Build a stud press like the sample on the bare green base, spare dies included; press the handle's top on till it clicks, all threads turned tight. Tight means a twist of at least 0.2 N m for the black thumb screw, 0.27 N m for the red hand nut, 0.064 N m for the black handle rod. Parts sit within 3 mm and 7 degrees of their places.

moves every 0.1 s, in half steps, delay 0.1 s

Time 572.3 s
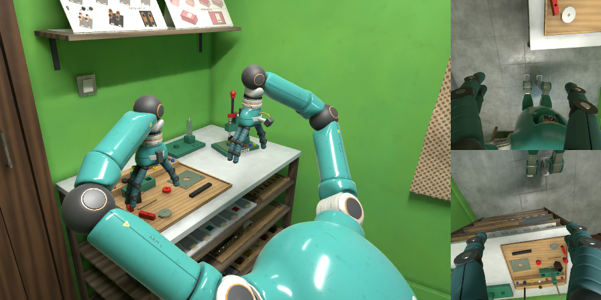C524 R519605487499600500429500429126t500425646i512574647m488574647e582583507 L451618445500600500571500570126t500575645i512426647m488426647e436587378

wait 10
R500496500 L500496500
R502484498e500488500 L502484500e491506509
R502470498e502472498 L502470498e488502516
R500460498e503460493 L500460498e490490516
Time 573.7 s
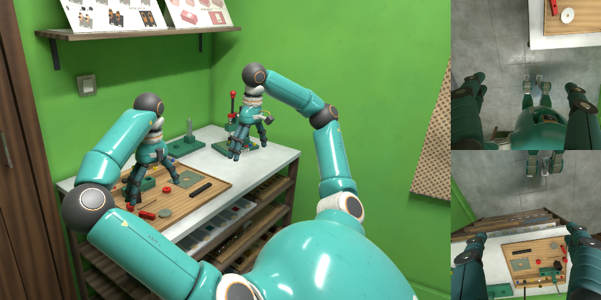C524 R520601487499600500429499429126t500425646i512574647m488574647e582580507 L451614445500600500571500570126t500575645i512426647m488426647e435587379

R500450500e501456492 L500450498e498480514
R502444500502500502500e502450488 L500444500500500502500e504468512
R502452500e504454489 L502450500e507460503
R502458500500500500500e503458493 L502458500e506460497
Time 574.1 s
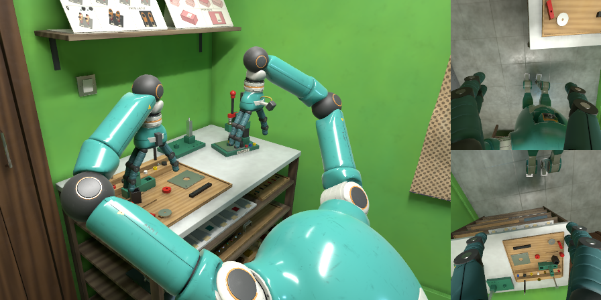C524 R520590486498600501429500429126t500425646i512574647m488574647e583569504 L451603445499600500571501570126t500575645i512426647m488426647e435580382

R500458500e503456493 L500458500e506458497
R500456500e503456493 L500456500e508456497
R500456500e503456493 L500456500e508456497
R500456500e501456494 L500456500e508456497
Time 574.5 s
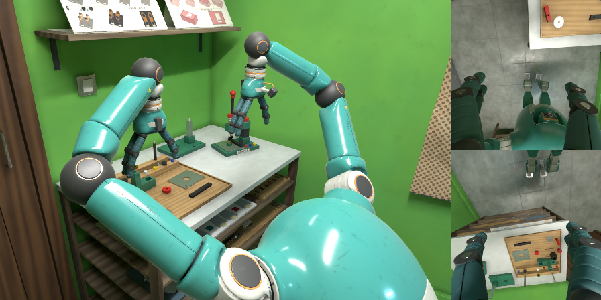C524 R520580486499600500429499429126t500425646i512574647m488574647e583559503 L451593445499600500571501570126t500575645i512426647m488426647e437571381

R500456500e503456493 L500456500502500500500e508456497
R500458500e503458493 L500458500e506460497
R498464500e502462498 L498464502500500500500e506462499
R498474502e502466502 L498474502e505462495
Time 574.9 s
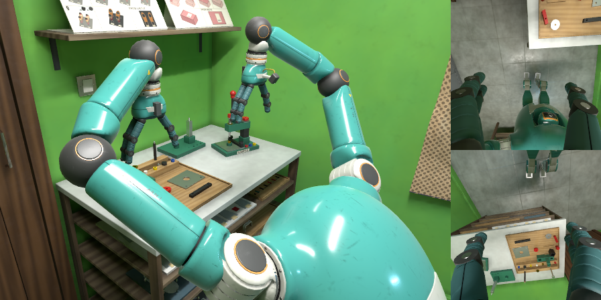C524 R520571486499600501429500429126t500425646i512574647m488574647e583550502 L451584445499600500571500570126t500575645i512426647m488426647e438562381

R497490505e502478502 L499490504498500498500e503476495
R497502505498500498500 L498504502e500494500
hold
hold
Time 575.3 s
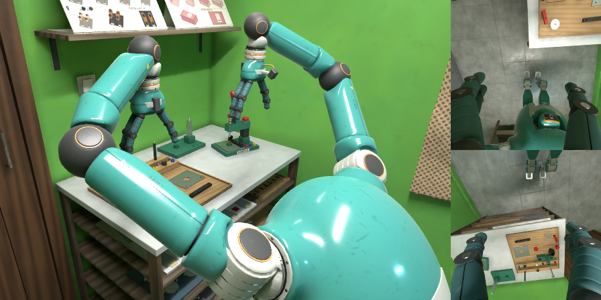C524 R519570487500600499429500429126t500425646i512574647m488574647e583548502 L451584445500600499571500570126t500575645i512426647m488426647e438559380

hold
hold
R512514510500504500500t500507500i500493500m500493500 L501506482500498500500
R522532525500508500500t500512500i500488500m500488500 L500518462500496500500e485504454
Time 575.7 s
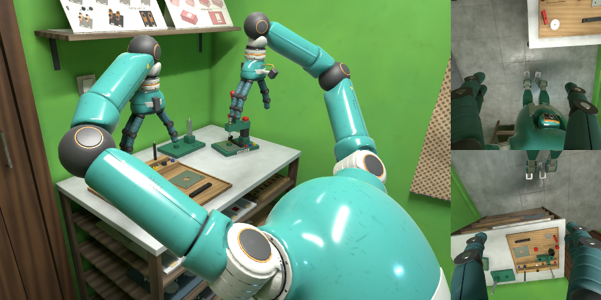C524 R520571488500600500428499430126t500427646i512572647m488572647e585548503 L451584444500600499571500571126t500575645i512426647m488426647e438559379

R536546535500514500500t500511500i500489500m500489500 L501528441500492500500e480506434
R547554541500518500500t500509499i500490499m500490499 L503534429500490500500
R552564547500524500500t500507500i500489500m500489500 L503540418500488500500
R554568550500528500500t500506500i500489500m500489500 L501544415500484500500
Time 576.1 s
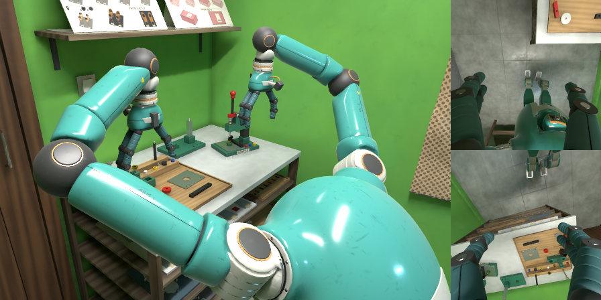C524 R528581495500600500421499438102t500439646i512559647m488559647e593553506 L452590431500600500566500575126t500575645i512426647m488426647e434561368

R557568552500532498500t500506500i500488500m500488500 L501544413500482500500
R557568552500534498500t500507500i500489500m500489500 L503544413500482500500
R556570550502536500500t500507500i500489500m500489500 L503544413500482498500
R556570550502536500500t500508500i500488500m500488500 L503542413500482498500
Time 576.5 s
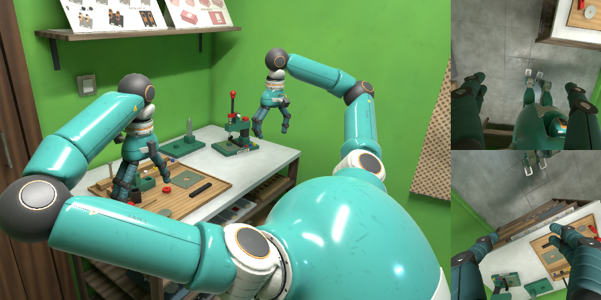C524 R541599508500600500407500463078t500448646i512544647m488544647e612565509 L452602410500600500554500584126t500575645i512426647m488426647e432567342

R556568550500534500500t500508500i500488500m500488500 L502544411500482500500
R555568552500534500500t500509500i500488500m500488500 L502544411500482500500
R554568550502532500500t500509500i500488500m500488500 L503544413500484500500
R554568550502530500500t500509500i500488500m500488500 L503542415500486500500
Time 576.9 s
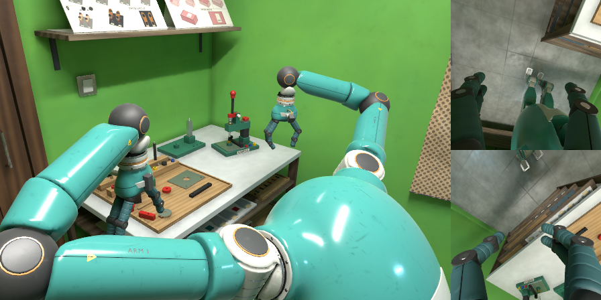C524 R553614520500600500401500488054t500458646i512530647m488530647e625573506 L453611390500600501543499590126t500575645i512426647m488426647e439573319

R552564547500524500500t500512500i500494500m500494500 L502538421498486500500
R547556541500518498500t500512500i500495500m500495500 L501536431498488498500e551526425
R536544533500514500500t500512500 L502528445e543526441
R524530523502508500500t500504499i500495499m500495499 L500520460500496500500
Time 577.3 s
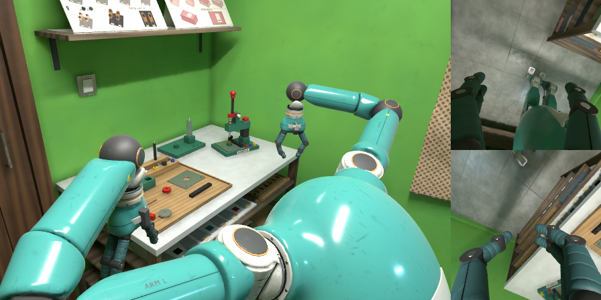C524 R563626529500600499400500503033t500472646i512522647m488522647e633578503 L454619375500600501535499594126t500575645i512426647m488426647e450579302

R512514512502504500500t500517494i500486495m500486495 L499510478
Rt500504499i500498499m500498499
R500500500t500515495i500491497m500491497
Rt500496502i500507502m500507502
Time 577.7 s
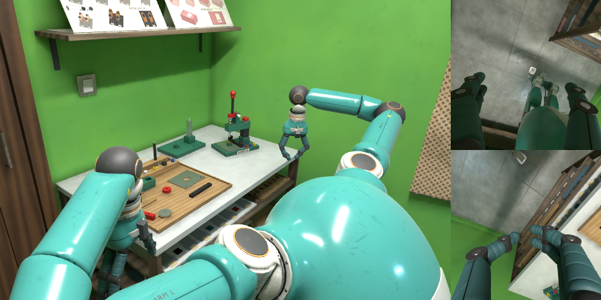C524 R565628530500600500400500505015t500482643i512514645m488514645e634578502 L454621372500600501534499594126t500575645i512426647m488426647e453580299

Rt500496502
B500499502
B501496506
Rt500499501 B501492510
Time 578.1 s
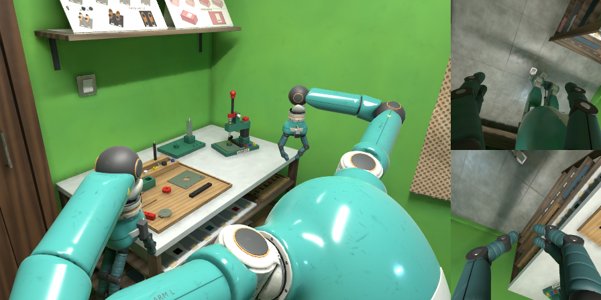C524 R564628531500600500400500504024t500479645i512520646m488520646e634578503 L454621372500600501533499594126t500575645i512426647m488426647e454580299

B501489514
B502487518
B502484522
B503481526
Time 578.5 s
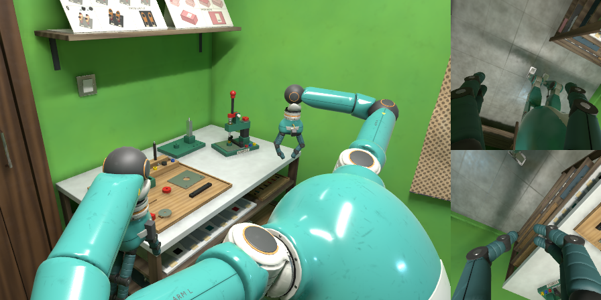C524 R560628535500600500400500499025t500478646i512520646m488520646e631578512 L458620371500600501528499596126t500575645i512426647m488426647e462580298

B503479529
B504477533
B504474536
B504472539
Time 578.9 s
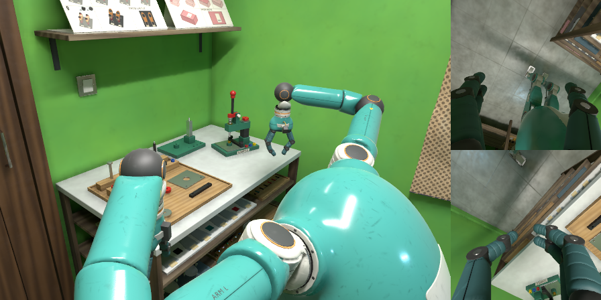C524 R551628543500600500401500489025t500478646i512520646m488520646e624578527 L466620369500600501519499598126t500575645i512426647m488426647e477580297

B505470542
B506468544
B506467546
B506465549
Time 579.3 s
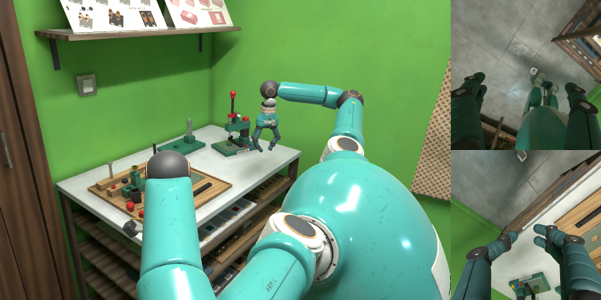C524 R538628552500600500403500476025t500478646i512520646m488520646e612578545 L477620368500600501505499600126t500575645i512426647m488426647e497580298

B506464551
B506463552
B506462553
B507461554
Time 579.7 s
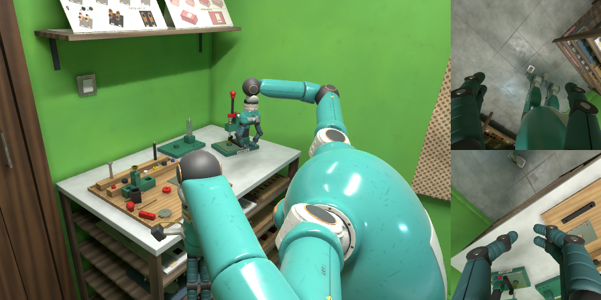C524 R521628560500600500408500461025t500478646i512520646m488520646e596578565 L490620369500600501490499599126t500575645i512426647m488426647e521580303

B507461554
B507461554
B507461554
L500500500 B507461554
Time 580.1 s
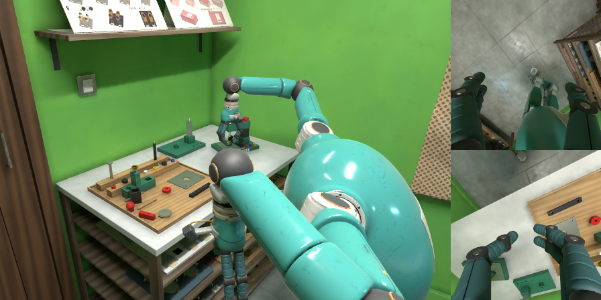C524 R502628566500600500416500446025t500478646i512520646m488520646e575578583 L503620372499600500473499596126t500575645i512426647m488426647e545580313

B506462553
B506463552
B506464550
B506466549
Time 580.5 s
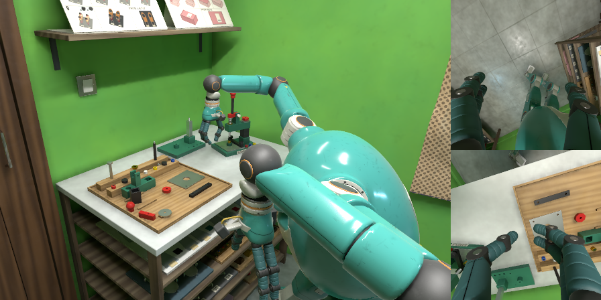C524 R484628568500600500426500433025t500478646i512520646m488520646e552578597 L516620378499600500458499591126t500575645i512426647m488426647e566580325

B506467547
B506468545
B505469542
B504472539
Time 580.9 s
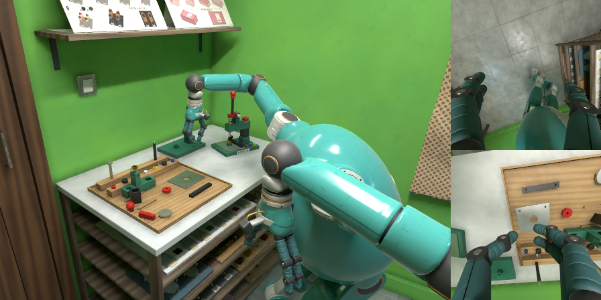C524 R467628568500600500436500424025t500478646i512520646m488520646e531578606 L525620383499600500446499584126t500575645i512426647m488426647e582580338

R500500500 B504474536
B504476533
B503479529
B503482526
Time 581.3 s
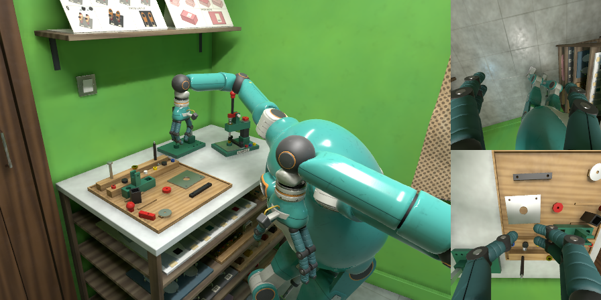C524 R455628566500600500444500417025t500478646i512520646m488520646e515578610 L531620389499600500438500578126t500575645i512426647m488426647e593580350

B502484522
B502487518
B501489515
B501492511
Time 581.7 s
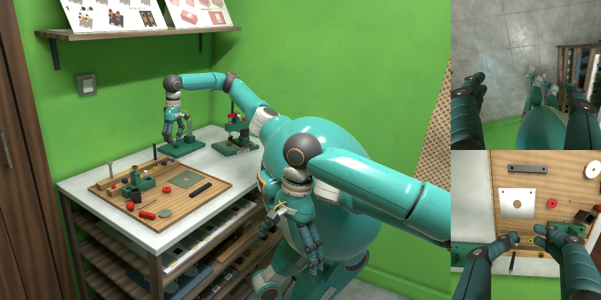C524 R448628565500600500449500414025t500478646i512520646m488520646e505578612 L535620392499600500433500574126t500575645i512426647m488426647e599580357

B501496506
hold
hold
hold
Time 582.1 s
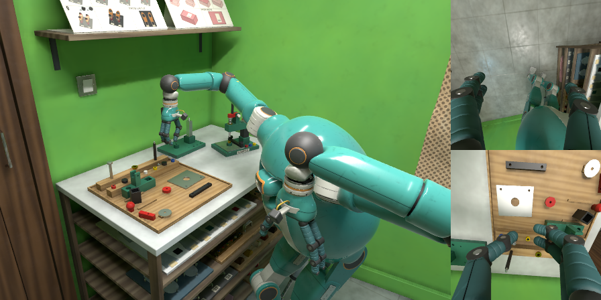C524 R447628564500600500450500414025t500478646i512520646m488520646e504578612 L536620392499600500432500574126t500575645i512426647m488426647e600580358

hold
hold
hold
R500500502500498500500
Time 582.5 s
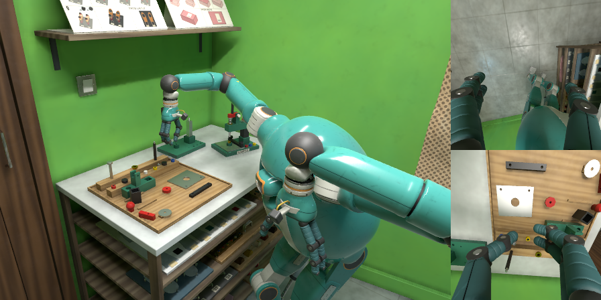C524 R447628564500600500450500414025t500478646i512520646m488520646e504578613 L536620392500600500432500574126t500575645i512426647m488426647e600580358

R497506519500492500500
R494512541500482500500
R491518560500466500500
R489522571500452500500
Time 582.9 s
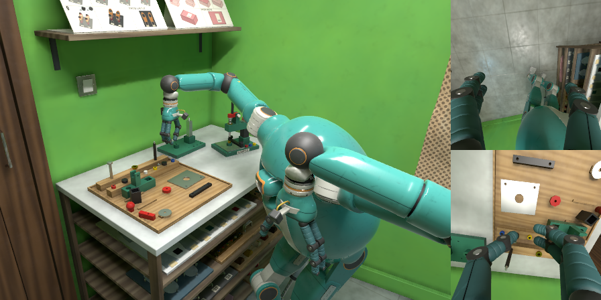C524 R446631572500600500463500407025t500478646i512520646m488520646e507579614 L536620392499600500432500574126t500575645i512426647m488426647e600580358

R487524575500444500500
R487526573500440500500
R488532567500438500500
R491540560500438500500
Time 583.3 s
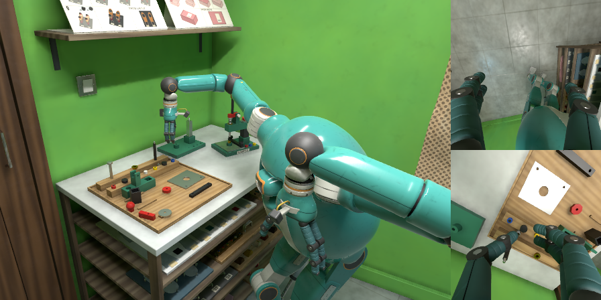C524 R443637588500600500506500400025t500478646i512520646m488520646e512580617 L536620392499600500432500574126t500575645i512426647m488426647e600580358

R492552552500438500500
R493564544502438500500
R495570531500446500500
R497572519500456500500
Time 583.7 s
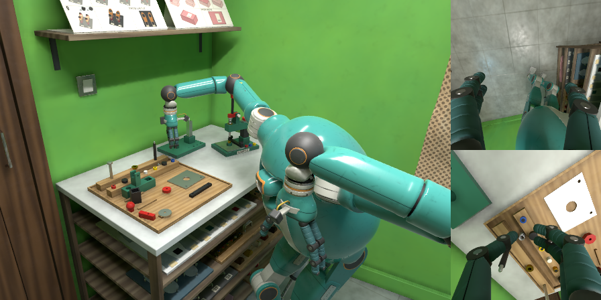C524 R441650597501600500548499412025t500478646i512520646m488520646e512581617 L536620392499600500432500574126t500575645i512426647m488426647e600580358

R499560508500472502500
R500544502500486502500
R500524500
hold
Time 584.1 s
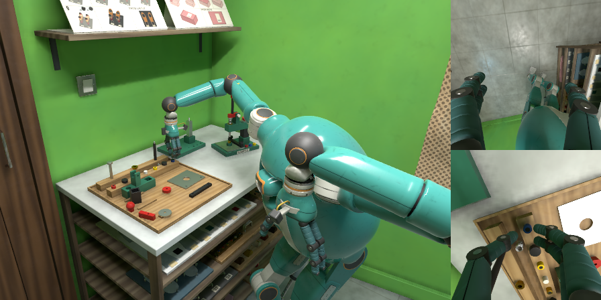C524 R441660598500600500559500420025t500478646i512520646m488520646e511581616 L536620392499600500432500574126t500575645i512426647m488426647e600580358

hold
hold
R500512498
R500526498
R500528498
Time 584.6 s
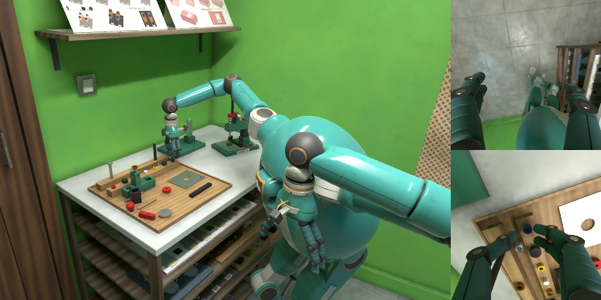C524 R441662598500600500559500419025t500478646i512520646m488520646e510581616 L536620392499600500432500574126t500575645i512426647m488426647e600580358

R500520500
R500510500
R500504500
hold
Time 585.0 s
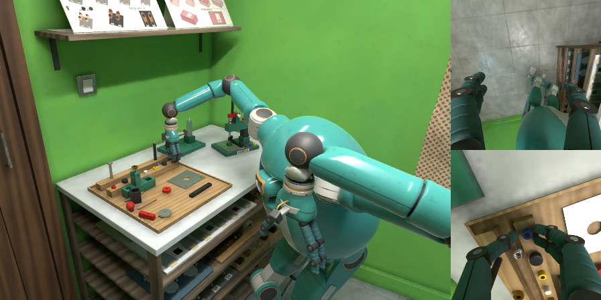C524 R441666598500600500559500419025t500478646i512520646m488520646e509581616 L536620392499600500432500574126t500575645i512426647m488426647e600580358

Rt500505500i500497501m500497501
Ri500496501m500496501
Rt500505500i500496500m500496500
Rt500505500i500494500m500494500
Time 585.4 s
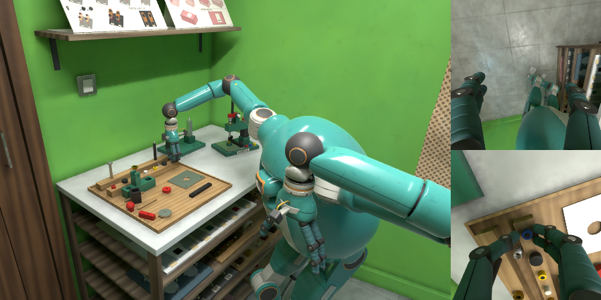C524 R441666598500600500559500419017t500483646i512517647m488517647e509581616 L536620392499600500432500574126t500575645i512426647m488426647e600580358

Rt500505500i500494500m500494500
Rt500505500i500495500m500495500
Rt500500499i500494500m500494500
Rt500502499i500498499m500499499
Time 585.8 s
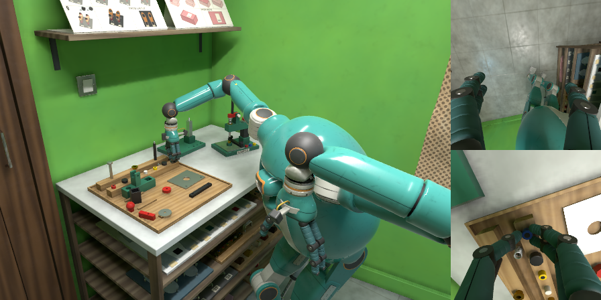C524 R441666598500600500559500419010t500485646i512513647m488512647e509581616 L536620392499600500432500574126t500575645i512426647m488426647e600580358

Rt500507497i500496498m500496498
Rt500510497i500495498m500496498
R498498500i500494498m500495498
R500490500t500509496i500493497m500494497
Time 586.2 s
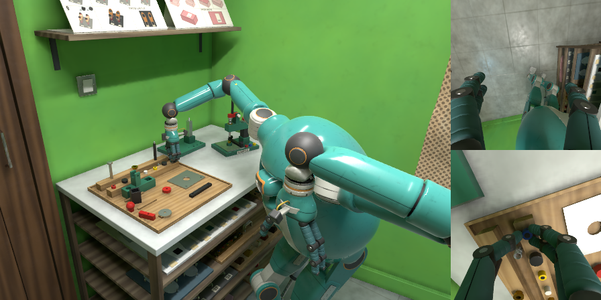C524 R441666598500600500559500419008t500487646i512513647m488512647e509581616 L536620392500600500432500574126t500575645i512426647m488426647e600580358

R500478500t500509496i500491496m500493497
R500470500t500510496
R500470500
R500482500
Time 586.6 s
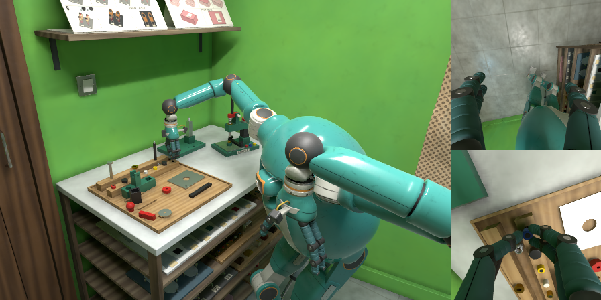C524 R441660598500600500559500419007t500487645i512512647m488511646e511581616 L536620392499600500432500574126t500575645i512426647m488426647e600580358

Rm500493498
R500500500
hold
R501500504t500511496m500492497
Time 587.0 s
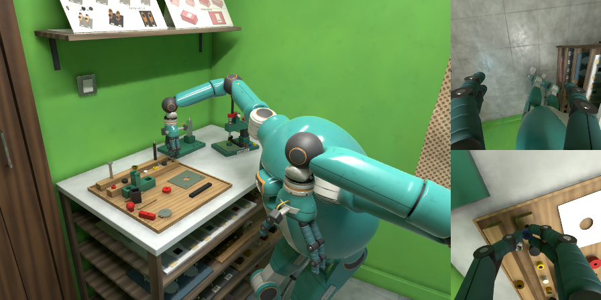C524 R441659598500600500559500419007t500487645i512512647m488511646e511581616 L536620392500600500432500574126t500575645i512426647m488426647e600580358

R510500523500506500500e515508508
R519500546500514500500
R529498568500524500500
R538498587500534500500
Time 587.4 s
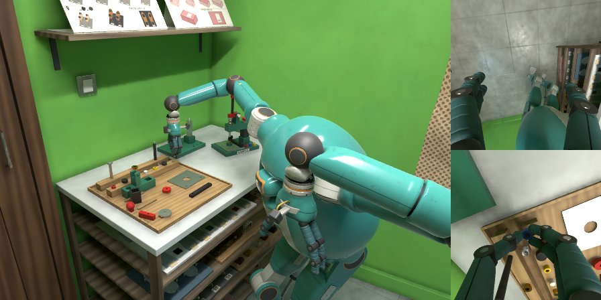C524 R445659607500600500551500414007t500488646i512512647m488511646e516582618 L536620392499600500432500574126t500575645i512426647m488426647e600580358

R540496599500542500500
R542498603500548500500
R543498605500552500500
R543498605502554500500
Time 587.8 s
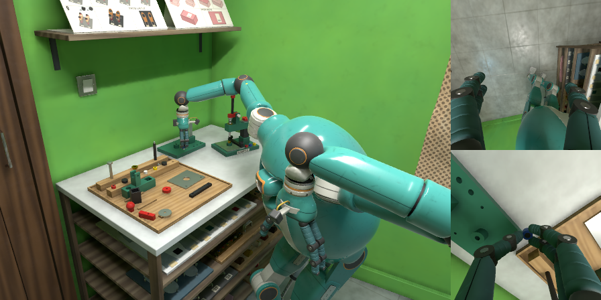C524 R453659630500600500518500402007t500488646i512512647m488511646e526582620 L536620392499600500432500574126t500575645i512426647m488426647e600580358

R543496605502552500500e521508505
R542496603500548500500
R541498595500540500500
R536502586502532500500
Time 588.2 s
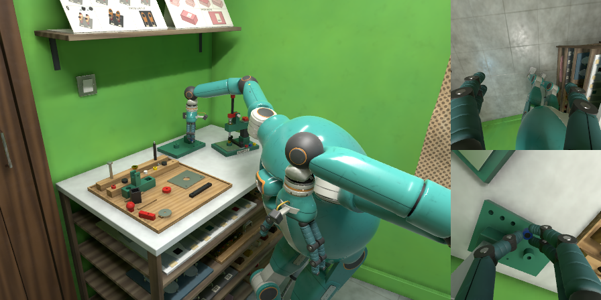C524 R462658652500600499482499402007t500488646i512512647m488511646e529583621 L536620392499600500432500574126t500575645i512426647m488426647e600580358

R523514557502520500500
R511524529
R504518510502502500500
R500506502
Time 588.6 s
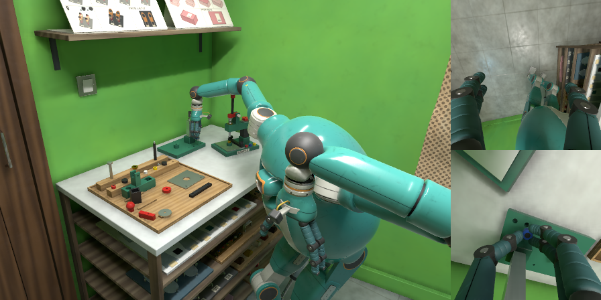C524 R466662660500600500472500404007t500488646i512512647m488511646e527584621 L536620392499600500432500574126t500575645i512426647m488426647e600580358

R500500500500500500500
hold
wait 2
R500502500
R500506500
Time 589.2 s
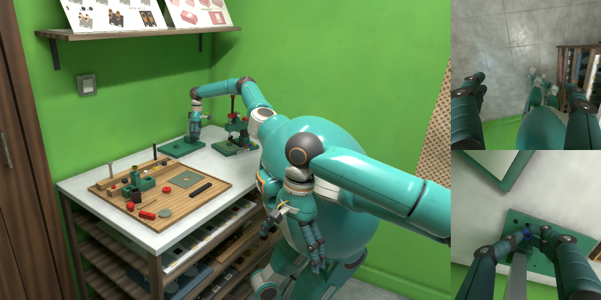C524 R466662661500600500472500404007t500488646i512512647m488511646e526584621 L536620392499600500432500574126t500575645i512426647m488426647e600580358

R500506500
R500506498
hold
hold
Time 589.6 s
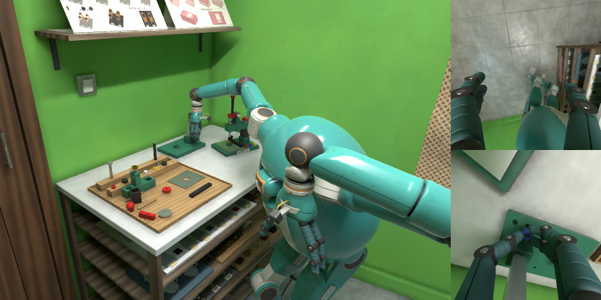C524 R466663660500600500472500404007t500488646i512512647m488511646e526584621 L536620392500600500432500574126t500575645i512426647m488426647e600580358

R500504500
R502508500
R500510500
R500512500
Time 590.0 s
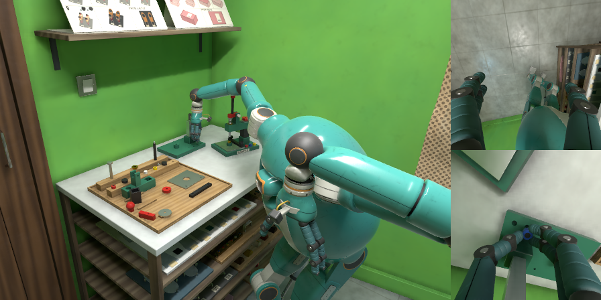C524 R466665660500600500472500404007t500488646i512512647m488511646e526584621 L536620392499600500432500574126t500575645i512426647m488426647e600580358

R500512500
R500510500
R500510500
R500512500
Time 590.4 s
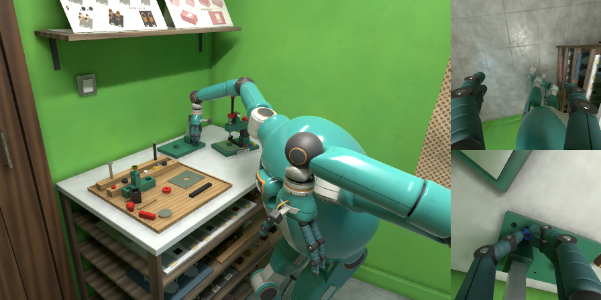C524 R466667660500600500472500404007t500488646i512512647m488511646e525584621 L536620392499600500432500574126t500575645i512426647m488426647e600580358

R500512500
R500510500
R498510500
R500510500
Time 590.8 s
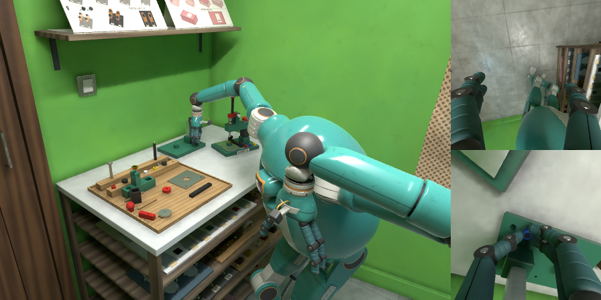C524 R466670660500600500472500404007t500488646i512512647m488511646e524585621 L536620392499600500432500574126t500575645i512426647m488426647e600580358

hold
R500500500
hold
hold
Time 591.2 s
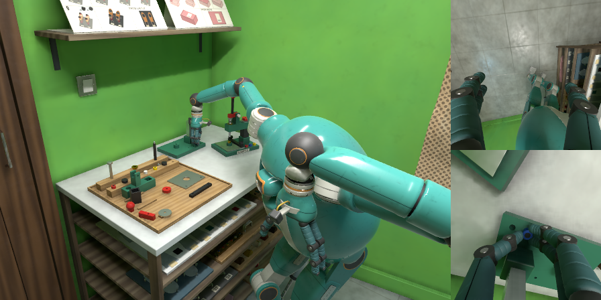C524 R466670660500600500472500404007t500488645i512512647m488511646e524585621 L536620392500600500432500574126t500575645i512426647m488426647e600580358

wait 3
Rt500507497i500493497m500494498
Rt500502499i500498499m500498499
R502500502t500499500i500501500m500501500
Rt500498500i500502500m500502500
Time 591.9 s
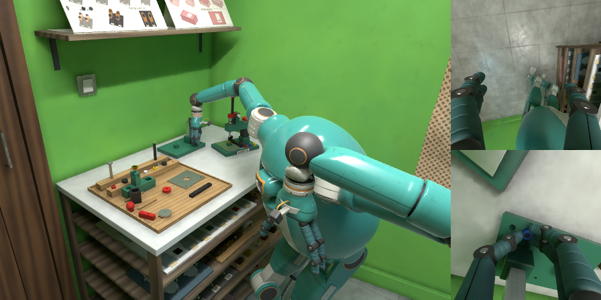C524 R466670660500600500472500404009t500486646i512513647m488512647e524585621 L536620392499600500432500574126t500575645i512426647m488426647e600580358

Rt500497500i500503500m500503500
hold
Rm500502500
hold
R500496498
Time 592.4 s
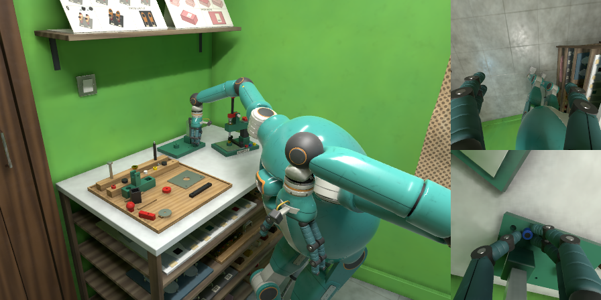C524 R466670660500600500472500404015t500484646i512516647m488515647e524585621 L536620392499600500432500574126t500575645i512426647m488426647e600580358

R500474498
R500448498t500495500i500504500m500505500
R497424494i500505500
R492410485t500495500i500504500m500505500
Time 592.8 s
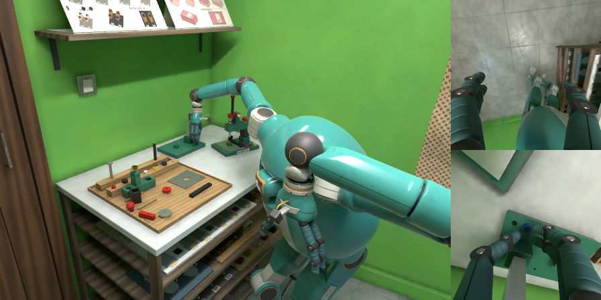C524 R466659660500600500472500404021t500480646i512519647m488518647e527583621 L536620392500600500432500574126t500575645i512426647m488426647e600580358

R478408465
R465418445500502500500t500499500
R454442426
R446466413
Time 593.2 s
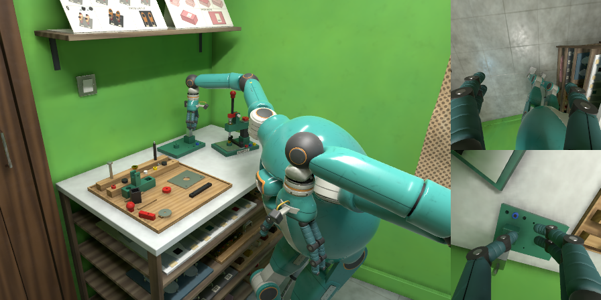C524 R459642649499600501472500404026t500478646i512521647m488521647e529579620 L536620392500600500432500574126t500575645i512426647m488426647e600580358

R441486406
R440496404
R440498404
R441498406
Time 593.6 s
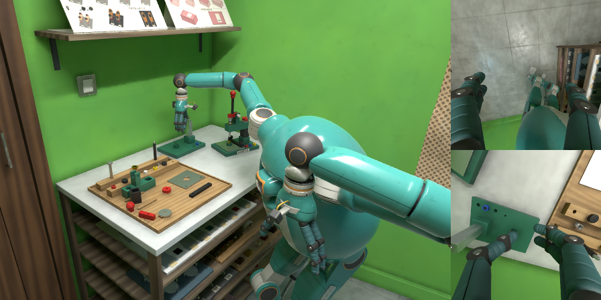C524 R446640628500600501472500404026t500478646i512521647m488521647e521579619 L536620392500600500432500574126t500575645i512426647m488426647e600580358

R440500404
R440500404
R440498404
R441498406
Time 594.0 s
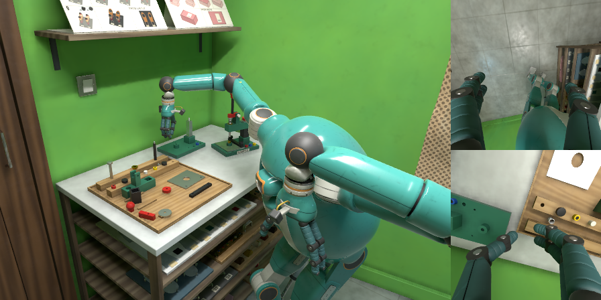C524 R433640606500600500472500404026t500478646i512521647m488521647e508579615 L536620392500600500432500574126t500575645i512426647m488426647e600580358

R441498406
R441498406
R440498404e430498456
R440500404
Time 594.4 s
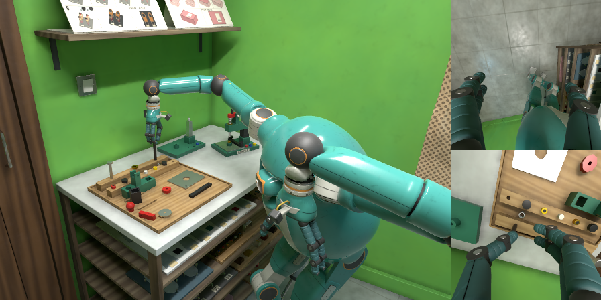C524 R421639585500600500472500404026t500478646i512521647m488521647e493580607 L536620392499600500432500574126t500575645i512426647m488426647e600580358

R441496406
R443500406
R440500404
R440500404
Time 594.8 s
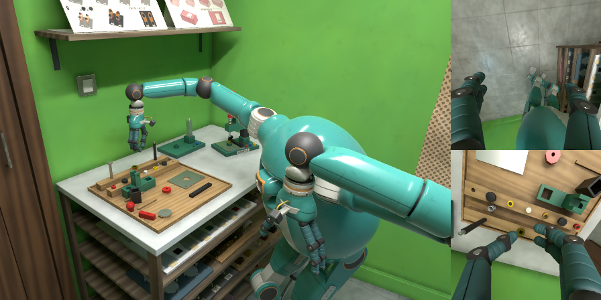C524 R408639564500600500472500404026t500478646i512521647m488521647e477581593 L536620392500600500432500574126t500575645i512426647m488426647e600580358

R440500404
R443504408e444506412
R446524411e449516409
R451548421e456530414
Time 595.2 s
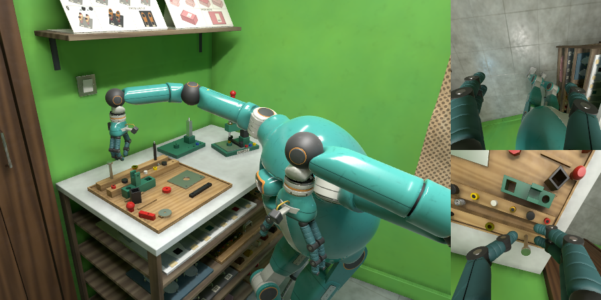C524 R397640546500600500472500404026t500478646i512521647m488521647e467582579 L536620392499600500432500574126t500575645i512426647m488426647e600580358

R465572445e470538438
R479578471
R492570489
R498550498
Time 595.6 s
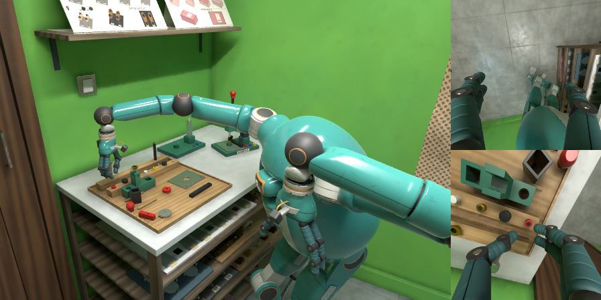C524 R390656535500600500472500404026t500478646i512521647m488521647e460592564 L536620392500600500432500574126t500575645i512426647m488426647e600580358

R500524500
hold
hold
R500500502
hold
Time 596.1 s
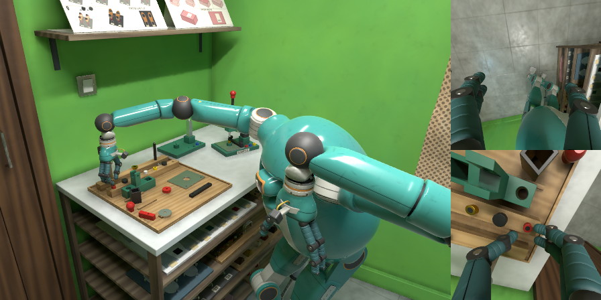C524 R390659535500600500472500404026t500478646i512521647m488521647e459593564 L536620392499600500432500574126t500575645i512426647m488426647e600580358

hold
R500508498
R502522498
R502530498
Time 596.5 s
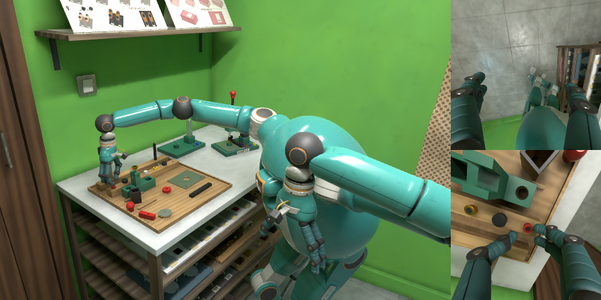C524 R391662535500600500472500404026t500478646i512521647m488521647e459594564 L536620392499600500432500574126t500575645i512426647m488426647e600580358

R502528498500498500500
R500516498
R500506500
hold
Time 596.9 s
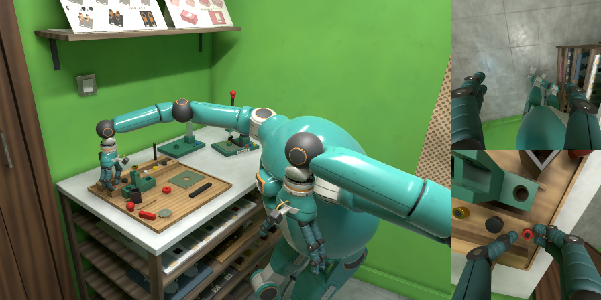C524 R391666535500600500472500404026t500478646i512521647m488521647e459596564 L536620392499600500432500574126t500575645i512426647m488426647e600580358

Rt500506500i500494500m500495500
hold
Rt500506500m500495500
Rt500506500i500494500m500495500
Rt500506500i500494500m500495500
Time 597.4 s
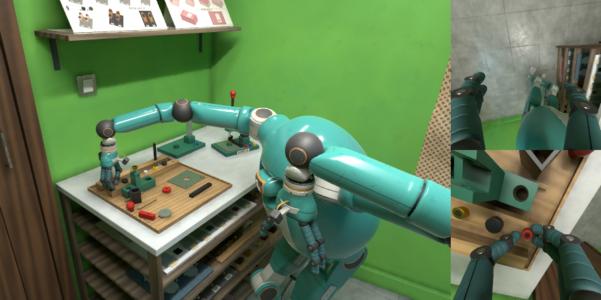C524 R391666535500600500472500404014t500484646i512515647m488516647e459596564 L536620392499600500432500574126t500575645i512426647m488426647e600580358

Rt500506500i500494500m500495500
R500502500t500500499i500499499m500494499
Rt500504498i500496498m500498499
Rt500508496i500493497m500496498
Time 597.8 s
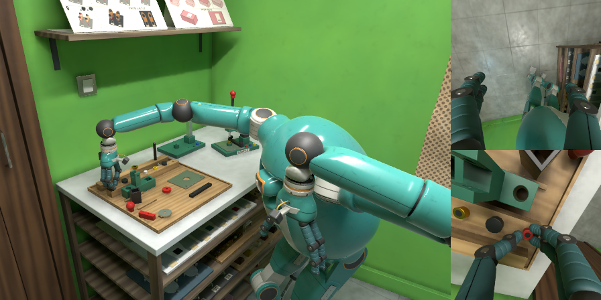C524 R391665535500600500472500404009t500486646i512513647m488512647e459596564 L536620392499600500432500574126t500575645i512426647m488426647e600580358

Rt500512495i500491496m500494497
R500498500t500510496i500492497m500495498
R500490500t500509497
R500478500
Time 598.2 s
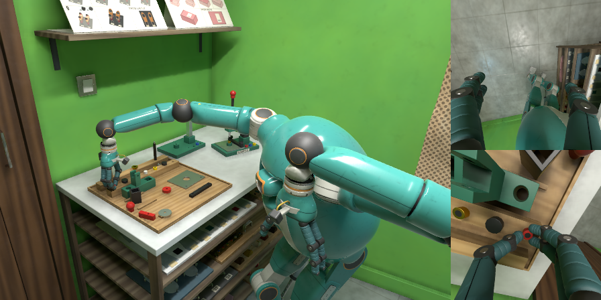C524 R391665535500600500472500404007t500488645i512513647m488512646e459596564 L536620392500600500432500574126t500575645i512426647m488426647e600580358

R500472500
R500472500
R500482500
hold
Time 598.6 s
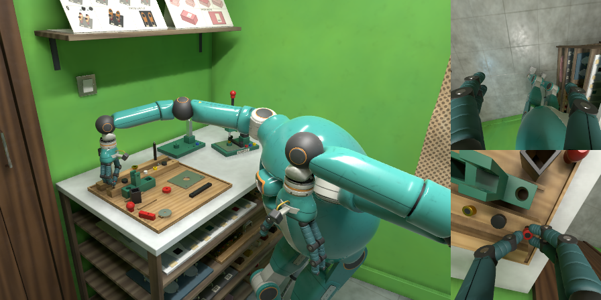C524 R391660535499600500472500404007t500488646i512513647m488512646e460594565 L536620392499600500432500574126t500575645i512426647m488426647e600580358

hold
R500478500500502500500
R502452502500504500500
R508428511500506500500e510456511
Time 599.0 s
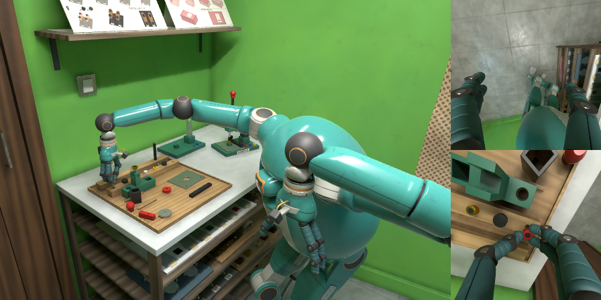C524 R391656535499600500471500404007t500488646i512513647m488512646e460592565 L535620392500600500432500574126t500575645i512426647m488426647e600580358

R514416522500510500500
R525418545500516500500
R538432565500518498500
R549456581500520498500
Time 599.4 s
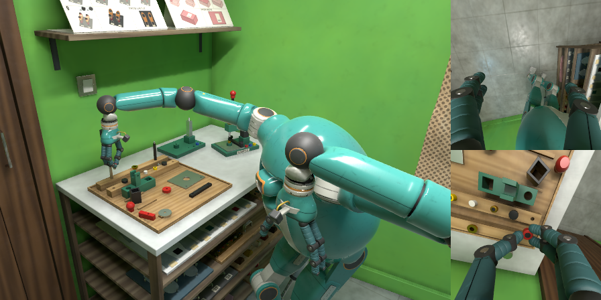C524 R395639542499600500463500407007t500488646i512513647m488512646e465582574 L536620392500600500432500574126t500575645i512426647m488426647e600580358

R554478589500522500500
R557492592500522500500
R557500592500522498500
R557502594500524498500
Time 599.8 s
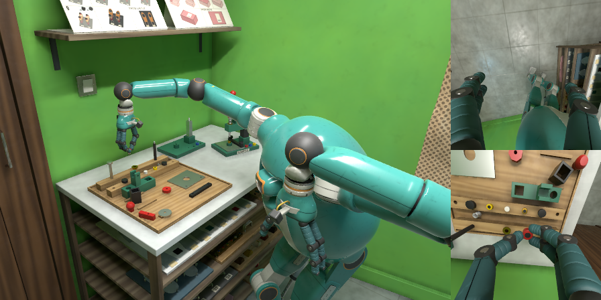C524 R407635562499600500448499414007t500488646i512513647m488512646e478580593 L536620392499600500432499574126t500575645i512426647m488426647e600580358

R557500592500526500500
R557500594500528500500
R557500592500526498500
R557500592500526498500
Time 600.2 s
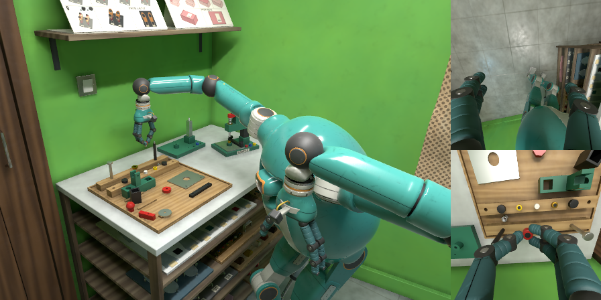C524 R419635583499600500432499427007t500488646i512513647m488512646e493580607 L536620392499600500432499574126t500575645i512426647m488426647e600580358

R555502593500528500500
R557502594502528500500
R557500594502528500500
R557500594500528500500
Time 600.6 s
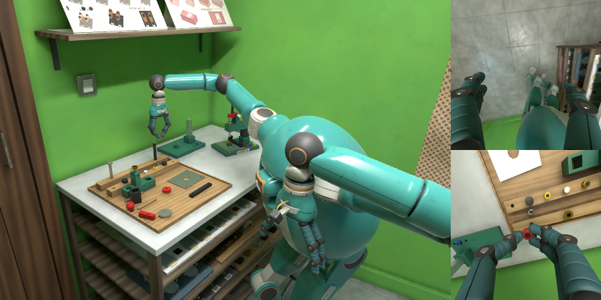C524 R431636603500600500418500442007t500488646i512513647m488512646e508579615 L536620392499600500432499574126t500575645i512426647m488426647e600580358

R557500592500526498500e558506521
R557500592500526498500e553510518
R555502593500526500500
R557502594502524500500
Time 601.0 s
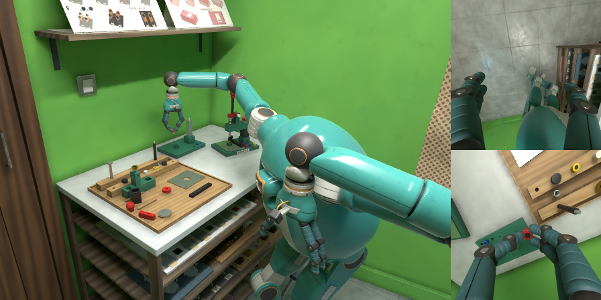C524 R444636624500600500408500460007t500488646i512513647m488512646e520580619 L536620392500600500432500574126t500575645i512426647m488426647e600580358

R557504592502522500500
R557516590500522500500
R552532585500520500500
R541558570502518500500e517510505
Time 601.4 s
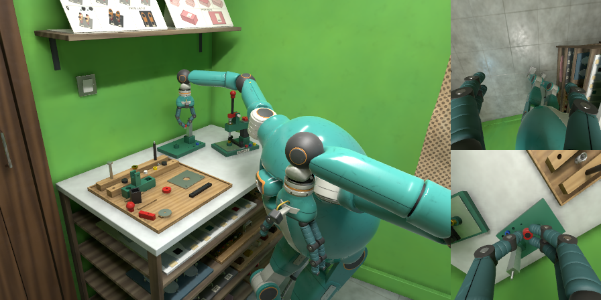C524 R456638644500600500403500476007t500488646i512513647m488512646e528580620 L536620392499600500432499574126t500575645i512426647m488426647e600580358

R533580554502516500500e507514505
R519590531500514500500e496512503
R508588515500510500500t500510496m500494498
R501568504t500511495i500491497m500493497
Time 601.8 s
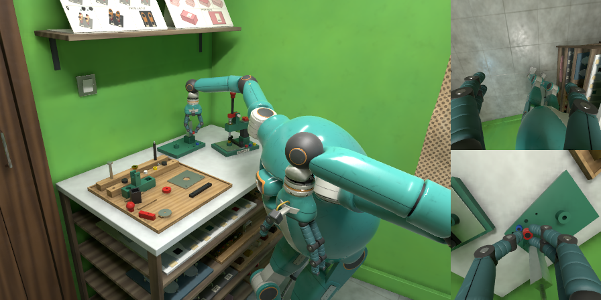C524 R462656654500600500401500488007t500488646i512513647m488512646e527583621 L536620392499600500432500574126t500575645i512426647m488426647e600580358

R500550500502502500500t500512495i500490497m500492497
R500526500
hold
hold
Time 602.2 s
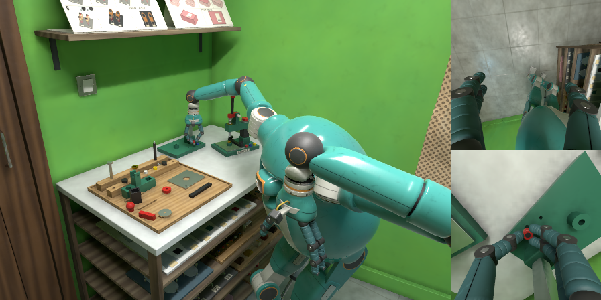C524 R462665655500600501401500489007t500488645i512513647m488512646e525583621 L536620392499600500432500574126t500575645i512426647m488426647e600580358

hold
R500500498
R500504498
R500506500
R500506500
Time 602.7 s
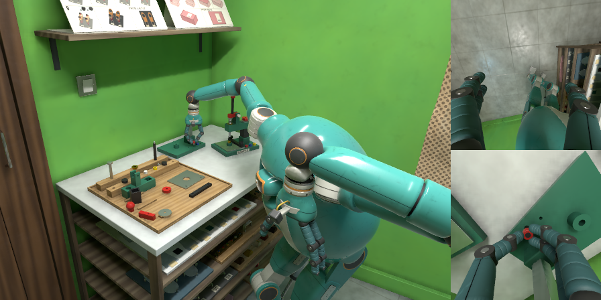C524 R462665654500600501401500489007t500488645i512513647m488512646e525583621 L536620392500600500432500574126t500575645i512426647m488426647e600580358

R500504498498500502500
Rt500508497i500492497m500495498
R500502500500500500500
R498506500
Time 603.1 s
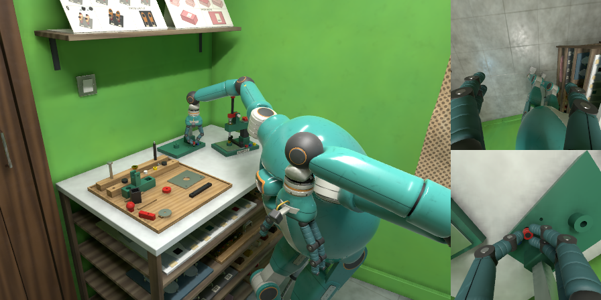C524 R462666654499600500401499489007t500488646i512513647m488512646e525584621 L536620392499600500432500574126t500575645i512426647m488426647e600580358

R500510500
R500510500
R500508500
R500508500
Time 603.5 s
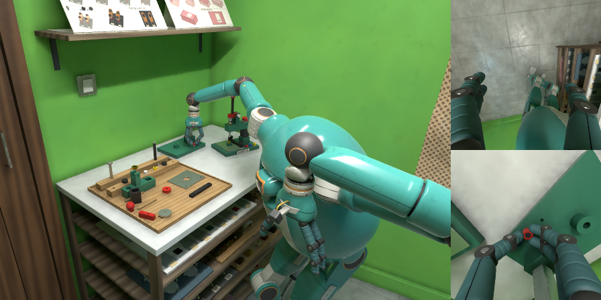C524 R462668654500600500401500489007t500488646i512513647m488512646e524584621 L536620392499600500432500574126t500575645i512426647m488426647e600580358

R500510500
R500510500
R500508500
R500500500t500509496i500491497m500494498
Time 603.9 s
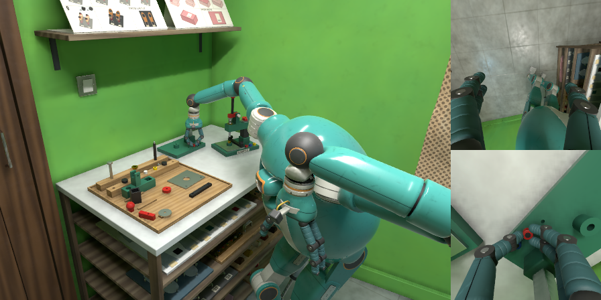C524 R462670654499600500401500489007t500488646i512513647m488512646e523584621 L536620392499600500432500574126t500575645i512426647m488426647e600580358

Rt500510496
hold
hold
hold
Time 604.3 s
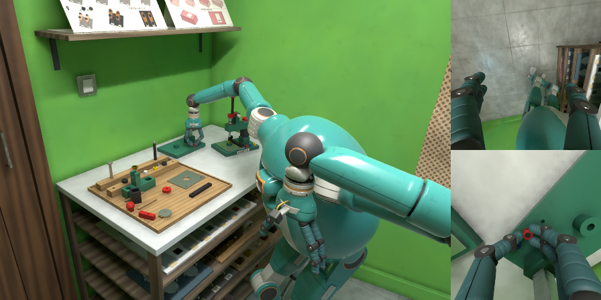C524 R462670654500600500401500489007t500488646i512513647m488512646e523584620 L536620392500600500432500574126t500575645i512426647m488426647e600580358

hold
Rt500508497i500492497
Rt500503499i500497499m500498499
Rt500499500i500501500m500501500
Rt500498500i500502500m500502500
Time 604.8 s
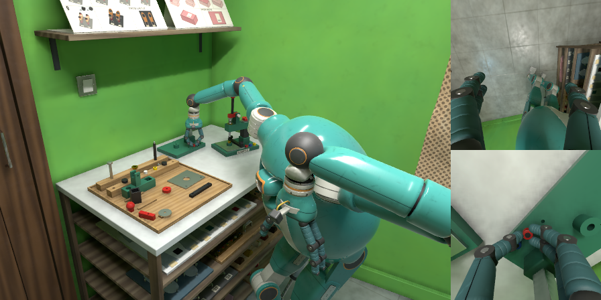C524 R462670654500600500401500489009t500487646i512513647m488512646e523584620 L536620392499600500432500574126t500575645i512426647m488426647e600580358

Rt500497500i500503500m500503500
Rt500497500i500504500m500504500
Ri500504500
Rm500501500
R500498500
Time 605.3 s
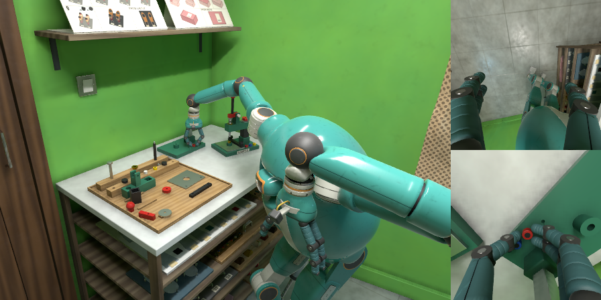C524 R462670654500600500401500489016t500483646i512518647m488516647e523584620 L536620392499600500432500574126t500575645i512426647m488426647e600580358

R500482500
R500462498t500498500m500501500
R494442485500502500500t500495499i500503499m500504500
R485430468500504500500
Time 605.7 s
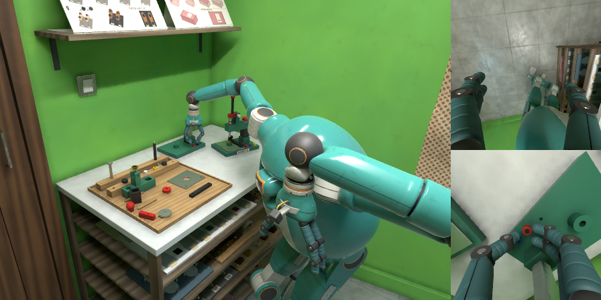C524 R461662653499600500401499490019t500481646i512519647m488517647e526583621 L536620392499600500432500574126t500575645i512426647m488426647e600580358

R473440444500506500500
R461460421500506500500i500501500m500502500
R456474410500506500500
R453478406500508498500
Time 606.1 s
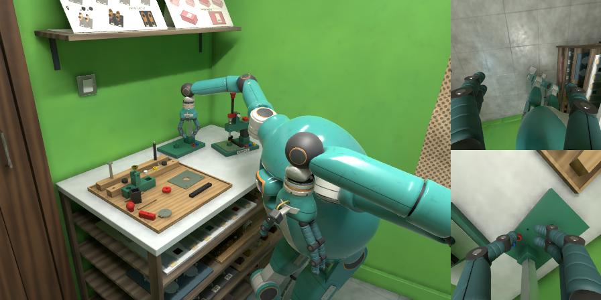C524 R454652637499600501400499494025t500478645i512521646m488520647e526580620 L536620392500600500432500574126t500575645i512426647m488426647e600580358

R453480406500510498500
R455480406498510500500e467504495
R455480406498508500500
R455480406500508500500
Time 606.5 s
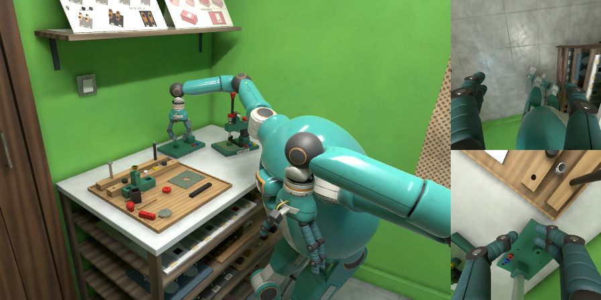C524 R444647617500600500400500501025t500478645i512521646m488521647e519580619 L536620392500600500432500574126t500575645i512426647m488426647e600580358

R455482408500510500500
R453482408498510500500
R453482406498508500500
R455484406500508500500
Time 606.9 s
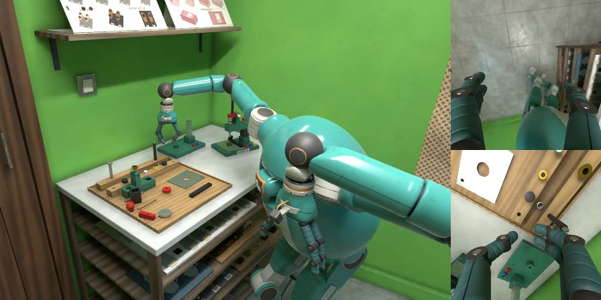C524 R434643596500600500400500508025t500478645i512521646m488521647e507580615 L536620392500600500432500574126t500575645i512426647m488426647e600580358

R457504409500508500500
R458528415500506500500
R470554440500506500500
R483572466
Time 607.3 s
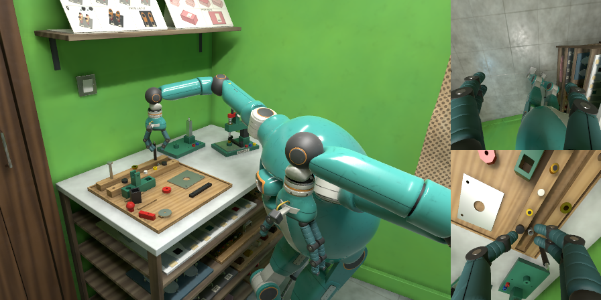C524 R426648578500600500401500513025t500478645i512521646m488521647e494581608 L536620392500600500432500574126t500575645i512426647m488426647e600580358

R494568487498502502500
R499552496498502502500
R500530500
hold
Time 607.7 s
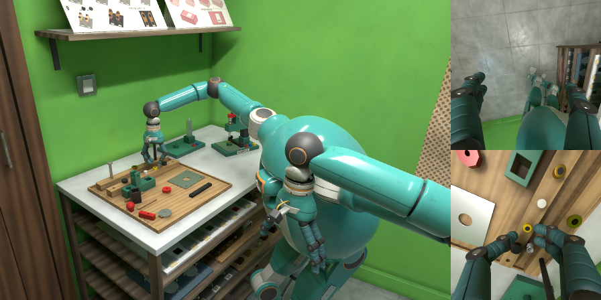C524 R425660576500600500401500515025t500478645i512521646m488521647e491583607 L536620392499600500432500574126t500575645i512426647m488426647e600580358

hold
hold
R500512502e497496496
R500526502
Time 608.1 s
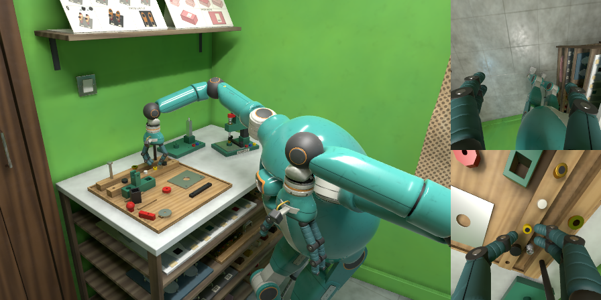C524 R425661577500600500401500515025t500478645i512521646m488521647e491583607 L536620392500600500432500574126t500575645i512426647m488426647e600580358

R500526500
R500522500
hold
hold
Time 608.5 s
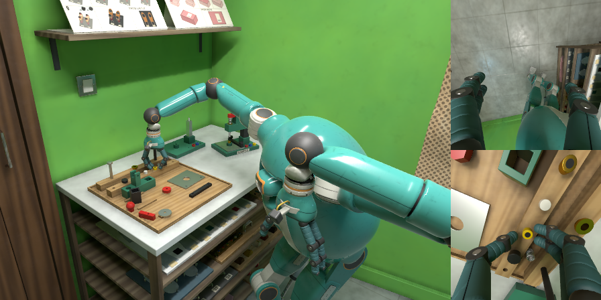C524 R425666576500600500401500515025t500478645i512521646m488521647e490583606 L536620392499600500432500574126t500575645i512426647m488426647e600580358

R500500500t500503500i500496500m500496500
Rt500504500m500495500
Rt500504500i500495500m500495500
Rt500504500i500495500m500495500
Rt500504500i500495500m500495500
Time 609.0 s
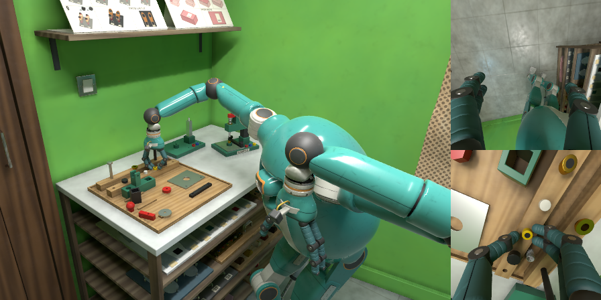C524 R425666576499600500401499515017t500482645i512517646m488516647e490583606 L536620392499600500432500574126t500575645i512426647m488426647e600580358

Rt500504500i500495500m500495500
Rt500504500i500495500m500495500
Rt500499500i500495500m500495500
Rt500502499i500498499m500498499
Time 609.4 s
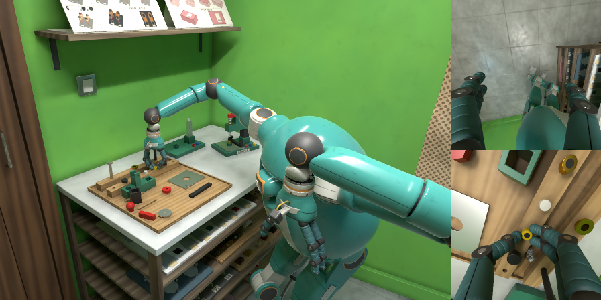C524 R425666576499600500401499515010t500485646i512512647m488512647e490583606 L536620392499600500432500574126t500575645i512426647m488426647e600580358

Rt500507497i500496497m500495497
Rt500512496i500494497m500493497
Rt500511496m500493497
R500498500i500493497
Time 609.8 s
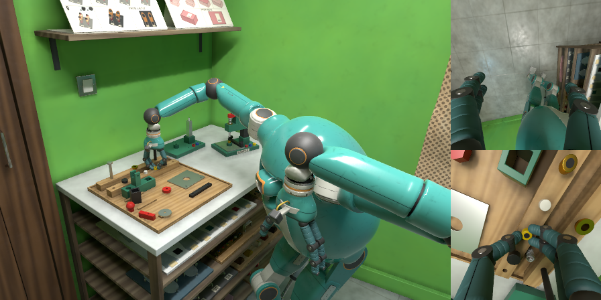C524 R425666577500600500401500515007t500487645i512512646m488511646e490583606 L536620392500600500432500574126t500575645i512426647m488426647e600580358

R500488500i500492497m500492497
R500478500
R500472500
R500470500
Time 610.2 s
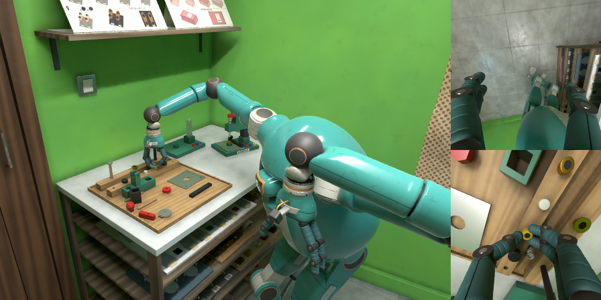C524 R425663577499600500401499515007t500487645i512512646m488511646e491583607 L536620392500600500432500574126t500575645i512426647m488426647e600580358

R500480500
R500494500
hold
hold
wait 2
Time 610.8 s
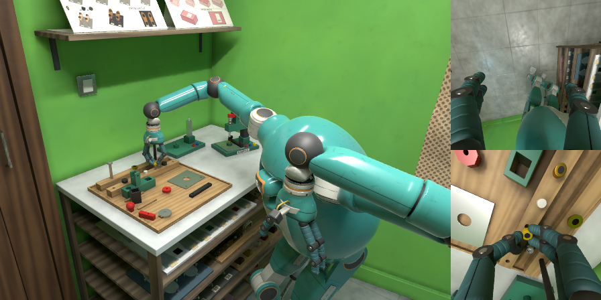C524 R425659577499600500401500515007t500487645i512512646m488511646e492582607 L536620392500600500432500574126t500575645i512426647m488426647e600580358

Re501514506
hold
Re501512504
R498498498
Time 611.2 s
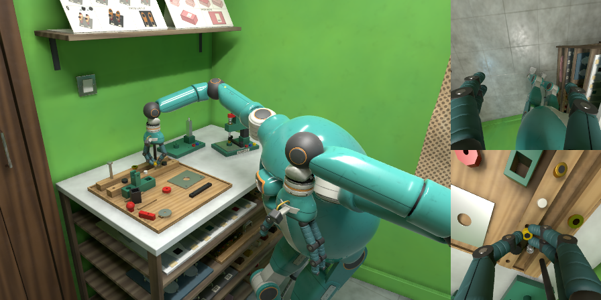C524 R425659576499600500401500515007t500487645i512512646m488511646e492584608 L536620392500600500432500574126t500575645i512426647m488426647e600580358

Re499516504
hold
Re499518504
hold
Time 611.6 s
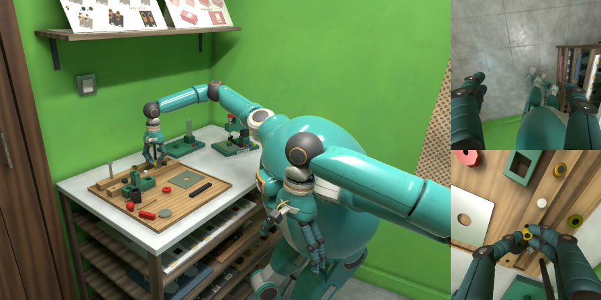C524 R425659576499600500401500515007t500487645i512512646m488511646e492587608 L536620392499600500432500574126t500575645i512426647m488426647e600580358

Re501514504
Re501516504
hold
hold
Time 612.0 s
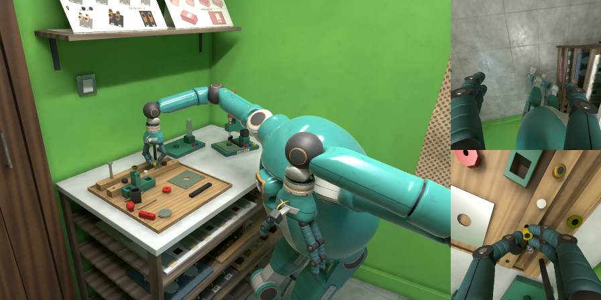C524 R425660576500600500401500515007t500487645i512512646m488511646e492590609 L536620392500600500432500574126t500575645i512426647m488426647e600580358

hold
hold
R500476502500496500500
R503452508500492500500
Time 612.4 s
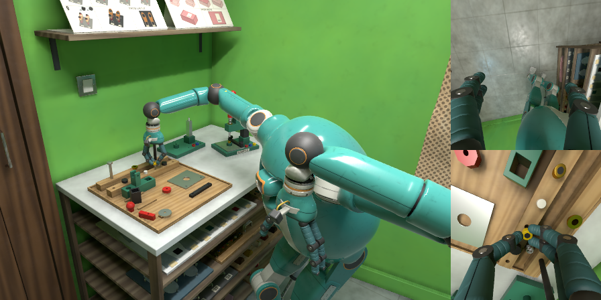C524 R425658577500600500401500514007t500487645i512512646m488511646e492590609 L536620392500600500432500574126t500575645i512426647m488426647e600580358

R514436524500488500500
R525434545500482500500
R537454571500476500500
R546482588500472500500
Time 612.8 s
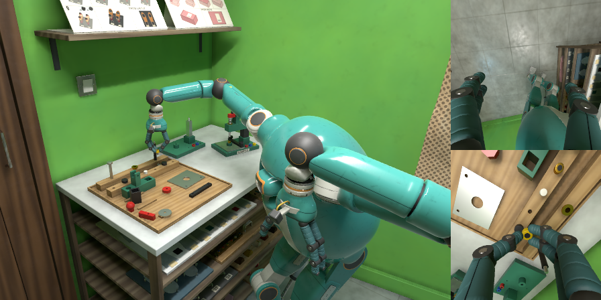C524 R430645586499600500400499500007t500487645i512512646m488511646e501582612 L536620392499600500432500574126t500575645i512426647m488426647e600580358

R549502596500470498500
R552512597500468498500
R552514597500466500500
R550514597500464500500
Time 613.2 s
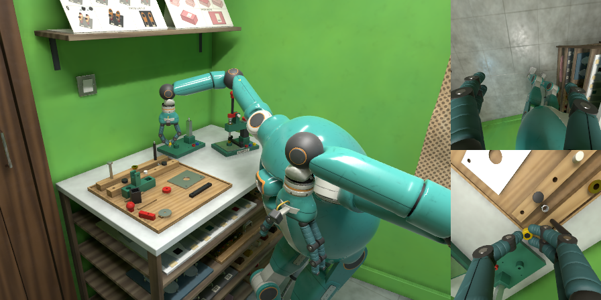C524 R441647607500600499403499477007t500487645i512512646m488511646e514571614 L536620392500600500432500574126t500575645i512426647m488426647e600580358

R550514597502464500500
R550514597502464500500
R552514597500462500500
R551516595500464500500
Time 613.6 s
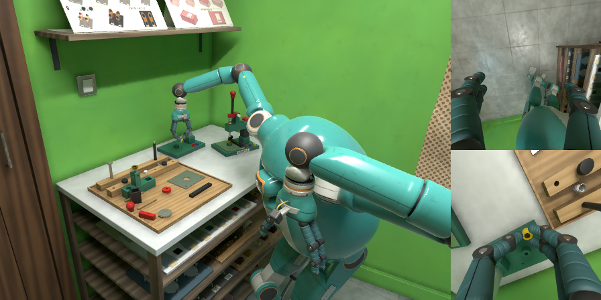C524 R452650629499600500413499452007t500487645i512512646m488511646e521567614 L536620392499600500432499574126t500575645i512426647m488426647e600580358

R550516597500466500500
R550514597502466500500
R549514596502468500500
R549516594500472498500
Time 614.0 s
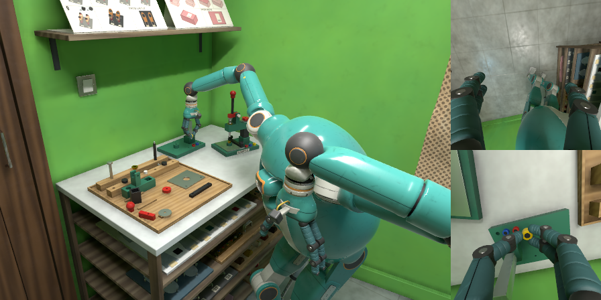C524 R463654651499600500427500432007t500487645i512512646m488511646e524568615 L536620392499600500432499574126t500575645i512426647m488426647e600580358

R543528582500476498500
R535540565502482500500
R520544539502488500500
R506542513
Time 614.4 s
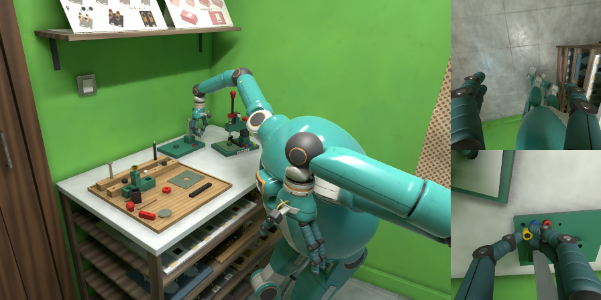C524 R470661665500600500437500422007t500487645i512512646m488511646e520574617 L536620392499600500432499574126t500575645i512426647m488426647e600580358

R500526500
R500508500
R500500500
hold
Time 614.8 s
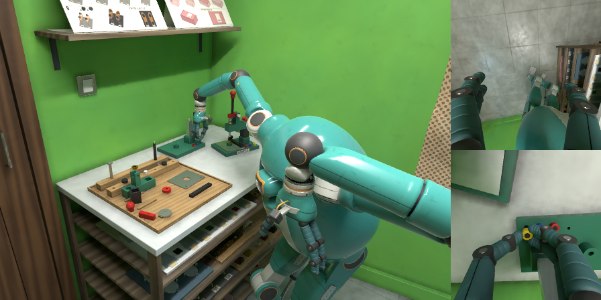C524 R470665665500600500437500422007t500487645i512512646m488511646e519575617 L536620392499600500432500574126t500575645i512426647m488426647e600580358

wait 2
R500500500
R500504500
R500506500
R500506500
R500506500
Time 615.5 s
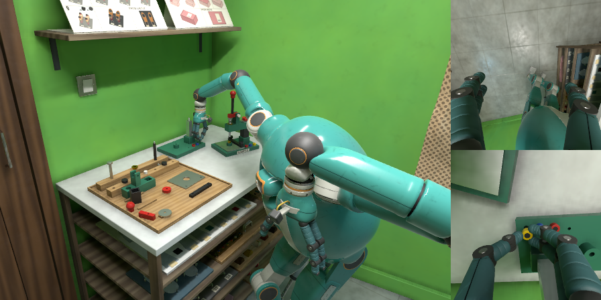C524 R470665665500600500437500422007t500487645i512512646m488511646e518575617 L536620392500600500432500574126t500575645i512426647m488426647e600580358

R502508500
R502510502
R500512502
R498510500
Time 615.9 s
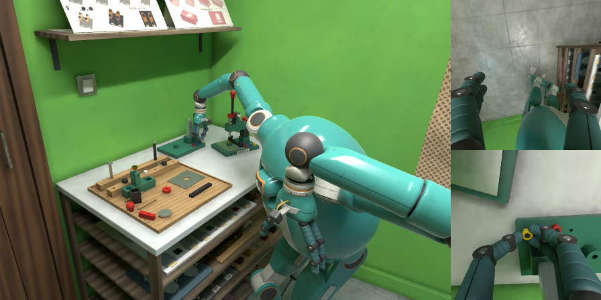C524 R470667665500600500437500422007t500487645i512512646m488511646e518576617 L536620392499600500432500574126t500575645i512426647m488426647e600580358

R500510500
R500510500
R500512500
R500508500
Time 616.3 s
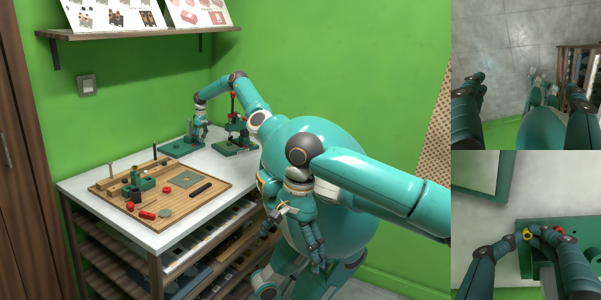C524 R470670665500600500437500422007t500487645i512512646m488511646e517577617 L536620392499600500432500574126t500575645i512426647m488426647e600580358

R500504500
hold
hold
Rt500505498i500496499m500497499
Rt500499500i500499500m500499500
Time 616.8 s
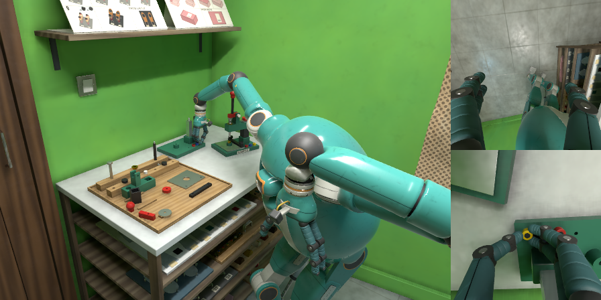C524 R470670665500600500437500422007t500487645i512512646m488511646e516577617 L536620392499600500432500574126t500575645i512426647m488426647e600580358

Rt500498500i500502500m500502500
Rt500498500i500503500m500503500
hold
Rt500499500
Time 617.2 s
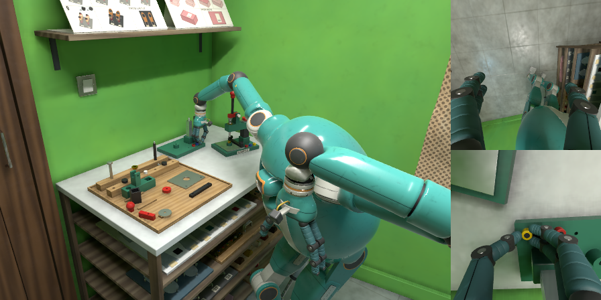C524 R470670665500600500437500422011t500485645i512513646m488512646e516577617 L536620392500600500432500574126t500575645i512426647m488426647e600580358

R500492498t500499500i500502500m500502500
R500474498500502500500
R500462486500508500500t500492500i500509500m500510500
R496464464500514500500t500483500i500517500m500518500
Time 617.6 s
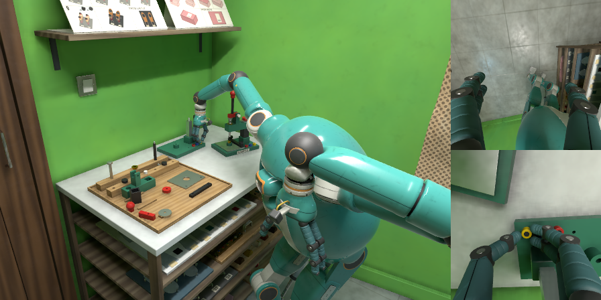C524 R470667665500600500436500423014t500484645i512515646m488514646e519575617 L536620392500600500432500574126t500575645i512426647m488426647e600580358

R493472444500522500500t500476501i500524501m500525501
R493482428500528500500t500473500i500527500m500527500
R491490418500532500500t500474500i500527500m500527500
R491496414500534500500
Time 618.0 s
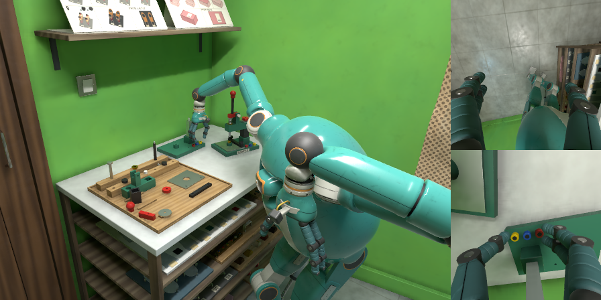C524 R469661651500600501424500435068t500456646i512542647m488541647e525567615 L536620392500600500432500574126t500575645i512426647m488426647e600580358

R490498412500538500500
R490498412498542500500
R490498412498544502500i500501500
R490500410498544502500
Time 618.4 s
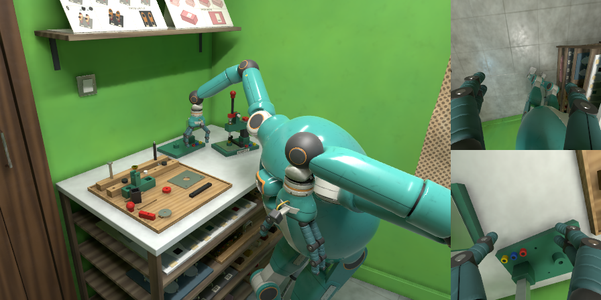C524 R467661632500600501408500460095t500444646i512556647m488556647e527561612 L536620392500600500432500574126t500575645i512426647m488426647e600580358

R490500410498546500500
R490500410500548500500
R490500412500546500500
R490500410498546500500
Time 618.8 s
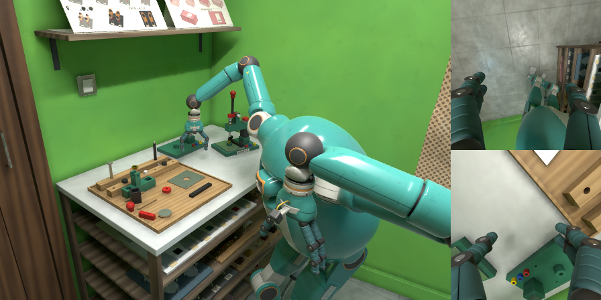C524 R465661612500600501400500493095t500443646i512556647m488556647e526558609 L536620392500600500432500574126t500575645i512426647m488426647e600580358

R490500410498546500500
R490500410498544500500e482504499
R490500412500542500500e478510503
R490500412500540500500
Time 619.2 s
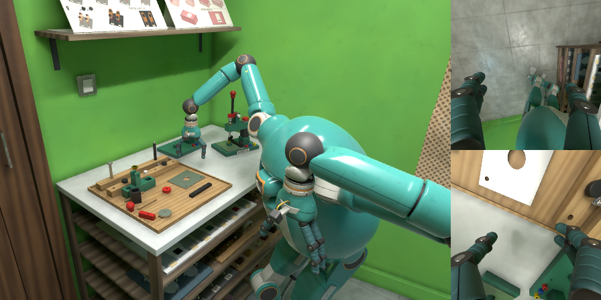C524 R463661593500600500403500526095t500443646i512556647m488556647e521558608 L536620392500600500432500574126t500575645i512426647m488426647e600580358

R491502416498536500500
R489506419498532502500
R491514429500528502500
R493524440500524500500
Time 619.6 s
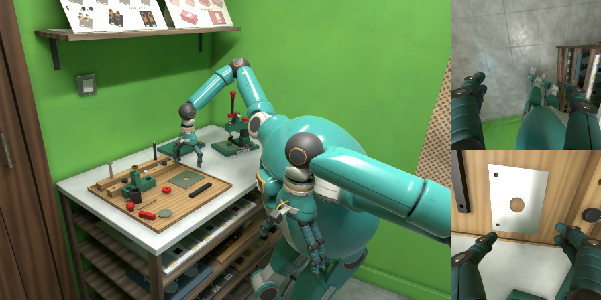C524 R461661575499600500413499550095t500443645i512556647m488556647e514564610 L536620392500600500432500574126t500575645i512426647m488426647e600580358

R496532460498516500500
R497536482498510500500
R499528496
hold
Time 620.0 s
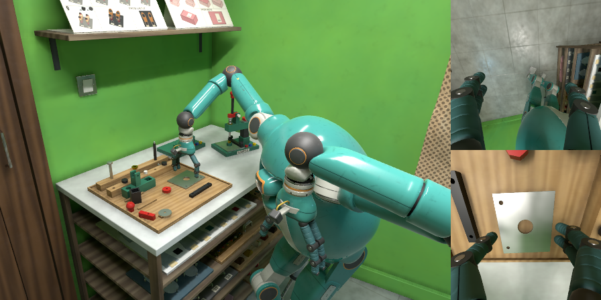C524 R461668567499600500419500559095t500443645i512556647m488556647e508572612 L536620392500600500432500574126t500575645i512426647m488426647e600580358

R500502500
hold
hold
R500510500
R500518498500500498500
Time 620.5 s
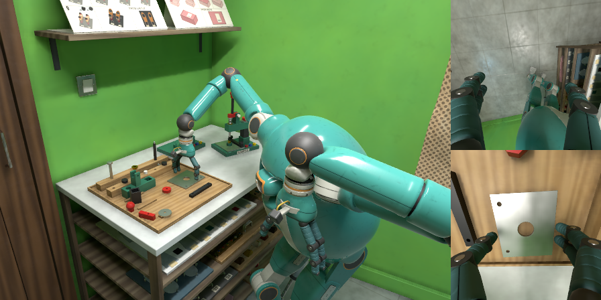C524 R461669567499600499419500559095t500443645i512556647m488556647e508573612 L536620392499600500432500574126t500575645i512426647m488426647e600580358

R500518498
R500514500
R500508500
hold
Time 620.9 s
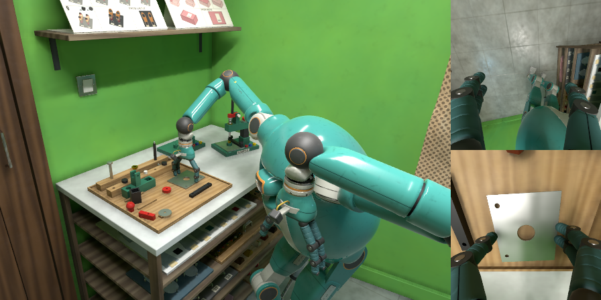C524 R461672567500600499419500559095t500443645i512556647m488556647e506576613 L536620392499600500432500574126t500575645i512426647m488426647e600580358

hold
Rt500505500i500496500m500496500
Rt500506500i500495500m500495500
Rm500495500
Ri500495500m500494500
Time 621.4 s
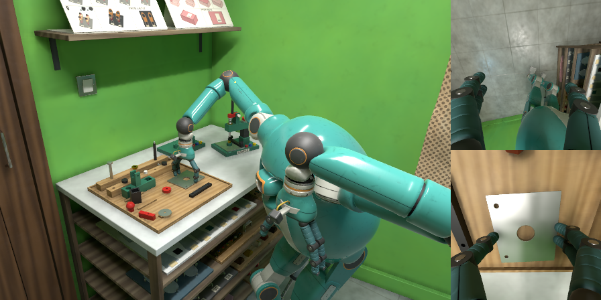C524 R460672567500600499419500559088t500448645i512553646m488552646e506576613 L536620392499600500432500574126t500575645i512426647m488426647e600580358

Ri500494500m500494500
Rm500499500
Rt500503500i500494500
Ri500499500
Rt500500501i500498500m500498500
Rt500515500i500487500m500487500
Rt500530497i500475499m500475499
Rt500542491i500466496m500466496
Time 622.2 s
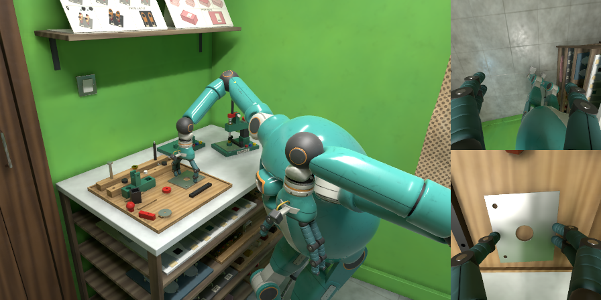C524 R460672567500600499419500559085t500448646i512550646m488550646e506576613 L536620392499600500432500574126t500575645i512426647m488426647e600580358

R502502500
R502492500
R502482500
R500470500
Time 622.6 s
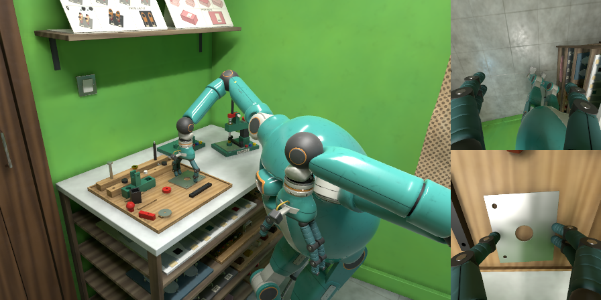C524 R461671567500600499419501559085t500448646i512550646m488550646e507574612 L535620392500600500432500574126t500575645i512426647m488426647e600580358

R500466500
R500472498
hold
R500494500
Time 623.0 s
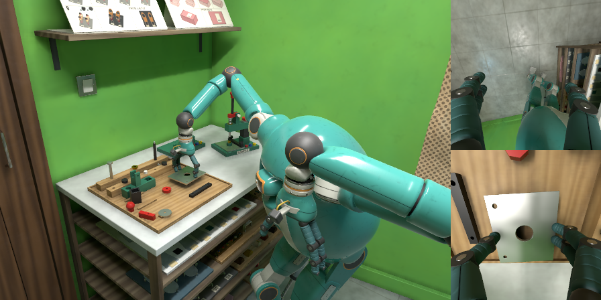C524 R461666567500600499419501559085t500448646i512550646m488550646e509571612 L536620392499600500432500574126t500575645i512426647m488426647e600580358

hold
R500494500500498500500
R498476502500494500500
R497458509500490500500
R492450530500482500500
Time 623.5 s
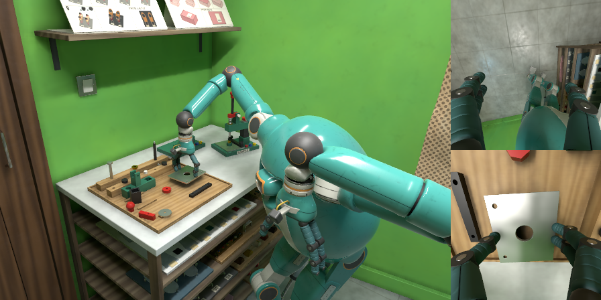C524 R461665567500600499418501557085t500448646i512550646m488550646e509570611 L535620392500600500432500574126t500575645i512426647m488426647e600580358

R488454552500472500500
R480466576500462500500
R474482593500454500500
R474490603500448500500
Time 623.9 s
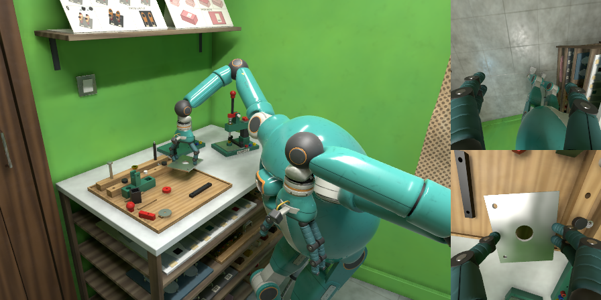C524 R457656581500600499407500536085t500448646i512550646m488550646e517561609 L536620392499600500432500574126t500575645i512426647m488426647e600580358

R474492605500442500500
R474492605500438500500
R474492603500438500500
R474490603502436502500
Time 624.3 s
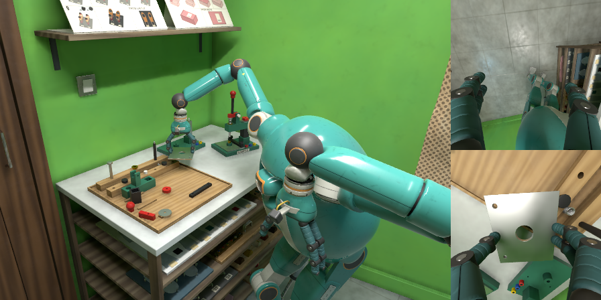C524 R451655604500600499400500493085t500448646i512550646m488550646e517564611 L536620392499600500432500574126t500575645i512426647m488426647e600580358

R472492604502436502500
R472492606502440500500
R474492603500444500500
R475490601500450502500
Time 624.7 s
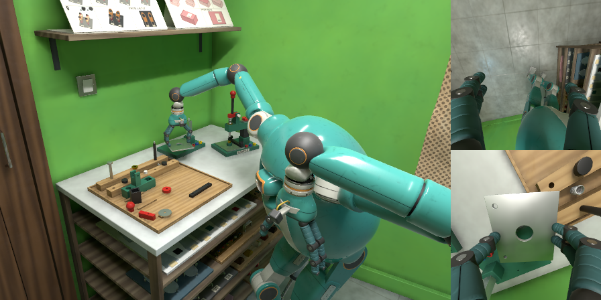C524 R444654627500600499414500449084t500448646i512550646m488550646e513572614 L536620392499600500432500574126t500575645i512426647m488426647e600580358

R475494597502456502500
R480508578502466502500
R486526555502474500500
R492534530502484500500
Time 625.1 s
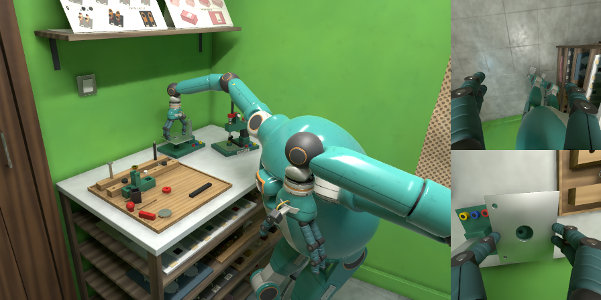C524 R439656646499600499433499426084t500448646i512550646m488550646e505582614 L535620392499600500432500574126t500575645i512426647m488426647e600580358

R497532509
R500516500
hold
hold
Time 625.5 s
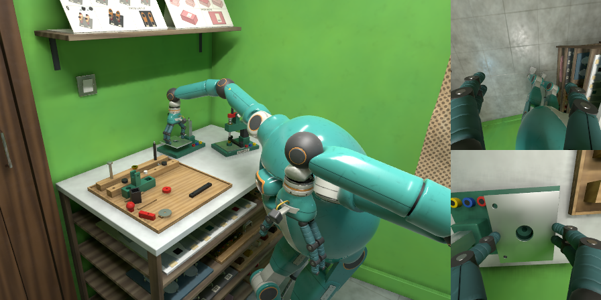C524 R438662648499600499437499423084t500448646i512550646m488550646e503585614 L535620392499600500432500574126t500575645i512426647m488426647e600580358

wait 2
R500498500
R500500500
R500502500
R500500500
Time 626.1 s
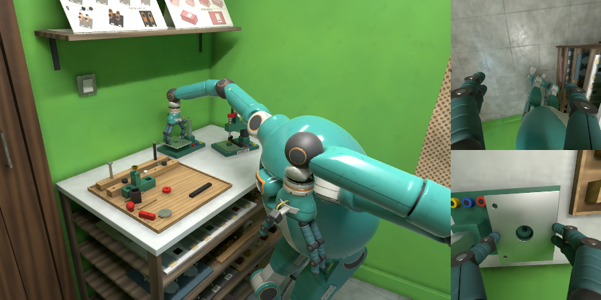C524 R438662648499600500437499423084t500448646i512550646m488550646e503585614 L535620392500600500432500574126t500575645i512426647m488426647e600580358

R502502500
R502504500
R500504500498498500500
R500504498
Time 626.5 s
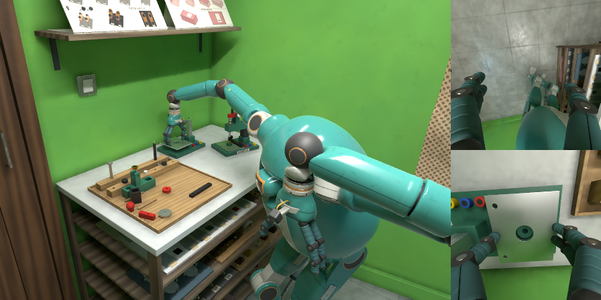C524 R439664648499600499437499422084t500448646i512550646m488550646e503586614 L535620392500600500432500574126t500575645i512426647m488426647e600580358

R500506500500500500500
R502510498
R500496500
hold
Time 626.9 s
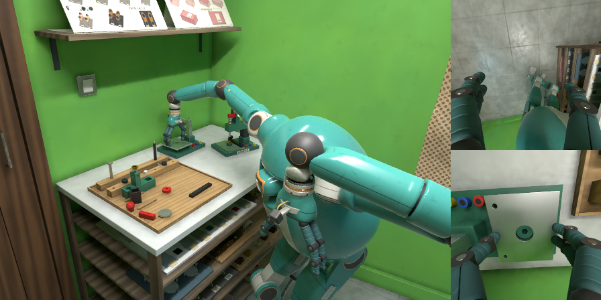C524 R439664648499600499437499422085t500449646i512550646m488550647e502586614 L536620392499600500432499574126t500575645i512426647m488426647e600580358

hold
R500494500
hold
hold
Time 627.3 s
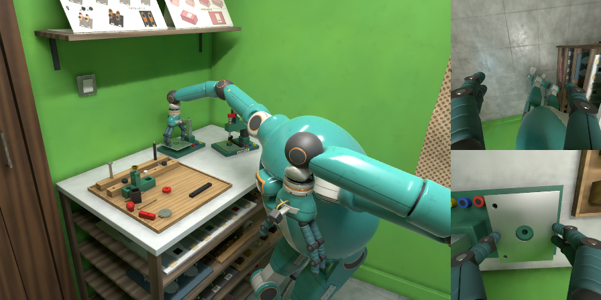C524 R439665648500600499437499422084t500449646i512550646m488550647e502586614 L536620392500600500432500574126t500575645i512426647m488426647e600580358

hold
R500498500
R500502500
R500504500
R500504500
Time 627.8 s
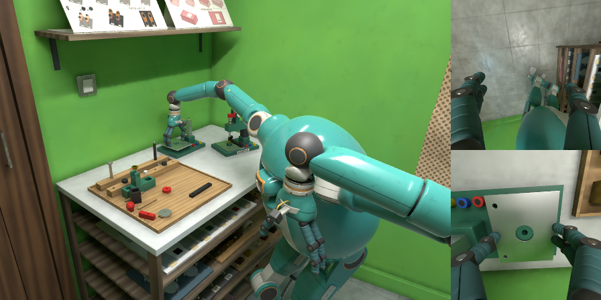C524 R439665648499600499437499422085t500449646i512550646m488550647e502587614 L536620392499600500432500574126t500575645i512426647m488426647e600580358

R500504500
R500504500
R500504500
R500504500
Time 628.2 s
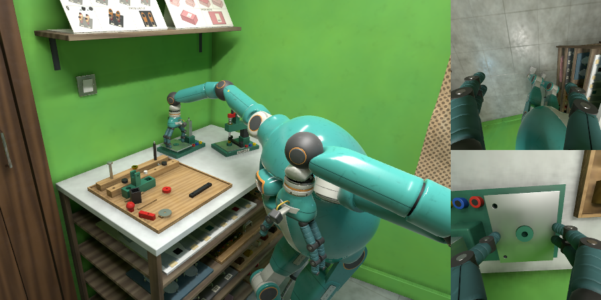C524 R439667648500600499437499422085t500449646i512550646m488550647e502587614 L535620392500600500432500574126t500575645i512426647m488426647e600580358

R500502500
R500502500
R500502500
R500504500
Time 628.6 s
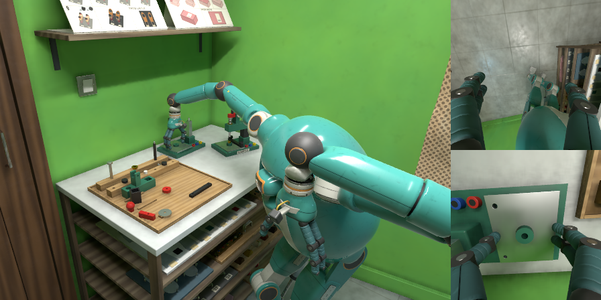C524 R439669648499600499437499422085t500449646i512550646m488550647e502588614 L536620392500600500432500574126t500575645i512426647m488426647e600580358

R500504500
R500504500
hold
hold
hold
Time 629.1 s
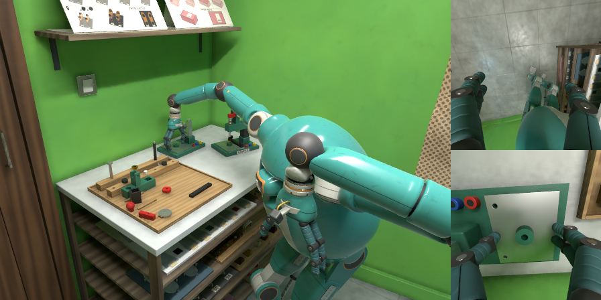C524 R439669648499600499437499422085t500449646i512550647m488550646e502588615 L536620392500600500432500574126t500575645i512426647m488426647e600580358

R500502500
R500500500
R502498500
R500496498
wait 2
R498494500
R498496502
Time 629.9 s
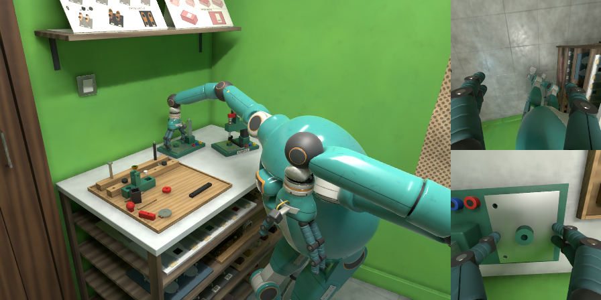C524 R438669648499600499437499422085t500449646i512550647m488550647e502588615 L536620392500600500432500574126t500575645i512426647m488426647e600580358

R498498502
R498500502
R500502500
hold
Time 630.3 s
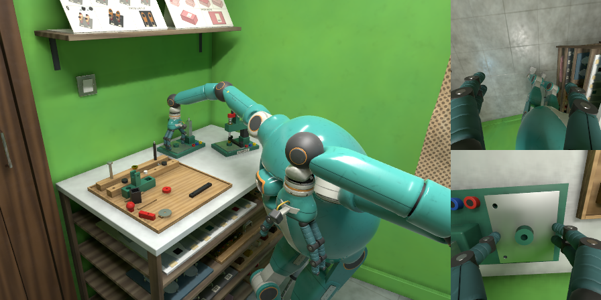C524 R438669648499600499437499422085t500449646i512550647m488550646e502588614 L536620392499600500432500574126t500575645i512426647m488426647e600580358

R500504500
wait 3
R501500504
hold
R501498504
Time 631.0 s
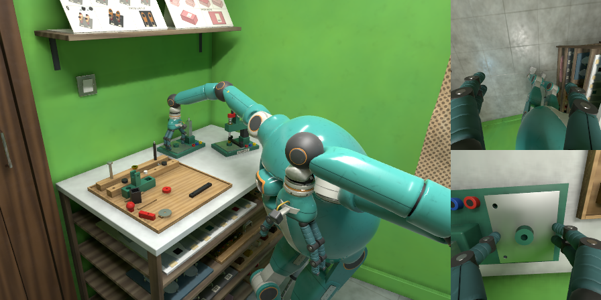C524 R438669648499600499437499422085t500449646i512550647m488551646e502588614 L536620392500600500432500574126t500575645i512426647m488426647e600580358

R503496504
R502498502
R502500500
R502502500
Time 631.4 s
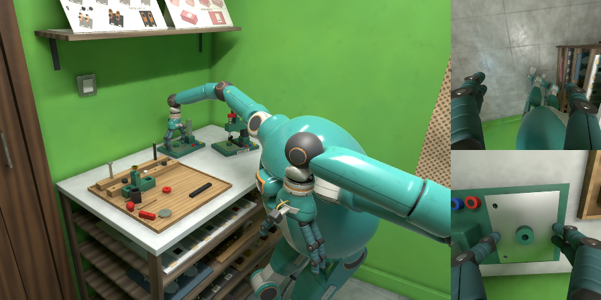C524 R439669648499600499437499422085t500449646i512550647m488551647e502588615 L536620392499600500432500574126t500575645i512426647m488426647e600580358

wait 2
R504500499
hold
R504498497
R502496498
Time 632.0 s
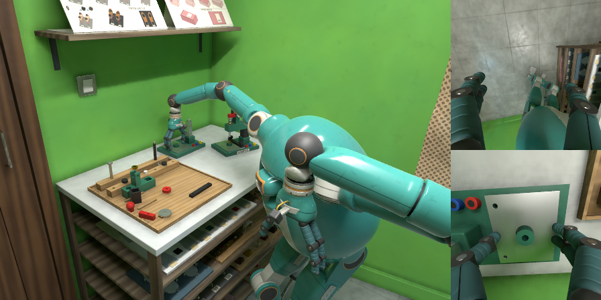C524 R439669648499600499437499422085t500449646i512550647m488551647e502587615 L535620392500600500432500574126t500575645i512426647m488426647e600580358

hold
R499496496
R499494494
R497496494
R499498496
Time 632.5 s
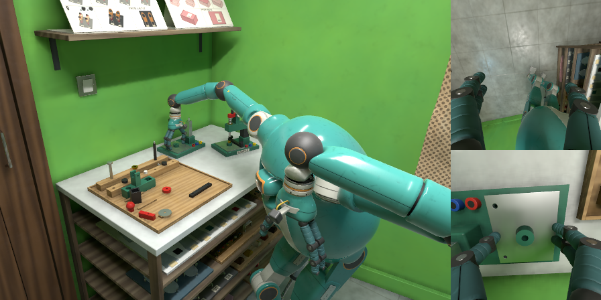C524 R439669648499600499437499422084t500449646i512550647m488550647e502587615 L535620392500600500432500574126t500575645i512426647m488426647e600580358

R502502500
hold
R502504500
R500504500
hold
R498502498
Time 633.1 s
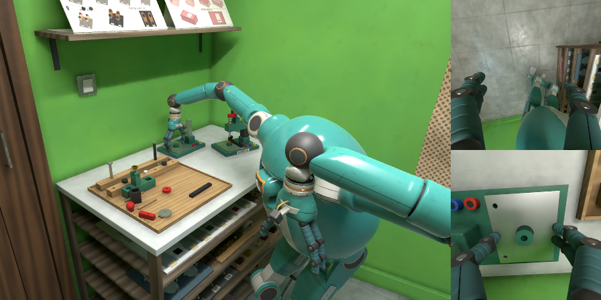C524 R439669648499600499437499422085t500449646i512550647m488550647e502588615 L536620392499600500432500574126t500575645i512426647m488426647e600580358

R496500501
hold
R494498501
R494498501
R494496501
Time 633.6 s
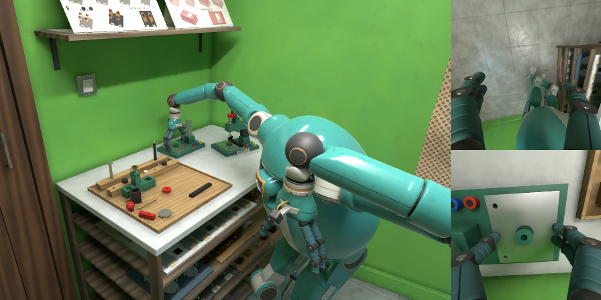C524 R438669648499600499437499422085t500449646i512550647m488550647e501589614 L536620392499600500432500574126t500575645i512426647m488426647e600580358

R494494503
R496494503
R498498502
R500498500
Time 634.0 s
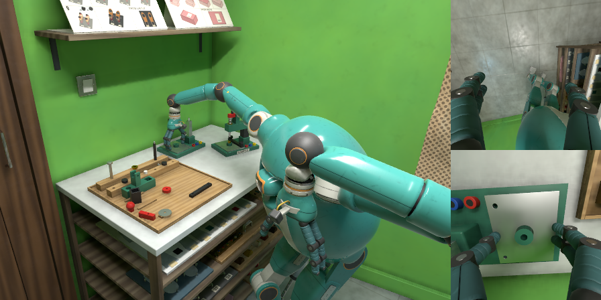C524 R438669648499600498437498422084t500449646i512550647m488550647e501588614 L536620392499600500432500574126t500575645i512426647m488426647e600580358

R500500500
hold
R498502502
R497500505
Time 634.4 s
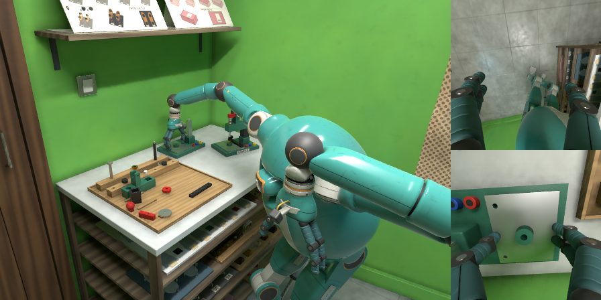C524 R438669648499600499437499422085t500449646i512550647m488550647e502588615 L536620392499600500432500574126t500575645i512426647m488426647e600580358

R497498507
R500498502
R500500500
R500502502
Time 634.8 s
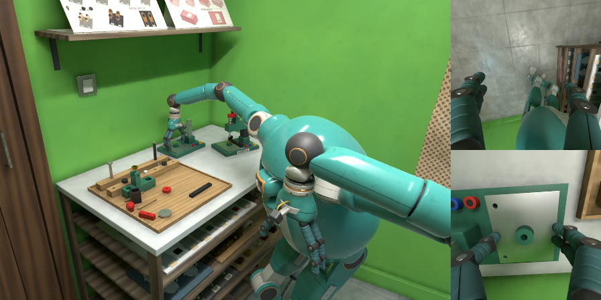C524 R438669648499600499437498422084t500449646i512550647m488551647e502588614 L536620392499600500432500574126t500575645i512426647m488426647e600580358

hold
R502504500
R502502502
R503500504
R501500506
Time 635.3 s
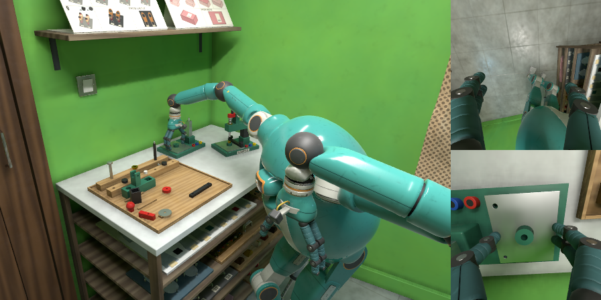C524 R439669648499600499437499422084t500449646i512550647m488551647e502588615 L536620392500600500432500574126t500575645i512426647m488426647e600580358

R503498508
R503496506
R500498502
R500498500
R500500500
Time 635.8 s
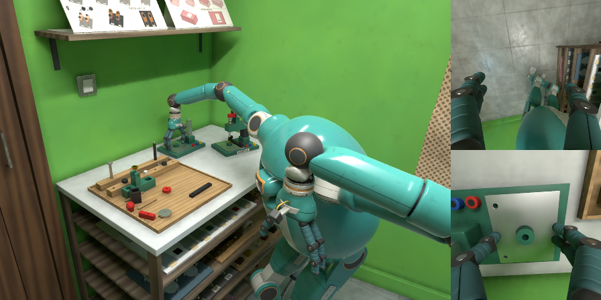C524 R439669648499600499437498422084t500449645i512551647m488551647e502588615 L536620392499600500432500574126t500575645i512426647m488426647e600580358

hold
R500502502
R502502502
R504500501
hold
R504498501
R506496499
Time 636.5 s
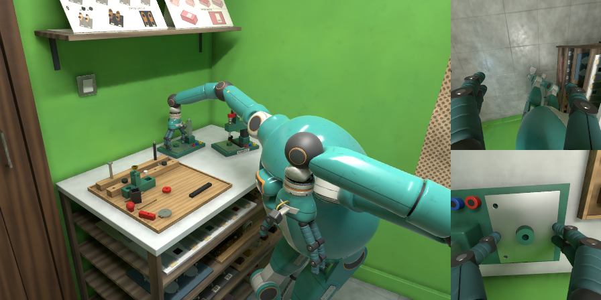C524 R439669648499600499437498422084t500449645i512551647m488551647e502588615 L535620392500600500432500574126t500575645i512426647m488426647e600580358

R504496499
R500500500
hold
R500502500
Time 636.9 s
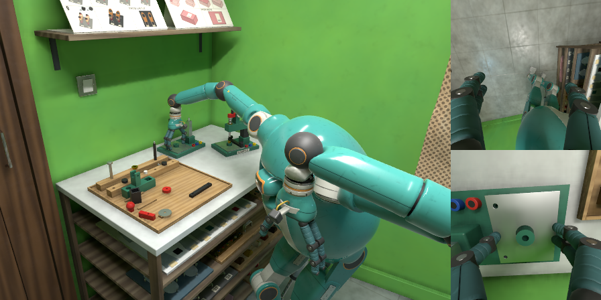C524 R439669648499600499437498422084t500449645i512551647m488551647e502588615 L536620392499600500432500574126t500575645i512426647m488426647e600580358

hold
R502502500
R502500498
hold
R501498496
R501496494
hold
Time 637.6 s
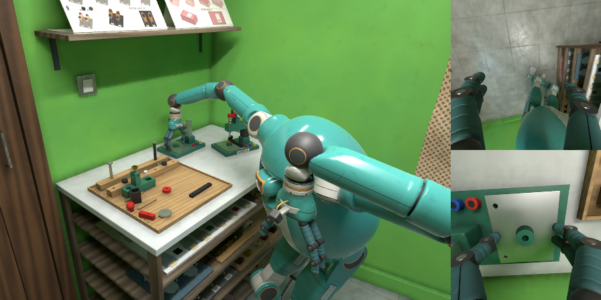C524 R439669648499600499437498422084t500449645i512551647m488551647e502587615 L535620392500600500432500574126t500575645i512426647m488426647e600580358

R501494492
R499494494
R500496498
R500500498
R500502498
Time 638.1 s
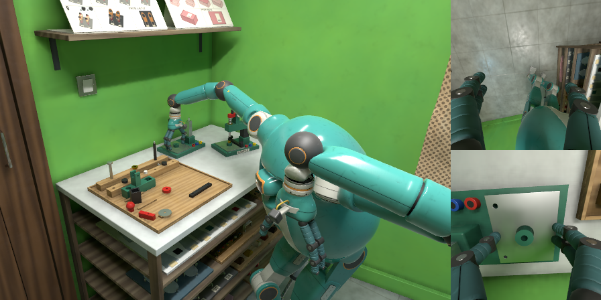C524 R439669648499600499437499422084t500449645i512551647m488551647e502588615 L536620392499600500432500574126t500575645i512426647m488426647e600580358

hold
R500504498
R497502496
R495500495
hold
R495496495
R495496497
R496498499
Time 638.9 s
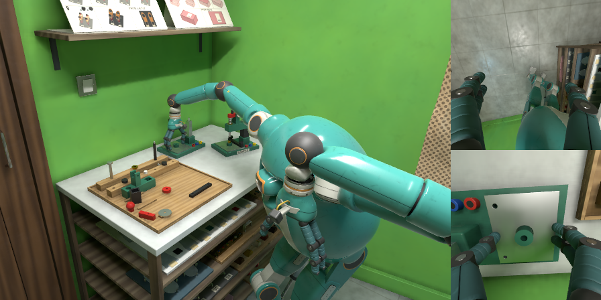C524 R439669648499600499437498422084t500448645i512550647m488550647e502588615 L536620392500600500432500574126t500575645i512426647m488426647e600580358

R496500501
hold
R498502500
hold
R496500499
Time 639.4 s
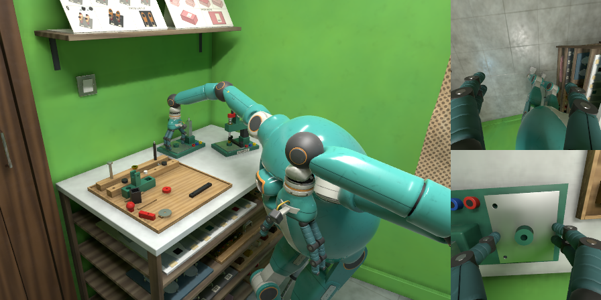C524 R438669648499600499437498422084t500449645i512550647m488550647e502588615 L536620392499600500432500574126t500575645i512426647m488426647e600580358

R494498499
hold
R494496501
R496496501
R498498500
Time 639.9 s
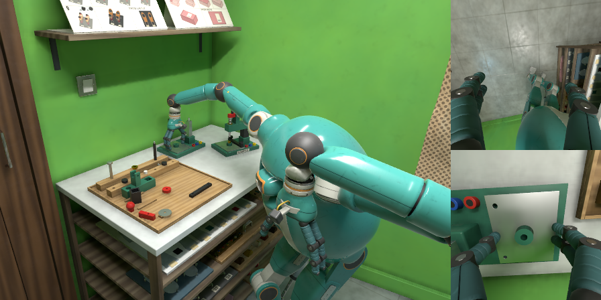C524 R438669648499600498437498422084t500449645i512550647m488550647e501589614 L536620392499600500432500574126t500575645i512426647m488426647e600580358

hold
R500500500
hold
R498500502
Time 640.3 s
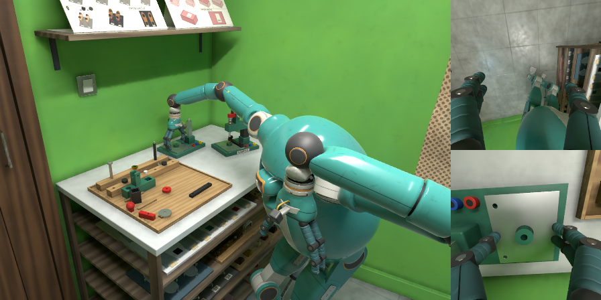C524 R438669648499600499437498422084t500449645i512550647m488550647e502588615 L536620392499600500432500574126t500575645i512426647m488426647e600580358

R497498505
R495498505
R495496507
R499494506
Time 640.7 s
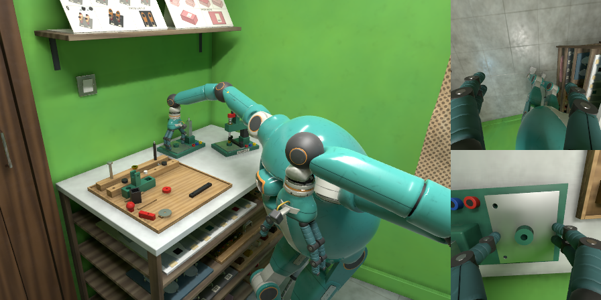C524 R438669648500600498437498422084t500449645i512550647m488551647e501589614 L536620392499600500432500574126t500575645i512426647m488426647e600580358

R501496504
R501498504
R500500502
R500502502
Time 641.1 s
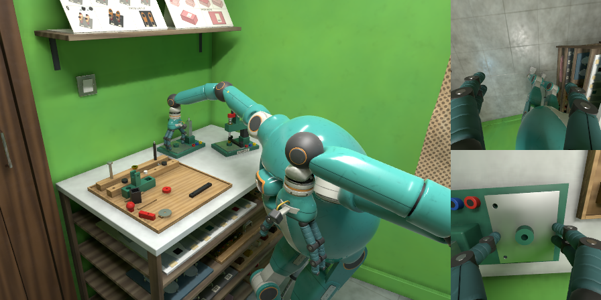C524 R439669648499600499437498422084t500449645i512550647m488550647e502588615 L536620392499600500432500574126t500575645i512426647m488426647e600580358

hold
R499500506
R499498508
hold
R502496510
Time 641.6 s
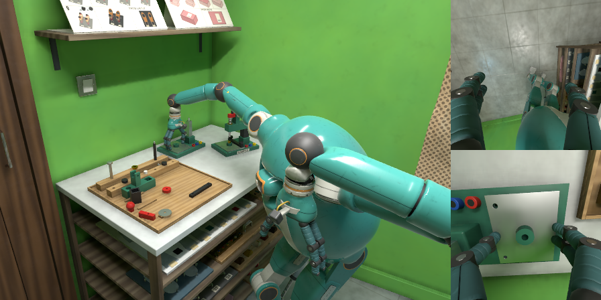C524 R439669648499600498437498422084t500449645i512550647m488551647e501589614 L536620392500600500432500574126t500575645i512426647m488426647e600580358

R501496504
hold
R500498502
R500500502
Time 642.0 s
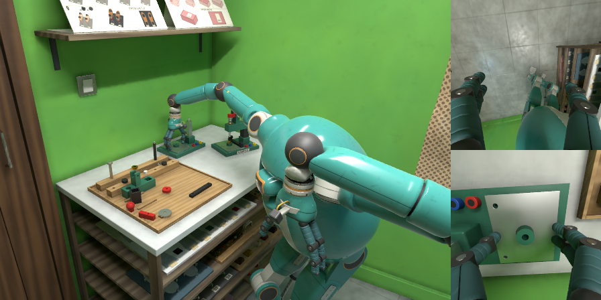C524 R439669648499600499437498422084t500449645i512551647m488551647e502588615 L536620392499600500432500574126t500575645i512426647m488426647e600580358

R500502502
R500500502
R503498504
R505498505
R505498503
R504496501
R502496502
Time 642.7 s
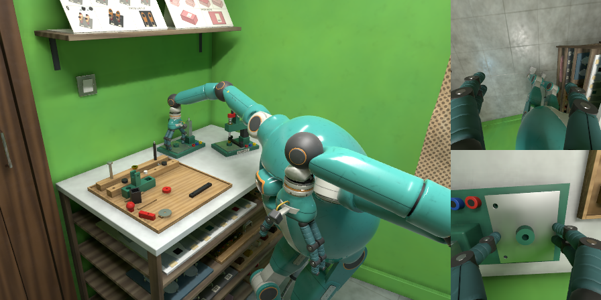C524 R439669648499600499437498422084t500449645i512551647m488551647e502588615 L535620392500600500432500574126t500575645i512426647m488426647e600580358

R502498502
R500500502
R500502502
hold
R504500501
R504498499
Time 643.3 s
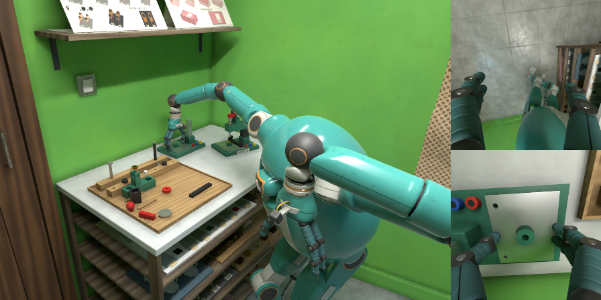C524 R439669648499600499437498422084t500449645i512551647m488551647e502588615 L536620392500600500432500574126t500575645i512426647m488426647e600580358

hold
R504498499
R506496497
R504496497
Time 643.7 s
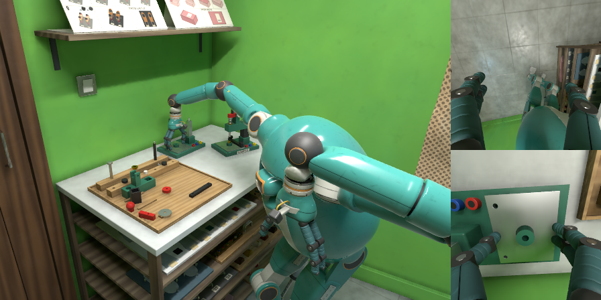C524 R439669648499600499437498422084t500449645i512551647m488551647e502587615 L535620392500600500432500574126t500575645i512426647m488426647e600580358

R503494495
R501494496
R502498498
R500500498
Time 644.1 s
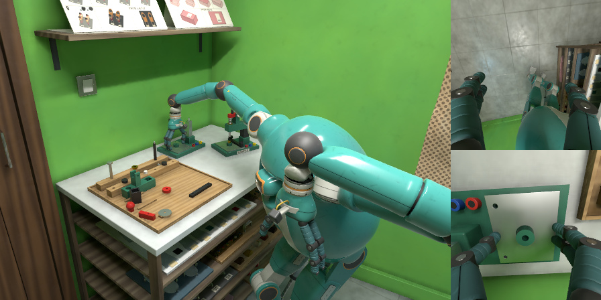C524 R439669648499600499437499422084t500449645i512551647m488551647e502587615 L535620392500600500432500574126t500575645i512426647m488426647e600580358

R500502498
R500504498
hold
R497502496
R495500495
hold
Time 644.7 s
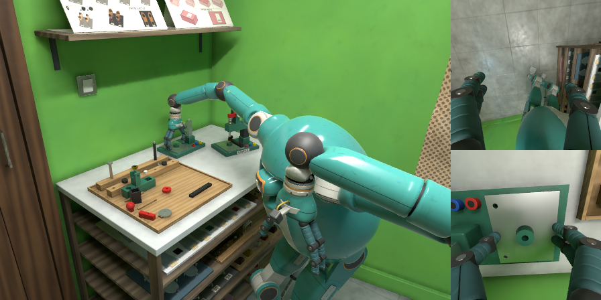C524 R439669648499600499437498422084t500449645i512550647m488551647e502588615 L536620392499600500432500574126t500575645i512426647m488426647e600580358

R496498499
hold
R498498498
R500500500
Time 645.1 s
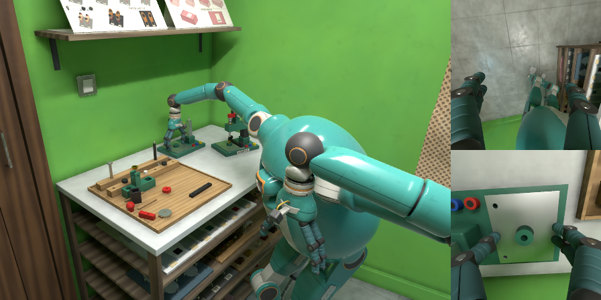C524 R439669648499600499437498422084t500449645i512550647m488551647e502588615 L536620392499600500432500574126t500575645i512426647m488426647e600580358

hold
hold
R500496500500500500500
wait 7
R500500500
Rt500535495i500471497m500472497
Rt500517500i500487500m500487500
Rt500499500i500502500m500502500
Rt500494500i500506500m500505500
Rt500493500i500507500m500506500
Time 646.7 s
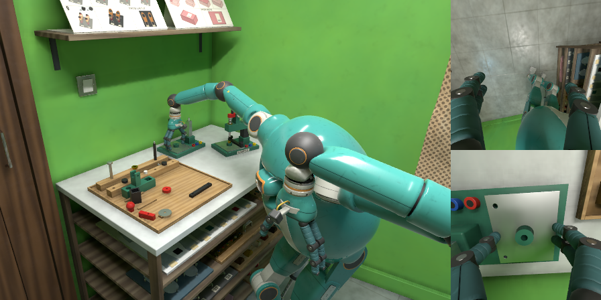C524 R439669648499600499437498422085t500449646i512551647m488551647e502588615 L536620392499600500432500574126t500575645i512426647m488426647e600580358

Rt500492500i500505500
Ri500501500m500502500
R502500500t500502500m500499500
R500486500t500515500i500491500m500490500
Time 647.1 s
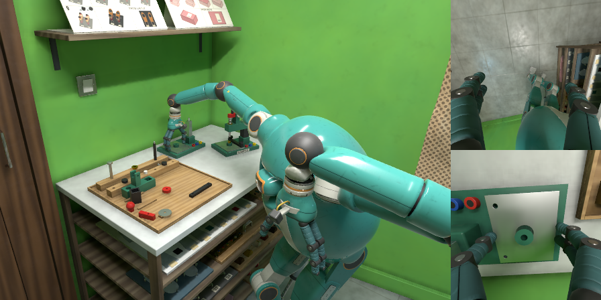C524 R439669648499600499437498422098t500441646i512556647m488556647e502588615 L536620392500600500432500574126t500575645i512426647m488426647e600580358

R498464500t500514500i500489500m500489500
R498438498i500489500m500489500
R500416498i500489500m500489500
R499400492t500502500i500489500m500488500
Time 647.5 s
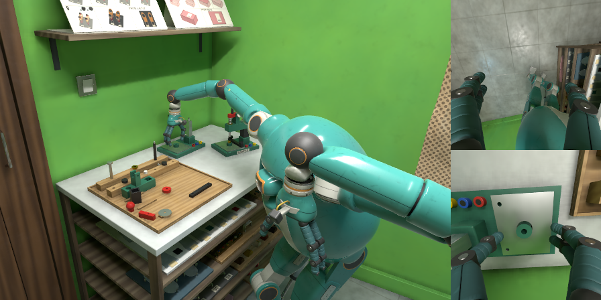C524 R438659648499600499437498422073t500455646i512545647m488545647e504583614 L536620392500600500432500574126t500575645i512426647m488426647e600580358

R495396481t500504500i500489500m500488500
R485410458502500498500t500507500i500488500m500488500
R478426435t500511500i500488500m500488500
R470454414t500512500i500487500m500488500
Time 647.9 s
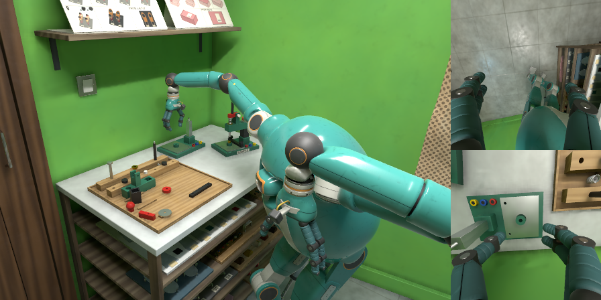C524 R436638641499600500437499422054t500460646i512532647m488531647e506578613 L536620392499600500432500574126t500575645i512426647m488426647e600580358

R466480402t500512500i500494500m500494500
R464498396t500512500i500494500m500495500
R464508396t500506498i500494498m500494498
R464510396t500501500i500498500m500498500
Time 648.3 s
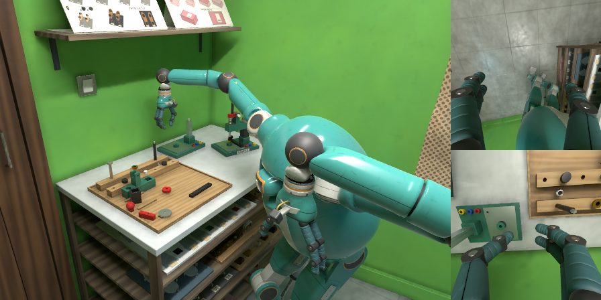C524 R429634620500600500437500422031t500474646i512523647m488522647e503580613 L536620392500600500432500574126t500575645i512426647m488426647e600580358

R464510396t500506499i500496499m500496499
R464510396t500518494i500488496m500488496
R464512396500500500500t500502500i500501500m500501500
R464510396i500504501e445534470
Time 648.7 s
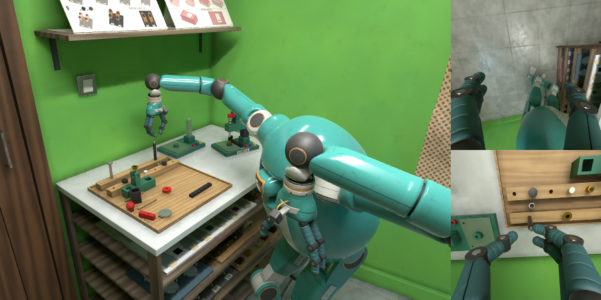C524 R421636597500600500437500422011t500485642i512514645m488514644e493588609 L536620392500600500432500574126t500575645i512426647m488426647e600580358

R464510396e440530463
R466512396m500504501
R466514398
R467530404
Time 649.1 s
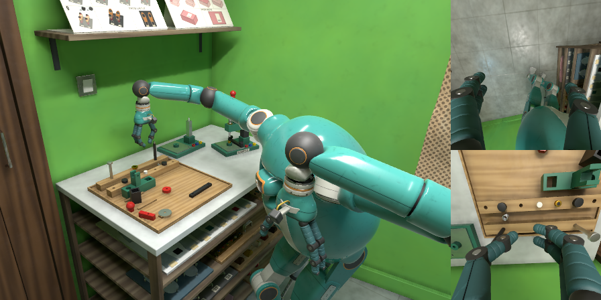C524 R414639574500600500437500422025t500478645i512520646m488520646e480596600 L536620392499600500432500574126t500575645i512426647m488426647e600579358

R468550414
R478570437
R486582462500500500500
R495576483
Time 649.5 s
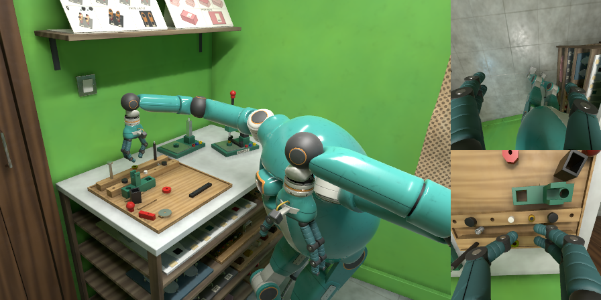C524 R408651557500600500437500422025t500478645i512521646m488521646e473604592 L536620392500600500432500574126t500575645i512426647m488426647e600579358

R499558496
R500532500
R500512500
R500502500
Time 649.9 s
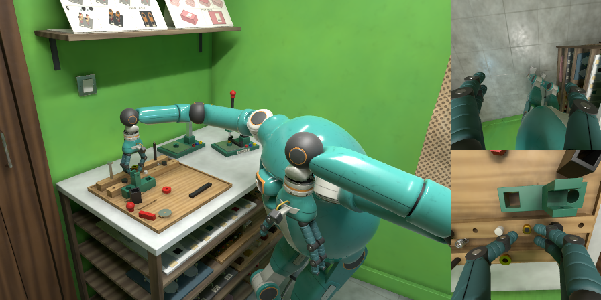C524 R408661556500600500437500422025t500478645i512521646m488521646e473608592 L536620392499600500432500574126t500575645i512426647m488426647e600580358

hold
hold
R500508502
R501518504
R500520502
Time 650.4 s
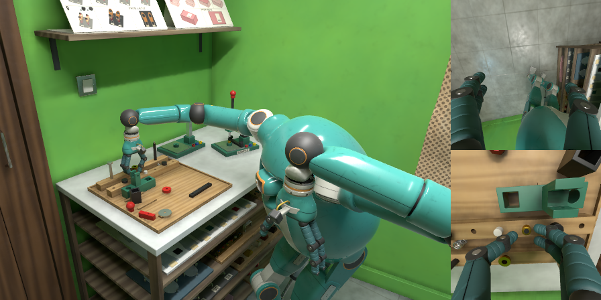C524 R408662556500600500437500422025t500478645i512521646m488521646e473608592 L536620392499600500432500574126t500575645i512426647m488426647e600580358

R500518500
R500512500
hold
hold
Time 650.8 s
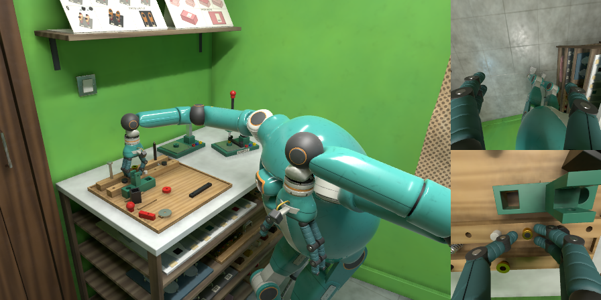C524 R408666556500600500437500422025t500478645i512521646m488521646e473609592 L536620392499600500432500574126t500575645i512426647m488426647e600580358

Rt500504500i500496500m500496500
hold
Rt500504500i500495500m500495500
Rt500504500i500495500m500495500
Rt500504500i500495500m500495500
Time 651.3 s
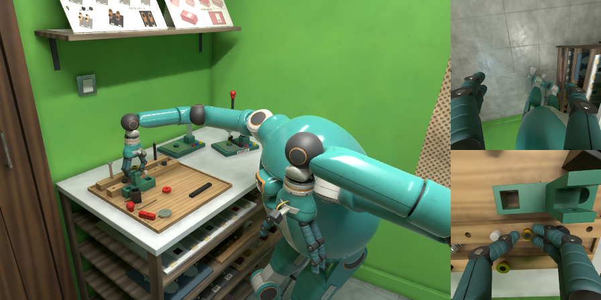C524 R408666556500600500437500422017t500482645i512516646m488516646e473609592 L536620392499600500432500574126t500575645i512426647m488426647e600580358

Rt500504500i500495500m500495500
Rt500504500i500495500m500495500
Rt500499500i500499500m500498500
Rt500503499i500498499m500498499
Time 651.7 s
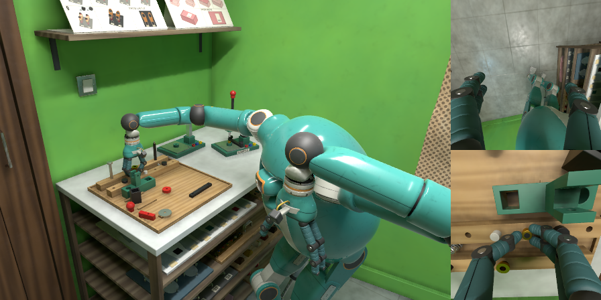C524 R408666556500600500437500422010t500485646i512512647m488512647e473609592 L536620392499600500432500574126t500575645i512426647m488426647e600579358

Rt500507497i500495497m500495497
Rt500511496i500492497m500493497
Rm500493497
R500496500m500493497
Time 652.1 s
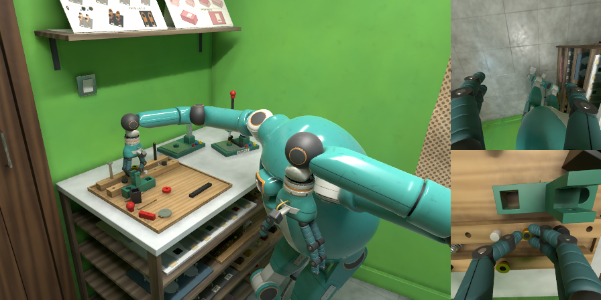C524 R408666556500600500437500422008t500487645i512512646m488511646e473609592 L536620392500600500432500574126t500575645i512426647m488426647e600580358

R500488500i500492497
R500478500e500484502
R500470500
R500472500
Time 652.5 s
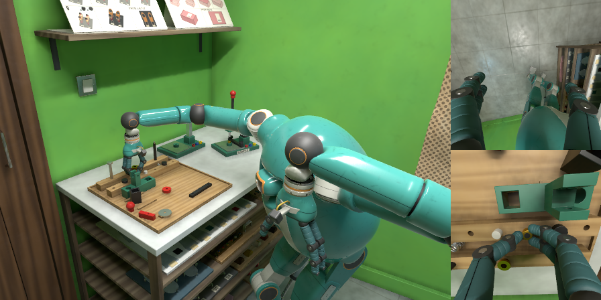C524 R408662556500600500437500422007t500487645i512512646m488511646e473607593 L536620392500600500432500574126t500575645i512426647m488426647e600580358

R500484498
hold
R500500500
hold
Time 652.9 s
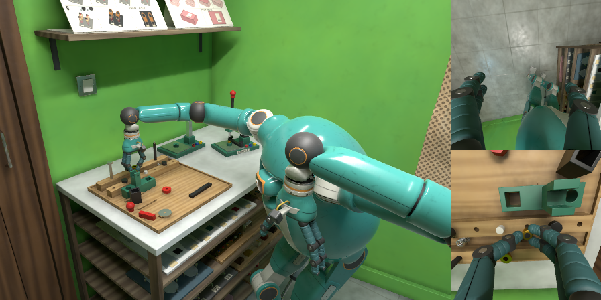C524 R408659556500600500437500422007t500487645i512512646m488511646e473606592 L536620392499600500432500574126t500575645i512426647m488426647e600580358

R500494500
R500474500
R501448504
R504428512
R510416525
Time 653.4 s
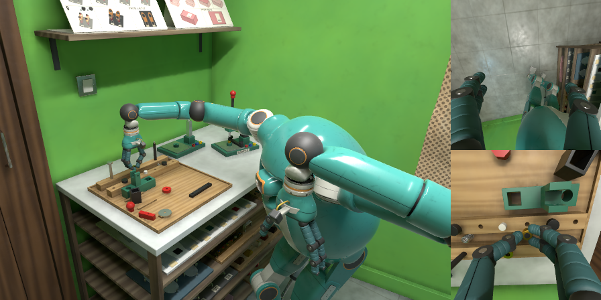C524 R408652557500600500437500422007t500487645i512512646m488511646e473602593 L536620392500600500432500574126t500575645i512426647m488426647e600580358

R517420546
R525432569
R529454584
R533474594
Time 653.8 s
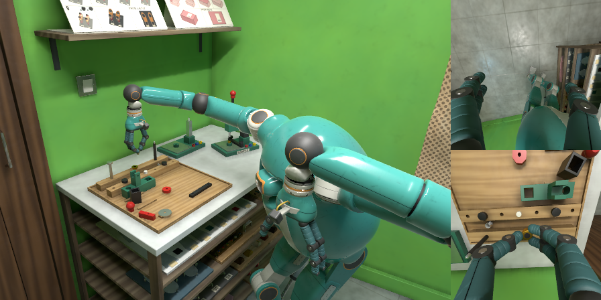C524 R412636568500600500437500422007t500487645i512512646m488511646e480595600 L536620392499600500432500574126t500575645i512426647m488426647e600580358

R534488600
R534494600
R536494600
R536496600
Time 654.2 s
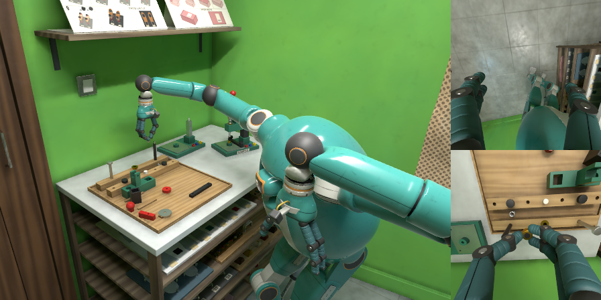C524 R419633590500600500437500422007t500487645i512512646m488511646e492588609 L536620392499600500432500574126t500575645i512426647m488426647e600580358

R534496600
R534496598
R536496598
R536496600
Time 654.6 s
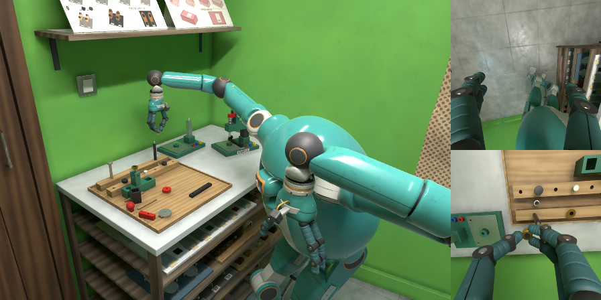C524 R427632612500600500437500422007t500487645i512512646m488511646e502580613 L536620392499600500432499574126t500575645i512426647m488426647e600580358

R534496600
R534502600
R533518596
R532538588
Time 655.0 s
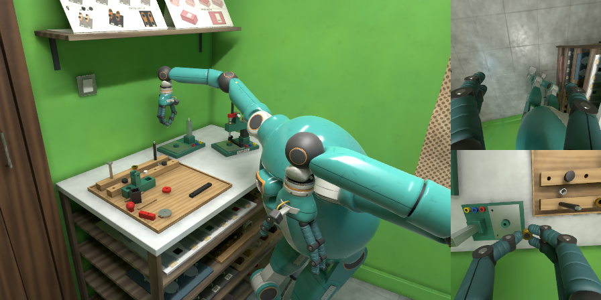C524 R434633634500600500437500422007t500487645i512512646m488511646e506577613 L536620392499600500432499574126t500575645i512426647m488426647e600580358

R523562571
R516580550
R509588529
R504580512
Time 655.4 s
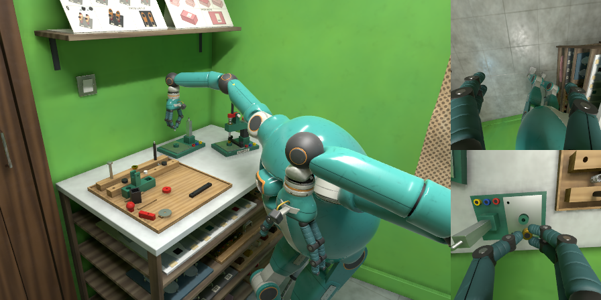C524 R439647648500600500437500422007t500487645i512511646m488511646e505581614 L536620392499600500432500574126t500575645i512426647m488426647e600580358

R503564504
R500542500
R500520498
hold
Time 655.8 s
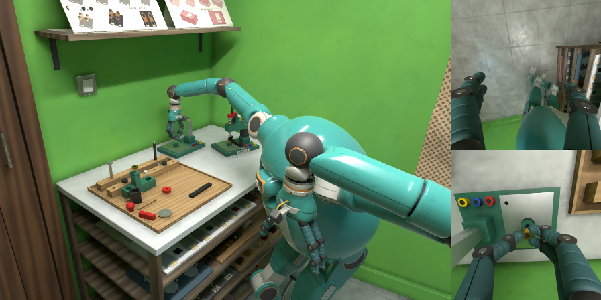C524 R439660649500600500437500422007t500487645i512511646m488511646e504584614 L536620392499600500432500574126t500575645i512426647m488426647e600580358

R500500500
hold
hold
R500502500
R500504500
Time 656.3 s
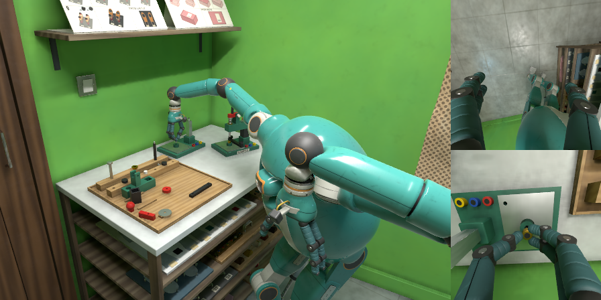C524 R439660649500600500437500422007t500487645i512511646m488511646e504584614 L536620392499600500432500574126t500575645i512426647m488426647e600580358

R500506500
R500506500
R500508500
R500510500
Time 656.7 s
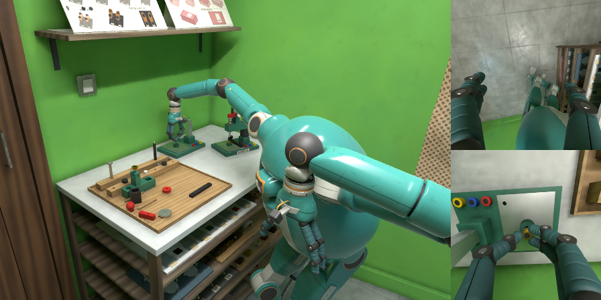C524 R439661649500600500437500422007t500487645i512511646m488511646e503585614 L536620392500600500432500574126t500575645i512426647m488426647e600580358

R500510500
R500510500t500510496m500494498
R500510500
R500510500
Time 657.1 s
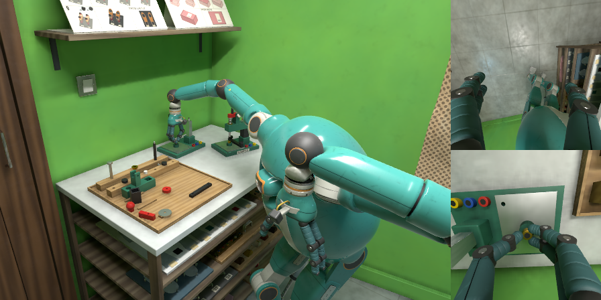C524 R439664649500600500437500422007t500487645i512512646m488511646e503586615 L536620392500600500432500574126t500575645i512426647m488426647e600580358

R500510500
R500510500
hold
hold
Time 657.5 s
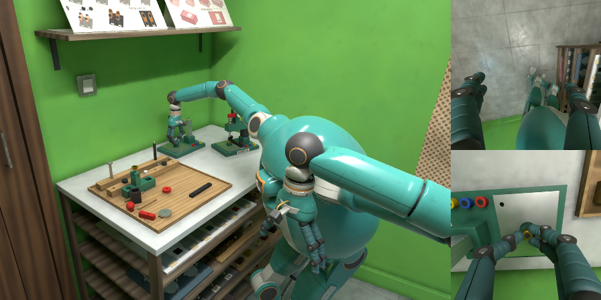C524 R439665649500600500437500422007t500487645i512511646m488512646e503587615 L536620392499600500432500574126t500575645i512426647m488426647e600580358

Rt500506498i500495498m500496499
Rt500501500i500499500m500499500
Rt500499500i500501500m500501500
Rt500498500i500502500m500503500
Rt500498500i500503500
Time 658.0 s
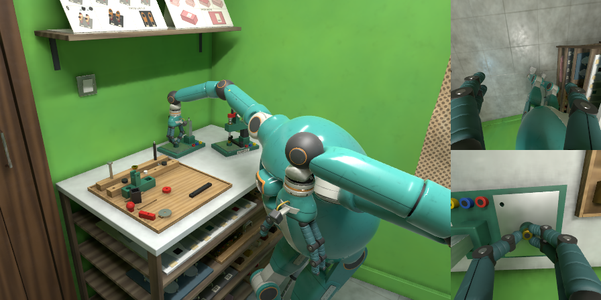C524 R439665649500600500437500422010t500485645i512513646m488513646e503587615 L536620392499600500432500574126t500575645i512426647m488426647e600580358

hold
Rm500502500
Ri500502500m500502500
R500496500i500502500m500502500
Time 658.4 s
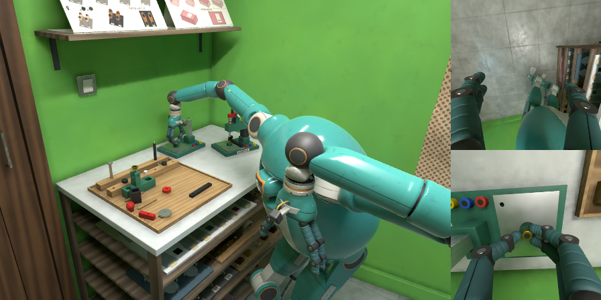C524 R439665649500600500437500422013t500484645i512514646m488514646e503587615 L536620392499600500432500574126t500575645i512426647m488426647e600580358

R500482500i500503500
R495464497t500495500i500507501m500506501
R487454484t500486500i500514501m500514501
R477454471t500478500i500521500m500522500
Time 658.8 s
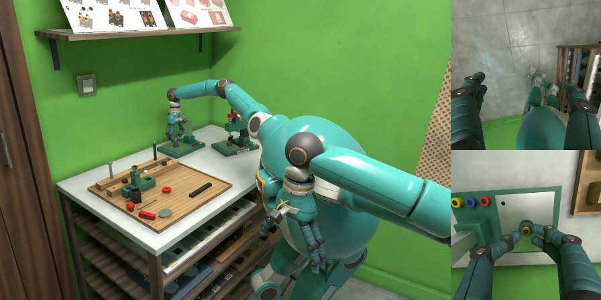C524 R438659647500600500437500422024t500479645i512521647m488520647e503584614 L536620392499600500432500574126t500575645i512426647m488426647e600580358

R467470459t500474500i500526500m500526500
R465486455t500472500i500528500m500528500
R470494462t500472500i500528500m500528500
R478494475t500472499i500528499m500528499
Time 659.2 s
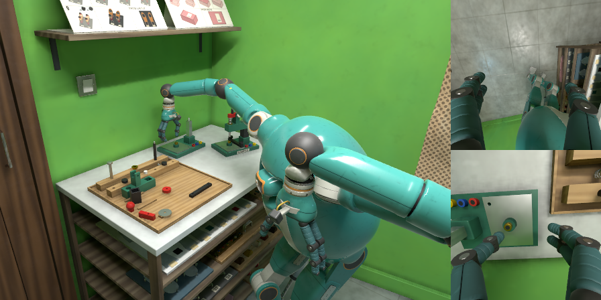C524 R431654639500600500437500422089t500446646i512553648m488553648e501586614 L536620392500600500432500574126t500575645i512426647m488426647e600580358

R490498487t500480500i500521499m500521499
hold
Rt500495500m500505500
hold
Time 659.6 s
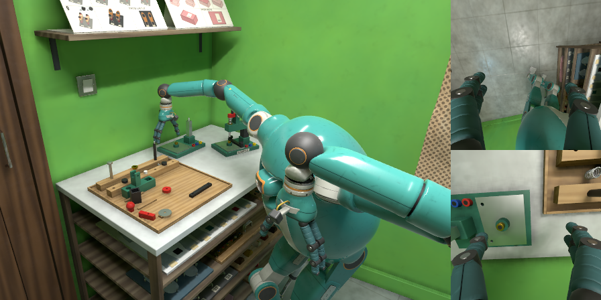C524 R430654637500600500437500422126t500426646i512574646m488574646e500586613 L536620392499600500432500574126t500575645i512426647m488426647e600580358

B498499502
B490494509
B478486521
B465479532
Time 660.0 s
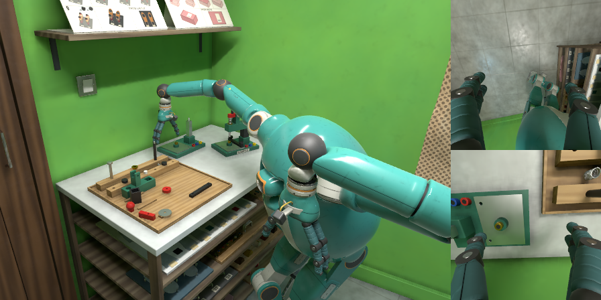C524 R429654636500600501439501420126t500425646i512574646m488574647e500586615 L541621394500600501430500572126t500575645i512426647m488426647e607580362

B457473540
B455472542
B458474540
B467479532
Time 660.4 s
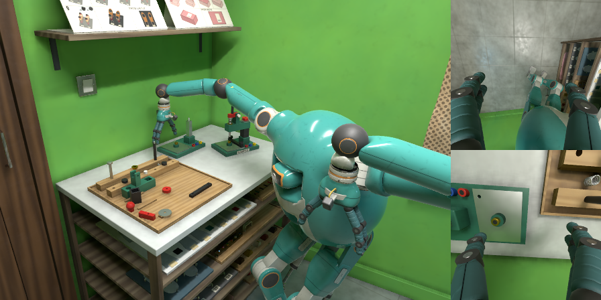C524 R427654635500600500450500414126t500425646i512574646m488574647e500586622 L569620409499600500422499563126t500575645i512426647m488426647e637580385

B479486520
B492495508
hold
hold
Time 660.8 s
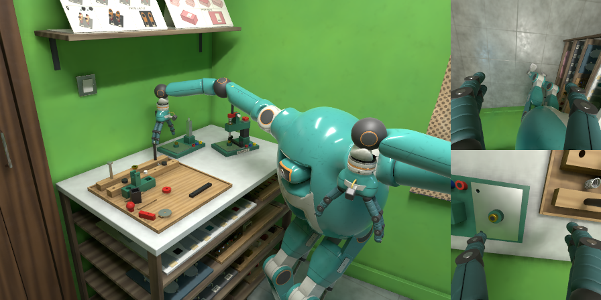C524 R426654635500600500453500412126t500425646i512574646m488574647e500586624 L576620414499600500420500560126t500575645i512426647m488426647e645580392

hold
hold
hold
hold
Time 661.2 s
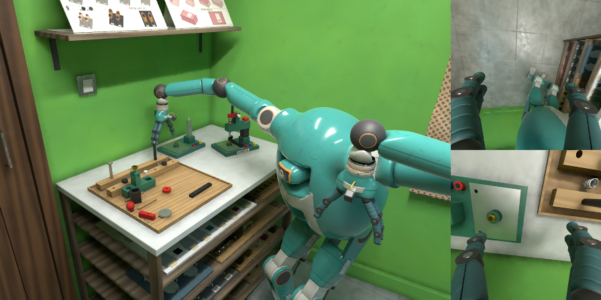C524 R426654635500600500453500412126t500425646i512574646m488574647e500586624 L576620414499600500420500560126t500575645i512426647m488426647e645580392

R500496498
R502476498
R505454495
R515436477500502500500
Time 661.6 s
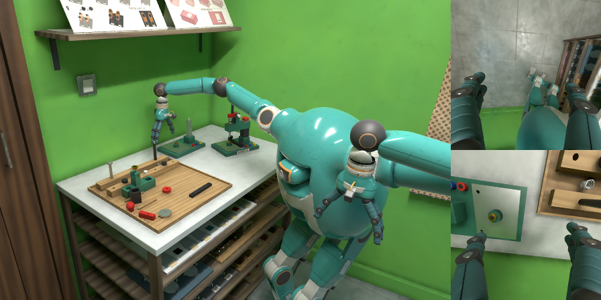C524 R426649634500600500453500412126t500425646i512574646m488574647e501584624 L576620414500600500420500560126t500575645i512426647m488426647e645580392

R525432454
R538450429500502500500
R549478413500504500500
R554498405
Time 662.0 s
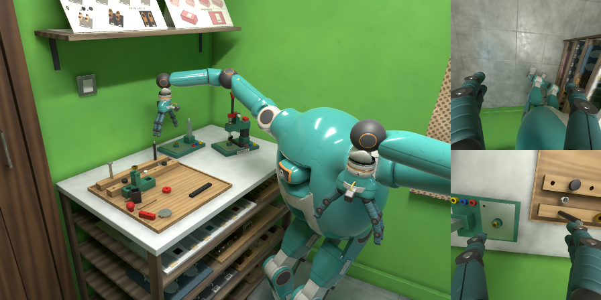C524 R434638620499600501451500413126t500425646i512574646m488574647e509573626 L576620414500600500420500560126t500575645i512426647m488426647e645580392

R554508403498504498500
R554512403498506498500
R554512403
R554510405500504500500
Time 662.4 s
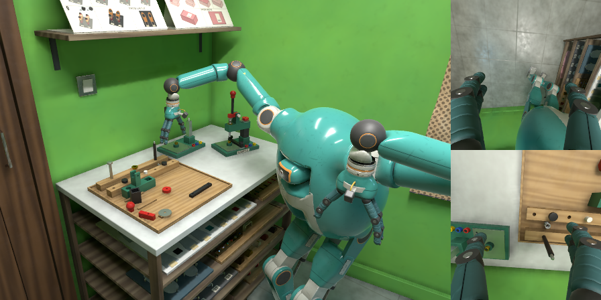C524 R446640599500600500448500414126t500425646i512574646m488574647e515566625 L576620414500600500420500560126t500575645i512426647m488426647e645580392

R554510405500504500500
R554510405498504500500
R554512403498506498500
R554512403
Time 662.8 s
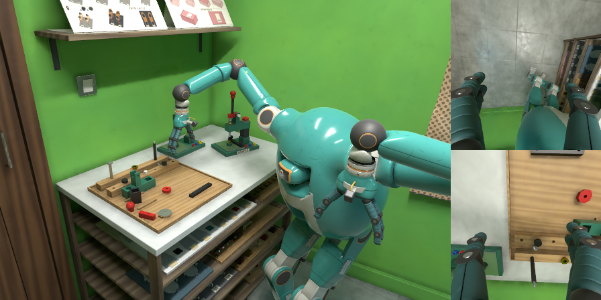C524 R459642577500600501445500416126t500425646i512574646m488574647e514566625 L576620414500600500420500560126t500575645i512426647m488426647e645580392

R554512403498504500500
R554512403498504500500
R552518405500504500500
R547536412500504500500e420602478
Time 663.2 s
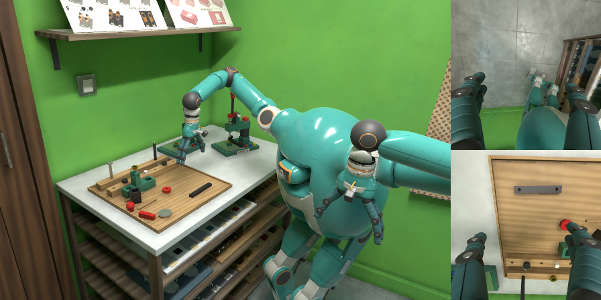C524 R471645556500600501443500418126t500425646i512574646m488574647e502580624 L576620414499600500420500560126t500575645i512426647m488426647e645580392

R541556423498504500500e428596467
R530574445498504498500e447584470
R519584469500504498500e469566483
R508572489e487544492
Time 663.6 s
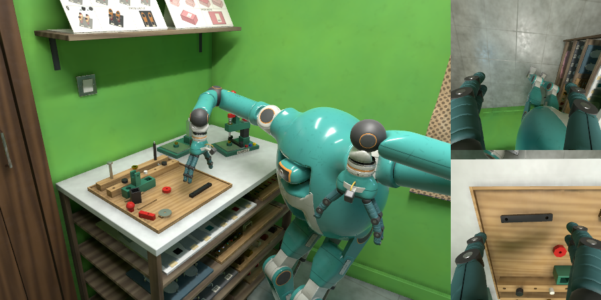C524 R478660544500600500441500419126t500425646i512574646m488574647e490598618 L576620414499600500420500560126t500575645i512426647m488426647e645579392

R502552498
R500526500
hold
hold
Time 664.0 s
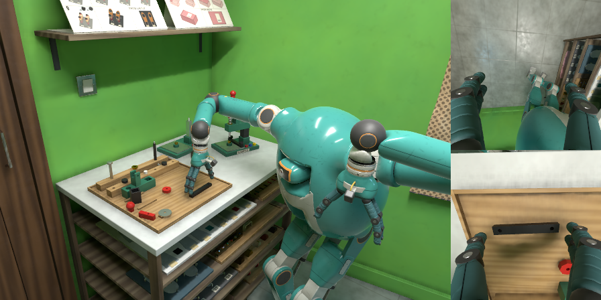C524 R478667543500600500441500419126t500425646i512574646m488574647e489602617 L576620414500600500420500560126t500575645i512426647m488426647e645579392

hold
hold
R500514502
R502526502498500500500
R502528500
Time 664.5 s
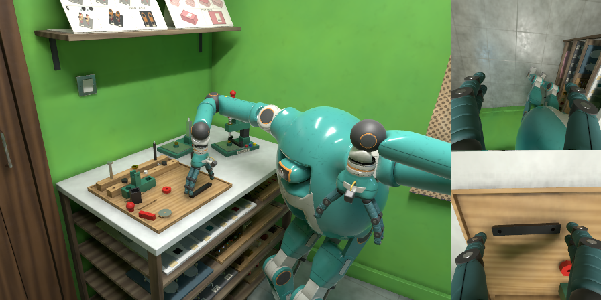C524 R478670544500600499441500419126t500425646i512574646m488574647e490603618 L576620414499600500420500560126t500575645i512426647m488426647e645579392

R500522500
R500512500
hold
R500500500
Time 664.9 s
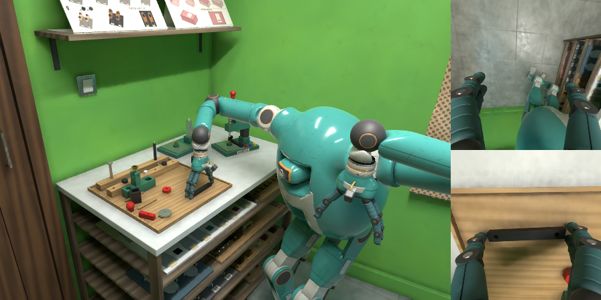C524 R478673544500600499441499419126t500425646i512574646m488574647e490605618 L576620414499600500420500560126t500575645i512426647m488426647e645579392

Rt500504500i500495500m500496500
Rt500505500m500495500
Ri500495500
Rt500499500i500499500m500501500
Rt500509503i500493502m500494502
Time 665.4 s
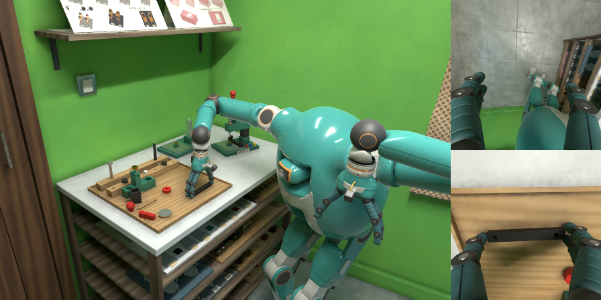C524 R478673544500600499441499419126t500427645i512570646m488571647e490605618 L576620414499600500420500560126t500575645i512426647m488426647e645579392

Rt500519505i500486504m500487504
R500498500t500526505i500481504m500481504
R500490500i500481504m500482504
R500478500t500525504i500480504m500481504
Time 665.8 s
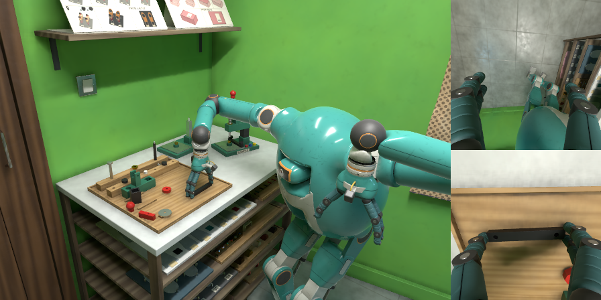C524 R478672544500600499441499420122t500430646i512569647m488569647e490604618 L576620414499600500420500560126t500575645i512426647m488426647e645579392

R500472500t500524504
R500472500
R500482500
R500492500
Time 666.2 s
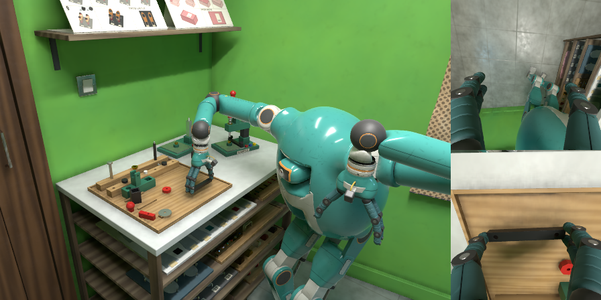C524 R478667544500600499441499419122t500430646i512568647m488569647e490601618 L576620414499600500420500560126t500575645i512426647m488426647e645579392

hold
hold
hold
Re500488500
Re497476496 Le498506498
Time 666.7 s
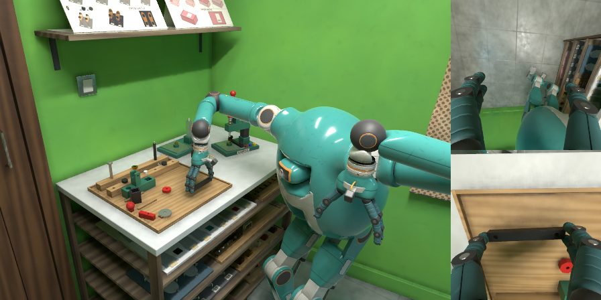C524 R478667544500600499441499419122t500430646i512568647m488569647e490600618 L576620414499600500420500560126t500575645i512426647m488426647e645579392

R500500500e497470496
Re497476496
Re499474496
Le502496502
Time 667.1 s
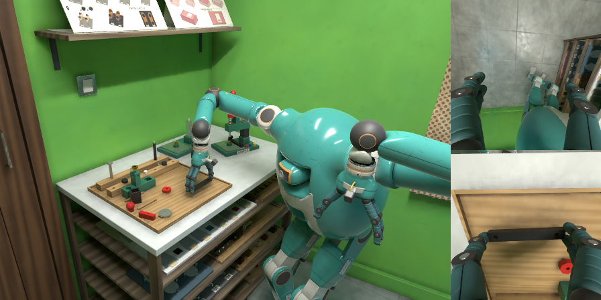C524 R478667544500600499441499419122t500430646i512568647m488569647e490594617 L576620414499600500420499560126t500575645i512426647m488426647e645579392

Re499492496
hold
hold
hold
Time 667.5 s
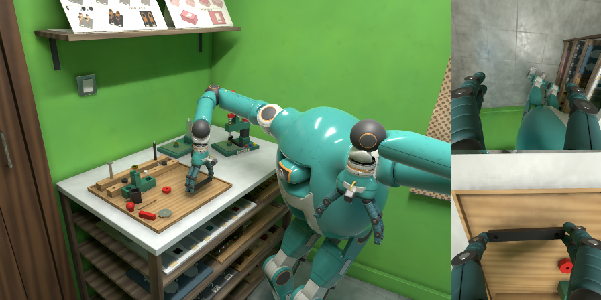C524 R478667544500600499441499419122t500430646i512568647m488569647e490593617 L576620414499600500420500560126t500575645i512426647m488426647e645579392

hold
R493496521500506500500
R487494547500510500500
R483490570500516500500
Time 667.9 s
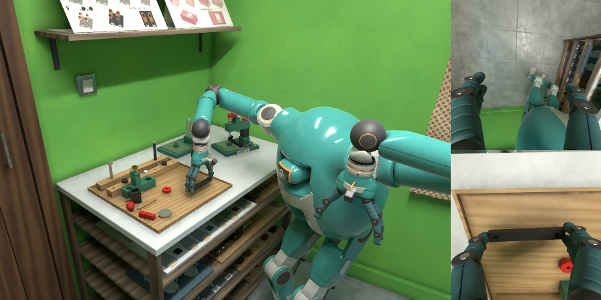C524 R477666547500600499438500421122t500430646i512568647m488569647e493590620 L575620414500600500420500560126t500575645i512426647m488426647e645579392

R477488587500524500500
R473486597500532500500
R471486602500538500500
R470486604500540500500e567444514
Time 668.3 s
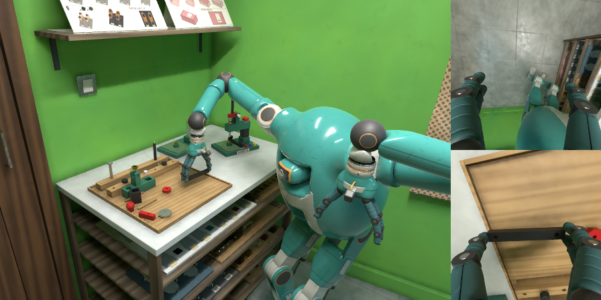C524 R472664566500600499424500435122t500430646i512568647m488569647e508574626 L576620414499600500420500560126t500575645i512426647m488426647e645579392

R470486606502542500500e558456509
R472486604502546500500e547464505
R472484604500548500500e539470504
R472486604500550500500
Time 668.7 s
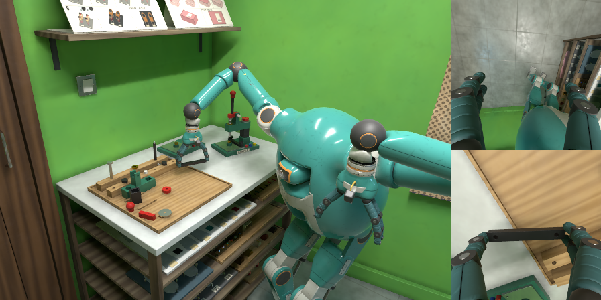C524 R465661589500600500407500464122t500430646i512568647m488569647e519566628 L576620414499600500420499560126t500575645i512426647m488426647e645580392

R470486604502550502500
R472488604502550500500
R472486604500548500500
R470486604500548500500
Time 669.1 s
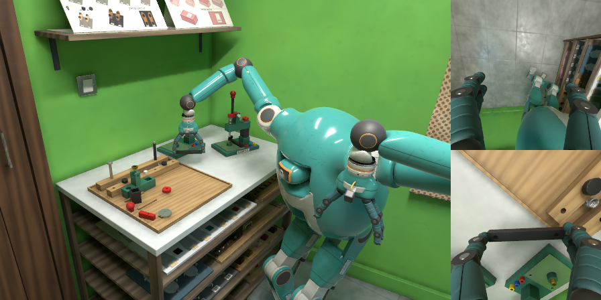C524 R458658612500600499400500502122t500430646i512568647m488569647e522564628 L576620414499600500420500560126t500575645i512426647m488426647e645579392

R469486602502548502500
R471488602502544502500
R472488604502542500500
R470488604500540500500
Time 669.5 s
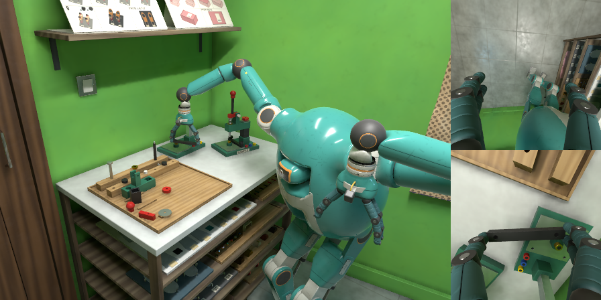C524 R452655635500600500407500536122t500430646i512568647m488569647e519567628 L576620414499600500420499560126t500575645i512426647m488426647e645579392

R471496600500536500500
R476524581502528502500
R483552557502522502500
R490556530502514500500
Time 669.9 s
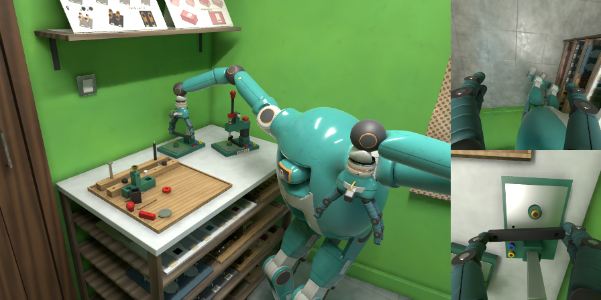C524 R446658654500600500418500558121t500430646i512568647m488569647e511576628 L576620414499600500420499560126t500575645i512426647m488426647e645580392

R496546511502508502500
R500526502
hold
hold
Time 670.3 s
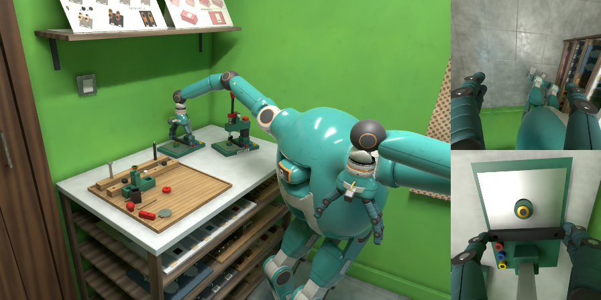C524 R445666657499600500422499562121t500430646i512568647m488569647e509579628 L576620414499600500420500560126t500575645i512426647m488426647e645579392

hold
R500500500
R500504500
R502506500498500500500
R502506500
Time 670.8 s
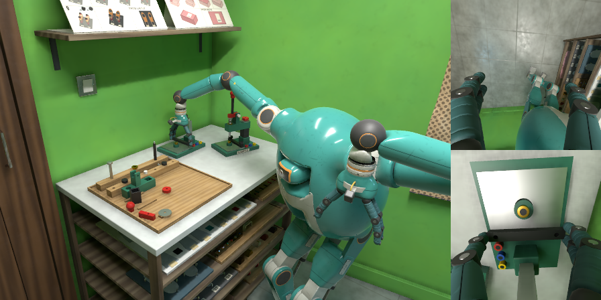C524 R445667657499600500422499562121t500430646i512568647m488569647e508579628 L576620414499600500420500560126t500575645i512426647m488426647e645579392

R502506500
R500506500
R500506500
R500506500
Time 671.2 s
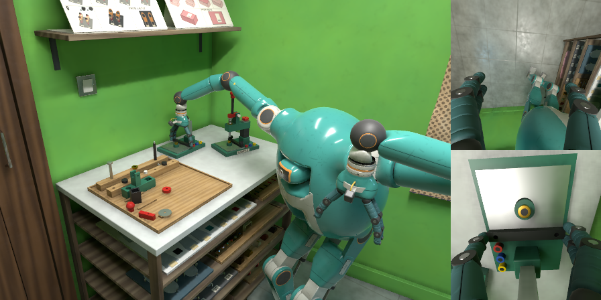C524 R445668657499600500422500562121t500430646i512568647m488569647e508579628 L576620414499600500420500560126t500575645i512426647m488426647e645579392

hold
hold
hold
Rt500512503i500490503m500491503
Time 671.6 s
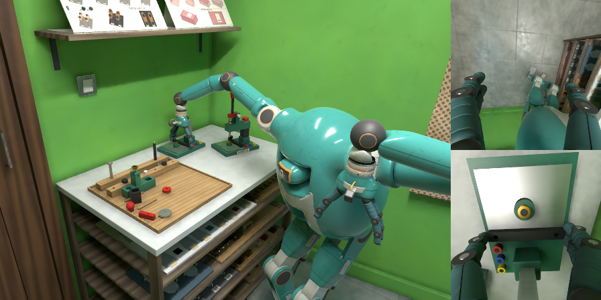C524 R446669657499600500422500562121t500430646i512568647m488569647e508579628 L576620414499600500420500560126t500575645i512426647m488426647e645579392

Rt500501500i500500501m500500501
R500502500t500499500i500501500m500501500
Rt500497500i500502500m500501500
R500500500500500498500i500502500
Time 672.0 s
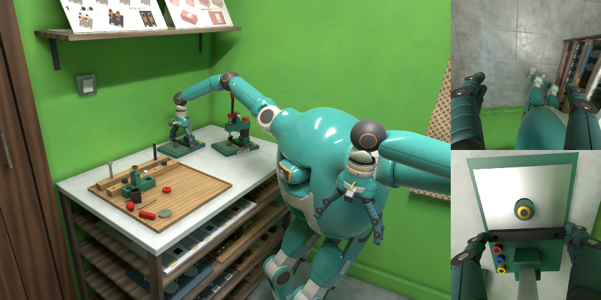C524 R446669657499600500422499562126t500427646i512571647m488571647e508579628 L576620414499600500420500560126t500575645i512426647m488426647e645579392

hold
hold
hold
R500494500
R500482498500498500500
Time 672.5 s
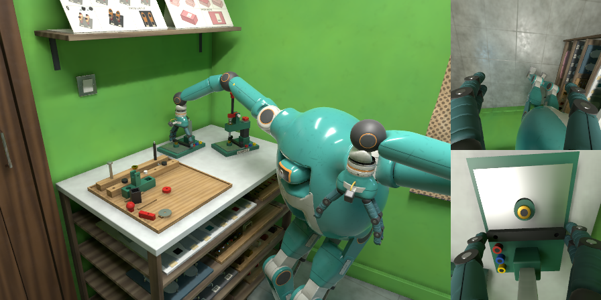C524 R446668657500600500422500562126t500426646i512573647m488572647e508580628 L576620414499600500420500560126t500575645i512426647m488426647e645579392

R499468496t500507500i500492500m500493500
R498460490500496500500t500511500i500488500m500489500
R498460484500496500500t500510499i500489499m500490499
R496460474500494500500t500508499i500490499m500491499
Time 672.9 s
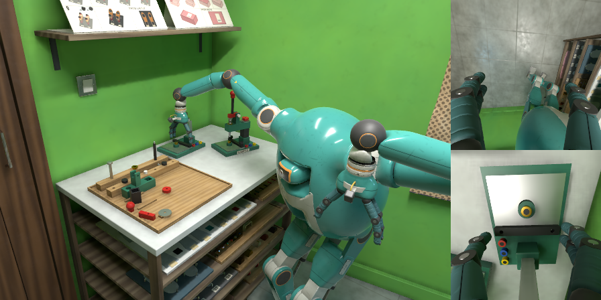C524 R445661654500600500420500560108t500436646i512561647m488562647e510576628 L576620414499600500420500560126t500575645i512426647m488426647e645579392

R495462468500492500500t500506499i500489499m500490499
R492466461500492500500t500506500i500488500m500489500
R491468455500492500500t500506500i500487500m500488500
R490472451498490500500t500507500i500487501m500488500
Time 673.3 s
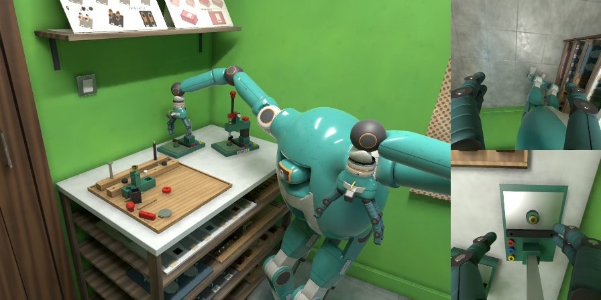C524 R444653646500600500416500555088t500444646i512548646m488549647e513572628 L576620414500600500420500560126t500575645i512426647m488426647e645579392

R492474449498490500500t500508500i500487500m500488500
R492476447500490500500t500509500i500488500m500488500
R491476443500490500500t500509500i500488500m500488500
R491478443500488498500t500509500i500488500m500488500
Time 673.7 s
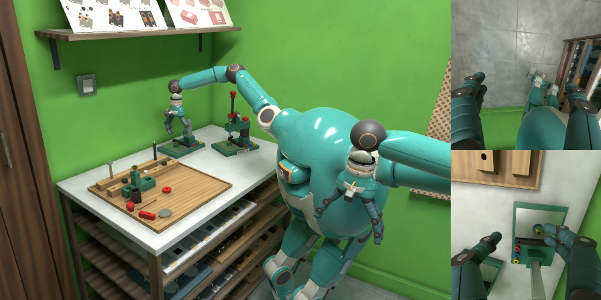C524 R442647634499600499412500548064t500454646i512534647m488535647e515570628 L576620414500600500420500560126t500575645i512426647m488426647e645579392

R489478443500488498500t500509500i500495500m500494500
R489480441500488500500t500511500i500495500m500495500
R488482439498488500500t500512500m500496500
R489482441498488500500t500512500
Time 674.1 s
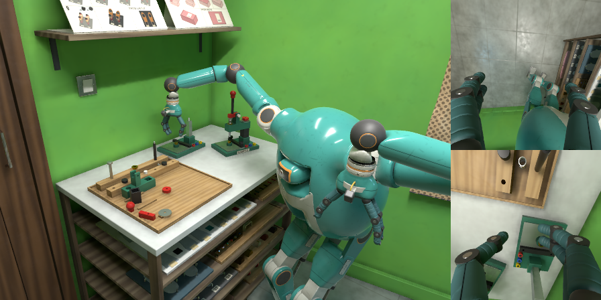C524 R440642621500600499408500540044t500466646i512526647m488527647e513570627 L576620414500600500420500560126t500575645i512426647m488426647e645579392

R491484441500488500500t500505499i500495499m500494499
R491486441500488500500t500503500i500499500m500499500
R489490441500488500500t500502500i500501500
R489494443500490500500
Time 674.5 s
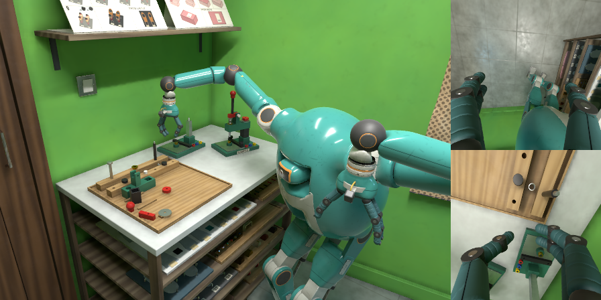C524 R437639608500600500405500531034t500472646i512524646m488524646e510573626 L576620414500600500420500560126t500575645i512426647m488426647e645579392

R489500445500490500500
R492504447498490500500
R492512451498490500500
R493520455500490500500
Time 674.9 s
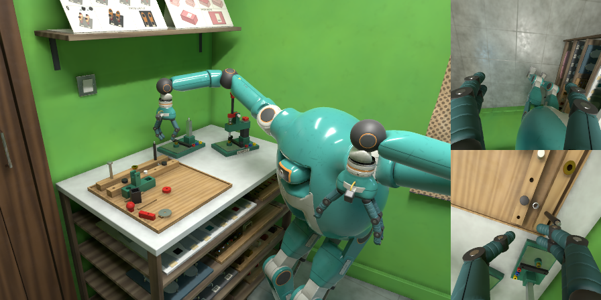C524 R436640596500600499403500524034t500474646i512525646m488525647e505577625 L576620414499600500420500560126t500575645i512426647m488426647e645579392

R492526461500490500500
R493534467500492500500
R496540472500494500500
R497544480500494500500
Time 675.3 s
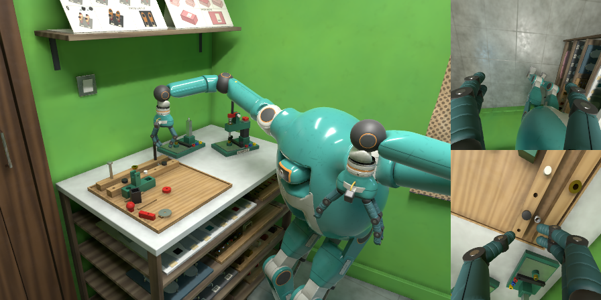C524 R434647589500600499402500518034t500474646i512525646m488525647e501582624 L576620414499600500420500560126t500575645i512426647m488426647e645579392

R498544488500494500500
R499542492
R499538496500498500500
R500532500
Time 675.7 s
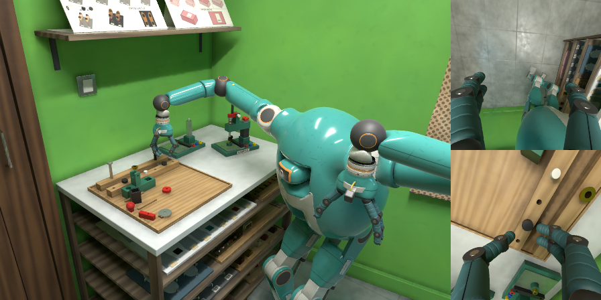C524 R434655587500600499401500515034t500474646i512525646m488525647e499584623 L576620414499600500420500560126t500575645i512426647m488426647e645579392

R500522500
hold
hold
hold
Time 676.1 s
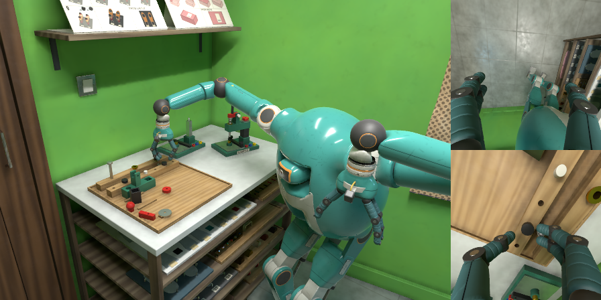C524 R434659587500600499401500515034t500474646i512525646m488525647e498586623 L576620414499600500420500560126t500575645i512426647m488426647e645579392

R498514500
R498528502
R498530502
R500522500
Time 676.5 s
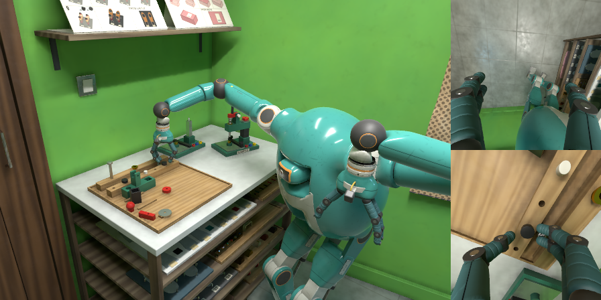C524 R434664587500600499401500515034t500474646i512525646m488525647e497587623 L576620414499600500420500560126t500575645i512426647m488426647e645579392

R500512500
R500504500
hold
Rt500504500i500496500m500496500
Rt500505500m500495500
Rt500505500i500495500m500495500
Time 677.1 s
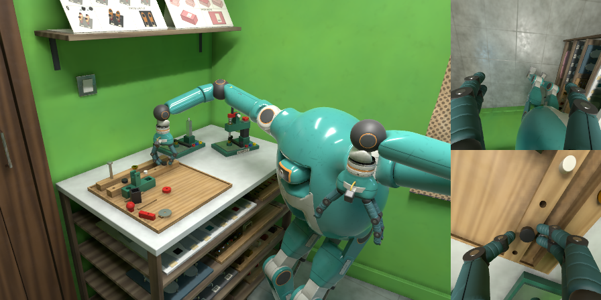C524 R434665587500600499401500515031t500476646i512524646m488523647e497588623 L576620414499600500420500560126t500575645i512426647m488426647e645579392

Rt500505500i500495500m500495500
Rt500505500i500495500m500495500
Rt500505500i500495500m500495500
Rt500503500i500495500m500495500
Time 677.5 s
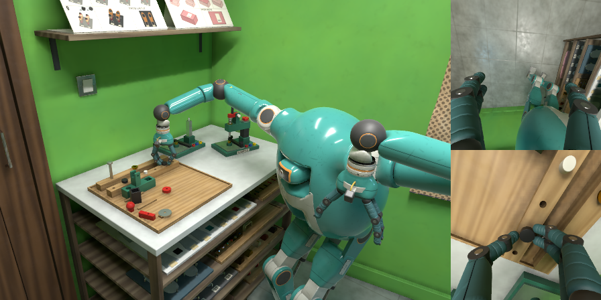C524 R434665587500600499401500515020t500481646i512518647m488518647e497588623 L576620414499600500420500560126t500575645i512426647m488426647e645579392

Rt500503499i500498499m500498499
Rt500508497i500495498m500495498
Rt500513495i500492497m500492497
Rt500513494m500490496
R500492500t500513494i500490496m500489496
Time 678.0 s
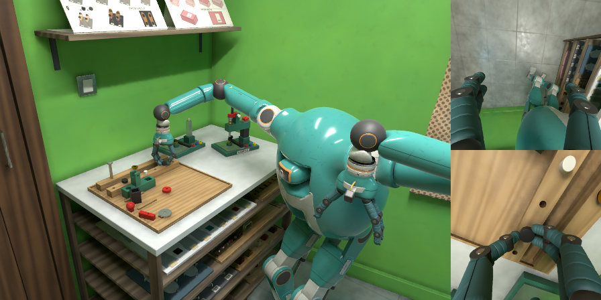C524 R434665587500600499401500515017t500483645i512517646m488517647e497588623 L576620414499600500420500560126t500575645i512426647m488426647e645579392

R500480500t500513495
R500468500
R500464500i500490497
R500466500
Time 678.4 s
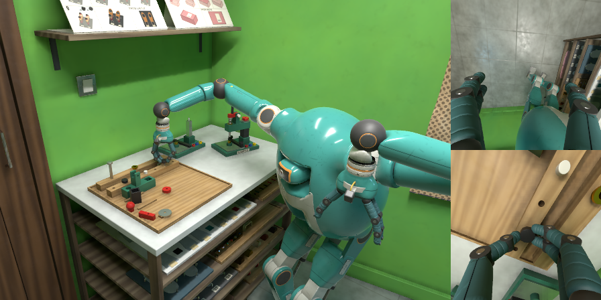C524 R434660587500600499401500515016t500484645i512517646m488516647e498586623 L576620414499600500420500560126t500575645i512426647m488426647e645579392

R500472500
R500484500
R500494500
hold
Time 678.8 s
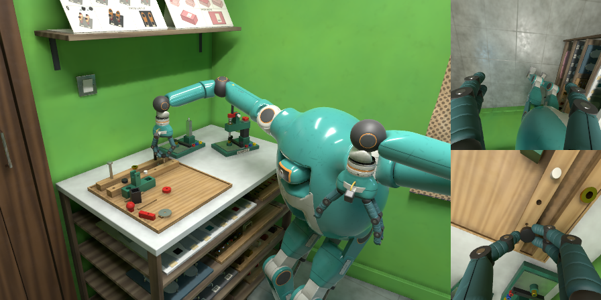C524 R434655587500600499401500515016t500484645i512517646m488516647e499585623 L576620414499600500420500560126t500575645i512426647m488426647e645579392

hold
R500478502
R501454508
R503436530
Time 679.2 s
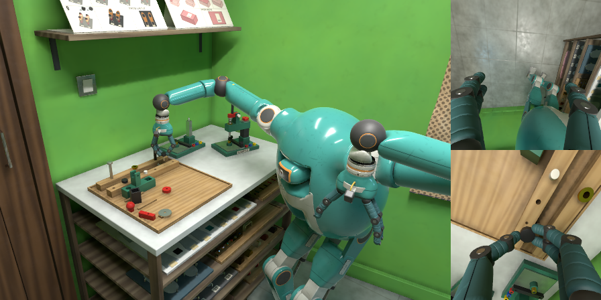C524 R434651588500600499401500515016t500484645i512517646m488516647e499583623 L576620414500600500420500560126t500575645i512426647m488426647e645579392

R502434552
R504458578
R505488598
R505508607e528482512
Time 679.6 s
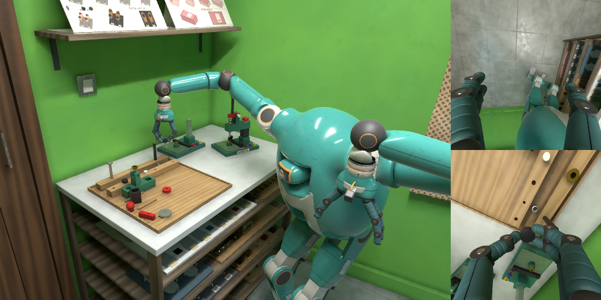C524 R434642604500600499401500515016t500484645i512517646m488516647e506576625 L576620414499600500420500560126t500575645i512426647m488426647e645579392

R505516609
R505520607
R505522609
R503522607
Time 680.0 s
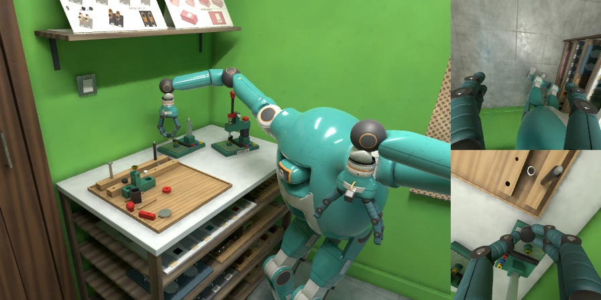C524 R435646628500600499401500515016t500484645i512517646m488516647e509575627 L576620414499600500420499560126t500575645i512426647m488426647e645579392

R505520607
R504520605
R504520605
R503520599
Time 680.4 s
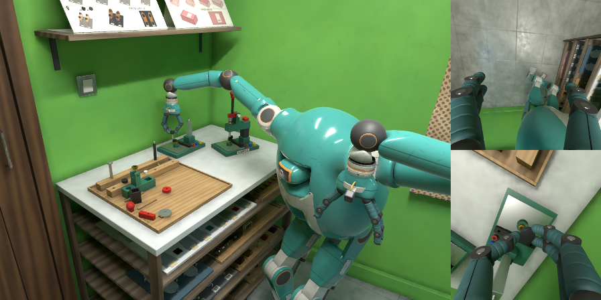C524 R436650651500600499401500515016t500484645i512517646m488516647e506580627 L576620414499600500420499560126t500575645i512426647m488426647e645579392

R503520587
R503526558
R500530528
R500520510
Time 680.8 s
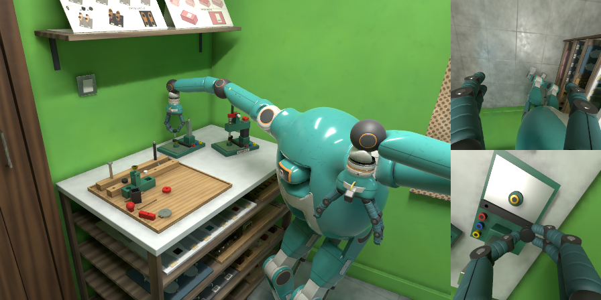C524 R436656664500600499401500515016t500484645i512517646m488516647e500589625 L576620414499600500420500560126t500575645i512426647m488426647e645579392

hold
hold
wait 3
R498500498
hold
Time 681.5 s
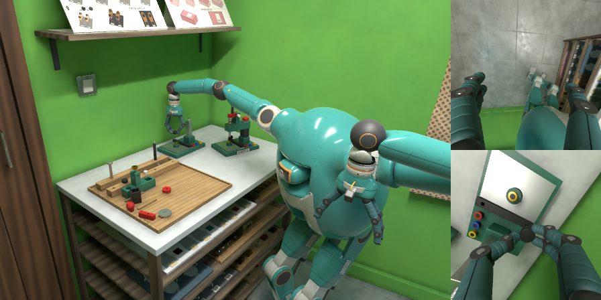C524 R436657664500600500401500515016t500484645i512517646m488516647e499589625 L576620414499600500420500560126t500575645i512426647m488426647e645579392

R500500498
Rt500512496i500489496
hold
hold
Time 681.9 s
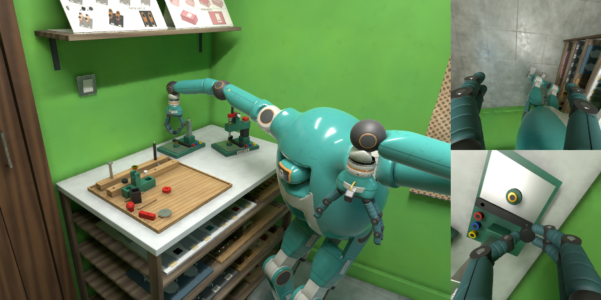C524 R436657664500600500401500515016t500483645i512517646m488516647e499589625 L576620414499600500420500560126t500575645i512426647m488426647e645579392

R500502500
R498506500
R498508502
R500506502
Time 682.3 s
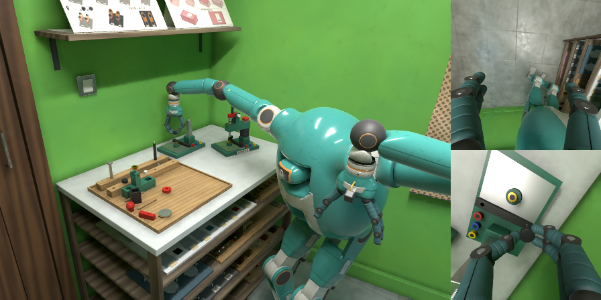C524 R436657664500600500401500515016t500483645i512517646m488516647e499590625 L576620414499600500420500560126t500575645i512426647m488426647e645579392

hold
hold
R500504500
R500508500
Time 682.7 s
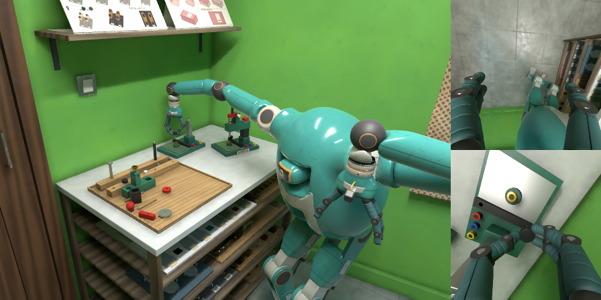C524 R436658664500600500401500515016t500483645i512517646m488516647e499590625 L576620414499600500420500560126t500575645i512426647m488426647e645579392

R500512500
R500512500
R500510500
R500510500
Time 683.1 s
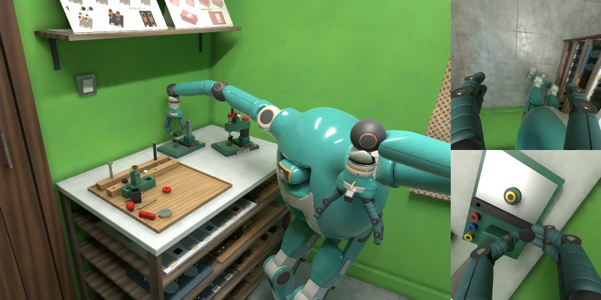C524 R436660664500600500401500515016t500483645i512517646m488516647e499591625 L576620414499600500420500560126t500575645i512426647m488426647e645579392

R500512500
R500512500
R500510500
R500510500
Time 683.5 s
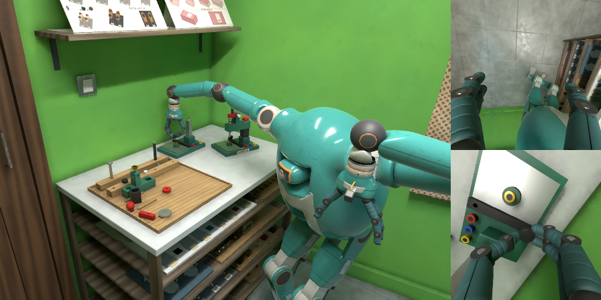C524 R436663664500600500401500515016t500483645i512517646m488516647e498592625 L576620414499600500420500560126t500575645i512426647m488426647e645579392

R500510500
R500510500
R498506500
R500500500
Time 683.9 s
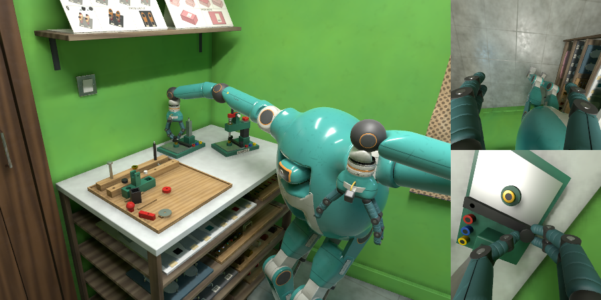C524 R436664665500600500401500515016t500483646i512516646m488516646e498593625 L576620414499600500420499560126t500575645i512426647m488426647e645579392

R498500500t500513495i500491498
hold
hold
hold
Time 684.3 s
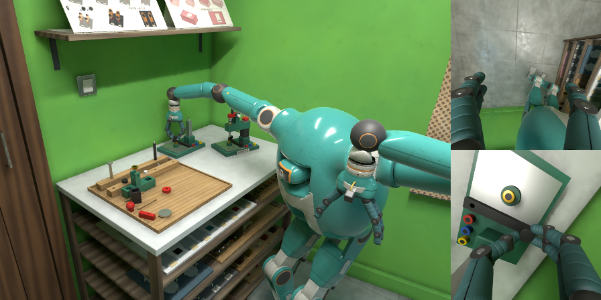C524 R436664665500600500401500515016t500482646i512516646m488516646e498593625 L576620414499600500420500560126t500575645i512426647m488426647e645579392

hold
Rt500512495i500492497m500492497
R498502498t500505498i500497499m500496499
Rt500499500i500501500m500501500
Rt500499500i500502500m500502500
Rt500498500i500503500m500503500
Rt500497500i500504500m500504500
R500500500
hold
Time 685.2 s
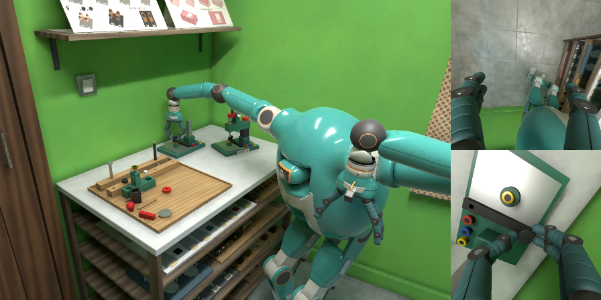C524 R436664664500600500401500515025t500478646i512520646m488520646e498593625 L576620414499600500420500560126t500575645i512426647m488426647e645579392

hold
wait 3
R502500502
hold
Rm500501500
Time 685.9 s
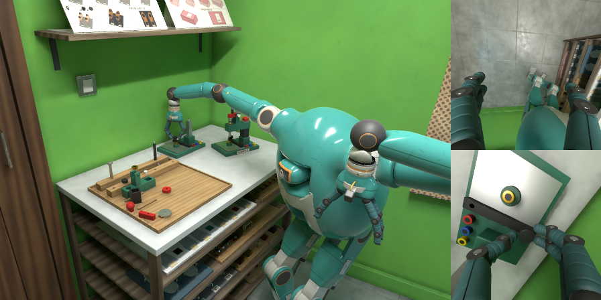C524 R436664665500600500401500515026t500478646i512521646m488521647e498593625 L576620414499600500420500560126t500575645i512426647m488426647e645579392

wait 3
R500496500
R500478500
R500454498t500496499i500504500m500503500
R496432490500496500500m500504500
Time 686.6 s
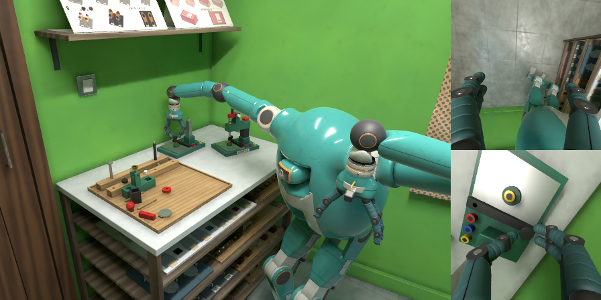C524 R436659664500600500401500515027t500477646i512521646m488522647e499590625 L576620414500600500420500560126t500575645i512426647m488426647e645579392

R492418477500490500500i500504500
R486422452500486500500t500499500
R479436428500486498500
R472456411500484498500
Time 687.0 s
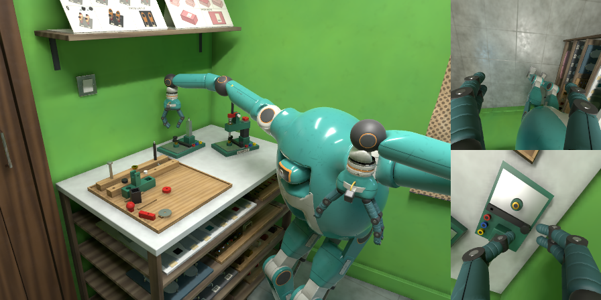C524 R433643655500600500400500506034t500474645i512525646m488525647e502583625 L576620414499600500420500560126t500575645i512426647m488426647e645579392

R469476404498482500500
R468486400498480500500
R466490398500480500500
R466492398500480500500
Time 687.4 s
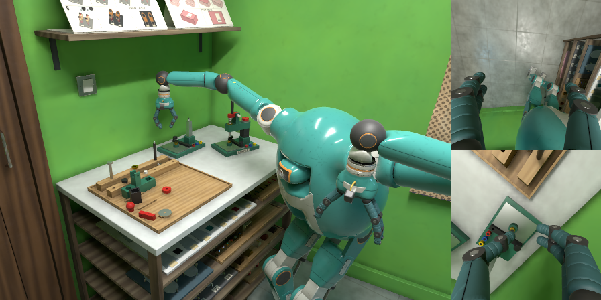C524 R426639633500600500400500491034t500474645i512525646m488525647e501582624 L576620414500600500420500560126t500575645i512426647m488426647e645579392

R468492398498478500500
R468490398498478500500
R466490398500478500500
R466490398500476500500
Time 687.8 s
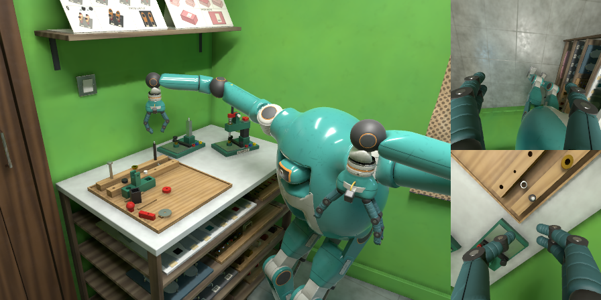C524 R419636610500600500403500475034t500474645i512525646m488525647e493587619 L576620414500600500420500560126t500575645i512426647m488426647e645579392

R468492398498476500500e455514456
R468492398498476500500
R468490398500478500500
R466490400500478500500
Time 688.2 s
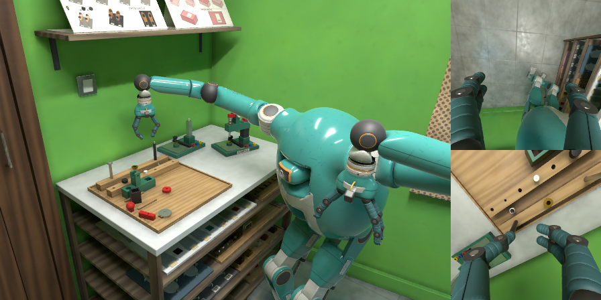C524 R412634588500600499409500458034t500474645i512525646m488525647e483590608 L576620414499600500420500560126t500575645i512426647m488426647e645580392

R466490398500478500500
R468490398500480500500
R468494398500480500500
R468506400498482500500
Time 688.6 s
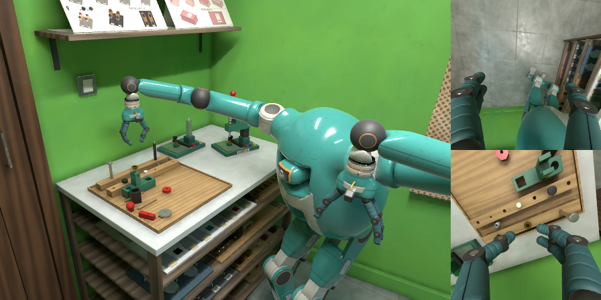C524 R405632565500600499417500444034t500474645i512525646m488525647e474592590 L576620414499600500420500560126t500575645i512426647m488426647e645580392

R469524404498482500500
R473552421500484500500
R478576439500486502500
R487588466500488502500
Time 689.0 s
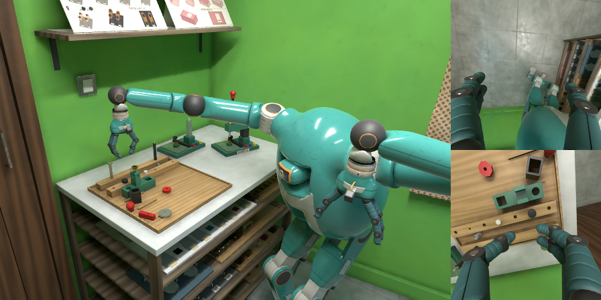C524 R400642547500600499425500434034t500474645i512525646m488525647e469596573 L576620414500600500420500560126t500575645i512426647m488426647e645580392

R494584485500492500500e499534494
R499568496500496500500e501526504
R500548500
R500526500
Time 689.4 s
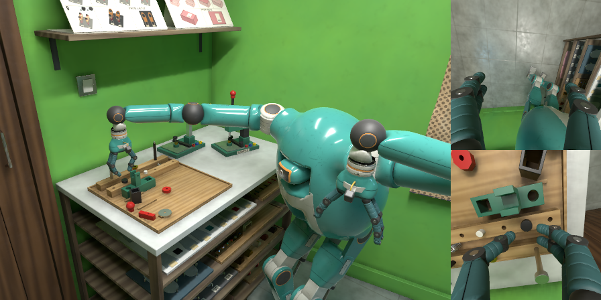C524 R399657545500600499427500431034t500474645i512525646m488525647e469603573 L576620414499600500420500560126t500575645i512426647m488426647e645579392

hold
hold
hold
R502514500500498502500
R504530499
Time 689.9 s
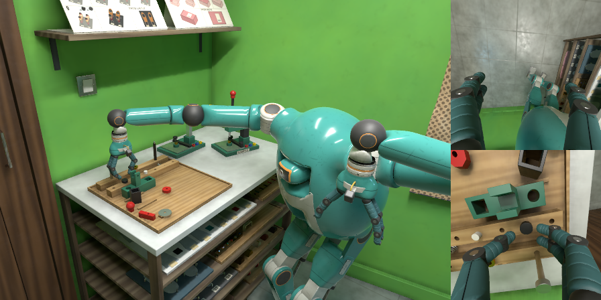C524 R399659545500600499427499431034t500474645i512525646m488525647e469604574 L576620414499600500420500560126t500575645i512426647m488426647e645579392

R504532501
R500522500
R500514500502500500500
hold
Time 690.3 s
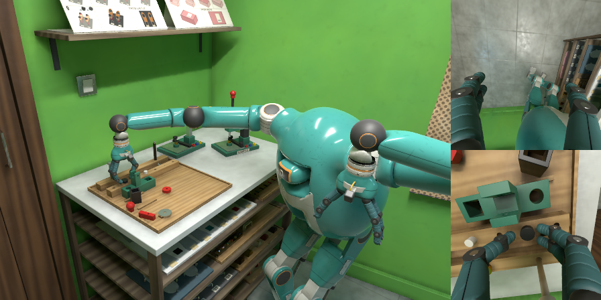C524 R399665545499600499428499431034t500474645i512525646m488525647e469607574 L576620414499600500420500560126t500575645i512426647m488426647e645579392

hold
Rt500504500i500496500m500496500
Rm500495500
Rt500505500i500496500m500495500
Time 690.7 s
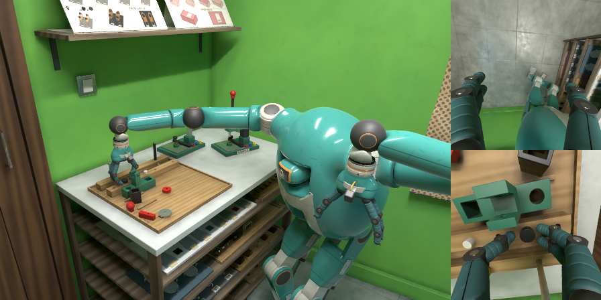C524 R400665545500600500428500431031t500476645i512524646m488524647e469607574 L576620414499600500420500560126t500575645i512426647m488426647e645579392

Rt500504500i500496500m500495500
Rt500504500i500496500m500495500
Rt500504500i500496500m500495500
Rt500504500i500496500m500495500
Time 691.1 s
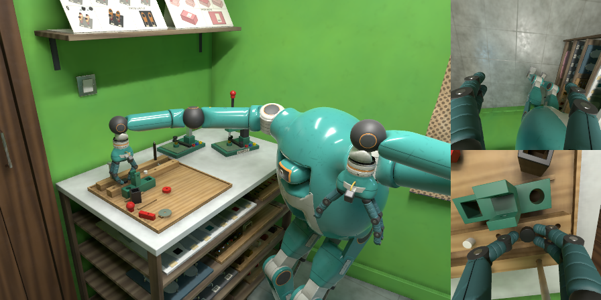C524 R400665545500600500428500431021t500481645i512519646m488518647e469607574 L576620414499600500420500560126t500575645i512426647m488426647e645579392

Rt500499500i500495500m500499500
Rt500503499i500498499m500497499
Rt500508497i500495498m500494497
Rt500513495i500493497m500491496
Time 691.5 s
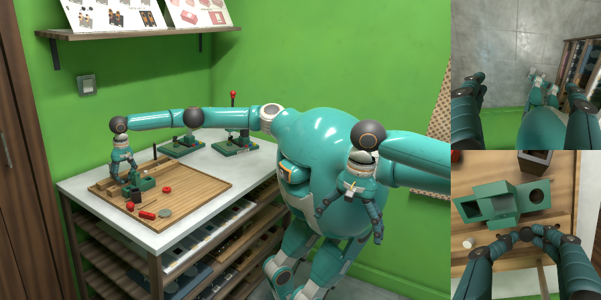C524 R399665545499600500428500431019t500481646i512517647m488516647e469607574 L576620414499600500420500560126t500575645i512426647m488426647e645579392

Rt500509497i500495498m500494498
R500498500t500509497i500494498m500493498
R500490500
R500482500
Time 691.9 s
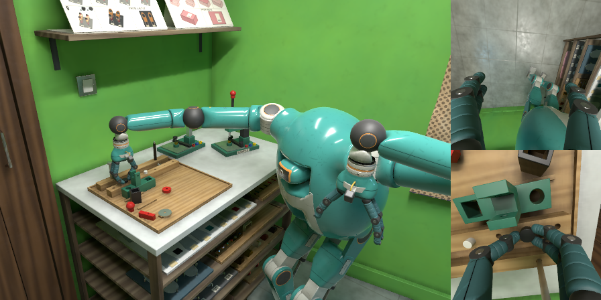C524 R400664545500600500428500431017t500483645i512517646m488516646e469606574 L576620414500600500420500560126t500575645i512426647m488426647e645579392

R500472500t500509497i500493498
R500466500m500492498
R500468500
R500474500m500492497
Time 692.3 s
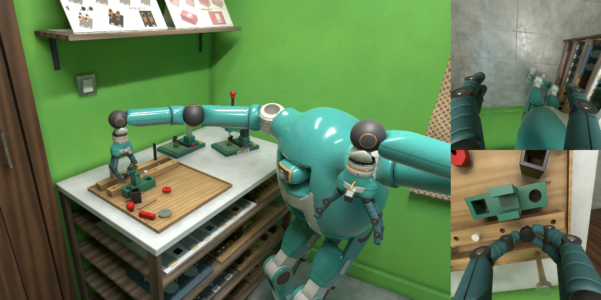C524 R400658545499600500428500431017t500483645i512517646m488516647e469603574 L576620414499600500420500560126t500575645i512426647m488426647e645579392

R500484500
hold
Rt500510496m500492497
Rt500511496i500492497
hold
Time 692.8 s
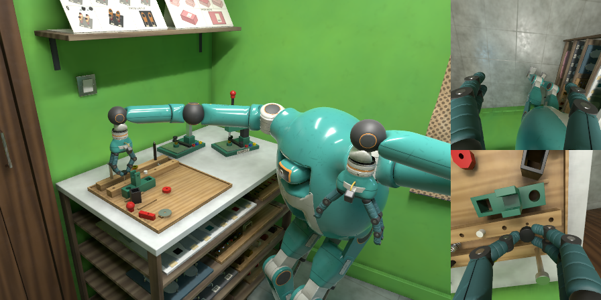C524 R400655545499600500428500431016t500483645i512517646m488516646e469602574 L576620414499600500420500560126t500575645i512426647m488426647e645579392

Rm500491497
R500500498
R500502498t500512495
hold
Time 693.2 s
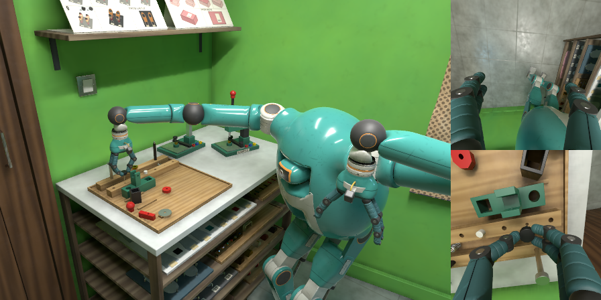C524 R399656545499600500428500431016t500483645i512517646m488516646e469602574 L576620414499600500420500560126t500575645i512426647m488426647e645579392

Ri500491497
Rm500490497
hold
R500488500
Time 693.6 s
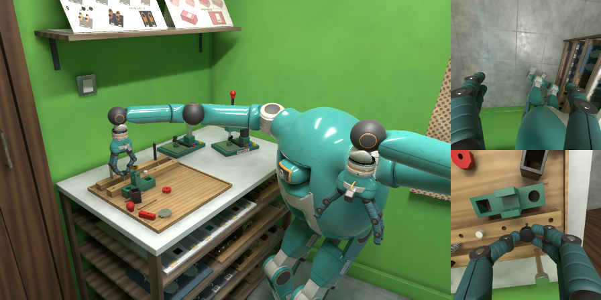C524 R399656545499600500428500431016t500483645i512517646m488516647e469602574 L576620414499600500420500560126t500575645i512426647m488426647e645579392

R503466504500498500500
R508442515500496500500
R517426532500494500500
R529432556500492500500
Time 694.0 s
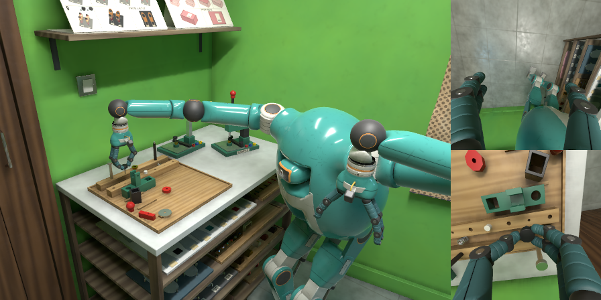C524 R401645549499600500430500429016t500483645i512517646m488516647e470598578 L576620414499600500420500560126t500575645i512426647m488426647e645579392

R543452578500490500500e529474595
R551476593500488498500e541476607
R554488599500488498500e546482602
R554498597500488498500e555484595
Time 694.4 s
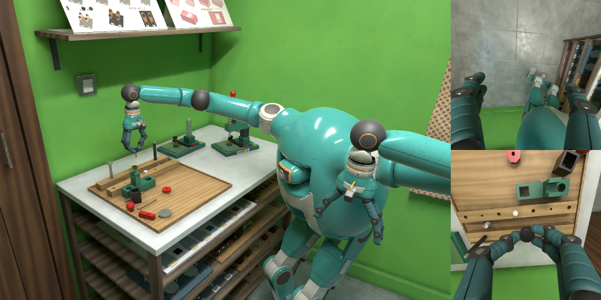C524 R412638568500600501436500423016t500483645i512517646m488516647e478593600 L576621414500600500420500560126t500575645i512426647m488426647e645580392

R554492597498486500500
R554498597500486498500
R554498599500486498500
R554496597500486500500
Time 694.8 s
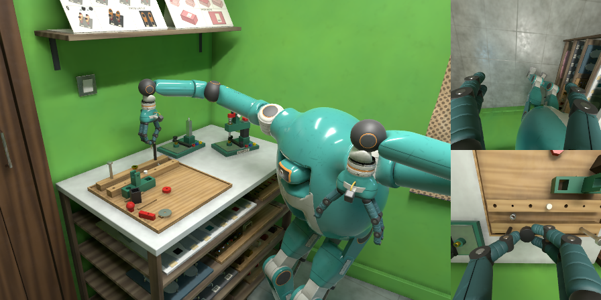C524 R423637589500600500444500417016t500483645i512517646m488516647e492586618 L576620414499600500420500560126t500575645i512426647m488426647e645580392

R554496597500486500500
R554496597500484498500
R554496599500484498500
R552496597500486500500
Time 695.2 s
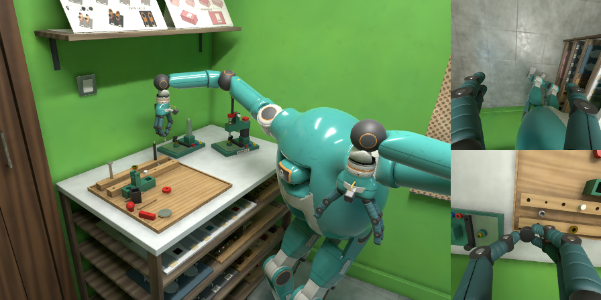C524 R435636611500600500454500411016t500483645i512517646m488516647e508575627 L576620414499600500420500560126t500575645i512426647m488426647e645580392

R554496599500486500500
R554496599500486498500
R554498597500488498500
R551512593500488500500
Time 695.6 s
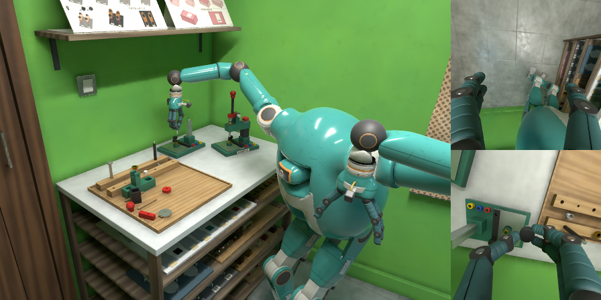C524 R447636633500600500463500407016t500483645i512517646m488516647e521567629 L576620414499600500420499560126t500575645i512426647m488426647e645580392

R548532590500490500500
R537556571500490500500
R524576547500492500500
R512576522500494500500
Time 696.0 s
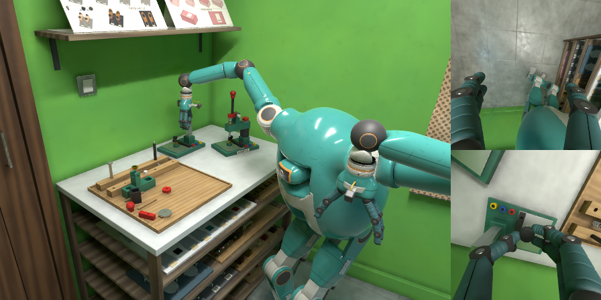C524 R455647648500600499470499405016t500483645i512517646m488516647e524567630 L576620414499600500420499560126t500575645i512426647m488426647e645580392

R505562507
R502540502502498500500
hold
R500502500
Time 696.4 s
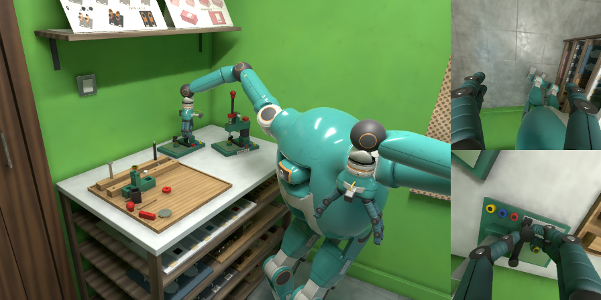C524 R455657649500600500472500404016t500483645i512517646m488516647e522569631 L576620414499600500420500560126t500575645i512426647m488426647e645580392

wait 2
R500502500
R500504498
R498506498
R498506500
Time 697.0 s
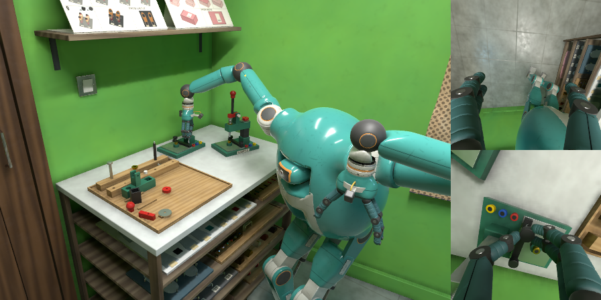C524 R455657649500600500472500404016t500483645i512517646m488516647e522569631 L576620414499600500420500560126t500575645i512426647m488426647e645580392

R498506500
hold
R500502500
R500506500
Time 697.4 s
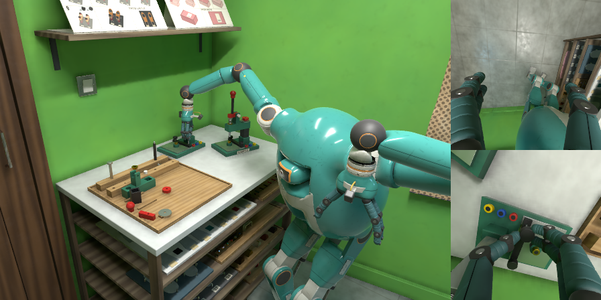C524 R455658649500600500472500404016t500483645i512517646m488516647e521570631 L576620414499600500420500560126t500575645i512426647m488426647e645580392

R500510500
R500510500
R500510500
R500510500
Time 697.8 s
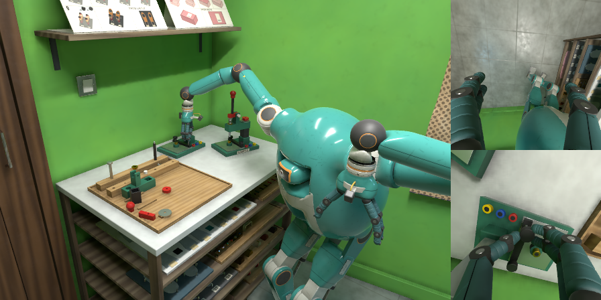C524 R455660649500600500472500404016t500483645i512517646m488516647e521570631 L576620414499600500420500560126t500575645i512426647m488426647e645580392

R500510500
R500510500
R500510500
R500510500
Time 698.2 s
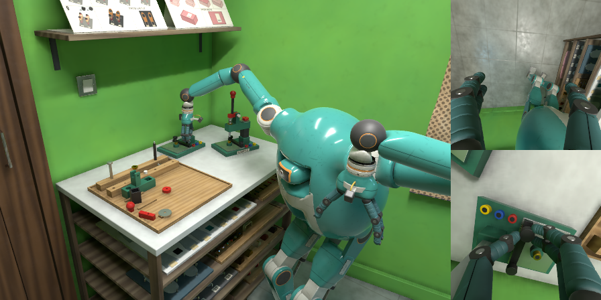C524 R455662649500600500472500404016t500483645i512517646m488516647e520571631 L576620414499600500420500560126t500575645i512426647m488426647e645580392

R500510500
R500512500
R500508500
R500500500
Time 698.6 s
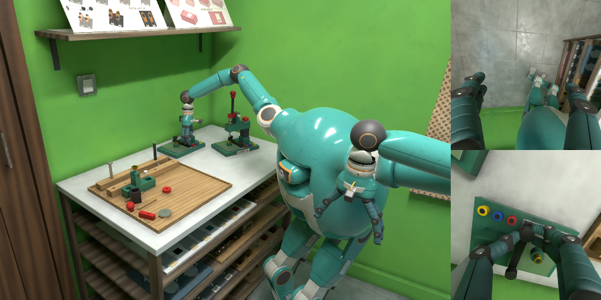C524 R455664649500600500472500404016t500483645i512517646m488516647e519571631 L576620414499600500420500560126t500575645i512426647m488426647e645580392

hold
hold
hold
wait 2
R500500500500544500500
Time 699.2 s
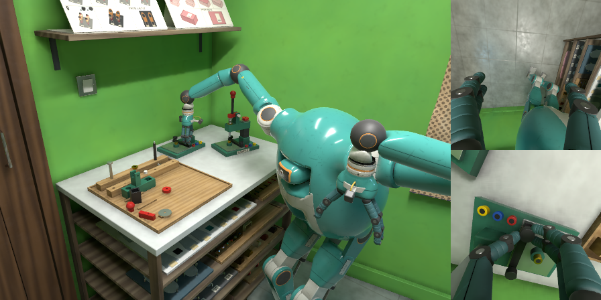C524 R455664649500600500472500404016t500483645i512517646m488516647e519571631 L576620414499600500420500560126t500575645i512426647m488426647e645580392

R502500500500590500500
R502502500500606500500t500511496m500490496
R502502498500606500500
R500500498500606500500
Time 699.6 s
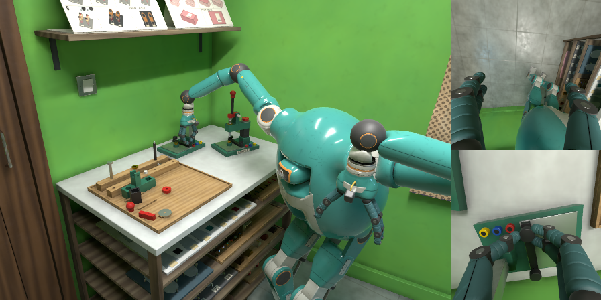C524 R456664649500600500415500447016t500483645i512517646m488516646e519570630 L576620414499600500420500560126t500575645i512426647m488426647e645580392

R500500498500606500500
R500502498500606500500
R500500498500608500500
R497500496500608500500
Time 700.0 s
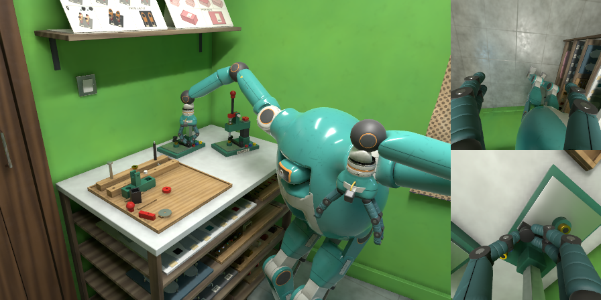C524 R456664649500600500403500524016t500483645i512516646m488515646e518568628 L576620414499600500420500560126t500575645i512426647m488426647e645580392

R497502496500606500500
R497500496500606500500
R498500498500606500500
R496502499500606500500
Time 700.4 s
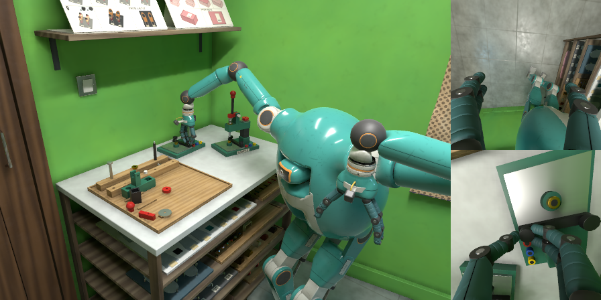C524 R456664648500600500450500586016t500483645i512516646m488516646e516567627 L576620414499600500420500560126t500575645i512426647m488426647e645580392

R496500499500606500500
R496500499500608502500
R496500499502606502500
R496500499502606500500
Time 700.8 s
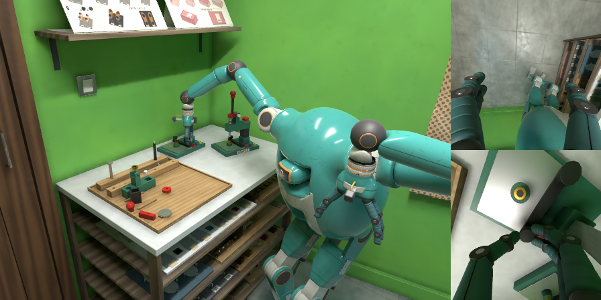C524 R455664648500600500527500596016t500483645i512516646m488516646e515566625 L576620414499600500420500560126t500575645i512426647m488426647e645580392

R496500501500606500500
R496500501500606502500
R496500501500600502500t500508497i500494498m500493497
R496500501500562500500t500503499i500498499m500497499
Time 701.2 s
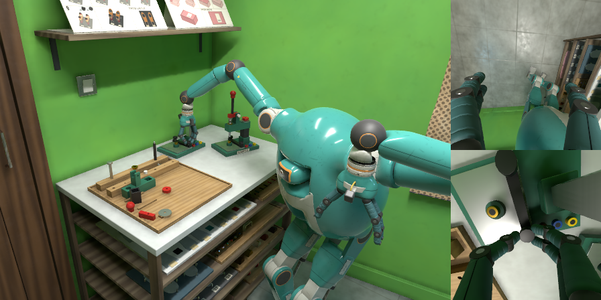C524 R455664649500600500587500549016t500483645i512517646m488516646e513565624 L576620414499600500420500560126t500575645i512426647m488426647e645580392

R496500501500512500500t500499500i500501500m500501500
R498500500500456500500t500497500i500502500m500502500
R500500500500412500500t500496500i500502500m500502500
R500502500500392500500m500502500
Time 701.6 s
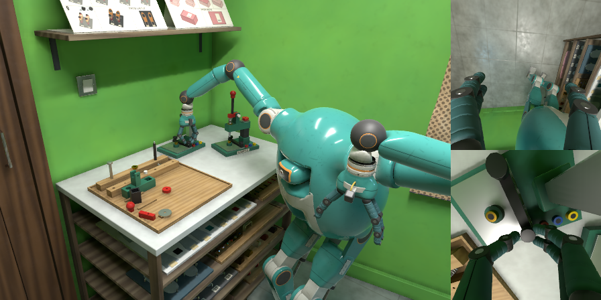C524 R455664648500600500573500568022t500481645i512520647m488519647e513566624 L576620414499600500420500560126t500575645i512426647m488426647e645580392

R502502500500390500500
R502500500500392500500
R502500502500392500500
R502500502500392500500
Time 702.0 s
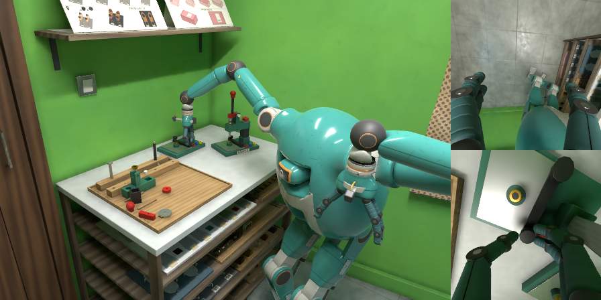C524 R455664648500600500500500600024t500479645i512520646m488520647e515567626 L576620414499600500420500560126t500575645i512426647m488426647e645580392

R502500500500390498500m500501500
R502500500500392498500t500499500i500501500
R502500502500392500500
R502500502500392500500
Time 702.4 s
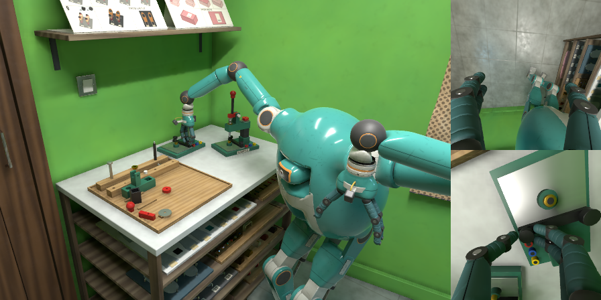C524 R455664648500600500427500568025t500478645i512521647m488521647e517568627 L576620414499600500420500560126t500575645i512426647m488426647e645580392

R500500502500392500500
R500500502500392498500
R500500502500390498500
R500500502500390500500
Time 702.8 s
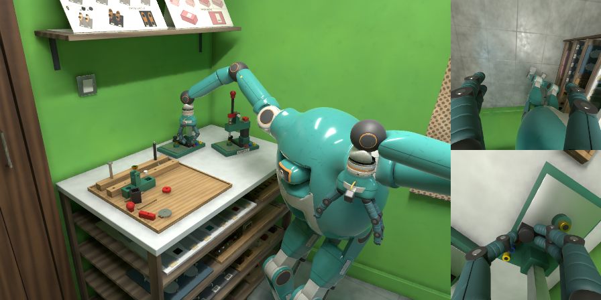C524 R456664649500600500400500493026t500478645i512521647m488521647e518569629 L576620414499600500420500560126t500575645i512426647m488426647e645580392

R500500502498392500500
R500500502500392500500
R498502502500392500500
R498500502500392500500
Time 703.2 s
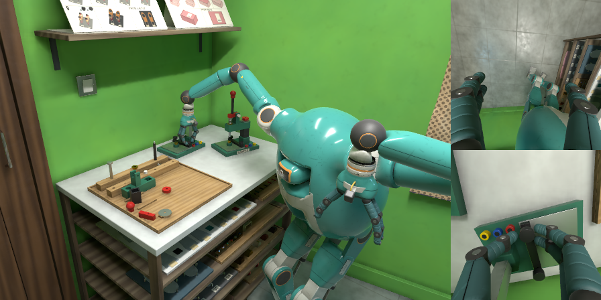C524 R455664649500600500437500423026t500478645i512521647m488521647e519570630 L576620414499600500420500560126t500575645i512426647m488426647e645580392

R498500500500398500500t500503501i500496500m500495500
R500500500500438500500t500504501i500495500m500494500
R500500500500488500500t500504500i500495500
R500500500500544500500t500506500i500499500m500494500
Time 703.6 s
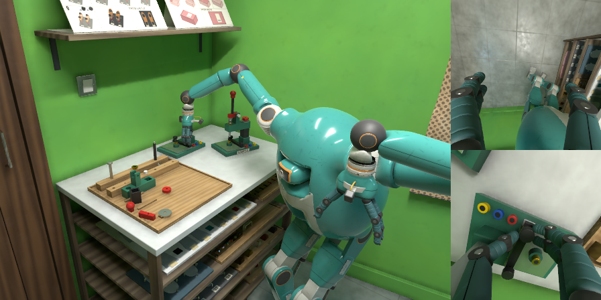C524 R455664649499600500477500403020t500481646i512518647m488517647e519571630 L576620414499600500420500560126t500575645i512426647m488426647e645580392

R500500500500588500500t500503499i500498499m500497499
R502500500500606500500t500507497i500495498m500494497e500500500
R502500498500608500500t500511495i500491497m500491496
R500500498500608500500m500492497
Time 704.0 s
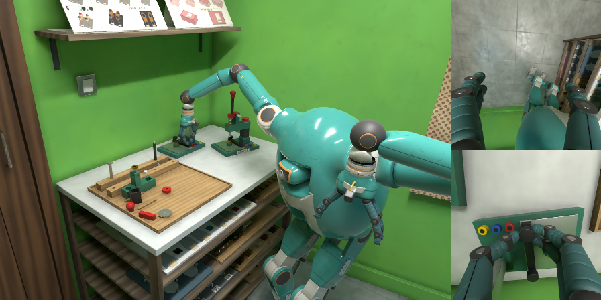C524 R455665649500600500418500442017t500482645i512517646m488516647e519570630 L576620414500600500420500560126t500575645i512426647m488426647e645580392

R500500498500608500500
R500498498500608500500
R499498496500608500500m500492497
R497500496500610500500
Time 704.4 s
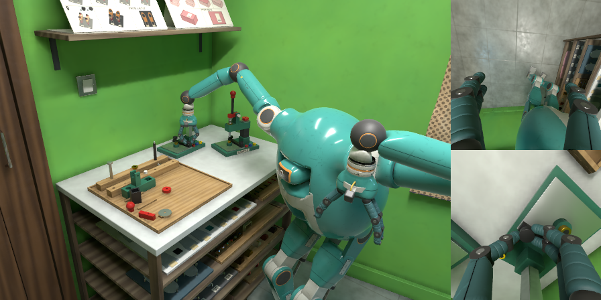C524 R456665649500600500402500520017t500482645i512517646m488516647e518569629 L576620414499600500420500560126t500575645i512426647m488426647e645580392

R497500496500608500500
R497498496500608502500t500512495i500491497m500491497
R495498497500610502500
R496500499500610500500
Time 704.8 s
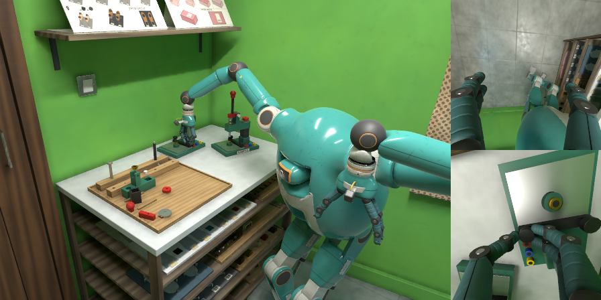C524 R456665648500600500447500585016t500483645i512517646m488516646e516568627 L576620414499600500420500560126t500575645i512426647m488426647e645580392

R496500499500608500500
R494498499500608500500
R494498499500608502500
R494498501502608502500
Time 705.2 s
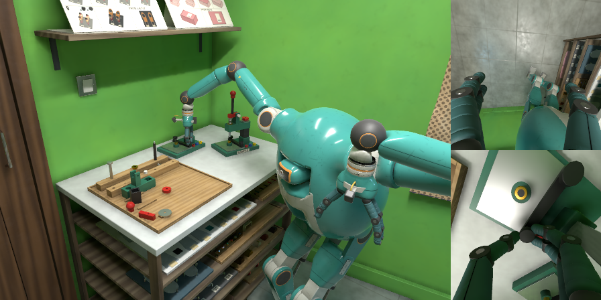C524 R455665648500600500526500597016t500483645i512517646m488516647e515567626 L576620414499600500420500560126t500575645i512426647m488426647e645580392

R494498501500608500500
R494500501500608500500
R494498503500602502500
R496498503500564502500
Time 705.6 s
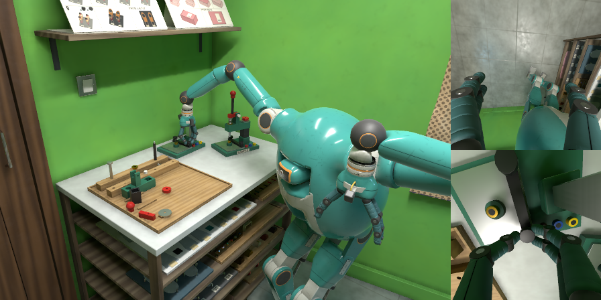C524 R455665648500600500587500549016t500483645i512517646m488516647e513566624 L576620414499600500420500560126t500575645i512426647m488426647e645580392

R496498501500524502500
hold
hold
R498498502500496502500t500508497i500493497m500493497
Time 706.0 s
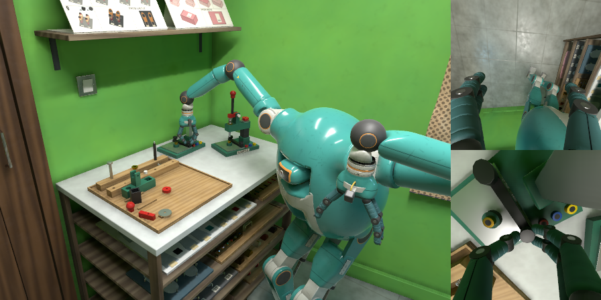C524 R455665648500600500592500539016t500483645i512517646m488516647e513566624 L576620414499600500420500560126t500575645i512426647m488426647e645580392

R500498502498488502500t500503499i500498499m500497499
R500498502498450502500t500499500i500501500m500501500
R500498502500412502500t500498500i500502500m500502500
R500500500500394502500t500497500i500503500m500504500
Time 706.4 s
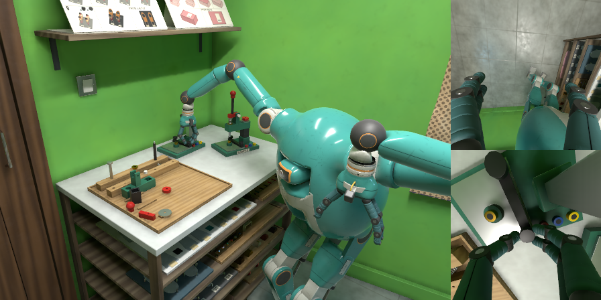C524 R455665648499600499573502568020t500481645i512519646m488518647e514566625 L576620414499600500420500560126t500575645i512426647m488426647e645580392

R502500502500390500500
R502500500500392500500i500501500
R502500500500392500500t500499500m500502500
R502502500500392500500t500499500
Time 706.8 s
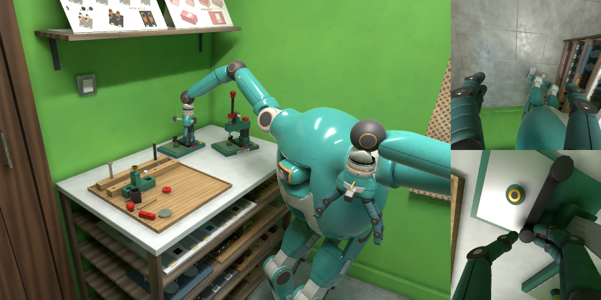C524 R455664648499600498500502600024t500479645i512521646m488521647e516567626 L576620414499600500420500560126t500575645i512426647m488426647e645580392

R502502502500392500500t500499500m500501500
R502500502500392500500t500499500
R502500502500392500500i500501500
R500500500500390502500
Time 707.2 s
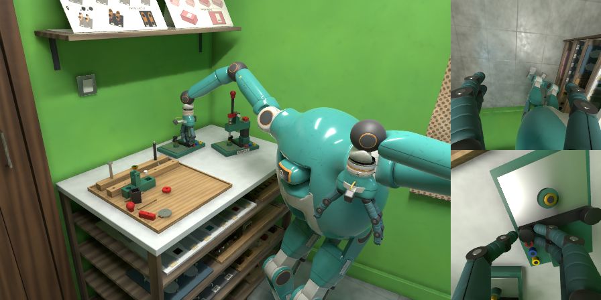C524 R456665649500600498427501568026t500478645i512521646m488522647e517568628 L576620414499600500420500560126t500575645i512426647m488426647e645580392

R500500502500392502500
R500500502500392500500
R500500502500392500500
R500500500500392500500
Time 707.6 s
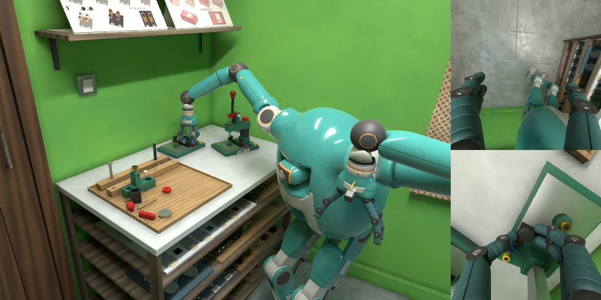C524 R456665649500600499400500493027t500478645i512522646m488522647e518570629 L576620414499600500420500560126t500575645i512426647m488426647e645580392

R500500502500392500500
R498500502500390500500
R498500502500390502500
R498500500500392502500
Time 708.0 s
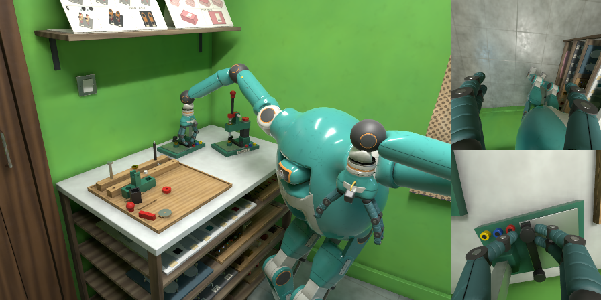C524 R455665649500600499437500422027t500478645i512522646m488522647e519571630 L576620414499600500420500560126t500575645i512426647m488426647e645580392

R500500500500400500500t500504500i500496500m500495500
R500500498500440500500t500505500i500495500
R500500500500488500500m500494500
R500500500500544500500t500499500i500495500m500494500
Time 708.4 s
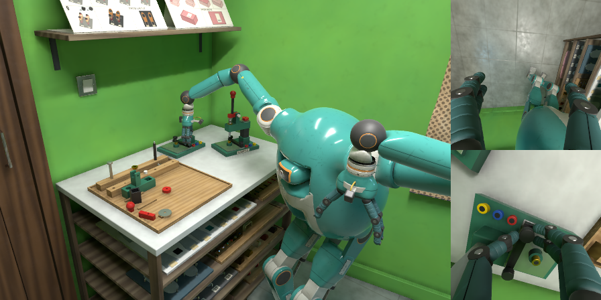C524 R455665649500600500477500403020t500481646i512518647m488518647e519571630 L576620414499600500420500560126t500575645i512426647m488426647e645580392

R502500500500588500500t500502499i500499499m500498499
R502500500500604498500t500507498i500496499m500495498
R500500500500608498500t500512496i500494498m500492497
R500500500500608500500t500512495i500493497m500490496e498500500
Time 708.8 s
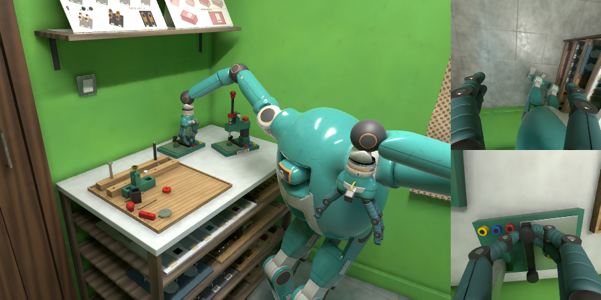C524 R456665649501600499419500442017t500482645i512517646m488517647e518570629 L576620414499600500420500560126t500575645i512426647m488426647e645580392

R500500500500610500500t500512496i500492497m500489496
R500500500500608500500
R500500500500608500500
R498500500500608500500
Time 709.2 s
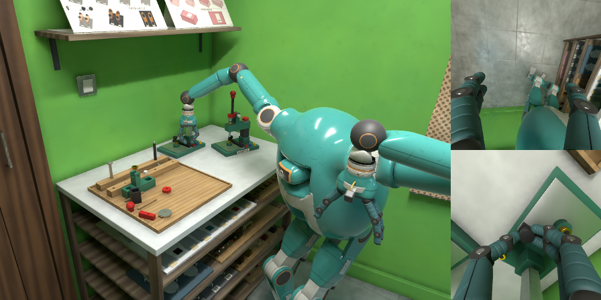C524 R456665649500600499402500519016t500483645i512516646m488517647e518569629 L576620414499600500420500560126t500575645i512426647m488426647e645580392

R498500500500610498500
R498500500500610498500
R498500500500608500500
R498500500500610500500
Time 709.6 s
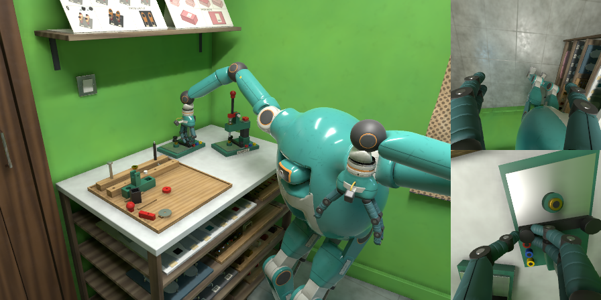C524 R455665648500600498447502585016t500483645i512516646m488516647e516568628 L576620414500600500420500560126t500575645i512426647m488426647e645580392

R498500500500608500500
R498500500500608500500
R498500500500608500500
R498500500500608498500
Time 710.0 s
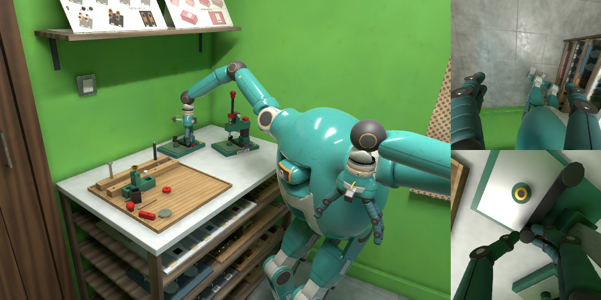C524 R455665648499600498526502597016t500483645i512516646m488516647e515567626 L576620414499600500420500560126t500575645i512426647m488426647e645580392

R498500500500608498500
R498500502500610500500
R500500500500602500500
R500500500500562500500
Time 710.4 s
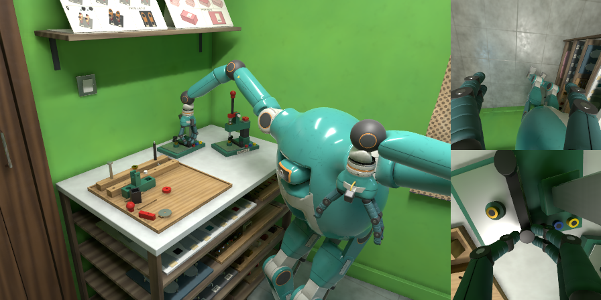C524 R455665649498600499587502549016t500483645i512516646m488517647e514566624 L576620414499600500420500560126t500575645i512426647m488426647e645580392

R500500500500522500500
hold
hold
R500498500500498500500t500509497i500495499m500492498
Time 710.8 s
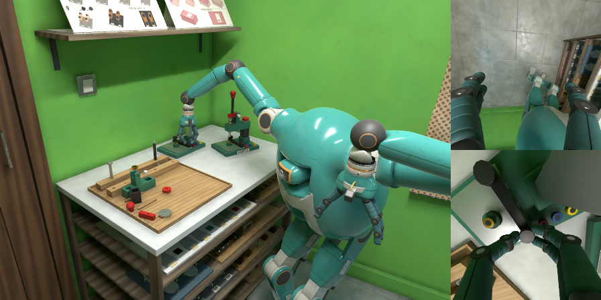C524 R455665649498600499592502540016t500483645i512516646m488517647e513565624 L576620414499600500420500560126t500575645i512426647m488426647e645580392

R500498500500488500500t500503499i500498499m500497499
R502498498500452500500t500499500i500501500m500501500
R502498498500414500500t500498500i500502500m500502500
R502500500500396500500t500497500i500503500m500503500
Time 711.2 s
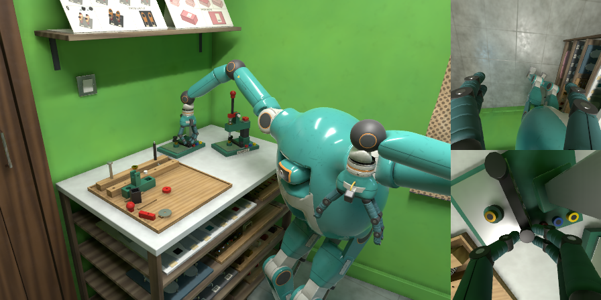C524 R455665648499600499572502569020t500481646i512519646m488518647e514566625 L576620414499600500420500560126t500575645i512426647m488426647e645580392

R500500500500392502500t500497500m500503500
R502500500500392500500
R502500500500390500500m500502500
R502502500500390500500i500501500
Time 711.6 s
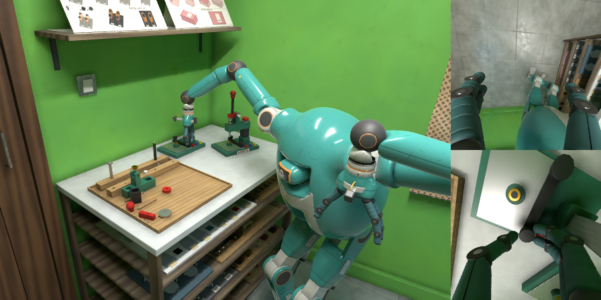C524 R455665648499600498499502600025t500478646i512520646m488521647e516567627 L576620414499600500420500560126t500575645i512426647m488426647e645580392

R502502502500392502500
R502500502500392502500
R500500502500392500500
R500500500500392500500
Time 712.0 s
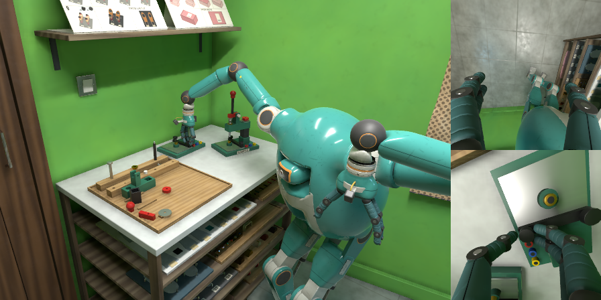C524 R456665649500600498427501568026t500478646i512521646m488522647e517568628 L576620414499600500420500560126t500575645i512426647m488426647e645580392

R500500500500392500500
R500500502500392502500
R500500502500390502500
R500500502502392500500
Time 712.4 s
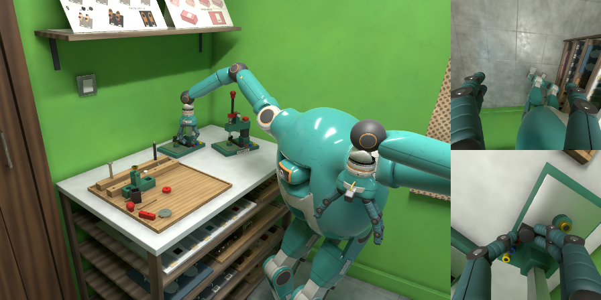C524 R456665649500600498400500493026t500478646i512521646m488522647e518570629 L576620414499600500420500560126t500575645i512426647m488426647e645580392

R500500502502392500500
R500500502500392500500
R498500500500392500500
R498500500500390502500
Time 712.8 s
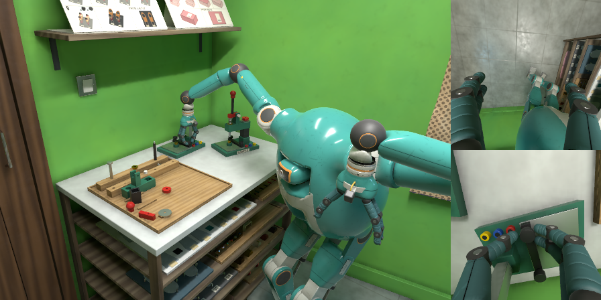C524 R455665649500600500436500423026t500478646i512521646m488522647e519571630 L576620414499600500420500560126t500575645i512426647m488426647e645580392

R500500500500398500500t500505499i500496500m500494499
R500500500500438500500t500506499
R500500500500488500500t500505500i500496500m500494500
R500500500500544500500t500499500i500496500m500499500
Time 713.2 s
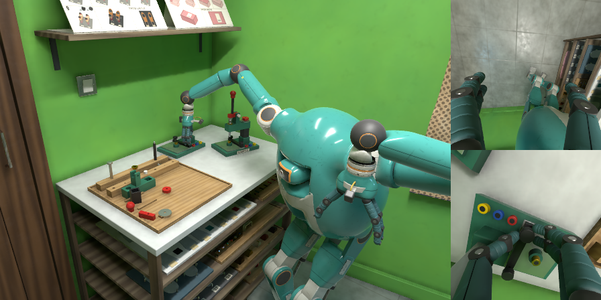C524 R455665649500600500477500403019t500482645i512518647m488518647e519571630 L576620414499600500420500560126t500575645i512426647m488426647e645580392

R500500500500588500500t500502499i500499499m500498499
R500500500500606500500t500507498i500496499m500494498e498500500
R500500500500608500500t500511496i500494498m500491497
R500500500500610500500t500508497i500495498m500493497
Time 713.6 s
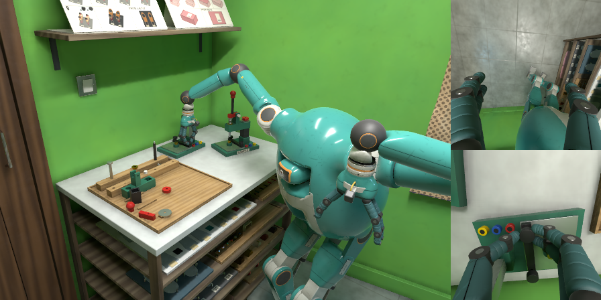C524 R456665649500600500419500442017t500483645i512517646m488517647e519571630 L576620414499600500420500560126t500575645i512426647m488426647e645579392

R500500500500608500500t500508497
R500500500498608500500t500509497i500494498m500492497
R500500500498610500500t500510496i500493498
R498500500500610498500t500511496m500491497
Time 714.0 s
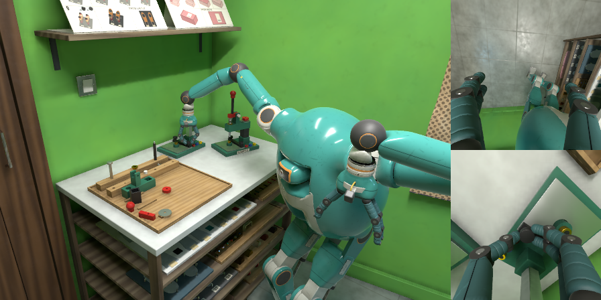C524 R456665649500600498402500520017t500483645i512516646m488517646e518569629 L576620414500600500420500560126t500575645i512426647m488426647e645579392

R498500500500608498500
R498500500500608500500
R500500500500608500500
R498500500500608500500
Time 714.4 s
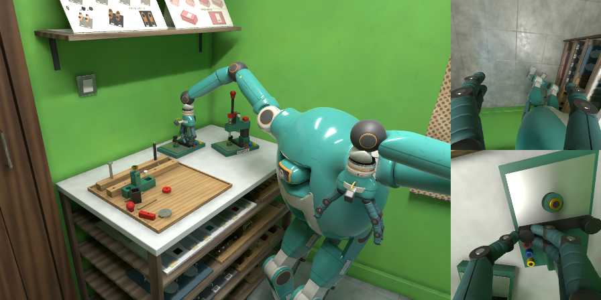C524 R456665648499600498447501585016t500483645i512516646m488517646e517568628 L576620414499600500420500560126t500575645i512426647m488426647e645579392

R498500500500608498500
R498500500500610498500
R498500500500608500500
R500500500500608500500
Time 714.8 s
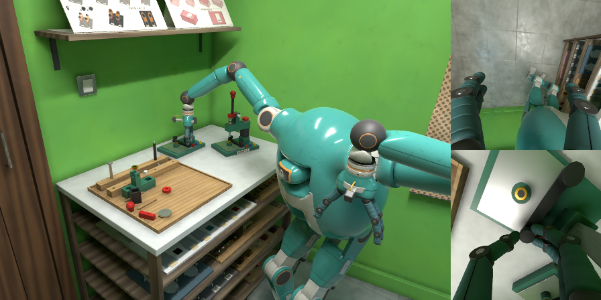C524 R455665648499600498526502597016t500483645i512516646m488517646e515567626 L576620414499600500420500560126t500575645i512426647m488426647e645579392

R500500500500610500500
R500500500500610500500
R500500500500600498500
R500500500498564498500
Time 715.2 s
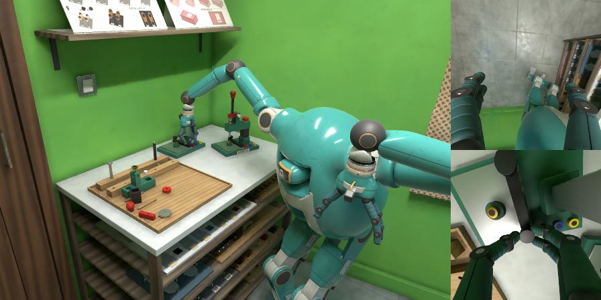C524 R455665649498600499587502549016t500483645i512516646m488517646e514565624 L576620414499600500420500560126t500575645i512426647m488426647e645579392

R500500500
hold
hold
R500500500502498500500t500506498i500497499m500496499
R500498498502490500500t500499500i500499500m500499500
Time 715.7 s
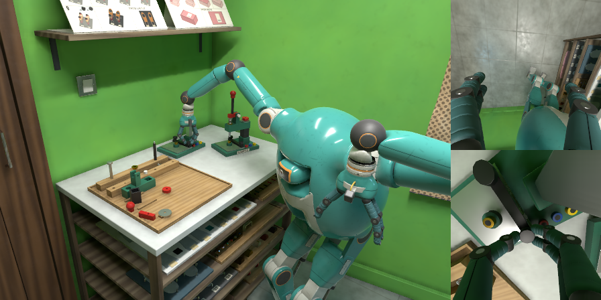C524 R455665649498600499592502540016t500483645i512516646m488517646e513565624 L576620414499600500420500560126t500575645i512426647m488426647e645579392

R502498498500452502500t500498500i500501500m500501500
R502500500500412502500t500497500i500502500m500503500
R502500500500396500500t500498500i500503500
R500500500500392500500
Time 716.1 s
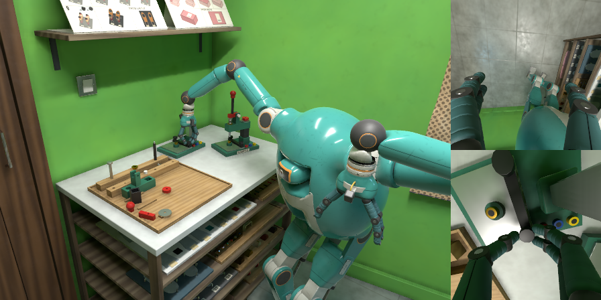C524 R455665649498600499565502576021t500480645i512519646m488519647e515566625 L576620414499600500420500560126t500575645i512426647m488426647e645579392

R500500500500392500500
R502502500500392500500t500499500m500501500
R502502500500392500500i500501500
R502500502500390502500t500499500m500501500
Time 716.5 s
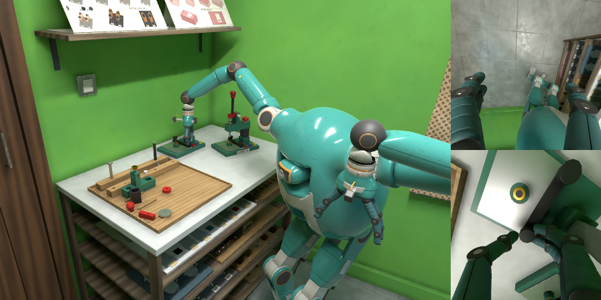C524 R456665648499600498490502599024t500479645i512520647m488520647e516568627 L576620414499600500420500560126t500575645i512426647m488426647e645579392

R502500502500390502500t500499500
R502500502502392500500
R500500502502392500500
R500500500500390500500
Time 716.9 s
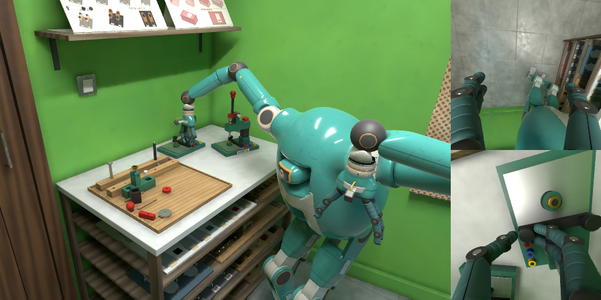C524 R456665649500600499420501560026t500478645i512521647m488521647e517569628 L576620414499600500420500560126t500575645i512426647m488426647e645579392

R500500502500392500500
R500500502500392500500
R500500502500392500500
R498500500500392500500
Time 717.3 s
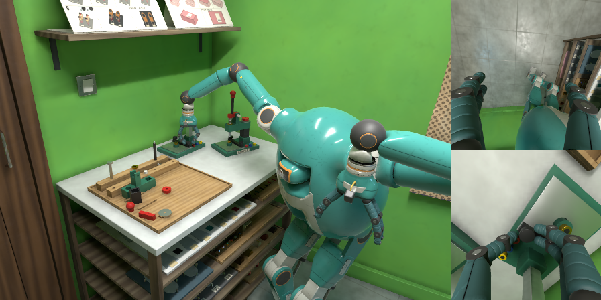C524 R456665649500600499402500483026t500478645i512521647m488521647e518570629 L576620414499600500420500560126t500575645i512426647m488426647e645579392

R498500502500392502500
R498500502500392502500
R500500500500392500500
R500500500502398500500t500504500i500496500m500496500e507510507
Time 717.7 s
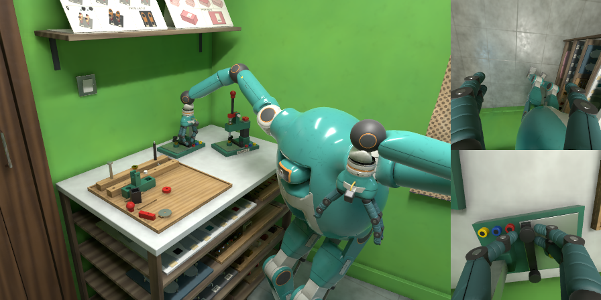C524 R456665649500600500445500417026t500478645i512521647m488521647e519571630 L576620414499600500420500560126t500575645i512426647m488426647e645579392

R500500500500438500500t500505500i500495500m500495500
R500500500500488500500t500505500i500495500m500495500
R500500500500544500500t500505500i500495500m500498500
R500500500500586500500t500502499i500498499m500497499
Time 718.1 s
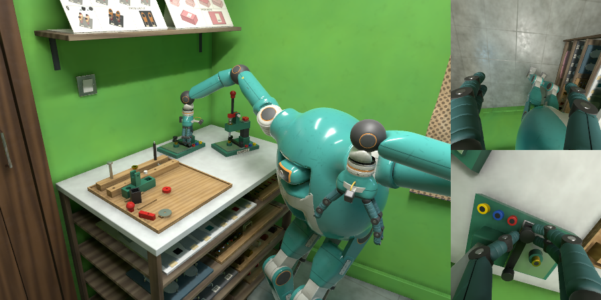C524 R455665649500600500473500404019t500482646i512518647m488518647e519572631 L576620414499600500420500560126t500575645i512426647m488426647e645580392

R500500500500606500500t500507497i500495498m500493498
R500500500500608500500t500508496i500494497m500492497
R500500500500608500500t500508497
R500500500500610500500
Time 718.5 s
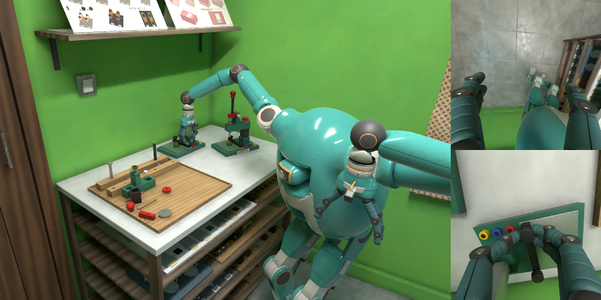C524 R456665649500600500413500450017t500482645i512517646m488517647e518570630 L576620414499600500420500560126t500575645i512426647m488426647e645580392

R500498500500610500500t500508497i500494498
R500498500498608500500t500509497i500493498m500493498
R500500500498608500500t500510496m500492497
R500498500500610500500t500511496i500492498
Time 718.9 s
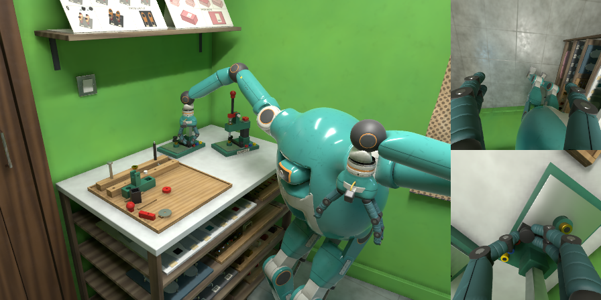C524 R456665649500600498404500529017t500482645i512516646m488517646e517569628 L576620414499600500420500560126t500575645i512426647m488426647e645580392

R500498500500610498500i500492497
R498500500500608498500
R498500500500608500500
R500498500500608500500
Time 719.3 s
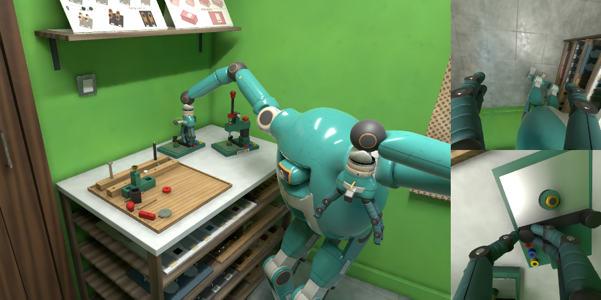C524 R455665648500600498456502590016t500482645i512516646m488516646e516568627 L576620414499600500420500560126t500575645i512426647m488426647e645580392

R500498500500610500500
R498498500500608500500e500496498
R498498500500608500500
R498500500500608500500
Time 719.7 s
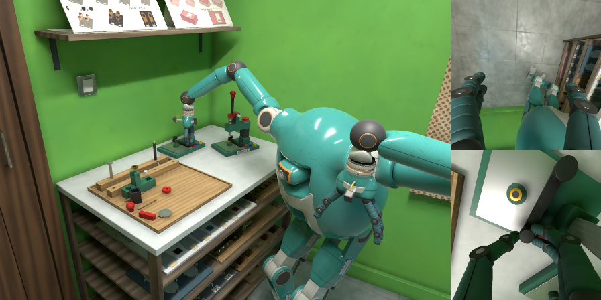C524 R455665648499600499535502594017t500482645i512516646m488516646e515567626 L575620414499600500420500560126t500575645i512426647m488426647e645580392

R500498500500610500500
R500498500498602500500
R500500500498562500500
R500498500500524500500
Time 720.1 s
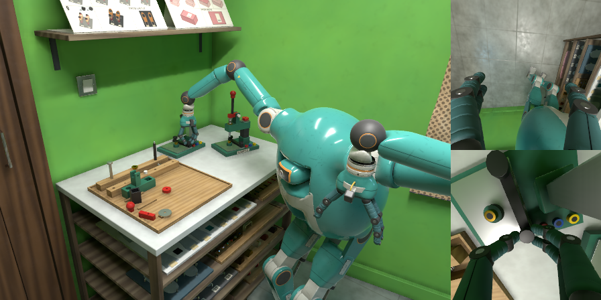C524 R455665649498600499590502544017t500482645i512516646m488516646e514566625 L575620414500600500420500560126t500575645i512426647m488426647e645580392

hold
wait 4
R500496500
hold
hold
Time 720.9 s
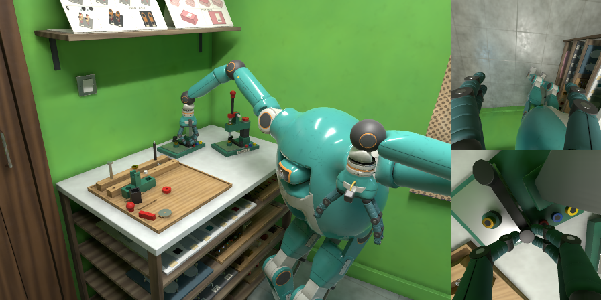C524 R455665649498600499592502540017t500482645i512516646m488516646e514566625 L575620414500600500420500560126t500575645i512426647m488426647e645580392

R500496500500498500500t500506498i500496499m500496499
R500496500500488500500t500499500i500499500m500499500
R500496500500452500500t500498500i500501500m500501500
R502498500500414500500t500497500i500503500m500503500
R502500498500396500500
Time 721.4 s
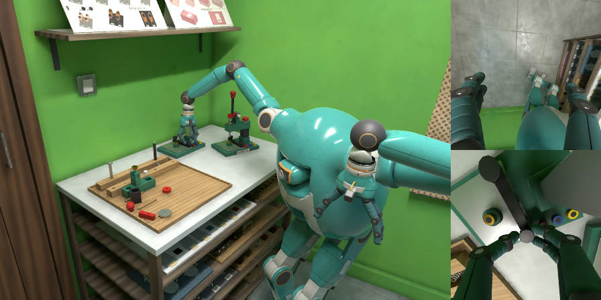C524 R455665649498600499579502562020t500480646i512517647m488518647e515566625 L576620414499600500420500560126t500575645i512426647m488426647e645580392

R502502498500392500500
R502502500500392500500t500499500i500502500m500502500
R502500500500392500500t500499500
R502500500500392500500
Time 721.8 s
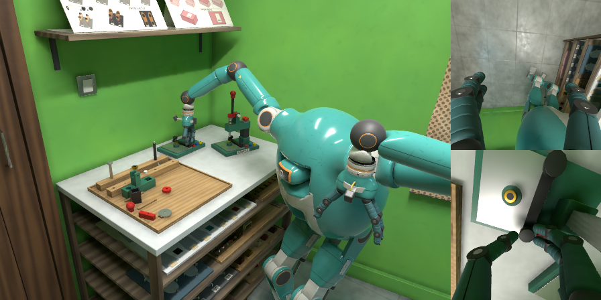C524 R455665649499600498510502600024t500479646i512520647m488520647e516567627 L576620414499600500420500560126t500575645i512426647m488426647e645580392

R502500502500392500500t500499500i500501500
R502500502500390500500
R500500502500392502500
R500500500500392502500
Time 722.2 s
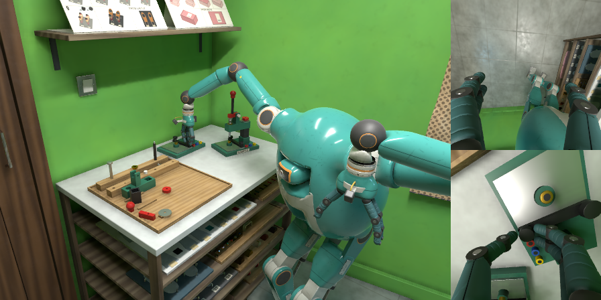C524 R456665649500600498434501575026t500478646i512521647m488521647e517569628 L576620414499600500420500560126t500575645i512426647m488426647e645580392

R500500502500390500500
R500500502500392500500
R500502502500392500500
R500500502500392500500
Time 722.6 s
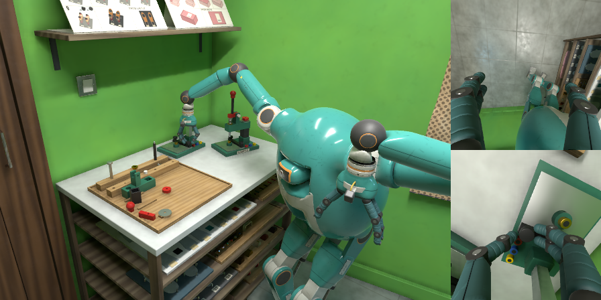C524 R456665649501600499400501504026t500478646i512521647m488521647e518570629 L576620414499600500420500560126t500575645i512426647m488426647e645580392

R500500500500390502500
R498500500500392502500
R498500502500392500500
R500500502500392500500
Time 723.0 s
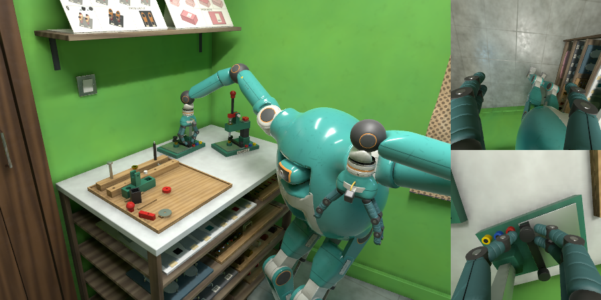C524 R456665649500600499429500429026t500478646i512521647m488521647e519571630 L576620414499600500420500560126t500575645i512426647m488426647e645580392

R500500500500400500500t500504500i500496500m500496500
R500500500500438500500t500505500i500495500m500495500
R500500500500488500500t500505500i500495500m500495500
R500500500500544500500t500505500i500495500m500499500
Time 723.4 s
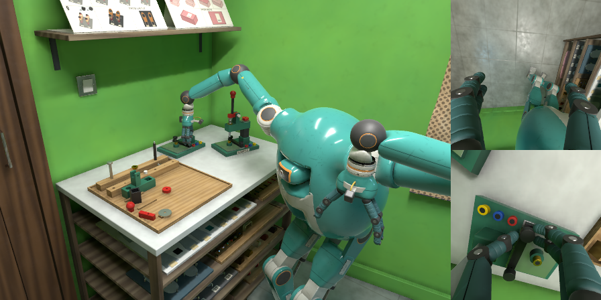C524 R455665649500600500478500402020t500481646i512518647m488518647e519572631 L576620414499600500420500560126t500575645i512426647m488426647e645580392

R500500500500586500500t500502499i500498499m500497499
R500500500500604500500t500506497i500496498m500494497
R500500500500610500500t500508496i500494497m500492497
R500500500500610500500t500508497
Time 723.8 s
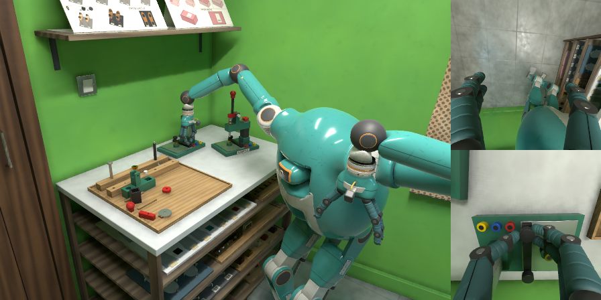C524 R456665649500600499425500434017t500483645i512517646m488517646e518570630 L576620414499600500420500560126t500575645i512426647m488426647e645580392

R500498500500608500500t500508497i500494498m500493498
R500498500500610498500t500509497i500493498m500492498e498500500
R500500500500610498500t500511496i500492497m500491497
R498500500500608500500
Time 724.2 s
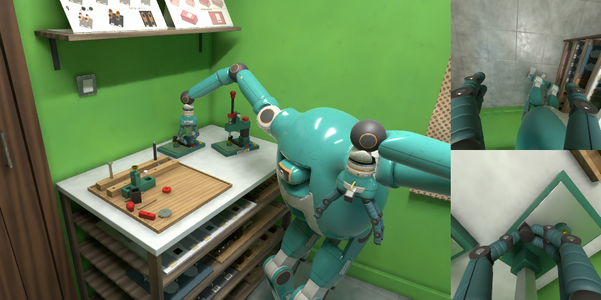C524 R456665649501600498400501510017t500483645i512516646m488517646e518570629 L576620414499600500420500560126t500575645i512426647m488426647e645579392

R500498500500608500500t500510496i500493498m500492498
R500498500500610500500t500512496i500492498
R498500500500610498500
R498500500500608498500t500511496i500493498
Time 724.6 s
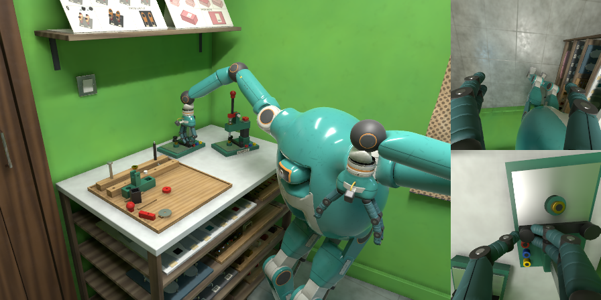C524 R456665648500600498439501579016t500483645i512516646m488516647e517569628 L576620414500600500420500560126t500575645i512426647m488426647e645579392

R500500500500608500500t500510496i500495498m500494497
R500500500500610500500t500508497m500494498
R498500500500608498500t500509497
R498500500500608498500t500508497
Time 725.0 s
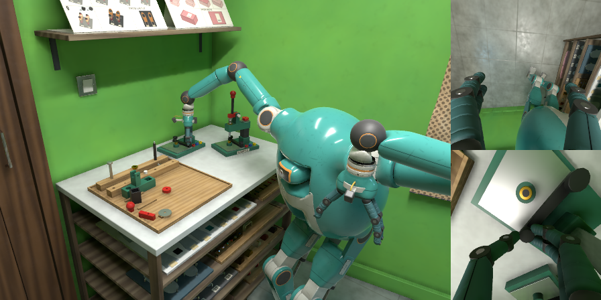C524 R455665648499600498516502599017t500482645i512516646m488516646e515567627 L576620414500600500420500560126t500575645i512426647m488426647e645579392

R500500500500608500500
R500500500500608500500
R500500500500602500500
R500500500500564500500
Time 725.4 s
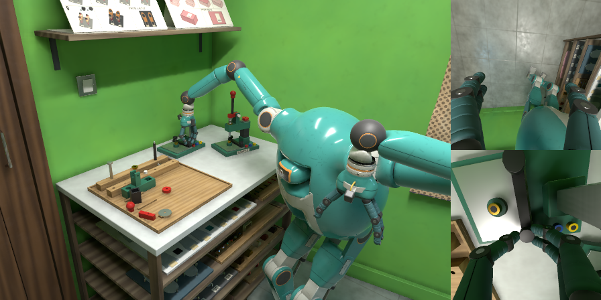C524 R455665649499600499582502556017t500482645i512516646m488517647e514566625 L576620414499600500420500560126t500575645i512426647m488426647e645579392

R500498500500522500500
hold
R500500500
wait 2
R500498500500498500500t500504498i500497499m500497499
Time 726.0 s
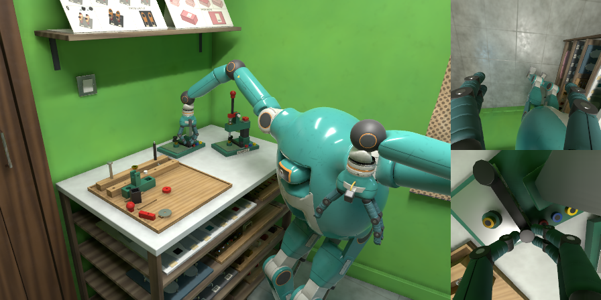C524 R455665649498600499592502540017t500482645i512516646m488517647e514566625 L576620414499600500420500560126t500575645i512426647m488426647e645579392

R500498500500490500500t500500501i500499500m500499500
R500500500500452500500t500498500i500501500m500502500
R502500498500414500500t500497500i500503500m500503500
R502500498500396502500t500497500i500504500m500504500
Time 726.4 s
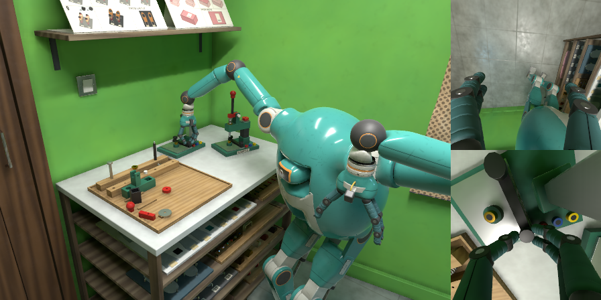C524 R455665649499600499572502569021t500480646i512518647m488518647e515566625 L576620414499600500420500560126t500575645i512426647m488426647e645579392

R502500500500394502500t500498500
R500500500500392500500
R500500500500392500500
R502500500500392500500
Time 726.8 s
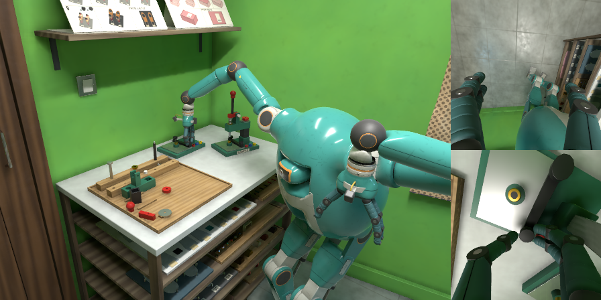C524 R455665648499600498501502600026t500478646i512521647m488521647e516567627 L576620414499600500420500560126t500575645i512426647m488426647e645579392

R502500502500392500500
R502500502500392500500
R500500500500392502500
R500500502500394502500t500499500
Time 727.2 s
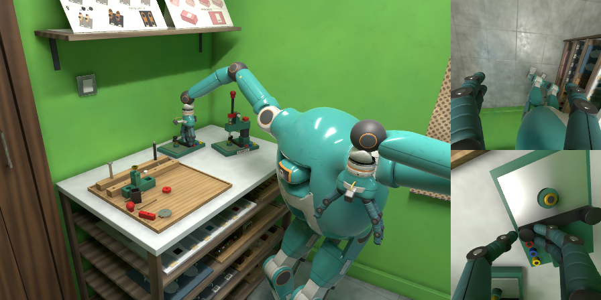C524 R456665649500600498428501569026t500478646i512521647m488521647e517569628 L576620414499600500420500560126t500575645i512426647m488426647e645579392

R500500502500394500500
R500500502500392500500
R500500502500392502500
R500500502500392502500
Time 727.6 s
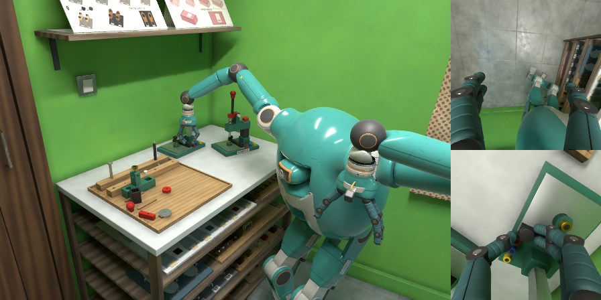C524 R456665649500600499400500495027t500477646i512521647m488521647e518570629 L576620414499600500420500560126t500575645i512426647m488426647e645579392

R500500500500392500500
R500500500502394500500
R498500502500392502500
R498500502500392500500
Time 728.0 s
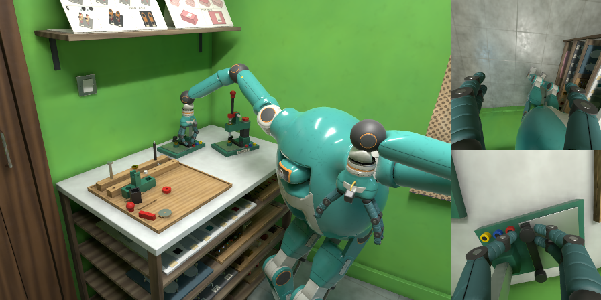C524 R456665649500600499434500425027t500477646i512521647m488521647e519571630 L576620414499600500420500560126t500575645i512426647m488426647e645579392

R498500500500400500500t500505500i500496500m500495500
R500502500500440500500t500506500i500495500m500494500
R500500500500488500500t500506500i500495500m500494500
R502500500500544500500t500506500i500499500m500499500
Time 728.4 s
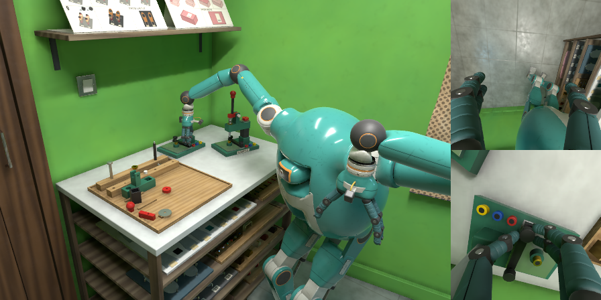C524 R455665649500600500474500403019t500481646i512518647m488518647e519571631 L576620414499600500420500560126t500575645i512426647m488426647e645579392

R502500500500588500500t500505498i500497499m500496498e502500500
R502500500500606500500t500509496i500494498m500492497
R500500498500606500500t500512494i500490496m500488495
R500500498500606498500m500489496
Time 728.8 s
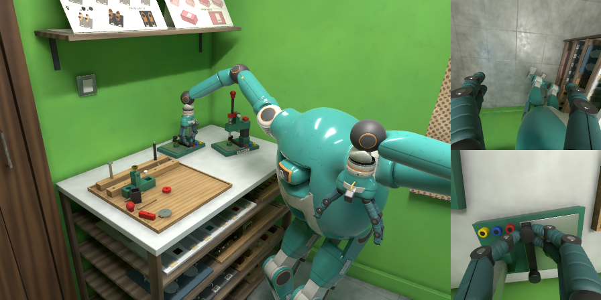C524 R456665649500600499417500444017t500483646i512517647m488517647e519571630 L576620414499600500420500560126t500575645i512426647m488426647e645580392

R500498498500608498500t500510496i500491497m500490497
R500498500500610500500t500508497i500493498m500492498
R500498500500608500500
R500498500500608500500t500509497i500494498m500493498
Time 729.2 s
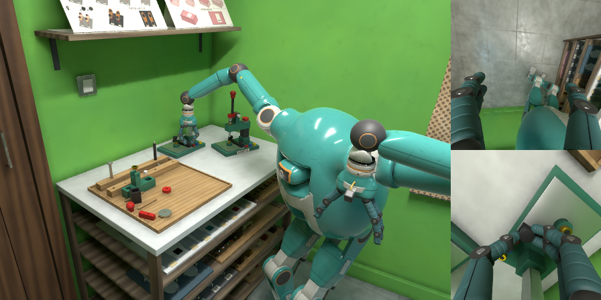C524 R456665649500600498402501522017t500483645i512517646m488516647e518570629 L576620414499600500420500560126t500575645i512426647m488426647e645580392

R498498500500608500500
R498498500500608500500
R498498500500608500500
R498498500500608500500t500510496i500494498
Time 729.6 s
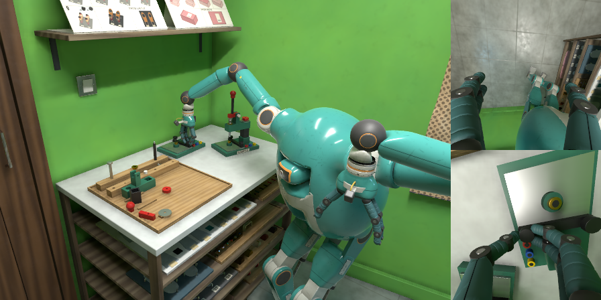C524 R456665649500600498449501586017t500482646i512516646m488516647e516568628 L576620414499600500420500560126t500575645i512426647m488426647e645580392

R498500500500608500500t500512496i500493498m500492498
R498498500500608500500t500513495i500492498m500491497
R498498500500606500500
R498500500498608500500i500492497
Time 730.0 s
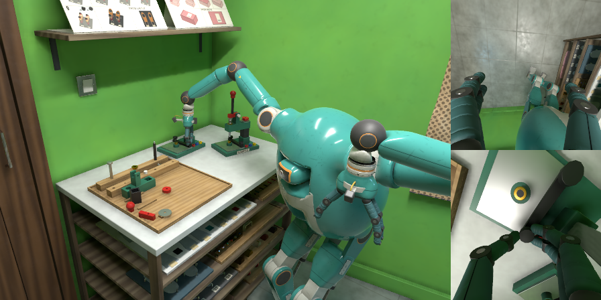C524 R455665648499600499527502596016t500482646i512516647m488516647e515567626 L576620414499600500420500560126t500575645i512426647m488426647e645580392

R498498500498608500500e498498498
R498498500500608498500
R498500500500600498500t500511496i500494498m500492497
R500498500500562500500t500512495i500493497m500490496
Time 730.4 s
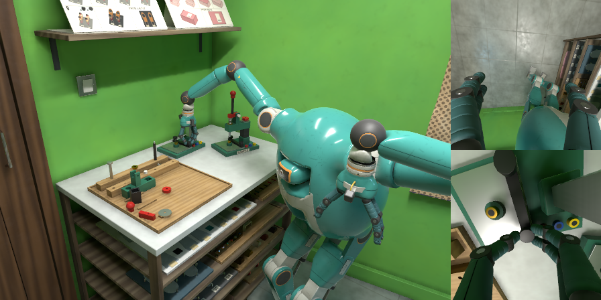C524 R455665649499600499587502549016t500483646i512516646m488517647e514566625 L576620414499600500420500560126t500575645i512426647m488426647e645580392

R500498500500524500500t500513495i500492497
hold
hold
R500498500500498500500t500510496i500494498m500492497
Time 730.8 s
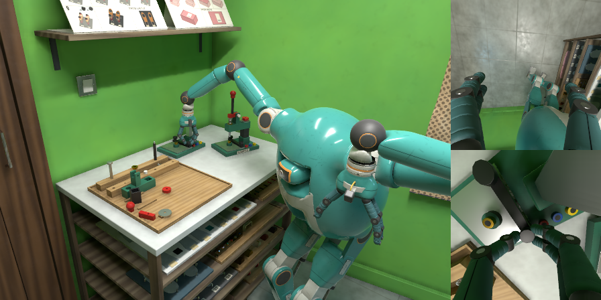C524 R455665649499600499592502540016t500483646i512516646m488517647e514566625 L576620414500600500420500560126t500575645i512426647m488426647e645580392

R500500500500488500500t500503499i500498499m500497499
R502500500500450502500t500499500i500501500m500501500
R502500500500408502500t500498500i500502500m500502500
R502500500500390500500t500497500i500503500m500504500
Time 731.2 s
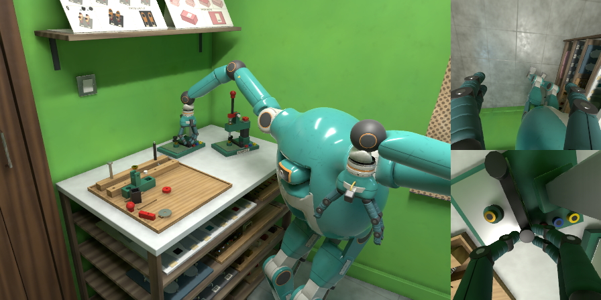C524 R455665649498600499571502571020t500481646i512518647m488518647e515566626 L576620414499600500420500560126t500575645i512426647m488426647e645580392

R502500500500386500500t500496500i500504500m500505500
R502500500500384500500t500496500
R502500500502386500500m500502500
R502500500500386500500t500499500
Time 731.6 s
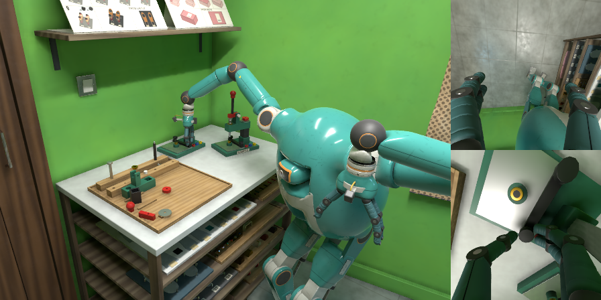C524 R455665649499600498493502600028t500477646i512521647m488522647e516568627 L576620414499600500420500560126t500575645i512426647m488426647e645580392

R502502500500384500500
R500502502500384502500
R500500502500384502500
R502498502500386500500
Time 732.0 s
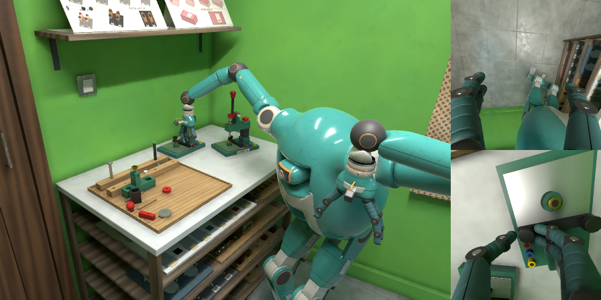C524 R456665649500600498426501567028t500476646i512522647m488522647e517569628 L576620414499600500420500560126t500575645i512426647m488426647e645580392

R500500500500392500500
R500500500500434500500
R500500500500476500500
hold
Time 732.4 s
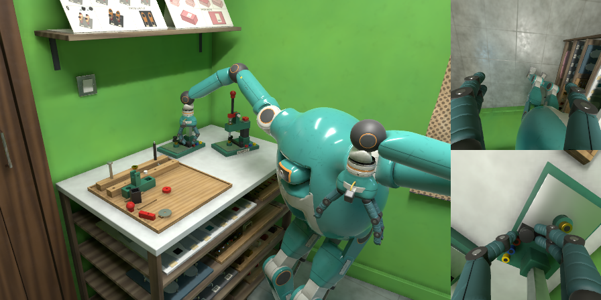C524 R456665649500600499401500511028t500476646i512522647m488522647e518570629 L576620414499600500420500560126t500575645i512426647m488426647e645580392

hold
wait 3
R500502502
hold
hold
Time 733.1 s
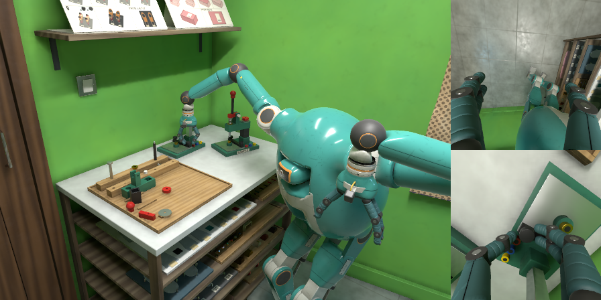C524 R456665649500600498401500511028t500476646i512522647m488522647e518570629 L576620414499600500420500560126t500575645i512426647m488426647e645580392

hold
R500498498502502502500t500506500i500495500m500494500
R502498498503504504500
R502498498501516504500t500506500i500495500m500494500
R500500500500528502500t500506500i500494500m500494500
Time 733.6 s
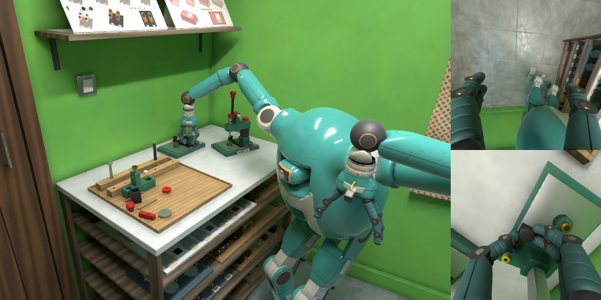C524 R456665649498600500401498517019t500481646i512518647m488518647e519569629 L576620414499600500420500560126t500575645i512426647m488426647e645580392

R500500500500534500500t500508497i500494498m500493498
R500500498500534500500t500524488i500482492m500482492
R500502498500534500500t500536477i500472486m500471485
R500500500500534500500t500539473i500469483m500468482
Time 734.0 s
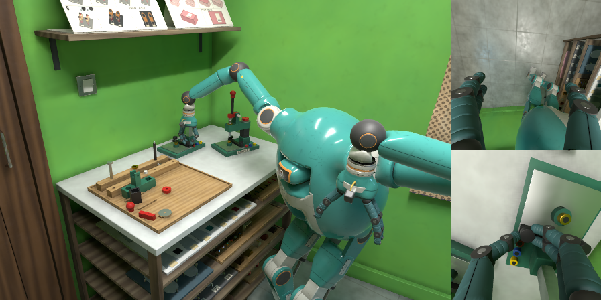C524 R456665648498600500409498541014t500484645i512516646m488516647e518568629 L576620414500600500420500560126t500575645i512426647m488426647e645580392

R500498500500536500500i500469483m500468482
R498498500500536500500
R498498500500536502500
R498498500500536502500
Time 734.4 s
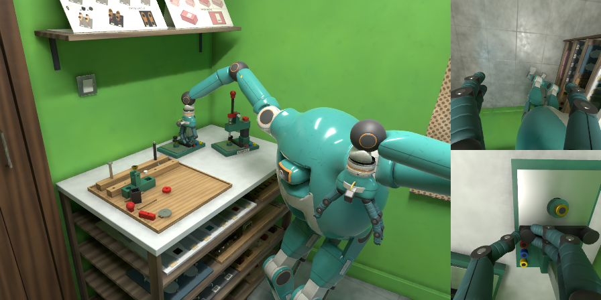C524 R456665648498600500423498563014t500485645i512516646m488516646e518568628 L576620414499600500420500560126t500575645i512426647m488426647e645580392

R498498500498536500500
R498498500498534500500
R500498500500522500500
hold
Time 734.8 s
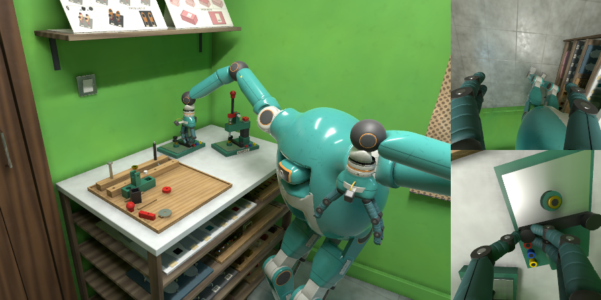C524 R456665648498600500438498578014t500485645i512516646m488516646e518567628 L576620414499600500420500560126t500575645i512426647m488426647e645580392

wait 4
R500496502
hold
hold
R500496502500514500500
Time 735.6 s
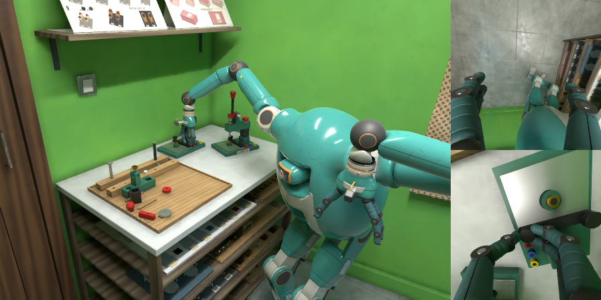C524 R456665648498600500438498578014t500485645i512516646m488516646e518567628 L576620414500600500420500560126t500575645i512426647m488426647e645580392

R500496502500526500500
R500496502500532500500
R500496502500532500500
R500500500500488500500
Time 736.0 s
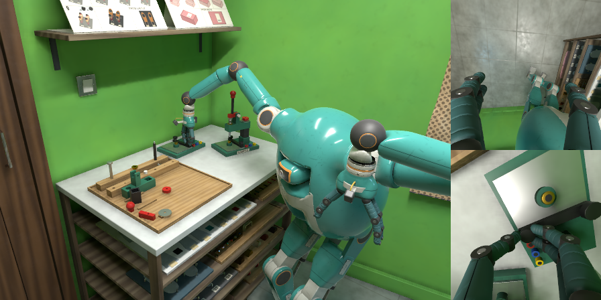C524 R456665648498600500454499589014t500485645i512515646m488516646e517567627 L575620414500600500420500560126t500575645i512426647m488426647e645580392

hold
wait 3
Rt500521490i500483493m500483493
Rt500499500i500499500m500499500
Rt500499500i500501500m500501500
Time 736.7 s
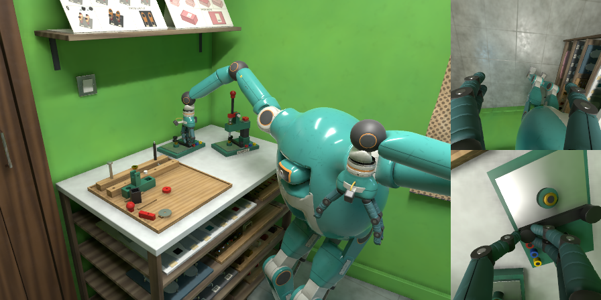C524 R456665648498600501445498584017t500483645i512517647m488516647e517567627 L576620414499600500420500560126t500575645i512426647m488426647e645580392

Rt500498500i500502500m500503500
Rt500498500i500503500m500504500
Ri500503500
hold
Rt500499500
Rt500498500
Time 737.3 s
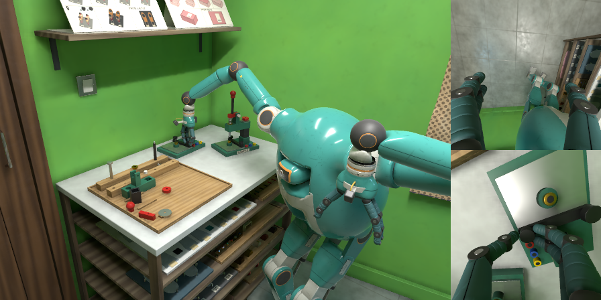C524 R456665648498600500445499584024t500479645i512521647m488521647e517567627 L576620414499600500420500560126t500575645i512426647m488426647e645580392

hold
R500486500500498500500
R500464500500492500500t500499500
R489452510500476500500t500497500i500502500m500503500
R468456527500454500500
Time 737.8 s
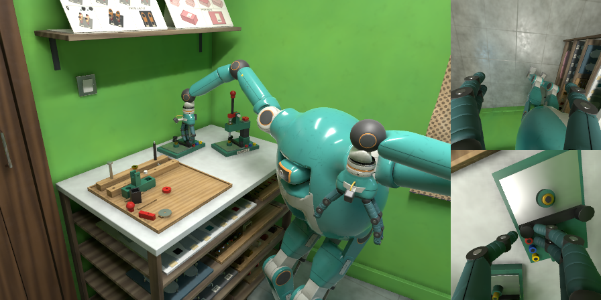C524 R455659649498600500438498579026t500478646i512521647m488521647e519566627 L576620414499600500420500560126t500575645i512426647m488426647e645580392

R454470540502440498500i500502500m500502500
R448486545502434498500
R446496545502434498500
R446496545502438500500
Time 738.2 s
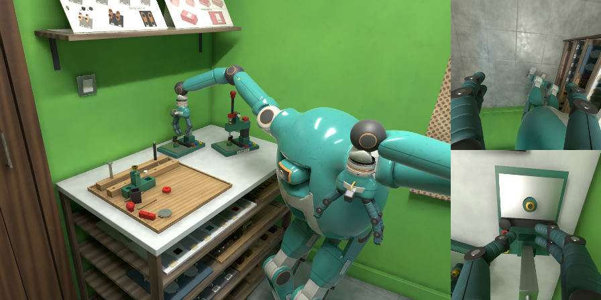C524 R444655658499600500409499542030t500476646i512523647m488523647e510576628 L576620414499600500420500560126t500575645i512426647m488426647e645580392

R454502540500448500500
R470516527500468500500
R484524515502484500500
R495514507
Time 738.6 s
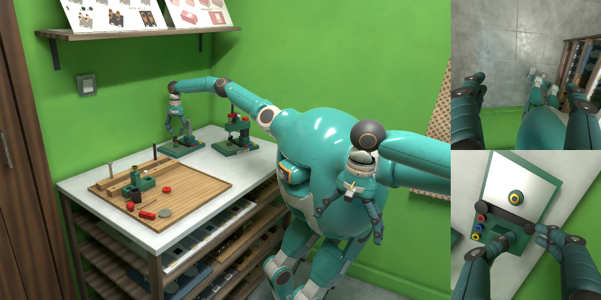C524 R437658664499600500401499516030t500476646i512523647m488523647e500588626 L575620414499600500420500560126t500575645i512426647m488426647e645580392

hold
hold
hold
R498506502
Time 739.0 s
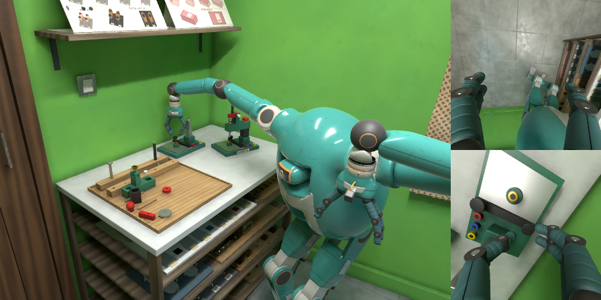C524 R437658664499600501401499516030t500476646i512523647m488523647e500588625 L576620414499600500420500560126t500575645i512426647m488426647e645580392

R498514502498500498500
R498518500
R498518500
R500516500
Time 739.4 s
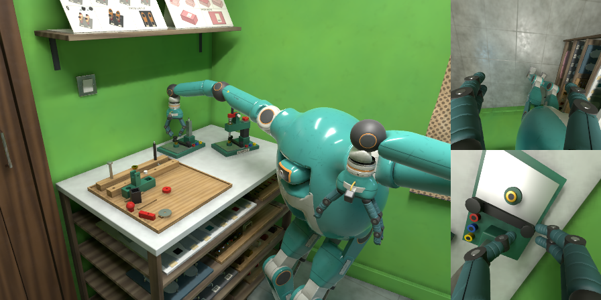C524 R436661665500600500401500516030t500476646i512523647m488523647e499591625 L575620414500600500420500560126t500575645i512426647m488426647e645580392

R500516500t500504500i500496500m500495500
R500512500t500505500i500495500m500494500
Rt500505500i500495500m500494500
Rt500505500i500495500m500494500
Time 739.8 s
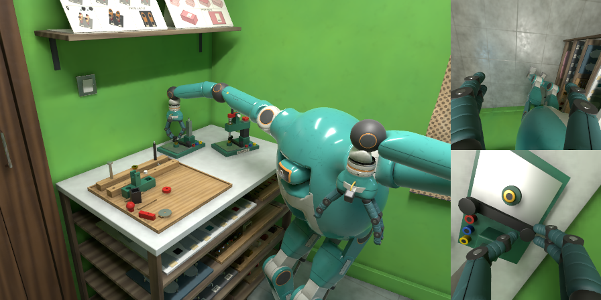C524 R436664665500600500401500516022t500480645i512519647m488518647e498592625 L576620414499600500420500560126t500575645i512426647m488426647e645580392

Rt500505500i500495500m500494500
Rt500505500i500500499m500499500
Rt500504498i500496498m500496498
Rt500508496i500493497m500492496
R500500500500508500500t500511495i500489497m500488496
R500498498500544500500m500489496
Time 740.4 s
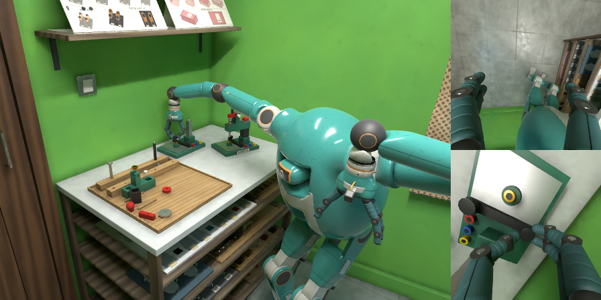C524 R436664665500600500401500516017t500483645i512517646m488516647e498592625 L576620414500600500420500560126t500575645i512426647m488426647e645580392

R500498498500584500500
R500500498500602500500i500491497
R500500498500606500500
R500498498502608500500
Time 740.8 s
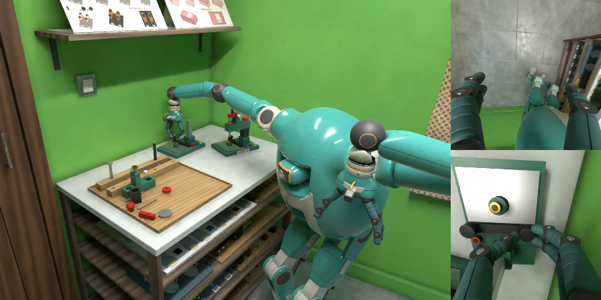C524 R436664664500600500429500570016t500483645i512517647m488516647e498592625 L576620414499600500420500560126t500575645i512426647m488426647e645580392

R498498498502608500500
R498500500500608500500
R498500500500608502500
R498500500500608500500
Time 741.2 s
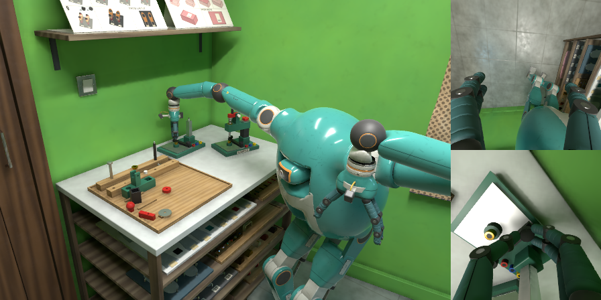C524 R436664664500600500502500600016t500483645i512516646m488516647e498592625 L576620414499600500420500560126t500575645i512426647m488426647e645580392

R498500500500608500500
R498498502500608500500
R498500502500608500500
R498500502500608500500e495498493
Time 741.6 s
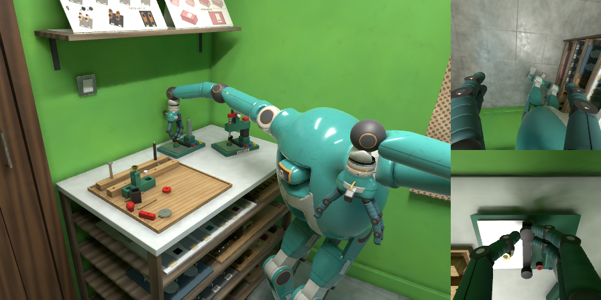C524 R436664664500600499574500568016t500483645i512516646m488516647e498593624 L576620414499600500420500560126t500575645i512426647m488426647e645580392

R500500502502606500500
R500500502502606500500
R501500504500600500500t500508497i500494498m500493498
R501500504500562500500t500503499i500498499m500498499
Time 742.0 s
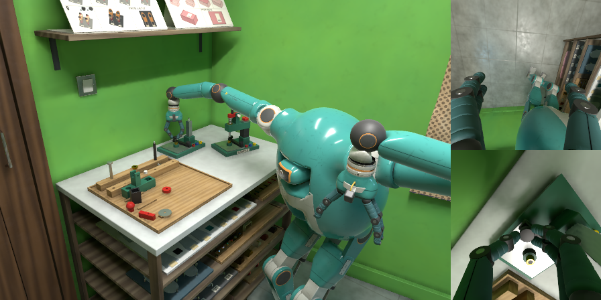C524 R435664664500600500600500495016t500483645i512516646m488516647e497593624 L576620414499600500420500560126t500575645i512426647m488426647e645580392

R500500502500512500500t500499500i500501500m500501500
R500500500500454500500t500498500i500502500m500502500
R502500500500410500500t500497500i500503500m500503500
R502500500500390500500t500497500i500503500m500503500
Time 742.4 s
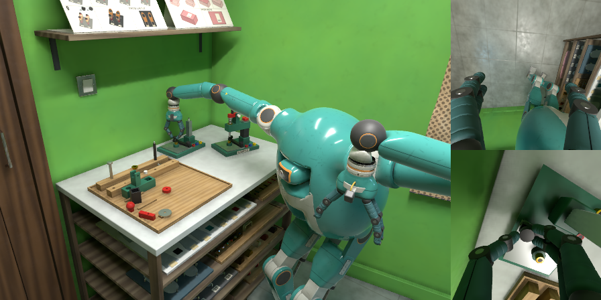C524 R435664665500600500600500502020t500481645i512519647m488518647e497593624 L576620414499600500420500560126t500575645i512426647m488426647e645580392

R500500498500388500500
R500500498500388500500
R502500498500388500500m500502500
R502500498500388500500
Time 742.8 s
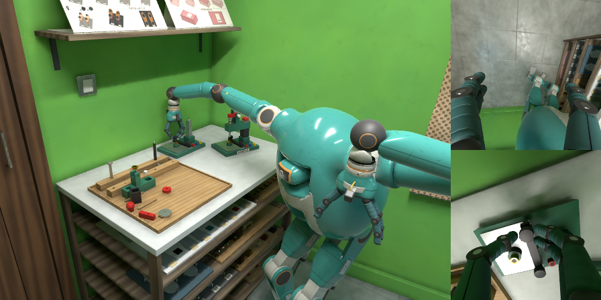C524 R436664664500600500566500576025t500478645i512521647m488520647e498593625 L576620414499600500420500560126t500575645i512426647m488426647e645580392

R502500500500388500500
R502500500500388500500t500499500
R502500500500388500500
R502500500500386500500
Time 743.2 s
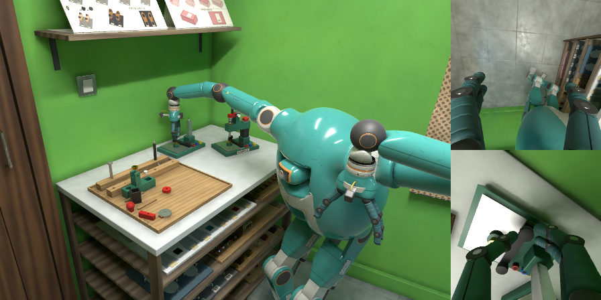C524 R436664664500600500487500599026t500478645i512521647m488522647e499592625 L576620414499600500420500560126t500575645i512426647m488426647e645580392

R500500502500386500500
R500500502500388500500
R502500502500388498500e495500497
R500500502500386498500
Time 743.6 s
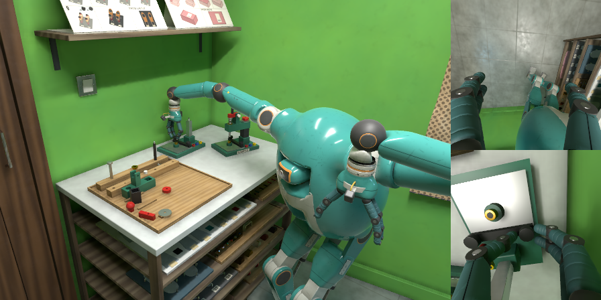C524 R436664665500600500417500556027t500477645i512521647m488522647e499592625 L576620414499600500420500560126t500575645i512426647m488426647e645580392

R498500500498396500500t500504500i500496500m500495500
R502502500500436500500t500505500i500495500m500494500
R500498500500488500500t500505500i500495500m500494500
R500498500500546500500t500505500i500499500m500494500
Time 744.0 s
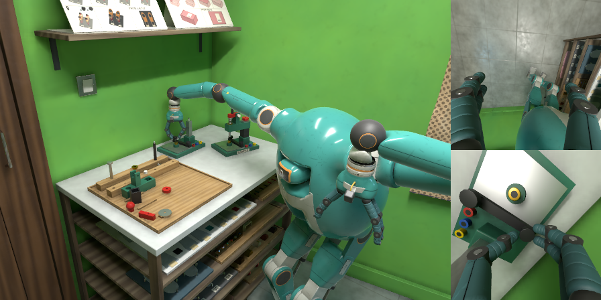C524 R436664665500600500400500500020t500481645i512519647m488518647e499592625 L576620414500600500420500560126t500575645i512426647m488426647e645579392

R500500498500590500500t500501500i500498499m500498499
R500500498500610500500t500505498i500495498m500495498
R500502498500612500500t500509496i500492497m500492496
R500500500500612500500t500512495i500490497m500490496
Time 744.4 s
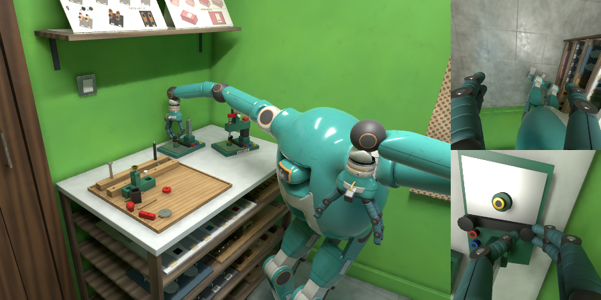C524 R436664664500600500421500561018t500482646i512517647m488517647e499592625 L576620414499600500420500560126t500575645i512426647m488426647e645579392

R498500500500614500500i500491497
R498500500500612500500
R498500500502612500500
R498500500502614500500t500512495
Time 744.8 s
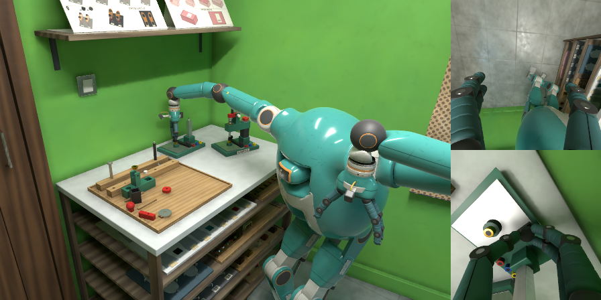C524 R436664664500600500493500600016t500483645i512516646m488516646e498593625 L576620414499600500420500560126t500575645i512426647m488426647e645579392

R498500502500614500500e495498493
R498500502500612500500
R498500502500612500500
R498500502500612500500
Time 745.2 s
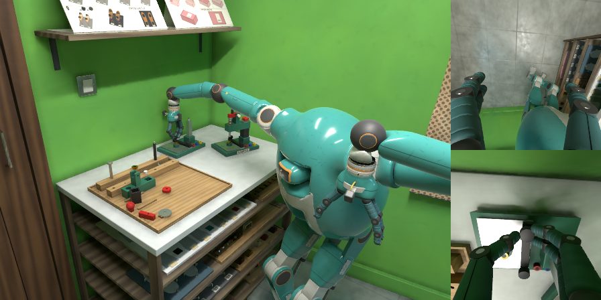C524 R436664664500600500570500571016t500483645i512516646m488516646e497593624 L576620414500600500420500560126t500575645i512426647m488426647e645580392

R499500504500614500500
R501500504502614500500
R501500504502606500500
R501500504500564500500
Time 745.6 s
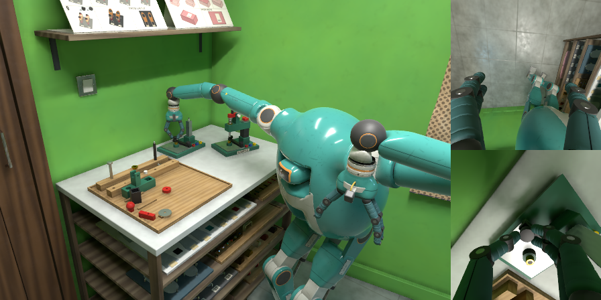C524 R435664664500600500600500495016t500483645i512516646m488516646e497593624 L576620414499600500420500560126t500575645i512426647m488426647e645580392

R500500502500524500500
hold
hold
R500498502500496502500t500509497i500494498m500493498
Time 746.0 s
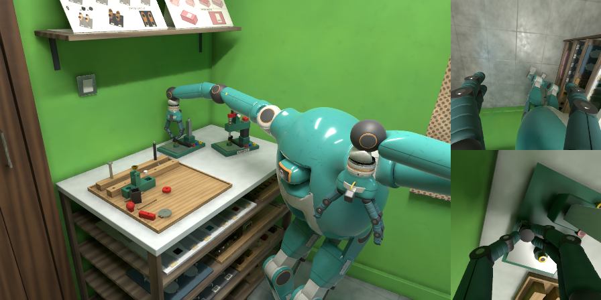C524 R435664665500600500597500475016t500483645i512516646m488516646e497593624 L576620414499600500420500560126t500575645i512426647m488426647e645580392

R500498502500488502500t500503499i500498499m500498499
R500498502500450502500t500499500i500501500m500501500
R500500500500408502500t500498500i500502500m500502500
R500500500500390502500t500497500i500503500m500503500
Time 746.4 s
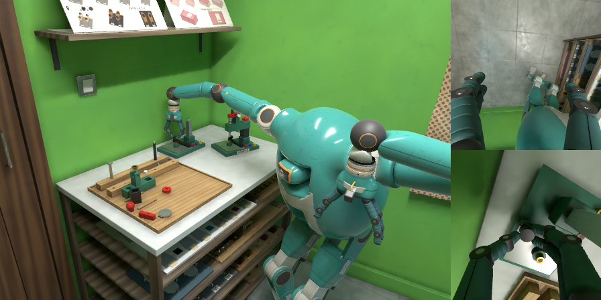C524 R435664665499600500600501501019t500482645i512518646m488517647e498592624 L576620414499600500420500560126t500575645i512426647m488426647e645580392

R502500500500388500500t500497500
R502500498500388500500m500502500
R500500498502386500500m500502500
R500500500502386500500
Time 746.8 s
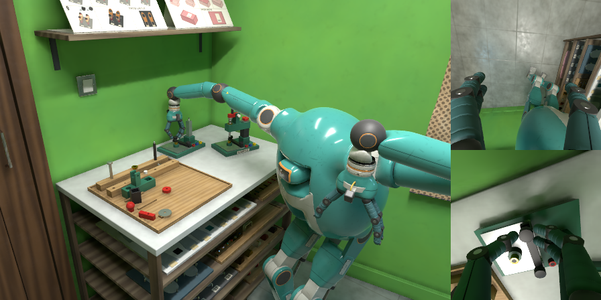C524 R436664664499600499566502575024t500479645i512520646m488520647e498593625 L576620414499600500420500560126t500575645i512426647m488426647e645580392

R502500500500388500500
R502500498500388500500t500499500e498494498
R502500500500386500500i500501500
R500500500500388500500
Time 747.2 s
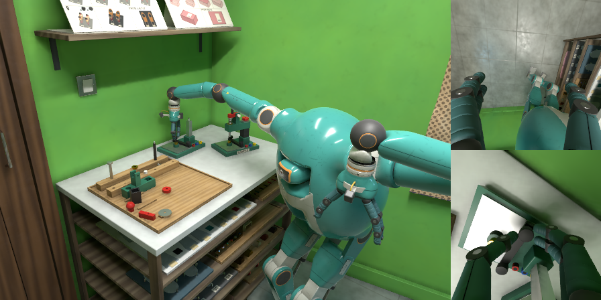C524 R436664664499600499487501599026t500478645i512521646m488521647e498592625 L576620414500600500420500560126t500575645i512426647m488426647e645580392

R502500502500388500500
R500500500500388500500
R502500502502388500500
R502500502502388500500
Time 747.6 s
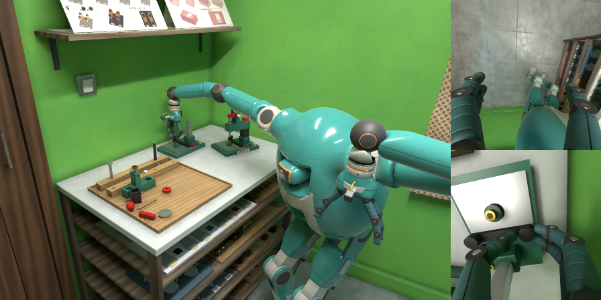C524 R436664664500600499417500556027t500478645i512521647m488521647e498592625 L576620414499600500420500560126t500575645i512426647m488426647e645580392

R500498502500396500500t500504500i500496500m500495500
R500500500500436500500t500505500i500495500m500494500
R500502500500486500500t500505500i500495500
R500500498500546500500t500505500i500495500m500494500
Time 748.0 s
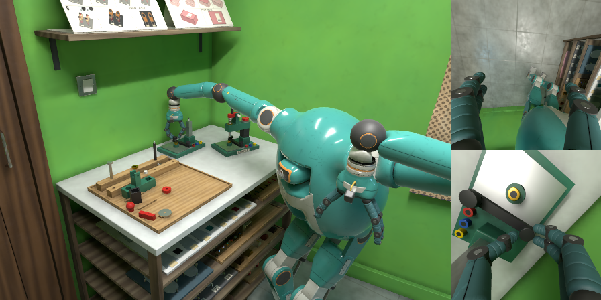C524 R436664665500600500400500500020t500481645i512519647m488517647e499592625 L576620414499600500420500560126t500575645i512426647m488426647e645580392

R500500498498590500500t500502499i500498499m500498499
R498500498498610500500t500506497i500496498m500494497
R498502498500612500500t500511495i500492497m500491496
R498500498500614500500t500512495i500492497
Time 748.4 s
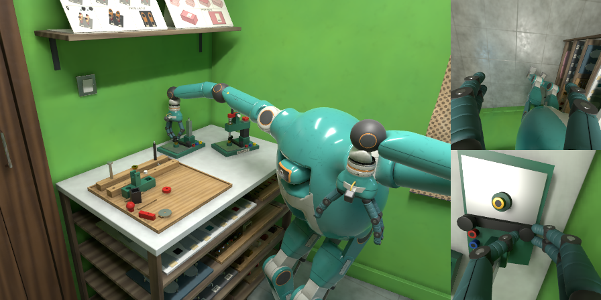C524 R436664665500600499421500561017t500482645i512517646m488516646e498593625 L576620414499600500420500560126t500575645i512426647m488426647e645580392

R498498498498614500500t500510496i500494498
R498500500498614500500t500511496i500493498e495498495
R498500500500612500500
R498498500500612500500
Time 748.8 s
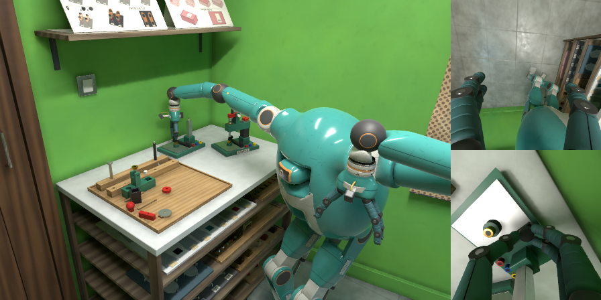C524 R436664664499600499493501600016t500482645i512516646m488515646e498592624 L576620414499600500420500560126t500575645i512426647m488426647e645580392

R496500501500614500500
R496500503500614500500
R498500502500612500500
R498500502500612500500
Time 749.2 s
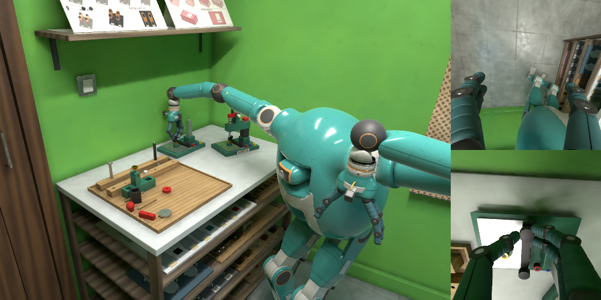C524 R436664664499600499570501571016t500483645i512516646m488516646e498593624 L576620414499600500420500560126t500575645i512426647m488426647e645580392

R498500502500614500500
R499500504500614500500
R499500504500604500500t500508497i500494498m500493498
R500500502500564500500t500503499i500498499m500498499
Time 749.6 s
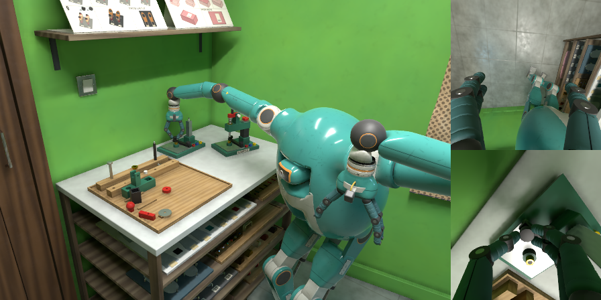C524 R435664664499600499600501495016t500483645i512517646m488516646e498593624 L576620414499600500420500560126t500575645i512426647m488426647e645580392

R500500502500514500500t500499500i500501500m500501500
R500500502500454500500t500498500i500502500m500502500
R500500500502410500500t500497500i500503500m500503500
R500500498502390502500
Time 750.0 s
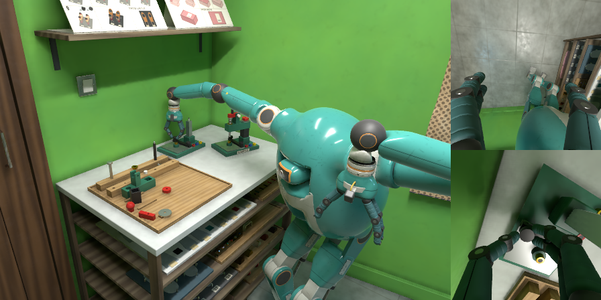C524 R435664665499600500600501501020t500481645i512519646m488518647e498593625 L576620414499600500420500560126t500575645i512426647m488426647e645580392

R500500500500386500500
R502500500500388500500e495498497
R502502498500388500500m500502500
R500498498500388500500t500499500i500501500
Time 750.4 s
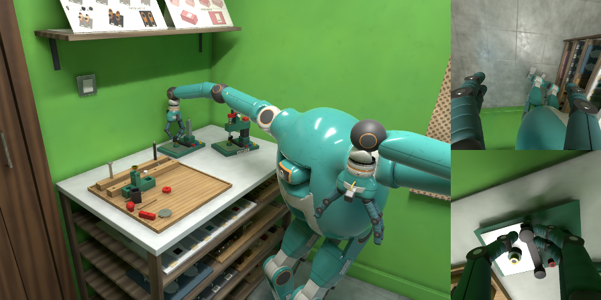C524 R435664664499600499566501575024t500479645i512520646m488520647e498592624 L576620414500600500420500560126t500575645i512426647m488426647e645580392

R502500500500388500500
R502500500500386500500
R502500500502386500500
R502500500502388500500
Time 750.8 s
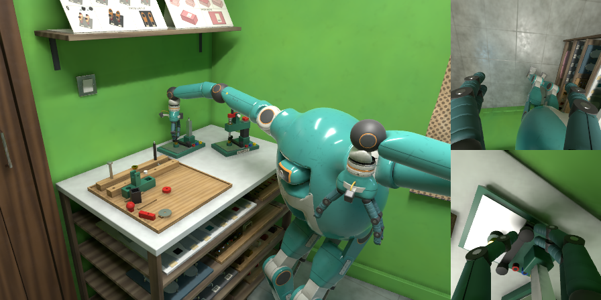C524 R436664664499600499487501599026t500478645i512521646m488521647e498592625 L576620414499600500420500560126t500575645i512426647m488426647e645580392

R500500500500388500500
R500500502500388500500
R500500502500386500500
R502500502500388500500
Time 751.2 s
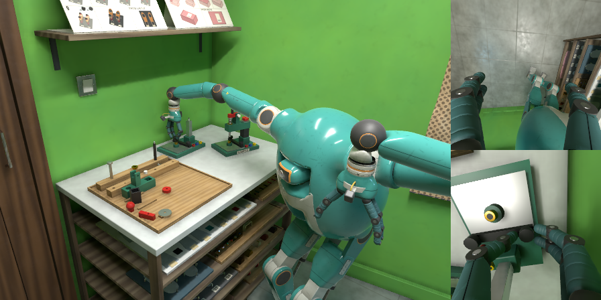C524 R436664664500600500417500556026t500478645i512521646m488521647e498593625 L576620414499600500420500560126t500575645i512426647m488426647e645580392

R502500500500396500500t500503500i500496500m500496500
R500500502500436500500t500504500i500495500m500495500
R500500500500488500500t500504500m500495500
R500502498500546500500t500504500i500495500m500495500
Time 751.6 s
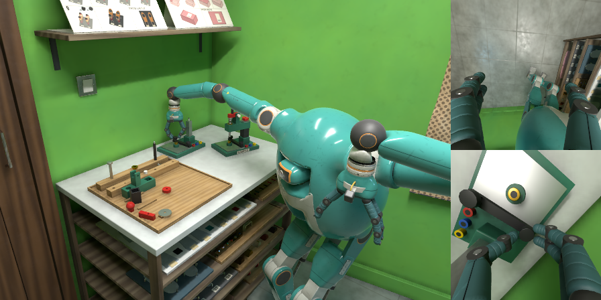C524 R436664665500600500400500500020t500481645i512518647m488518647e498593625 L576620414499600500420500560126t500575645i512426647m488426647e645580392

R500500498500590500500t500499500i500501500m500498500
R500500498500610500500t500504499i500497499m500497499
R500500500500612500500t500509497i500494498m500493497
R498500500498612500500t500512495i500491497m500490496e491498493
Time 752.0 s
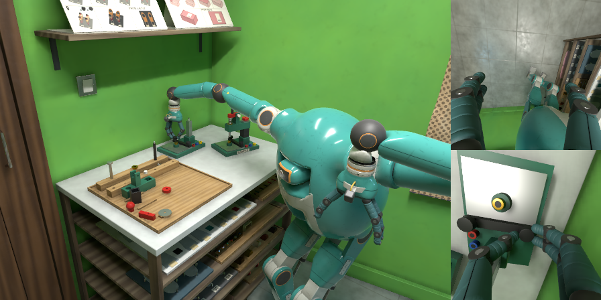C524 R436664664500600500421500561018t500481645i512517646m488517647e499593625 L576620414499600500420500560126t500575645i512426647m488426647e645580392

R498500500498612500500
R498500500500616500500t500512496i500491497m500491497
R498500500500614500500i500492497
R498500500500612500500
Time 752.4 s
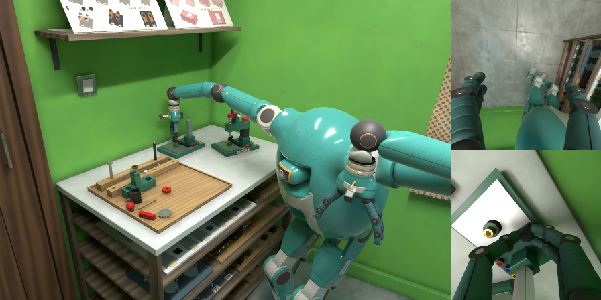C524 R436664664499600499493501600016t500482645i512516646m488516646e498592624 L576620414499600500420500560126t500575645i512426647m488426647e645580392

R498500500500614500500
R498500502500612500500
R498500502500612500500
R498500502500614500500
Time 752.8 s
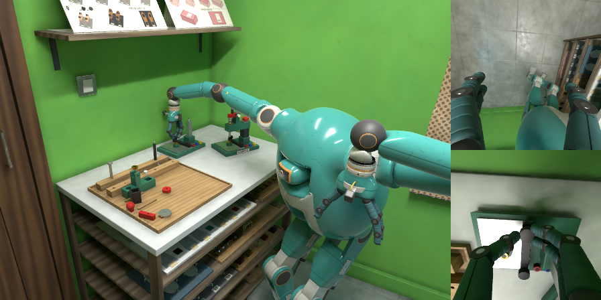C524 R435664664499600499570501572016t500483645i512516646m488516646e498592624 L576620414499600500420500560126t500575645i512426647m488426647e645580392

R498500502500614500500
R498500502500614500500
R500500502500606500500
R500500502500566500500
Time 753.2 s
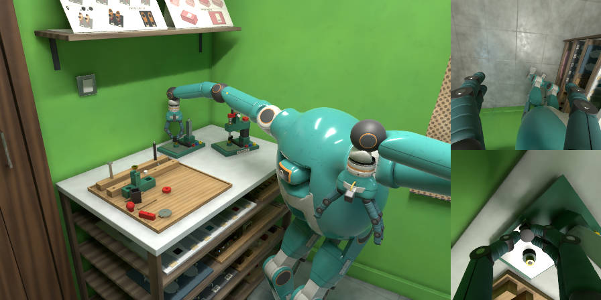C524 R435664665499600500600501495016t500483645i512516646m488516647e498592624 L576620414499600500420500560126t500575645i512426647m488426647e645580392

hold
R500500502500504500500
hold
hold
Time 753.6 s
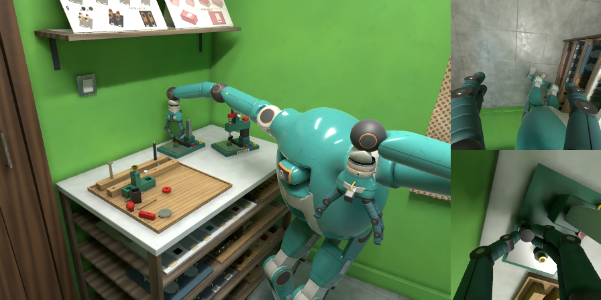C524 R435664665499600500597501476016t500483645i512516646m488516647e498592624 L576620414499600500420500560126t500575645i512426647m488426647e645580392

R500500500500498502500t500508497i500493498m500493498
R500500500500488502500t500503499i500498499m500497499
R500500500500450500500t500499500i500501500m500501500
R500502500500410500500t500498500i500502500m500502500
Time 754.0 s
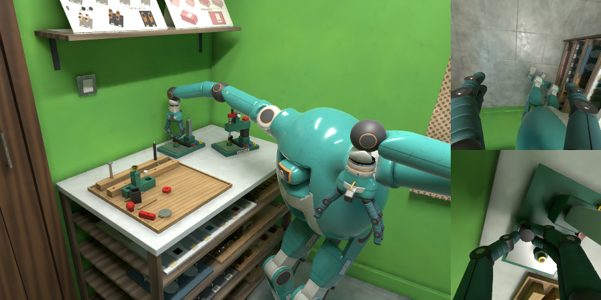C524 R435664665498600500599502484017t500482645i512517646m488516647e498592625 L576620414499600500420500560126t500575645i512426647m488426647e645580392

R500502500502390500500t500497500i500503500m500503500
R500500500502386500500t500497500i500503500m500503500
R502500498500386500500i500502500m500503500
R502500498500388500500
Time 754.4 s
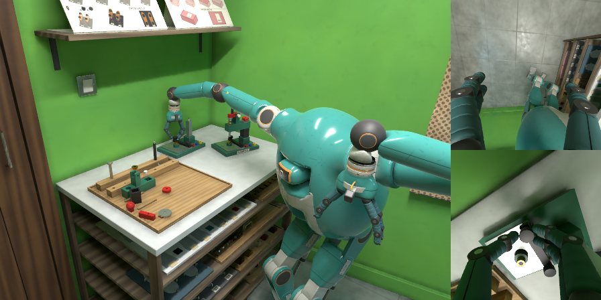C524 R435664665498600500580502560024t500479646i512520646m488520647e498592625 L576620414499600500420500560126t500575645i512426647m488426647e645580392

R502500498500388500500t500499500i500501500
R500500498500388500500e497498494
R500502500502388500500
R500500500502386500500
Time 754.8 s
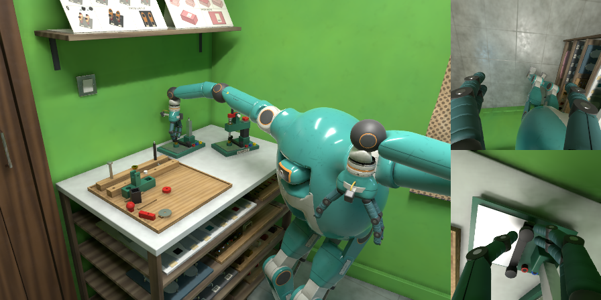C524 R436664664499600499508501600026t500478646i512521647m488521647e498592625 L576620414499600500420500560126t500575645i512426647m488426647e645580392

R502500502502386498500
R502500500500388500500
R500500500500388500500
R500498502500388500500
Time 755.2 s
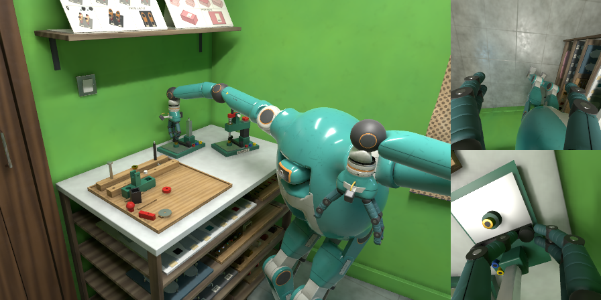C524 R436664664499600499431500572026t500478646i512521647m488521647e498592625 L576620414500600500420500560126t500575645i512426647m488426647e645580392

R500500502500386500500
R502500502500396500500t500505500i500496500m500495500
R500500500500438500500i500495500m500494500
R500500500500488500500t500505500i500495500
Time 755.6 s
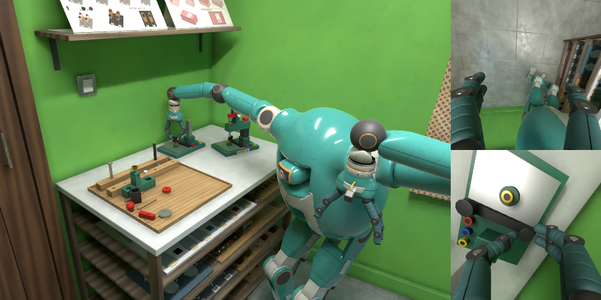C524 R436664665500600500400500503022t500480646i512520647m488520647e498593625 L576620414499600500420500560126t500575645i512426647m488426647e645580392

R500500500500546500500t500501500i500495500m500494500
R500500498500590500500t500502499i500499499m500498499
R500500498500608500500t500507498i500496499m500495498
R500500498500612500500t500511496i500493498m500493497
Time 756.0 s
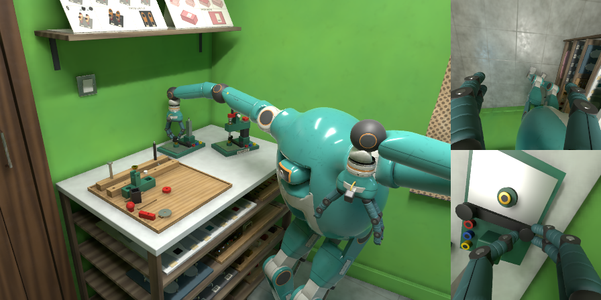C524 R436664665500600500410500543019t500481646i512517647m488516647e498593625 L576620414499600500420500560126t500575645i512426647m488426647e645580392

R498500498500612500500t500513495i500491497m500490496
R498500500498612500500
R498500500498612500500t500513495i500491497e497496494
R498500500500612500500
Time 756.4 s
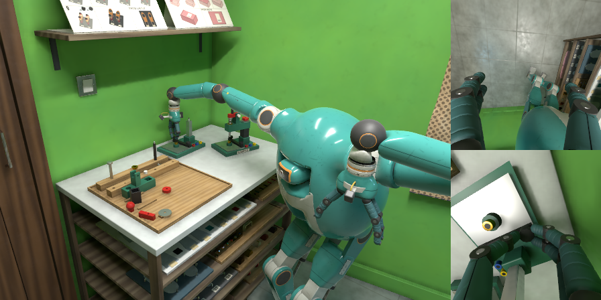C524 R436664664499600499472501596016t500482646i512516646m488515646e498593625 L576620414499600500420500560126t500575645i512426647m488426647e645579392

R498500500500614500500
R498500500500614500500
R498500502500612500500
R498500502500612500500
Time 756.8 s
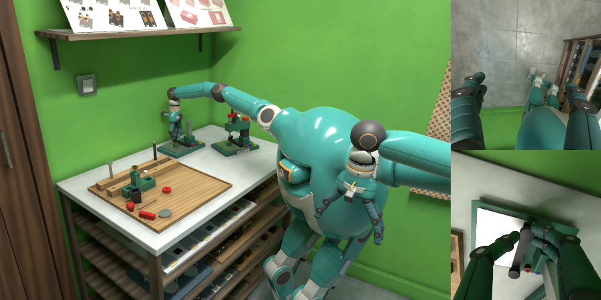C524 R436664664499600499553501584016t500483645i512516646m488516646e498592625 L576620414500600500420500560126t500575645i512426647m488426647e645579392

R498500502500614500500
R498500502500614500500
R498500502500614500500
R500500502500604500500t500509497i500493498m500493498
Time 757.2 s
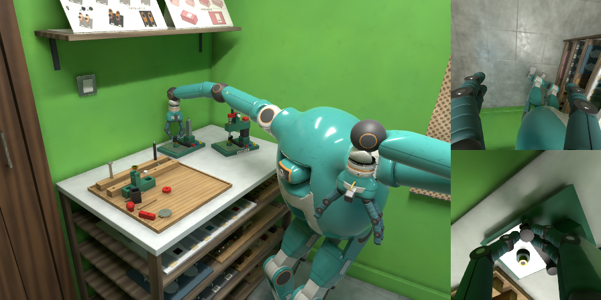C524 R435664664499600500599502515016t500483645i512516647m488516646e498592625 L576620414499600500420500560126t500575645i512426647m488426647e645579392

R500500502500562500500t500503499i500498499m500497499
R500500502500512500500t500499500i500501500m500501500
R500500500500456500500t500498500i500502500m500502500
R500500500500410500500t500497500i500503500m500503500
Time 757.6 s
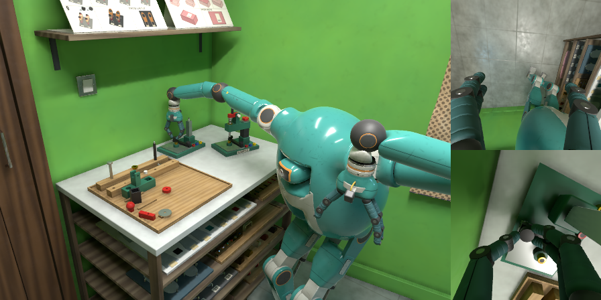C524 R435664665498600500599502484019t500481646i512518647m488517647e498592625 L576620414499600500420500560126t500575645i512426647m488426647e645579392

R500500500500390500500t500496500i500503500m500503500
R500500498500388500500m500503500
R502502498502388500500e500494498
R502502498502388500500
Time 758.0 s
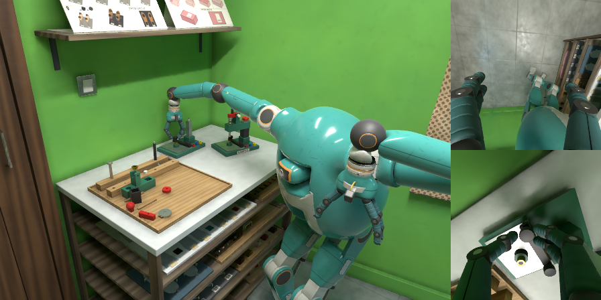C524 R435664664499600499580501560026t500477646i512521647m488520647e498592625 L576620414499600500420500560126t500575645i512426647m488426647e645579392

R500498500500388500500
R502498502500386500500
R502502500500388500500
R502500500500388500500
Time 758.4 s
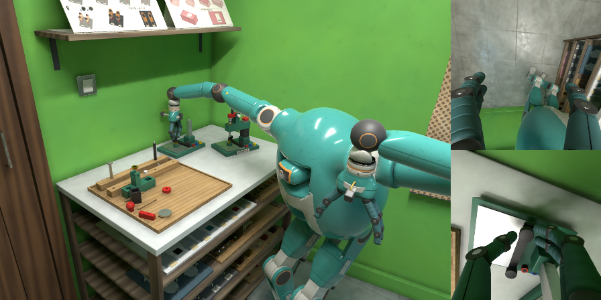C524 R436664664499600499508501600027t500477646i512521647m488521647e498592625 L576620414499600500420500560126t500575645i512426647m488426647e645580392

R500500500500388500500
R500500500500386500500
R502500502502386500500
R502500502502388500500
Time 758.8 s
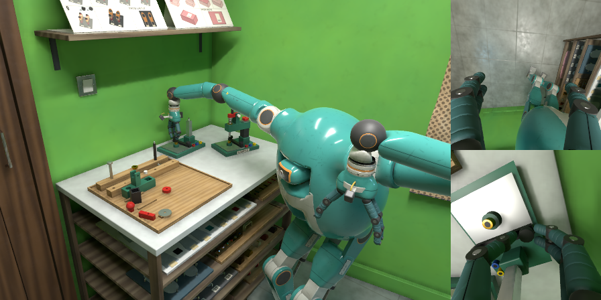C524 R436664664500600499430500572027t500477646i512521647m488521647e498593625 L576620414499600500420500560126t500575645i512426647m488426647e645580392

R500500500500388500500
R500500500500394500500t500505500i500495500m500495500
R500500502500436500500t500506500i500494500
R500500500500488500500t500506500m500494500
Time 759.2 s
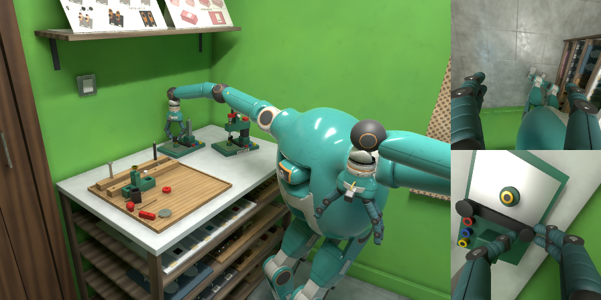C524 R436664665500600500400500503023t500479646i512519647m488519647e499593625 L576620414500600500420500560126t500575645i512426647m488426647e645580392

R500502498500546500500t500501500m500494500
R500500498500590500500t500503499i500497499m500498499e495494497
R500500500500610500500t500508497i500495498m500495498
R500500498498612500500t500512495i500491496m500492496
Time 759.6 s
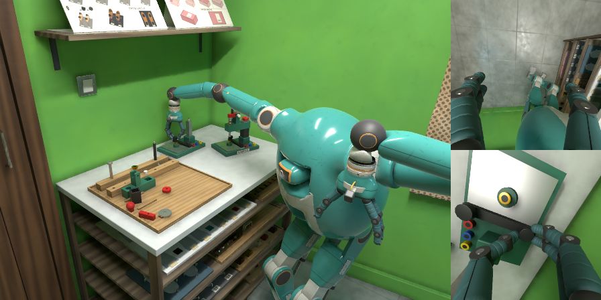C524 R436664664500600500410500543018t500481646i512516647m488517647e498592625 L576620414500600500420500560126t500575645i512426647m488426647e645580392

R500500500498612500500t500514494m500491496
R498500500500612500500t500513495i500491497m500490497
R498500500500612500500m500491497
R498500500500614500500
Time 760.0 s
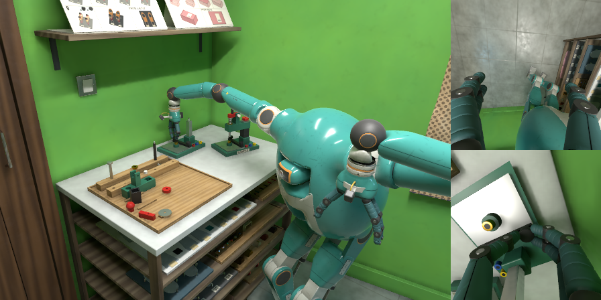C524 R436665664499600499472500596016t500483645i512516646m488516646e498593625 L576620414499600500420500560126t500575645i512426647m488426647e645580392

R498500500498612500500
R498500500498612500500
R498500500500614500500
R498500500500614500500
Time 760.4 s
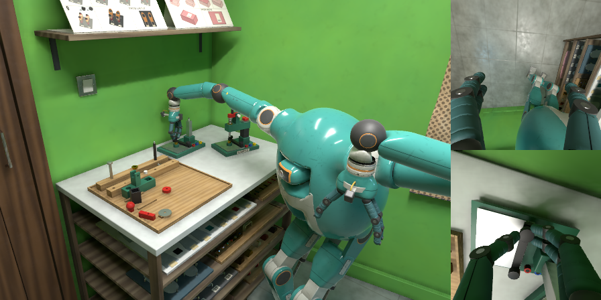C524 R436665664499600499554502584016t500483645i512516646m488516646e498593625 L576620414499600500420500560126t500575645i512426647m488426647e645580392

R500500502500612500500
R500500502500612500500
R500500502500614500500
R500500502500606500500e495494495
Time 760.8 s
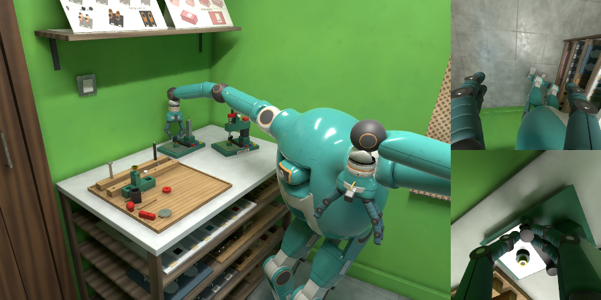C524 R435665664499600500599501516016t500483645i512516646m488516647e498592625 L576620414499600500420500560126t500575645i512426647m488426647e645580392

R500500500500566500500
hold
R500500500500504500500
hold
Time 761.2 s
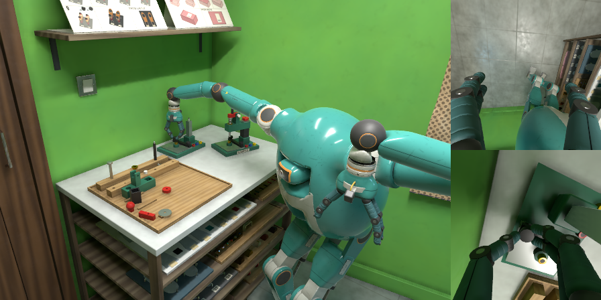C524 R435665665499600500597501476016t500483645i512516647m488516647e498592624 L576620414500600500420500560126t500575645i512426647m488426647e645580392

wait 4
R500502500
hold
hold
R500502500500498502500t500506498i500495499m500495499
R498500500500488502500t500501500i500499500m500499500
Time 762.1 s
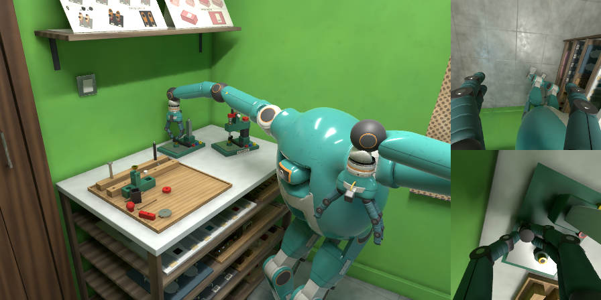C524 R435665665498600501597502477016t500483645i512516647m488516647e498591624 L576620414499600500420500560126t500575645i512426647m488426647e645580392

R498500500500450500500t500498500i500502500m500502500
R500502500500410500500t500497500i500503500m500503500
R500502498500392500500t500496500i500503500m500504500
R500500498500388500500
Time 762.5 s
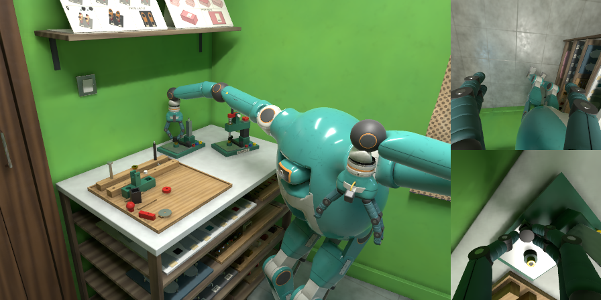C524 R435665664498600500595502532023t500479646i512519647m488519647e498592624 L576620414499600500420500560126t500575645i512426647m488426647e645580392

R500500500502388500500i500502500
R502500500502388500500
R502498500500386500500
R502498500500386500500
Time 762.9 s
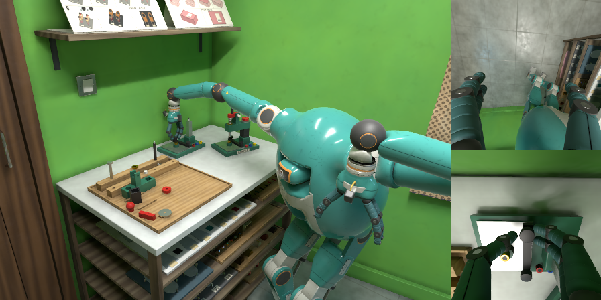C524 R436665664499600499538501592026t500477646i512521647m488521647e498592625 L576620414499600500420500560126t500575645i512426647m488426647e645580392

R502500500500388500500
R502500500502388500500
R500500500502388500500
R500500502500388500500
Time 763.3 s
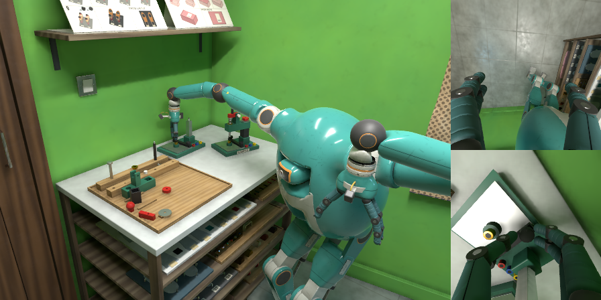C524 R436664664499600500456500590026t500477646i512521647m488521647e499592625 L576620414499600500420500560126t500575645i512426647m488426647e645580392

R500502502500388498500
R500500502502388500500
R500500500500388500500
R502500502500396500500t500505500i500495500m500495500
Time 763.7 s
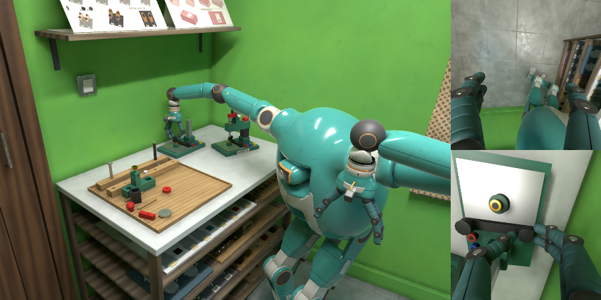C524 R436665665500600500404500527026t500477646i512521647m488521647e498593625 L576620414499600500420500560126t500575645i512426647m488426647e645580392

R500500500500436500500t500506500i500494500m500494500
R500498500500486500500t500506500i500494500m500494500e495494497
R500500500500546500500t500501499i500494499m500494499
R498500498500590500500t500504498i500496498m500497498
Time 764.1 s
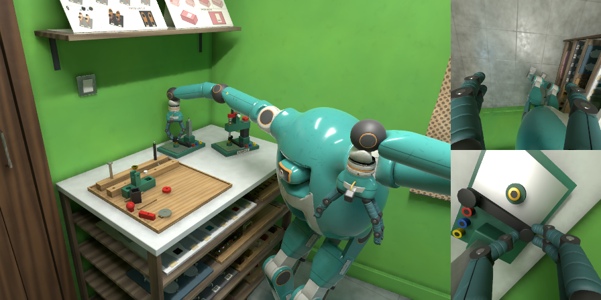C524 R436665665500600500401500514018t500481646i512516647m488516647e498593625 L576620414499600500420500560126t500575645i512426647m488426647e645579392

R500500498500610500500t500509496i500494497m500494497
R500500498500612500500t500514495i500492497m500492497
R500500500498612500500t500514495i500491497m500491497
R498498500498614500500
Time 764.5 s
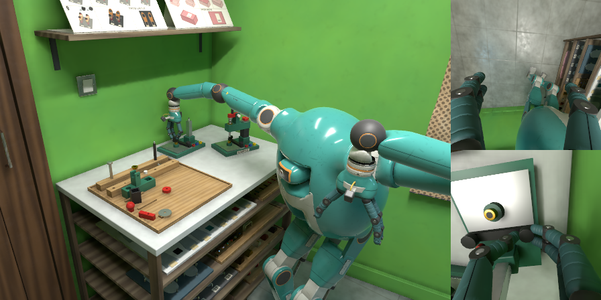C524 R436665664500600499443501582016t500482645i512516647m488516646e498593625 L576620414499600500420500560126t500575645i512426647m488426647e645580392

R498498500500614500500
R498500500500612500500m500491497
R498500500500612502500
R498500500500612500500
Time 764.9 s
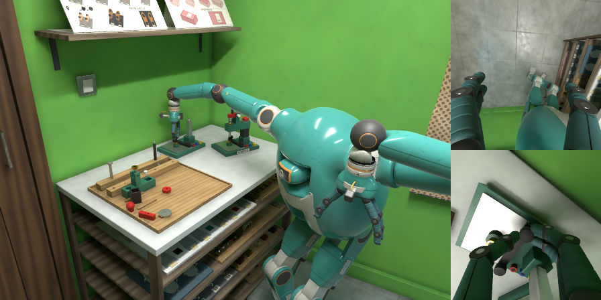C524 R436665664499600499524501597016t500482645i512516647m488516646e498593625 L576620414499600500420500560126t500575645i512426647m488426647e645580392

R498498500500614500500
R498500500500614500500
R498500502500612502500
R498500502500612502500
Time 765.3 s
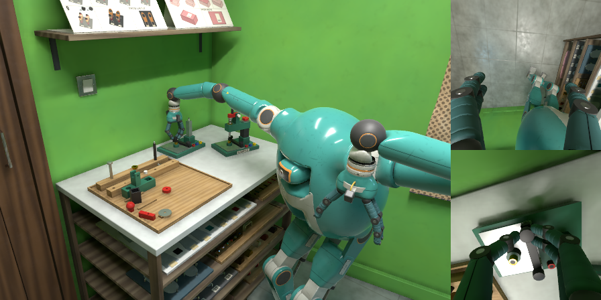C524 R435665664498600500589502546016t500483645i512516647m488516647e498592625 L576620414499600500420500560126t500575645i512426647m488426647e645580392

R498500502498614500500e495498493
R498500502498606500500t500509497i500493498m500493498
R498500500500564500500t500503499i500498499m500497499
R500500500500512500500t500499500i500501500m500501500
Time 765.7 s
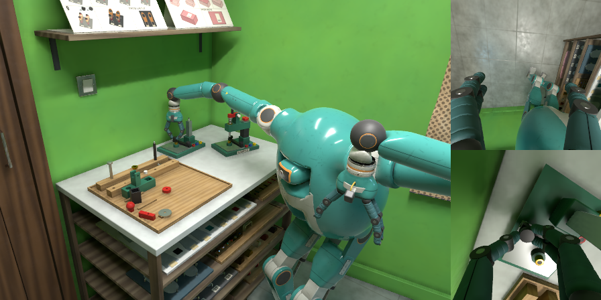C524 R435665665498600500597502478017t500482646i512516647m488516647e498592624 L576620414499600500420500560126t500575645i512426647m488426647e645580392

R500500500500454500500t500498500i500502500m500502500
R500500500500410500500t500497500i500503500m500503500
R500500500502390500500t500496500i500503500m500503500
R500500498500388500500t500497500m500503500
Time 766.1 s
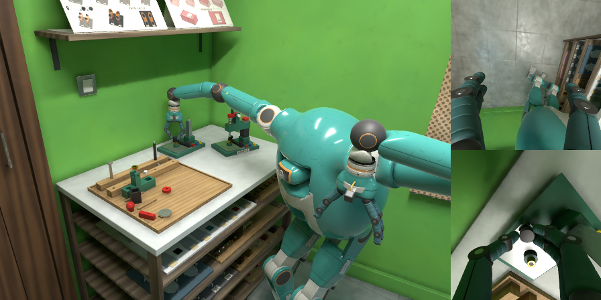C524 R435665665498600500595502532023t500479646i512520647m488520647e498592624 L576620414499600500420500560126t500575645i512426647m488426647e645580392

R502500498500388500500t500499500
R502502498500388500500
R502500500502388500500
R502500500502388500500
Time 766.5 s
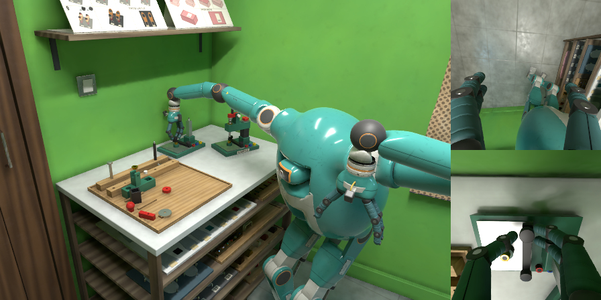C524 R435665664499600499539501592026t500478646i512521647m488521647e498592625 L576620414499600500420500560126t500575645i512426647m488426647e645580392

R502500502500388500500
R500500500500386500500
R500500500500388500500
R502500502502388500500
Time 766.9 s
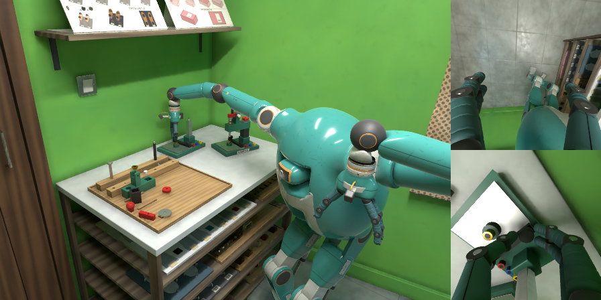C524 R436665664499600499466500594026t500478646i512521647m488522647e498593625 L576620414499600500420500560126t500575645i512426647m488426647e645580392

R502500502502388500500
R500498502500388500500e495498495
R500500500500386498500
R498500500502396500500t500505500i500494500m500495500
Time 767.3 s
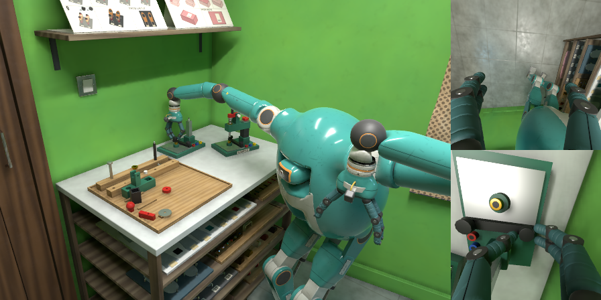C524 R436665664500600500404500527026t500478646i512521647m488522647e498593624 L576620414499600500420500560126t500575645i512426647m488426647e645580392

R500502502502436500500m500494500
R500500502500488500500t500506500i500494500m500494500
R500500498498546500500t500500499i500498499m500494499
R500500498498590500500t500499499m500497499
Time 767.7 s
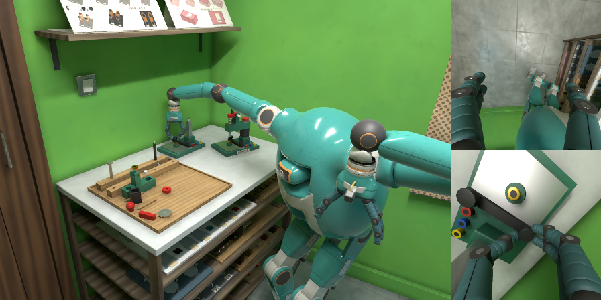C524 R436665665500600500401500514019t500481646i512517648m488516647e498593625 L576620414499600500420500560126t500575645i512426647m488426647e645580392

R500500498500608500500t500507498i500495498m500496499
R500500500500612500500t500512496i500492497m500493497
R500500500500614500500t500515495i500490497m500490496
R498500500500614500500
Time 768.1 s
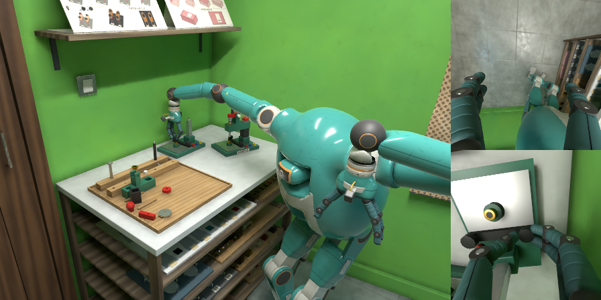C524 R436665664500600499444500583016t500482645i512515646m488516647e498593625 L576620414499600500420500560126t500575645i512426647m488426647e645580392

R498500500500614500500
R498500500498614502500
R498500500498612502500
R498500500500612500500
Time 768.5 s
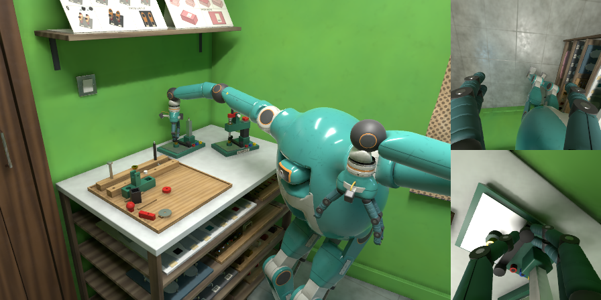C524 R436665664498600499525501597016t500482645i512515647m488516647e498593625 L576620414499600500420500560126t500575645i512426647m488426647e645580392

R498500500500612500500
R498500500500614500500
R498500502498614500500
R498500502498614500500e495498493
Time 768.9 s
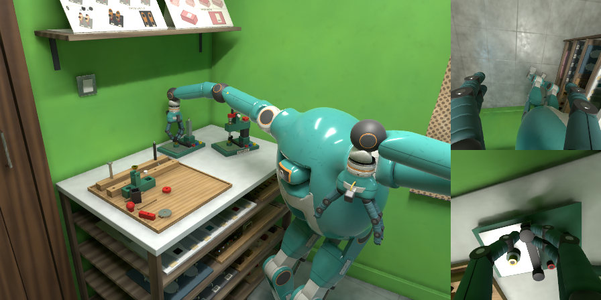C524 R435665664498600500589502545016t500482645i512515647m488516647e498593625 L576620414499600500420500560126t500575645i512426647m488426647e645580392

R500500502500612500500
R498500502500604500500
R500500500500566500500
R500500500
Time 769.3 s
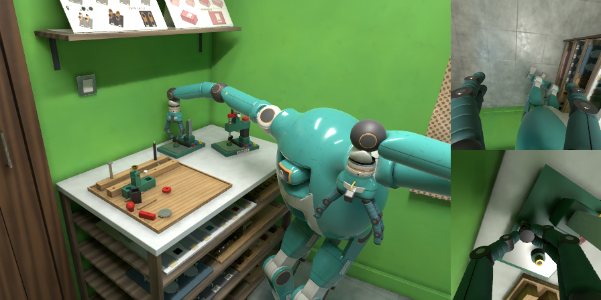C524 R435665665499600500597502478016t500483645i512515647m488516647e498592624 L576620414499600500420500560126t500575645i512426647m488426647e645580392

hold
R500500500500500500500
hold
Rt500509497i500493498m500492497
R500500500500498502500t500503499i500498499m500497499
R500498500500490500500t500499500i500501500m500501500
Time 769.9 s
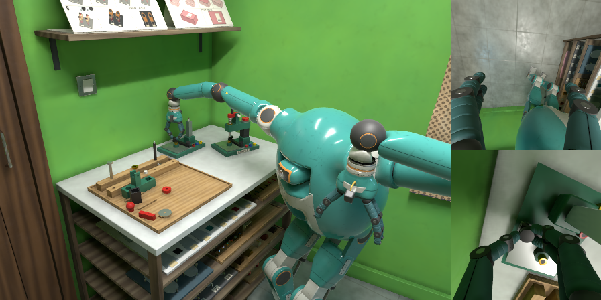C524 R435665665499600501597502476016t500482646i512516647m488516647e498592624 L576620414499600500420500560126t500575645i512426647m488426647e645580392

R500500500500456500500t500498500i500502500m500502500
R498500498500420500500t500497500i500503500m500504500
R500500498500404500500t500496500i500503500m500504500
R500500498500402500500t500498500
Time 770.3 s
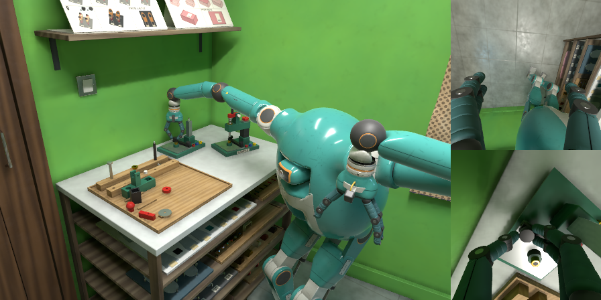C524 R435665664498600500599502517022t500479646i512519647m488519647e498592624 L576620414499600500420500560126t500575645i512426647m488426647e645580392

R502500500500400500500i500503500
R502500500502400500500i500502500
R502500500502402500500
R500500500500400500500
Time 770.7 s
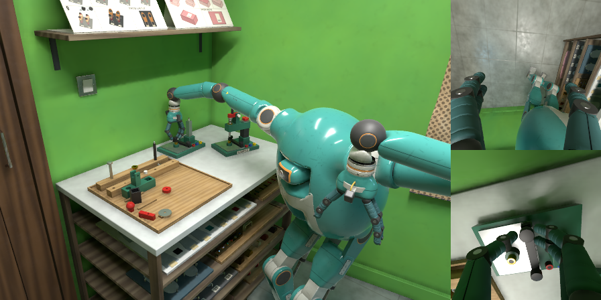C524 R436665664498600500561501579026t500478646i512522647m488521647e498592625 L576620414499600500420500560126t500575645i512426647m488426647e645580392

R500500500500400500500
R502502498500408500500t500505500i500494500m500495500
R500500500500444500500t500506500m500494500
R500500500500490500500t500506500i500494500m500494500
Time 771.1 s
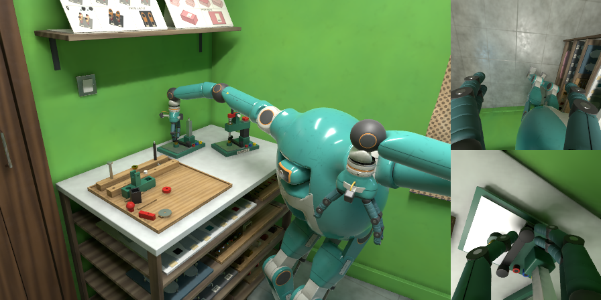C524 R436665664499600499497501600022t500480646i512519647m488519647e498593625 L576620414499600500420500560126t500575645i512426647m488426647e645580392

R500500500500542500500t500501499i500493499m500494499
R500500500500580500500t500504499i500497499m500497499
R498500500500596500500t500509497i500494498m500494498
R498500498498598500500t500513495i500492497m500492497
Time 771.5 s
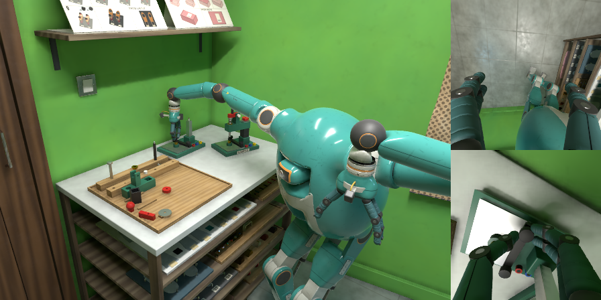C524 R436665664499600500534501594018t500481646i512516647m488517647e498592625 L576620414499600500420500560126t500575645i512426647m488426647e645580392

R498500500498598500500t500510496i500493497m500493497
R500500500500600500500e495492497
R500500500500600500500m500492497
R500500500500600500500
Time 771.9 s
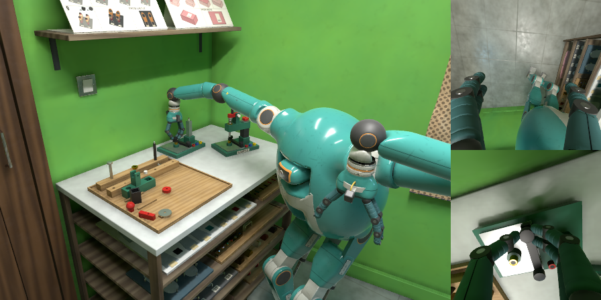C524 R435665664498600500588501547017t500483646i512516647m488517647e498592624 L576620414499600500420500560126t500575645i512426647m488426647e645580392

R500500502500600500500t500510496i500492497
R500498500500592500500t500509497i500493498
R500498500500558500500
R500498500500522500500
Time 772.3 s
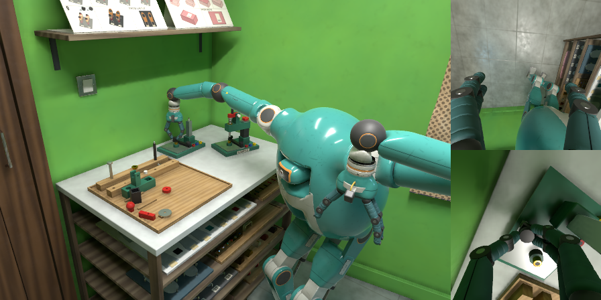C524 R435665665499600501598501480017t500482646i512516647m488517647e498592624 L576620414500600500420500560126t500575645i512426647m488426647e645580392

Rt500510496i500492497
Rt500512496i500491497m500491497
Rt500509497i500493498m500493498
R500498500500498502500t500503499i500498499m500498499
R500498500500488502500t500499500i500501500m500501500
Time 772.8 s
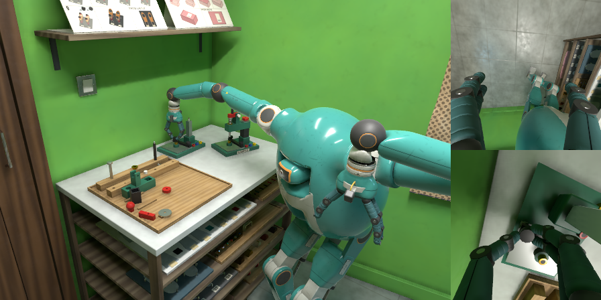C524 R435665665499600501597502476017t500483646i512516647m488517647e498591624 L576620414499600500420500560126t500575645i512426647m488426647e645580392

R500500500500450500500t500497500i500502500m500502500
R500500498500408500500t500497500i500503500m500503500
R500500498500388500500t500496500i500504500m500504500
R500500500500386500500i500504500m500504500
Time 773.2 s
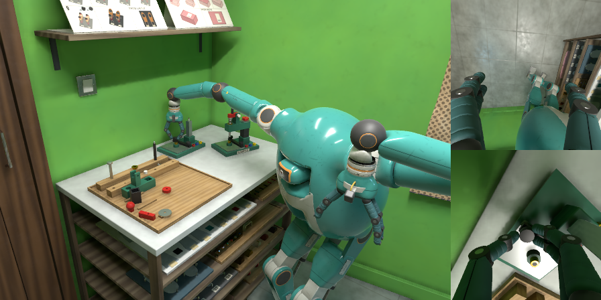C524 R435665664498600500597502523023t500479646i512519647m488520647e498592625 L576620414499600500420500560126t500575645i512426647m488426647e645580392

R502500500502386500500m500502500
R502500498502384500500
R502498500502384500500i500500499
R500500500500384500500
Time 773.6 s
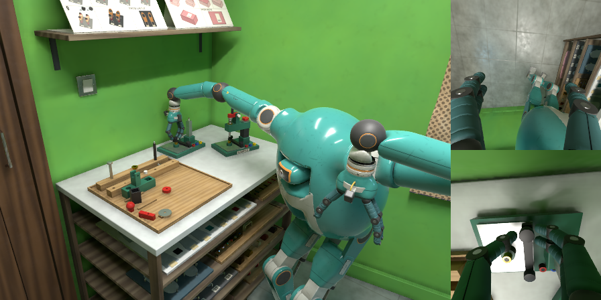C524 R436665664498600500546501589028t500477646i512523647m488522647e499592625 L576620414499600500420500560126t500575645i512426647m488426647e645580392

R500500500500384500500
R502502500502384500500
R502500502502384500500
R502500500500394498500
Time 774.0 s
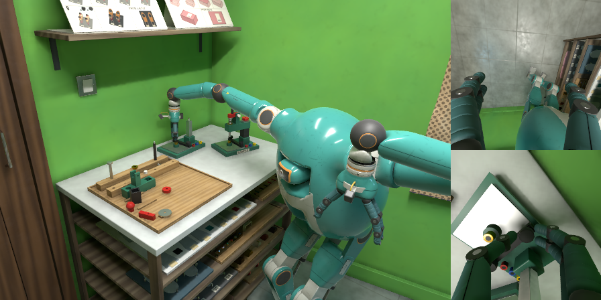C524 R436665664499600499461500592028t500477646i512522646m488522647e499593625 L576620414499600500420500560126t500575645i512426647m488426647e645580392

R500500500500434498500
R500500500500476500500
R500500500
hold
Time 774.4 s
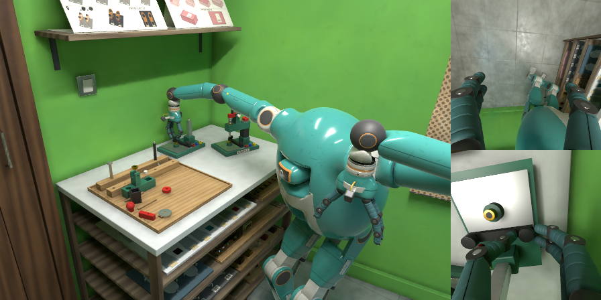C524 R436665664500600499428500569028t500477646i512522646m488522647e498593625 L576620414499600500420500560126t500575645i512426647m488426647e645580392

hold
R500500498t500506499i500496500m500495499
R500502498500504500500m500494499
R500500500502516500500t500506500i500496501m500495500
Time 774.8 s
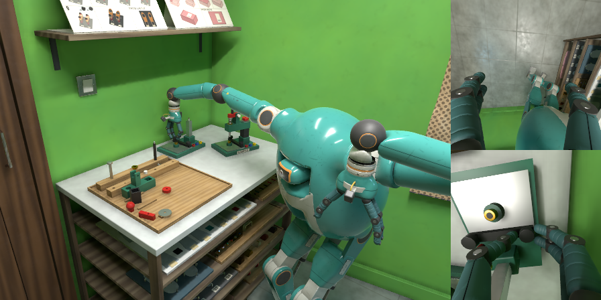C524 R436665664500600499429500570021t500481645i512520646m488519646e498593625 L576620414499600500420500560126t500575645i512426647m488426647e645580392

R500500500502528500500t500501500i500496500m500496500
R500500500500534500500t500499500i500495500m500501500
R500502500500534500500t500502500i500499500m500499500
R500500500500534500500t500517493i500489496m500488496
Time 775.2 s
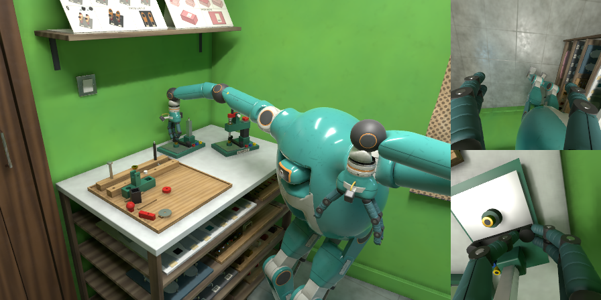C524 R436665664500600500447500585020t500481646i512516647m488518647e498593625 L576620414499600500420500560126t500575645i512426647m488426647e645580392

R500500500500534500500t500529485i500480491m500478490
R500500500500534500500t500530483i500478489m500476489
R500498500500534500500t500532481i500476488m500473487
R500498500500536500500t500534479i500474487m500471486
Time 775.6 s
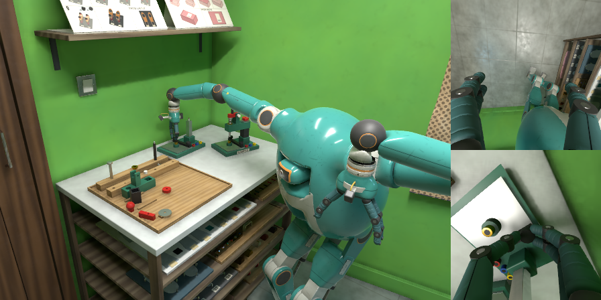C524 R436665664500600500470500595014t500484645i512515646m488517646e498593625 L576620414500600500420500560126t500575645i512426647m488426647e645580392

R500498502500536500500t500537475i500471485m500468483
R502498502500534500500
R502498500500534500500
R502498502500534500500
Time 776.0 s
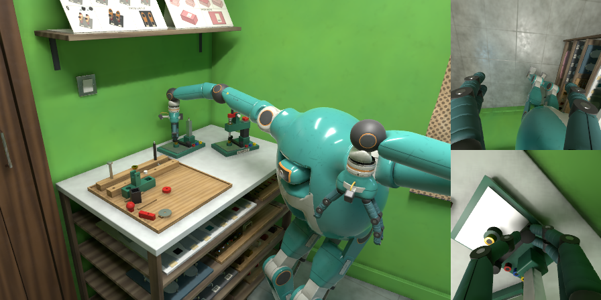C524 R436665664500600500496500600014t500485644i512514646m488516646e498593625 L575620414500600500420500560126t500575645i512426647m488426647e645580392

R502498502498532500500
R502498500498522500500
hold
hold
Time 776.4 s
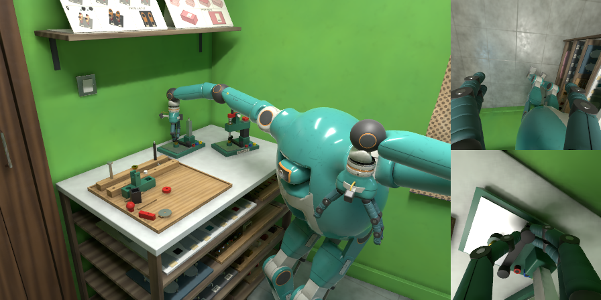C524 R435665664499600499512501599014t500485644i512514646m488516646e498593625 L575620414500600500420500560126t500575645i512426647m488426647e645580392

R502498500500514498500
R502498502500528498500
R502498502500534500500
R502498500500534500500
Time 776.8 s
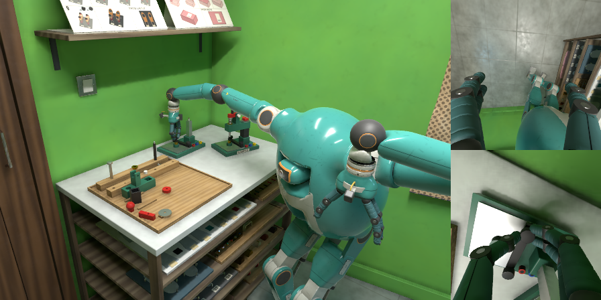C524 R435665664500600500528501596014t500485644i512514646m488516646e498594625 L575620414500600500420500560126t500575645i512426647m488426647e645580392

R502498500500534500500
R502498500498534500500
R502498500498534500500
R502498500500532500500
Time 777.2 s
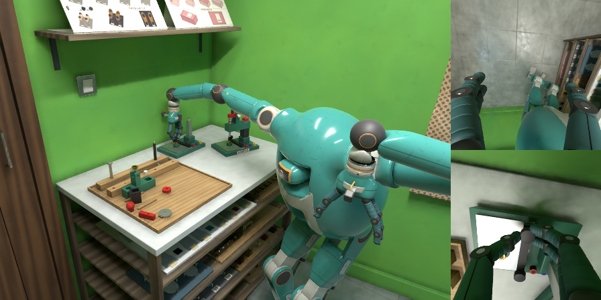C524 R435665664499600499550501586013t500485644i512514646m488516646e498594625 L575620414500600500420500560126t500575645i512426647m488426647e645580392

R502498500500520500500
hold
R500500500500500500500
hold
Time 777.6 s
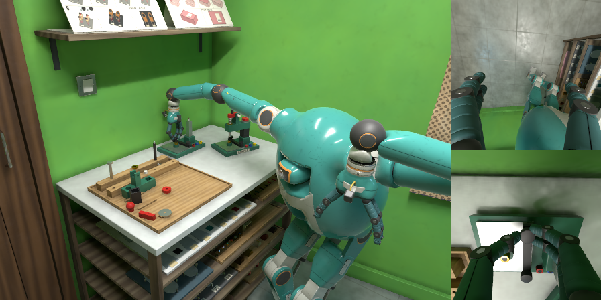C524 R435665664499600500557500582013t500485644i512514646m488517646e498594625 L575620414500600500420500560126t500575645i512426647m488426647e645580392

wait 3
Rt500530482i500477489m500473487
Rt500513495i500491497m500489496
Rt500499500i500501500m500501500
Rt500498500i500502500m500502500
Rt500497500i500503500m500503500
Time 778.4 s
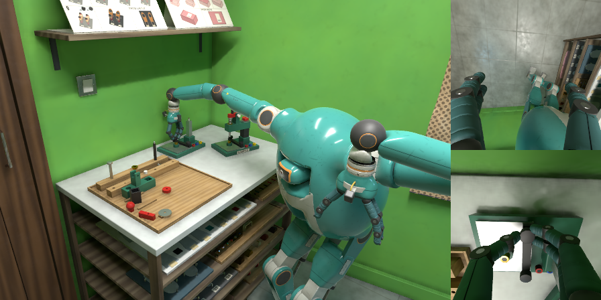C524 R435665664499600500556500583017t500483645i512515646m488518646e498594625 L576620414499600500420500560126t500575645i512426647m488426647e645580392

R502500498
Ri500502500
R500500500
hold
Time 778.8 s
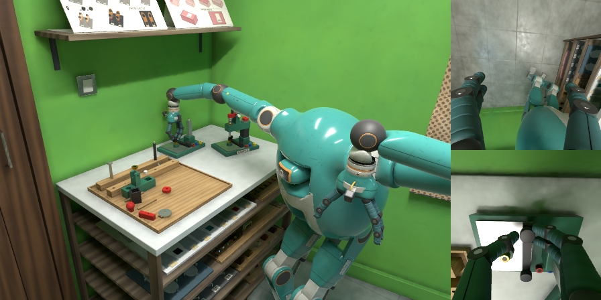C524 R435665664499600500557501582022t500480645i512519646m488521646e498594625 L576620414499600500420500560126t500575645i512426647m488426647e645580392

hold
hold
R500496500
R500476500
R500452500500498500500t500497500i500504500m500503500
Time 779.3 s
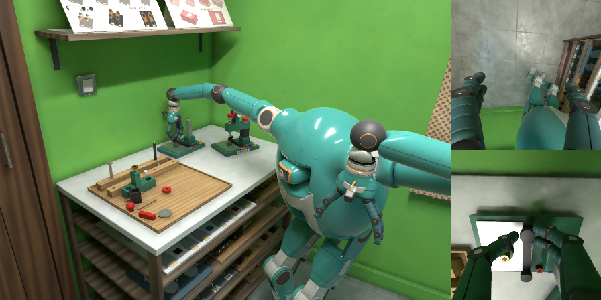C524 R435665664499600500557501582022t500480645i512519646m488521646e498593625 L576620414499600500420500560126t500575645i512426647m488426647e645580392

R501426494500490500500t500488500i500513500m500511500
R500410486500478500500t500487500m500511500
R497406466500470500500
R493416442500464500500i500504500m500504500
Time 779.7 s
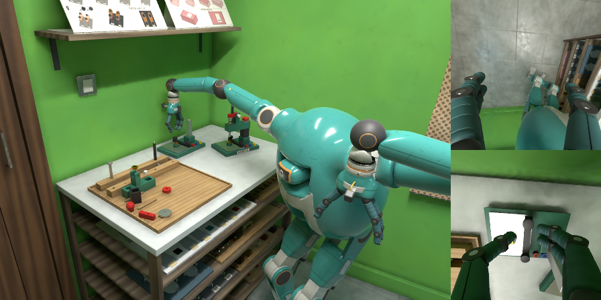C524 R435648662499600500547501588043t500470645i512529646m488530647e502584625 L576620414499600500420500560126t500575645i512426647m488426647e645580392

R489438419500458500500i500502500
R485462401500454500500
R483484393500452498500
R483496391500450498500
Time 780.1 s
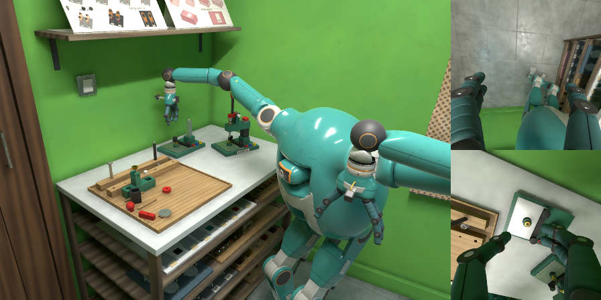C524 R432636643499600500516500599048t500467645i512532646m488532646e506577626 L576620414500600500420500560126t500575645i512426647m488426647e645580392

R483502391498446500500
R485502389498444500500
R485500389500442500500
R483500389500440500500
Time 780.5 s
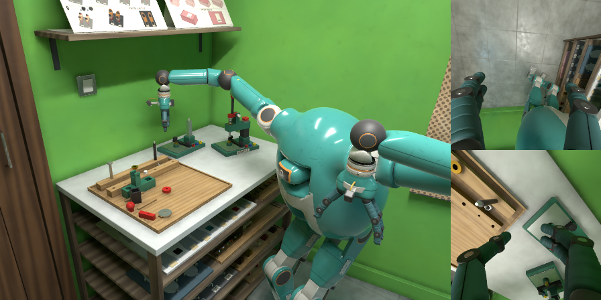C524 R429636619499600500475499597048t500467645i512532646m488532646e504579625 L576620414500600500420500560126t500575645i512426647m488426647e645580392

R483502391500440498500
R483502391500438498500
R483502391498438500500
R483502389498438500500e452528463
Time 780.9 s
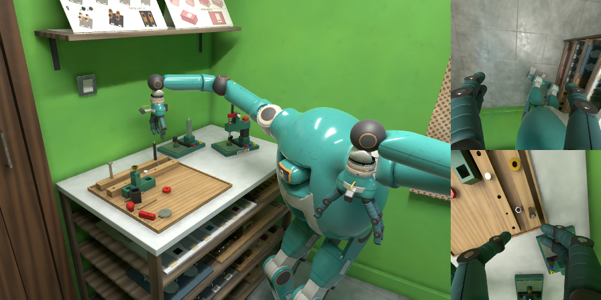C524 R426636595499600500434499575048t500467645i512532646m488532646e495586620 L576620414500600500420500560126t500575645i512426647m488426647e645580392

R485500389500438500500e448528455
R485500389500440500500e447526446
R483502391500442500500
R483502391500442500500
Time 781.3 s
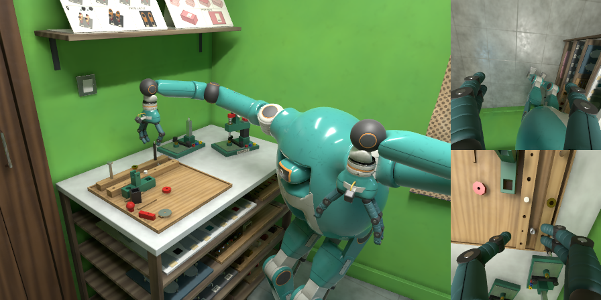C524 R423636570499600500407499537048t500467645i512532646m488532646e483592608 L576621414500600500420500560126t500575645i512426647m488426647e645580392

R485500391500446500500
R485502389500448498500
R483504391500450500500
R483508391500452500500
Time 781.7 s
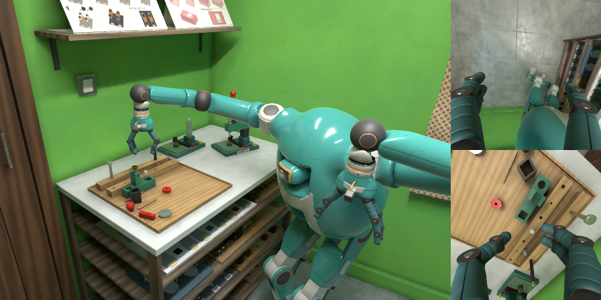C524 R419636546500600500400500497048t500467645i512532646m488532646e473596591 L576620414499600500420500560126t500575645i512426647m488426647e645580392

R484526397500456500500
R488548409500460500500
R490568439500466500500
R494578464498472500500e497532480
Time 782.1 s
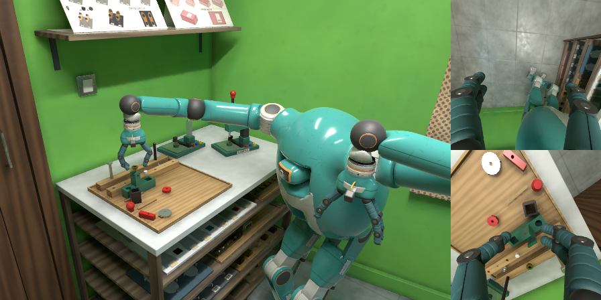C524 R416643525500600500406500465048t500467645i512532646m488532646e469602575 L576620414500600500420500560126t500575645i512426647m488426647e645580392

R498570486498484502500e500526500
R499552496500492502500
R500528500
hold
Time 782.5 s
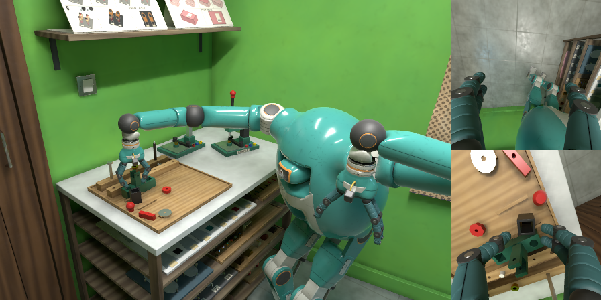C524 R416657522499600501411500454048t500467645i512532646m488532646e469606574 L576620414499600500420500560126t500575645i512426647m488426647e645580392

R500500500498500500500
hold
R500502500
R498518500
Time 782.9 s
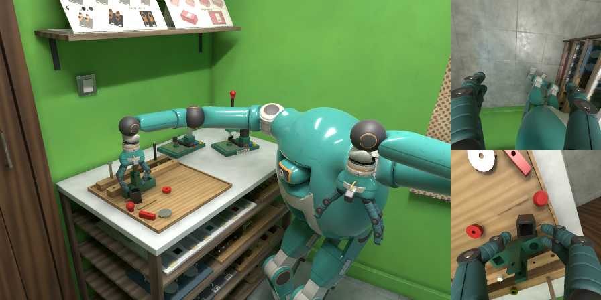C524 R416657522499600500411499454048t500467645i512532646m488532646e469606575 L576620414499600500420500560126t500575645i512426647m488426647e645580392

R498536500500502498500
R500540500
R500534500
R500518500
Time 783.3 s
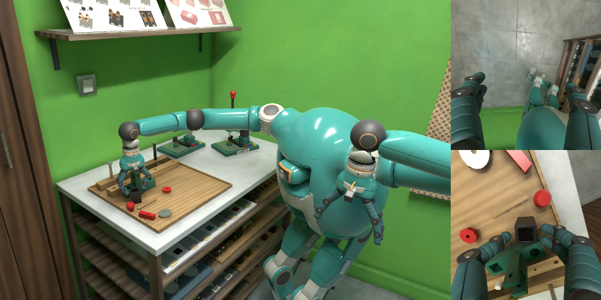C524 R416664522500600500411500455048t500467645i512532646m488532646e469610575 L576620414500600500420500560126t500575645i512426647m488426647e645580392

hold
hold
R500500500t500504500i500496500m500495500
hold
Ri500496500m500495500
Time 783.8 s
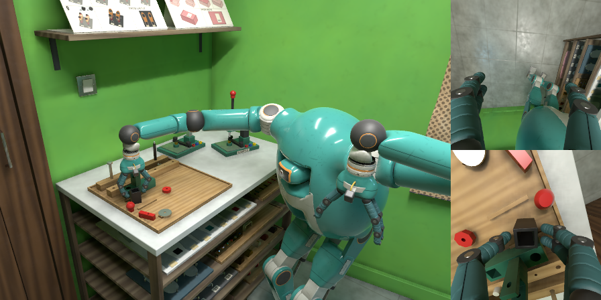C524 R416666522500600500411500455045t500468645i512531646m488530647e469610575 L576620414499600500420500560126t500575645i512426647m488426647e645580392

Rt500504500i500496500m500495500
Ri500496500m500495500
Rt500504500i500496500m500495500
Rt500504500i500496500m500495500
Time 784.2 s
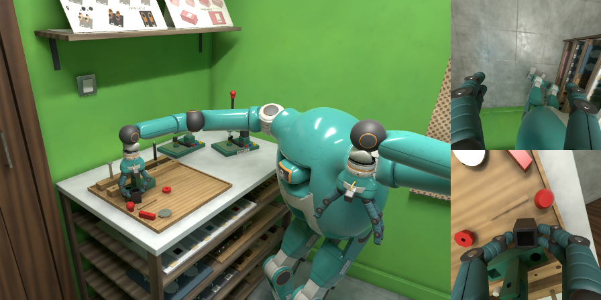C524 R416666522500600500411500455035t500473645i512526646m488525647e469610575 L576620414499600500420500560126t500575645i512426647m488426647e645580392

Rt500499500i500496500m500501500
Rt500499500i500501500m500499500
Rt500508498i500495499m500493498
Rt500517495i500490497m500487496
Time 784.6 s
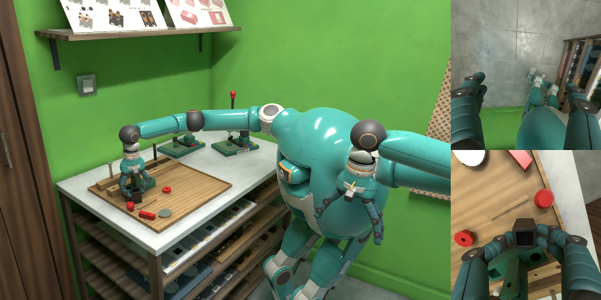C524 R416666522500600500411500455035t500472645i512524646m488524647e469610575 L576620414499600500420500560126t500575645i512426647m488426647e645580392

Rt500522492i500484495m500483494
R500494500
R500484500t500520493i500484495m500482494
R500474500
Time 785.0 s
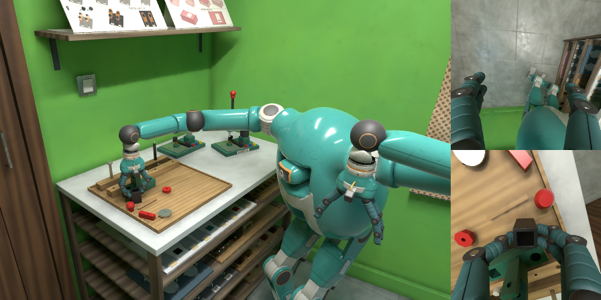C524 R416665522500600500411500455030t500475645i512523646m488523646e469610575 L576620414500600500420500560126t500575645i512426647m488426647e645580392

R500470500
R500476500
R500488500
hold
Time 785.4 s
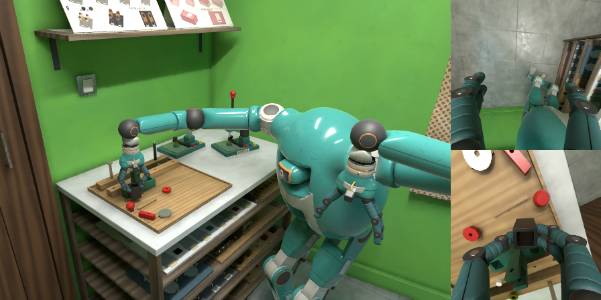C524 R416659522500600500411500455030t500475645i512523646m488522646e469608574 L576620414499600500420500560126t500575645i512426647m488426647e645580392

hold
R500478500
R500452502500498500500
R504428510
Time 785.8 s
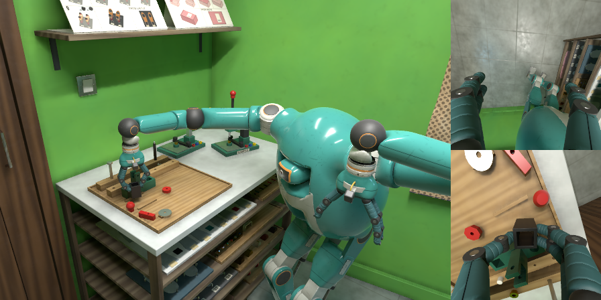C524 R416656522500600500411500455030t500475645i512523646m488522646e469606574 L575620414500600500420500560126t500575645i512426647m488426647e645580392

R507416521500496500500
R513416545500494500500e508456537
R518426566500494500500
R523446583500492500500
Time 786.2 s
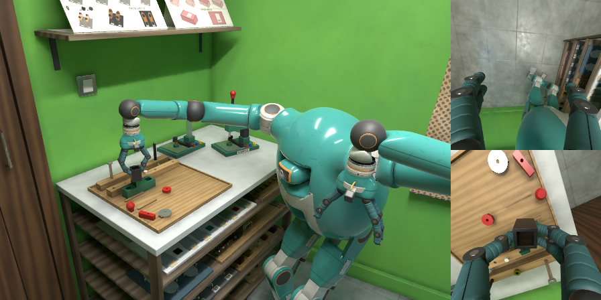C524 R418639529499600499412499452030t500475645i512523646m488522646e471597582 L576620414499600500420500560126t500575645i512426647m488426647e645580392

R525466595500492498500
R528480601500492498500
R528486603500492500500
R529488605500490500500
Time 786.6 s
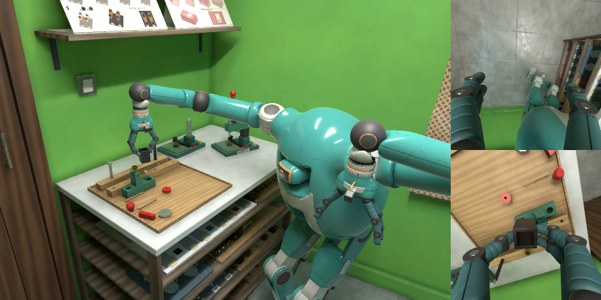C524 R423632550499600499416499447030t500475645i512523646m488522646e479593601 L576620414499600500420500560126t500575645i512426647m488426647e645580392

R528490603500490498500
R528490603500490500500
R528490603500490500500
R528488603500490500500
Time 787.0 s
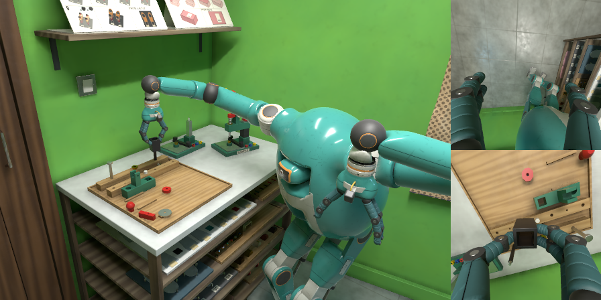C524 R429630573499600499420499440030t500475645i512523646m488522646e492587617 L576620414499600500420499560126t500575645i512426647m488426647e645580392

R528488603500490500500
R528490603500490500500
R528490601500490498500
R530490603500490498500
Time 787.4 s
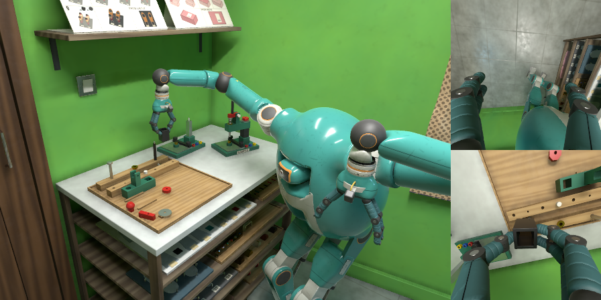C524 R435627596499600499425499434030t500475645i512523646m488522646e506576625 L576620414499600500420499560126t500575645i512426647m488426647e645580392

R528490603500490500500e555466518
R528488603500490500500
R528488603500490500500
R529490605500492500500
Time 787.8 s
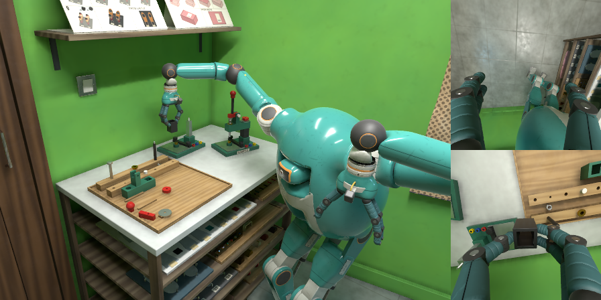C524 R441625618500600498430498429030t500475645i512523646m488522646e517569628 L576620414499600500420500560126t500575645i512426647m488426647e645580392

R530490601500492500500
R530490603502492500500
R528490603502492500500
R528490603500492500500
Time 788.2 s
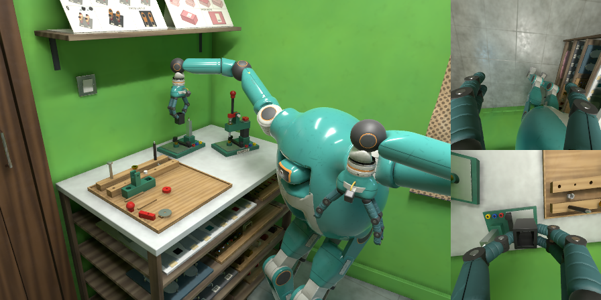C524 R448623641499600498434498425030t500475645i512523646m488522646e522567630 L576620414499600500420499560126t500575645i512426647m488426647e645580392

R528490603500492500500
R527490595500494500500
R523494581502496500500
R514510552502496500500
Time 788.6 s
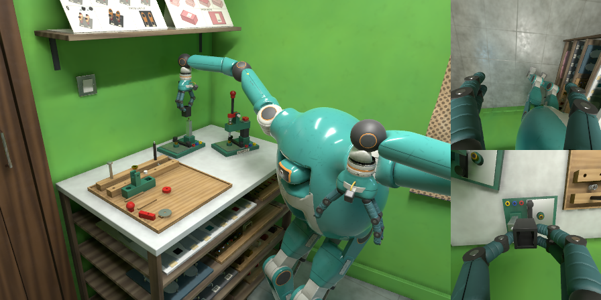C524 R453621663499600498438498422030t500475645i512523646m488522646e520570630 L576620414499600500420499560126t500575645i512426647m488426647e645580392

R506524525
R501518508
hold
hold
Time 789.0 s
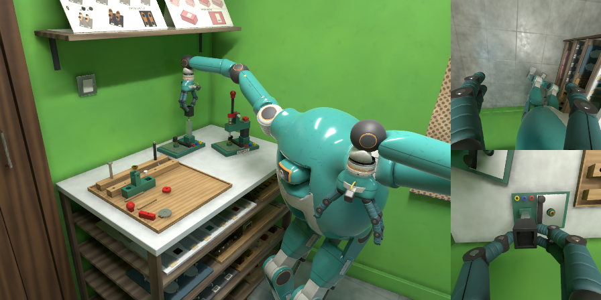C524 R455624668500600498439498421030t500475645i512523646m488522646e519571630 L576620414499600500420500560126t500575645i512426647m488426647e645580392

R500500500
R498504500
R496506501500500498500
R496506501
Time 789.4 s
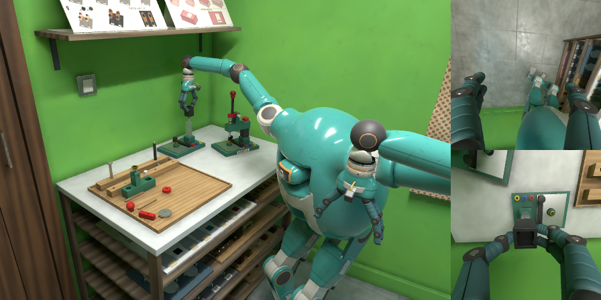C524 R454625668500600498439499421030t500475645i512523646m488522646e518571630 L576620414499600500420500560126t500575645i512426647m488426647e645580392

R496506501500498498500
hold
hold
R500504502
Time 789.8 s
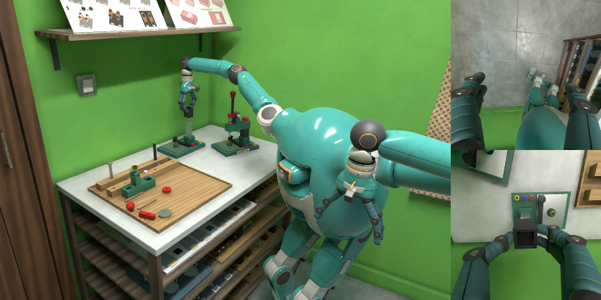C524 R454626668501600498440499420030t500475645i512523646m488522646e517572630 L576620414499600500420500560126t500575645i512426647m488426647e645580392

R500508502
R500510500
R500510498
R500508500
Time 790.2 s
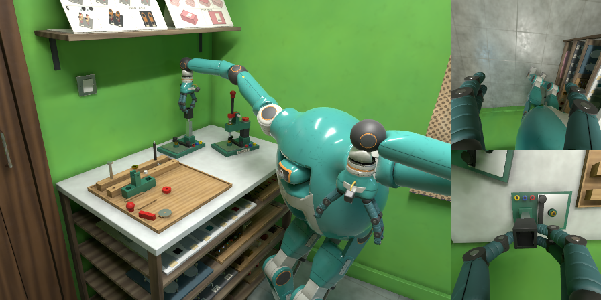C524 R454628668501600498440499420030t500475645i512523646m488522646e517572630 L576620414499600500420500560126t500575645i512426647m488426647e645580392

R500508500
R500510500
R500510500
R500510500
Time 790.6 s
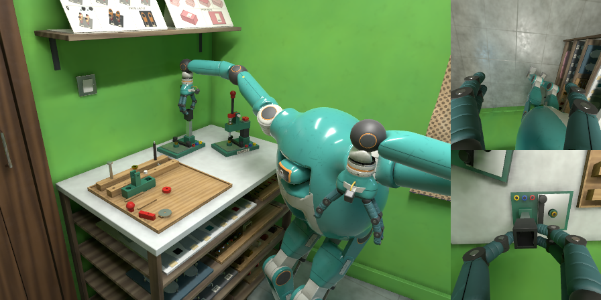C524 R454630668501600498440499420030t500475645i512523646m488522646e517572630 L576620414499600500420500560126t500575645i512426647m488426647e645580392

R500510500
R500510500
R500508500
R500508500
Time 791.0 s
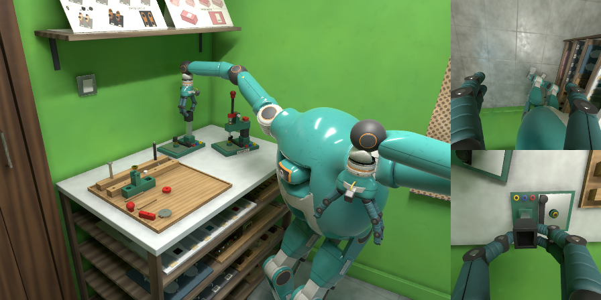C524 R454632668501600498440499420030t500475645i512523646m488522646e517573630 L576620414499600500420500560126t500575645i512426647m488426647e645580392

R500510500
R500512500
R500510500
hold
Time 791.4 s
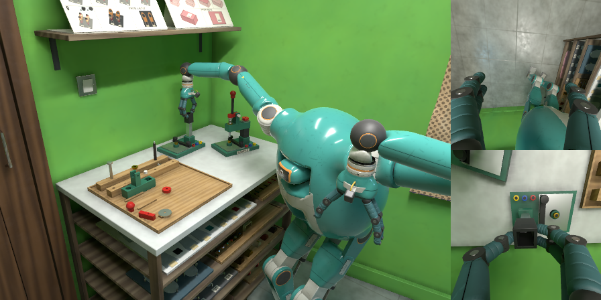C524 R454634668501600498440499420030t500475645i512523646m488522646e517573631 L576620414499600500420500560126t500575645i512426647m488426647e645580392

hold
hold
R500516500
R500532500
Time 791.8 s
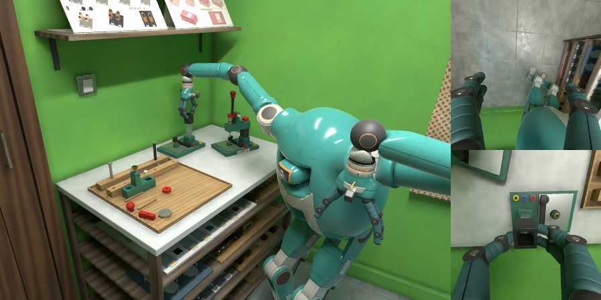C524 R454636668501600498440499420030t500475645i512523646m488522646e517573631 L576620414499600500420500560126t500575645i512426647m488426647e645580392

R498540500
R498542500
R498542500
R498544502
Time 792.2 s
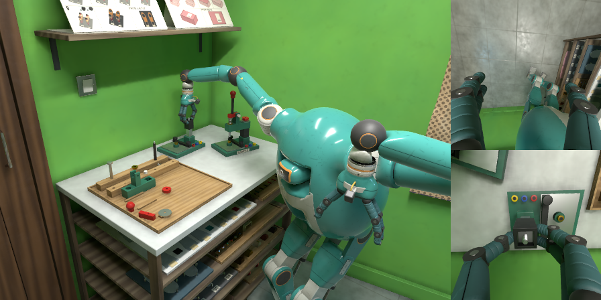C524 R454645668501600498440499420030t500475645i512523646m488522646e517574631 L576620414499600500420499560126t500575645i512426647m488426647e645580392

R498542502
R498536500
R498528500
R498520502
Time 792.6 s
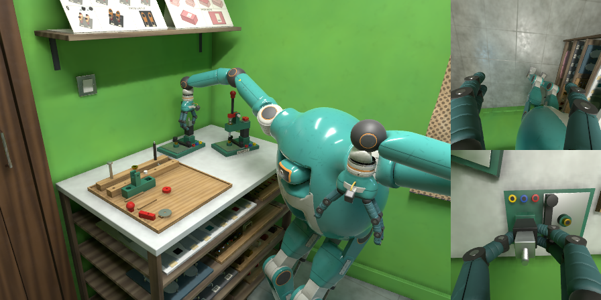C524 R454652668501600498440499420030t500475645i512523646m488522646e515576631 L576620414499600500420500560126t500575645i512426647m488426647e645580392

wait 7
Rt500517494i500486495m500486495
Rt500507498i500494498m500494498
Rt500499500i500501500m500501500
Rt500498500i500502500m500502500
Rt500497500i500503500m500503500
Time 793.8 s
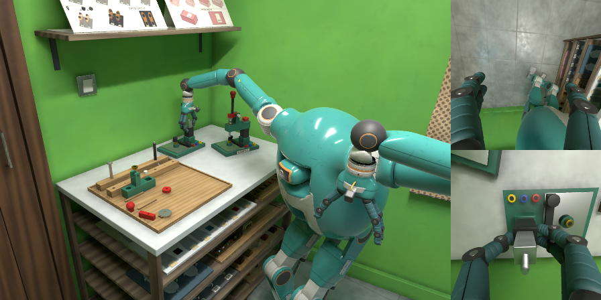C524 R454653668501600498440499420034t500473645i512525646m488524646e515576631 L576620414499600500420500560126t500575645i512426647m488426647e645580392

R500500500
hold
Ri500502500m500503500
hold
hold
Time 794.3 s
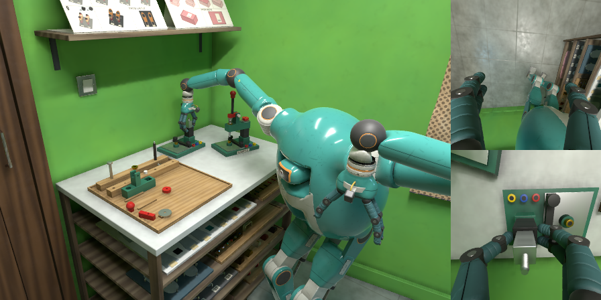C524 R454653668501600498440499420039t500471645i512528646m488528646e515576631 L576620414499600500420500560126t500575645i512426647m488426647e645580392

hold
Rt500499500
R500496500
R500480500
R500458502t500502500i500498500m500498500
R498432500t500504500i500497500m500496500
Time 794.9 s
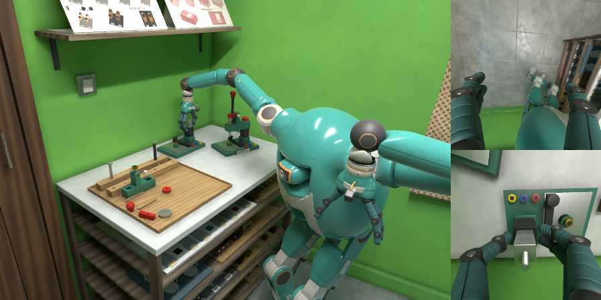C524 R454650668501600498440499420040t500471645i512528646m488528646e516575631 L576620414499600500420500560126t500575645i512426647m488426647e645580392

R497414494t500502500i500499500m500498500
R489418471t500506499i500495499m500495499
R481434442t500499500i500501500m500501500
R473466417t500498501
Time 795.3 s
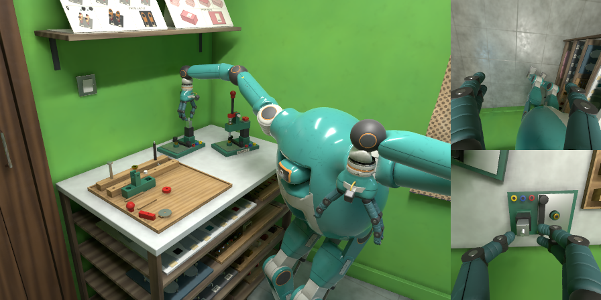C524 R452633664501600498440499420032t500475644i512525646m488524646e519571630 L576620414499600500420500560126t500575645i512426647m488426647e645580392

R469494406500502500500t500497501i500502501
R466510400
R466512400
R466512398
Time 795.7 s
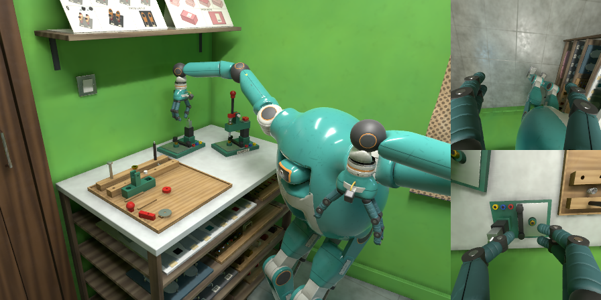C524 R446632643501600499439499421037t500473645i512527647m488526646e518570629 L576620414500600500420500560126t500575645i512426647m488426647e645580392

R466510398
R466510400500502500500
R466512400
R466512398
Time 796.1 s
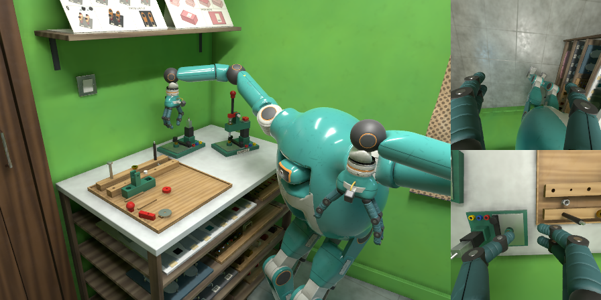C524 R439634621501600499438500421037t500473645i512527647m488526646e511573628 L576620414500600500420500560126t500575645i512426647m488426647e645580392

R466510400
R466510400
R466512400
R466512398500502502500
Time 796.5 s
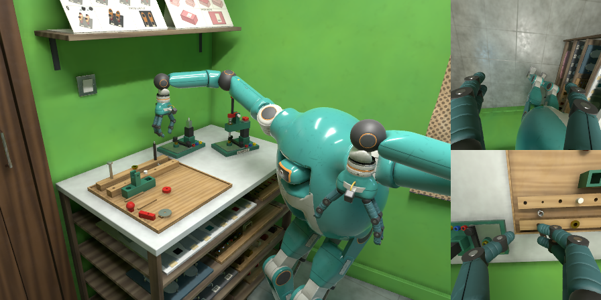C524 R431636599501600498438499421037t500473645i512527647m488526646e500581623 L576620414499600500420500560126t500575645i512426647m488426647e645580392

R466510400
R466510400e440532451
R466512400
R466510398
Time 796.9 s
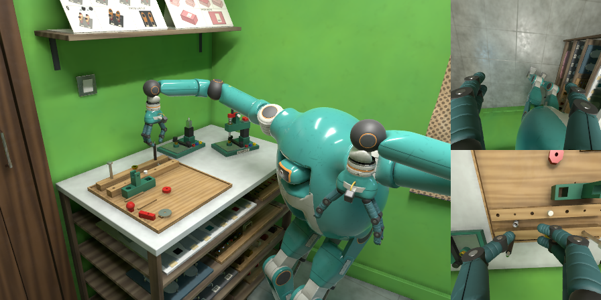C524 R424638576500600499438499422037t500473645i512527647m488526646e487589612 L576620414499600500420500560126t500575645i512426647m488426647e645579392

R466512400500502500500
R466510400
R468510402
R469510408
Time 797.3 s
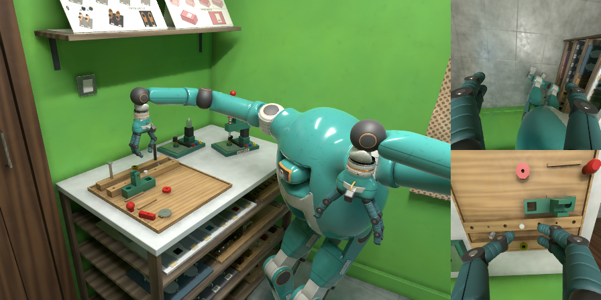C524 R417641554501600499437500422037t500473645i512527647m488526646e476595596 L576620414500600500420500560126t500575645i512426647m488426647e645579392

R473512417
R482520448
R492528477
R497520494
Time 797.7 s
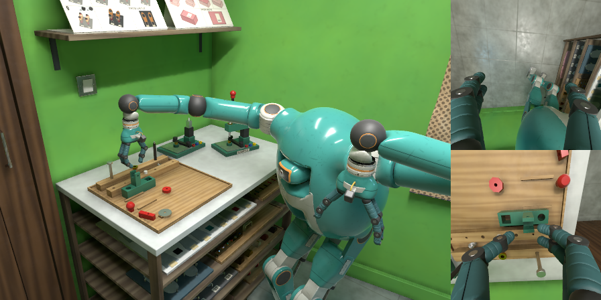C524 R412644539500600499437500422037t500473645i512527647m488526646e471598584 L576620413500600500420500560126t500575645i512426647m488426647e645579392

R500508500
hold
hold
R500518500
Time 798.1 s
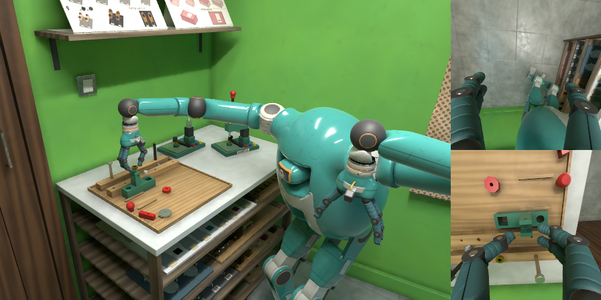C524 R412646539500600499437499422037t500473645i512527647m488526646e471599584 L576620414499600500420500560126t500575645i512426647m488426647e645580392

R502538498502498502500
R502548498
R500548500e501514504
R500542500
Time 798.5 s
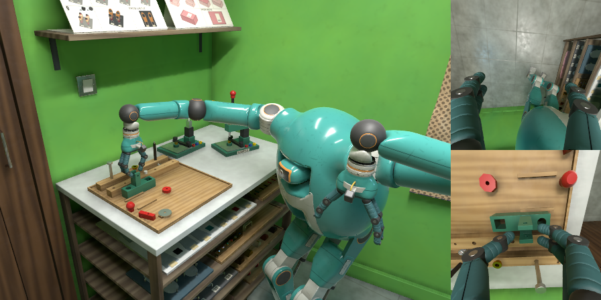C524 R412654539500600500438500422037t500473645i512527647m488526646e471602585 L576620414499600500420500560126t500575645i512426647m488426647e645580392

R500532502
R500518500
hold
hold
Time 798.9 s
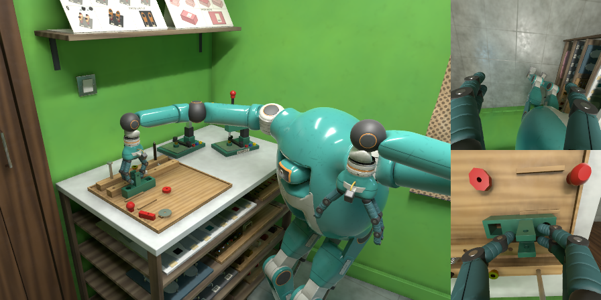C524 R412660539500600500438500422037t500473645i512527647m488526646e471604585 L576620414499600500420500560126t500575645i512426647m488426647e645580392

Rt500504500i500496500m500497500
Rt500505500i500495500m500496500
Ri500495500m500496500
Rt500505500i500495500m500496500
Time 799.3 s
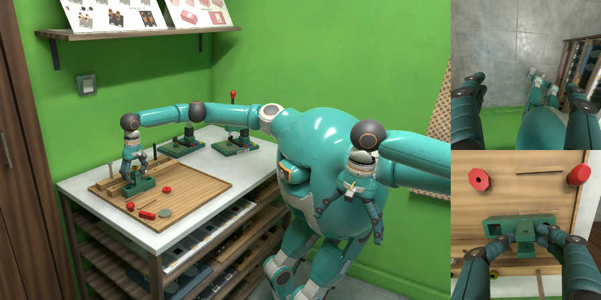C524 R412660539499600500438500422029t500477645i512522647m488523646e471604585 L576620414499600500420500560126t500575645i512426647m488426647e645580392

Rt500505500i500495500m500496500
Ri500495500m500496500
Rt500502500i500495500m500496500
Rt500499500i500500499m500496500
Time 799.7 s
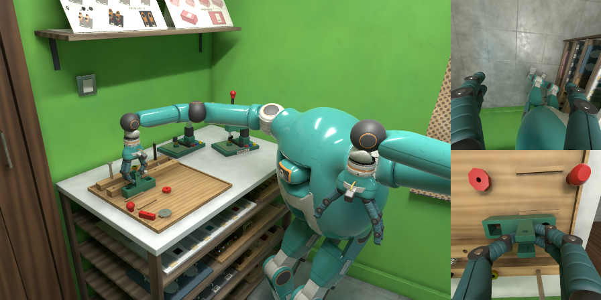C524 R412660539499600500438499422022t500479646i512519647m488519647e471604585 L576620414499600500420500560126t500575645i512426647m488426647e645580392

Rt500501500i500498499m500501500
Rt500516493i500487495m500490496
Rt500531484i500476490m500479491
Rt500539475i500468484m500470485
R500498500t500537477
R500488500
R500478500
R500464498
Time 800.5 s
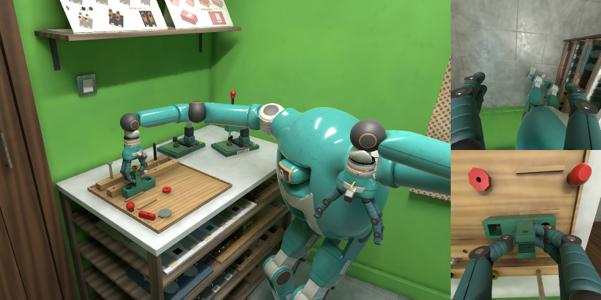C524 R412660539500600500438500422017t500483644i512517646m488517646e471604586 L575620414500600500420500560126t500575645i512426647m488426647e645580392

R500454498
R502464498
R502470500
hold
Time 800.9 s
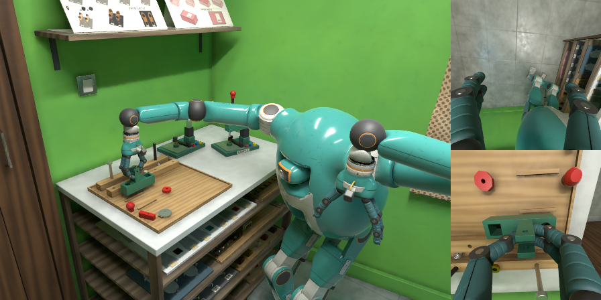C524 R412655539499600500438499422017t500483645i512517646m488517646e471602585 L575620414499600500420500560126t500575645i512426647m488426647e645580392

hold
R502470502
R503448504
R504428512
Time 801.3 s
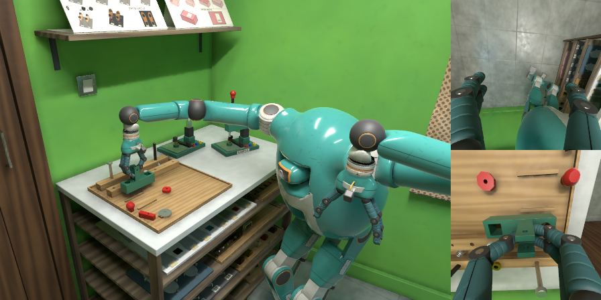C524 R412651539499600500438499422017t500483644i512517646m488517646e471600585 L575620414500600500420500560126t500575645i512426647m488426647e645580392

R510422527
R518420550
R524426573
R528442591e533466566
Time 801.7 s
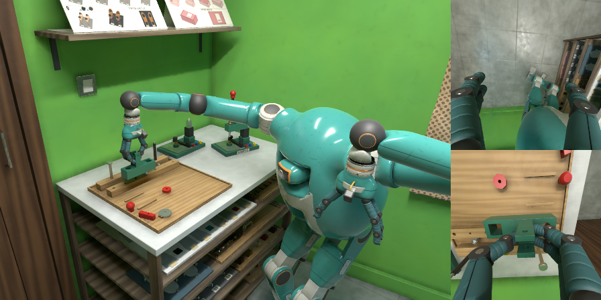C524 R414636547499600499438499422017t500483644i512517646m488517646e475593593 L575620414500600500420500560126t500575645i512426647m488426647e645580392

R529458597e542470572
R532466598
R532466600
R532466600
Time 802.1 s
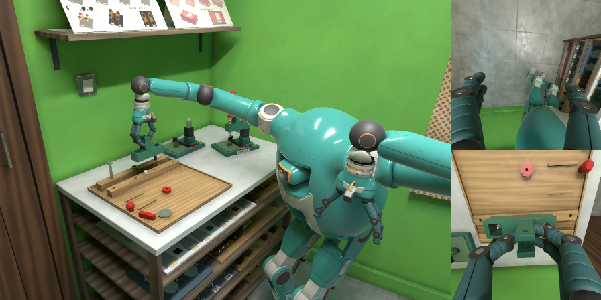C524 R420629569499600499438499422017t500483644i512517646m488517646e484588609 L575620414500600500420500560126t500575645i512426647m488426647e645580392

R530466601
R530466601502500498500
R532466600
R532466600
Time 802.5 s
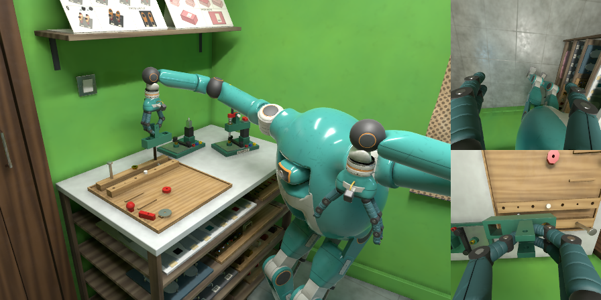C524 R426624591500600500438499422017t500483645i512517646m488517646e496582620 L575620414500600500420500560126t500575645i512426647m488426647e645580392

R532464600
R532466600
R532466600
R532466600502502498500
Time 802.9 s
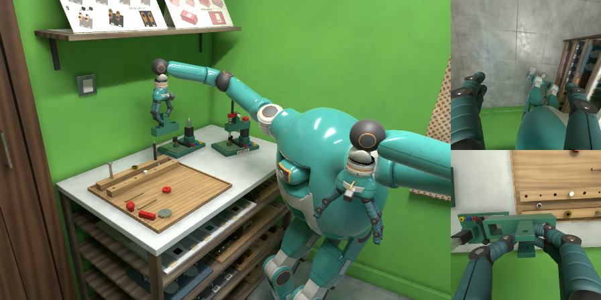C524 R432619613500600500438499422017t500483645i512517646m488517646e506577625 L575620414500600500420500560126t500575645i512426647m488426647e645580392

R532466600
R532466600
R532466598
R533466596
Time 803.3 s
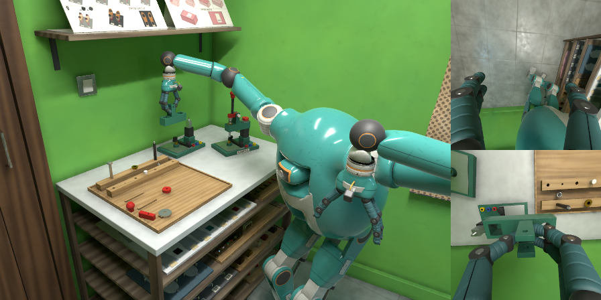C524 R437615633500600499437500422017t500483645i512517646m488517646e510575627 L575620414500600500420500560126t500575645i512426647m488426647e645580392

R530470590
R526490573
R518512550
R510524525
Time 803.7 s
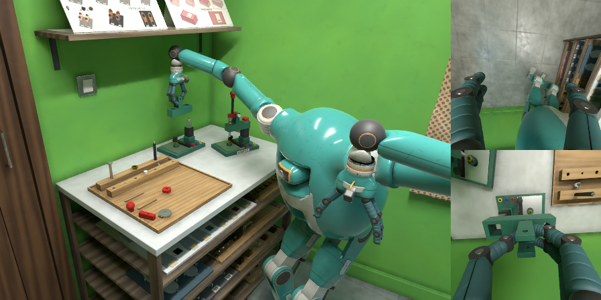C524 R443612654500600500437500422017t500483645i512517646m488517646e510575627 L575620414500600500420500560126t500575645i512426647m488426647e645580392

R507524507
R504512497
hold
hold
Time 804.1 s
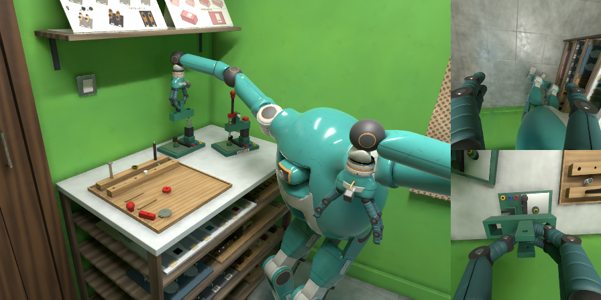C524 R444618657501600500437500422017t500483645i512517646m488517646e512574628 L575620414500600500420500560126t500575645i512426647m488426647e645580392

R504490497
R504492497
R502496498502500500500
R502496498
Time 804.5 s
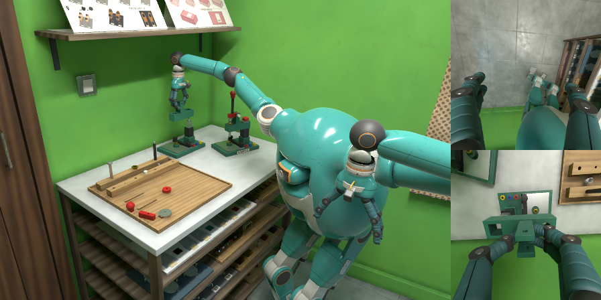C524 R444619657501600500437501422017t500483645i512517646m488517646e512574628 L575620414500600500420500560126t500575645i512426647m488426647e645580392

R503494495
hold
R506490497502500500500
R504494499
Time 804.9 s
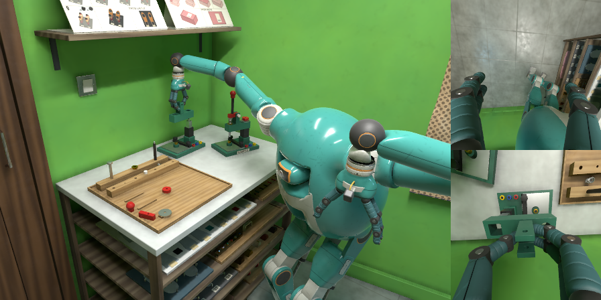C524 R444620656501600501437501422017t500483645i512517646m488517646e513574629 L575620414500600500420500560126t500575645i512426647m488426647e645580392

R504498497
R502500498
R502500498
R502500498
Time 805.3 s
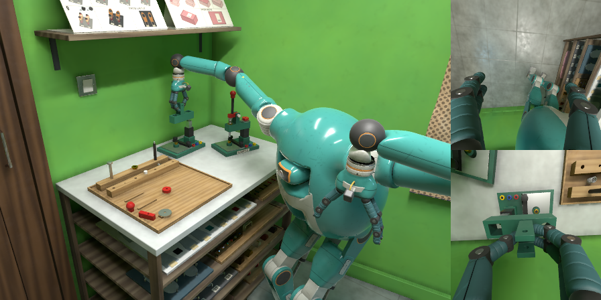C524 R444622656501600501437501422017t500483645i512517646m488517646e513574629 L575620414500600500420500560126t500575645i512426647m488426647e645580392

R504498497
R504498499
R504498497
R504500497
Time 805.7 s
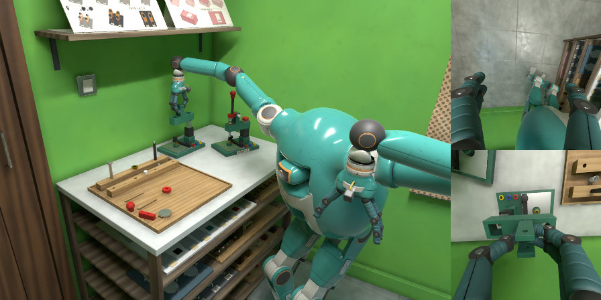C524 R444624656501600501437501422017t500483645i512517646m488517646e514574629 L575620414500600500420500560126t500575645i512426647m488426647e645580392

R502498498
R502498498
R502500498
R502500500
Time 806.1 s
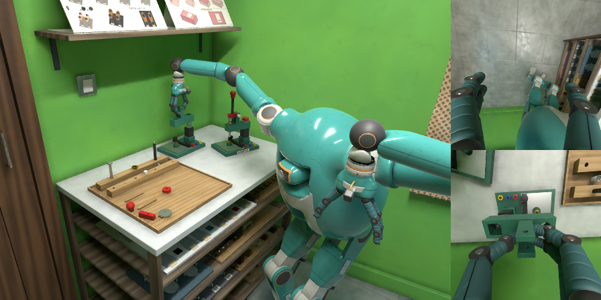C524 R444626656501600501437501422017t500483644i512517646m488517646e514574629 L575620414500600500420500560126t500575645i512426647m488426647e645580392

R502500500
R502500498
R502500498
R502500498
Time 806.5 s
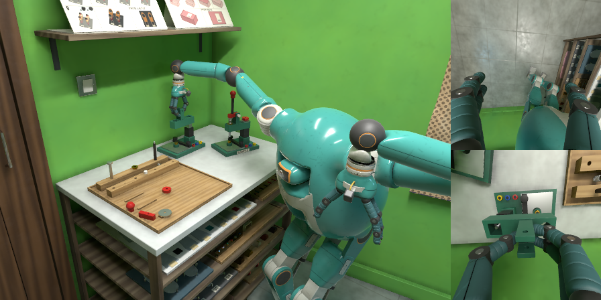C524 R444629656501600501437501422017t500483644i512517646m488517646e514574629 L575620414500600500420500560126t500575645i512426647m488426647e645580392

R502500498
R502500500
R502498500
R502498498
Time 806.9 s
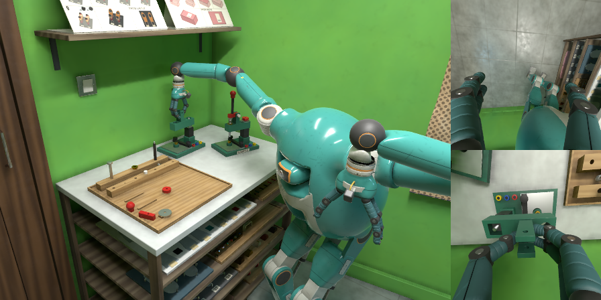C524 R444631656501600501437501422017t500483644i512517646m488517646e514574629 L575620414500600500420500560126t500575645i512426647m488426647e645580392

R502500498
R502500498
R502500500
R502500500
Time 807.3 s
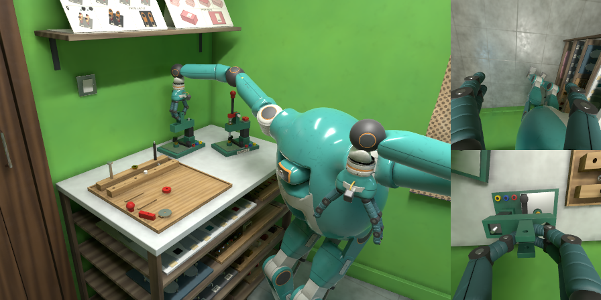C524 R444634656501600501437501422017t500483644i512517646m488517646e514574629 L575620414500600500420500560126t500575645i512426647m488426647e645580392

R502500498
hold
R500490500
hold
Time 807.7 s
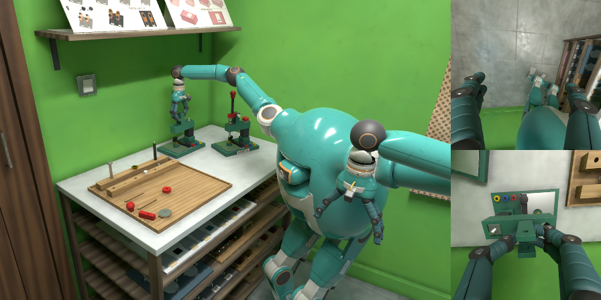C524 R444635656501600501437501422017t500483644i512517646m488517646e514574629 L575620414500600500420500560126t500575645i512426647m488426647e645580392

hold
hold
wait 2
R502500500t500527485i500477490m500479491
Rt500508497i500493498m500494498
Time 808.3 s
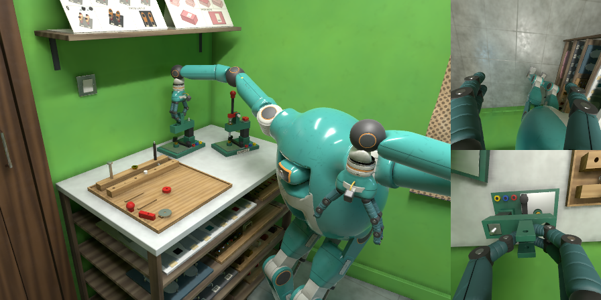C524 R444635656501600501437501422017t500483644i512517646m488517646e514574630 L575620414500600500420500560126t500575645i512426647m488426647e645580392

R500498500500498500500t500499500i500501500m500501500
Rt500498500i500502500m500502500
Rt500497500i500502500m500502500
hold
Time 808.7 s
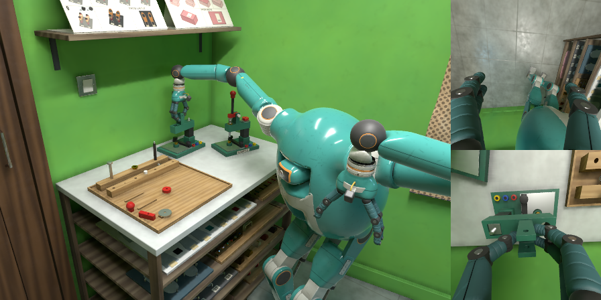C524 R444634656500600501438501422022t500480645i512520647m488520646e514574630 L576620414500600500420500560126t500575645i512426647m488426647e645580392

hold
hold
R500496500
R500474500t500499500i500502500
R501450496t500497500i500504499m500503500
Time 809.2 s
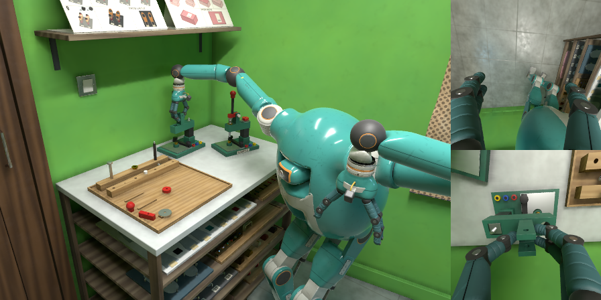C524 R444632656501600501438501422025t500479645i512521647m488521646e514574629 L576620414500600500420500560126t500575645i512426647m488426647e645580392

R501430482500502500500t500496500
R500430462t500497501i500503500m500503501
R501466429500502500500m500502500
R501504401500504500500
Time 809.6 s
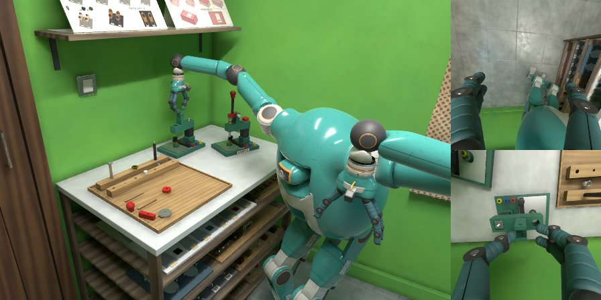C524 R444620647500600501437501422032t500475645i512525646m488524647e517571629 L576620414500600500420500560126t500575645i512426647m488426647e645580392

R501522391500504500500t500499500m500501500
R503526388500504500500
R503526390498506500500
R501528391498506500500
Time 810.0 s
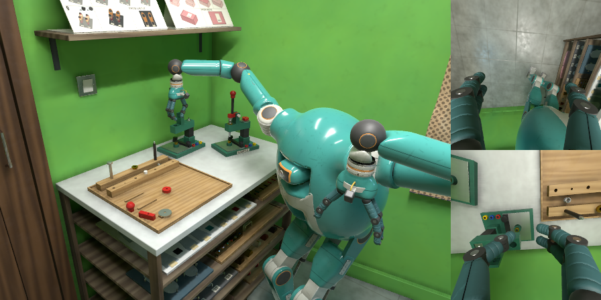C524 R445625623500600502434501425034t500474646i512525647m488525647e520569630 L576620414500600500420500560126t500575645i512426647m488426647e645580392

R501528389498504500500
R501526391498506500500
R501526391498506500500
R501526389498506500500
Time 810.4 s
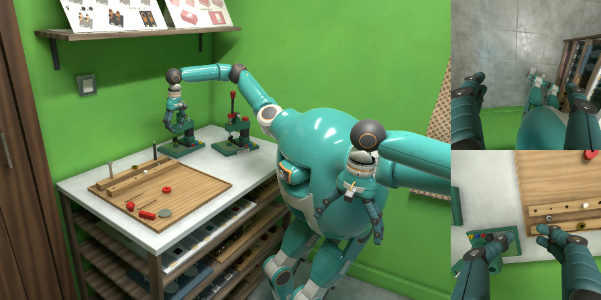C524 R446631598500600501431501428034t500474646i512525647m488525647e514572628 L576620414500600500420500560126t500575645i512426647m488426647e645580392

R501526391498506500500
R501526391498506500500
R501526391500506500500
R501526391500506500500
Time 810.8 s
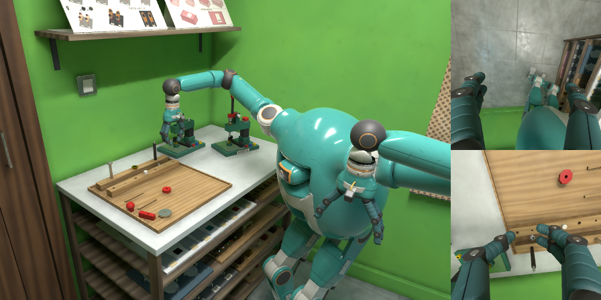C524 R446637574500600501428500431034t500474646i512525647m488525647e502579624 L576620414500600500420500560126t500575645i512426647m488426647e645580392

R503526388498506500500e433542458
R501526389498506500500
R501526389498506500500
R501528391498506500500
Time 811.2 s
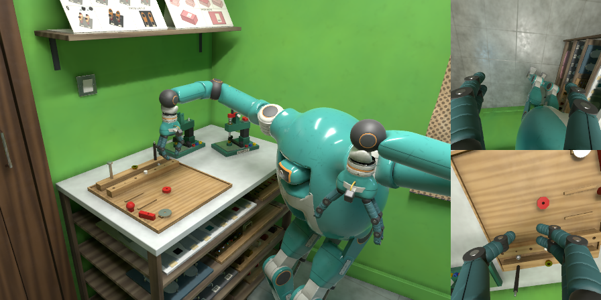C524 R447642550500600500425500434034t500474646i512525647m488525647e487589613 L576620414499600500420500560126t500575645i512426647m488426647e645580392

R501526391500506500500
R503526390500506500500
R503526388498506502500
R501528389498504502500
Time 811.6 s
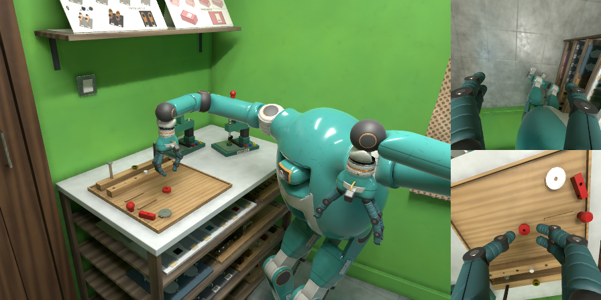C524 R448648525500600500422500437034t500474646i512525647m488525647e475598595 L576620414500600500420500560126t500575645i512426647m488426647e645580392

R501530392500504500500e465526406
R500536399500504500500e474522411
R502556421
R502570447498502502500
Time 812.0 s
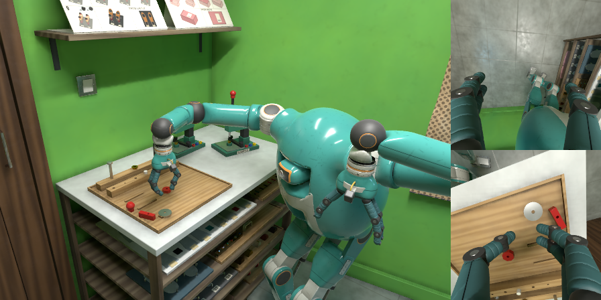C524 R448657504500600500421500439034t500474646i512525647m488525647e469605576 L576620413500600500420500560126t500575645i512426647m488426647e645580392

R500564476
R499548494
R500526500
R500508500
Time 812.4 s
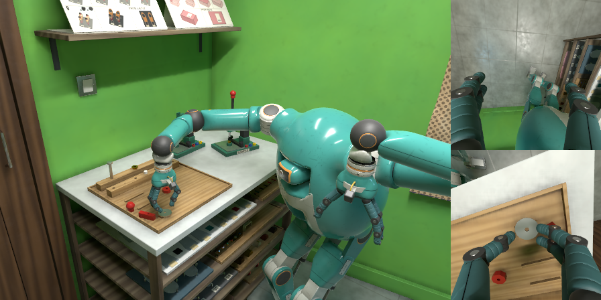C524 R448668501499600500420499440034t500474646i512525647m488525647e469610573 L576620414499600500420500560126t500575645i512426647m488426647e645580392

hold
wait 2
R498504500
R496508501
R496510499500502498500
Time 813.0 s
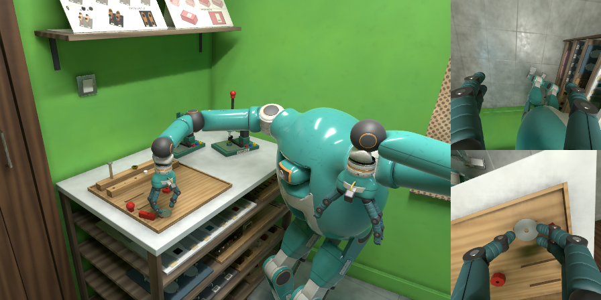C524 R448669501499600500420499440034t500474646i512525647m488525647e469611573 L576620414499600500420500560126t500575645i512426647m488426647e645580392

R496510499
R498510500
R500510500
R500510500
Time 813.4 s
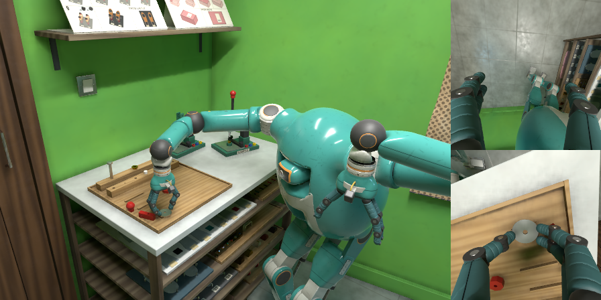C524 R447671501500600499420500441034t500474646i512525647m488525647e469612573 L576620414499600500420500560126t500575645i512426647m488426647e645580392

R500510500
hold
R500500500
hold
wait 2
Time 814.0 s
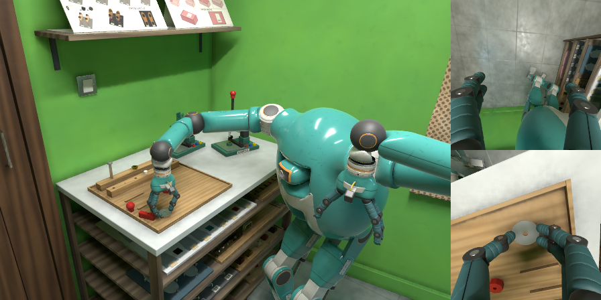C524 R447671501500600499420500441033t500474645i512525647m488525647e469612573 L576620414499600500420500560126t500575645i512426647m488426647e645580392

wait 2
Rt500502500i500497500m500498500
Rt500505500i500495500m500495500
Ri500495500
R500502500t500505500i500499500m500501500
Rt500505500i500501500m500502500
Rt500505500
Rt500501500i500498500m500498500
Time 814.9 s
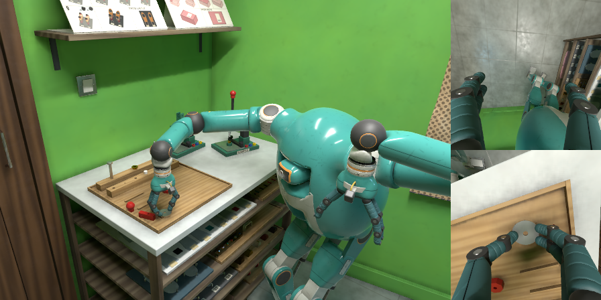C524 R447671501500600499420500441026t500479646i512523647m488523647e469612573 L576620414499600500420500560126t500575645i512426647m488426647e645580392

Rt500504498i500494498m500494499
R498502500t500508497i500490498m500491498
Rt500511496i500490497m500491497
Rt500511496
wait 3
R500504500
hold
R500502500
hold
hold
R500490500
R500478500
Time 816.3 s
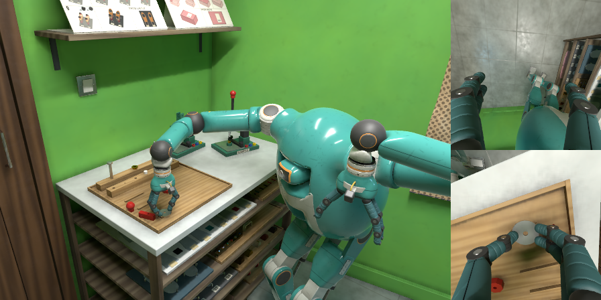C524 R447671501500600499420500441026t500479645i512522647m488522646e469612573 L576620414499600500420500560126t500575645i512426647m488426647e645580392

R500470498t500508498i500493498m500494499
R500470500
R500480500
R500492500m500494498
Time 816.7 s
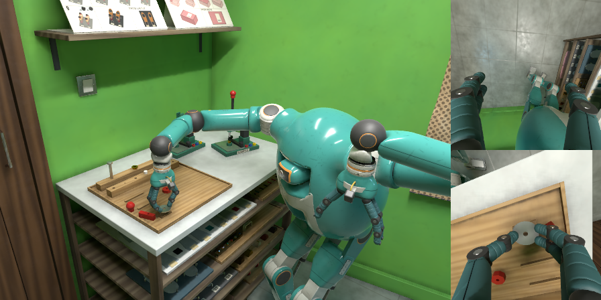C524 R447665501500600499420499441022t500481645i512520646m488521647e469609573 L576620414499600500420500560126t500575645i512426647m488426647e645580392

Rt500505498i500495499m500495498
Rt500505498i500495499m500495499
Rt500500502i500498501m500499501
Rt500499503i500499502m500499502
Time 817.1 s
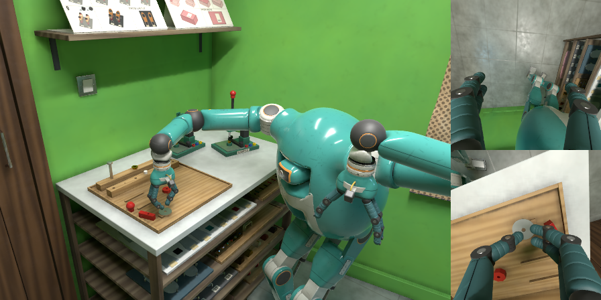C524 R447665501500600499420499441007t500489642i512513645m488514645e469609573 L576620414499600500420500560126t500575645i512426647m488426647e645580392

Rt500499503i500499502m500499502
R500500500t500503501i500497501m500497501
Rt500505500i500495500m500495500
Rt500505500i500494500m500495500
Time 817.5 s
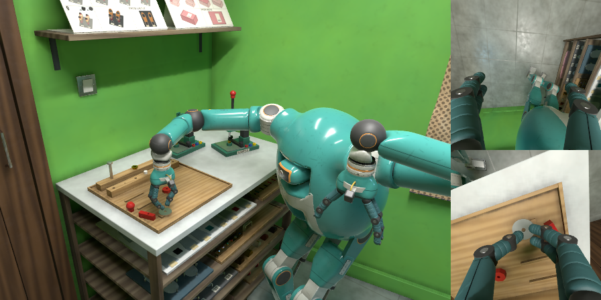C524 R447665501500600499420499441006t500489646i512512647m488513647e469609573 L576620414499600500420500560126t500575645i512426647m488426647e645580392

R500500502500494500500t500493500i500505500m500504500
R501498506500474500500t500483500i500515500m500514500
R500500510500458500500i500516500
R499512508500466500500
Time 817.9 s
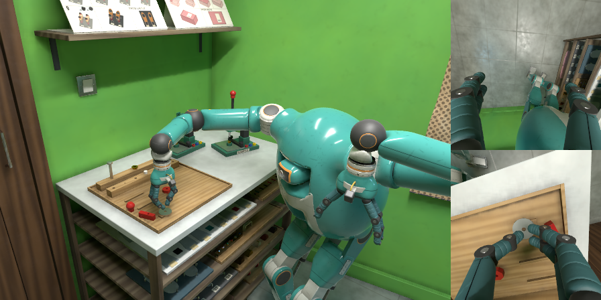C524 R447664501500600499428499431019t500481646i512517647m488518647e469609574 L576620414499600500420500560126t500575645i512426647m488426647e645580392

R501522504500480500500
R500516500
hold
R500500500
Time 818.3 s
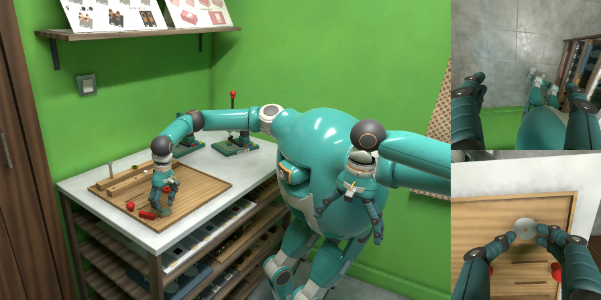C524 R447668502500600499438499422033t500475646i512525647m488524647e469610575 L576620414499600500420500560126t500575645i512426647m488426647e645580392

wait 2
R500504500
R500510500498500500500
R502512500
R500510502498500502500
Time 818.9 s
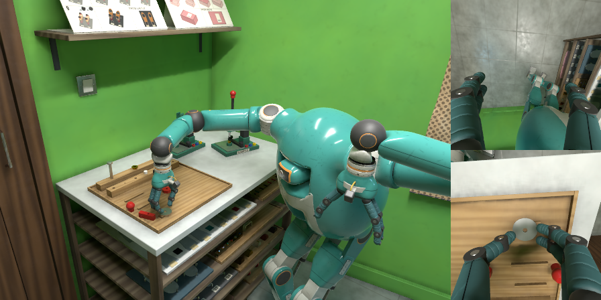C524 R447669502500600499438499422033t500475646i512525647m488524647e469611575 L576620414499600500420500560126t500575645i512426647m488426647e645580392

R500510500
R500510500
R500510500
R500510500
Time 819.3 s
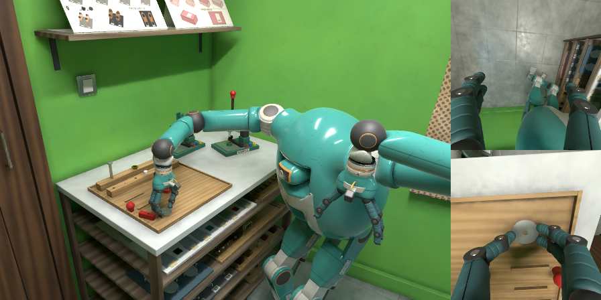C524 R447671502499600498438498422033t500475646i512525647m488524647e469612576 L576620414499600500420500560126t500575645i512426647m488426647e645580392

hold
R500500500t500499500
hold
R500500500
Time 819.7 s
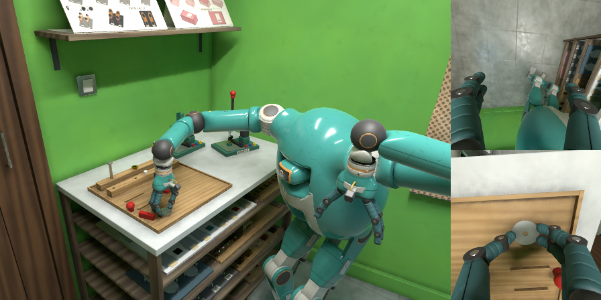C524 R447671502499600498438498422033t500475645i512525647m488524647e469612575 L576620414499600500420500560126t500575645i512426647m488426647e645580392

hold
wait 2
Rt500504501i500494500m500495500
hold
Rt500505500i500494500m500495500
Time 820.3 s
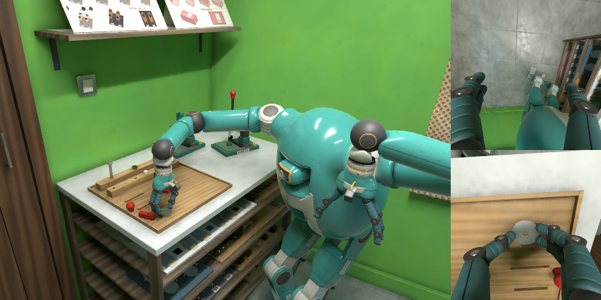C524 R448671502499600498438498422029t500476646i512522647m488522647e469612575 L576620414499600500420500560126t500575645i512426647m488426647e645580392

Rt500506500i500499500m500499500
Rt500506499
Rt500503499i500496499m500497499
Rt500507498i500492498m500493498
Rt500511496i500489497m500490497
Ri500488496m500489496
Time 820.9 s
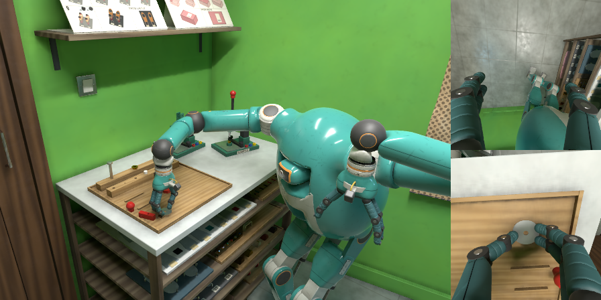C524 R448671502499600498438498422026t500478646i512522648m488522647e469612575 L576620414499600500420500560126t500575645i512426647m488426647e645580392

hold
Rm500489497
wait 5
R500496500
R500490500
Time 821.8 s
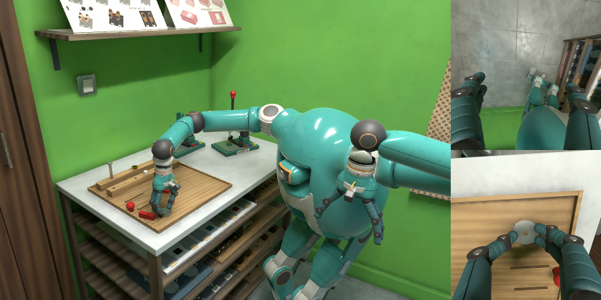C524 R448671502499600498438498422026t500478646i512521647m488521647e469612575 L576620414499600500420500560126t500575645i512426647m488426647e645580392

R500482498
R500478500
R498476500
R498478500
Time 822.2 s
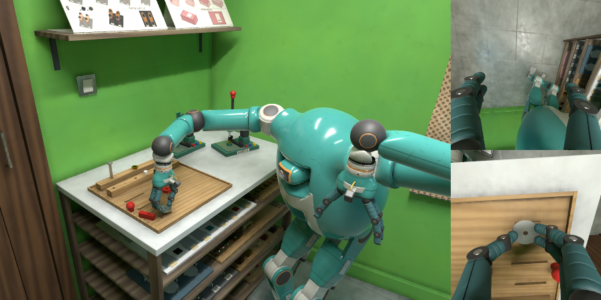C524 R447666502499600498438497422026t500478646i512521647m488521647e469610576 L576620414499600500420500560126t500575645i512426647m488426647e645580392

R500488500
hold
hold
R501492522500502500500
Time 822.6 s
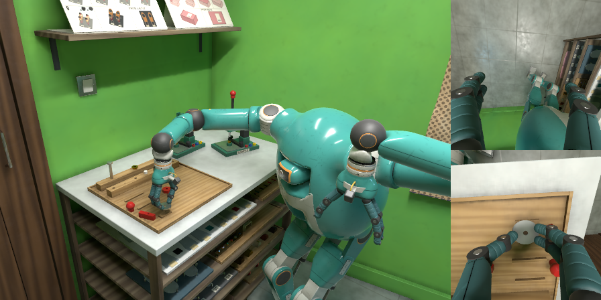C524 R447665502499600498438498422026t500478646i512521647m488521647e469610575 L576620414499600500420500560126t500575645i512426647m488426647e645580392

R501484548500506500500
R503478572500508500500
R506472588500510500500
R506468600500514500500
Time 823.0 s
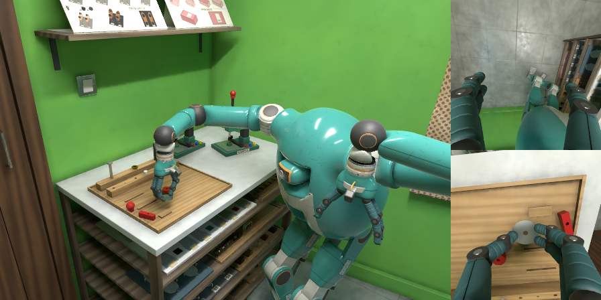C524 R448660517498600498433497426026t500478646i512521647m488521647e473606589 L576620414499600500420500560126t500575645i512426647m488426647e645580392

R507466606500516498500
R507466606500518498500
R507464606502518500500
R507464606502520500500
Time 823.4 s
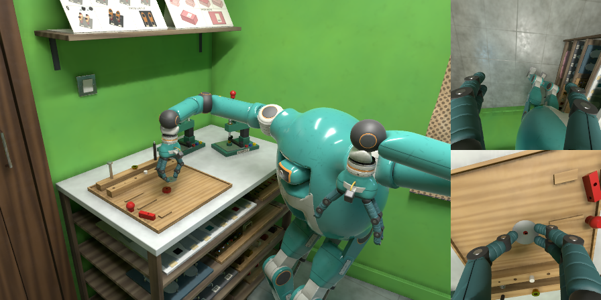C524 R449653540498600498424497435026t500478646i512521647m488521647e483596609 L576620414499600500420499560126t500575645i512426647m488426647e645580392

R507466606500522500500
R507466606500522498500
R507464606502522498500
R506466604502522500500
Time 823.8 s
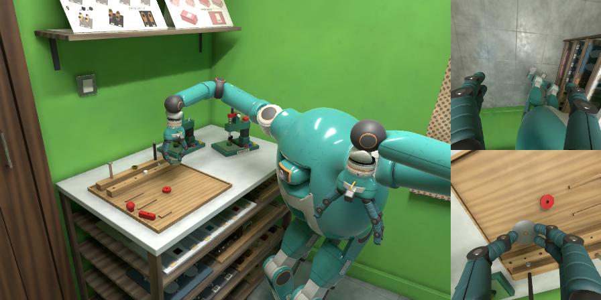C524 R450645563498600499414498449026t500478646i512521647m488521647e499583622 L576620414499600500420499560126t500575645i512426647m488426647e645580392

R507466606500524500500
R507466606500526500500e575448525
R507464606502526500500
R507464606502524500500
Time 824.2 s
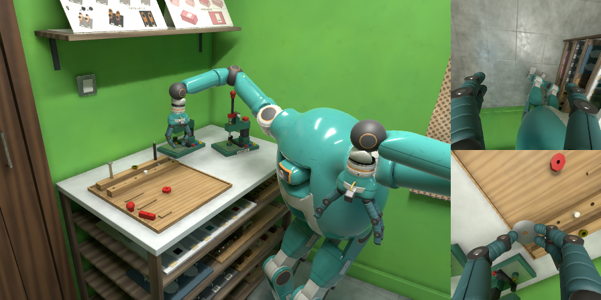C524 R452638587498600499406498466026t500478646i512521647m488521647e515571628 L576620414499600500420500560126t500575645i512426647m488426647e645580392

R507466606500524500500
R507466606500524500500
R506466604502524500500
R507466606502524500500
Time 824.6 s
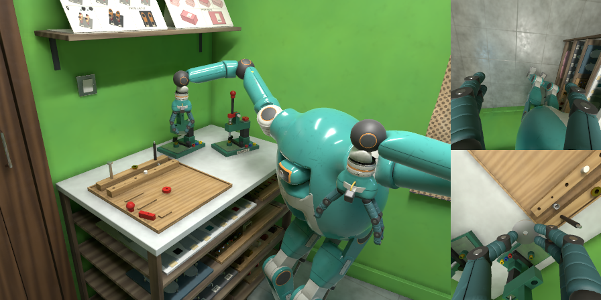C524 R453630610498600500401498484026t500478646i512521647m488521647e526564629 L576620414499600500420499560126t500575645i512426647m488426647e645580392

R507466606500524500500
R507466606500524500500
R506466604502522500500
R504466605502522500500
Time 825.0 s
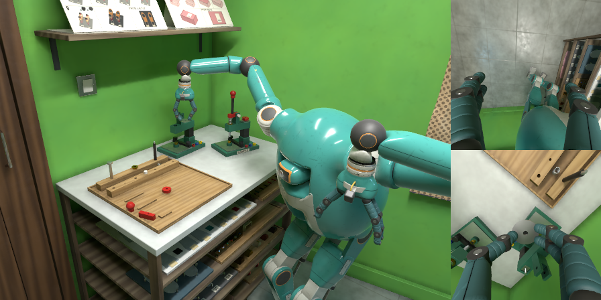C524 R454623634498600500400498501026t500478646i512521647m488521647e530563629 L576620414499600500420499560126t500575645i512426647m488426647e645580392

R506466604502520500500
R506468604500520500500
R506470604500518500500
R506488604502516500500
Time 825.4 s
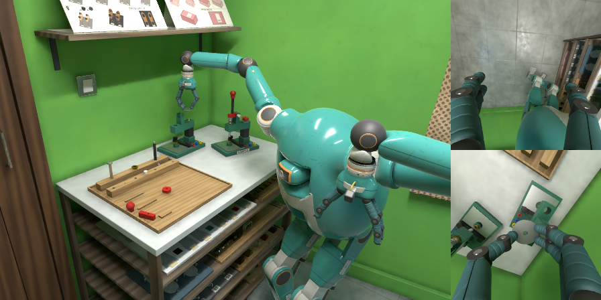C524 R455616657498600499401498516026t500478646i512521647m488521647e525565629 L576620414499600500420499560126t500575645i512426647m488426647e645580392

R504510601502516500500
R502544577502514500500
R501570546502510502500
R501568520502506502500
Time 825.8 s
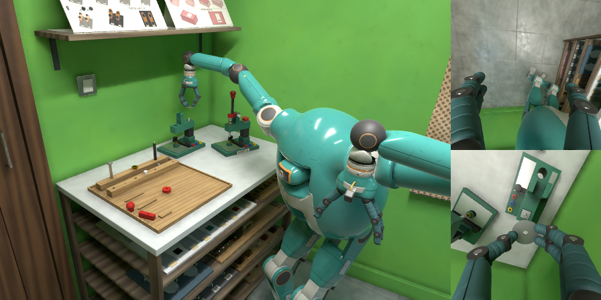C524 R456624674498600500403498526026t500478646i512521647m488521647e518572630 L575620414499600500420500560126t500575645i512426647m488426647e645580392

R501550506502504500500
R500526500
R500508498
hold
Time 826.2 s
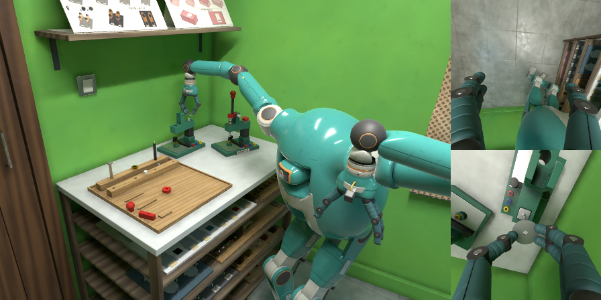C524 R456631674498600501404498528026t500478646i512521647m488521647e518573631 L576620414499600500420500560126t500575645i512426647m488426647e645580392

hold
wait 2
R500500498
R499502494
R496504490
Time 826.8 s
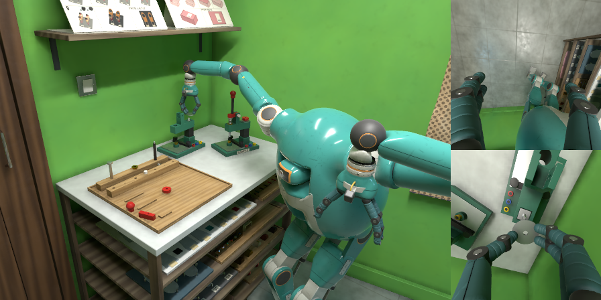C524 R456631674498600501404498528026t500478646i512521647m488521647e519572631 L576620414499600500420500560126t500575645i512426647m488426647e645580392

R496504490
R497502492
R498502490
R498502490
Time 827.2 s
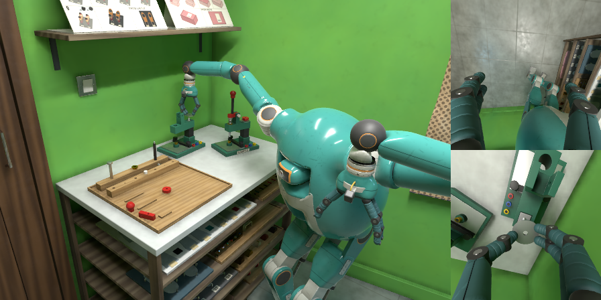C524 R455632671498600501404498528026t500478646i512521647m488521647e519572631 L576620414499600500420500560126t500575645i512426647m488426647e645580392

R496502490
R496504490
R498504490
R499502492498500500500
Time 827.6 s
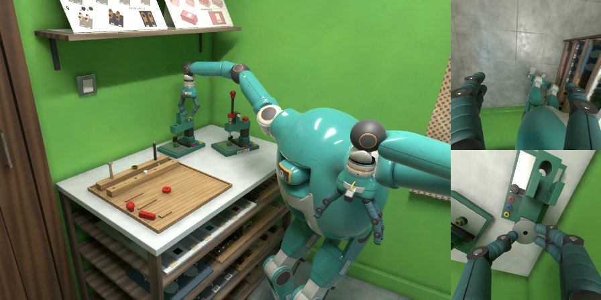C524 R455633669498600501404498528026t500478646i512521647m488521647e520571631 L576620414500600500420500560126t500575645i512426647m488426647e645580392

R499502492
R497502494
hold
R500502498
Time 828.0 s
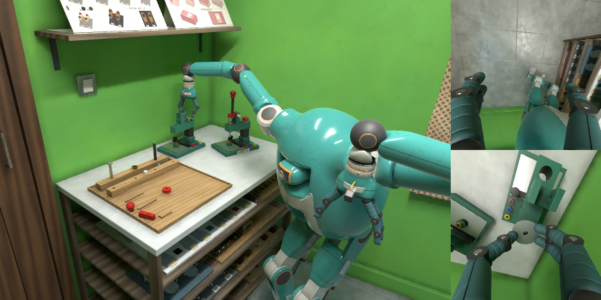C524 R454633668498600500404498528026t500478646i512521647m488521647e520571631 L576620414499600500420500560126t500575645i512426647m488426647e645580392

R502506500
R500508500
R500508500
R500510500
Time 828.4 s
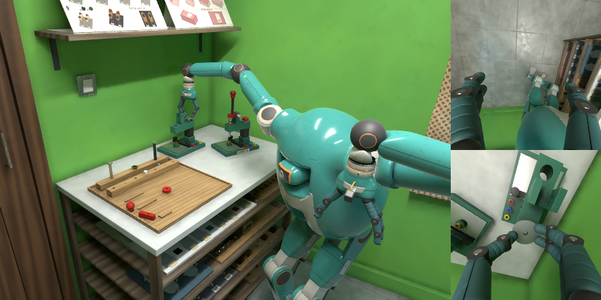C524 R454635668498600500404498528026t500478646i512521647m488521647e520571631 L576620414499600500420500560126t500575645i512426647m488426647e645580392

R500510500
R500510500
R500508500
R500508500
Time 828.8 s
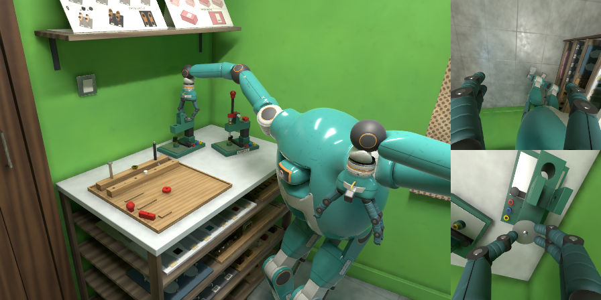C524 R454637668498600500404498528026t500478646i512521647m488521647e520571631 L576620414499600500420500560126t500575645i512426647m488426647e645580392

R500510500
R500508500
R500500500
hold
hold
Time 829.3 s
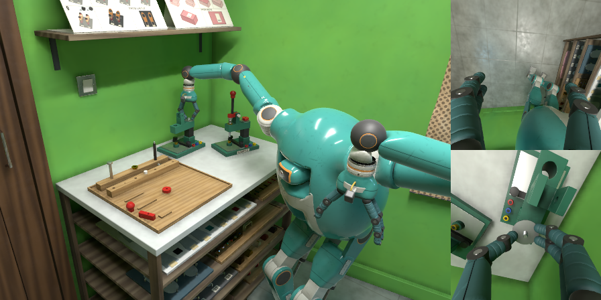C524 R454638668498600500404498528026t500478646i512521647m488521647e520572631 L576620414499600500420500560126t500575645i512426647m488426647e645580392

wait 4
Rt500509496i500492497m500492497
Rt500503498i500498498m500498498
Rt500497499i500503499m500503499
Rt500496500i500505500m500505500
Rt500495500
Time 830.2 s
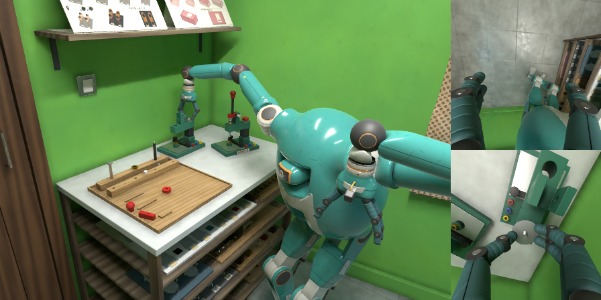C524 R454638668498600500404498528027t500477645i512522646m488521646e520572631 L576620414499600500420500560126t500575645i512426647m488426647e645580392

R500498500
R500482500t500494500i500506500m500506500
R500458498i500505500m500505500
R501434494t500497500
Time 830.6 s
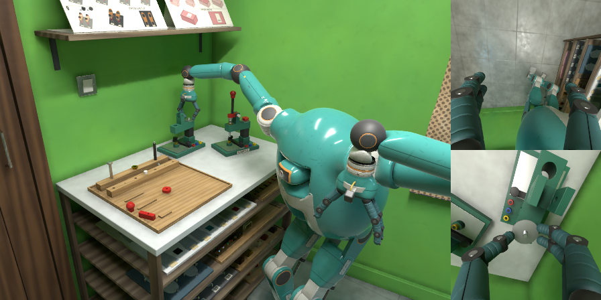C524 R454635668498600500404498528040t500471645i512528647m488528647e520571631 L576620414499600500420500560126t500575645i512426647m488426647e645580392

R500416484500498500500
R496420460
R493436432500496500500
R492470410
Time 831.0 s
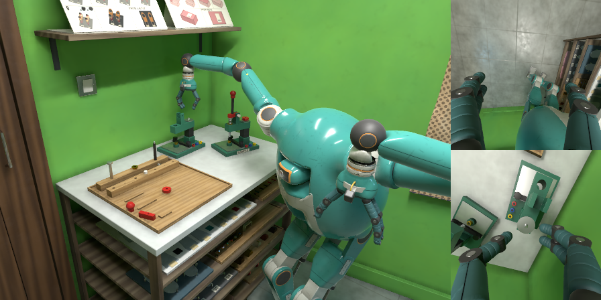C524 R454618662498600500404498526044t500469645i512530647m488530647e523566629 L576620414500600500420500560126t500575645i512426647m488426647e645580392

R490502400500496498500
R490524396500494498500
R488532397500494500500
R490534396498494500500
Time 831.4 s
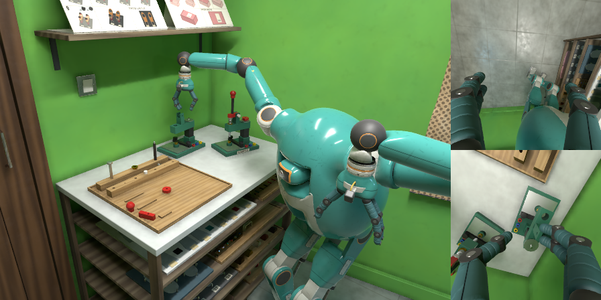C524 R452619640499600501403498523044t500469645i512530647m488530647e527563629 L576620414500600500420500560126t500575645i512426647m488426647e645580392

R490534398
R488536399498494500500
R488536399500494500500
R490534398500494498500
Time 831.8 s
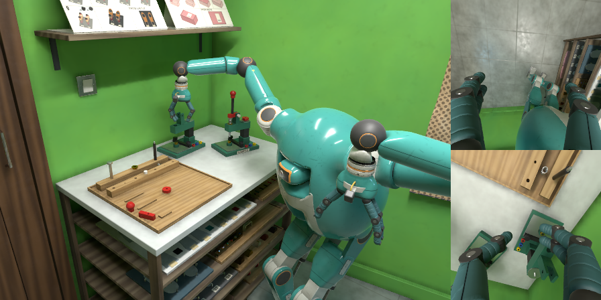C524 R450627617498600501402498519044t500469645i512530647m488530647e524564628 L576620414500600500420500560126t500575645i512426647m488426647e645580392

R490536398498494498500
R490536398498494500500
R490534398498494500500
R488534399500494500500
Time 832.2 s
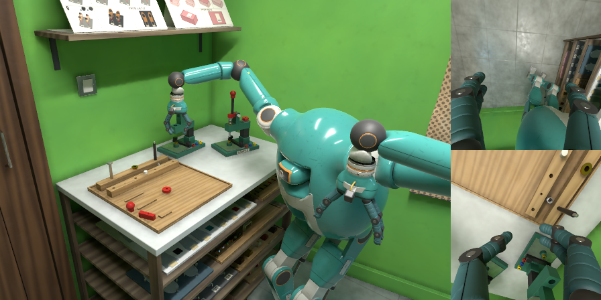C524 R448634595499600500401499514044t500469645i512530647m488530647e514569627 L576620414500600500420500560126t500575645i512426647m488426647e645580392

R488536399500494500500
R490536396498494500500
R490534398498496500500
R490534398500496498500
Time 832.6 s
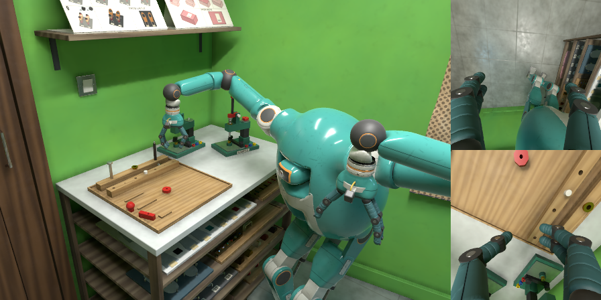C524 R446642572499600500400499510044t500469645i512530647m488530647e499583623 L576620414500600500420500560126t500575645i512426647m488426647e645580392

R488536399500494498500e427564451
R488538401e433556446
R491542404500496500500
R494558424
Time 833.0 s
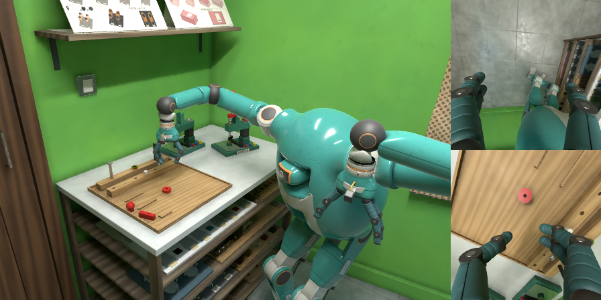C524 R444650550500600500400500507044t500469645i512530647m488530647e484597610 L576620414499600500420500560126t500575645i512426647m488426647e645580392

R494572450500498502500
R498568476498498502500
R501554492498498500500
R500530500
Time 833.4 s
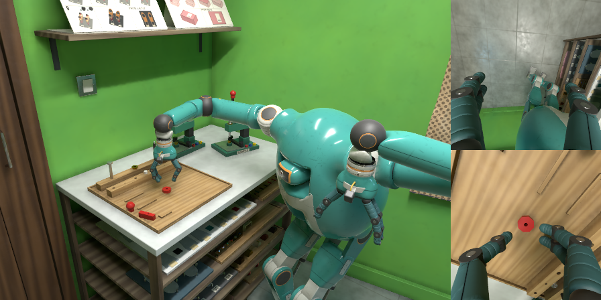C524 R443664540500600500400500505044t500469645i512530647m488530647e480605606 L575620414500600500420500560126t500575645i512426647m488426647e645580392

R500510500
hold
R500500500
hold
R500512500
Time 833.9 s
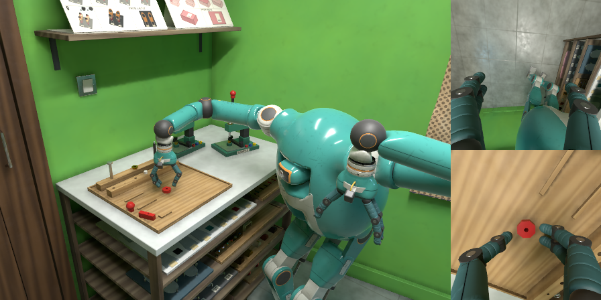C524 R443666540500600500400500505044t500469645i512530647m488530647e480605606 L576620414499600500420500560126t500575645i512426647m488426647e645580392

R502526500
R502530500
R502524500
R500514500
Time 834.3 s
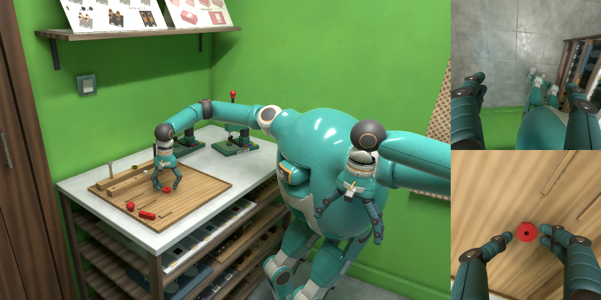C524 R443671540500600500400500505044t500469645i512530647m488530647e480608605 L576620414499600500420500560126t500575645i512426647m488426647e645580392

R500506500
hold
Rt500502500i500497500m500497500
Rt500505500i500495500m500495500
Ri500495500m500495500
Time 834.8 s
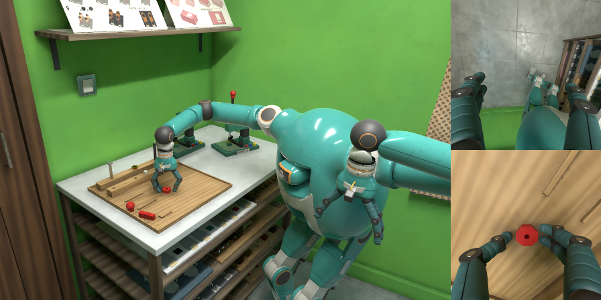C524 R444673540500600500400500505042t500470645i512529647m488529647e480608605 L576620414499600500420500560126t500575645i512426647m488426647e645580392

Rt500505500i500495500m500495500
Rt500504500i500495500m500495500
Rt500504500i500495500m500495500
Rt500499500i500498500m500499500
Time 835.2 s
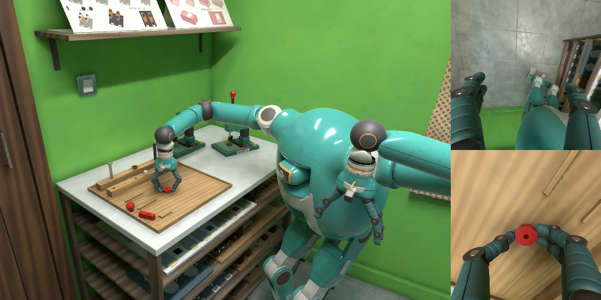C524 R444672540500600500400500505032t500474646i512523647m488523647e480608605 L576620414499600500420500560126t500575645i512426647m488426647e645580392

Rt500504499i500497499m500497499
Rt500510497i500494498m500494498
Rt500515495i500491497m500491497
Rt500513496i500491497m500491497
R500490500t500513496i500490497m500490497
R500480500
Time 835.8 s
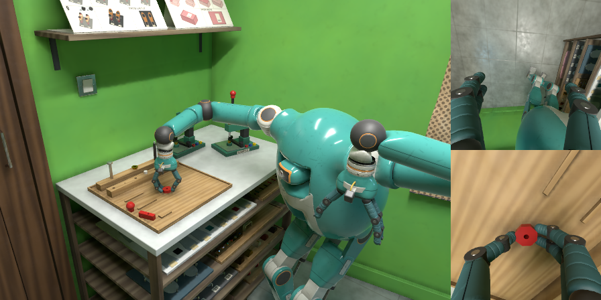C524 R444672540500600500400500505028t500477645i512522646m488522646e480608606 L576620414499600500420500560126t500575645i512426647m488426647e645580392

R500472500
R500470498
R500478498
hold
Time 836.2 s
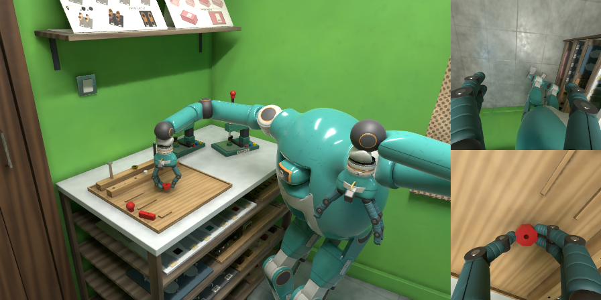C524 R443666540500600499400500505028t500477645i512522646m488522646e480606606 L576620414499600500420500560126t500575645i512426647m488426647e645580392

hold
R500478502
R501452506
R501430520
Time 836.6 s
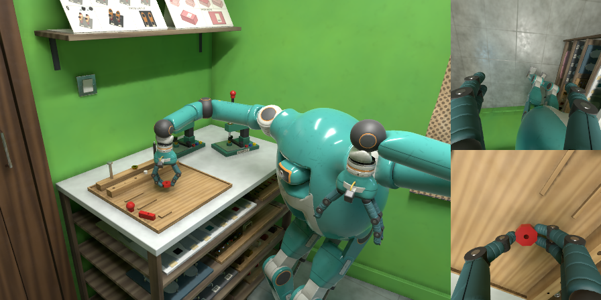C524 R443663540500600500400500505028t500477645i512522646m488522646e481603606 L575620414500600500420500560126t500575645i512426647m488426647e645580392

R504420538
R508424562
R509436582
R509452596
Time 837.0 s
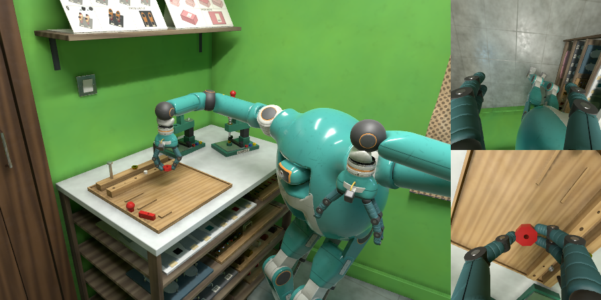C524 R444647551500600500400500505028t500477645i512522646m488522646e488593615 L576620414499600500420500560126t500575645i512426647m488426647e645580392

R510464604500498500500
R510470604
R510470604
R508468606
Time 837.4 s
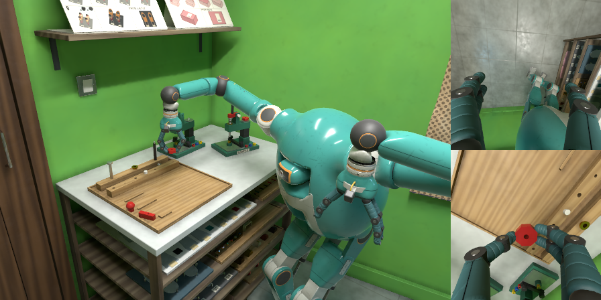C524 R446639573499600499400500504028t500477645i512522646m488522646e504578625 L576620414499600500420499560126t500575645i512426647m488426647e645580392

R508468604500498498500e565446516
R510470604e559460513
R510470604
R510468606
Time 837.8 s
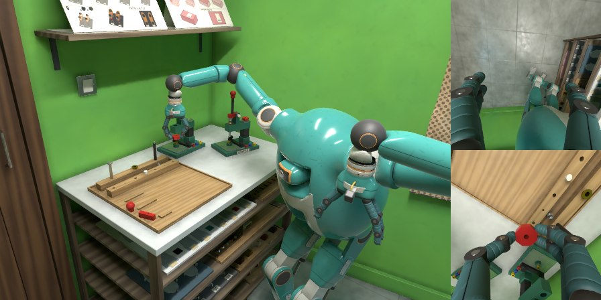C524 R448632596500600499400500503028t500477645i512522646m488522646e518567627 L576620414499600500420500560126t500575645i512426647m488426647e645580392

R510468604502498500500
R510470604
R510470604
R510468604
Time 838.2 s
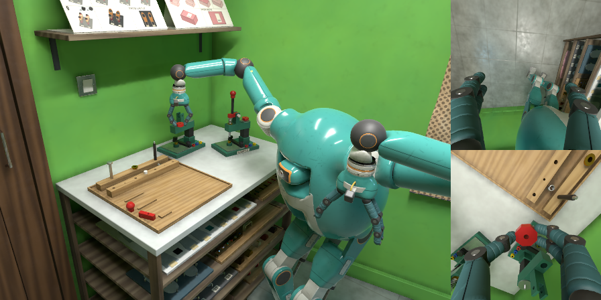C524 R450625619500600499400500502028t500477645i512522646m488522646e525563628 L576620414499600500420499560126t500575645i512426647m488426647e645580392

R510470604
R508470606
R510470604502498500500
R510470604
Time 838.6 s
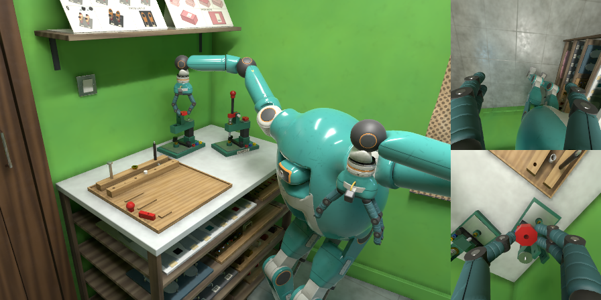C524 R452619642500600499400500502028t500477645i512522646m488522646e525564629 L576620414499600500420499560126t500575645i512426647m488426647e645580392

R508474604
R508494602
R509518596500498500500
R507550570
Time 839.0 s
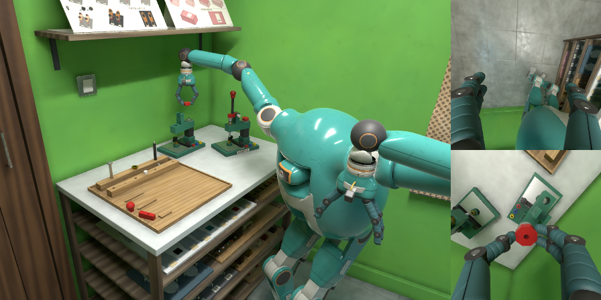C524 R454616665500600500400500501028t500477645i512522646m488522646e517570629 L576620414499600500420499560126t500575645i512426647m488426647e645580392

R502570540
R501566518
R501550506
R500526500
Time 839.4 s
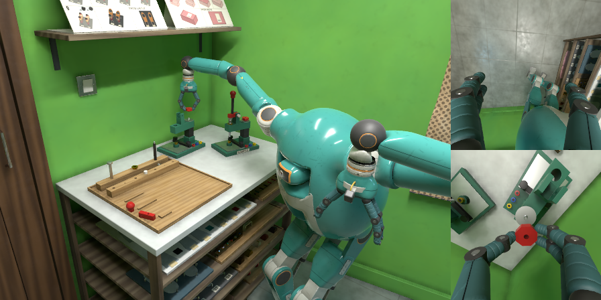C524 R455629673500600499400500500028t500477645i512522646m488522646e516574630 L576620414499600500420499560126t500575645i512426647m488426647e645580392

hold
hold
hold
R500500498
R499502494
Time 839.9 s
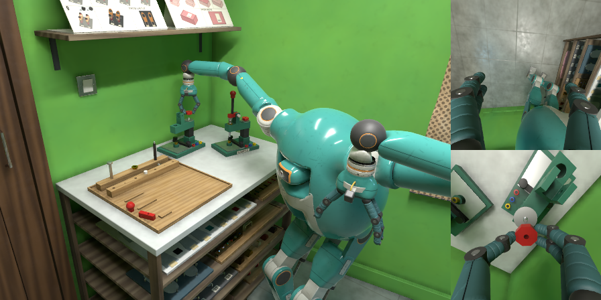C524 R455631673500600500400500501028t500477645i512522646m488522646e516574630 L576620414499600500420500560126t500575645i512426647m488426647e645580392

R500504490
R500504490
R500504490
R498506490
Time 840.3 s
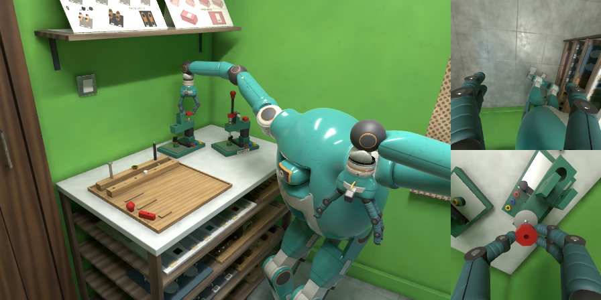C524 R455632671500600500400500501028t500477645i512522646m488522646e518572630 L576620414499600500420500560126t500575645i512426647m488426647e645580392

R498504490
R500504490
R501502492
R501502496
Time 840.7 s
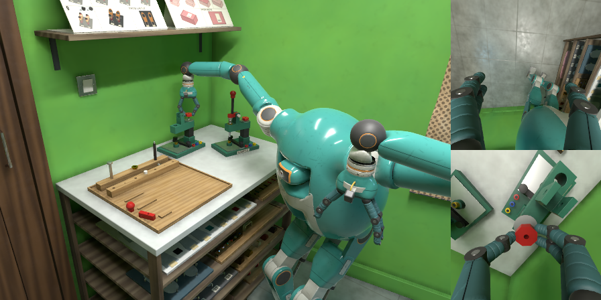C524 R455633668500600500400500501028t500477645i512522646m488522646e519571630 L576620414499600500420500560126t500575645i512426647m488426647e645580392

R500502498
R500506500
R500510500
R500512498
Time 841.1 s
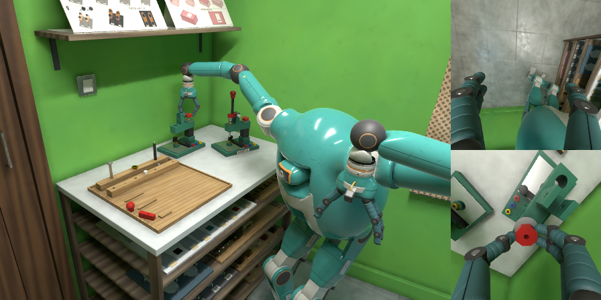C524 R455634668500600500400500501028t500477645i512522646m488522646e519571630 L576620414499600500420500560126t500575645i512426647m488426647e645580392

R500512498
R500510500
R500508500
R500506500
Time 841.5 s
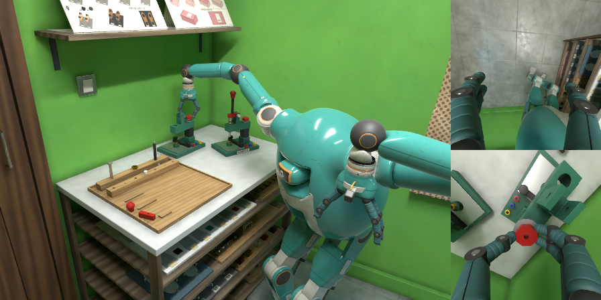C524 R455636668500600500400500501028t500477645i512522646m488522646e519572630 L576620414499600500420500560126t500575645i512426647m488426647e645580392

R500500500
hold
hold
hold
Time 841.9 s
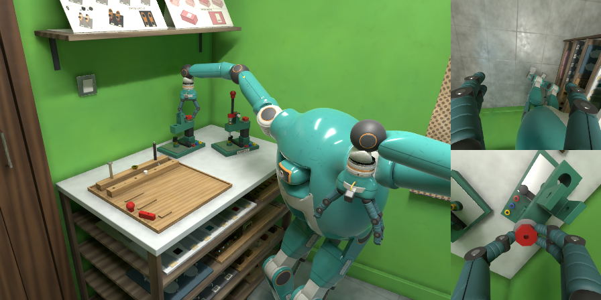C524 R455636668500600500400500501028t500477645i512522646m488522646e519572630 L576620414499600500420500560126t500575645i512426647m488426647e645580392

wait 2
R500500500500546500500
R500500500500592500500
R500500498500608500500
R500500498500610500500
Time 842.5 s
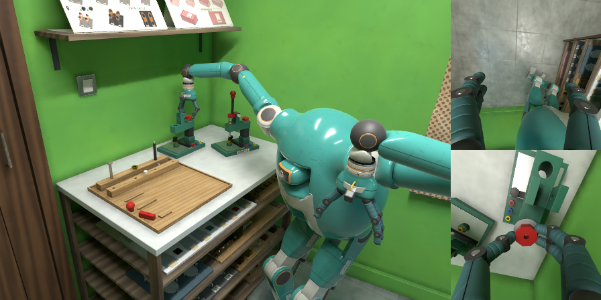C524 R455636668500600500414500552028t500477645i512522646m488522646e519571630 L576620414499600500420500560126t500575645i512426647m488426647e645580392

R500500498500612500500
R500500498500610500500
R498500498500610500500
R498500498500604500500t500510497i500492498m500492498
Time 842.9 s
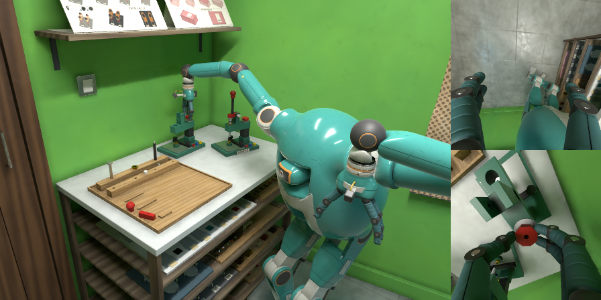C524 R455636668500600500480500598028t500477645i512522646m488522646e518570629 L576620414499600500420500560126t500575645i512426647m488426647e645580392

R498500498500564500500t500503499i500497499m500497499
R500500498500512500500t500499500i500501500m500501500
R500500498500452500500t500498500i500502500m500502500
R500500500500408500500t500497500i500502500m500502500
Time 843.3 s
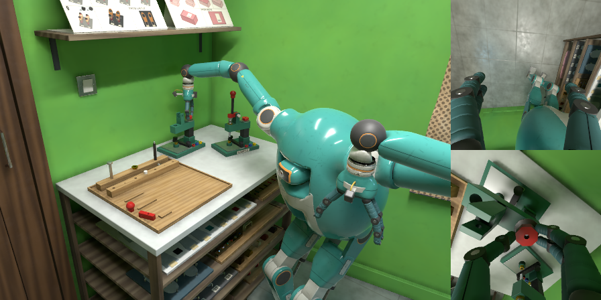C524 R454636668500600500493500600032t500475645i512524647m488525647e518569629 L576620414499600500420500560126t500575645i512426647m488426647e645580392

R502502500500388500500
R502500502500386500500
R502500502500384500500i500501500
R502500502500384500500
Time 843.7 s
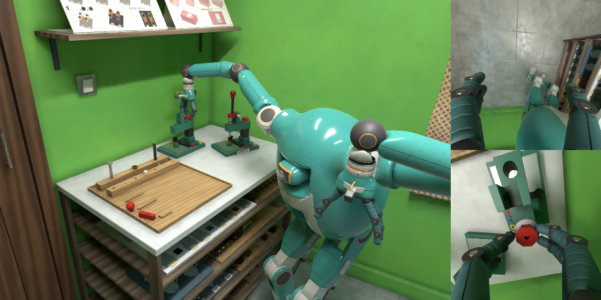C524 R455636668500600500420500560035t500473645i512525647m488526647e519570630 L576620414499600500420500560126t500575645i512426647m488426647e645580392

R500500502500386500500i500501500
R500500502500394500500t500503500i500496500m500496500
R500500500500436498500t500504500i500495500m500495500
R500500500500486498500i500495500m500495500
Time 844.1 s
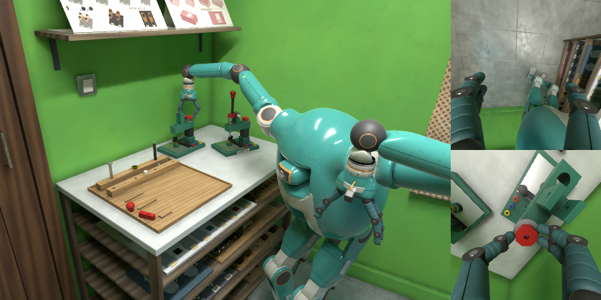C524 R455636668500600500400500494031t500475645i512523647m488524647e519572631 L576620414499600500420500560126t500575645i512426647m488426647e645580392

R500500500500546500500t500500501i500499500m500499500
R500500500500592500500t500505499i500496499m500495499
R500500500500612500500t500511496i500493497m500491497
R500500498502616500500t500514495i500490497m500488496
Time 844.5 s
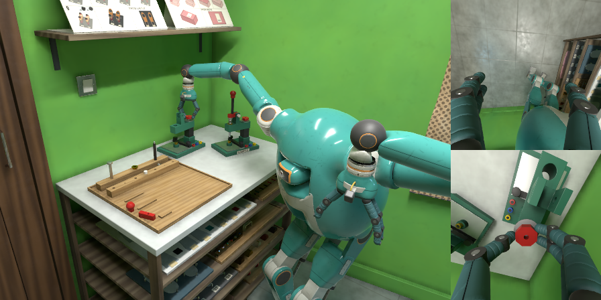C524 R455636668500600499412500548029t500476645i512522647m488523647e519571630 L576620414499600500420500560126t500575645i512426647m488426647e645580392

R500500498502616500500
R500500500500616500500t500513495i500490497m500487496
R500500500500614500500
R500500498500606500500t500510497i500492498m500491498
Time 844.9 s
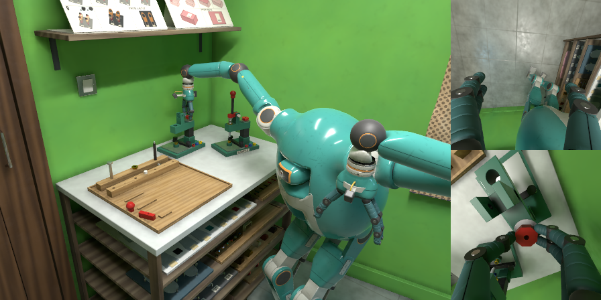C524 R454636668500600500479500598028t500477645i512521646m488523647e518570629 L576620414499600500420500560126t500575645i512426647m488426647e645580392

R500498498500566500500t500503499i500497499m500497499
R500498498500514500500t500499500i500501500m500501500
R502500500500454500500t500498500i500502500m500502500
R502500500500408500500t500497500i500502500m500502500
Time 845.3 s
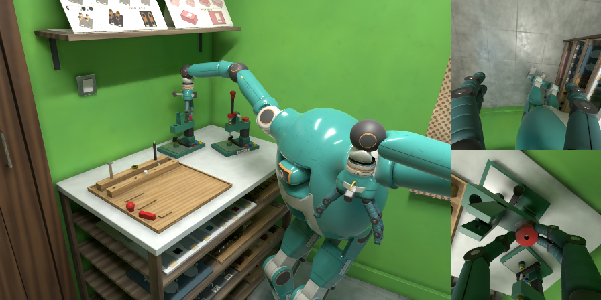C524 R454636668500600500493500600031t500475645i512523647m488525647e518569629 L576620414499600500420500560126t500575645i512426647m488426647e645580392

R502500500500388500500t500498500
R502500502498386500500
R502500502498386500500
R500500500500384500500
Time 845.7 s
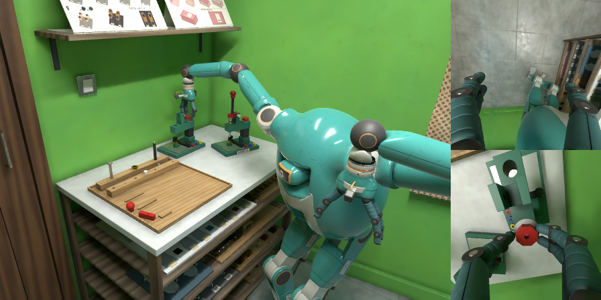C524 R455636668500600500420500561035t500473645i512525647m488526647e519570630 L576620414499600500420500560126t500575645i512426647m488426647e645580392

R500500500500384500500i500501500
R500500502500394500500t500503501i500496500m500495500
R500500502500436500500t500504501i500495500m500494500
R500500500500486500500t500504500
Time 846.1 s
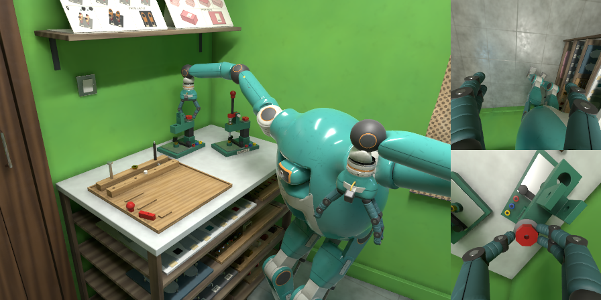C524 R455636668500600500400500494031t500475646i512523647m488524647e520571631 L576620414499600500420500560126t500575645i512426647m488426647e645580392

R500500500500546500500t500501499i500499499m500498499
R500502498500592500500t500506498i500496499m500494498
R500502498500612500500t500512496i500492498m500490497
R500500500500614500500t500515495i500490497m500488496
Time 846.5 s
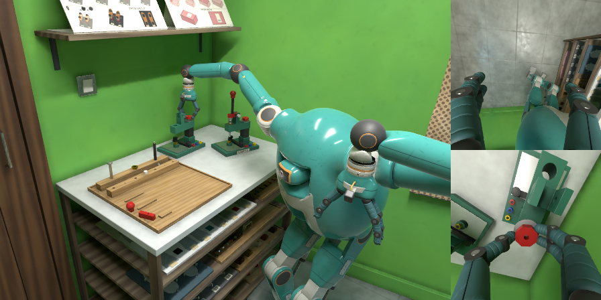C524 R455636668500600500412500548029t500477645i512522646m488523647e519571630 L576620414499600500420500560126t500575645i512426647m488426647e645580392

R500500500500616500500
R500500498500616500500i500490497m500487496
R500498498500614500500
R500498498500606500500t500510497i500492498m500490498
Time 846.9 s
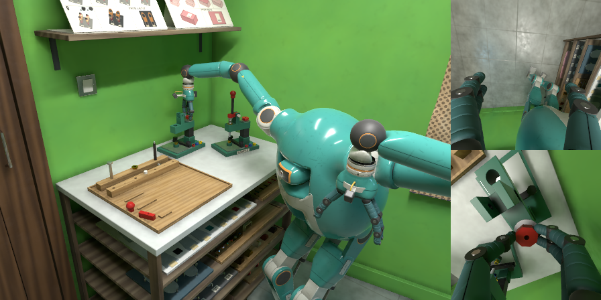C524 R454636668500600500479500598028t500477645i512521646m488523647e518569629 L575620414500600500420500560126t500575645i512426647m488426647e645580392

R500500498500566500500t500503499i500497499m500497499
R500500498500514500500t500499500i500501500m500501500
R502500500500454500500t500498500i500502500m500502500
R502500500500408500500t500497500i500502500m500502500
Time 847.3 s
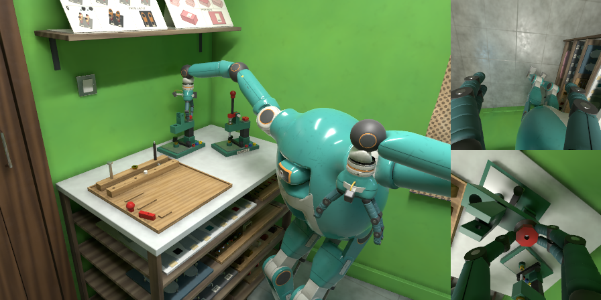C524 R454636668500600500493500600031t500476645i512523647m488525647e518569629 L576620414499600500420500560126t500575645i512426647m488426647e645580392

R502500500500388500500
R502500500500384500500i500501500
R502500502500384500500
R500498502500384498500
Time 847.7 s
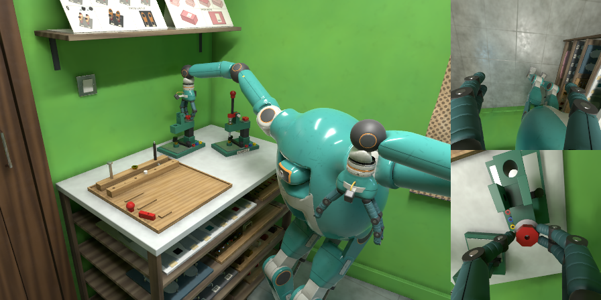C524 R455636668500600500420500560035t500473645i512525647m488526647e519570630 L576620414499600500420500560126t500575645i512426647m488426647e645580392

R500498502500386498500i500501500
R500502502498394500500t500504500i500496500m500495500
R500502500498434500500i500495500m500494500
R500500500500486500500t500504500i500495500m500494500
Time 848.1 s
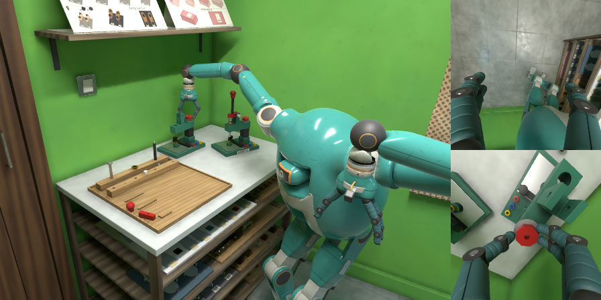C524 R455636668500600499400500494031t500475645i512523647m488524647e519572631 L576620414499600500420500560126t500575645i512426647m488426647e645580392

R500500500502546500500t500501500i500499500m500498499
R500500498500592500500t500506498i500496498m500495498
R500500498500612500500t500511496i500492497m500490496
R500500500500616500500t500514495i500490497m500487496
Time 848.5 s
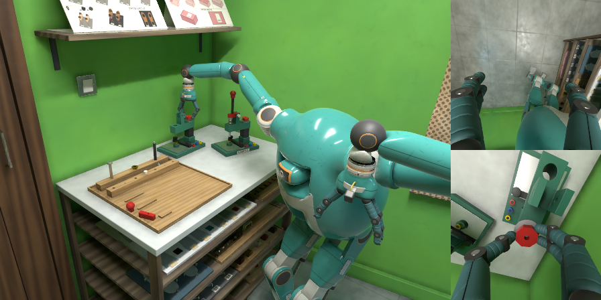C524 R455636668500600500412500547029t500477645i512521646m488524647e519571630 L576620414500600500420500560126t500575645i512426647m488426647e645580392

R500500500500616500500
R500498500500614500500
R500498500500616500500
R500498500502608500500
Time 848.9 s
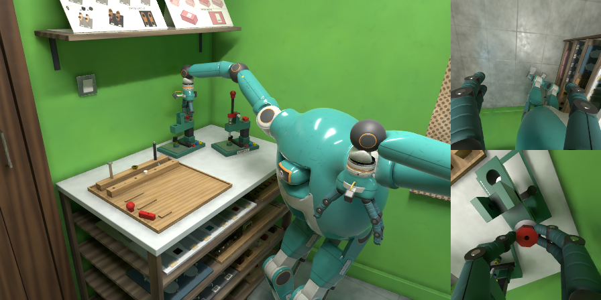C524 R454636668500600500479500598028t500477645i512521646m488523647e518569629 L575620414500600500420500560126t500575645i512426647m488426647e645580392

R502498500500568500500
R502498500500524500500
hold
hold
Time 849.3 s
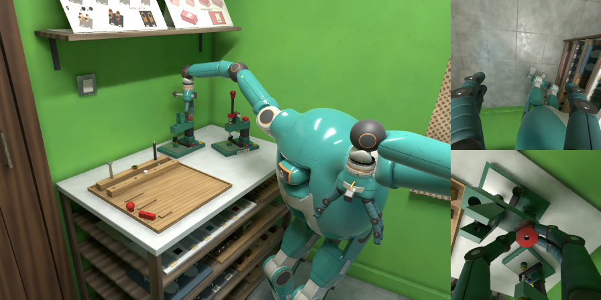C524 R454636668500600500510500600028t500477645i512521646m488523647e518569628 L575620414500600500420500560126t500575645i512426647m488426647e645580392

R502500498498498500500t500510497i500493498m500490497
R502500500498488500500t500503499i500498499m500497499
R504500499498448500500t500499500i500501500m500501500
R504500499500406500500t500498500i500502500m500502500
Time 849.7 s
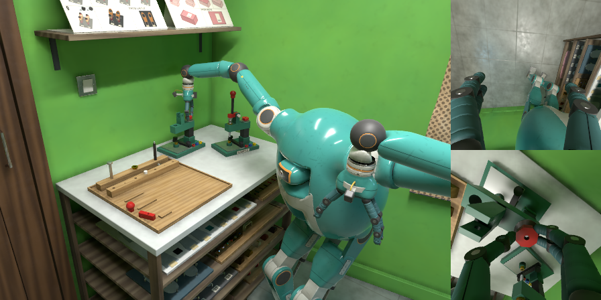C524 R454636668500600499494501600030t500476645i512522646m488524647e518569629 L575620414499600500420500560126t500575645i512426647m488426647e645580392

R504500499500386500500t500498500i500502500m500503500
R502500500500384500500m500502500
R500500500500386500500
R500500500500386500500
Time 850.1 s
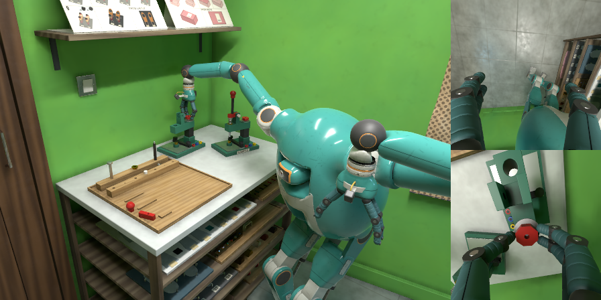C524 R455636668500600499420500561034t500474645i512525646m488526647e519570630 L576620414499600500420500560126t500575645i512426647m488426647e645580392

R500502502500384500500i500501500
R500502502500394500500t500503500i500496500m500495500
R500500500500436500500t500504500i500500501
R500500500500488500500i500501500m500495500
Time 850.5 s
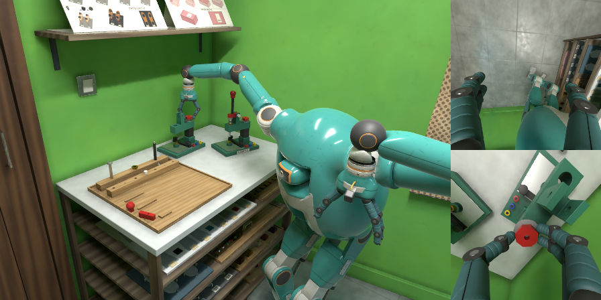C524 R455636668500600500400500494031t500476645i512524647m488524647e519571631 L576620414499600500420500560126t500575645i512426647m488426647e645580392

R500500500500546500500t500501500i500498499m500498499
R500500498500592500500t500506498i500493498m500493498
R500500498500610500500t500509497i500491498m500492497
R500500498500614500500i500493498
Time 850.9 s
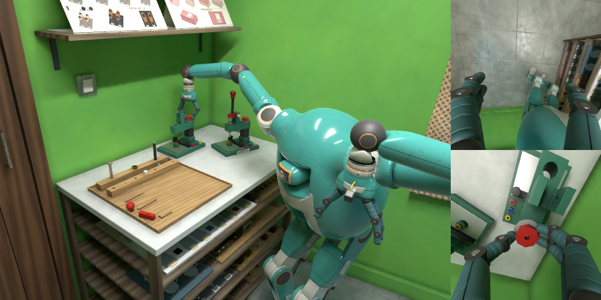C524 R455637668500600500412500548029t500477645i512523646m488523646e519571630 L576620414499600500420500560126t500575645i512426647m488426647e645580392

R500498498500616500500t500509497i500492498m500493498
R498498498500616500500
R498498498500616500500
R498498500500606500500t500507498i500494499m500495499
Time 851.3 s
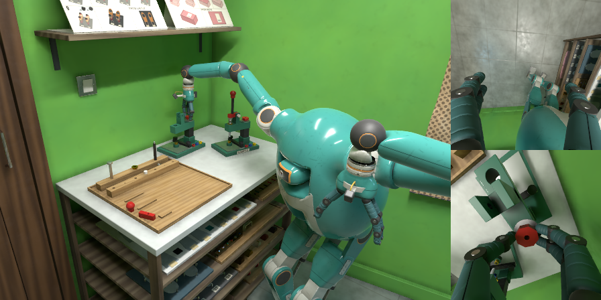C524 R455637668500600499479501598029t500477645i512523646m488522646e518569629 L576620414499600500420500560126t500575645i512426647m488426647e645580392

R498498500500566500500t500502500i500498500m500498500
R500498500500514500500t500499500i500501500m500501500
R500500500500454500500t500498500i500502500m500502500
R502500500500408500500i500502500
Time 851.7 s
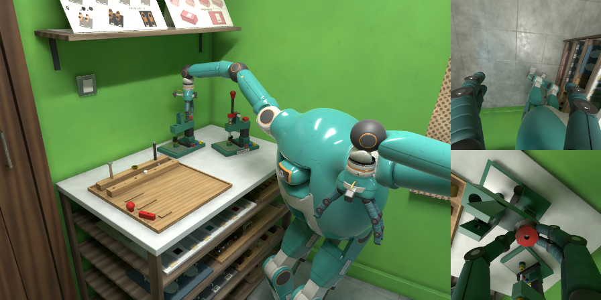C524 R455637668500600499493501600032t500475645i512525647m488524647e518569629 L576620414499600500420500560126t500575645i512426647m488426647e645580392

R502500500500388500500
R502500500500386500500
R502502502500386500500
R500500502500384500500m500501500
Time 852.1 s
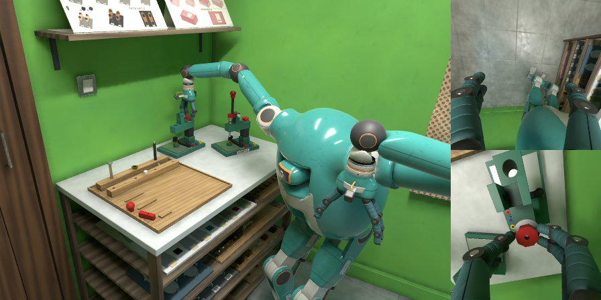C524 R455637668500600500420500561034t500474645i512526647m488525647e519570630 L576620414499600500420500560126t500575645i512426647m488426647e645580392

R500500500500384500500t500499500
R500500500500394500500t500504500i500496500m500496500
R500500502500436500500t500499500i500495500m500495500
R500500502500488500500t500499500i500495500m500495500
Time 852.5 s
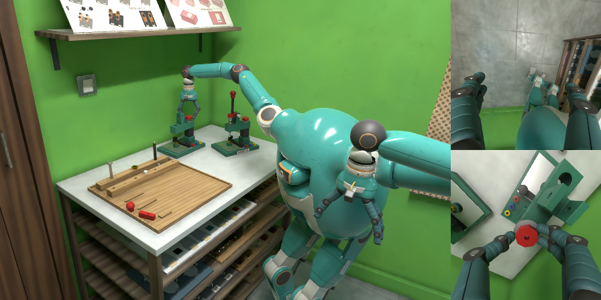C524 R455636668500600500400500494031t500475645i512524647m488524647e520571631 L576620414499600500420500560126t500575645i512426647m488426647e645580392

R500500500500546500500t500503499i500498499m500498499
R502500498500592498500t500509498i500494498m500495498
R502500498500610500500t500514496i500491497m500491497
R500500498500614500500t500514496i500489497m500489497
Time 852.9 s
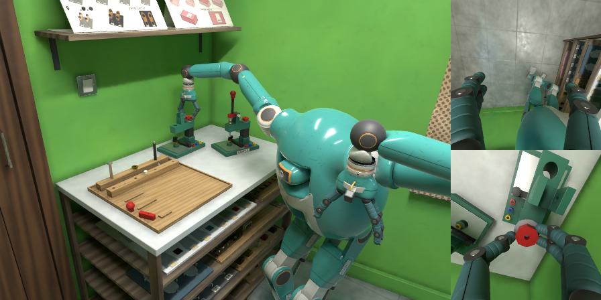C524 R455637668500600500412500548029t500477645i512523646m488523646e519570630 L576620414499600500420500560126t500575645i512426647m488426647e645580392

R498500498500616500500m500489497
R498500498500616500500i500488497m500489497
R498500498500614500500
R498500500500606500500t500510497i500491498m500492498
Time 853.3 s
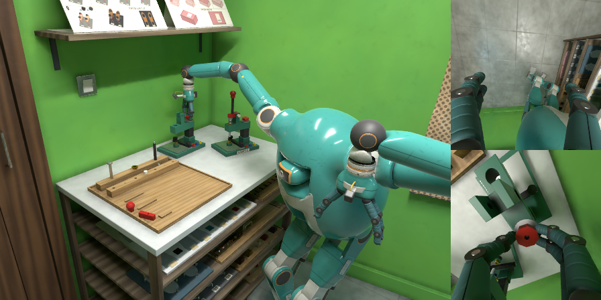C524 R455637668500600499479501598028t500477645i512523647m488522646e518569629 L576620414499600500420500560126t500575645i512426647m488426647e645580392

R498500500500566500500t500503499i500497499m500497499
R498500500500514500500t500499500i500501500m500501500
R500500500500454500500t500498500i500502500m500502500
R500500500500408500500t500498500i500503500m500503500
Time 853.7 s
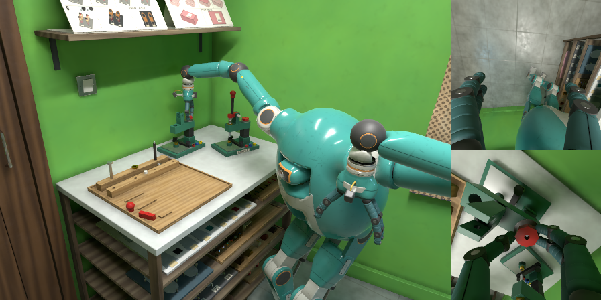C524 R455637668500600499493501600032t500475645i512525647m488523646e518569629 L576620414499600500420500560126t500575645i512426647m488426647e645580392

R502500500500388500500m500502500
R502500500500384500500
R502500502500384500500m500501500
R500500502500386500500
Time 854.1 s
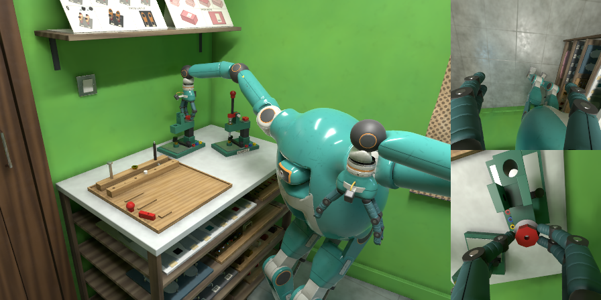C524 R455637668500600500420500561035t500474645i512526647m488525647e519570630 L576620414499600500420500560126t500575645i512426647m488426647e645580392

R500500502500386500500t500499500
R500500500500394500500t500504500i500495500m500496500
R500500500500434500500m500495500
R500500500500486500500i500495500m500495500
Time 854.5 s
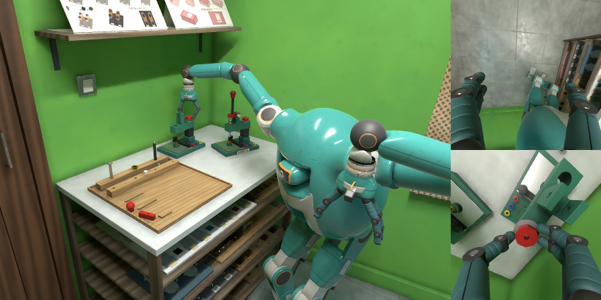C524 R455637668500600500400500494031t500475645i512524647m488524647e520571630 L576620414499600500420500560126t500575645i512426647m488426647e645580392

R500500500500548500500t500501500i500499500m500499500
R500502500500592500500t500506498i500495498m500496498
R500500498500610500500t500511496i500491497m500492497
R500500498500614500500t500514495i500489496m500490497
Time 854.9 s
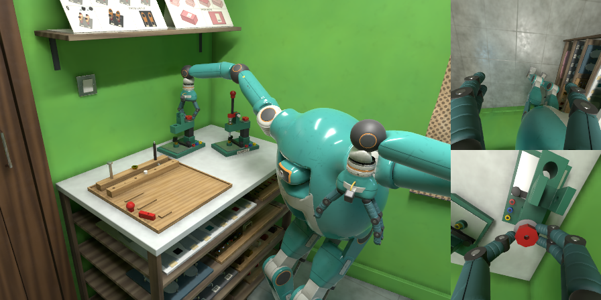C524 R455637668500600500412500548029t500476645i512523647m488522646e519570630 L576620414499600500420500560126t500575645i512426647m488426647e645580392

R498500498500616500500
R498498498500616500500i500489497
R498498498498616500500t500514496
R498500500498606500500
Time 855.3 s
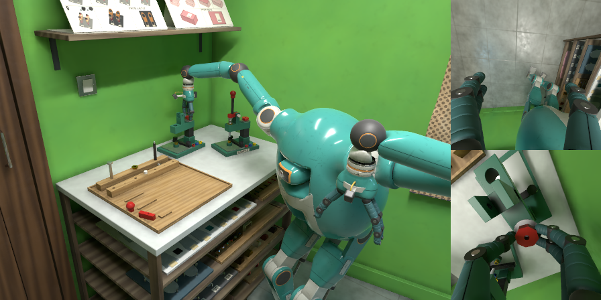C524 R455637668500600499480501598028t500477645i512523646m488522646e518570629 L576620414499600500420500560126t500575645i512426647m488426647e645580392

R498500500500566500500
hold
R500498500500504500500
hold
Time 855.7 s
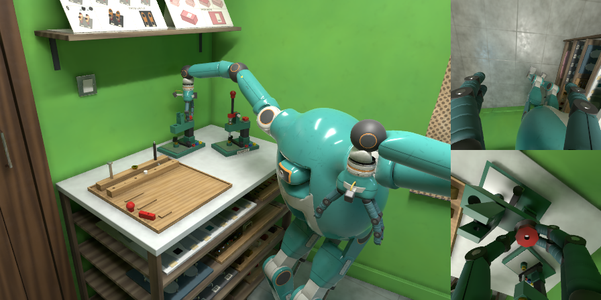C524 R455637668500600499510501600028t500477645i512523647m488522646e517569628 L576620414499600500420500560126t500575645i512426647m488426647e645580392

Rt500510497i500491498m500493498
R500498500500498500500t500503499i500497499m500497499
R500498500500488500500t500499500i500501500m500501500
R500498500500450500500t500498500i500502500m500502500
R500498500500408500500t500498500i500503500m500503500
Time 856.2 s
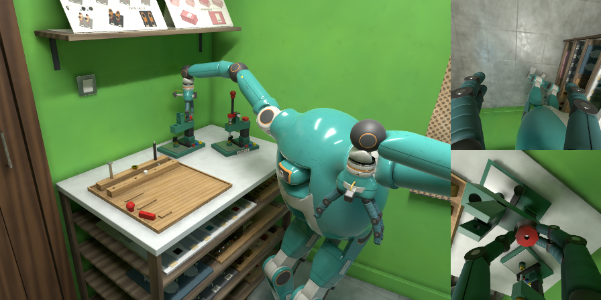C524 R455637668500600499493501600032t500475645i512525647m488524646e518569629 L576620414499600500420500560126t500575645i512426647m488426647e645580392

R502500500500388500500t500498500
R502502500500384500500i500501500
R502500500500386500500
R502500500500386500500
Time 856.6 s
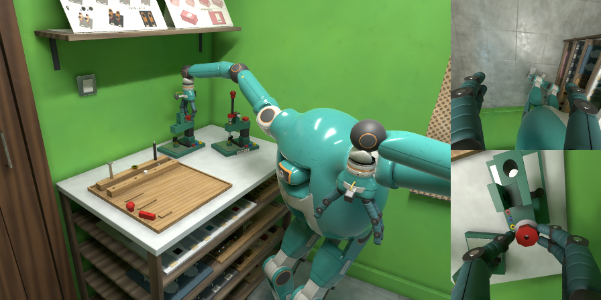C524 R455636668500600499420501560035t500473646i512526647m488526646e519570630 L576620414499600500420500560126t500575645i512426647m488426647e645580392

R500500502500386500500
R500502502500394500500t500504500i500495500m500496500
R500502500500434500500t500505500i500494500
R500500500500486500500t500505500m500496500
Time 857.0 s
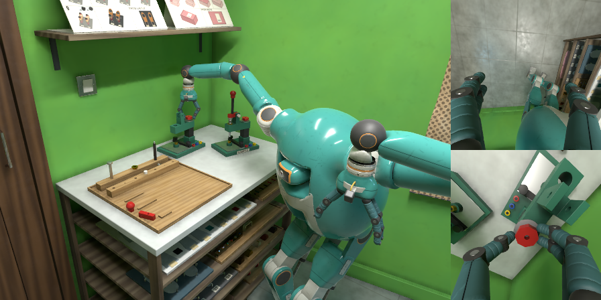C524 R455637668500600500400500494031t500476646i512524647m488524646e519571630 L576620414499600500420500560126t500575645i512426647m488426647e645580392

R500500500500548500500t500502499i500498499m500499500
R500500498500592500500t500507498i500494498m500495499
R500500498500610500500t500512495i500490496m500491497
R500500498500614500500t500514495i500488496m500489497
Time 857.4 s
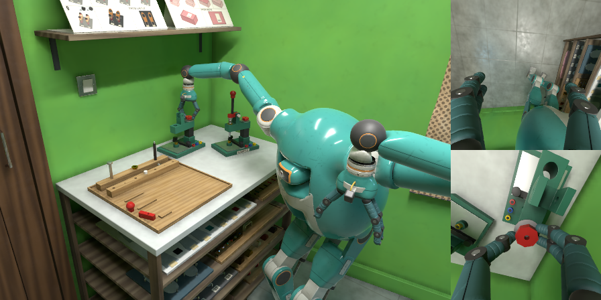C524 R455637668500600500412500547029t500477645i512523647m488523646e519571630 L576620414499600500420500560126t500575645i512426647m488426647e645580392

R500498498500616500500t500514495m500489497
R498498500500616500500i500488497
R498498500498616500500
R498498500500608500500t500510497i500491498m500492498
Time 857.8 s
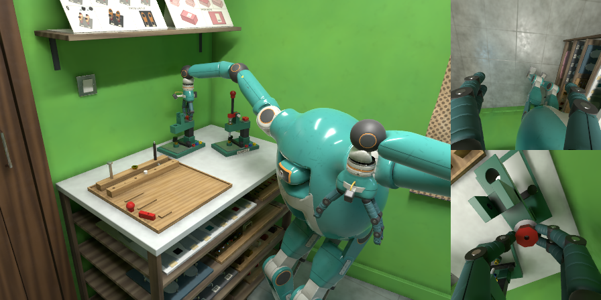C524 R455637668500600499480501598028t500477645i512523647m488522646e518570629 L576620414499600500420500560126t500575645i512426647m488426647e645580392

R500498500500566500500t500504499i500497499m500497499
R500498500500512500500t500499500i500501500m500501500
R500498500500452500500t500498500i500502500m500502500
R502500500500408500500t500498500i500502500m500503500
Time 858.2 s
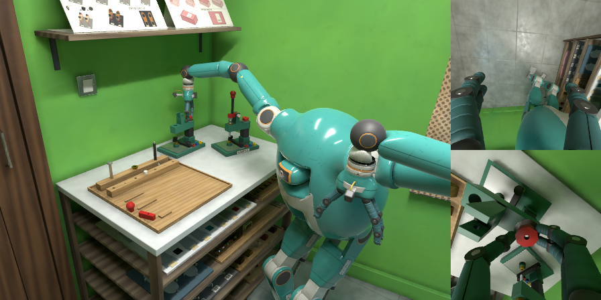C524 R455637668500600499493501600032t500475645i512525647m488524646e517569629 L576620414499600500420500560126t500575645i512426647m488426647e645580392

R502500500500390500500m500502500
R502500500500386500500
R502500502500384500500
R500500502500384500500t500499500
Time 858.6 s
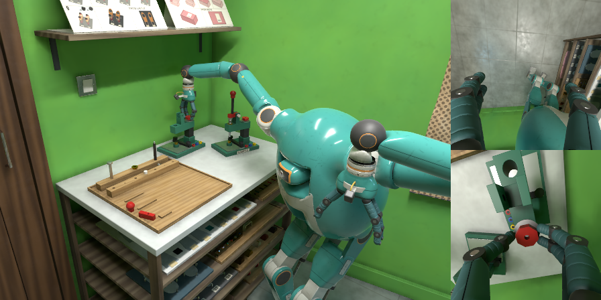C524 R455637668500600500420501561034t500474645i512526647m488526647e519570630 L576620414499600500420500560126t500575645i512426647m488426647e645580392

R500500500500386500500
R500502500500394500500t500504500i500495500m500496500
R500502502500436500500t500505500i500494500m500495500
R500500500500486500500t500505500
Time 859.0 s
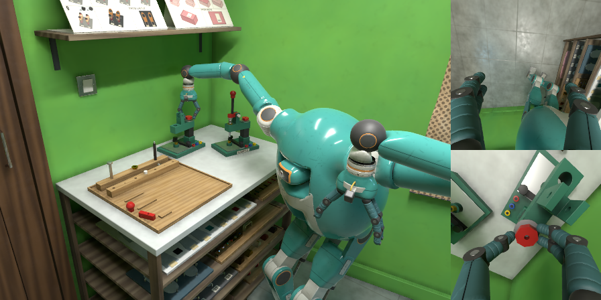C524 R455637668500600500400500494031t500476646i512524647m488524647e519571630 L576620414499600500420500560126t500575645i512426647m488426647e645580392

R500500498500546500500t500502499i500497499m500499499
R500500498500592500500t500508497i500493497m500495498
R500500498500612500500t500513495i500490496m500491497
R500500498500614500500t500514495i500489496m500489497
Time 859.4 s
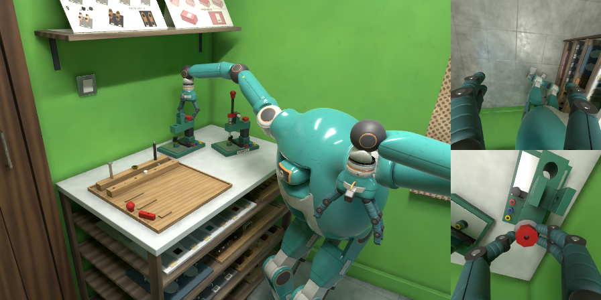C524 R455637668500600500412500548029t500477645i512523646m488523646e519571630 L576620414500600500420500560126t500575645i512426647m488426647e645580392

R500498500500614500500i500489497
R498498500500616500500
R498498500500616500500
R498498498500608500500t500510497i500492498m500493498
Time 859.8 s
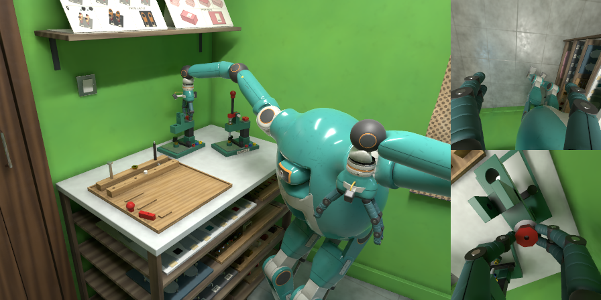C524 R455637668500600499479501598028t500477645i512523646m488522646e518570629 L576620414499600500420500560126t500575645i512426647m488426647e645580392

R500498500500566500500t500503499i500497499m500498499
R500498500498512500500t500499500i500501500m500501500
R500498500500454500500t500498500i500502500m500502500
R502500500500408502500t500498500i500502500m500502500
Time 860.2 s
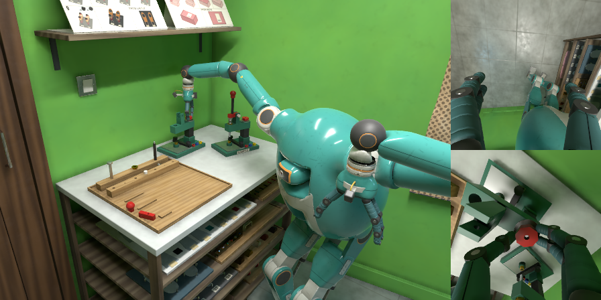C524 R454637668500600499493501600032t500475645i512525647m488524646e517570628 L576620414499600500420500560126t500575645i512426647m488426647e645580392

R502500500500388502500
R502500500500386500500
R502502502500386500500
R500502502500386500500t500499500
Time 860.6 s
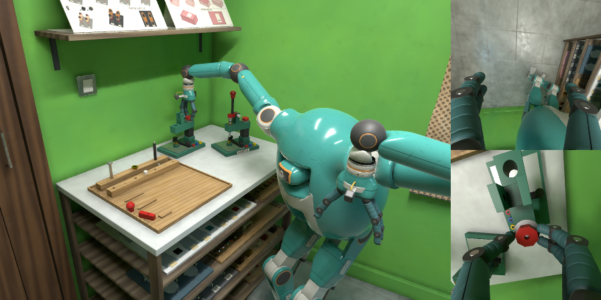C524 R455637668500600499420500560034t500474645i512526647m488526646e519570630 L576620414499600500420500560126t500575645i512426647m488426647e645580392

R500500500500386500500
R500500500500394500500t500504500i500496500m500497500
R500500500500434500500i500495500m500496500
R500500502500486500500i500495500
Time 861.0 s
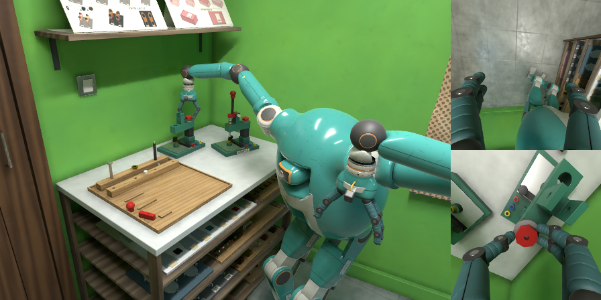C524 R455637668500600500400500494031t500476645i512524647m488524646e519571630 L576620414499600500420500560126t500575645i512426647m488426647e645580392

R500500500500546500500i500498499m500499500
R500500498500592500500t500507498i500495498m500495499
R500500498500612500500t500510497i500493498m500493498
R500500498500614500500
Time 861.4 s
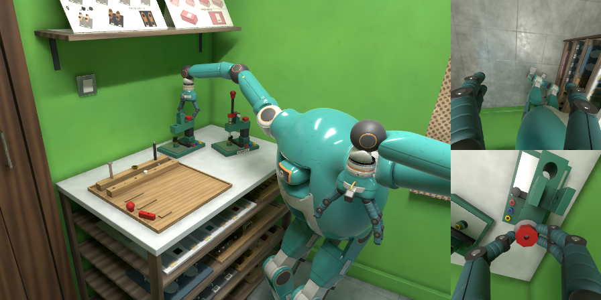C524 R455637668500600499412500548029t500477645i512523646m488523646e519571630 L576620414499600500420500560126t500575645i512426647m488426647e645580392

R498500500500614498500t500510497i500492498m500492498
R498500500500616498500
R498500500500616500500
R500500500500608500500i500492498
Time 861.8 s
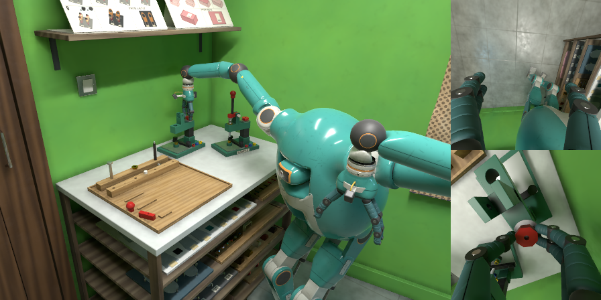C524 R454637668500600499479501598029t500477645i512523646m488523646e517570629 L576620414499600500420500560126t500575645i512426647m488426647e645580392

R500500500500568500500
hold
hold
hold
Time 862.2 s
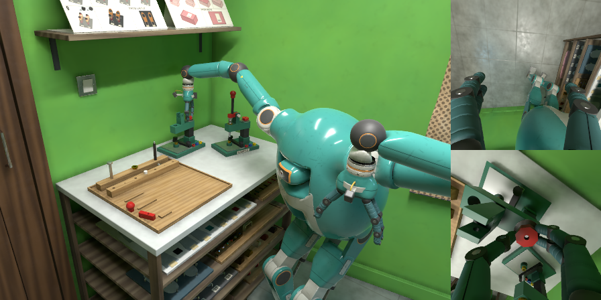C524 R454637668500600499509501600029t500477645i512523647m488523646e517569628 L576620414499600500420500560126t500575645i512426647m488426647e645580392

R500500498500498500500t500505499i500496499m500496499
R500498498500490500500t500501500i500499500m500499500
R502498500500450500500t500498500i500501500m500501500
R502500500500408500500t500497500i500503500m500503500
R502500500500388500500
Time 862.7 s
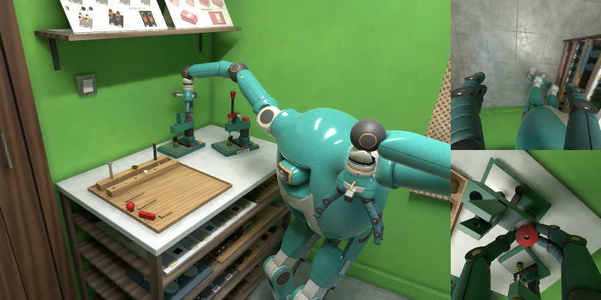C524 R455637668500600499484501599032t500475646i512525647m488524647e518570629 L576620414499600500420500560126t500575645i512426647m488426647e645580392

R500500500500384500500
R500500502500386500500m500500499
R502502502500386500500t500499500m500499500
R502502500500386500500m500500501
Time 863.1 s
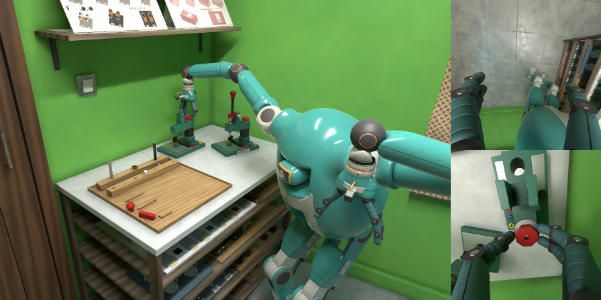C524 R455637668500600499414500552035t500474646i512527647m488526646e519571630 L576620414499600500420500560126t500575645i512426647m488426647e645580392

R500500502500394500500t500505500i500495500m500497501
R500500500500434500500m500495500
R500500500500488500500t500505500i500495500m500494500
R500500500500546500500t500502499i500498499m500497499
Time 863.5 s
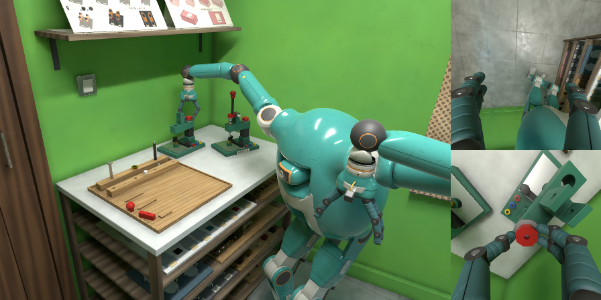C524 R455637668500600500400500494031t500476646i512524647m488524647e519571630 L576620414499600500420500560126t500575645i512426647m488426647e645580392

R500500498500592500500t500508497i500494498m500493498
R500500498500612500500t500513495i500490496m500490496
R500500498500614500500t500515495i500489497m500488497
R498498498500614500500i500489497m500489497
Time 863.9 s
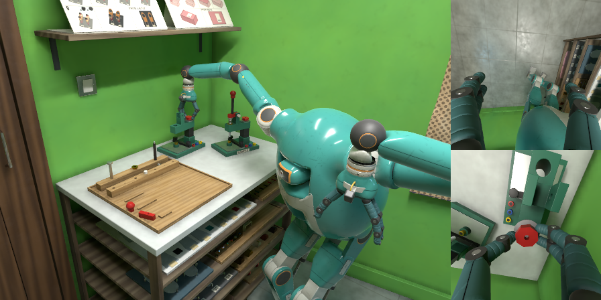C524 R455637668500600500418500557028t500477645i512523646m488523647e519570629 L576620414499600500420500560126t500575645i512426647m488426647e645580392

R498498498500616500500
R498498500500616500500
R498498500498606500500t500510497i500492498m500491498
R500498500500566500500t500503499i500497499m500497499
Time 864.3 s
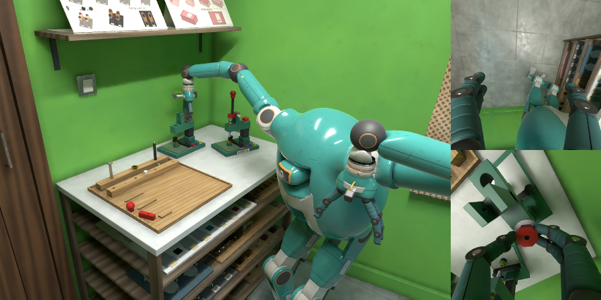C524 R455637668500600499490501599028t500478645i512523646m488523647e517569628 L576620414499600500420500560126t500575645i512426647m488426647e645580392

R500498500500512500500t500499500i500501500m500501500
R500498500500454500500t500498500i500502500m500502500
R502500500500408500500t500497500i500503500m500503500
R502500500500388500500
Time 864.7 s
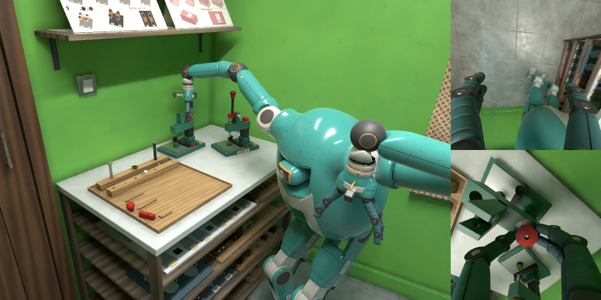C524 R454637668500600499483501599032t500475645i512525647m488525647e518570629 L576620414499600500420500560126t500575645i512426647m488426647e645580392

R502500502500386500500i500501500
R502500502500386500500
R500502500500386500500t500499500
R500500500500384502500
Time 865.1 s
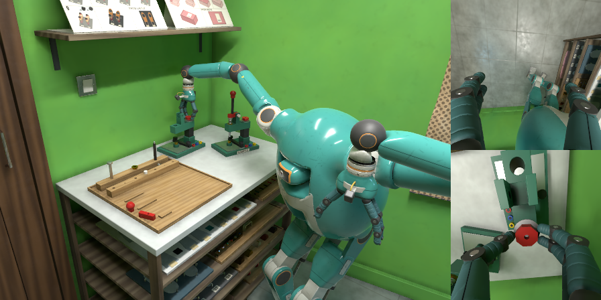C524 R455637668500600499415501552036t500474645i512527647m488527647e519571630 L576620414499600500420500560126t500575645i512426647m488426647e645580392

R500500502500392500500t500504500i500496500m500495500
R500500502500436500500t500505500i500495500m500494500
R500502500500486500500t500505500i500495500m500494500
R500500498500546500500t500501500i500499500m500498500
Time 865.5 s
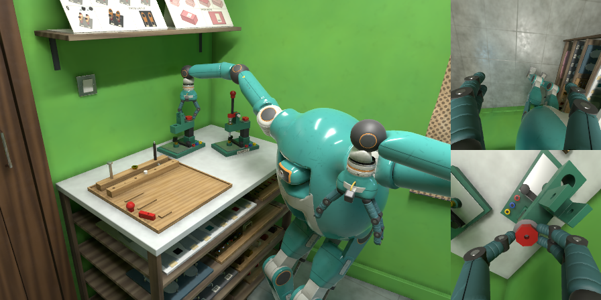C524 R455637668500600500400500494031t500476646i512524647m488524647e519571630 L576620414499600500420500560126t500575645i512426647m488426647e645580392

R500500498500592500500t500506498i500496499m500495498
R500502498500612500500t500511496i500492498m500490497
R500500498500616500500t500515495i500489497m500488496
R500500500498616498500t500514495
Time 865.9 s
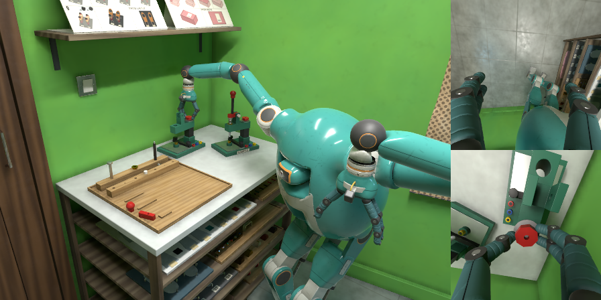C524 R455637668500600500418500557029t500477645i512523647m488523647e519570629 L576620414499600500420500560126t500575645i512426647m488426647e645580392

R498500500498614500500t500514495m500488496
R498500500500614500500
R498500500500606500500t500511497i500492498m500491498
R498500500500566500500t500504499i500497499m500497499
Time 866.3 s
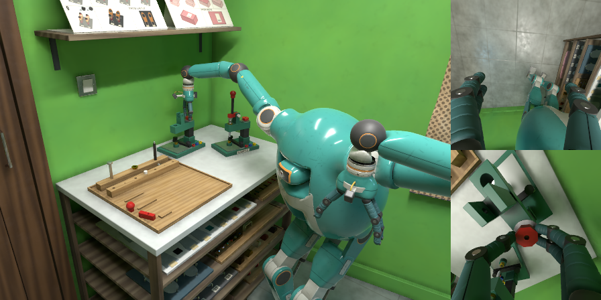C524 R455637668500600499489501599028t500477645i512523647m488523647e517569628 L576620414499600500420500560126t500575645i512426647m488426647e645580392

R500498498500514500500t500499500i500501500m500501500
R500500498500454500500t500498500i500502500m500502500
R500500500500408500500t500497500i500503500m500503500
R502500500500388500500
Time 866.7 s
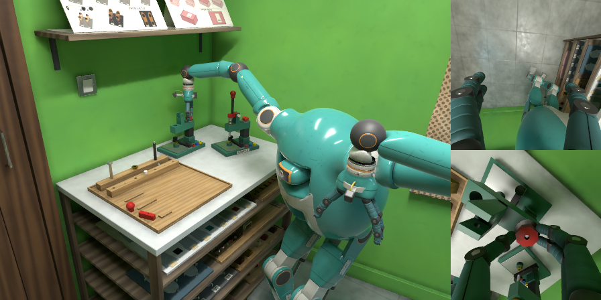C524 R455637668500600499483501599032t500475646i512525647m488525647e518570629 L576620414499600500420500560126t500575645i512426647m488426647e645580392

R502500502500386500500
R502500502500384500500
R500500502500384500500t500499500
R500500502500386500500
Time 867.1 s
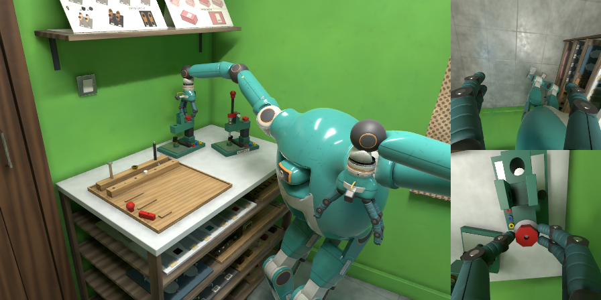C524 R455637668500600499414501551036t500474646i512527647m488527647e518571630 L576620414499600500420500560126t500575645i512426647m488426647e645580392

R500502502500394500500t500505500i500495500m500495500
R500500500500434500500m500494500
R500500500500488500500t500505500i500495500
R500500500500548500500t500502499i500499499m500499499
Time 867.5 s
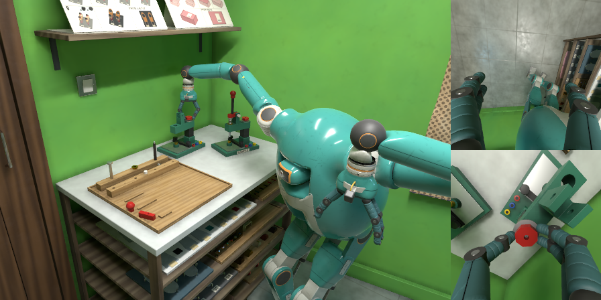C524 R455637668500600500400500494031t500476646i512524647m488524647e519572630 L576620414499600500420500560126t500575645i512426647m488426647e645580392

R500500498500592500500t500507497i500495498m500495498
R500500498500610500500t500512496i500491497m500491497
R500500498500614500500t500515495i500489497m500488497
R498498498500614500500
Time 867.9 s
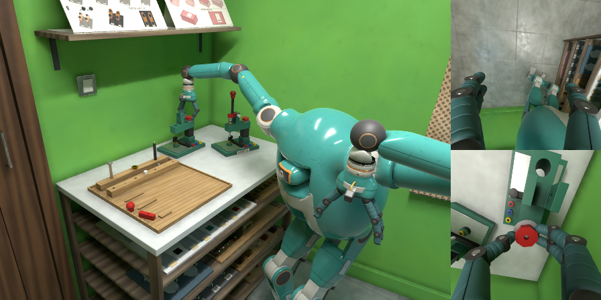C524 R455637668500600499418501557029t500477645i512523646m488523646e518570629 L576620414499600500420500560126t500575645i512426647m488426647e645580392

R498498498500616500500i500489497m500489497
R498498498500616500500
R498498500500608500500
R498498500500566500500
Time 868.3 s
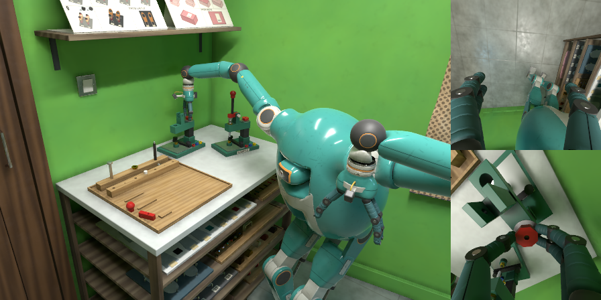C524 R455637668500600499490501599028t500477645i512523646m488523647e517569628 L576620414499600500420500560126t500575645i512426647m488426647e645580392

R500498500500524500500
hold
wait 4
R500496500
hold
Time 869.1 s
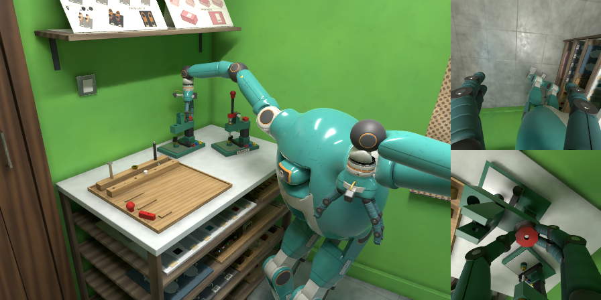C524 R454637668500600499509501600028t500477645i512523646m488523647e517569628 L575620414500600500420500560126t500575645i512426647m488426647e645580392

hold
R500496500500498500500t500507498i500495499m500494499
R500496500500490500500t500501500i500500501m500499500
R502496500500450500500t500499500i500501500m500501500
R502498500500408500500t500497500i500502500m500503500
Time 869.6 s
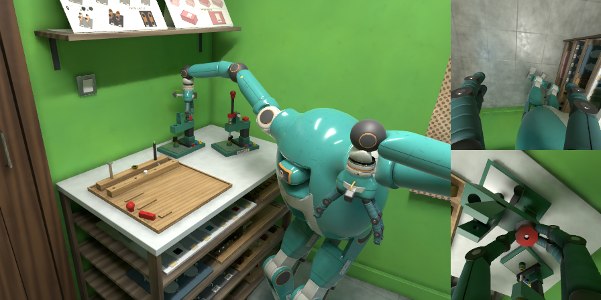C524 R455637668500600499493501600031t500476646i512524647m488524647e517569628 L576620414499600500420500560126t500575645i512426647m488426647e645580392

R502500500500388500500i500502499
R502502500500386500500
R502500500500386500500
R502500500500384500500t500499500
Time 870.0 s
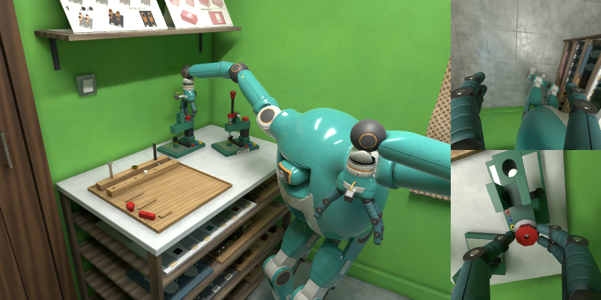C524 R455637668500600500421500561035t500474646i512526646m488526647e519570629 L576620414499600500420500560126t500575645i512426647m488426647e645580392

R500500500500384500500
R500502502500392500500t500505500i500496501m500495500
R500502502500434500500m500494500
R500500500500488500500t500505500i500495500m500494500
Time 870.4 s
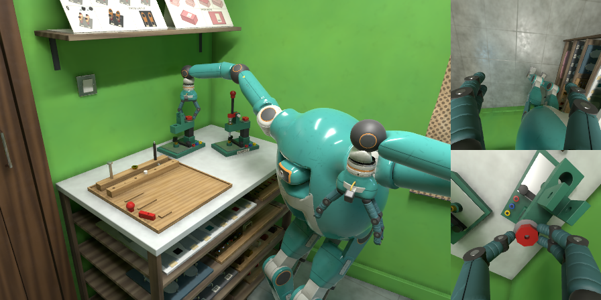C524 R455637668500600500400500494031t500476646i512525647m488524647e519571630 L576620414499600500420500560126t500575645i512426647m488426647e645580392

R500500498500548500500t500502499i500497499m500497499
R500500498500592500500t500508497i500494497m500493497
R500500498500610500500t500513495i500490497m500489496
R500500498500614500500t500511497i500492498m500491497
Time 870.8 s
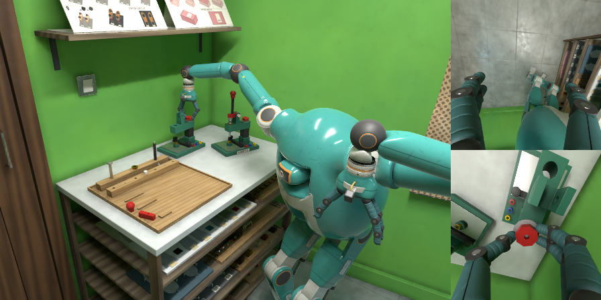C524 R455637668500600500412500548029t500477645i512523646m488523647e519570630 L576620414500600500420500560126t500575645i512426647m488426647e645580392

R500498500498616500500t500510497
R500498500498616500500
R498498500500614498500
R498498500500608498500t500507498i500494499m500494499
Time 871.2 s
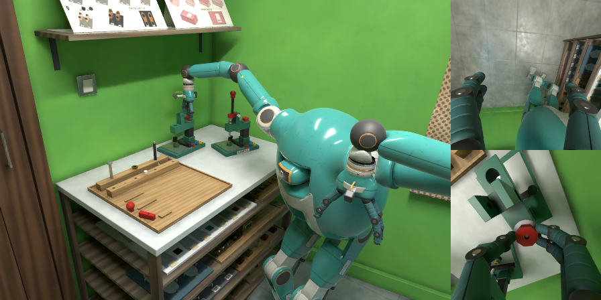C524 R455637668500600499479501598029t500477645i512523647m488523647e517570629 L576620414499600500420500560126t500575645i512426647m488426647e645580392

R500498500500566500500t500503499i500498499m500498499
R500498500500514502500t500499500i500501500m500501500
R500500500500454500500t500498500i500502500m500502500
R502500500500408500500t500497500i500503500m500503500
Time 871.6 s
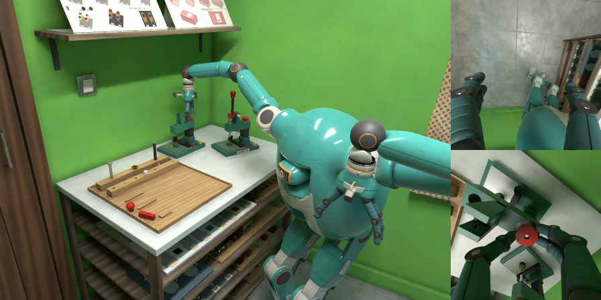C524 R455637668500600499493501600032t500475646i512525647m488524647e517569628 L576620414499600500420500560126t500575645i512426647m488426647e645580392

R502500500500388500500
R502500500500384500500i500501500
R502500502500384500500t500499500
R500500502500386502500
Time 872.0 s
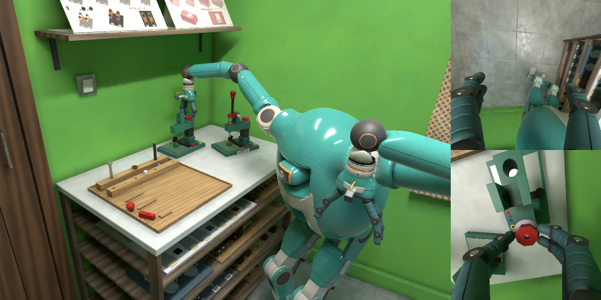C524 R455637668501600499420501560036t500473646i512527647m488526647e518570630 L576620414499600500420500560126t500575645i512426647m488426647e645580392

R500500500500386502500
R500502500500394500500t500505500i500495500m500495500
R500500500500434500500m500494500
R500500502500486500500t500505500i500495500
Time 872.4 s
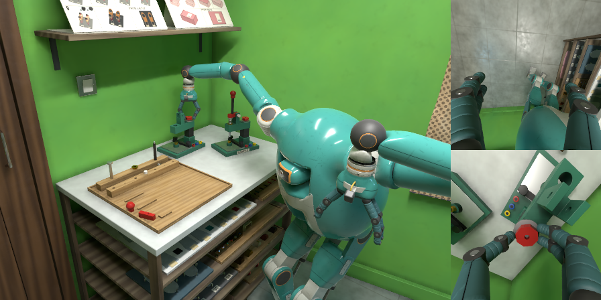C524 R455637668500600500400500494031t500476646i512524647m488524647e519571630 L576620414499600500420500560126t500575645i512426647m488426647e645580392

R500500500500546500500t500501499i500499499m500498499
R500500498500592498500t500507498i500495498m500495498
R500500498500612498500t500512496i500491497m500491497
R498500498500616500500t500511497i500492498m500493498
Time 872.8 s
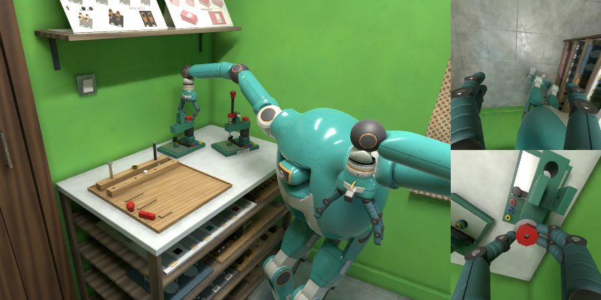C524 R455637668501600499412501548029t500477646i512523646m488523646e518571630 L576620414499600500420500560126t500575645i512426647m488426647e645580392

R498500498500616500500i500492498m500493498
R498500498500614500500
R498500500500616500500
R498500500500608500500t500508498i500494499m500495499
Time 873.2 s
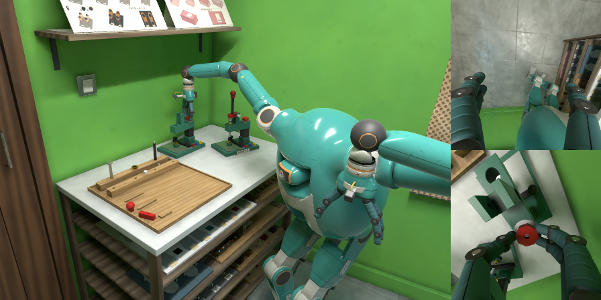C524 R455637668500600499480501598029t500477646i512523646m488522646e518569629 L576620414499600500420500560126t500575645i512426647m488426647e645580392

R498500500500566500500t500503500i500498500m500498500
R498500500500514500500t500499500i500501500m500501500
R500500500500454500500t500498500i500502500m500502500
R500500500500408500500t500497500i500503500m500503500
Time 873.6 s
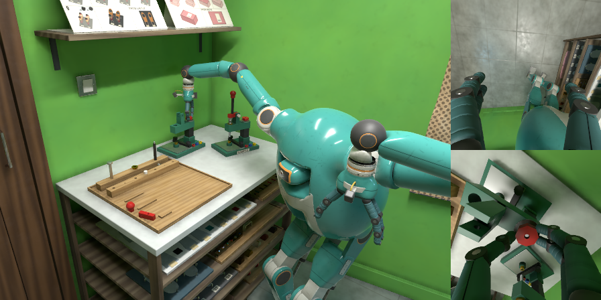C524 R455637668500600499493501600032t500475646i512525647m488524647e517569628 L576620414499600500420500560126t500575645i512426647m488426647e645580392

R500500500500388500500
R502502500500384500500
R502502502500386500500i500500499
R502500502500386502500i500499500
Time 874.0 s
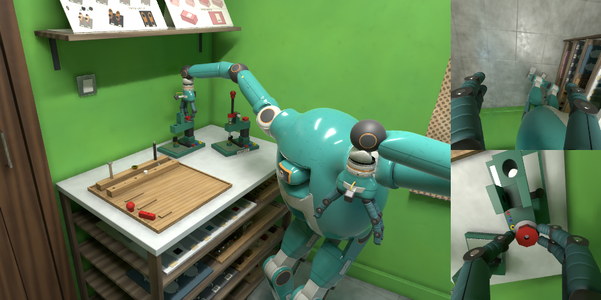C524 R455637668500600499420501560036t500473646i512526647m488526647e518571629 L576620414499600500420500560126t500575645i512426647m488426647e645580392

R500500502500386502500
R500500502500394500500t500505500i500497501m500495500
R500500500500434500500t500506499i500495500
R500500500500486500500t500506500i500495500m500495500
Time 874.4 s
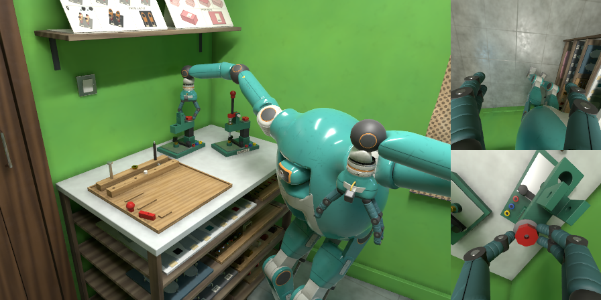C524 R455637668500600500400500494031t500476646i512524647m488523647e519571630 L576620414499600500420500560126t500575645i512426647m488426647e645580392

R500500500500546500500t500502499i500499499m500499499
R500500498500592498500t500507497i500495498m500495498
R500500498500612498500t500513495i500491497m500491497
R498500498500616500500t500514495m500489497
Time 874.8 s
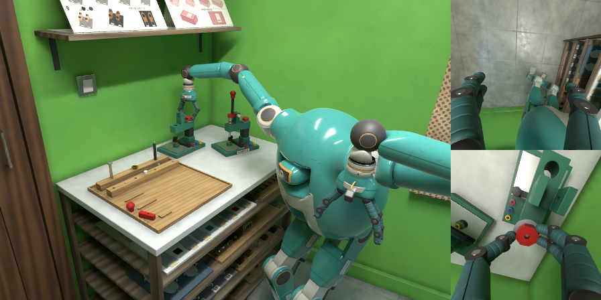C524 R455637668500600499412501548029t500477645i512522646m488524647e518571630 L576620414499600500420500560126t500575645i512426647m488426647e645580392

R498500500500616500500t500510497i500494499m500490498
R500500500500616500500i500495499
R500500500500616500500
R500500500500608500500m500490497
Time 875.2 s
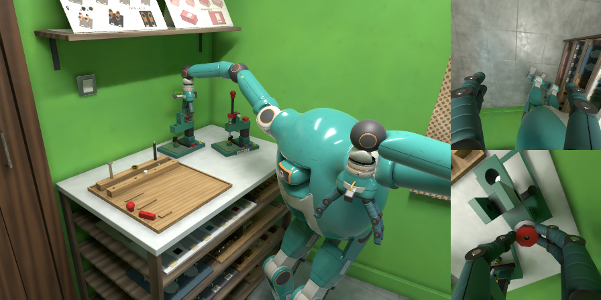C524 R454637668500600499479501598028t500477645i512522646m488523647e518569629 L576620414499600500420500560126t500575645i512426647m488426647e645580392

R500500500500568498500t500512496i500494498m500489496
Rt500513496i500492498m500488496
R500500500500504500500t500514495m500487496
hold
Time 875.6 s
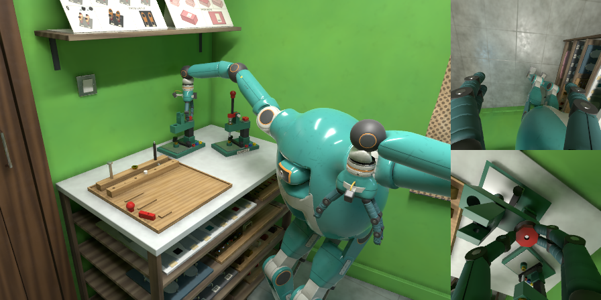C524 R454637668500600499509501600028t500477645i512521646m488523646e517569628 L575620414500600500420500560126t500575645i512426647m488426647e645580392

R502498500
Rt500511496i500494498m500490497
R502498500500498500500t500504499i500498499m500497499e507504505
R502498500500490500500t500499500i500501500m500501500
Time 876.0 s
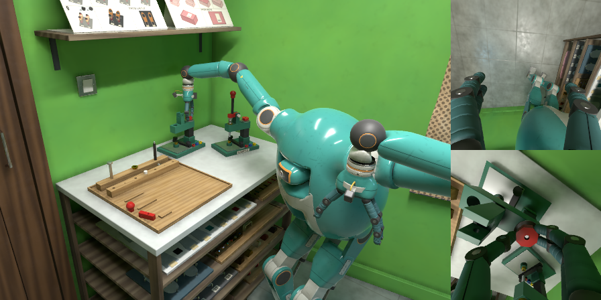C524 R454637668500600499508501600028t500477645i512522646m488524646e518570629 L575620414500600500420500560126t500575645i512426647m488426647e645580392

R502498500500454500500t500498500i500502500m500502500
R504500499500416500500t500497500i500502500m500503500
R502500500500398500500i500502500
R500500500500394500500m500501500
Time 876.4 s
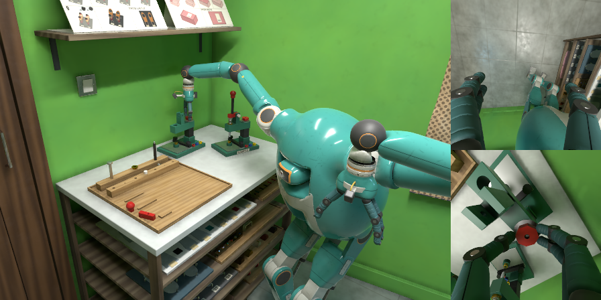C524 R455637668500600499457500590035t500474645i512525646m488527647e519570630 L576620414499600500420500560126t500575645i512426647m488426647e645580392

R500502500500392500500
R502502500500394500500
R500500500500394500500t500499500i500501500
R500498502500402500500t500504500i500496500m500496500
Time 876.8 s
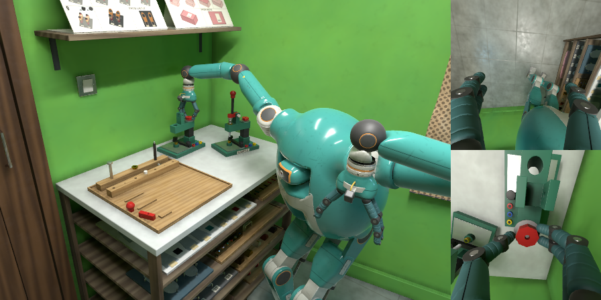C524 R455637668500600500405500532036t500473645i512526646m488527647e519571630 L576620414499600500420500560126t500575645i512426647m488426647e645580392

R500500502500440500500t500505500m500495500
R500500500500488500500i500495500m500495500
R500500498500542500500t500501500i500499500m500499500
R500500498500586500500t500506498i500496499m500496499
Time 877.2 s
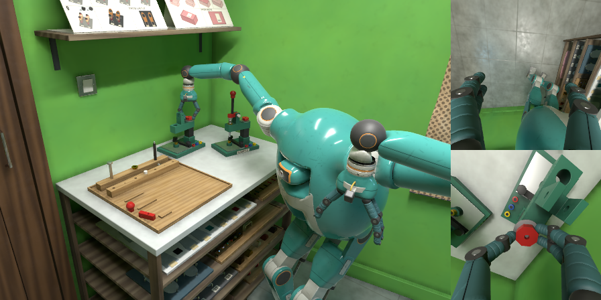C524 R455637668500600500402500519030t500476646i512523647m488525647e519571631 L576620414499600500420500560126t500575645i512426647m488426647e645580392

R500500500500604500500t500511496i500493498m500491497
R500500502500606500500t500514495i500490497m500488496
R500500502500606500500
R500500500500608500500t500514495i500488496m500489497
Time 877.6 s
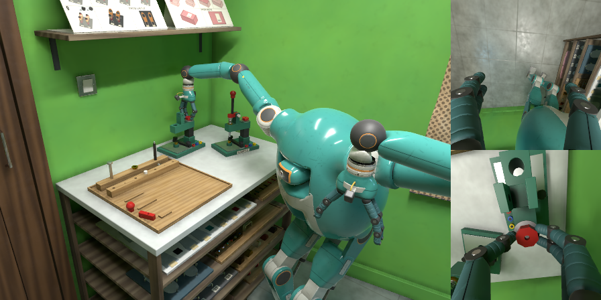C524 R454637667500600499444500583029t500477645i512523646m488523646e519570630 L576620414500600500420500560126t500575645i512426647m488426647e645580392

R500498500500608500500
R502498500498600500500
R502498500500562500500i500489497
R502498500500524500500
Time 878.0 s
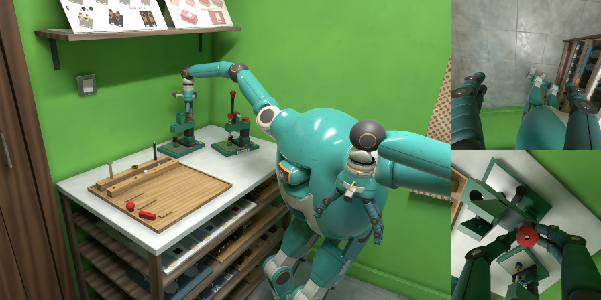C524 R454637668499600499507501600028t500477645i512523646m488523646e518569629 L575620414500600500420500560126t500575645i512426647m488426647e645580392

hold
hold
R502498500500498498500t500507498i500494499m500494499
R502498500500488498500t500499500i500499500m500499500
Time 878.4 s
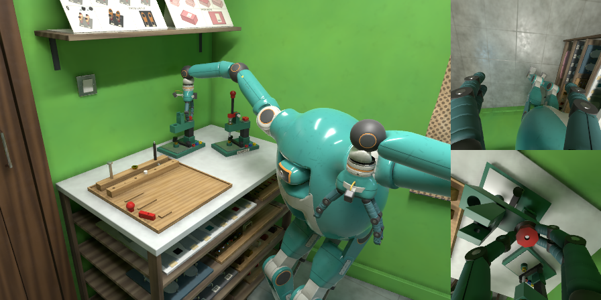C524 R454637668499600499509501600029t500477645i512523647m488524646e518570629 L575620414500600500420500560126t500575645i512426647m488426647e645580392

R502498500500454498500t500498500i500501500m500501500
R502498500500420500500t500497500i500503500m500503500
R500498498500404500500
R500500500500402500500t500499500
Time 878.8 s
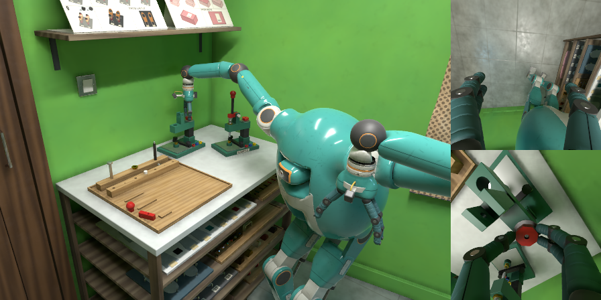C524 R455637668500600499460501592034t500474645i512525647m488526647e518570629 L576620414499600500420500560126t500575645i512426647m488426647e645580392

R500502500500402500500m500500499
R500500500500408500500t500504500i500495500m500496500
R502500502500444500500t500505500m500495500
R502500502500490500500i500494500
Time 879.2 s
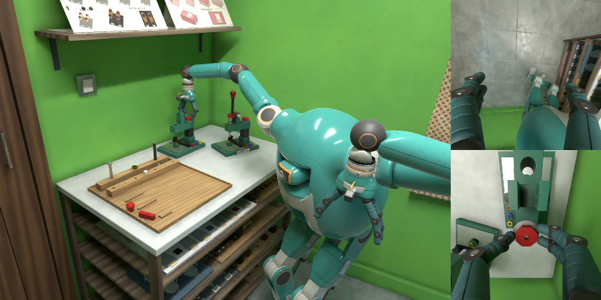C524 R455637668500600500415500552031t500476646i512523647m488524647e519571630 L576620414499600500420500560126t500575645i512426647m488426647e645580392

R500500500500540500500t500499500i500494500m500501500
R498500500500580500500t500505499i500496499m500496499
R500500500500598500500t500511496i500493497m500491497
R502500502500600500500t500516494i500492496m500487496
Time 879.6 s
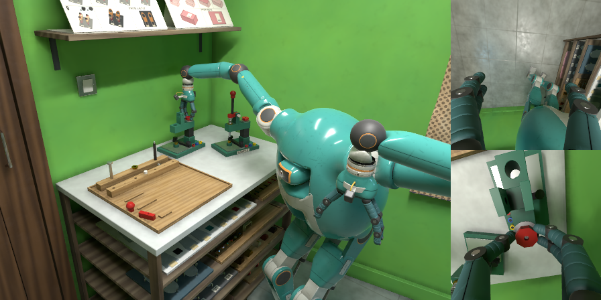C524 R454637667500600499448500586029t500476646i512520647m488525647e518570629 L575620414500600500420500560126t500575645i512426647m488426647e645580392

R502500502500600500500t500515495m500487496
R502498502500594498500i500491497
R502498500500560498500
R504498499500524500500
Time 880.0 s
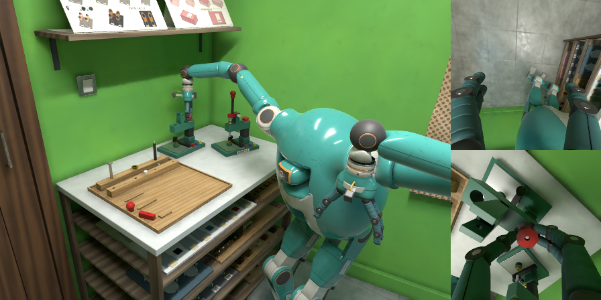C524 R454637668500600499507501600028t500478645i512521646m488525646e517570629 L575620414500600500420500560126t500575645i512426647m488426647e645580392

hold
hold
R502498500500500500500
hold
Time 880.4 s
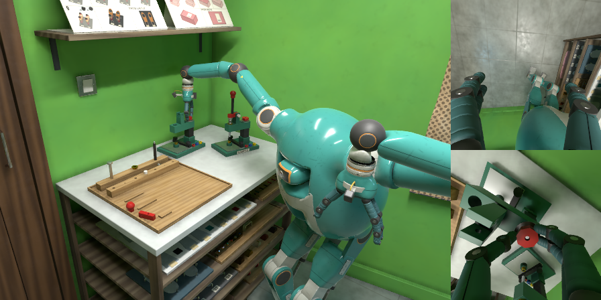C524 R454637668500600499508501600028t500478645i512521646m488525646e517570629 L575620414500600500420500560126t500575645i512426647m488426647e645580392

hold
hold
R500500500500500500500
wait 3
Rt500512496i500492498
Rt500506498i500496499m500494499
Rt500499500i500501500m500501500
Rt500498500i500502500m500502500
Rt500497500i500503500m500503500
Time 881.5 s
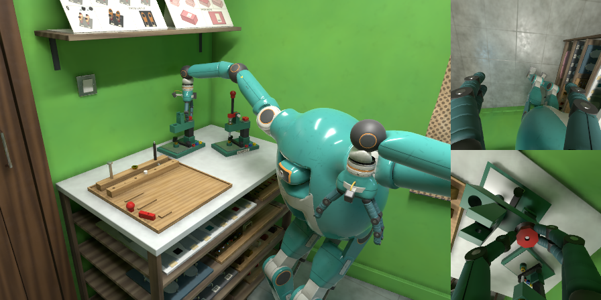C524 R454637668500600499508501600032t500476645i512522646m488527647e517570629 L576620414499600500420500560126t500575645i512426647m488426647e645580392

Rt500497500i500504500m500503500
Rt500495500i500506500m500504500
Ri500506500m500502500
Ri500504500m500499500
Rm500499500
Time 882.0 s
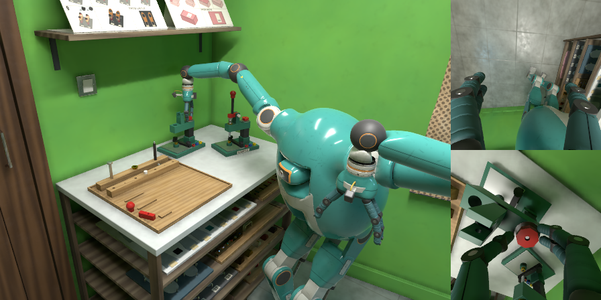C524 R454637668500600499508501600041t500471645i512528647m488530647e517570629 L576620414499600500420500560126t500575645i512426647m488426647e645580392

hold
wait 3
R500500500500502500500
R500502500500502498500
hold
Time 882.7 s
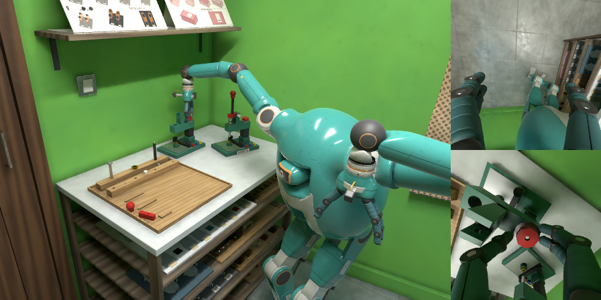C524 R454637668500600499509501600042t500470645i512529647m488529647e517570629 L576620414499600500420500560126t500575645i512426647m488426647e645580392

hold
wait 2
R502496500
R502480500
R504460499
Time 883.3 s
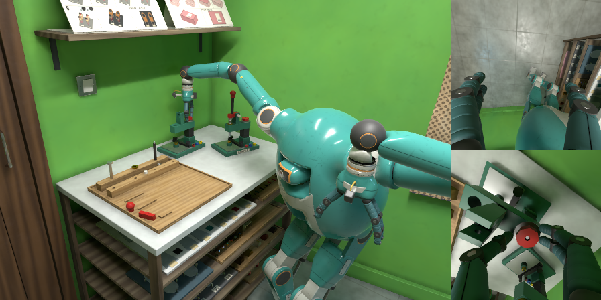C524 R454637668500600499509501600042t500470645i512529647m488529647e517570629 L576620414499600500420500560126t500575645i512426647m488426647e645580392

R511442492
R517434481
R528440469
R536456460
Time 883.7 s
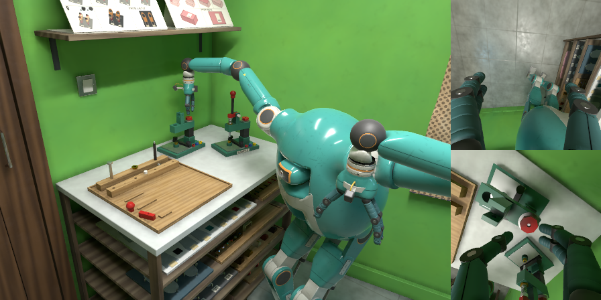C524 R457624665500600499509501600042t500470645i512529647m488529647e523564627 L576620414500600500420500560126t500575645i512426647m488426647e645580392

R535474462
R526488470
R514496484
hold
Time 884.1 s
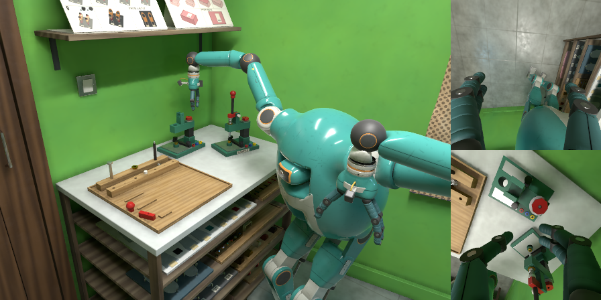C524 R463619658500600499509501600042t500470645i512529647m488529647e531557626 L576620414499600500420500560126t500575645i512426647m488426647e645580392

hold
hold
hold
hold
R500502500e506514511
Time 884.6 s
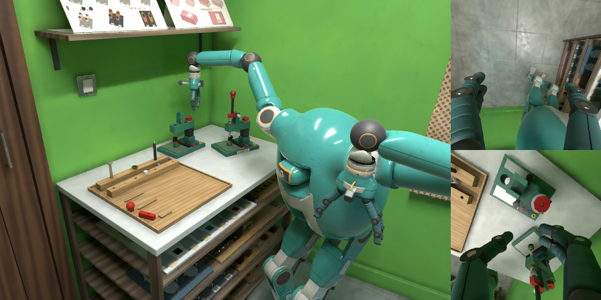C524 R464619658500600499509501600042t500470645i512529647m488529647e531558626 L576620414499600500420500560126t500575645i512426647m488426647e645580392

Re509524519
R498502500e507526519
Re503524518
R498500500
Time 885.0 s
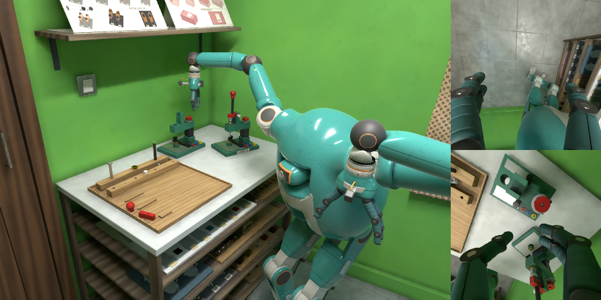C524 R463619657500600499509501600042t500470645i512529647m488529647e533563630 L576620414499600500420500560126t500575645i512426647m488426647e645580392

Re499512508
hold
hold
hold
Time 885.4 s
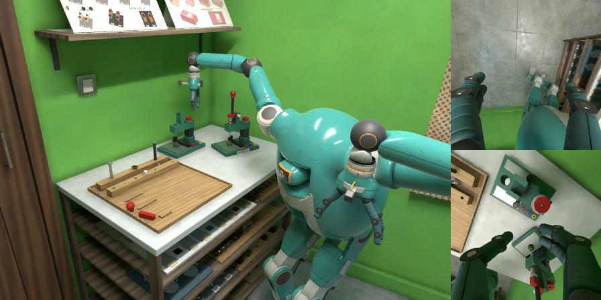C524 R463619658500600499509501600042t500470645i512529647m488529647e533564631 L576620414499600500420500560126t500575645i512426647m488426647e645580392

hold
Re501508506
Re504516510
hold
hold
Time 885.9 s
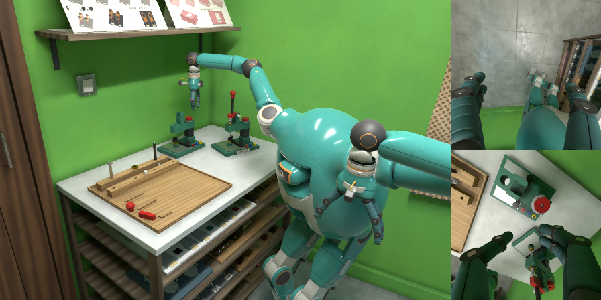C524 R463619657500600499509501600042t500470645i512529647m488529647e533566632 L576620414500600500420500560126t500575645i512426647m488426647e645580392

hold
Re501508504
hold
hold
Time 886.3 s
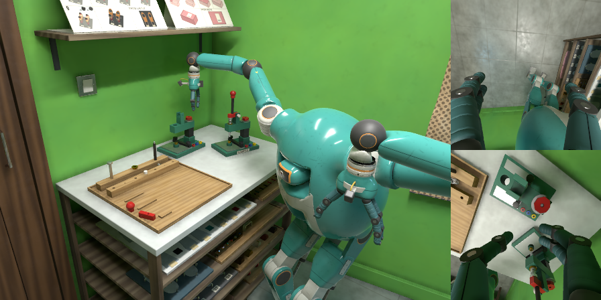C524 R463619657500600499509501600042t500470645i512529647m488529647e533567633 L576620414500600500420500560126t500575645i512426647m488426647e645580392

hold
hold
R479494493500488500500t500493500i500507500m500507500
R457490484500476500500
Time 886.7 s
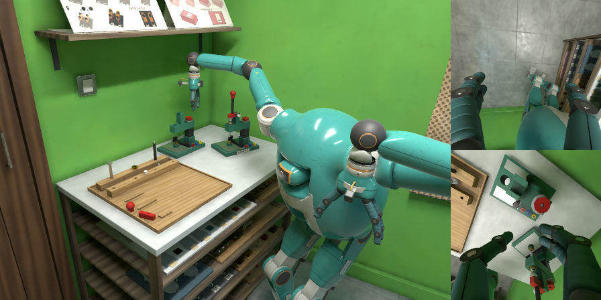C524 R461618657500600499505501600044t500469645i512531647m488530647e532568633 L576620414499600500420499560126t500575645i512426647m488426647e645580392

R438490477500460500500t500494500
R427494475500444500500
R427510475500436500500i500501500m500501500
R436530478500436500500
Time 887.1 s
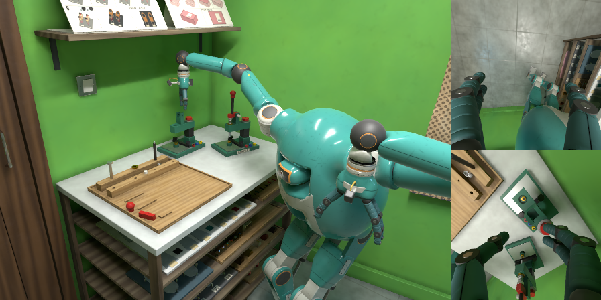C524 R447618652501600499467501594055t500463645i512536646m488536647e517573630 L576620414499600500420500560126t500575645i512426647m488426647e645580392

R451550481500436502500
R464568487500436502500
R481580495500446502500
R491584497500460500500
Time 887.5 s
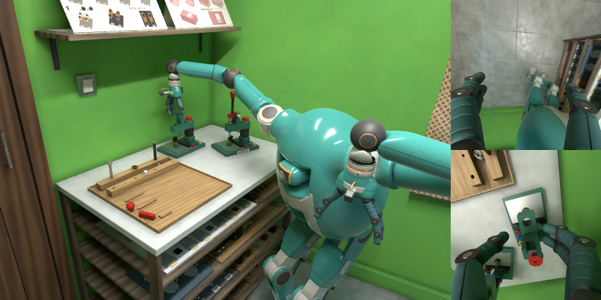C524 R438632649500600500429501570055t500463645i512536646m488536647e510577628 L576620414499600500420500560126t500575645i512426647m488426647e645580392

R498568500500478500500
R500550500
R502526500
hold
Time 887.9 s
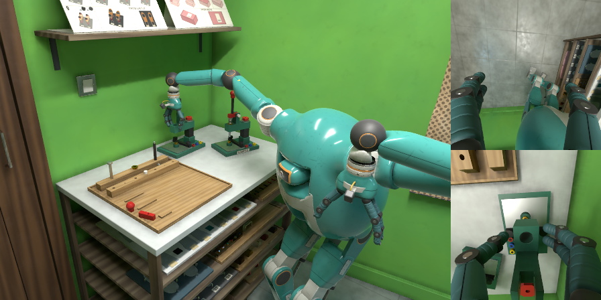C524 R438644649501600500422501563055t500463645i512536646m488536647e510578628 L576620414499600500420500560126t500575645i512426647m488426647e645580392

hold
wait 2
R504500497
R507500495
R509498495
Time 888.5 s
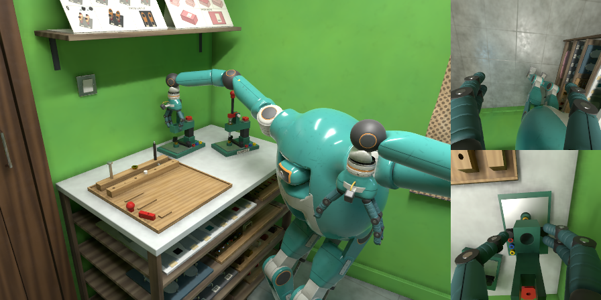C524 R439643648500600500422500563055t500463645i512536646m488536647e511577629 L576620414499600500420500560126t500575645i512426647m488426647e645580392

R509500493500498500500
R507500493
R507500495i500499500
R505500495500500500500
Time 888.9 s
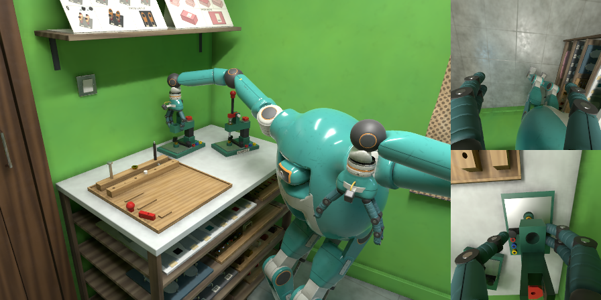C524 R441643647500600500422500563058t500463645i512538647m488538647e513576629 L575620414500600500420500560126t500575645i512426647m488426647e645580392

Ri500496500m500497500
R504500497
Ri500494499m500495499
Rm500494499
R507500495i500493499
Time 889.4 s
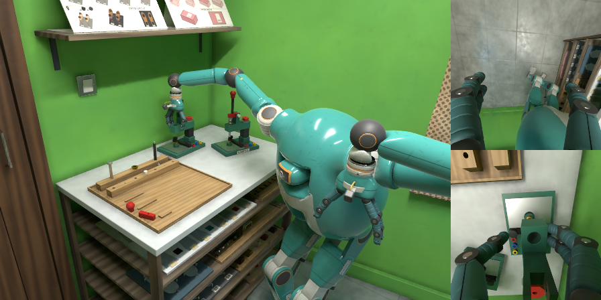C524 R441643647500600500422500563059t500463645i512539647m488539647e514575629 L575620414500600500420500560126t500575645i512426647m488426647e645580392

R511500490i500493499m500493499
Ri500491500
Rm500490499
Ri500488499m500489499
Ri500487499m500488499
R507500493i500486499m500487499
R511500490i500485499m500486499
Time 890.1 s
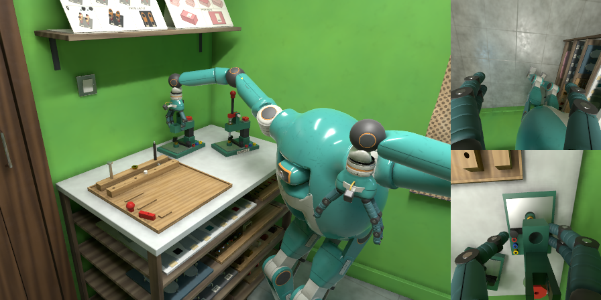C524 R441643646499600500422499563060t500463645i512541647m488541647e515575630 L575620414500600500420500560126t500575645i512426647m488426647e645580392

R514500488i500484498
Ri500483498m500484498
R513502490i500482498m500483498
R511502492i500481497m500481498
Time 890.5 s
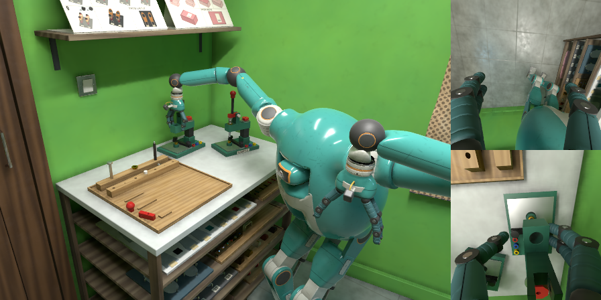C524 R442643646499600500422499563061t500463645i512541647m488542647e516574630 L575620414500600500420500560126t500575645i512426647m488426647e645580392

Ri500480497
Ri500480497m500480497
R513500492i500480497m500480497
R513500490i500480497m500480497
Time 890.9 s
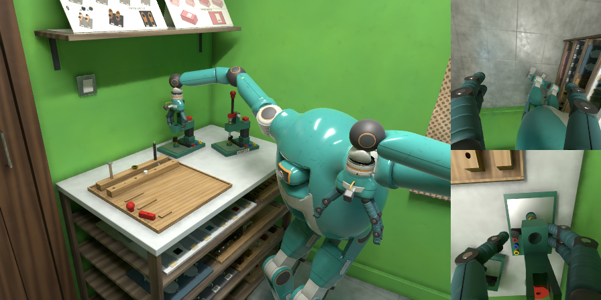C524 R442643646499600500422499563059t500463645i512539647m488540647e516574630 L575620414500600500420500560126t500575645i512426647m488426647e645580392

R513500490i500480496m500479496
Ri500480496
Ri500480496m500479496
Ri500480496m500479496
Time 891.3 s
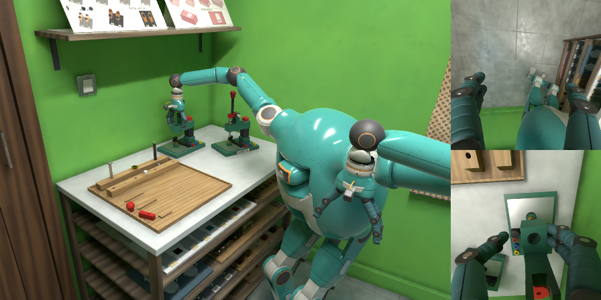C524 R442643645499600500422499563057t500463645i512537647m488538647e516574630 L575620414500600500420500560126t500575645i512426647m488426647e645580392

Ri500480496m500478496
R505500495i500479496
R498500502m500477496
R495498505
R494498503m500482496
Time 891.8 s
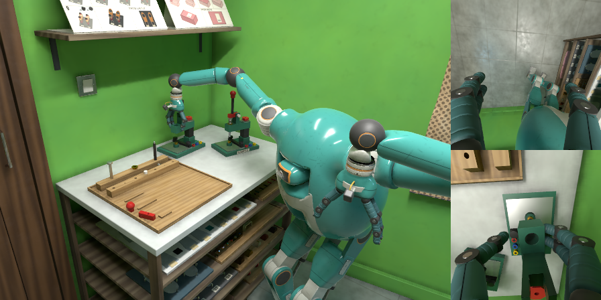C524 R441643647499600500422499563051t500463645i512531646m488532646e513576629 L575620414500600500420500560126t500575645i512426647m488426647e645580392

R498498500i500488497m500486496
Ri500492498m500490497
Ri500495498m500492497
Ri500497499m500494498
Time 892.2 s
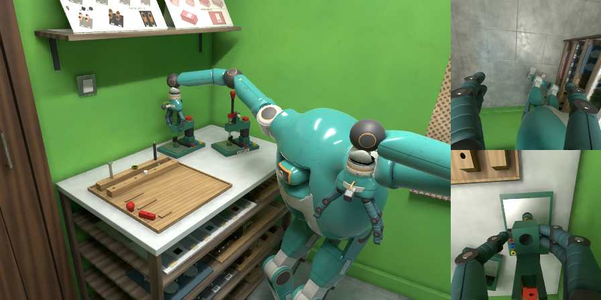C524 R440644647500600500422500563047t500463645i512527645m488528645e512576629 L575620414500600500420500560126t500575645i512426647m488426647e645580392

Ri500498499m500496498
Ri500500499m500497499
Ri500501500m500498499
Ri500502500m500499500
R498498502i500502501m500499500
R495498505i500503501m500500501
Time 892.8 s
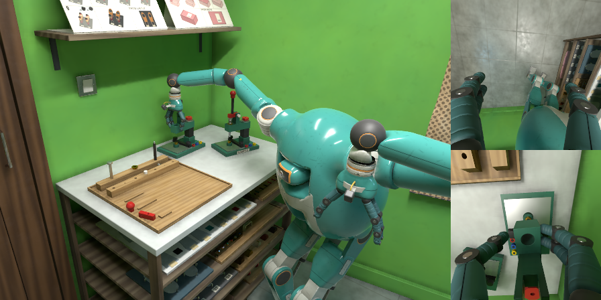C524 R440643647500600500422500563050t500463645i512530645m488530646e512576629 L576620414499600500420500560126t500575645i512426647m488426647e645580392

R491498507i500504501m500501500
R489500508i500504501m500505501
R489502508i500504500m500506500
R491500509m500505501
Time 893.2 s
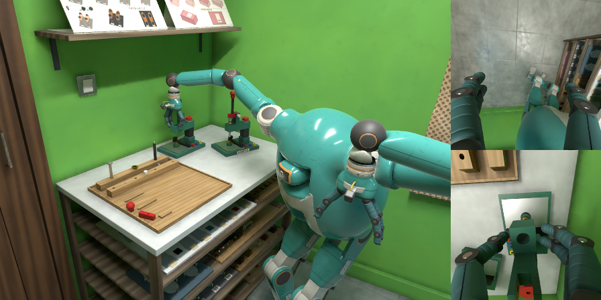C524 R438643649500600500422500563053t500463645i512534647m488532646e509578628 L576620414499600500420500560126t500575645i512426647m488426647e645580392

R495500505
R496500503
hold
hold
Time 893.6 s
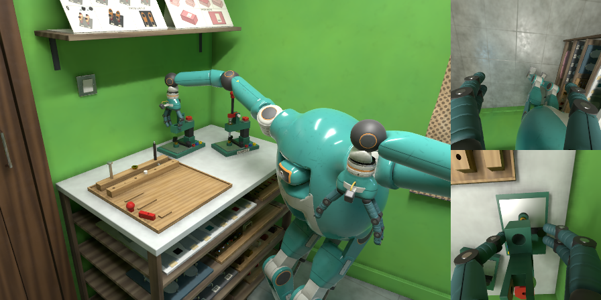C524 R437643649500600500422500563058t500461646i512536646m488536647e508579628 L576620414499600500420500560126t500575645i512426647m488426647e645580392

R496500503t500503500
R495500505t500504500
hold
Rt500506500
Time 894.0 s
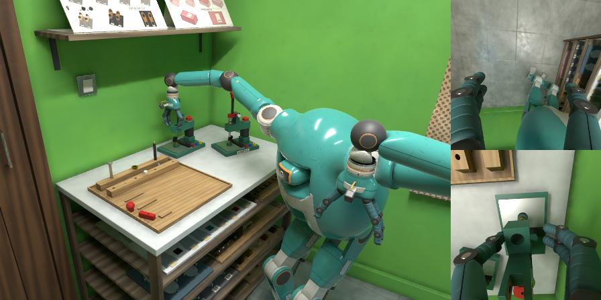C524 R436643650500600500422500563060t500459646i512536646m488536647e507579627 L576620414499600500420500560126t500575645i512426647m488426647e645580392

Rt500507499
hold
Rt500508499
R496502503t500509499
hold
R497500505t500510499
hold
Rt500511499
hold
Rt500512498
R495502505
R493502505t500513498
hold
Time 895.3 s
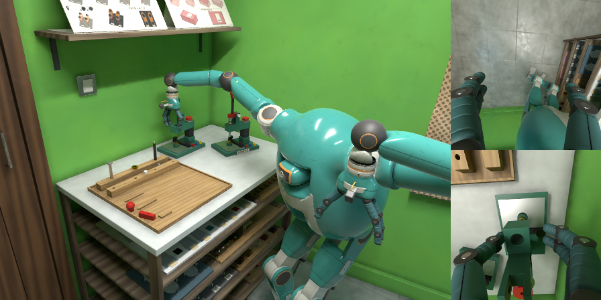C524 R436643650501600500422501563059t500460646i512536646m488536647e507580627 L576620413499600500420499560126t500575645i512426647m488426647e645580392

R495500505t500514498
hold
Rt500515498
hold
Rt500516498
R493500507t500516498
Rt500517497
hold
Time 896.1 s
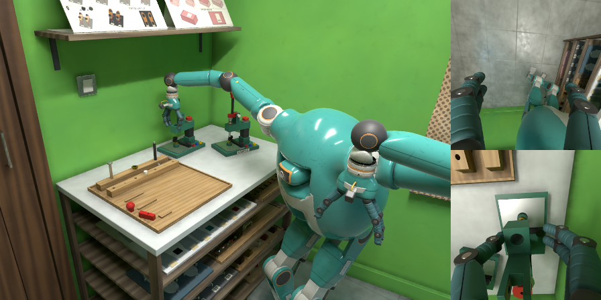C524 R436643650501600499422501563058t500461646i512536646m488536647e507580627 L576620413499600500420499560126t500575645i512426647m488426647e645580392

Rt500518497
hold
Rt500519497
hold
Rt500520496
R491502507
Rt500520496
Rt500520496
hold
R493500507t500521496
R498500502
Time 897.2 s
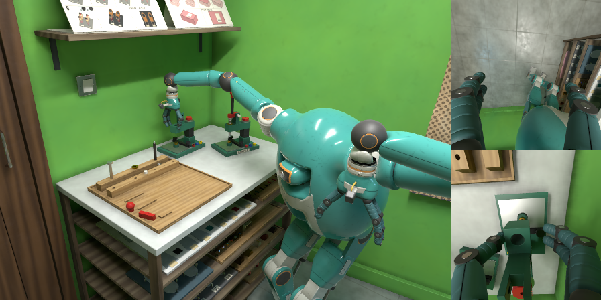C524 R436643650501600499422501562058t500461646i512536646m488536647e507580627 L576620413499600500420499560126t500575645i512426647m488426647e645580392

R506500497
R511500492
R511500492
Rt500512496
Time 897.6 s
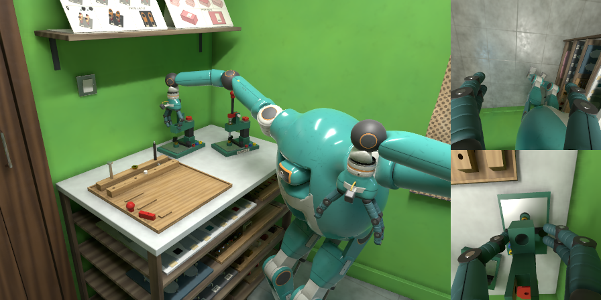C524 R438643648500600500422500562048t500471645i512536646m488536647e511577629 L576620414499600500420500560126t500575645i512426647m488426647e645580392

R500498500t500508497
Rt500505498
Rt500502499
Rt500500499
Rt500499500
Rt500498500
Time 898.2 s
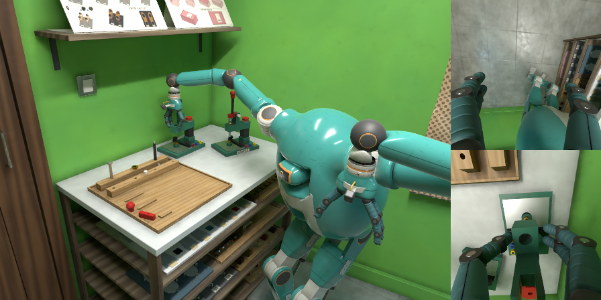C524 R439643648500600500422500563049t500470644i512536646m488536647e511577629 L576620414499600500420500560126t500575645i512426647m488426647e645580392

Rt500497501
Rt500496501
Rt500495501
R500482500t500495501
R500460500500498500500t500502501i500498500m500497500
R505436503500488500500t500504500i500495500m500495499
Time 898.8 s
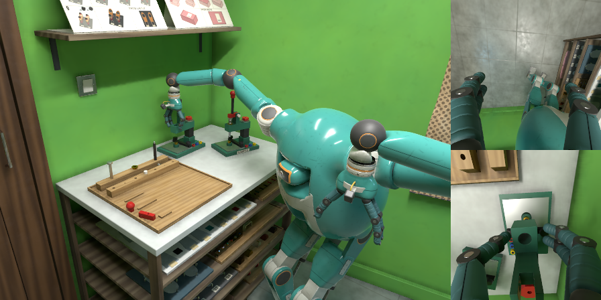C524 R439640648500600500422500562054t500465645i512536646m488536647e511577629 L576620414500600500420500560126t500575645i512426647m488426647e645580392

R509418509500474500500t500505500m500495500
R520414525500462500500i500495500m500495500
R535422545500454500500t500501500i500499500m500499500
R550450563500450500500t500504499i500497499m500497499e524494510
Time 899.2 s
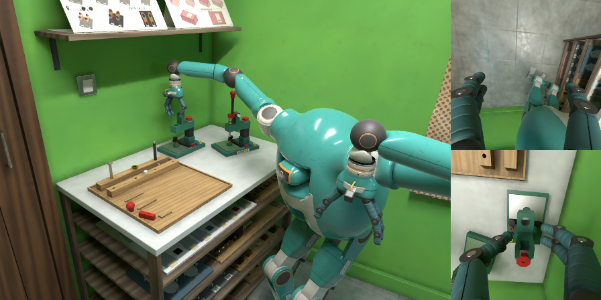C524 R442623652500600500410500544044t500470645i512531647m488531647e513574629 L576620414500600500420500560126t500575645i512426647m488426647e645580392

R560482574500450500500t500501500i500498500m500498500e531496515
R553520567500456500500t500503500i500498500m500497500
R536550547500464500500t500499501m500499501
R518558525500476500500i500499500
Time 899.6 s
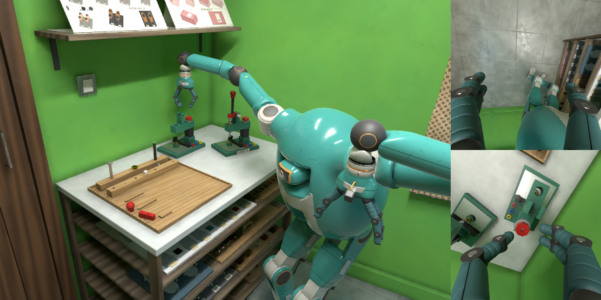C524 R453622666499600500401499511039t500472645i512529646m488528646e520574632 L576620414499600500420500560126t500575645i512426647m488426647e645580392

R507550509500488500500
R502530500t500499500
R500510498
hold
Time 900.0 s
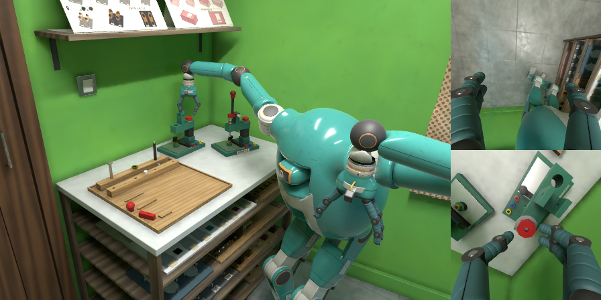C524 R455631668499600500400499502040t500471646i512529646m488528647e521575633 L576620414499600500420500560126t500575645i512426647m488426647e645580392

hold
R500508500
R502514500500498500500
R502516500
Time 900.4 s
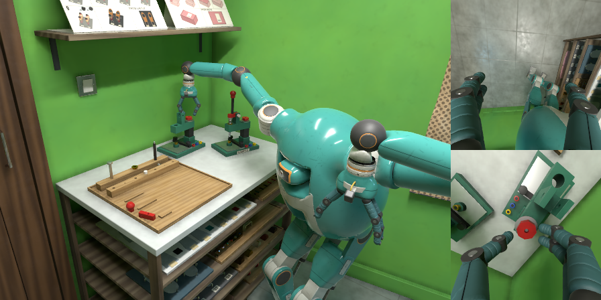C524 R455633668499600500400499502041t500471646i512529646m488528647e521575633 L576620414499600500420500560126t500575645i512426647m488426647e645580392

R500516502
R500518500
R498516500
R500510500
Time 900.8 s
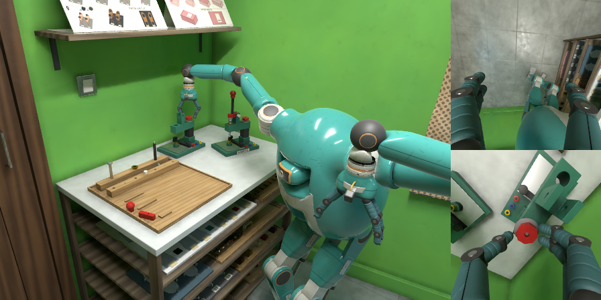C524 R455636668499600500400499502041t500471646i512529646m488528647e521575633 L576620414499600500420500560126t500575645i512426647m488426647e645580392

hold
hold
hold
R500500500500502500500t500506500i500496501m500494500
R500500500500504500500
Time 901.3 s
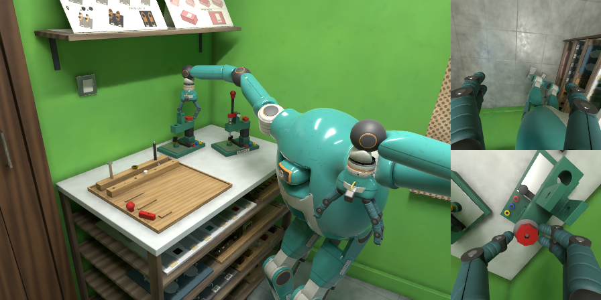C524 R455637668499600500400499502039t500472646i512528646m488527647e521575633 L576620414499600500420500560126t500575645i512426647m488426647e645580392

R500500498500516500500i500495500m500494499
R500498498500530500500t500506500i500494500m500494500
R500498500500538500500t500501500i500494500m500499500
R500500500500538500500t500508497i500494498m500494498
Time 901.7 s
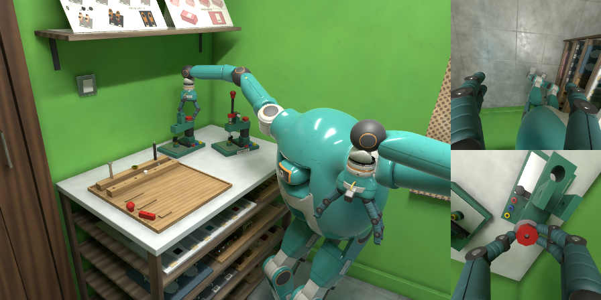C524 R455636668499600500402499521030t500476646i512524647m488523648e521575633 L576620414499600500420500560126t500575645i512426647m488426647e645580392

R498500498500538500500t500524489i500482493m500481493
R500500498500538500500t500538479i500472487m500470487
R500500500500538500500t500541475i500470486m500467484
R500498502500538500500t500540476m500466484
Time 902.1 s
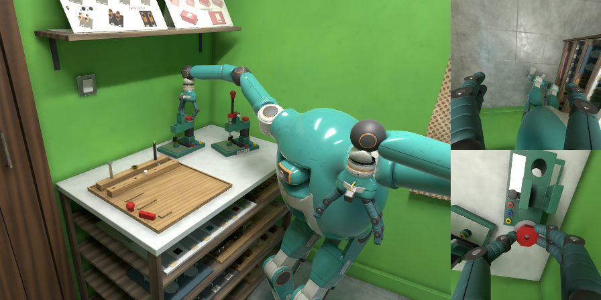C524 R455637667499600500412499548025t500479645i512520646m488523647e521574633 L576620414499600500420500560126t500575645i512426647m488426647e645580392

R501498504500538500500t500539477
R503498504500536500500m500465483
R503498504500530500500
R503498504500520500500
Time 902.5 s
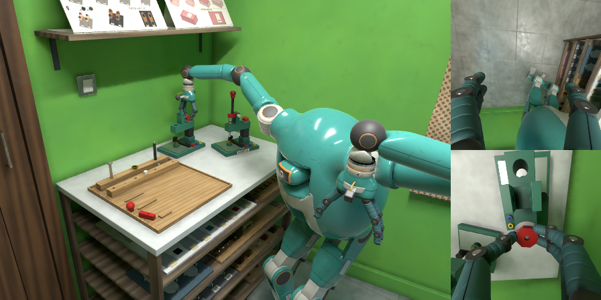C524 R454637667499600500426499567025t500479644i512519646m488523647e521574632 L575620414500600500420500560126t500575645i512426647m488426647e645580392

R503498504500516500500
R503498504500516500500
R503498504502514498500
R505498503502514498500
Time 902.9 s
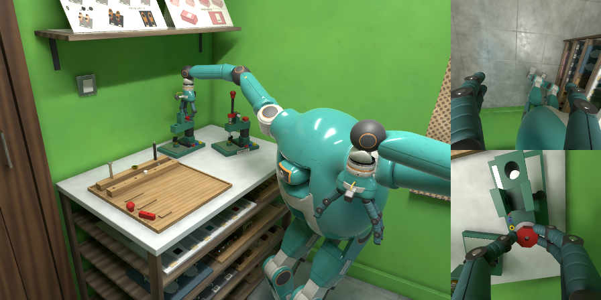C524 R454637667499600500433499574025t500479644i512518646m488523647e521574632 L575620414500600500420500560126t500575645i512426647m488426647e645580392

R505498503500516500500
R505498505500516500500
R505498505500516500500
R505498503500516500500i500474488m500464483
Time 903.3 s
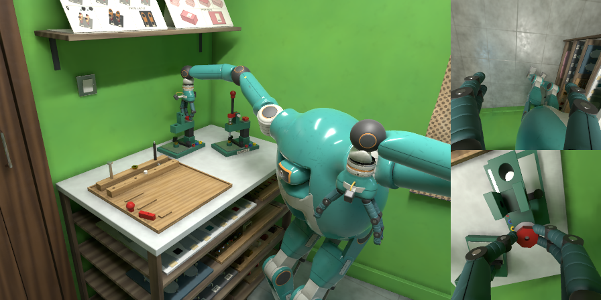C524 R454637667499600500440499580024t500479644i512518646m488523647e521573632 L575620414500600500420500560126t500575645i512426647m488426647e645580392

R505498503500516500500
R505498505500514498500
R505498505500514498500
R505498503502516500500
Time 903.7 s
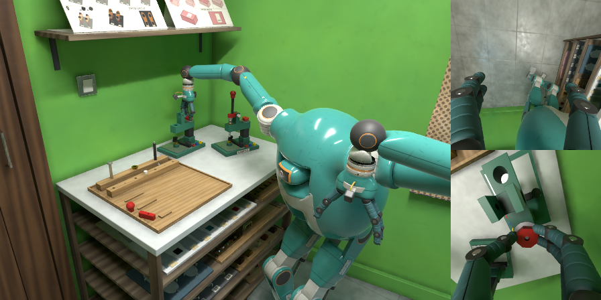C524 R454637667499600500447500585024t500479644i512518646m488523647e520574632 L575620414500600500420500560126t500575645i512426647m488426647e645580392

R507498503502516500500
R507498503500516500500
R507498505500516498500
R507498505500516498500
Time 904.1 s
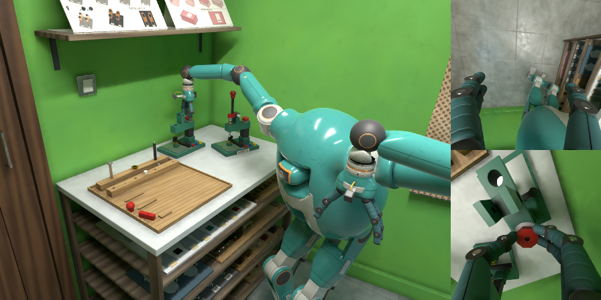C524 R454637667499600500456499590024t500479644i512518646m488524647e521573632 L575620414500600500420500560126t500575645i512426647m488426647e645580392

R507498503500516500500
R507498503500518500500
R507498503500518498500
R502500500500500500500t500538478m500463482
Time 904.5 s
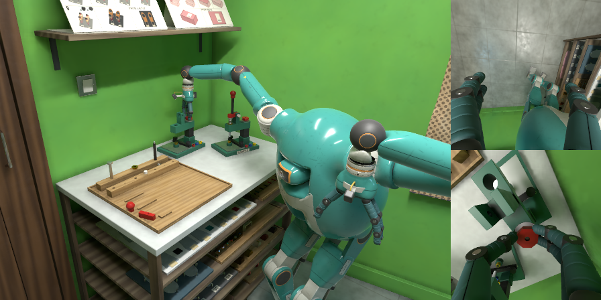C524 R454637667499600500465499594024t500479644i512518645m488524647e520573632 L575620414500600500420500560126t500575645i512426647m488426647e645580392

hold
hold
hold
hold
R505498503500510498500
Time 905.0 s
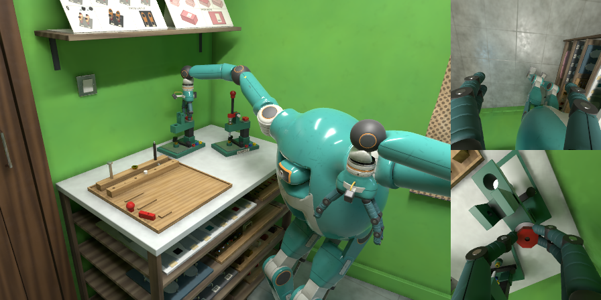C524 R454637667499600500462499592024t500480644i512518646m488524647e521573632 L575620414500600500420500560126t500575645i512426647m488426647e645580392

R507496503500520498500
R507496503500524498500
R507496503500524500500
R507496503500520500500
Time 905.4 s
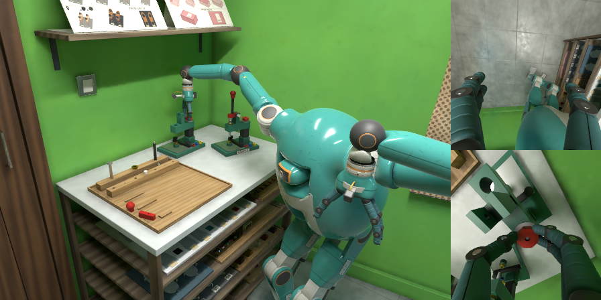C524 R453637667499600500473500596024t500480644i512518645m488524647e520573632 L575620414500600500420500560126t500575645i512426647m488426647e645580392

R509496503500516500500
R509496503500514498500t500537478i500476489m500462481
R509496503500512498500
R502498500500498500500
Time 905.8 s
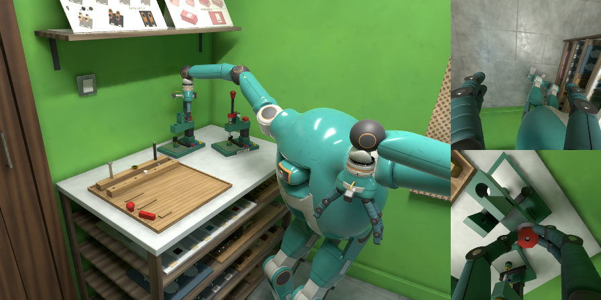C524 R453637667499600500481500598024t500480644i512518645m488524647e520573631 L575620414500600500420500560126t500575645i512426647m488426647e645580392

hold
hold
hold
hold
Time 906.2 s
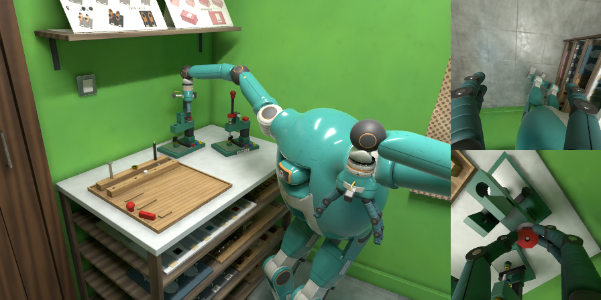C524 R453637667499600500478499598025t500479644i512518646m488525647e520573631 L575620414500600500420500560126t500575645i512426647m488426647e645580392

Rt500528487i500482493m500472489
Rt500509497i500495498m500491498
Rt500499500i500501500m500501500
Rt500498500i500502500m500502500
Rt500497500i500503500m500502500
Rt500497500i500503500m500503500
Rt500497500
Ri500502500m500501500
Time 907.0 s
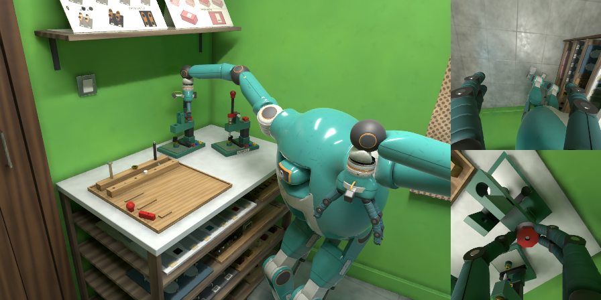C524 R454637667499600500479499598033t500475645i512523646m488529647e520573631 L576620414499600500420500560126t500575645i512426647m488426647e645580392

Rm500499500
hold
Rt500499500i500503500
hold
Rt500498500i500503500
hold
Rt500499501
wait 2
R500496500
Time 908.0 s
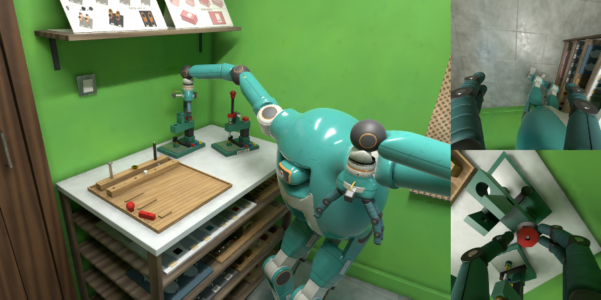C524 R454637667499600500479500598039t500472646i512527646m488528647e520573631 L576620414499600500420500560126t500575645i512426647m488426647e645580392

R500478500
R500460500
R502454500
R502460500
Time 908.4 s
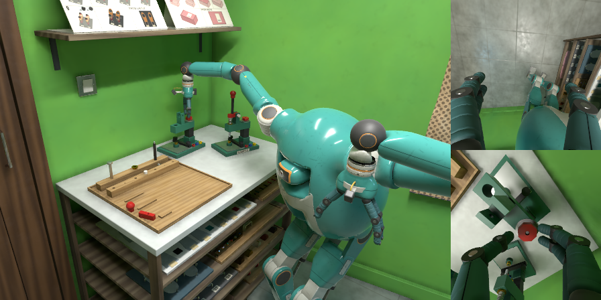C524 R454630667499600500479499598039t500472646i512527646m488528647e520572631 L576620414499600500420500560126t500575645i512426647m488426647e645580392

R500476500
hold
hold
hold
Rt500496501i500503501m500503500
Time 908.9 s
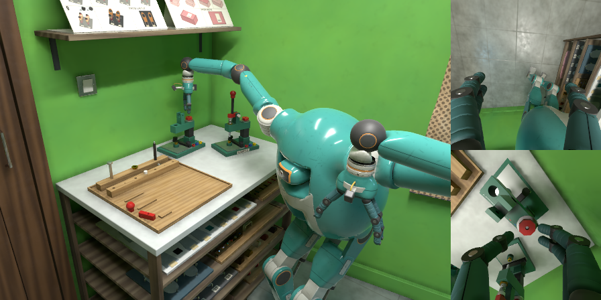C524 R454627667499600500479499598039t500472646i512527646m488528647e520572631 L576620414499600500420500560126t500575645i512426647m488426647e645580392

Rt500484504i500515504m500514503
Rt500471504i500531504m500531503
Rt500461499i500536500m500538500
Ri500532497m500532497
Rt500480496i500520496m500519496
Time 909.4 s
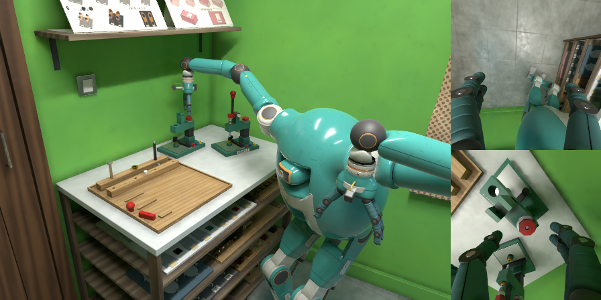C524 R454627667499600500479500598105t500438649i512560650m488561650e520572631 L576620414499600500420500560126t500575645i512426647m488426647e645580392

Rt500491497
hold
Rt500499499
B505501506
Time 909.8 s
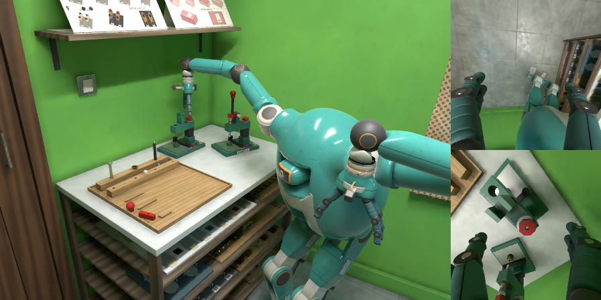C524 R454627667499600500479500598126t500425645i512574647m488574647e520572631 L576620414499600500420500560126t500575645i512426647m488426647e645580392

B515505521
B528510538
B537514550
B539515552
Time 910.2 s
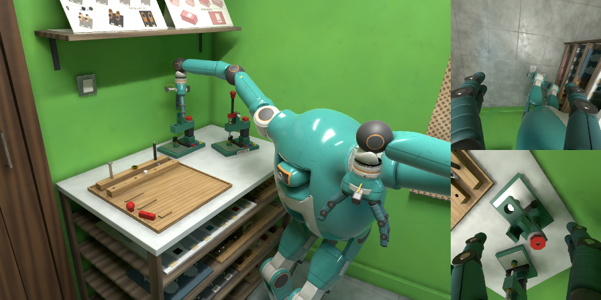C524 R437627650499600500472500596126t500425645i512574647m488574647e502572615 L578620407499600500415500553126t500575645i512426647m488426647e650580389

B533512544
B521507528
hold
hold
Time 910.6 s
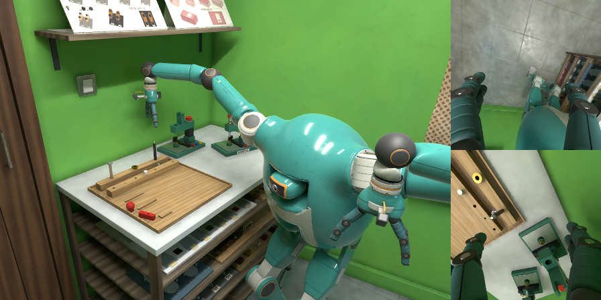C524 R414627620499600501461499592126t500425645i512574647m488574647e486572597 L582621394500600500410499543126t500575645i512426647m488426647e655580387

hold
hold
hold
hold
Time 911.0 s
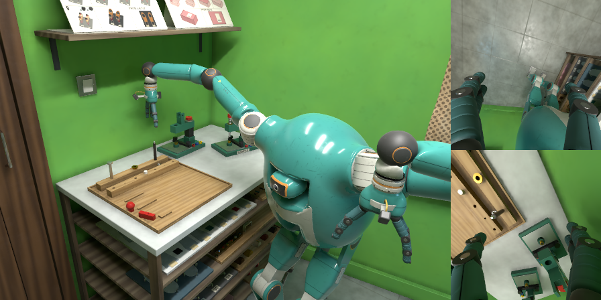C524 R415627622499600500461499592126t500425645i512574647m488574647e487572599 L582620396499600500410500544126t500575645i512426647m488426647e655580387

hold
hold
hold
R496502490500502500500t500503501i500497500m500497500
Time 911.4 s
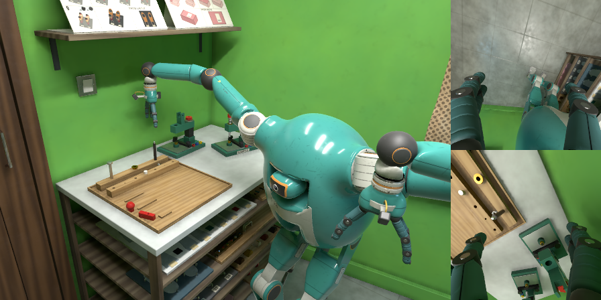C524 R415627622499600500461500592126t500425645i512574647m488574647e487572598 L582620396499600500410500544126t500575645i512426647m488426647e655580387

R495506483500504500500t500512501i500489500m500489500
R495506479500508500500t500513501i500489500m500489500
R492506475500510500500t500510499i500490499m500490499
R489508471500510500500t500507499i500490499m500490499
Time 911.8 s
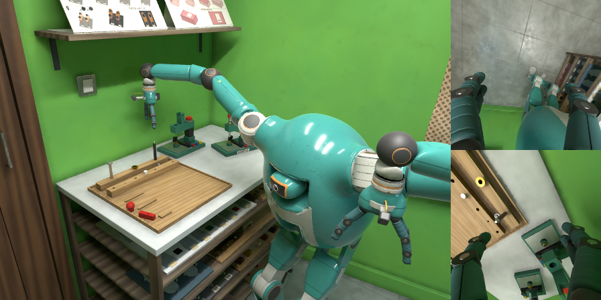C524 R414628618499600500465500594110t500436646i512563647m488563647e487571598 L582620396499600500410500544126t500575645i512426647m488426647e655580387

R489510467500510500500t500505499i500489499m500489499
R489510465500512500500t500506500i500488500m500488500
R490510465500514500500t500506500i500487499m500487499
R490512463500516500500t500507500i500487494m500487494
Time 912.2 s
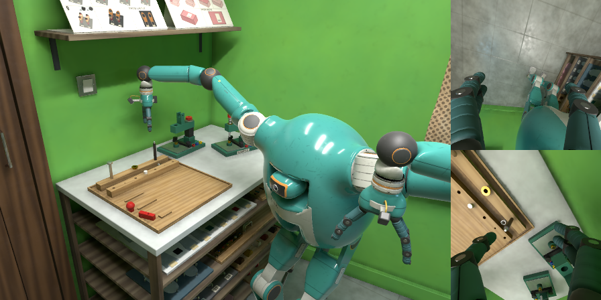C524 R412630611499600500474499596090t500443646i512550646m488550646e486571598 L582620396499600500410500544126t500575645i512426647m488426647e655580387

R488512463498516500500t500508500i500487489m500487489
R488514461498518500500t500509500i500487486m500487486
R488514461500518500500t500509496i500489490m500489490
R488514461500518500500t500509492i500491494m500491494
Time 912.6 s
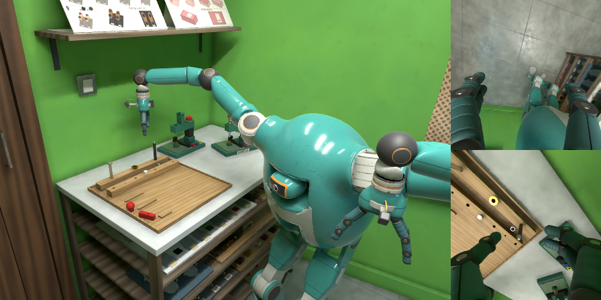C524 R409633602499600500486500599062t500453646i512532634m488532634e484572597 L582620396500600500410500544126t500575645i512426647m488426647e655580387

R488516461500520500500t500509489i500498498m500498498
R488518463500520500500t500512487i500497499m500497499
R488518463500520500500t500511491i500498500m500498500
R489520465498520500500t500508495
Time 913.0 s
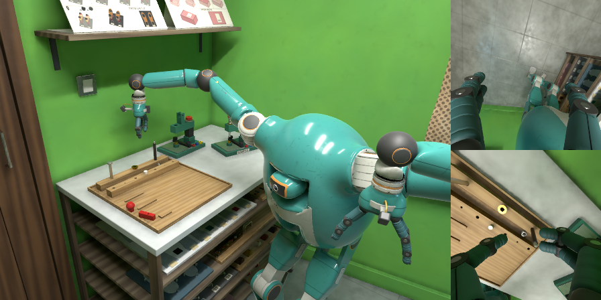C524 R407636594499600500501500600043t500467632i512527630m488527630e482573595 L582620396499600500410500544126t500575645i512426647m488426647e655580387

R489522465498518500500t500500502i500498499m500498499
R489524467500518500500t500505501i500491497m500491497
R491526469500518500500t500501499i500499500m500500501
R492528473500518500500t500503498i500502501m500502501
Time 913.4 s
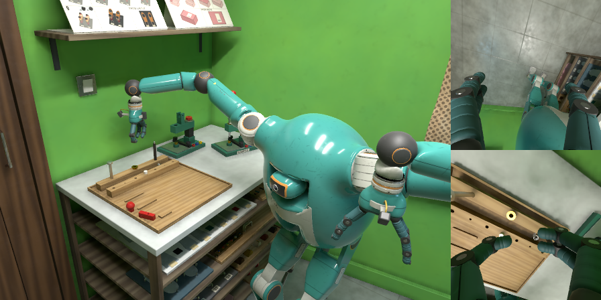C524 R404641586500600500516500599032t500472631i512521629m488522629e479575594 L582620396499600500410500544126t500575645i512426647m488426647e655580387

R492528477500516500500
R492530477500516500500
R493530479500516500500
R495530483500514500500
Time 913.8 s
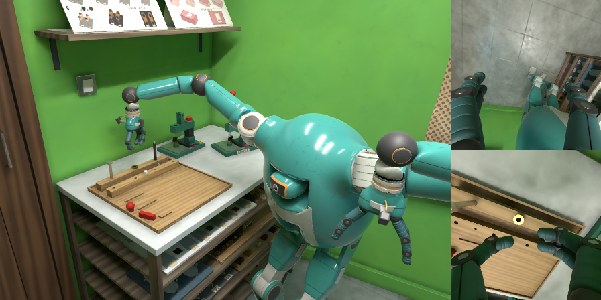C524 R403647581500600500528500596034t500474629i512525630m488525630e476577593 L582620396499600500410500544126t500575645i512426647m488426647e655580387

R496532486500512500500
R496530490500510500500
R497530492500508500500
R499528494500506500500
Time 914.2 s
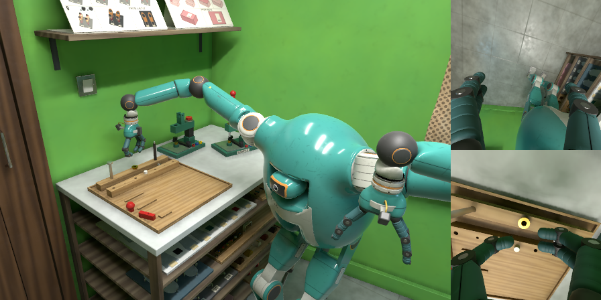C524 R402654578500600500536500593034t500474629i512525630m488525630e474579592 L582620396499600500410500544126t500575645i512426647m488426647e655580387

R499526496500506500500
R500522498
R500518500500502500500
R500510500
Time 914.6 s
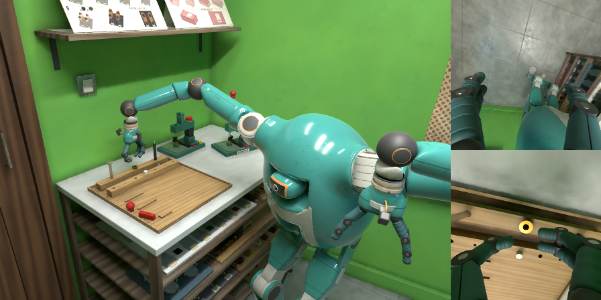C524 R402660578500600500540500592034t500474629i512525630m488525630e473581591 L582620396499600500410500544126t500575645i512426647m488426647e655580387

hold
hold
R498518500
R496536501
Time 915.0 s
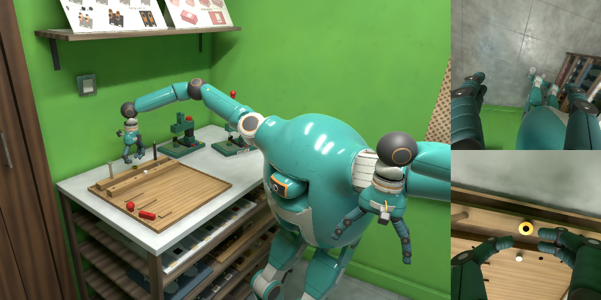C524 R402661578500600500540500592034t500474629i512525630m488525630e472581591 L582620396499600500410500544126t500575645i512426647m488426647e655580387

R496540501
R498532502
R500518500
hold
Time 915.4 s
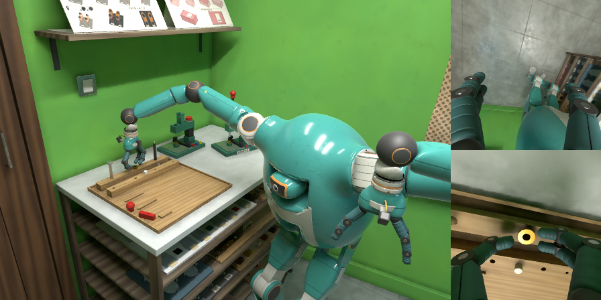C524 R401669578500600500540500592034t500474629i512525630m488525630e470584590 L582620396499600500410500544126t500575645i512426647m488426647e655580387

hold
Rt500504500i500496500m500496500
Rt500505500i500495500m500495500
Ri500495500m500495500
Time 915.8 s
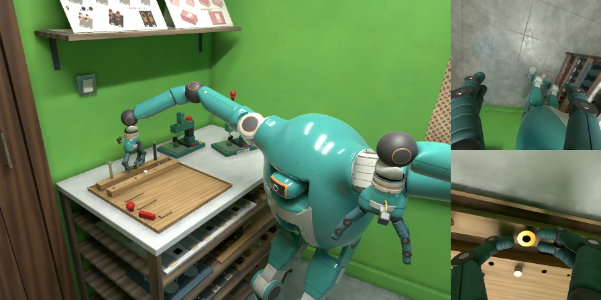C524 R401669578500600500540500592029t500477629i512523630m488523630e471584590 L582620396499600500410500544126t500575645i512426647m488426647e655580387

Rt500503500i500495500m500495500
Rt500502500i500495500m500495500
Rt500502500i500495500m500495500
Rt500503500i500495500m500495500
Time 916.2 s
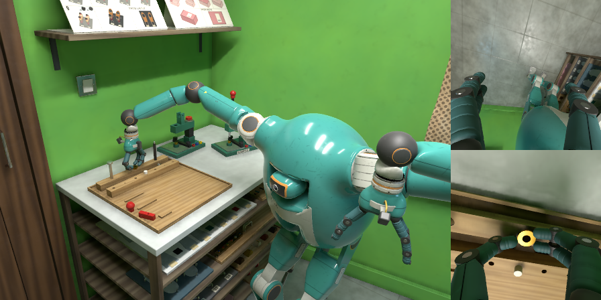C524 R401669578500600500540500592020t500480630i512517630m488517630e471584590 L582620396499600500410500544126t500575645i512426647m488426647e655580387

Rt500504500i500495500m500495500
Rt500500499i500499499m500499499
Rt500503498i500497498m500497498
Rt500506495i500495496m500495496
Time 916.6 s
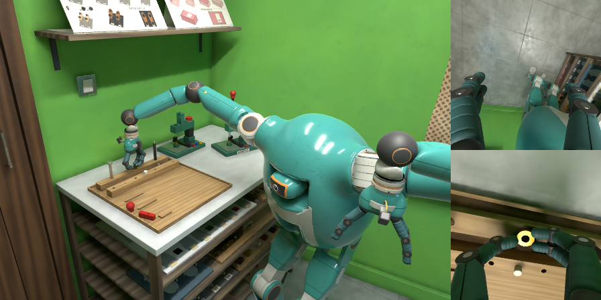C524 R401669578500600500540500592019t500480630i512516631m488516631e471584590 L582620396499600500410500544126t500575645i512426647m488426647e655580387

Rt500507496i500494497m500494497
Rt500508496i500493497m500493497
R500490500
R500480500
R500466500
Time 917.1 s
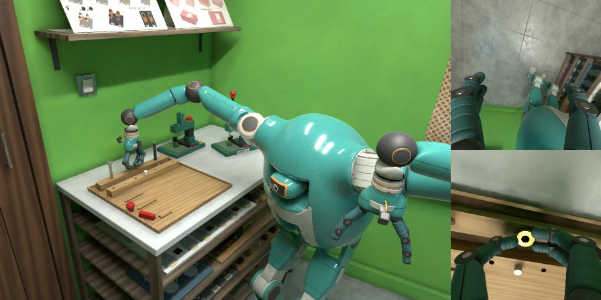C524 R401667578500600500540500592018t500480630i512516631m488516631e471583590 L582620396500600500410500544126t500575645i512426647m488426647e655580387

R500458500
R500460500
R500468500
R500482500
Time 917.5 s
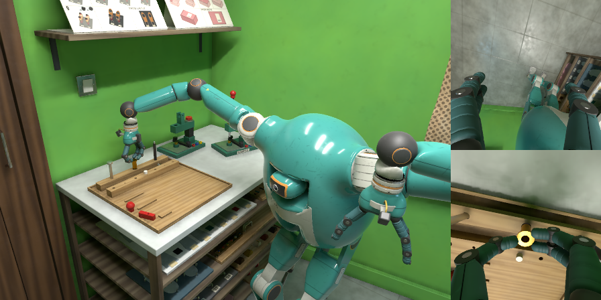C524 R401658578500600500540500592018t500480630i512515631m488516631e473581591 L582620396499600500410500544126t500575645i512426647m488426647e655580387

hold
hold
R500478500500498500500
R502454502500494500500
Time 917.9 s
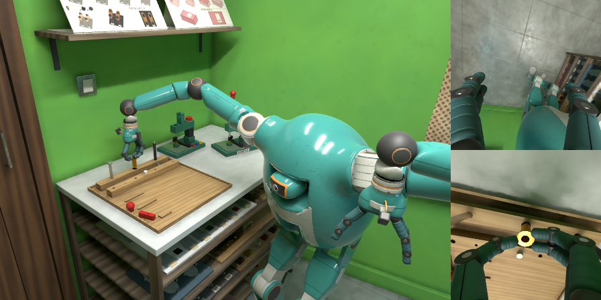C524 R401656578500600500539500592018t500480630i512515631m488516631e473580591 L582620396500600500410500544126t500575645i512426647m488426647e655580387

R505430509500484500500
R511416520500474500500
R522416539500466500500
R531426558500460498500e538476520
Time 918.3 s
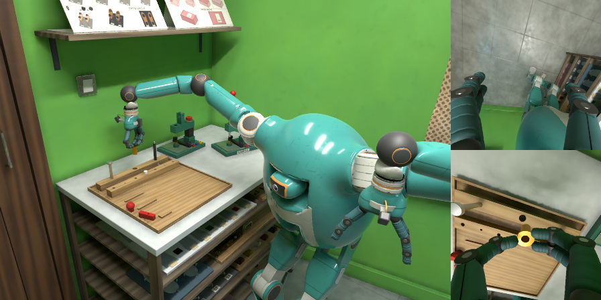C524 R404640583499600500522500597018t500480630i512515631m488516631e478575593 L582620396500600500410500544126t500575645i512426647m488426647e655580387

R540446577500456498500e544478523
R546468586498452498500
R551482591500450498500
R551488593500448500500
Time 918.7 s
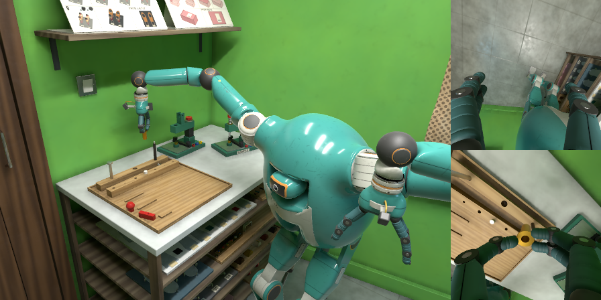C524 R413631601500600499487501599018t500480630i512515631m488516631e488570598 L582620396499600500410500544126t500575645i512426647m488426647e655580387

R551492593500446500500
R549492594500448498500
R549492594500450498500
R551492593498450500500
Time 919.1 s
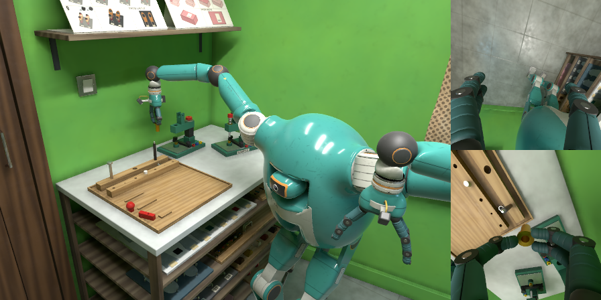C524 R424629621501600499451501587018t500480630i512515631m488516631e496568602 L582620396499600500410500544126t500575645i512426647m488426647e655580387

R551492593498454500500
R551492593500458500500
R546494586502466498500
R540498575500474498500
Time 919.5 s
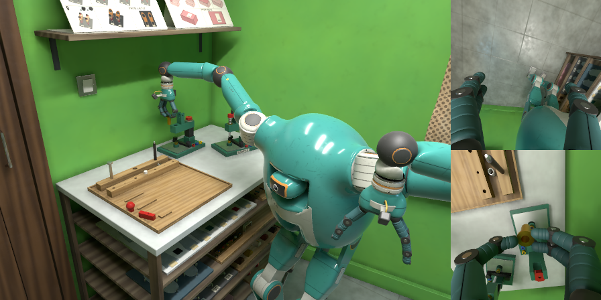C524 R435628642501600499427502568018t500480630i512515631m488516631e499571605 L582620396499600500410499544126t500575645i512426647m488426647e655580387

R526512547500482500500
R511522520
R503516508
R500506500
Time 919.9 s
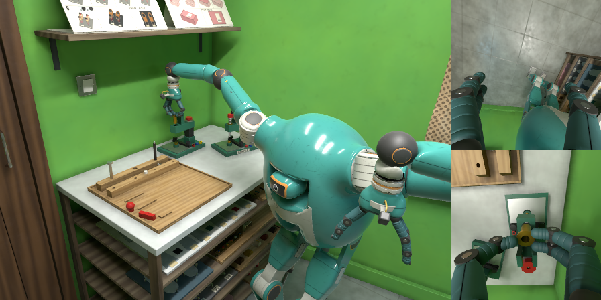C524 R439631648501600499422502562018t500480630i512515631m488516631e499573606 L582620396499600500410500544126t500575645i512426647m488426647e655580387

hold
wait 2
R500502500
R500504500
R500506502
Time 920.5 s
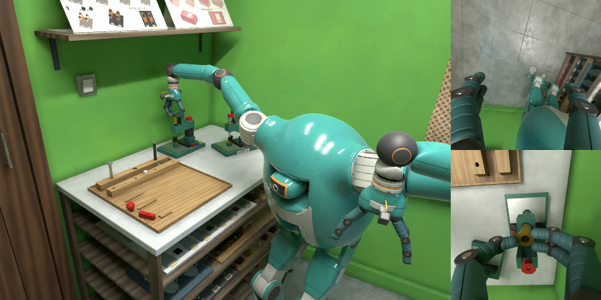C524 R439631648501600499422502562018t500480630i512515631m488516631e499573606 L582620396499600500410500544126t500575645i512426647m488426647e655580387

R500506502
hold
hold
R500504500
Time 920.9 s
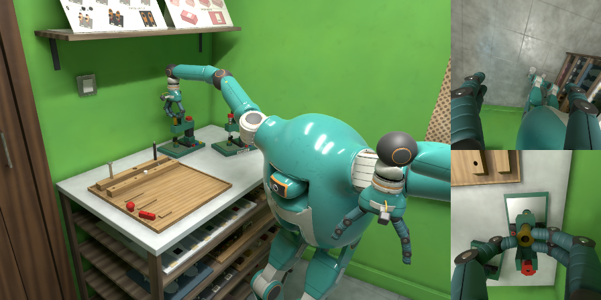C524 R439632648501600499422502562018t500480630i512515631m488516631e499574606 L582620396499600500410500544126t500575645i512426647m488426647e655580387

R500508500
R500512500
R500512500
R500510500
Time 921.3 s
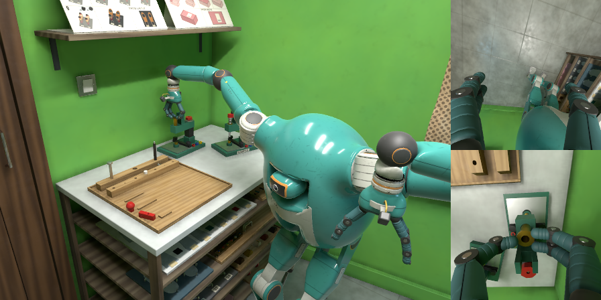C524 R439634648501600499422502562018t500480630i512515631m488516631e499574606 L582620396499600500410500544126t500575645i512426647m488426647e655580387

R500510500
R502510500
R502510500
R500510500
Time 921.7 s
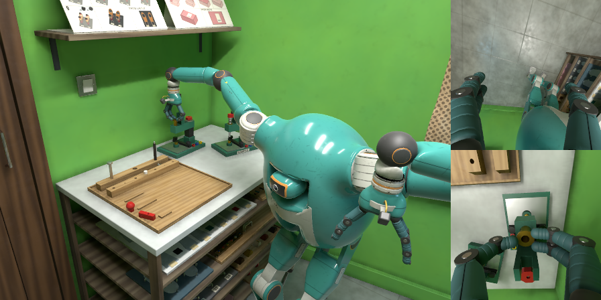C524 R439637648501600499422502562018t500480630i512515631m488516631e500575607 L582620396499600500410500544126t500575645i512426647m488426647e655580387

R498510500
R498510500
R500510500
R500510500
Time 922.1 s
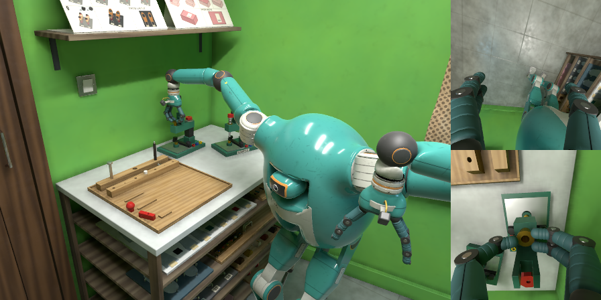C524 R439639648501600499422502562018t500480630i512515631m488516631e500575607 L582620396499600500410500544126t500575645i512426647m488426647e655580387

R500510500
R500512500
R500512500
R500510500
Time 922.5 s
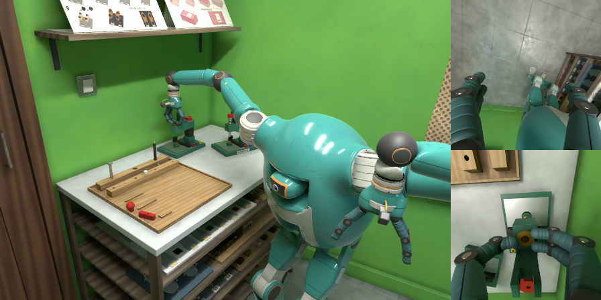C524 R439642648501600499422502562018t500480630i512515631m488516631e500576607 L582620396499600500410500544126t500575645i512426647m488426647e655580387

R500508500
R500500500
hold
hold
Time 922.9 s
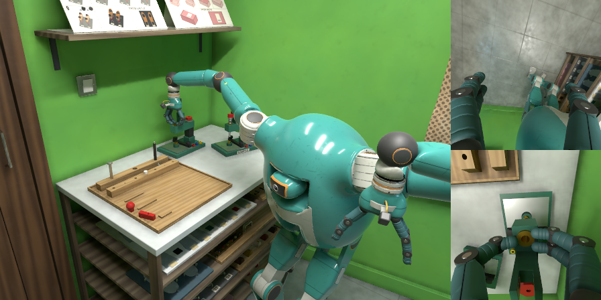C524 R439642648501600499422502562018t500480630i512515631m488516631e500576607 L582620396499600500410500544126t500575645i512426647m488426647e655580387

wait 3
Rt500507497i500494497
Rt500503499i500497499m500497499
Rt500499500i500501500m500501500
Rt500498500i500502500m500502500
Rt500496500i500504500m500504500
Rt500494500i500507500m500507500
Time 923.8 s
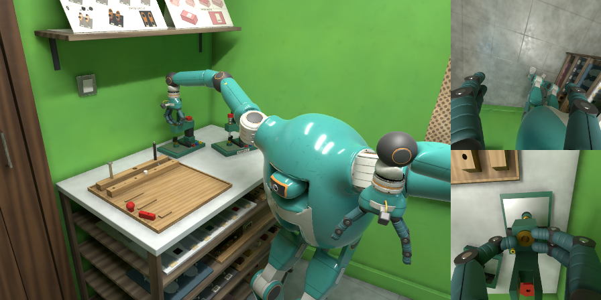C524 R439642648501600499422502562021t500479630i512517631m488517631e500576607 L582620396499600500410500544126t500575645i512426647m488426647e655580387

Ri500508500m500508500
hold
Rm500503500
hold
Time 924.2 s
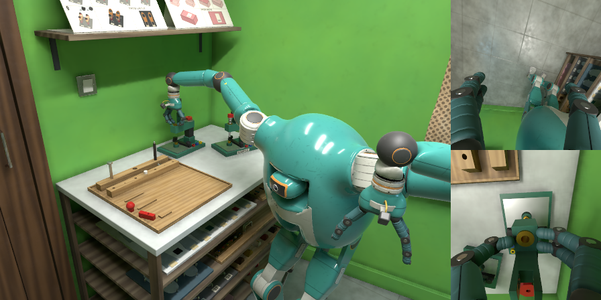C524 R439642648501600499422502562033t500474629i512524631m488525631e500576607 L582620396499600500410500544126t500575645i512426647m488426647e655580387

R502498500
R502484500
R500466500
R498458500
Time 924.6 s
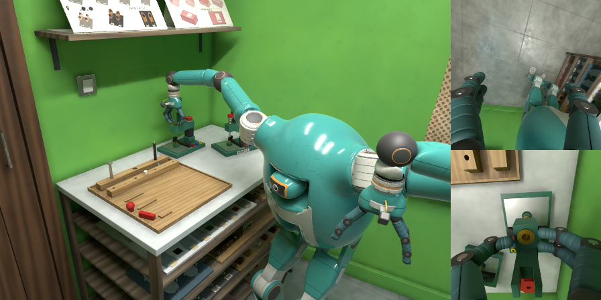C524 R439639648501600499422502562034t500473629i512525631m488525631e500575607 L582620396499600500410500544126t500575645i512426647m488426647e655580387

R500460500
R500474500
hold
hold
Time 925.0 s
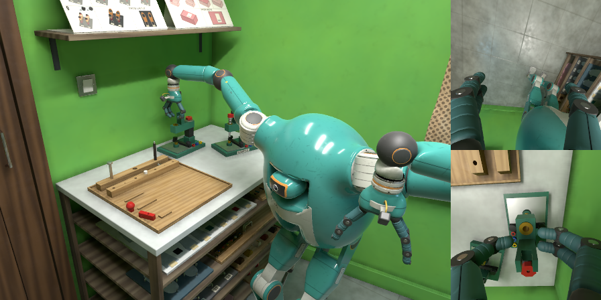C524 R439633649501600499422502562034t500473629i512525631m488525631e499574606 L582620396499600500410500544126t500575645i512426647m488426647e655580387

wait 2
Rt500500501i500501501m500501501
Rt500492509i500509508m500509508
Rt500477516i500526516m500526516
Rt500462515i500540514m500540514
Rt500464508i500534508m500534508
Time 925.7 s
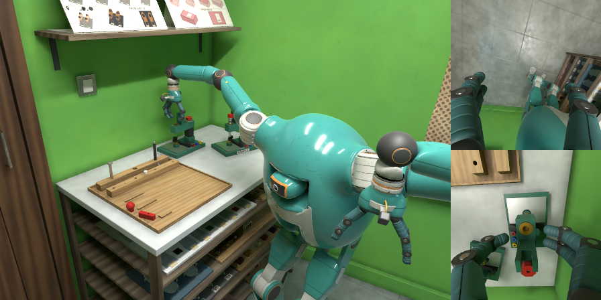C524 R439633648501600499422502562081t500452645i512550646m488550646e499574606 L582620396499600500410500544126t500575645i512426647m488426647e655580387

Rt500474500m500520501
Rt500487498i500511499m500511499
hold
hold
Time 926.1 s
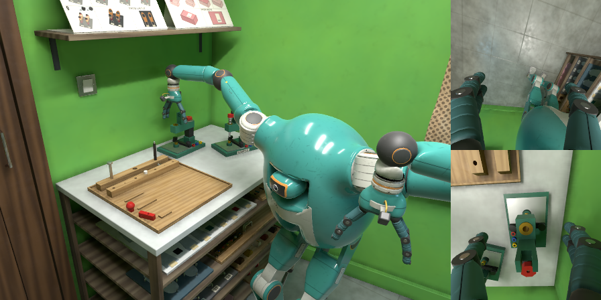C524 R439633648501600499422502562126t500426646i512573647m488573647e499574606 L582620396499600500410500544126t500575645i512426647m488426647e655580387

R496500486500494500500t500508500i500493500m500493500
R494500473500486500500t500513500i500488500m500488500
R492500465500480500500t500512500i500489500m500489500
R490502461500474500500t500509499i500490499m500490499
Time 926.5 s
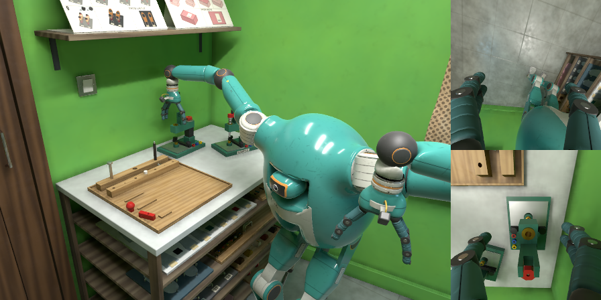C524 R438633643501600499416502555109t500437646i512563647m488563647e502572606 L582620396499600500410500544126t500575645i512426647m488426647e655580387

R487504455500468500500t500506499i500490499m500490499
R489504453500466500500t500505500i500489500m500489500
R489502455498464502500t500506500i500488500m500488500
R489502455498464502500t500507500i500488500m500488500
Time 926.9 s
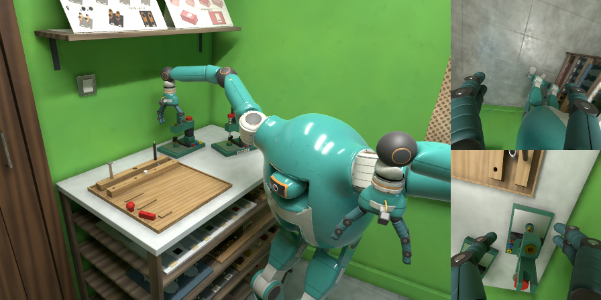C524 R435634634501600500405501532089t500444645i512550647m488550647e504571607 L582620396500600500410500544126t500575645i512426647m488426647e655580387

R489502455500462500500t500508500i500488500m500488500
R489502455500462500500t500508500i500488500m500488500
R489502457498462500500t500508500i500488500m500488500
R490504459498460500500t500509500i500488500m500488500
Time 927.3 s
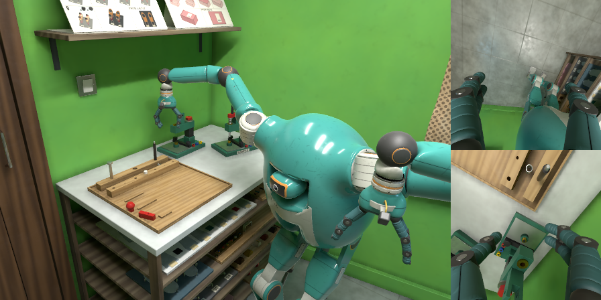C524 R433634624501600500400501503065t500453645i512536647m488536647e505570607 L582620396500600500410500544126t500575645i512426647m488426647e655580387

R489504457498460500500t500509500i500488500m500488500
R489502457500460500500t500511500i500488500m500488500
R490502459500460500500t500512500i500495500m500495500
R490504459500460500500t500512500i500495500m500495500
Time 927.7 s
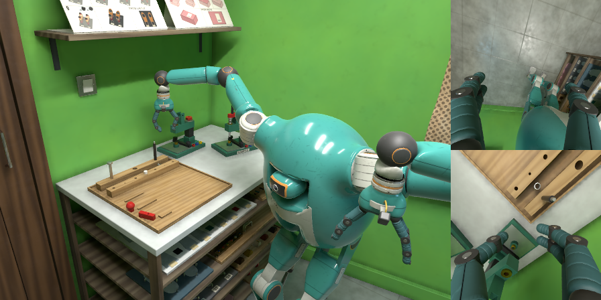C524 R430635614501600500404500473040t500466645i512523647m488523647e505571607 L582620396500600500410500544126t500575645i512426647m488426647e655580387

R490508459500462500500t500512500
R490510459498462500500t500501499i500497499m500497499
R488512459498462500500t500504498i500494498m500494498
R488516461500462502500t500501500i500499500m500499500
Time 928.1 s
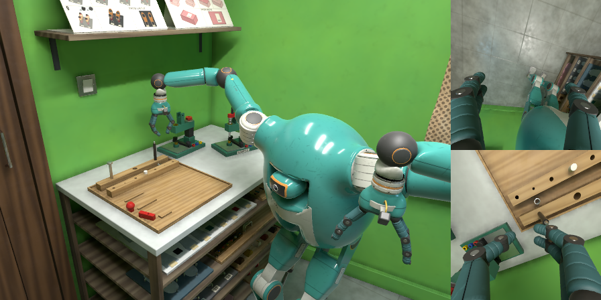C524 R428637606500600499416500446029t500474645i512519646m488519646e503572606 L582620396499600500410500544126t500575645i512426647m488426647e655580387

R490522463500462502500t500507499i500497499m500497499
R493526467500466500500t500510498i500495499m500495499
R493532471500468500500t500512496i500492497m500492497
R494540473500470500500t500498501i500502501m500502501
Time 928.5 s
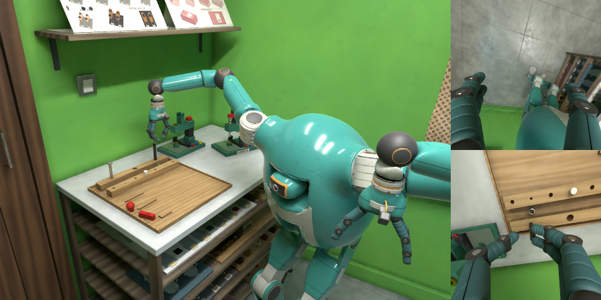C524 R426643598500600500433500425013t500484643i512514645m488514645e500573606 L582620396499600500410500544126t500575645i512426647m488426647e655580387

R495546479500476500500i500506502m500506502
R496550485498480500500
R497552492498484500500i500504501m500504501
R499552496500490500500e488512500
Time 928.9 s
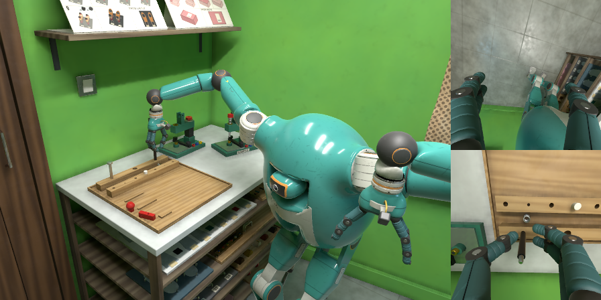C524 R425653594500600499446499416024t500478645i512520646m488520646e497574605 L582620396499600500410500544126t500575645i512426647m488426647e655580387

R500548498t500500501e490512500
R500542498500498500500
R500536500
R500528502
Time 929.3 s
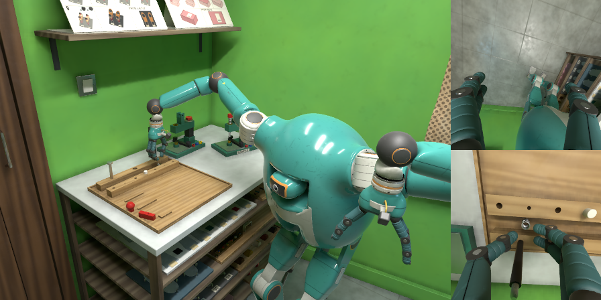C524 R425663594500600499448500414025t500478646i512520647m488520647e494576605 L582620396499600500410500544126t500575645i512426647m488426647e655580387

R500516502
hold
hold
hold
R504514499500514500500
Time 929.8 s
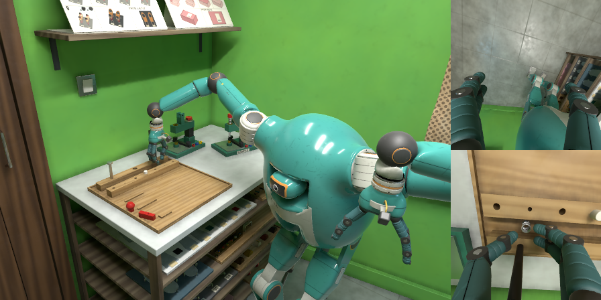C524 R425665594500600499448500415025t500478646i512520647m488520647e494577605 L582620396499600500410500544126t500575645i512426647m488426647e655580387

R508530499500526500500
R506532499500520500500
R502526502
hold
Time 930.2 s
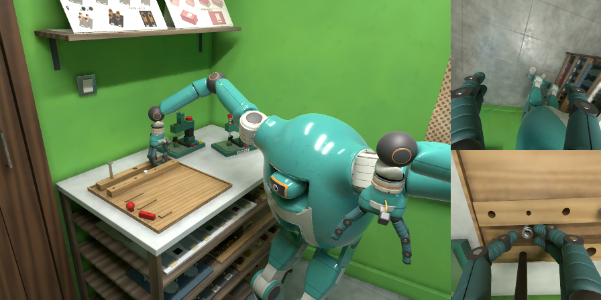C524 R427670594500600499437500422025t500478646i512520647m488520647e492577604 L582620396499600500410500544126t500575645i512426647m488426647e655580387

R498504500
hold
Rt500506500i500495500m500495500
R500500500
Rt500506500i500495500m500495500
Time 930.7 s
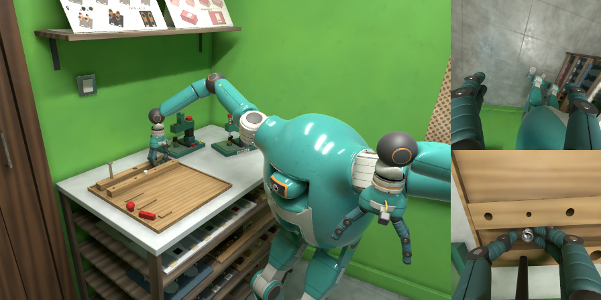C524 R426671594500600499438499422020t500481646i512518647m488519647e492577604 L582620396499600500410500544126t500575645i512426647m488426647e655580387

Rt500506500i500495500m500495500
Rt500506500i500495500m500495500
Rt500501500i500495500m500494500
Rt500503498i500498499m500497499
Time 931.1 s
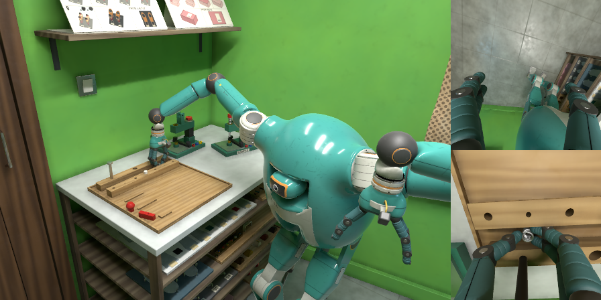C524 R426671594500600499438499422011t500486646i512514647m488515647e492577604 L582620396499600500410500544126t500575645i512426647m488426647e655580387

Rt500507496i500496497m500495497
Rt500512495i500494497m500493497
Rm500493497
R500496500t500509496
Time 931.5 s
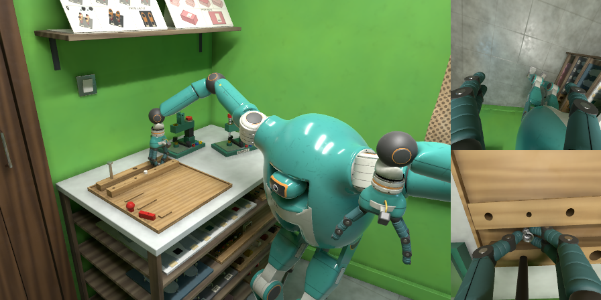C524 R427671594500600499438499422009t500487645i512513646m488514647e492577604 L582620396499600500410500544126t500575645i512426647m488426647e654580387

R500486500m500492497
R500472500t500507497m500493497
R500458500t500505498i500496499m500494498
R493454491
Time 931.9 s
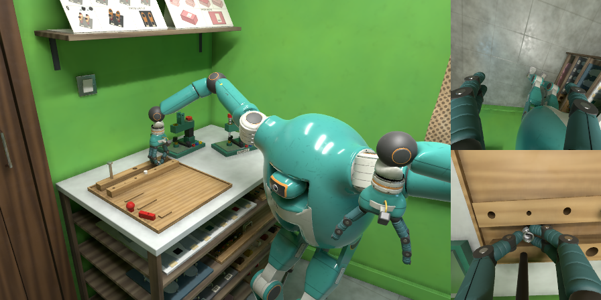C524 R427667594500600499438500422009t500487645i512513646m488514647e494576605 L582620396499600500410500544126t500575645i512426647m488426647e654580387

R480456475
R470466462t500506498
R465478457
R468488461
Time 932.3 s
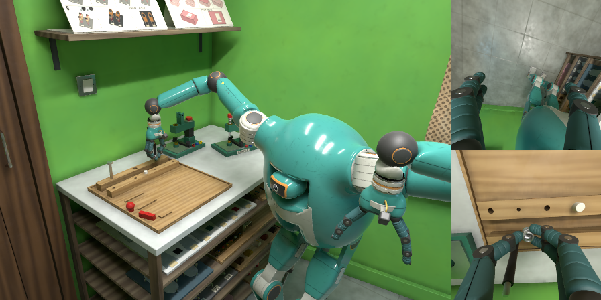C524 R422659588500600499438500422010t500487645i512513646m488515647e490576603 L582620396499600500410500544126t500575645i512426647m488426647e654580387

R475492468
R485494480
hold
R498500498
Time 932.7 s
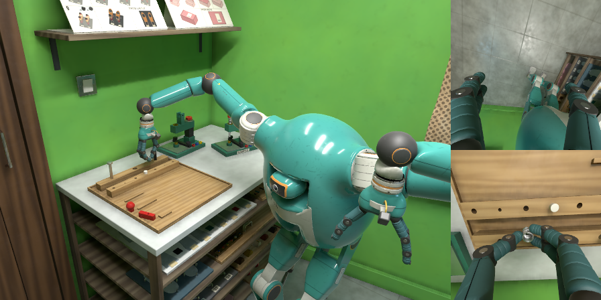C524 R417657582500600499438500422010t500487645i512513646m488515647e487577601 L582620396500600500410500544126t500575645i512426647m488426647e654580387

R500500500
hold
R500492500 L500494500e505484507
R498476500498500502500e502468498 L502478502498500502500e511456519
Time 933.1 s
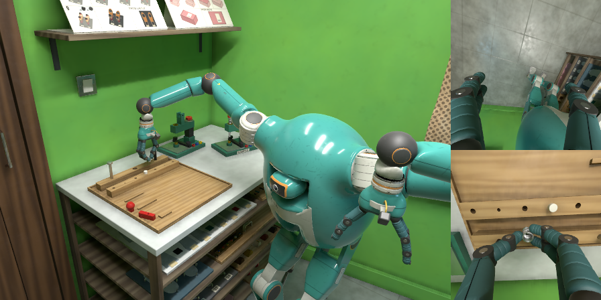C524 R417656582500600499438499422010t500487645i512513646m488515647e487576601 L582620396499600500410500544126t500575645i512426647m488426647e655579388

R498458500e501442496 L502460502e516428528
R500448500498500502500e501436496 L502448502498500502500e514416526
R500446498e502442500 L502446502e509420521
R500450500e500450502 L500450500e506428513
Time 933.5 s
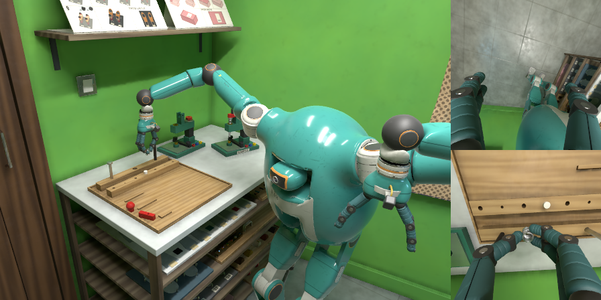C524 R417645582498600498438497422010t500487645i512513646m488515647e487564600 L583609396498600498410499544126t500575645i512426647m488426647e658563393

R500464500e497462505 L498464500e501440504
R500484500504500497500e491480505 L496484499502500498500e497456494
R502504500503500495500e490496502 L497502496503500495500e493478491
hold
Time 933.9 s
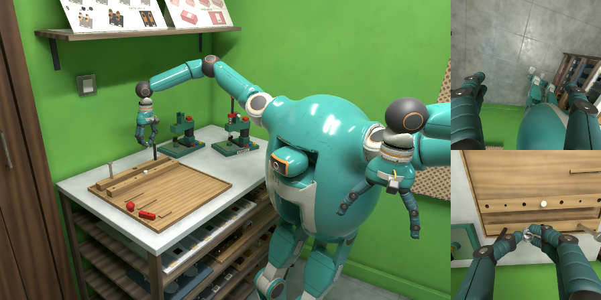C524 R417640582500600499438499422010t500487645i512513646m488515647e486558601 L582604396499600500410500544126t500575645i512426647m488426647e657553393

hold
R498494500500500502500
hold
R501492504500502500500
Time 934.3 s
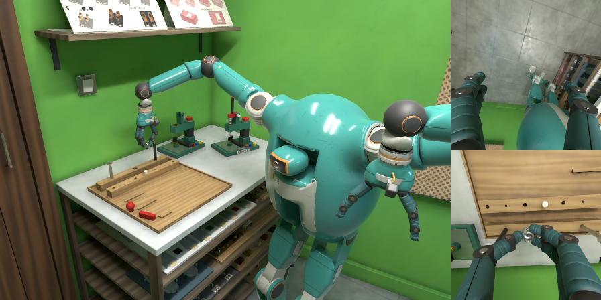C524 R417641582500600500438500422010t500487645i512513646m488515647e486559601 L582605396500600500410500544126t500575645i512426647m488426647e657553392

R504478510500508500500
R510466525500518500500
R519470554500528500500
R527482581500540500500
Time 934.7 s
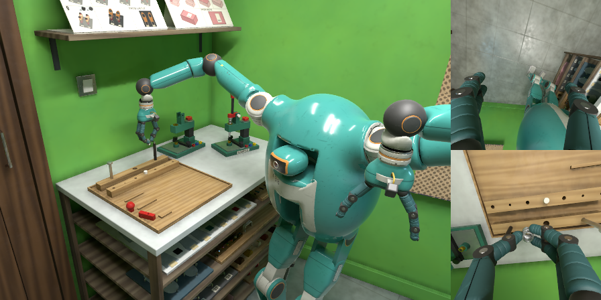C524 R419636588500600500428500430010t500487645i512513646m488515647e490555602 L582605395500600500410500544126t500575645i512426647m488426647e657553392

R533488596500552500500
R536488598500558500500
R534488598500562500500
R533488596502564500500 L500500500
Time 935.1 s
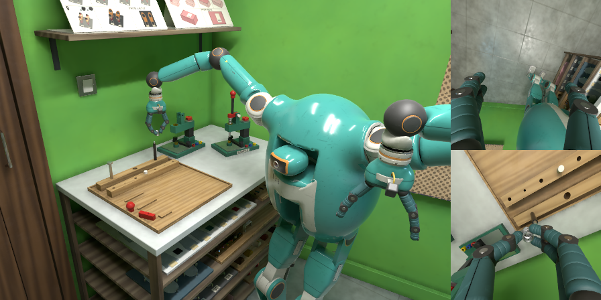C524 R426633610500600499406500466010t500487645i512513646m488515647e497550604 L582605396500600500410500544126t500575645i512426647m488426647e657553392

R533488596502564500500
R534490598502564500500
R534490600500560502500
R533488596500554502500
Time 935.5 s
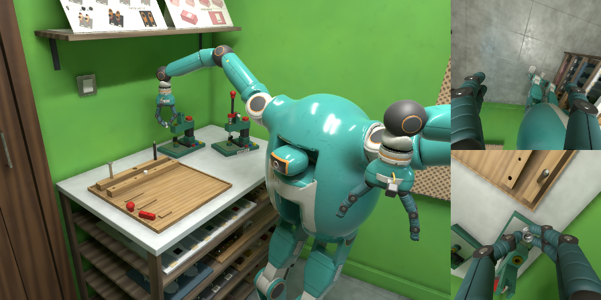C524 R434631631500600500401500514010t500487645i512513646m488515647e499548605 L582605396500600500410500544126t500575645i512426647m488426647e657553392

R532488590502544500500
R526496575502532500500
R515514546500518500500
R507524519500508500500e495516507
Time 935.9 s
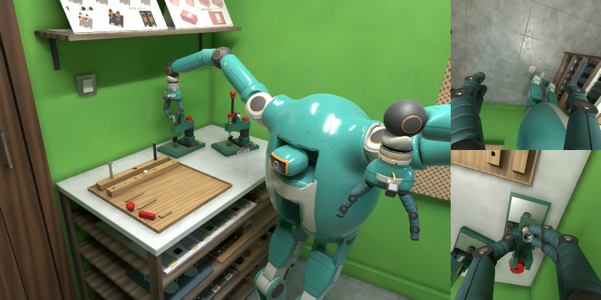C524 R439631647500600500408500539010t500487645i512513646m488515647e498551606 L582605396500600500410500544126t500575645i512426647m488426647e657553392

R501516506e501510506
hold
L500500500
hold
hold
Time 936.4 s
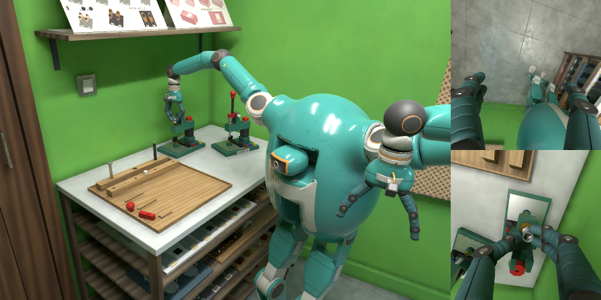C524 R439633648500600500408500540010t500487645i512513646m488515647e498553607 L582605396500600500410500544126t500575645i512426647m488426647e657553392

R502502500
R502504500
R504506499
R504506497
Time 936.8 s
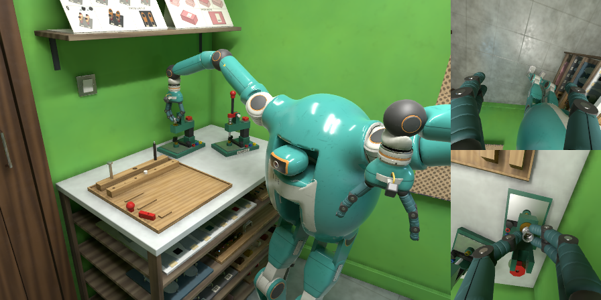C524 R440634648500600501408500540010t500487645i512513646m488515647e498552607 L582605396500600500410500544126t500575645i512426647m488426647e657553392

R502506498
R500508500
R498510500
R498508500
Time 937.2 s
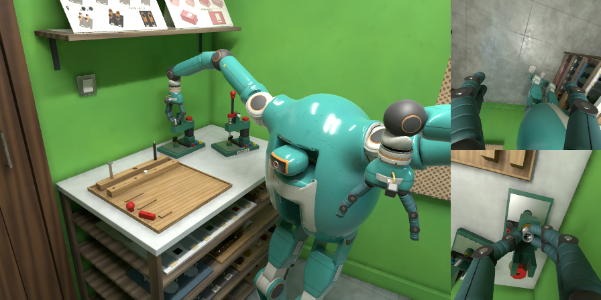C524 R440636648500600501408500540010t500487645i512513646m488515647e498553607 L582605396500600500410500544126t500575645i512426647m488426647e657553392

R500504500
Ri500495498m500493497
R500500500t500507498i500494498m500492497
Rt500508497
Ri500494498
hold
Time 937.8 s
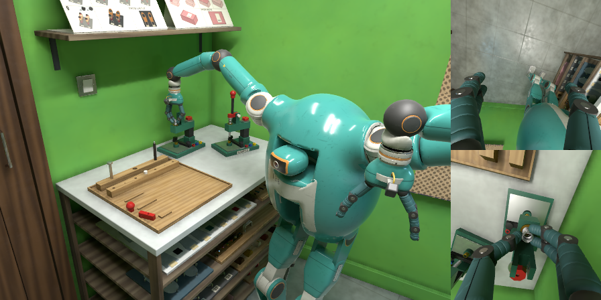C524 R440636648500600501408500540012t500485646i512514646m488515646e498553607 L582604396500600500410500544126t500575645i512426647m488426647e657553392

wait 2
Rt500507497i500495498m500493497
Rt500503499i500498499m500497499
Rt500499500i500501500m500501500
Rt500498500i500502500m500502500
Rt500497500i500503500m500503500
Rt500497500i500503500m500503500
hold
Rt500498500m500501500
Ri500501500
R500482498t500499500i500501500
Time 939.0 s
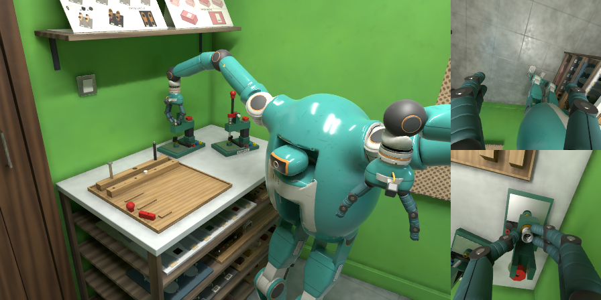C524 R440636648500600501408500540018t500482646i512517646m488518646e498553607 L582604396500600500410500544126t500575645i512426647m488426647e657553392

R497464492t500497500i500503500m500502500
R478470465t500493500i500507500m500506500
R459494434m500506500
R446508413
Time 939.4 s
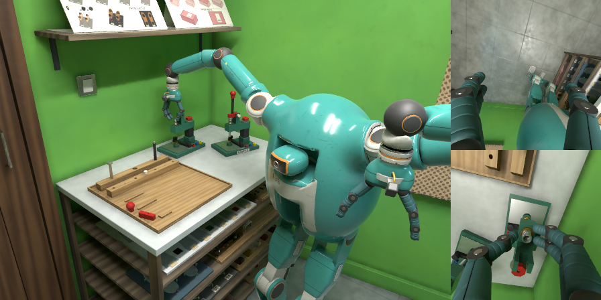C524 R435631640500600501408500539029t500476646i512522646m488522646e498551606 L583604396500600500410500544126t500575645i512426647m488426647e657553392

R441510408
R441510406
R441510406
R440510404
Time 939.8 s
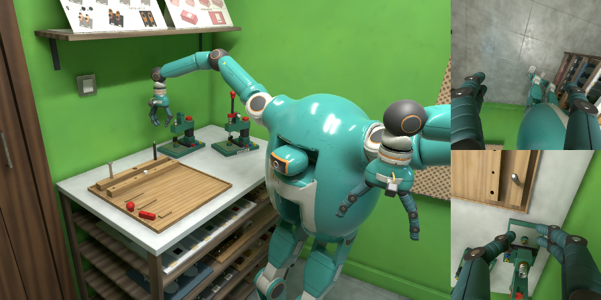C524 R422633619500600501408500539032t500475646i512524646m488524646e493553604 L582604396500600500410500544126t500575645i512426647m488426647e657553392

R441510406
R443510406498502500500
R441510406
R441510406
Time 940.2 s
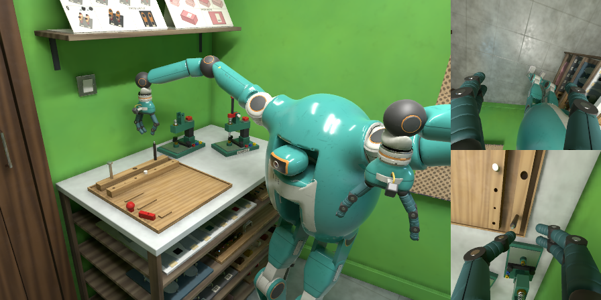C524 R410635599500600500409500540032t500475646i512524646m488524646e483561600 L582604396500600500410500544126t500575645i512426647m488426647e657553392

R441512406
R441512406
R443510406
R443510406
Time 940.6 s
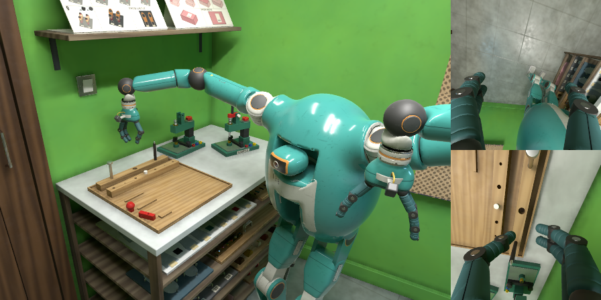C524 R397637578500600500408500540032t500475646i512524646m488524646e471573590 L582604396500600500410500544126t500575645i512426647m488426647e657553392

R443510408e443534418
R444510412
R449508419
R465520443500500500500
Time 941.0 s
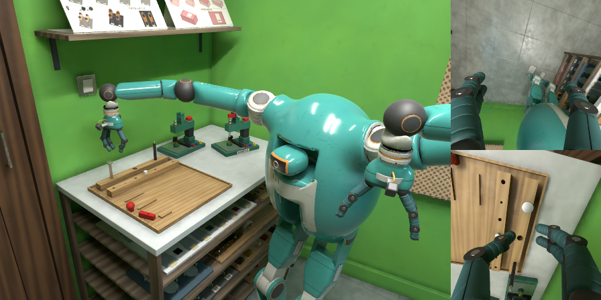C524 R385639558500600500408500540032t500475646i512524646m488524646e459580570 L582604396500600500410500544126t500575645i512426647m488426647e657553392

R481528471
R495522491
hold
hold
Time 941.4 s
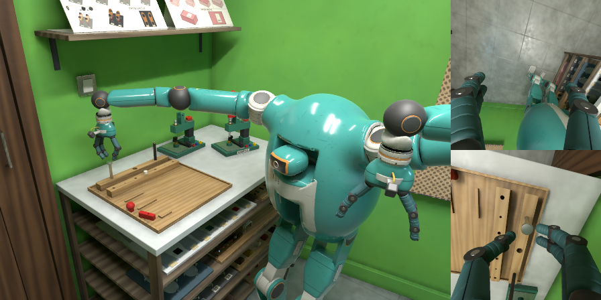C524 R383643554500600500408500540032t500475646i512524646m488524646e457583564 L582604396500600500410500544126t500575645i512426647m488426647e657553392

hold
R500516500
R500528500
R500530498
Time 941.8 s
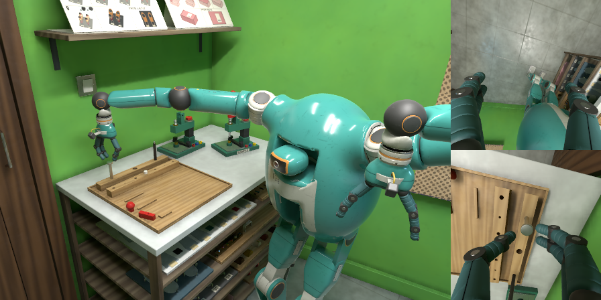C524 R383646554500600500408500540032t500475646i512524646m488524646e457585564 L582605396500600500410500544126t500575645i512426647m488426647e657553392

R500524498
hold
R500504500
hold
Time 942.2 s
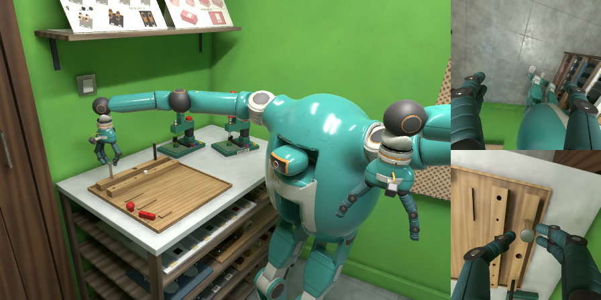C524 R383649554500600500408500540032t500475646i512524646m488524646e457586564 L582604396500600500410500544126t500575645i512426647m488426647e657553392

Rt500506500i500496500m500495500
hold
Rt500506500i500496500
Rt500506500i500496500m500495500
Rt500506500i500496500m500495500
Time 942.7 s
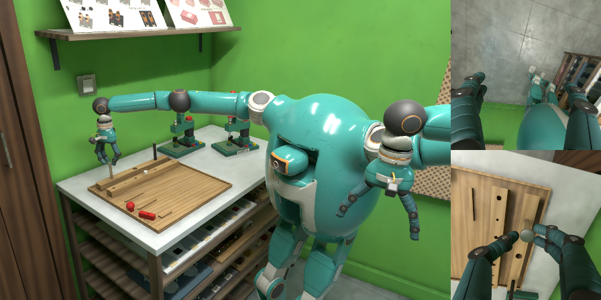C524 R383649554500600500408500540021t500482646i512520646m488519646e457586564 L582604396500600500410500544126t500575645i512426647m488426647e657553392

Rt500506500i500496500m500495500
Rt500500499i500496500m500501500
Rt500504498i500498499m500497499
Rt500510496i500494498m500492497
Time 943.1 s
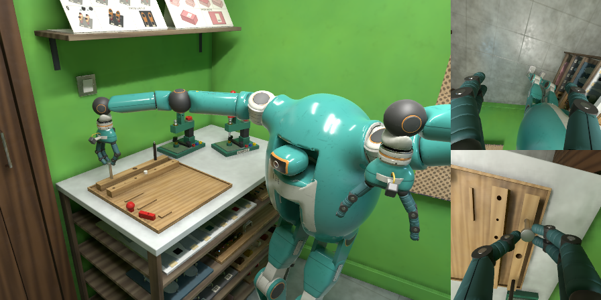C524 R383649554500600500408500540017t500483646i512517647m488518647e457586564 L582604396500600500410500544126t500575645i512426647m488426647e657553392

Rt500514495i500493497m500490497
R500494500t500512495
R500480500i500492498
R500462500
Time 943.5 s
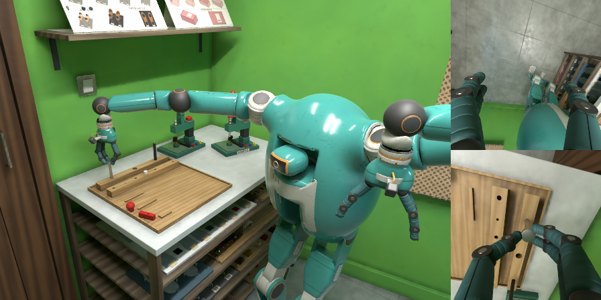C524 R383648554500600500408500540014t500486645i512517646m488517647e457585564 L582604396500600500410500544126t500575645i512426647m488426647e657553392

R502448500i500492497
R502444500i500491496m500489496
R500450500t500513495i500490496m500488496
R500468500t500514494i500489496m500487495
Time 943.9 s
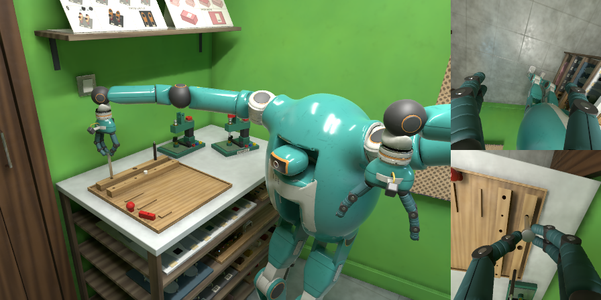C524 R383637554500600499408500540014t500486645i512517646m488517647e457580564 L582604396500600500410500544126t500575645i512426647m488426647e657553392

R500486500t500515494m500486495
Ri500489496
hold
hold
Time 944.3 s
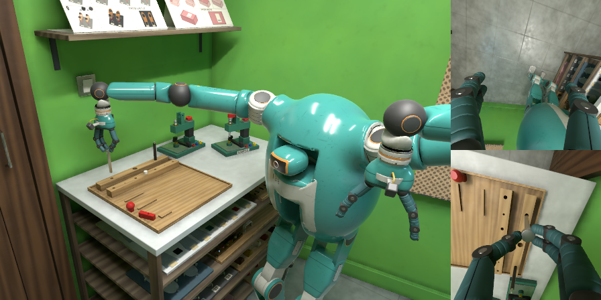C524 R383635554500600500408500540013t500486645i512517646m488517647e457580564 L582604396500600500410500544126t500575645i512426647m488426647e657553392

B498500495
B493498481
B487497463
B482496450
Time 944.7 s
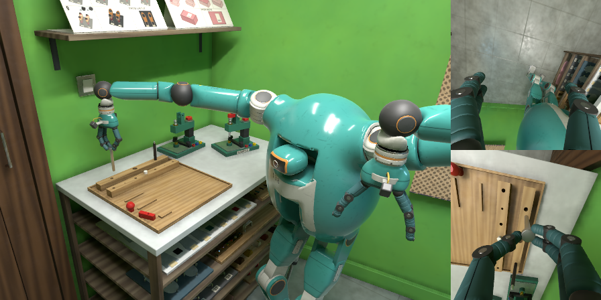C524 R388635567500600500411500545013t500486645i512517646m488517647e463580573 L578605397500600500413500549126t500575645i512426647m488426647e652553390

B480495448
B483496454
B489498470
hold
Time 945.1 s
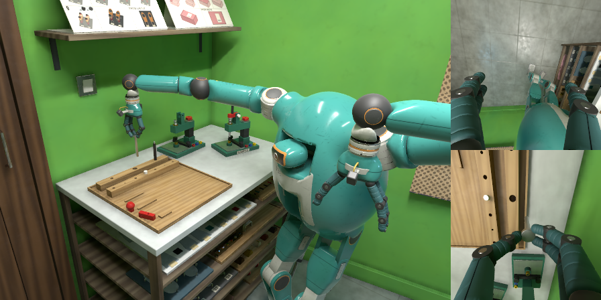C524 R404635599500600499418500557013t500486645i512517646m488517647e478580594 L569604405500600500420500560126t500575645i512426647m488426647e641553387

hold
hold
hold
hold
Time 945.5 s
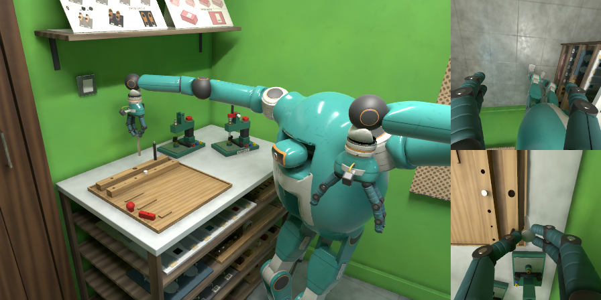C524 R403635598500600500418500557013t500486645i512517646m488517647e478580593 L569605405500600500420500560126t500575645i512426647m488426647e641553387

hold
hold
hold
B506502507
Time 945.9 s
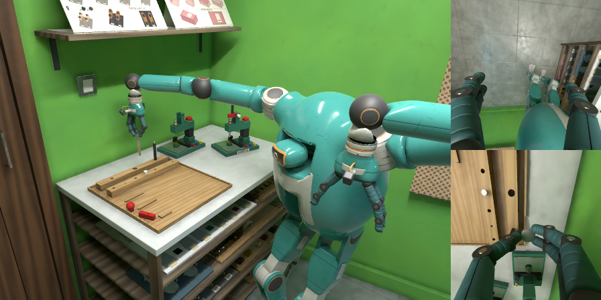C524 R403635598500600500418500557013t500486645i512517646m488517647e478580593 L569605405500600500420500560126t500575645i512426647m488426647e641553387

B517506523
B530510540
B538513550
B538513550
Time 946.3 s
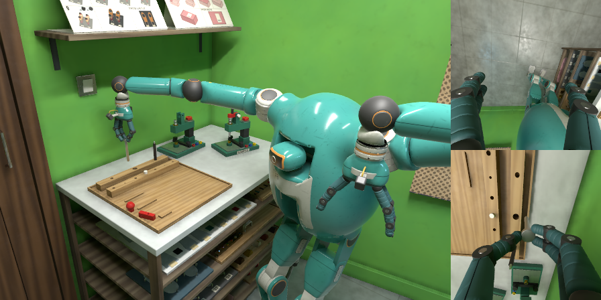C524 R387635569500600499412500548013t500486645i512517646m488517647e462580573 L572604395500600500414500551126t500575645i512426647m488426647e646553385

B530510539
B516505520
hold
hold
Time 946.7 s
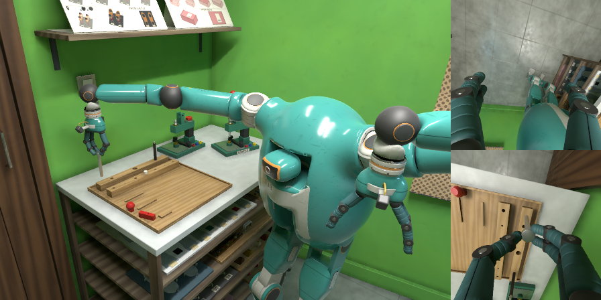C524 R377635547500600500409500541013t500486645i512517646m488517647e451580556 L574605387500600500410500544126t500575645i512426647m488426647e649553383

hold
hold
hold
hold
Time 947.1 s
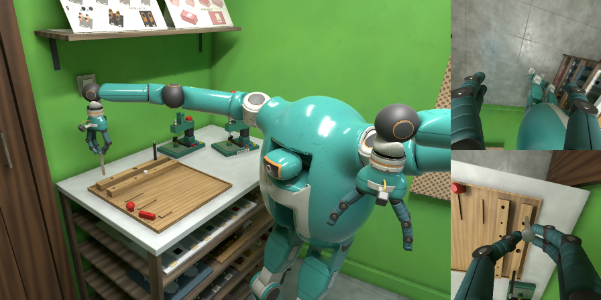C524 R377635548500600500409500541013t500486645i512517646m488517647e452580557 L574605387500600500411500545126t500575645i512426647m488426647e649553383

hold
hold
hold
R500478502
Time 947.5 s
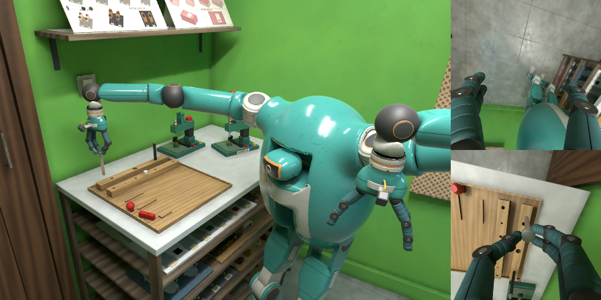C524 R377635548500600500409500541013t500486645i512517646m488517647e452580557 L575604388500600500411500545126t500575645i512426647m488426647e649553383

R505454507500502500500
R513434518
R521426533500504500500
R535432553
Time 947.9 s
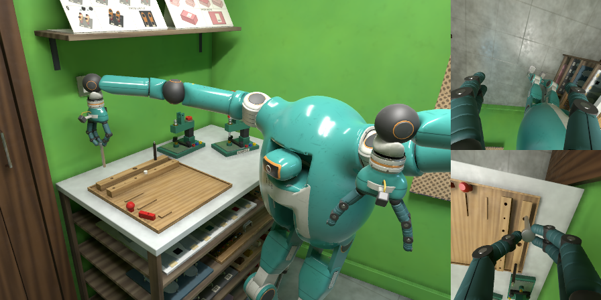C524 R380622552500600500410500543013t500486645i512517646m488517647e453574561 L575604388500600500411500545126t500575645i512426647m488426647e649553383

R548452571502504500500
R553468583502506500500
R556480584500506500500
R558486586500506500500
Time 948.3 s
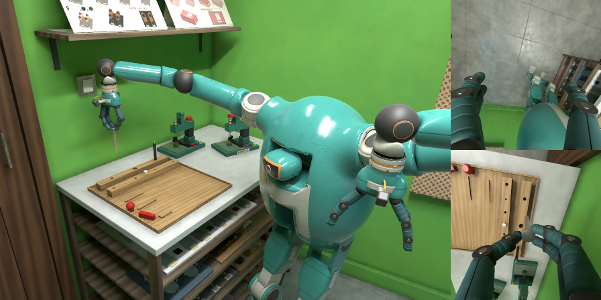C524 R391615570499600501411499546013t500486645i512517646m488517647e464568580 L575604388500600500411500545126t500575645i512426647m488426647e649553383

R558486588500506500500
R556486586500506500500
R556486586502508500500
R558486586502508500500
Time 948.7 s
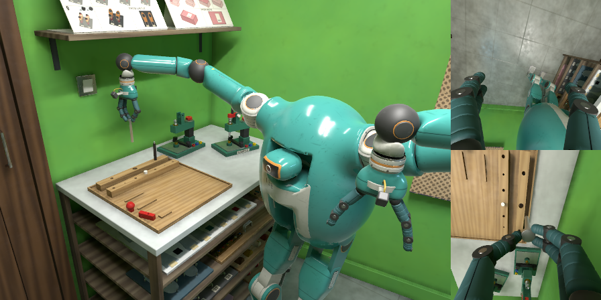C524 R403612589499600501414499551013t500486645i512517646m488517647e478559592 L575604388500600500411500545126t500575645i512426647m488426647e649553383

R558486586500506500500e558468531
R558484588500506500500
R556486586500506500500
R556486588502506500500
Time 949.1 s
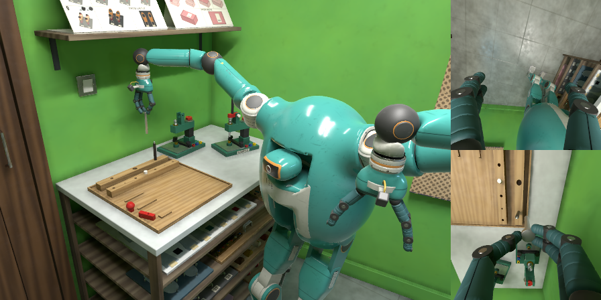C524 R415609608499600502417498555013t500486645i512517646m488517647e490553598 L575604388500600500411500545126t500575645i512426647m488426647e649553383

R558486588502508500500
R558486586502508500500
R556486586502506500500
R556486588500504500500
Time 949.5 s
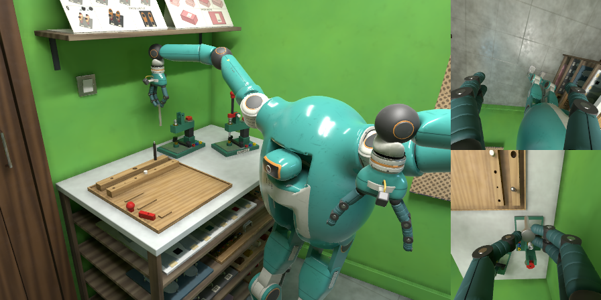C524 R428606628499600503420497559013t500486645i512517646m488517647e499549601 L575604388500600500411500545126t500575645i512426647m488426647e649553383

R556486586500504500500
R553488579502504500500
R547490570502504500500
R534494551
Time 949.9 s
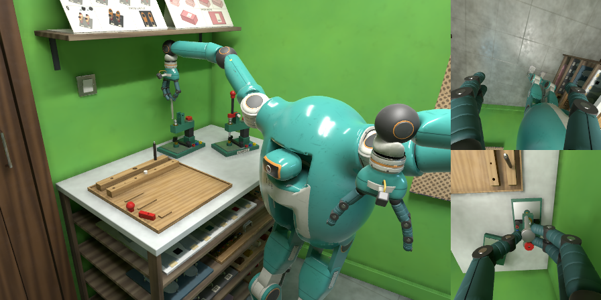C524 R439604645499600503421497562013t500486645i512517646m488517647e503550603 L575604388500600500411500545126t500575645i512426647m488426647e649553383

R521500533
R509502517
hold
hold
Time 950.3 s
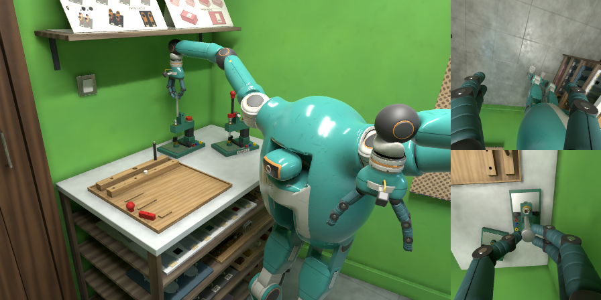C524 R442604650499600503421497562013t500486645i512517646m488517647e503551604 L575604388500600500411500545126t500575645i512426647m488426647e649553383

hold
hold
Re507508507
hold
R500500500e507514507
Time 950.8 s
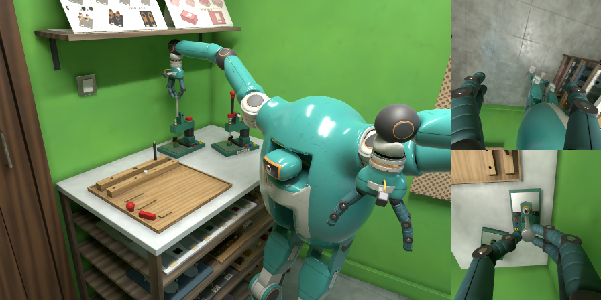C524 R442604650499600503421497562013t500486645i512517646m488517647e503552605 L575604388500600500411500545126t500575645i512426647m488426647e649553383

hold
Rt500514494i500488495m500485494
hold
hold
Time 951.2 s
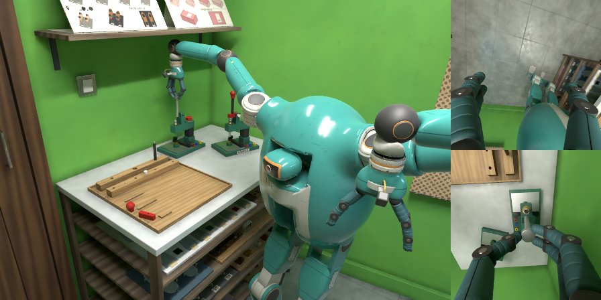C524 R442604650499600504421497562013t500486645i512516646m488517647e504553605 L575604388500600500411500545126t500575645i512426647m488426647e649553383

R500500498
R497502496
R493504495
R493506493
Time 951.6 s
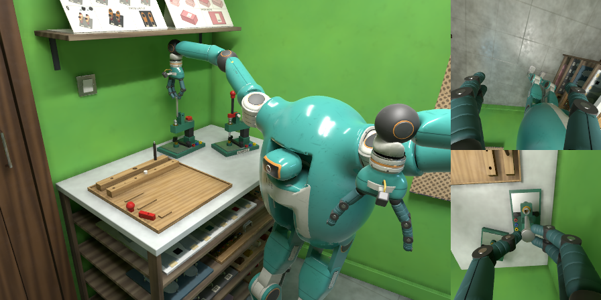C524 R442604650499600504421497562013t500486645i512516646m488516646e503554605 L575604388500600500411500545126t500575645i512426647m488426647e649553383

R493506493
R495504493
R495504493
R495504495
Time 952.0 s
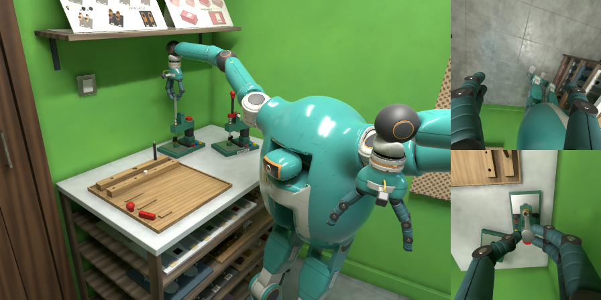C524 R440605648499600504421497562013t500486645i512516646m488516646e503554605 L575604388500600500411500545126t500575645i512426647m488426647e649553383

R495504495
hold
R498502498
R500504500
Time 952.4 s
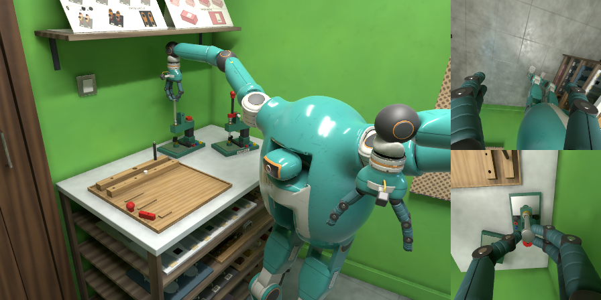C524 R439606647499600504421497562013t500486645i512516646m488516646e503554605 L575604388500600500411500545126t500575645i512426647m488426647e649553383

R500506500
R500506500
R500508500
R500508500
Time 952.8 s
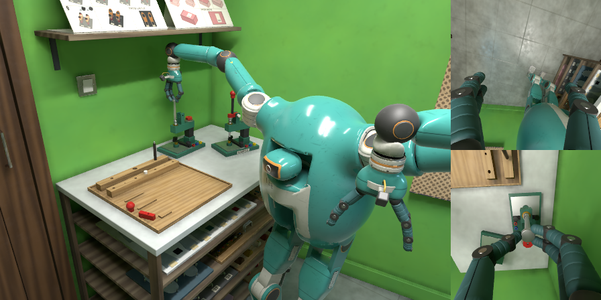C524 R439608647499600503421497562013t500486645i512516646m488516646e503554605 L575604388500600500411500545126t500575645i512426647m488426647e649553383

R500506502
R500506502
R500508500
R500510500
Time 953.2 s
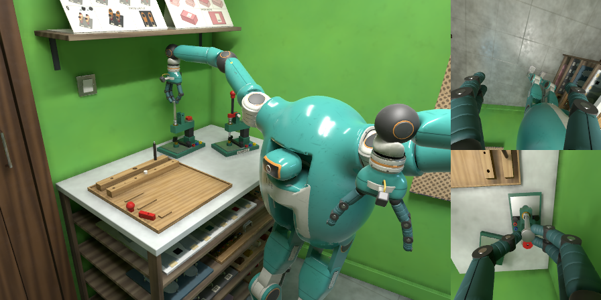C524 R439609647499600503421497562013t500486645i512516646m488516646e503554605 L575604388500600500411500545126t500575645i512426647m488426647e649553383

R502508502
R500508500
R500506500
hold
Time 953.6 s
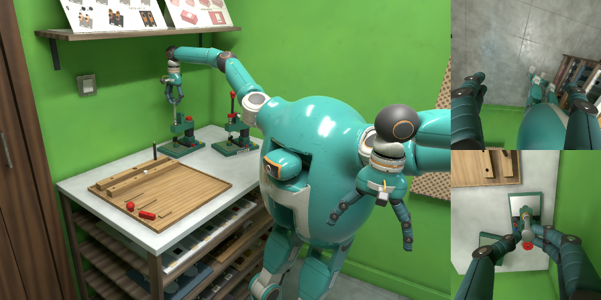C524 R439611647499600504421497562013t500486645i512516646m488516646e503555606 L575604388500600500411500545126t500575645i512426647m488426647e649553383

R500502500
R500506500
R500510500
R500510500
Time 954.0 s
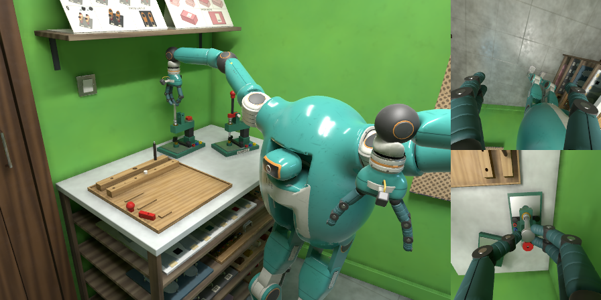C524 R439613647499600504421497562013t500486645i512516646m488516646e504555606 L575604388500600500411500545126t500575645i512426647m488426647e649553383

R500508500
R500508500
R500508500
Ri500489496
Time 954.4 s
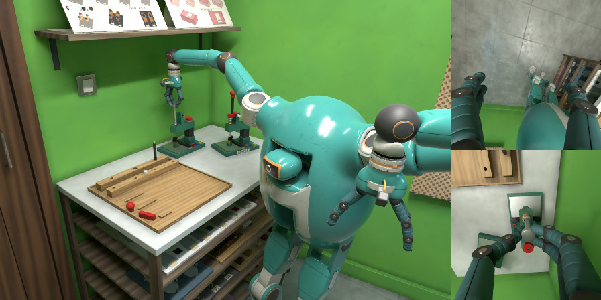C524 R439615647499600504421497562013t500486645i512516646m488516646e504556606 L575604388500600500411500545126t500575645i512426647m488426647e649553383

hold
R500500500
hold
R500506500
R500522500
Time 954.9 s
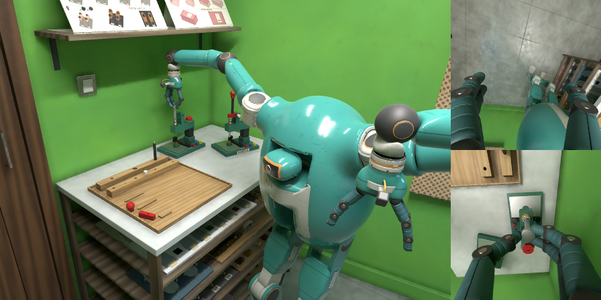C524 R439615648499600504421497562013t500486645i512516646m488516646e504556606 L575604388500600500411500545126t500575645i512426647m488426647e649553383

R500538500
R500546500
R500546500
R498544500
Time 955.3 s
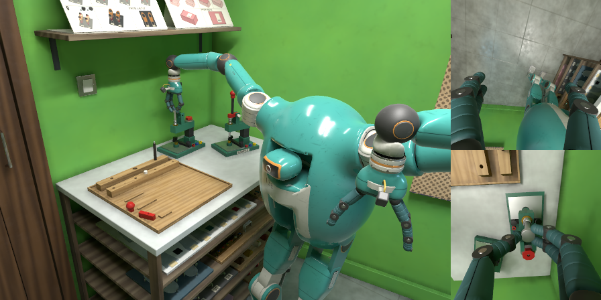C524 R439624648499600504421497562013t500486645i512516646m488516646e504558607 L575604388500600500411500545126t500575645i512426647m488426647e649553383

R498540500
R500530500
R502518500
R502508502
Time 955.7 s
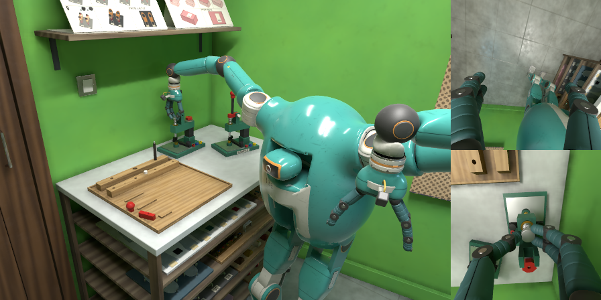C524 R439632647499600504421497562013t500486645i512516646m488516646e503560607 L575604388500600500411500545126t500575645i512426647m488426647e649553383

R500502500
hold
hold
Rt500508497i500494498m500491497
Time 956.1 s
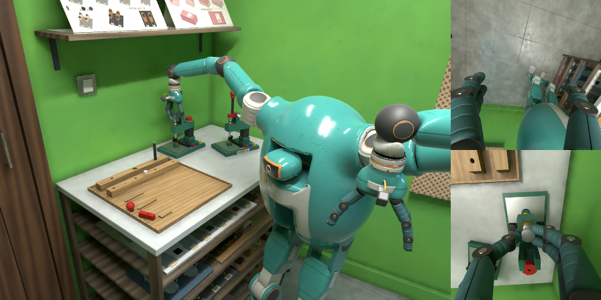C524 R439632648499600504421497562013t500486645i512516646m488516646e503560607 L575604388500600500411500545126t500575645i512426647m488426647e649553383

Rt500501500i500499500m500498500
Rt500499500i500501500m500501500
Rt500498500i500503500m500503500
Rt500497500i500504500m500504500
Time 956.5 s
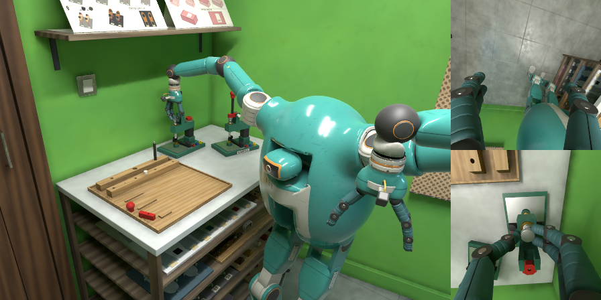C524 R439632647499600504421497562017t500484646i512518646m488518647e503560607 L575604388500600500411500545126t500575645i512426647m488426647e649553383

hold
hold
Rt500497500i500499500m500500499
Ri500499500
Rm500499500
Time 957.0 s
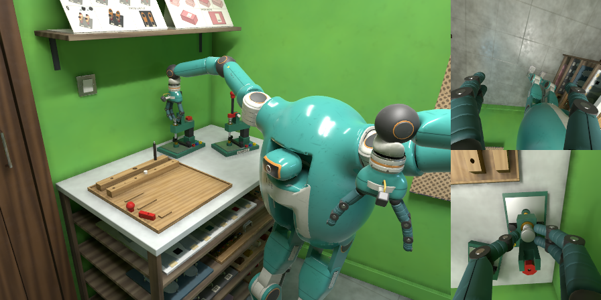C524 R439632647499600504421497562023t500480646i512520646m488521646e503560607 L575604388500600500411500545126t500575645i512426647m488426647e649553383

R500492500
R500470498500498500500
R500456484500494500500
R500468451500486500500
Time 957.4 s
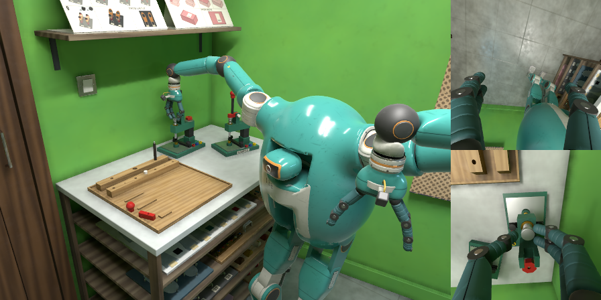C524 R439628647499600504421497561024t500479646i512520646m488520647e504558607 L575604388500600500411500545126t500575645i512426647m488426647e649553383

R497490417500478498500
R496510399500474498500
R495522393498470498500
R495528393498466498500
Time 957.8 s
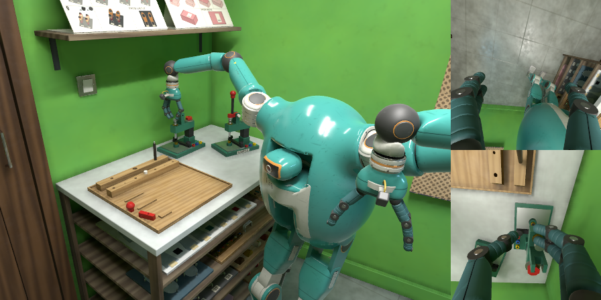C524 R439627629499600504412498547024t500479646i512520646m488520647e511554607 L575605388500600500411500545126t500575645i512426647m488426647e649553383

R497528391498464498500
R497528389498462500500
R495528391498458498500
R495528391500456498500
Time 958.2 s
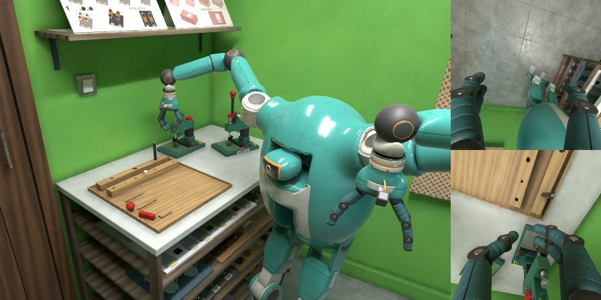C524 R438633605499600502402498520024t500479646i512520646m488520647e510553607 L575604388500600500411500545126t500575645i512426647m488426647e649553383

R495528391500456498500e473510496
R497528391498456498500
R495526391498454498500
R495526391498454500500
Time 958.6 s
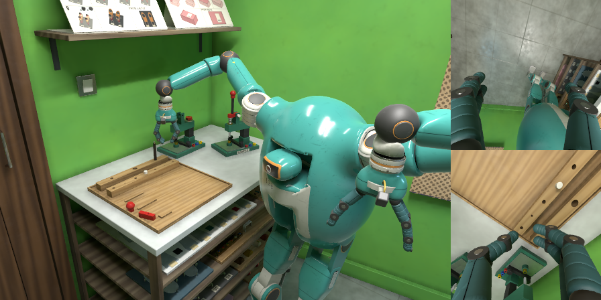C524 R438639581500600502401500486024t500479646i512520646m488520647e502555605 L575605388500600500411500545126t500575645i512426647m488426647e649553383

R495528391498454500500
R495528391498454498500
R495528389498454498500
R497528391498456500500
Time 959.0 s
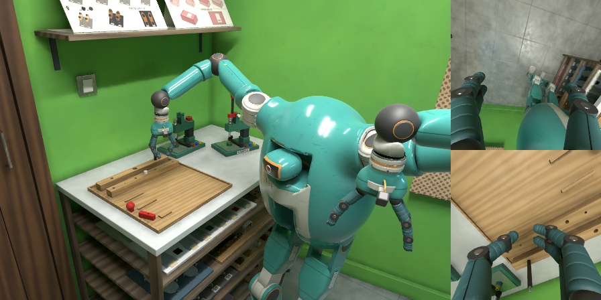C524 R437645557500600501412500453024t500479646i512520646m488520647e488558599 L575604388500600500411500545126t500575645i512426647m488426647e649553383

R497526391500456500500
R497526391500458500500
R495528389498460500500
R495528391498462500500
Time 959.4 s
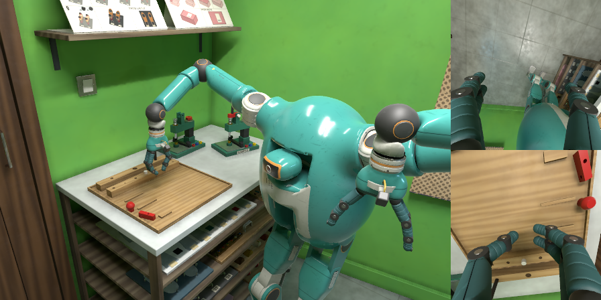C524 R437651533499600501432500427024t500479646i512520646m488520647e472564589 L575604388500600500411500545126t500575645i512426647m488426647e649553383

R495528391498464500500e432526428
R495526391498468500500
R495524393498472500500
R497526403500476500500
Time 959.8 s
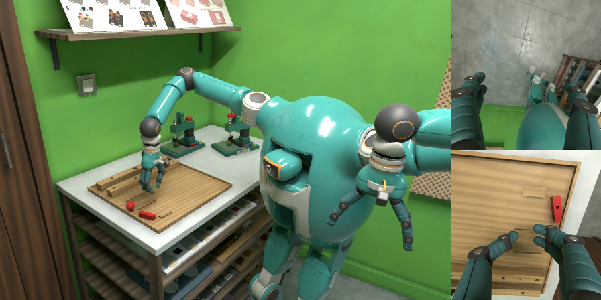C524 R436657508500600500453499412024t500479646i512520646m488520647e458570571 L575604388500600500411500545126t500575645i512426647m488426647e649553383

R498526419500482500500
R498530450498490500500
R499530480498496500500
R499518496500498500500
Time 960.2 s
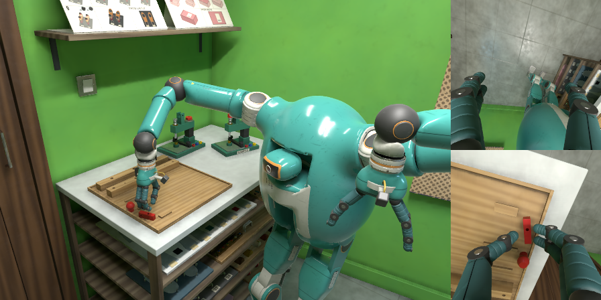C524 R436663494500600499464499407024t500479646i512520646m488520647e453576561 L575605387500600500411500545126t500575645i512426647m488426647e649553383

hold
hold
R502516502
R505530503
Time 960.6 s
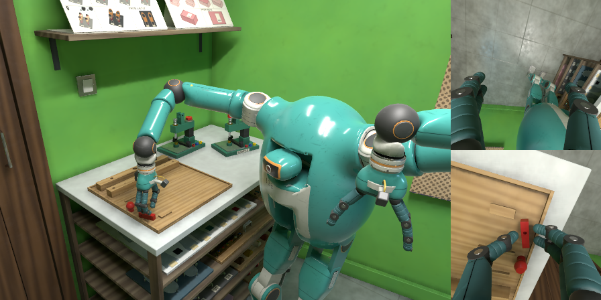C524 R435665494500600499464499407024t500479646i512520646m488520647e453577560 L575604388500600500411500545126t500575645i512426647m488426647e649553383

R504534501
R502526500
R500514500
hold
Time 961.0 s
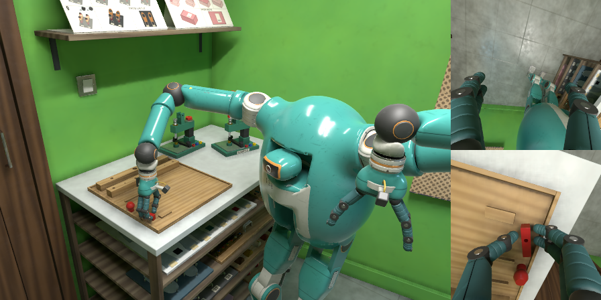C524 R436671494500600500464500407024t500479646i512520646m488520647e452579559 L575605388500600500411500545126t500575645i512426647m488426647e649553383

hold
Rt500505500i500497501m500496500
Rt500506500i500496501m500495500
Rt500506500m500495500
Rt500506500i500494500m500495500
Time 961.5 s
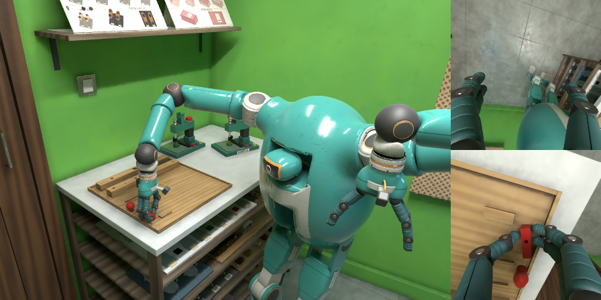C524 R436671494500600500464500407016t500483646i512517647m488517647e452579559 L575604388500600500411500545126t500575645i512426647m488426647e649553383

Rt500506500i500494500m500495500
Rt500502499i500498499m500499499
Rt500508496i500495497m500495497
Rt500514493i500490495m500490495
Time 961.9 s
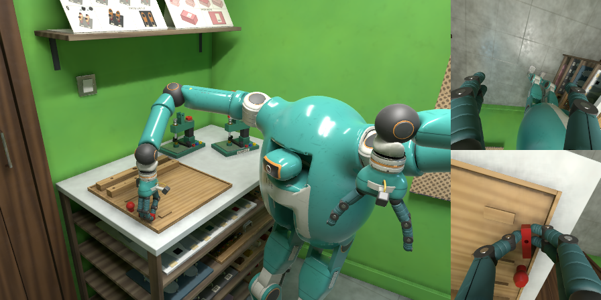C524 R436671494500600499464500407013t500485647i512515647m488515647e452579559 L575604388500600500411500545126t500575645i512426647m488426647e649553383

R500498500t500517492i500487495m500487495
R500490500
R500478500
R500470500
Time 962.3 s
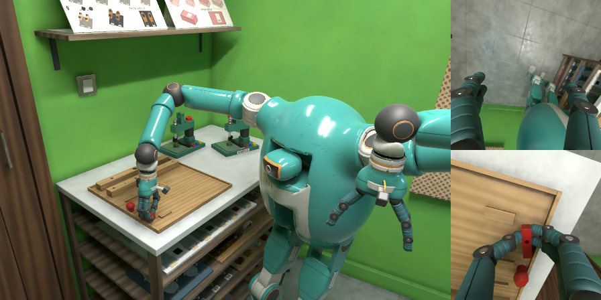C524 R436670494500600499464500407011t500487645i512515646m488515646e452578560 L575604388500600500411500545126t500575645i512426647m488426647e649553383

R500470500m500487495
R500480500
R500492500
hold
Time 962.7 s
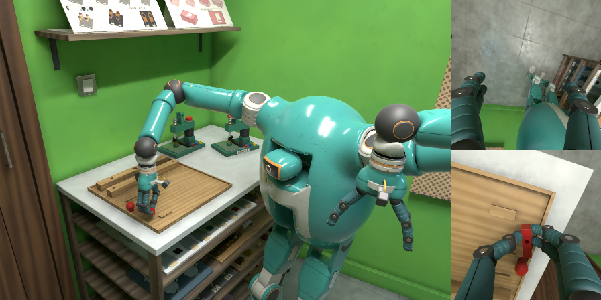C524 R436665494500600499464499407011t500487645i512515646m488514646e453577561 L575604388500600500411500545126t500575645i512426647m488426647e649553383

hold
R500476502500504500500e502484502
R501452506500508500500e508470513
R501430520500514500500
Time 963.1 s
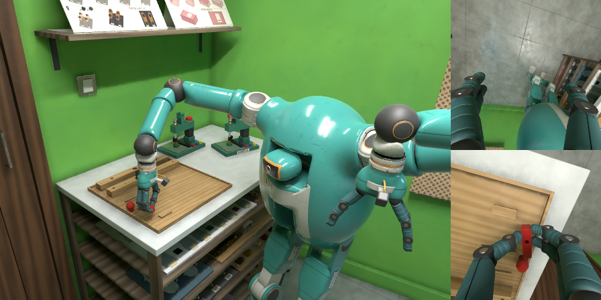C524 R436660495500600499462500408011t500487645i512515646m488514646e454573562 L574605387500600500411500545126t500575645i512426647m488426647e649553383

R502422538500520500500
R502428564500524500500
R503444587502528500500
R503460597502530500500
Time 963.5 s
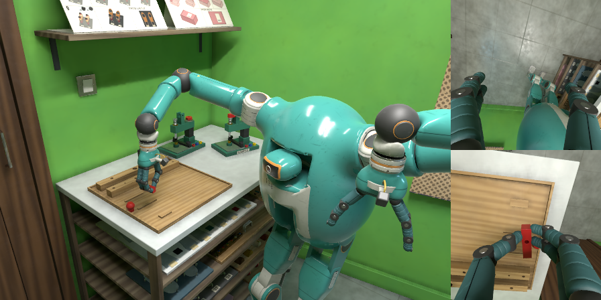C524 R436645508500600500446500416011t500487645i512515646m488514646e462566576 L575604388500600500411500545126t500575645i512426647m488426647e649553383

R502472603502532500500
R504478605502534500500
R505478607502536500500
R503478607502538500500
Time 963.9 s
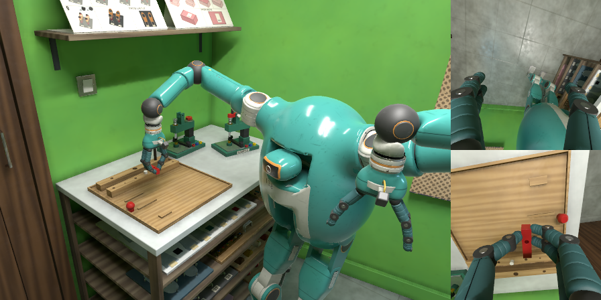C524 R437640531500600501426500433011t500487645i512515646m488514646e476561591 L575605388500600500411500545126t500575645i512426647m488426647e649553383

R502478605502540500500
R502478605502540500500
R504478605502540500500e569490540
R504476605502542502500e566494534
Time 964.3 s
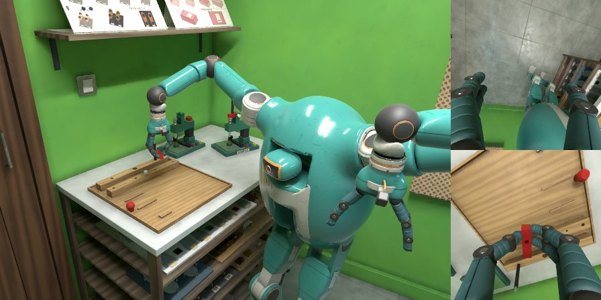C524 R437635554500600501409501458011t500487645i512515646m488514646e492558601 L575604388500600500411500545126t500575645i512426647m488426647e649553383

R504476605502542502500e563492529
R502478605502542500500e556492522
R502478605502540500500
R502478605502540502500
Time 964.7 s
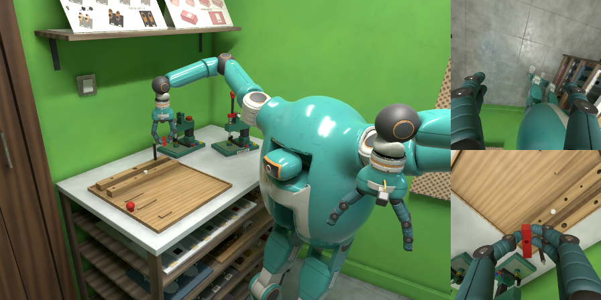C524 R438630577501600502401501489010t500487645i512515646m488514646e504556607 L575605388500600500411500545126t500575645i512426647m488426647e649553383

R504476605502540502500
R504476605502540502500
R504478603502540502500
R503478607502538500500e517502505
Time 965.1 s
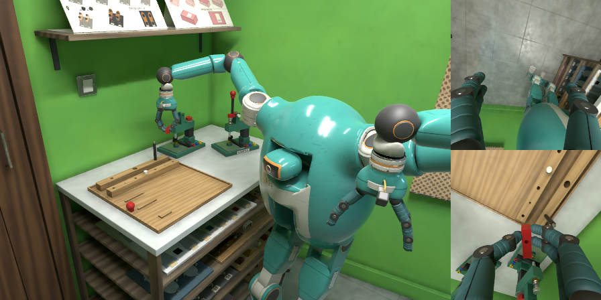C524 R438625600500600503402499519010t500487645i512515646m488514646e512555608 L575604388500600500411500545126t500575645i512426647m488426647e649553383

R502476605502536500500
R502476603502532502500
R504478605502530502500
R504478605502530502500
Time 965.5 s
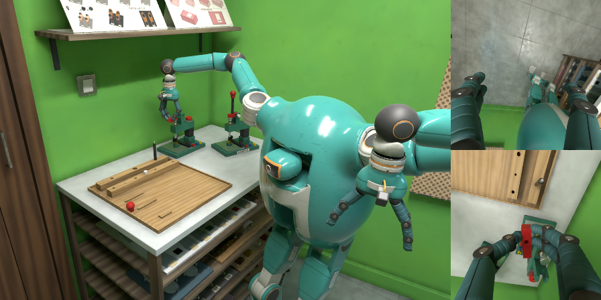C524 R439621624500600503410499543010t500487645i512515646m488514646e512555608 L575605388500600500411500545126t500575645i512426647m488426647e649553383

R502478603502526502500
R501478597502522502500
R501484585502518500500
R502502554502512500500
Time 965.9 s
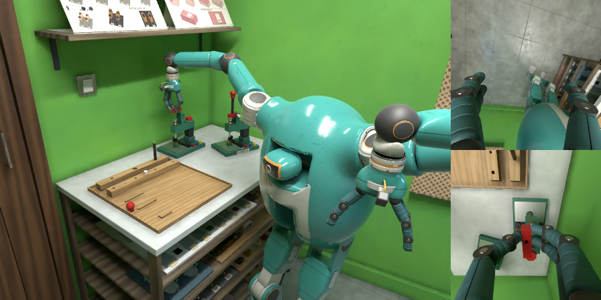C524 R439616645501600504419498558010t500487645i512515646m488514646e505557607 L575604388500600500411500545126t500575645i512426647m488426647e649553383

R500518526
R500516510
hold
hold
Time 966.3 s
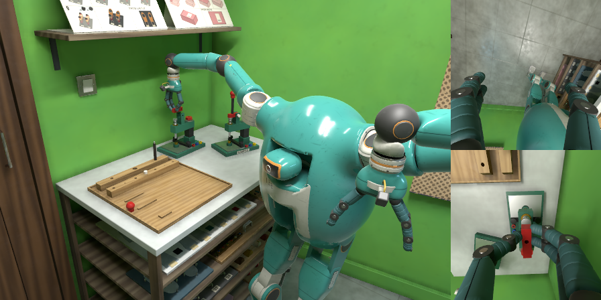C524 R439619648501600504420498560010t500487645i512515646m488514646e503558607 L575604388500600500411500545126t500575645i512426647m488426647e649553383

hold
R500500500
R500502500502500502500
R500504500
R500506500502502500500
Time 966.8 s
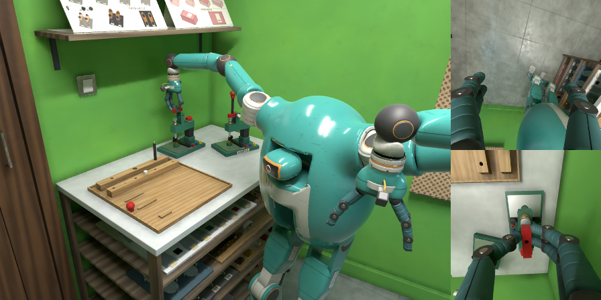C524 R439620648500600505420497560010t500487645i512515646m488514646e504558607 L575604388500600500411500545126t500575645i512426647m488426647e649553383

R500506500
R500508500
R500510500500500502500
R500510498
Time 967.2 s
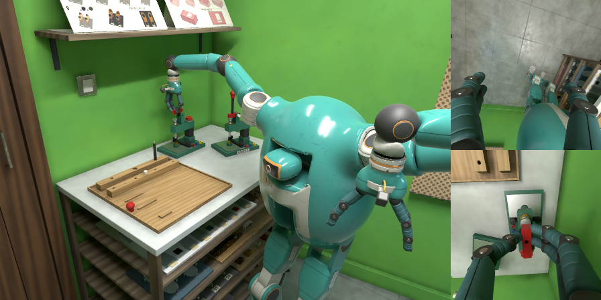C524 R439622648500600506421496561010t500487645i512515646m488514646e504559607 L574604388500600500411500545126t500575645i512426647m488426647e649553383

R502510498
R500510500
R500510502
R500510500
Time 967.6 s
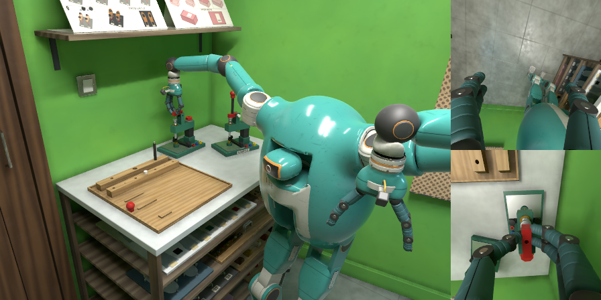C524 R439624648499600506421496561011t500487645i512515646m488514646e504559608 L575604388500600500411500545126t500575645i512426647m488426647e649553383

R500510500
R500510500
R500510500
R500510500
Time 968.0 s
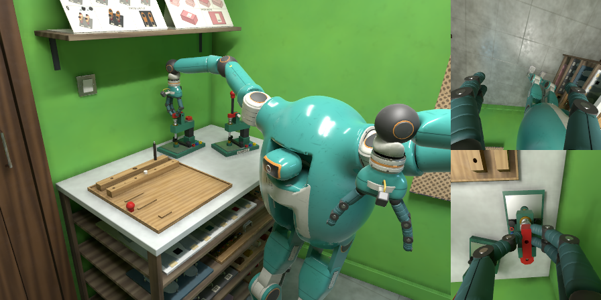C524 R439627648499600506421496561011t500487645i512515646m488514646e504560608 L575604388500600500411500545126t500575645i512426647m488426647e649553383

R500506500
hold
hold
hold
R500500500
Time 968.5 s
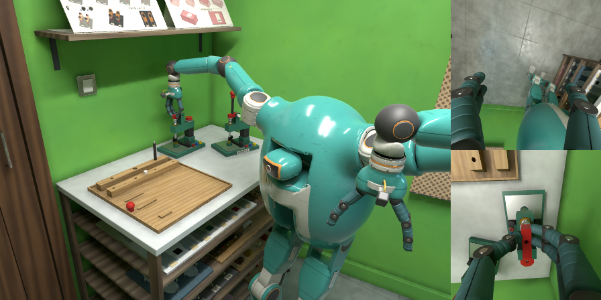C524 R439628648499600506421496561011t500487645i512515646m488514646e504560608 L575604388500600500411500545126t500575645i512426647m488426647e649553383

hold
hold
hold
hold
hold
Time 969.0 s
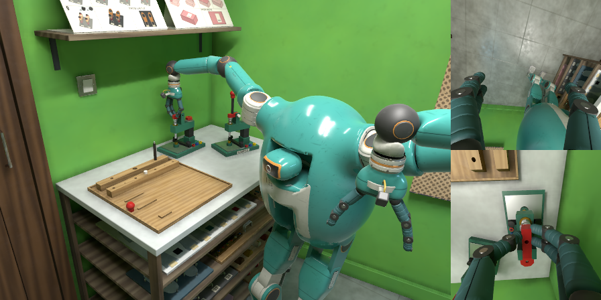C524 R439628648499600506421496561010t500487645i512515646m488514646e504560608 L575604388500600500411500545126t500575645i512426647m488426647e649553383

hold
Rt500508497i500494498m500493498
Rt500501500i500499500m500499500
Rt500498500i500501500m500501500
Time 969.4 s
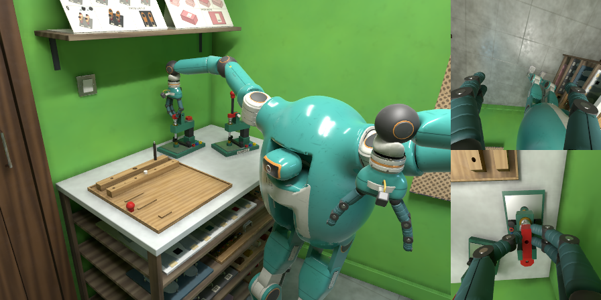C524 R439628648499600506421496561012t500486646i512515647m488515647e504560608 L575604388500600500411500545126t500575645i512426647m488426647e649553383

Rt500497500i500503500m500503500
R500502500t500496499i500504499m500504499
Ri500503500
Rt500497500i500501500m500501500
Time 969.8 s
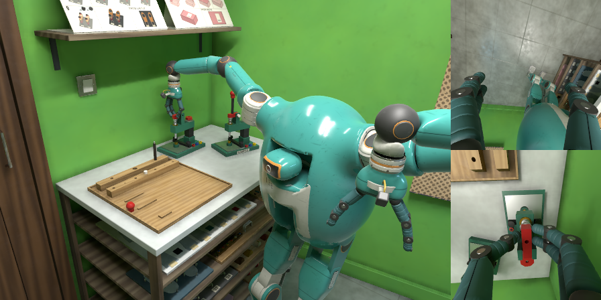C524 R439628648499600506421496561019t500482645i512519646m488519646e504560608 L575604388500600500411500545126t500575645i512426647m488426647e649553383

hold
R500488498500496500500
R499466496502490500500
R498460484506476499500
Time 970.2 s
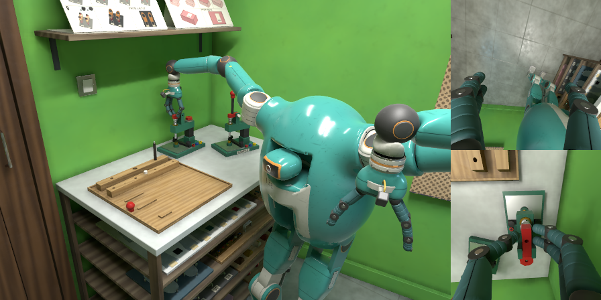C524 R439624648499600506419496558021t500481645i512519647m488519647e505559608 L575604388500600500411500545126t500575645i512426647m488426647e649553383

R492470461510456498500
R485490446514440498500
R483506442515436496500e523494505
R483516446517436493500e515498504
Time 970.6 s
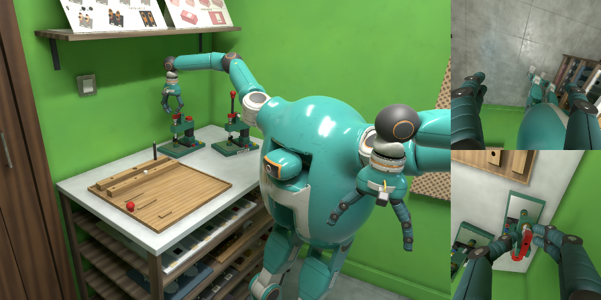C524 R436621638497599516402493521021t500481645i512519647m488519647e510556608 L575604388500600500411500545126t500575645i512426647m488426647e649553383

R486518450517438491500e508496501
R488516451517438489500e504496497
R487514454517438489500
R487514455518438487500
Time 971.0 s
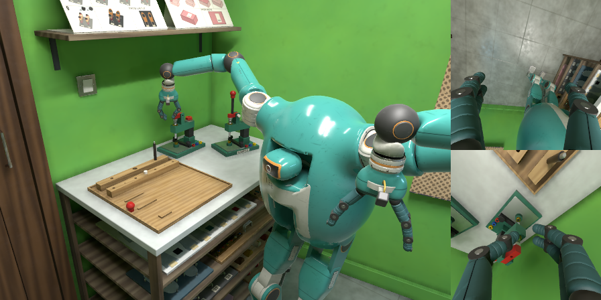C524 R433625627493596527404501473021t500481645i512519647m488519647e511555608 L575605388500600500411500545126t500575645i512426647m488426647e649553383

R489514457518440485500
R488516459518440483500
R488514459520440483500
R490514459521440480500
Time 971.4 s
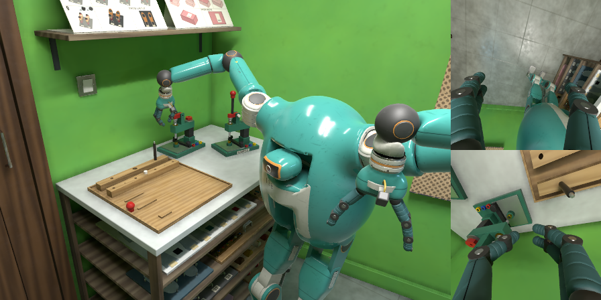C524 R431628618490592537427518434021t500481645i512519647m488519647e508553607 L575604388500600500411500545126t500575645i512426647m488426647e649553383

R490512459521442479500e479502495
R490514461521442477500
R490514463520444475500
R490514463522444472500
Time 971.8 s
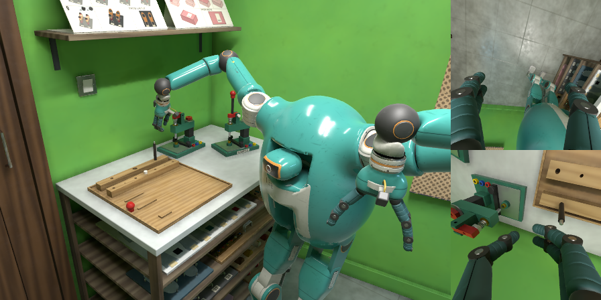C524 R429631610487588547467540415021t500481645i512519647m488519647e503553605 L575604388500600500411500545126t500575645i512426647m488426647e649553383

R490512461522446472500
R490512461522448472500
R490512463524448470500
R490514461525448468500
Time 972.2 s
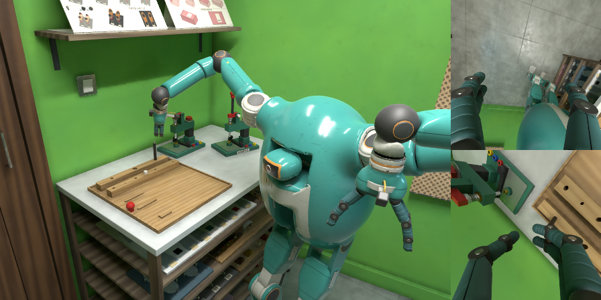C524 R427633602484581556512558419021t500481645i512519647m488519647e495554602 L575604388500600500411500545126t500575645i512426647m488426647e649553383

R488514461525448466500
R488514461525450464500
R490514461525452464500
R490514461525454464500
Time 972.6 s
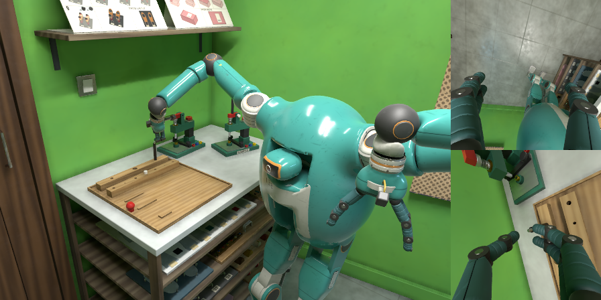C524 R424636593482574564556562445021t500481645i512519647m488519647e486557598 L575604388500600500411500545126t500575645i512426647m488426647e649553383

R490514461526454461500
R490514459526456459500
R488514459526456459500
R487514457528458457500
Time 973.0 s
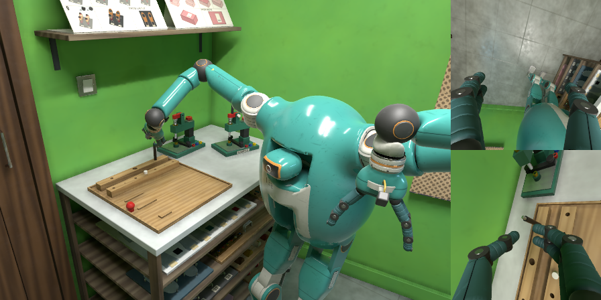C524 R422639585479566572586548481021t500481645i512519647m488519647e476563592 L575604388500600500411500545126t500575645i512426647m488426647e649553383

R489516455528460457500
R487516455527462455500
R487516454529462455500e452530453
R486522452529462453500e453534449
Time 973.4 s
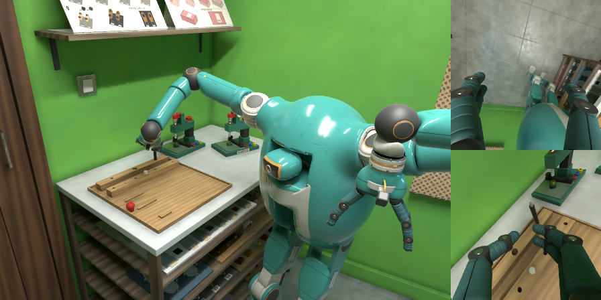C524 R419643575477557579597517516021t500481645i512519647m488519647e466571584 L575604388500600500410500545126t500575645i512426647m488426647e649553383

R487530454529466453500e458538450
R490544461529468451500e459542444
R491556467529468451500e463546443
R495562479522476460500
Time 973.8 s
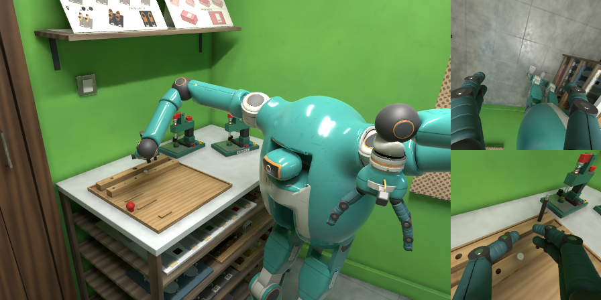C524 R417651566475547585588475540021t500481645i512519647m488519647e457580572 L575605388500600500411500545126t500575645i512426647m488426647e649553383

R498554490513486478500
R500536498506492489500
hold
R500504500
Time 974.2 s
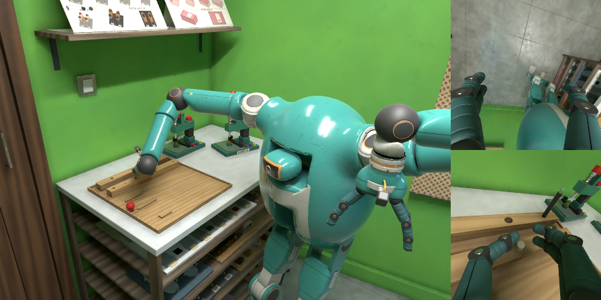C524 R416659565474544586582462544021t500481645i512519647m488519647e455585567 L575604388500600500411500545126t500575645i512426647m488426647e649553383

hold
R500500500
R500502500
R500506500
R498510498
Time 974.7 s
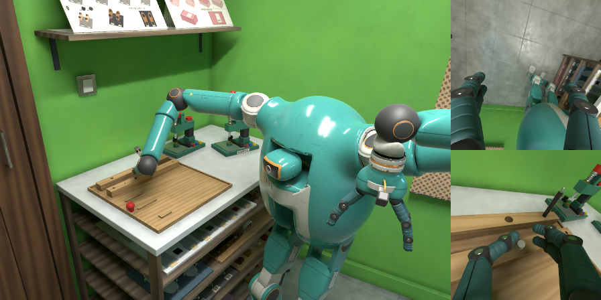C524 R416660565474544586582463544021t500481645i512519647m488519647e455586567 L575604388500600500411500545126t500575645i512426647m488426647e649553383

R498510498
R500510498498500500500
R500510500
R500510500
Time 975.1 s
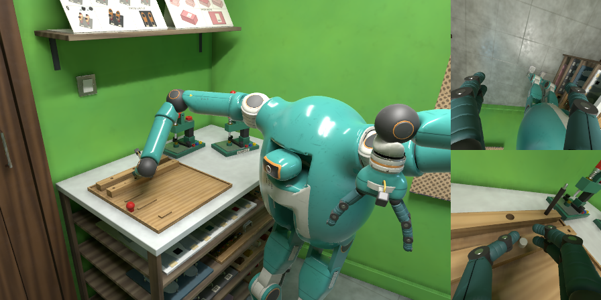C524 R416662565474545586582463544021t500481645i512519647m488519647e454587566 L575604388500600500411500545126t500575645i512426647m488426647e649553383

R500512500
R498512500
R500510500
R500510500
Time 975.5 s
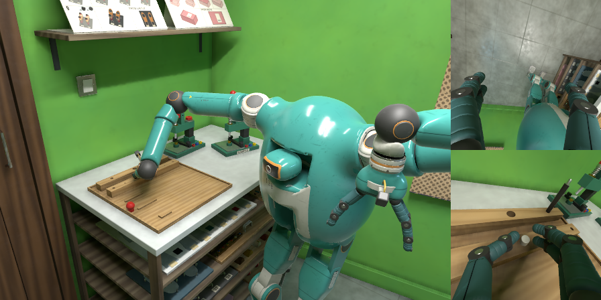C524 R416665565474545586582463544021t500481645i512519647m488519647e454588565 L575604388500600500411500545126t500575645i512426647m488426647e649553383

R500510500
R500510500
R500500500t500498500
hold
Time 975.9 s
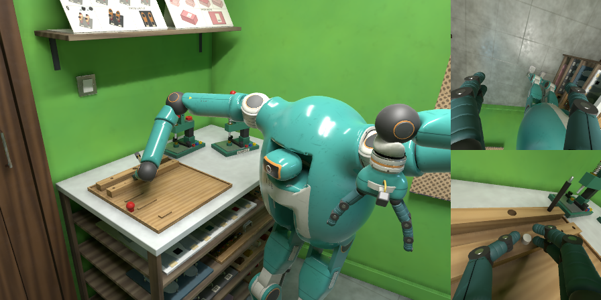C524 R416666564474545586582464544020t500482645i512519647m488519647e454589565 L575605387500600500411500545126t500575645i512426647m488426647e649553383

hold
Rt500498501
hold
Rt500498501
Rt500500501i500498500m500498500
R500502500t500504500i500495500m500495500
R500504500t500504500
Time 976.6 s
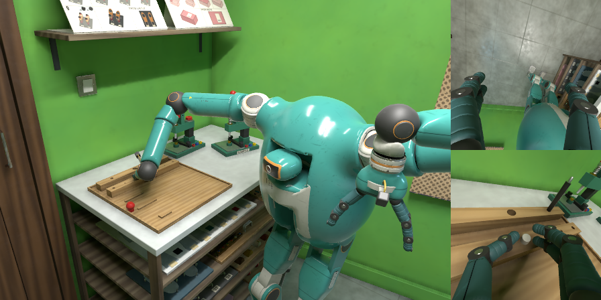C524 R416666564474545585582463544019t500481645i512518647m488518647e454589565 L575604388500600500411500545126t500575645i512426647m488426647e649553383

Rt500505500i500495500m500495500
Rt500504500i500495500m500495500
R502492502t500501500i500499500m500499500
R502480502t500503498i500498499m500496498
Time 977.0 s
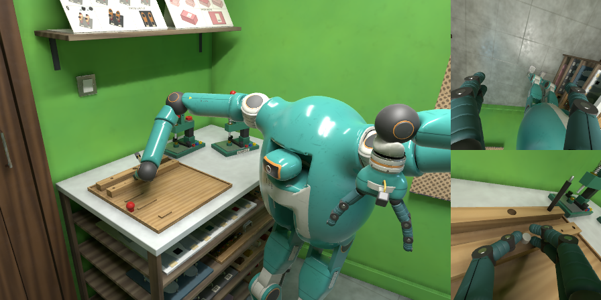C524 R416666564474545585582463544010t500486646i512512647m488514647e454589565 L575605388500600500411500545126t500575645i512426647m488426647e649553383

R500464500t500505497i500497498m500495497
R500454500t500506498i500496499m500494498
R500454500i500497499
R500462500
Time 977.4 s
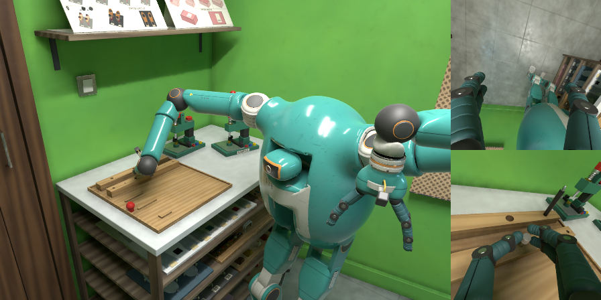C524 R416658565474545585582464544007t500487644i512509645m488513647e455584568 L575604388500600500411500545126t500575645i512426647m488426647e649553383

R498476500m500493498
hold
hold
R500490500
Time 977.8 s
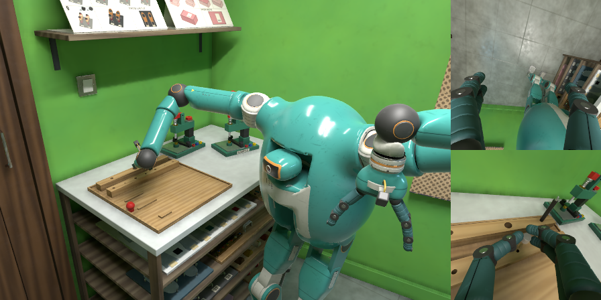C524 R416654565474545585582463544006t500488645i512508645m488513647e456582569 L575604388500600500411500545126t500575645i512426647m488426647e649553383

R500482500
R500482500
R500486500
hold
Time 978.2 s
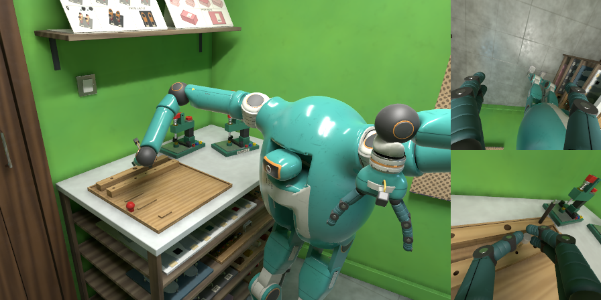C524 R416650565474545585582463544006t500488645i512508645m488513647e456580570 L575604388500600500411500545126t500575645i512426647m488426647e649553383

hold
hold
B498499495
B492497481
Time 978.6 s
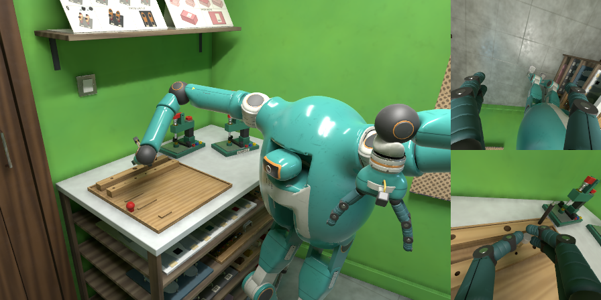C524 R416650565474545585582463544006t500488645i512508645m488513647e457580571 L574605388500600500411500545126t500575645i512426647m488426647e649553383

B484495463
B479494450
B478494449
B483494459
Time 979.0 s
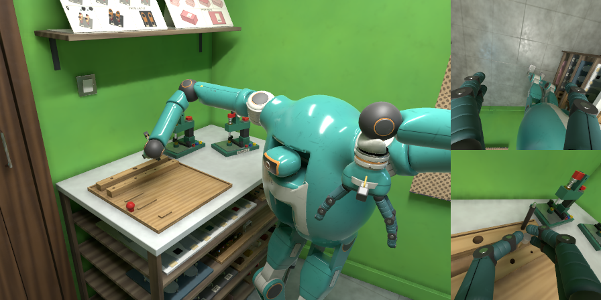C524 R430650589485545588587463534006t500488645i512508645m488513647e473580593 L566604394500600500416500555126t500575645i512426647m488426647e638553381

B491497477
hold
R497500494
hold
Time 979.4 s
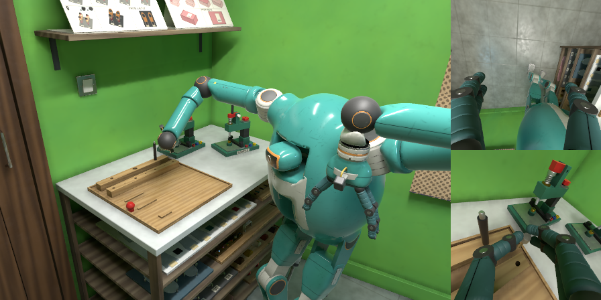C524 R438650600490545589588463529006t500488645i512508645m488513647e479580599 L562604398500600500420500560126t500575645i512426647m488426647e635553381

hold
hold
hold
hold
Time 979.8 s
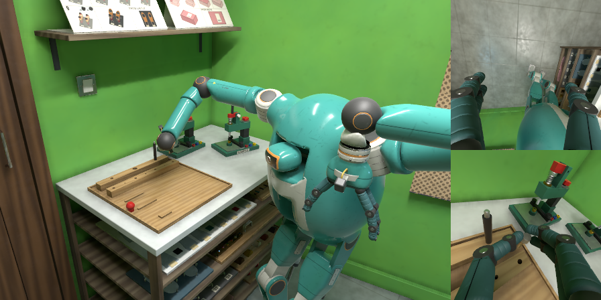C524 R437650600490545589588463529006t500488645i512508645m488513647e478580598 L563604398500600500420500560126t500575645i512426647m488426647e635553381

R505480507494508515500
R511460519489516530500
R520460535484524543500i500499500m500492497
R527472546479530550500
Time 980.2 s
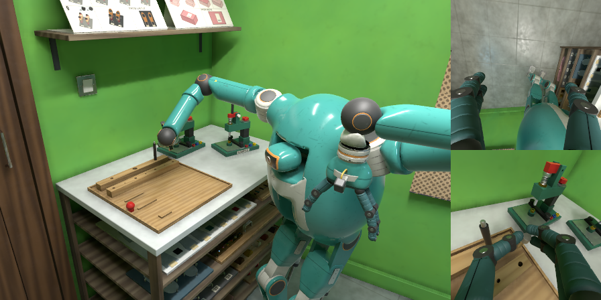C524 R439644603490549587595479523006t500488645i512508645m488513647e484575604 L562604398500600500420500560126t500575645i512426647m488426647e635553381

R528478548480534552500
R525482545480536554500
R523484543480538552500
R523484541479538550500
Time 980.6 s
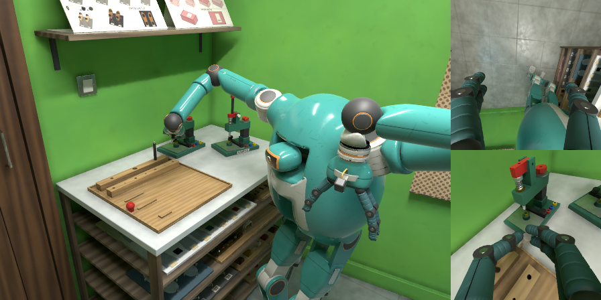C524 R445640613490558581598520497006t500488645i512507645m488513647e496567614 L562605398500600500420500560126t500575645i512426647m488426647e635553381

R523484541479540550500
R523484541479542550500
R524486539479544548500
R522486539479544546500
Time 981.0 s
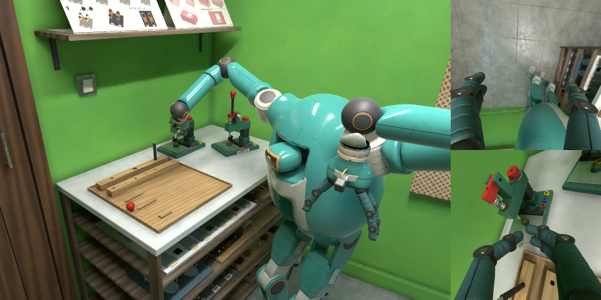C524 R450637621491567573578550463006t500488645i512507645m488513647e508559619 L562604398500600500420500560126t500575645i512426647m488426647e635553381

R523484541481544544500
R525484543480546542500e559482517
R525484543480548542500
R527482546480550540500
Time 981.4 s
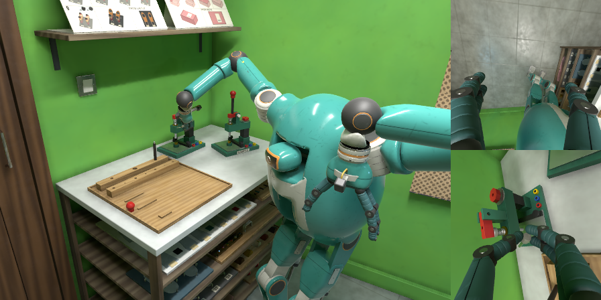C524 R455634630492576565541562433006t500488645i512507645m488513647e521555622 L562604398500600500420500560126t500575645i512426647m488426647e635553381

R531480554480550538500
R529480556481546535500
R512486549488532524500
R491492536494518511500
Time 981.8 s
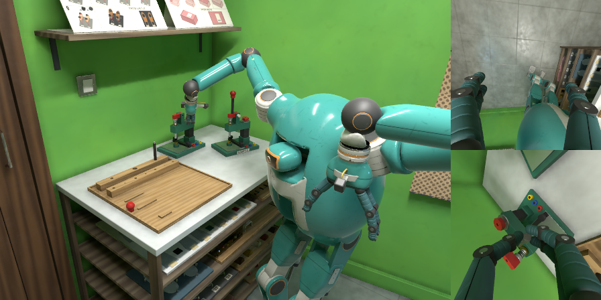C524 R461630642492582556497556417006t500488645i512507645m488513647e533552624 L563604398500600500420500560126t500575645i512426647m488426647e635553381

R489498518
hold
hold
hold
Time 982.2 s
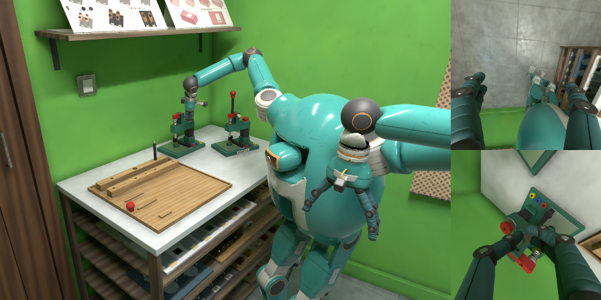C524 R459630645493583555492554417006t500488645i512507645m488513647e532552624 L562605398500600500420500560126t500575645i512426647m488426647e635553381

R498500500505498507500
R496500499508498511500
R498500498503498508500
R500500498501498504500
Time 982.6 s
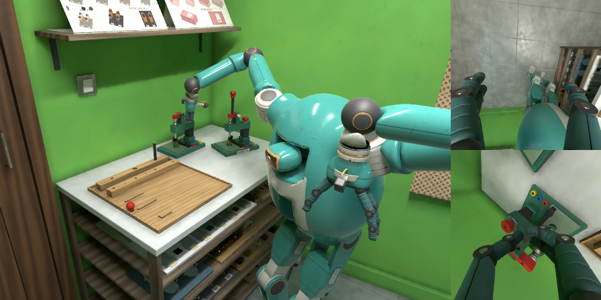C524 R458629645488581558490557418006t500488645i512507645m488513647e533552624 L562604398500600500420500560126t500575645i512426647m488426647e635553381

hold
hold
hold
R498500502
R497500505500500502500
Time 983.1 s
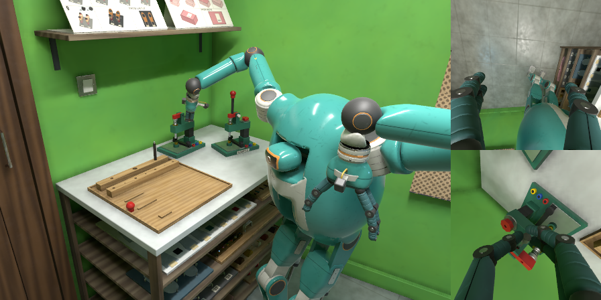C524 R458630645487581558490557418006t500488645i512507645m488513647e533551624 L562604398500600500420500560126t500575645i512426647m488426647e635553381

R495502505
R495500505
R494500503
R496500503
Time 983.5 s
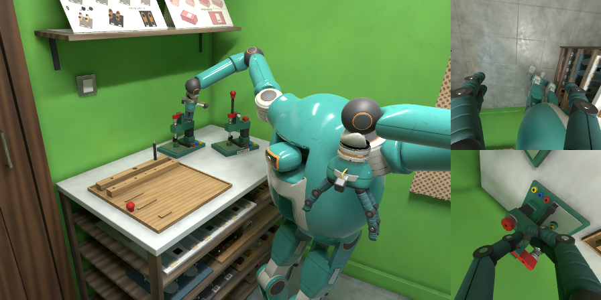C524 R457630646486580558489557418006t500488645i512507645m488513647e533552624 L562604398500600500420500560126t500575645i512426647m488426647e635553381

R496500503
R494500503
R494500503e496508503
R494500503
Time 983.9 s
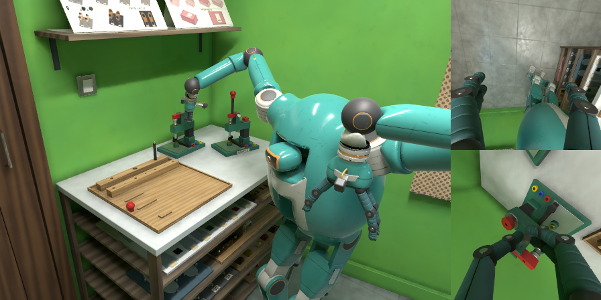C524 R456630647486581558489557418006t500488645i512507645m488513647e532552624 L563604398500600500420500560126t500575645i512426647m488426647e635553381

R495500505
R497500505
R496500503
R494500503t500503499m500491496
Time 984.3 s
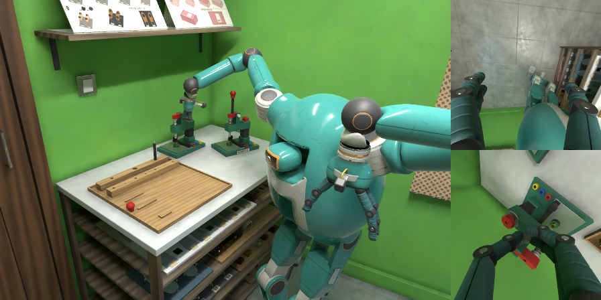C524 R455630647486581558489557418006t500488645i512507645m488513647e531553624 L562604398500600500420500560126t500575645i512426647m488426647e635553381

R495500505
R493500505
R493500505
R493500505
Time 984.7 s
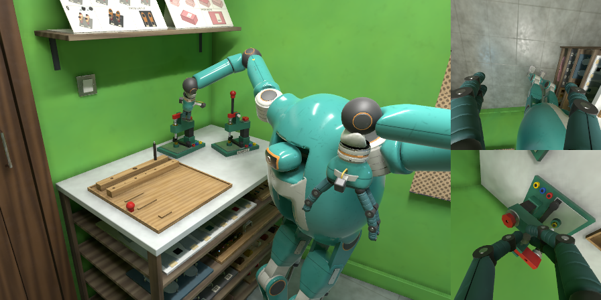C524 R454630648486581558489557418006t500487645i512507645m488512646e530553624 L563604398500600500420500560126t500575645i512426647m488426647e635553381

R493500505
R493500505
R493500505
R493500507
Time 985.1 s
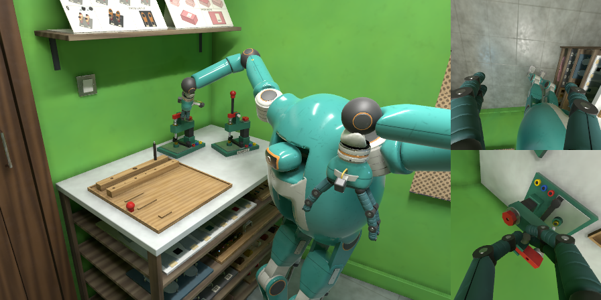C524 R452630649486580558489557418006t500487645i512507645m488512646e529553624 L563604398500600500420500560126t500575645i512426647m488426647e635553381

R493500507
R495500505
R500500500t500505499
Rt500506498i500499500
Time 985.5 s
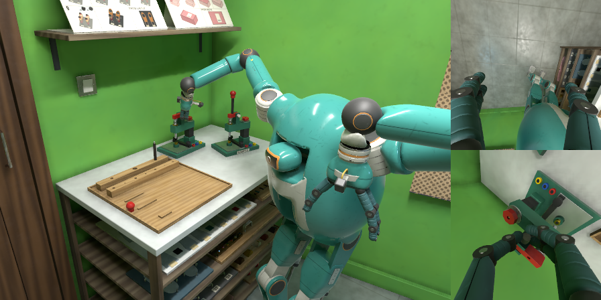C524 R452630650486581558489557418006t500487645i512507645m488512646e528554624 L563605398500600500420500560126t500575645i512426647m488426647e635553381

hold
hold
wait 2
Rt500504499m500494498
Rt500501500m500498500
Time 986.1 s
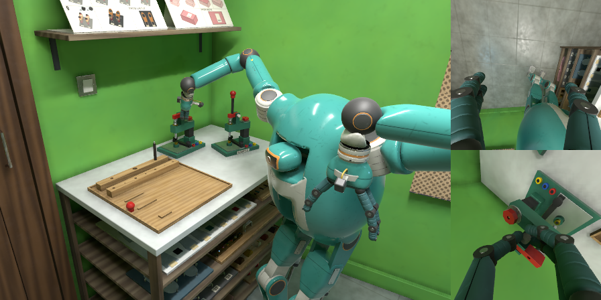C524 R452630650486580558489557418005t500487645i512507645m488513646e529553624 L563604398500600500420500560126t500575645i512426647m488426647e635553381

Rt500499500i500501500m500501500
Rt500498500i500503500m500502500
Rt500496499i500504500m500503499
Rt500496500i500504500
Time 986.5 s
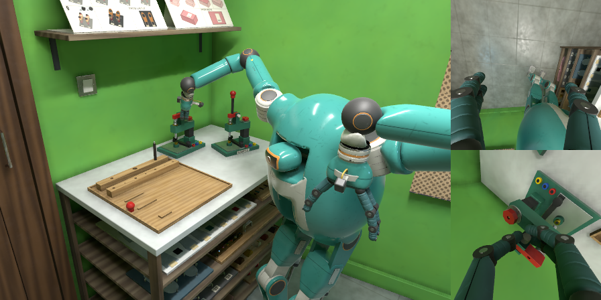C524 R452629650486580558489557418008t500486645i512508645m488515647e529553624 L563605398500600500420500560126t500575645i512426647m488426647e635553381

Rm500502500
Rt500497501m500500501
R499496496t500497501m500499500
R500484484t500496501m500499500
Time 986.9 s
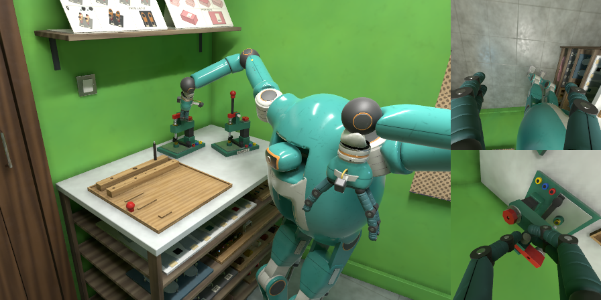C524 R452629650486580558489557418013t500484645i512511645m488516647e529553624 L563604398500600500420500560126t500575645i512426647m488426647e635553381

R493478469496500499500t500495501i500504501m500502500
R474490449487500496500t500497500i500506501
R455508432479498493500t500499500
R443518422470498492500i500504501
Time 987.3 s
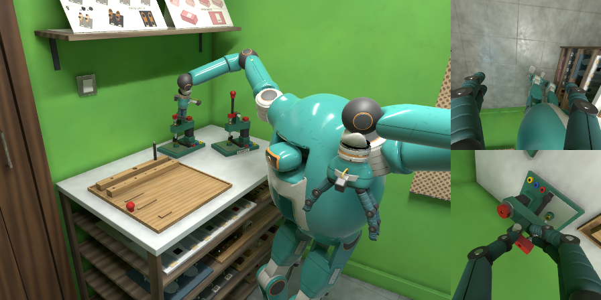C524 R447627639488586550491550414020t500480645i512516646m488518647e524555623 L563604398500600500420500560126t500575645i512426647m488426647e635553381

R439518419464498491500
R439518419460498490500i500502501
R439518419460498490500
R439518419460496490500
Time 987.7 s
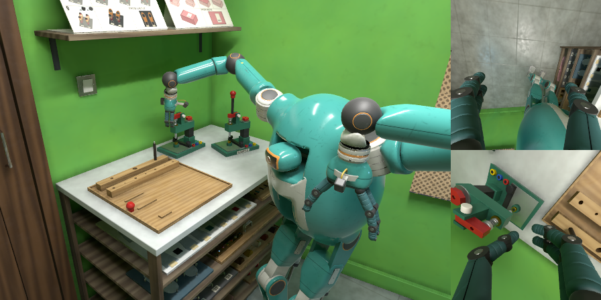C524 R434632621494597524495524403021t500480645i512518647m488518647e509559619 L563604398500600500420500560126t500575645i512426647m488426647e635553381

R441518420464496491500
R444518424471498494500
R454518436477498495500
R471526460
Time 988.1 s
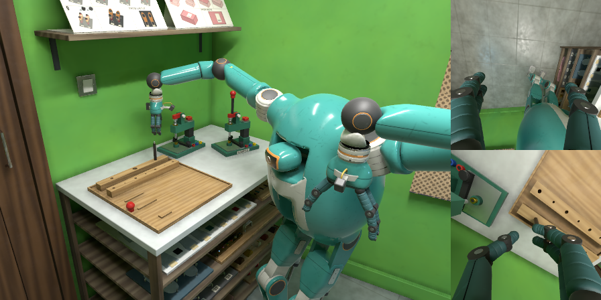C524 R423635605499600503498503400021t500480645i512518647m488518647e498563614 L562604398500600500420500560126t500575645i512426647m488426647e635553381

R487530484496500499500
R497520496498500500500
hold
hold
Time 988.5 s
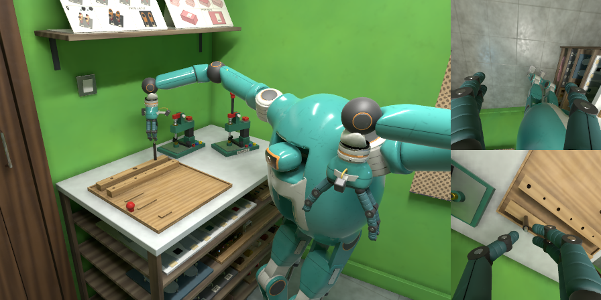C524 R420640601500600499498499400021t500480645i512518647m488518647e493566611 L562604398500600500420500560126t500575645i512426647m488426647e635553381

hold
R499514504
R497528505502500502500
R498536502
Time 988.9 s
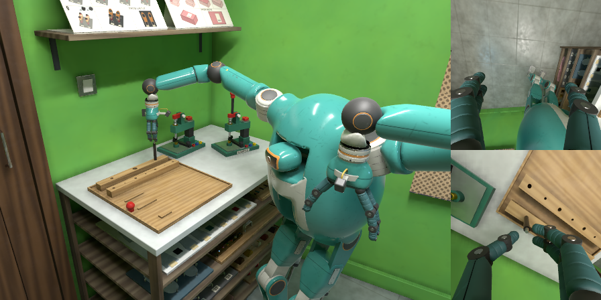C524 R420643602500600500498500400021t500480645i512518647m488518647e493567611 L563604398500600500420500560126t500575645i512426647m488426647e635553381

R500536502
R500532500
R500524500
hold
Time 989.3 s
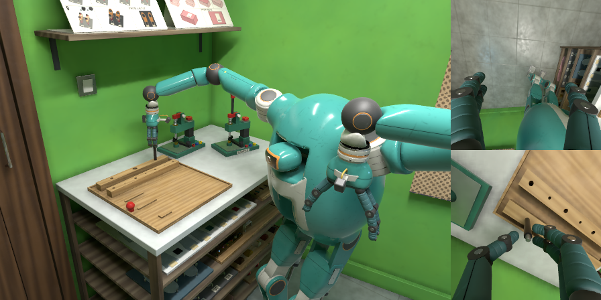C524 R420650602500600500498500400021t500480645i512518647m488518647e491569610 L562604398500600500420500560126t500575645i512426647m488426647e635553381

R500502500
hold
Rt500505500i500495500m500495500
hold
Rt500505500i500494500m500495500
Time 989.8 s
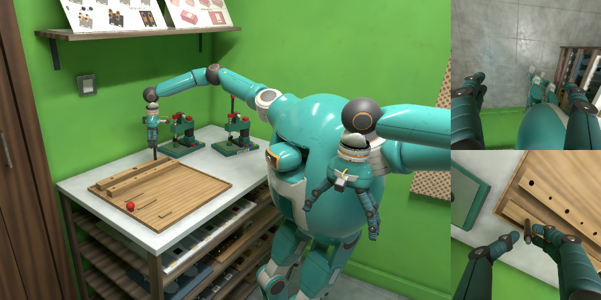C524 R420650602499600500498500400015t500483646i512515647m488515647e491569610 L562604398500600500420500560126t500575645i512426647m488426647e635553381

Rt500505500i500494500m500495500
Rt500505500i500494500m500495500
Rt500505500i500494500m500495500
Rt500500499i500499500m500494500
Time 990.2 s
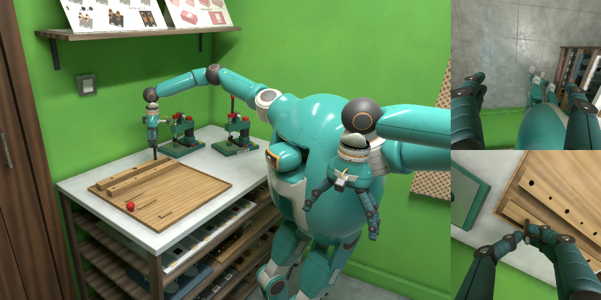C524 R420650602499600500498500400005t500488646i512510647m488510647e491569610 L563604398500600500420500560126t500575645i512426647m488426647e635553381

Rt500502499i500497499m500498499
Rt500506497i500495497m500497498
Rt500508497
R500496500t500507498
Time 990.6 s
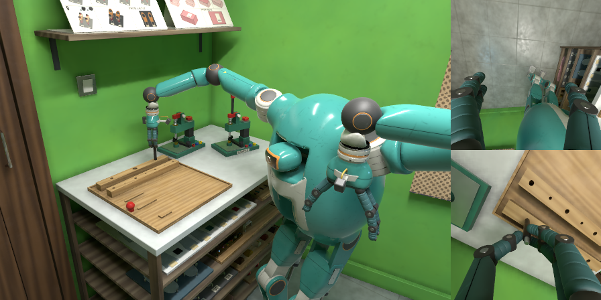C524 R420650602499600500498500400004t500488645i512509647m488509647e491569611 L562605398500600500420500560126t500575645i512426647m488426647e635553381

R500486500
R500476500t500505498
R500472500i500495498m500496498
R500478500
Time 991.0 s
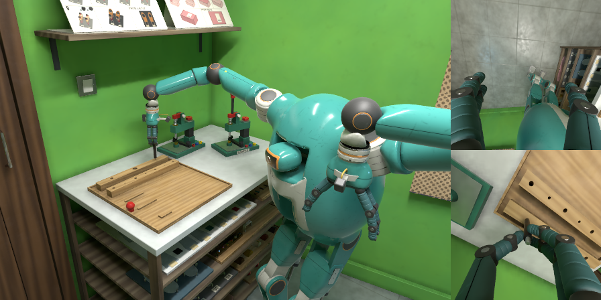C524 R420646602499600500498500400003t500489645i512510647m488509647e492568611 L562604398500600500420500560126t500575645i512426647m488426647e635553381

Rt500506498i500494498m500495498
Rt500507497
Ri500493497
hold
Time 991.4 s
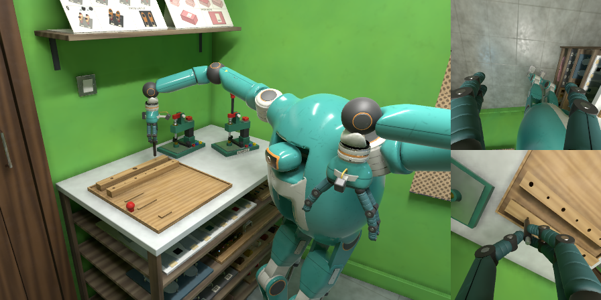C524 R420644602499600500498500400003t500489645i512510647m488509646e492567611 L562604398500600500420500560126t500575645i512426647m488426647e635553381

R502488502m500495498
R505470505
R511454520500498500500
R524444539500494500500
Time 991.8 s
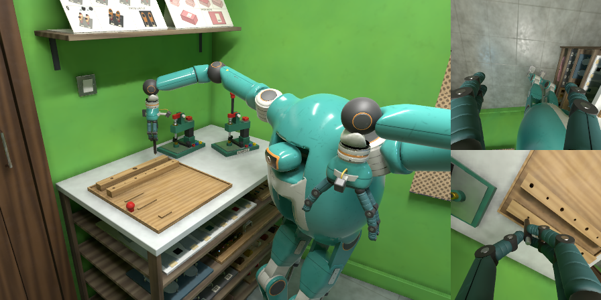C524 R421639604499600500499500400003t500489645i512509646m488509646e495566612 L562604398500600500420500560126t500575645i512426647m488426647e635553381

R535438553500494500500
R542436560500494500500
R544436564500492498500
R544436564500490498500
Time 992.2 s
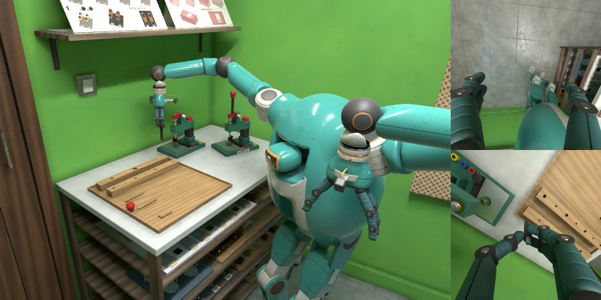C524 R430625617500600500504500400003t500489645i512509646m488509646e505560617 L563604398500600500420500560126t500575645i512426647m488426647e635553381

R543434566500490500500e542492520
R543434566500492500500e535494517
R541438566500492498500e530492510
R539440571500494498500e519494507
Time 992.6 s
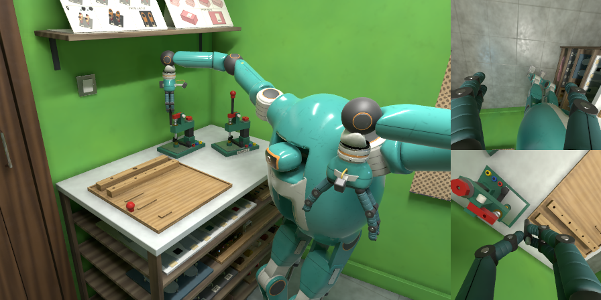C524 R439611632500600500511500401003t500489645i512509646m488509646e513558621 L563604398500600500420500560126t500575645i512426647m488426647e635553381

R526452573500494500500
R508470576
R494490566
R489502546
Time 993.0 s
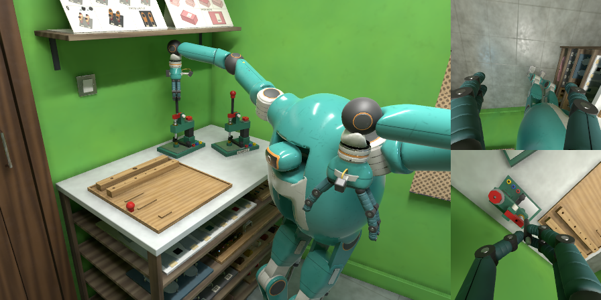C524 R441604647500600499514499401003t500489645i512509646m488509646e510559620 L563605398500600500420500560126t500575645i512426647m488426647e635553380

R492506526
R498502510
hold
hold
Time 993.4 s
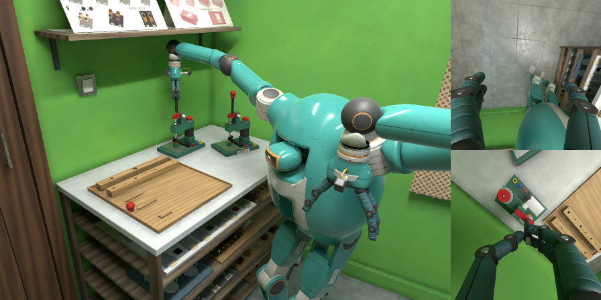C524 R440605651500600500514500401003t500489645i512509646m488509646e507560618 L563604398500600500420500560126t500575645i512426647m488426647e635553381

hold
R500502502
R501504504500502502500
R500504502498502502500
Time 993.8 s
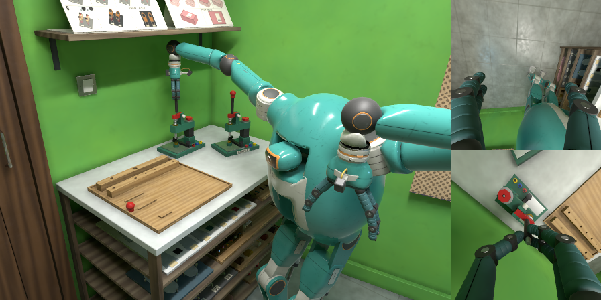C524 R440605651499600500513500401003t500489645i512509646m488509646e507559618 L562604398500600500420500560126t500575645i512426647m488426647e635553381

hold
R500502500
R500504500
R500506500
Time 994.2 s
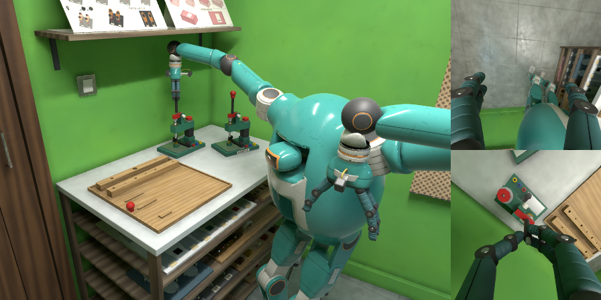C524 R440606651499600499513499401003t500489645i512509646m488509646e507560619 L562604398500600500420500560126t500575645i512426647m488426647e635553381

R500506500
R500508502
R500508500
R500500500
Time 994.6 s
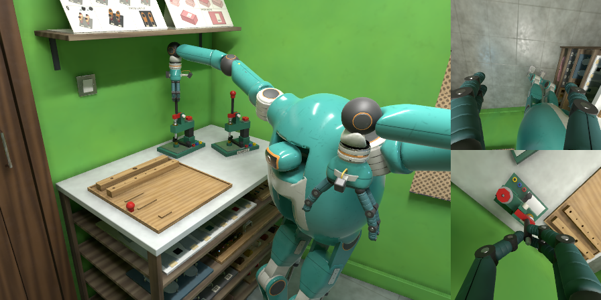C524 R440607651499600499513499401002t500490645i512509646m488509646e507560619 L563604398500600500420500560126t500575645i512426647m488426647e635553381

Ri500495498
hold
hold
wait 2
R500500500500508500500
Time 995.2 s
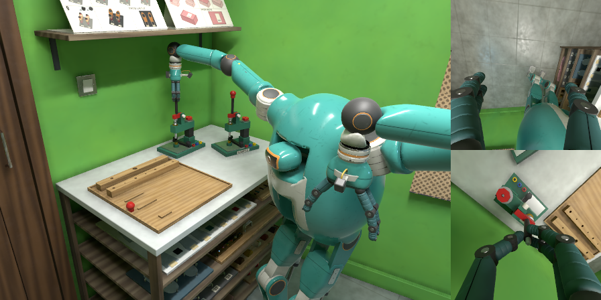C524 R440607651499600499513499401002t500490645i512509646m488509646e507560619 L562605398500600500420500560126t500575645i512426647m488426647e635553381

R502500500502546500500
R502500500504586499500
R502498498502604500500
R504500497500606500500i500495499
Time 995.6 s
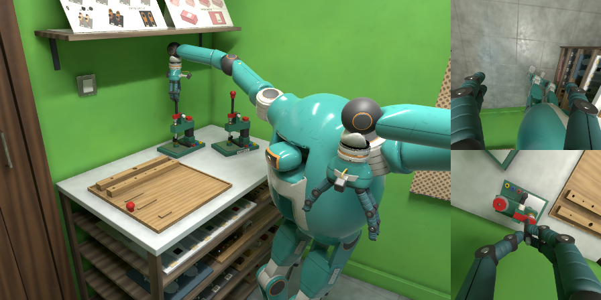C524 R441607651499600501461501408002t500489645i512509646m488509646e508559619 L563604398500600500420500560126t500575645i512426647m488426647e635553381

R502500498500608502500
R502500498500608502500t500506498
R502500498498608502500
R502500498498608500500
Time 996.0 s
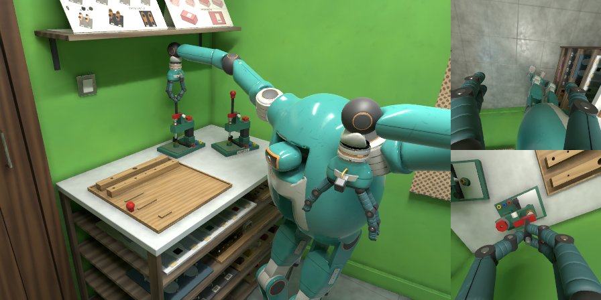C524 R441607651499600501406499465003t500489645i512509647m488509646e509559619 L563604398500600500420500560126t500575645i512426647m488426647e635553381

R500500498500608500500
R500500498500608502500
R500500498500610502500
R500500498498608500500
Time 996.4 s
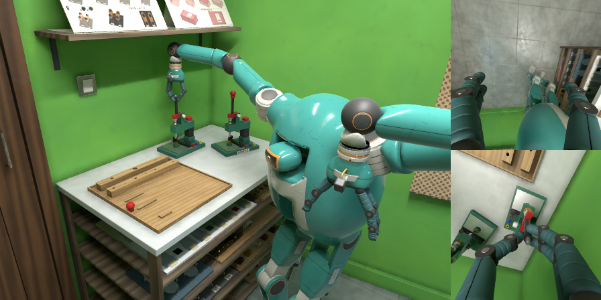C524 R441607650499600501410499544003t500489645i512509647m488509646e510558619 L562604398500600500420500560126t500575645i512426647m488426647e635553381

R499500496498608500500
R498500498500608502500
R498500498500608502500
R498500500500608500500
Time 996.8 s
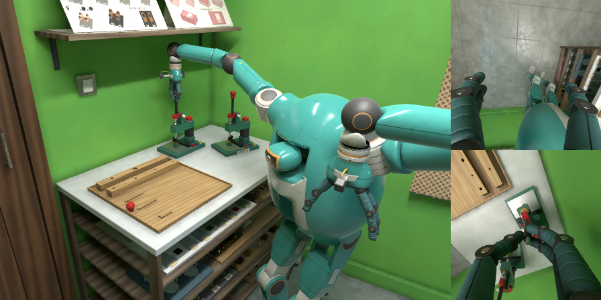C524 R441607650499600501470499596003t500489645i512509647m488509646e509558619 L562604398500600500420500560126t500575645i512426647m488426647e635553381

R498500500500608500500
R498500500500608502500
R498500500500610502500
R498500500500608500500
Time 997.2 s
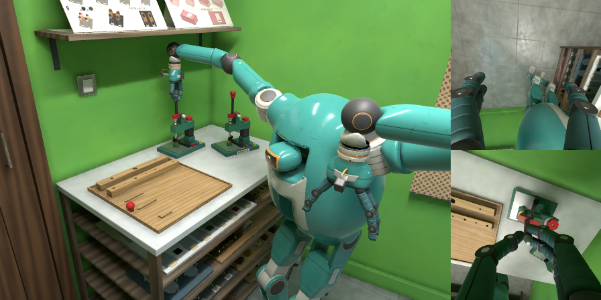C524 R440607650499600501550499587003t500489645i512509647m488509646e509558619 L562604398500600500420500560126t500575645i512426647m488426647e635553381

R498500500498608500500
R498500502498608502500
R499500504500608502500
R500500502500600500500
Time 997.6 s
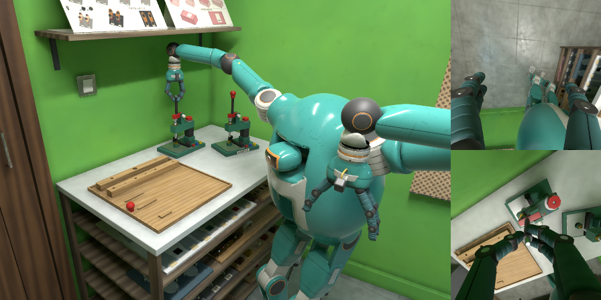C524 R440607650499600501597501524003t500489645i512509647m488509646e508558618 L562604398500600500420500560126t500575645i512426647m488426647e635553381

R500500500500562500500
R500500500500524500500
hold
hold
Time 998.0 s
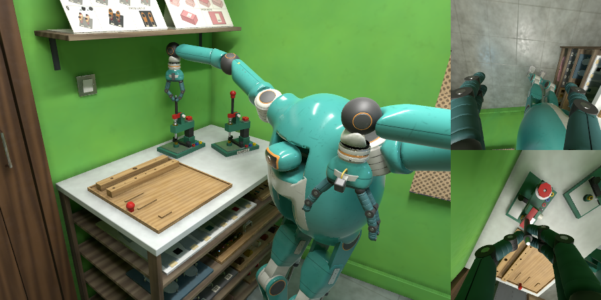C524 R440607650499600501600501495003t500489645i512509647m488509646e507558618 L562604398500600500420500560126t500575645i512426647m488426647e635553381

R500500500500498500500t500505498i500497499m500497499
R500500500500488500500t500502500i500499500m500499500
R500500500500448500500t500499500i500501500m500501500
R500500498500408500500t500498500i500502500m500502500
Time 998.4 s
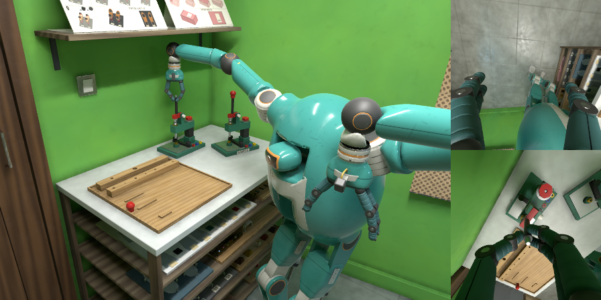C524 R440607650499600501599501513004t500488646i512510647m488510647e507558618 L563604398500600500420500560126t500575645i512426647m488426647e635553381

R502500498502390498500t500497500i500503500m500504500
R502500498502386498500t500496500i500503500m500504500
R502500498500384498500
R502500498500384500500t500499500i500503500
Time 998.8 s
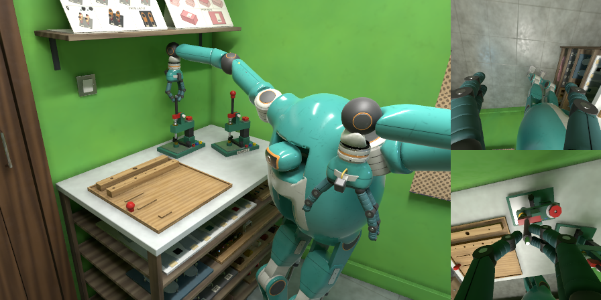C524 R440607650500600501556499583012t500484646i512513647m488513646e508558618 L562604398500600500420500560126t500575645i512426647m488426647e635553381

R504500499500384500500i500502499m500501500
R504500499500384498500
R502500500500384498500
R500500502500384498500
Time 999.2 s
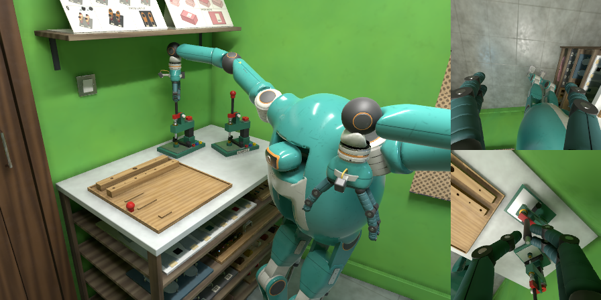C524 R441607650499600501473499596013t500485646i512515646m488514646e509557619 L563604398500600500420500560126t500575645i512426647m488426647e635553381

R502500502500384500500
R502500502500384500500
R503500504500384498500
R500500502500384498500
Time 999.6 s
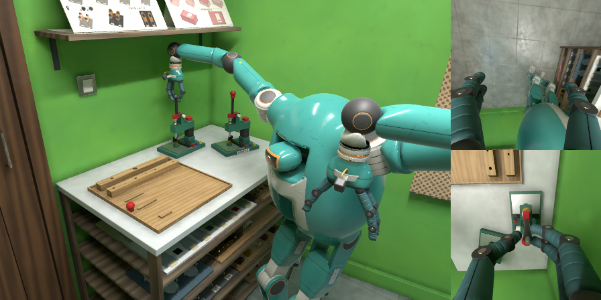C524 R441607650499600501409499541013t500485646i512515646m488514647e509557619 L563604398500600500420500560126t500575645i512426647m488426647e635553381

R500500502500384500500
R501500504502386500500
R501500504502386498500
R498500502500384498500
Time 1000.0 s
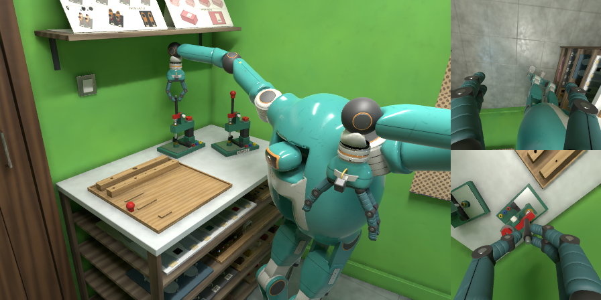C524 R441607651499600501410500457013t500485646i512515646m488514647e509557619 L563604398500600500420500560126t500575645i512426647m488426647e635553381

R496500503500384498500
R496500501500384498500
R498500500500384500500
R498500500500384500500
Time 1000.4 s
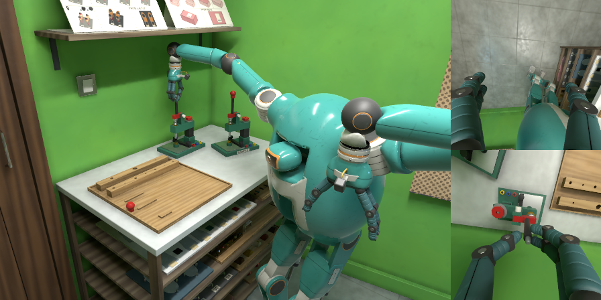C524 R440607651499600501474500403013t500485646i512515646m488514647e508558618 L562605398500600500420500560126t500575645i512426647m488426647e635553381

R498500500502384500500
R496500499502384498500
R498500500500384498500
R498500498500392498500t500505500i500496500m500496500
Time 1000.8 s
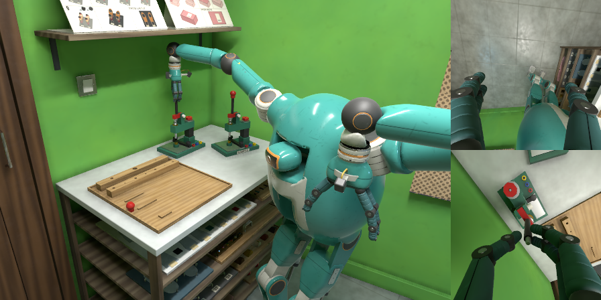C524 R440607651500600501558501418013t500485646i512515646m488514647e507558618 L562604398500600500420500560126t500575645i512426647m488426647e635553381

R500500498500434500500t500506500m500495500
R500500498500488500500t500506500i500496500m500495500
R500500502500548500500t500501500i500495500m500495500
R502500502500592502500i500498500m500500499
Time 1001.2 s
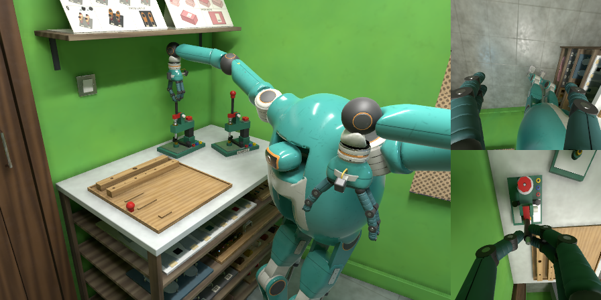C524 R440607651500600501568501427005t500489646i512511647m488511647e507558618 L563604398500600500420500560126t500575645i512426647m488426647e635553381

R502500502500612502500t500505498i500498499m500497499
R504500501500616502500t500509496i500498499m500496498
R502500500500616500500t500509496m500494498
R502500500498616500500i500498499e502506502
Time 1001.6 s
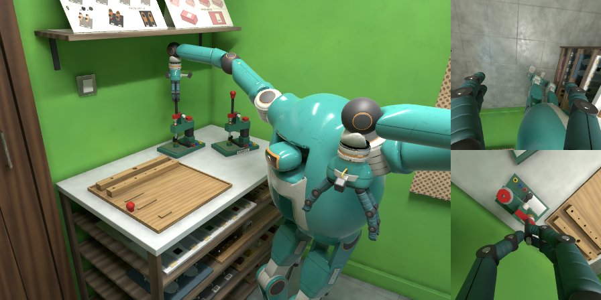C524 R441607651499600501489501401003t500490645i512510646m488511647e508558618 L563604398500600500420500560126t500575645i512426647m488426647e635553381

R502500500498616502500i500497498m500493497
R504500497500614502500
R504500497500616500500i500497499
R501500496500616500500
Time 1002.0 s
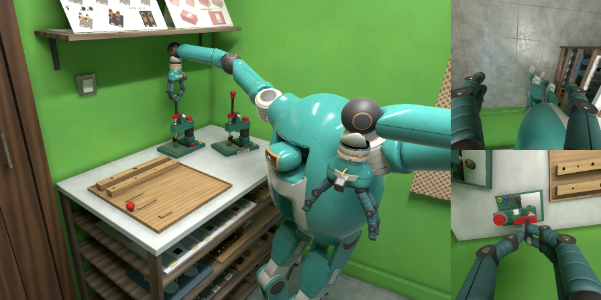C524 R441607651499600501417500444003t500491645i512510646m488511647e509558619 L563604398500600500420500560126t500575645i512426647m488426647e635553380

R499500496500616502500
R499500496500616502500
R500500498498616502500
R500500498498614502500
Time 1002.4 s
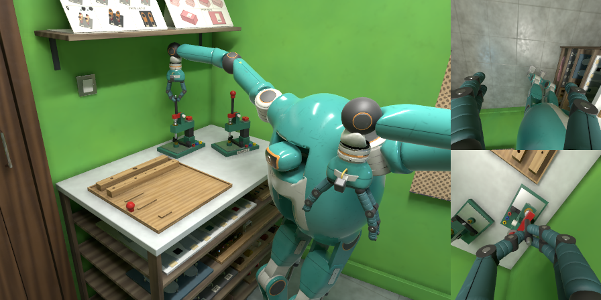C524 R441608650499600501404499527003t500491645i512510646m488511647e509557619 L563604398500600500420500560126t500575645i512426647m488426647e635553380

R498500498500616502500
R498500498500616500500
R498500498500616500500
R498500498500616502500
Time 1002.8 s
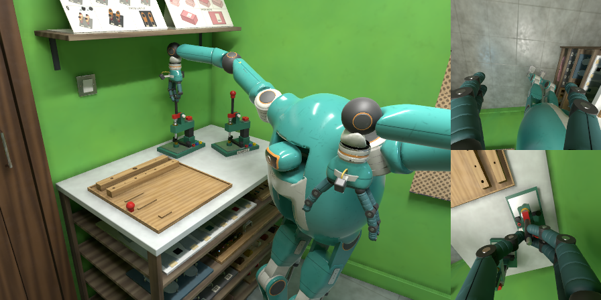C524 R441608650500600501458499591003t500491645i512510646m488511647e509557618 L562605398500600500420500560126t500575645i512426647m488426647e635553380

R498500500500616502500
R498500500498616502500
R498500500498616502500t500506498m500494498
R498500502500616500500
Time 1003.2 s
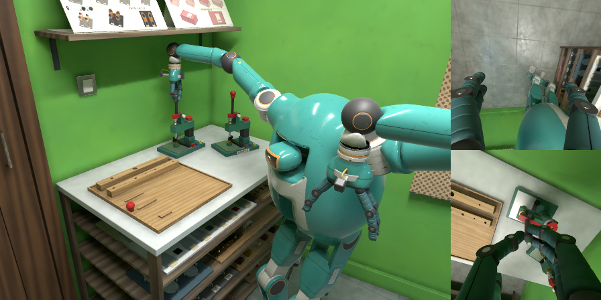C524 R440608650499600501543500590003t500491645i512510646m488511646e508557618 L562604398500600500420500560126t500575645i512426647m488426647e635553380

R498500502500616500500
R498500502500616502500
R499500504500616502500
R501500504500608502500
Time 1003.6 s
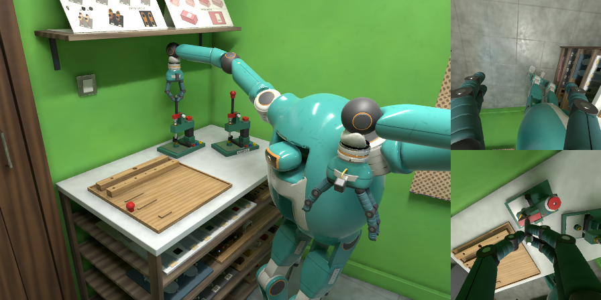C524 R440608650499600501597501525003t500490646i512510646m488511647e507557618 L562604398500600500420500560126t500575645i512426647m488426647e635553380

R500500502500568500500
R500500500t500506498i500498499
Rt500505498i500499499m500495498
hold
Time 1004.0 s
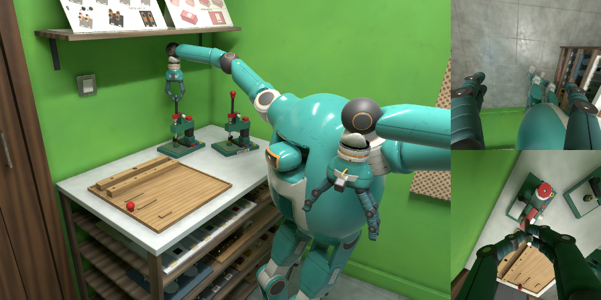C524 R440608651500600501600500496003t500490646i512510646m488511647e507557618 L562604398500600500420500560126t500575645i512426647m488426647e635553380

Rt500503499m500496499
R500500500500498500500t500501500i500499500m500499500
R502500498500488500500t500499500i500501500m500501500
R502500498500450500500t500498500i500502500m500502500
R502500498500408500500t500497500i500503500m500503500
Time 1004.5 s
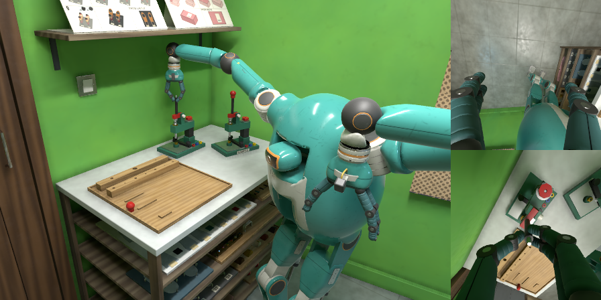C524 R440608650499600501600501504005t500489646i512511646m488512647e508557618 L562604398500600500420500560126t500575645i512426647m488426647e635553380

R502500498500388498500t500496500i500504500m500504500
R502500498500384498500
R502500498500384498500i500501500m500501500
R502500498500384500500t500498499
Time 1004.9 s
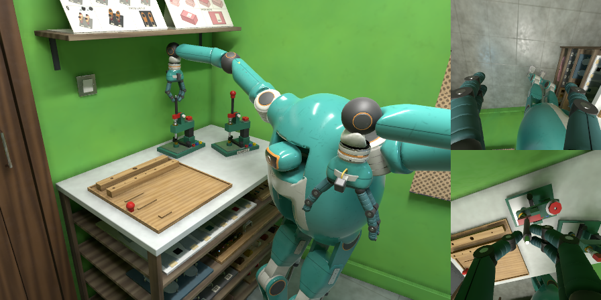C524 R440608650499600501565500576012t500485646i512515646m488515647e508557618 L562604398500600500420500560126t500575645i512426647m488426647e635553380

R502500500500384500500
R504500499500386498500
R504500501502384498500
R502500502500384500500
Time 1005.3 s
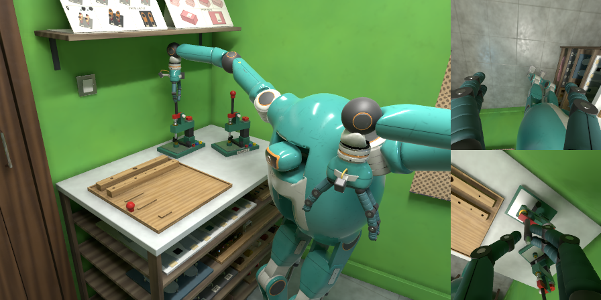C524 R441608650500600501484499599014t500484645i512514646m488515647e509556618 L563604398500600500420500560126t500575645i512426647m488426647e635553380

R502498502500384500500
R502500502500386498500
R502500502502384498500
R500500502502384498500i500500501
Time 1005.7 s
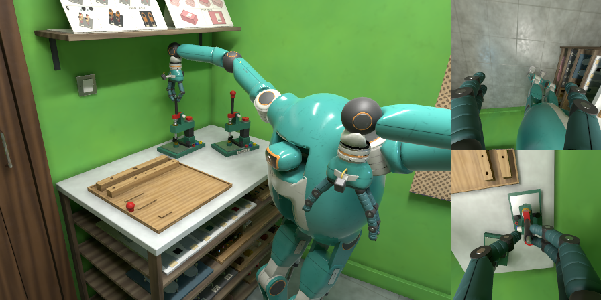C524 R441608650499600501414499551014t500484645i512514646m488515647e510556618 L563604398500600500420500560126t500575645i512426647m488426647e635553380

R501500504500384498500
R498502502500384498500
R498500502500384500500
R498500502500384500500
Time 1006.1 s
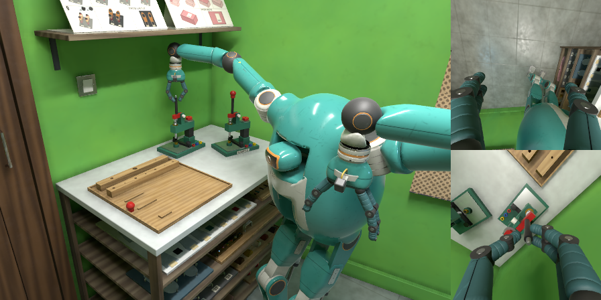C524 R441608651499600501406500467014t500484645i512515647m488515647e509557618 L562604398500600500420500560126t500575645i512426647m488426647e635553380

R499500504500384498500
R498500502502384498500
R498500500502384498500
R498500500500384498500
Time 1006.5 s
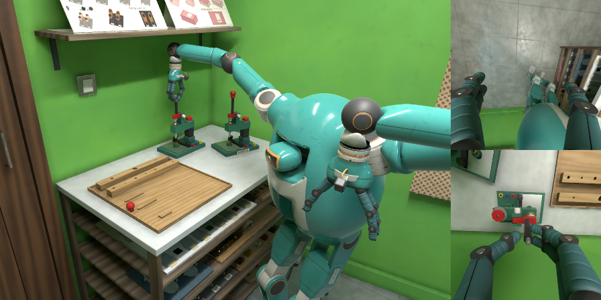C524 R441608651499600501465501407014t500484645i512515647m488515647e508557618 L562604398500600500420500560126t500575645i512426647m488426647e635553380

R496500501500384498500
R496500501500384500500
R498500498500384500500
R498500498500394500500t500504501i500495500m500495500
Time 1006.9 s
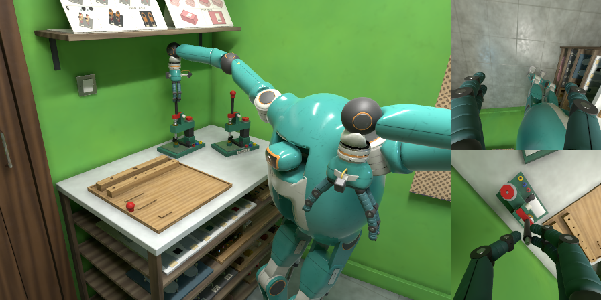C524 R440608651499600501549501413014t500484645i512515647m488515647e508558618 L562604398500600500420500560126t500575645i512426647m488426647e635553380

R500500498502434500500i500494500m500494500
R500500500502486500500t500505500i500494500m500494500
R502500502500548500500t500506499i500494499m500494499
R502500502498594500500t500501499i500498499m500494499
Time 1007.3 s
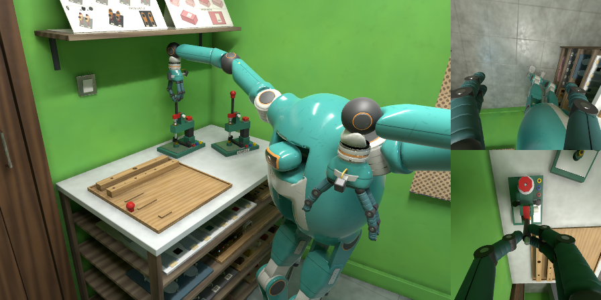C524 R440608651499600501574502433006t500487646i512510647m488510647e508558618 L563604398500600500420500560126t500575645i512426647m488426647e635553380

R502500502500612500500t500504498i500497498m500497498
R502500502500614502500t500507497i500495498m500496498
R502500500500616502500t500509497i500495498
R504500499498616502500t500508497m500496498
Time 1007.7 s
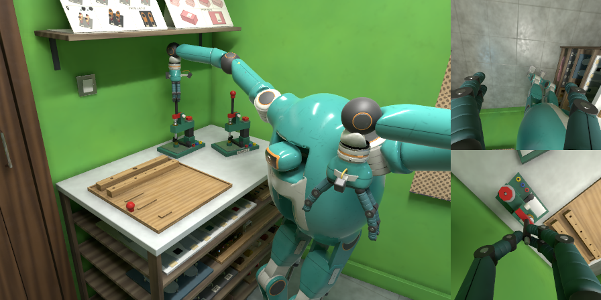C524 R441608651499600501501501400003t500488646i512509647m488508647e508557618 L562604398500600500420500560126t500575645i512426647m488426647e635553380

R504500497498616502500i500494498m500495498
R504500497500616500500e505504503
R502500498500616500500
R500500498498616502500
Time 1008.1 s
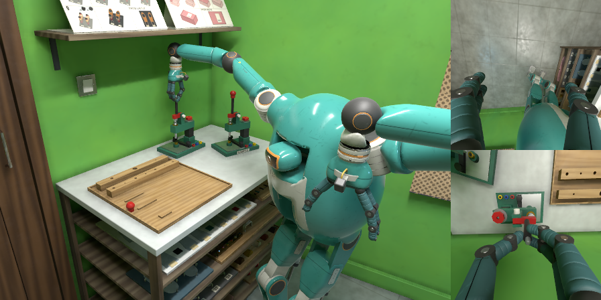C524 R441608651499600501424500435003t500489645i512509647m488508646e509557619 L563605398500600500420500560126t500575645i512426647m488426647e635553381

R502498498500616502500
R501500496500616500500
R500500498500614502500
R500500498500616502500
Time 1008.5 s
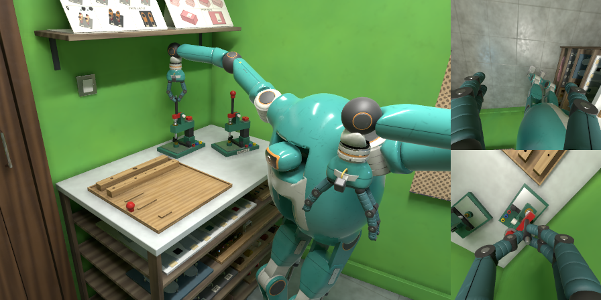C524 R441608650499600501401499516003t500489645i512509647m488508646e510556619 L563604398500600500420500560126t500575645i512426647m488426647e635553381

R499500496498616502500
R497500496498616502500
R498500498500616502500
R496500499500616500500
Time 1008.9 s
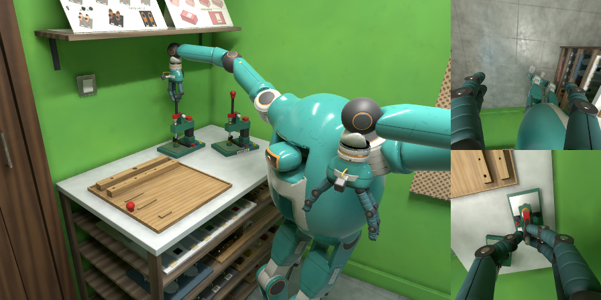C524 R441608650499600501449499586003t500489645i512509647m488508646e510556618 L563604398500600500420500560126t500575645i512426647m488426647e635553381

R496498499498616500500
R496500501498616502500
R498500500500616502500
R498498500500616502500
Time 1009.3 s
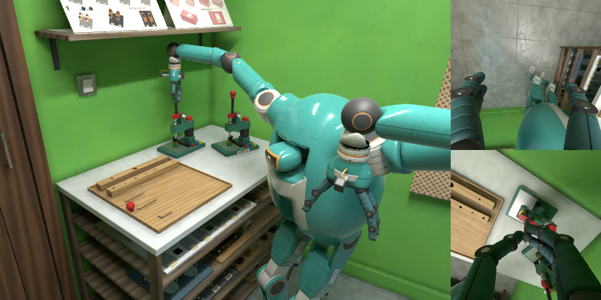C524 R440608650499600501532500595003t500489645i512509647m488508646e508556618 L562604398500600500420500560126t500575645i512426647m488426647e635553381

R498500500500616502500
R498500502500616500500
R498500502498616500500
R500500502500608502500
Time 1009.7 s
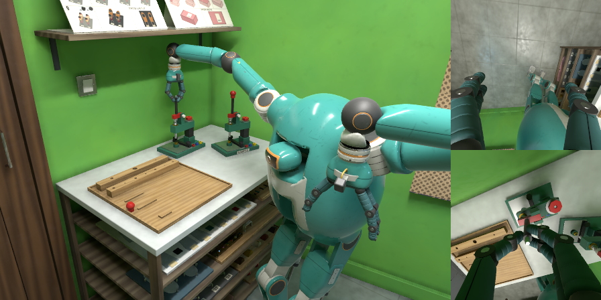C524 R440608650499600501593500536003t500489645i512509647m488508646e507557617 L563604398500600500420500560126t500575645i512426647m488426647e635553381

R500498502500568502500
hold
R500500500
hold
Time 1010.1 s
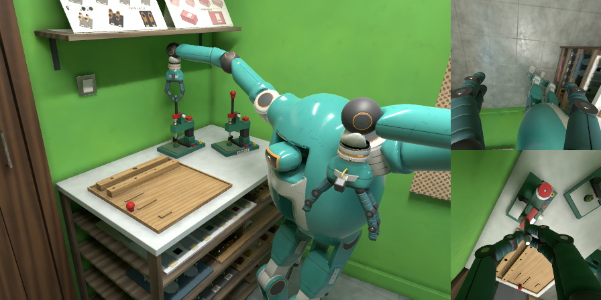C524 R440608651499600501600501496003t500489645i512509647m488508646e508557617 L562604398500600500420500560126t500575645i512426647m488426647e635553381

Rt500506497m500496498
R500500500500498500500t500504498i500497498m500498499
R500498500500490498500t500499499i500502499m500503500
R500498500500450498500t500496500i500505500m500506500
R500500498500408500500t500496500i500505500m500506500
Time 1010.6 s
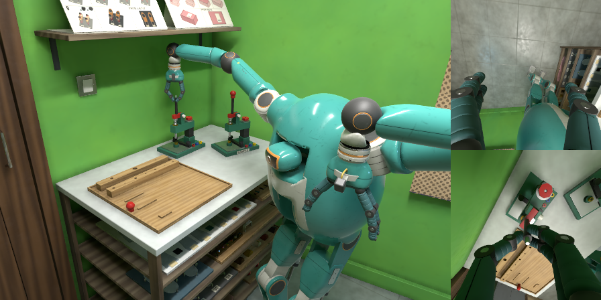C524 R440608651500600501600500504005t500488645i512511647m488510646e507557617 L562604398500600500420500560126t500575645i512426647m488426647e635553381

R502500498500388500500t500496500i500505500m500506500
R502500498500384498500t500498500i500502500m500503500
R502500498502384498500m500501500
R502500498500384500500
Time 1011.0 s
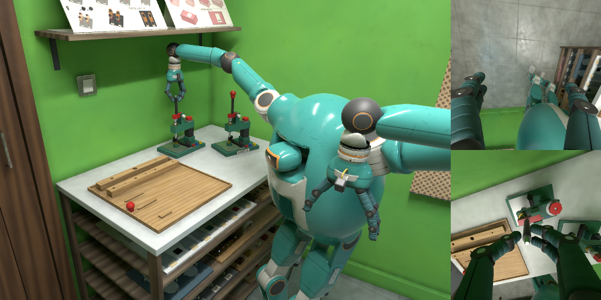C524 R440608650500600501564500576014t500484645i512515647m488516646e508557618 L563604398500600500420500560126t500575645i512426647m488426647e635553381

R504500499500384500500t500501500m500499500
R504500499500384498500
R504500499502384498500
R502500502500384500500
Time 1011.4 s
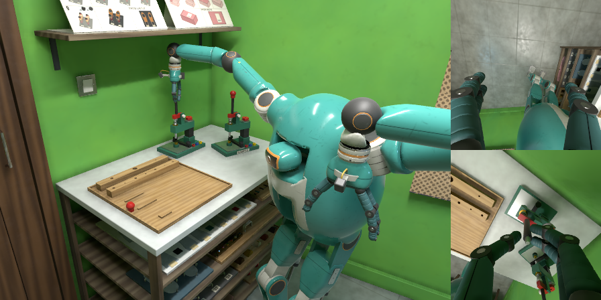C524 R441608650500600501483499599013t500484645i512515647m488515646e509556618 L563604398500600500420500560126t500575645i512426647m488426647e635553381

R502498502500386500500
R502500502500384498500
R503500504502384498500
R501500504500384498500
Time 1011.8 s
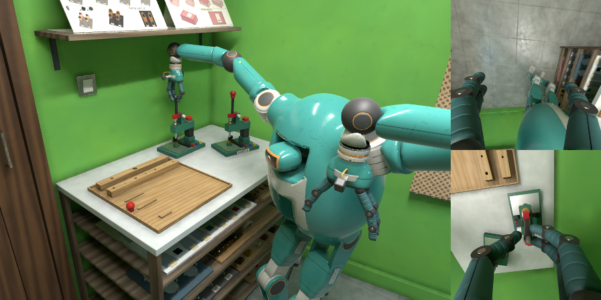C524 R441608650499600501414499551013t500485645i512515647m488515646e509556618 L563604398500600500420500560126t500575645i512426647m488426647e635553381

R501500504500384498500
R498502502500384498500
R498500502500386500500
R498500502500384500500
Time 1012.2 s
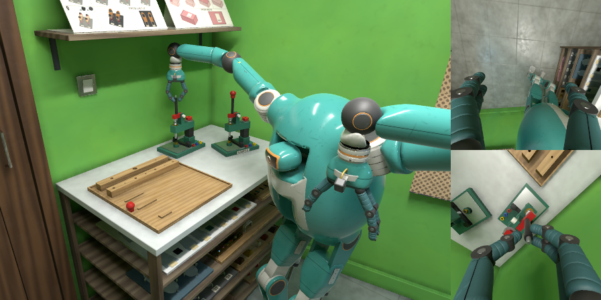C524 R441608651499600501406500467013t500485645i512515647m488515646e509557618 L562604398500600500420500560126t500575645i512426647m488426647e635553381

R498500502502384498500
R498500500502384498500
R498500500500384498500
R498500500500384498500
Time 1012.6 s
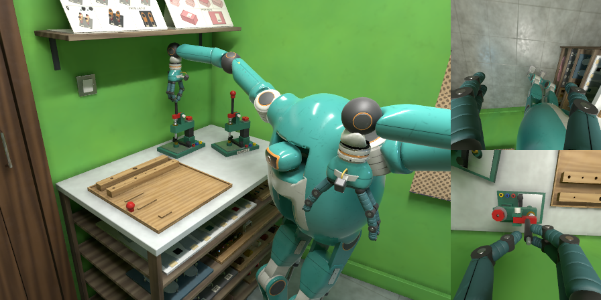C524 R441608651499600501464501407013t500485645i512515647m488515646e508557618 L562604398500600500420500560126t500575645i512426647m488426647e635553381

R496500501500384500500
R496500501500384500500
R498500498500384498500
R498500498502394498500t500503500i500496500m500497500
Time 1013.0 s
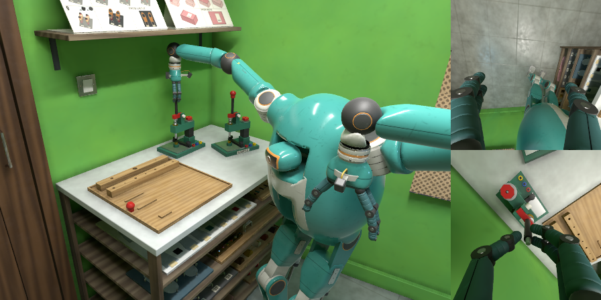C524 R440608651499600501549501413013t500485645i512515647m488515646e507558618 L563604398500600500420500560126t500575645i512426647m488426647e635553381

R498500500500434500500t500504500i500495500m500496500
R500500500500486500500t500504500i500495500m500496500
R502500500500548500500t500504500i500495500m500495500
R502500502500594502500t500499500i500495500m500501500
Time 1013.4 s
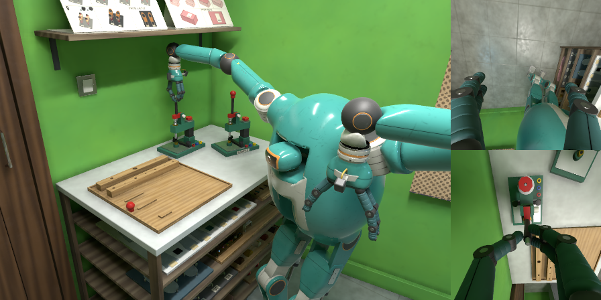C524 R440608651500600501574501433006t500488645i512511647m488512647e507558618 L563604398500600500420500560126t500575645i512426647m488426647e635553381

R502500502500612502500t500502499i500499499m500499499
R502500502500616502500t500505498i500498499m500496498
R502500500500616502500t500507497m500493497e505504505
R504500499498616500500i500499499
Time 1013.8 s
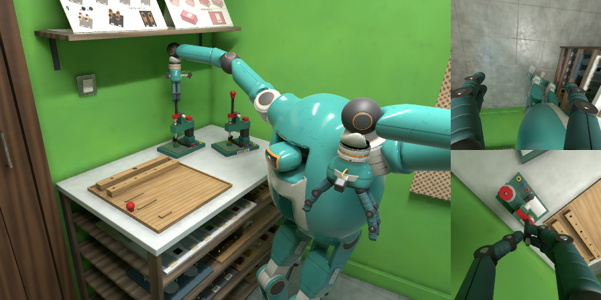C524 R440608652499600501500501400004t500489645i512508646m488512647e508558618 L563604398500600500420500560126t500575645i512426647m488426647e635553381

R502500498498614502500i500498499m500493498
R504500499500616500500t500505498
R502500498500616500500
R501500496500616502500
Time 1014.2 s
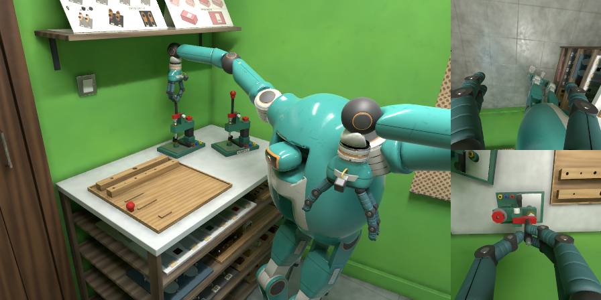C524 R441608651500600501424500435003t500490645i512508646m488511646e509557618 L563604398500600500420500560126t500575645i512426647m488426647e635553381

R501500496500616502500
R502500498500616502500
R500500498498616502500
R500500498498616502500
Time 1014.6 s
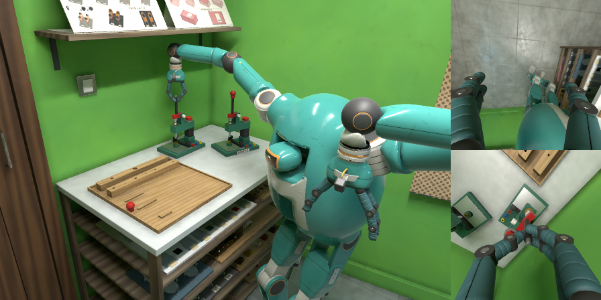C524 R441608650499600501401499516003t500490645i512508646m488511647e510556619 L563604398500600500420500560126t500575645i512426647m488426647e635553381

R498500498500616500500
R498500498500616500500
R498500498500616502500
R498500498500616502500
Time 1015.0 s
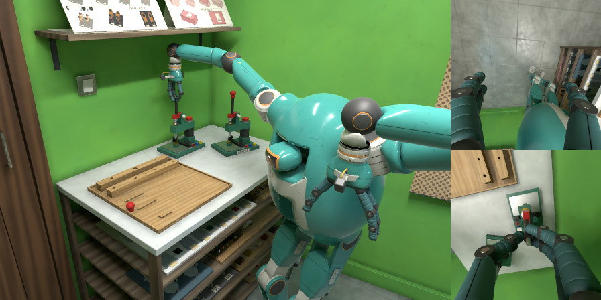C524 R441608650499600501449499586003t500490645i512508646m488511647e509556618 L562605398500600500420500560126t500575645i512426647m488426647e635553381

R498500500498616502500
R498500500498616502500
R498500500500616502500
R498500500500616500500
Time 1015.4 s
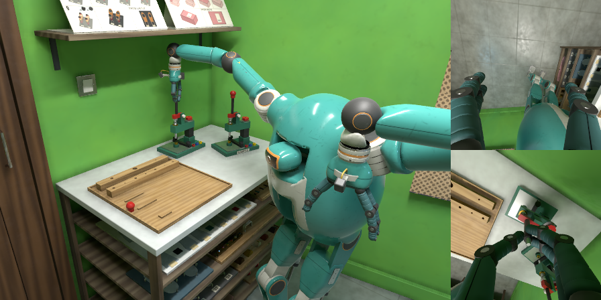C524 R440608650499600501533499594003t500490645i512507646m488511647e508556618 L562604398500600500420500560126t500575645i512426647m488426647e635553381

R498500502500614500500
R498500502500616502500
R498500502500616502500
R498500502500608502500
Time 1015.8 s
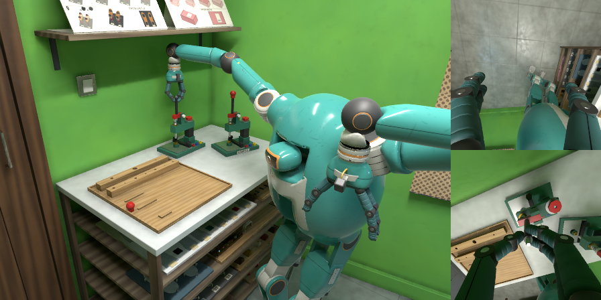C524 R440608650499600501593500536003t500490645i512507646m488511647e507557618 L562604398500600500420500560126t500575645i512426647m488426647e635553381

R500500502500568502500
hold
hold
R498500500500500500500
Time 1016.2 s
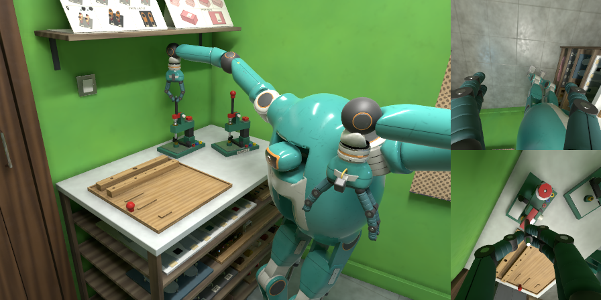C524 R440608651499600501600501496003t500490645i512507646m488511647e508556617 L562604398500600500420500560126t500575645i512426647m488426647e635553381

hold
hold
R500500500500498500500t500504499i500499500m500495498
R502498498500488500500t500501500i500499500m500498500
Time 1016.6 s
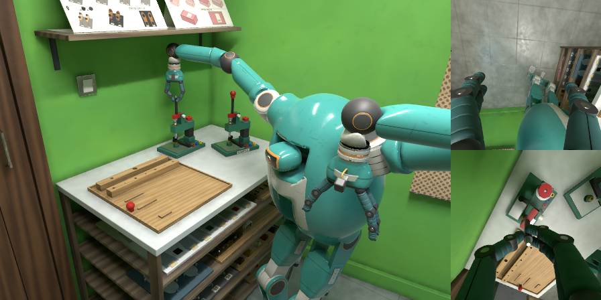C524 R440608651499600501600501496003t500490645i512508646m488511647e507557617 L562604398500600500420500560126t500575645i512426647m488426647e635553381

R502498498500450498500t500499500i500501500m500501500
R502500498500408498500t500498500i500502500m500502500
R500500498500388498500t500497500i500503500m500503500
R502500498500384500500m500503500
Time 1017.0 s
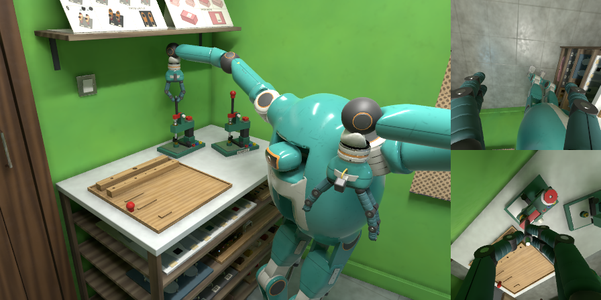C524 R440608650499600501591500542006t500487645i512510646m488513647e507557617 L562604398500600500420500560126t500575645i512426647m488426647e635553381

R502500498500384500500
R504500499500384498500
R502500500500384498500i500503500
R502500500500384498500t500499500
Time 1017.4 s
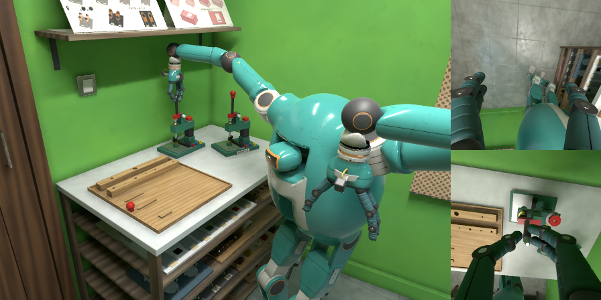C524 R440608650499600501526499596010t500486645i512511646m488515647e508556618 L563604398500600500420500560126t500575645i512426647m488426647e635553381

R504500499502384500500i500503500
R504500501500384500500
R502500502500384498500
R502502502500384498500e501508504
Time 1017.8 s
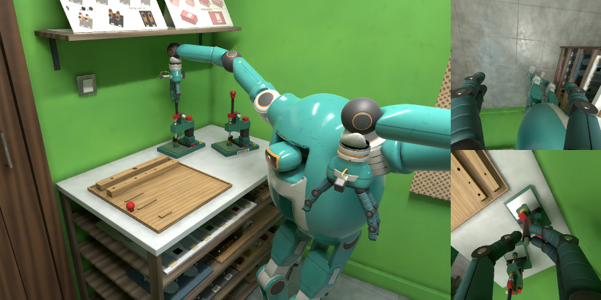C524 R441608650499600501444499583012t500485645i512514646m488515647e509556618 L563604398500600500420500560126t500575645i512426647m488426647e635553381

R502500502500384498500
R500498502500384500500
R501500504502384500500t500499500
R501500504502386498500
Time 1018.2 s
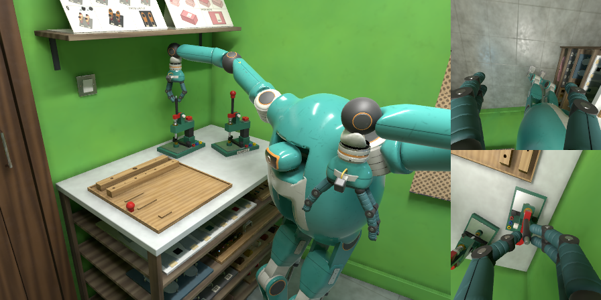C524 R441608650499600501400499509013t500485645i512514646m488515647e510557619 L562604398500600500420500560126t500575645i512426647m488426647e635553381

R498500502500386498500
R498500502500384498500
R498500502500384498500
R498500502500384498500
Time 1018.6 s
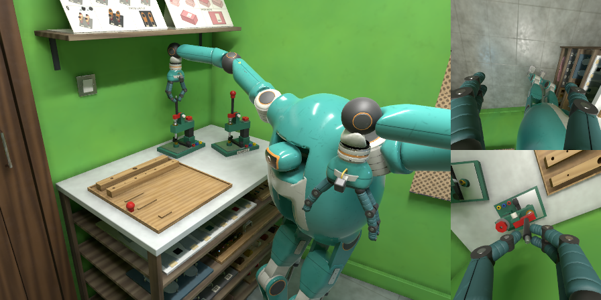C524 R441608651499600501428500430014t500484645i512514646m488515647e508557618 L562604398500600500420500560126t500575645i512426647m488426647e635553381

R496500501500384500500
R496500501500382500500
R498502500502384500500
R498500500502384500500
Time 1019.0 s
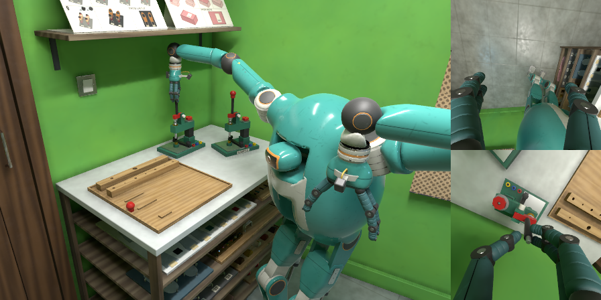C524 R440608651499600501507501400014t500484645i512515646m488515647e508558618 L563604398500600500420500560126t500575645i512426647m488426647e635553381

R498500498500384498500
R498500498500392498500t500504500i500496500m500495500
R498500498500434500500t500505500i500495500m500494500
R500500500500488500500t500505500
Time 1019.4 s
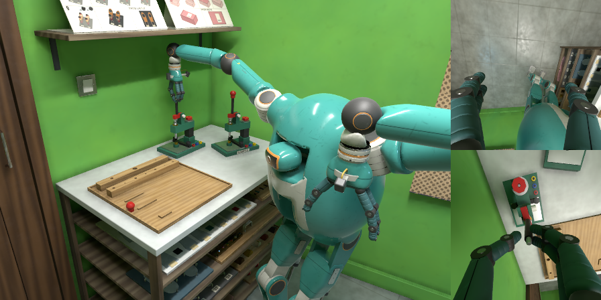C524 R440608651499600501576501435010t500486645i512513647m488513647e507558618 L562605398500600500420500560126t500575645i512426647m488426647e635553381

R500500502500548500500t500505500i500495500m500494499
R502500502500592500500t500499500i500498500m500499499
R502500502500612502500t500503498i500498499m500496498
R502500502500616502500t500507497i500497498m500494498
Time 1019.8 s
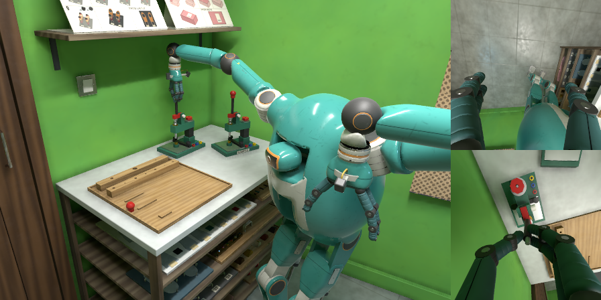C524 R440608651499600501542501409005t500487646i512509647m488511647e508558618 L562604398500600500420500560126t500575645i512426647m488426647e635553381

R504500501500616502500m500494498
R504500499500614500500m500494498
R504500497498614500500i500497499
R502500498498616502500
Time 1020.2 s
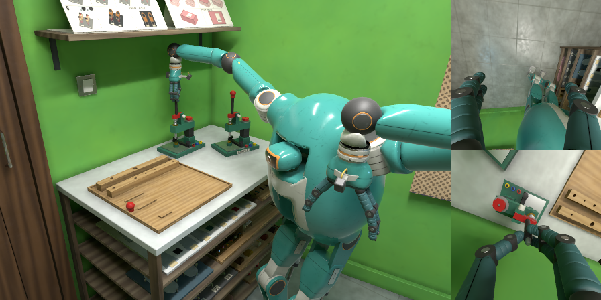C524 R441608651500600501459501409003t500489645i512509646m488510647e508557618 L563604398500600500420500560126t500575645i512426647m488426647e635553381

R502500498500616502500m500493498
R502500498500616500500
R502500498500616500500
R502500498500616502500e505502505
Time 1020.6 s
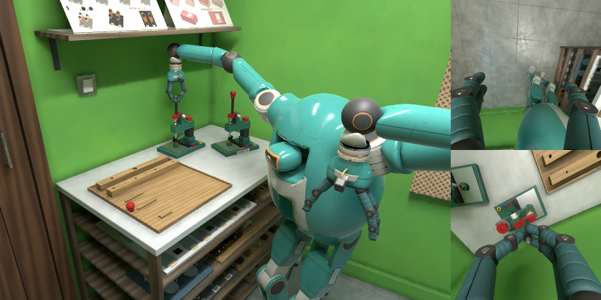C524 R441608651500600501404500473003t500489645i512509646m488510647e509556618 L563604398500600500420500560126t500575645i512426647m488426647e635553381

R499500496500616502500
R499500496498616502500
R500500498500616502500
R498500498500616502500
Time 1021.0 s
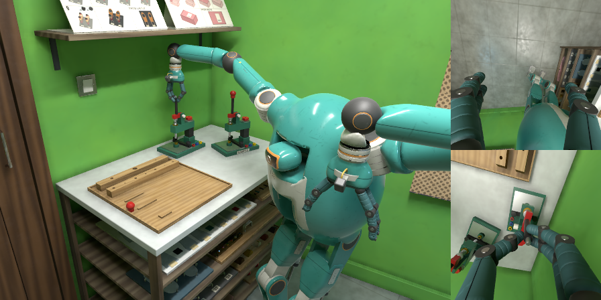C524 R441608650499600501417499556003t500489645i512509646m488510647e510556619 L562604398500600500420500560126t500575645i512426647m488426647e635553380

R498500498498616502500
R498500498498616502500
R498500500500616500500
R496500501500614500500
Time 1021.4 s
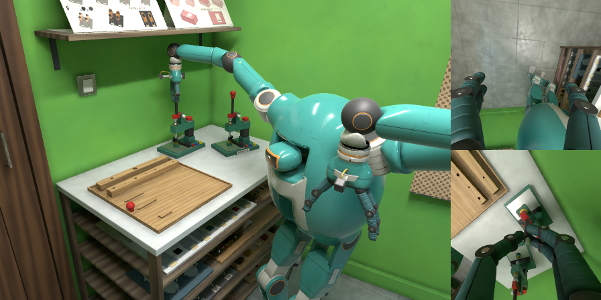C524 R441608650499600501490499599003t500489645i512509646m488510647e509556618 L562604398500600500420500560126t500575645i512426647m488426647e635553380

R496500501500616502500
R498500500500616502500
R498500502500616502500
R498500502498616502500
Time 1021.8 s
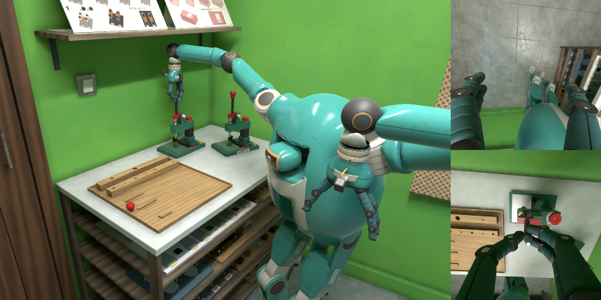C524 R440608650499600501569500572003t500489645i512509646m488510647e508557618 L562604398500600500420500560126t500575645i512426647m488426647e635553380

R498500502498616502500
R498500502500608500500
R500500502500568500500t500505498m500495498
R500500500500524500500t500504499i500500499m500495498
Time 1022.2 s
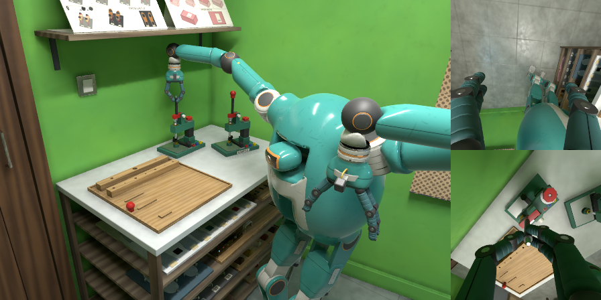C524 R440608651500600501600500500002t500489645i512507646m488510647e507557618 L562604398500600500420500560126t500575645i512426647m488426647e635553380

R500500500500504500500t500504498
Rt500505498m500494497
Rt500504498i500499500m500495498
R502498500500498500500t500501499i500499500m500498499
R502498500500490500500t500499500i500501500m500501500
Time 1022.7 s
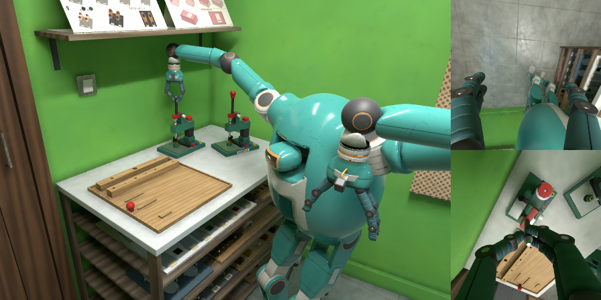C524 R440608651499600501600501496002t500490645i512507645m488511647e507557618 L562604398500600500420500560126t500575645i512426647m488426647e635553380

R500498498500452500500t500498500i500502500m500502500
R500498498500412500500t500497500i500504500m500503500
R502500498500394500500t500496500i500504500m500504500
R502500498502390500500
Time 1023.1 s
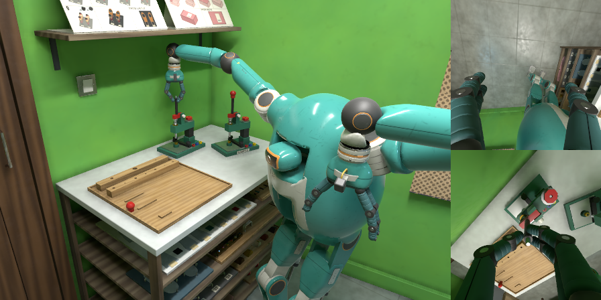C524 R440608650499600501595500530007t500487645i512509646m488513647e507557618 L562604398500600500420500560126t500575645i512426647m488426647e635553380

R502500498502390498500
R502500498500388498500i500502500
R502502500500390498500i500502501
R504500499500390500500m500499499
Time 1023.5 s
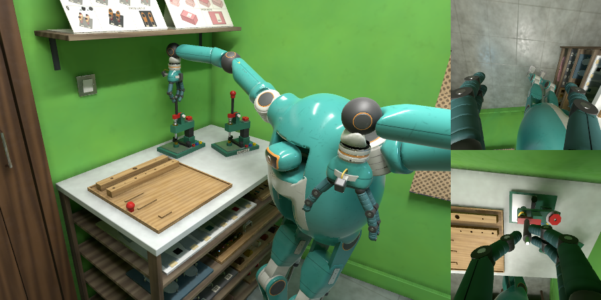C524 R440608650499600501532499595013t500484645i512513646m488516647e508556618 L562605398500600500420500560126t500575645i512426647m488426647e635553380

R504500499500388500500
R502500502500398500500t500504500i500497500m500494499
R500500502500438498500t500505500i500495500m500495500
R500500500500488498500m500495500
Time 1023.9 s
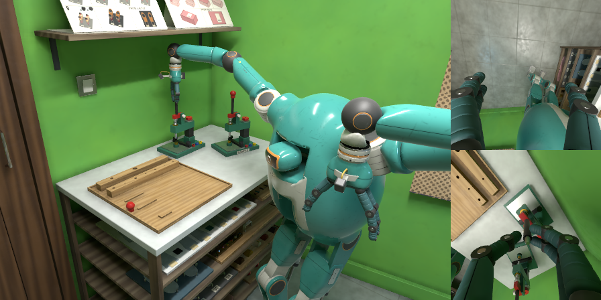C524 R441608650499600501458499591010t500486645i512513646m488513646e509556618 L563604398500600500420500560126t500575645i512426647m488426647e635553380

R500500500500544500500i500495500m500495500
R498500500500588502500t500499500i500501500m500495500
R498500500500608502500t500503499i500499499m500499499
R496500501500612502500t500506498i500497499m500497498
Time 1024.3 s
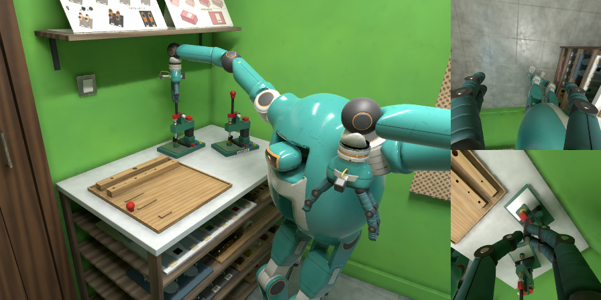C524 R441608650499600501498499600006t500487646i512510647m488509647e509556618 L563604398500600500420500560126t500575645i512426647m488426647e635553380

R496500501500610500500t500508497i500495498m500496498
R498500500500610500500m500495498
R498500502500610502500t500504498i500497499m500497499
R498500502500610502500
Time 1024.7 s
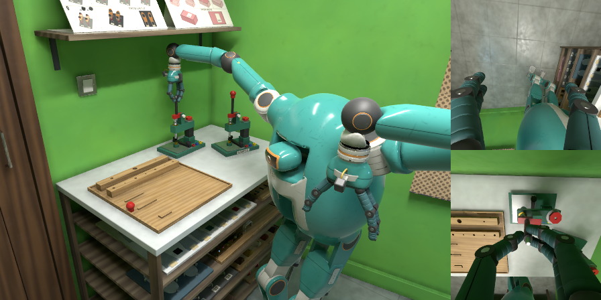C524 R440608650499600501572500569002t500489645i512508646m488510647e508556618 L562604398500600500420500560126t500575645i512426647m488426647e635553380

R500500502500610502500m500495498
R500500502500602502500i500501501
R500500502498564500500
R500500500498524500500
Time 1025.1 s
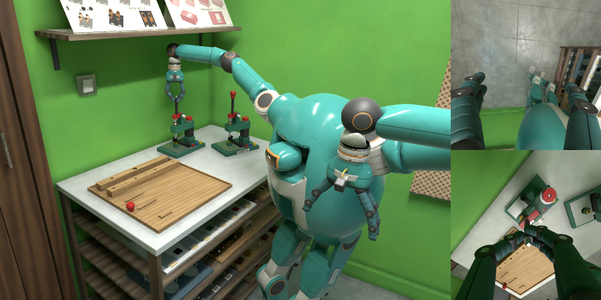C524 R440608651499600501600501500002t500490645i512505645m488512647e507556617 L562604398500600500420500560126t500575645i512426647m488426647e635553380

Ri500503501m500492497
hold
Rt500503499m500494498
R500500498500498500500t500501499i500501500m500498499
R500500498500490500500t500499500m500501500
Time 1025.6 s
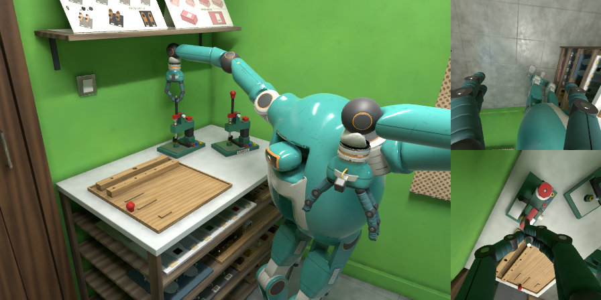C524 R440608651499600501600501496002t500490645i512505645m488512647e507556617 L562604398500600500420500560126t500575645i512426647m488426647e635553380

R500500498502452500500t500498500i500503500m500502500
R502500498502412498500t500496500i500504500m500503500
R502500498500392498500t500496500i500505500m500504500
R502500498500390498500
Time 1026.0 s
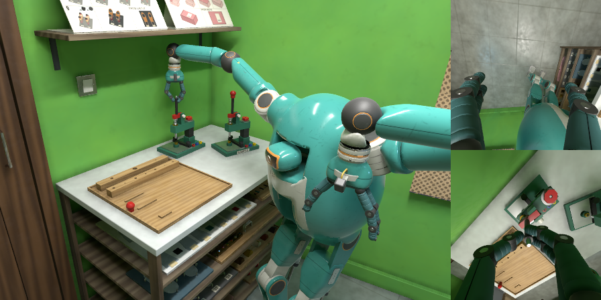C524 R440608650500600501592500540007t500487645i512507645m488515648e508556617 L563604398500600500420500560126t500575645i512426647m488426647e635553380

R502500498500390500500t500499500
R502498498500390500500
R504498499500390498500
R504500499502388498500
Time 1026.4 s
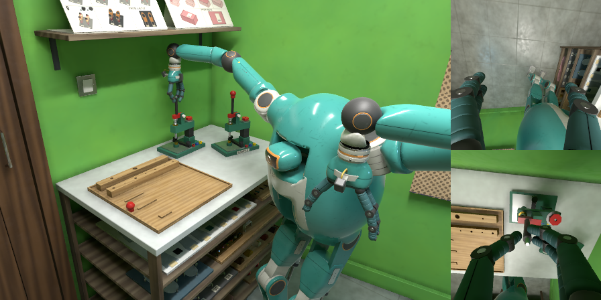C524 R440608650499600501532499595012t500485645i512511645m488518648e509556618 L563604398500600500420500560126t500575645i512426647m488426647e635553380

R502500500500388498500
R502500502500390498500
R502502502500388498500
R502500502500388500500
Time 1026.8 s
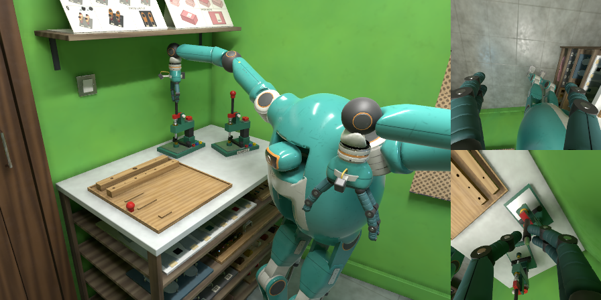C524 R441608650500600501451499587012t500485645i512511645m488518648e509555618 L562604398500600500420500560126t500575645i512426647m488426647e635553380

R502500502500390500500
R502500502500390498500
R500500502500388498500
R500500502502388498500i500499500
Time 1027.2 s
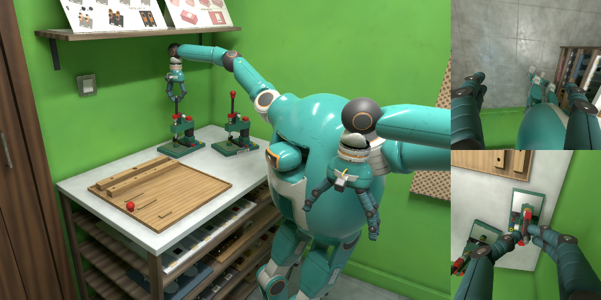C524 R441608650499600501403499522012t500485645i512511645m488518648e509556618 L563604398500600500420500560126t500575645i512426647m488426647e635553380

R501500504502388500500
R501500504500390500500
R498500502500390498500
R496500503502396498500
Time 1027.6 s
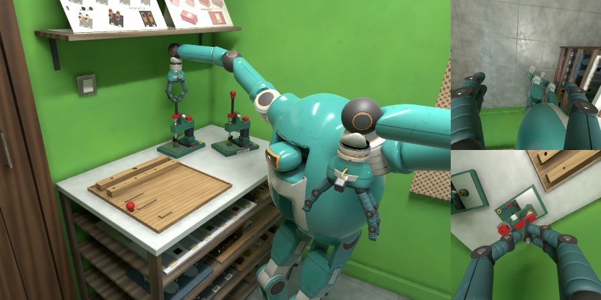C524 R441608651499600501418500443012t500485645i512510645m488518648e509556618 L563604398500600500420500560126t500575645i512426647m488426647e635553380

R498500502500436500500
R500500500500476500500i500502500m500499499
hold
hold
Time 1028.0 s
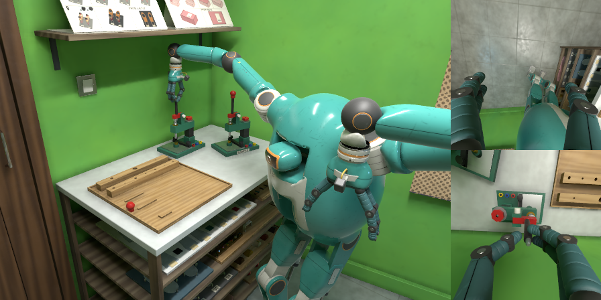C524 R441608651499600501447501415012t500485645i512511645m488517647e509556618 L563604398500600500420500560126t500575645i512426647m488426647e635553380

R500500500500502500500t500503501i500499502m500495500
R500500500500506500500m500495500
R500500500500516500500t500504501i500497501m500495500
R500500500500528500500t500505500i500495500m500494500
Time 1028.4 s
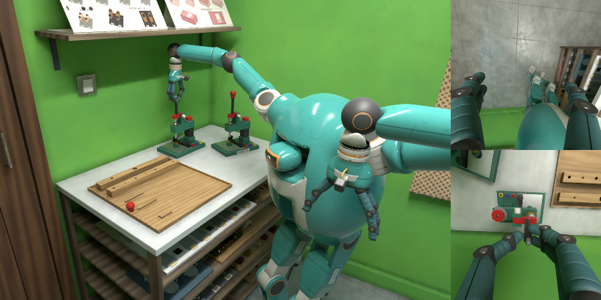C524 R441608651499600501442501419007t500488646i512511647m488513647e509556618 L562604398500600500420500560126t500575645i512426647m488426647e635553380

R502500498500534500500t500506500i500494500m500499500
R502500498500536500500t500504498i500497498m500497498
R500500500500536500500t500510495i500493496m500491496
R500500500498534500500t500513493i500491495m500488495
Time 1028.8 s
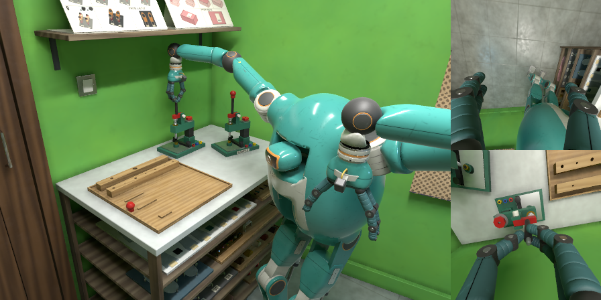C524 R441608651500600501423501437003t500490646i512508647m488512647e509556618 L563604398500600500420500560126t500575645i512426647m488426647e635553380

R500498500500534502500
R502498500500536502500i500491496
R502498498500536500500
R502498498500534500500
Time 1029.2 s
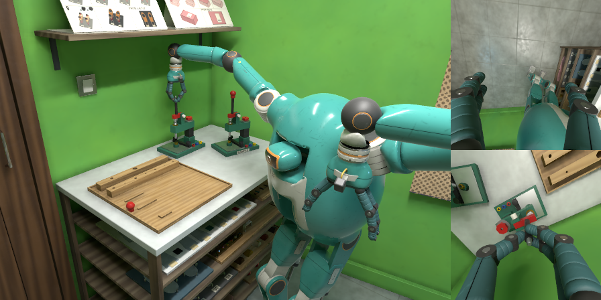C524 R441608651499600501409500459001t500491645i512507646m488511646e509556618 L562604398500600500420500560126t500575645i512426647m488426647e635553380

R500498498500534500500
R502498500500534500500t500513494m500489496
R502498500500534500500t500514493i500491496m500487495
R502498500500532500500t500516492i500490495m500486494
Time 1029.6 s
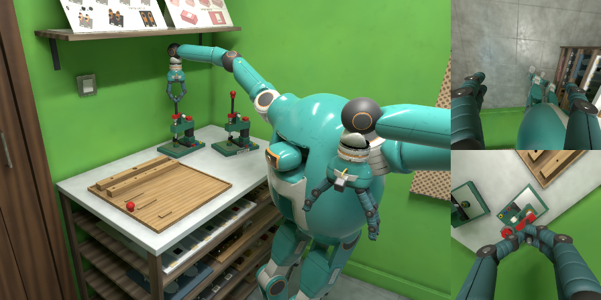C524 R441608651499600501401500484000t500492645i512506645m488511647e509555618 L562604398500600500420500560126t500575645i512426647m488426647e635553380

R500498498500520500500i500489495m500484493
Rt500516492m500485494
hold
hold
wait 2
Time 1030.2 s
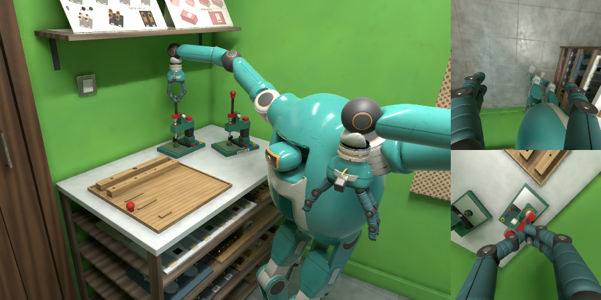C524 R441608651500600501400500492000t500492645i512505645m488511647e509555618 L562604398500600500420500560126t500575645i512426647m488426647e635553380

R500496498
hold
hold
R500496498500502500500
hold
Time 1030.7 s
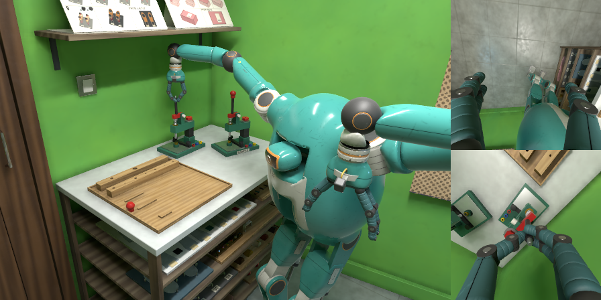C524 R441608650500600501400500492000t500492645i512505645m488511647e509555618 L562604398500600500420500560126t500575645i512426647m488426647e635553380

hold
R500498500500510500500
R500498500498526502500
R500498498498534502500
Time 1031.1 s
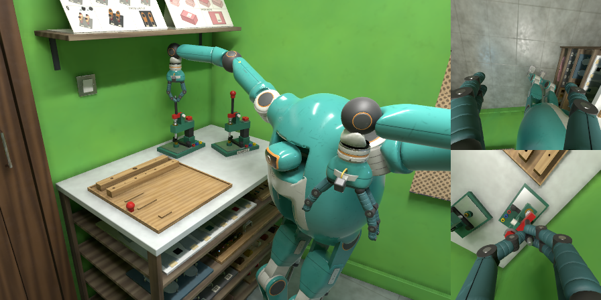C524 R441608650500600501400500498000t500492645i512505645m488511647e509555618 L562604398500600500420500560126t500575645i512426647m488426647e635553380

R500496498500536500500
R500496498500536500500
R500498498500536500500
R500498498500536500500
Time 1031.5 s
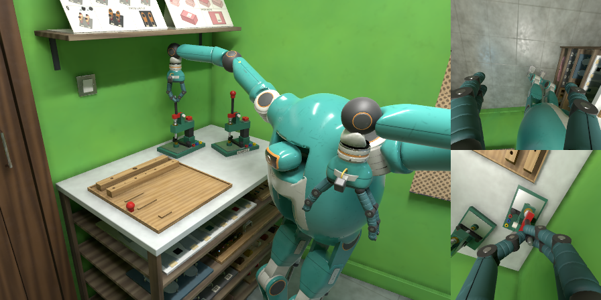C524 R441608650499600501403499525000t500493645i512503645m488511647e509555618 L562604398500600500420500560126t500575645i512426647m488426647e635553380

R500498498500536500500
R500498500500534502500
R500496500500534502500
R500496498498536500500
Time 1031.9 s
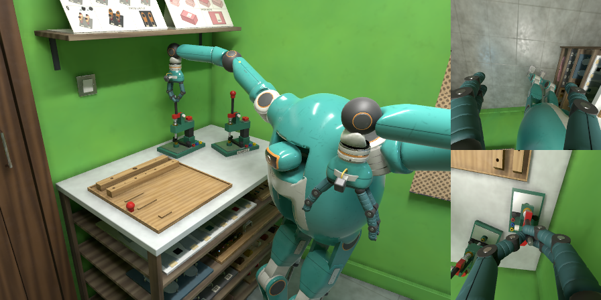C524 R441608650499600502413499550000t500493644i512502645m488511647e510555618 L562604398500600500420500560126t500575645i512426647m488426647e635553380

R498498498498536500500
R498498498500536500500t500516492i500492496m500483493
R500498498500534502500
R500498498500524502500
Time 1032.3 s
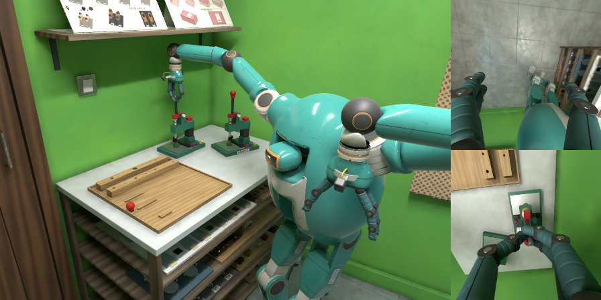C524 R441608650500600501430499571000t500494644i512501644m488512647e509555618 L562604398500600500420500560126t500575645i512426647m488426647e635553380

hold
hold
R498498500498514500500
R496498501498528500500
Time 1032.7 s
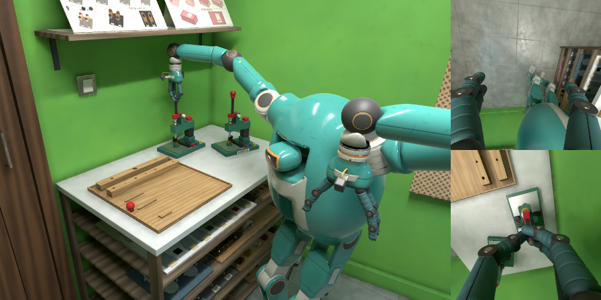C524 R441608650499600501436499577000t500494644i512501644m488512647e509555618 L563604398500600500420500560126t500575645i512426647m488426647e635553380

R498498500500532500500
R498498500500530502500
R498498500500530502500
R498498500500528502500
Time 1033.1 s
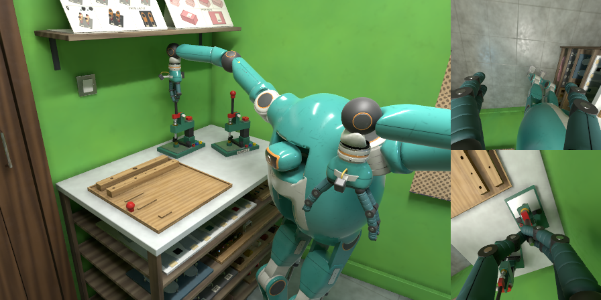C524 R441608650500600501455499589000t500494644i512500644m488512648e509555618 L562604398500600500420500560126t500575645i512426647m488426647e635553380

R500498500500518500500
R500498500
hold
hold
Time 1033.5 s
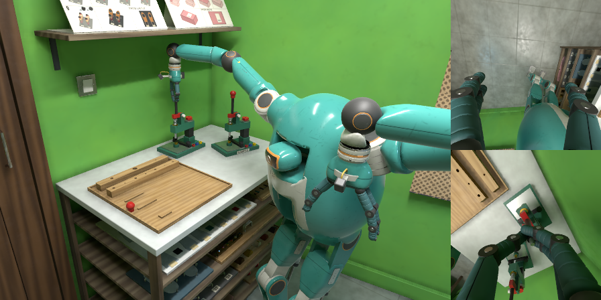C524 R441608650500600501465499594000t500495644i512500644m488512648e508555617 L562604398500600500420500560126t500575645i512426647m488426647e635553380

R498498500498514502500
R496498503498528502500
R498498502500532502500
R498498500500530500500
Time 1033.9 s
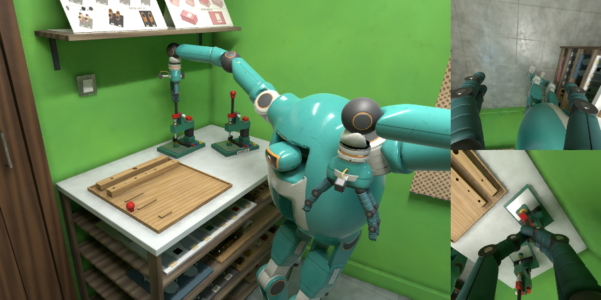C524 R440608650499600501480499598000t500495644i512500644m488513648e508556617 L562604398500600500420500560126t500575645i512426647m488426647e635553380

R498498500500530500500
R498498500500528502500
R498498500500518502500
hold
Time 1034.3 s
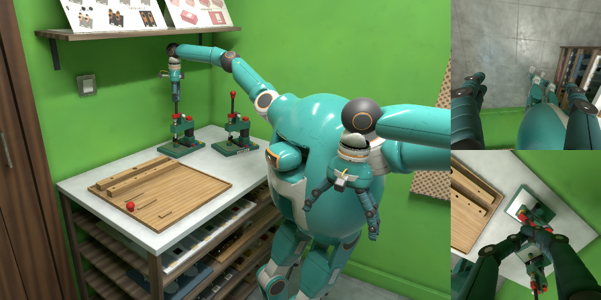C524 R440608650500600501499499600000t500495644i512500644m488513648e508556617 L563604398500600500420500560126t500575645i512426647m488426647e635553380

hold
R499500496i500494497
R499500494t500509495i500499499m500486494
R499498492t500498499i500508501m500494497
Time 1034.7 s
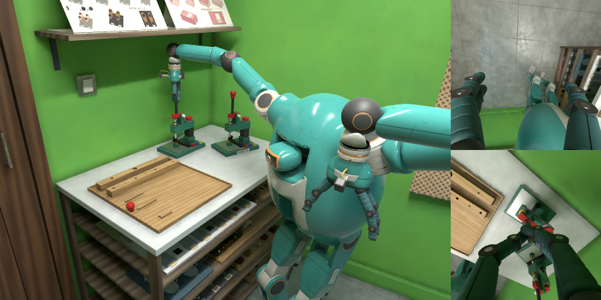C524 R440608650500600501499499600000t500495644i512500644m488513648e508555617 L563604398500600500420500560126t500575645i512426647m488426647e635553380

R499496492t500491501i500514502m500500498
R499488494t500491501i500515503m500500498
R500480498t500493502i500515504m500498498
R501474506t500490501i500521503m500502498
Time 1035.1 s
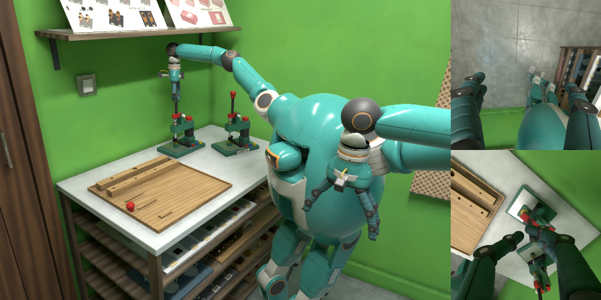C524 R440606649499600501499499600011t500486645i512512646m488517647e509555617 L562604398500600500420500560126t500575645i512426647m488426647e635553380

R502478510i500515501m500504498
R499490506i500506500m500505500
R498498502t500497500i500498499
hold
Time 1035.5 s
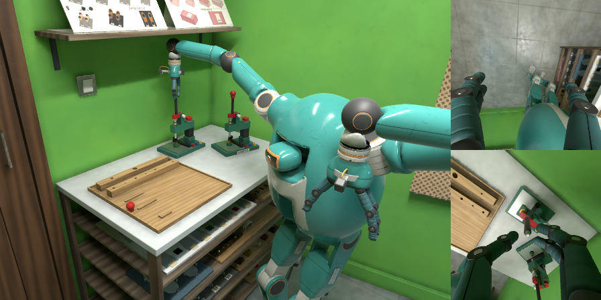C524 R440603650499600501499499600026t500479646i512524647m488521646e507556617 L562605398500600500420500560126t500575645i512426647m488426647e635553380

hold
Ri500499500
hold
R500502502
R502502502
hold
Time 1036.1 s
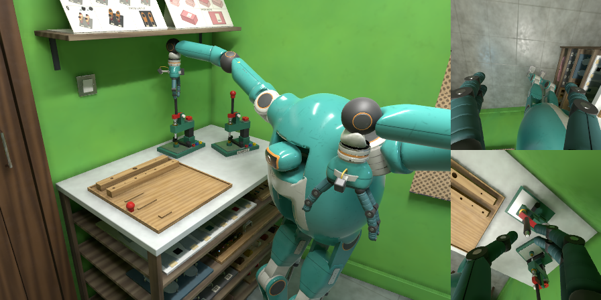C524 R440603650499600501499499600026t500478646i512521646m488521647e507556617 L562605398500600500420500560126t500575645i512426647m488426647e635553380

R500500500
hold
hold
R518500501
R536500500e544472509
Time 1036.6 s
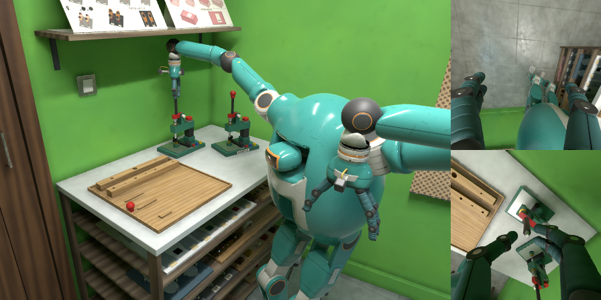C524 R441604650499600501499499600026t500478646i512521646m488521647e509554617 L562605398500600500420500560126t500575645i512426647m488426647e635553380

R545498501
R540500500
R526500500
hold
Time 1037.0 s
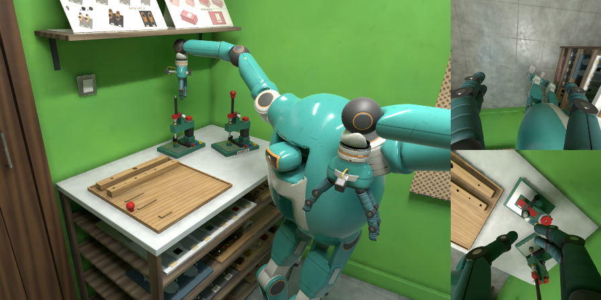C524 R450603650499600501499499600026t500478646i512521646m488521647e518549619 L563604398500600500420500560126t500575645i512426647m488426647e635553381

R500500500
hold
R499500496t500496500i500504500m500504500
R499508478500496500500t500492500i500508500m500508500
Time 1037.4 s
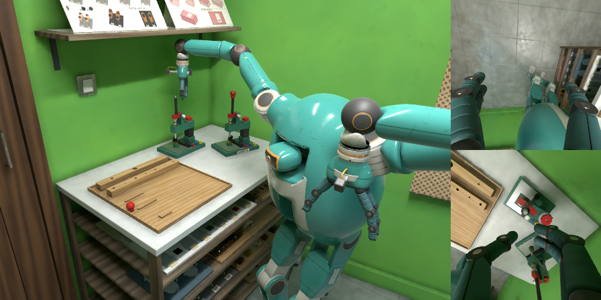C524 R450604650499600501499499600027t500477646i512522647m488522647e518549619 L562604398500600500420500560126t500575645i512426647m488426647e635553381

R497516458502490502500i500507500
R496524434505482503500
R495530416505478503500
R493534406507472503500
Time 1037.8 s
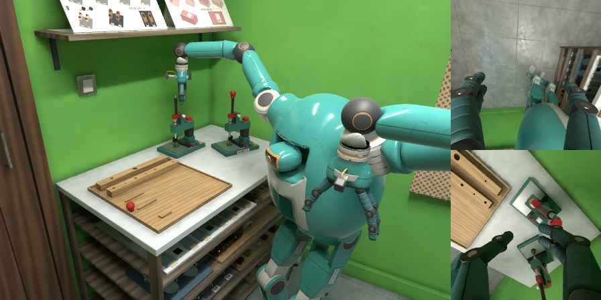C524 R449608636497600504487496599041t500470646i512529647m488529647e524545618 L563604398500600500420500560126t500575645i512426647m488426647e635553381

R493536402509468503500
R490538400509464503500
R492538400509462503500
R492538398510460502500
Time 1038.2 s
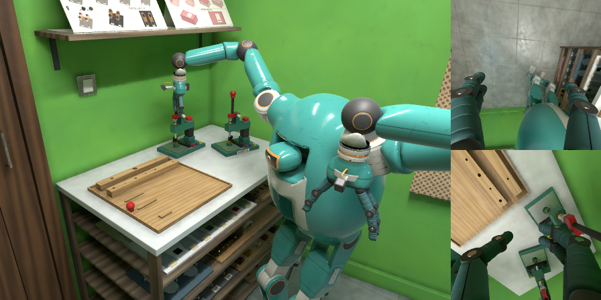C524 R447617615493599510461488592041t500470646i512529647m488529647e524544618 L562604398500600500420500560126t500575645i512426647m488426647e635553380

R492536398510458502500
R492538398512456500500
R492538400514454500500
R492538398514452498500
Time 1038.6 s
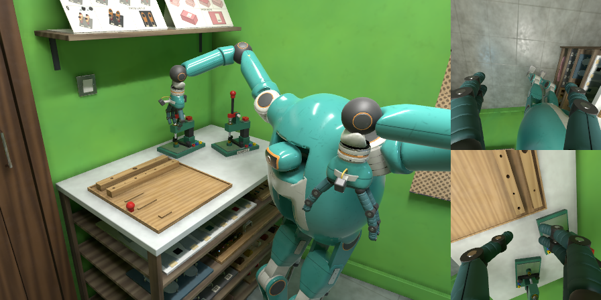C524 R446625592488598517434480572042t500470646i512529647m488529647e516548617 L563604398500600500420500560126t500575645i512426647m488426647e635553381

R492536398516452498500
R492538400518454497500
R490538400518454497500
R490538398517452495500
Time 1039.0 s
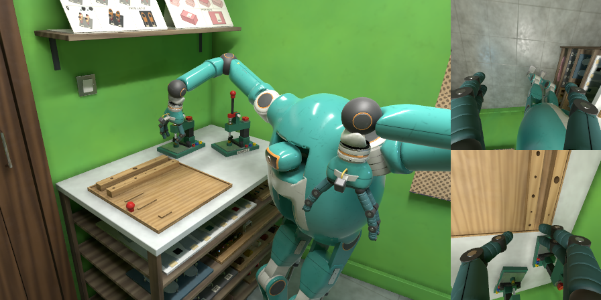C524 R444633570482595524413474541042t500470646i512529647m488529647e499563615 L563604398500600500420500560126t500575645i512426647m488426647e635553381

R492538398519452493500e409586449 Le502500500
R492536398519454493500
R492536396521456493500
R494540400521458493500
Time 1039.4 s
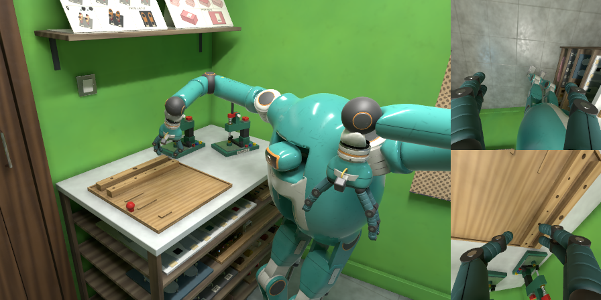C524 R443641548478592531403475504042t500470646i512529647m488529647e480581601 L562604398500600500420500560126t500575645i512426647m488426647e635553380

R494540398519458493500e436550403
R494538398519460491500e445522395
R494536398519462491500e452500388
R492536398519464491500e462496385
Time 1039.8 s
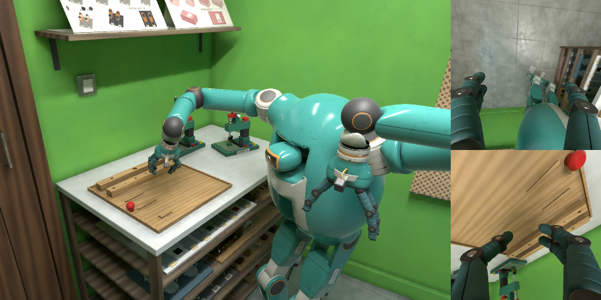C524 R441649526472589537406483471042t500470646i512529647m488529647e468587578 L563604398500600500420500560126t500575645i512426647m488426647e635553380

R490540400519466491500e470498383
R483536402515470492500e480506386
R472534411515474492500e492518396
R441524448513476492500e499514429
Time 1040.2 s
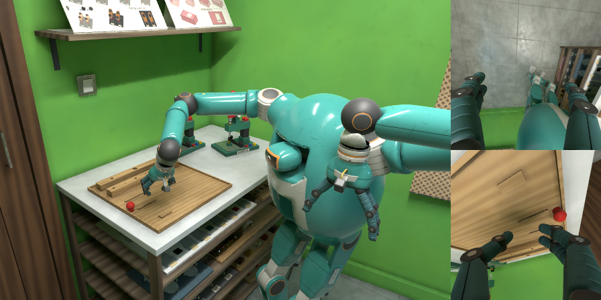C524 R437657505469585543414494449042t500470646i512529647m488529647e463589552 L562604398500600500420500560126t500575645i512426647m488426647e635553380

R413514487511480492500e500504464
R405506513506488497500
R416504521
R444514517
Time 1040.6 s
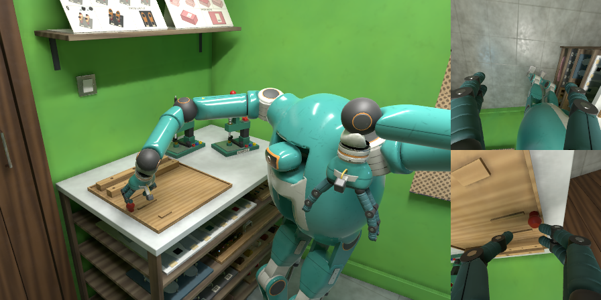C524 R418659505468584544419500441042t500470646i512529647m488529647e463590546 L562604398500600500420500560126t500575645i512426647m488426647e635553381

R475526508
R492520503
hold
hold
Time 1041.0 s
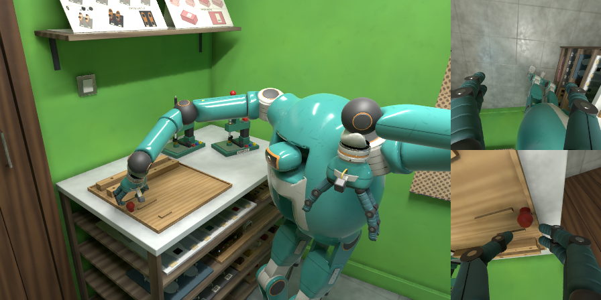C524 R415662506467584544420500441042t500470646i512529647m488529647e463592546 L562604398500600500420500560126t500575645i512426647m488426647e635553380

hold
R504518499
R506536499
R504540499500500498500
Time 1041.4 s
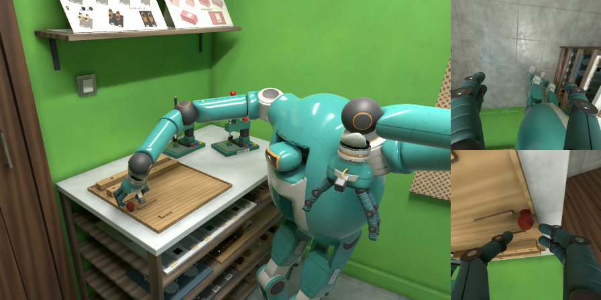C524 R416666506467584544420500441042t500470646i512529647m488529647e464595545 L563605398500600500420500560126t500575645i512426647m488426647e635553380

R500528500
R500516500
hold
hold
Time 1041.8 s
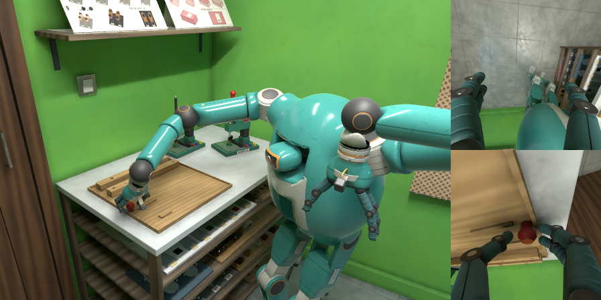C524 R416670505468584544420500441042t500470646i512529647m488529647e464597544 L563604398500600500420500560126t500575645i512426647m488426647e635553380

Rt500504500i500496500m500496500
Rt500505500i500495500m500495500
Rt500505500i500495500m500495500
Rt500505500i500495500m500495500
Rt500505500i500495500m500495500
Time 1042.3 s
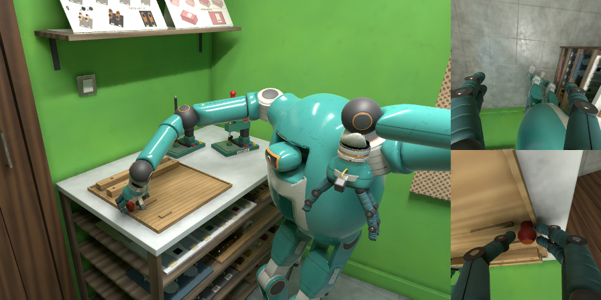C524 R416670505468584544420500441031t500476646i512523647m488524647e464597545 L562604398500600500420500560126t500575645i512426647m488426647e635553380

Rt500505500i500495500m500495500
Rt500501500i500495500m500495500
Rt500507497i500495498m500495498
Rt500514494i500490496m500490496
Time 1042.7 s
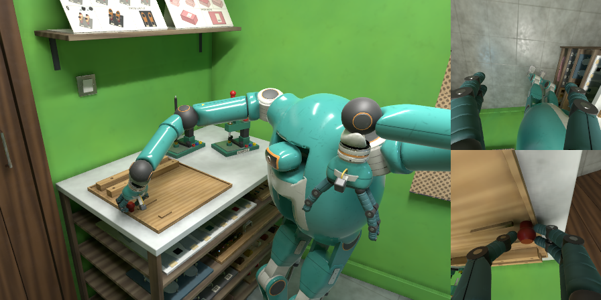C524 R416670505468584544420500441026t500478646i512521647m488521647e464597544 L562604398500600500420500560126t500575645i512426647m488426647e635553380

Rt500520491i500485494m500486494
Rt500518493m500485495
R500490502i500485495
R500478502t500516494
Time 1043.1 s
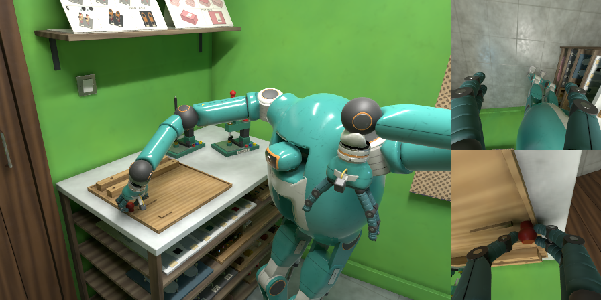C524 R416670505468584544420500441023t500481644i512520646m488521646e464597545 L562605398500600500420500560126t500575645i512426647m488426647e635553380

R500470500m500484495
R500472500t500511497i500490497m500489497
R500482500
hold
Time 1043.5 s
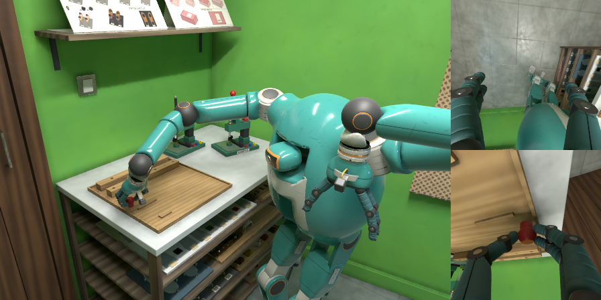C524 R416664506468584544420500441023t500480645i512520646m488520646e464594546 L563604398500600500420500560126t500575645i512426647m488426647e635553380

Rt500512496
hold
R500496500
R500478502
R501454506e498468512
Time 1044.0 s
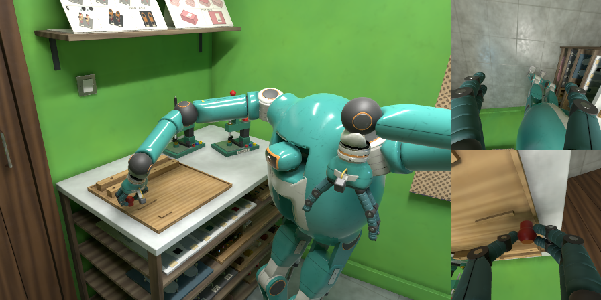C524 R416662506468584544420500441023t500480645i512520646m488520646e463593546 L562605398500600500420500560126t500575645i512426647m488426647e635553380

R503432520e496454529
R508420535500498500500e497450547
R511424557e503452568
R512430575500498500500
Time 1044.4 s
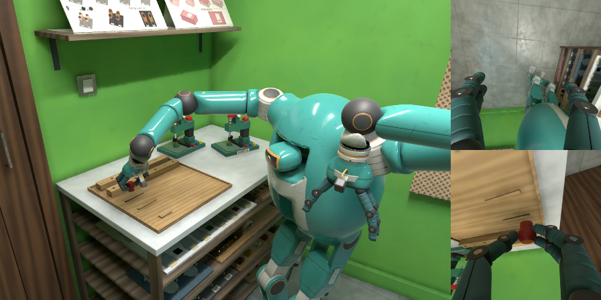C524 R417646513467584543420500440023t500480645i512520646m488520646e463582556 L562605398500600500420500560126t500575645i512426647m488426647e635553380

R516444591
R519456596500498498500
R517460598502498498500
R518460600502498500500
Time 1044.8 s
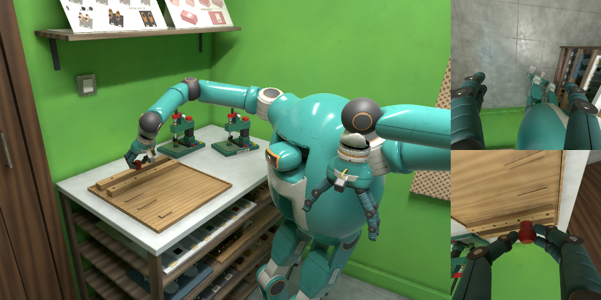C524 R421635534466584542421500438023t500480645i512520646m488520646e468575577 L562605398500600500420500560126t500575645i512426647m488426647e635553380

R518460600500498500500
R518460600500496500500
R517460598
R519462598502498498500
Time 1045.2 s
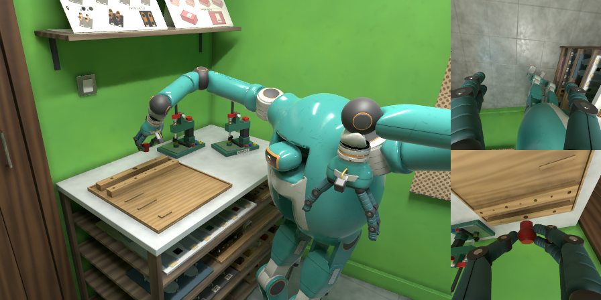C524 R424627556465584542423499436023t500480645i512520646m488520646e480568597 L562604398500600500420500560126t500575645i512426647m488426647e635553380

R519462598500498498500
R517460598500498500500
R518460600500496500500
R517460598
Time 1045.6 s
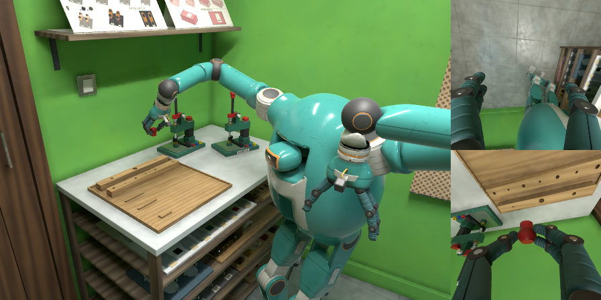C524 R428618577464584541425500434023t500480645i512520646m488520646e496562612 L562604398500600500420500560126t500575645i512426647m488426647e635553380

R518460600502498500500
R519460598502498500500
R520460600500496500500e580488534
R518460600
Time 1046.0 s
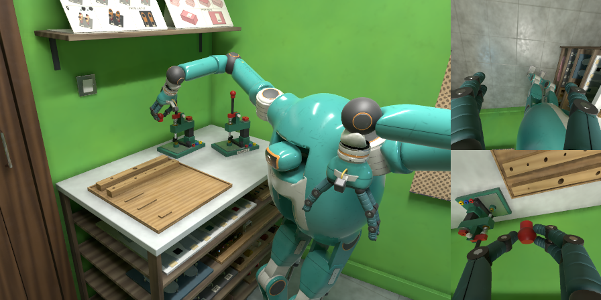C524 R432609599463584540426500432023t500480645i512520646m488520646e514557621 L562605398500600500420500560126t500575645i512426647m488426647e635553380

R517462598500498500500
R519460598502498500500
R519460598500498500500
R518460600500498500500
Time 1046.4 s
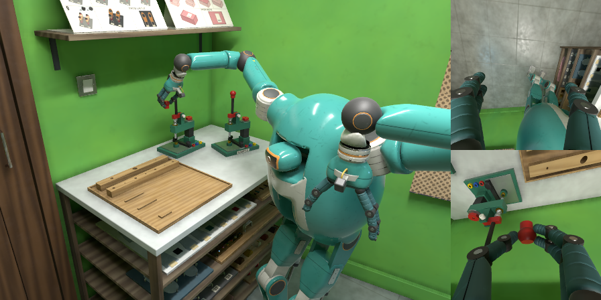C524 R436601621462584540427500431023t500480645i512520646m488520646e528555625 L562604398500600500420500560126t500575645i512426647m488426647e635553381

R520462600500498500500e542504510
R519462598502498500500e534508509
R516466591502498500500
R515478581500498500500
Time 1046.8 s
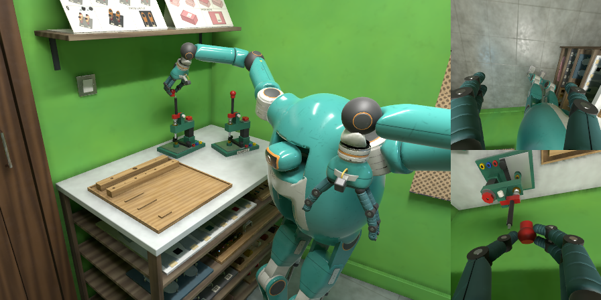C524 R440593643462584539429500430023t500480645i512520646m488520646e535556626 L563604398500600500420500560126t500575645i512426647m488426647e635553380

R510504553
R504524526
R501522508
hold
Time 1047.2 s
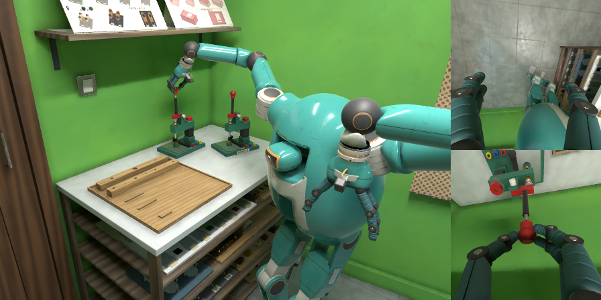C524 R441595650462584539429500430023t500480645i512520646m488520646e538557627 L562605398500600500420500560126t500575645i512426647m488426647e635553380

hold
hold
R498502500
R498506498
R500508498502500500500
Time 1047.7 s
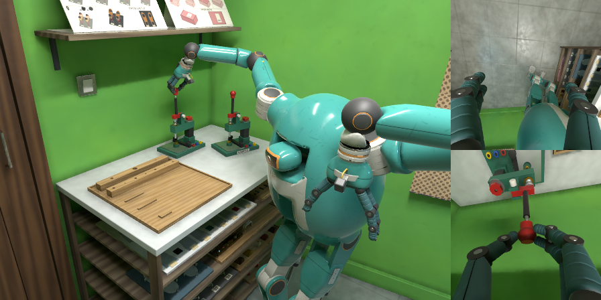C524 R441596650462584539429500430023t500480645i512520646m488520646e538557627 L563604398500600500420500560126t500575645i512426647m488426647e635553380

R500508500
R500508500
R500510500
R500510500
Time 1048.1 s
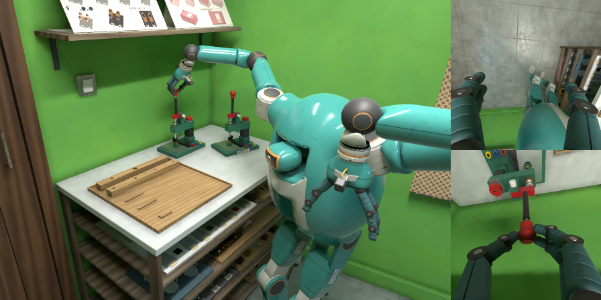C524 R441597650462583540429501430023t500480645i512520646m488520646e538557627 L563604398500600500420500560126t500575645i512426647m488426647e635553380

R500510500
R500510500
R500510500
R500508500
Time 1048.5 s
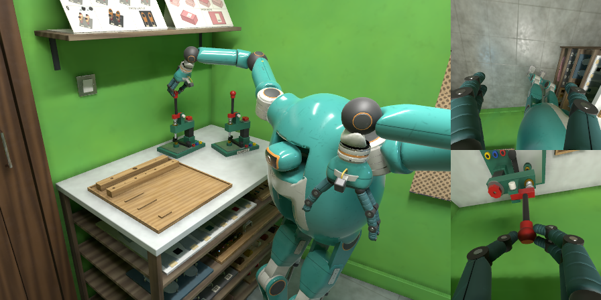C524 R441600650462583540429501430023t500480645i512520646m488520646e538557627 L563604398500600500420500560126t500575645i512426647m488426647e635553380

R500500500t500514495i500489497m500488496
Rt500515494i500489496m500487495
hold
hold
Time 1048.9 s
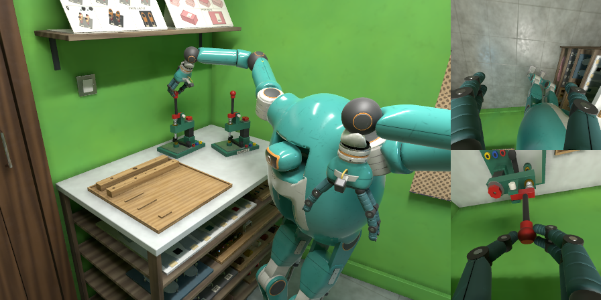C524 R441599650462583540429501430023t500480645i512519646m488520646e538557627 L562605398500600500420500560126t500575645i512426647m488426647e635553380

Rm500488496
hold
Rt500518493i500487495m500485495
R500506500t500526488i500480492m500479492
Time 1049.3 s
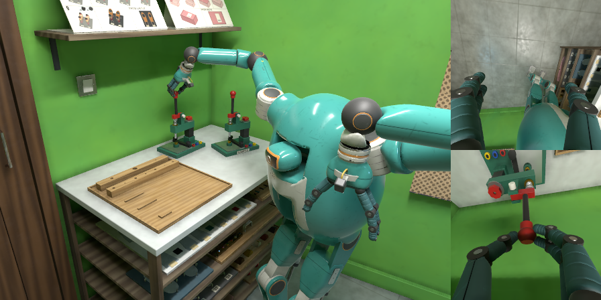C524 R441599650462583540429501430023t500480645i512519646m488520646e538557627 L563604398500600500420500560126t500575645i512426647m488426647e635553380

R500512500t500528486i500479491m500478491
R500516502t500529485i500477491m500476490
R498522502t500532482i500475489m500473488
R498526502t500535479i500472487m500470486
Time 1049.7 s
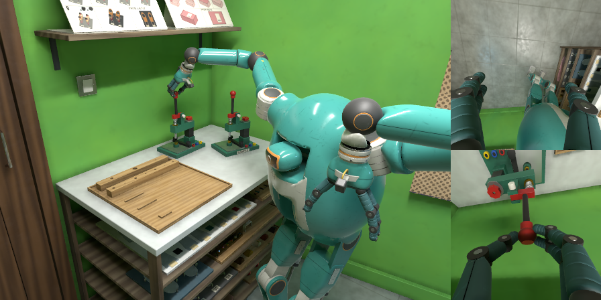C524 R441600650460583540429500430021t500481644i512519646m488520646e538557627 L563605397500600500420500560126t500575645i512426647m488426647e635553380

R500528502t500537477i500470486m500469486
R500530502
R498530502
hold
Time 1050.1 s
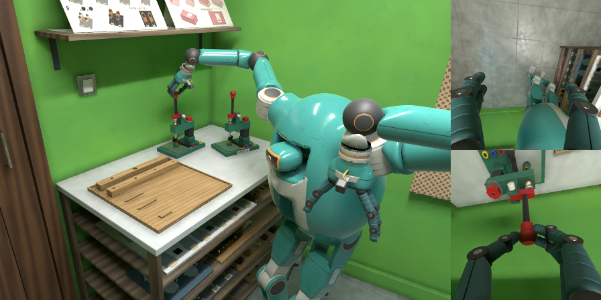C524 R441601650460582540429500430021t500482644i512519646m488521646e539557627 L563605397500600500420500560126t500575645i512426647m488426647e635553380

hold
R496510503498500498500
R498512502497500494500
R496510503
R500504500
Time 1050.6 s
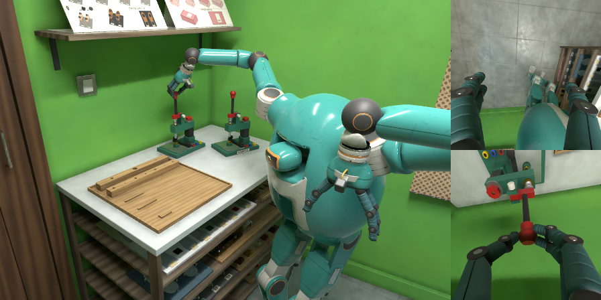C524 R441600650461583539429500430021t500482644i512519646m488521646e538557627 L563605398500600500420500560126t500575645i512426647m488426647e635553380

R502504502
R505504505
R507504507
R507504507
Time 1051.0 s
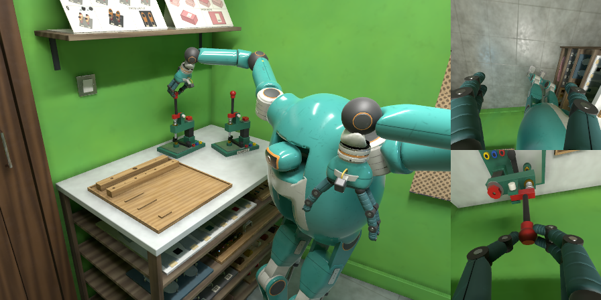C524 R441600651461583539429500429021t500482644i512519646m488521646e539556627 L563604398500600500420500560126t500575645i512426647m488426647e635553381

hold
hold
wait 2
R503502504
R503500504
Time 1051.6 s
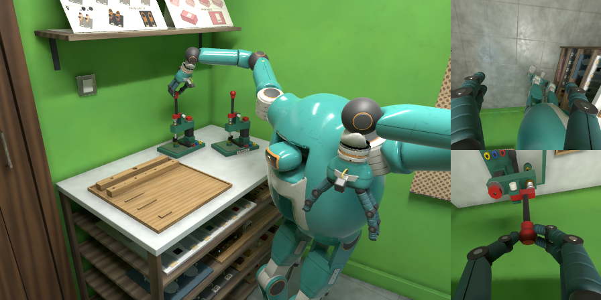C524 R441600651461583539429499429021t500482644i512519646m488521646e539556627 L563604398500600500420500560126t500575645i512426647m488426647e635553380

hold
R502498502
R504496501
R500500500500500500500
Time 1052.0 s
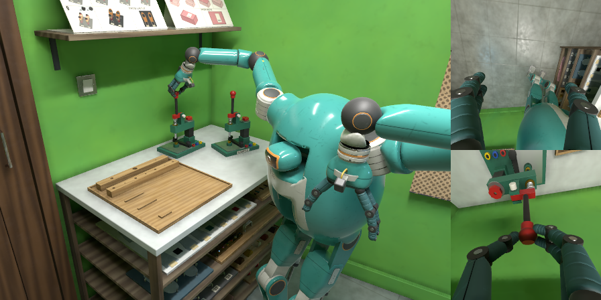C524 R442600651461584539429500429021t500482644i512519646m488521646e539556627 L562604398500600500420500560126t500575645i512426647m488426647e635553380

R502500502
hold
hold
hold
hold
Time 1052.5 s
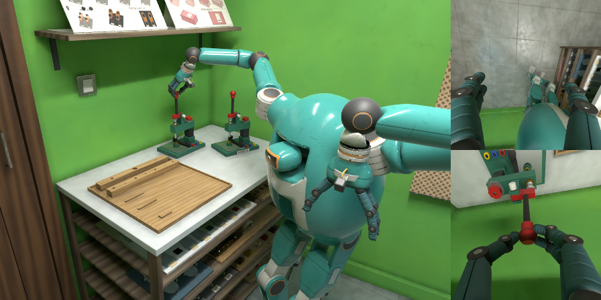C524 R442600651460583538429499429021t500482644i512519646m488521646e540557627 L562604398500600500420500560126t500575645i512426647m488426647e635553380

Rt500533481i500472487m500471488
R502500502502502498500t500516493i500487495m500486496
Rt500499500i500500501m500500501
Rt500498500i500502500m500502500
R502500502502500498500t500498500i500503500m500503500
hold
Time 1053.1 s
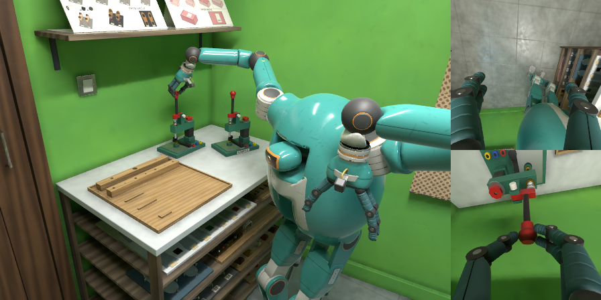C524 R442600651461583539429500430026t500479644i512521647m488523646e540556627 L562604398500600500420500560126t500575645i512426647m488426647e635553380

Rt500499500
hold
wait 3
R500498498
R507484491m500499499
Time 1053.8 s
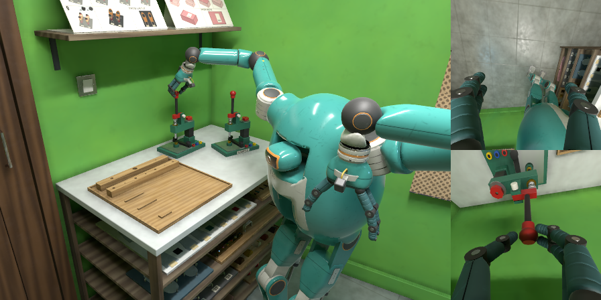C524 R442600651461583540429500430029t500478644i512523646m488525646e539556627 L562604398500600500420500560126t500575645i512426647m488426647e635553380

R515470481t500496500i500504499m500502499
R520472460t500492500i500509499m500505500
R521484438t500491501i500508500m500506501
R521494428i500505501
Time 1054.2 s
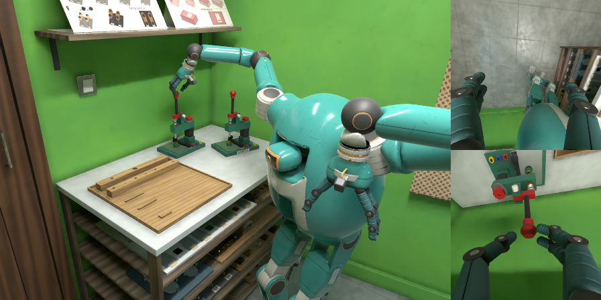C524 R445595645461583540429500430038t500473644i512528646m488528646e543555626 L563604398500600500420500560126t500575645i512426647m488426647e635553380

R522500424
R522502424e506502501
R522500424t500499500m500501500
R521498426
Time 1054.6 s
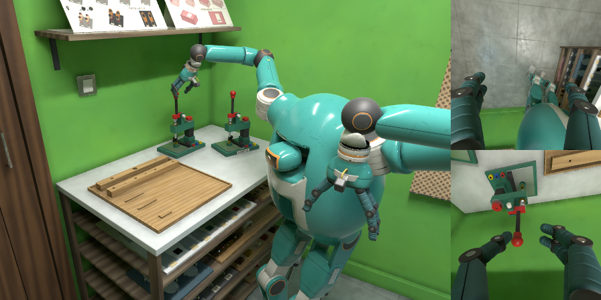C524 R451595628461583540429500430045t500469645i512532647m488530647e545554626 L563604398500600500420500560126t500575645i512426647m488426647e635553380

R519500430
R515502443
R510502458
R505500477
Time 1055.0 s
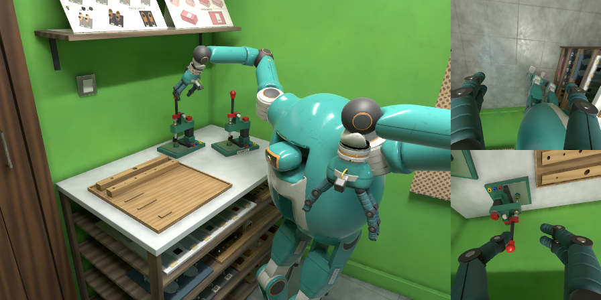C524 R455595615461583540429501430046t500468645i512532647m488531646e543553626 L562605398500600500420500560126t500575645i512426647m488426647e635553380

R501500494
hold
hold
R505508521497500496500
R509518545493498493500e523510505
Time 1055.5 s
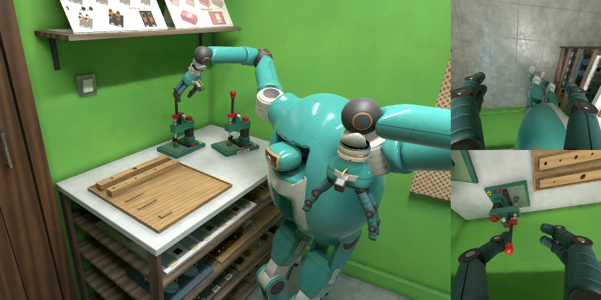C524 R455595613462584539429501430046t500468645i512532647m488531646e544553626 L562604398500600500420500560126t500575645i512426647m488426647e635553380

R513528569488496486500e527514504
R518536586482494478500e521512503
R517540597476494473500e505512503
R518542600473494472500e487512506
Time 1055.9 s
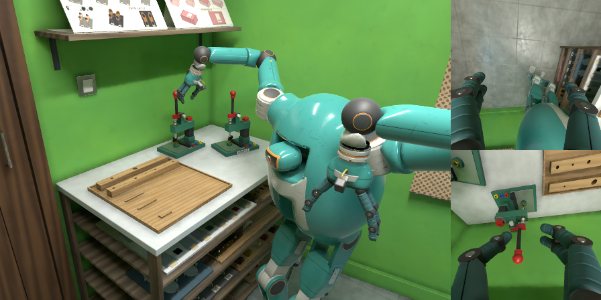C524 R458602629472592529431502427046t500468645i512532647m488531646e548556627 L563605398500600500420500560126t500575645i512426647m488426647e635553381

R515556595473492470500e464512506
R511568583473492472500e448514504
R504576564478492475500e442516503
R499580545483494482500
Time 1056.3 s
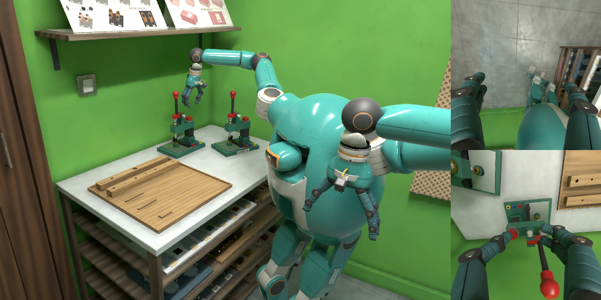C524 R462615648492599507436501423046t500468645i512532647m488531646e537559627 L562605398500600500420500560126t500575645i512426647m488426647e635553380

R496568525490496489500
R496550511495498495500
R496524503
hold
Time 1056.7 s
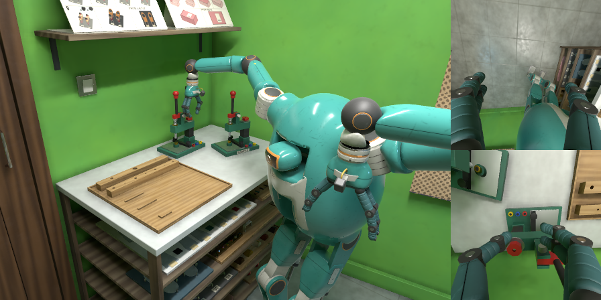C524 R461628653500600500438500422046t500468645i512531647m488531646e531561627 L562605398500600500420500560126t500575645i512426647m488426647e635553380

R500500500
hold
hold
R496498503
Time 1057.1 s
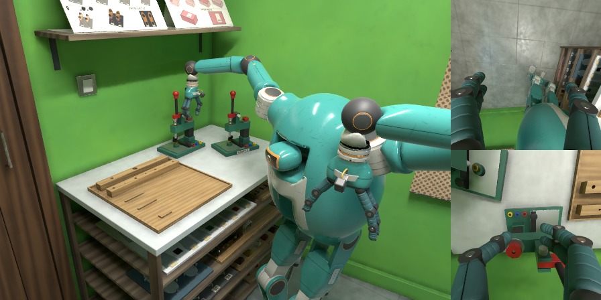C524 R461629653500600500438500422046t500468645i512531647m488531646e531561627 L562604398500600500420500560126t500575645i512426647m488426647e635553380

R495498505
R495498505
R493500505
R493500507
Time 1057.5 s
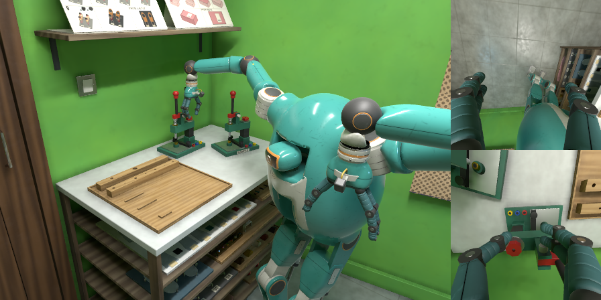C524 R459628654500600500438500422046t500468645i512531647m488531646e529561627 L562604398500600500420500560126t500575645i512426647m488426647e635553380

R493500505
R496500503
hold
R504500497
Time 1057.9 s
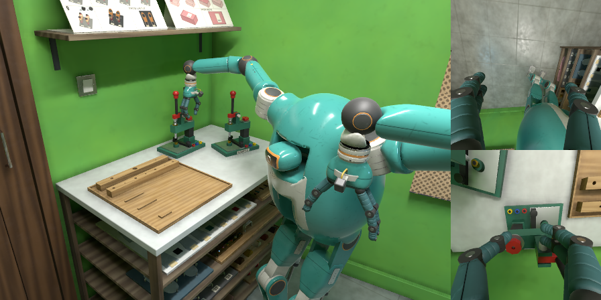C524 R459628655500600500438500422046t500468645i512531647m488531646e528561627 L563604398500600500420500560126t500575645i512426647m488426647e635553380

R507500495
R509500495
R509500493
R507500493
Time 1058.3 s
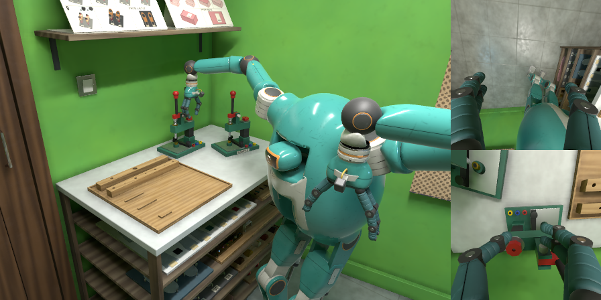C524 R460628653500600500438500422046t500468645i512531647m488531646e531561627 L563604398500600500420500560126t500575645i512426647m488426647e635553380

hold
R502500500
hold
hold
R512500484t500494500i500506500m500506500
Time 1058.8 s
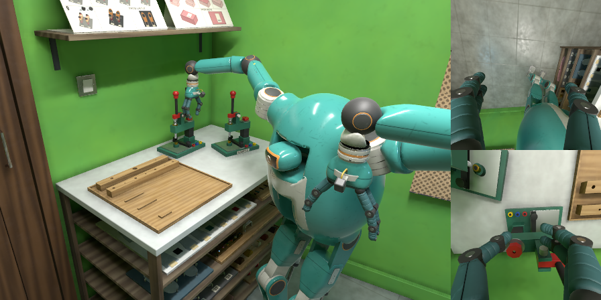C524 R461628653499600500438500422046t500468645i512531647m488531646e532561627 L562604398500600500420500560126t500575645i512426647m488426647e635553380

R525500468t500493500
R540500455
R543500451
R538500456
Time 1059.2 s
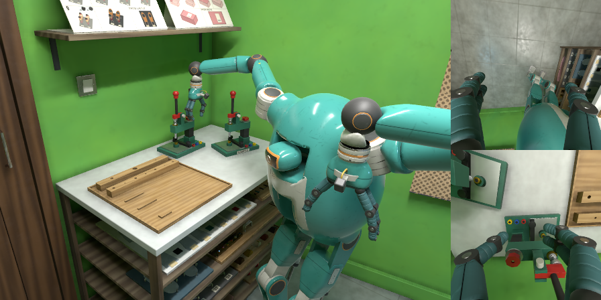C524 R468628644499600501438500422058t500462645i512537647m488536646e542560628 L563604398500600500420500560126t500575645i512426647m488426647e635553380

R527500465m500501500e535502501
R515500481
hold
hold
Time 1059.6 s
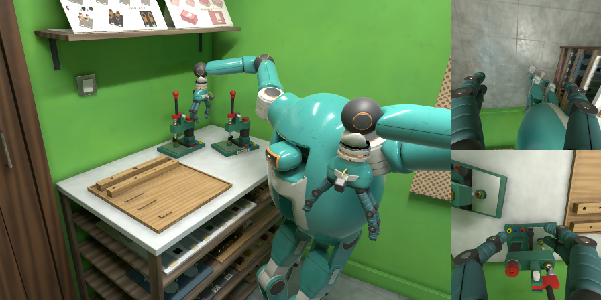C524 R472628639499600500438500422058t500461645i512537647m488537646e546560628 L563604398500600500420500560126t500575645i512426647m488426647e635553380

hold
hold
hold
hold
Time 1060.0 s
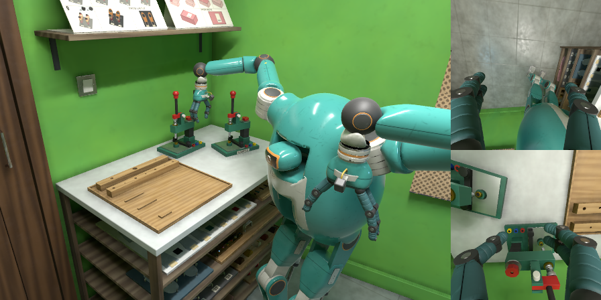C524 R472628639500600500438500422058t500461645i512537647m488537646e546560628 L562605398500600500420500560126t500575645i512426647m488426647e635553380

hold
hold
hold
hold
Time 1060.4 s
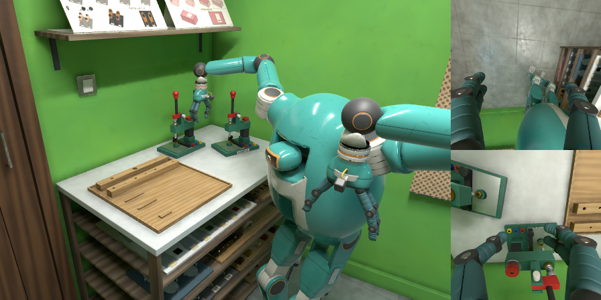C524 R472628639500600500438500422058t500461645i512537647m488537646e546560628 L562604398500600500420500560126t500575645i512426647m488426647e635553380

done
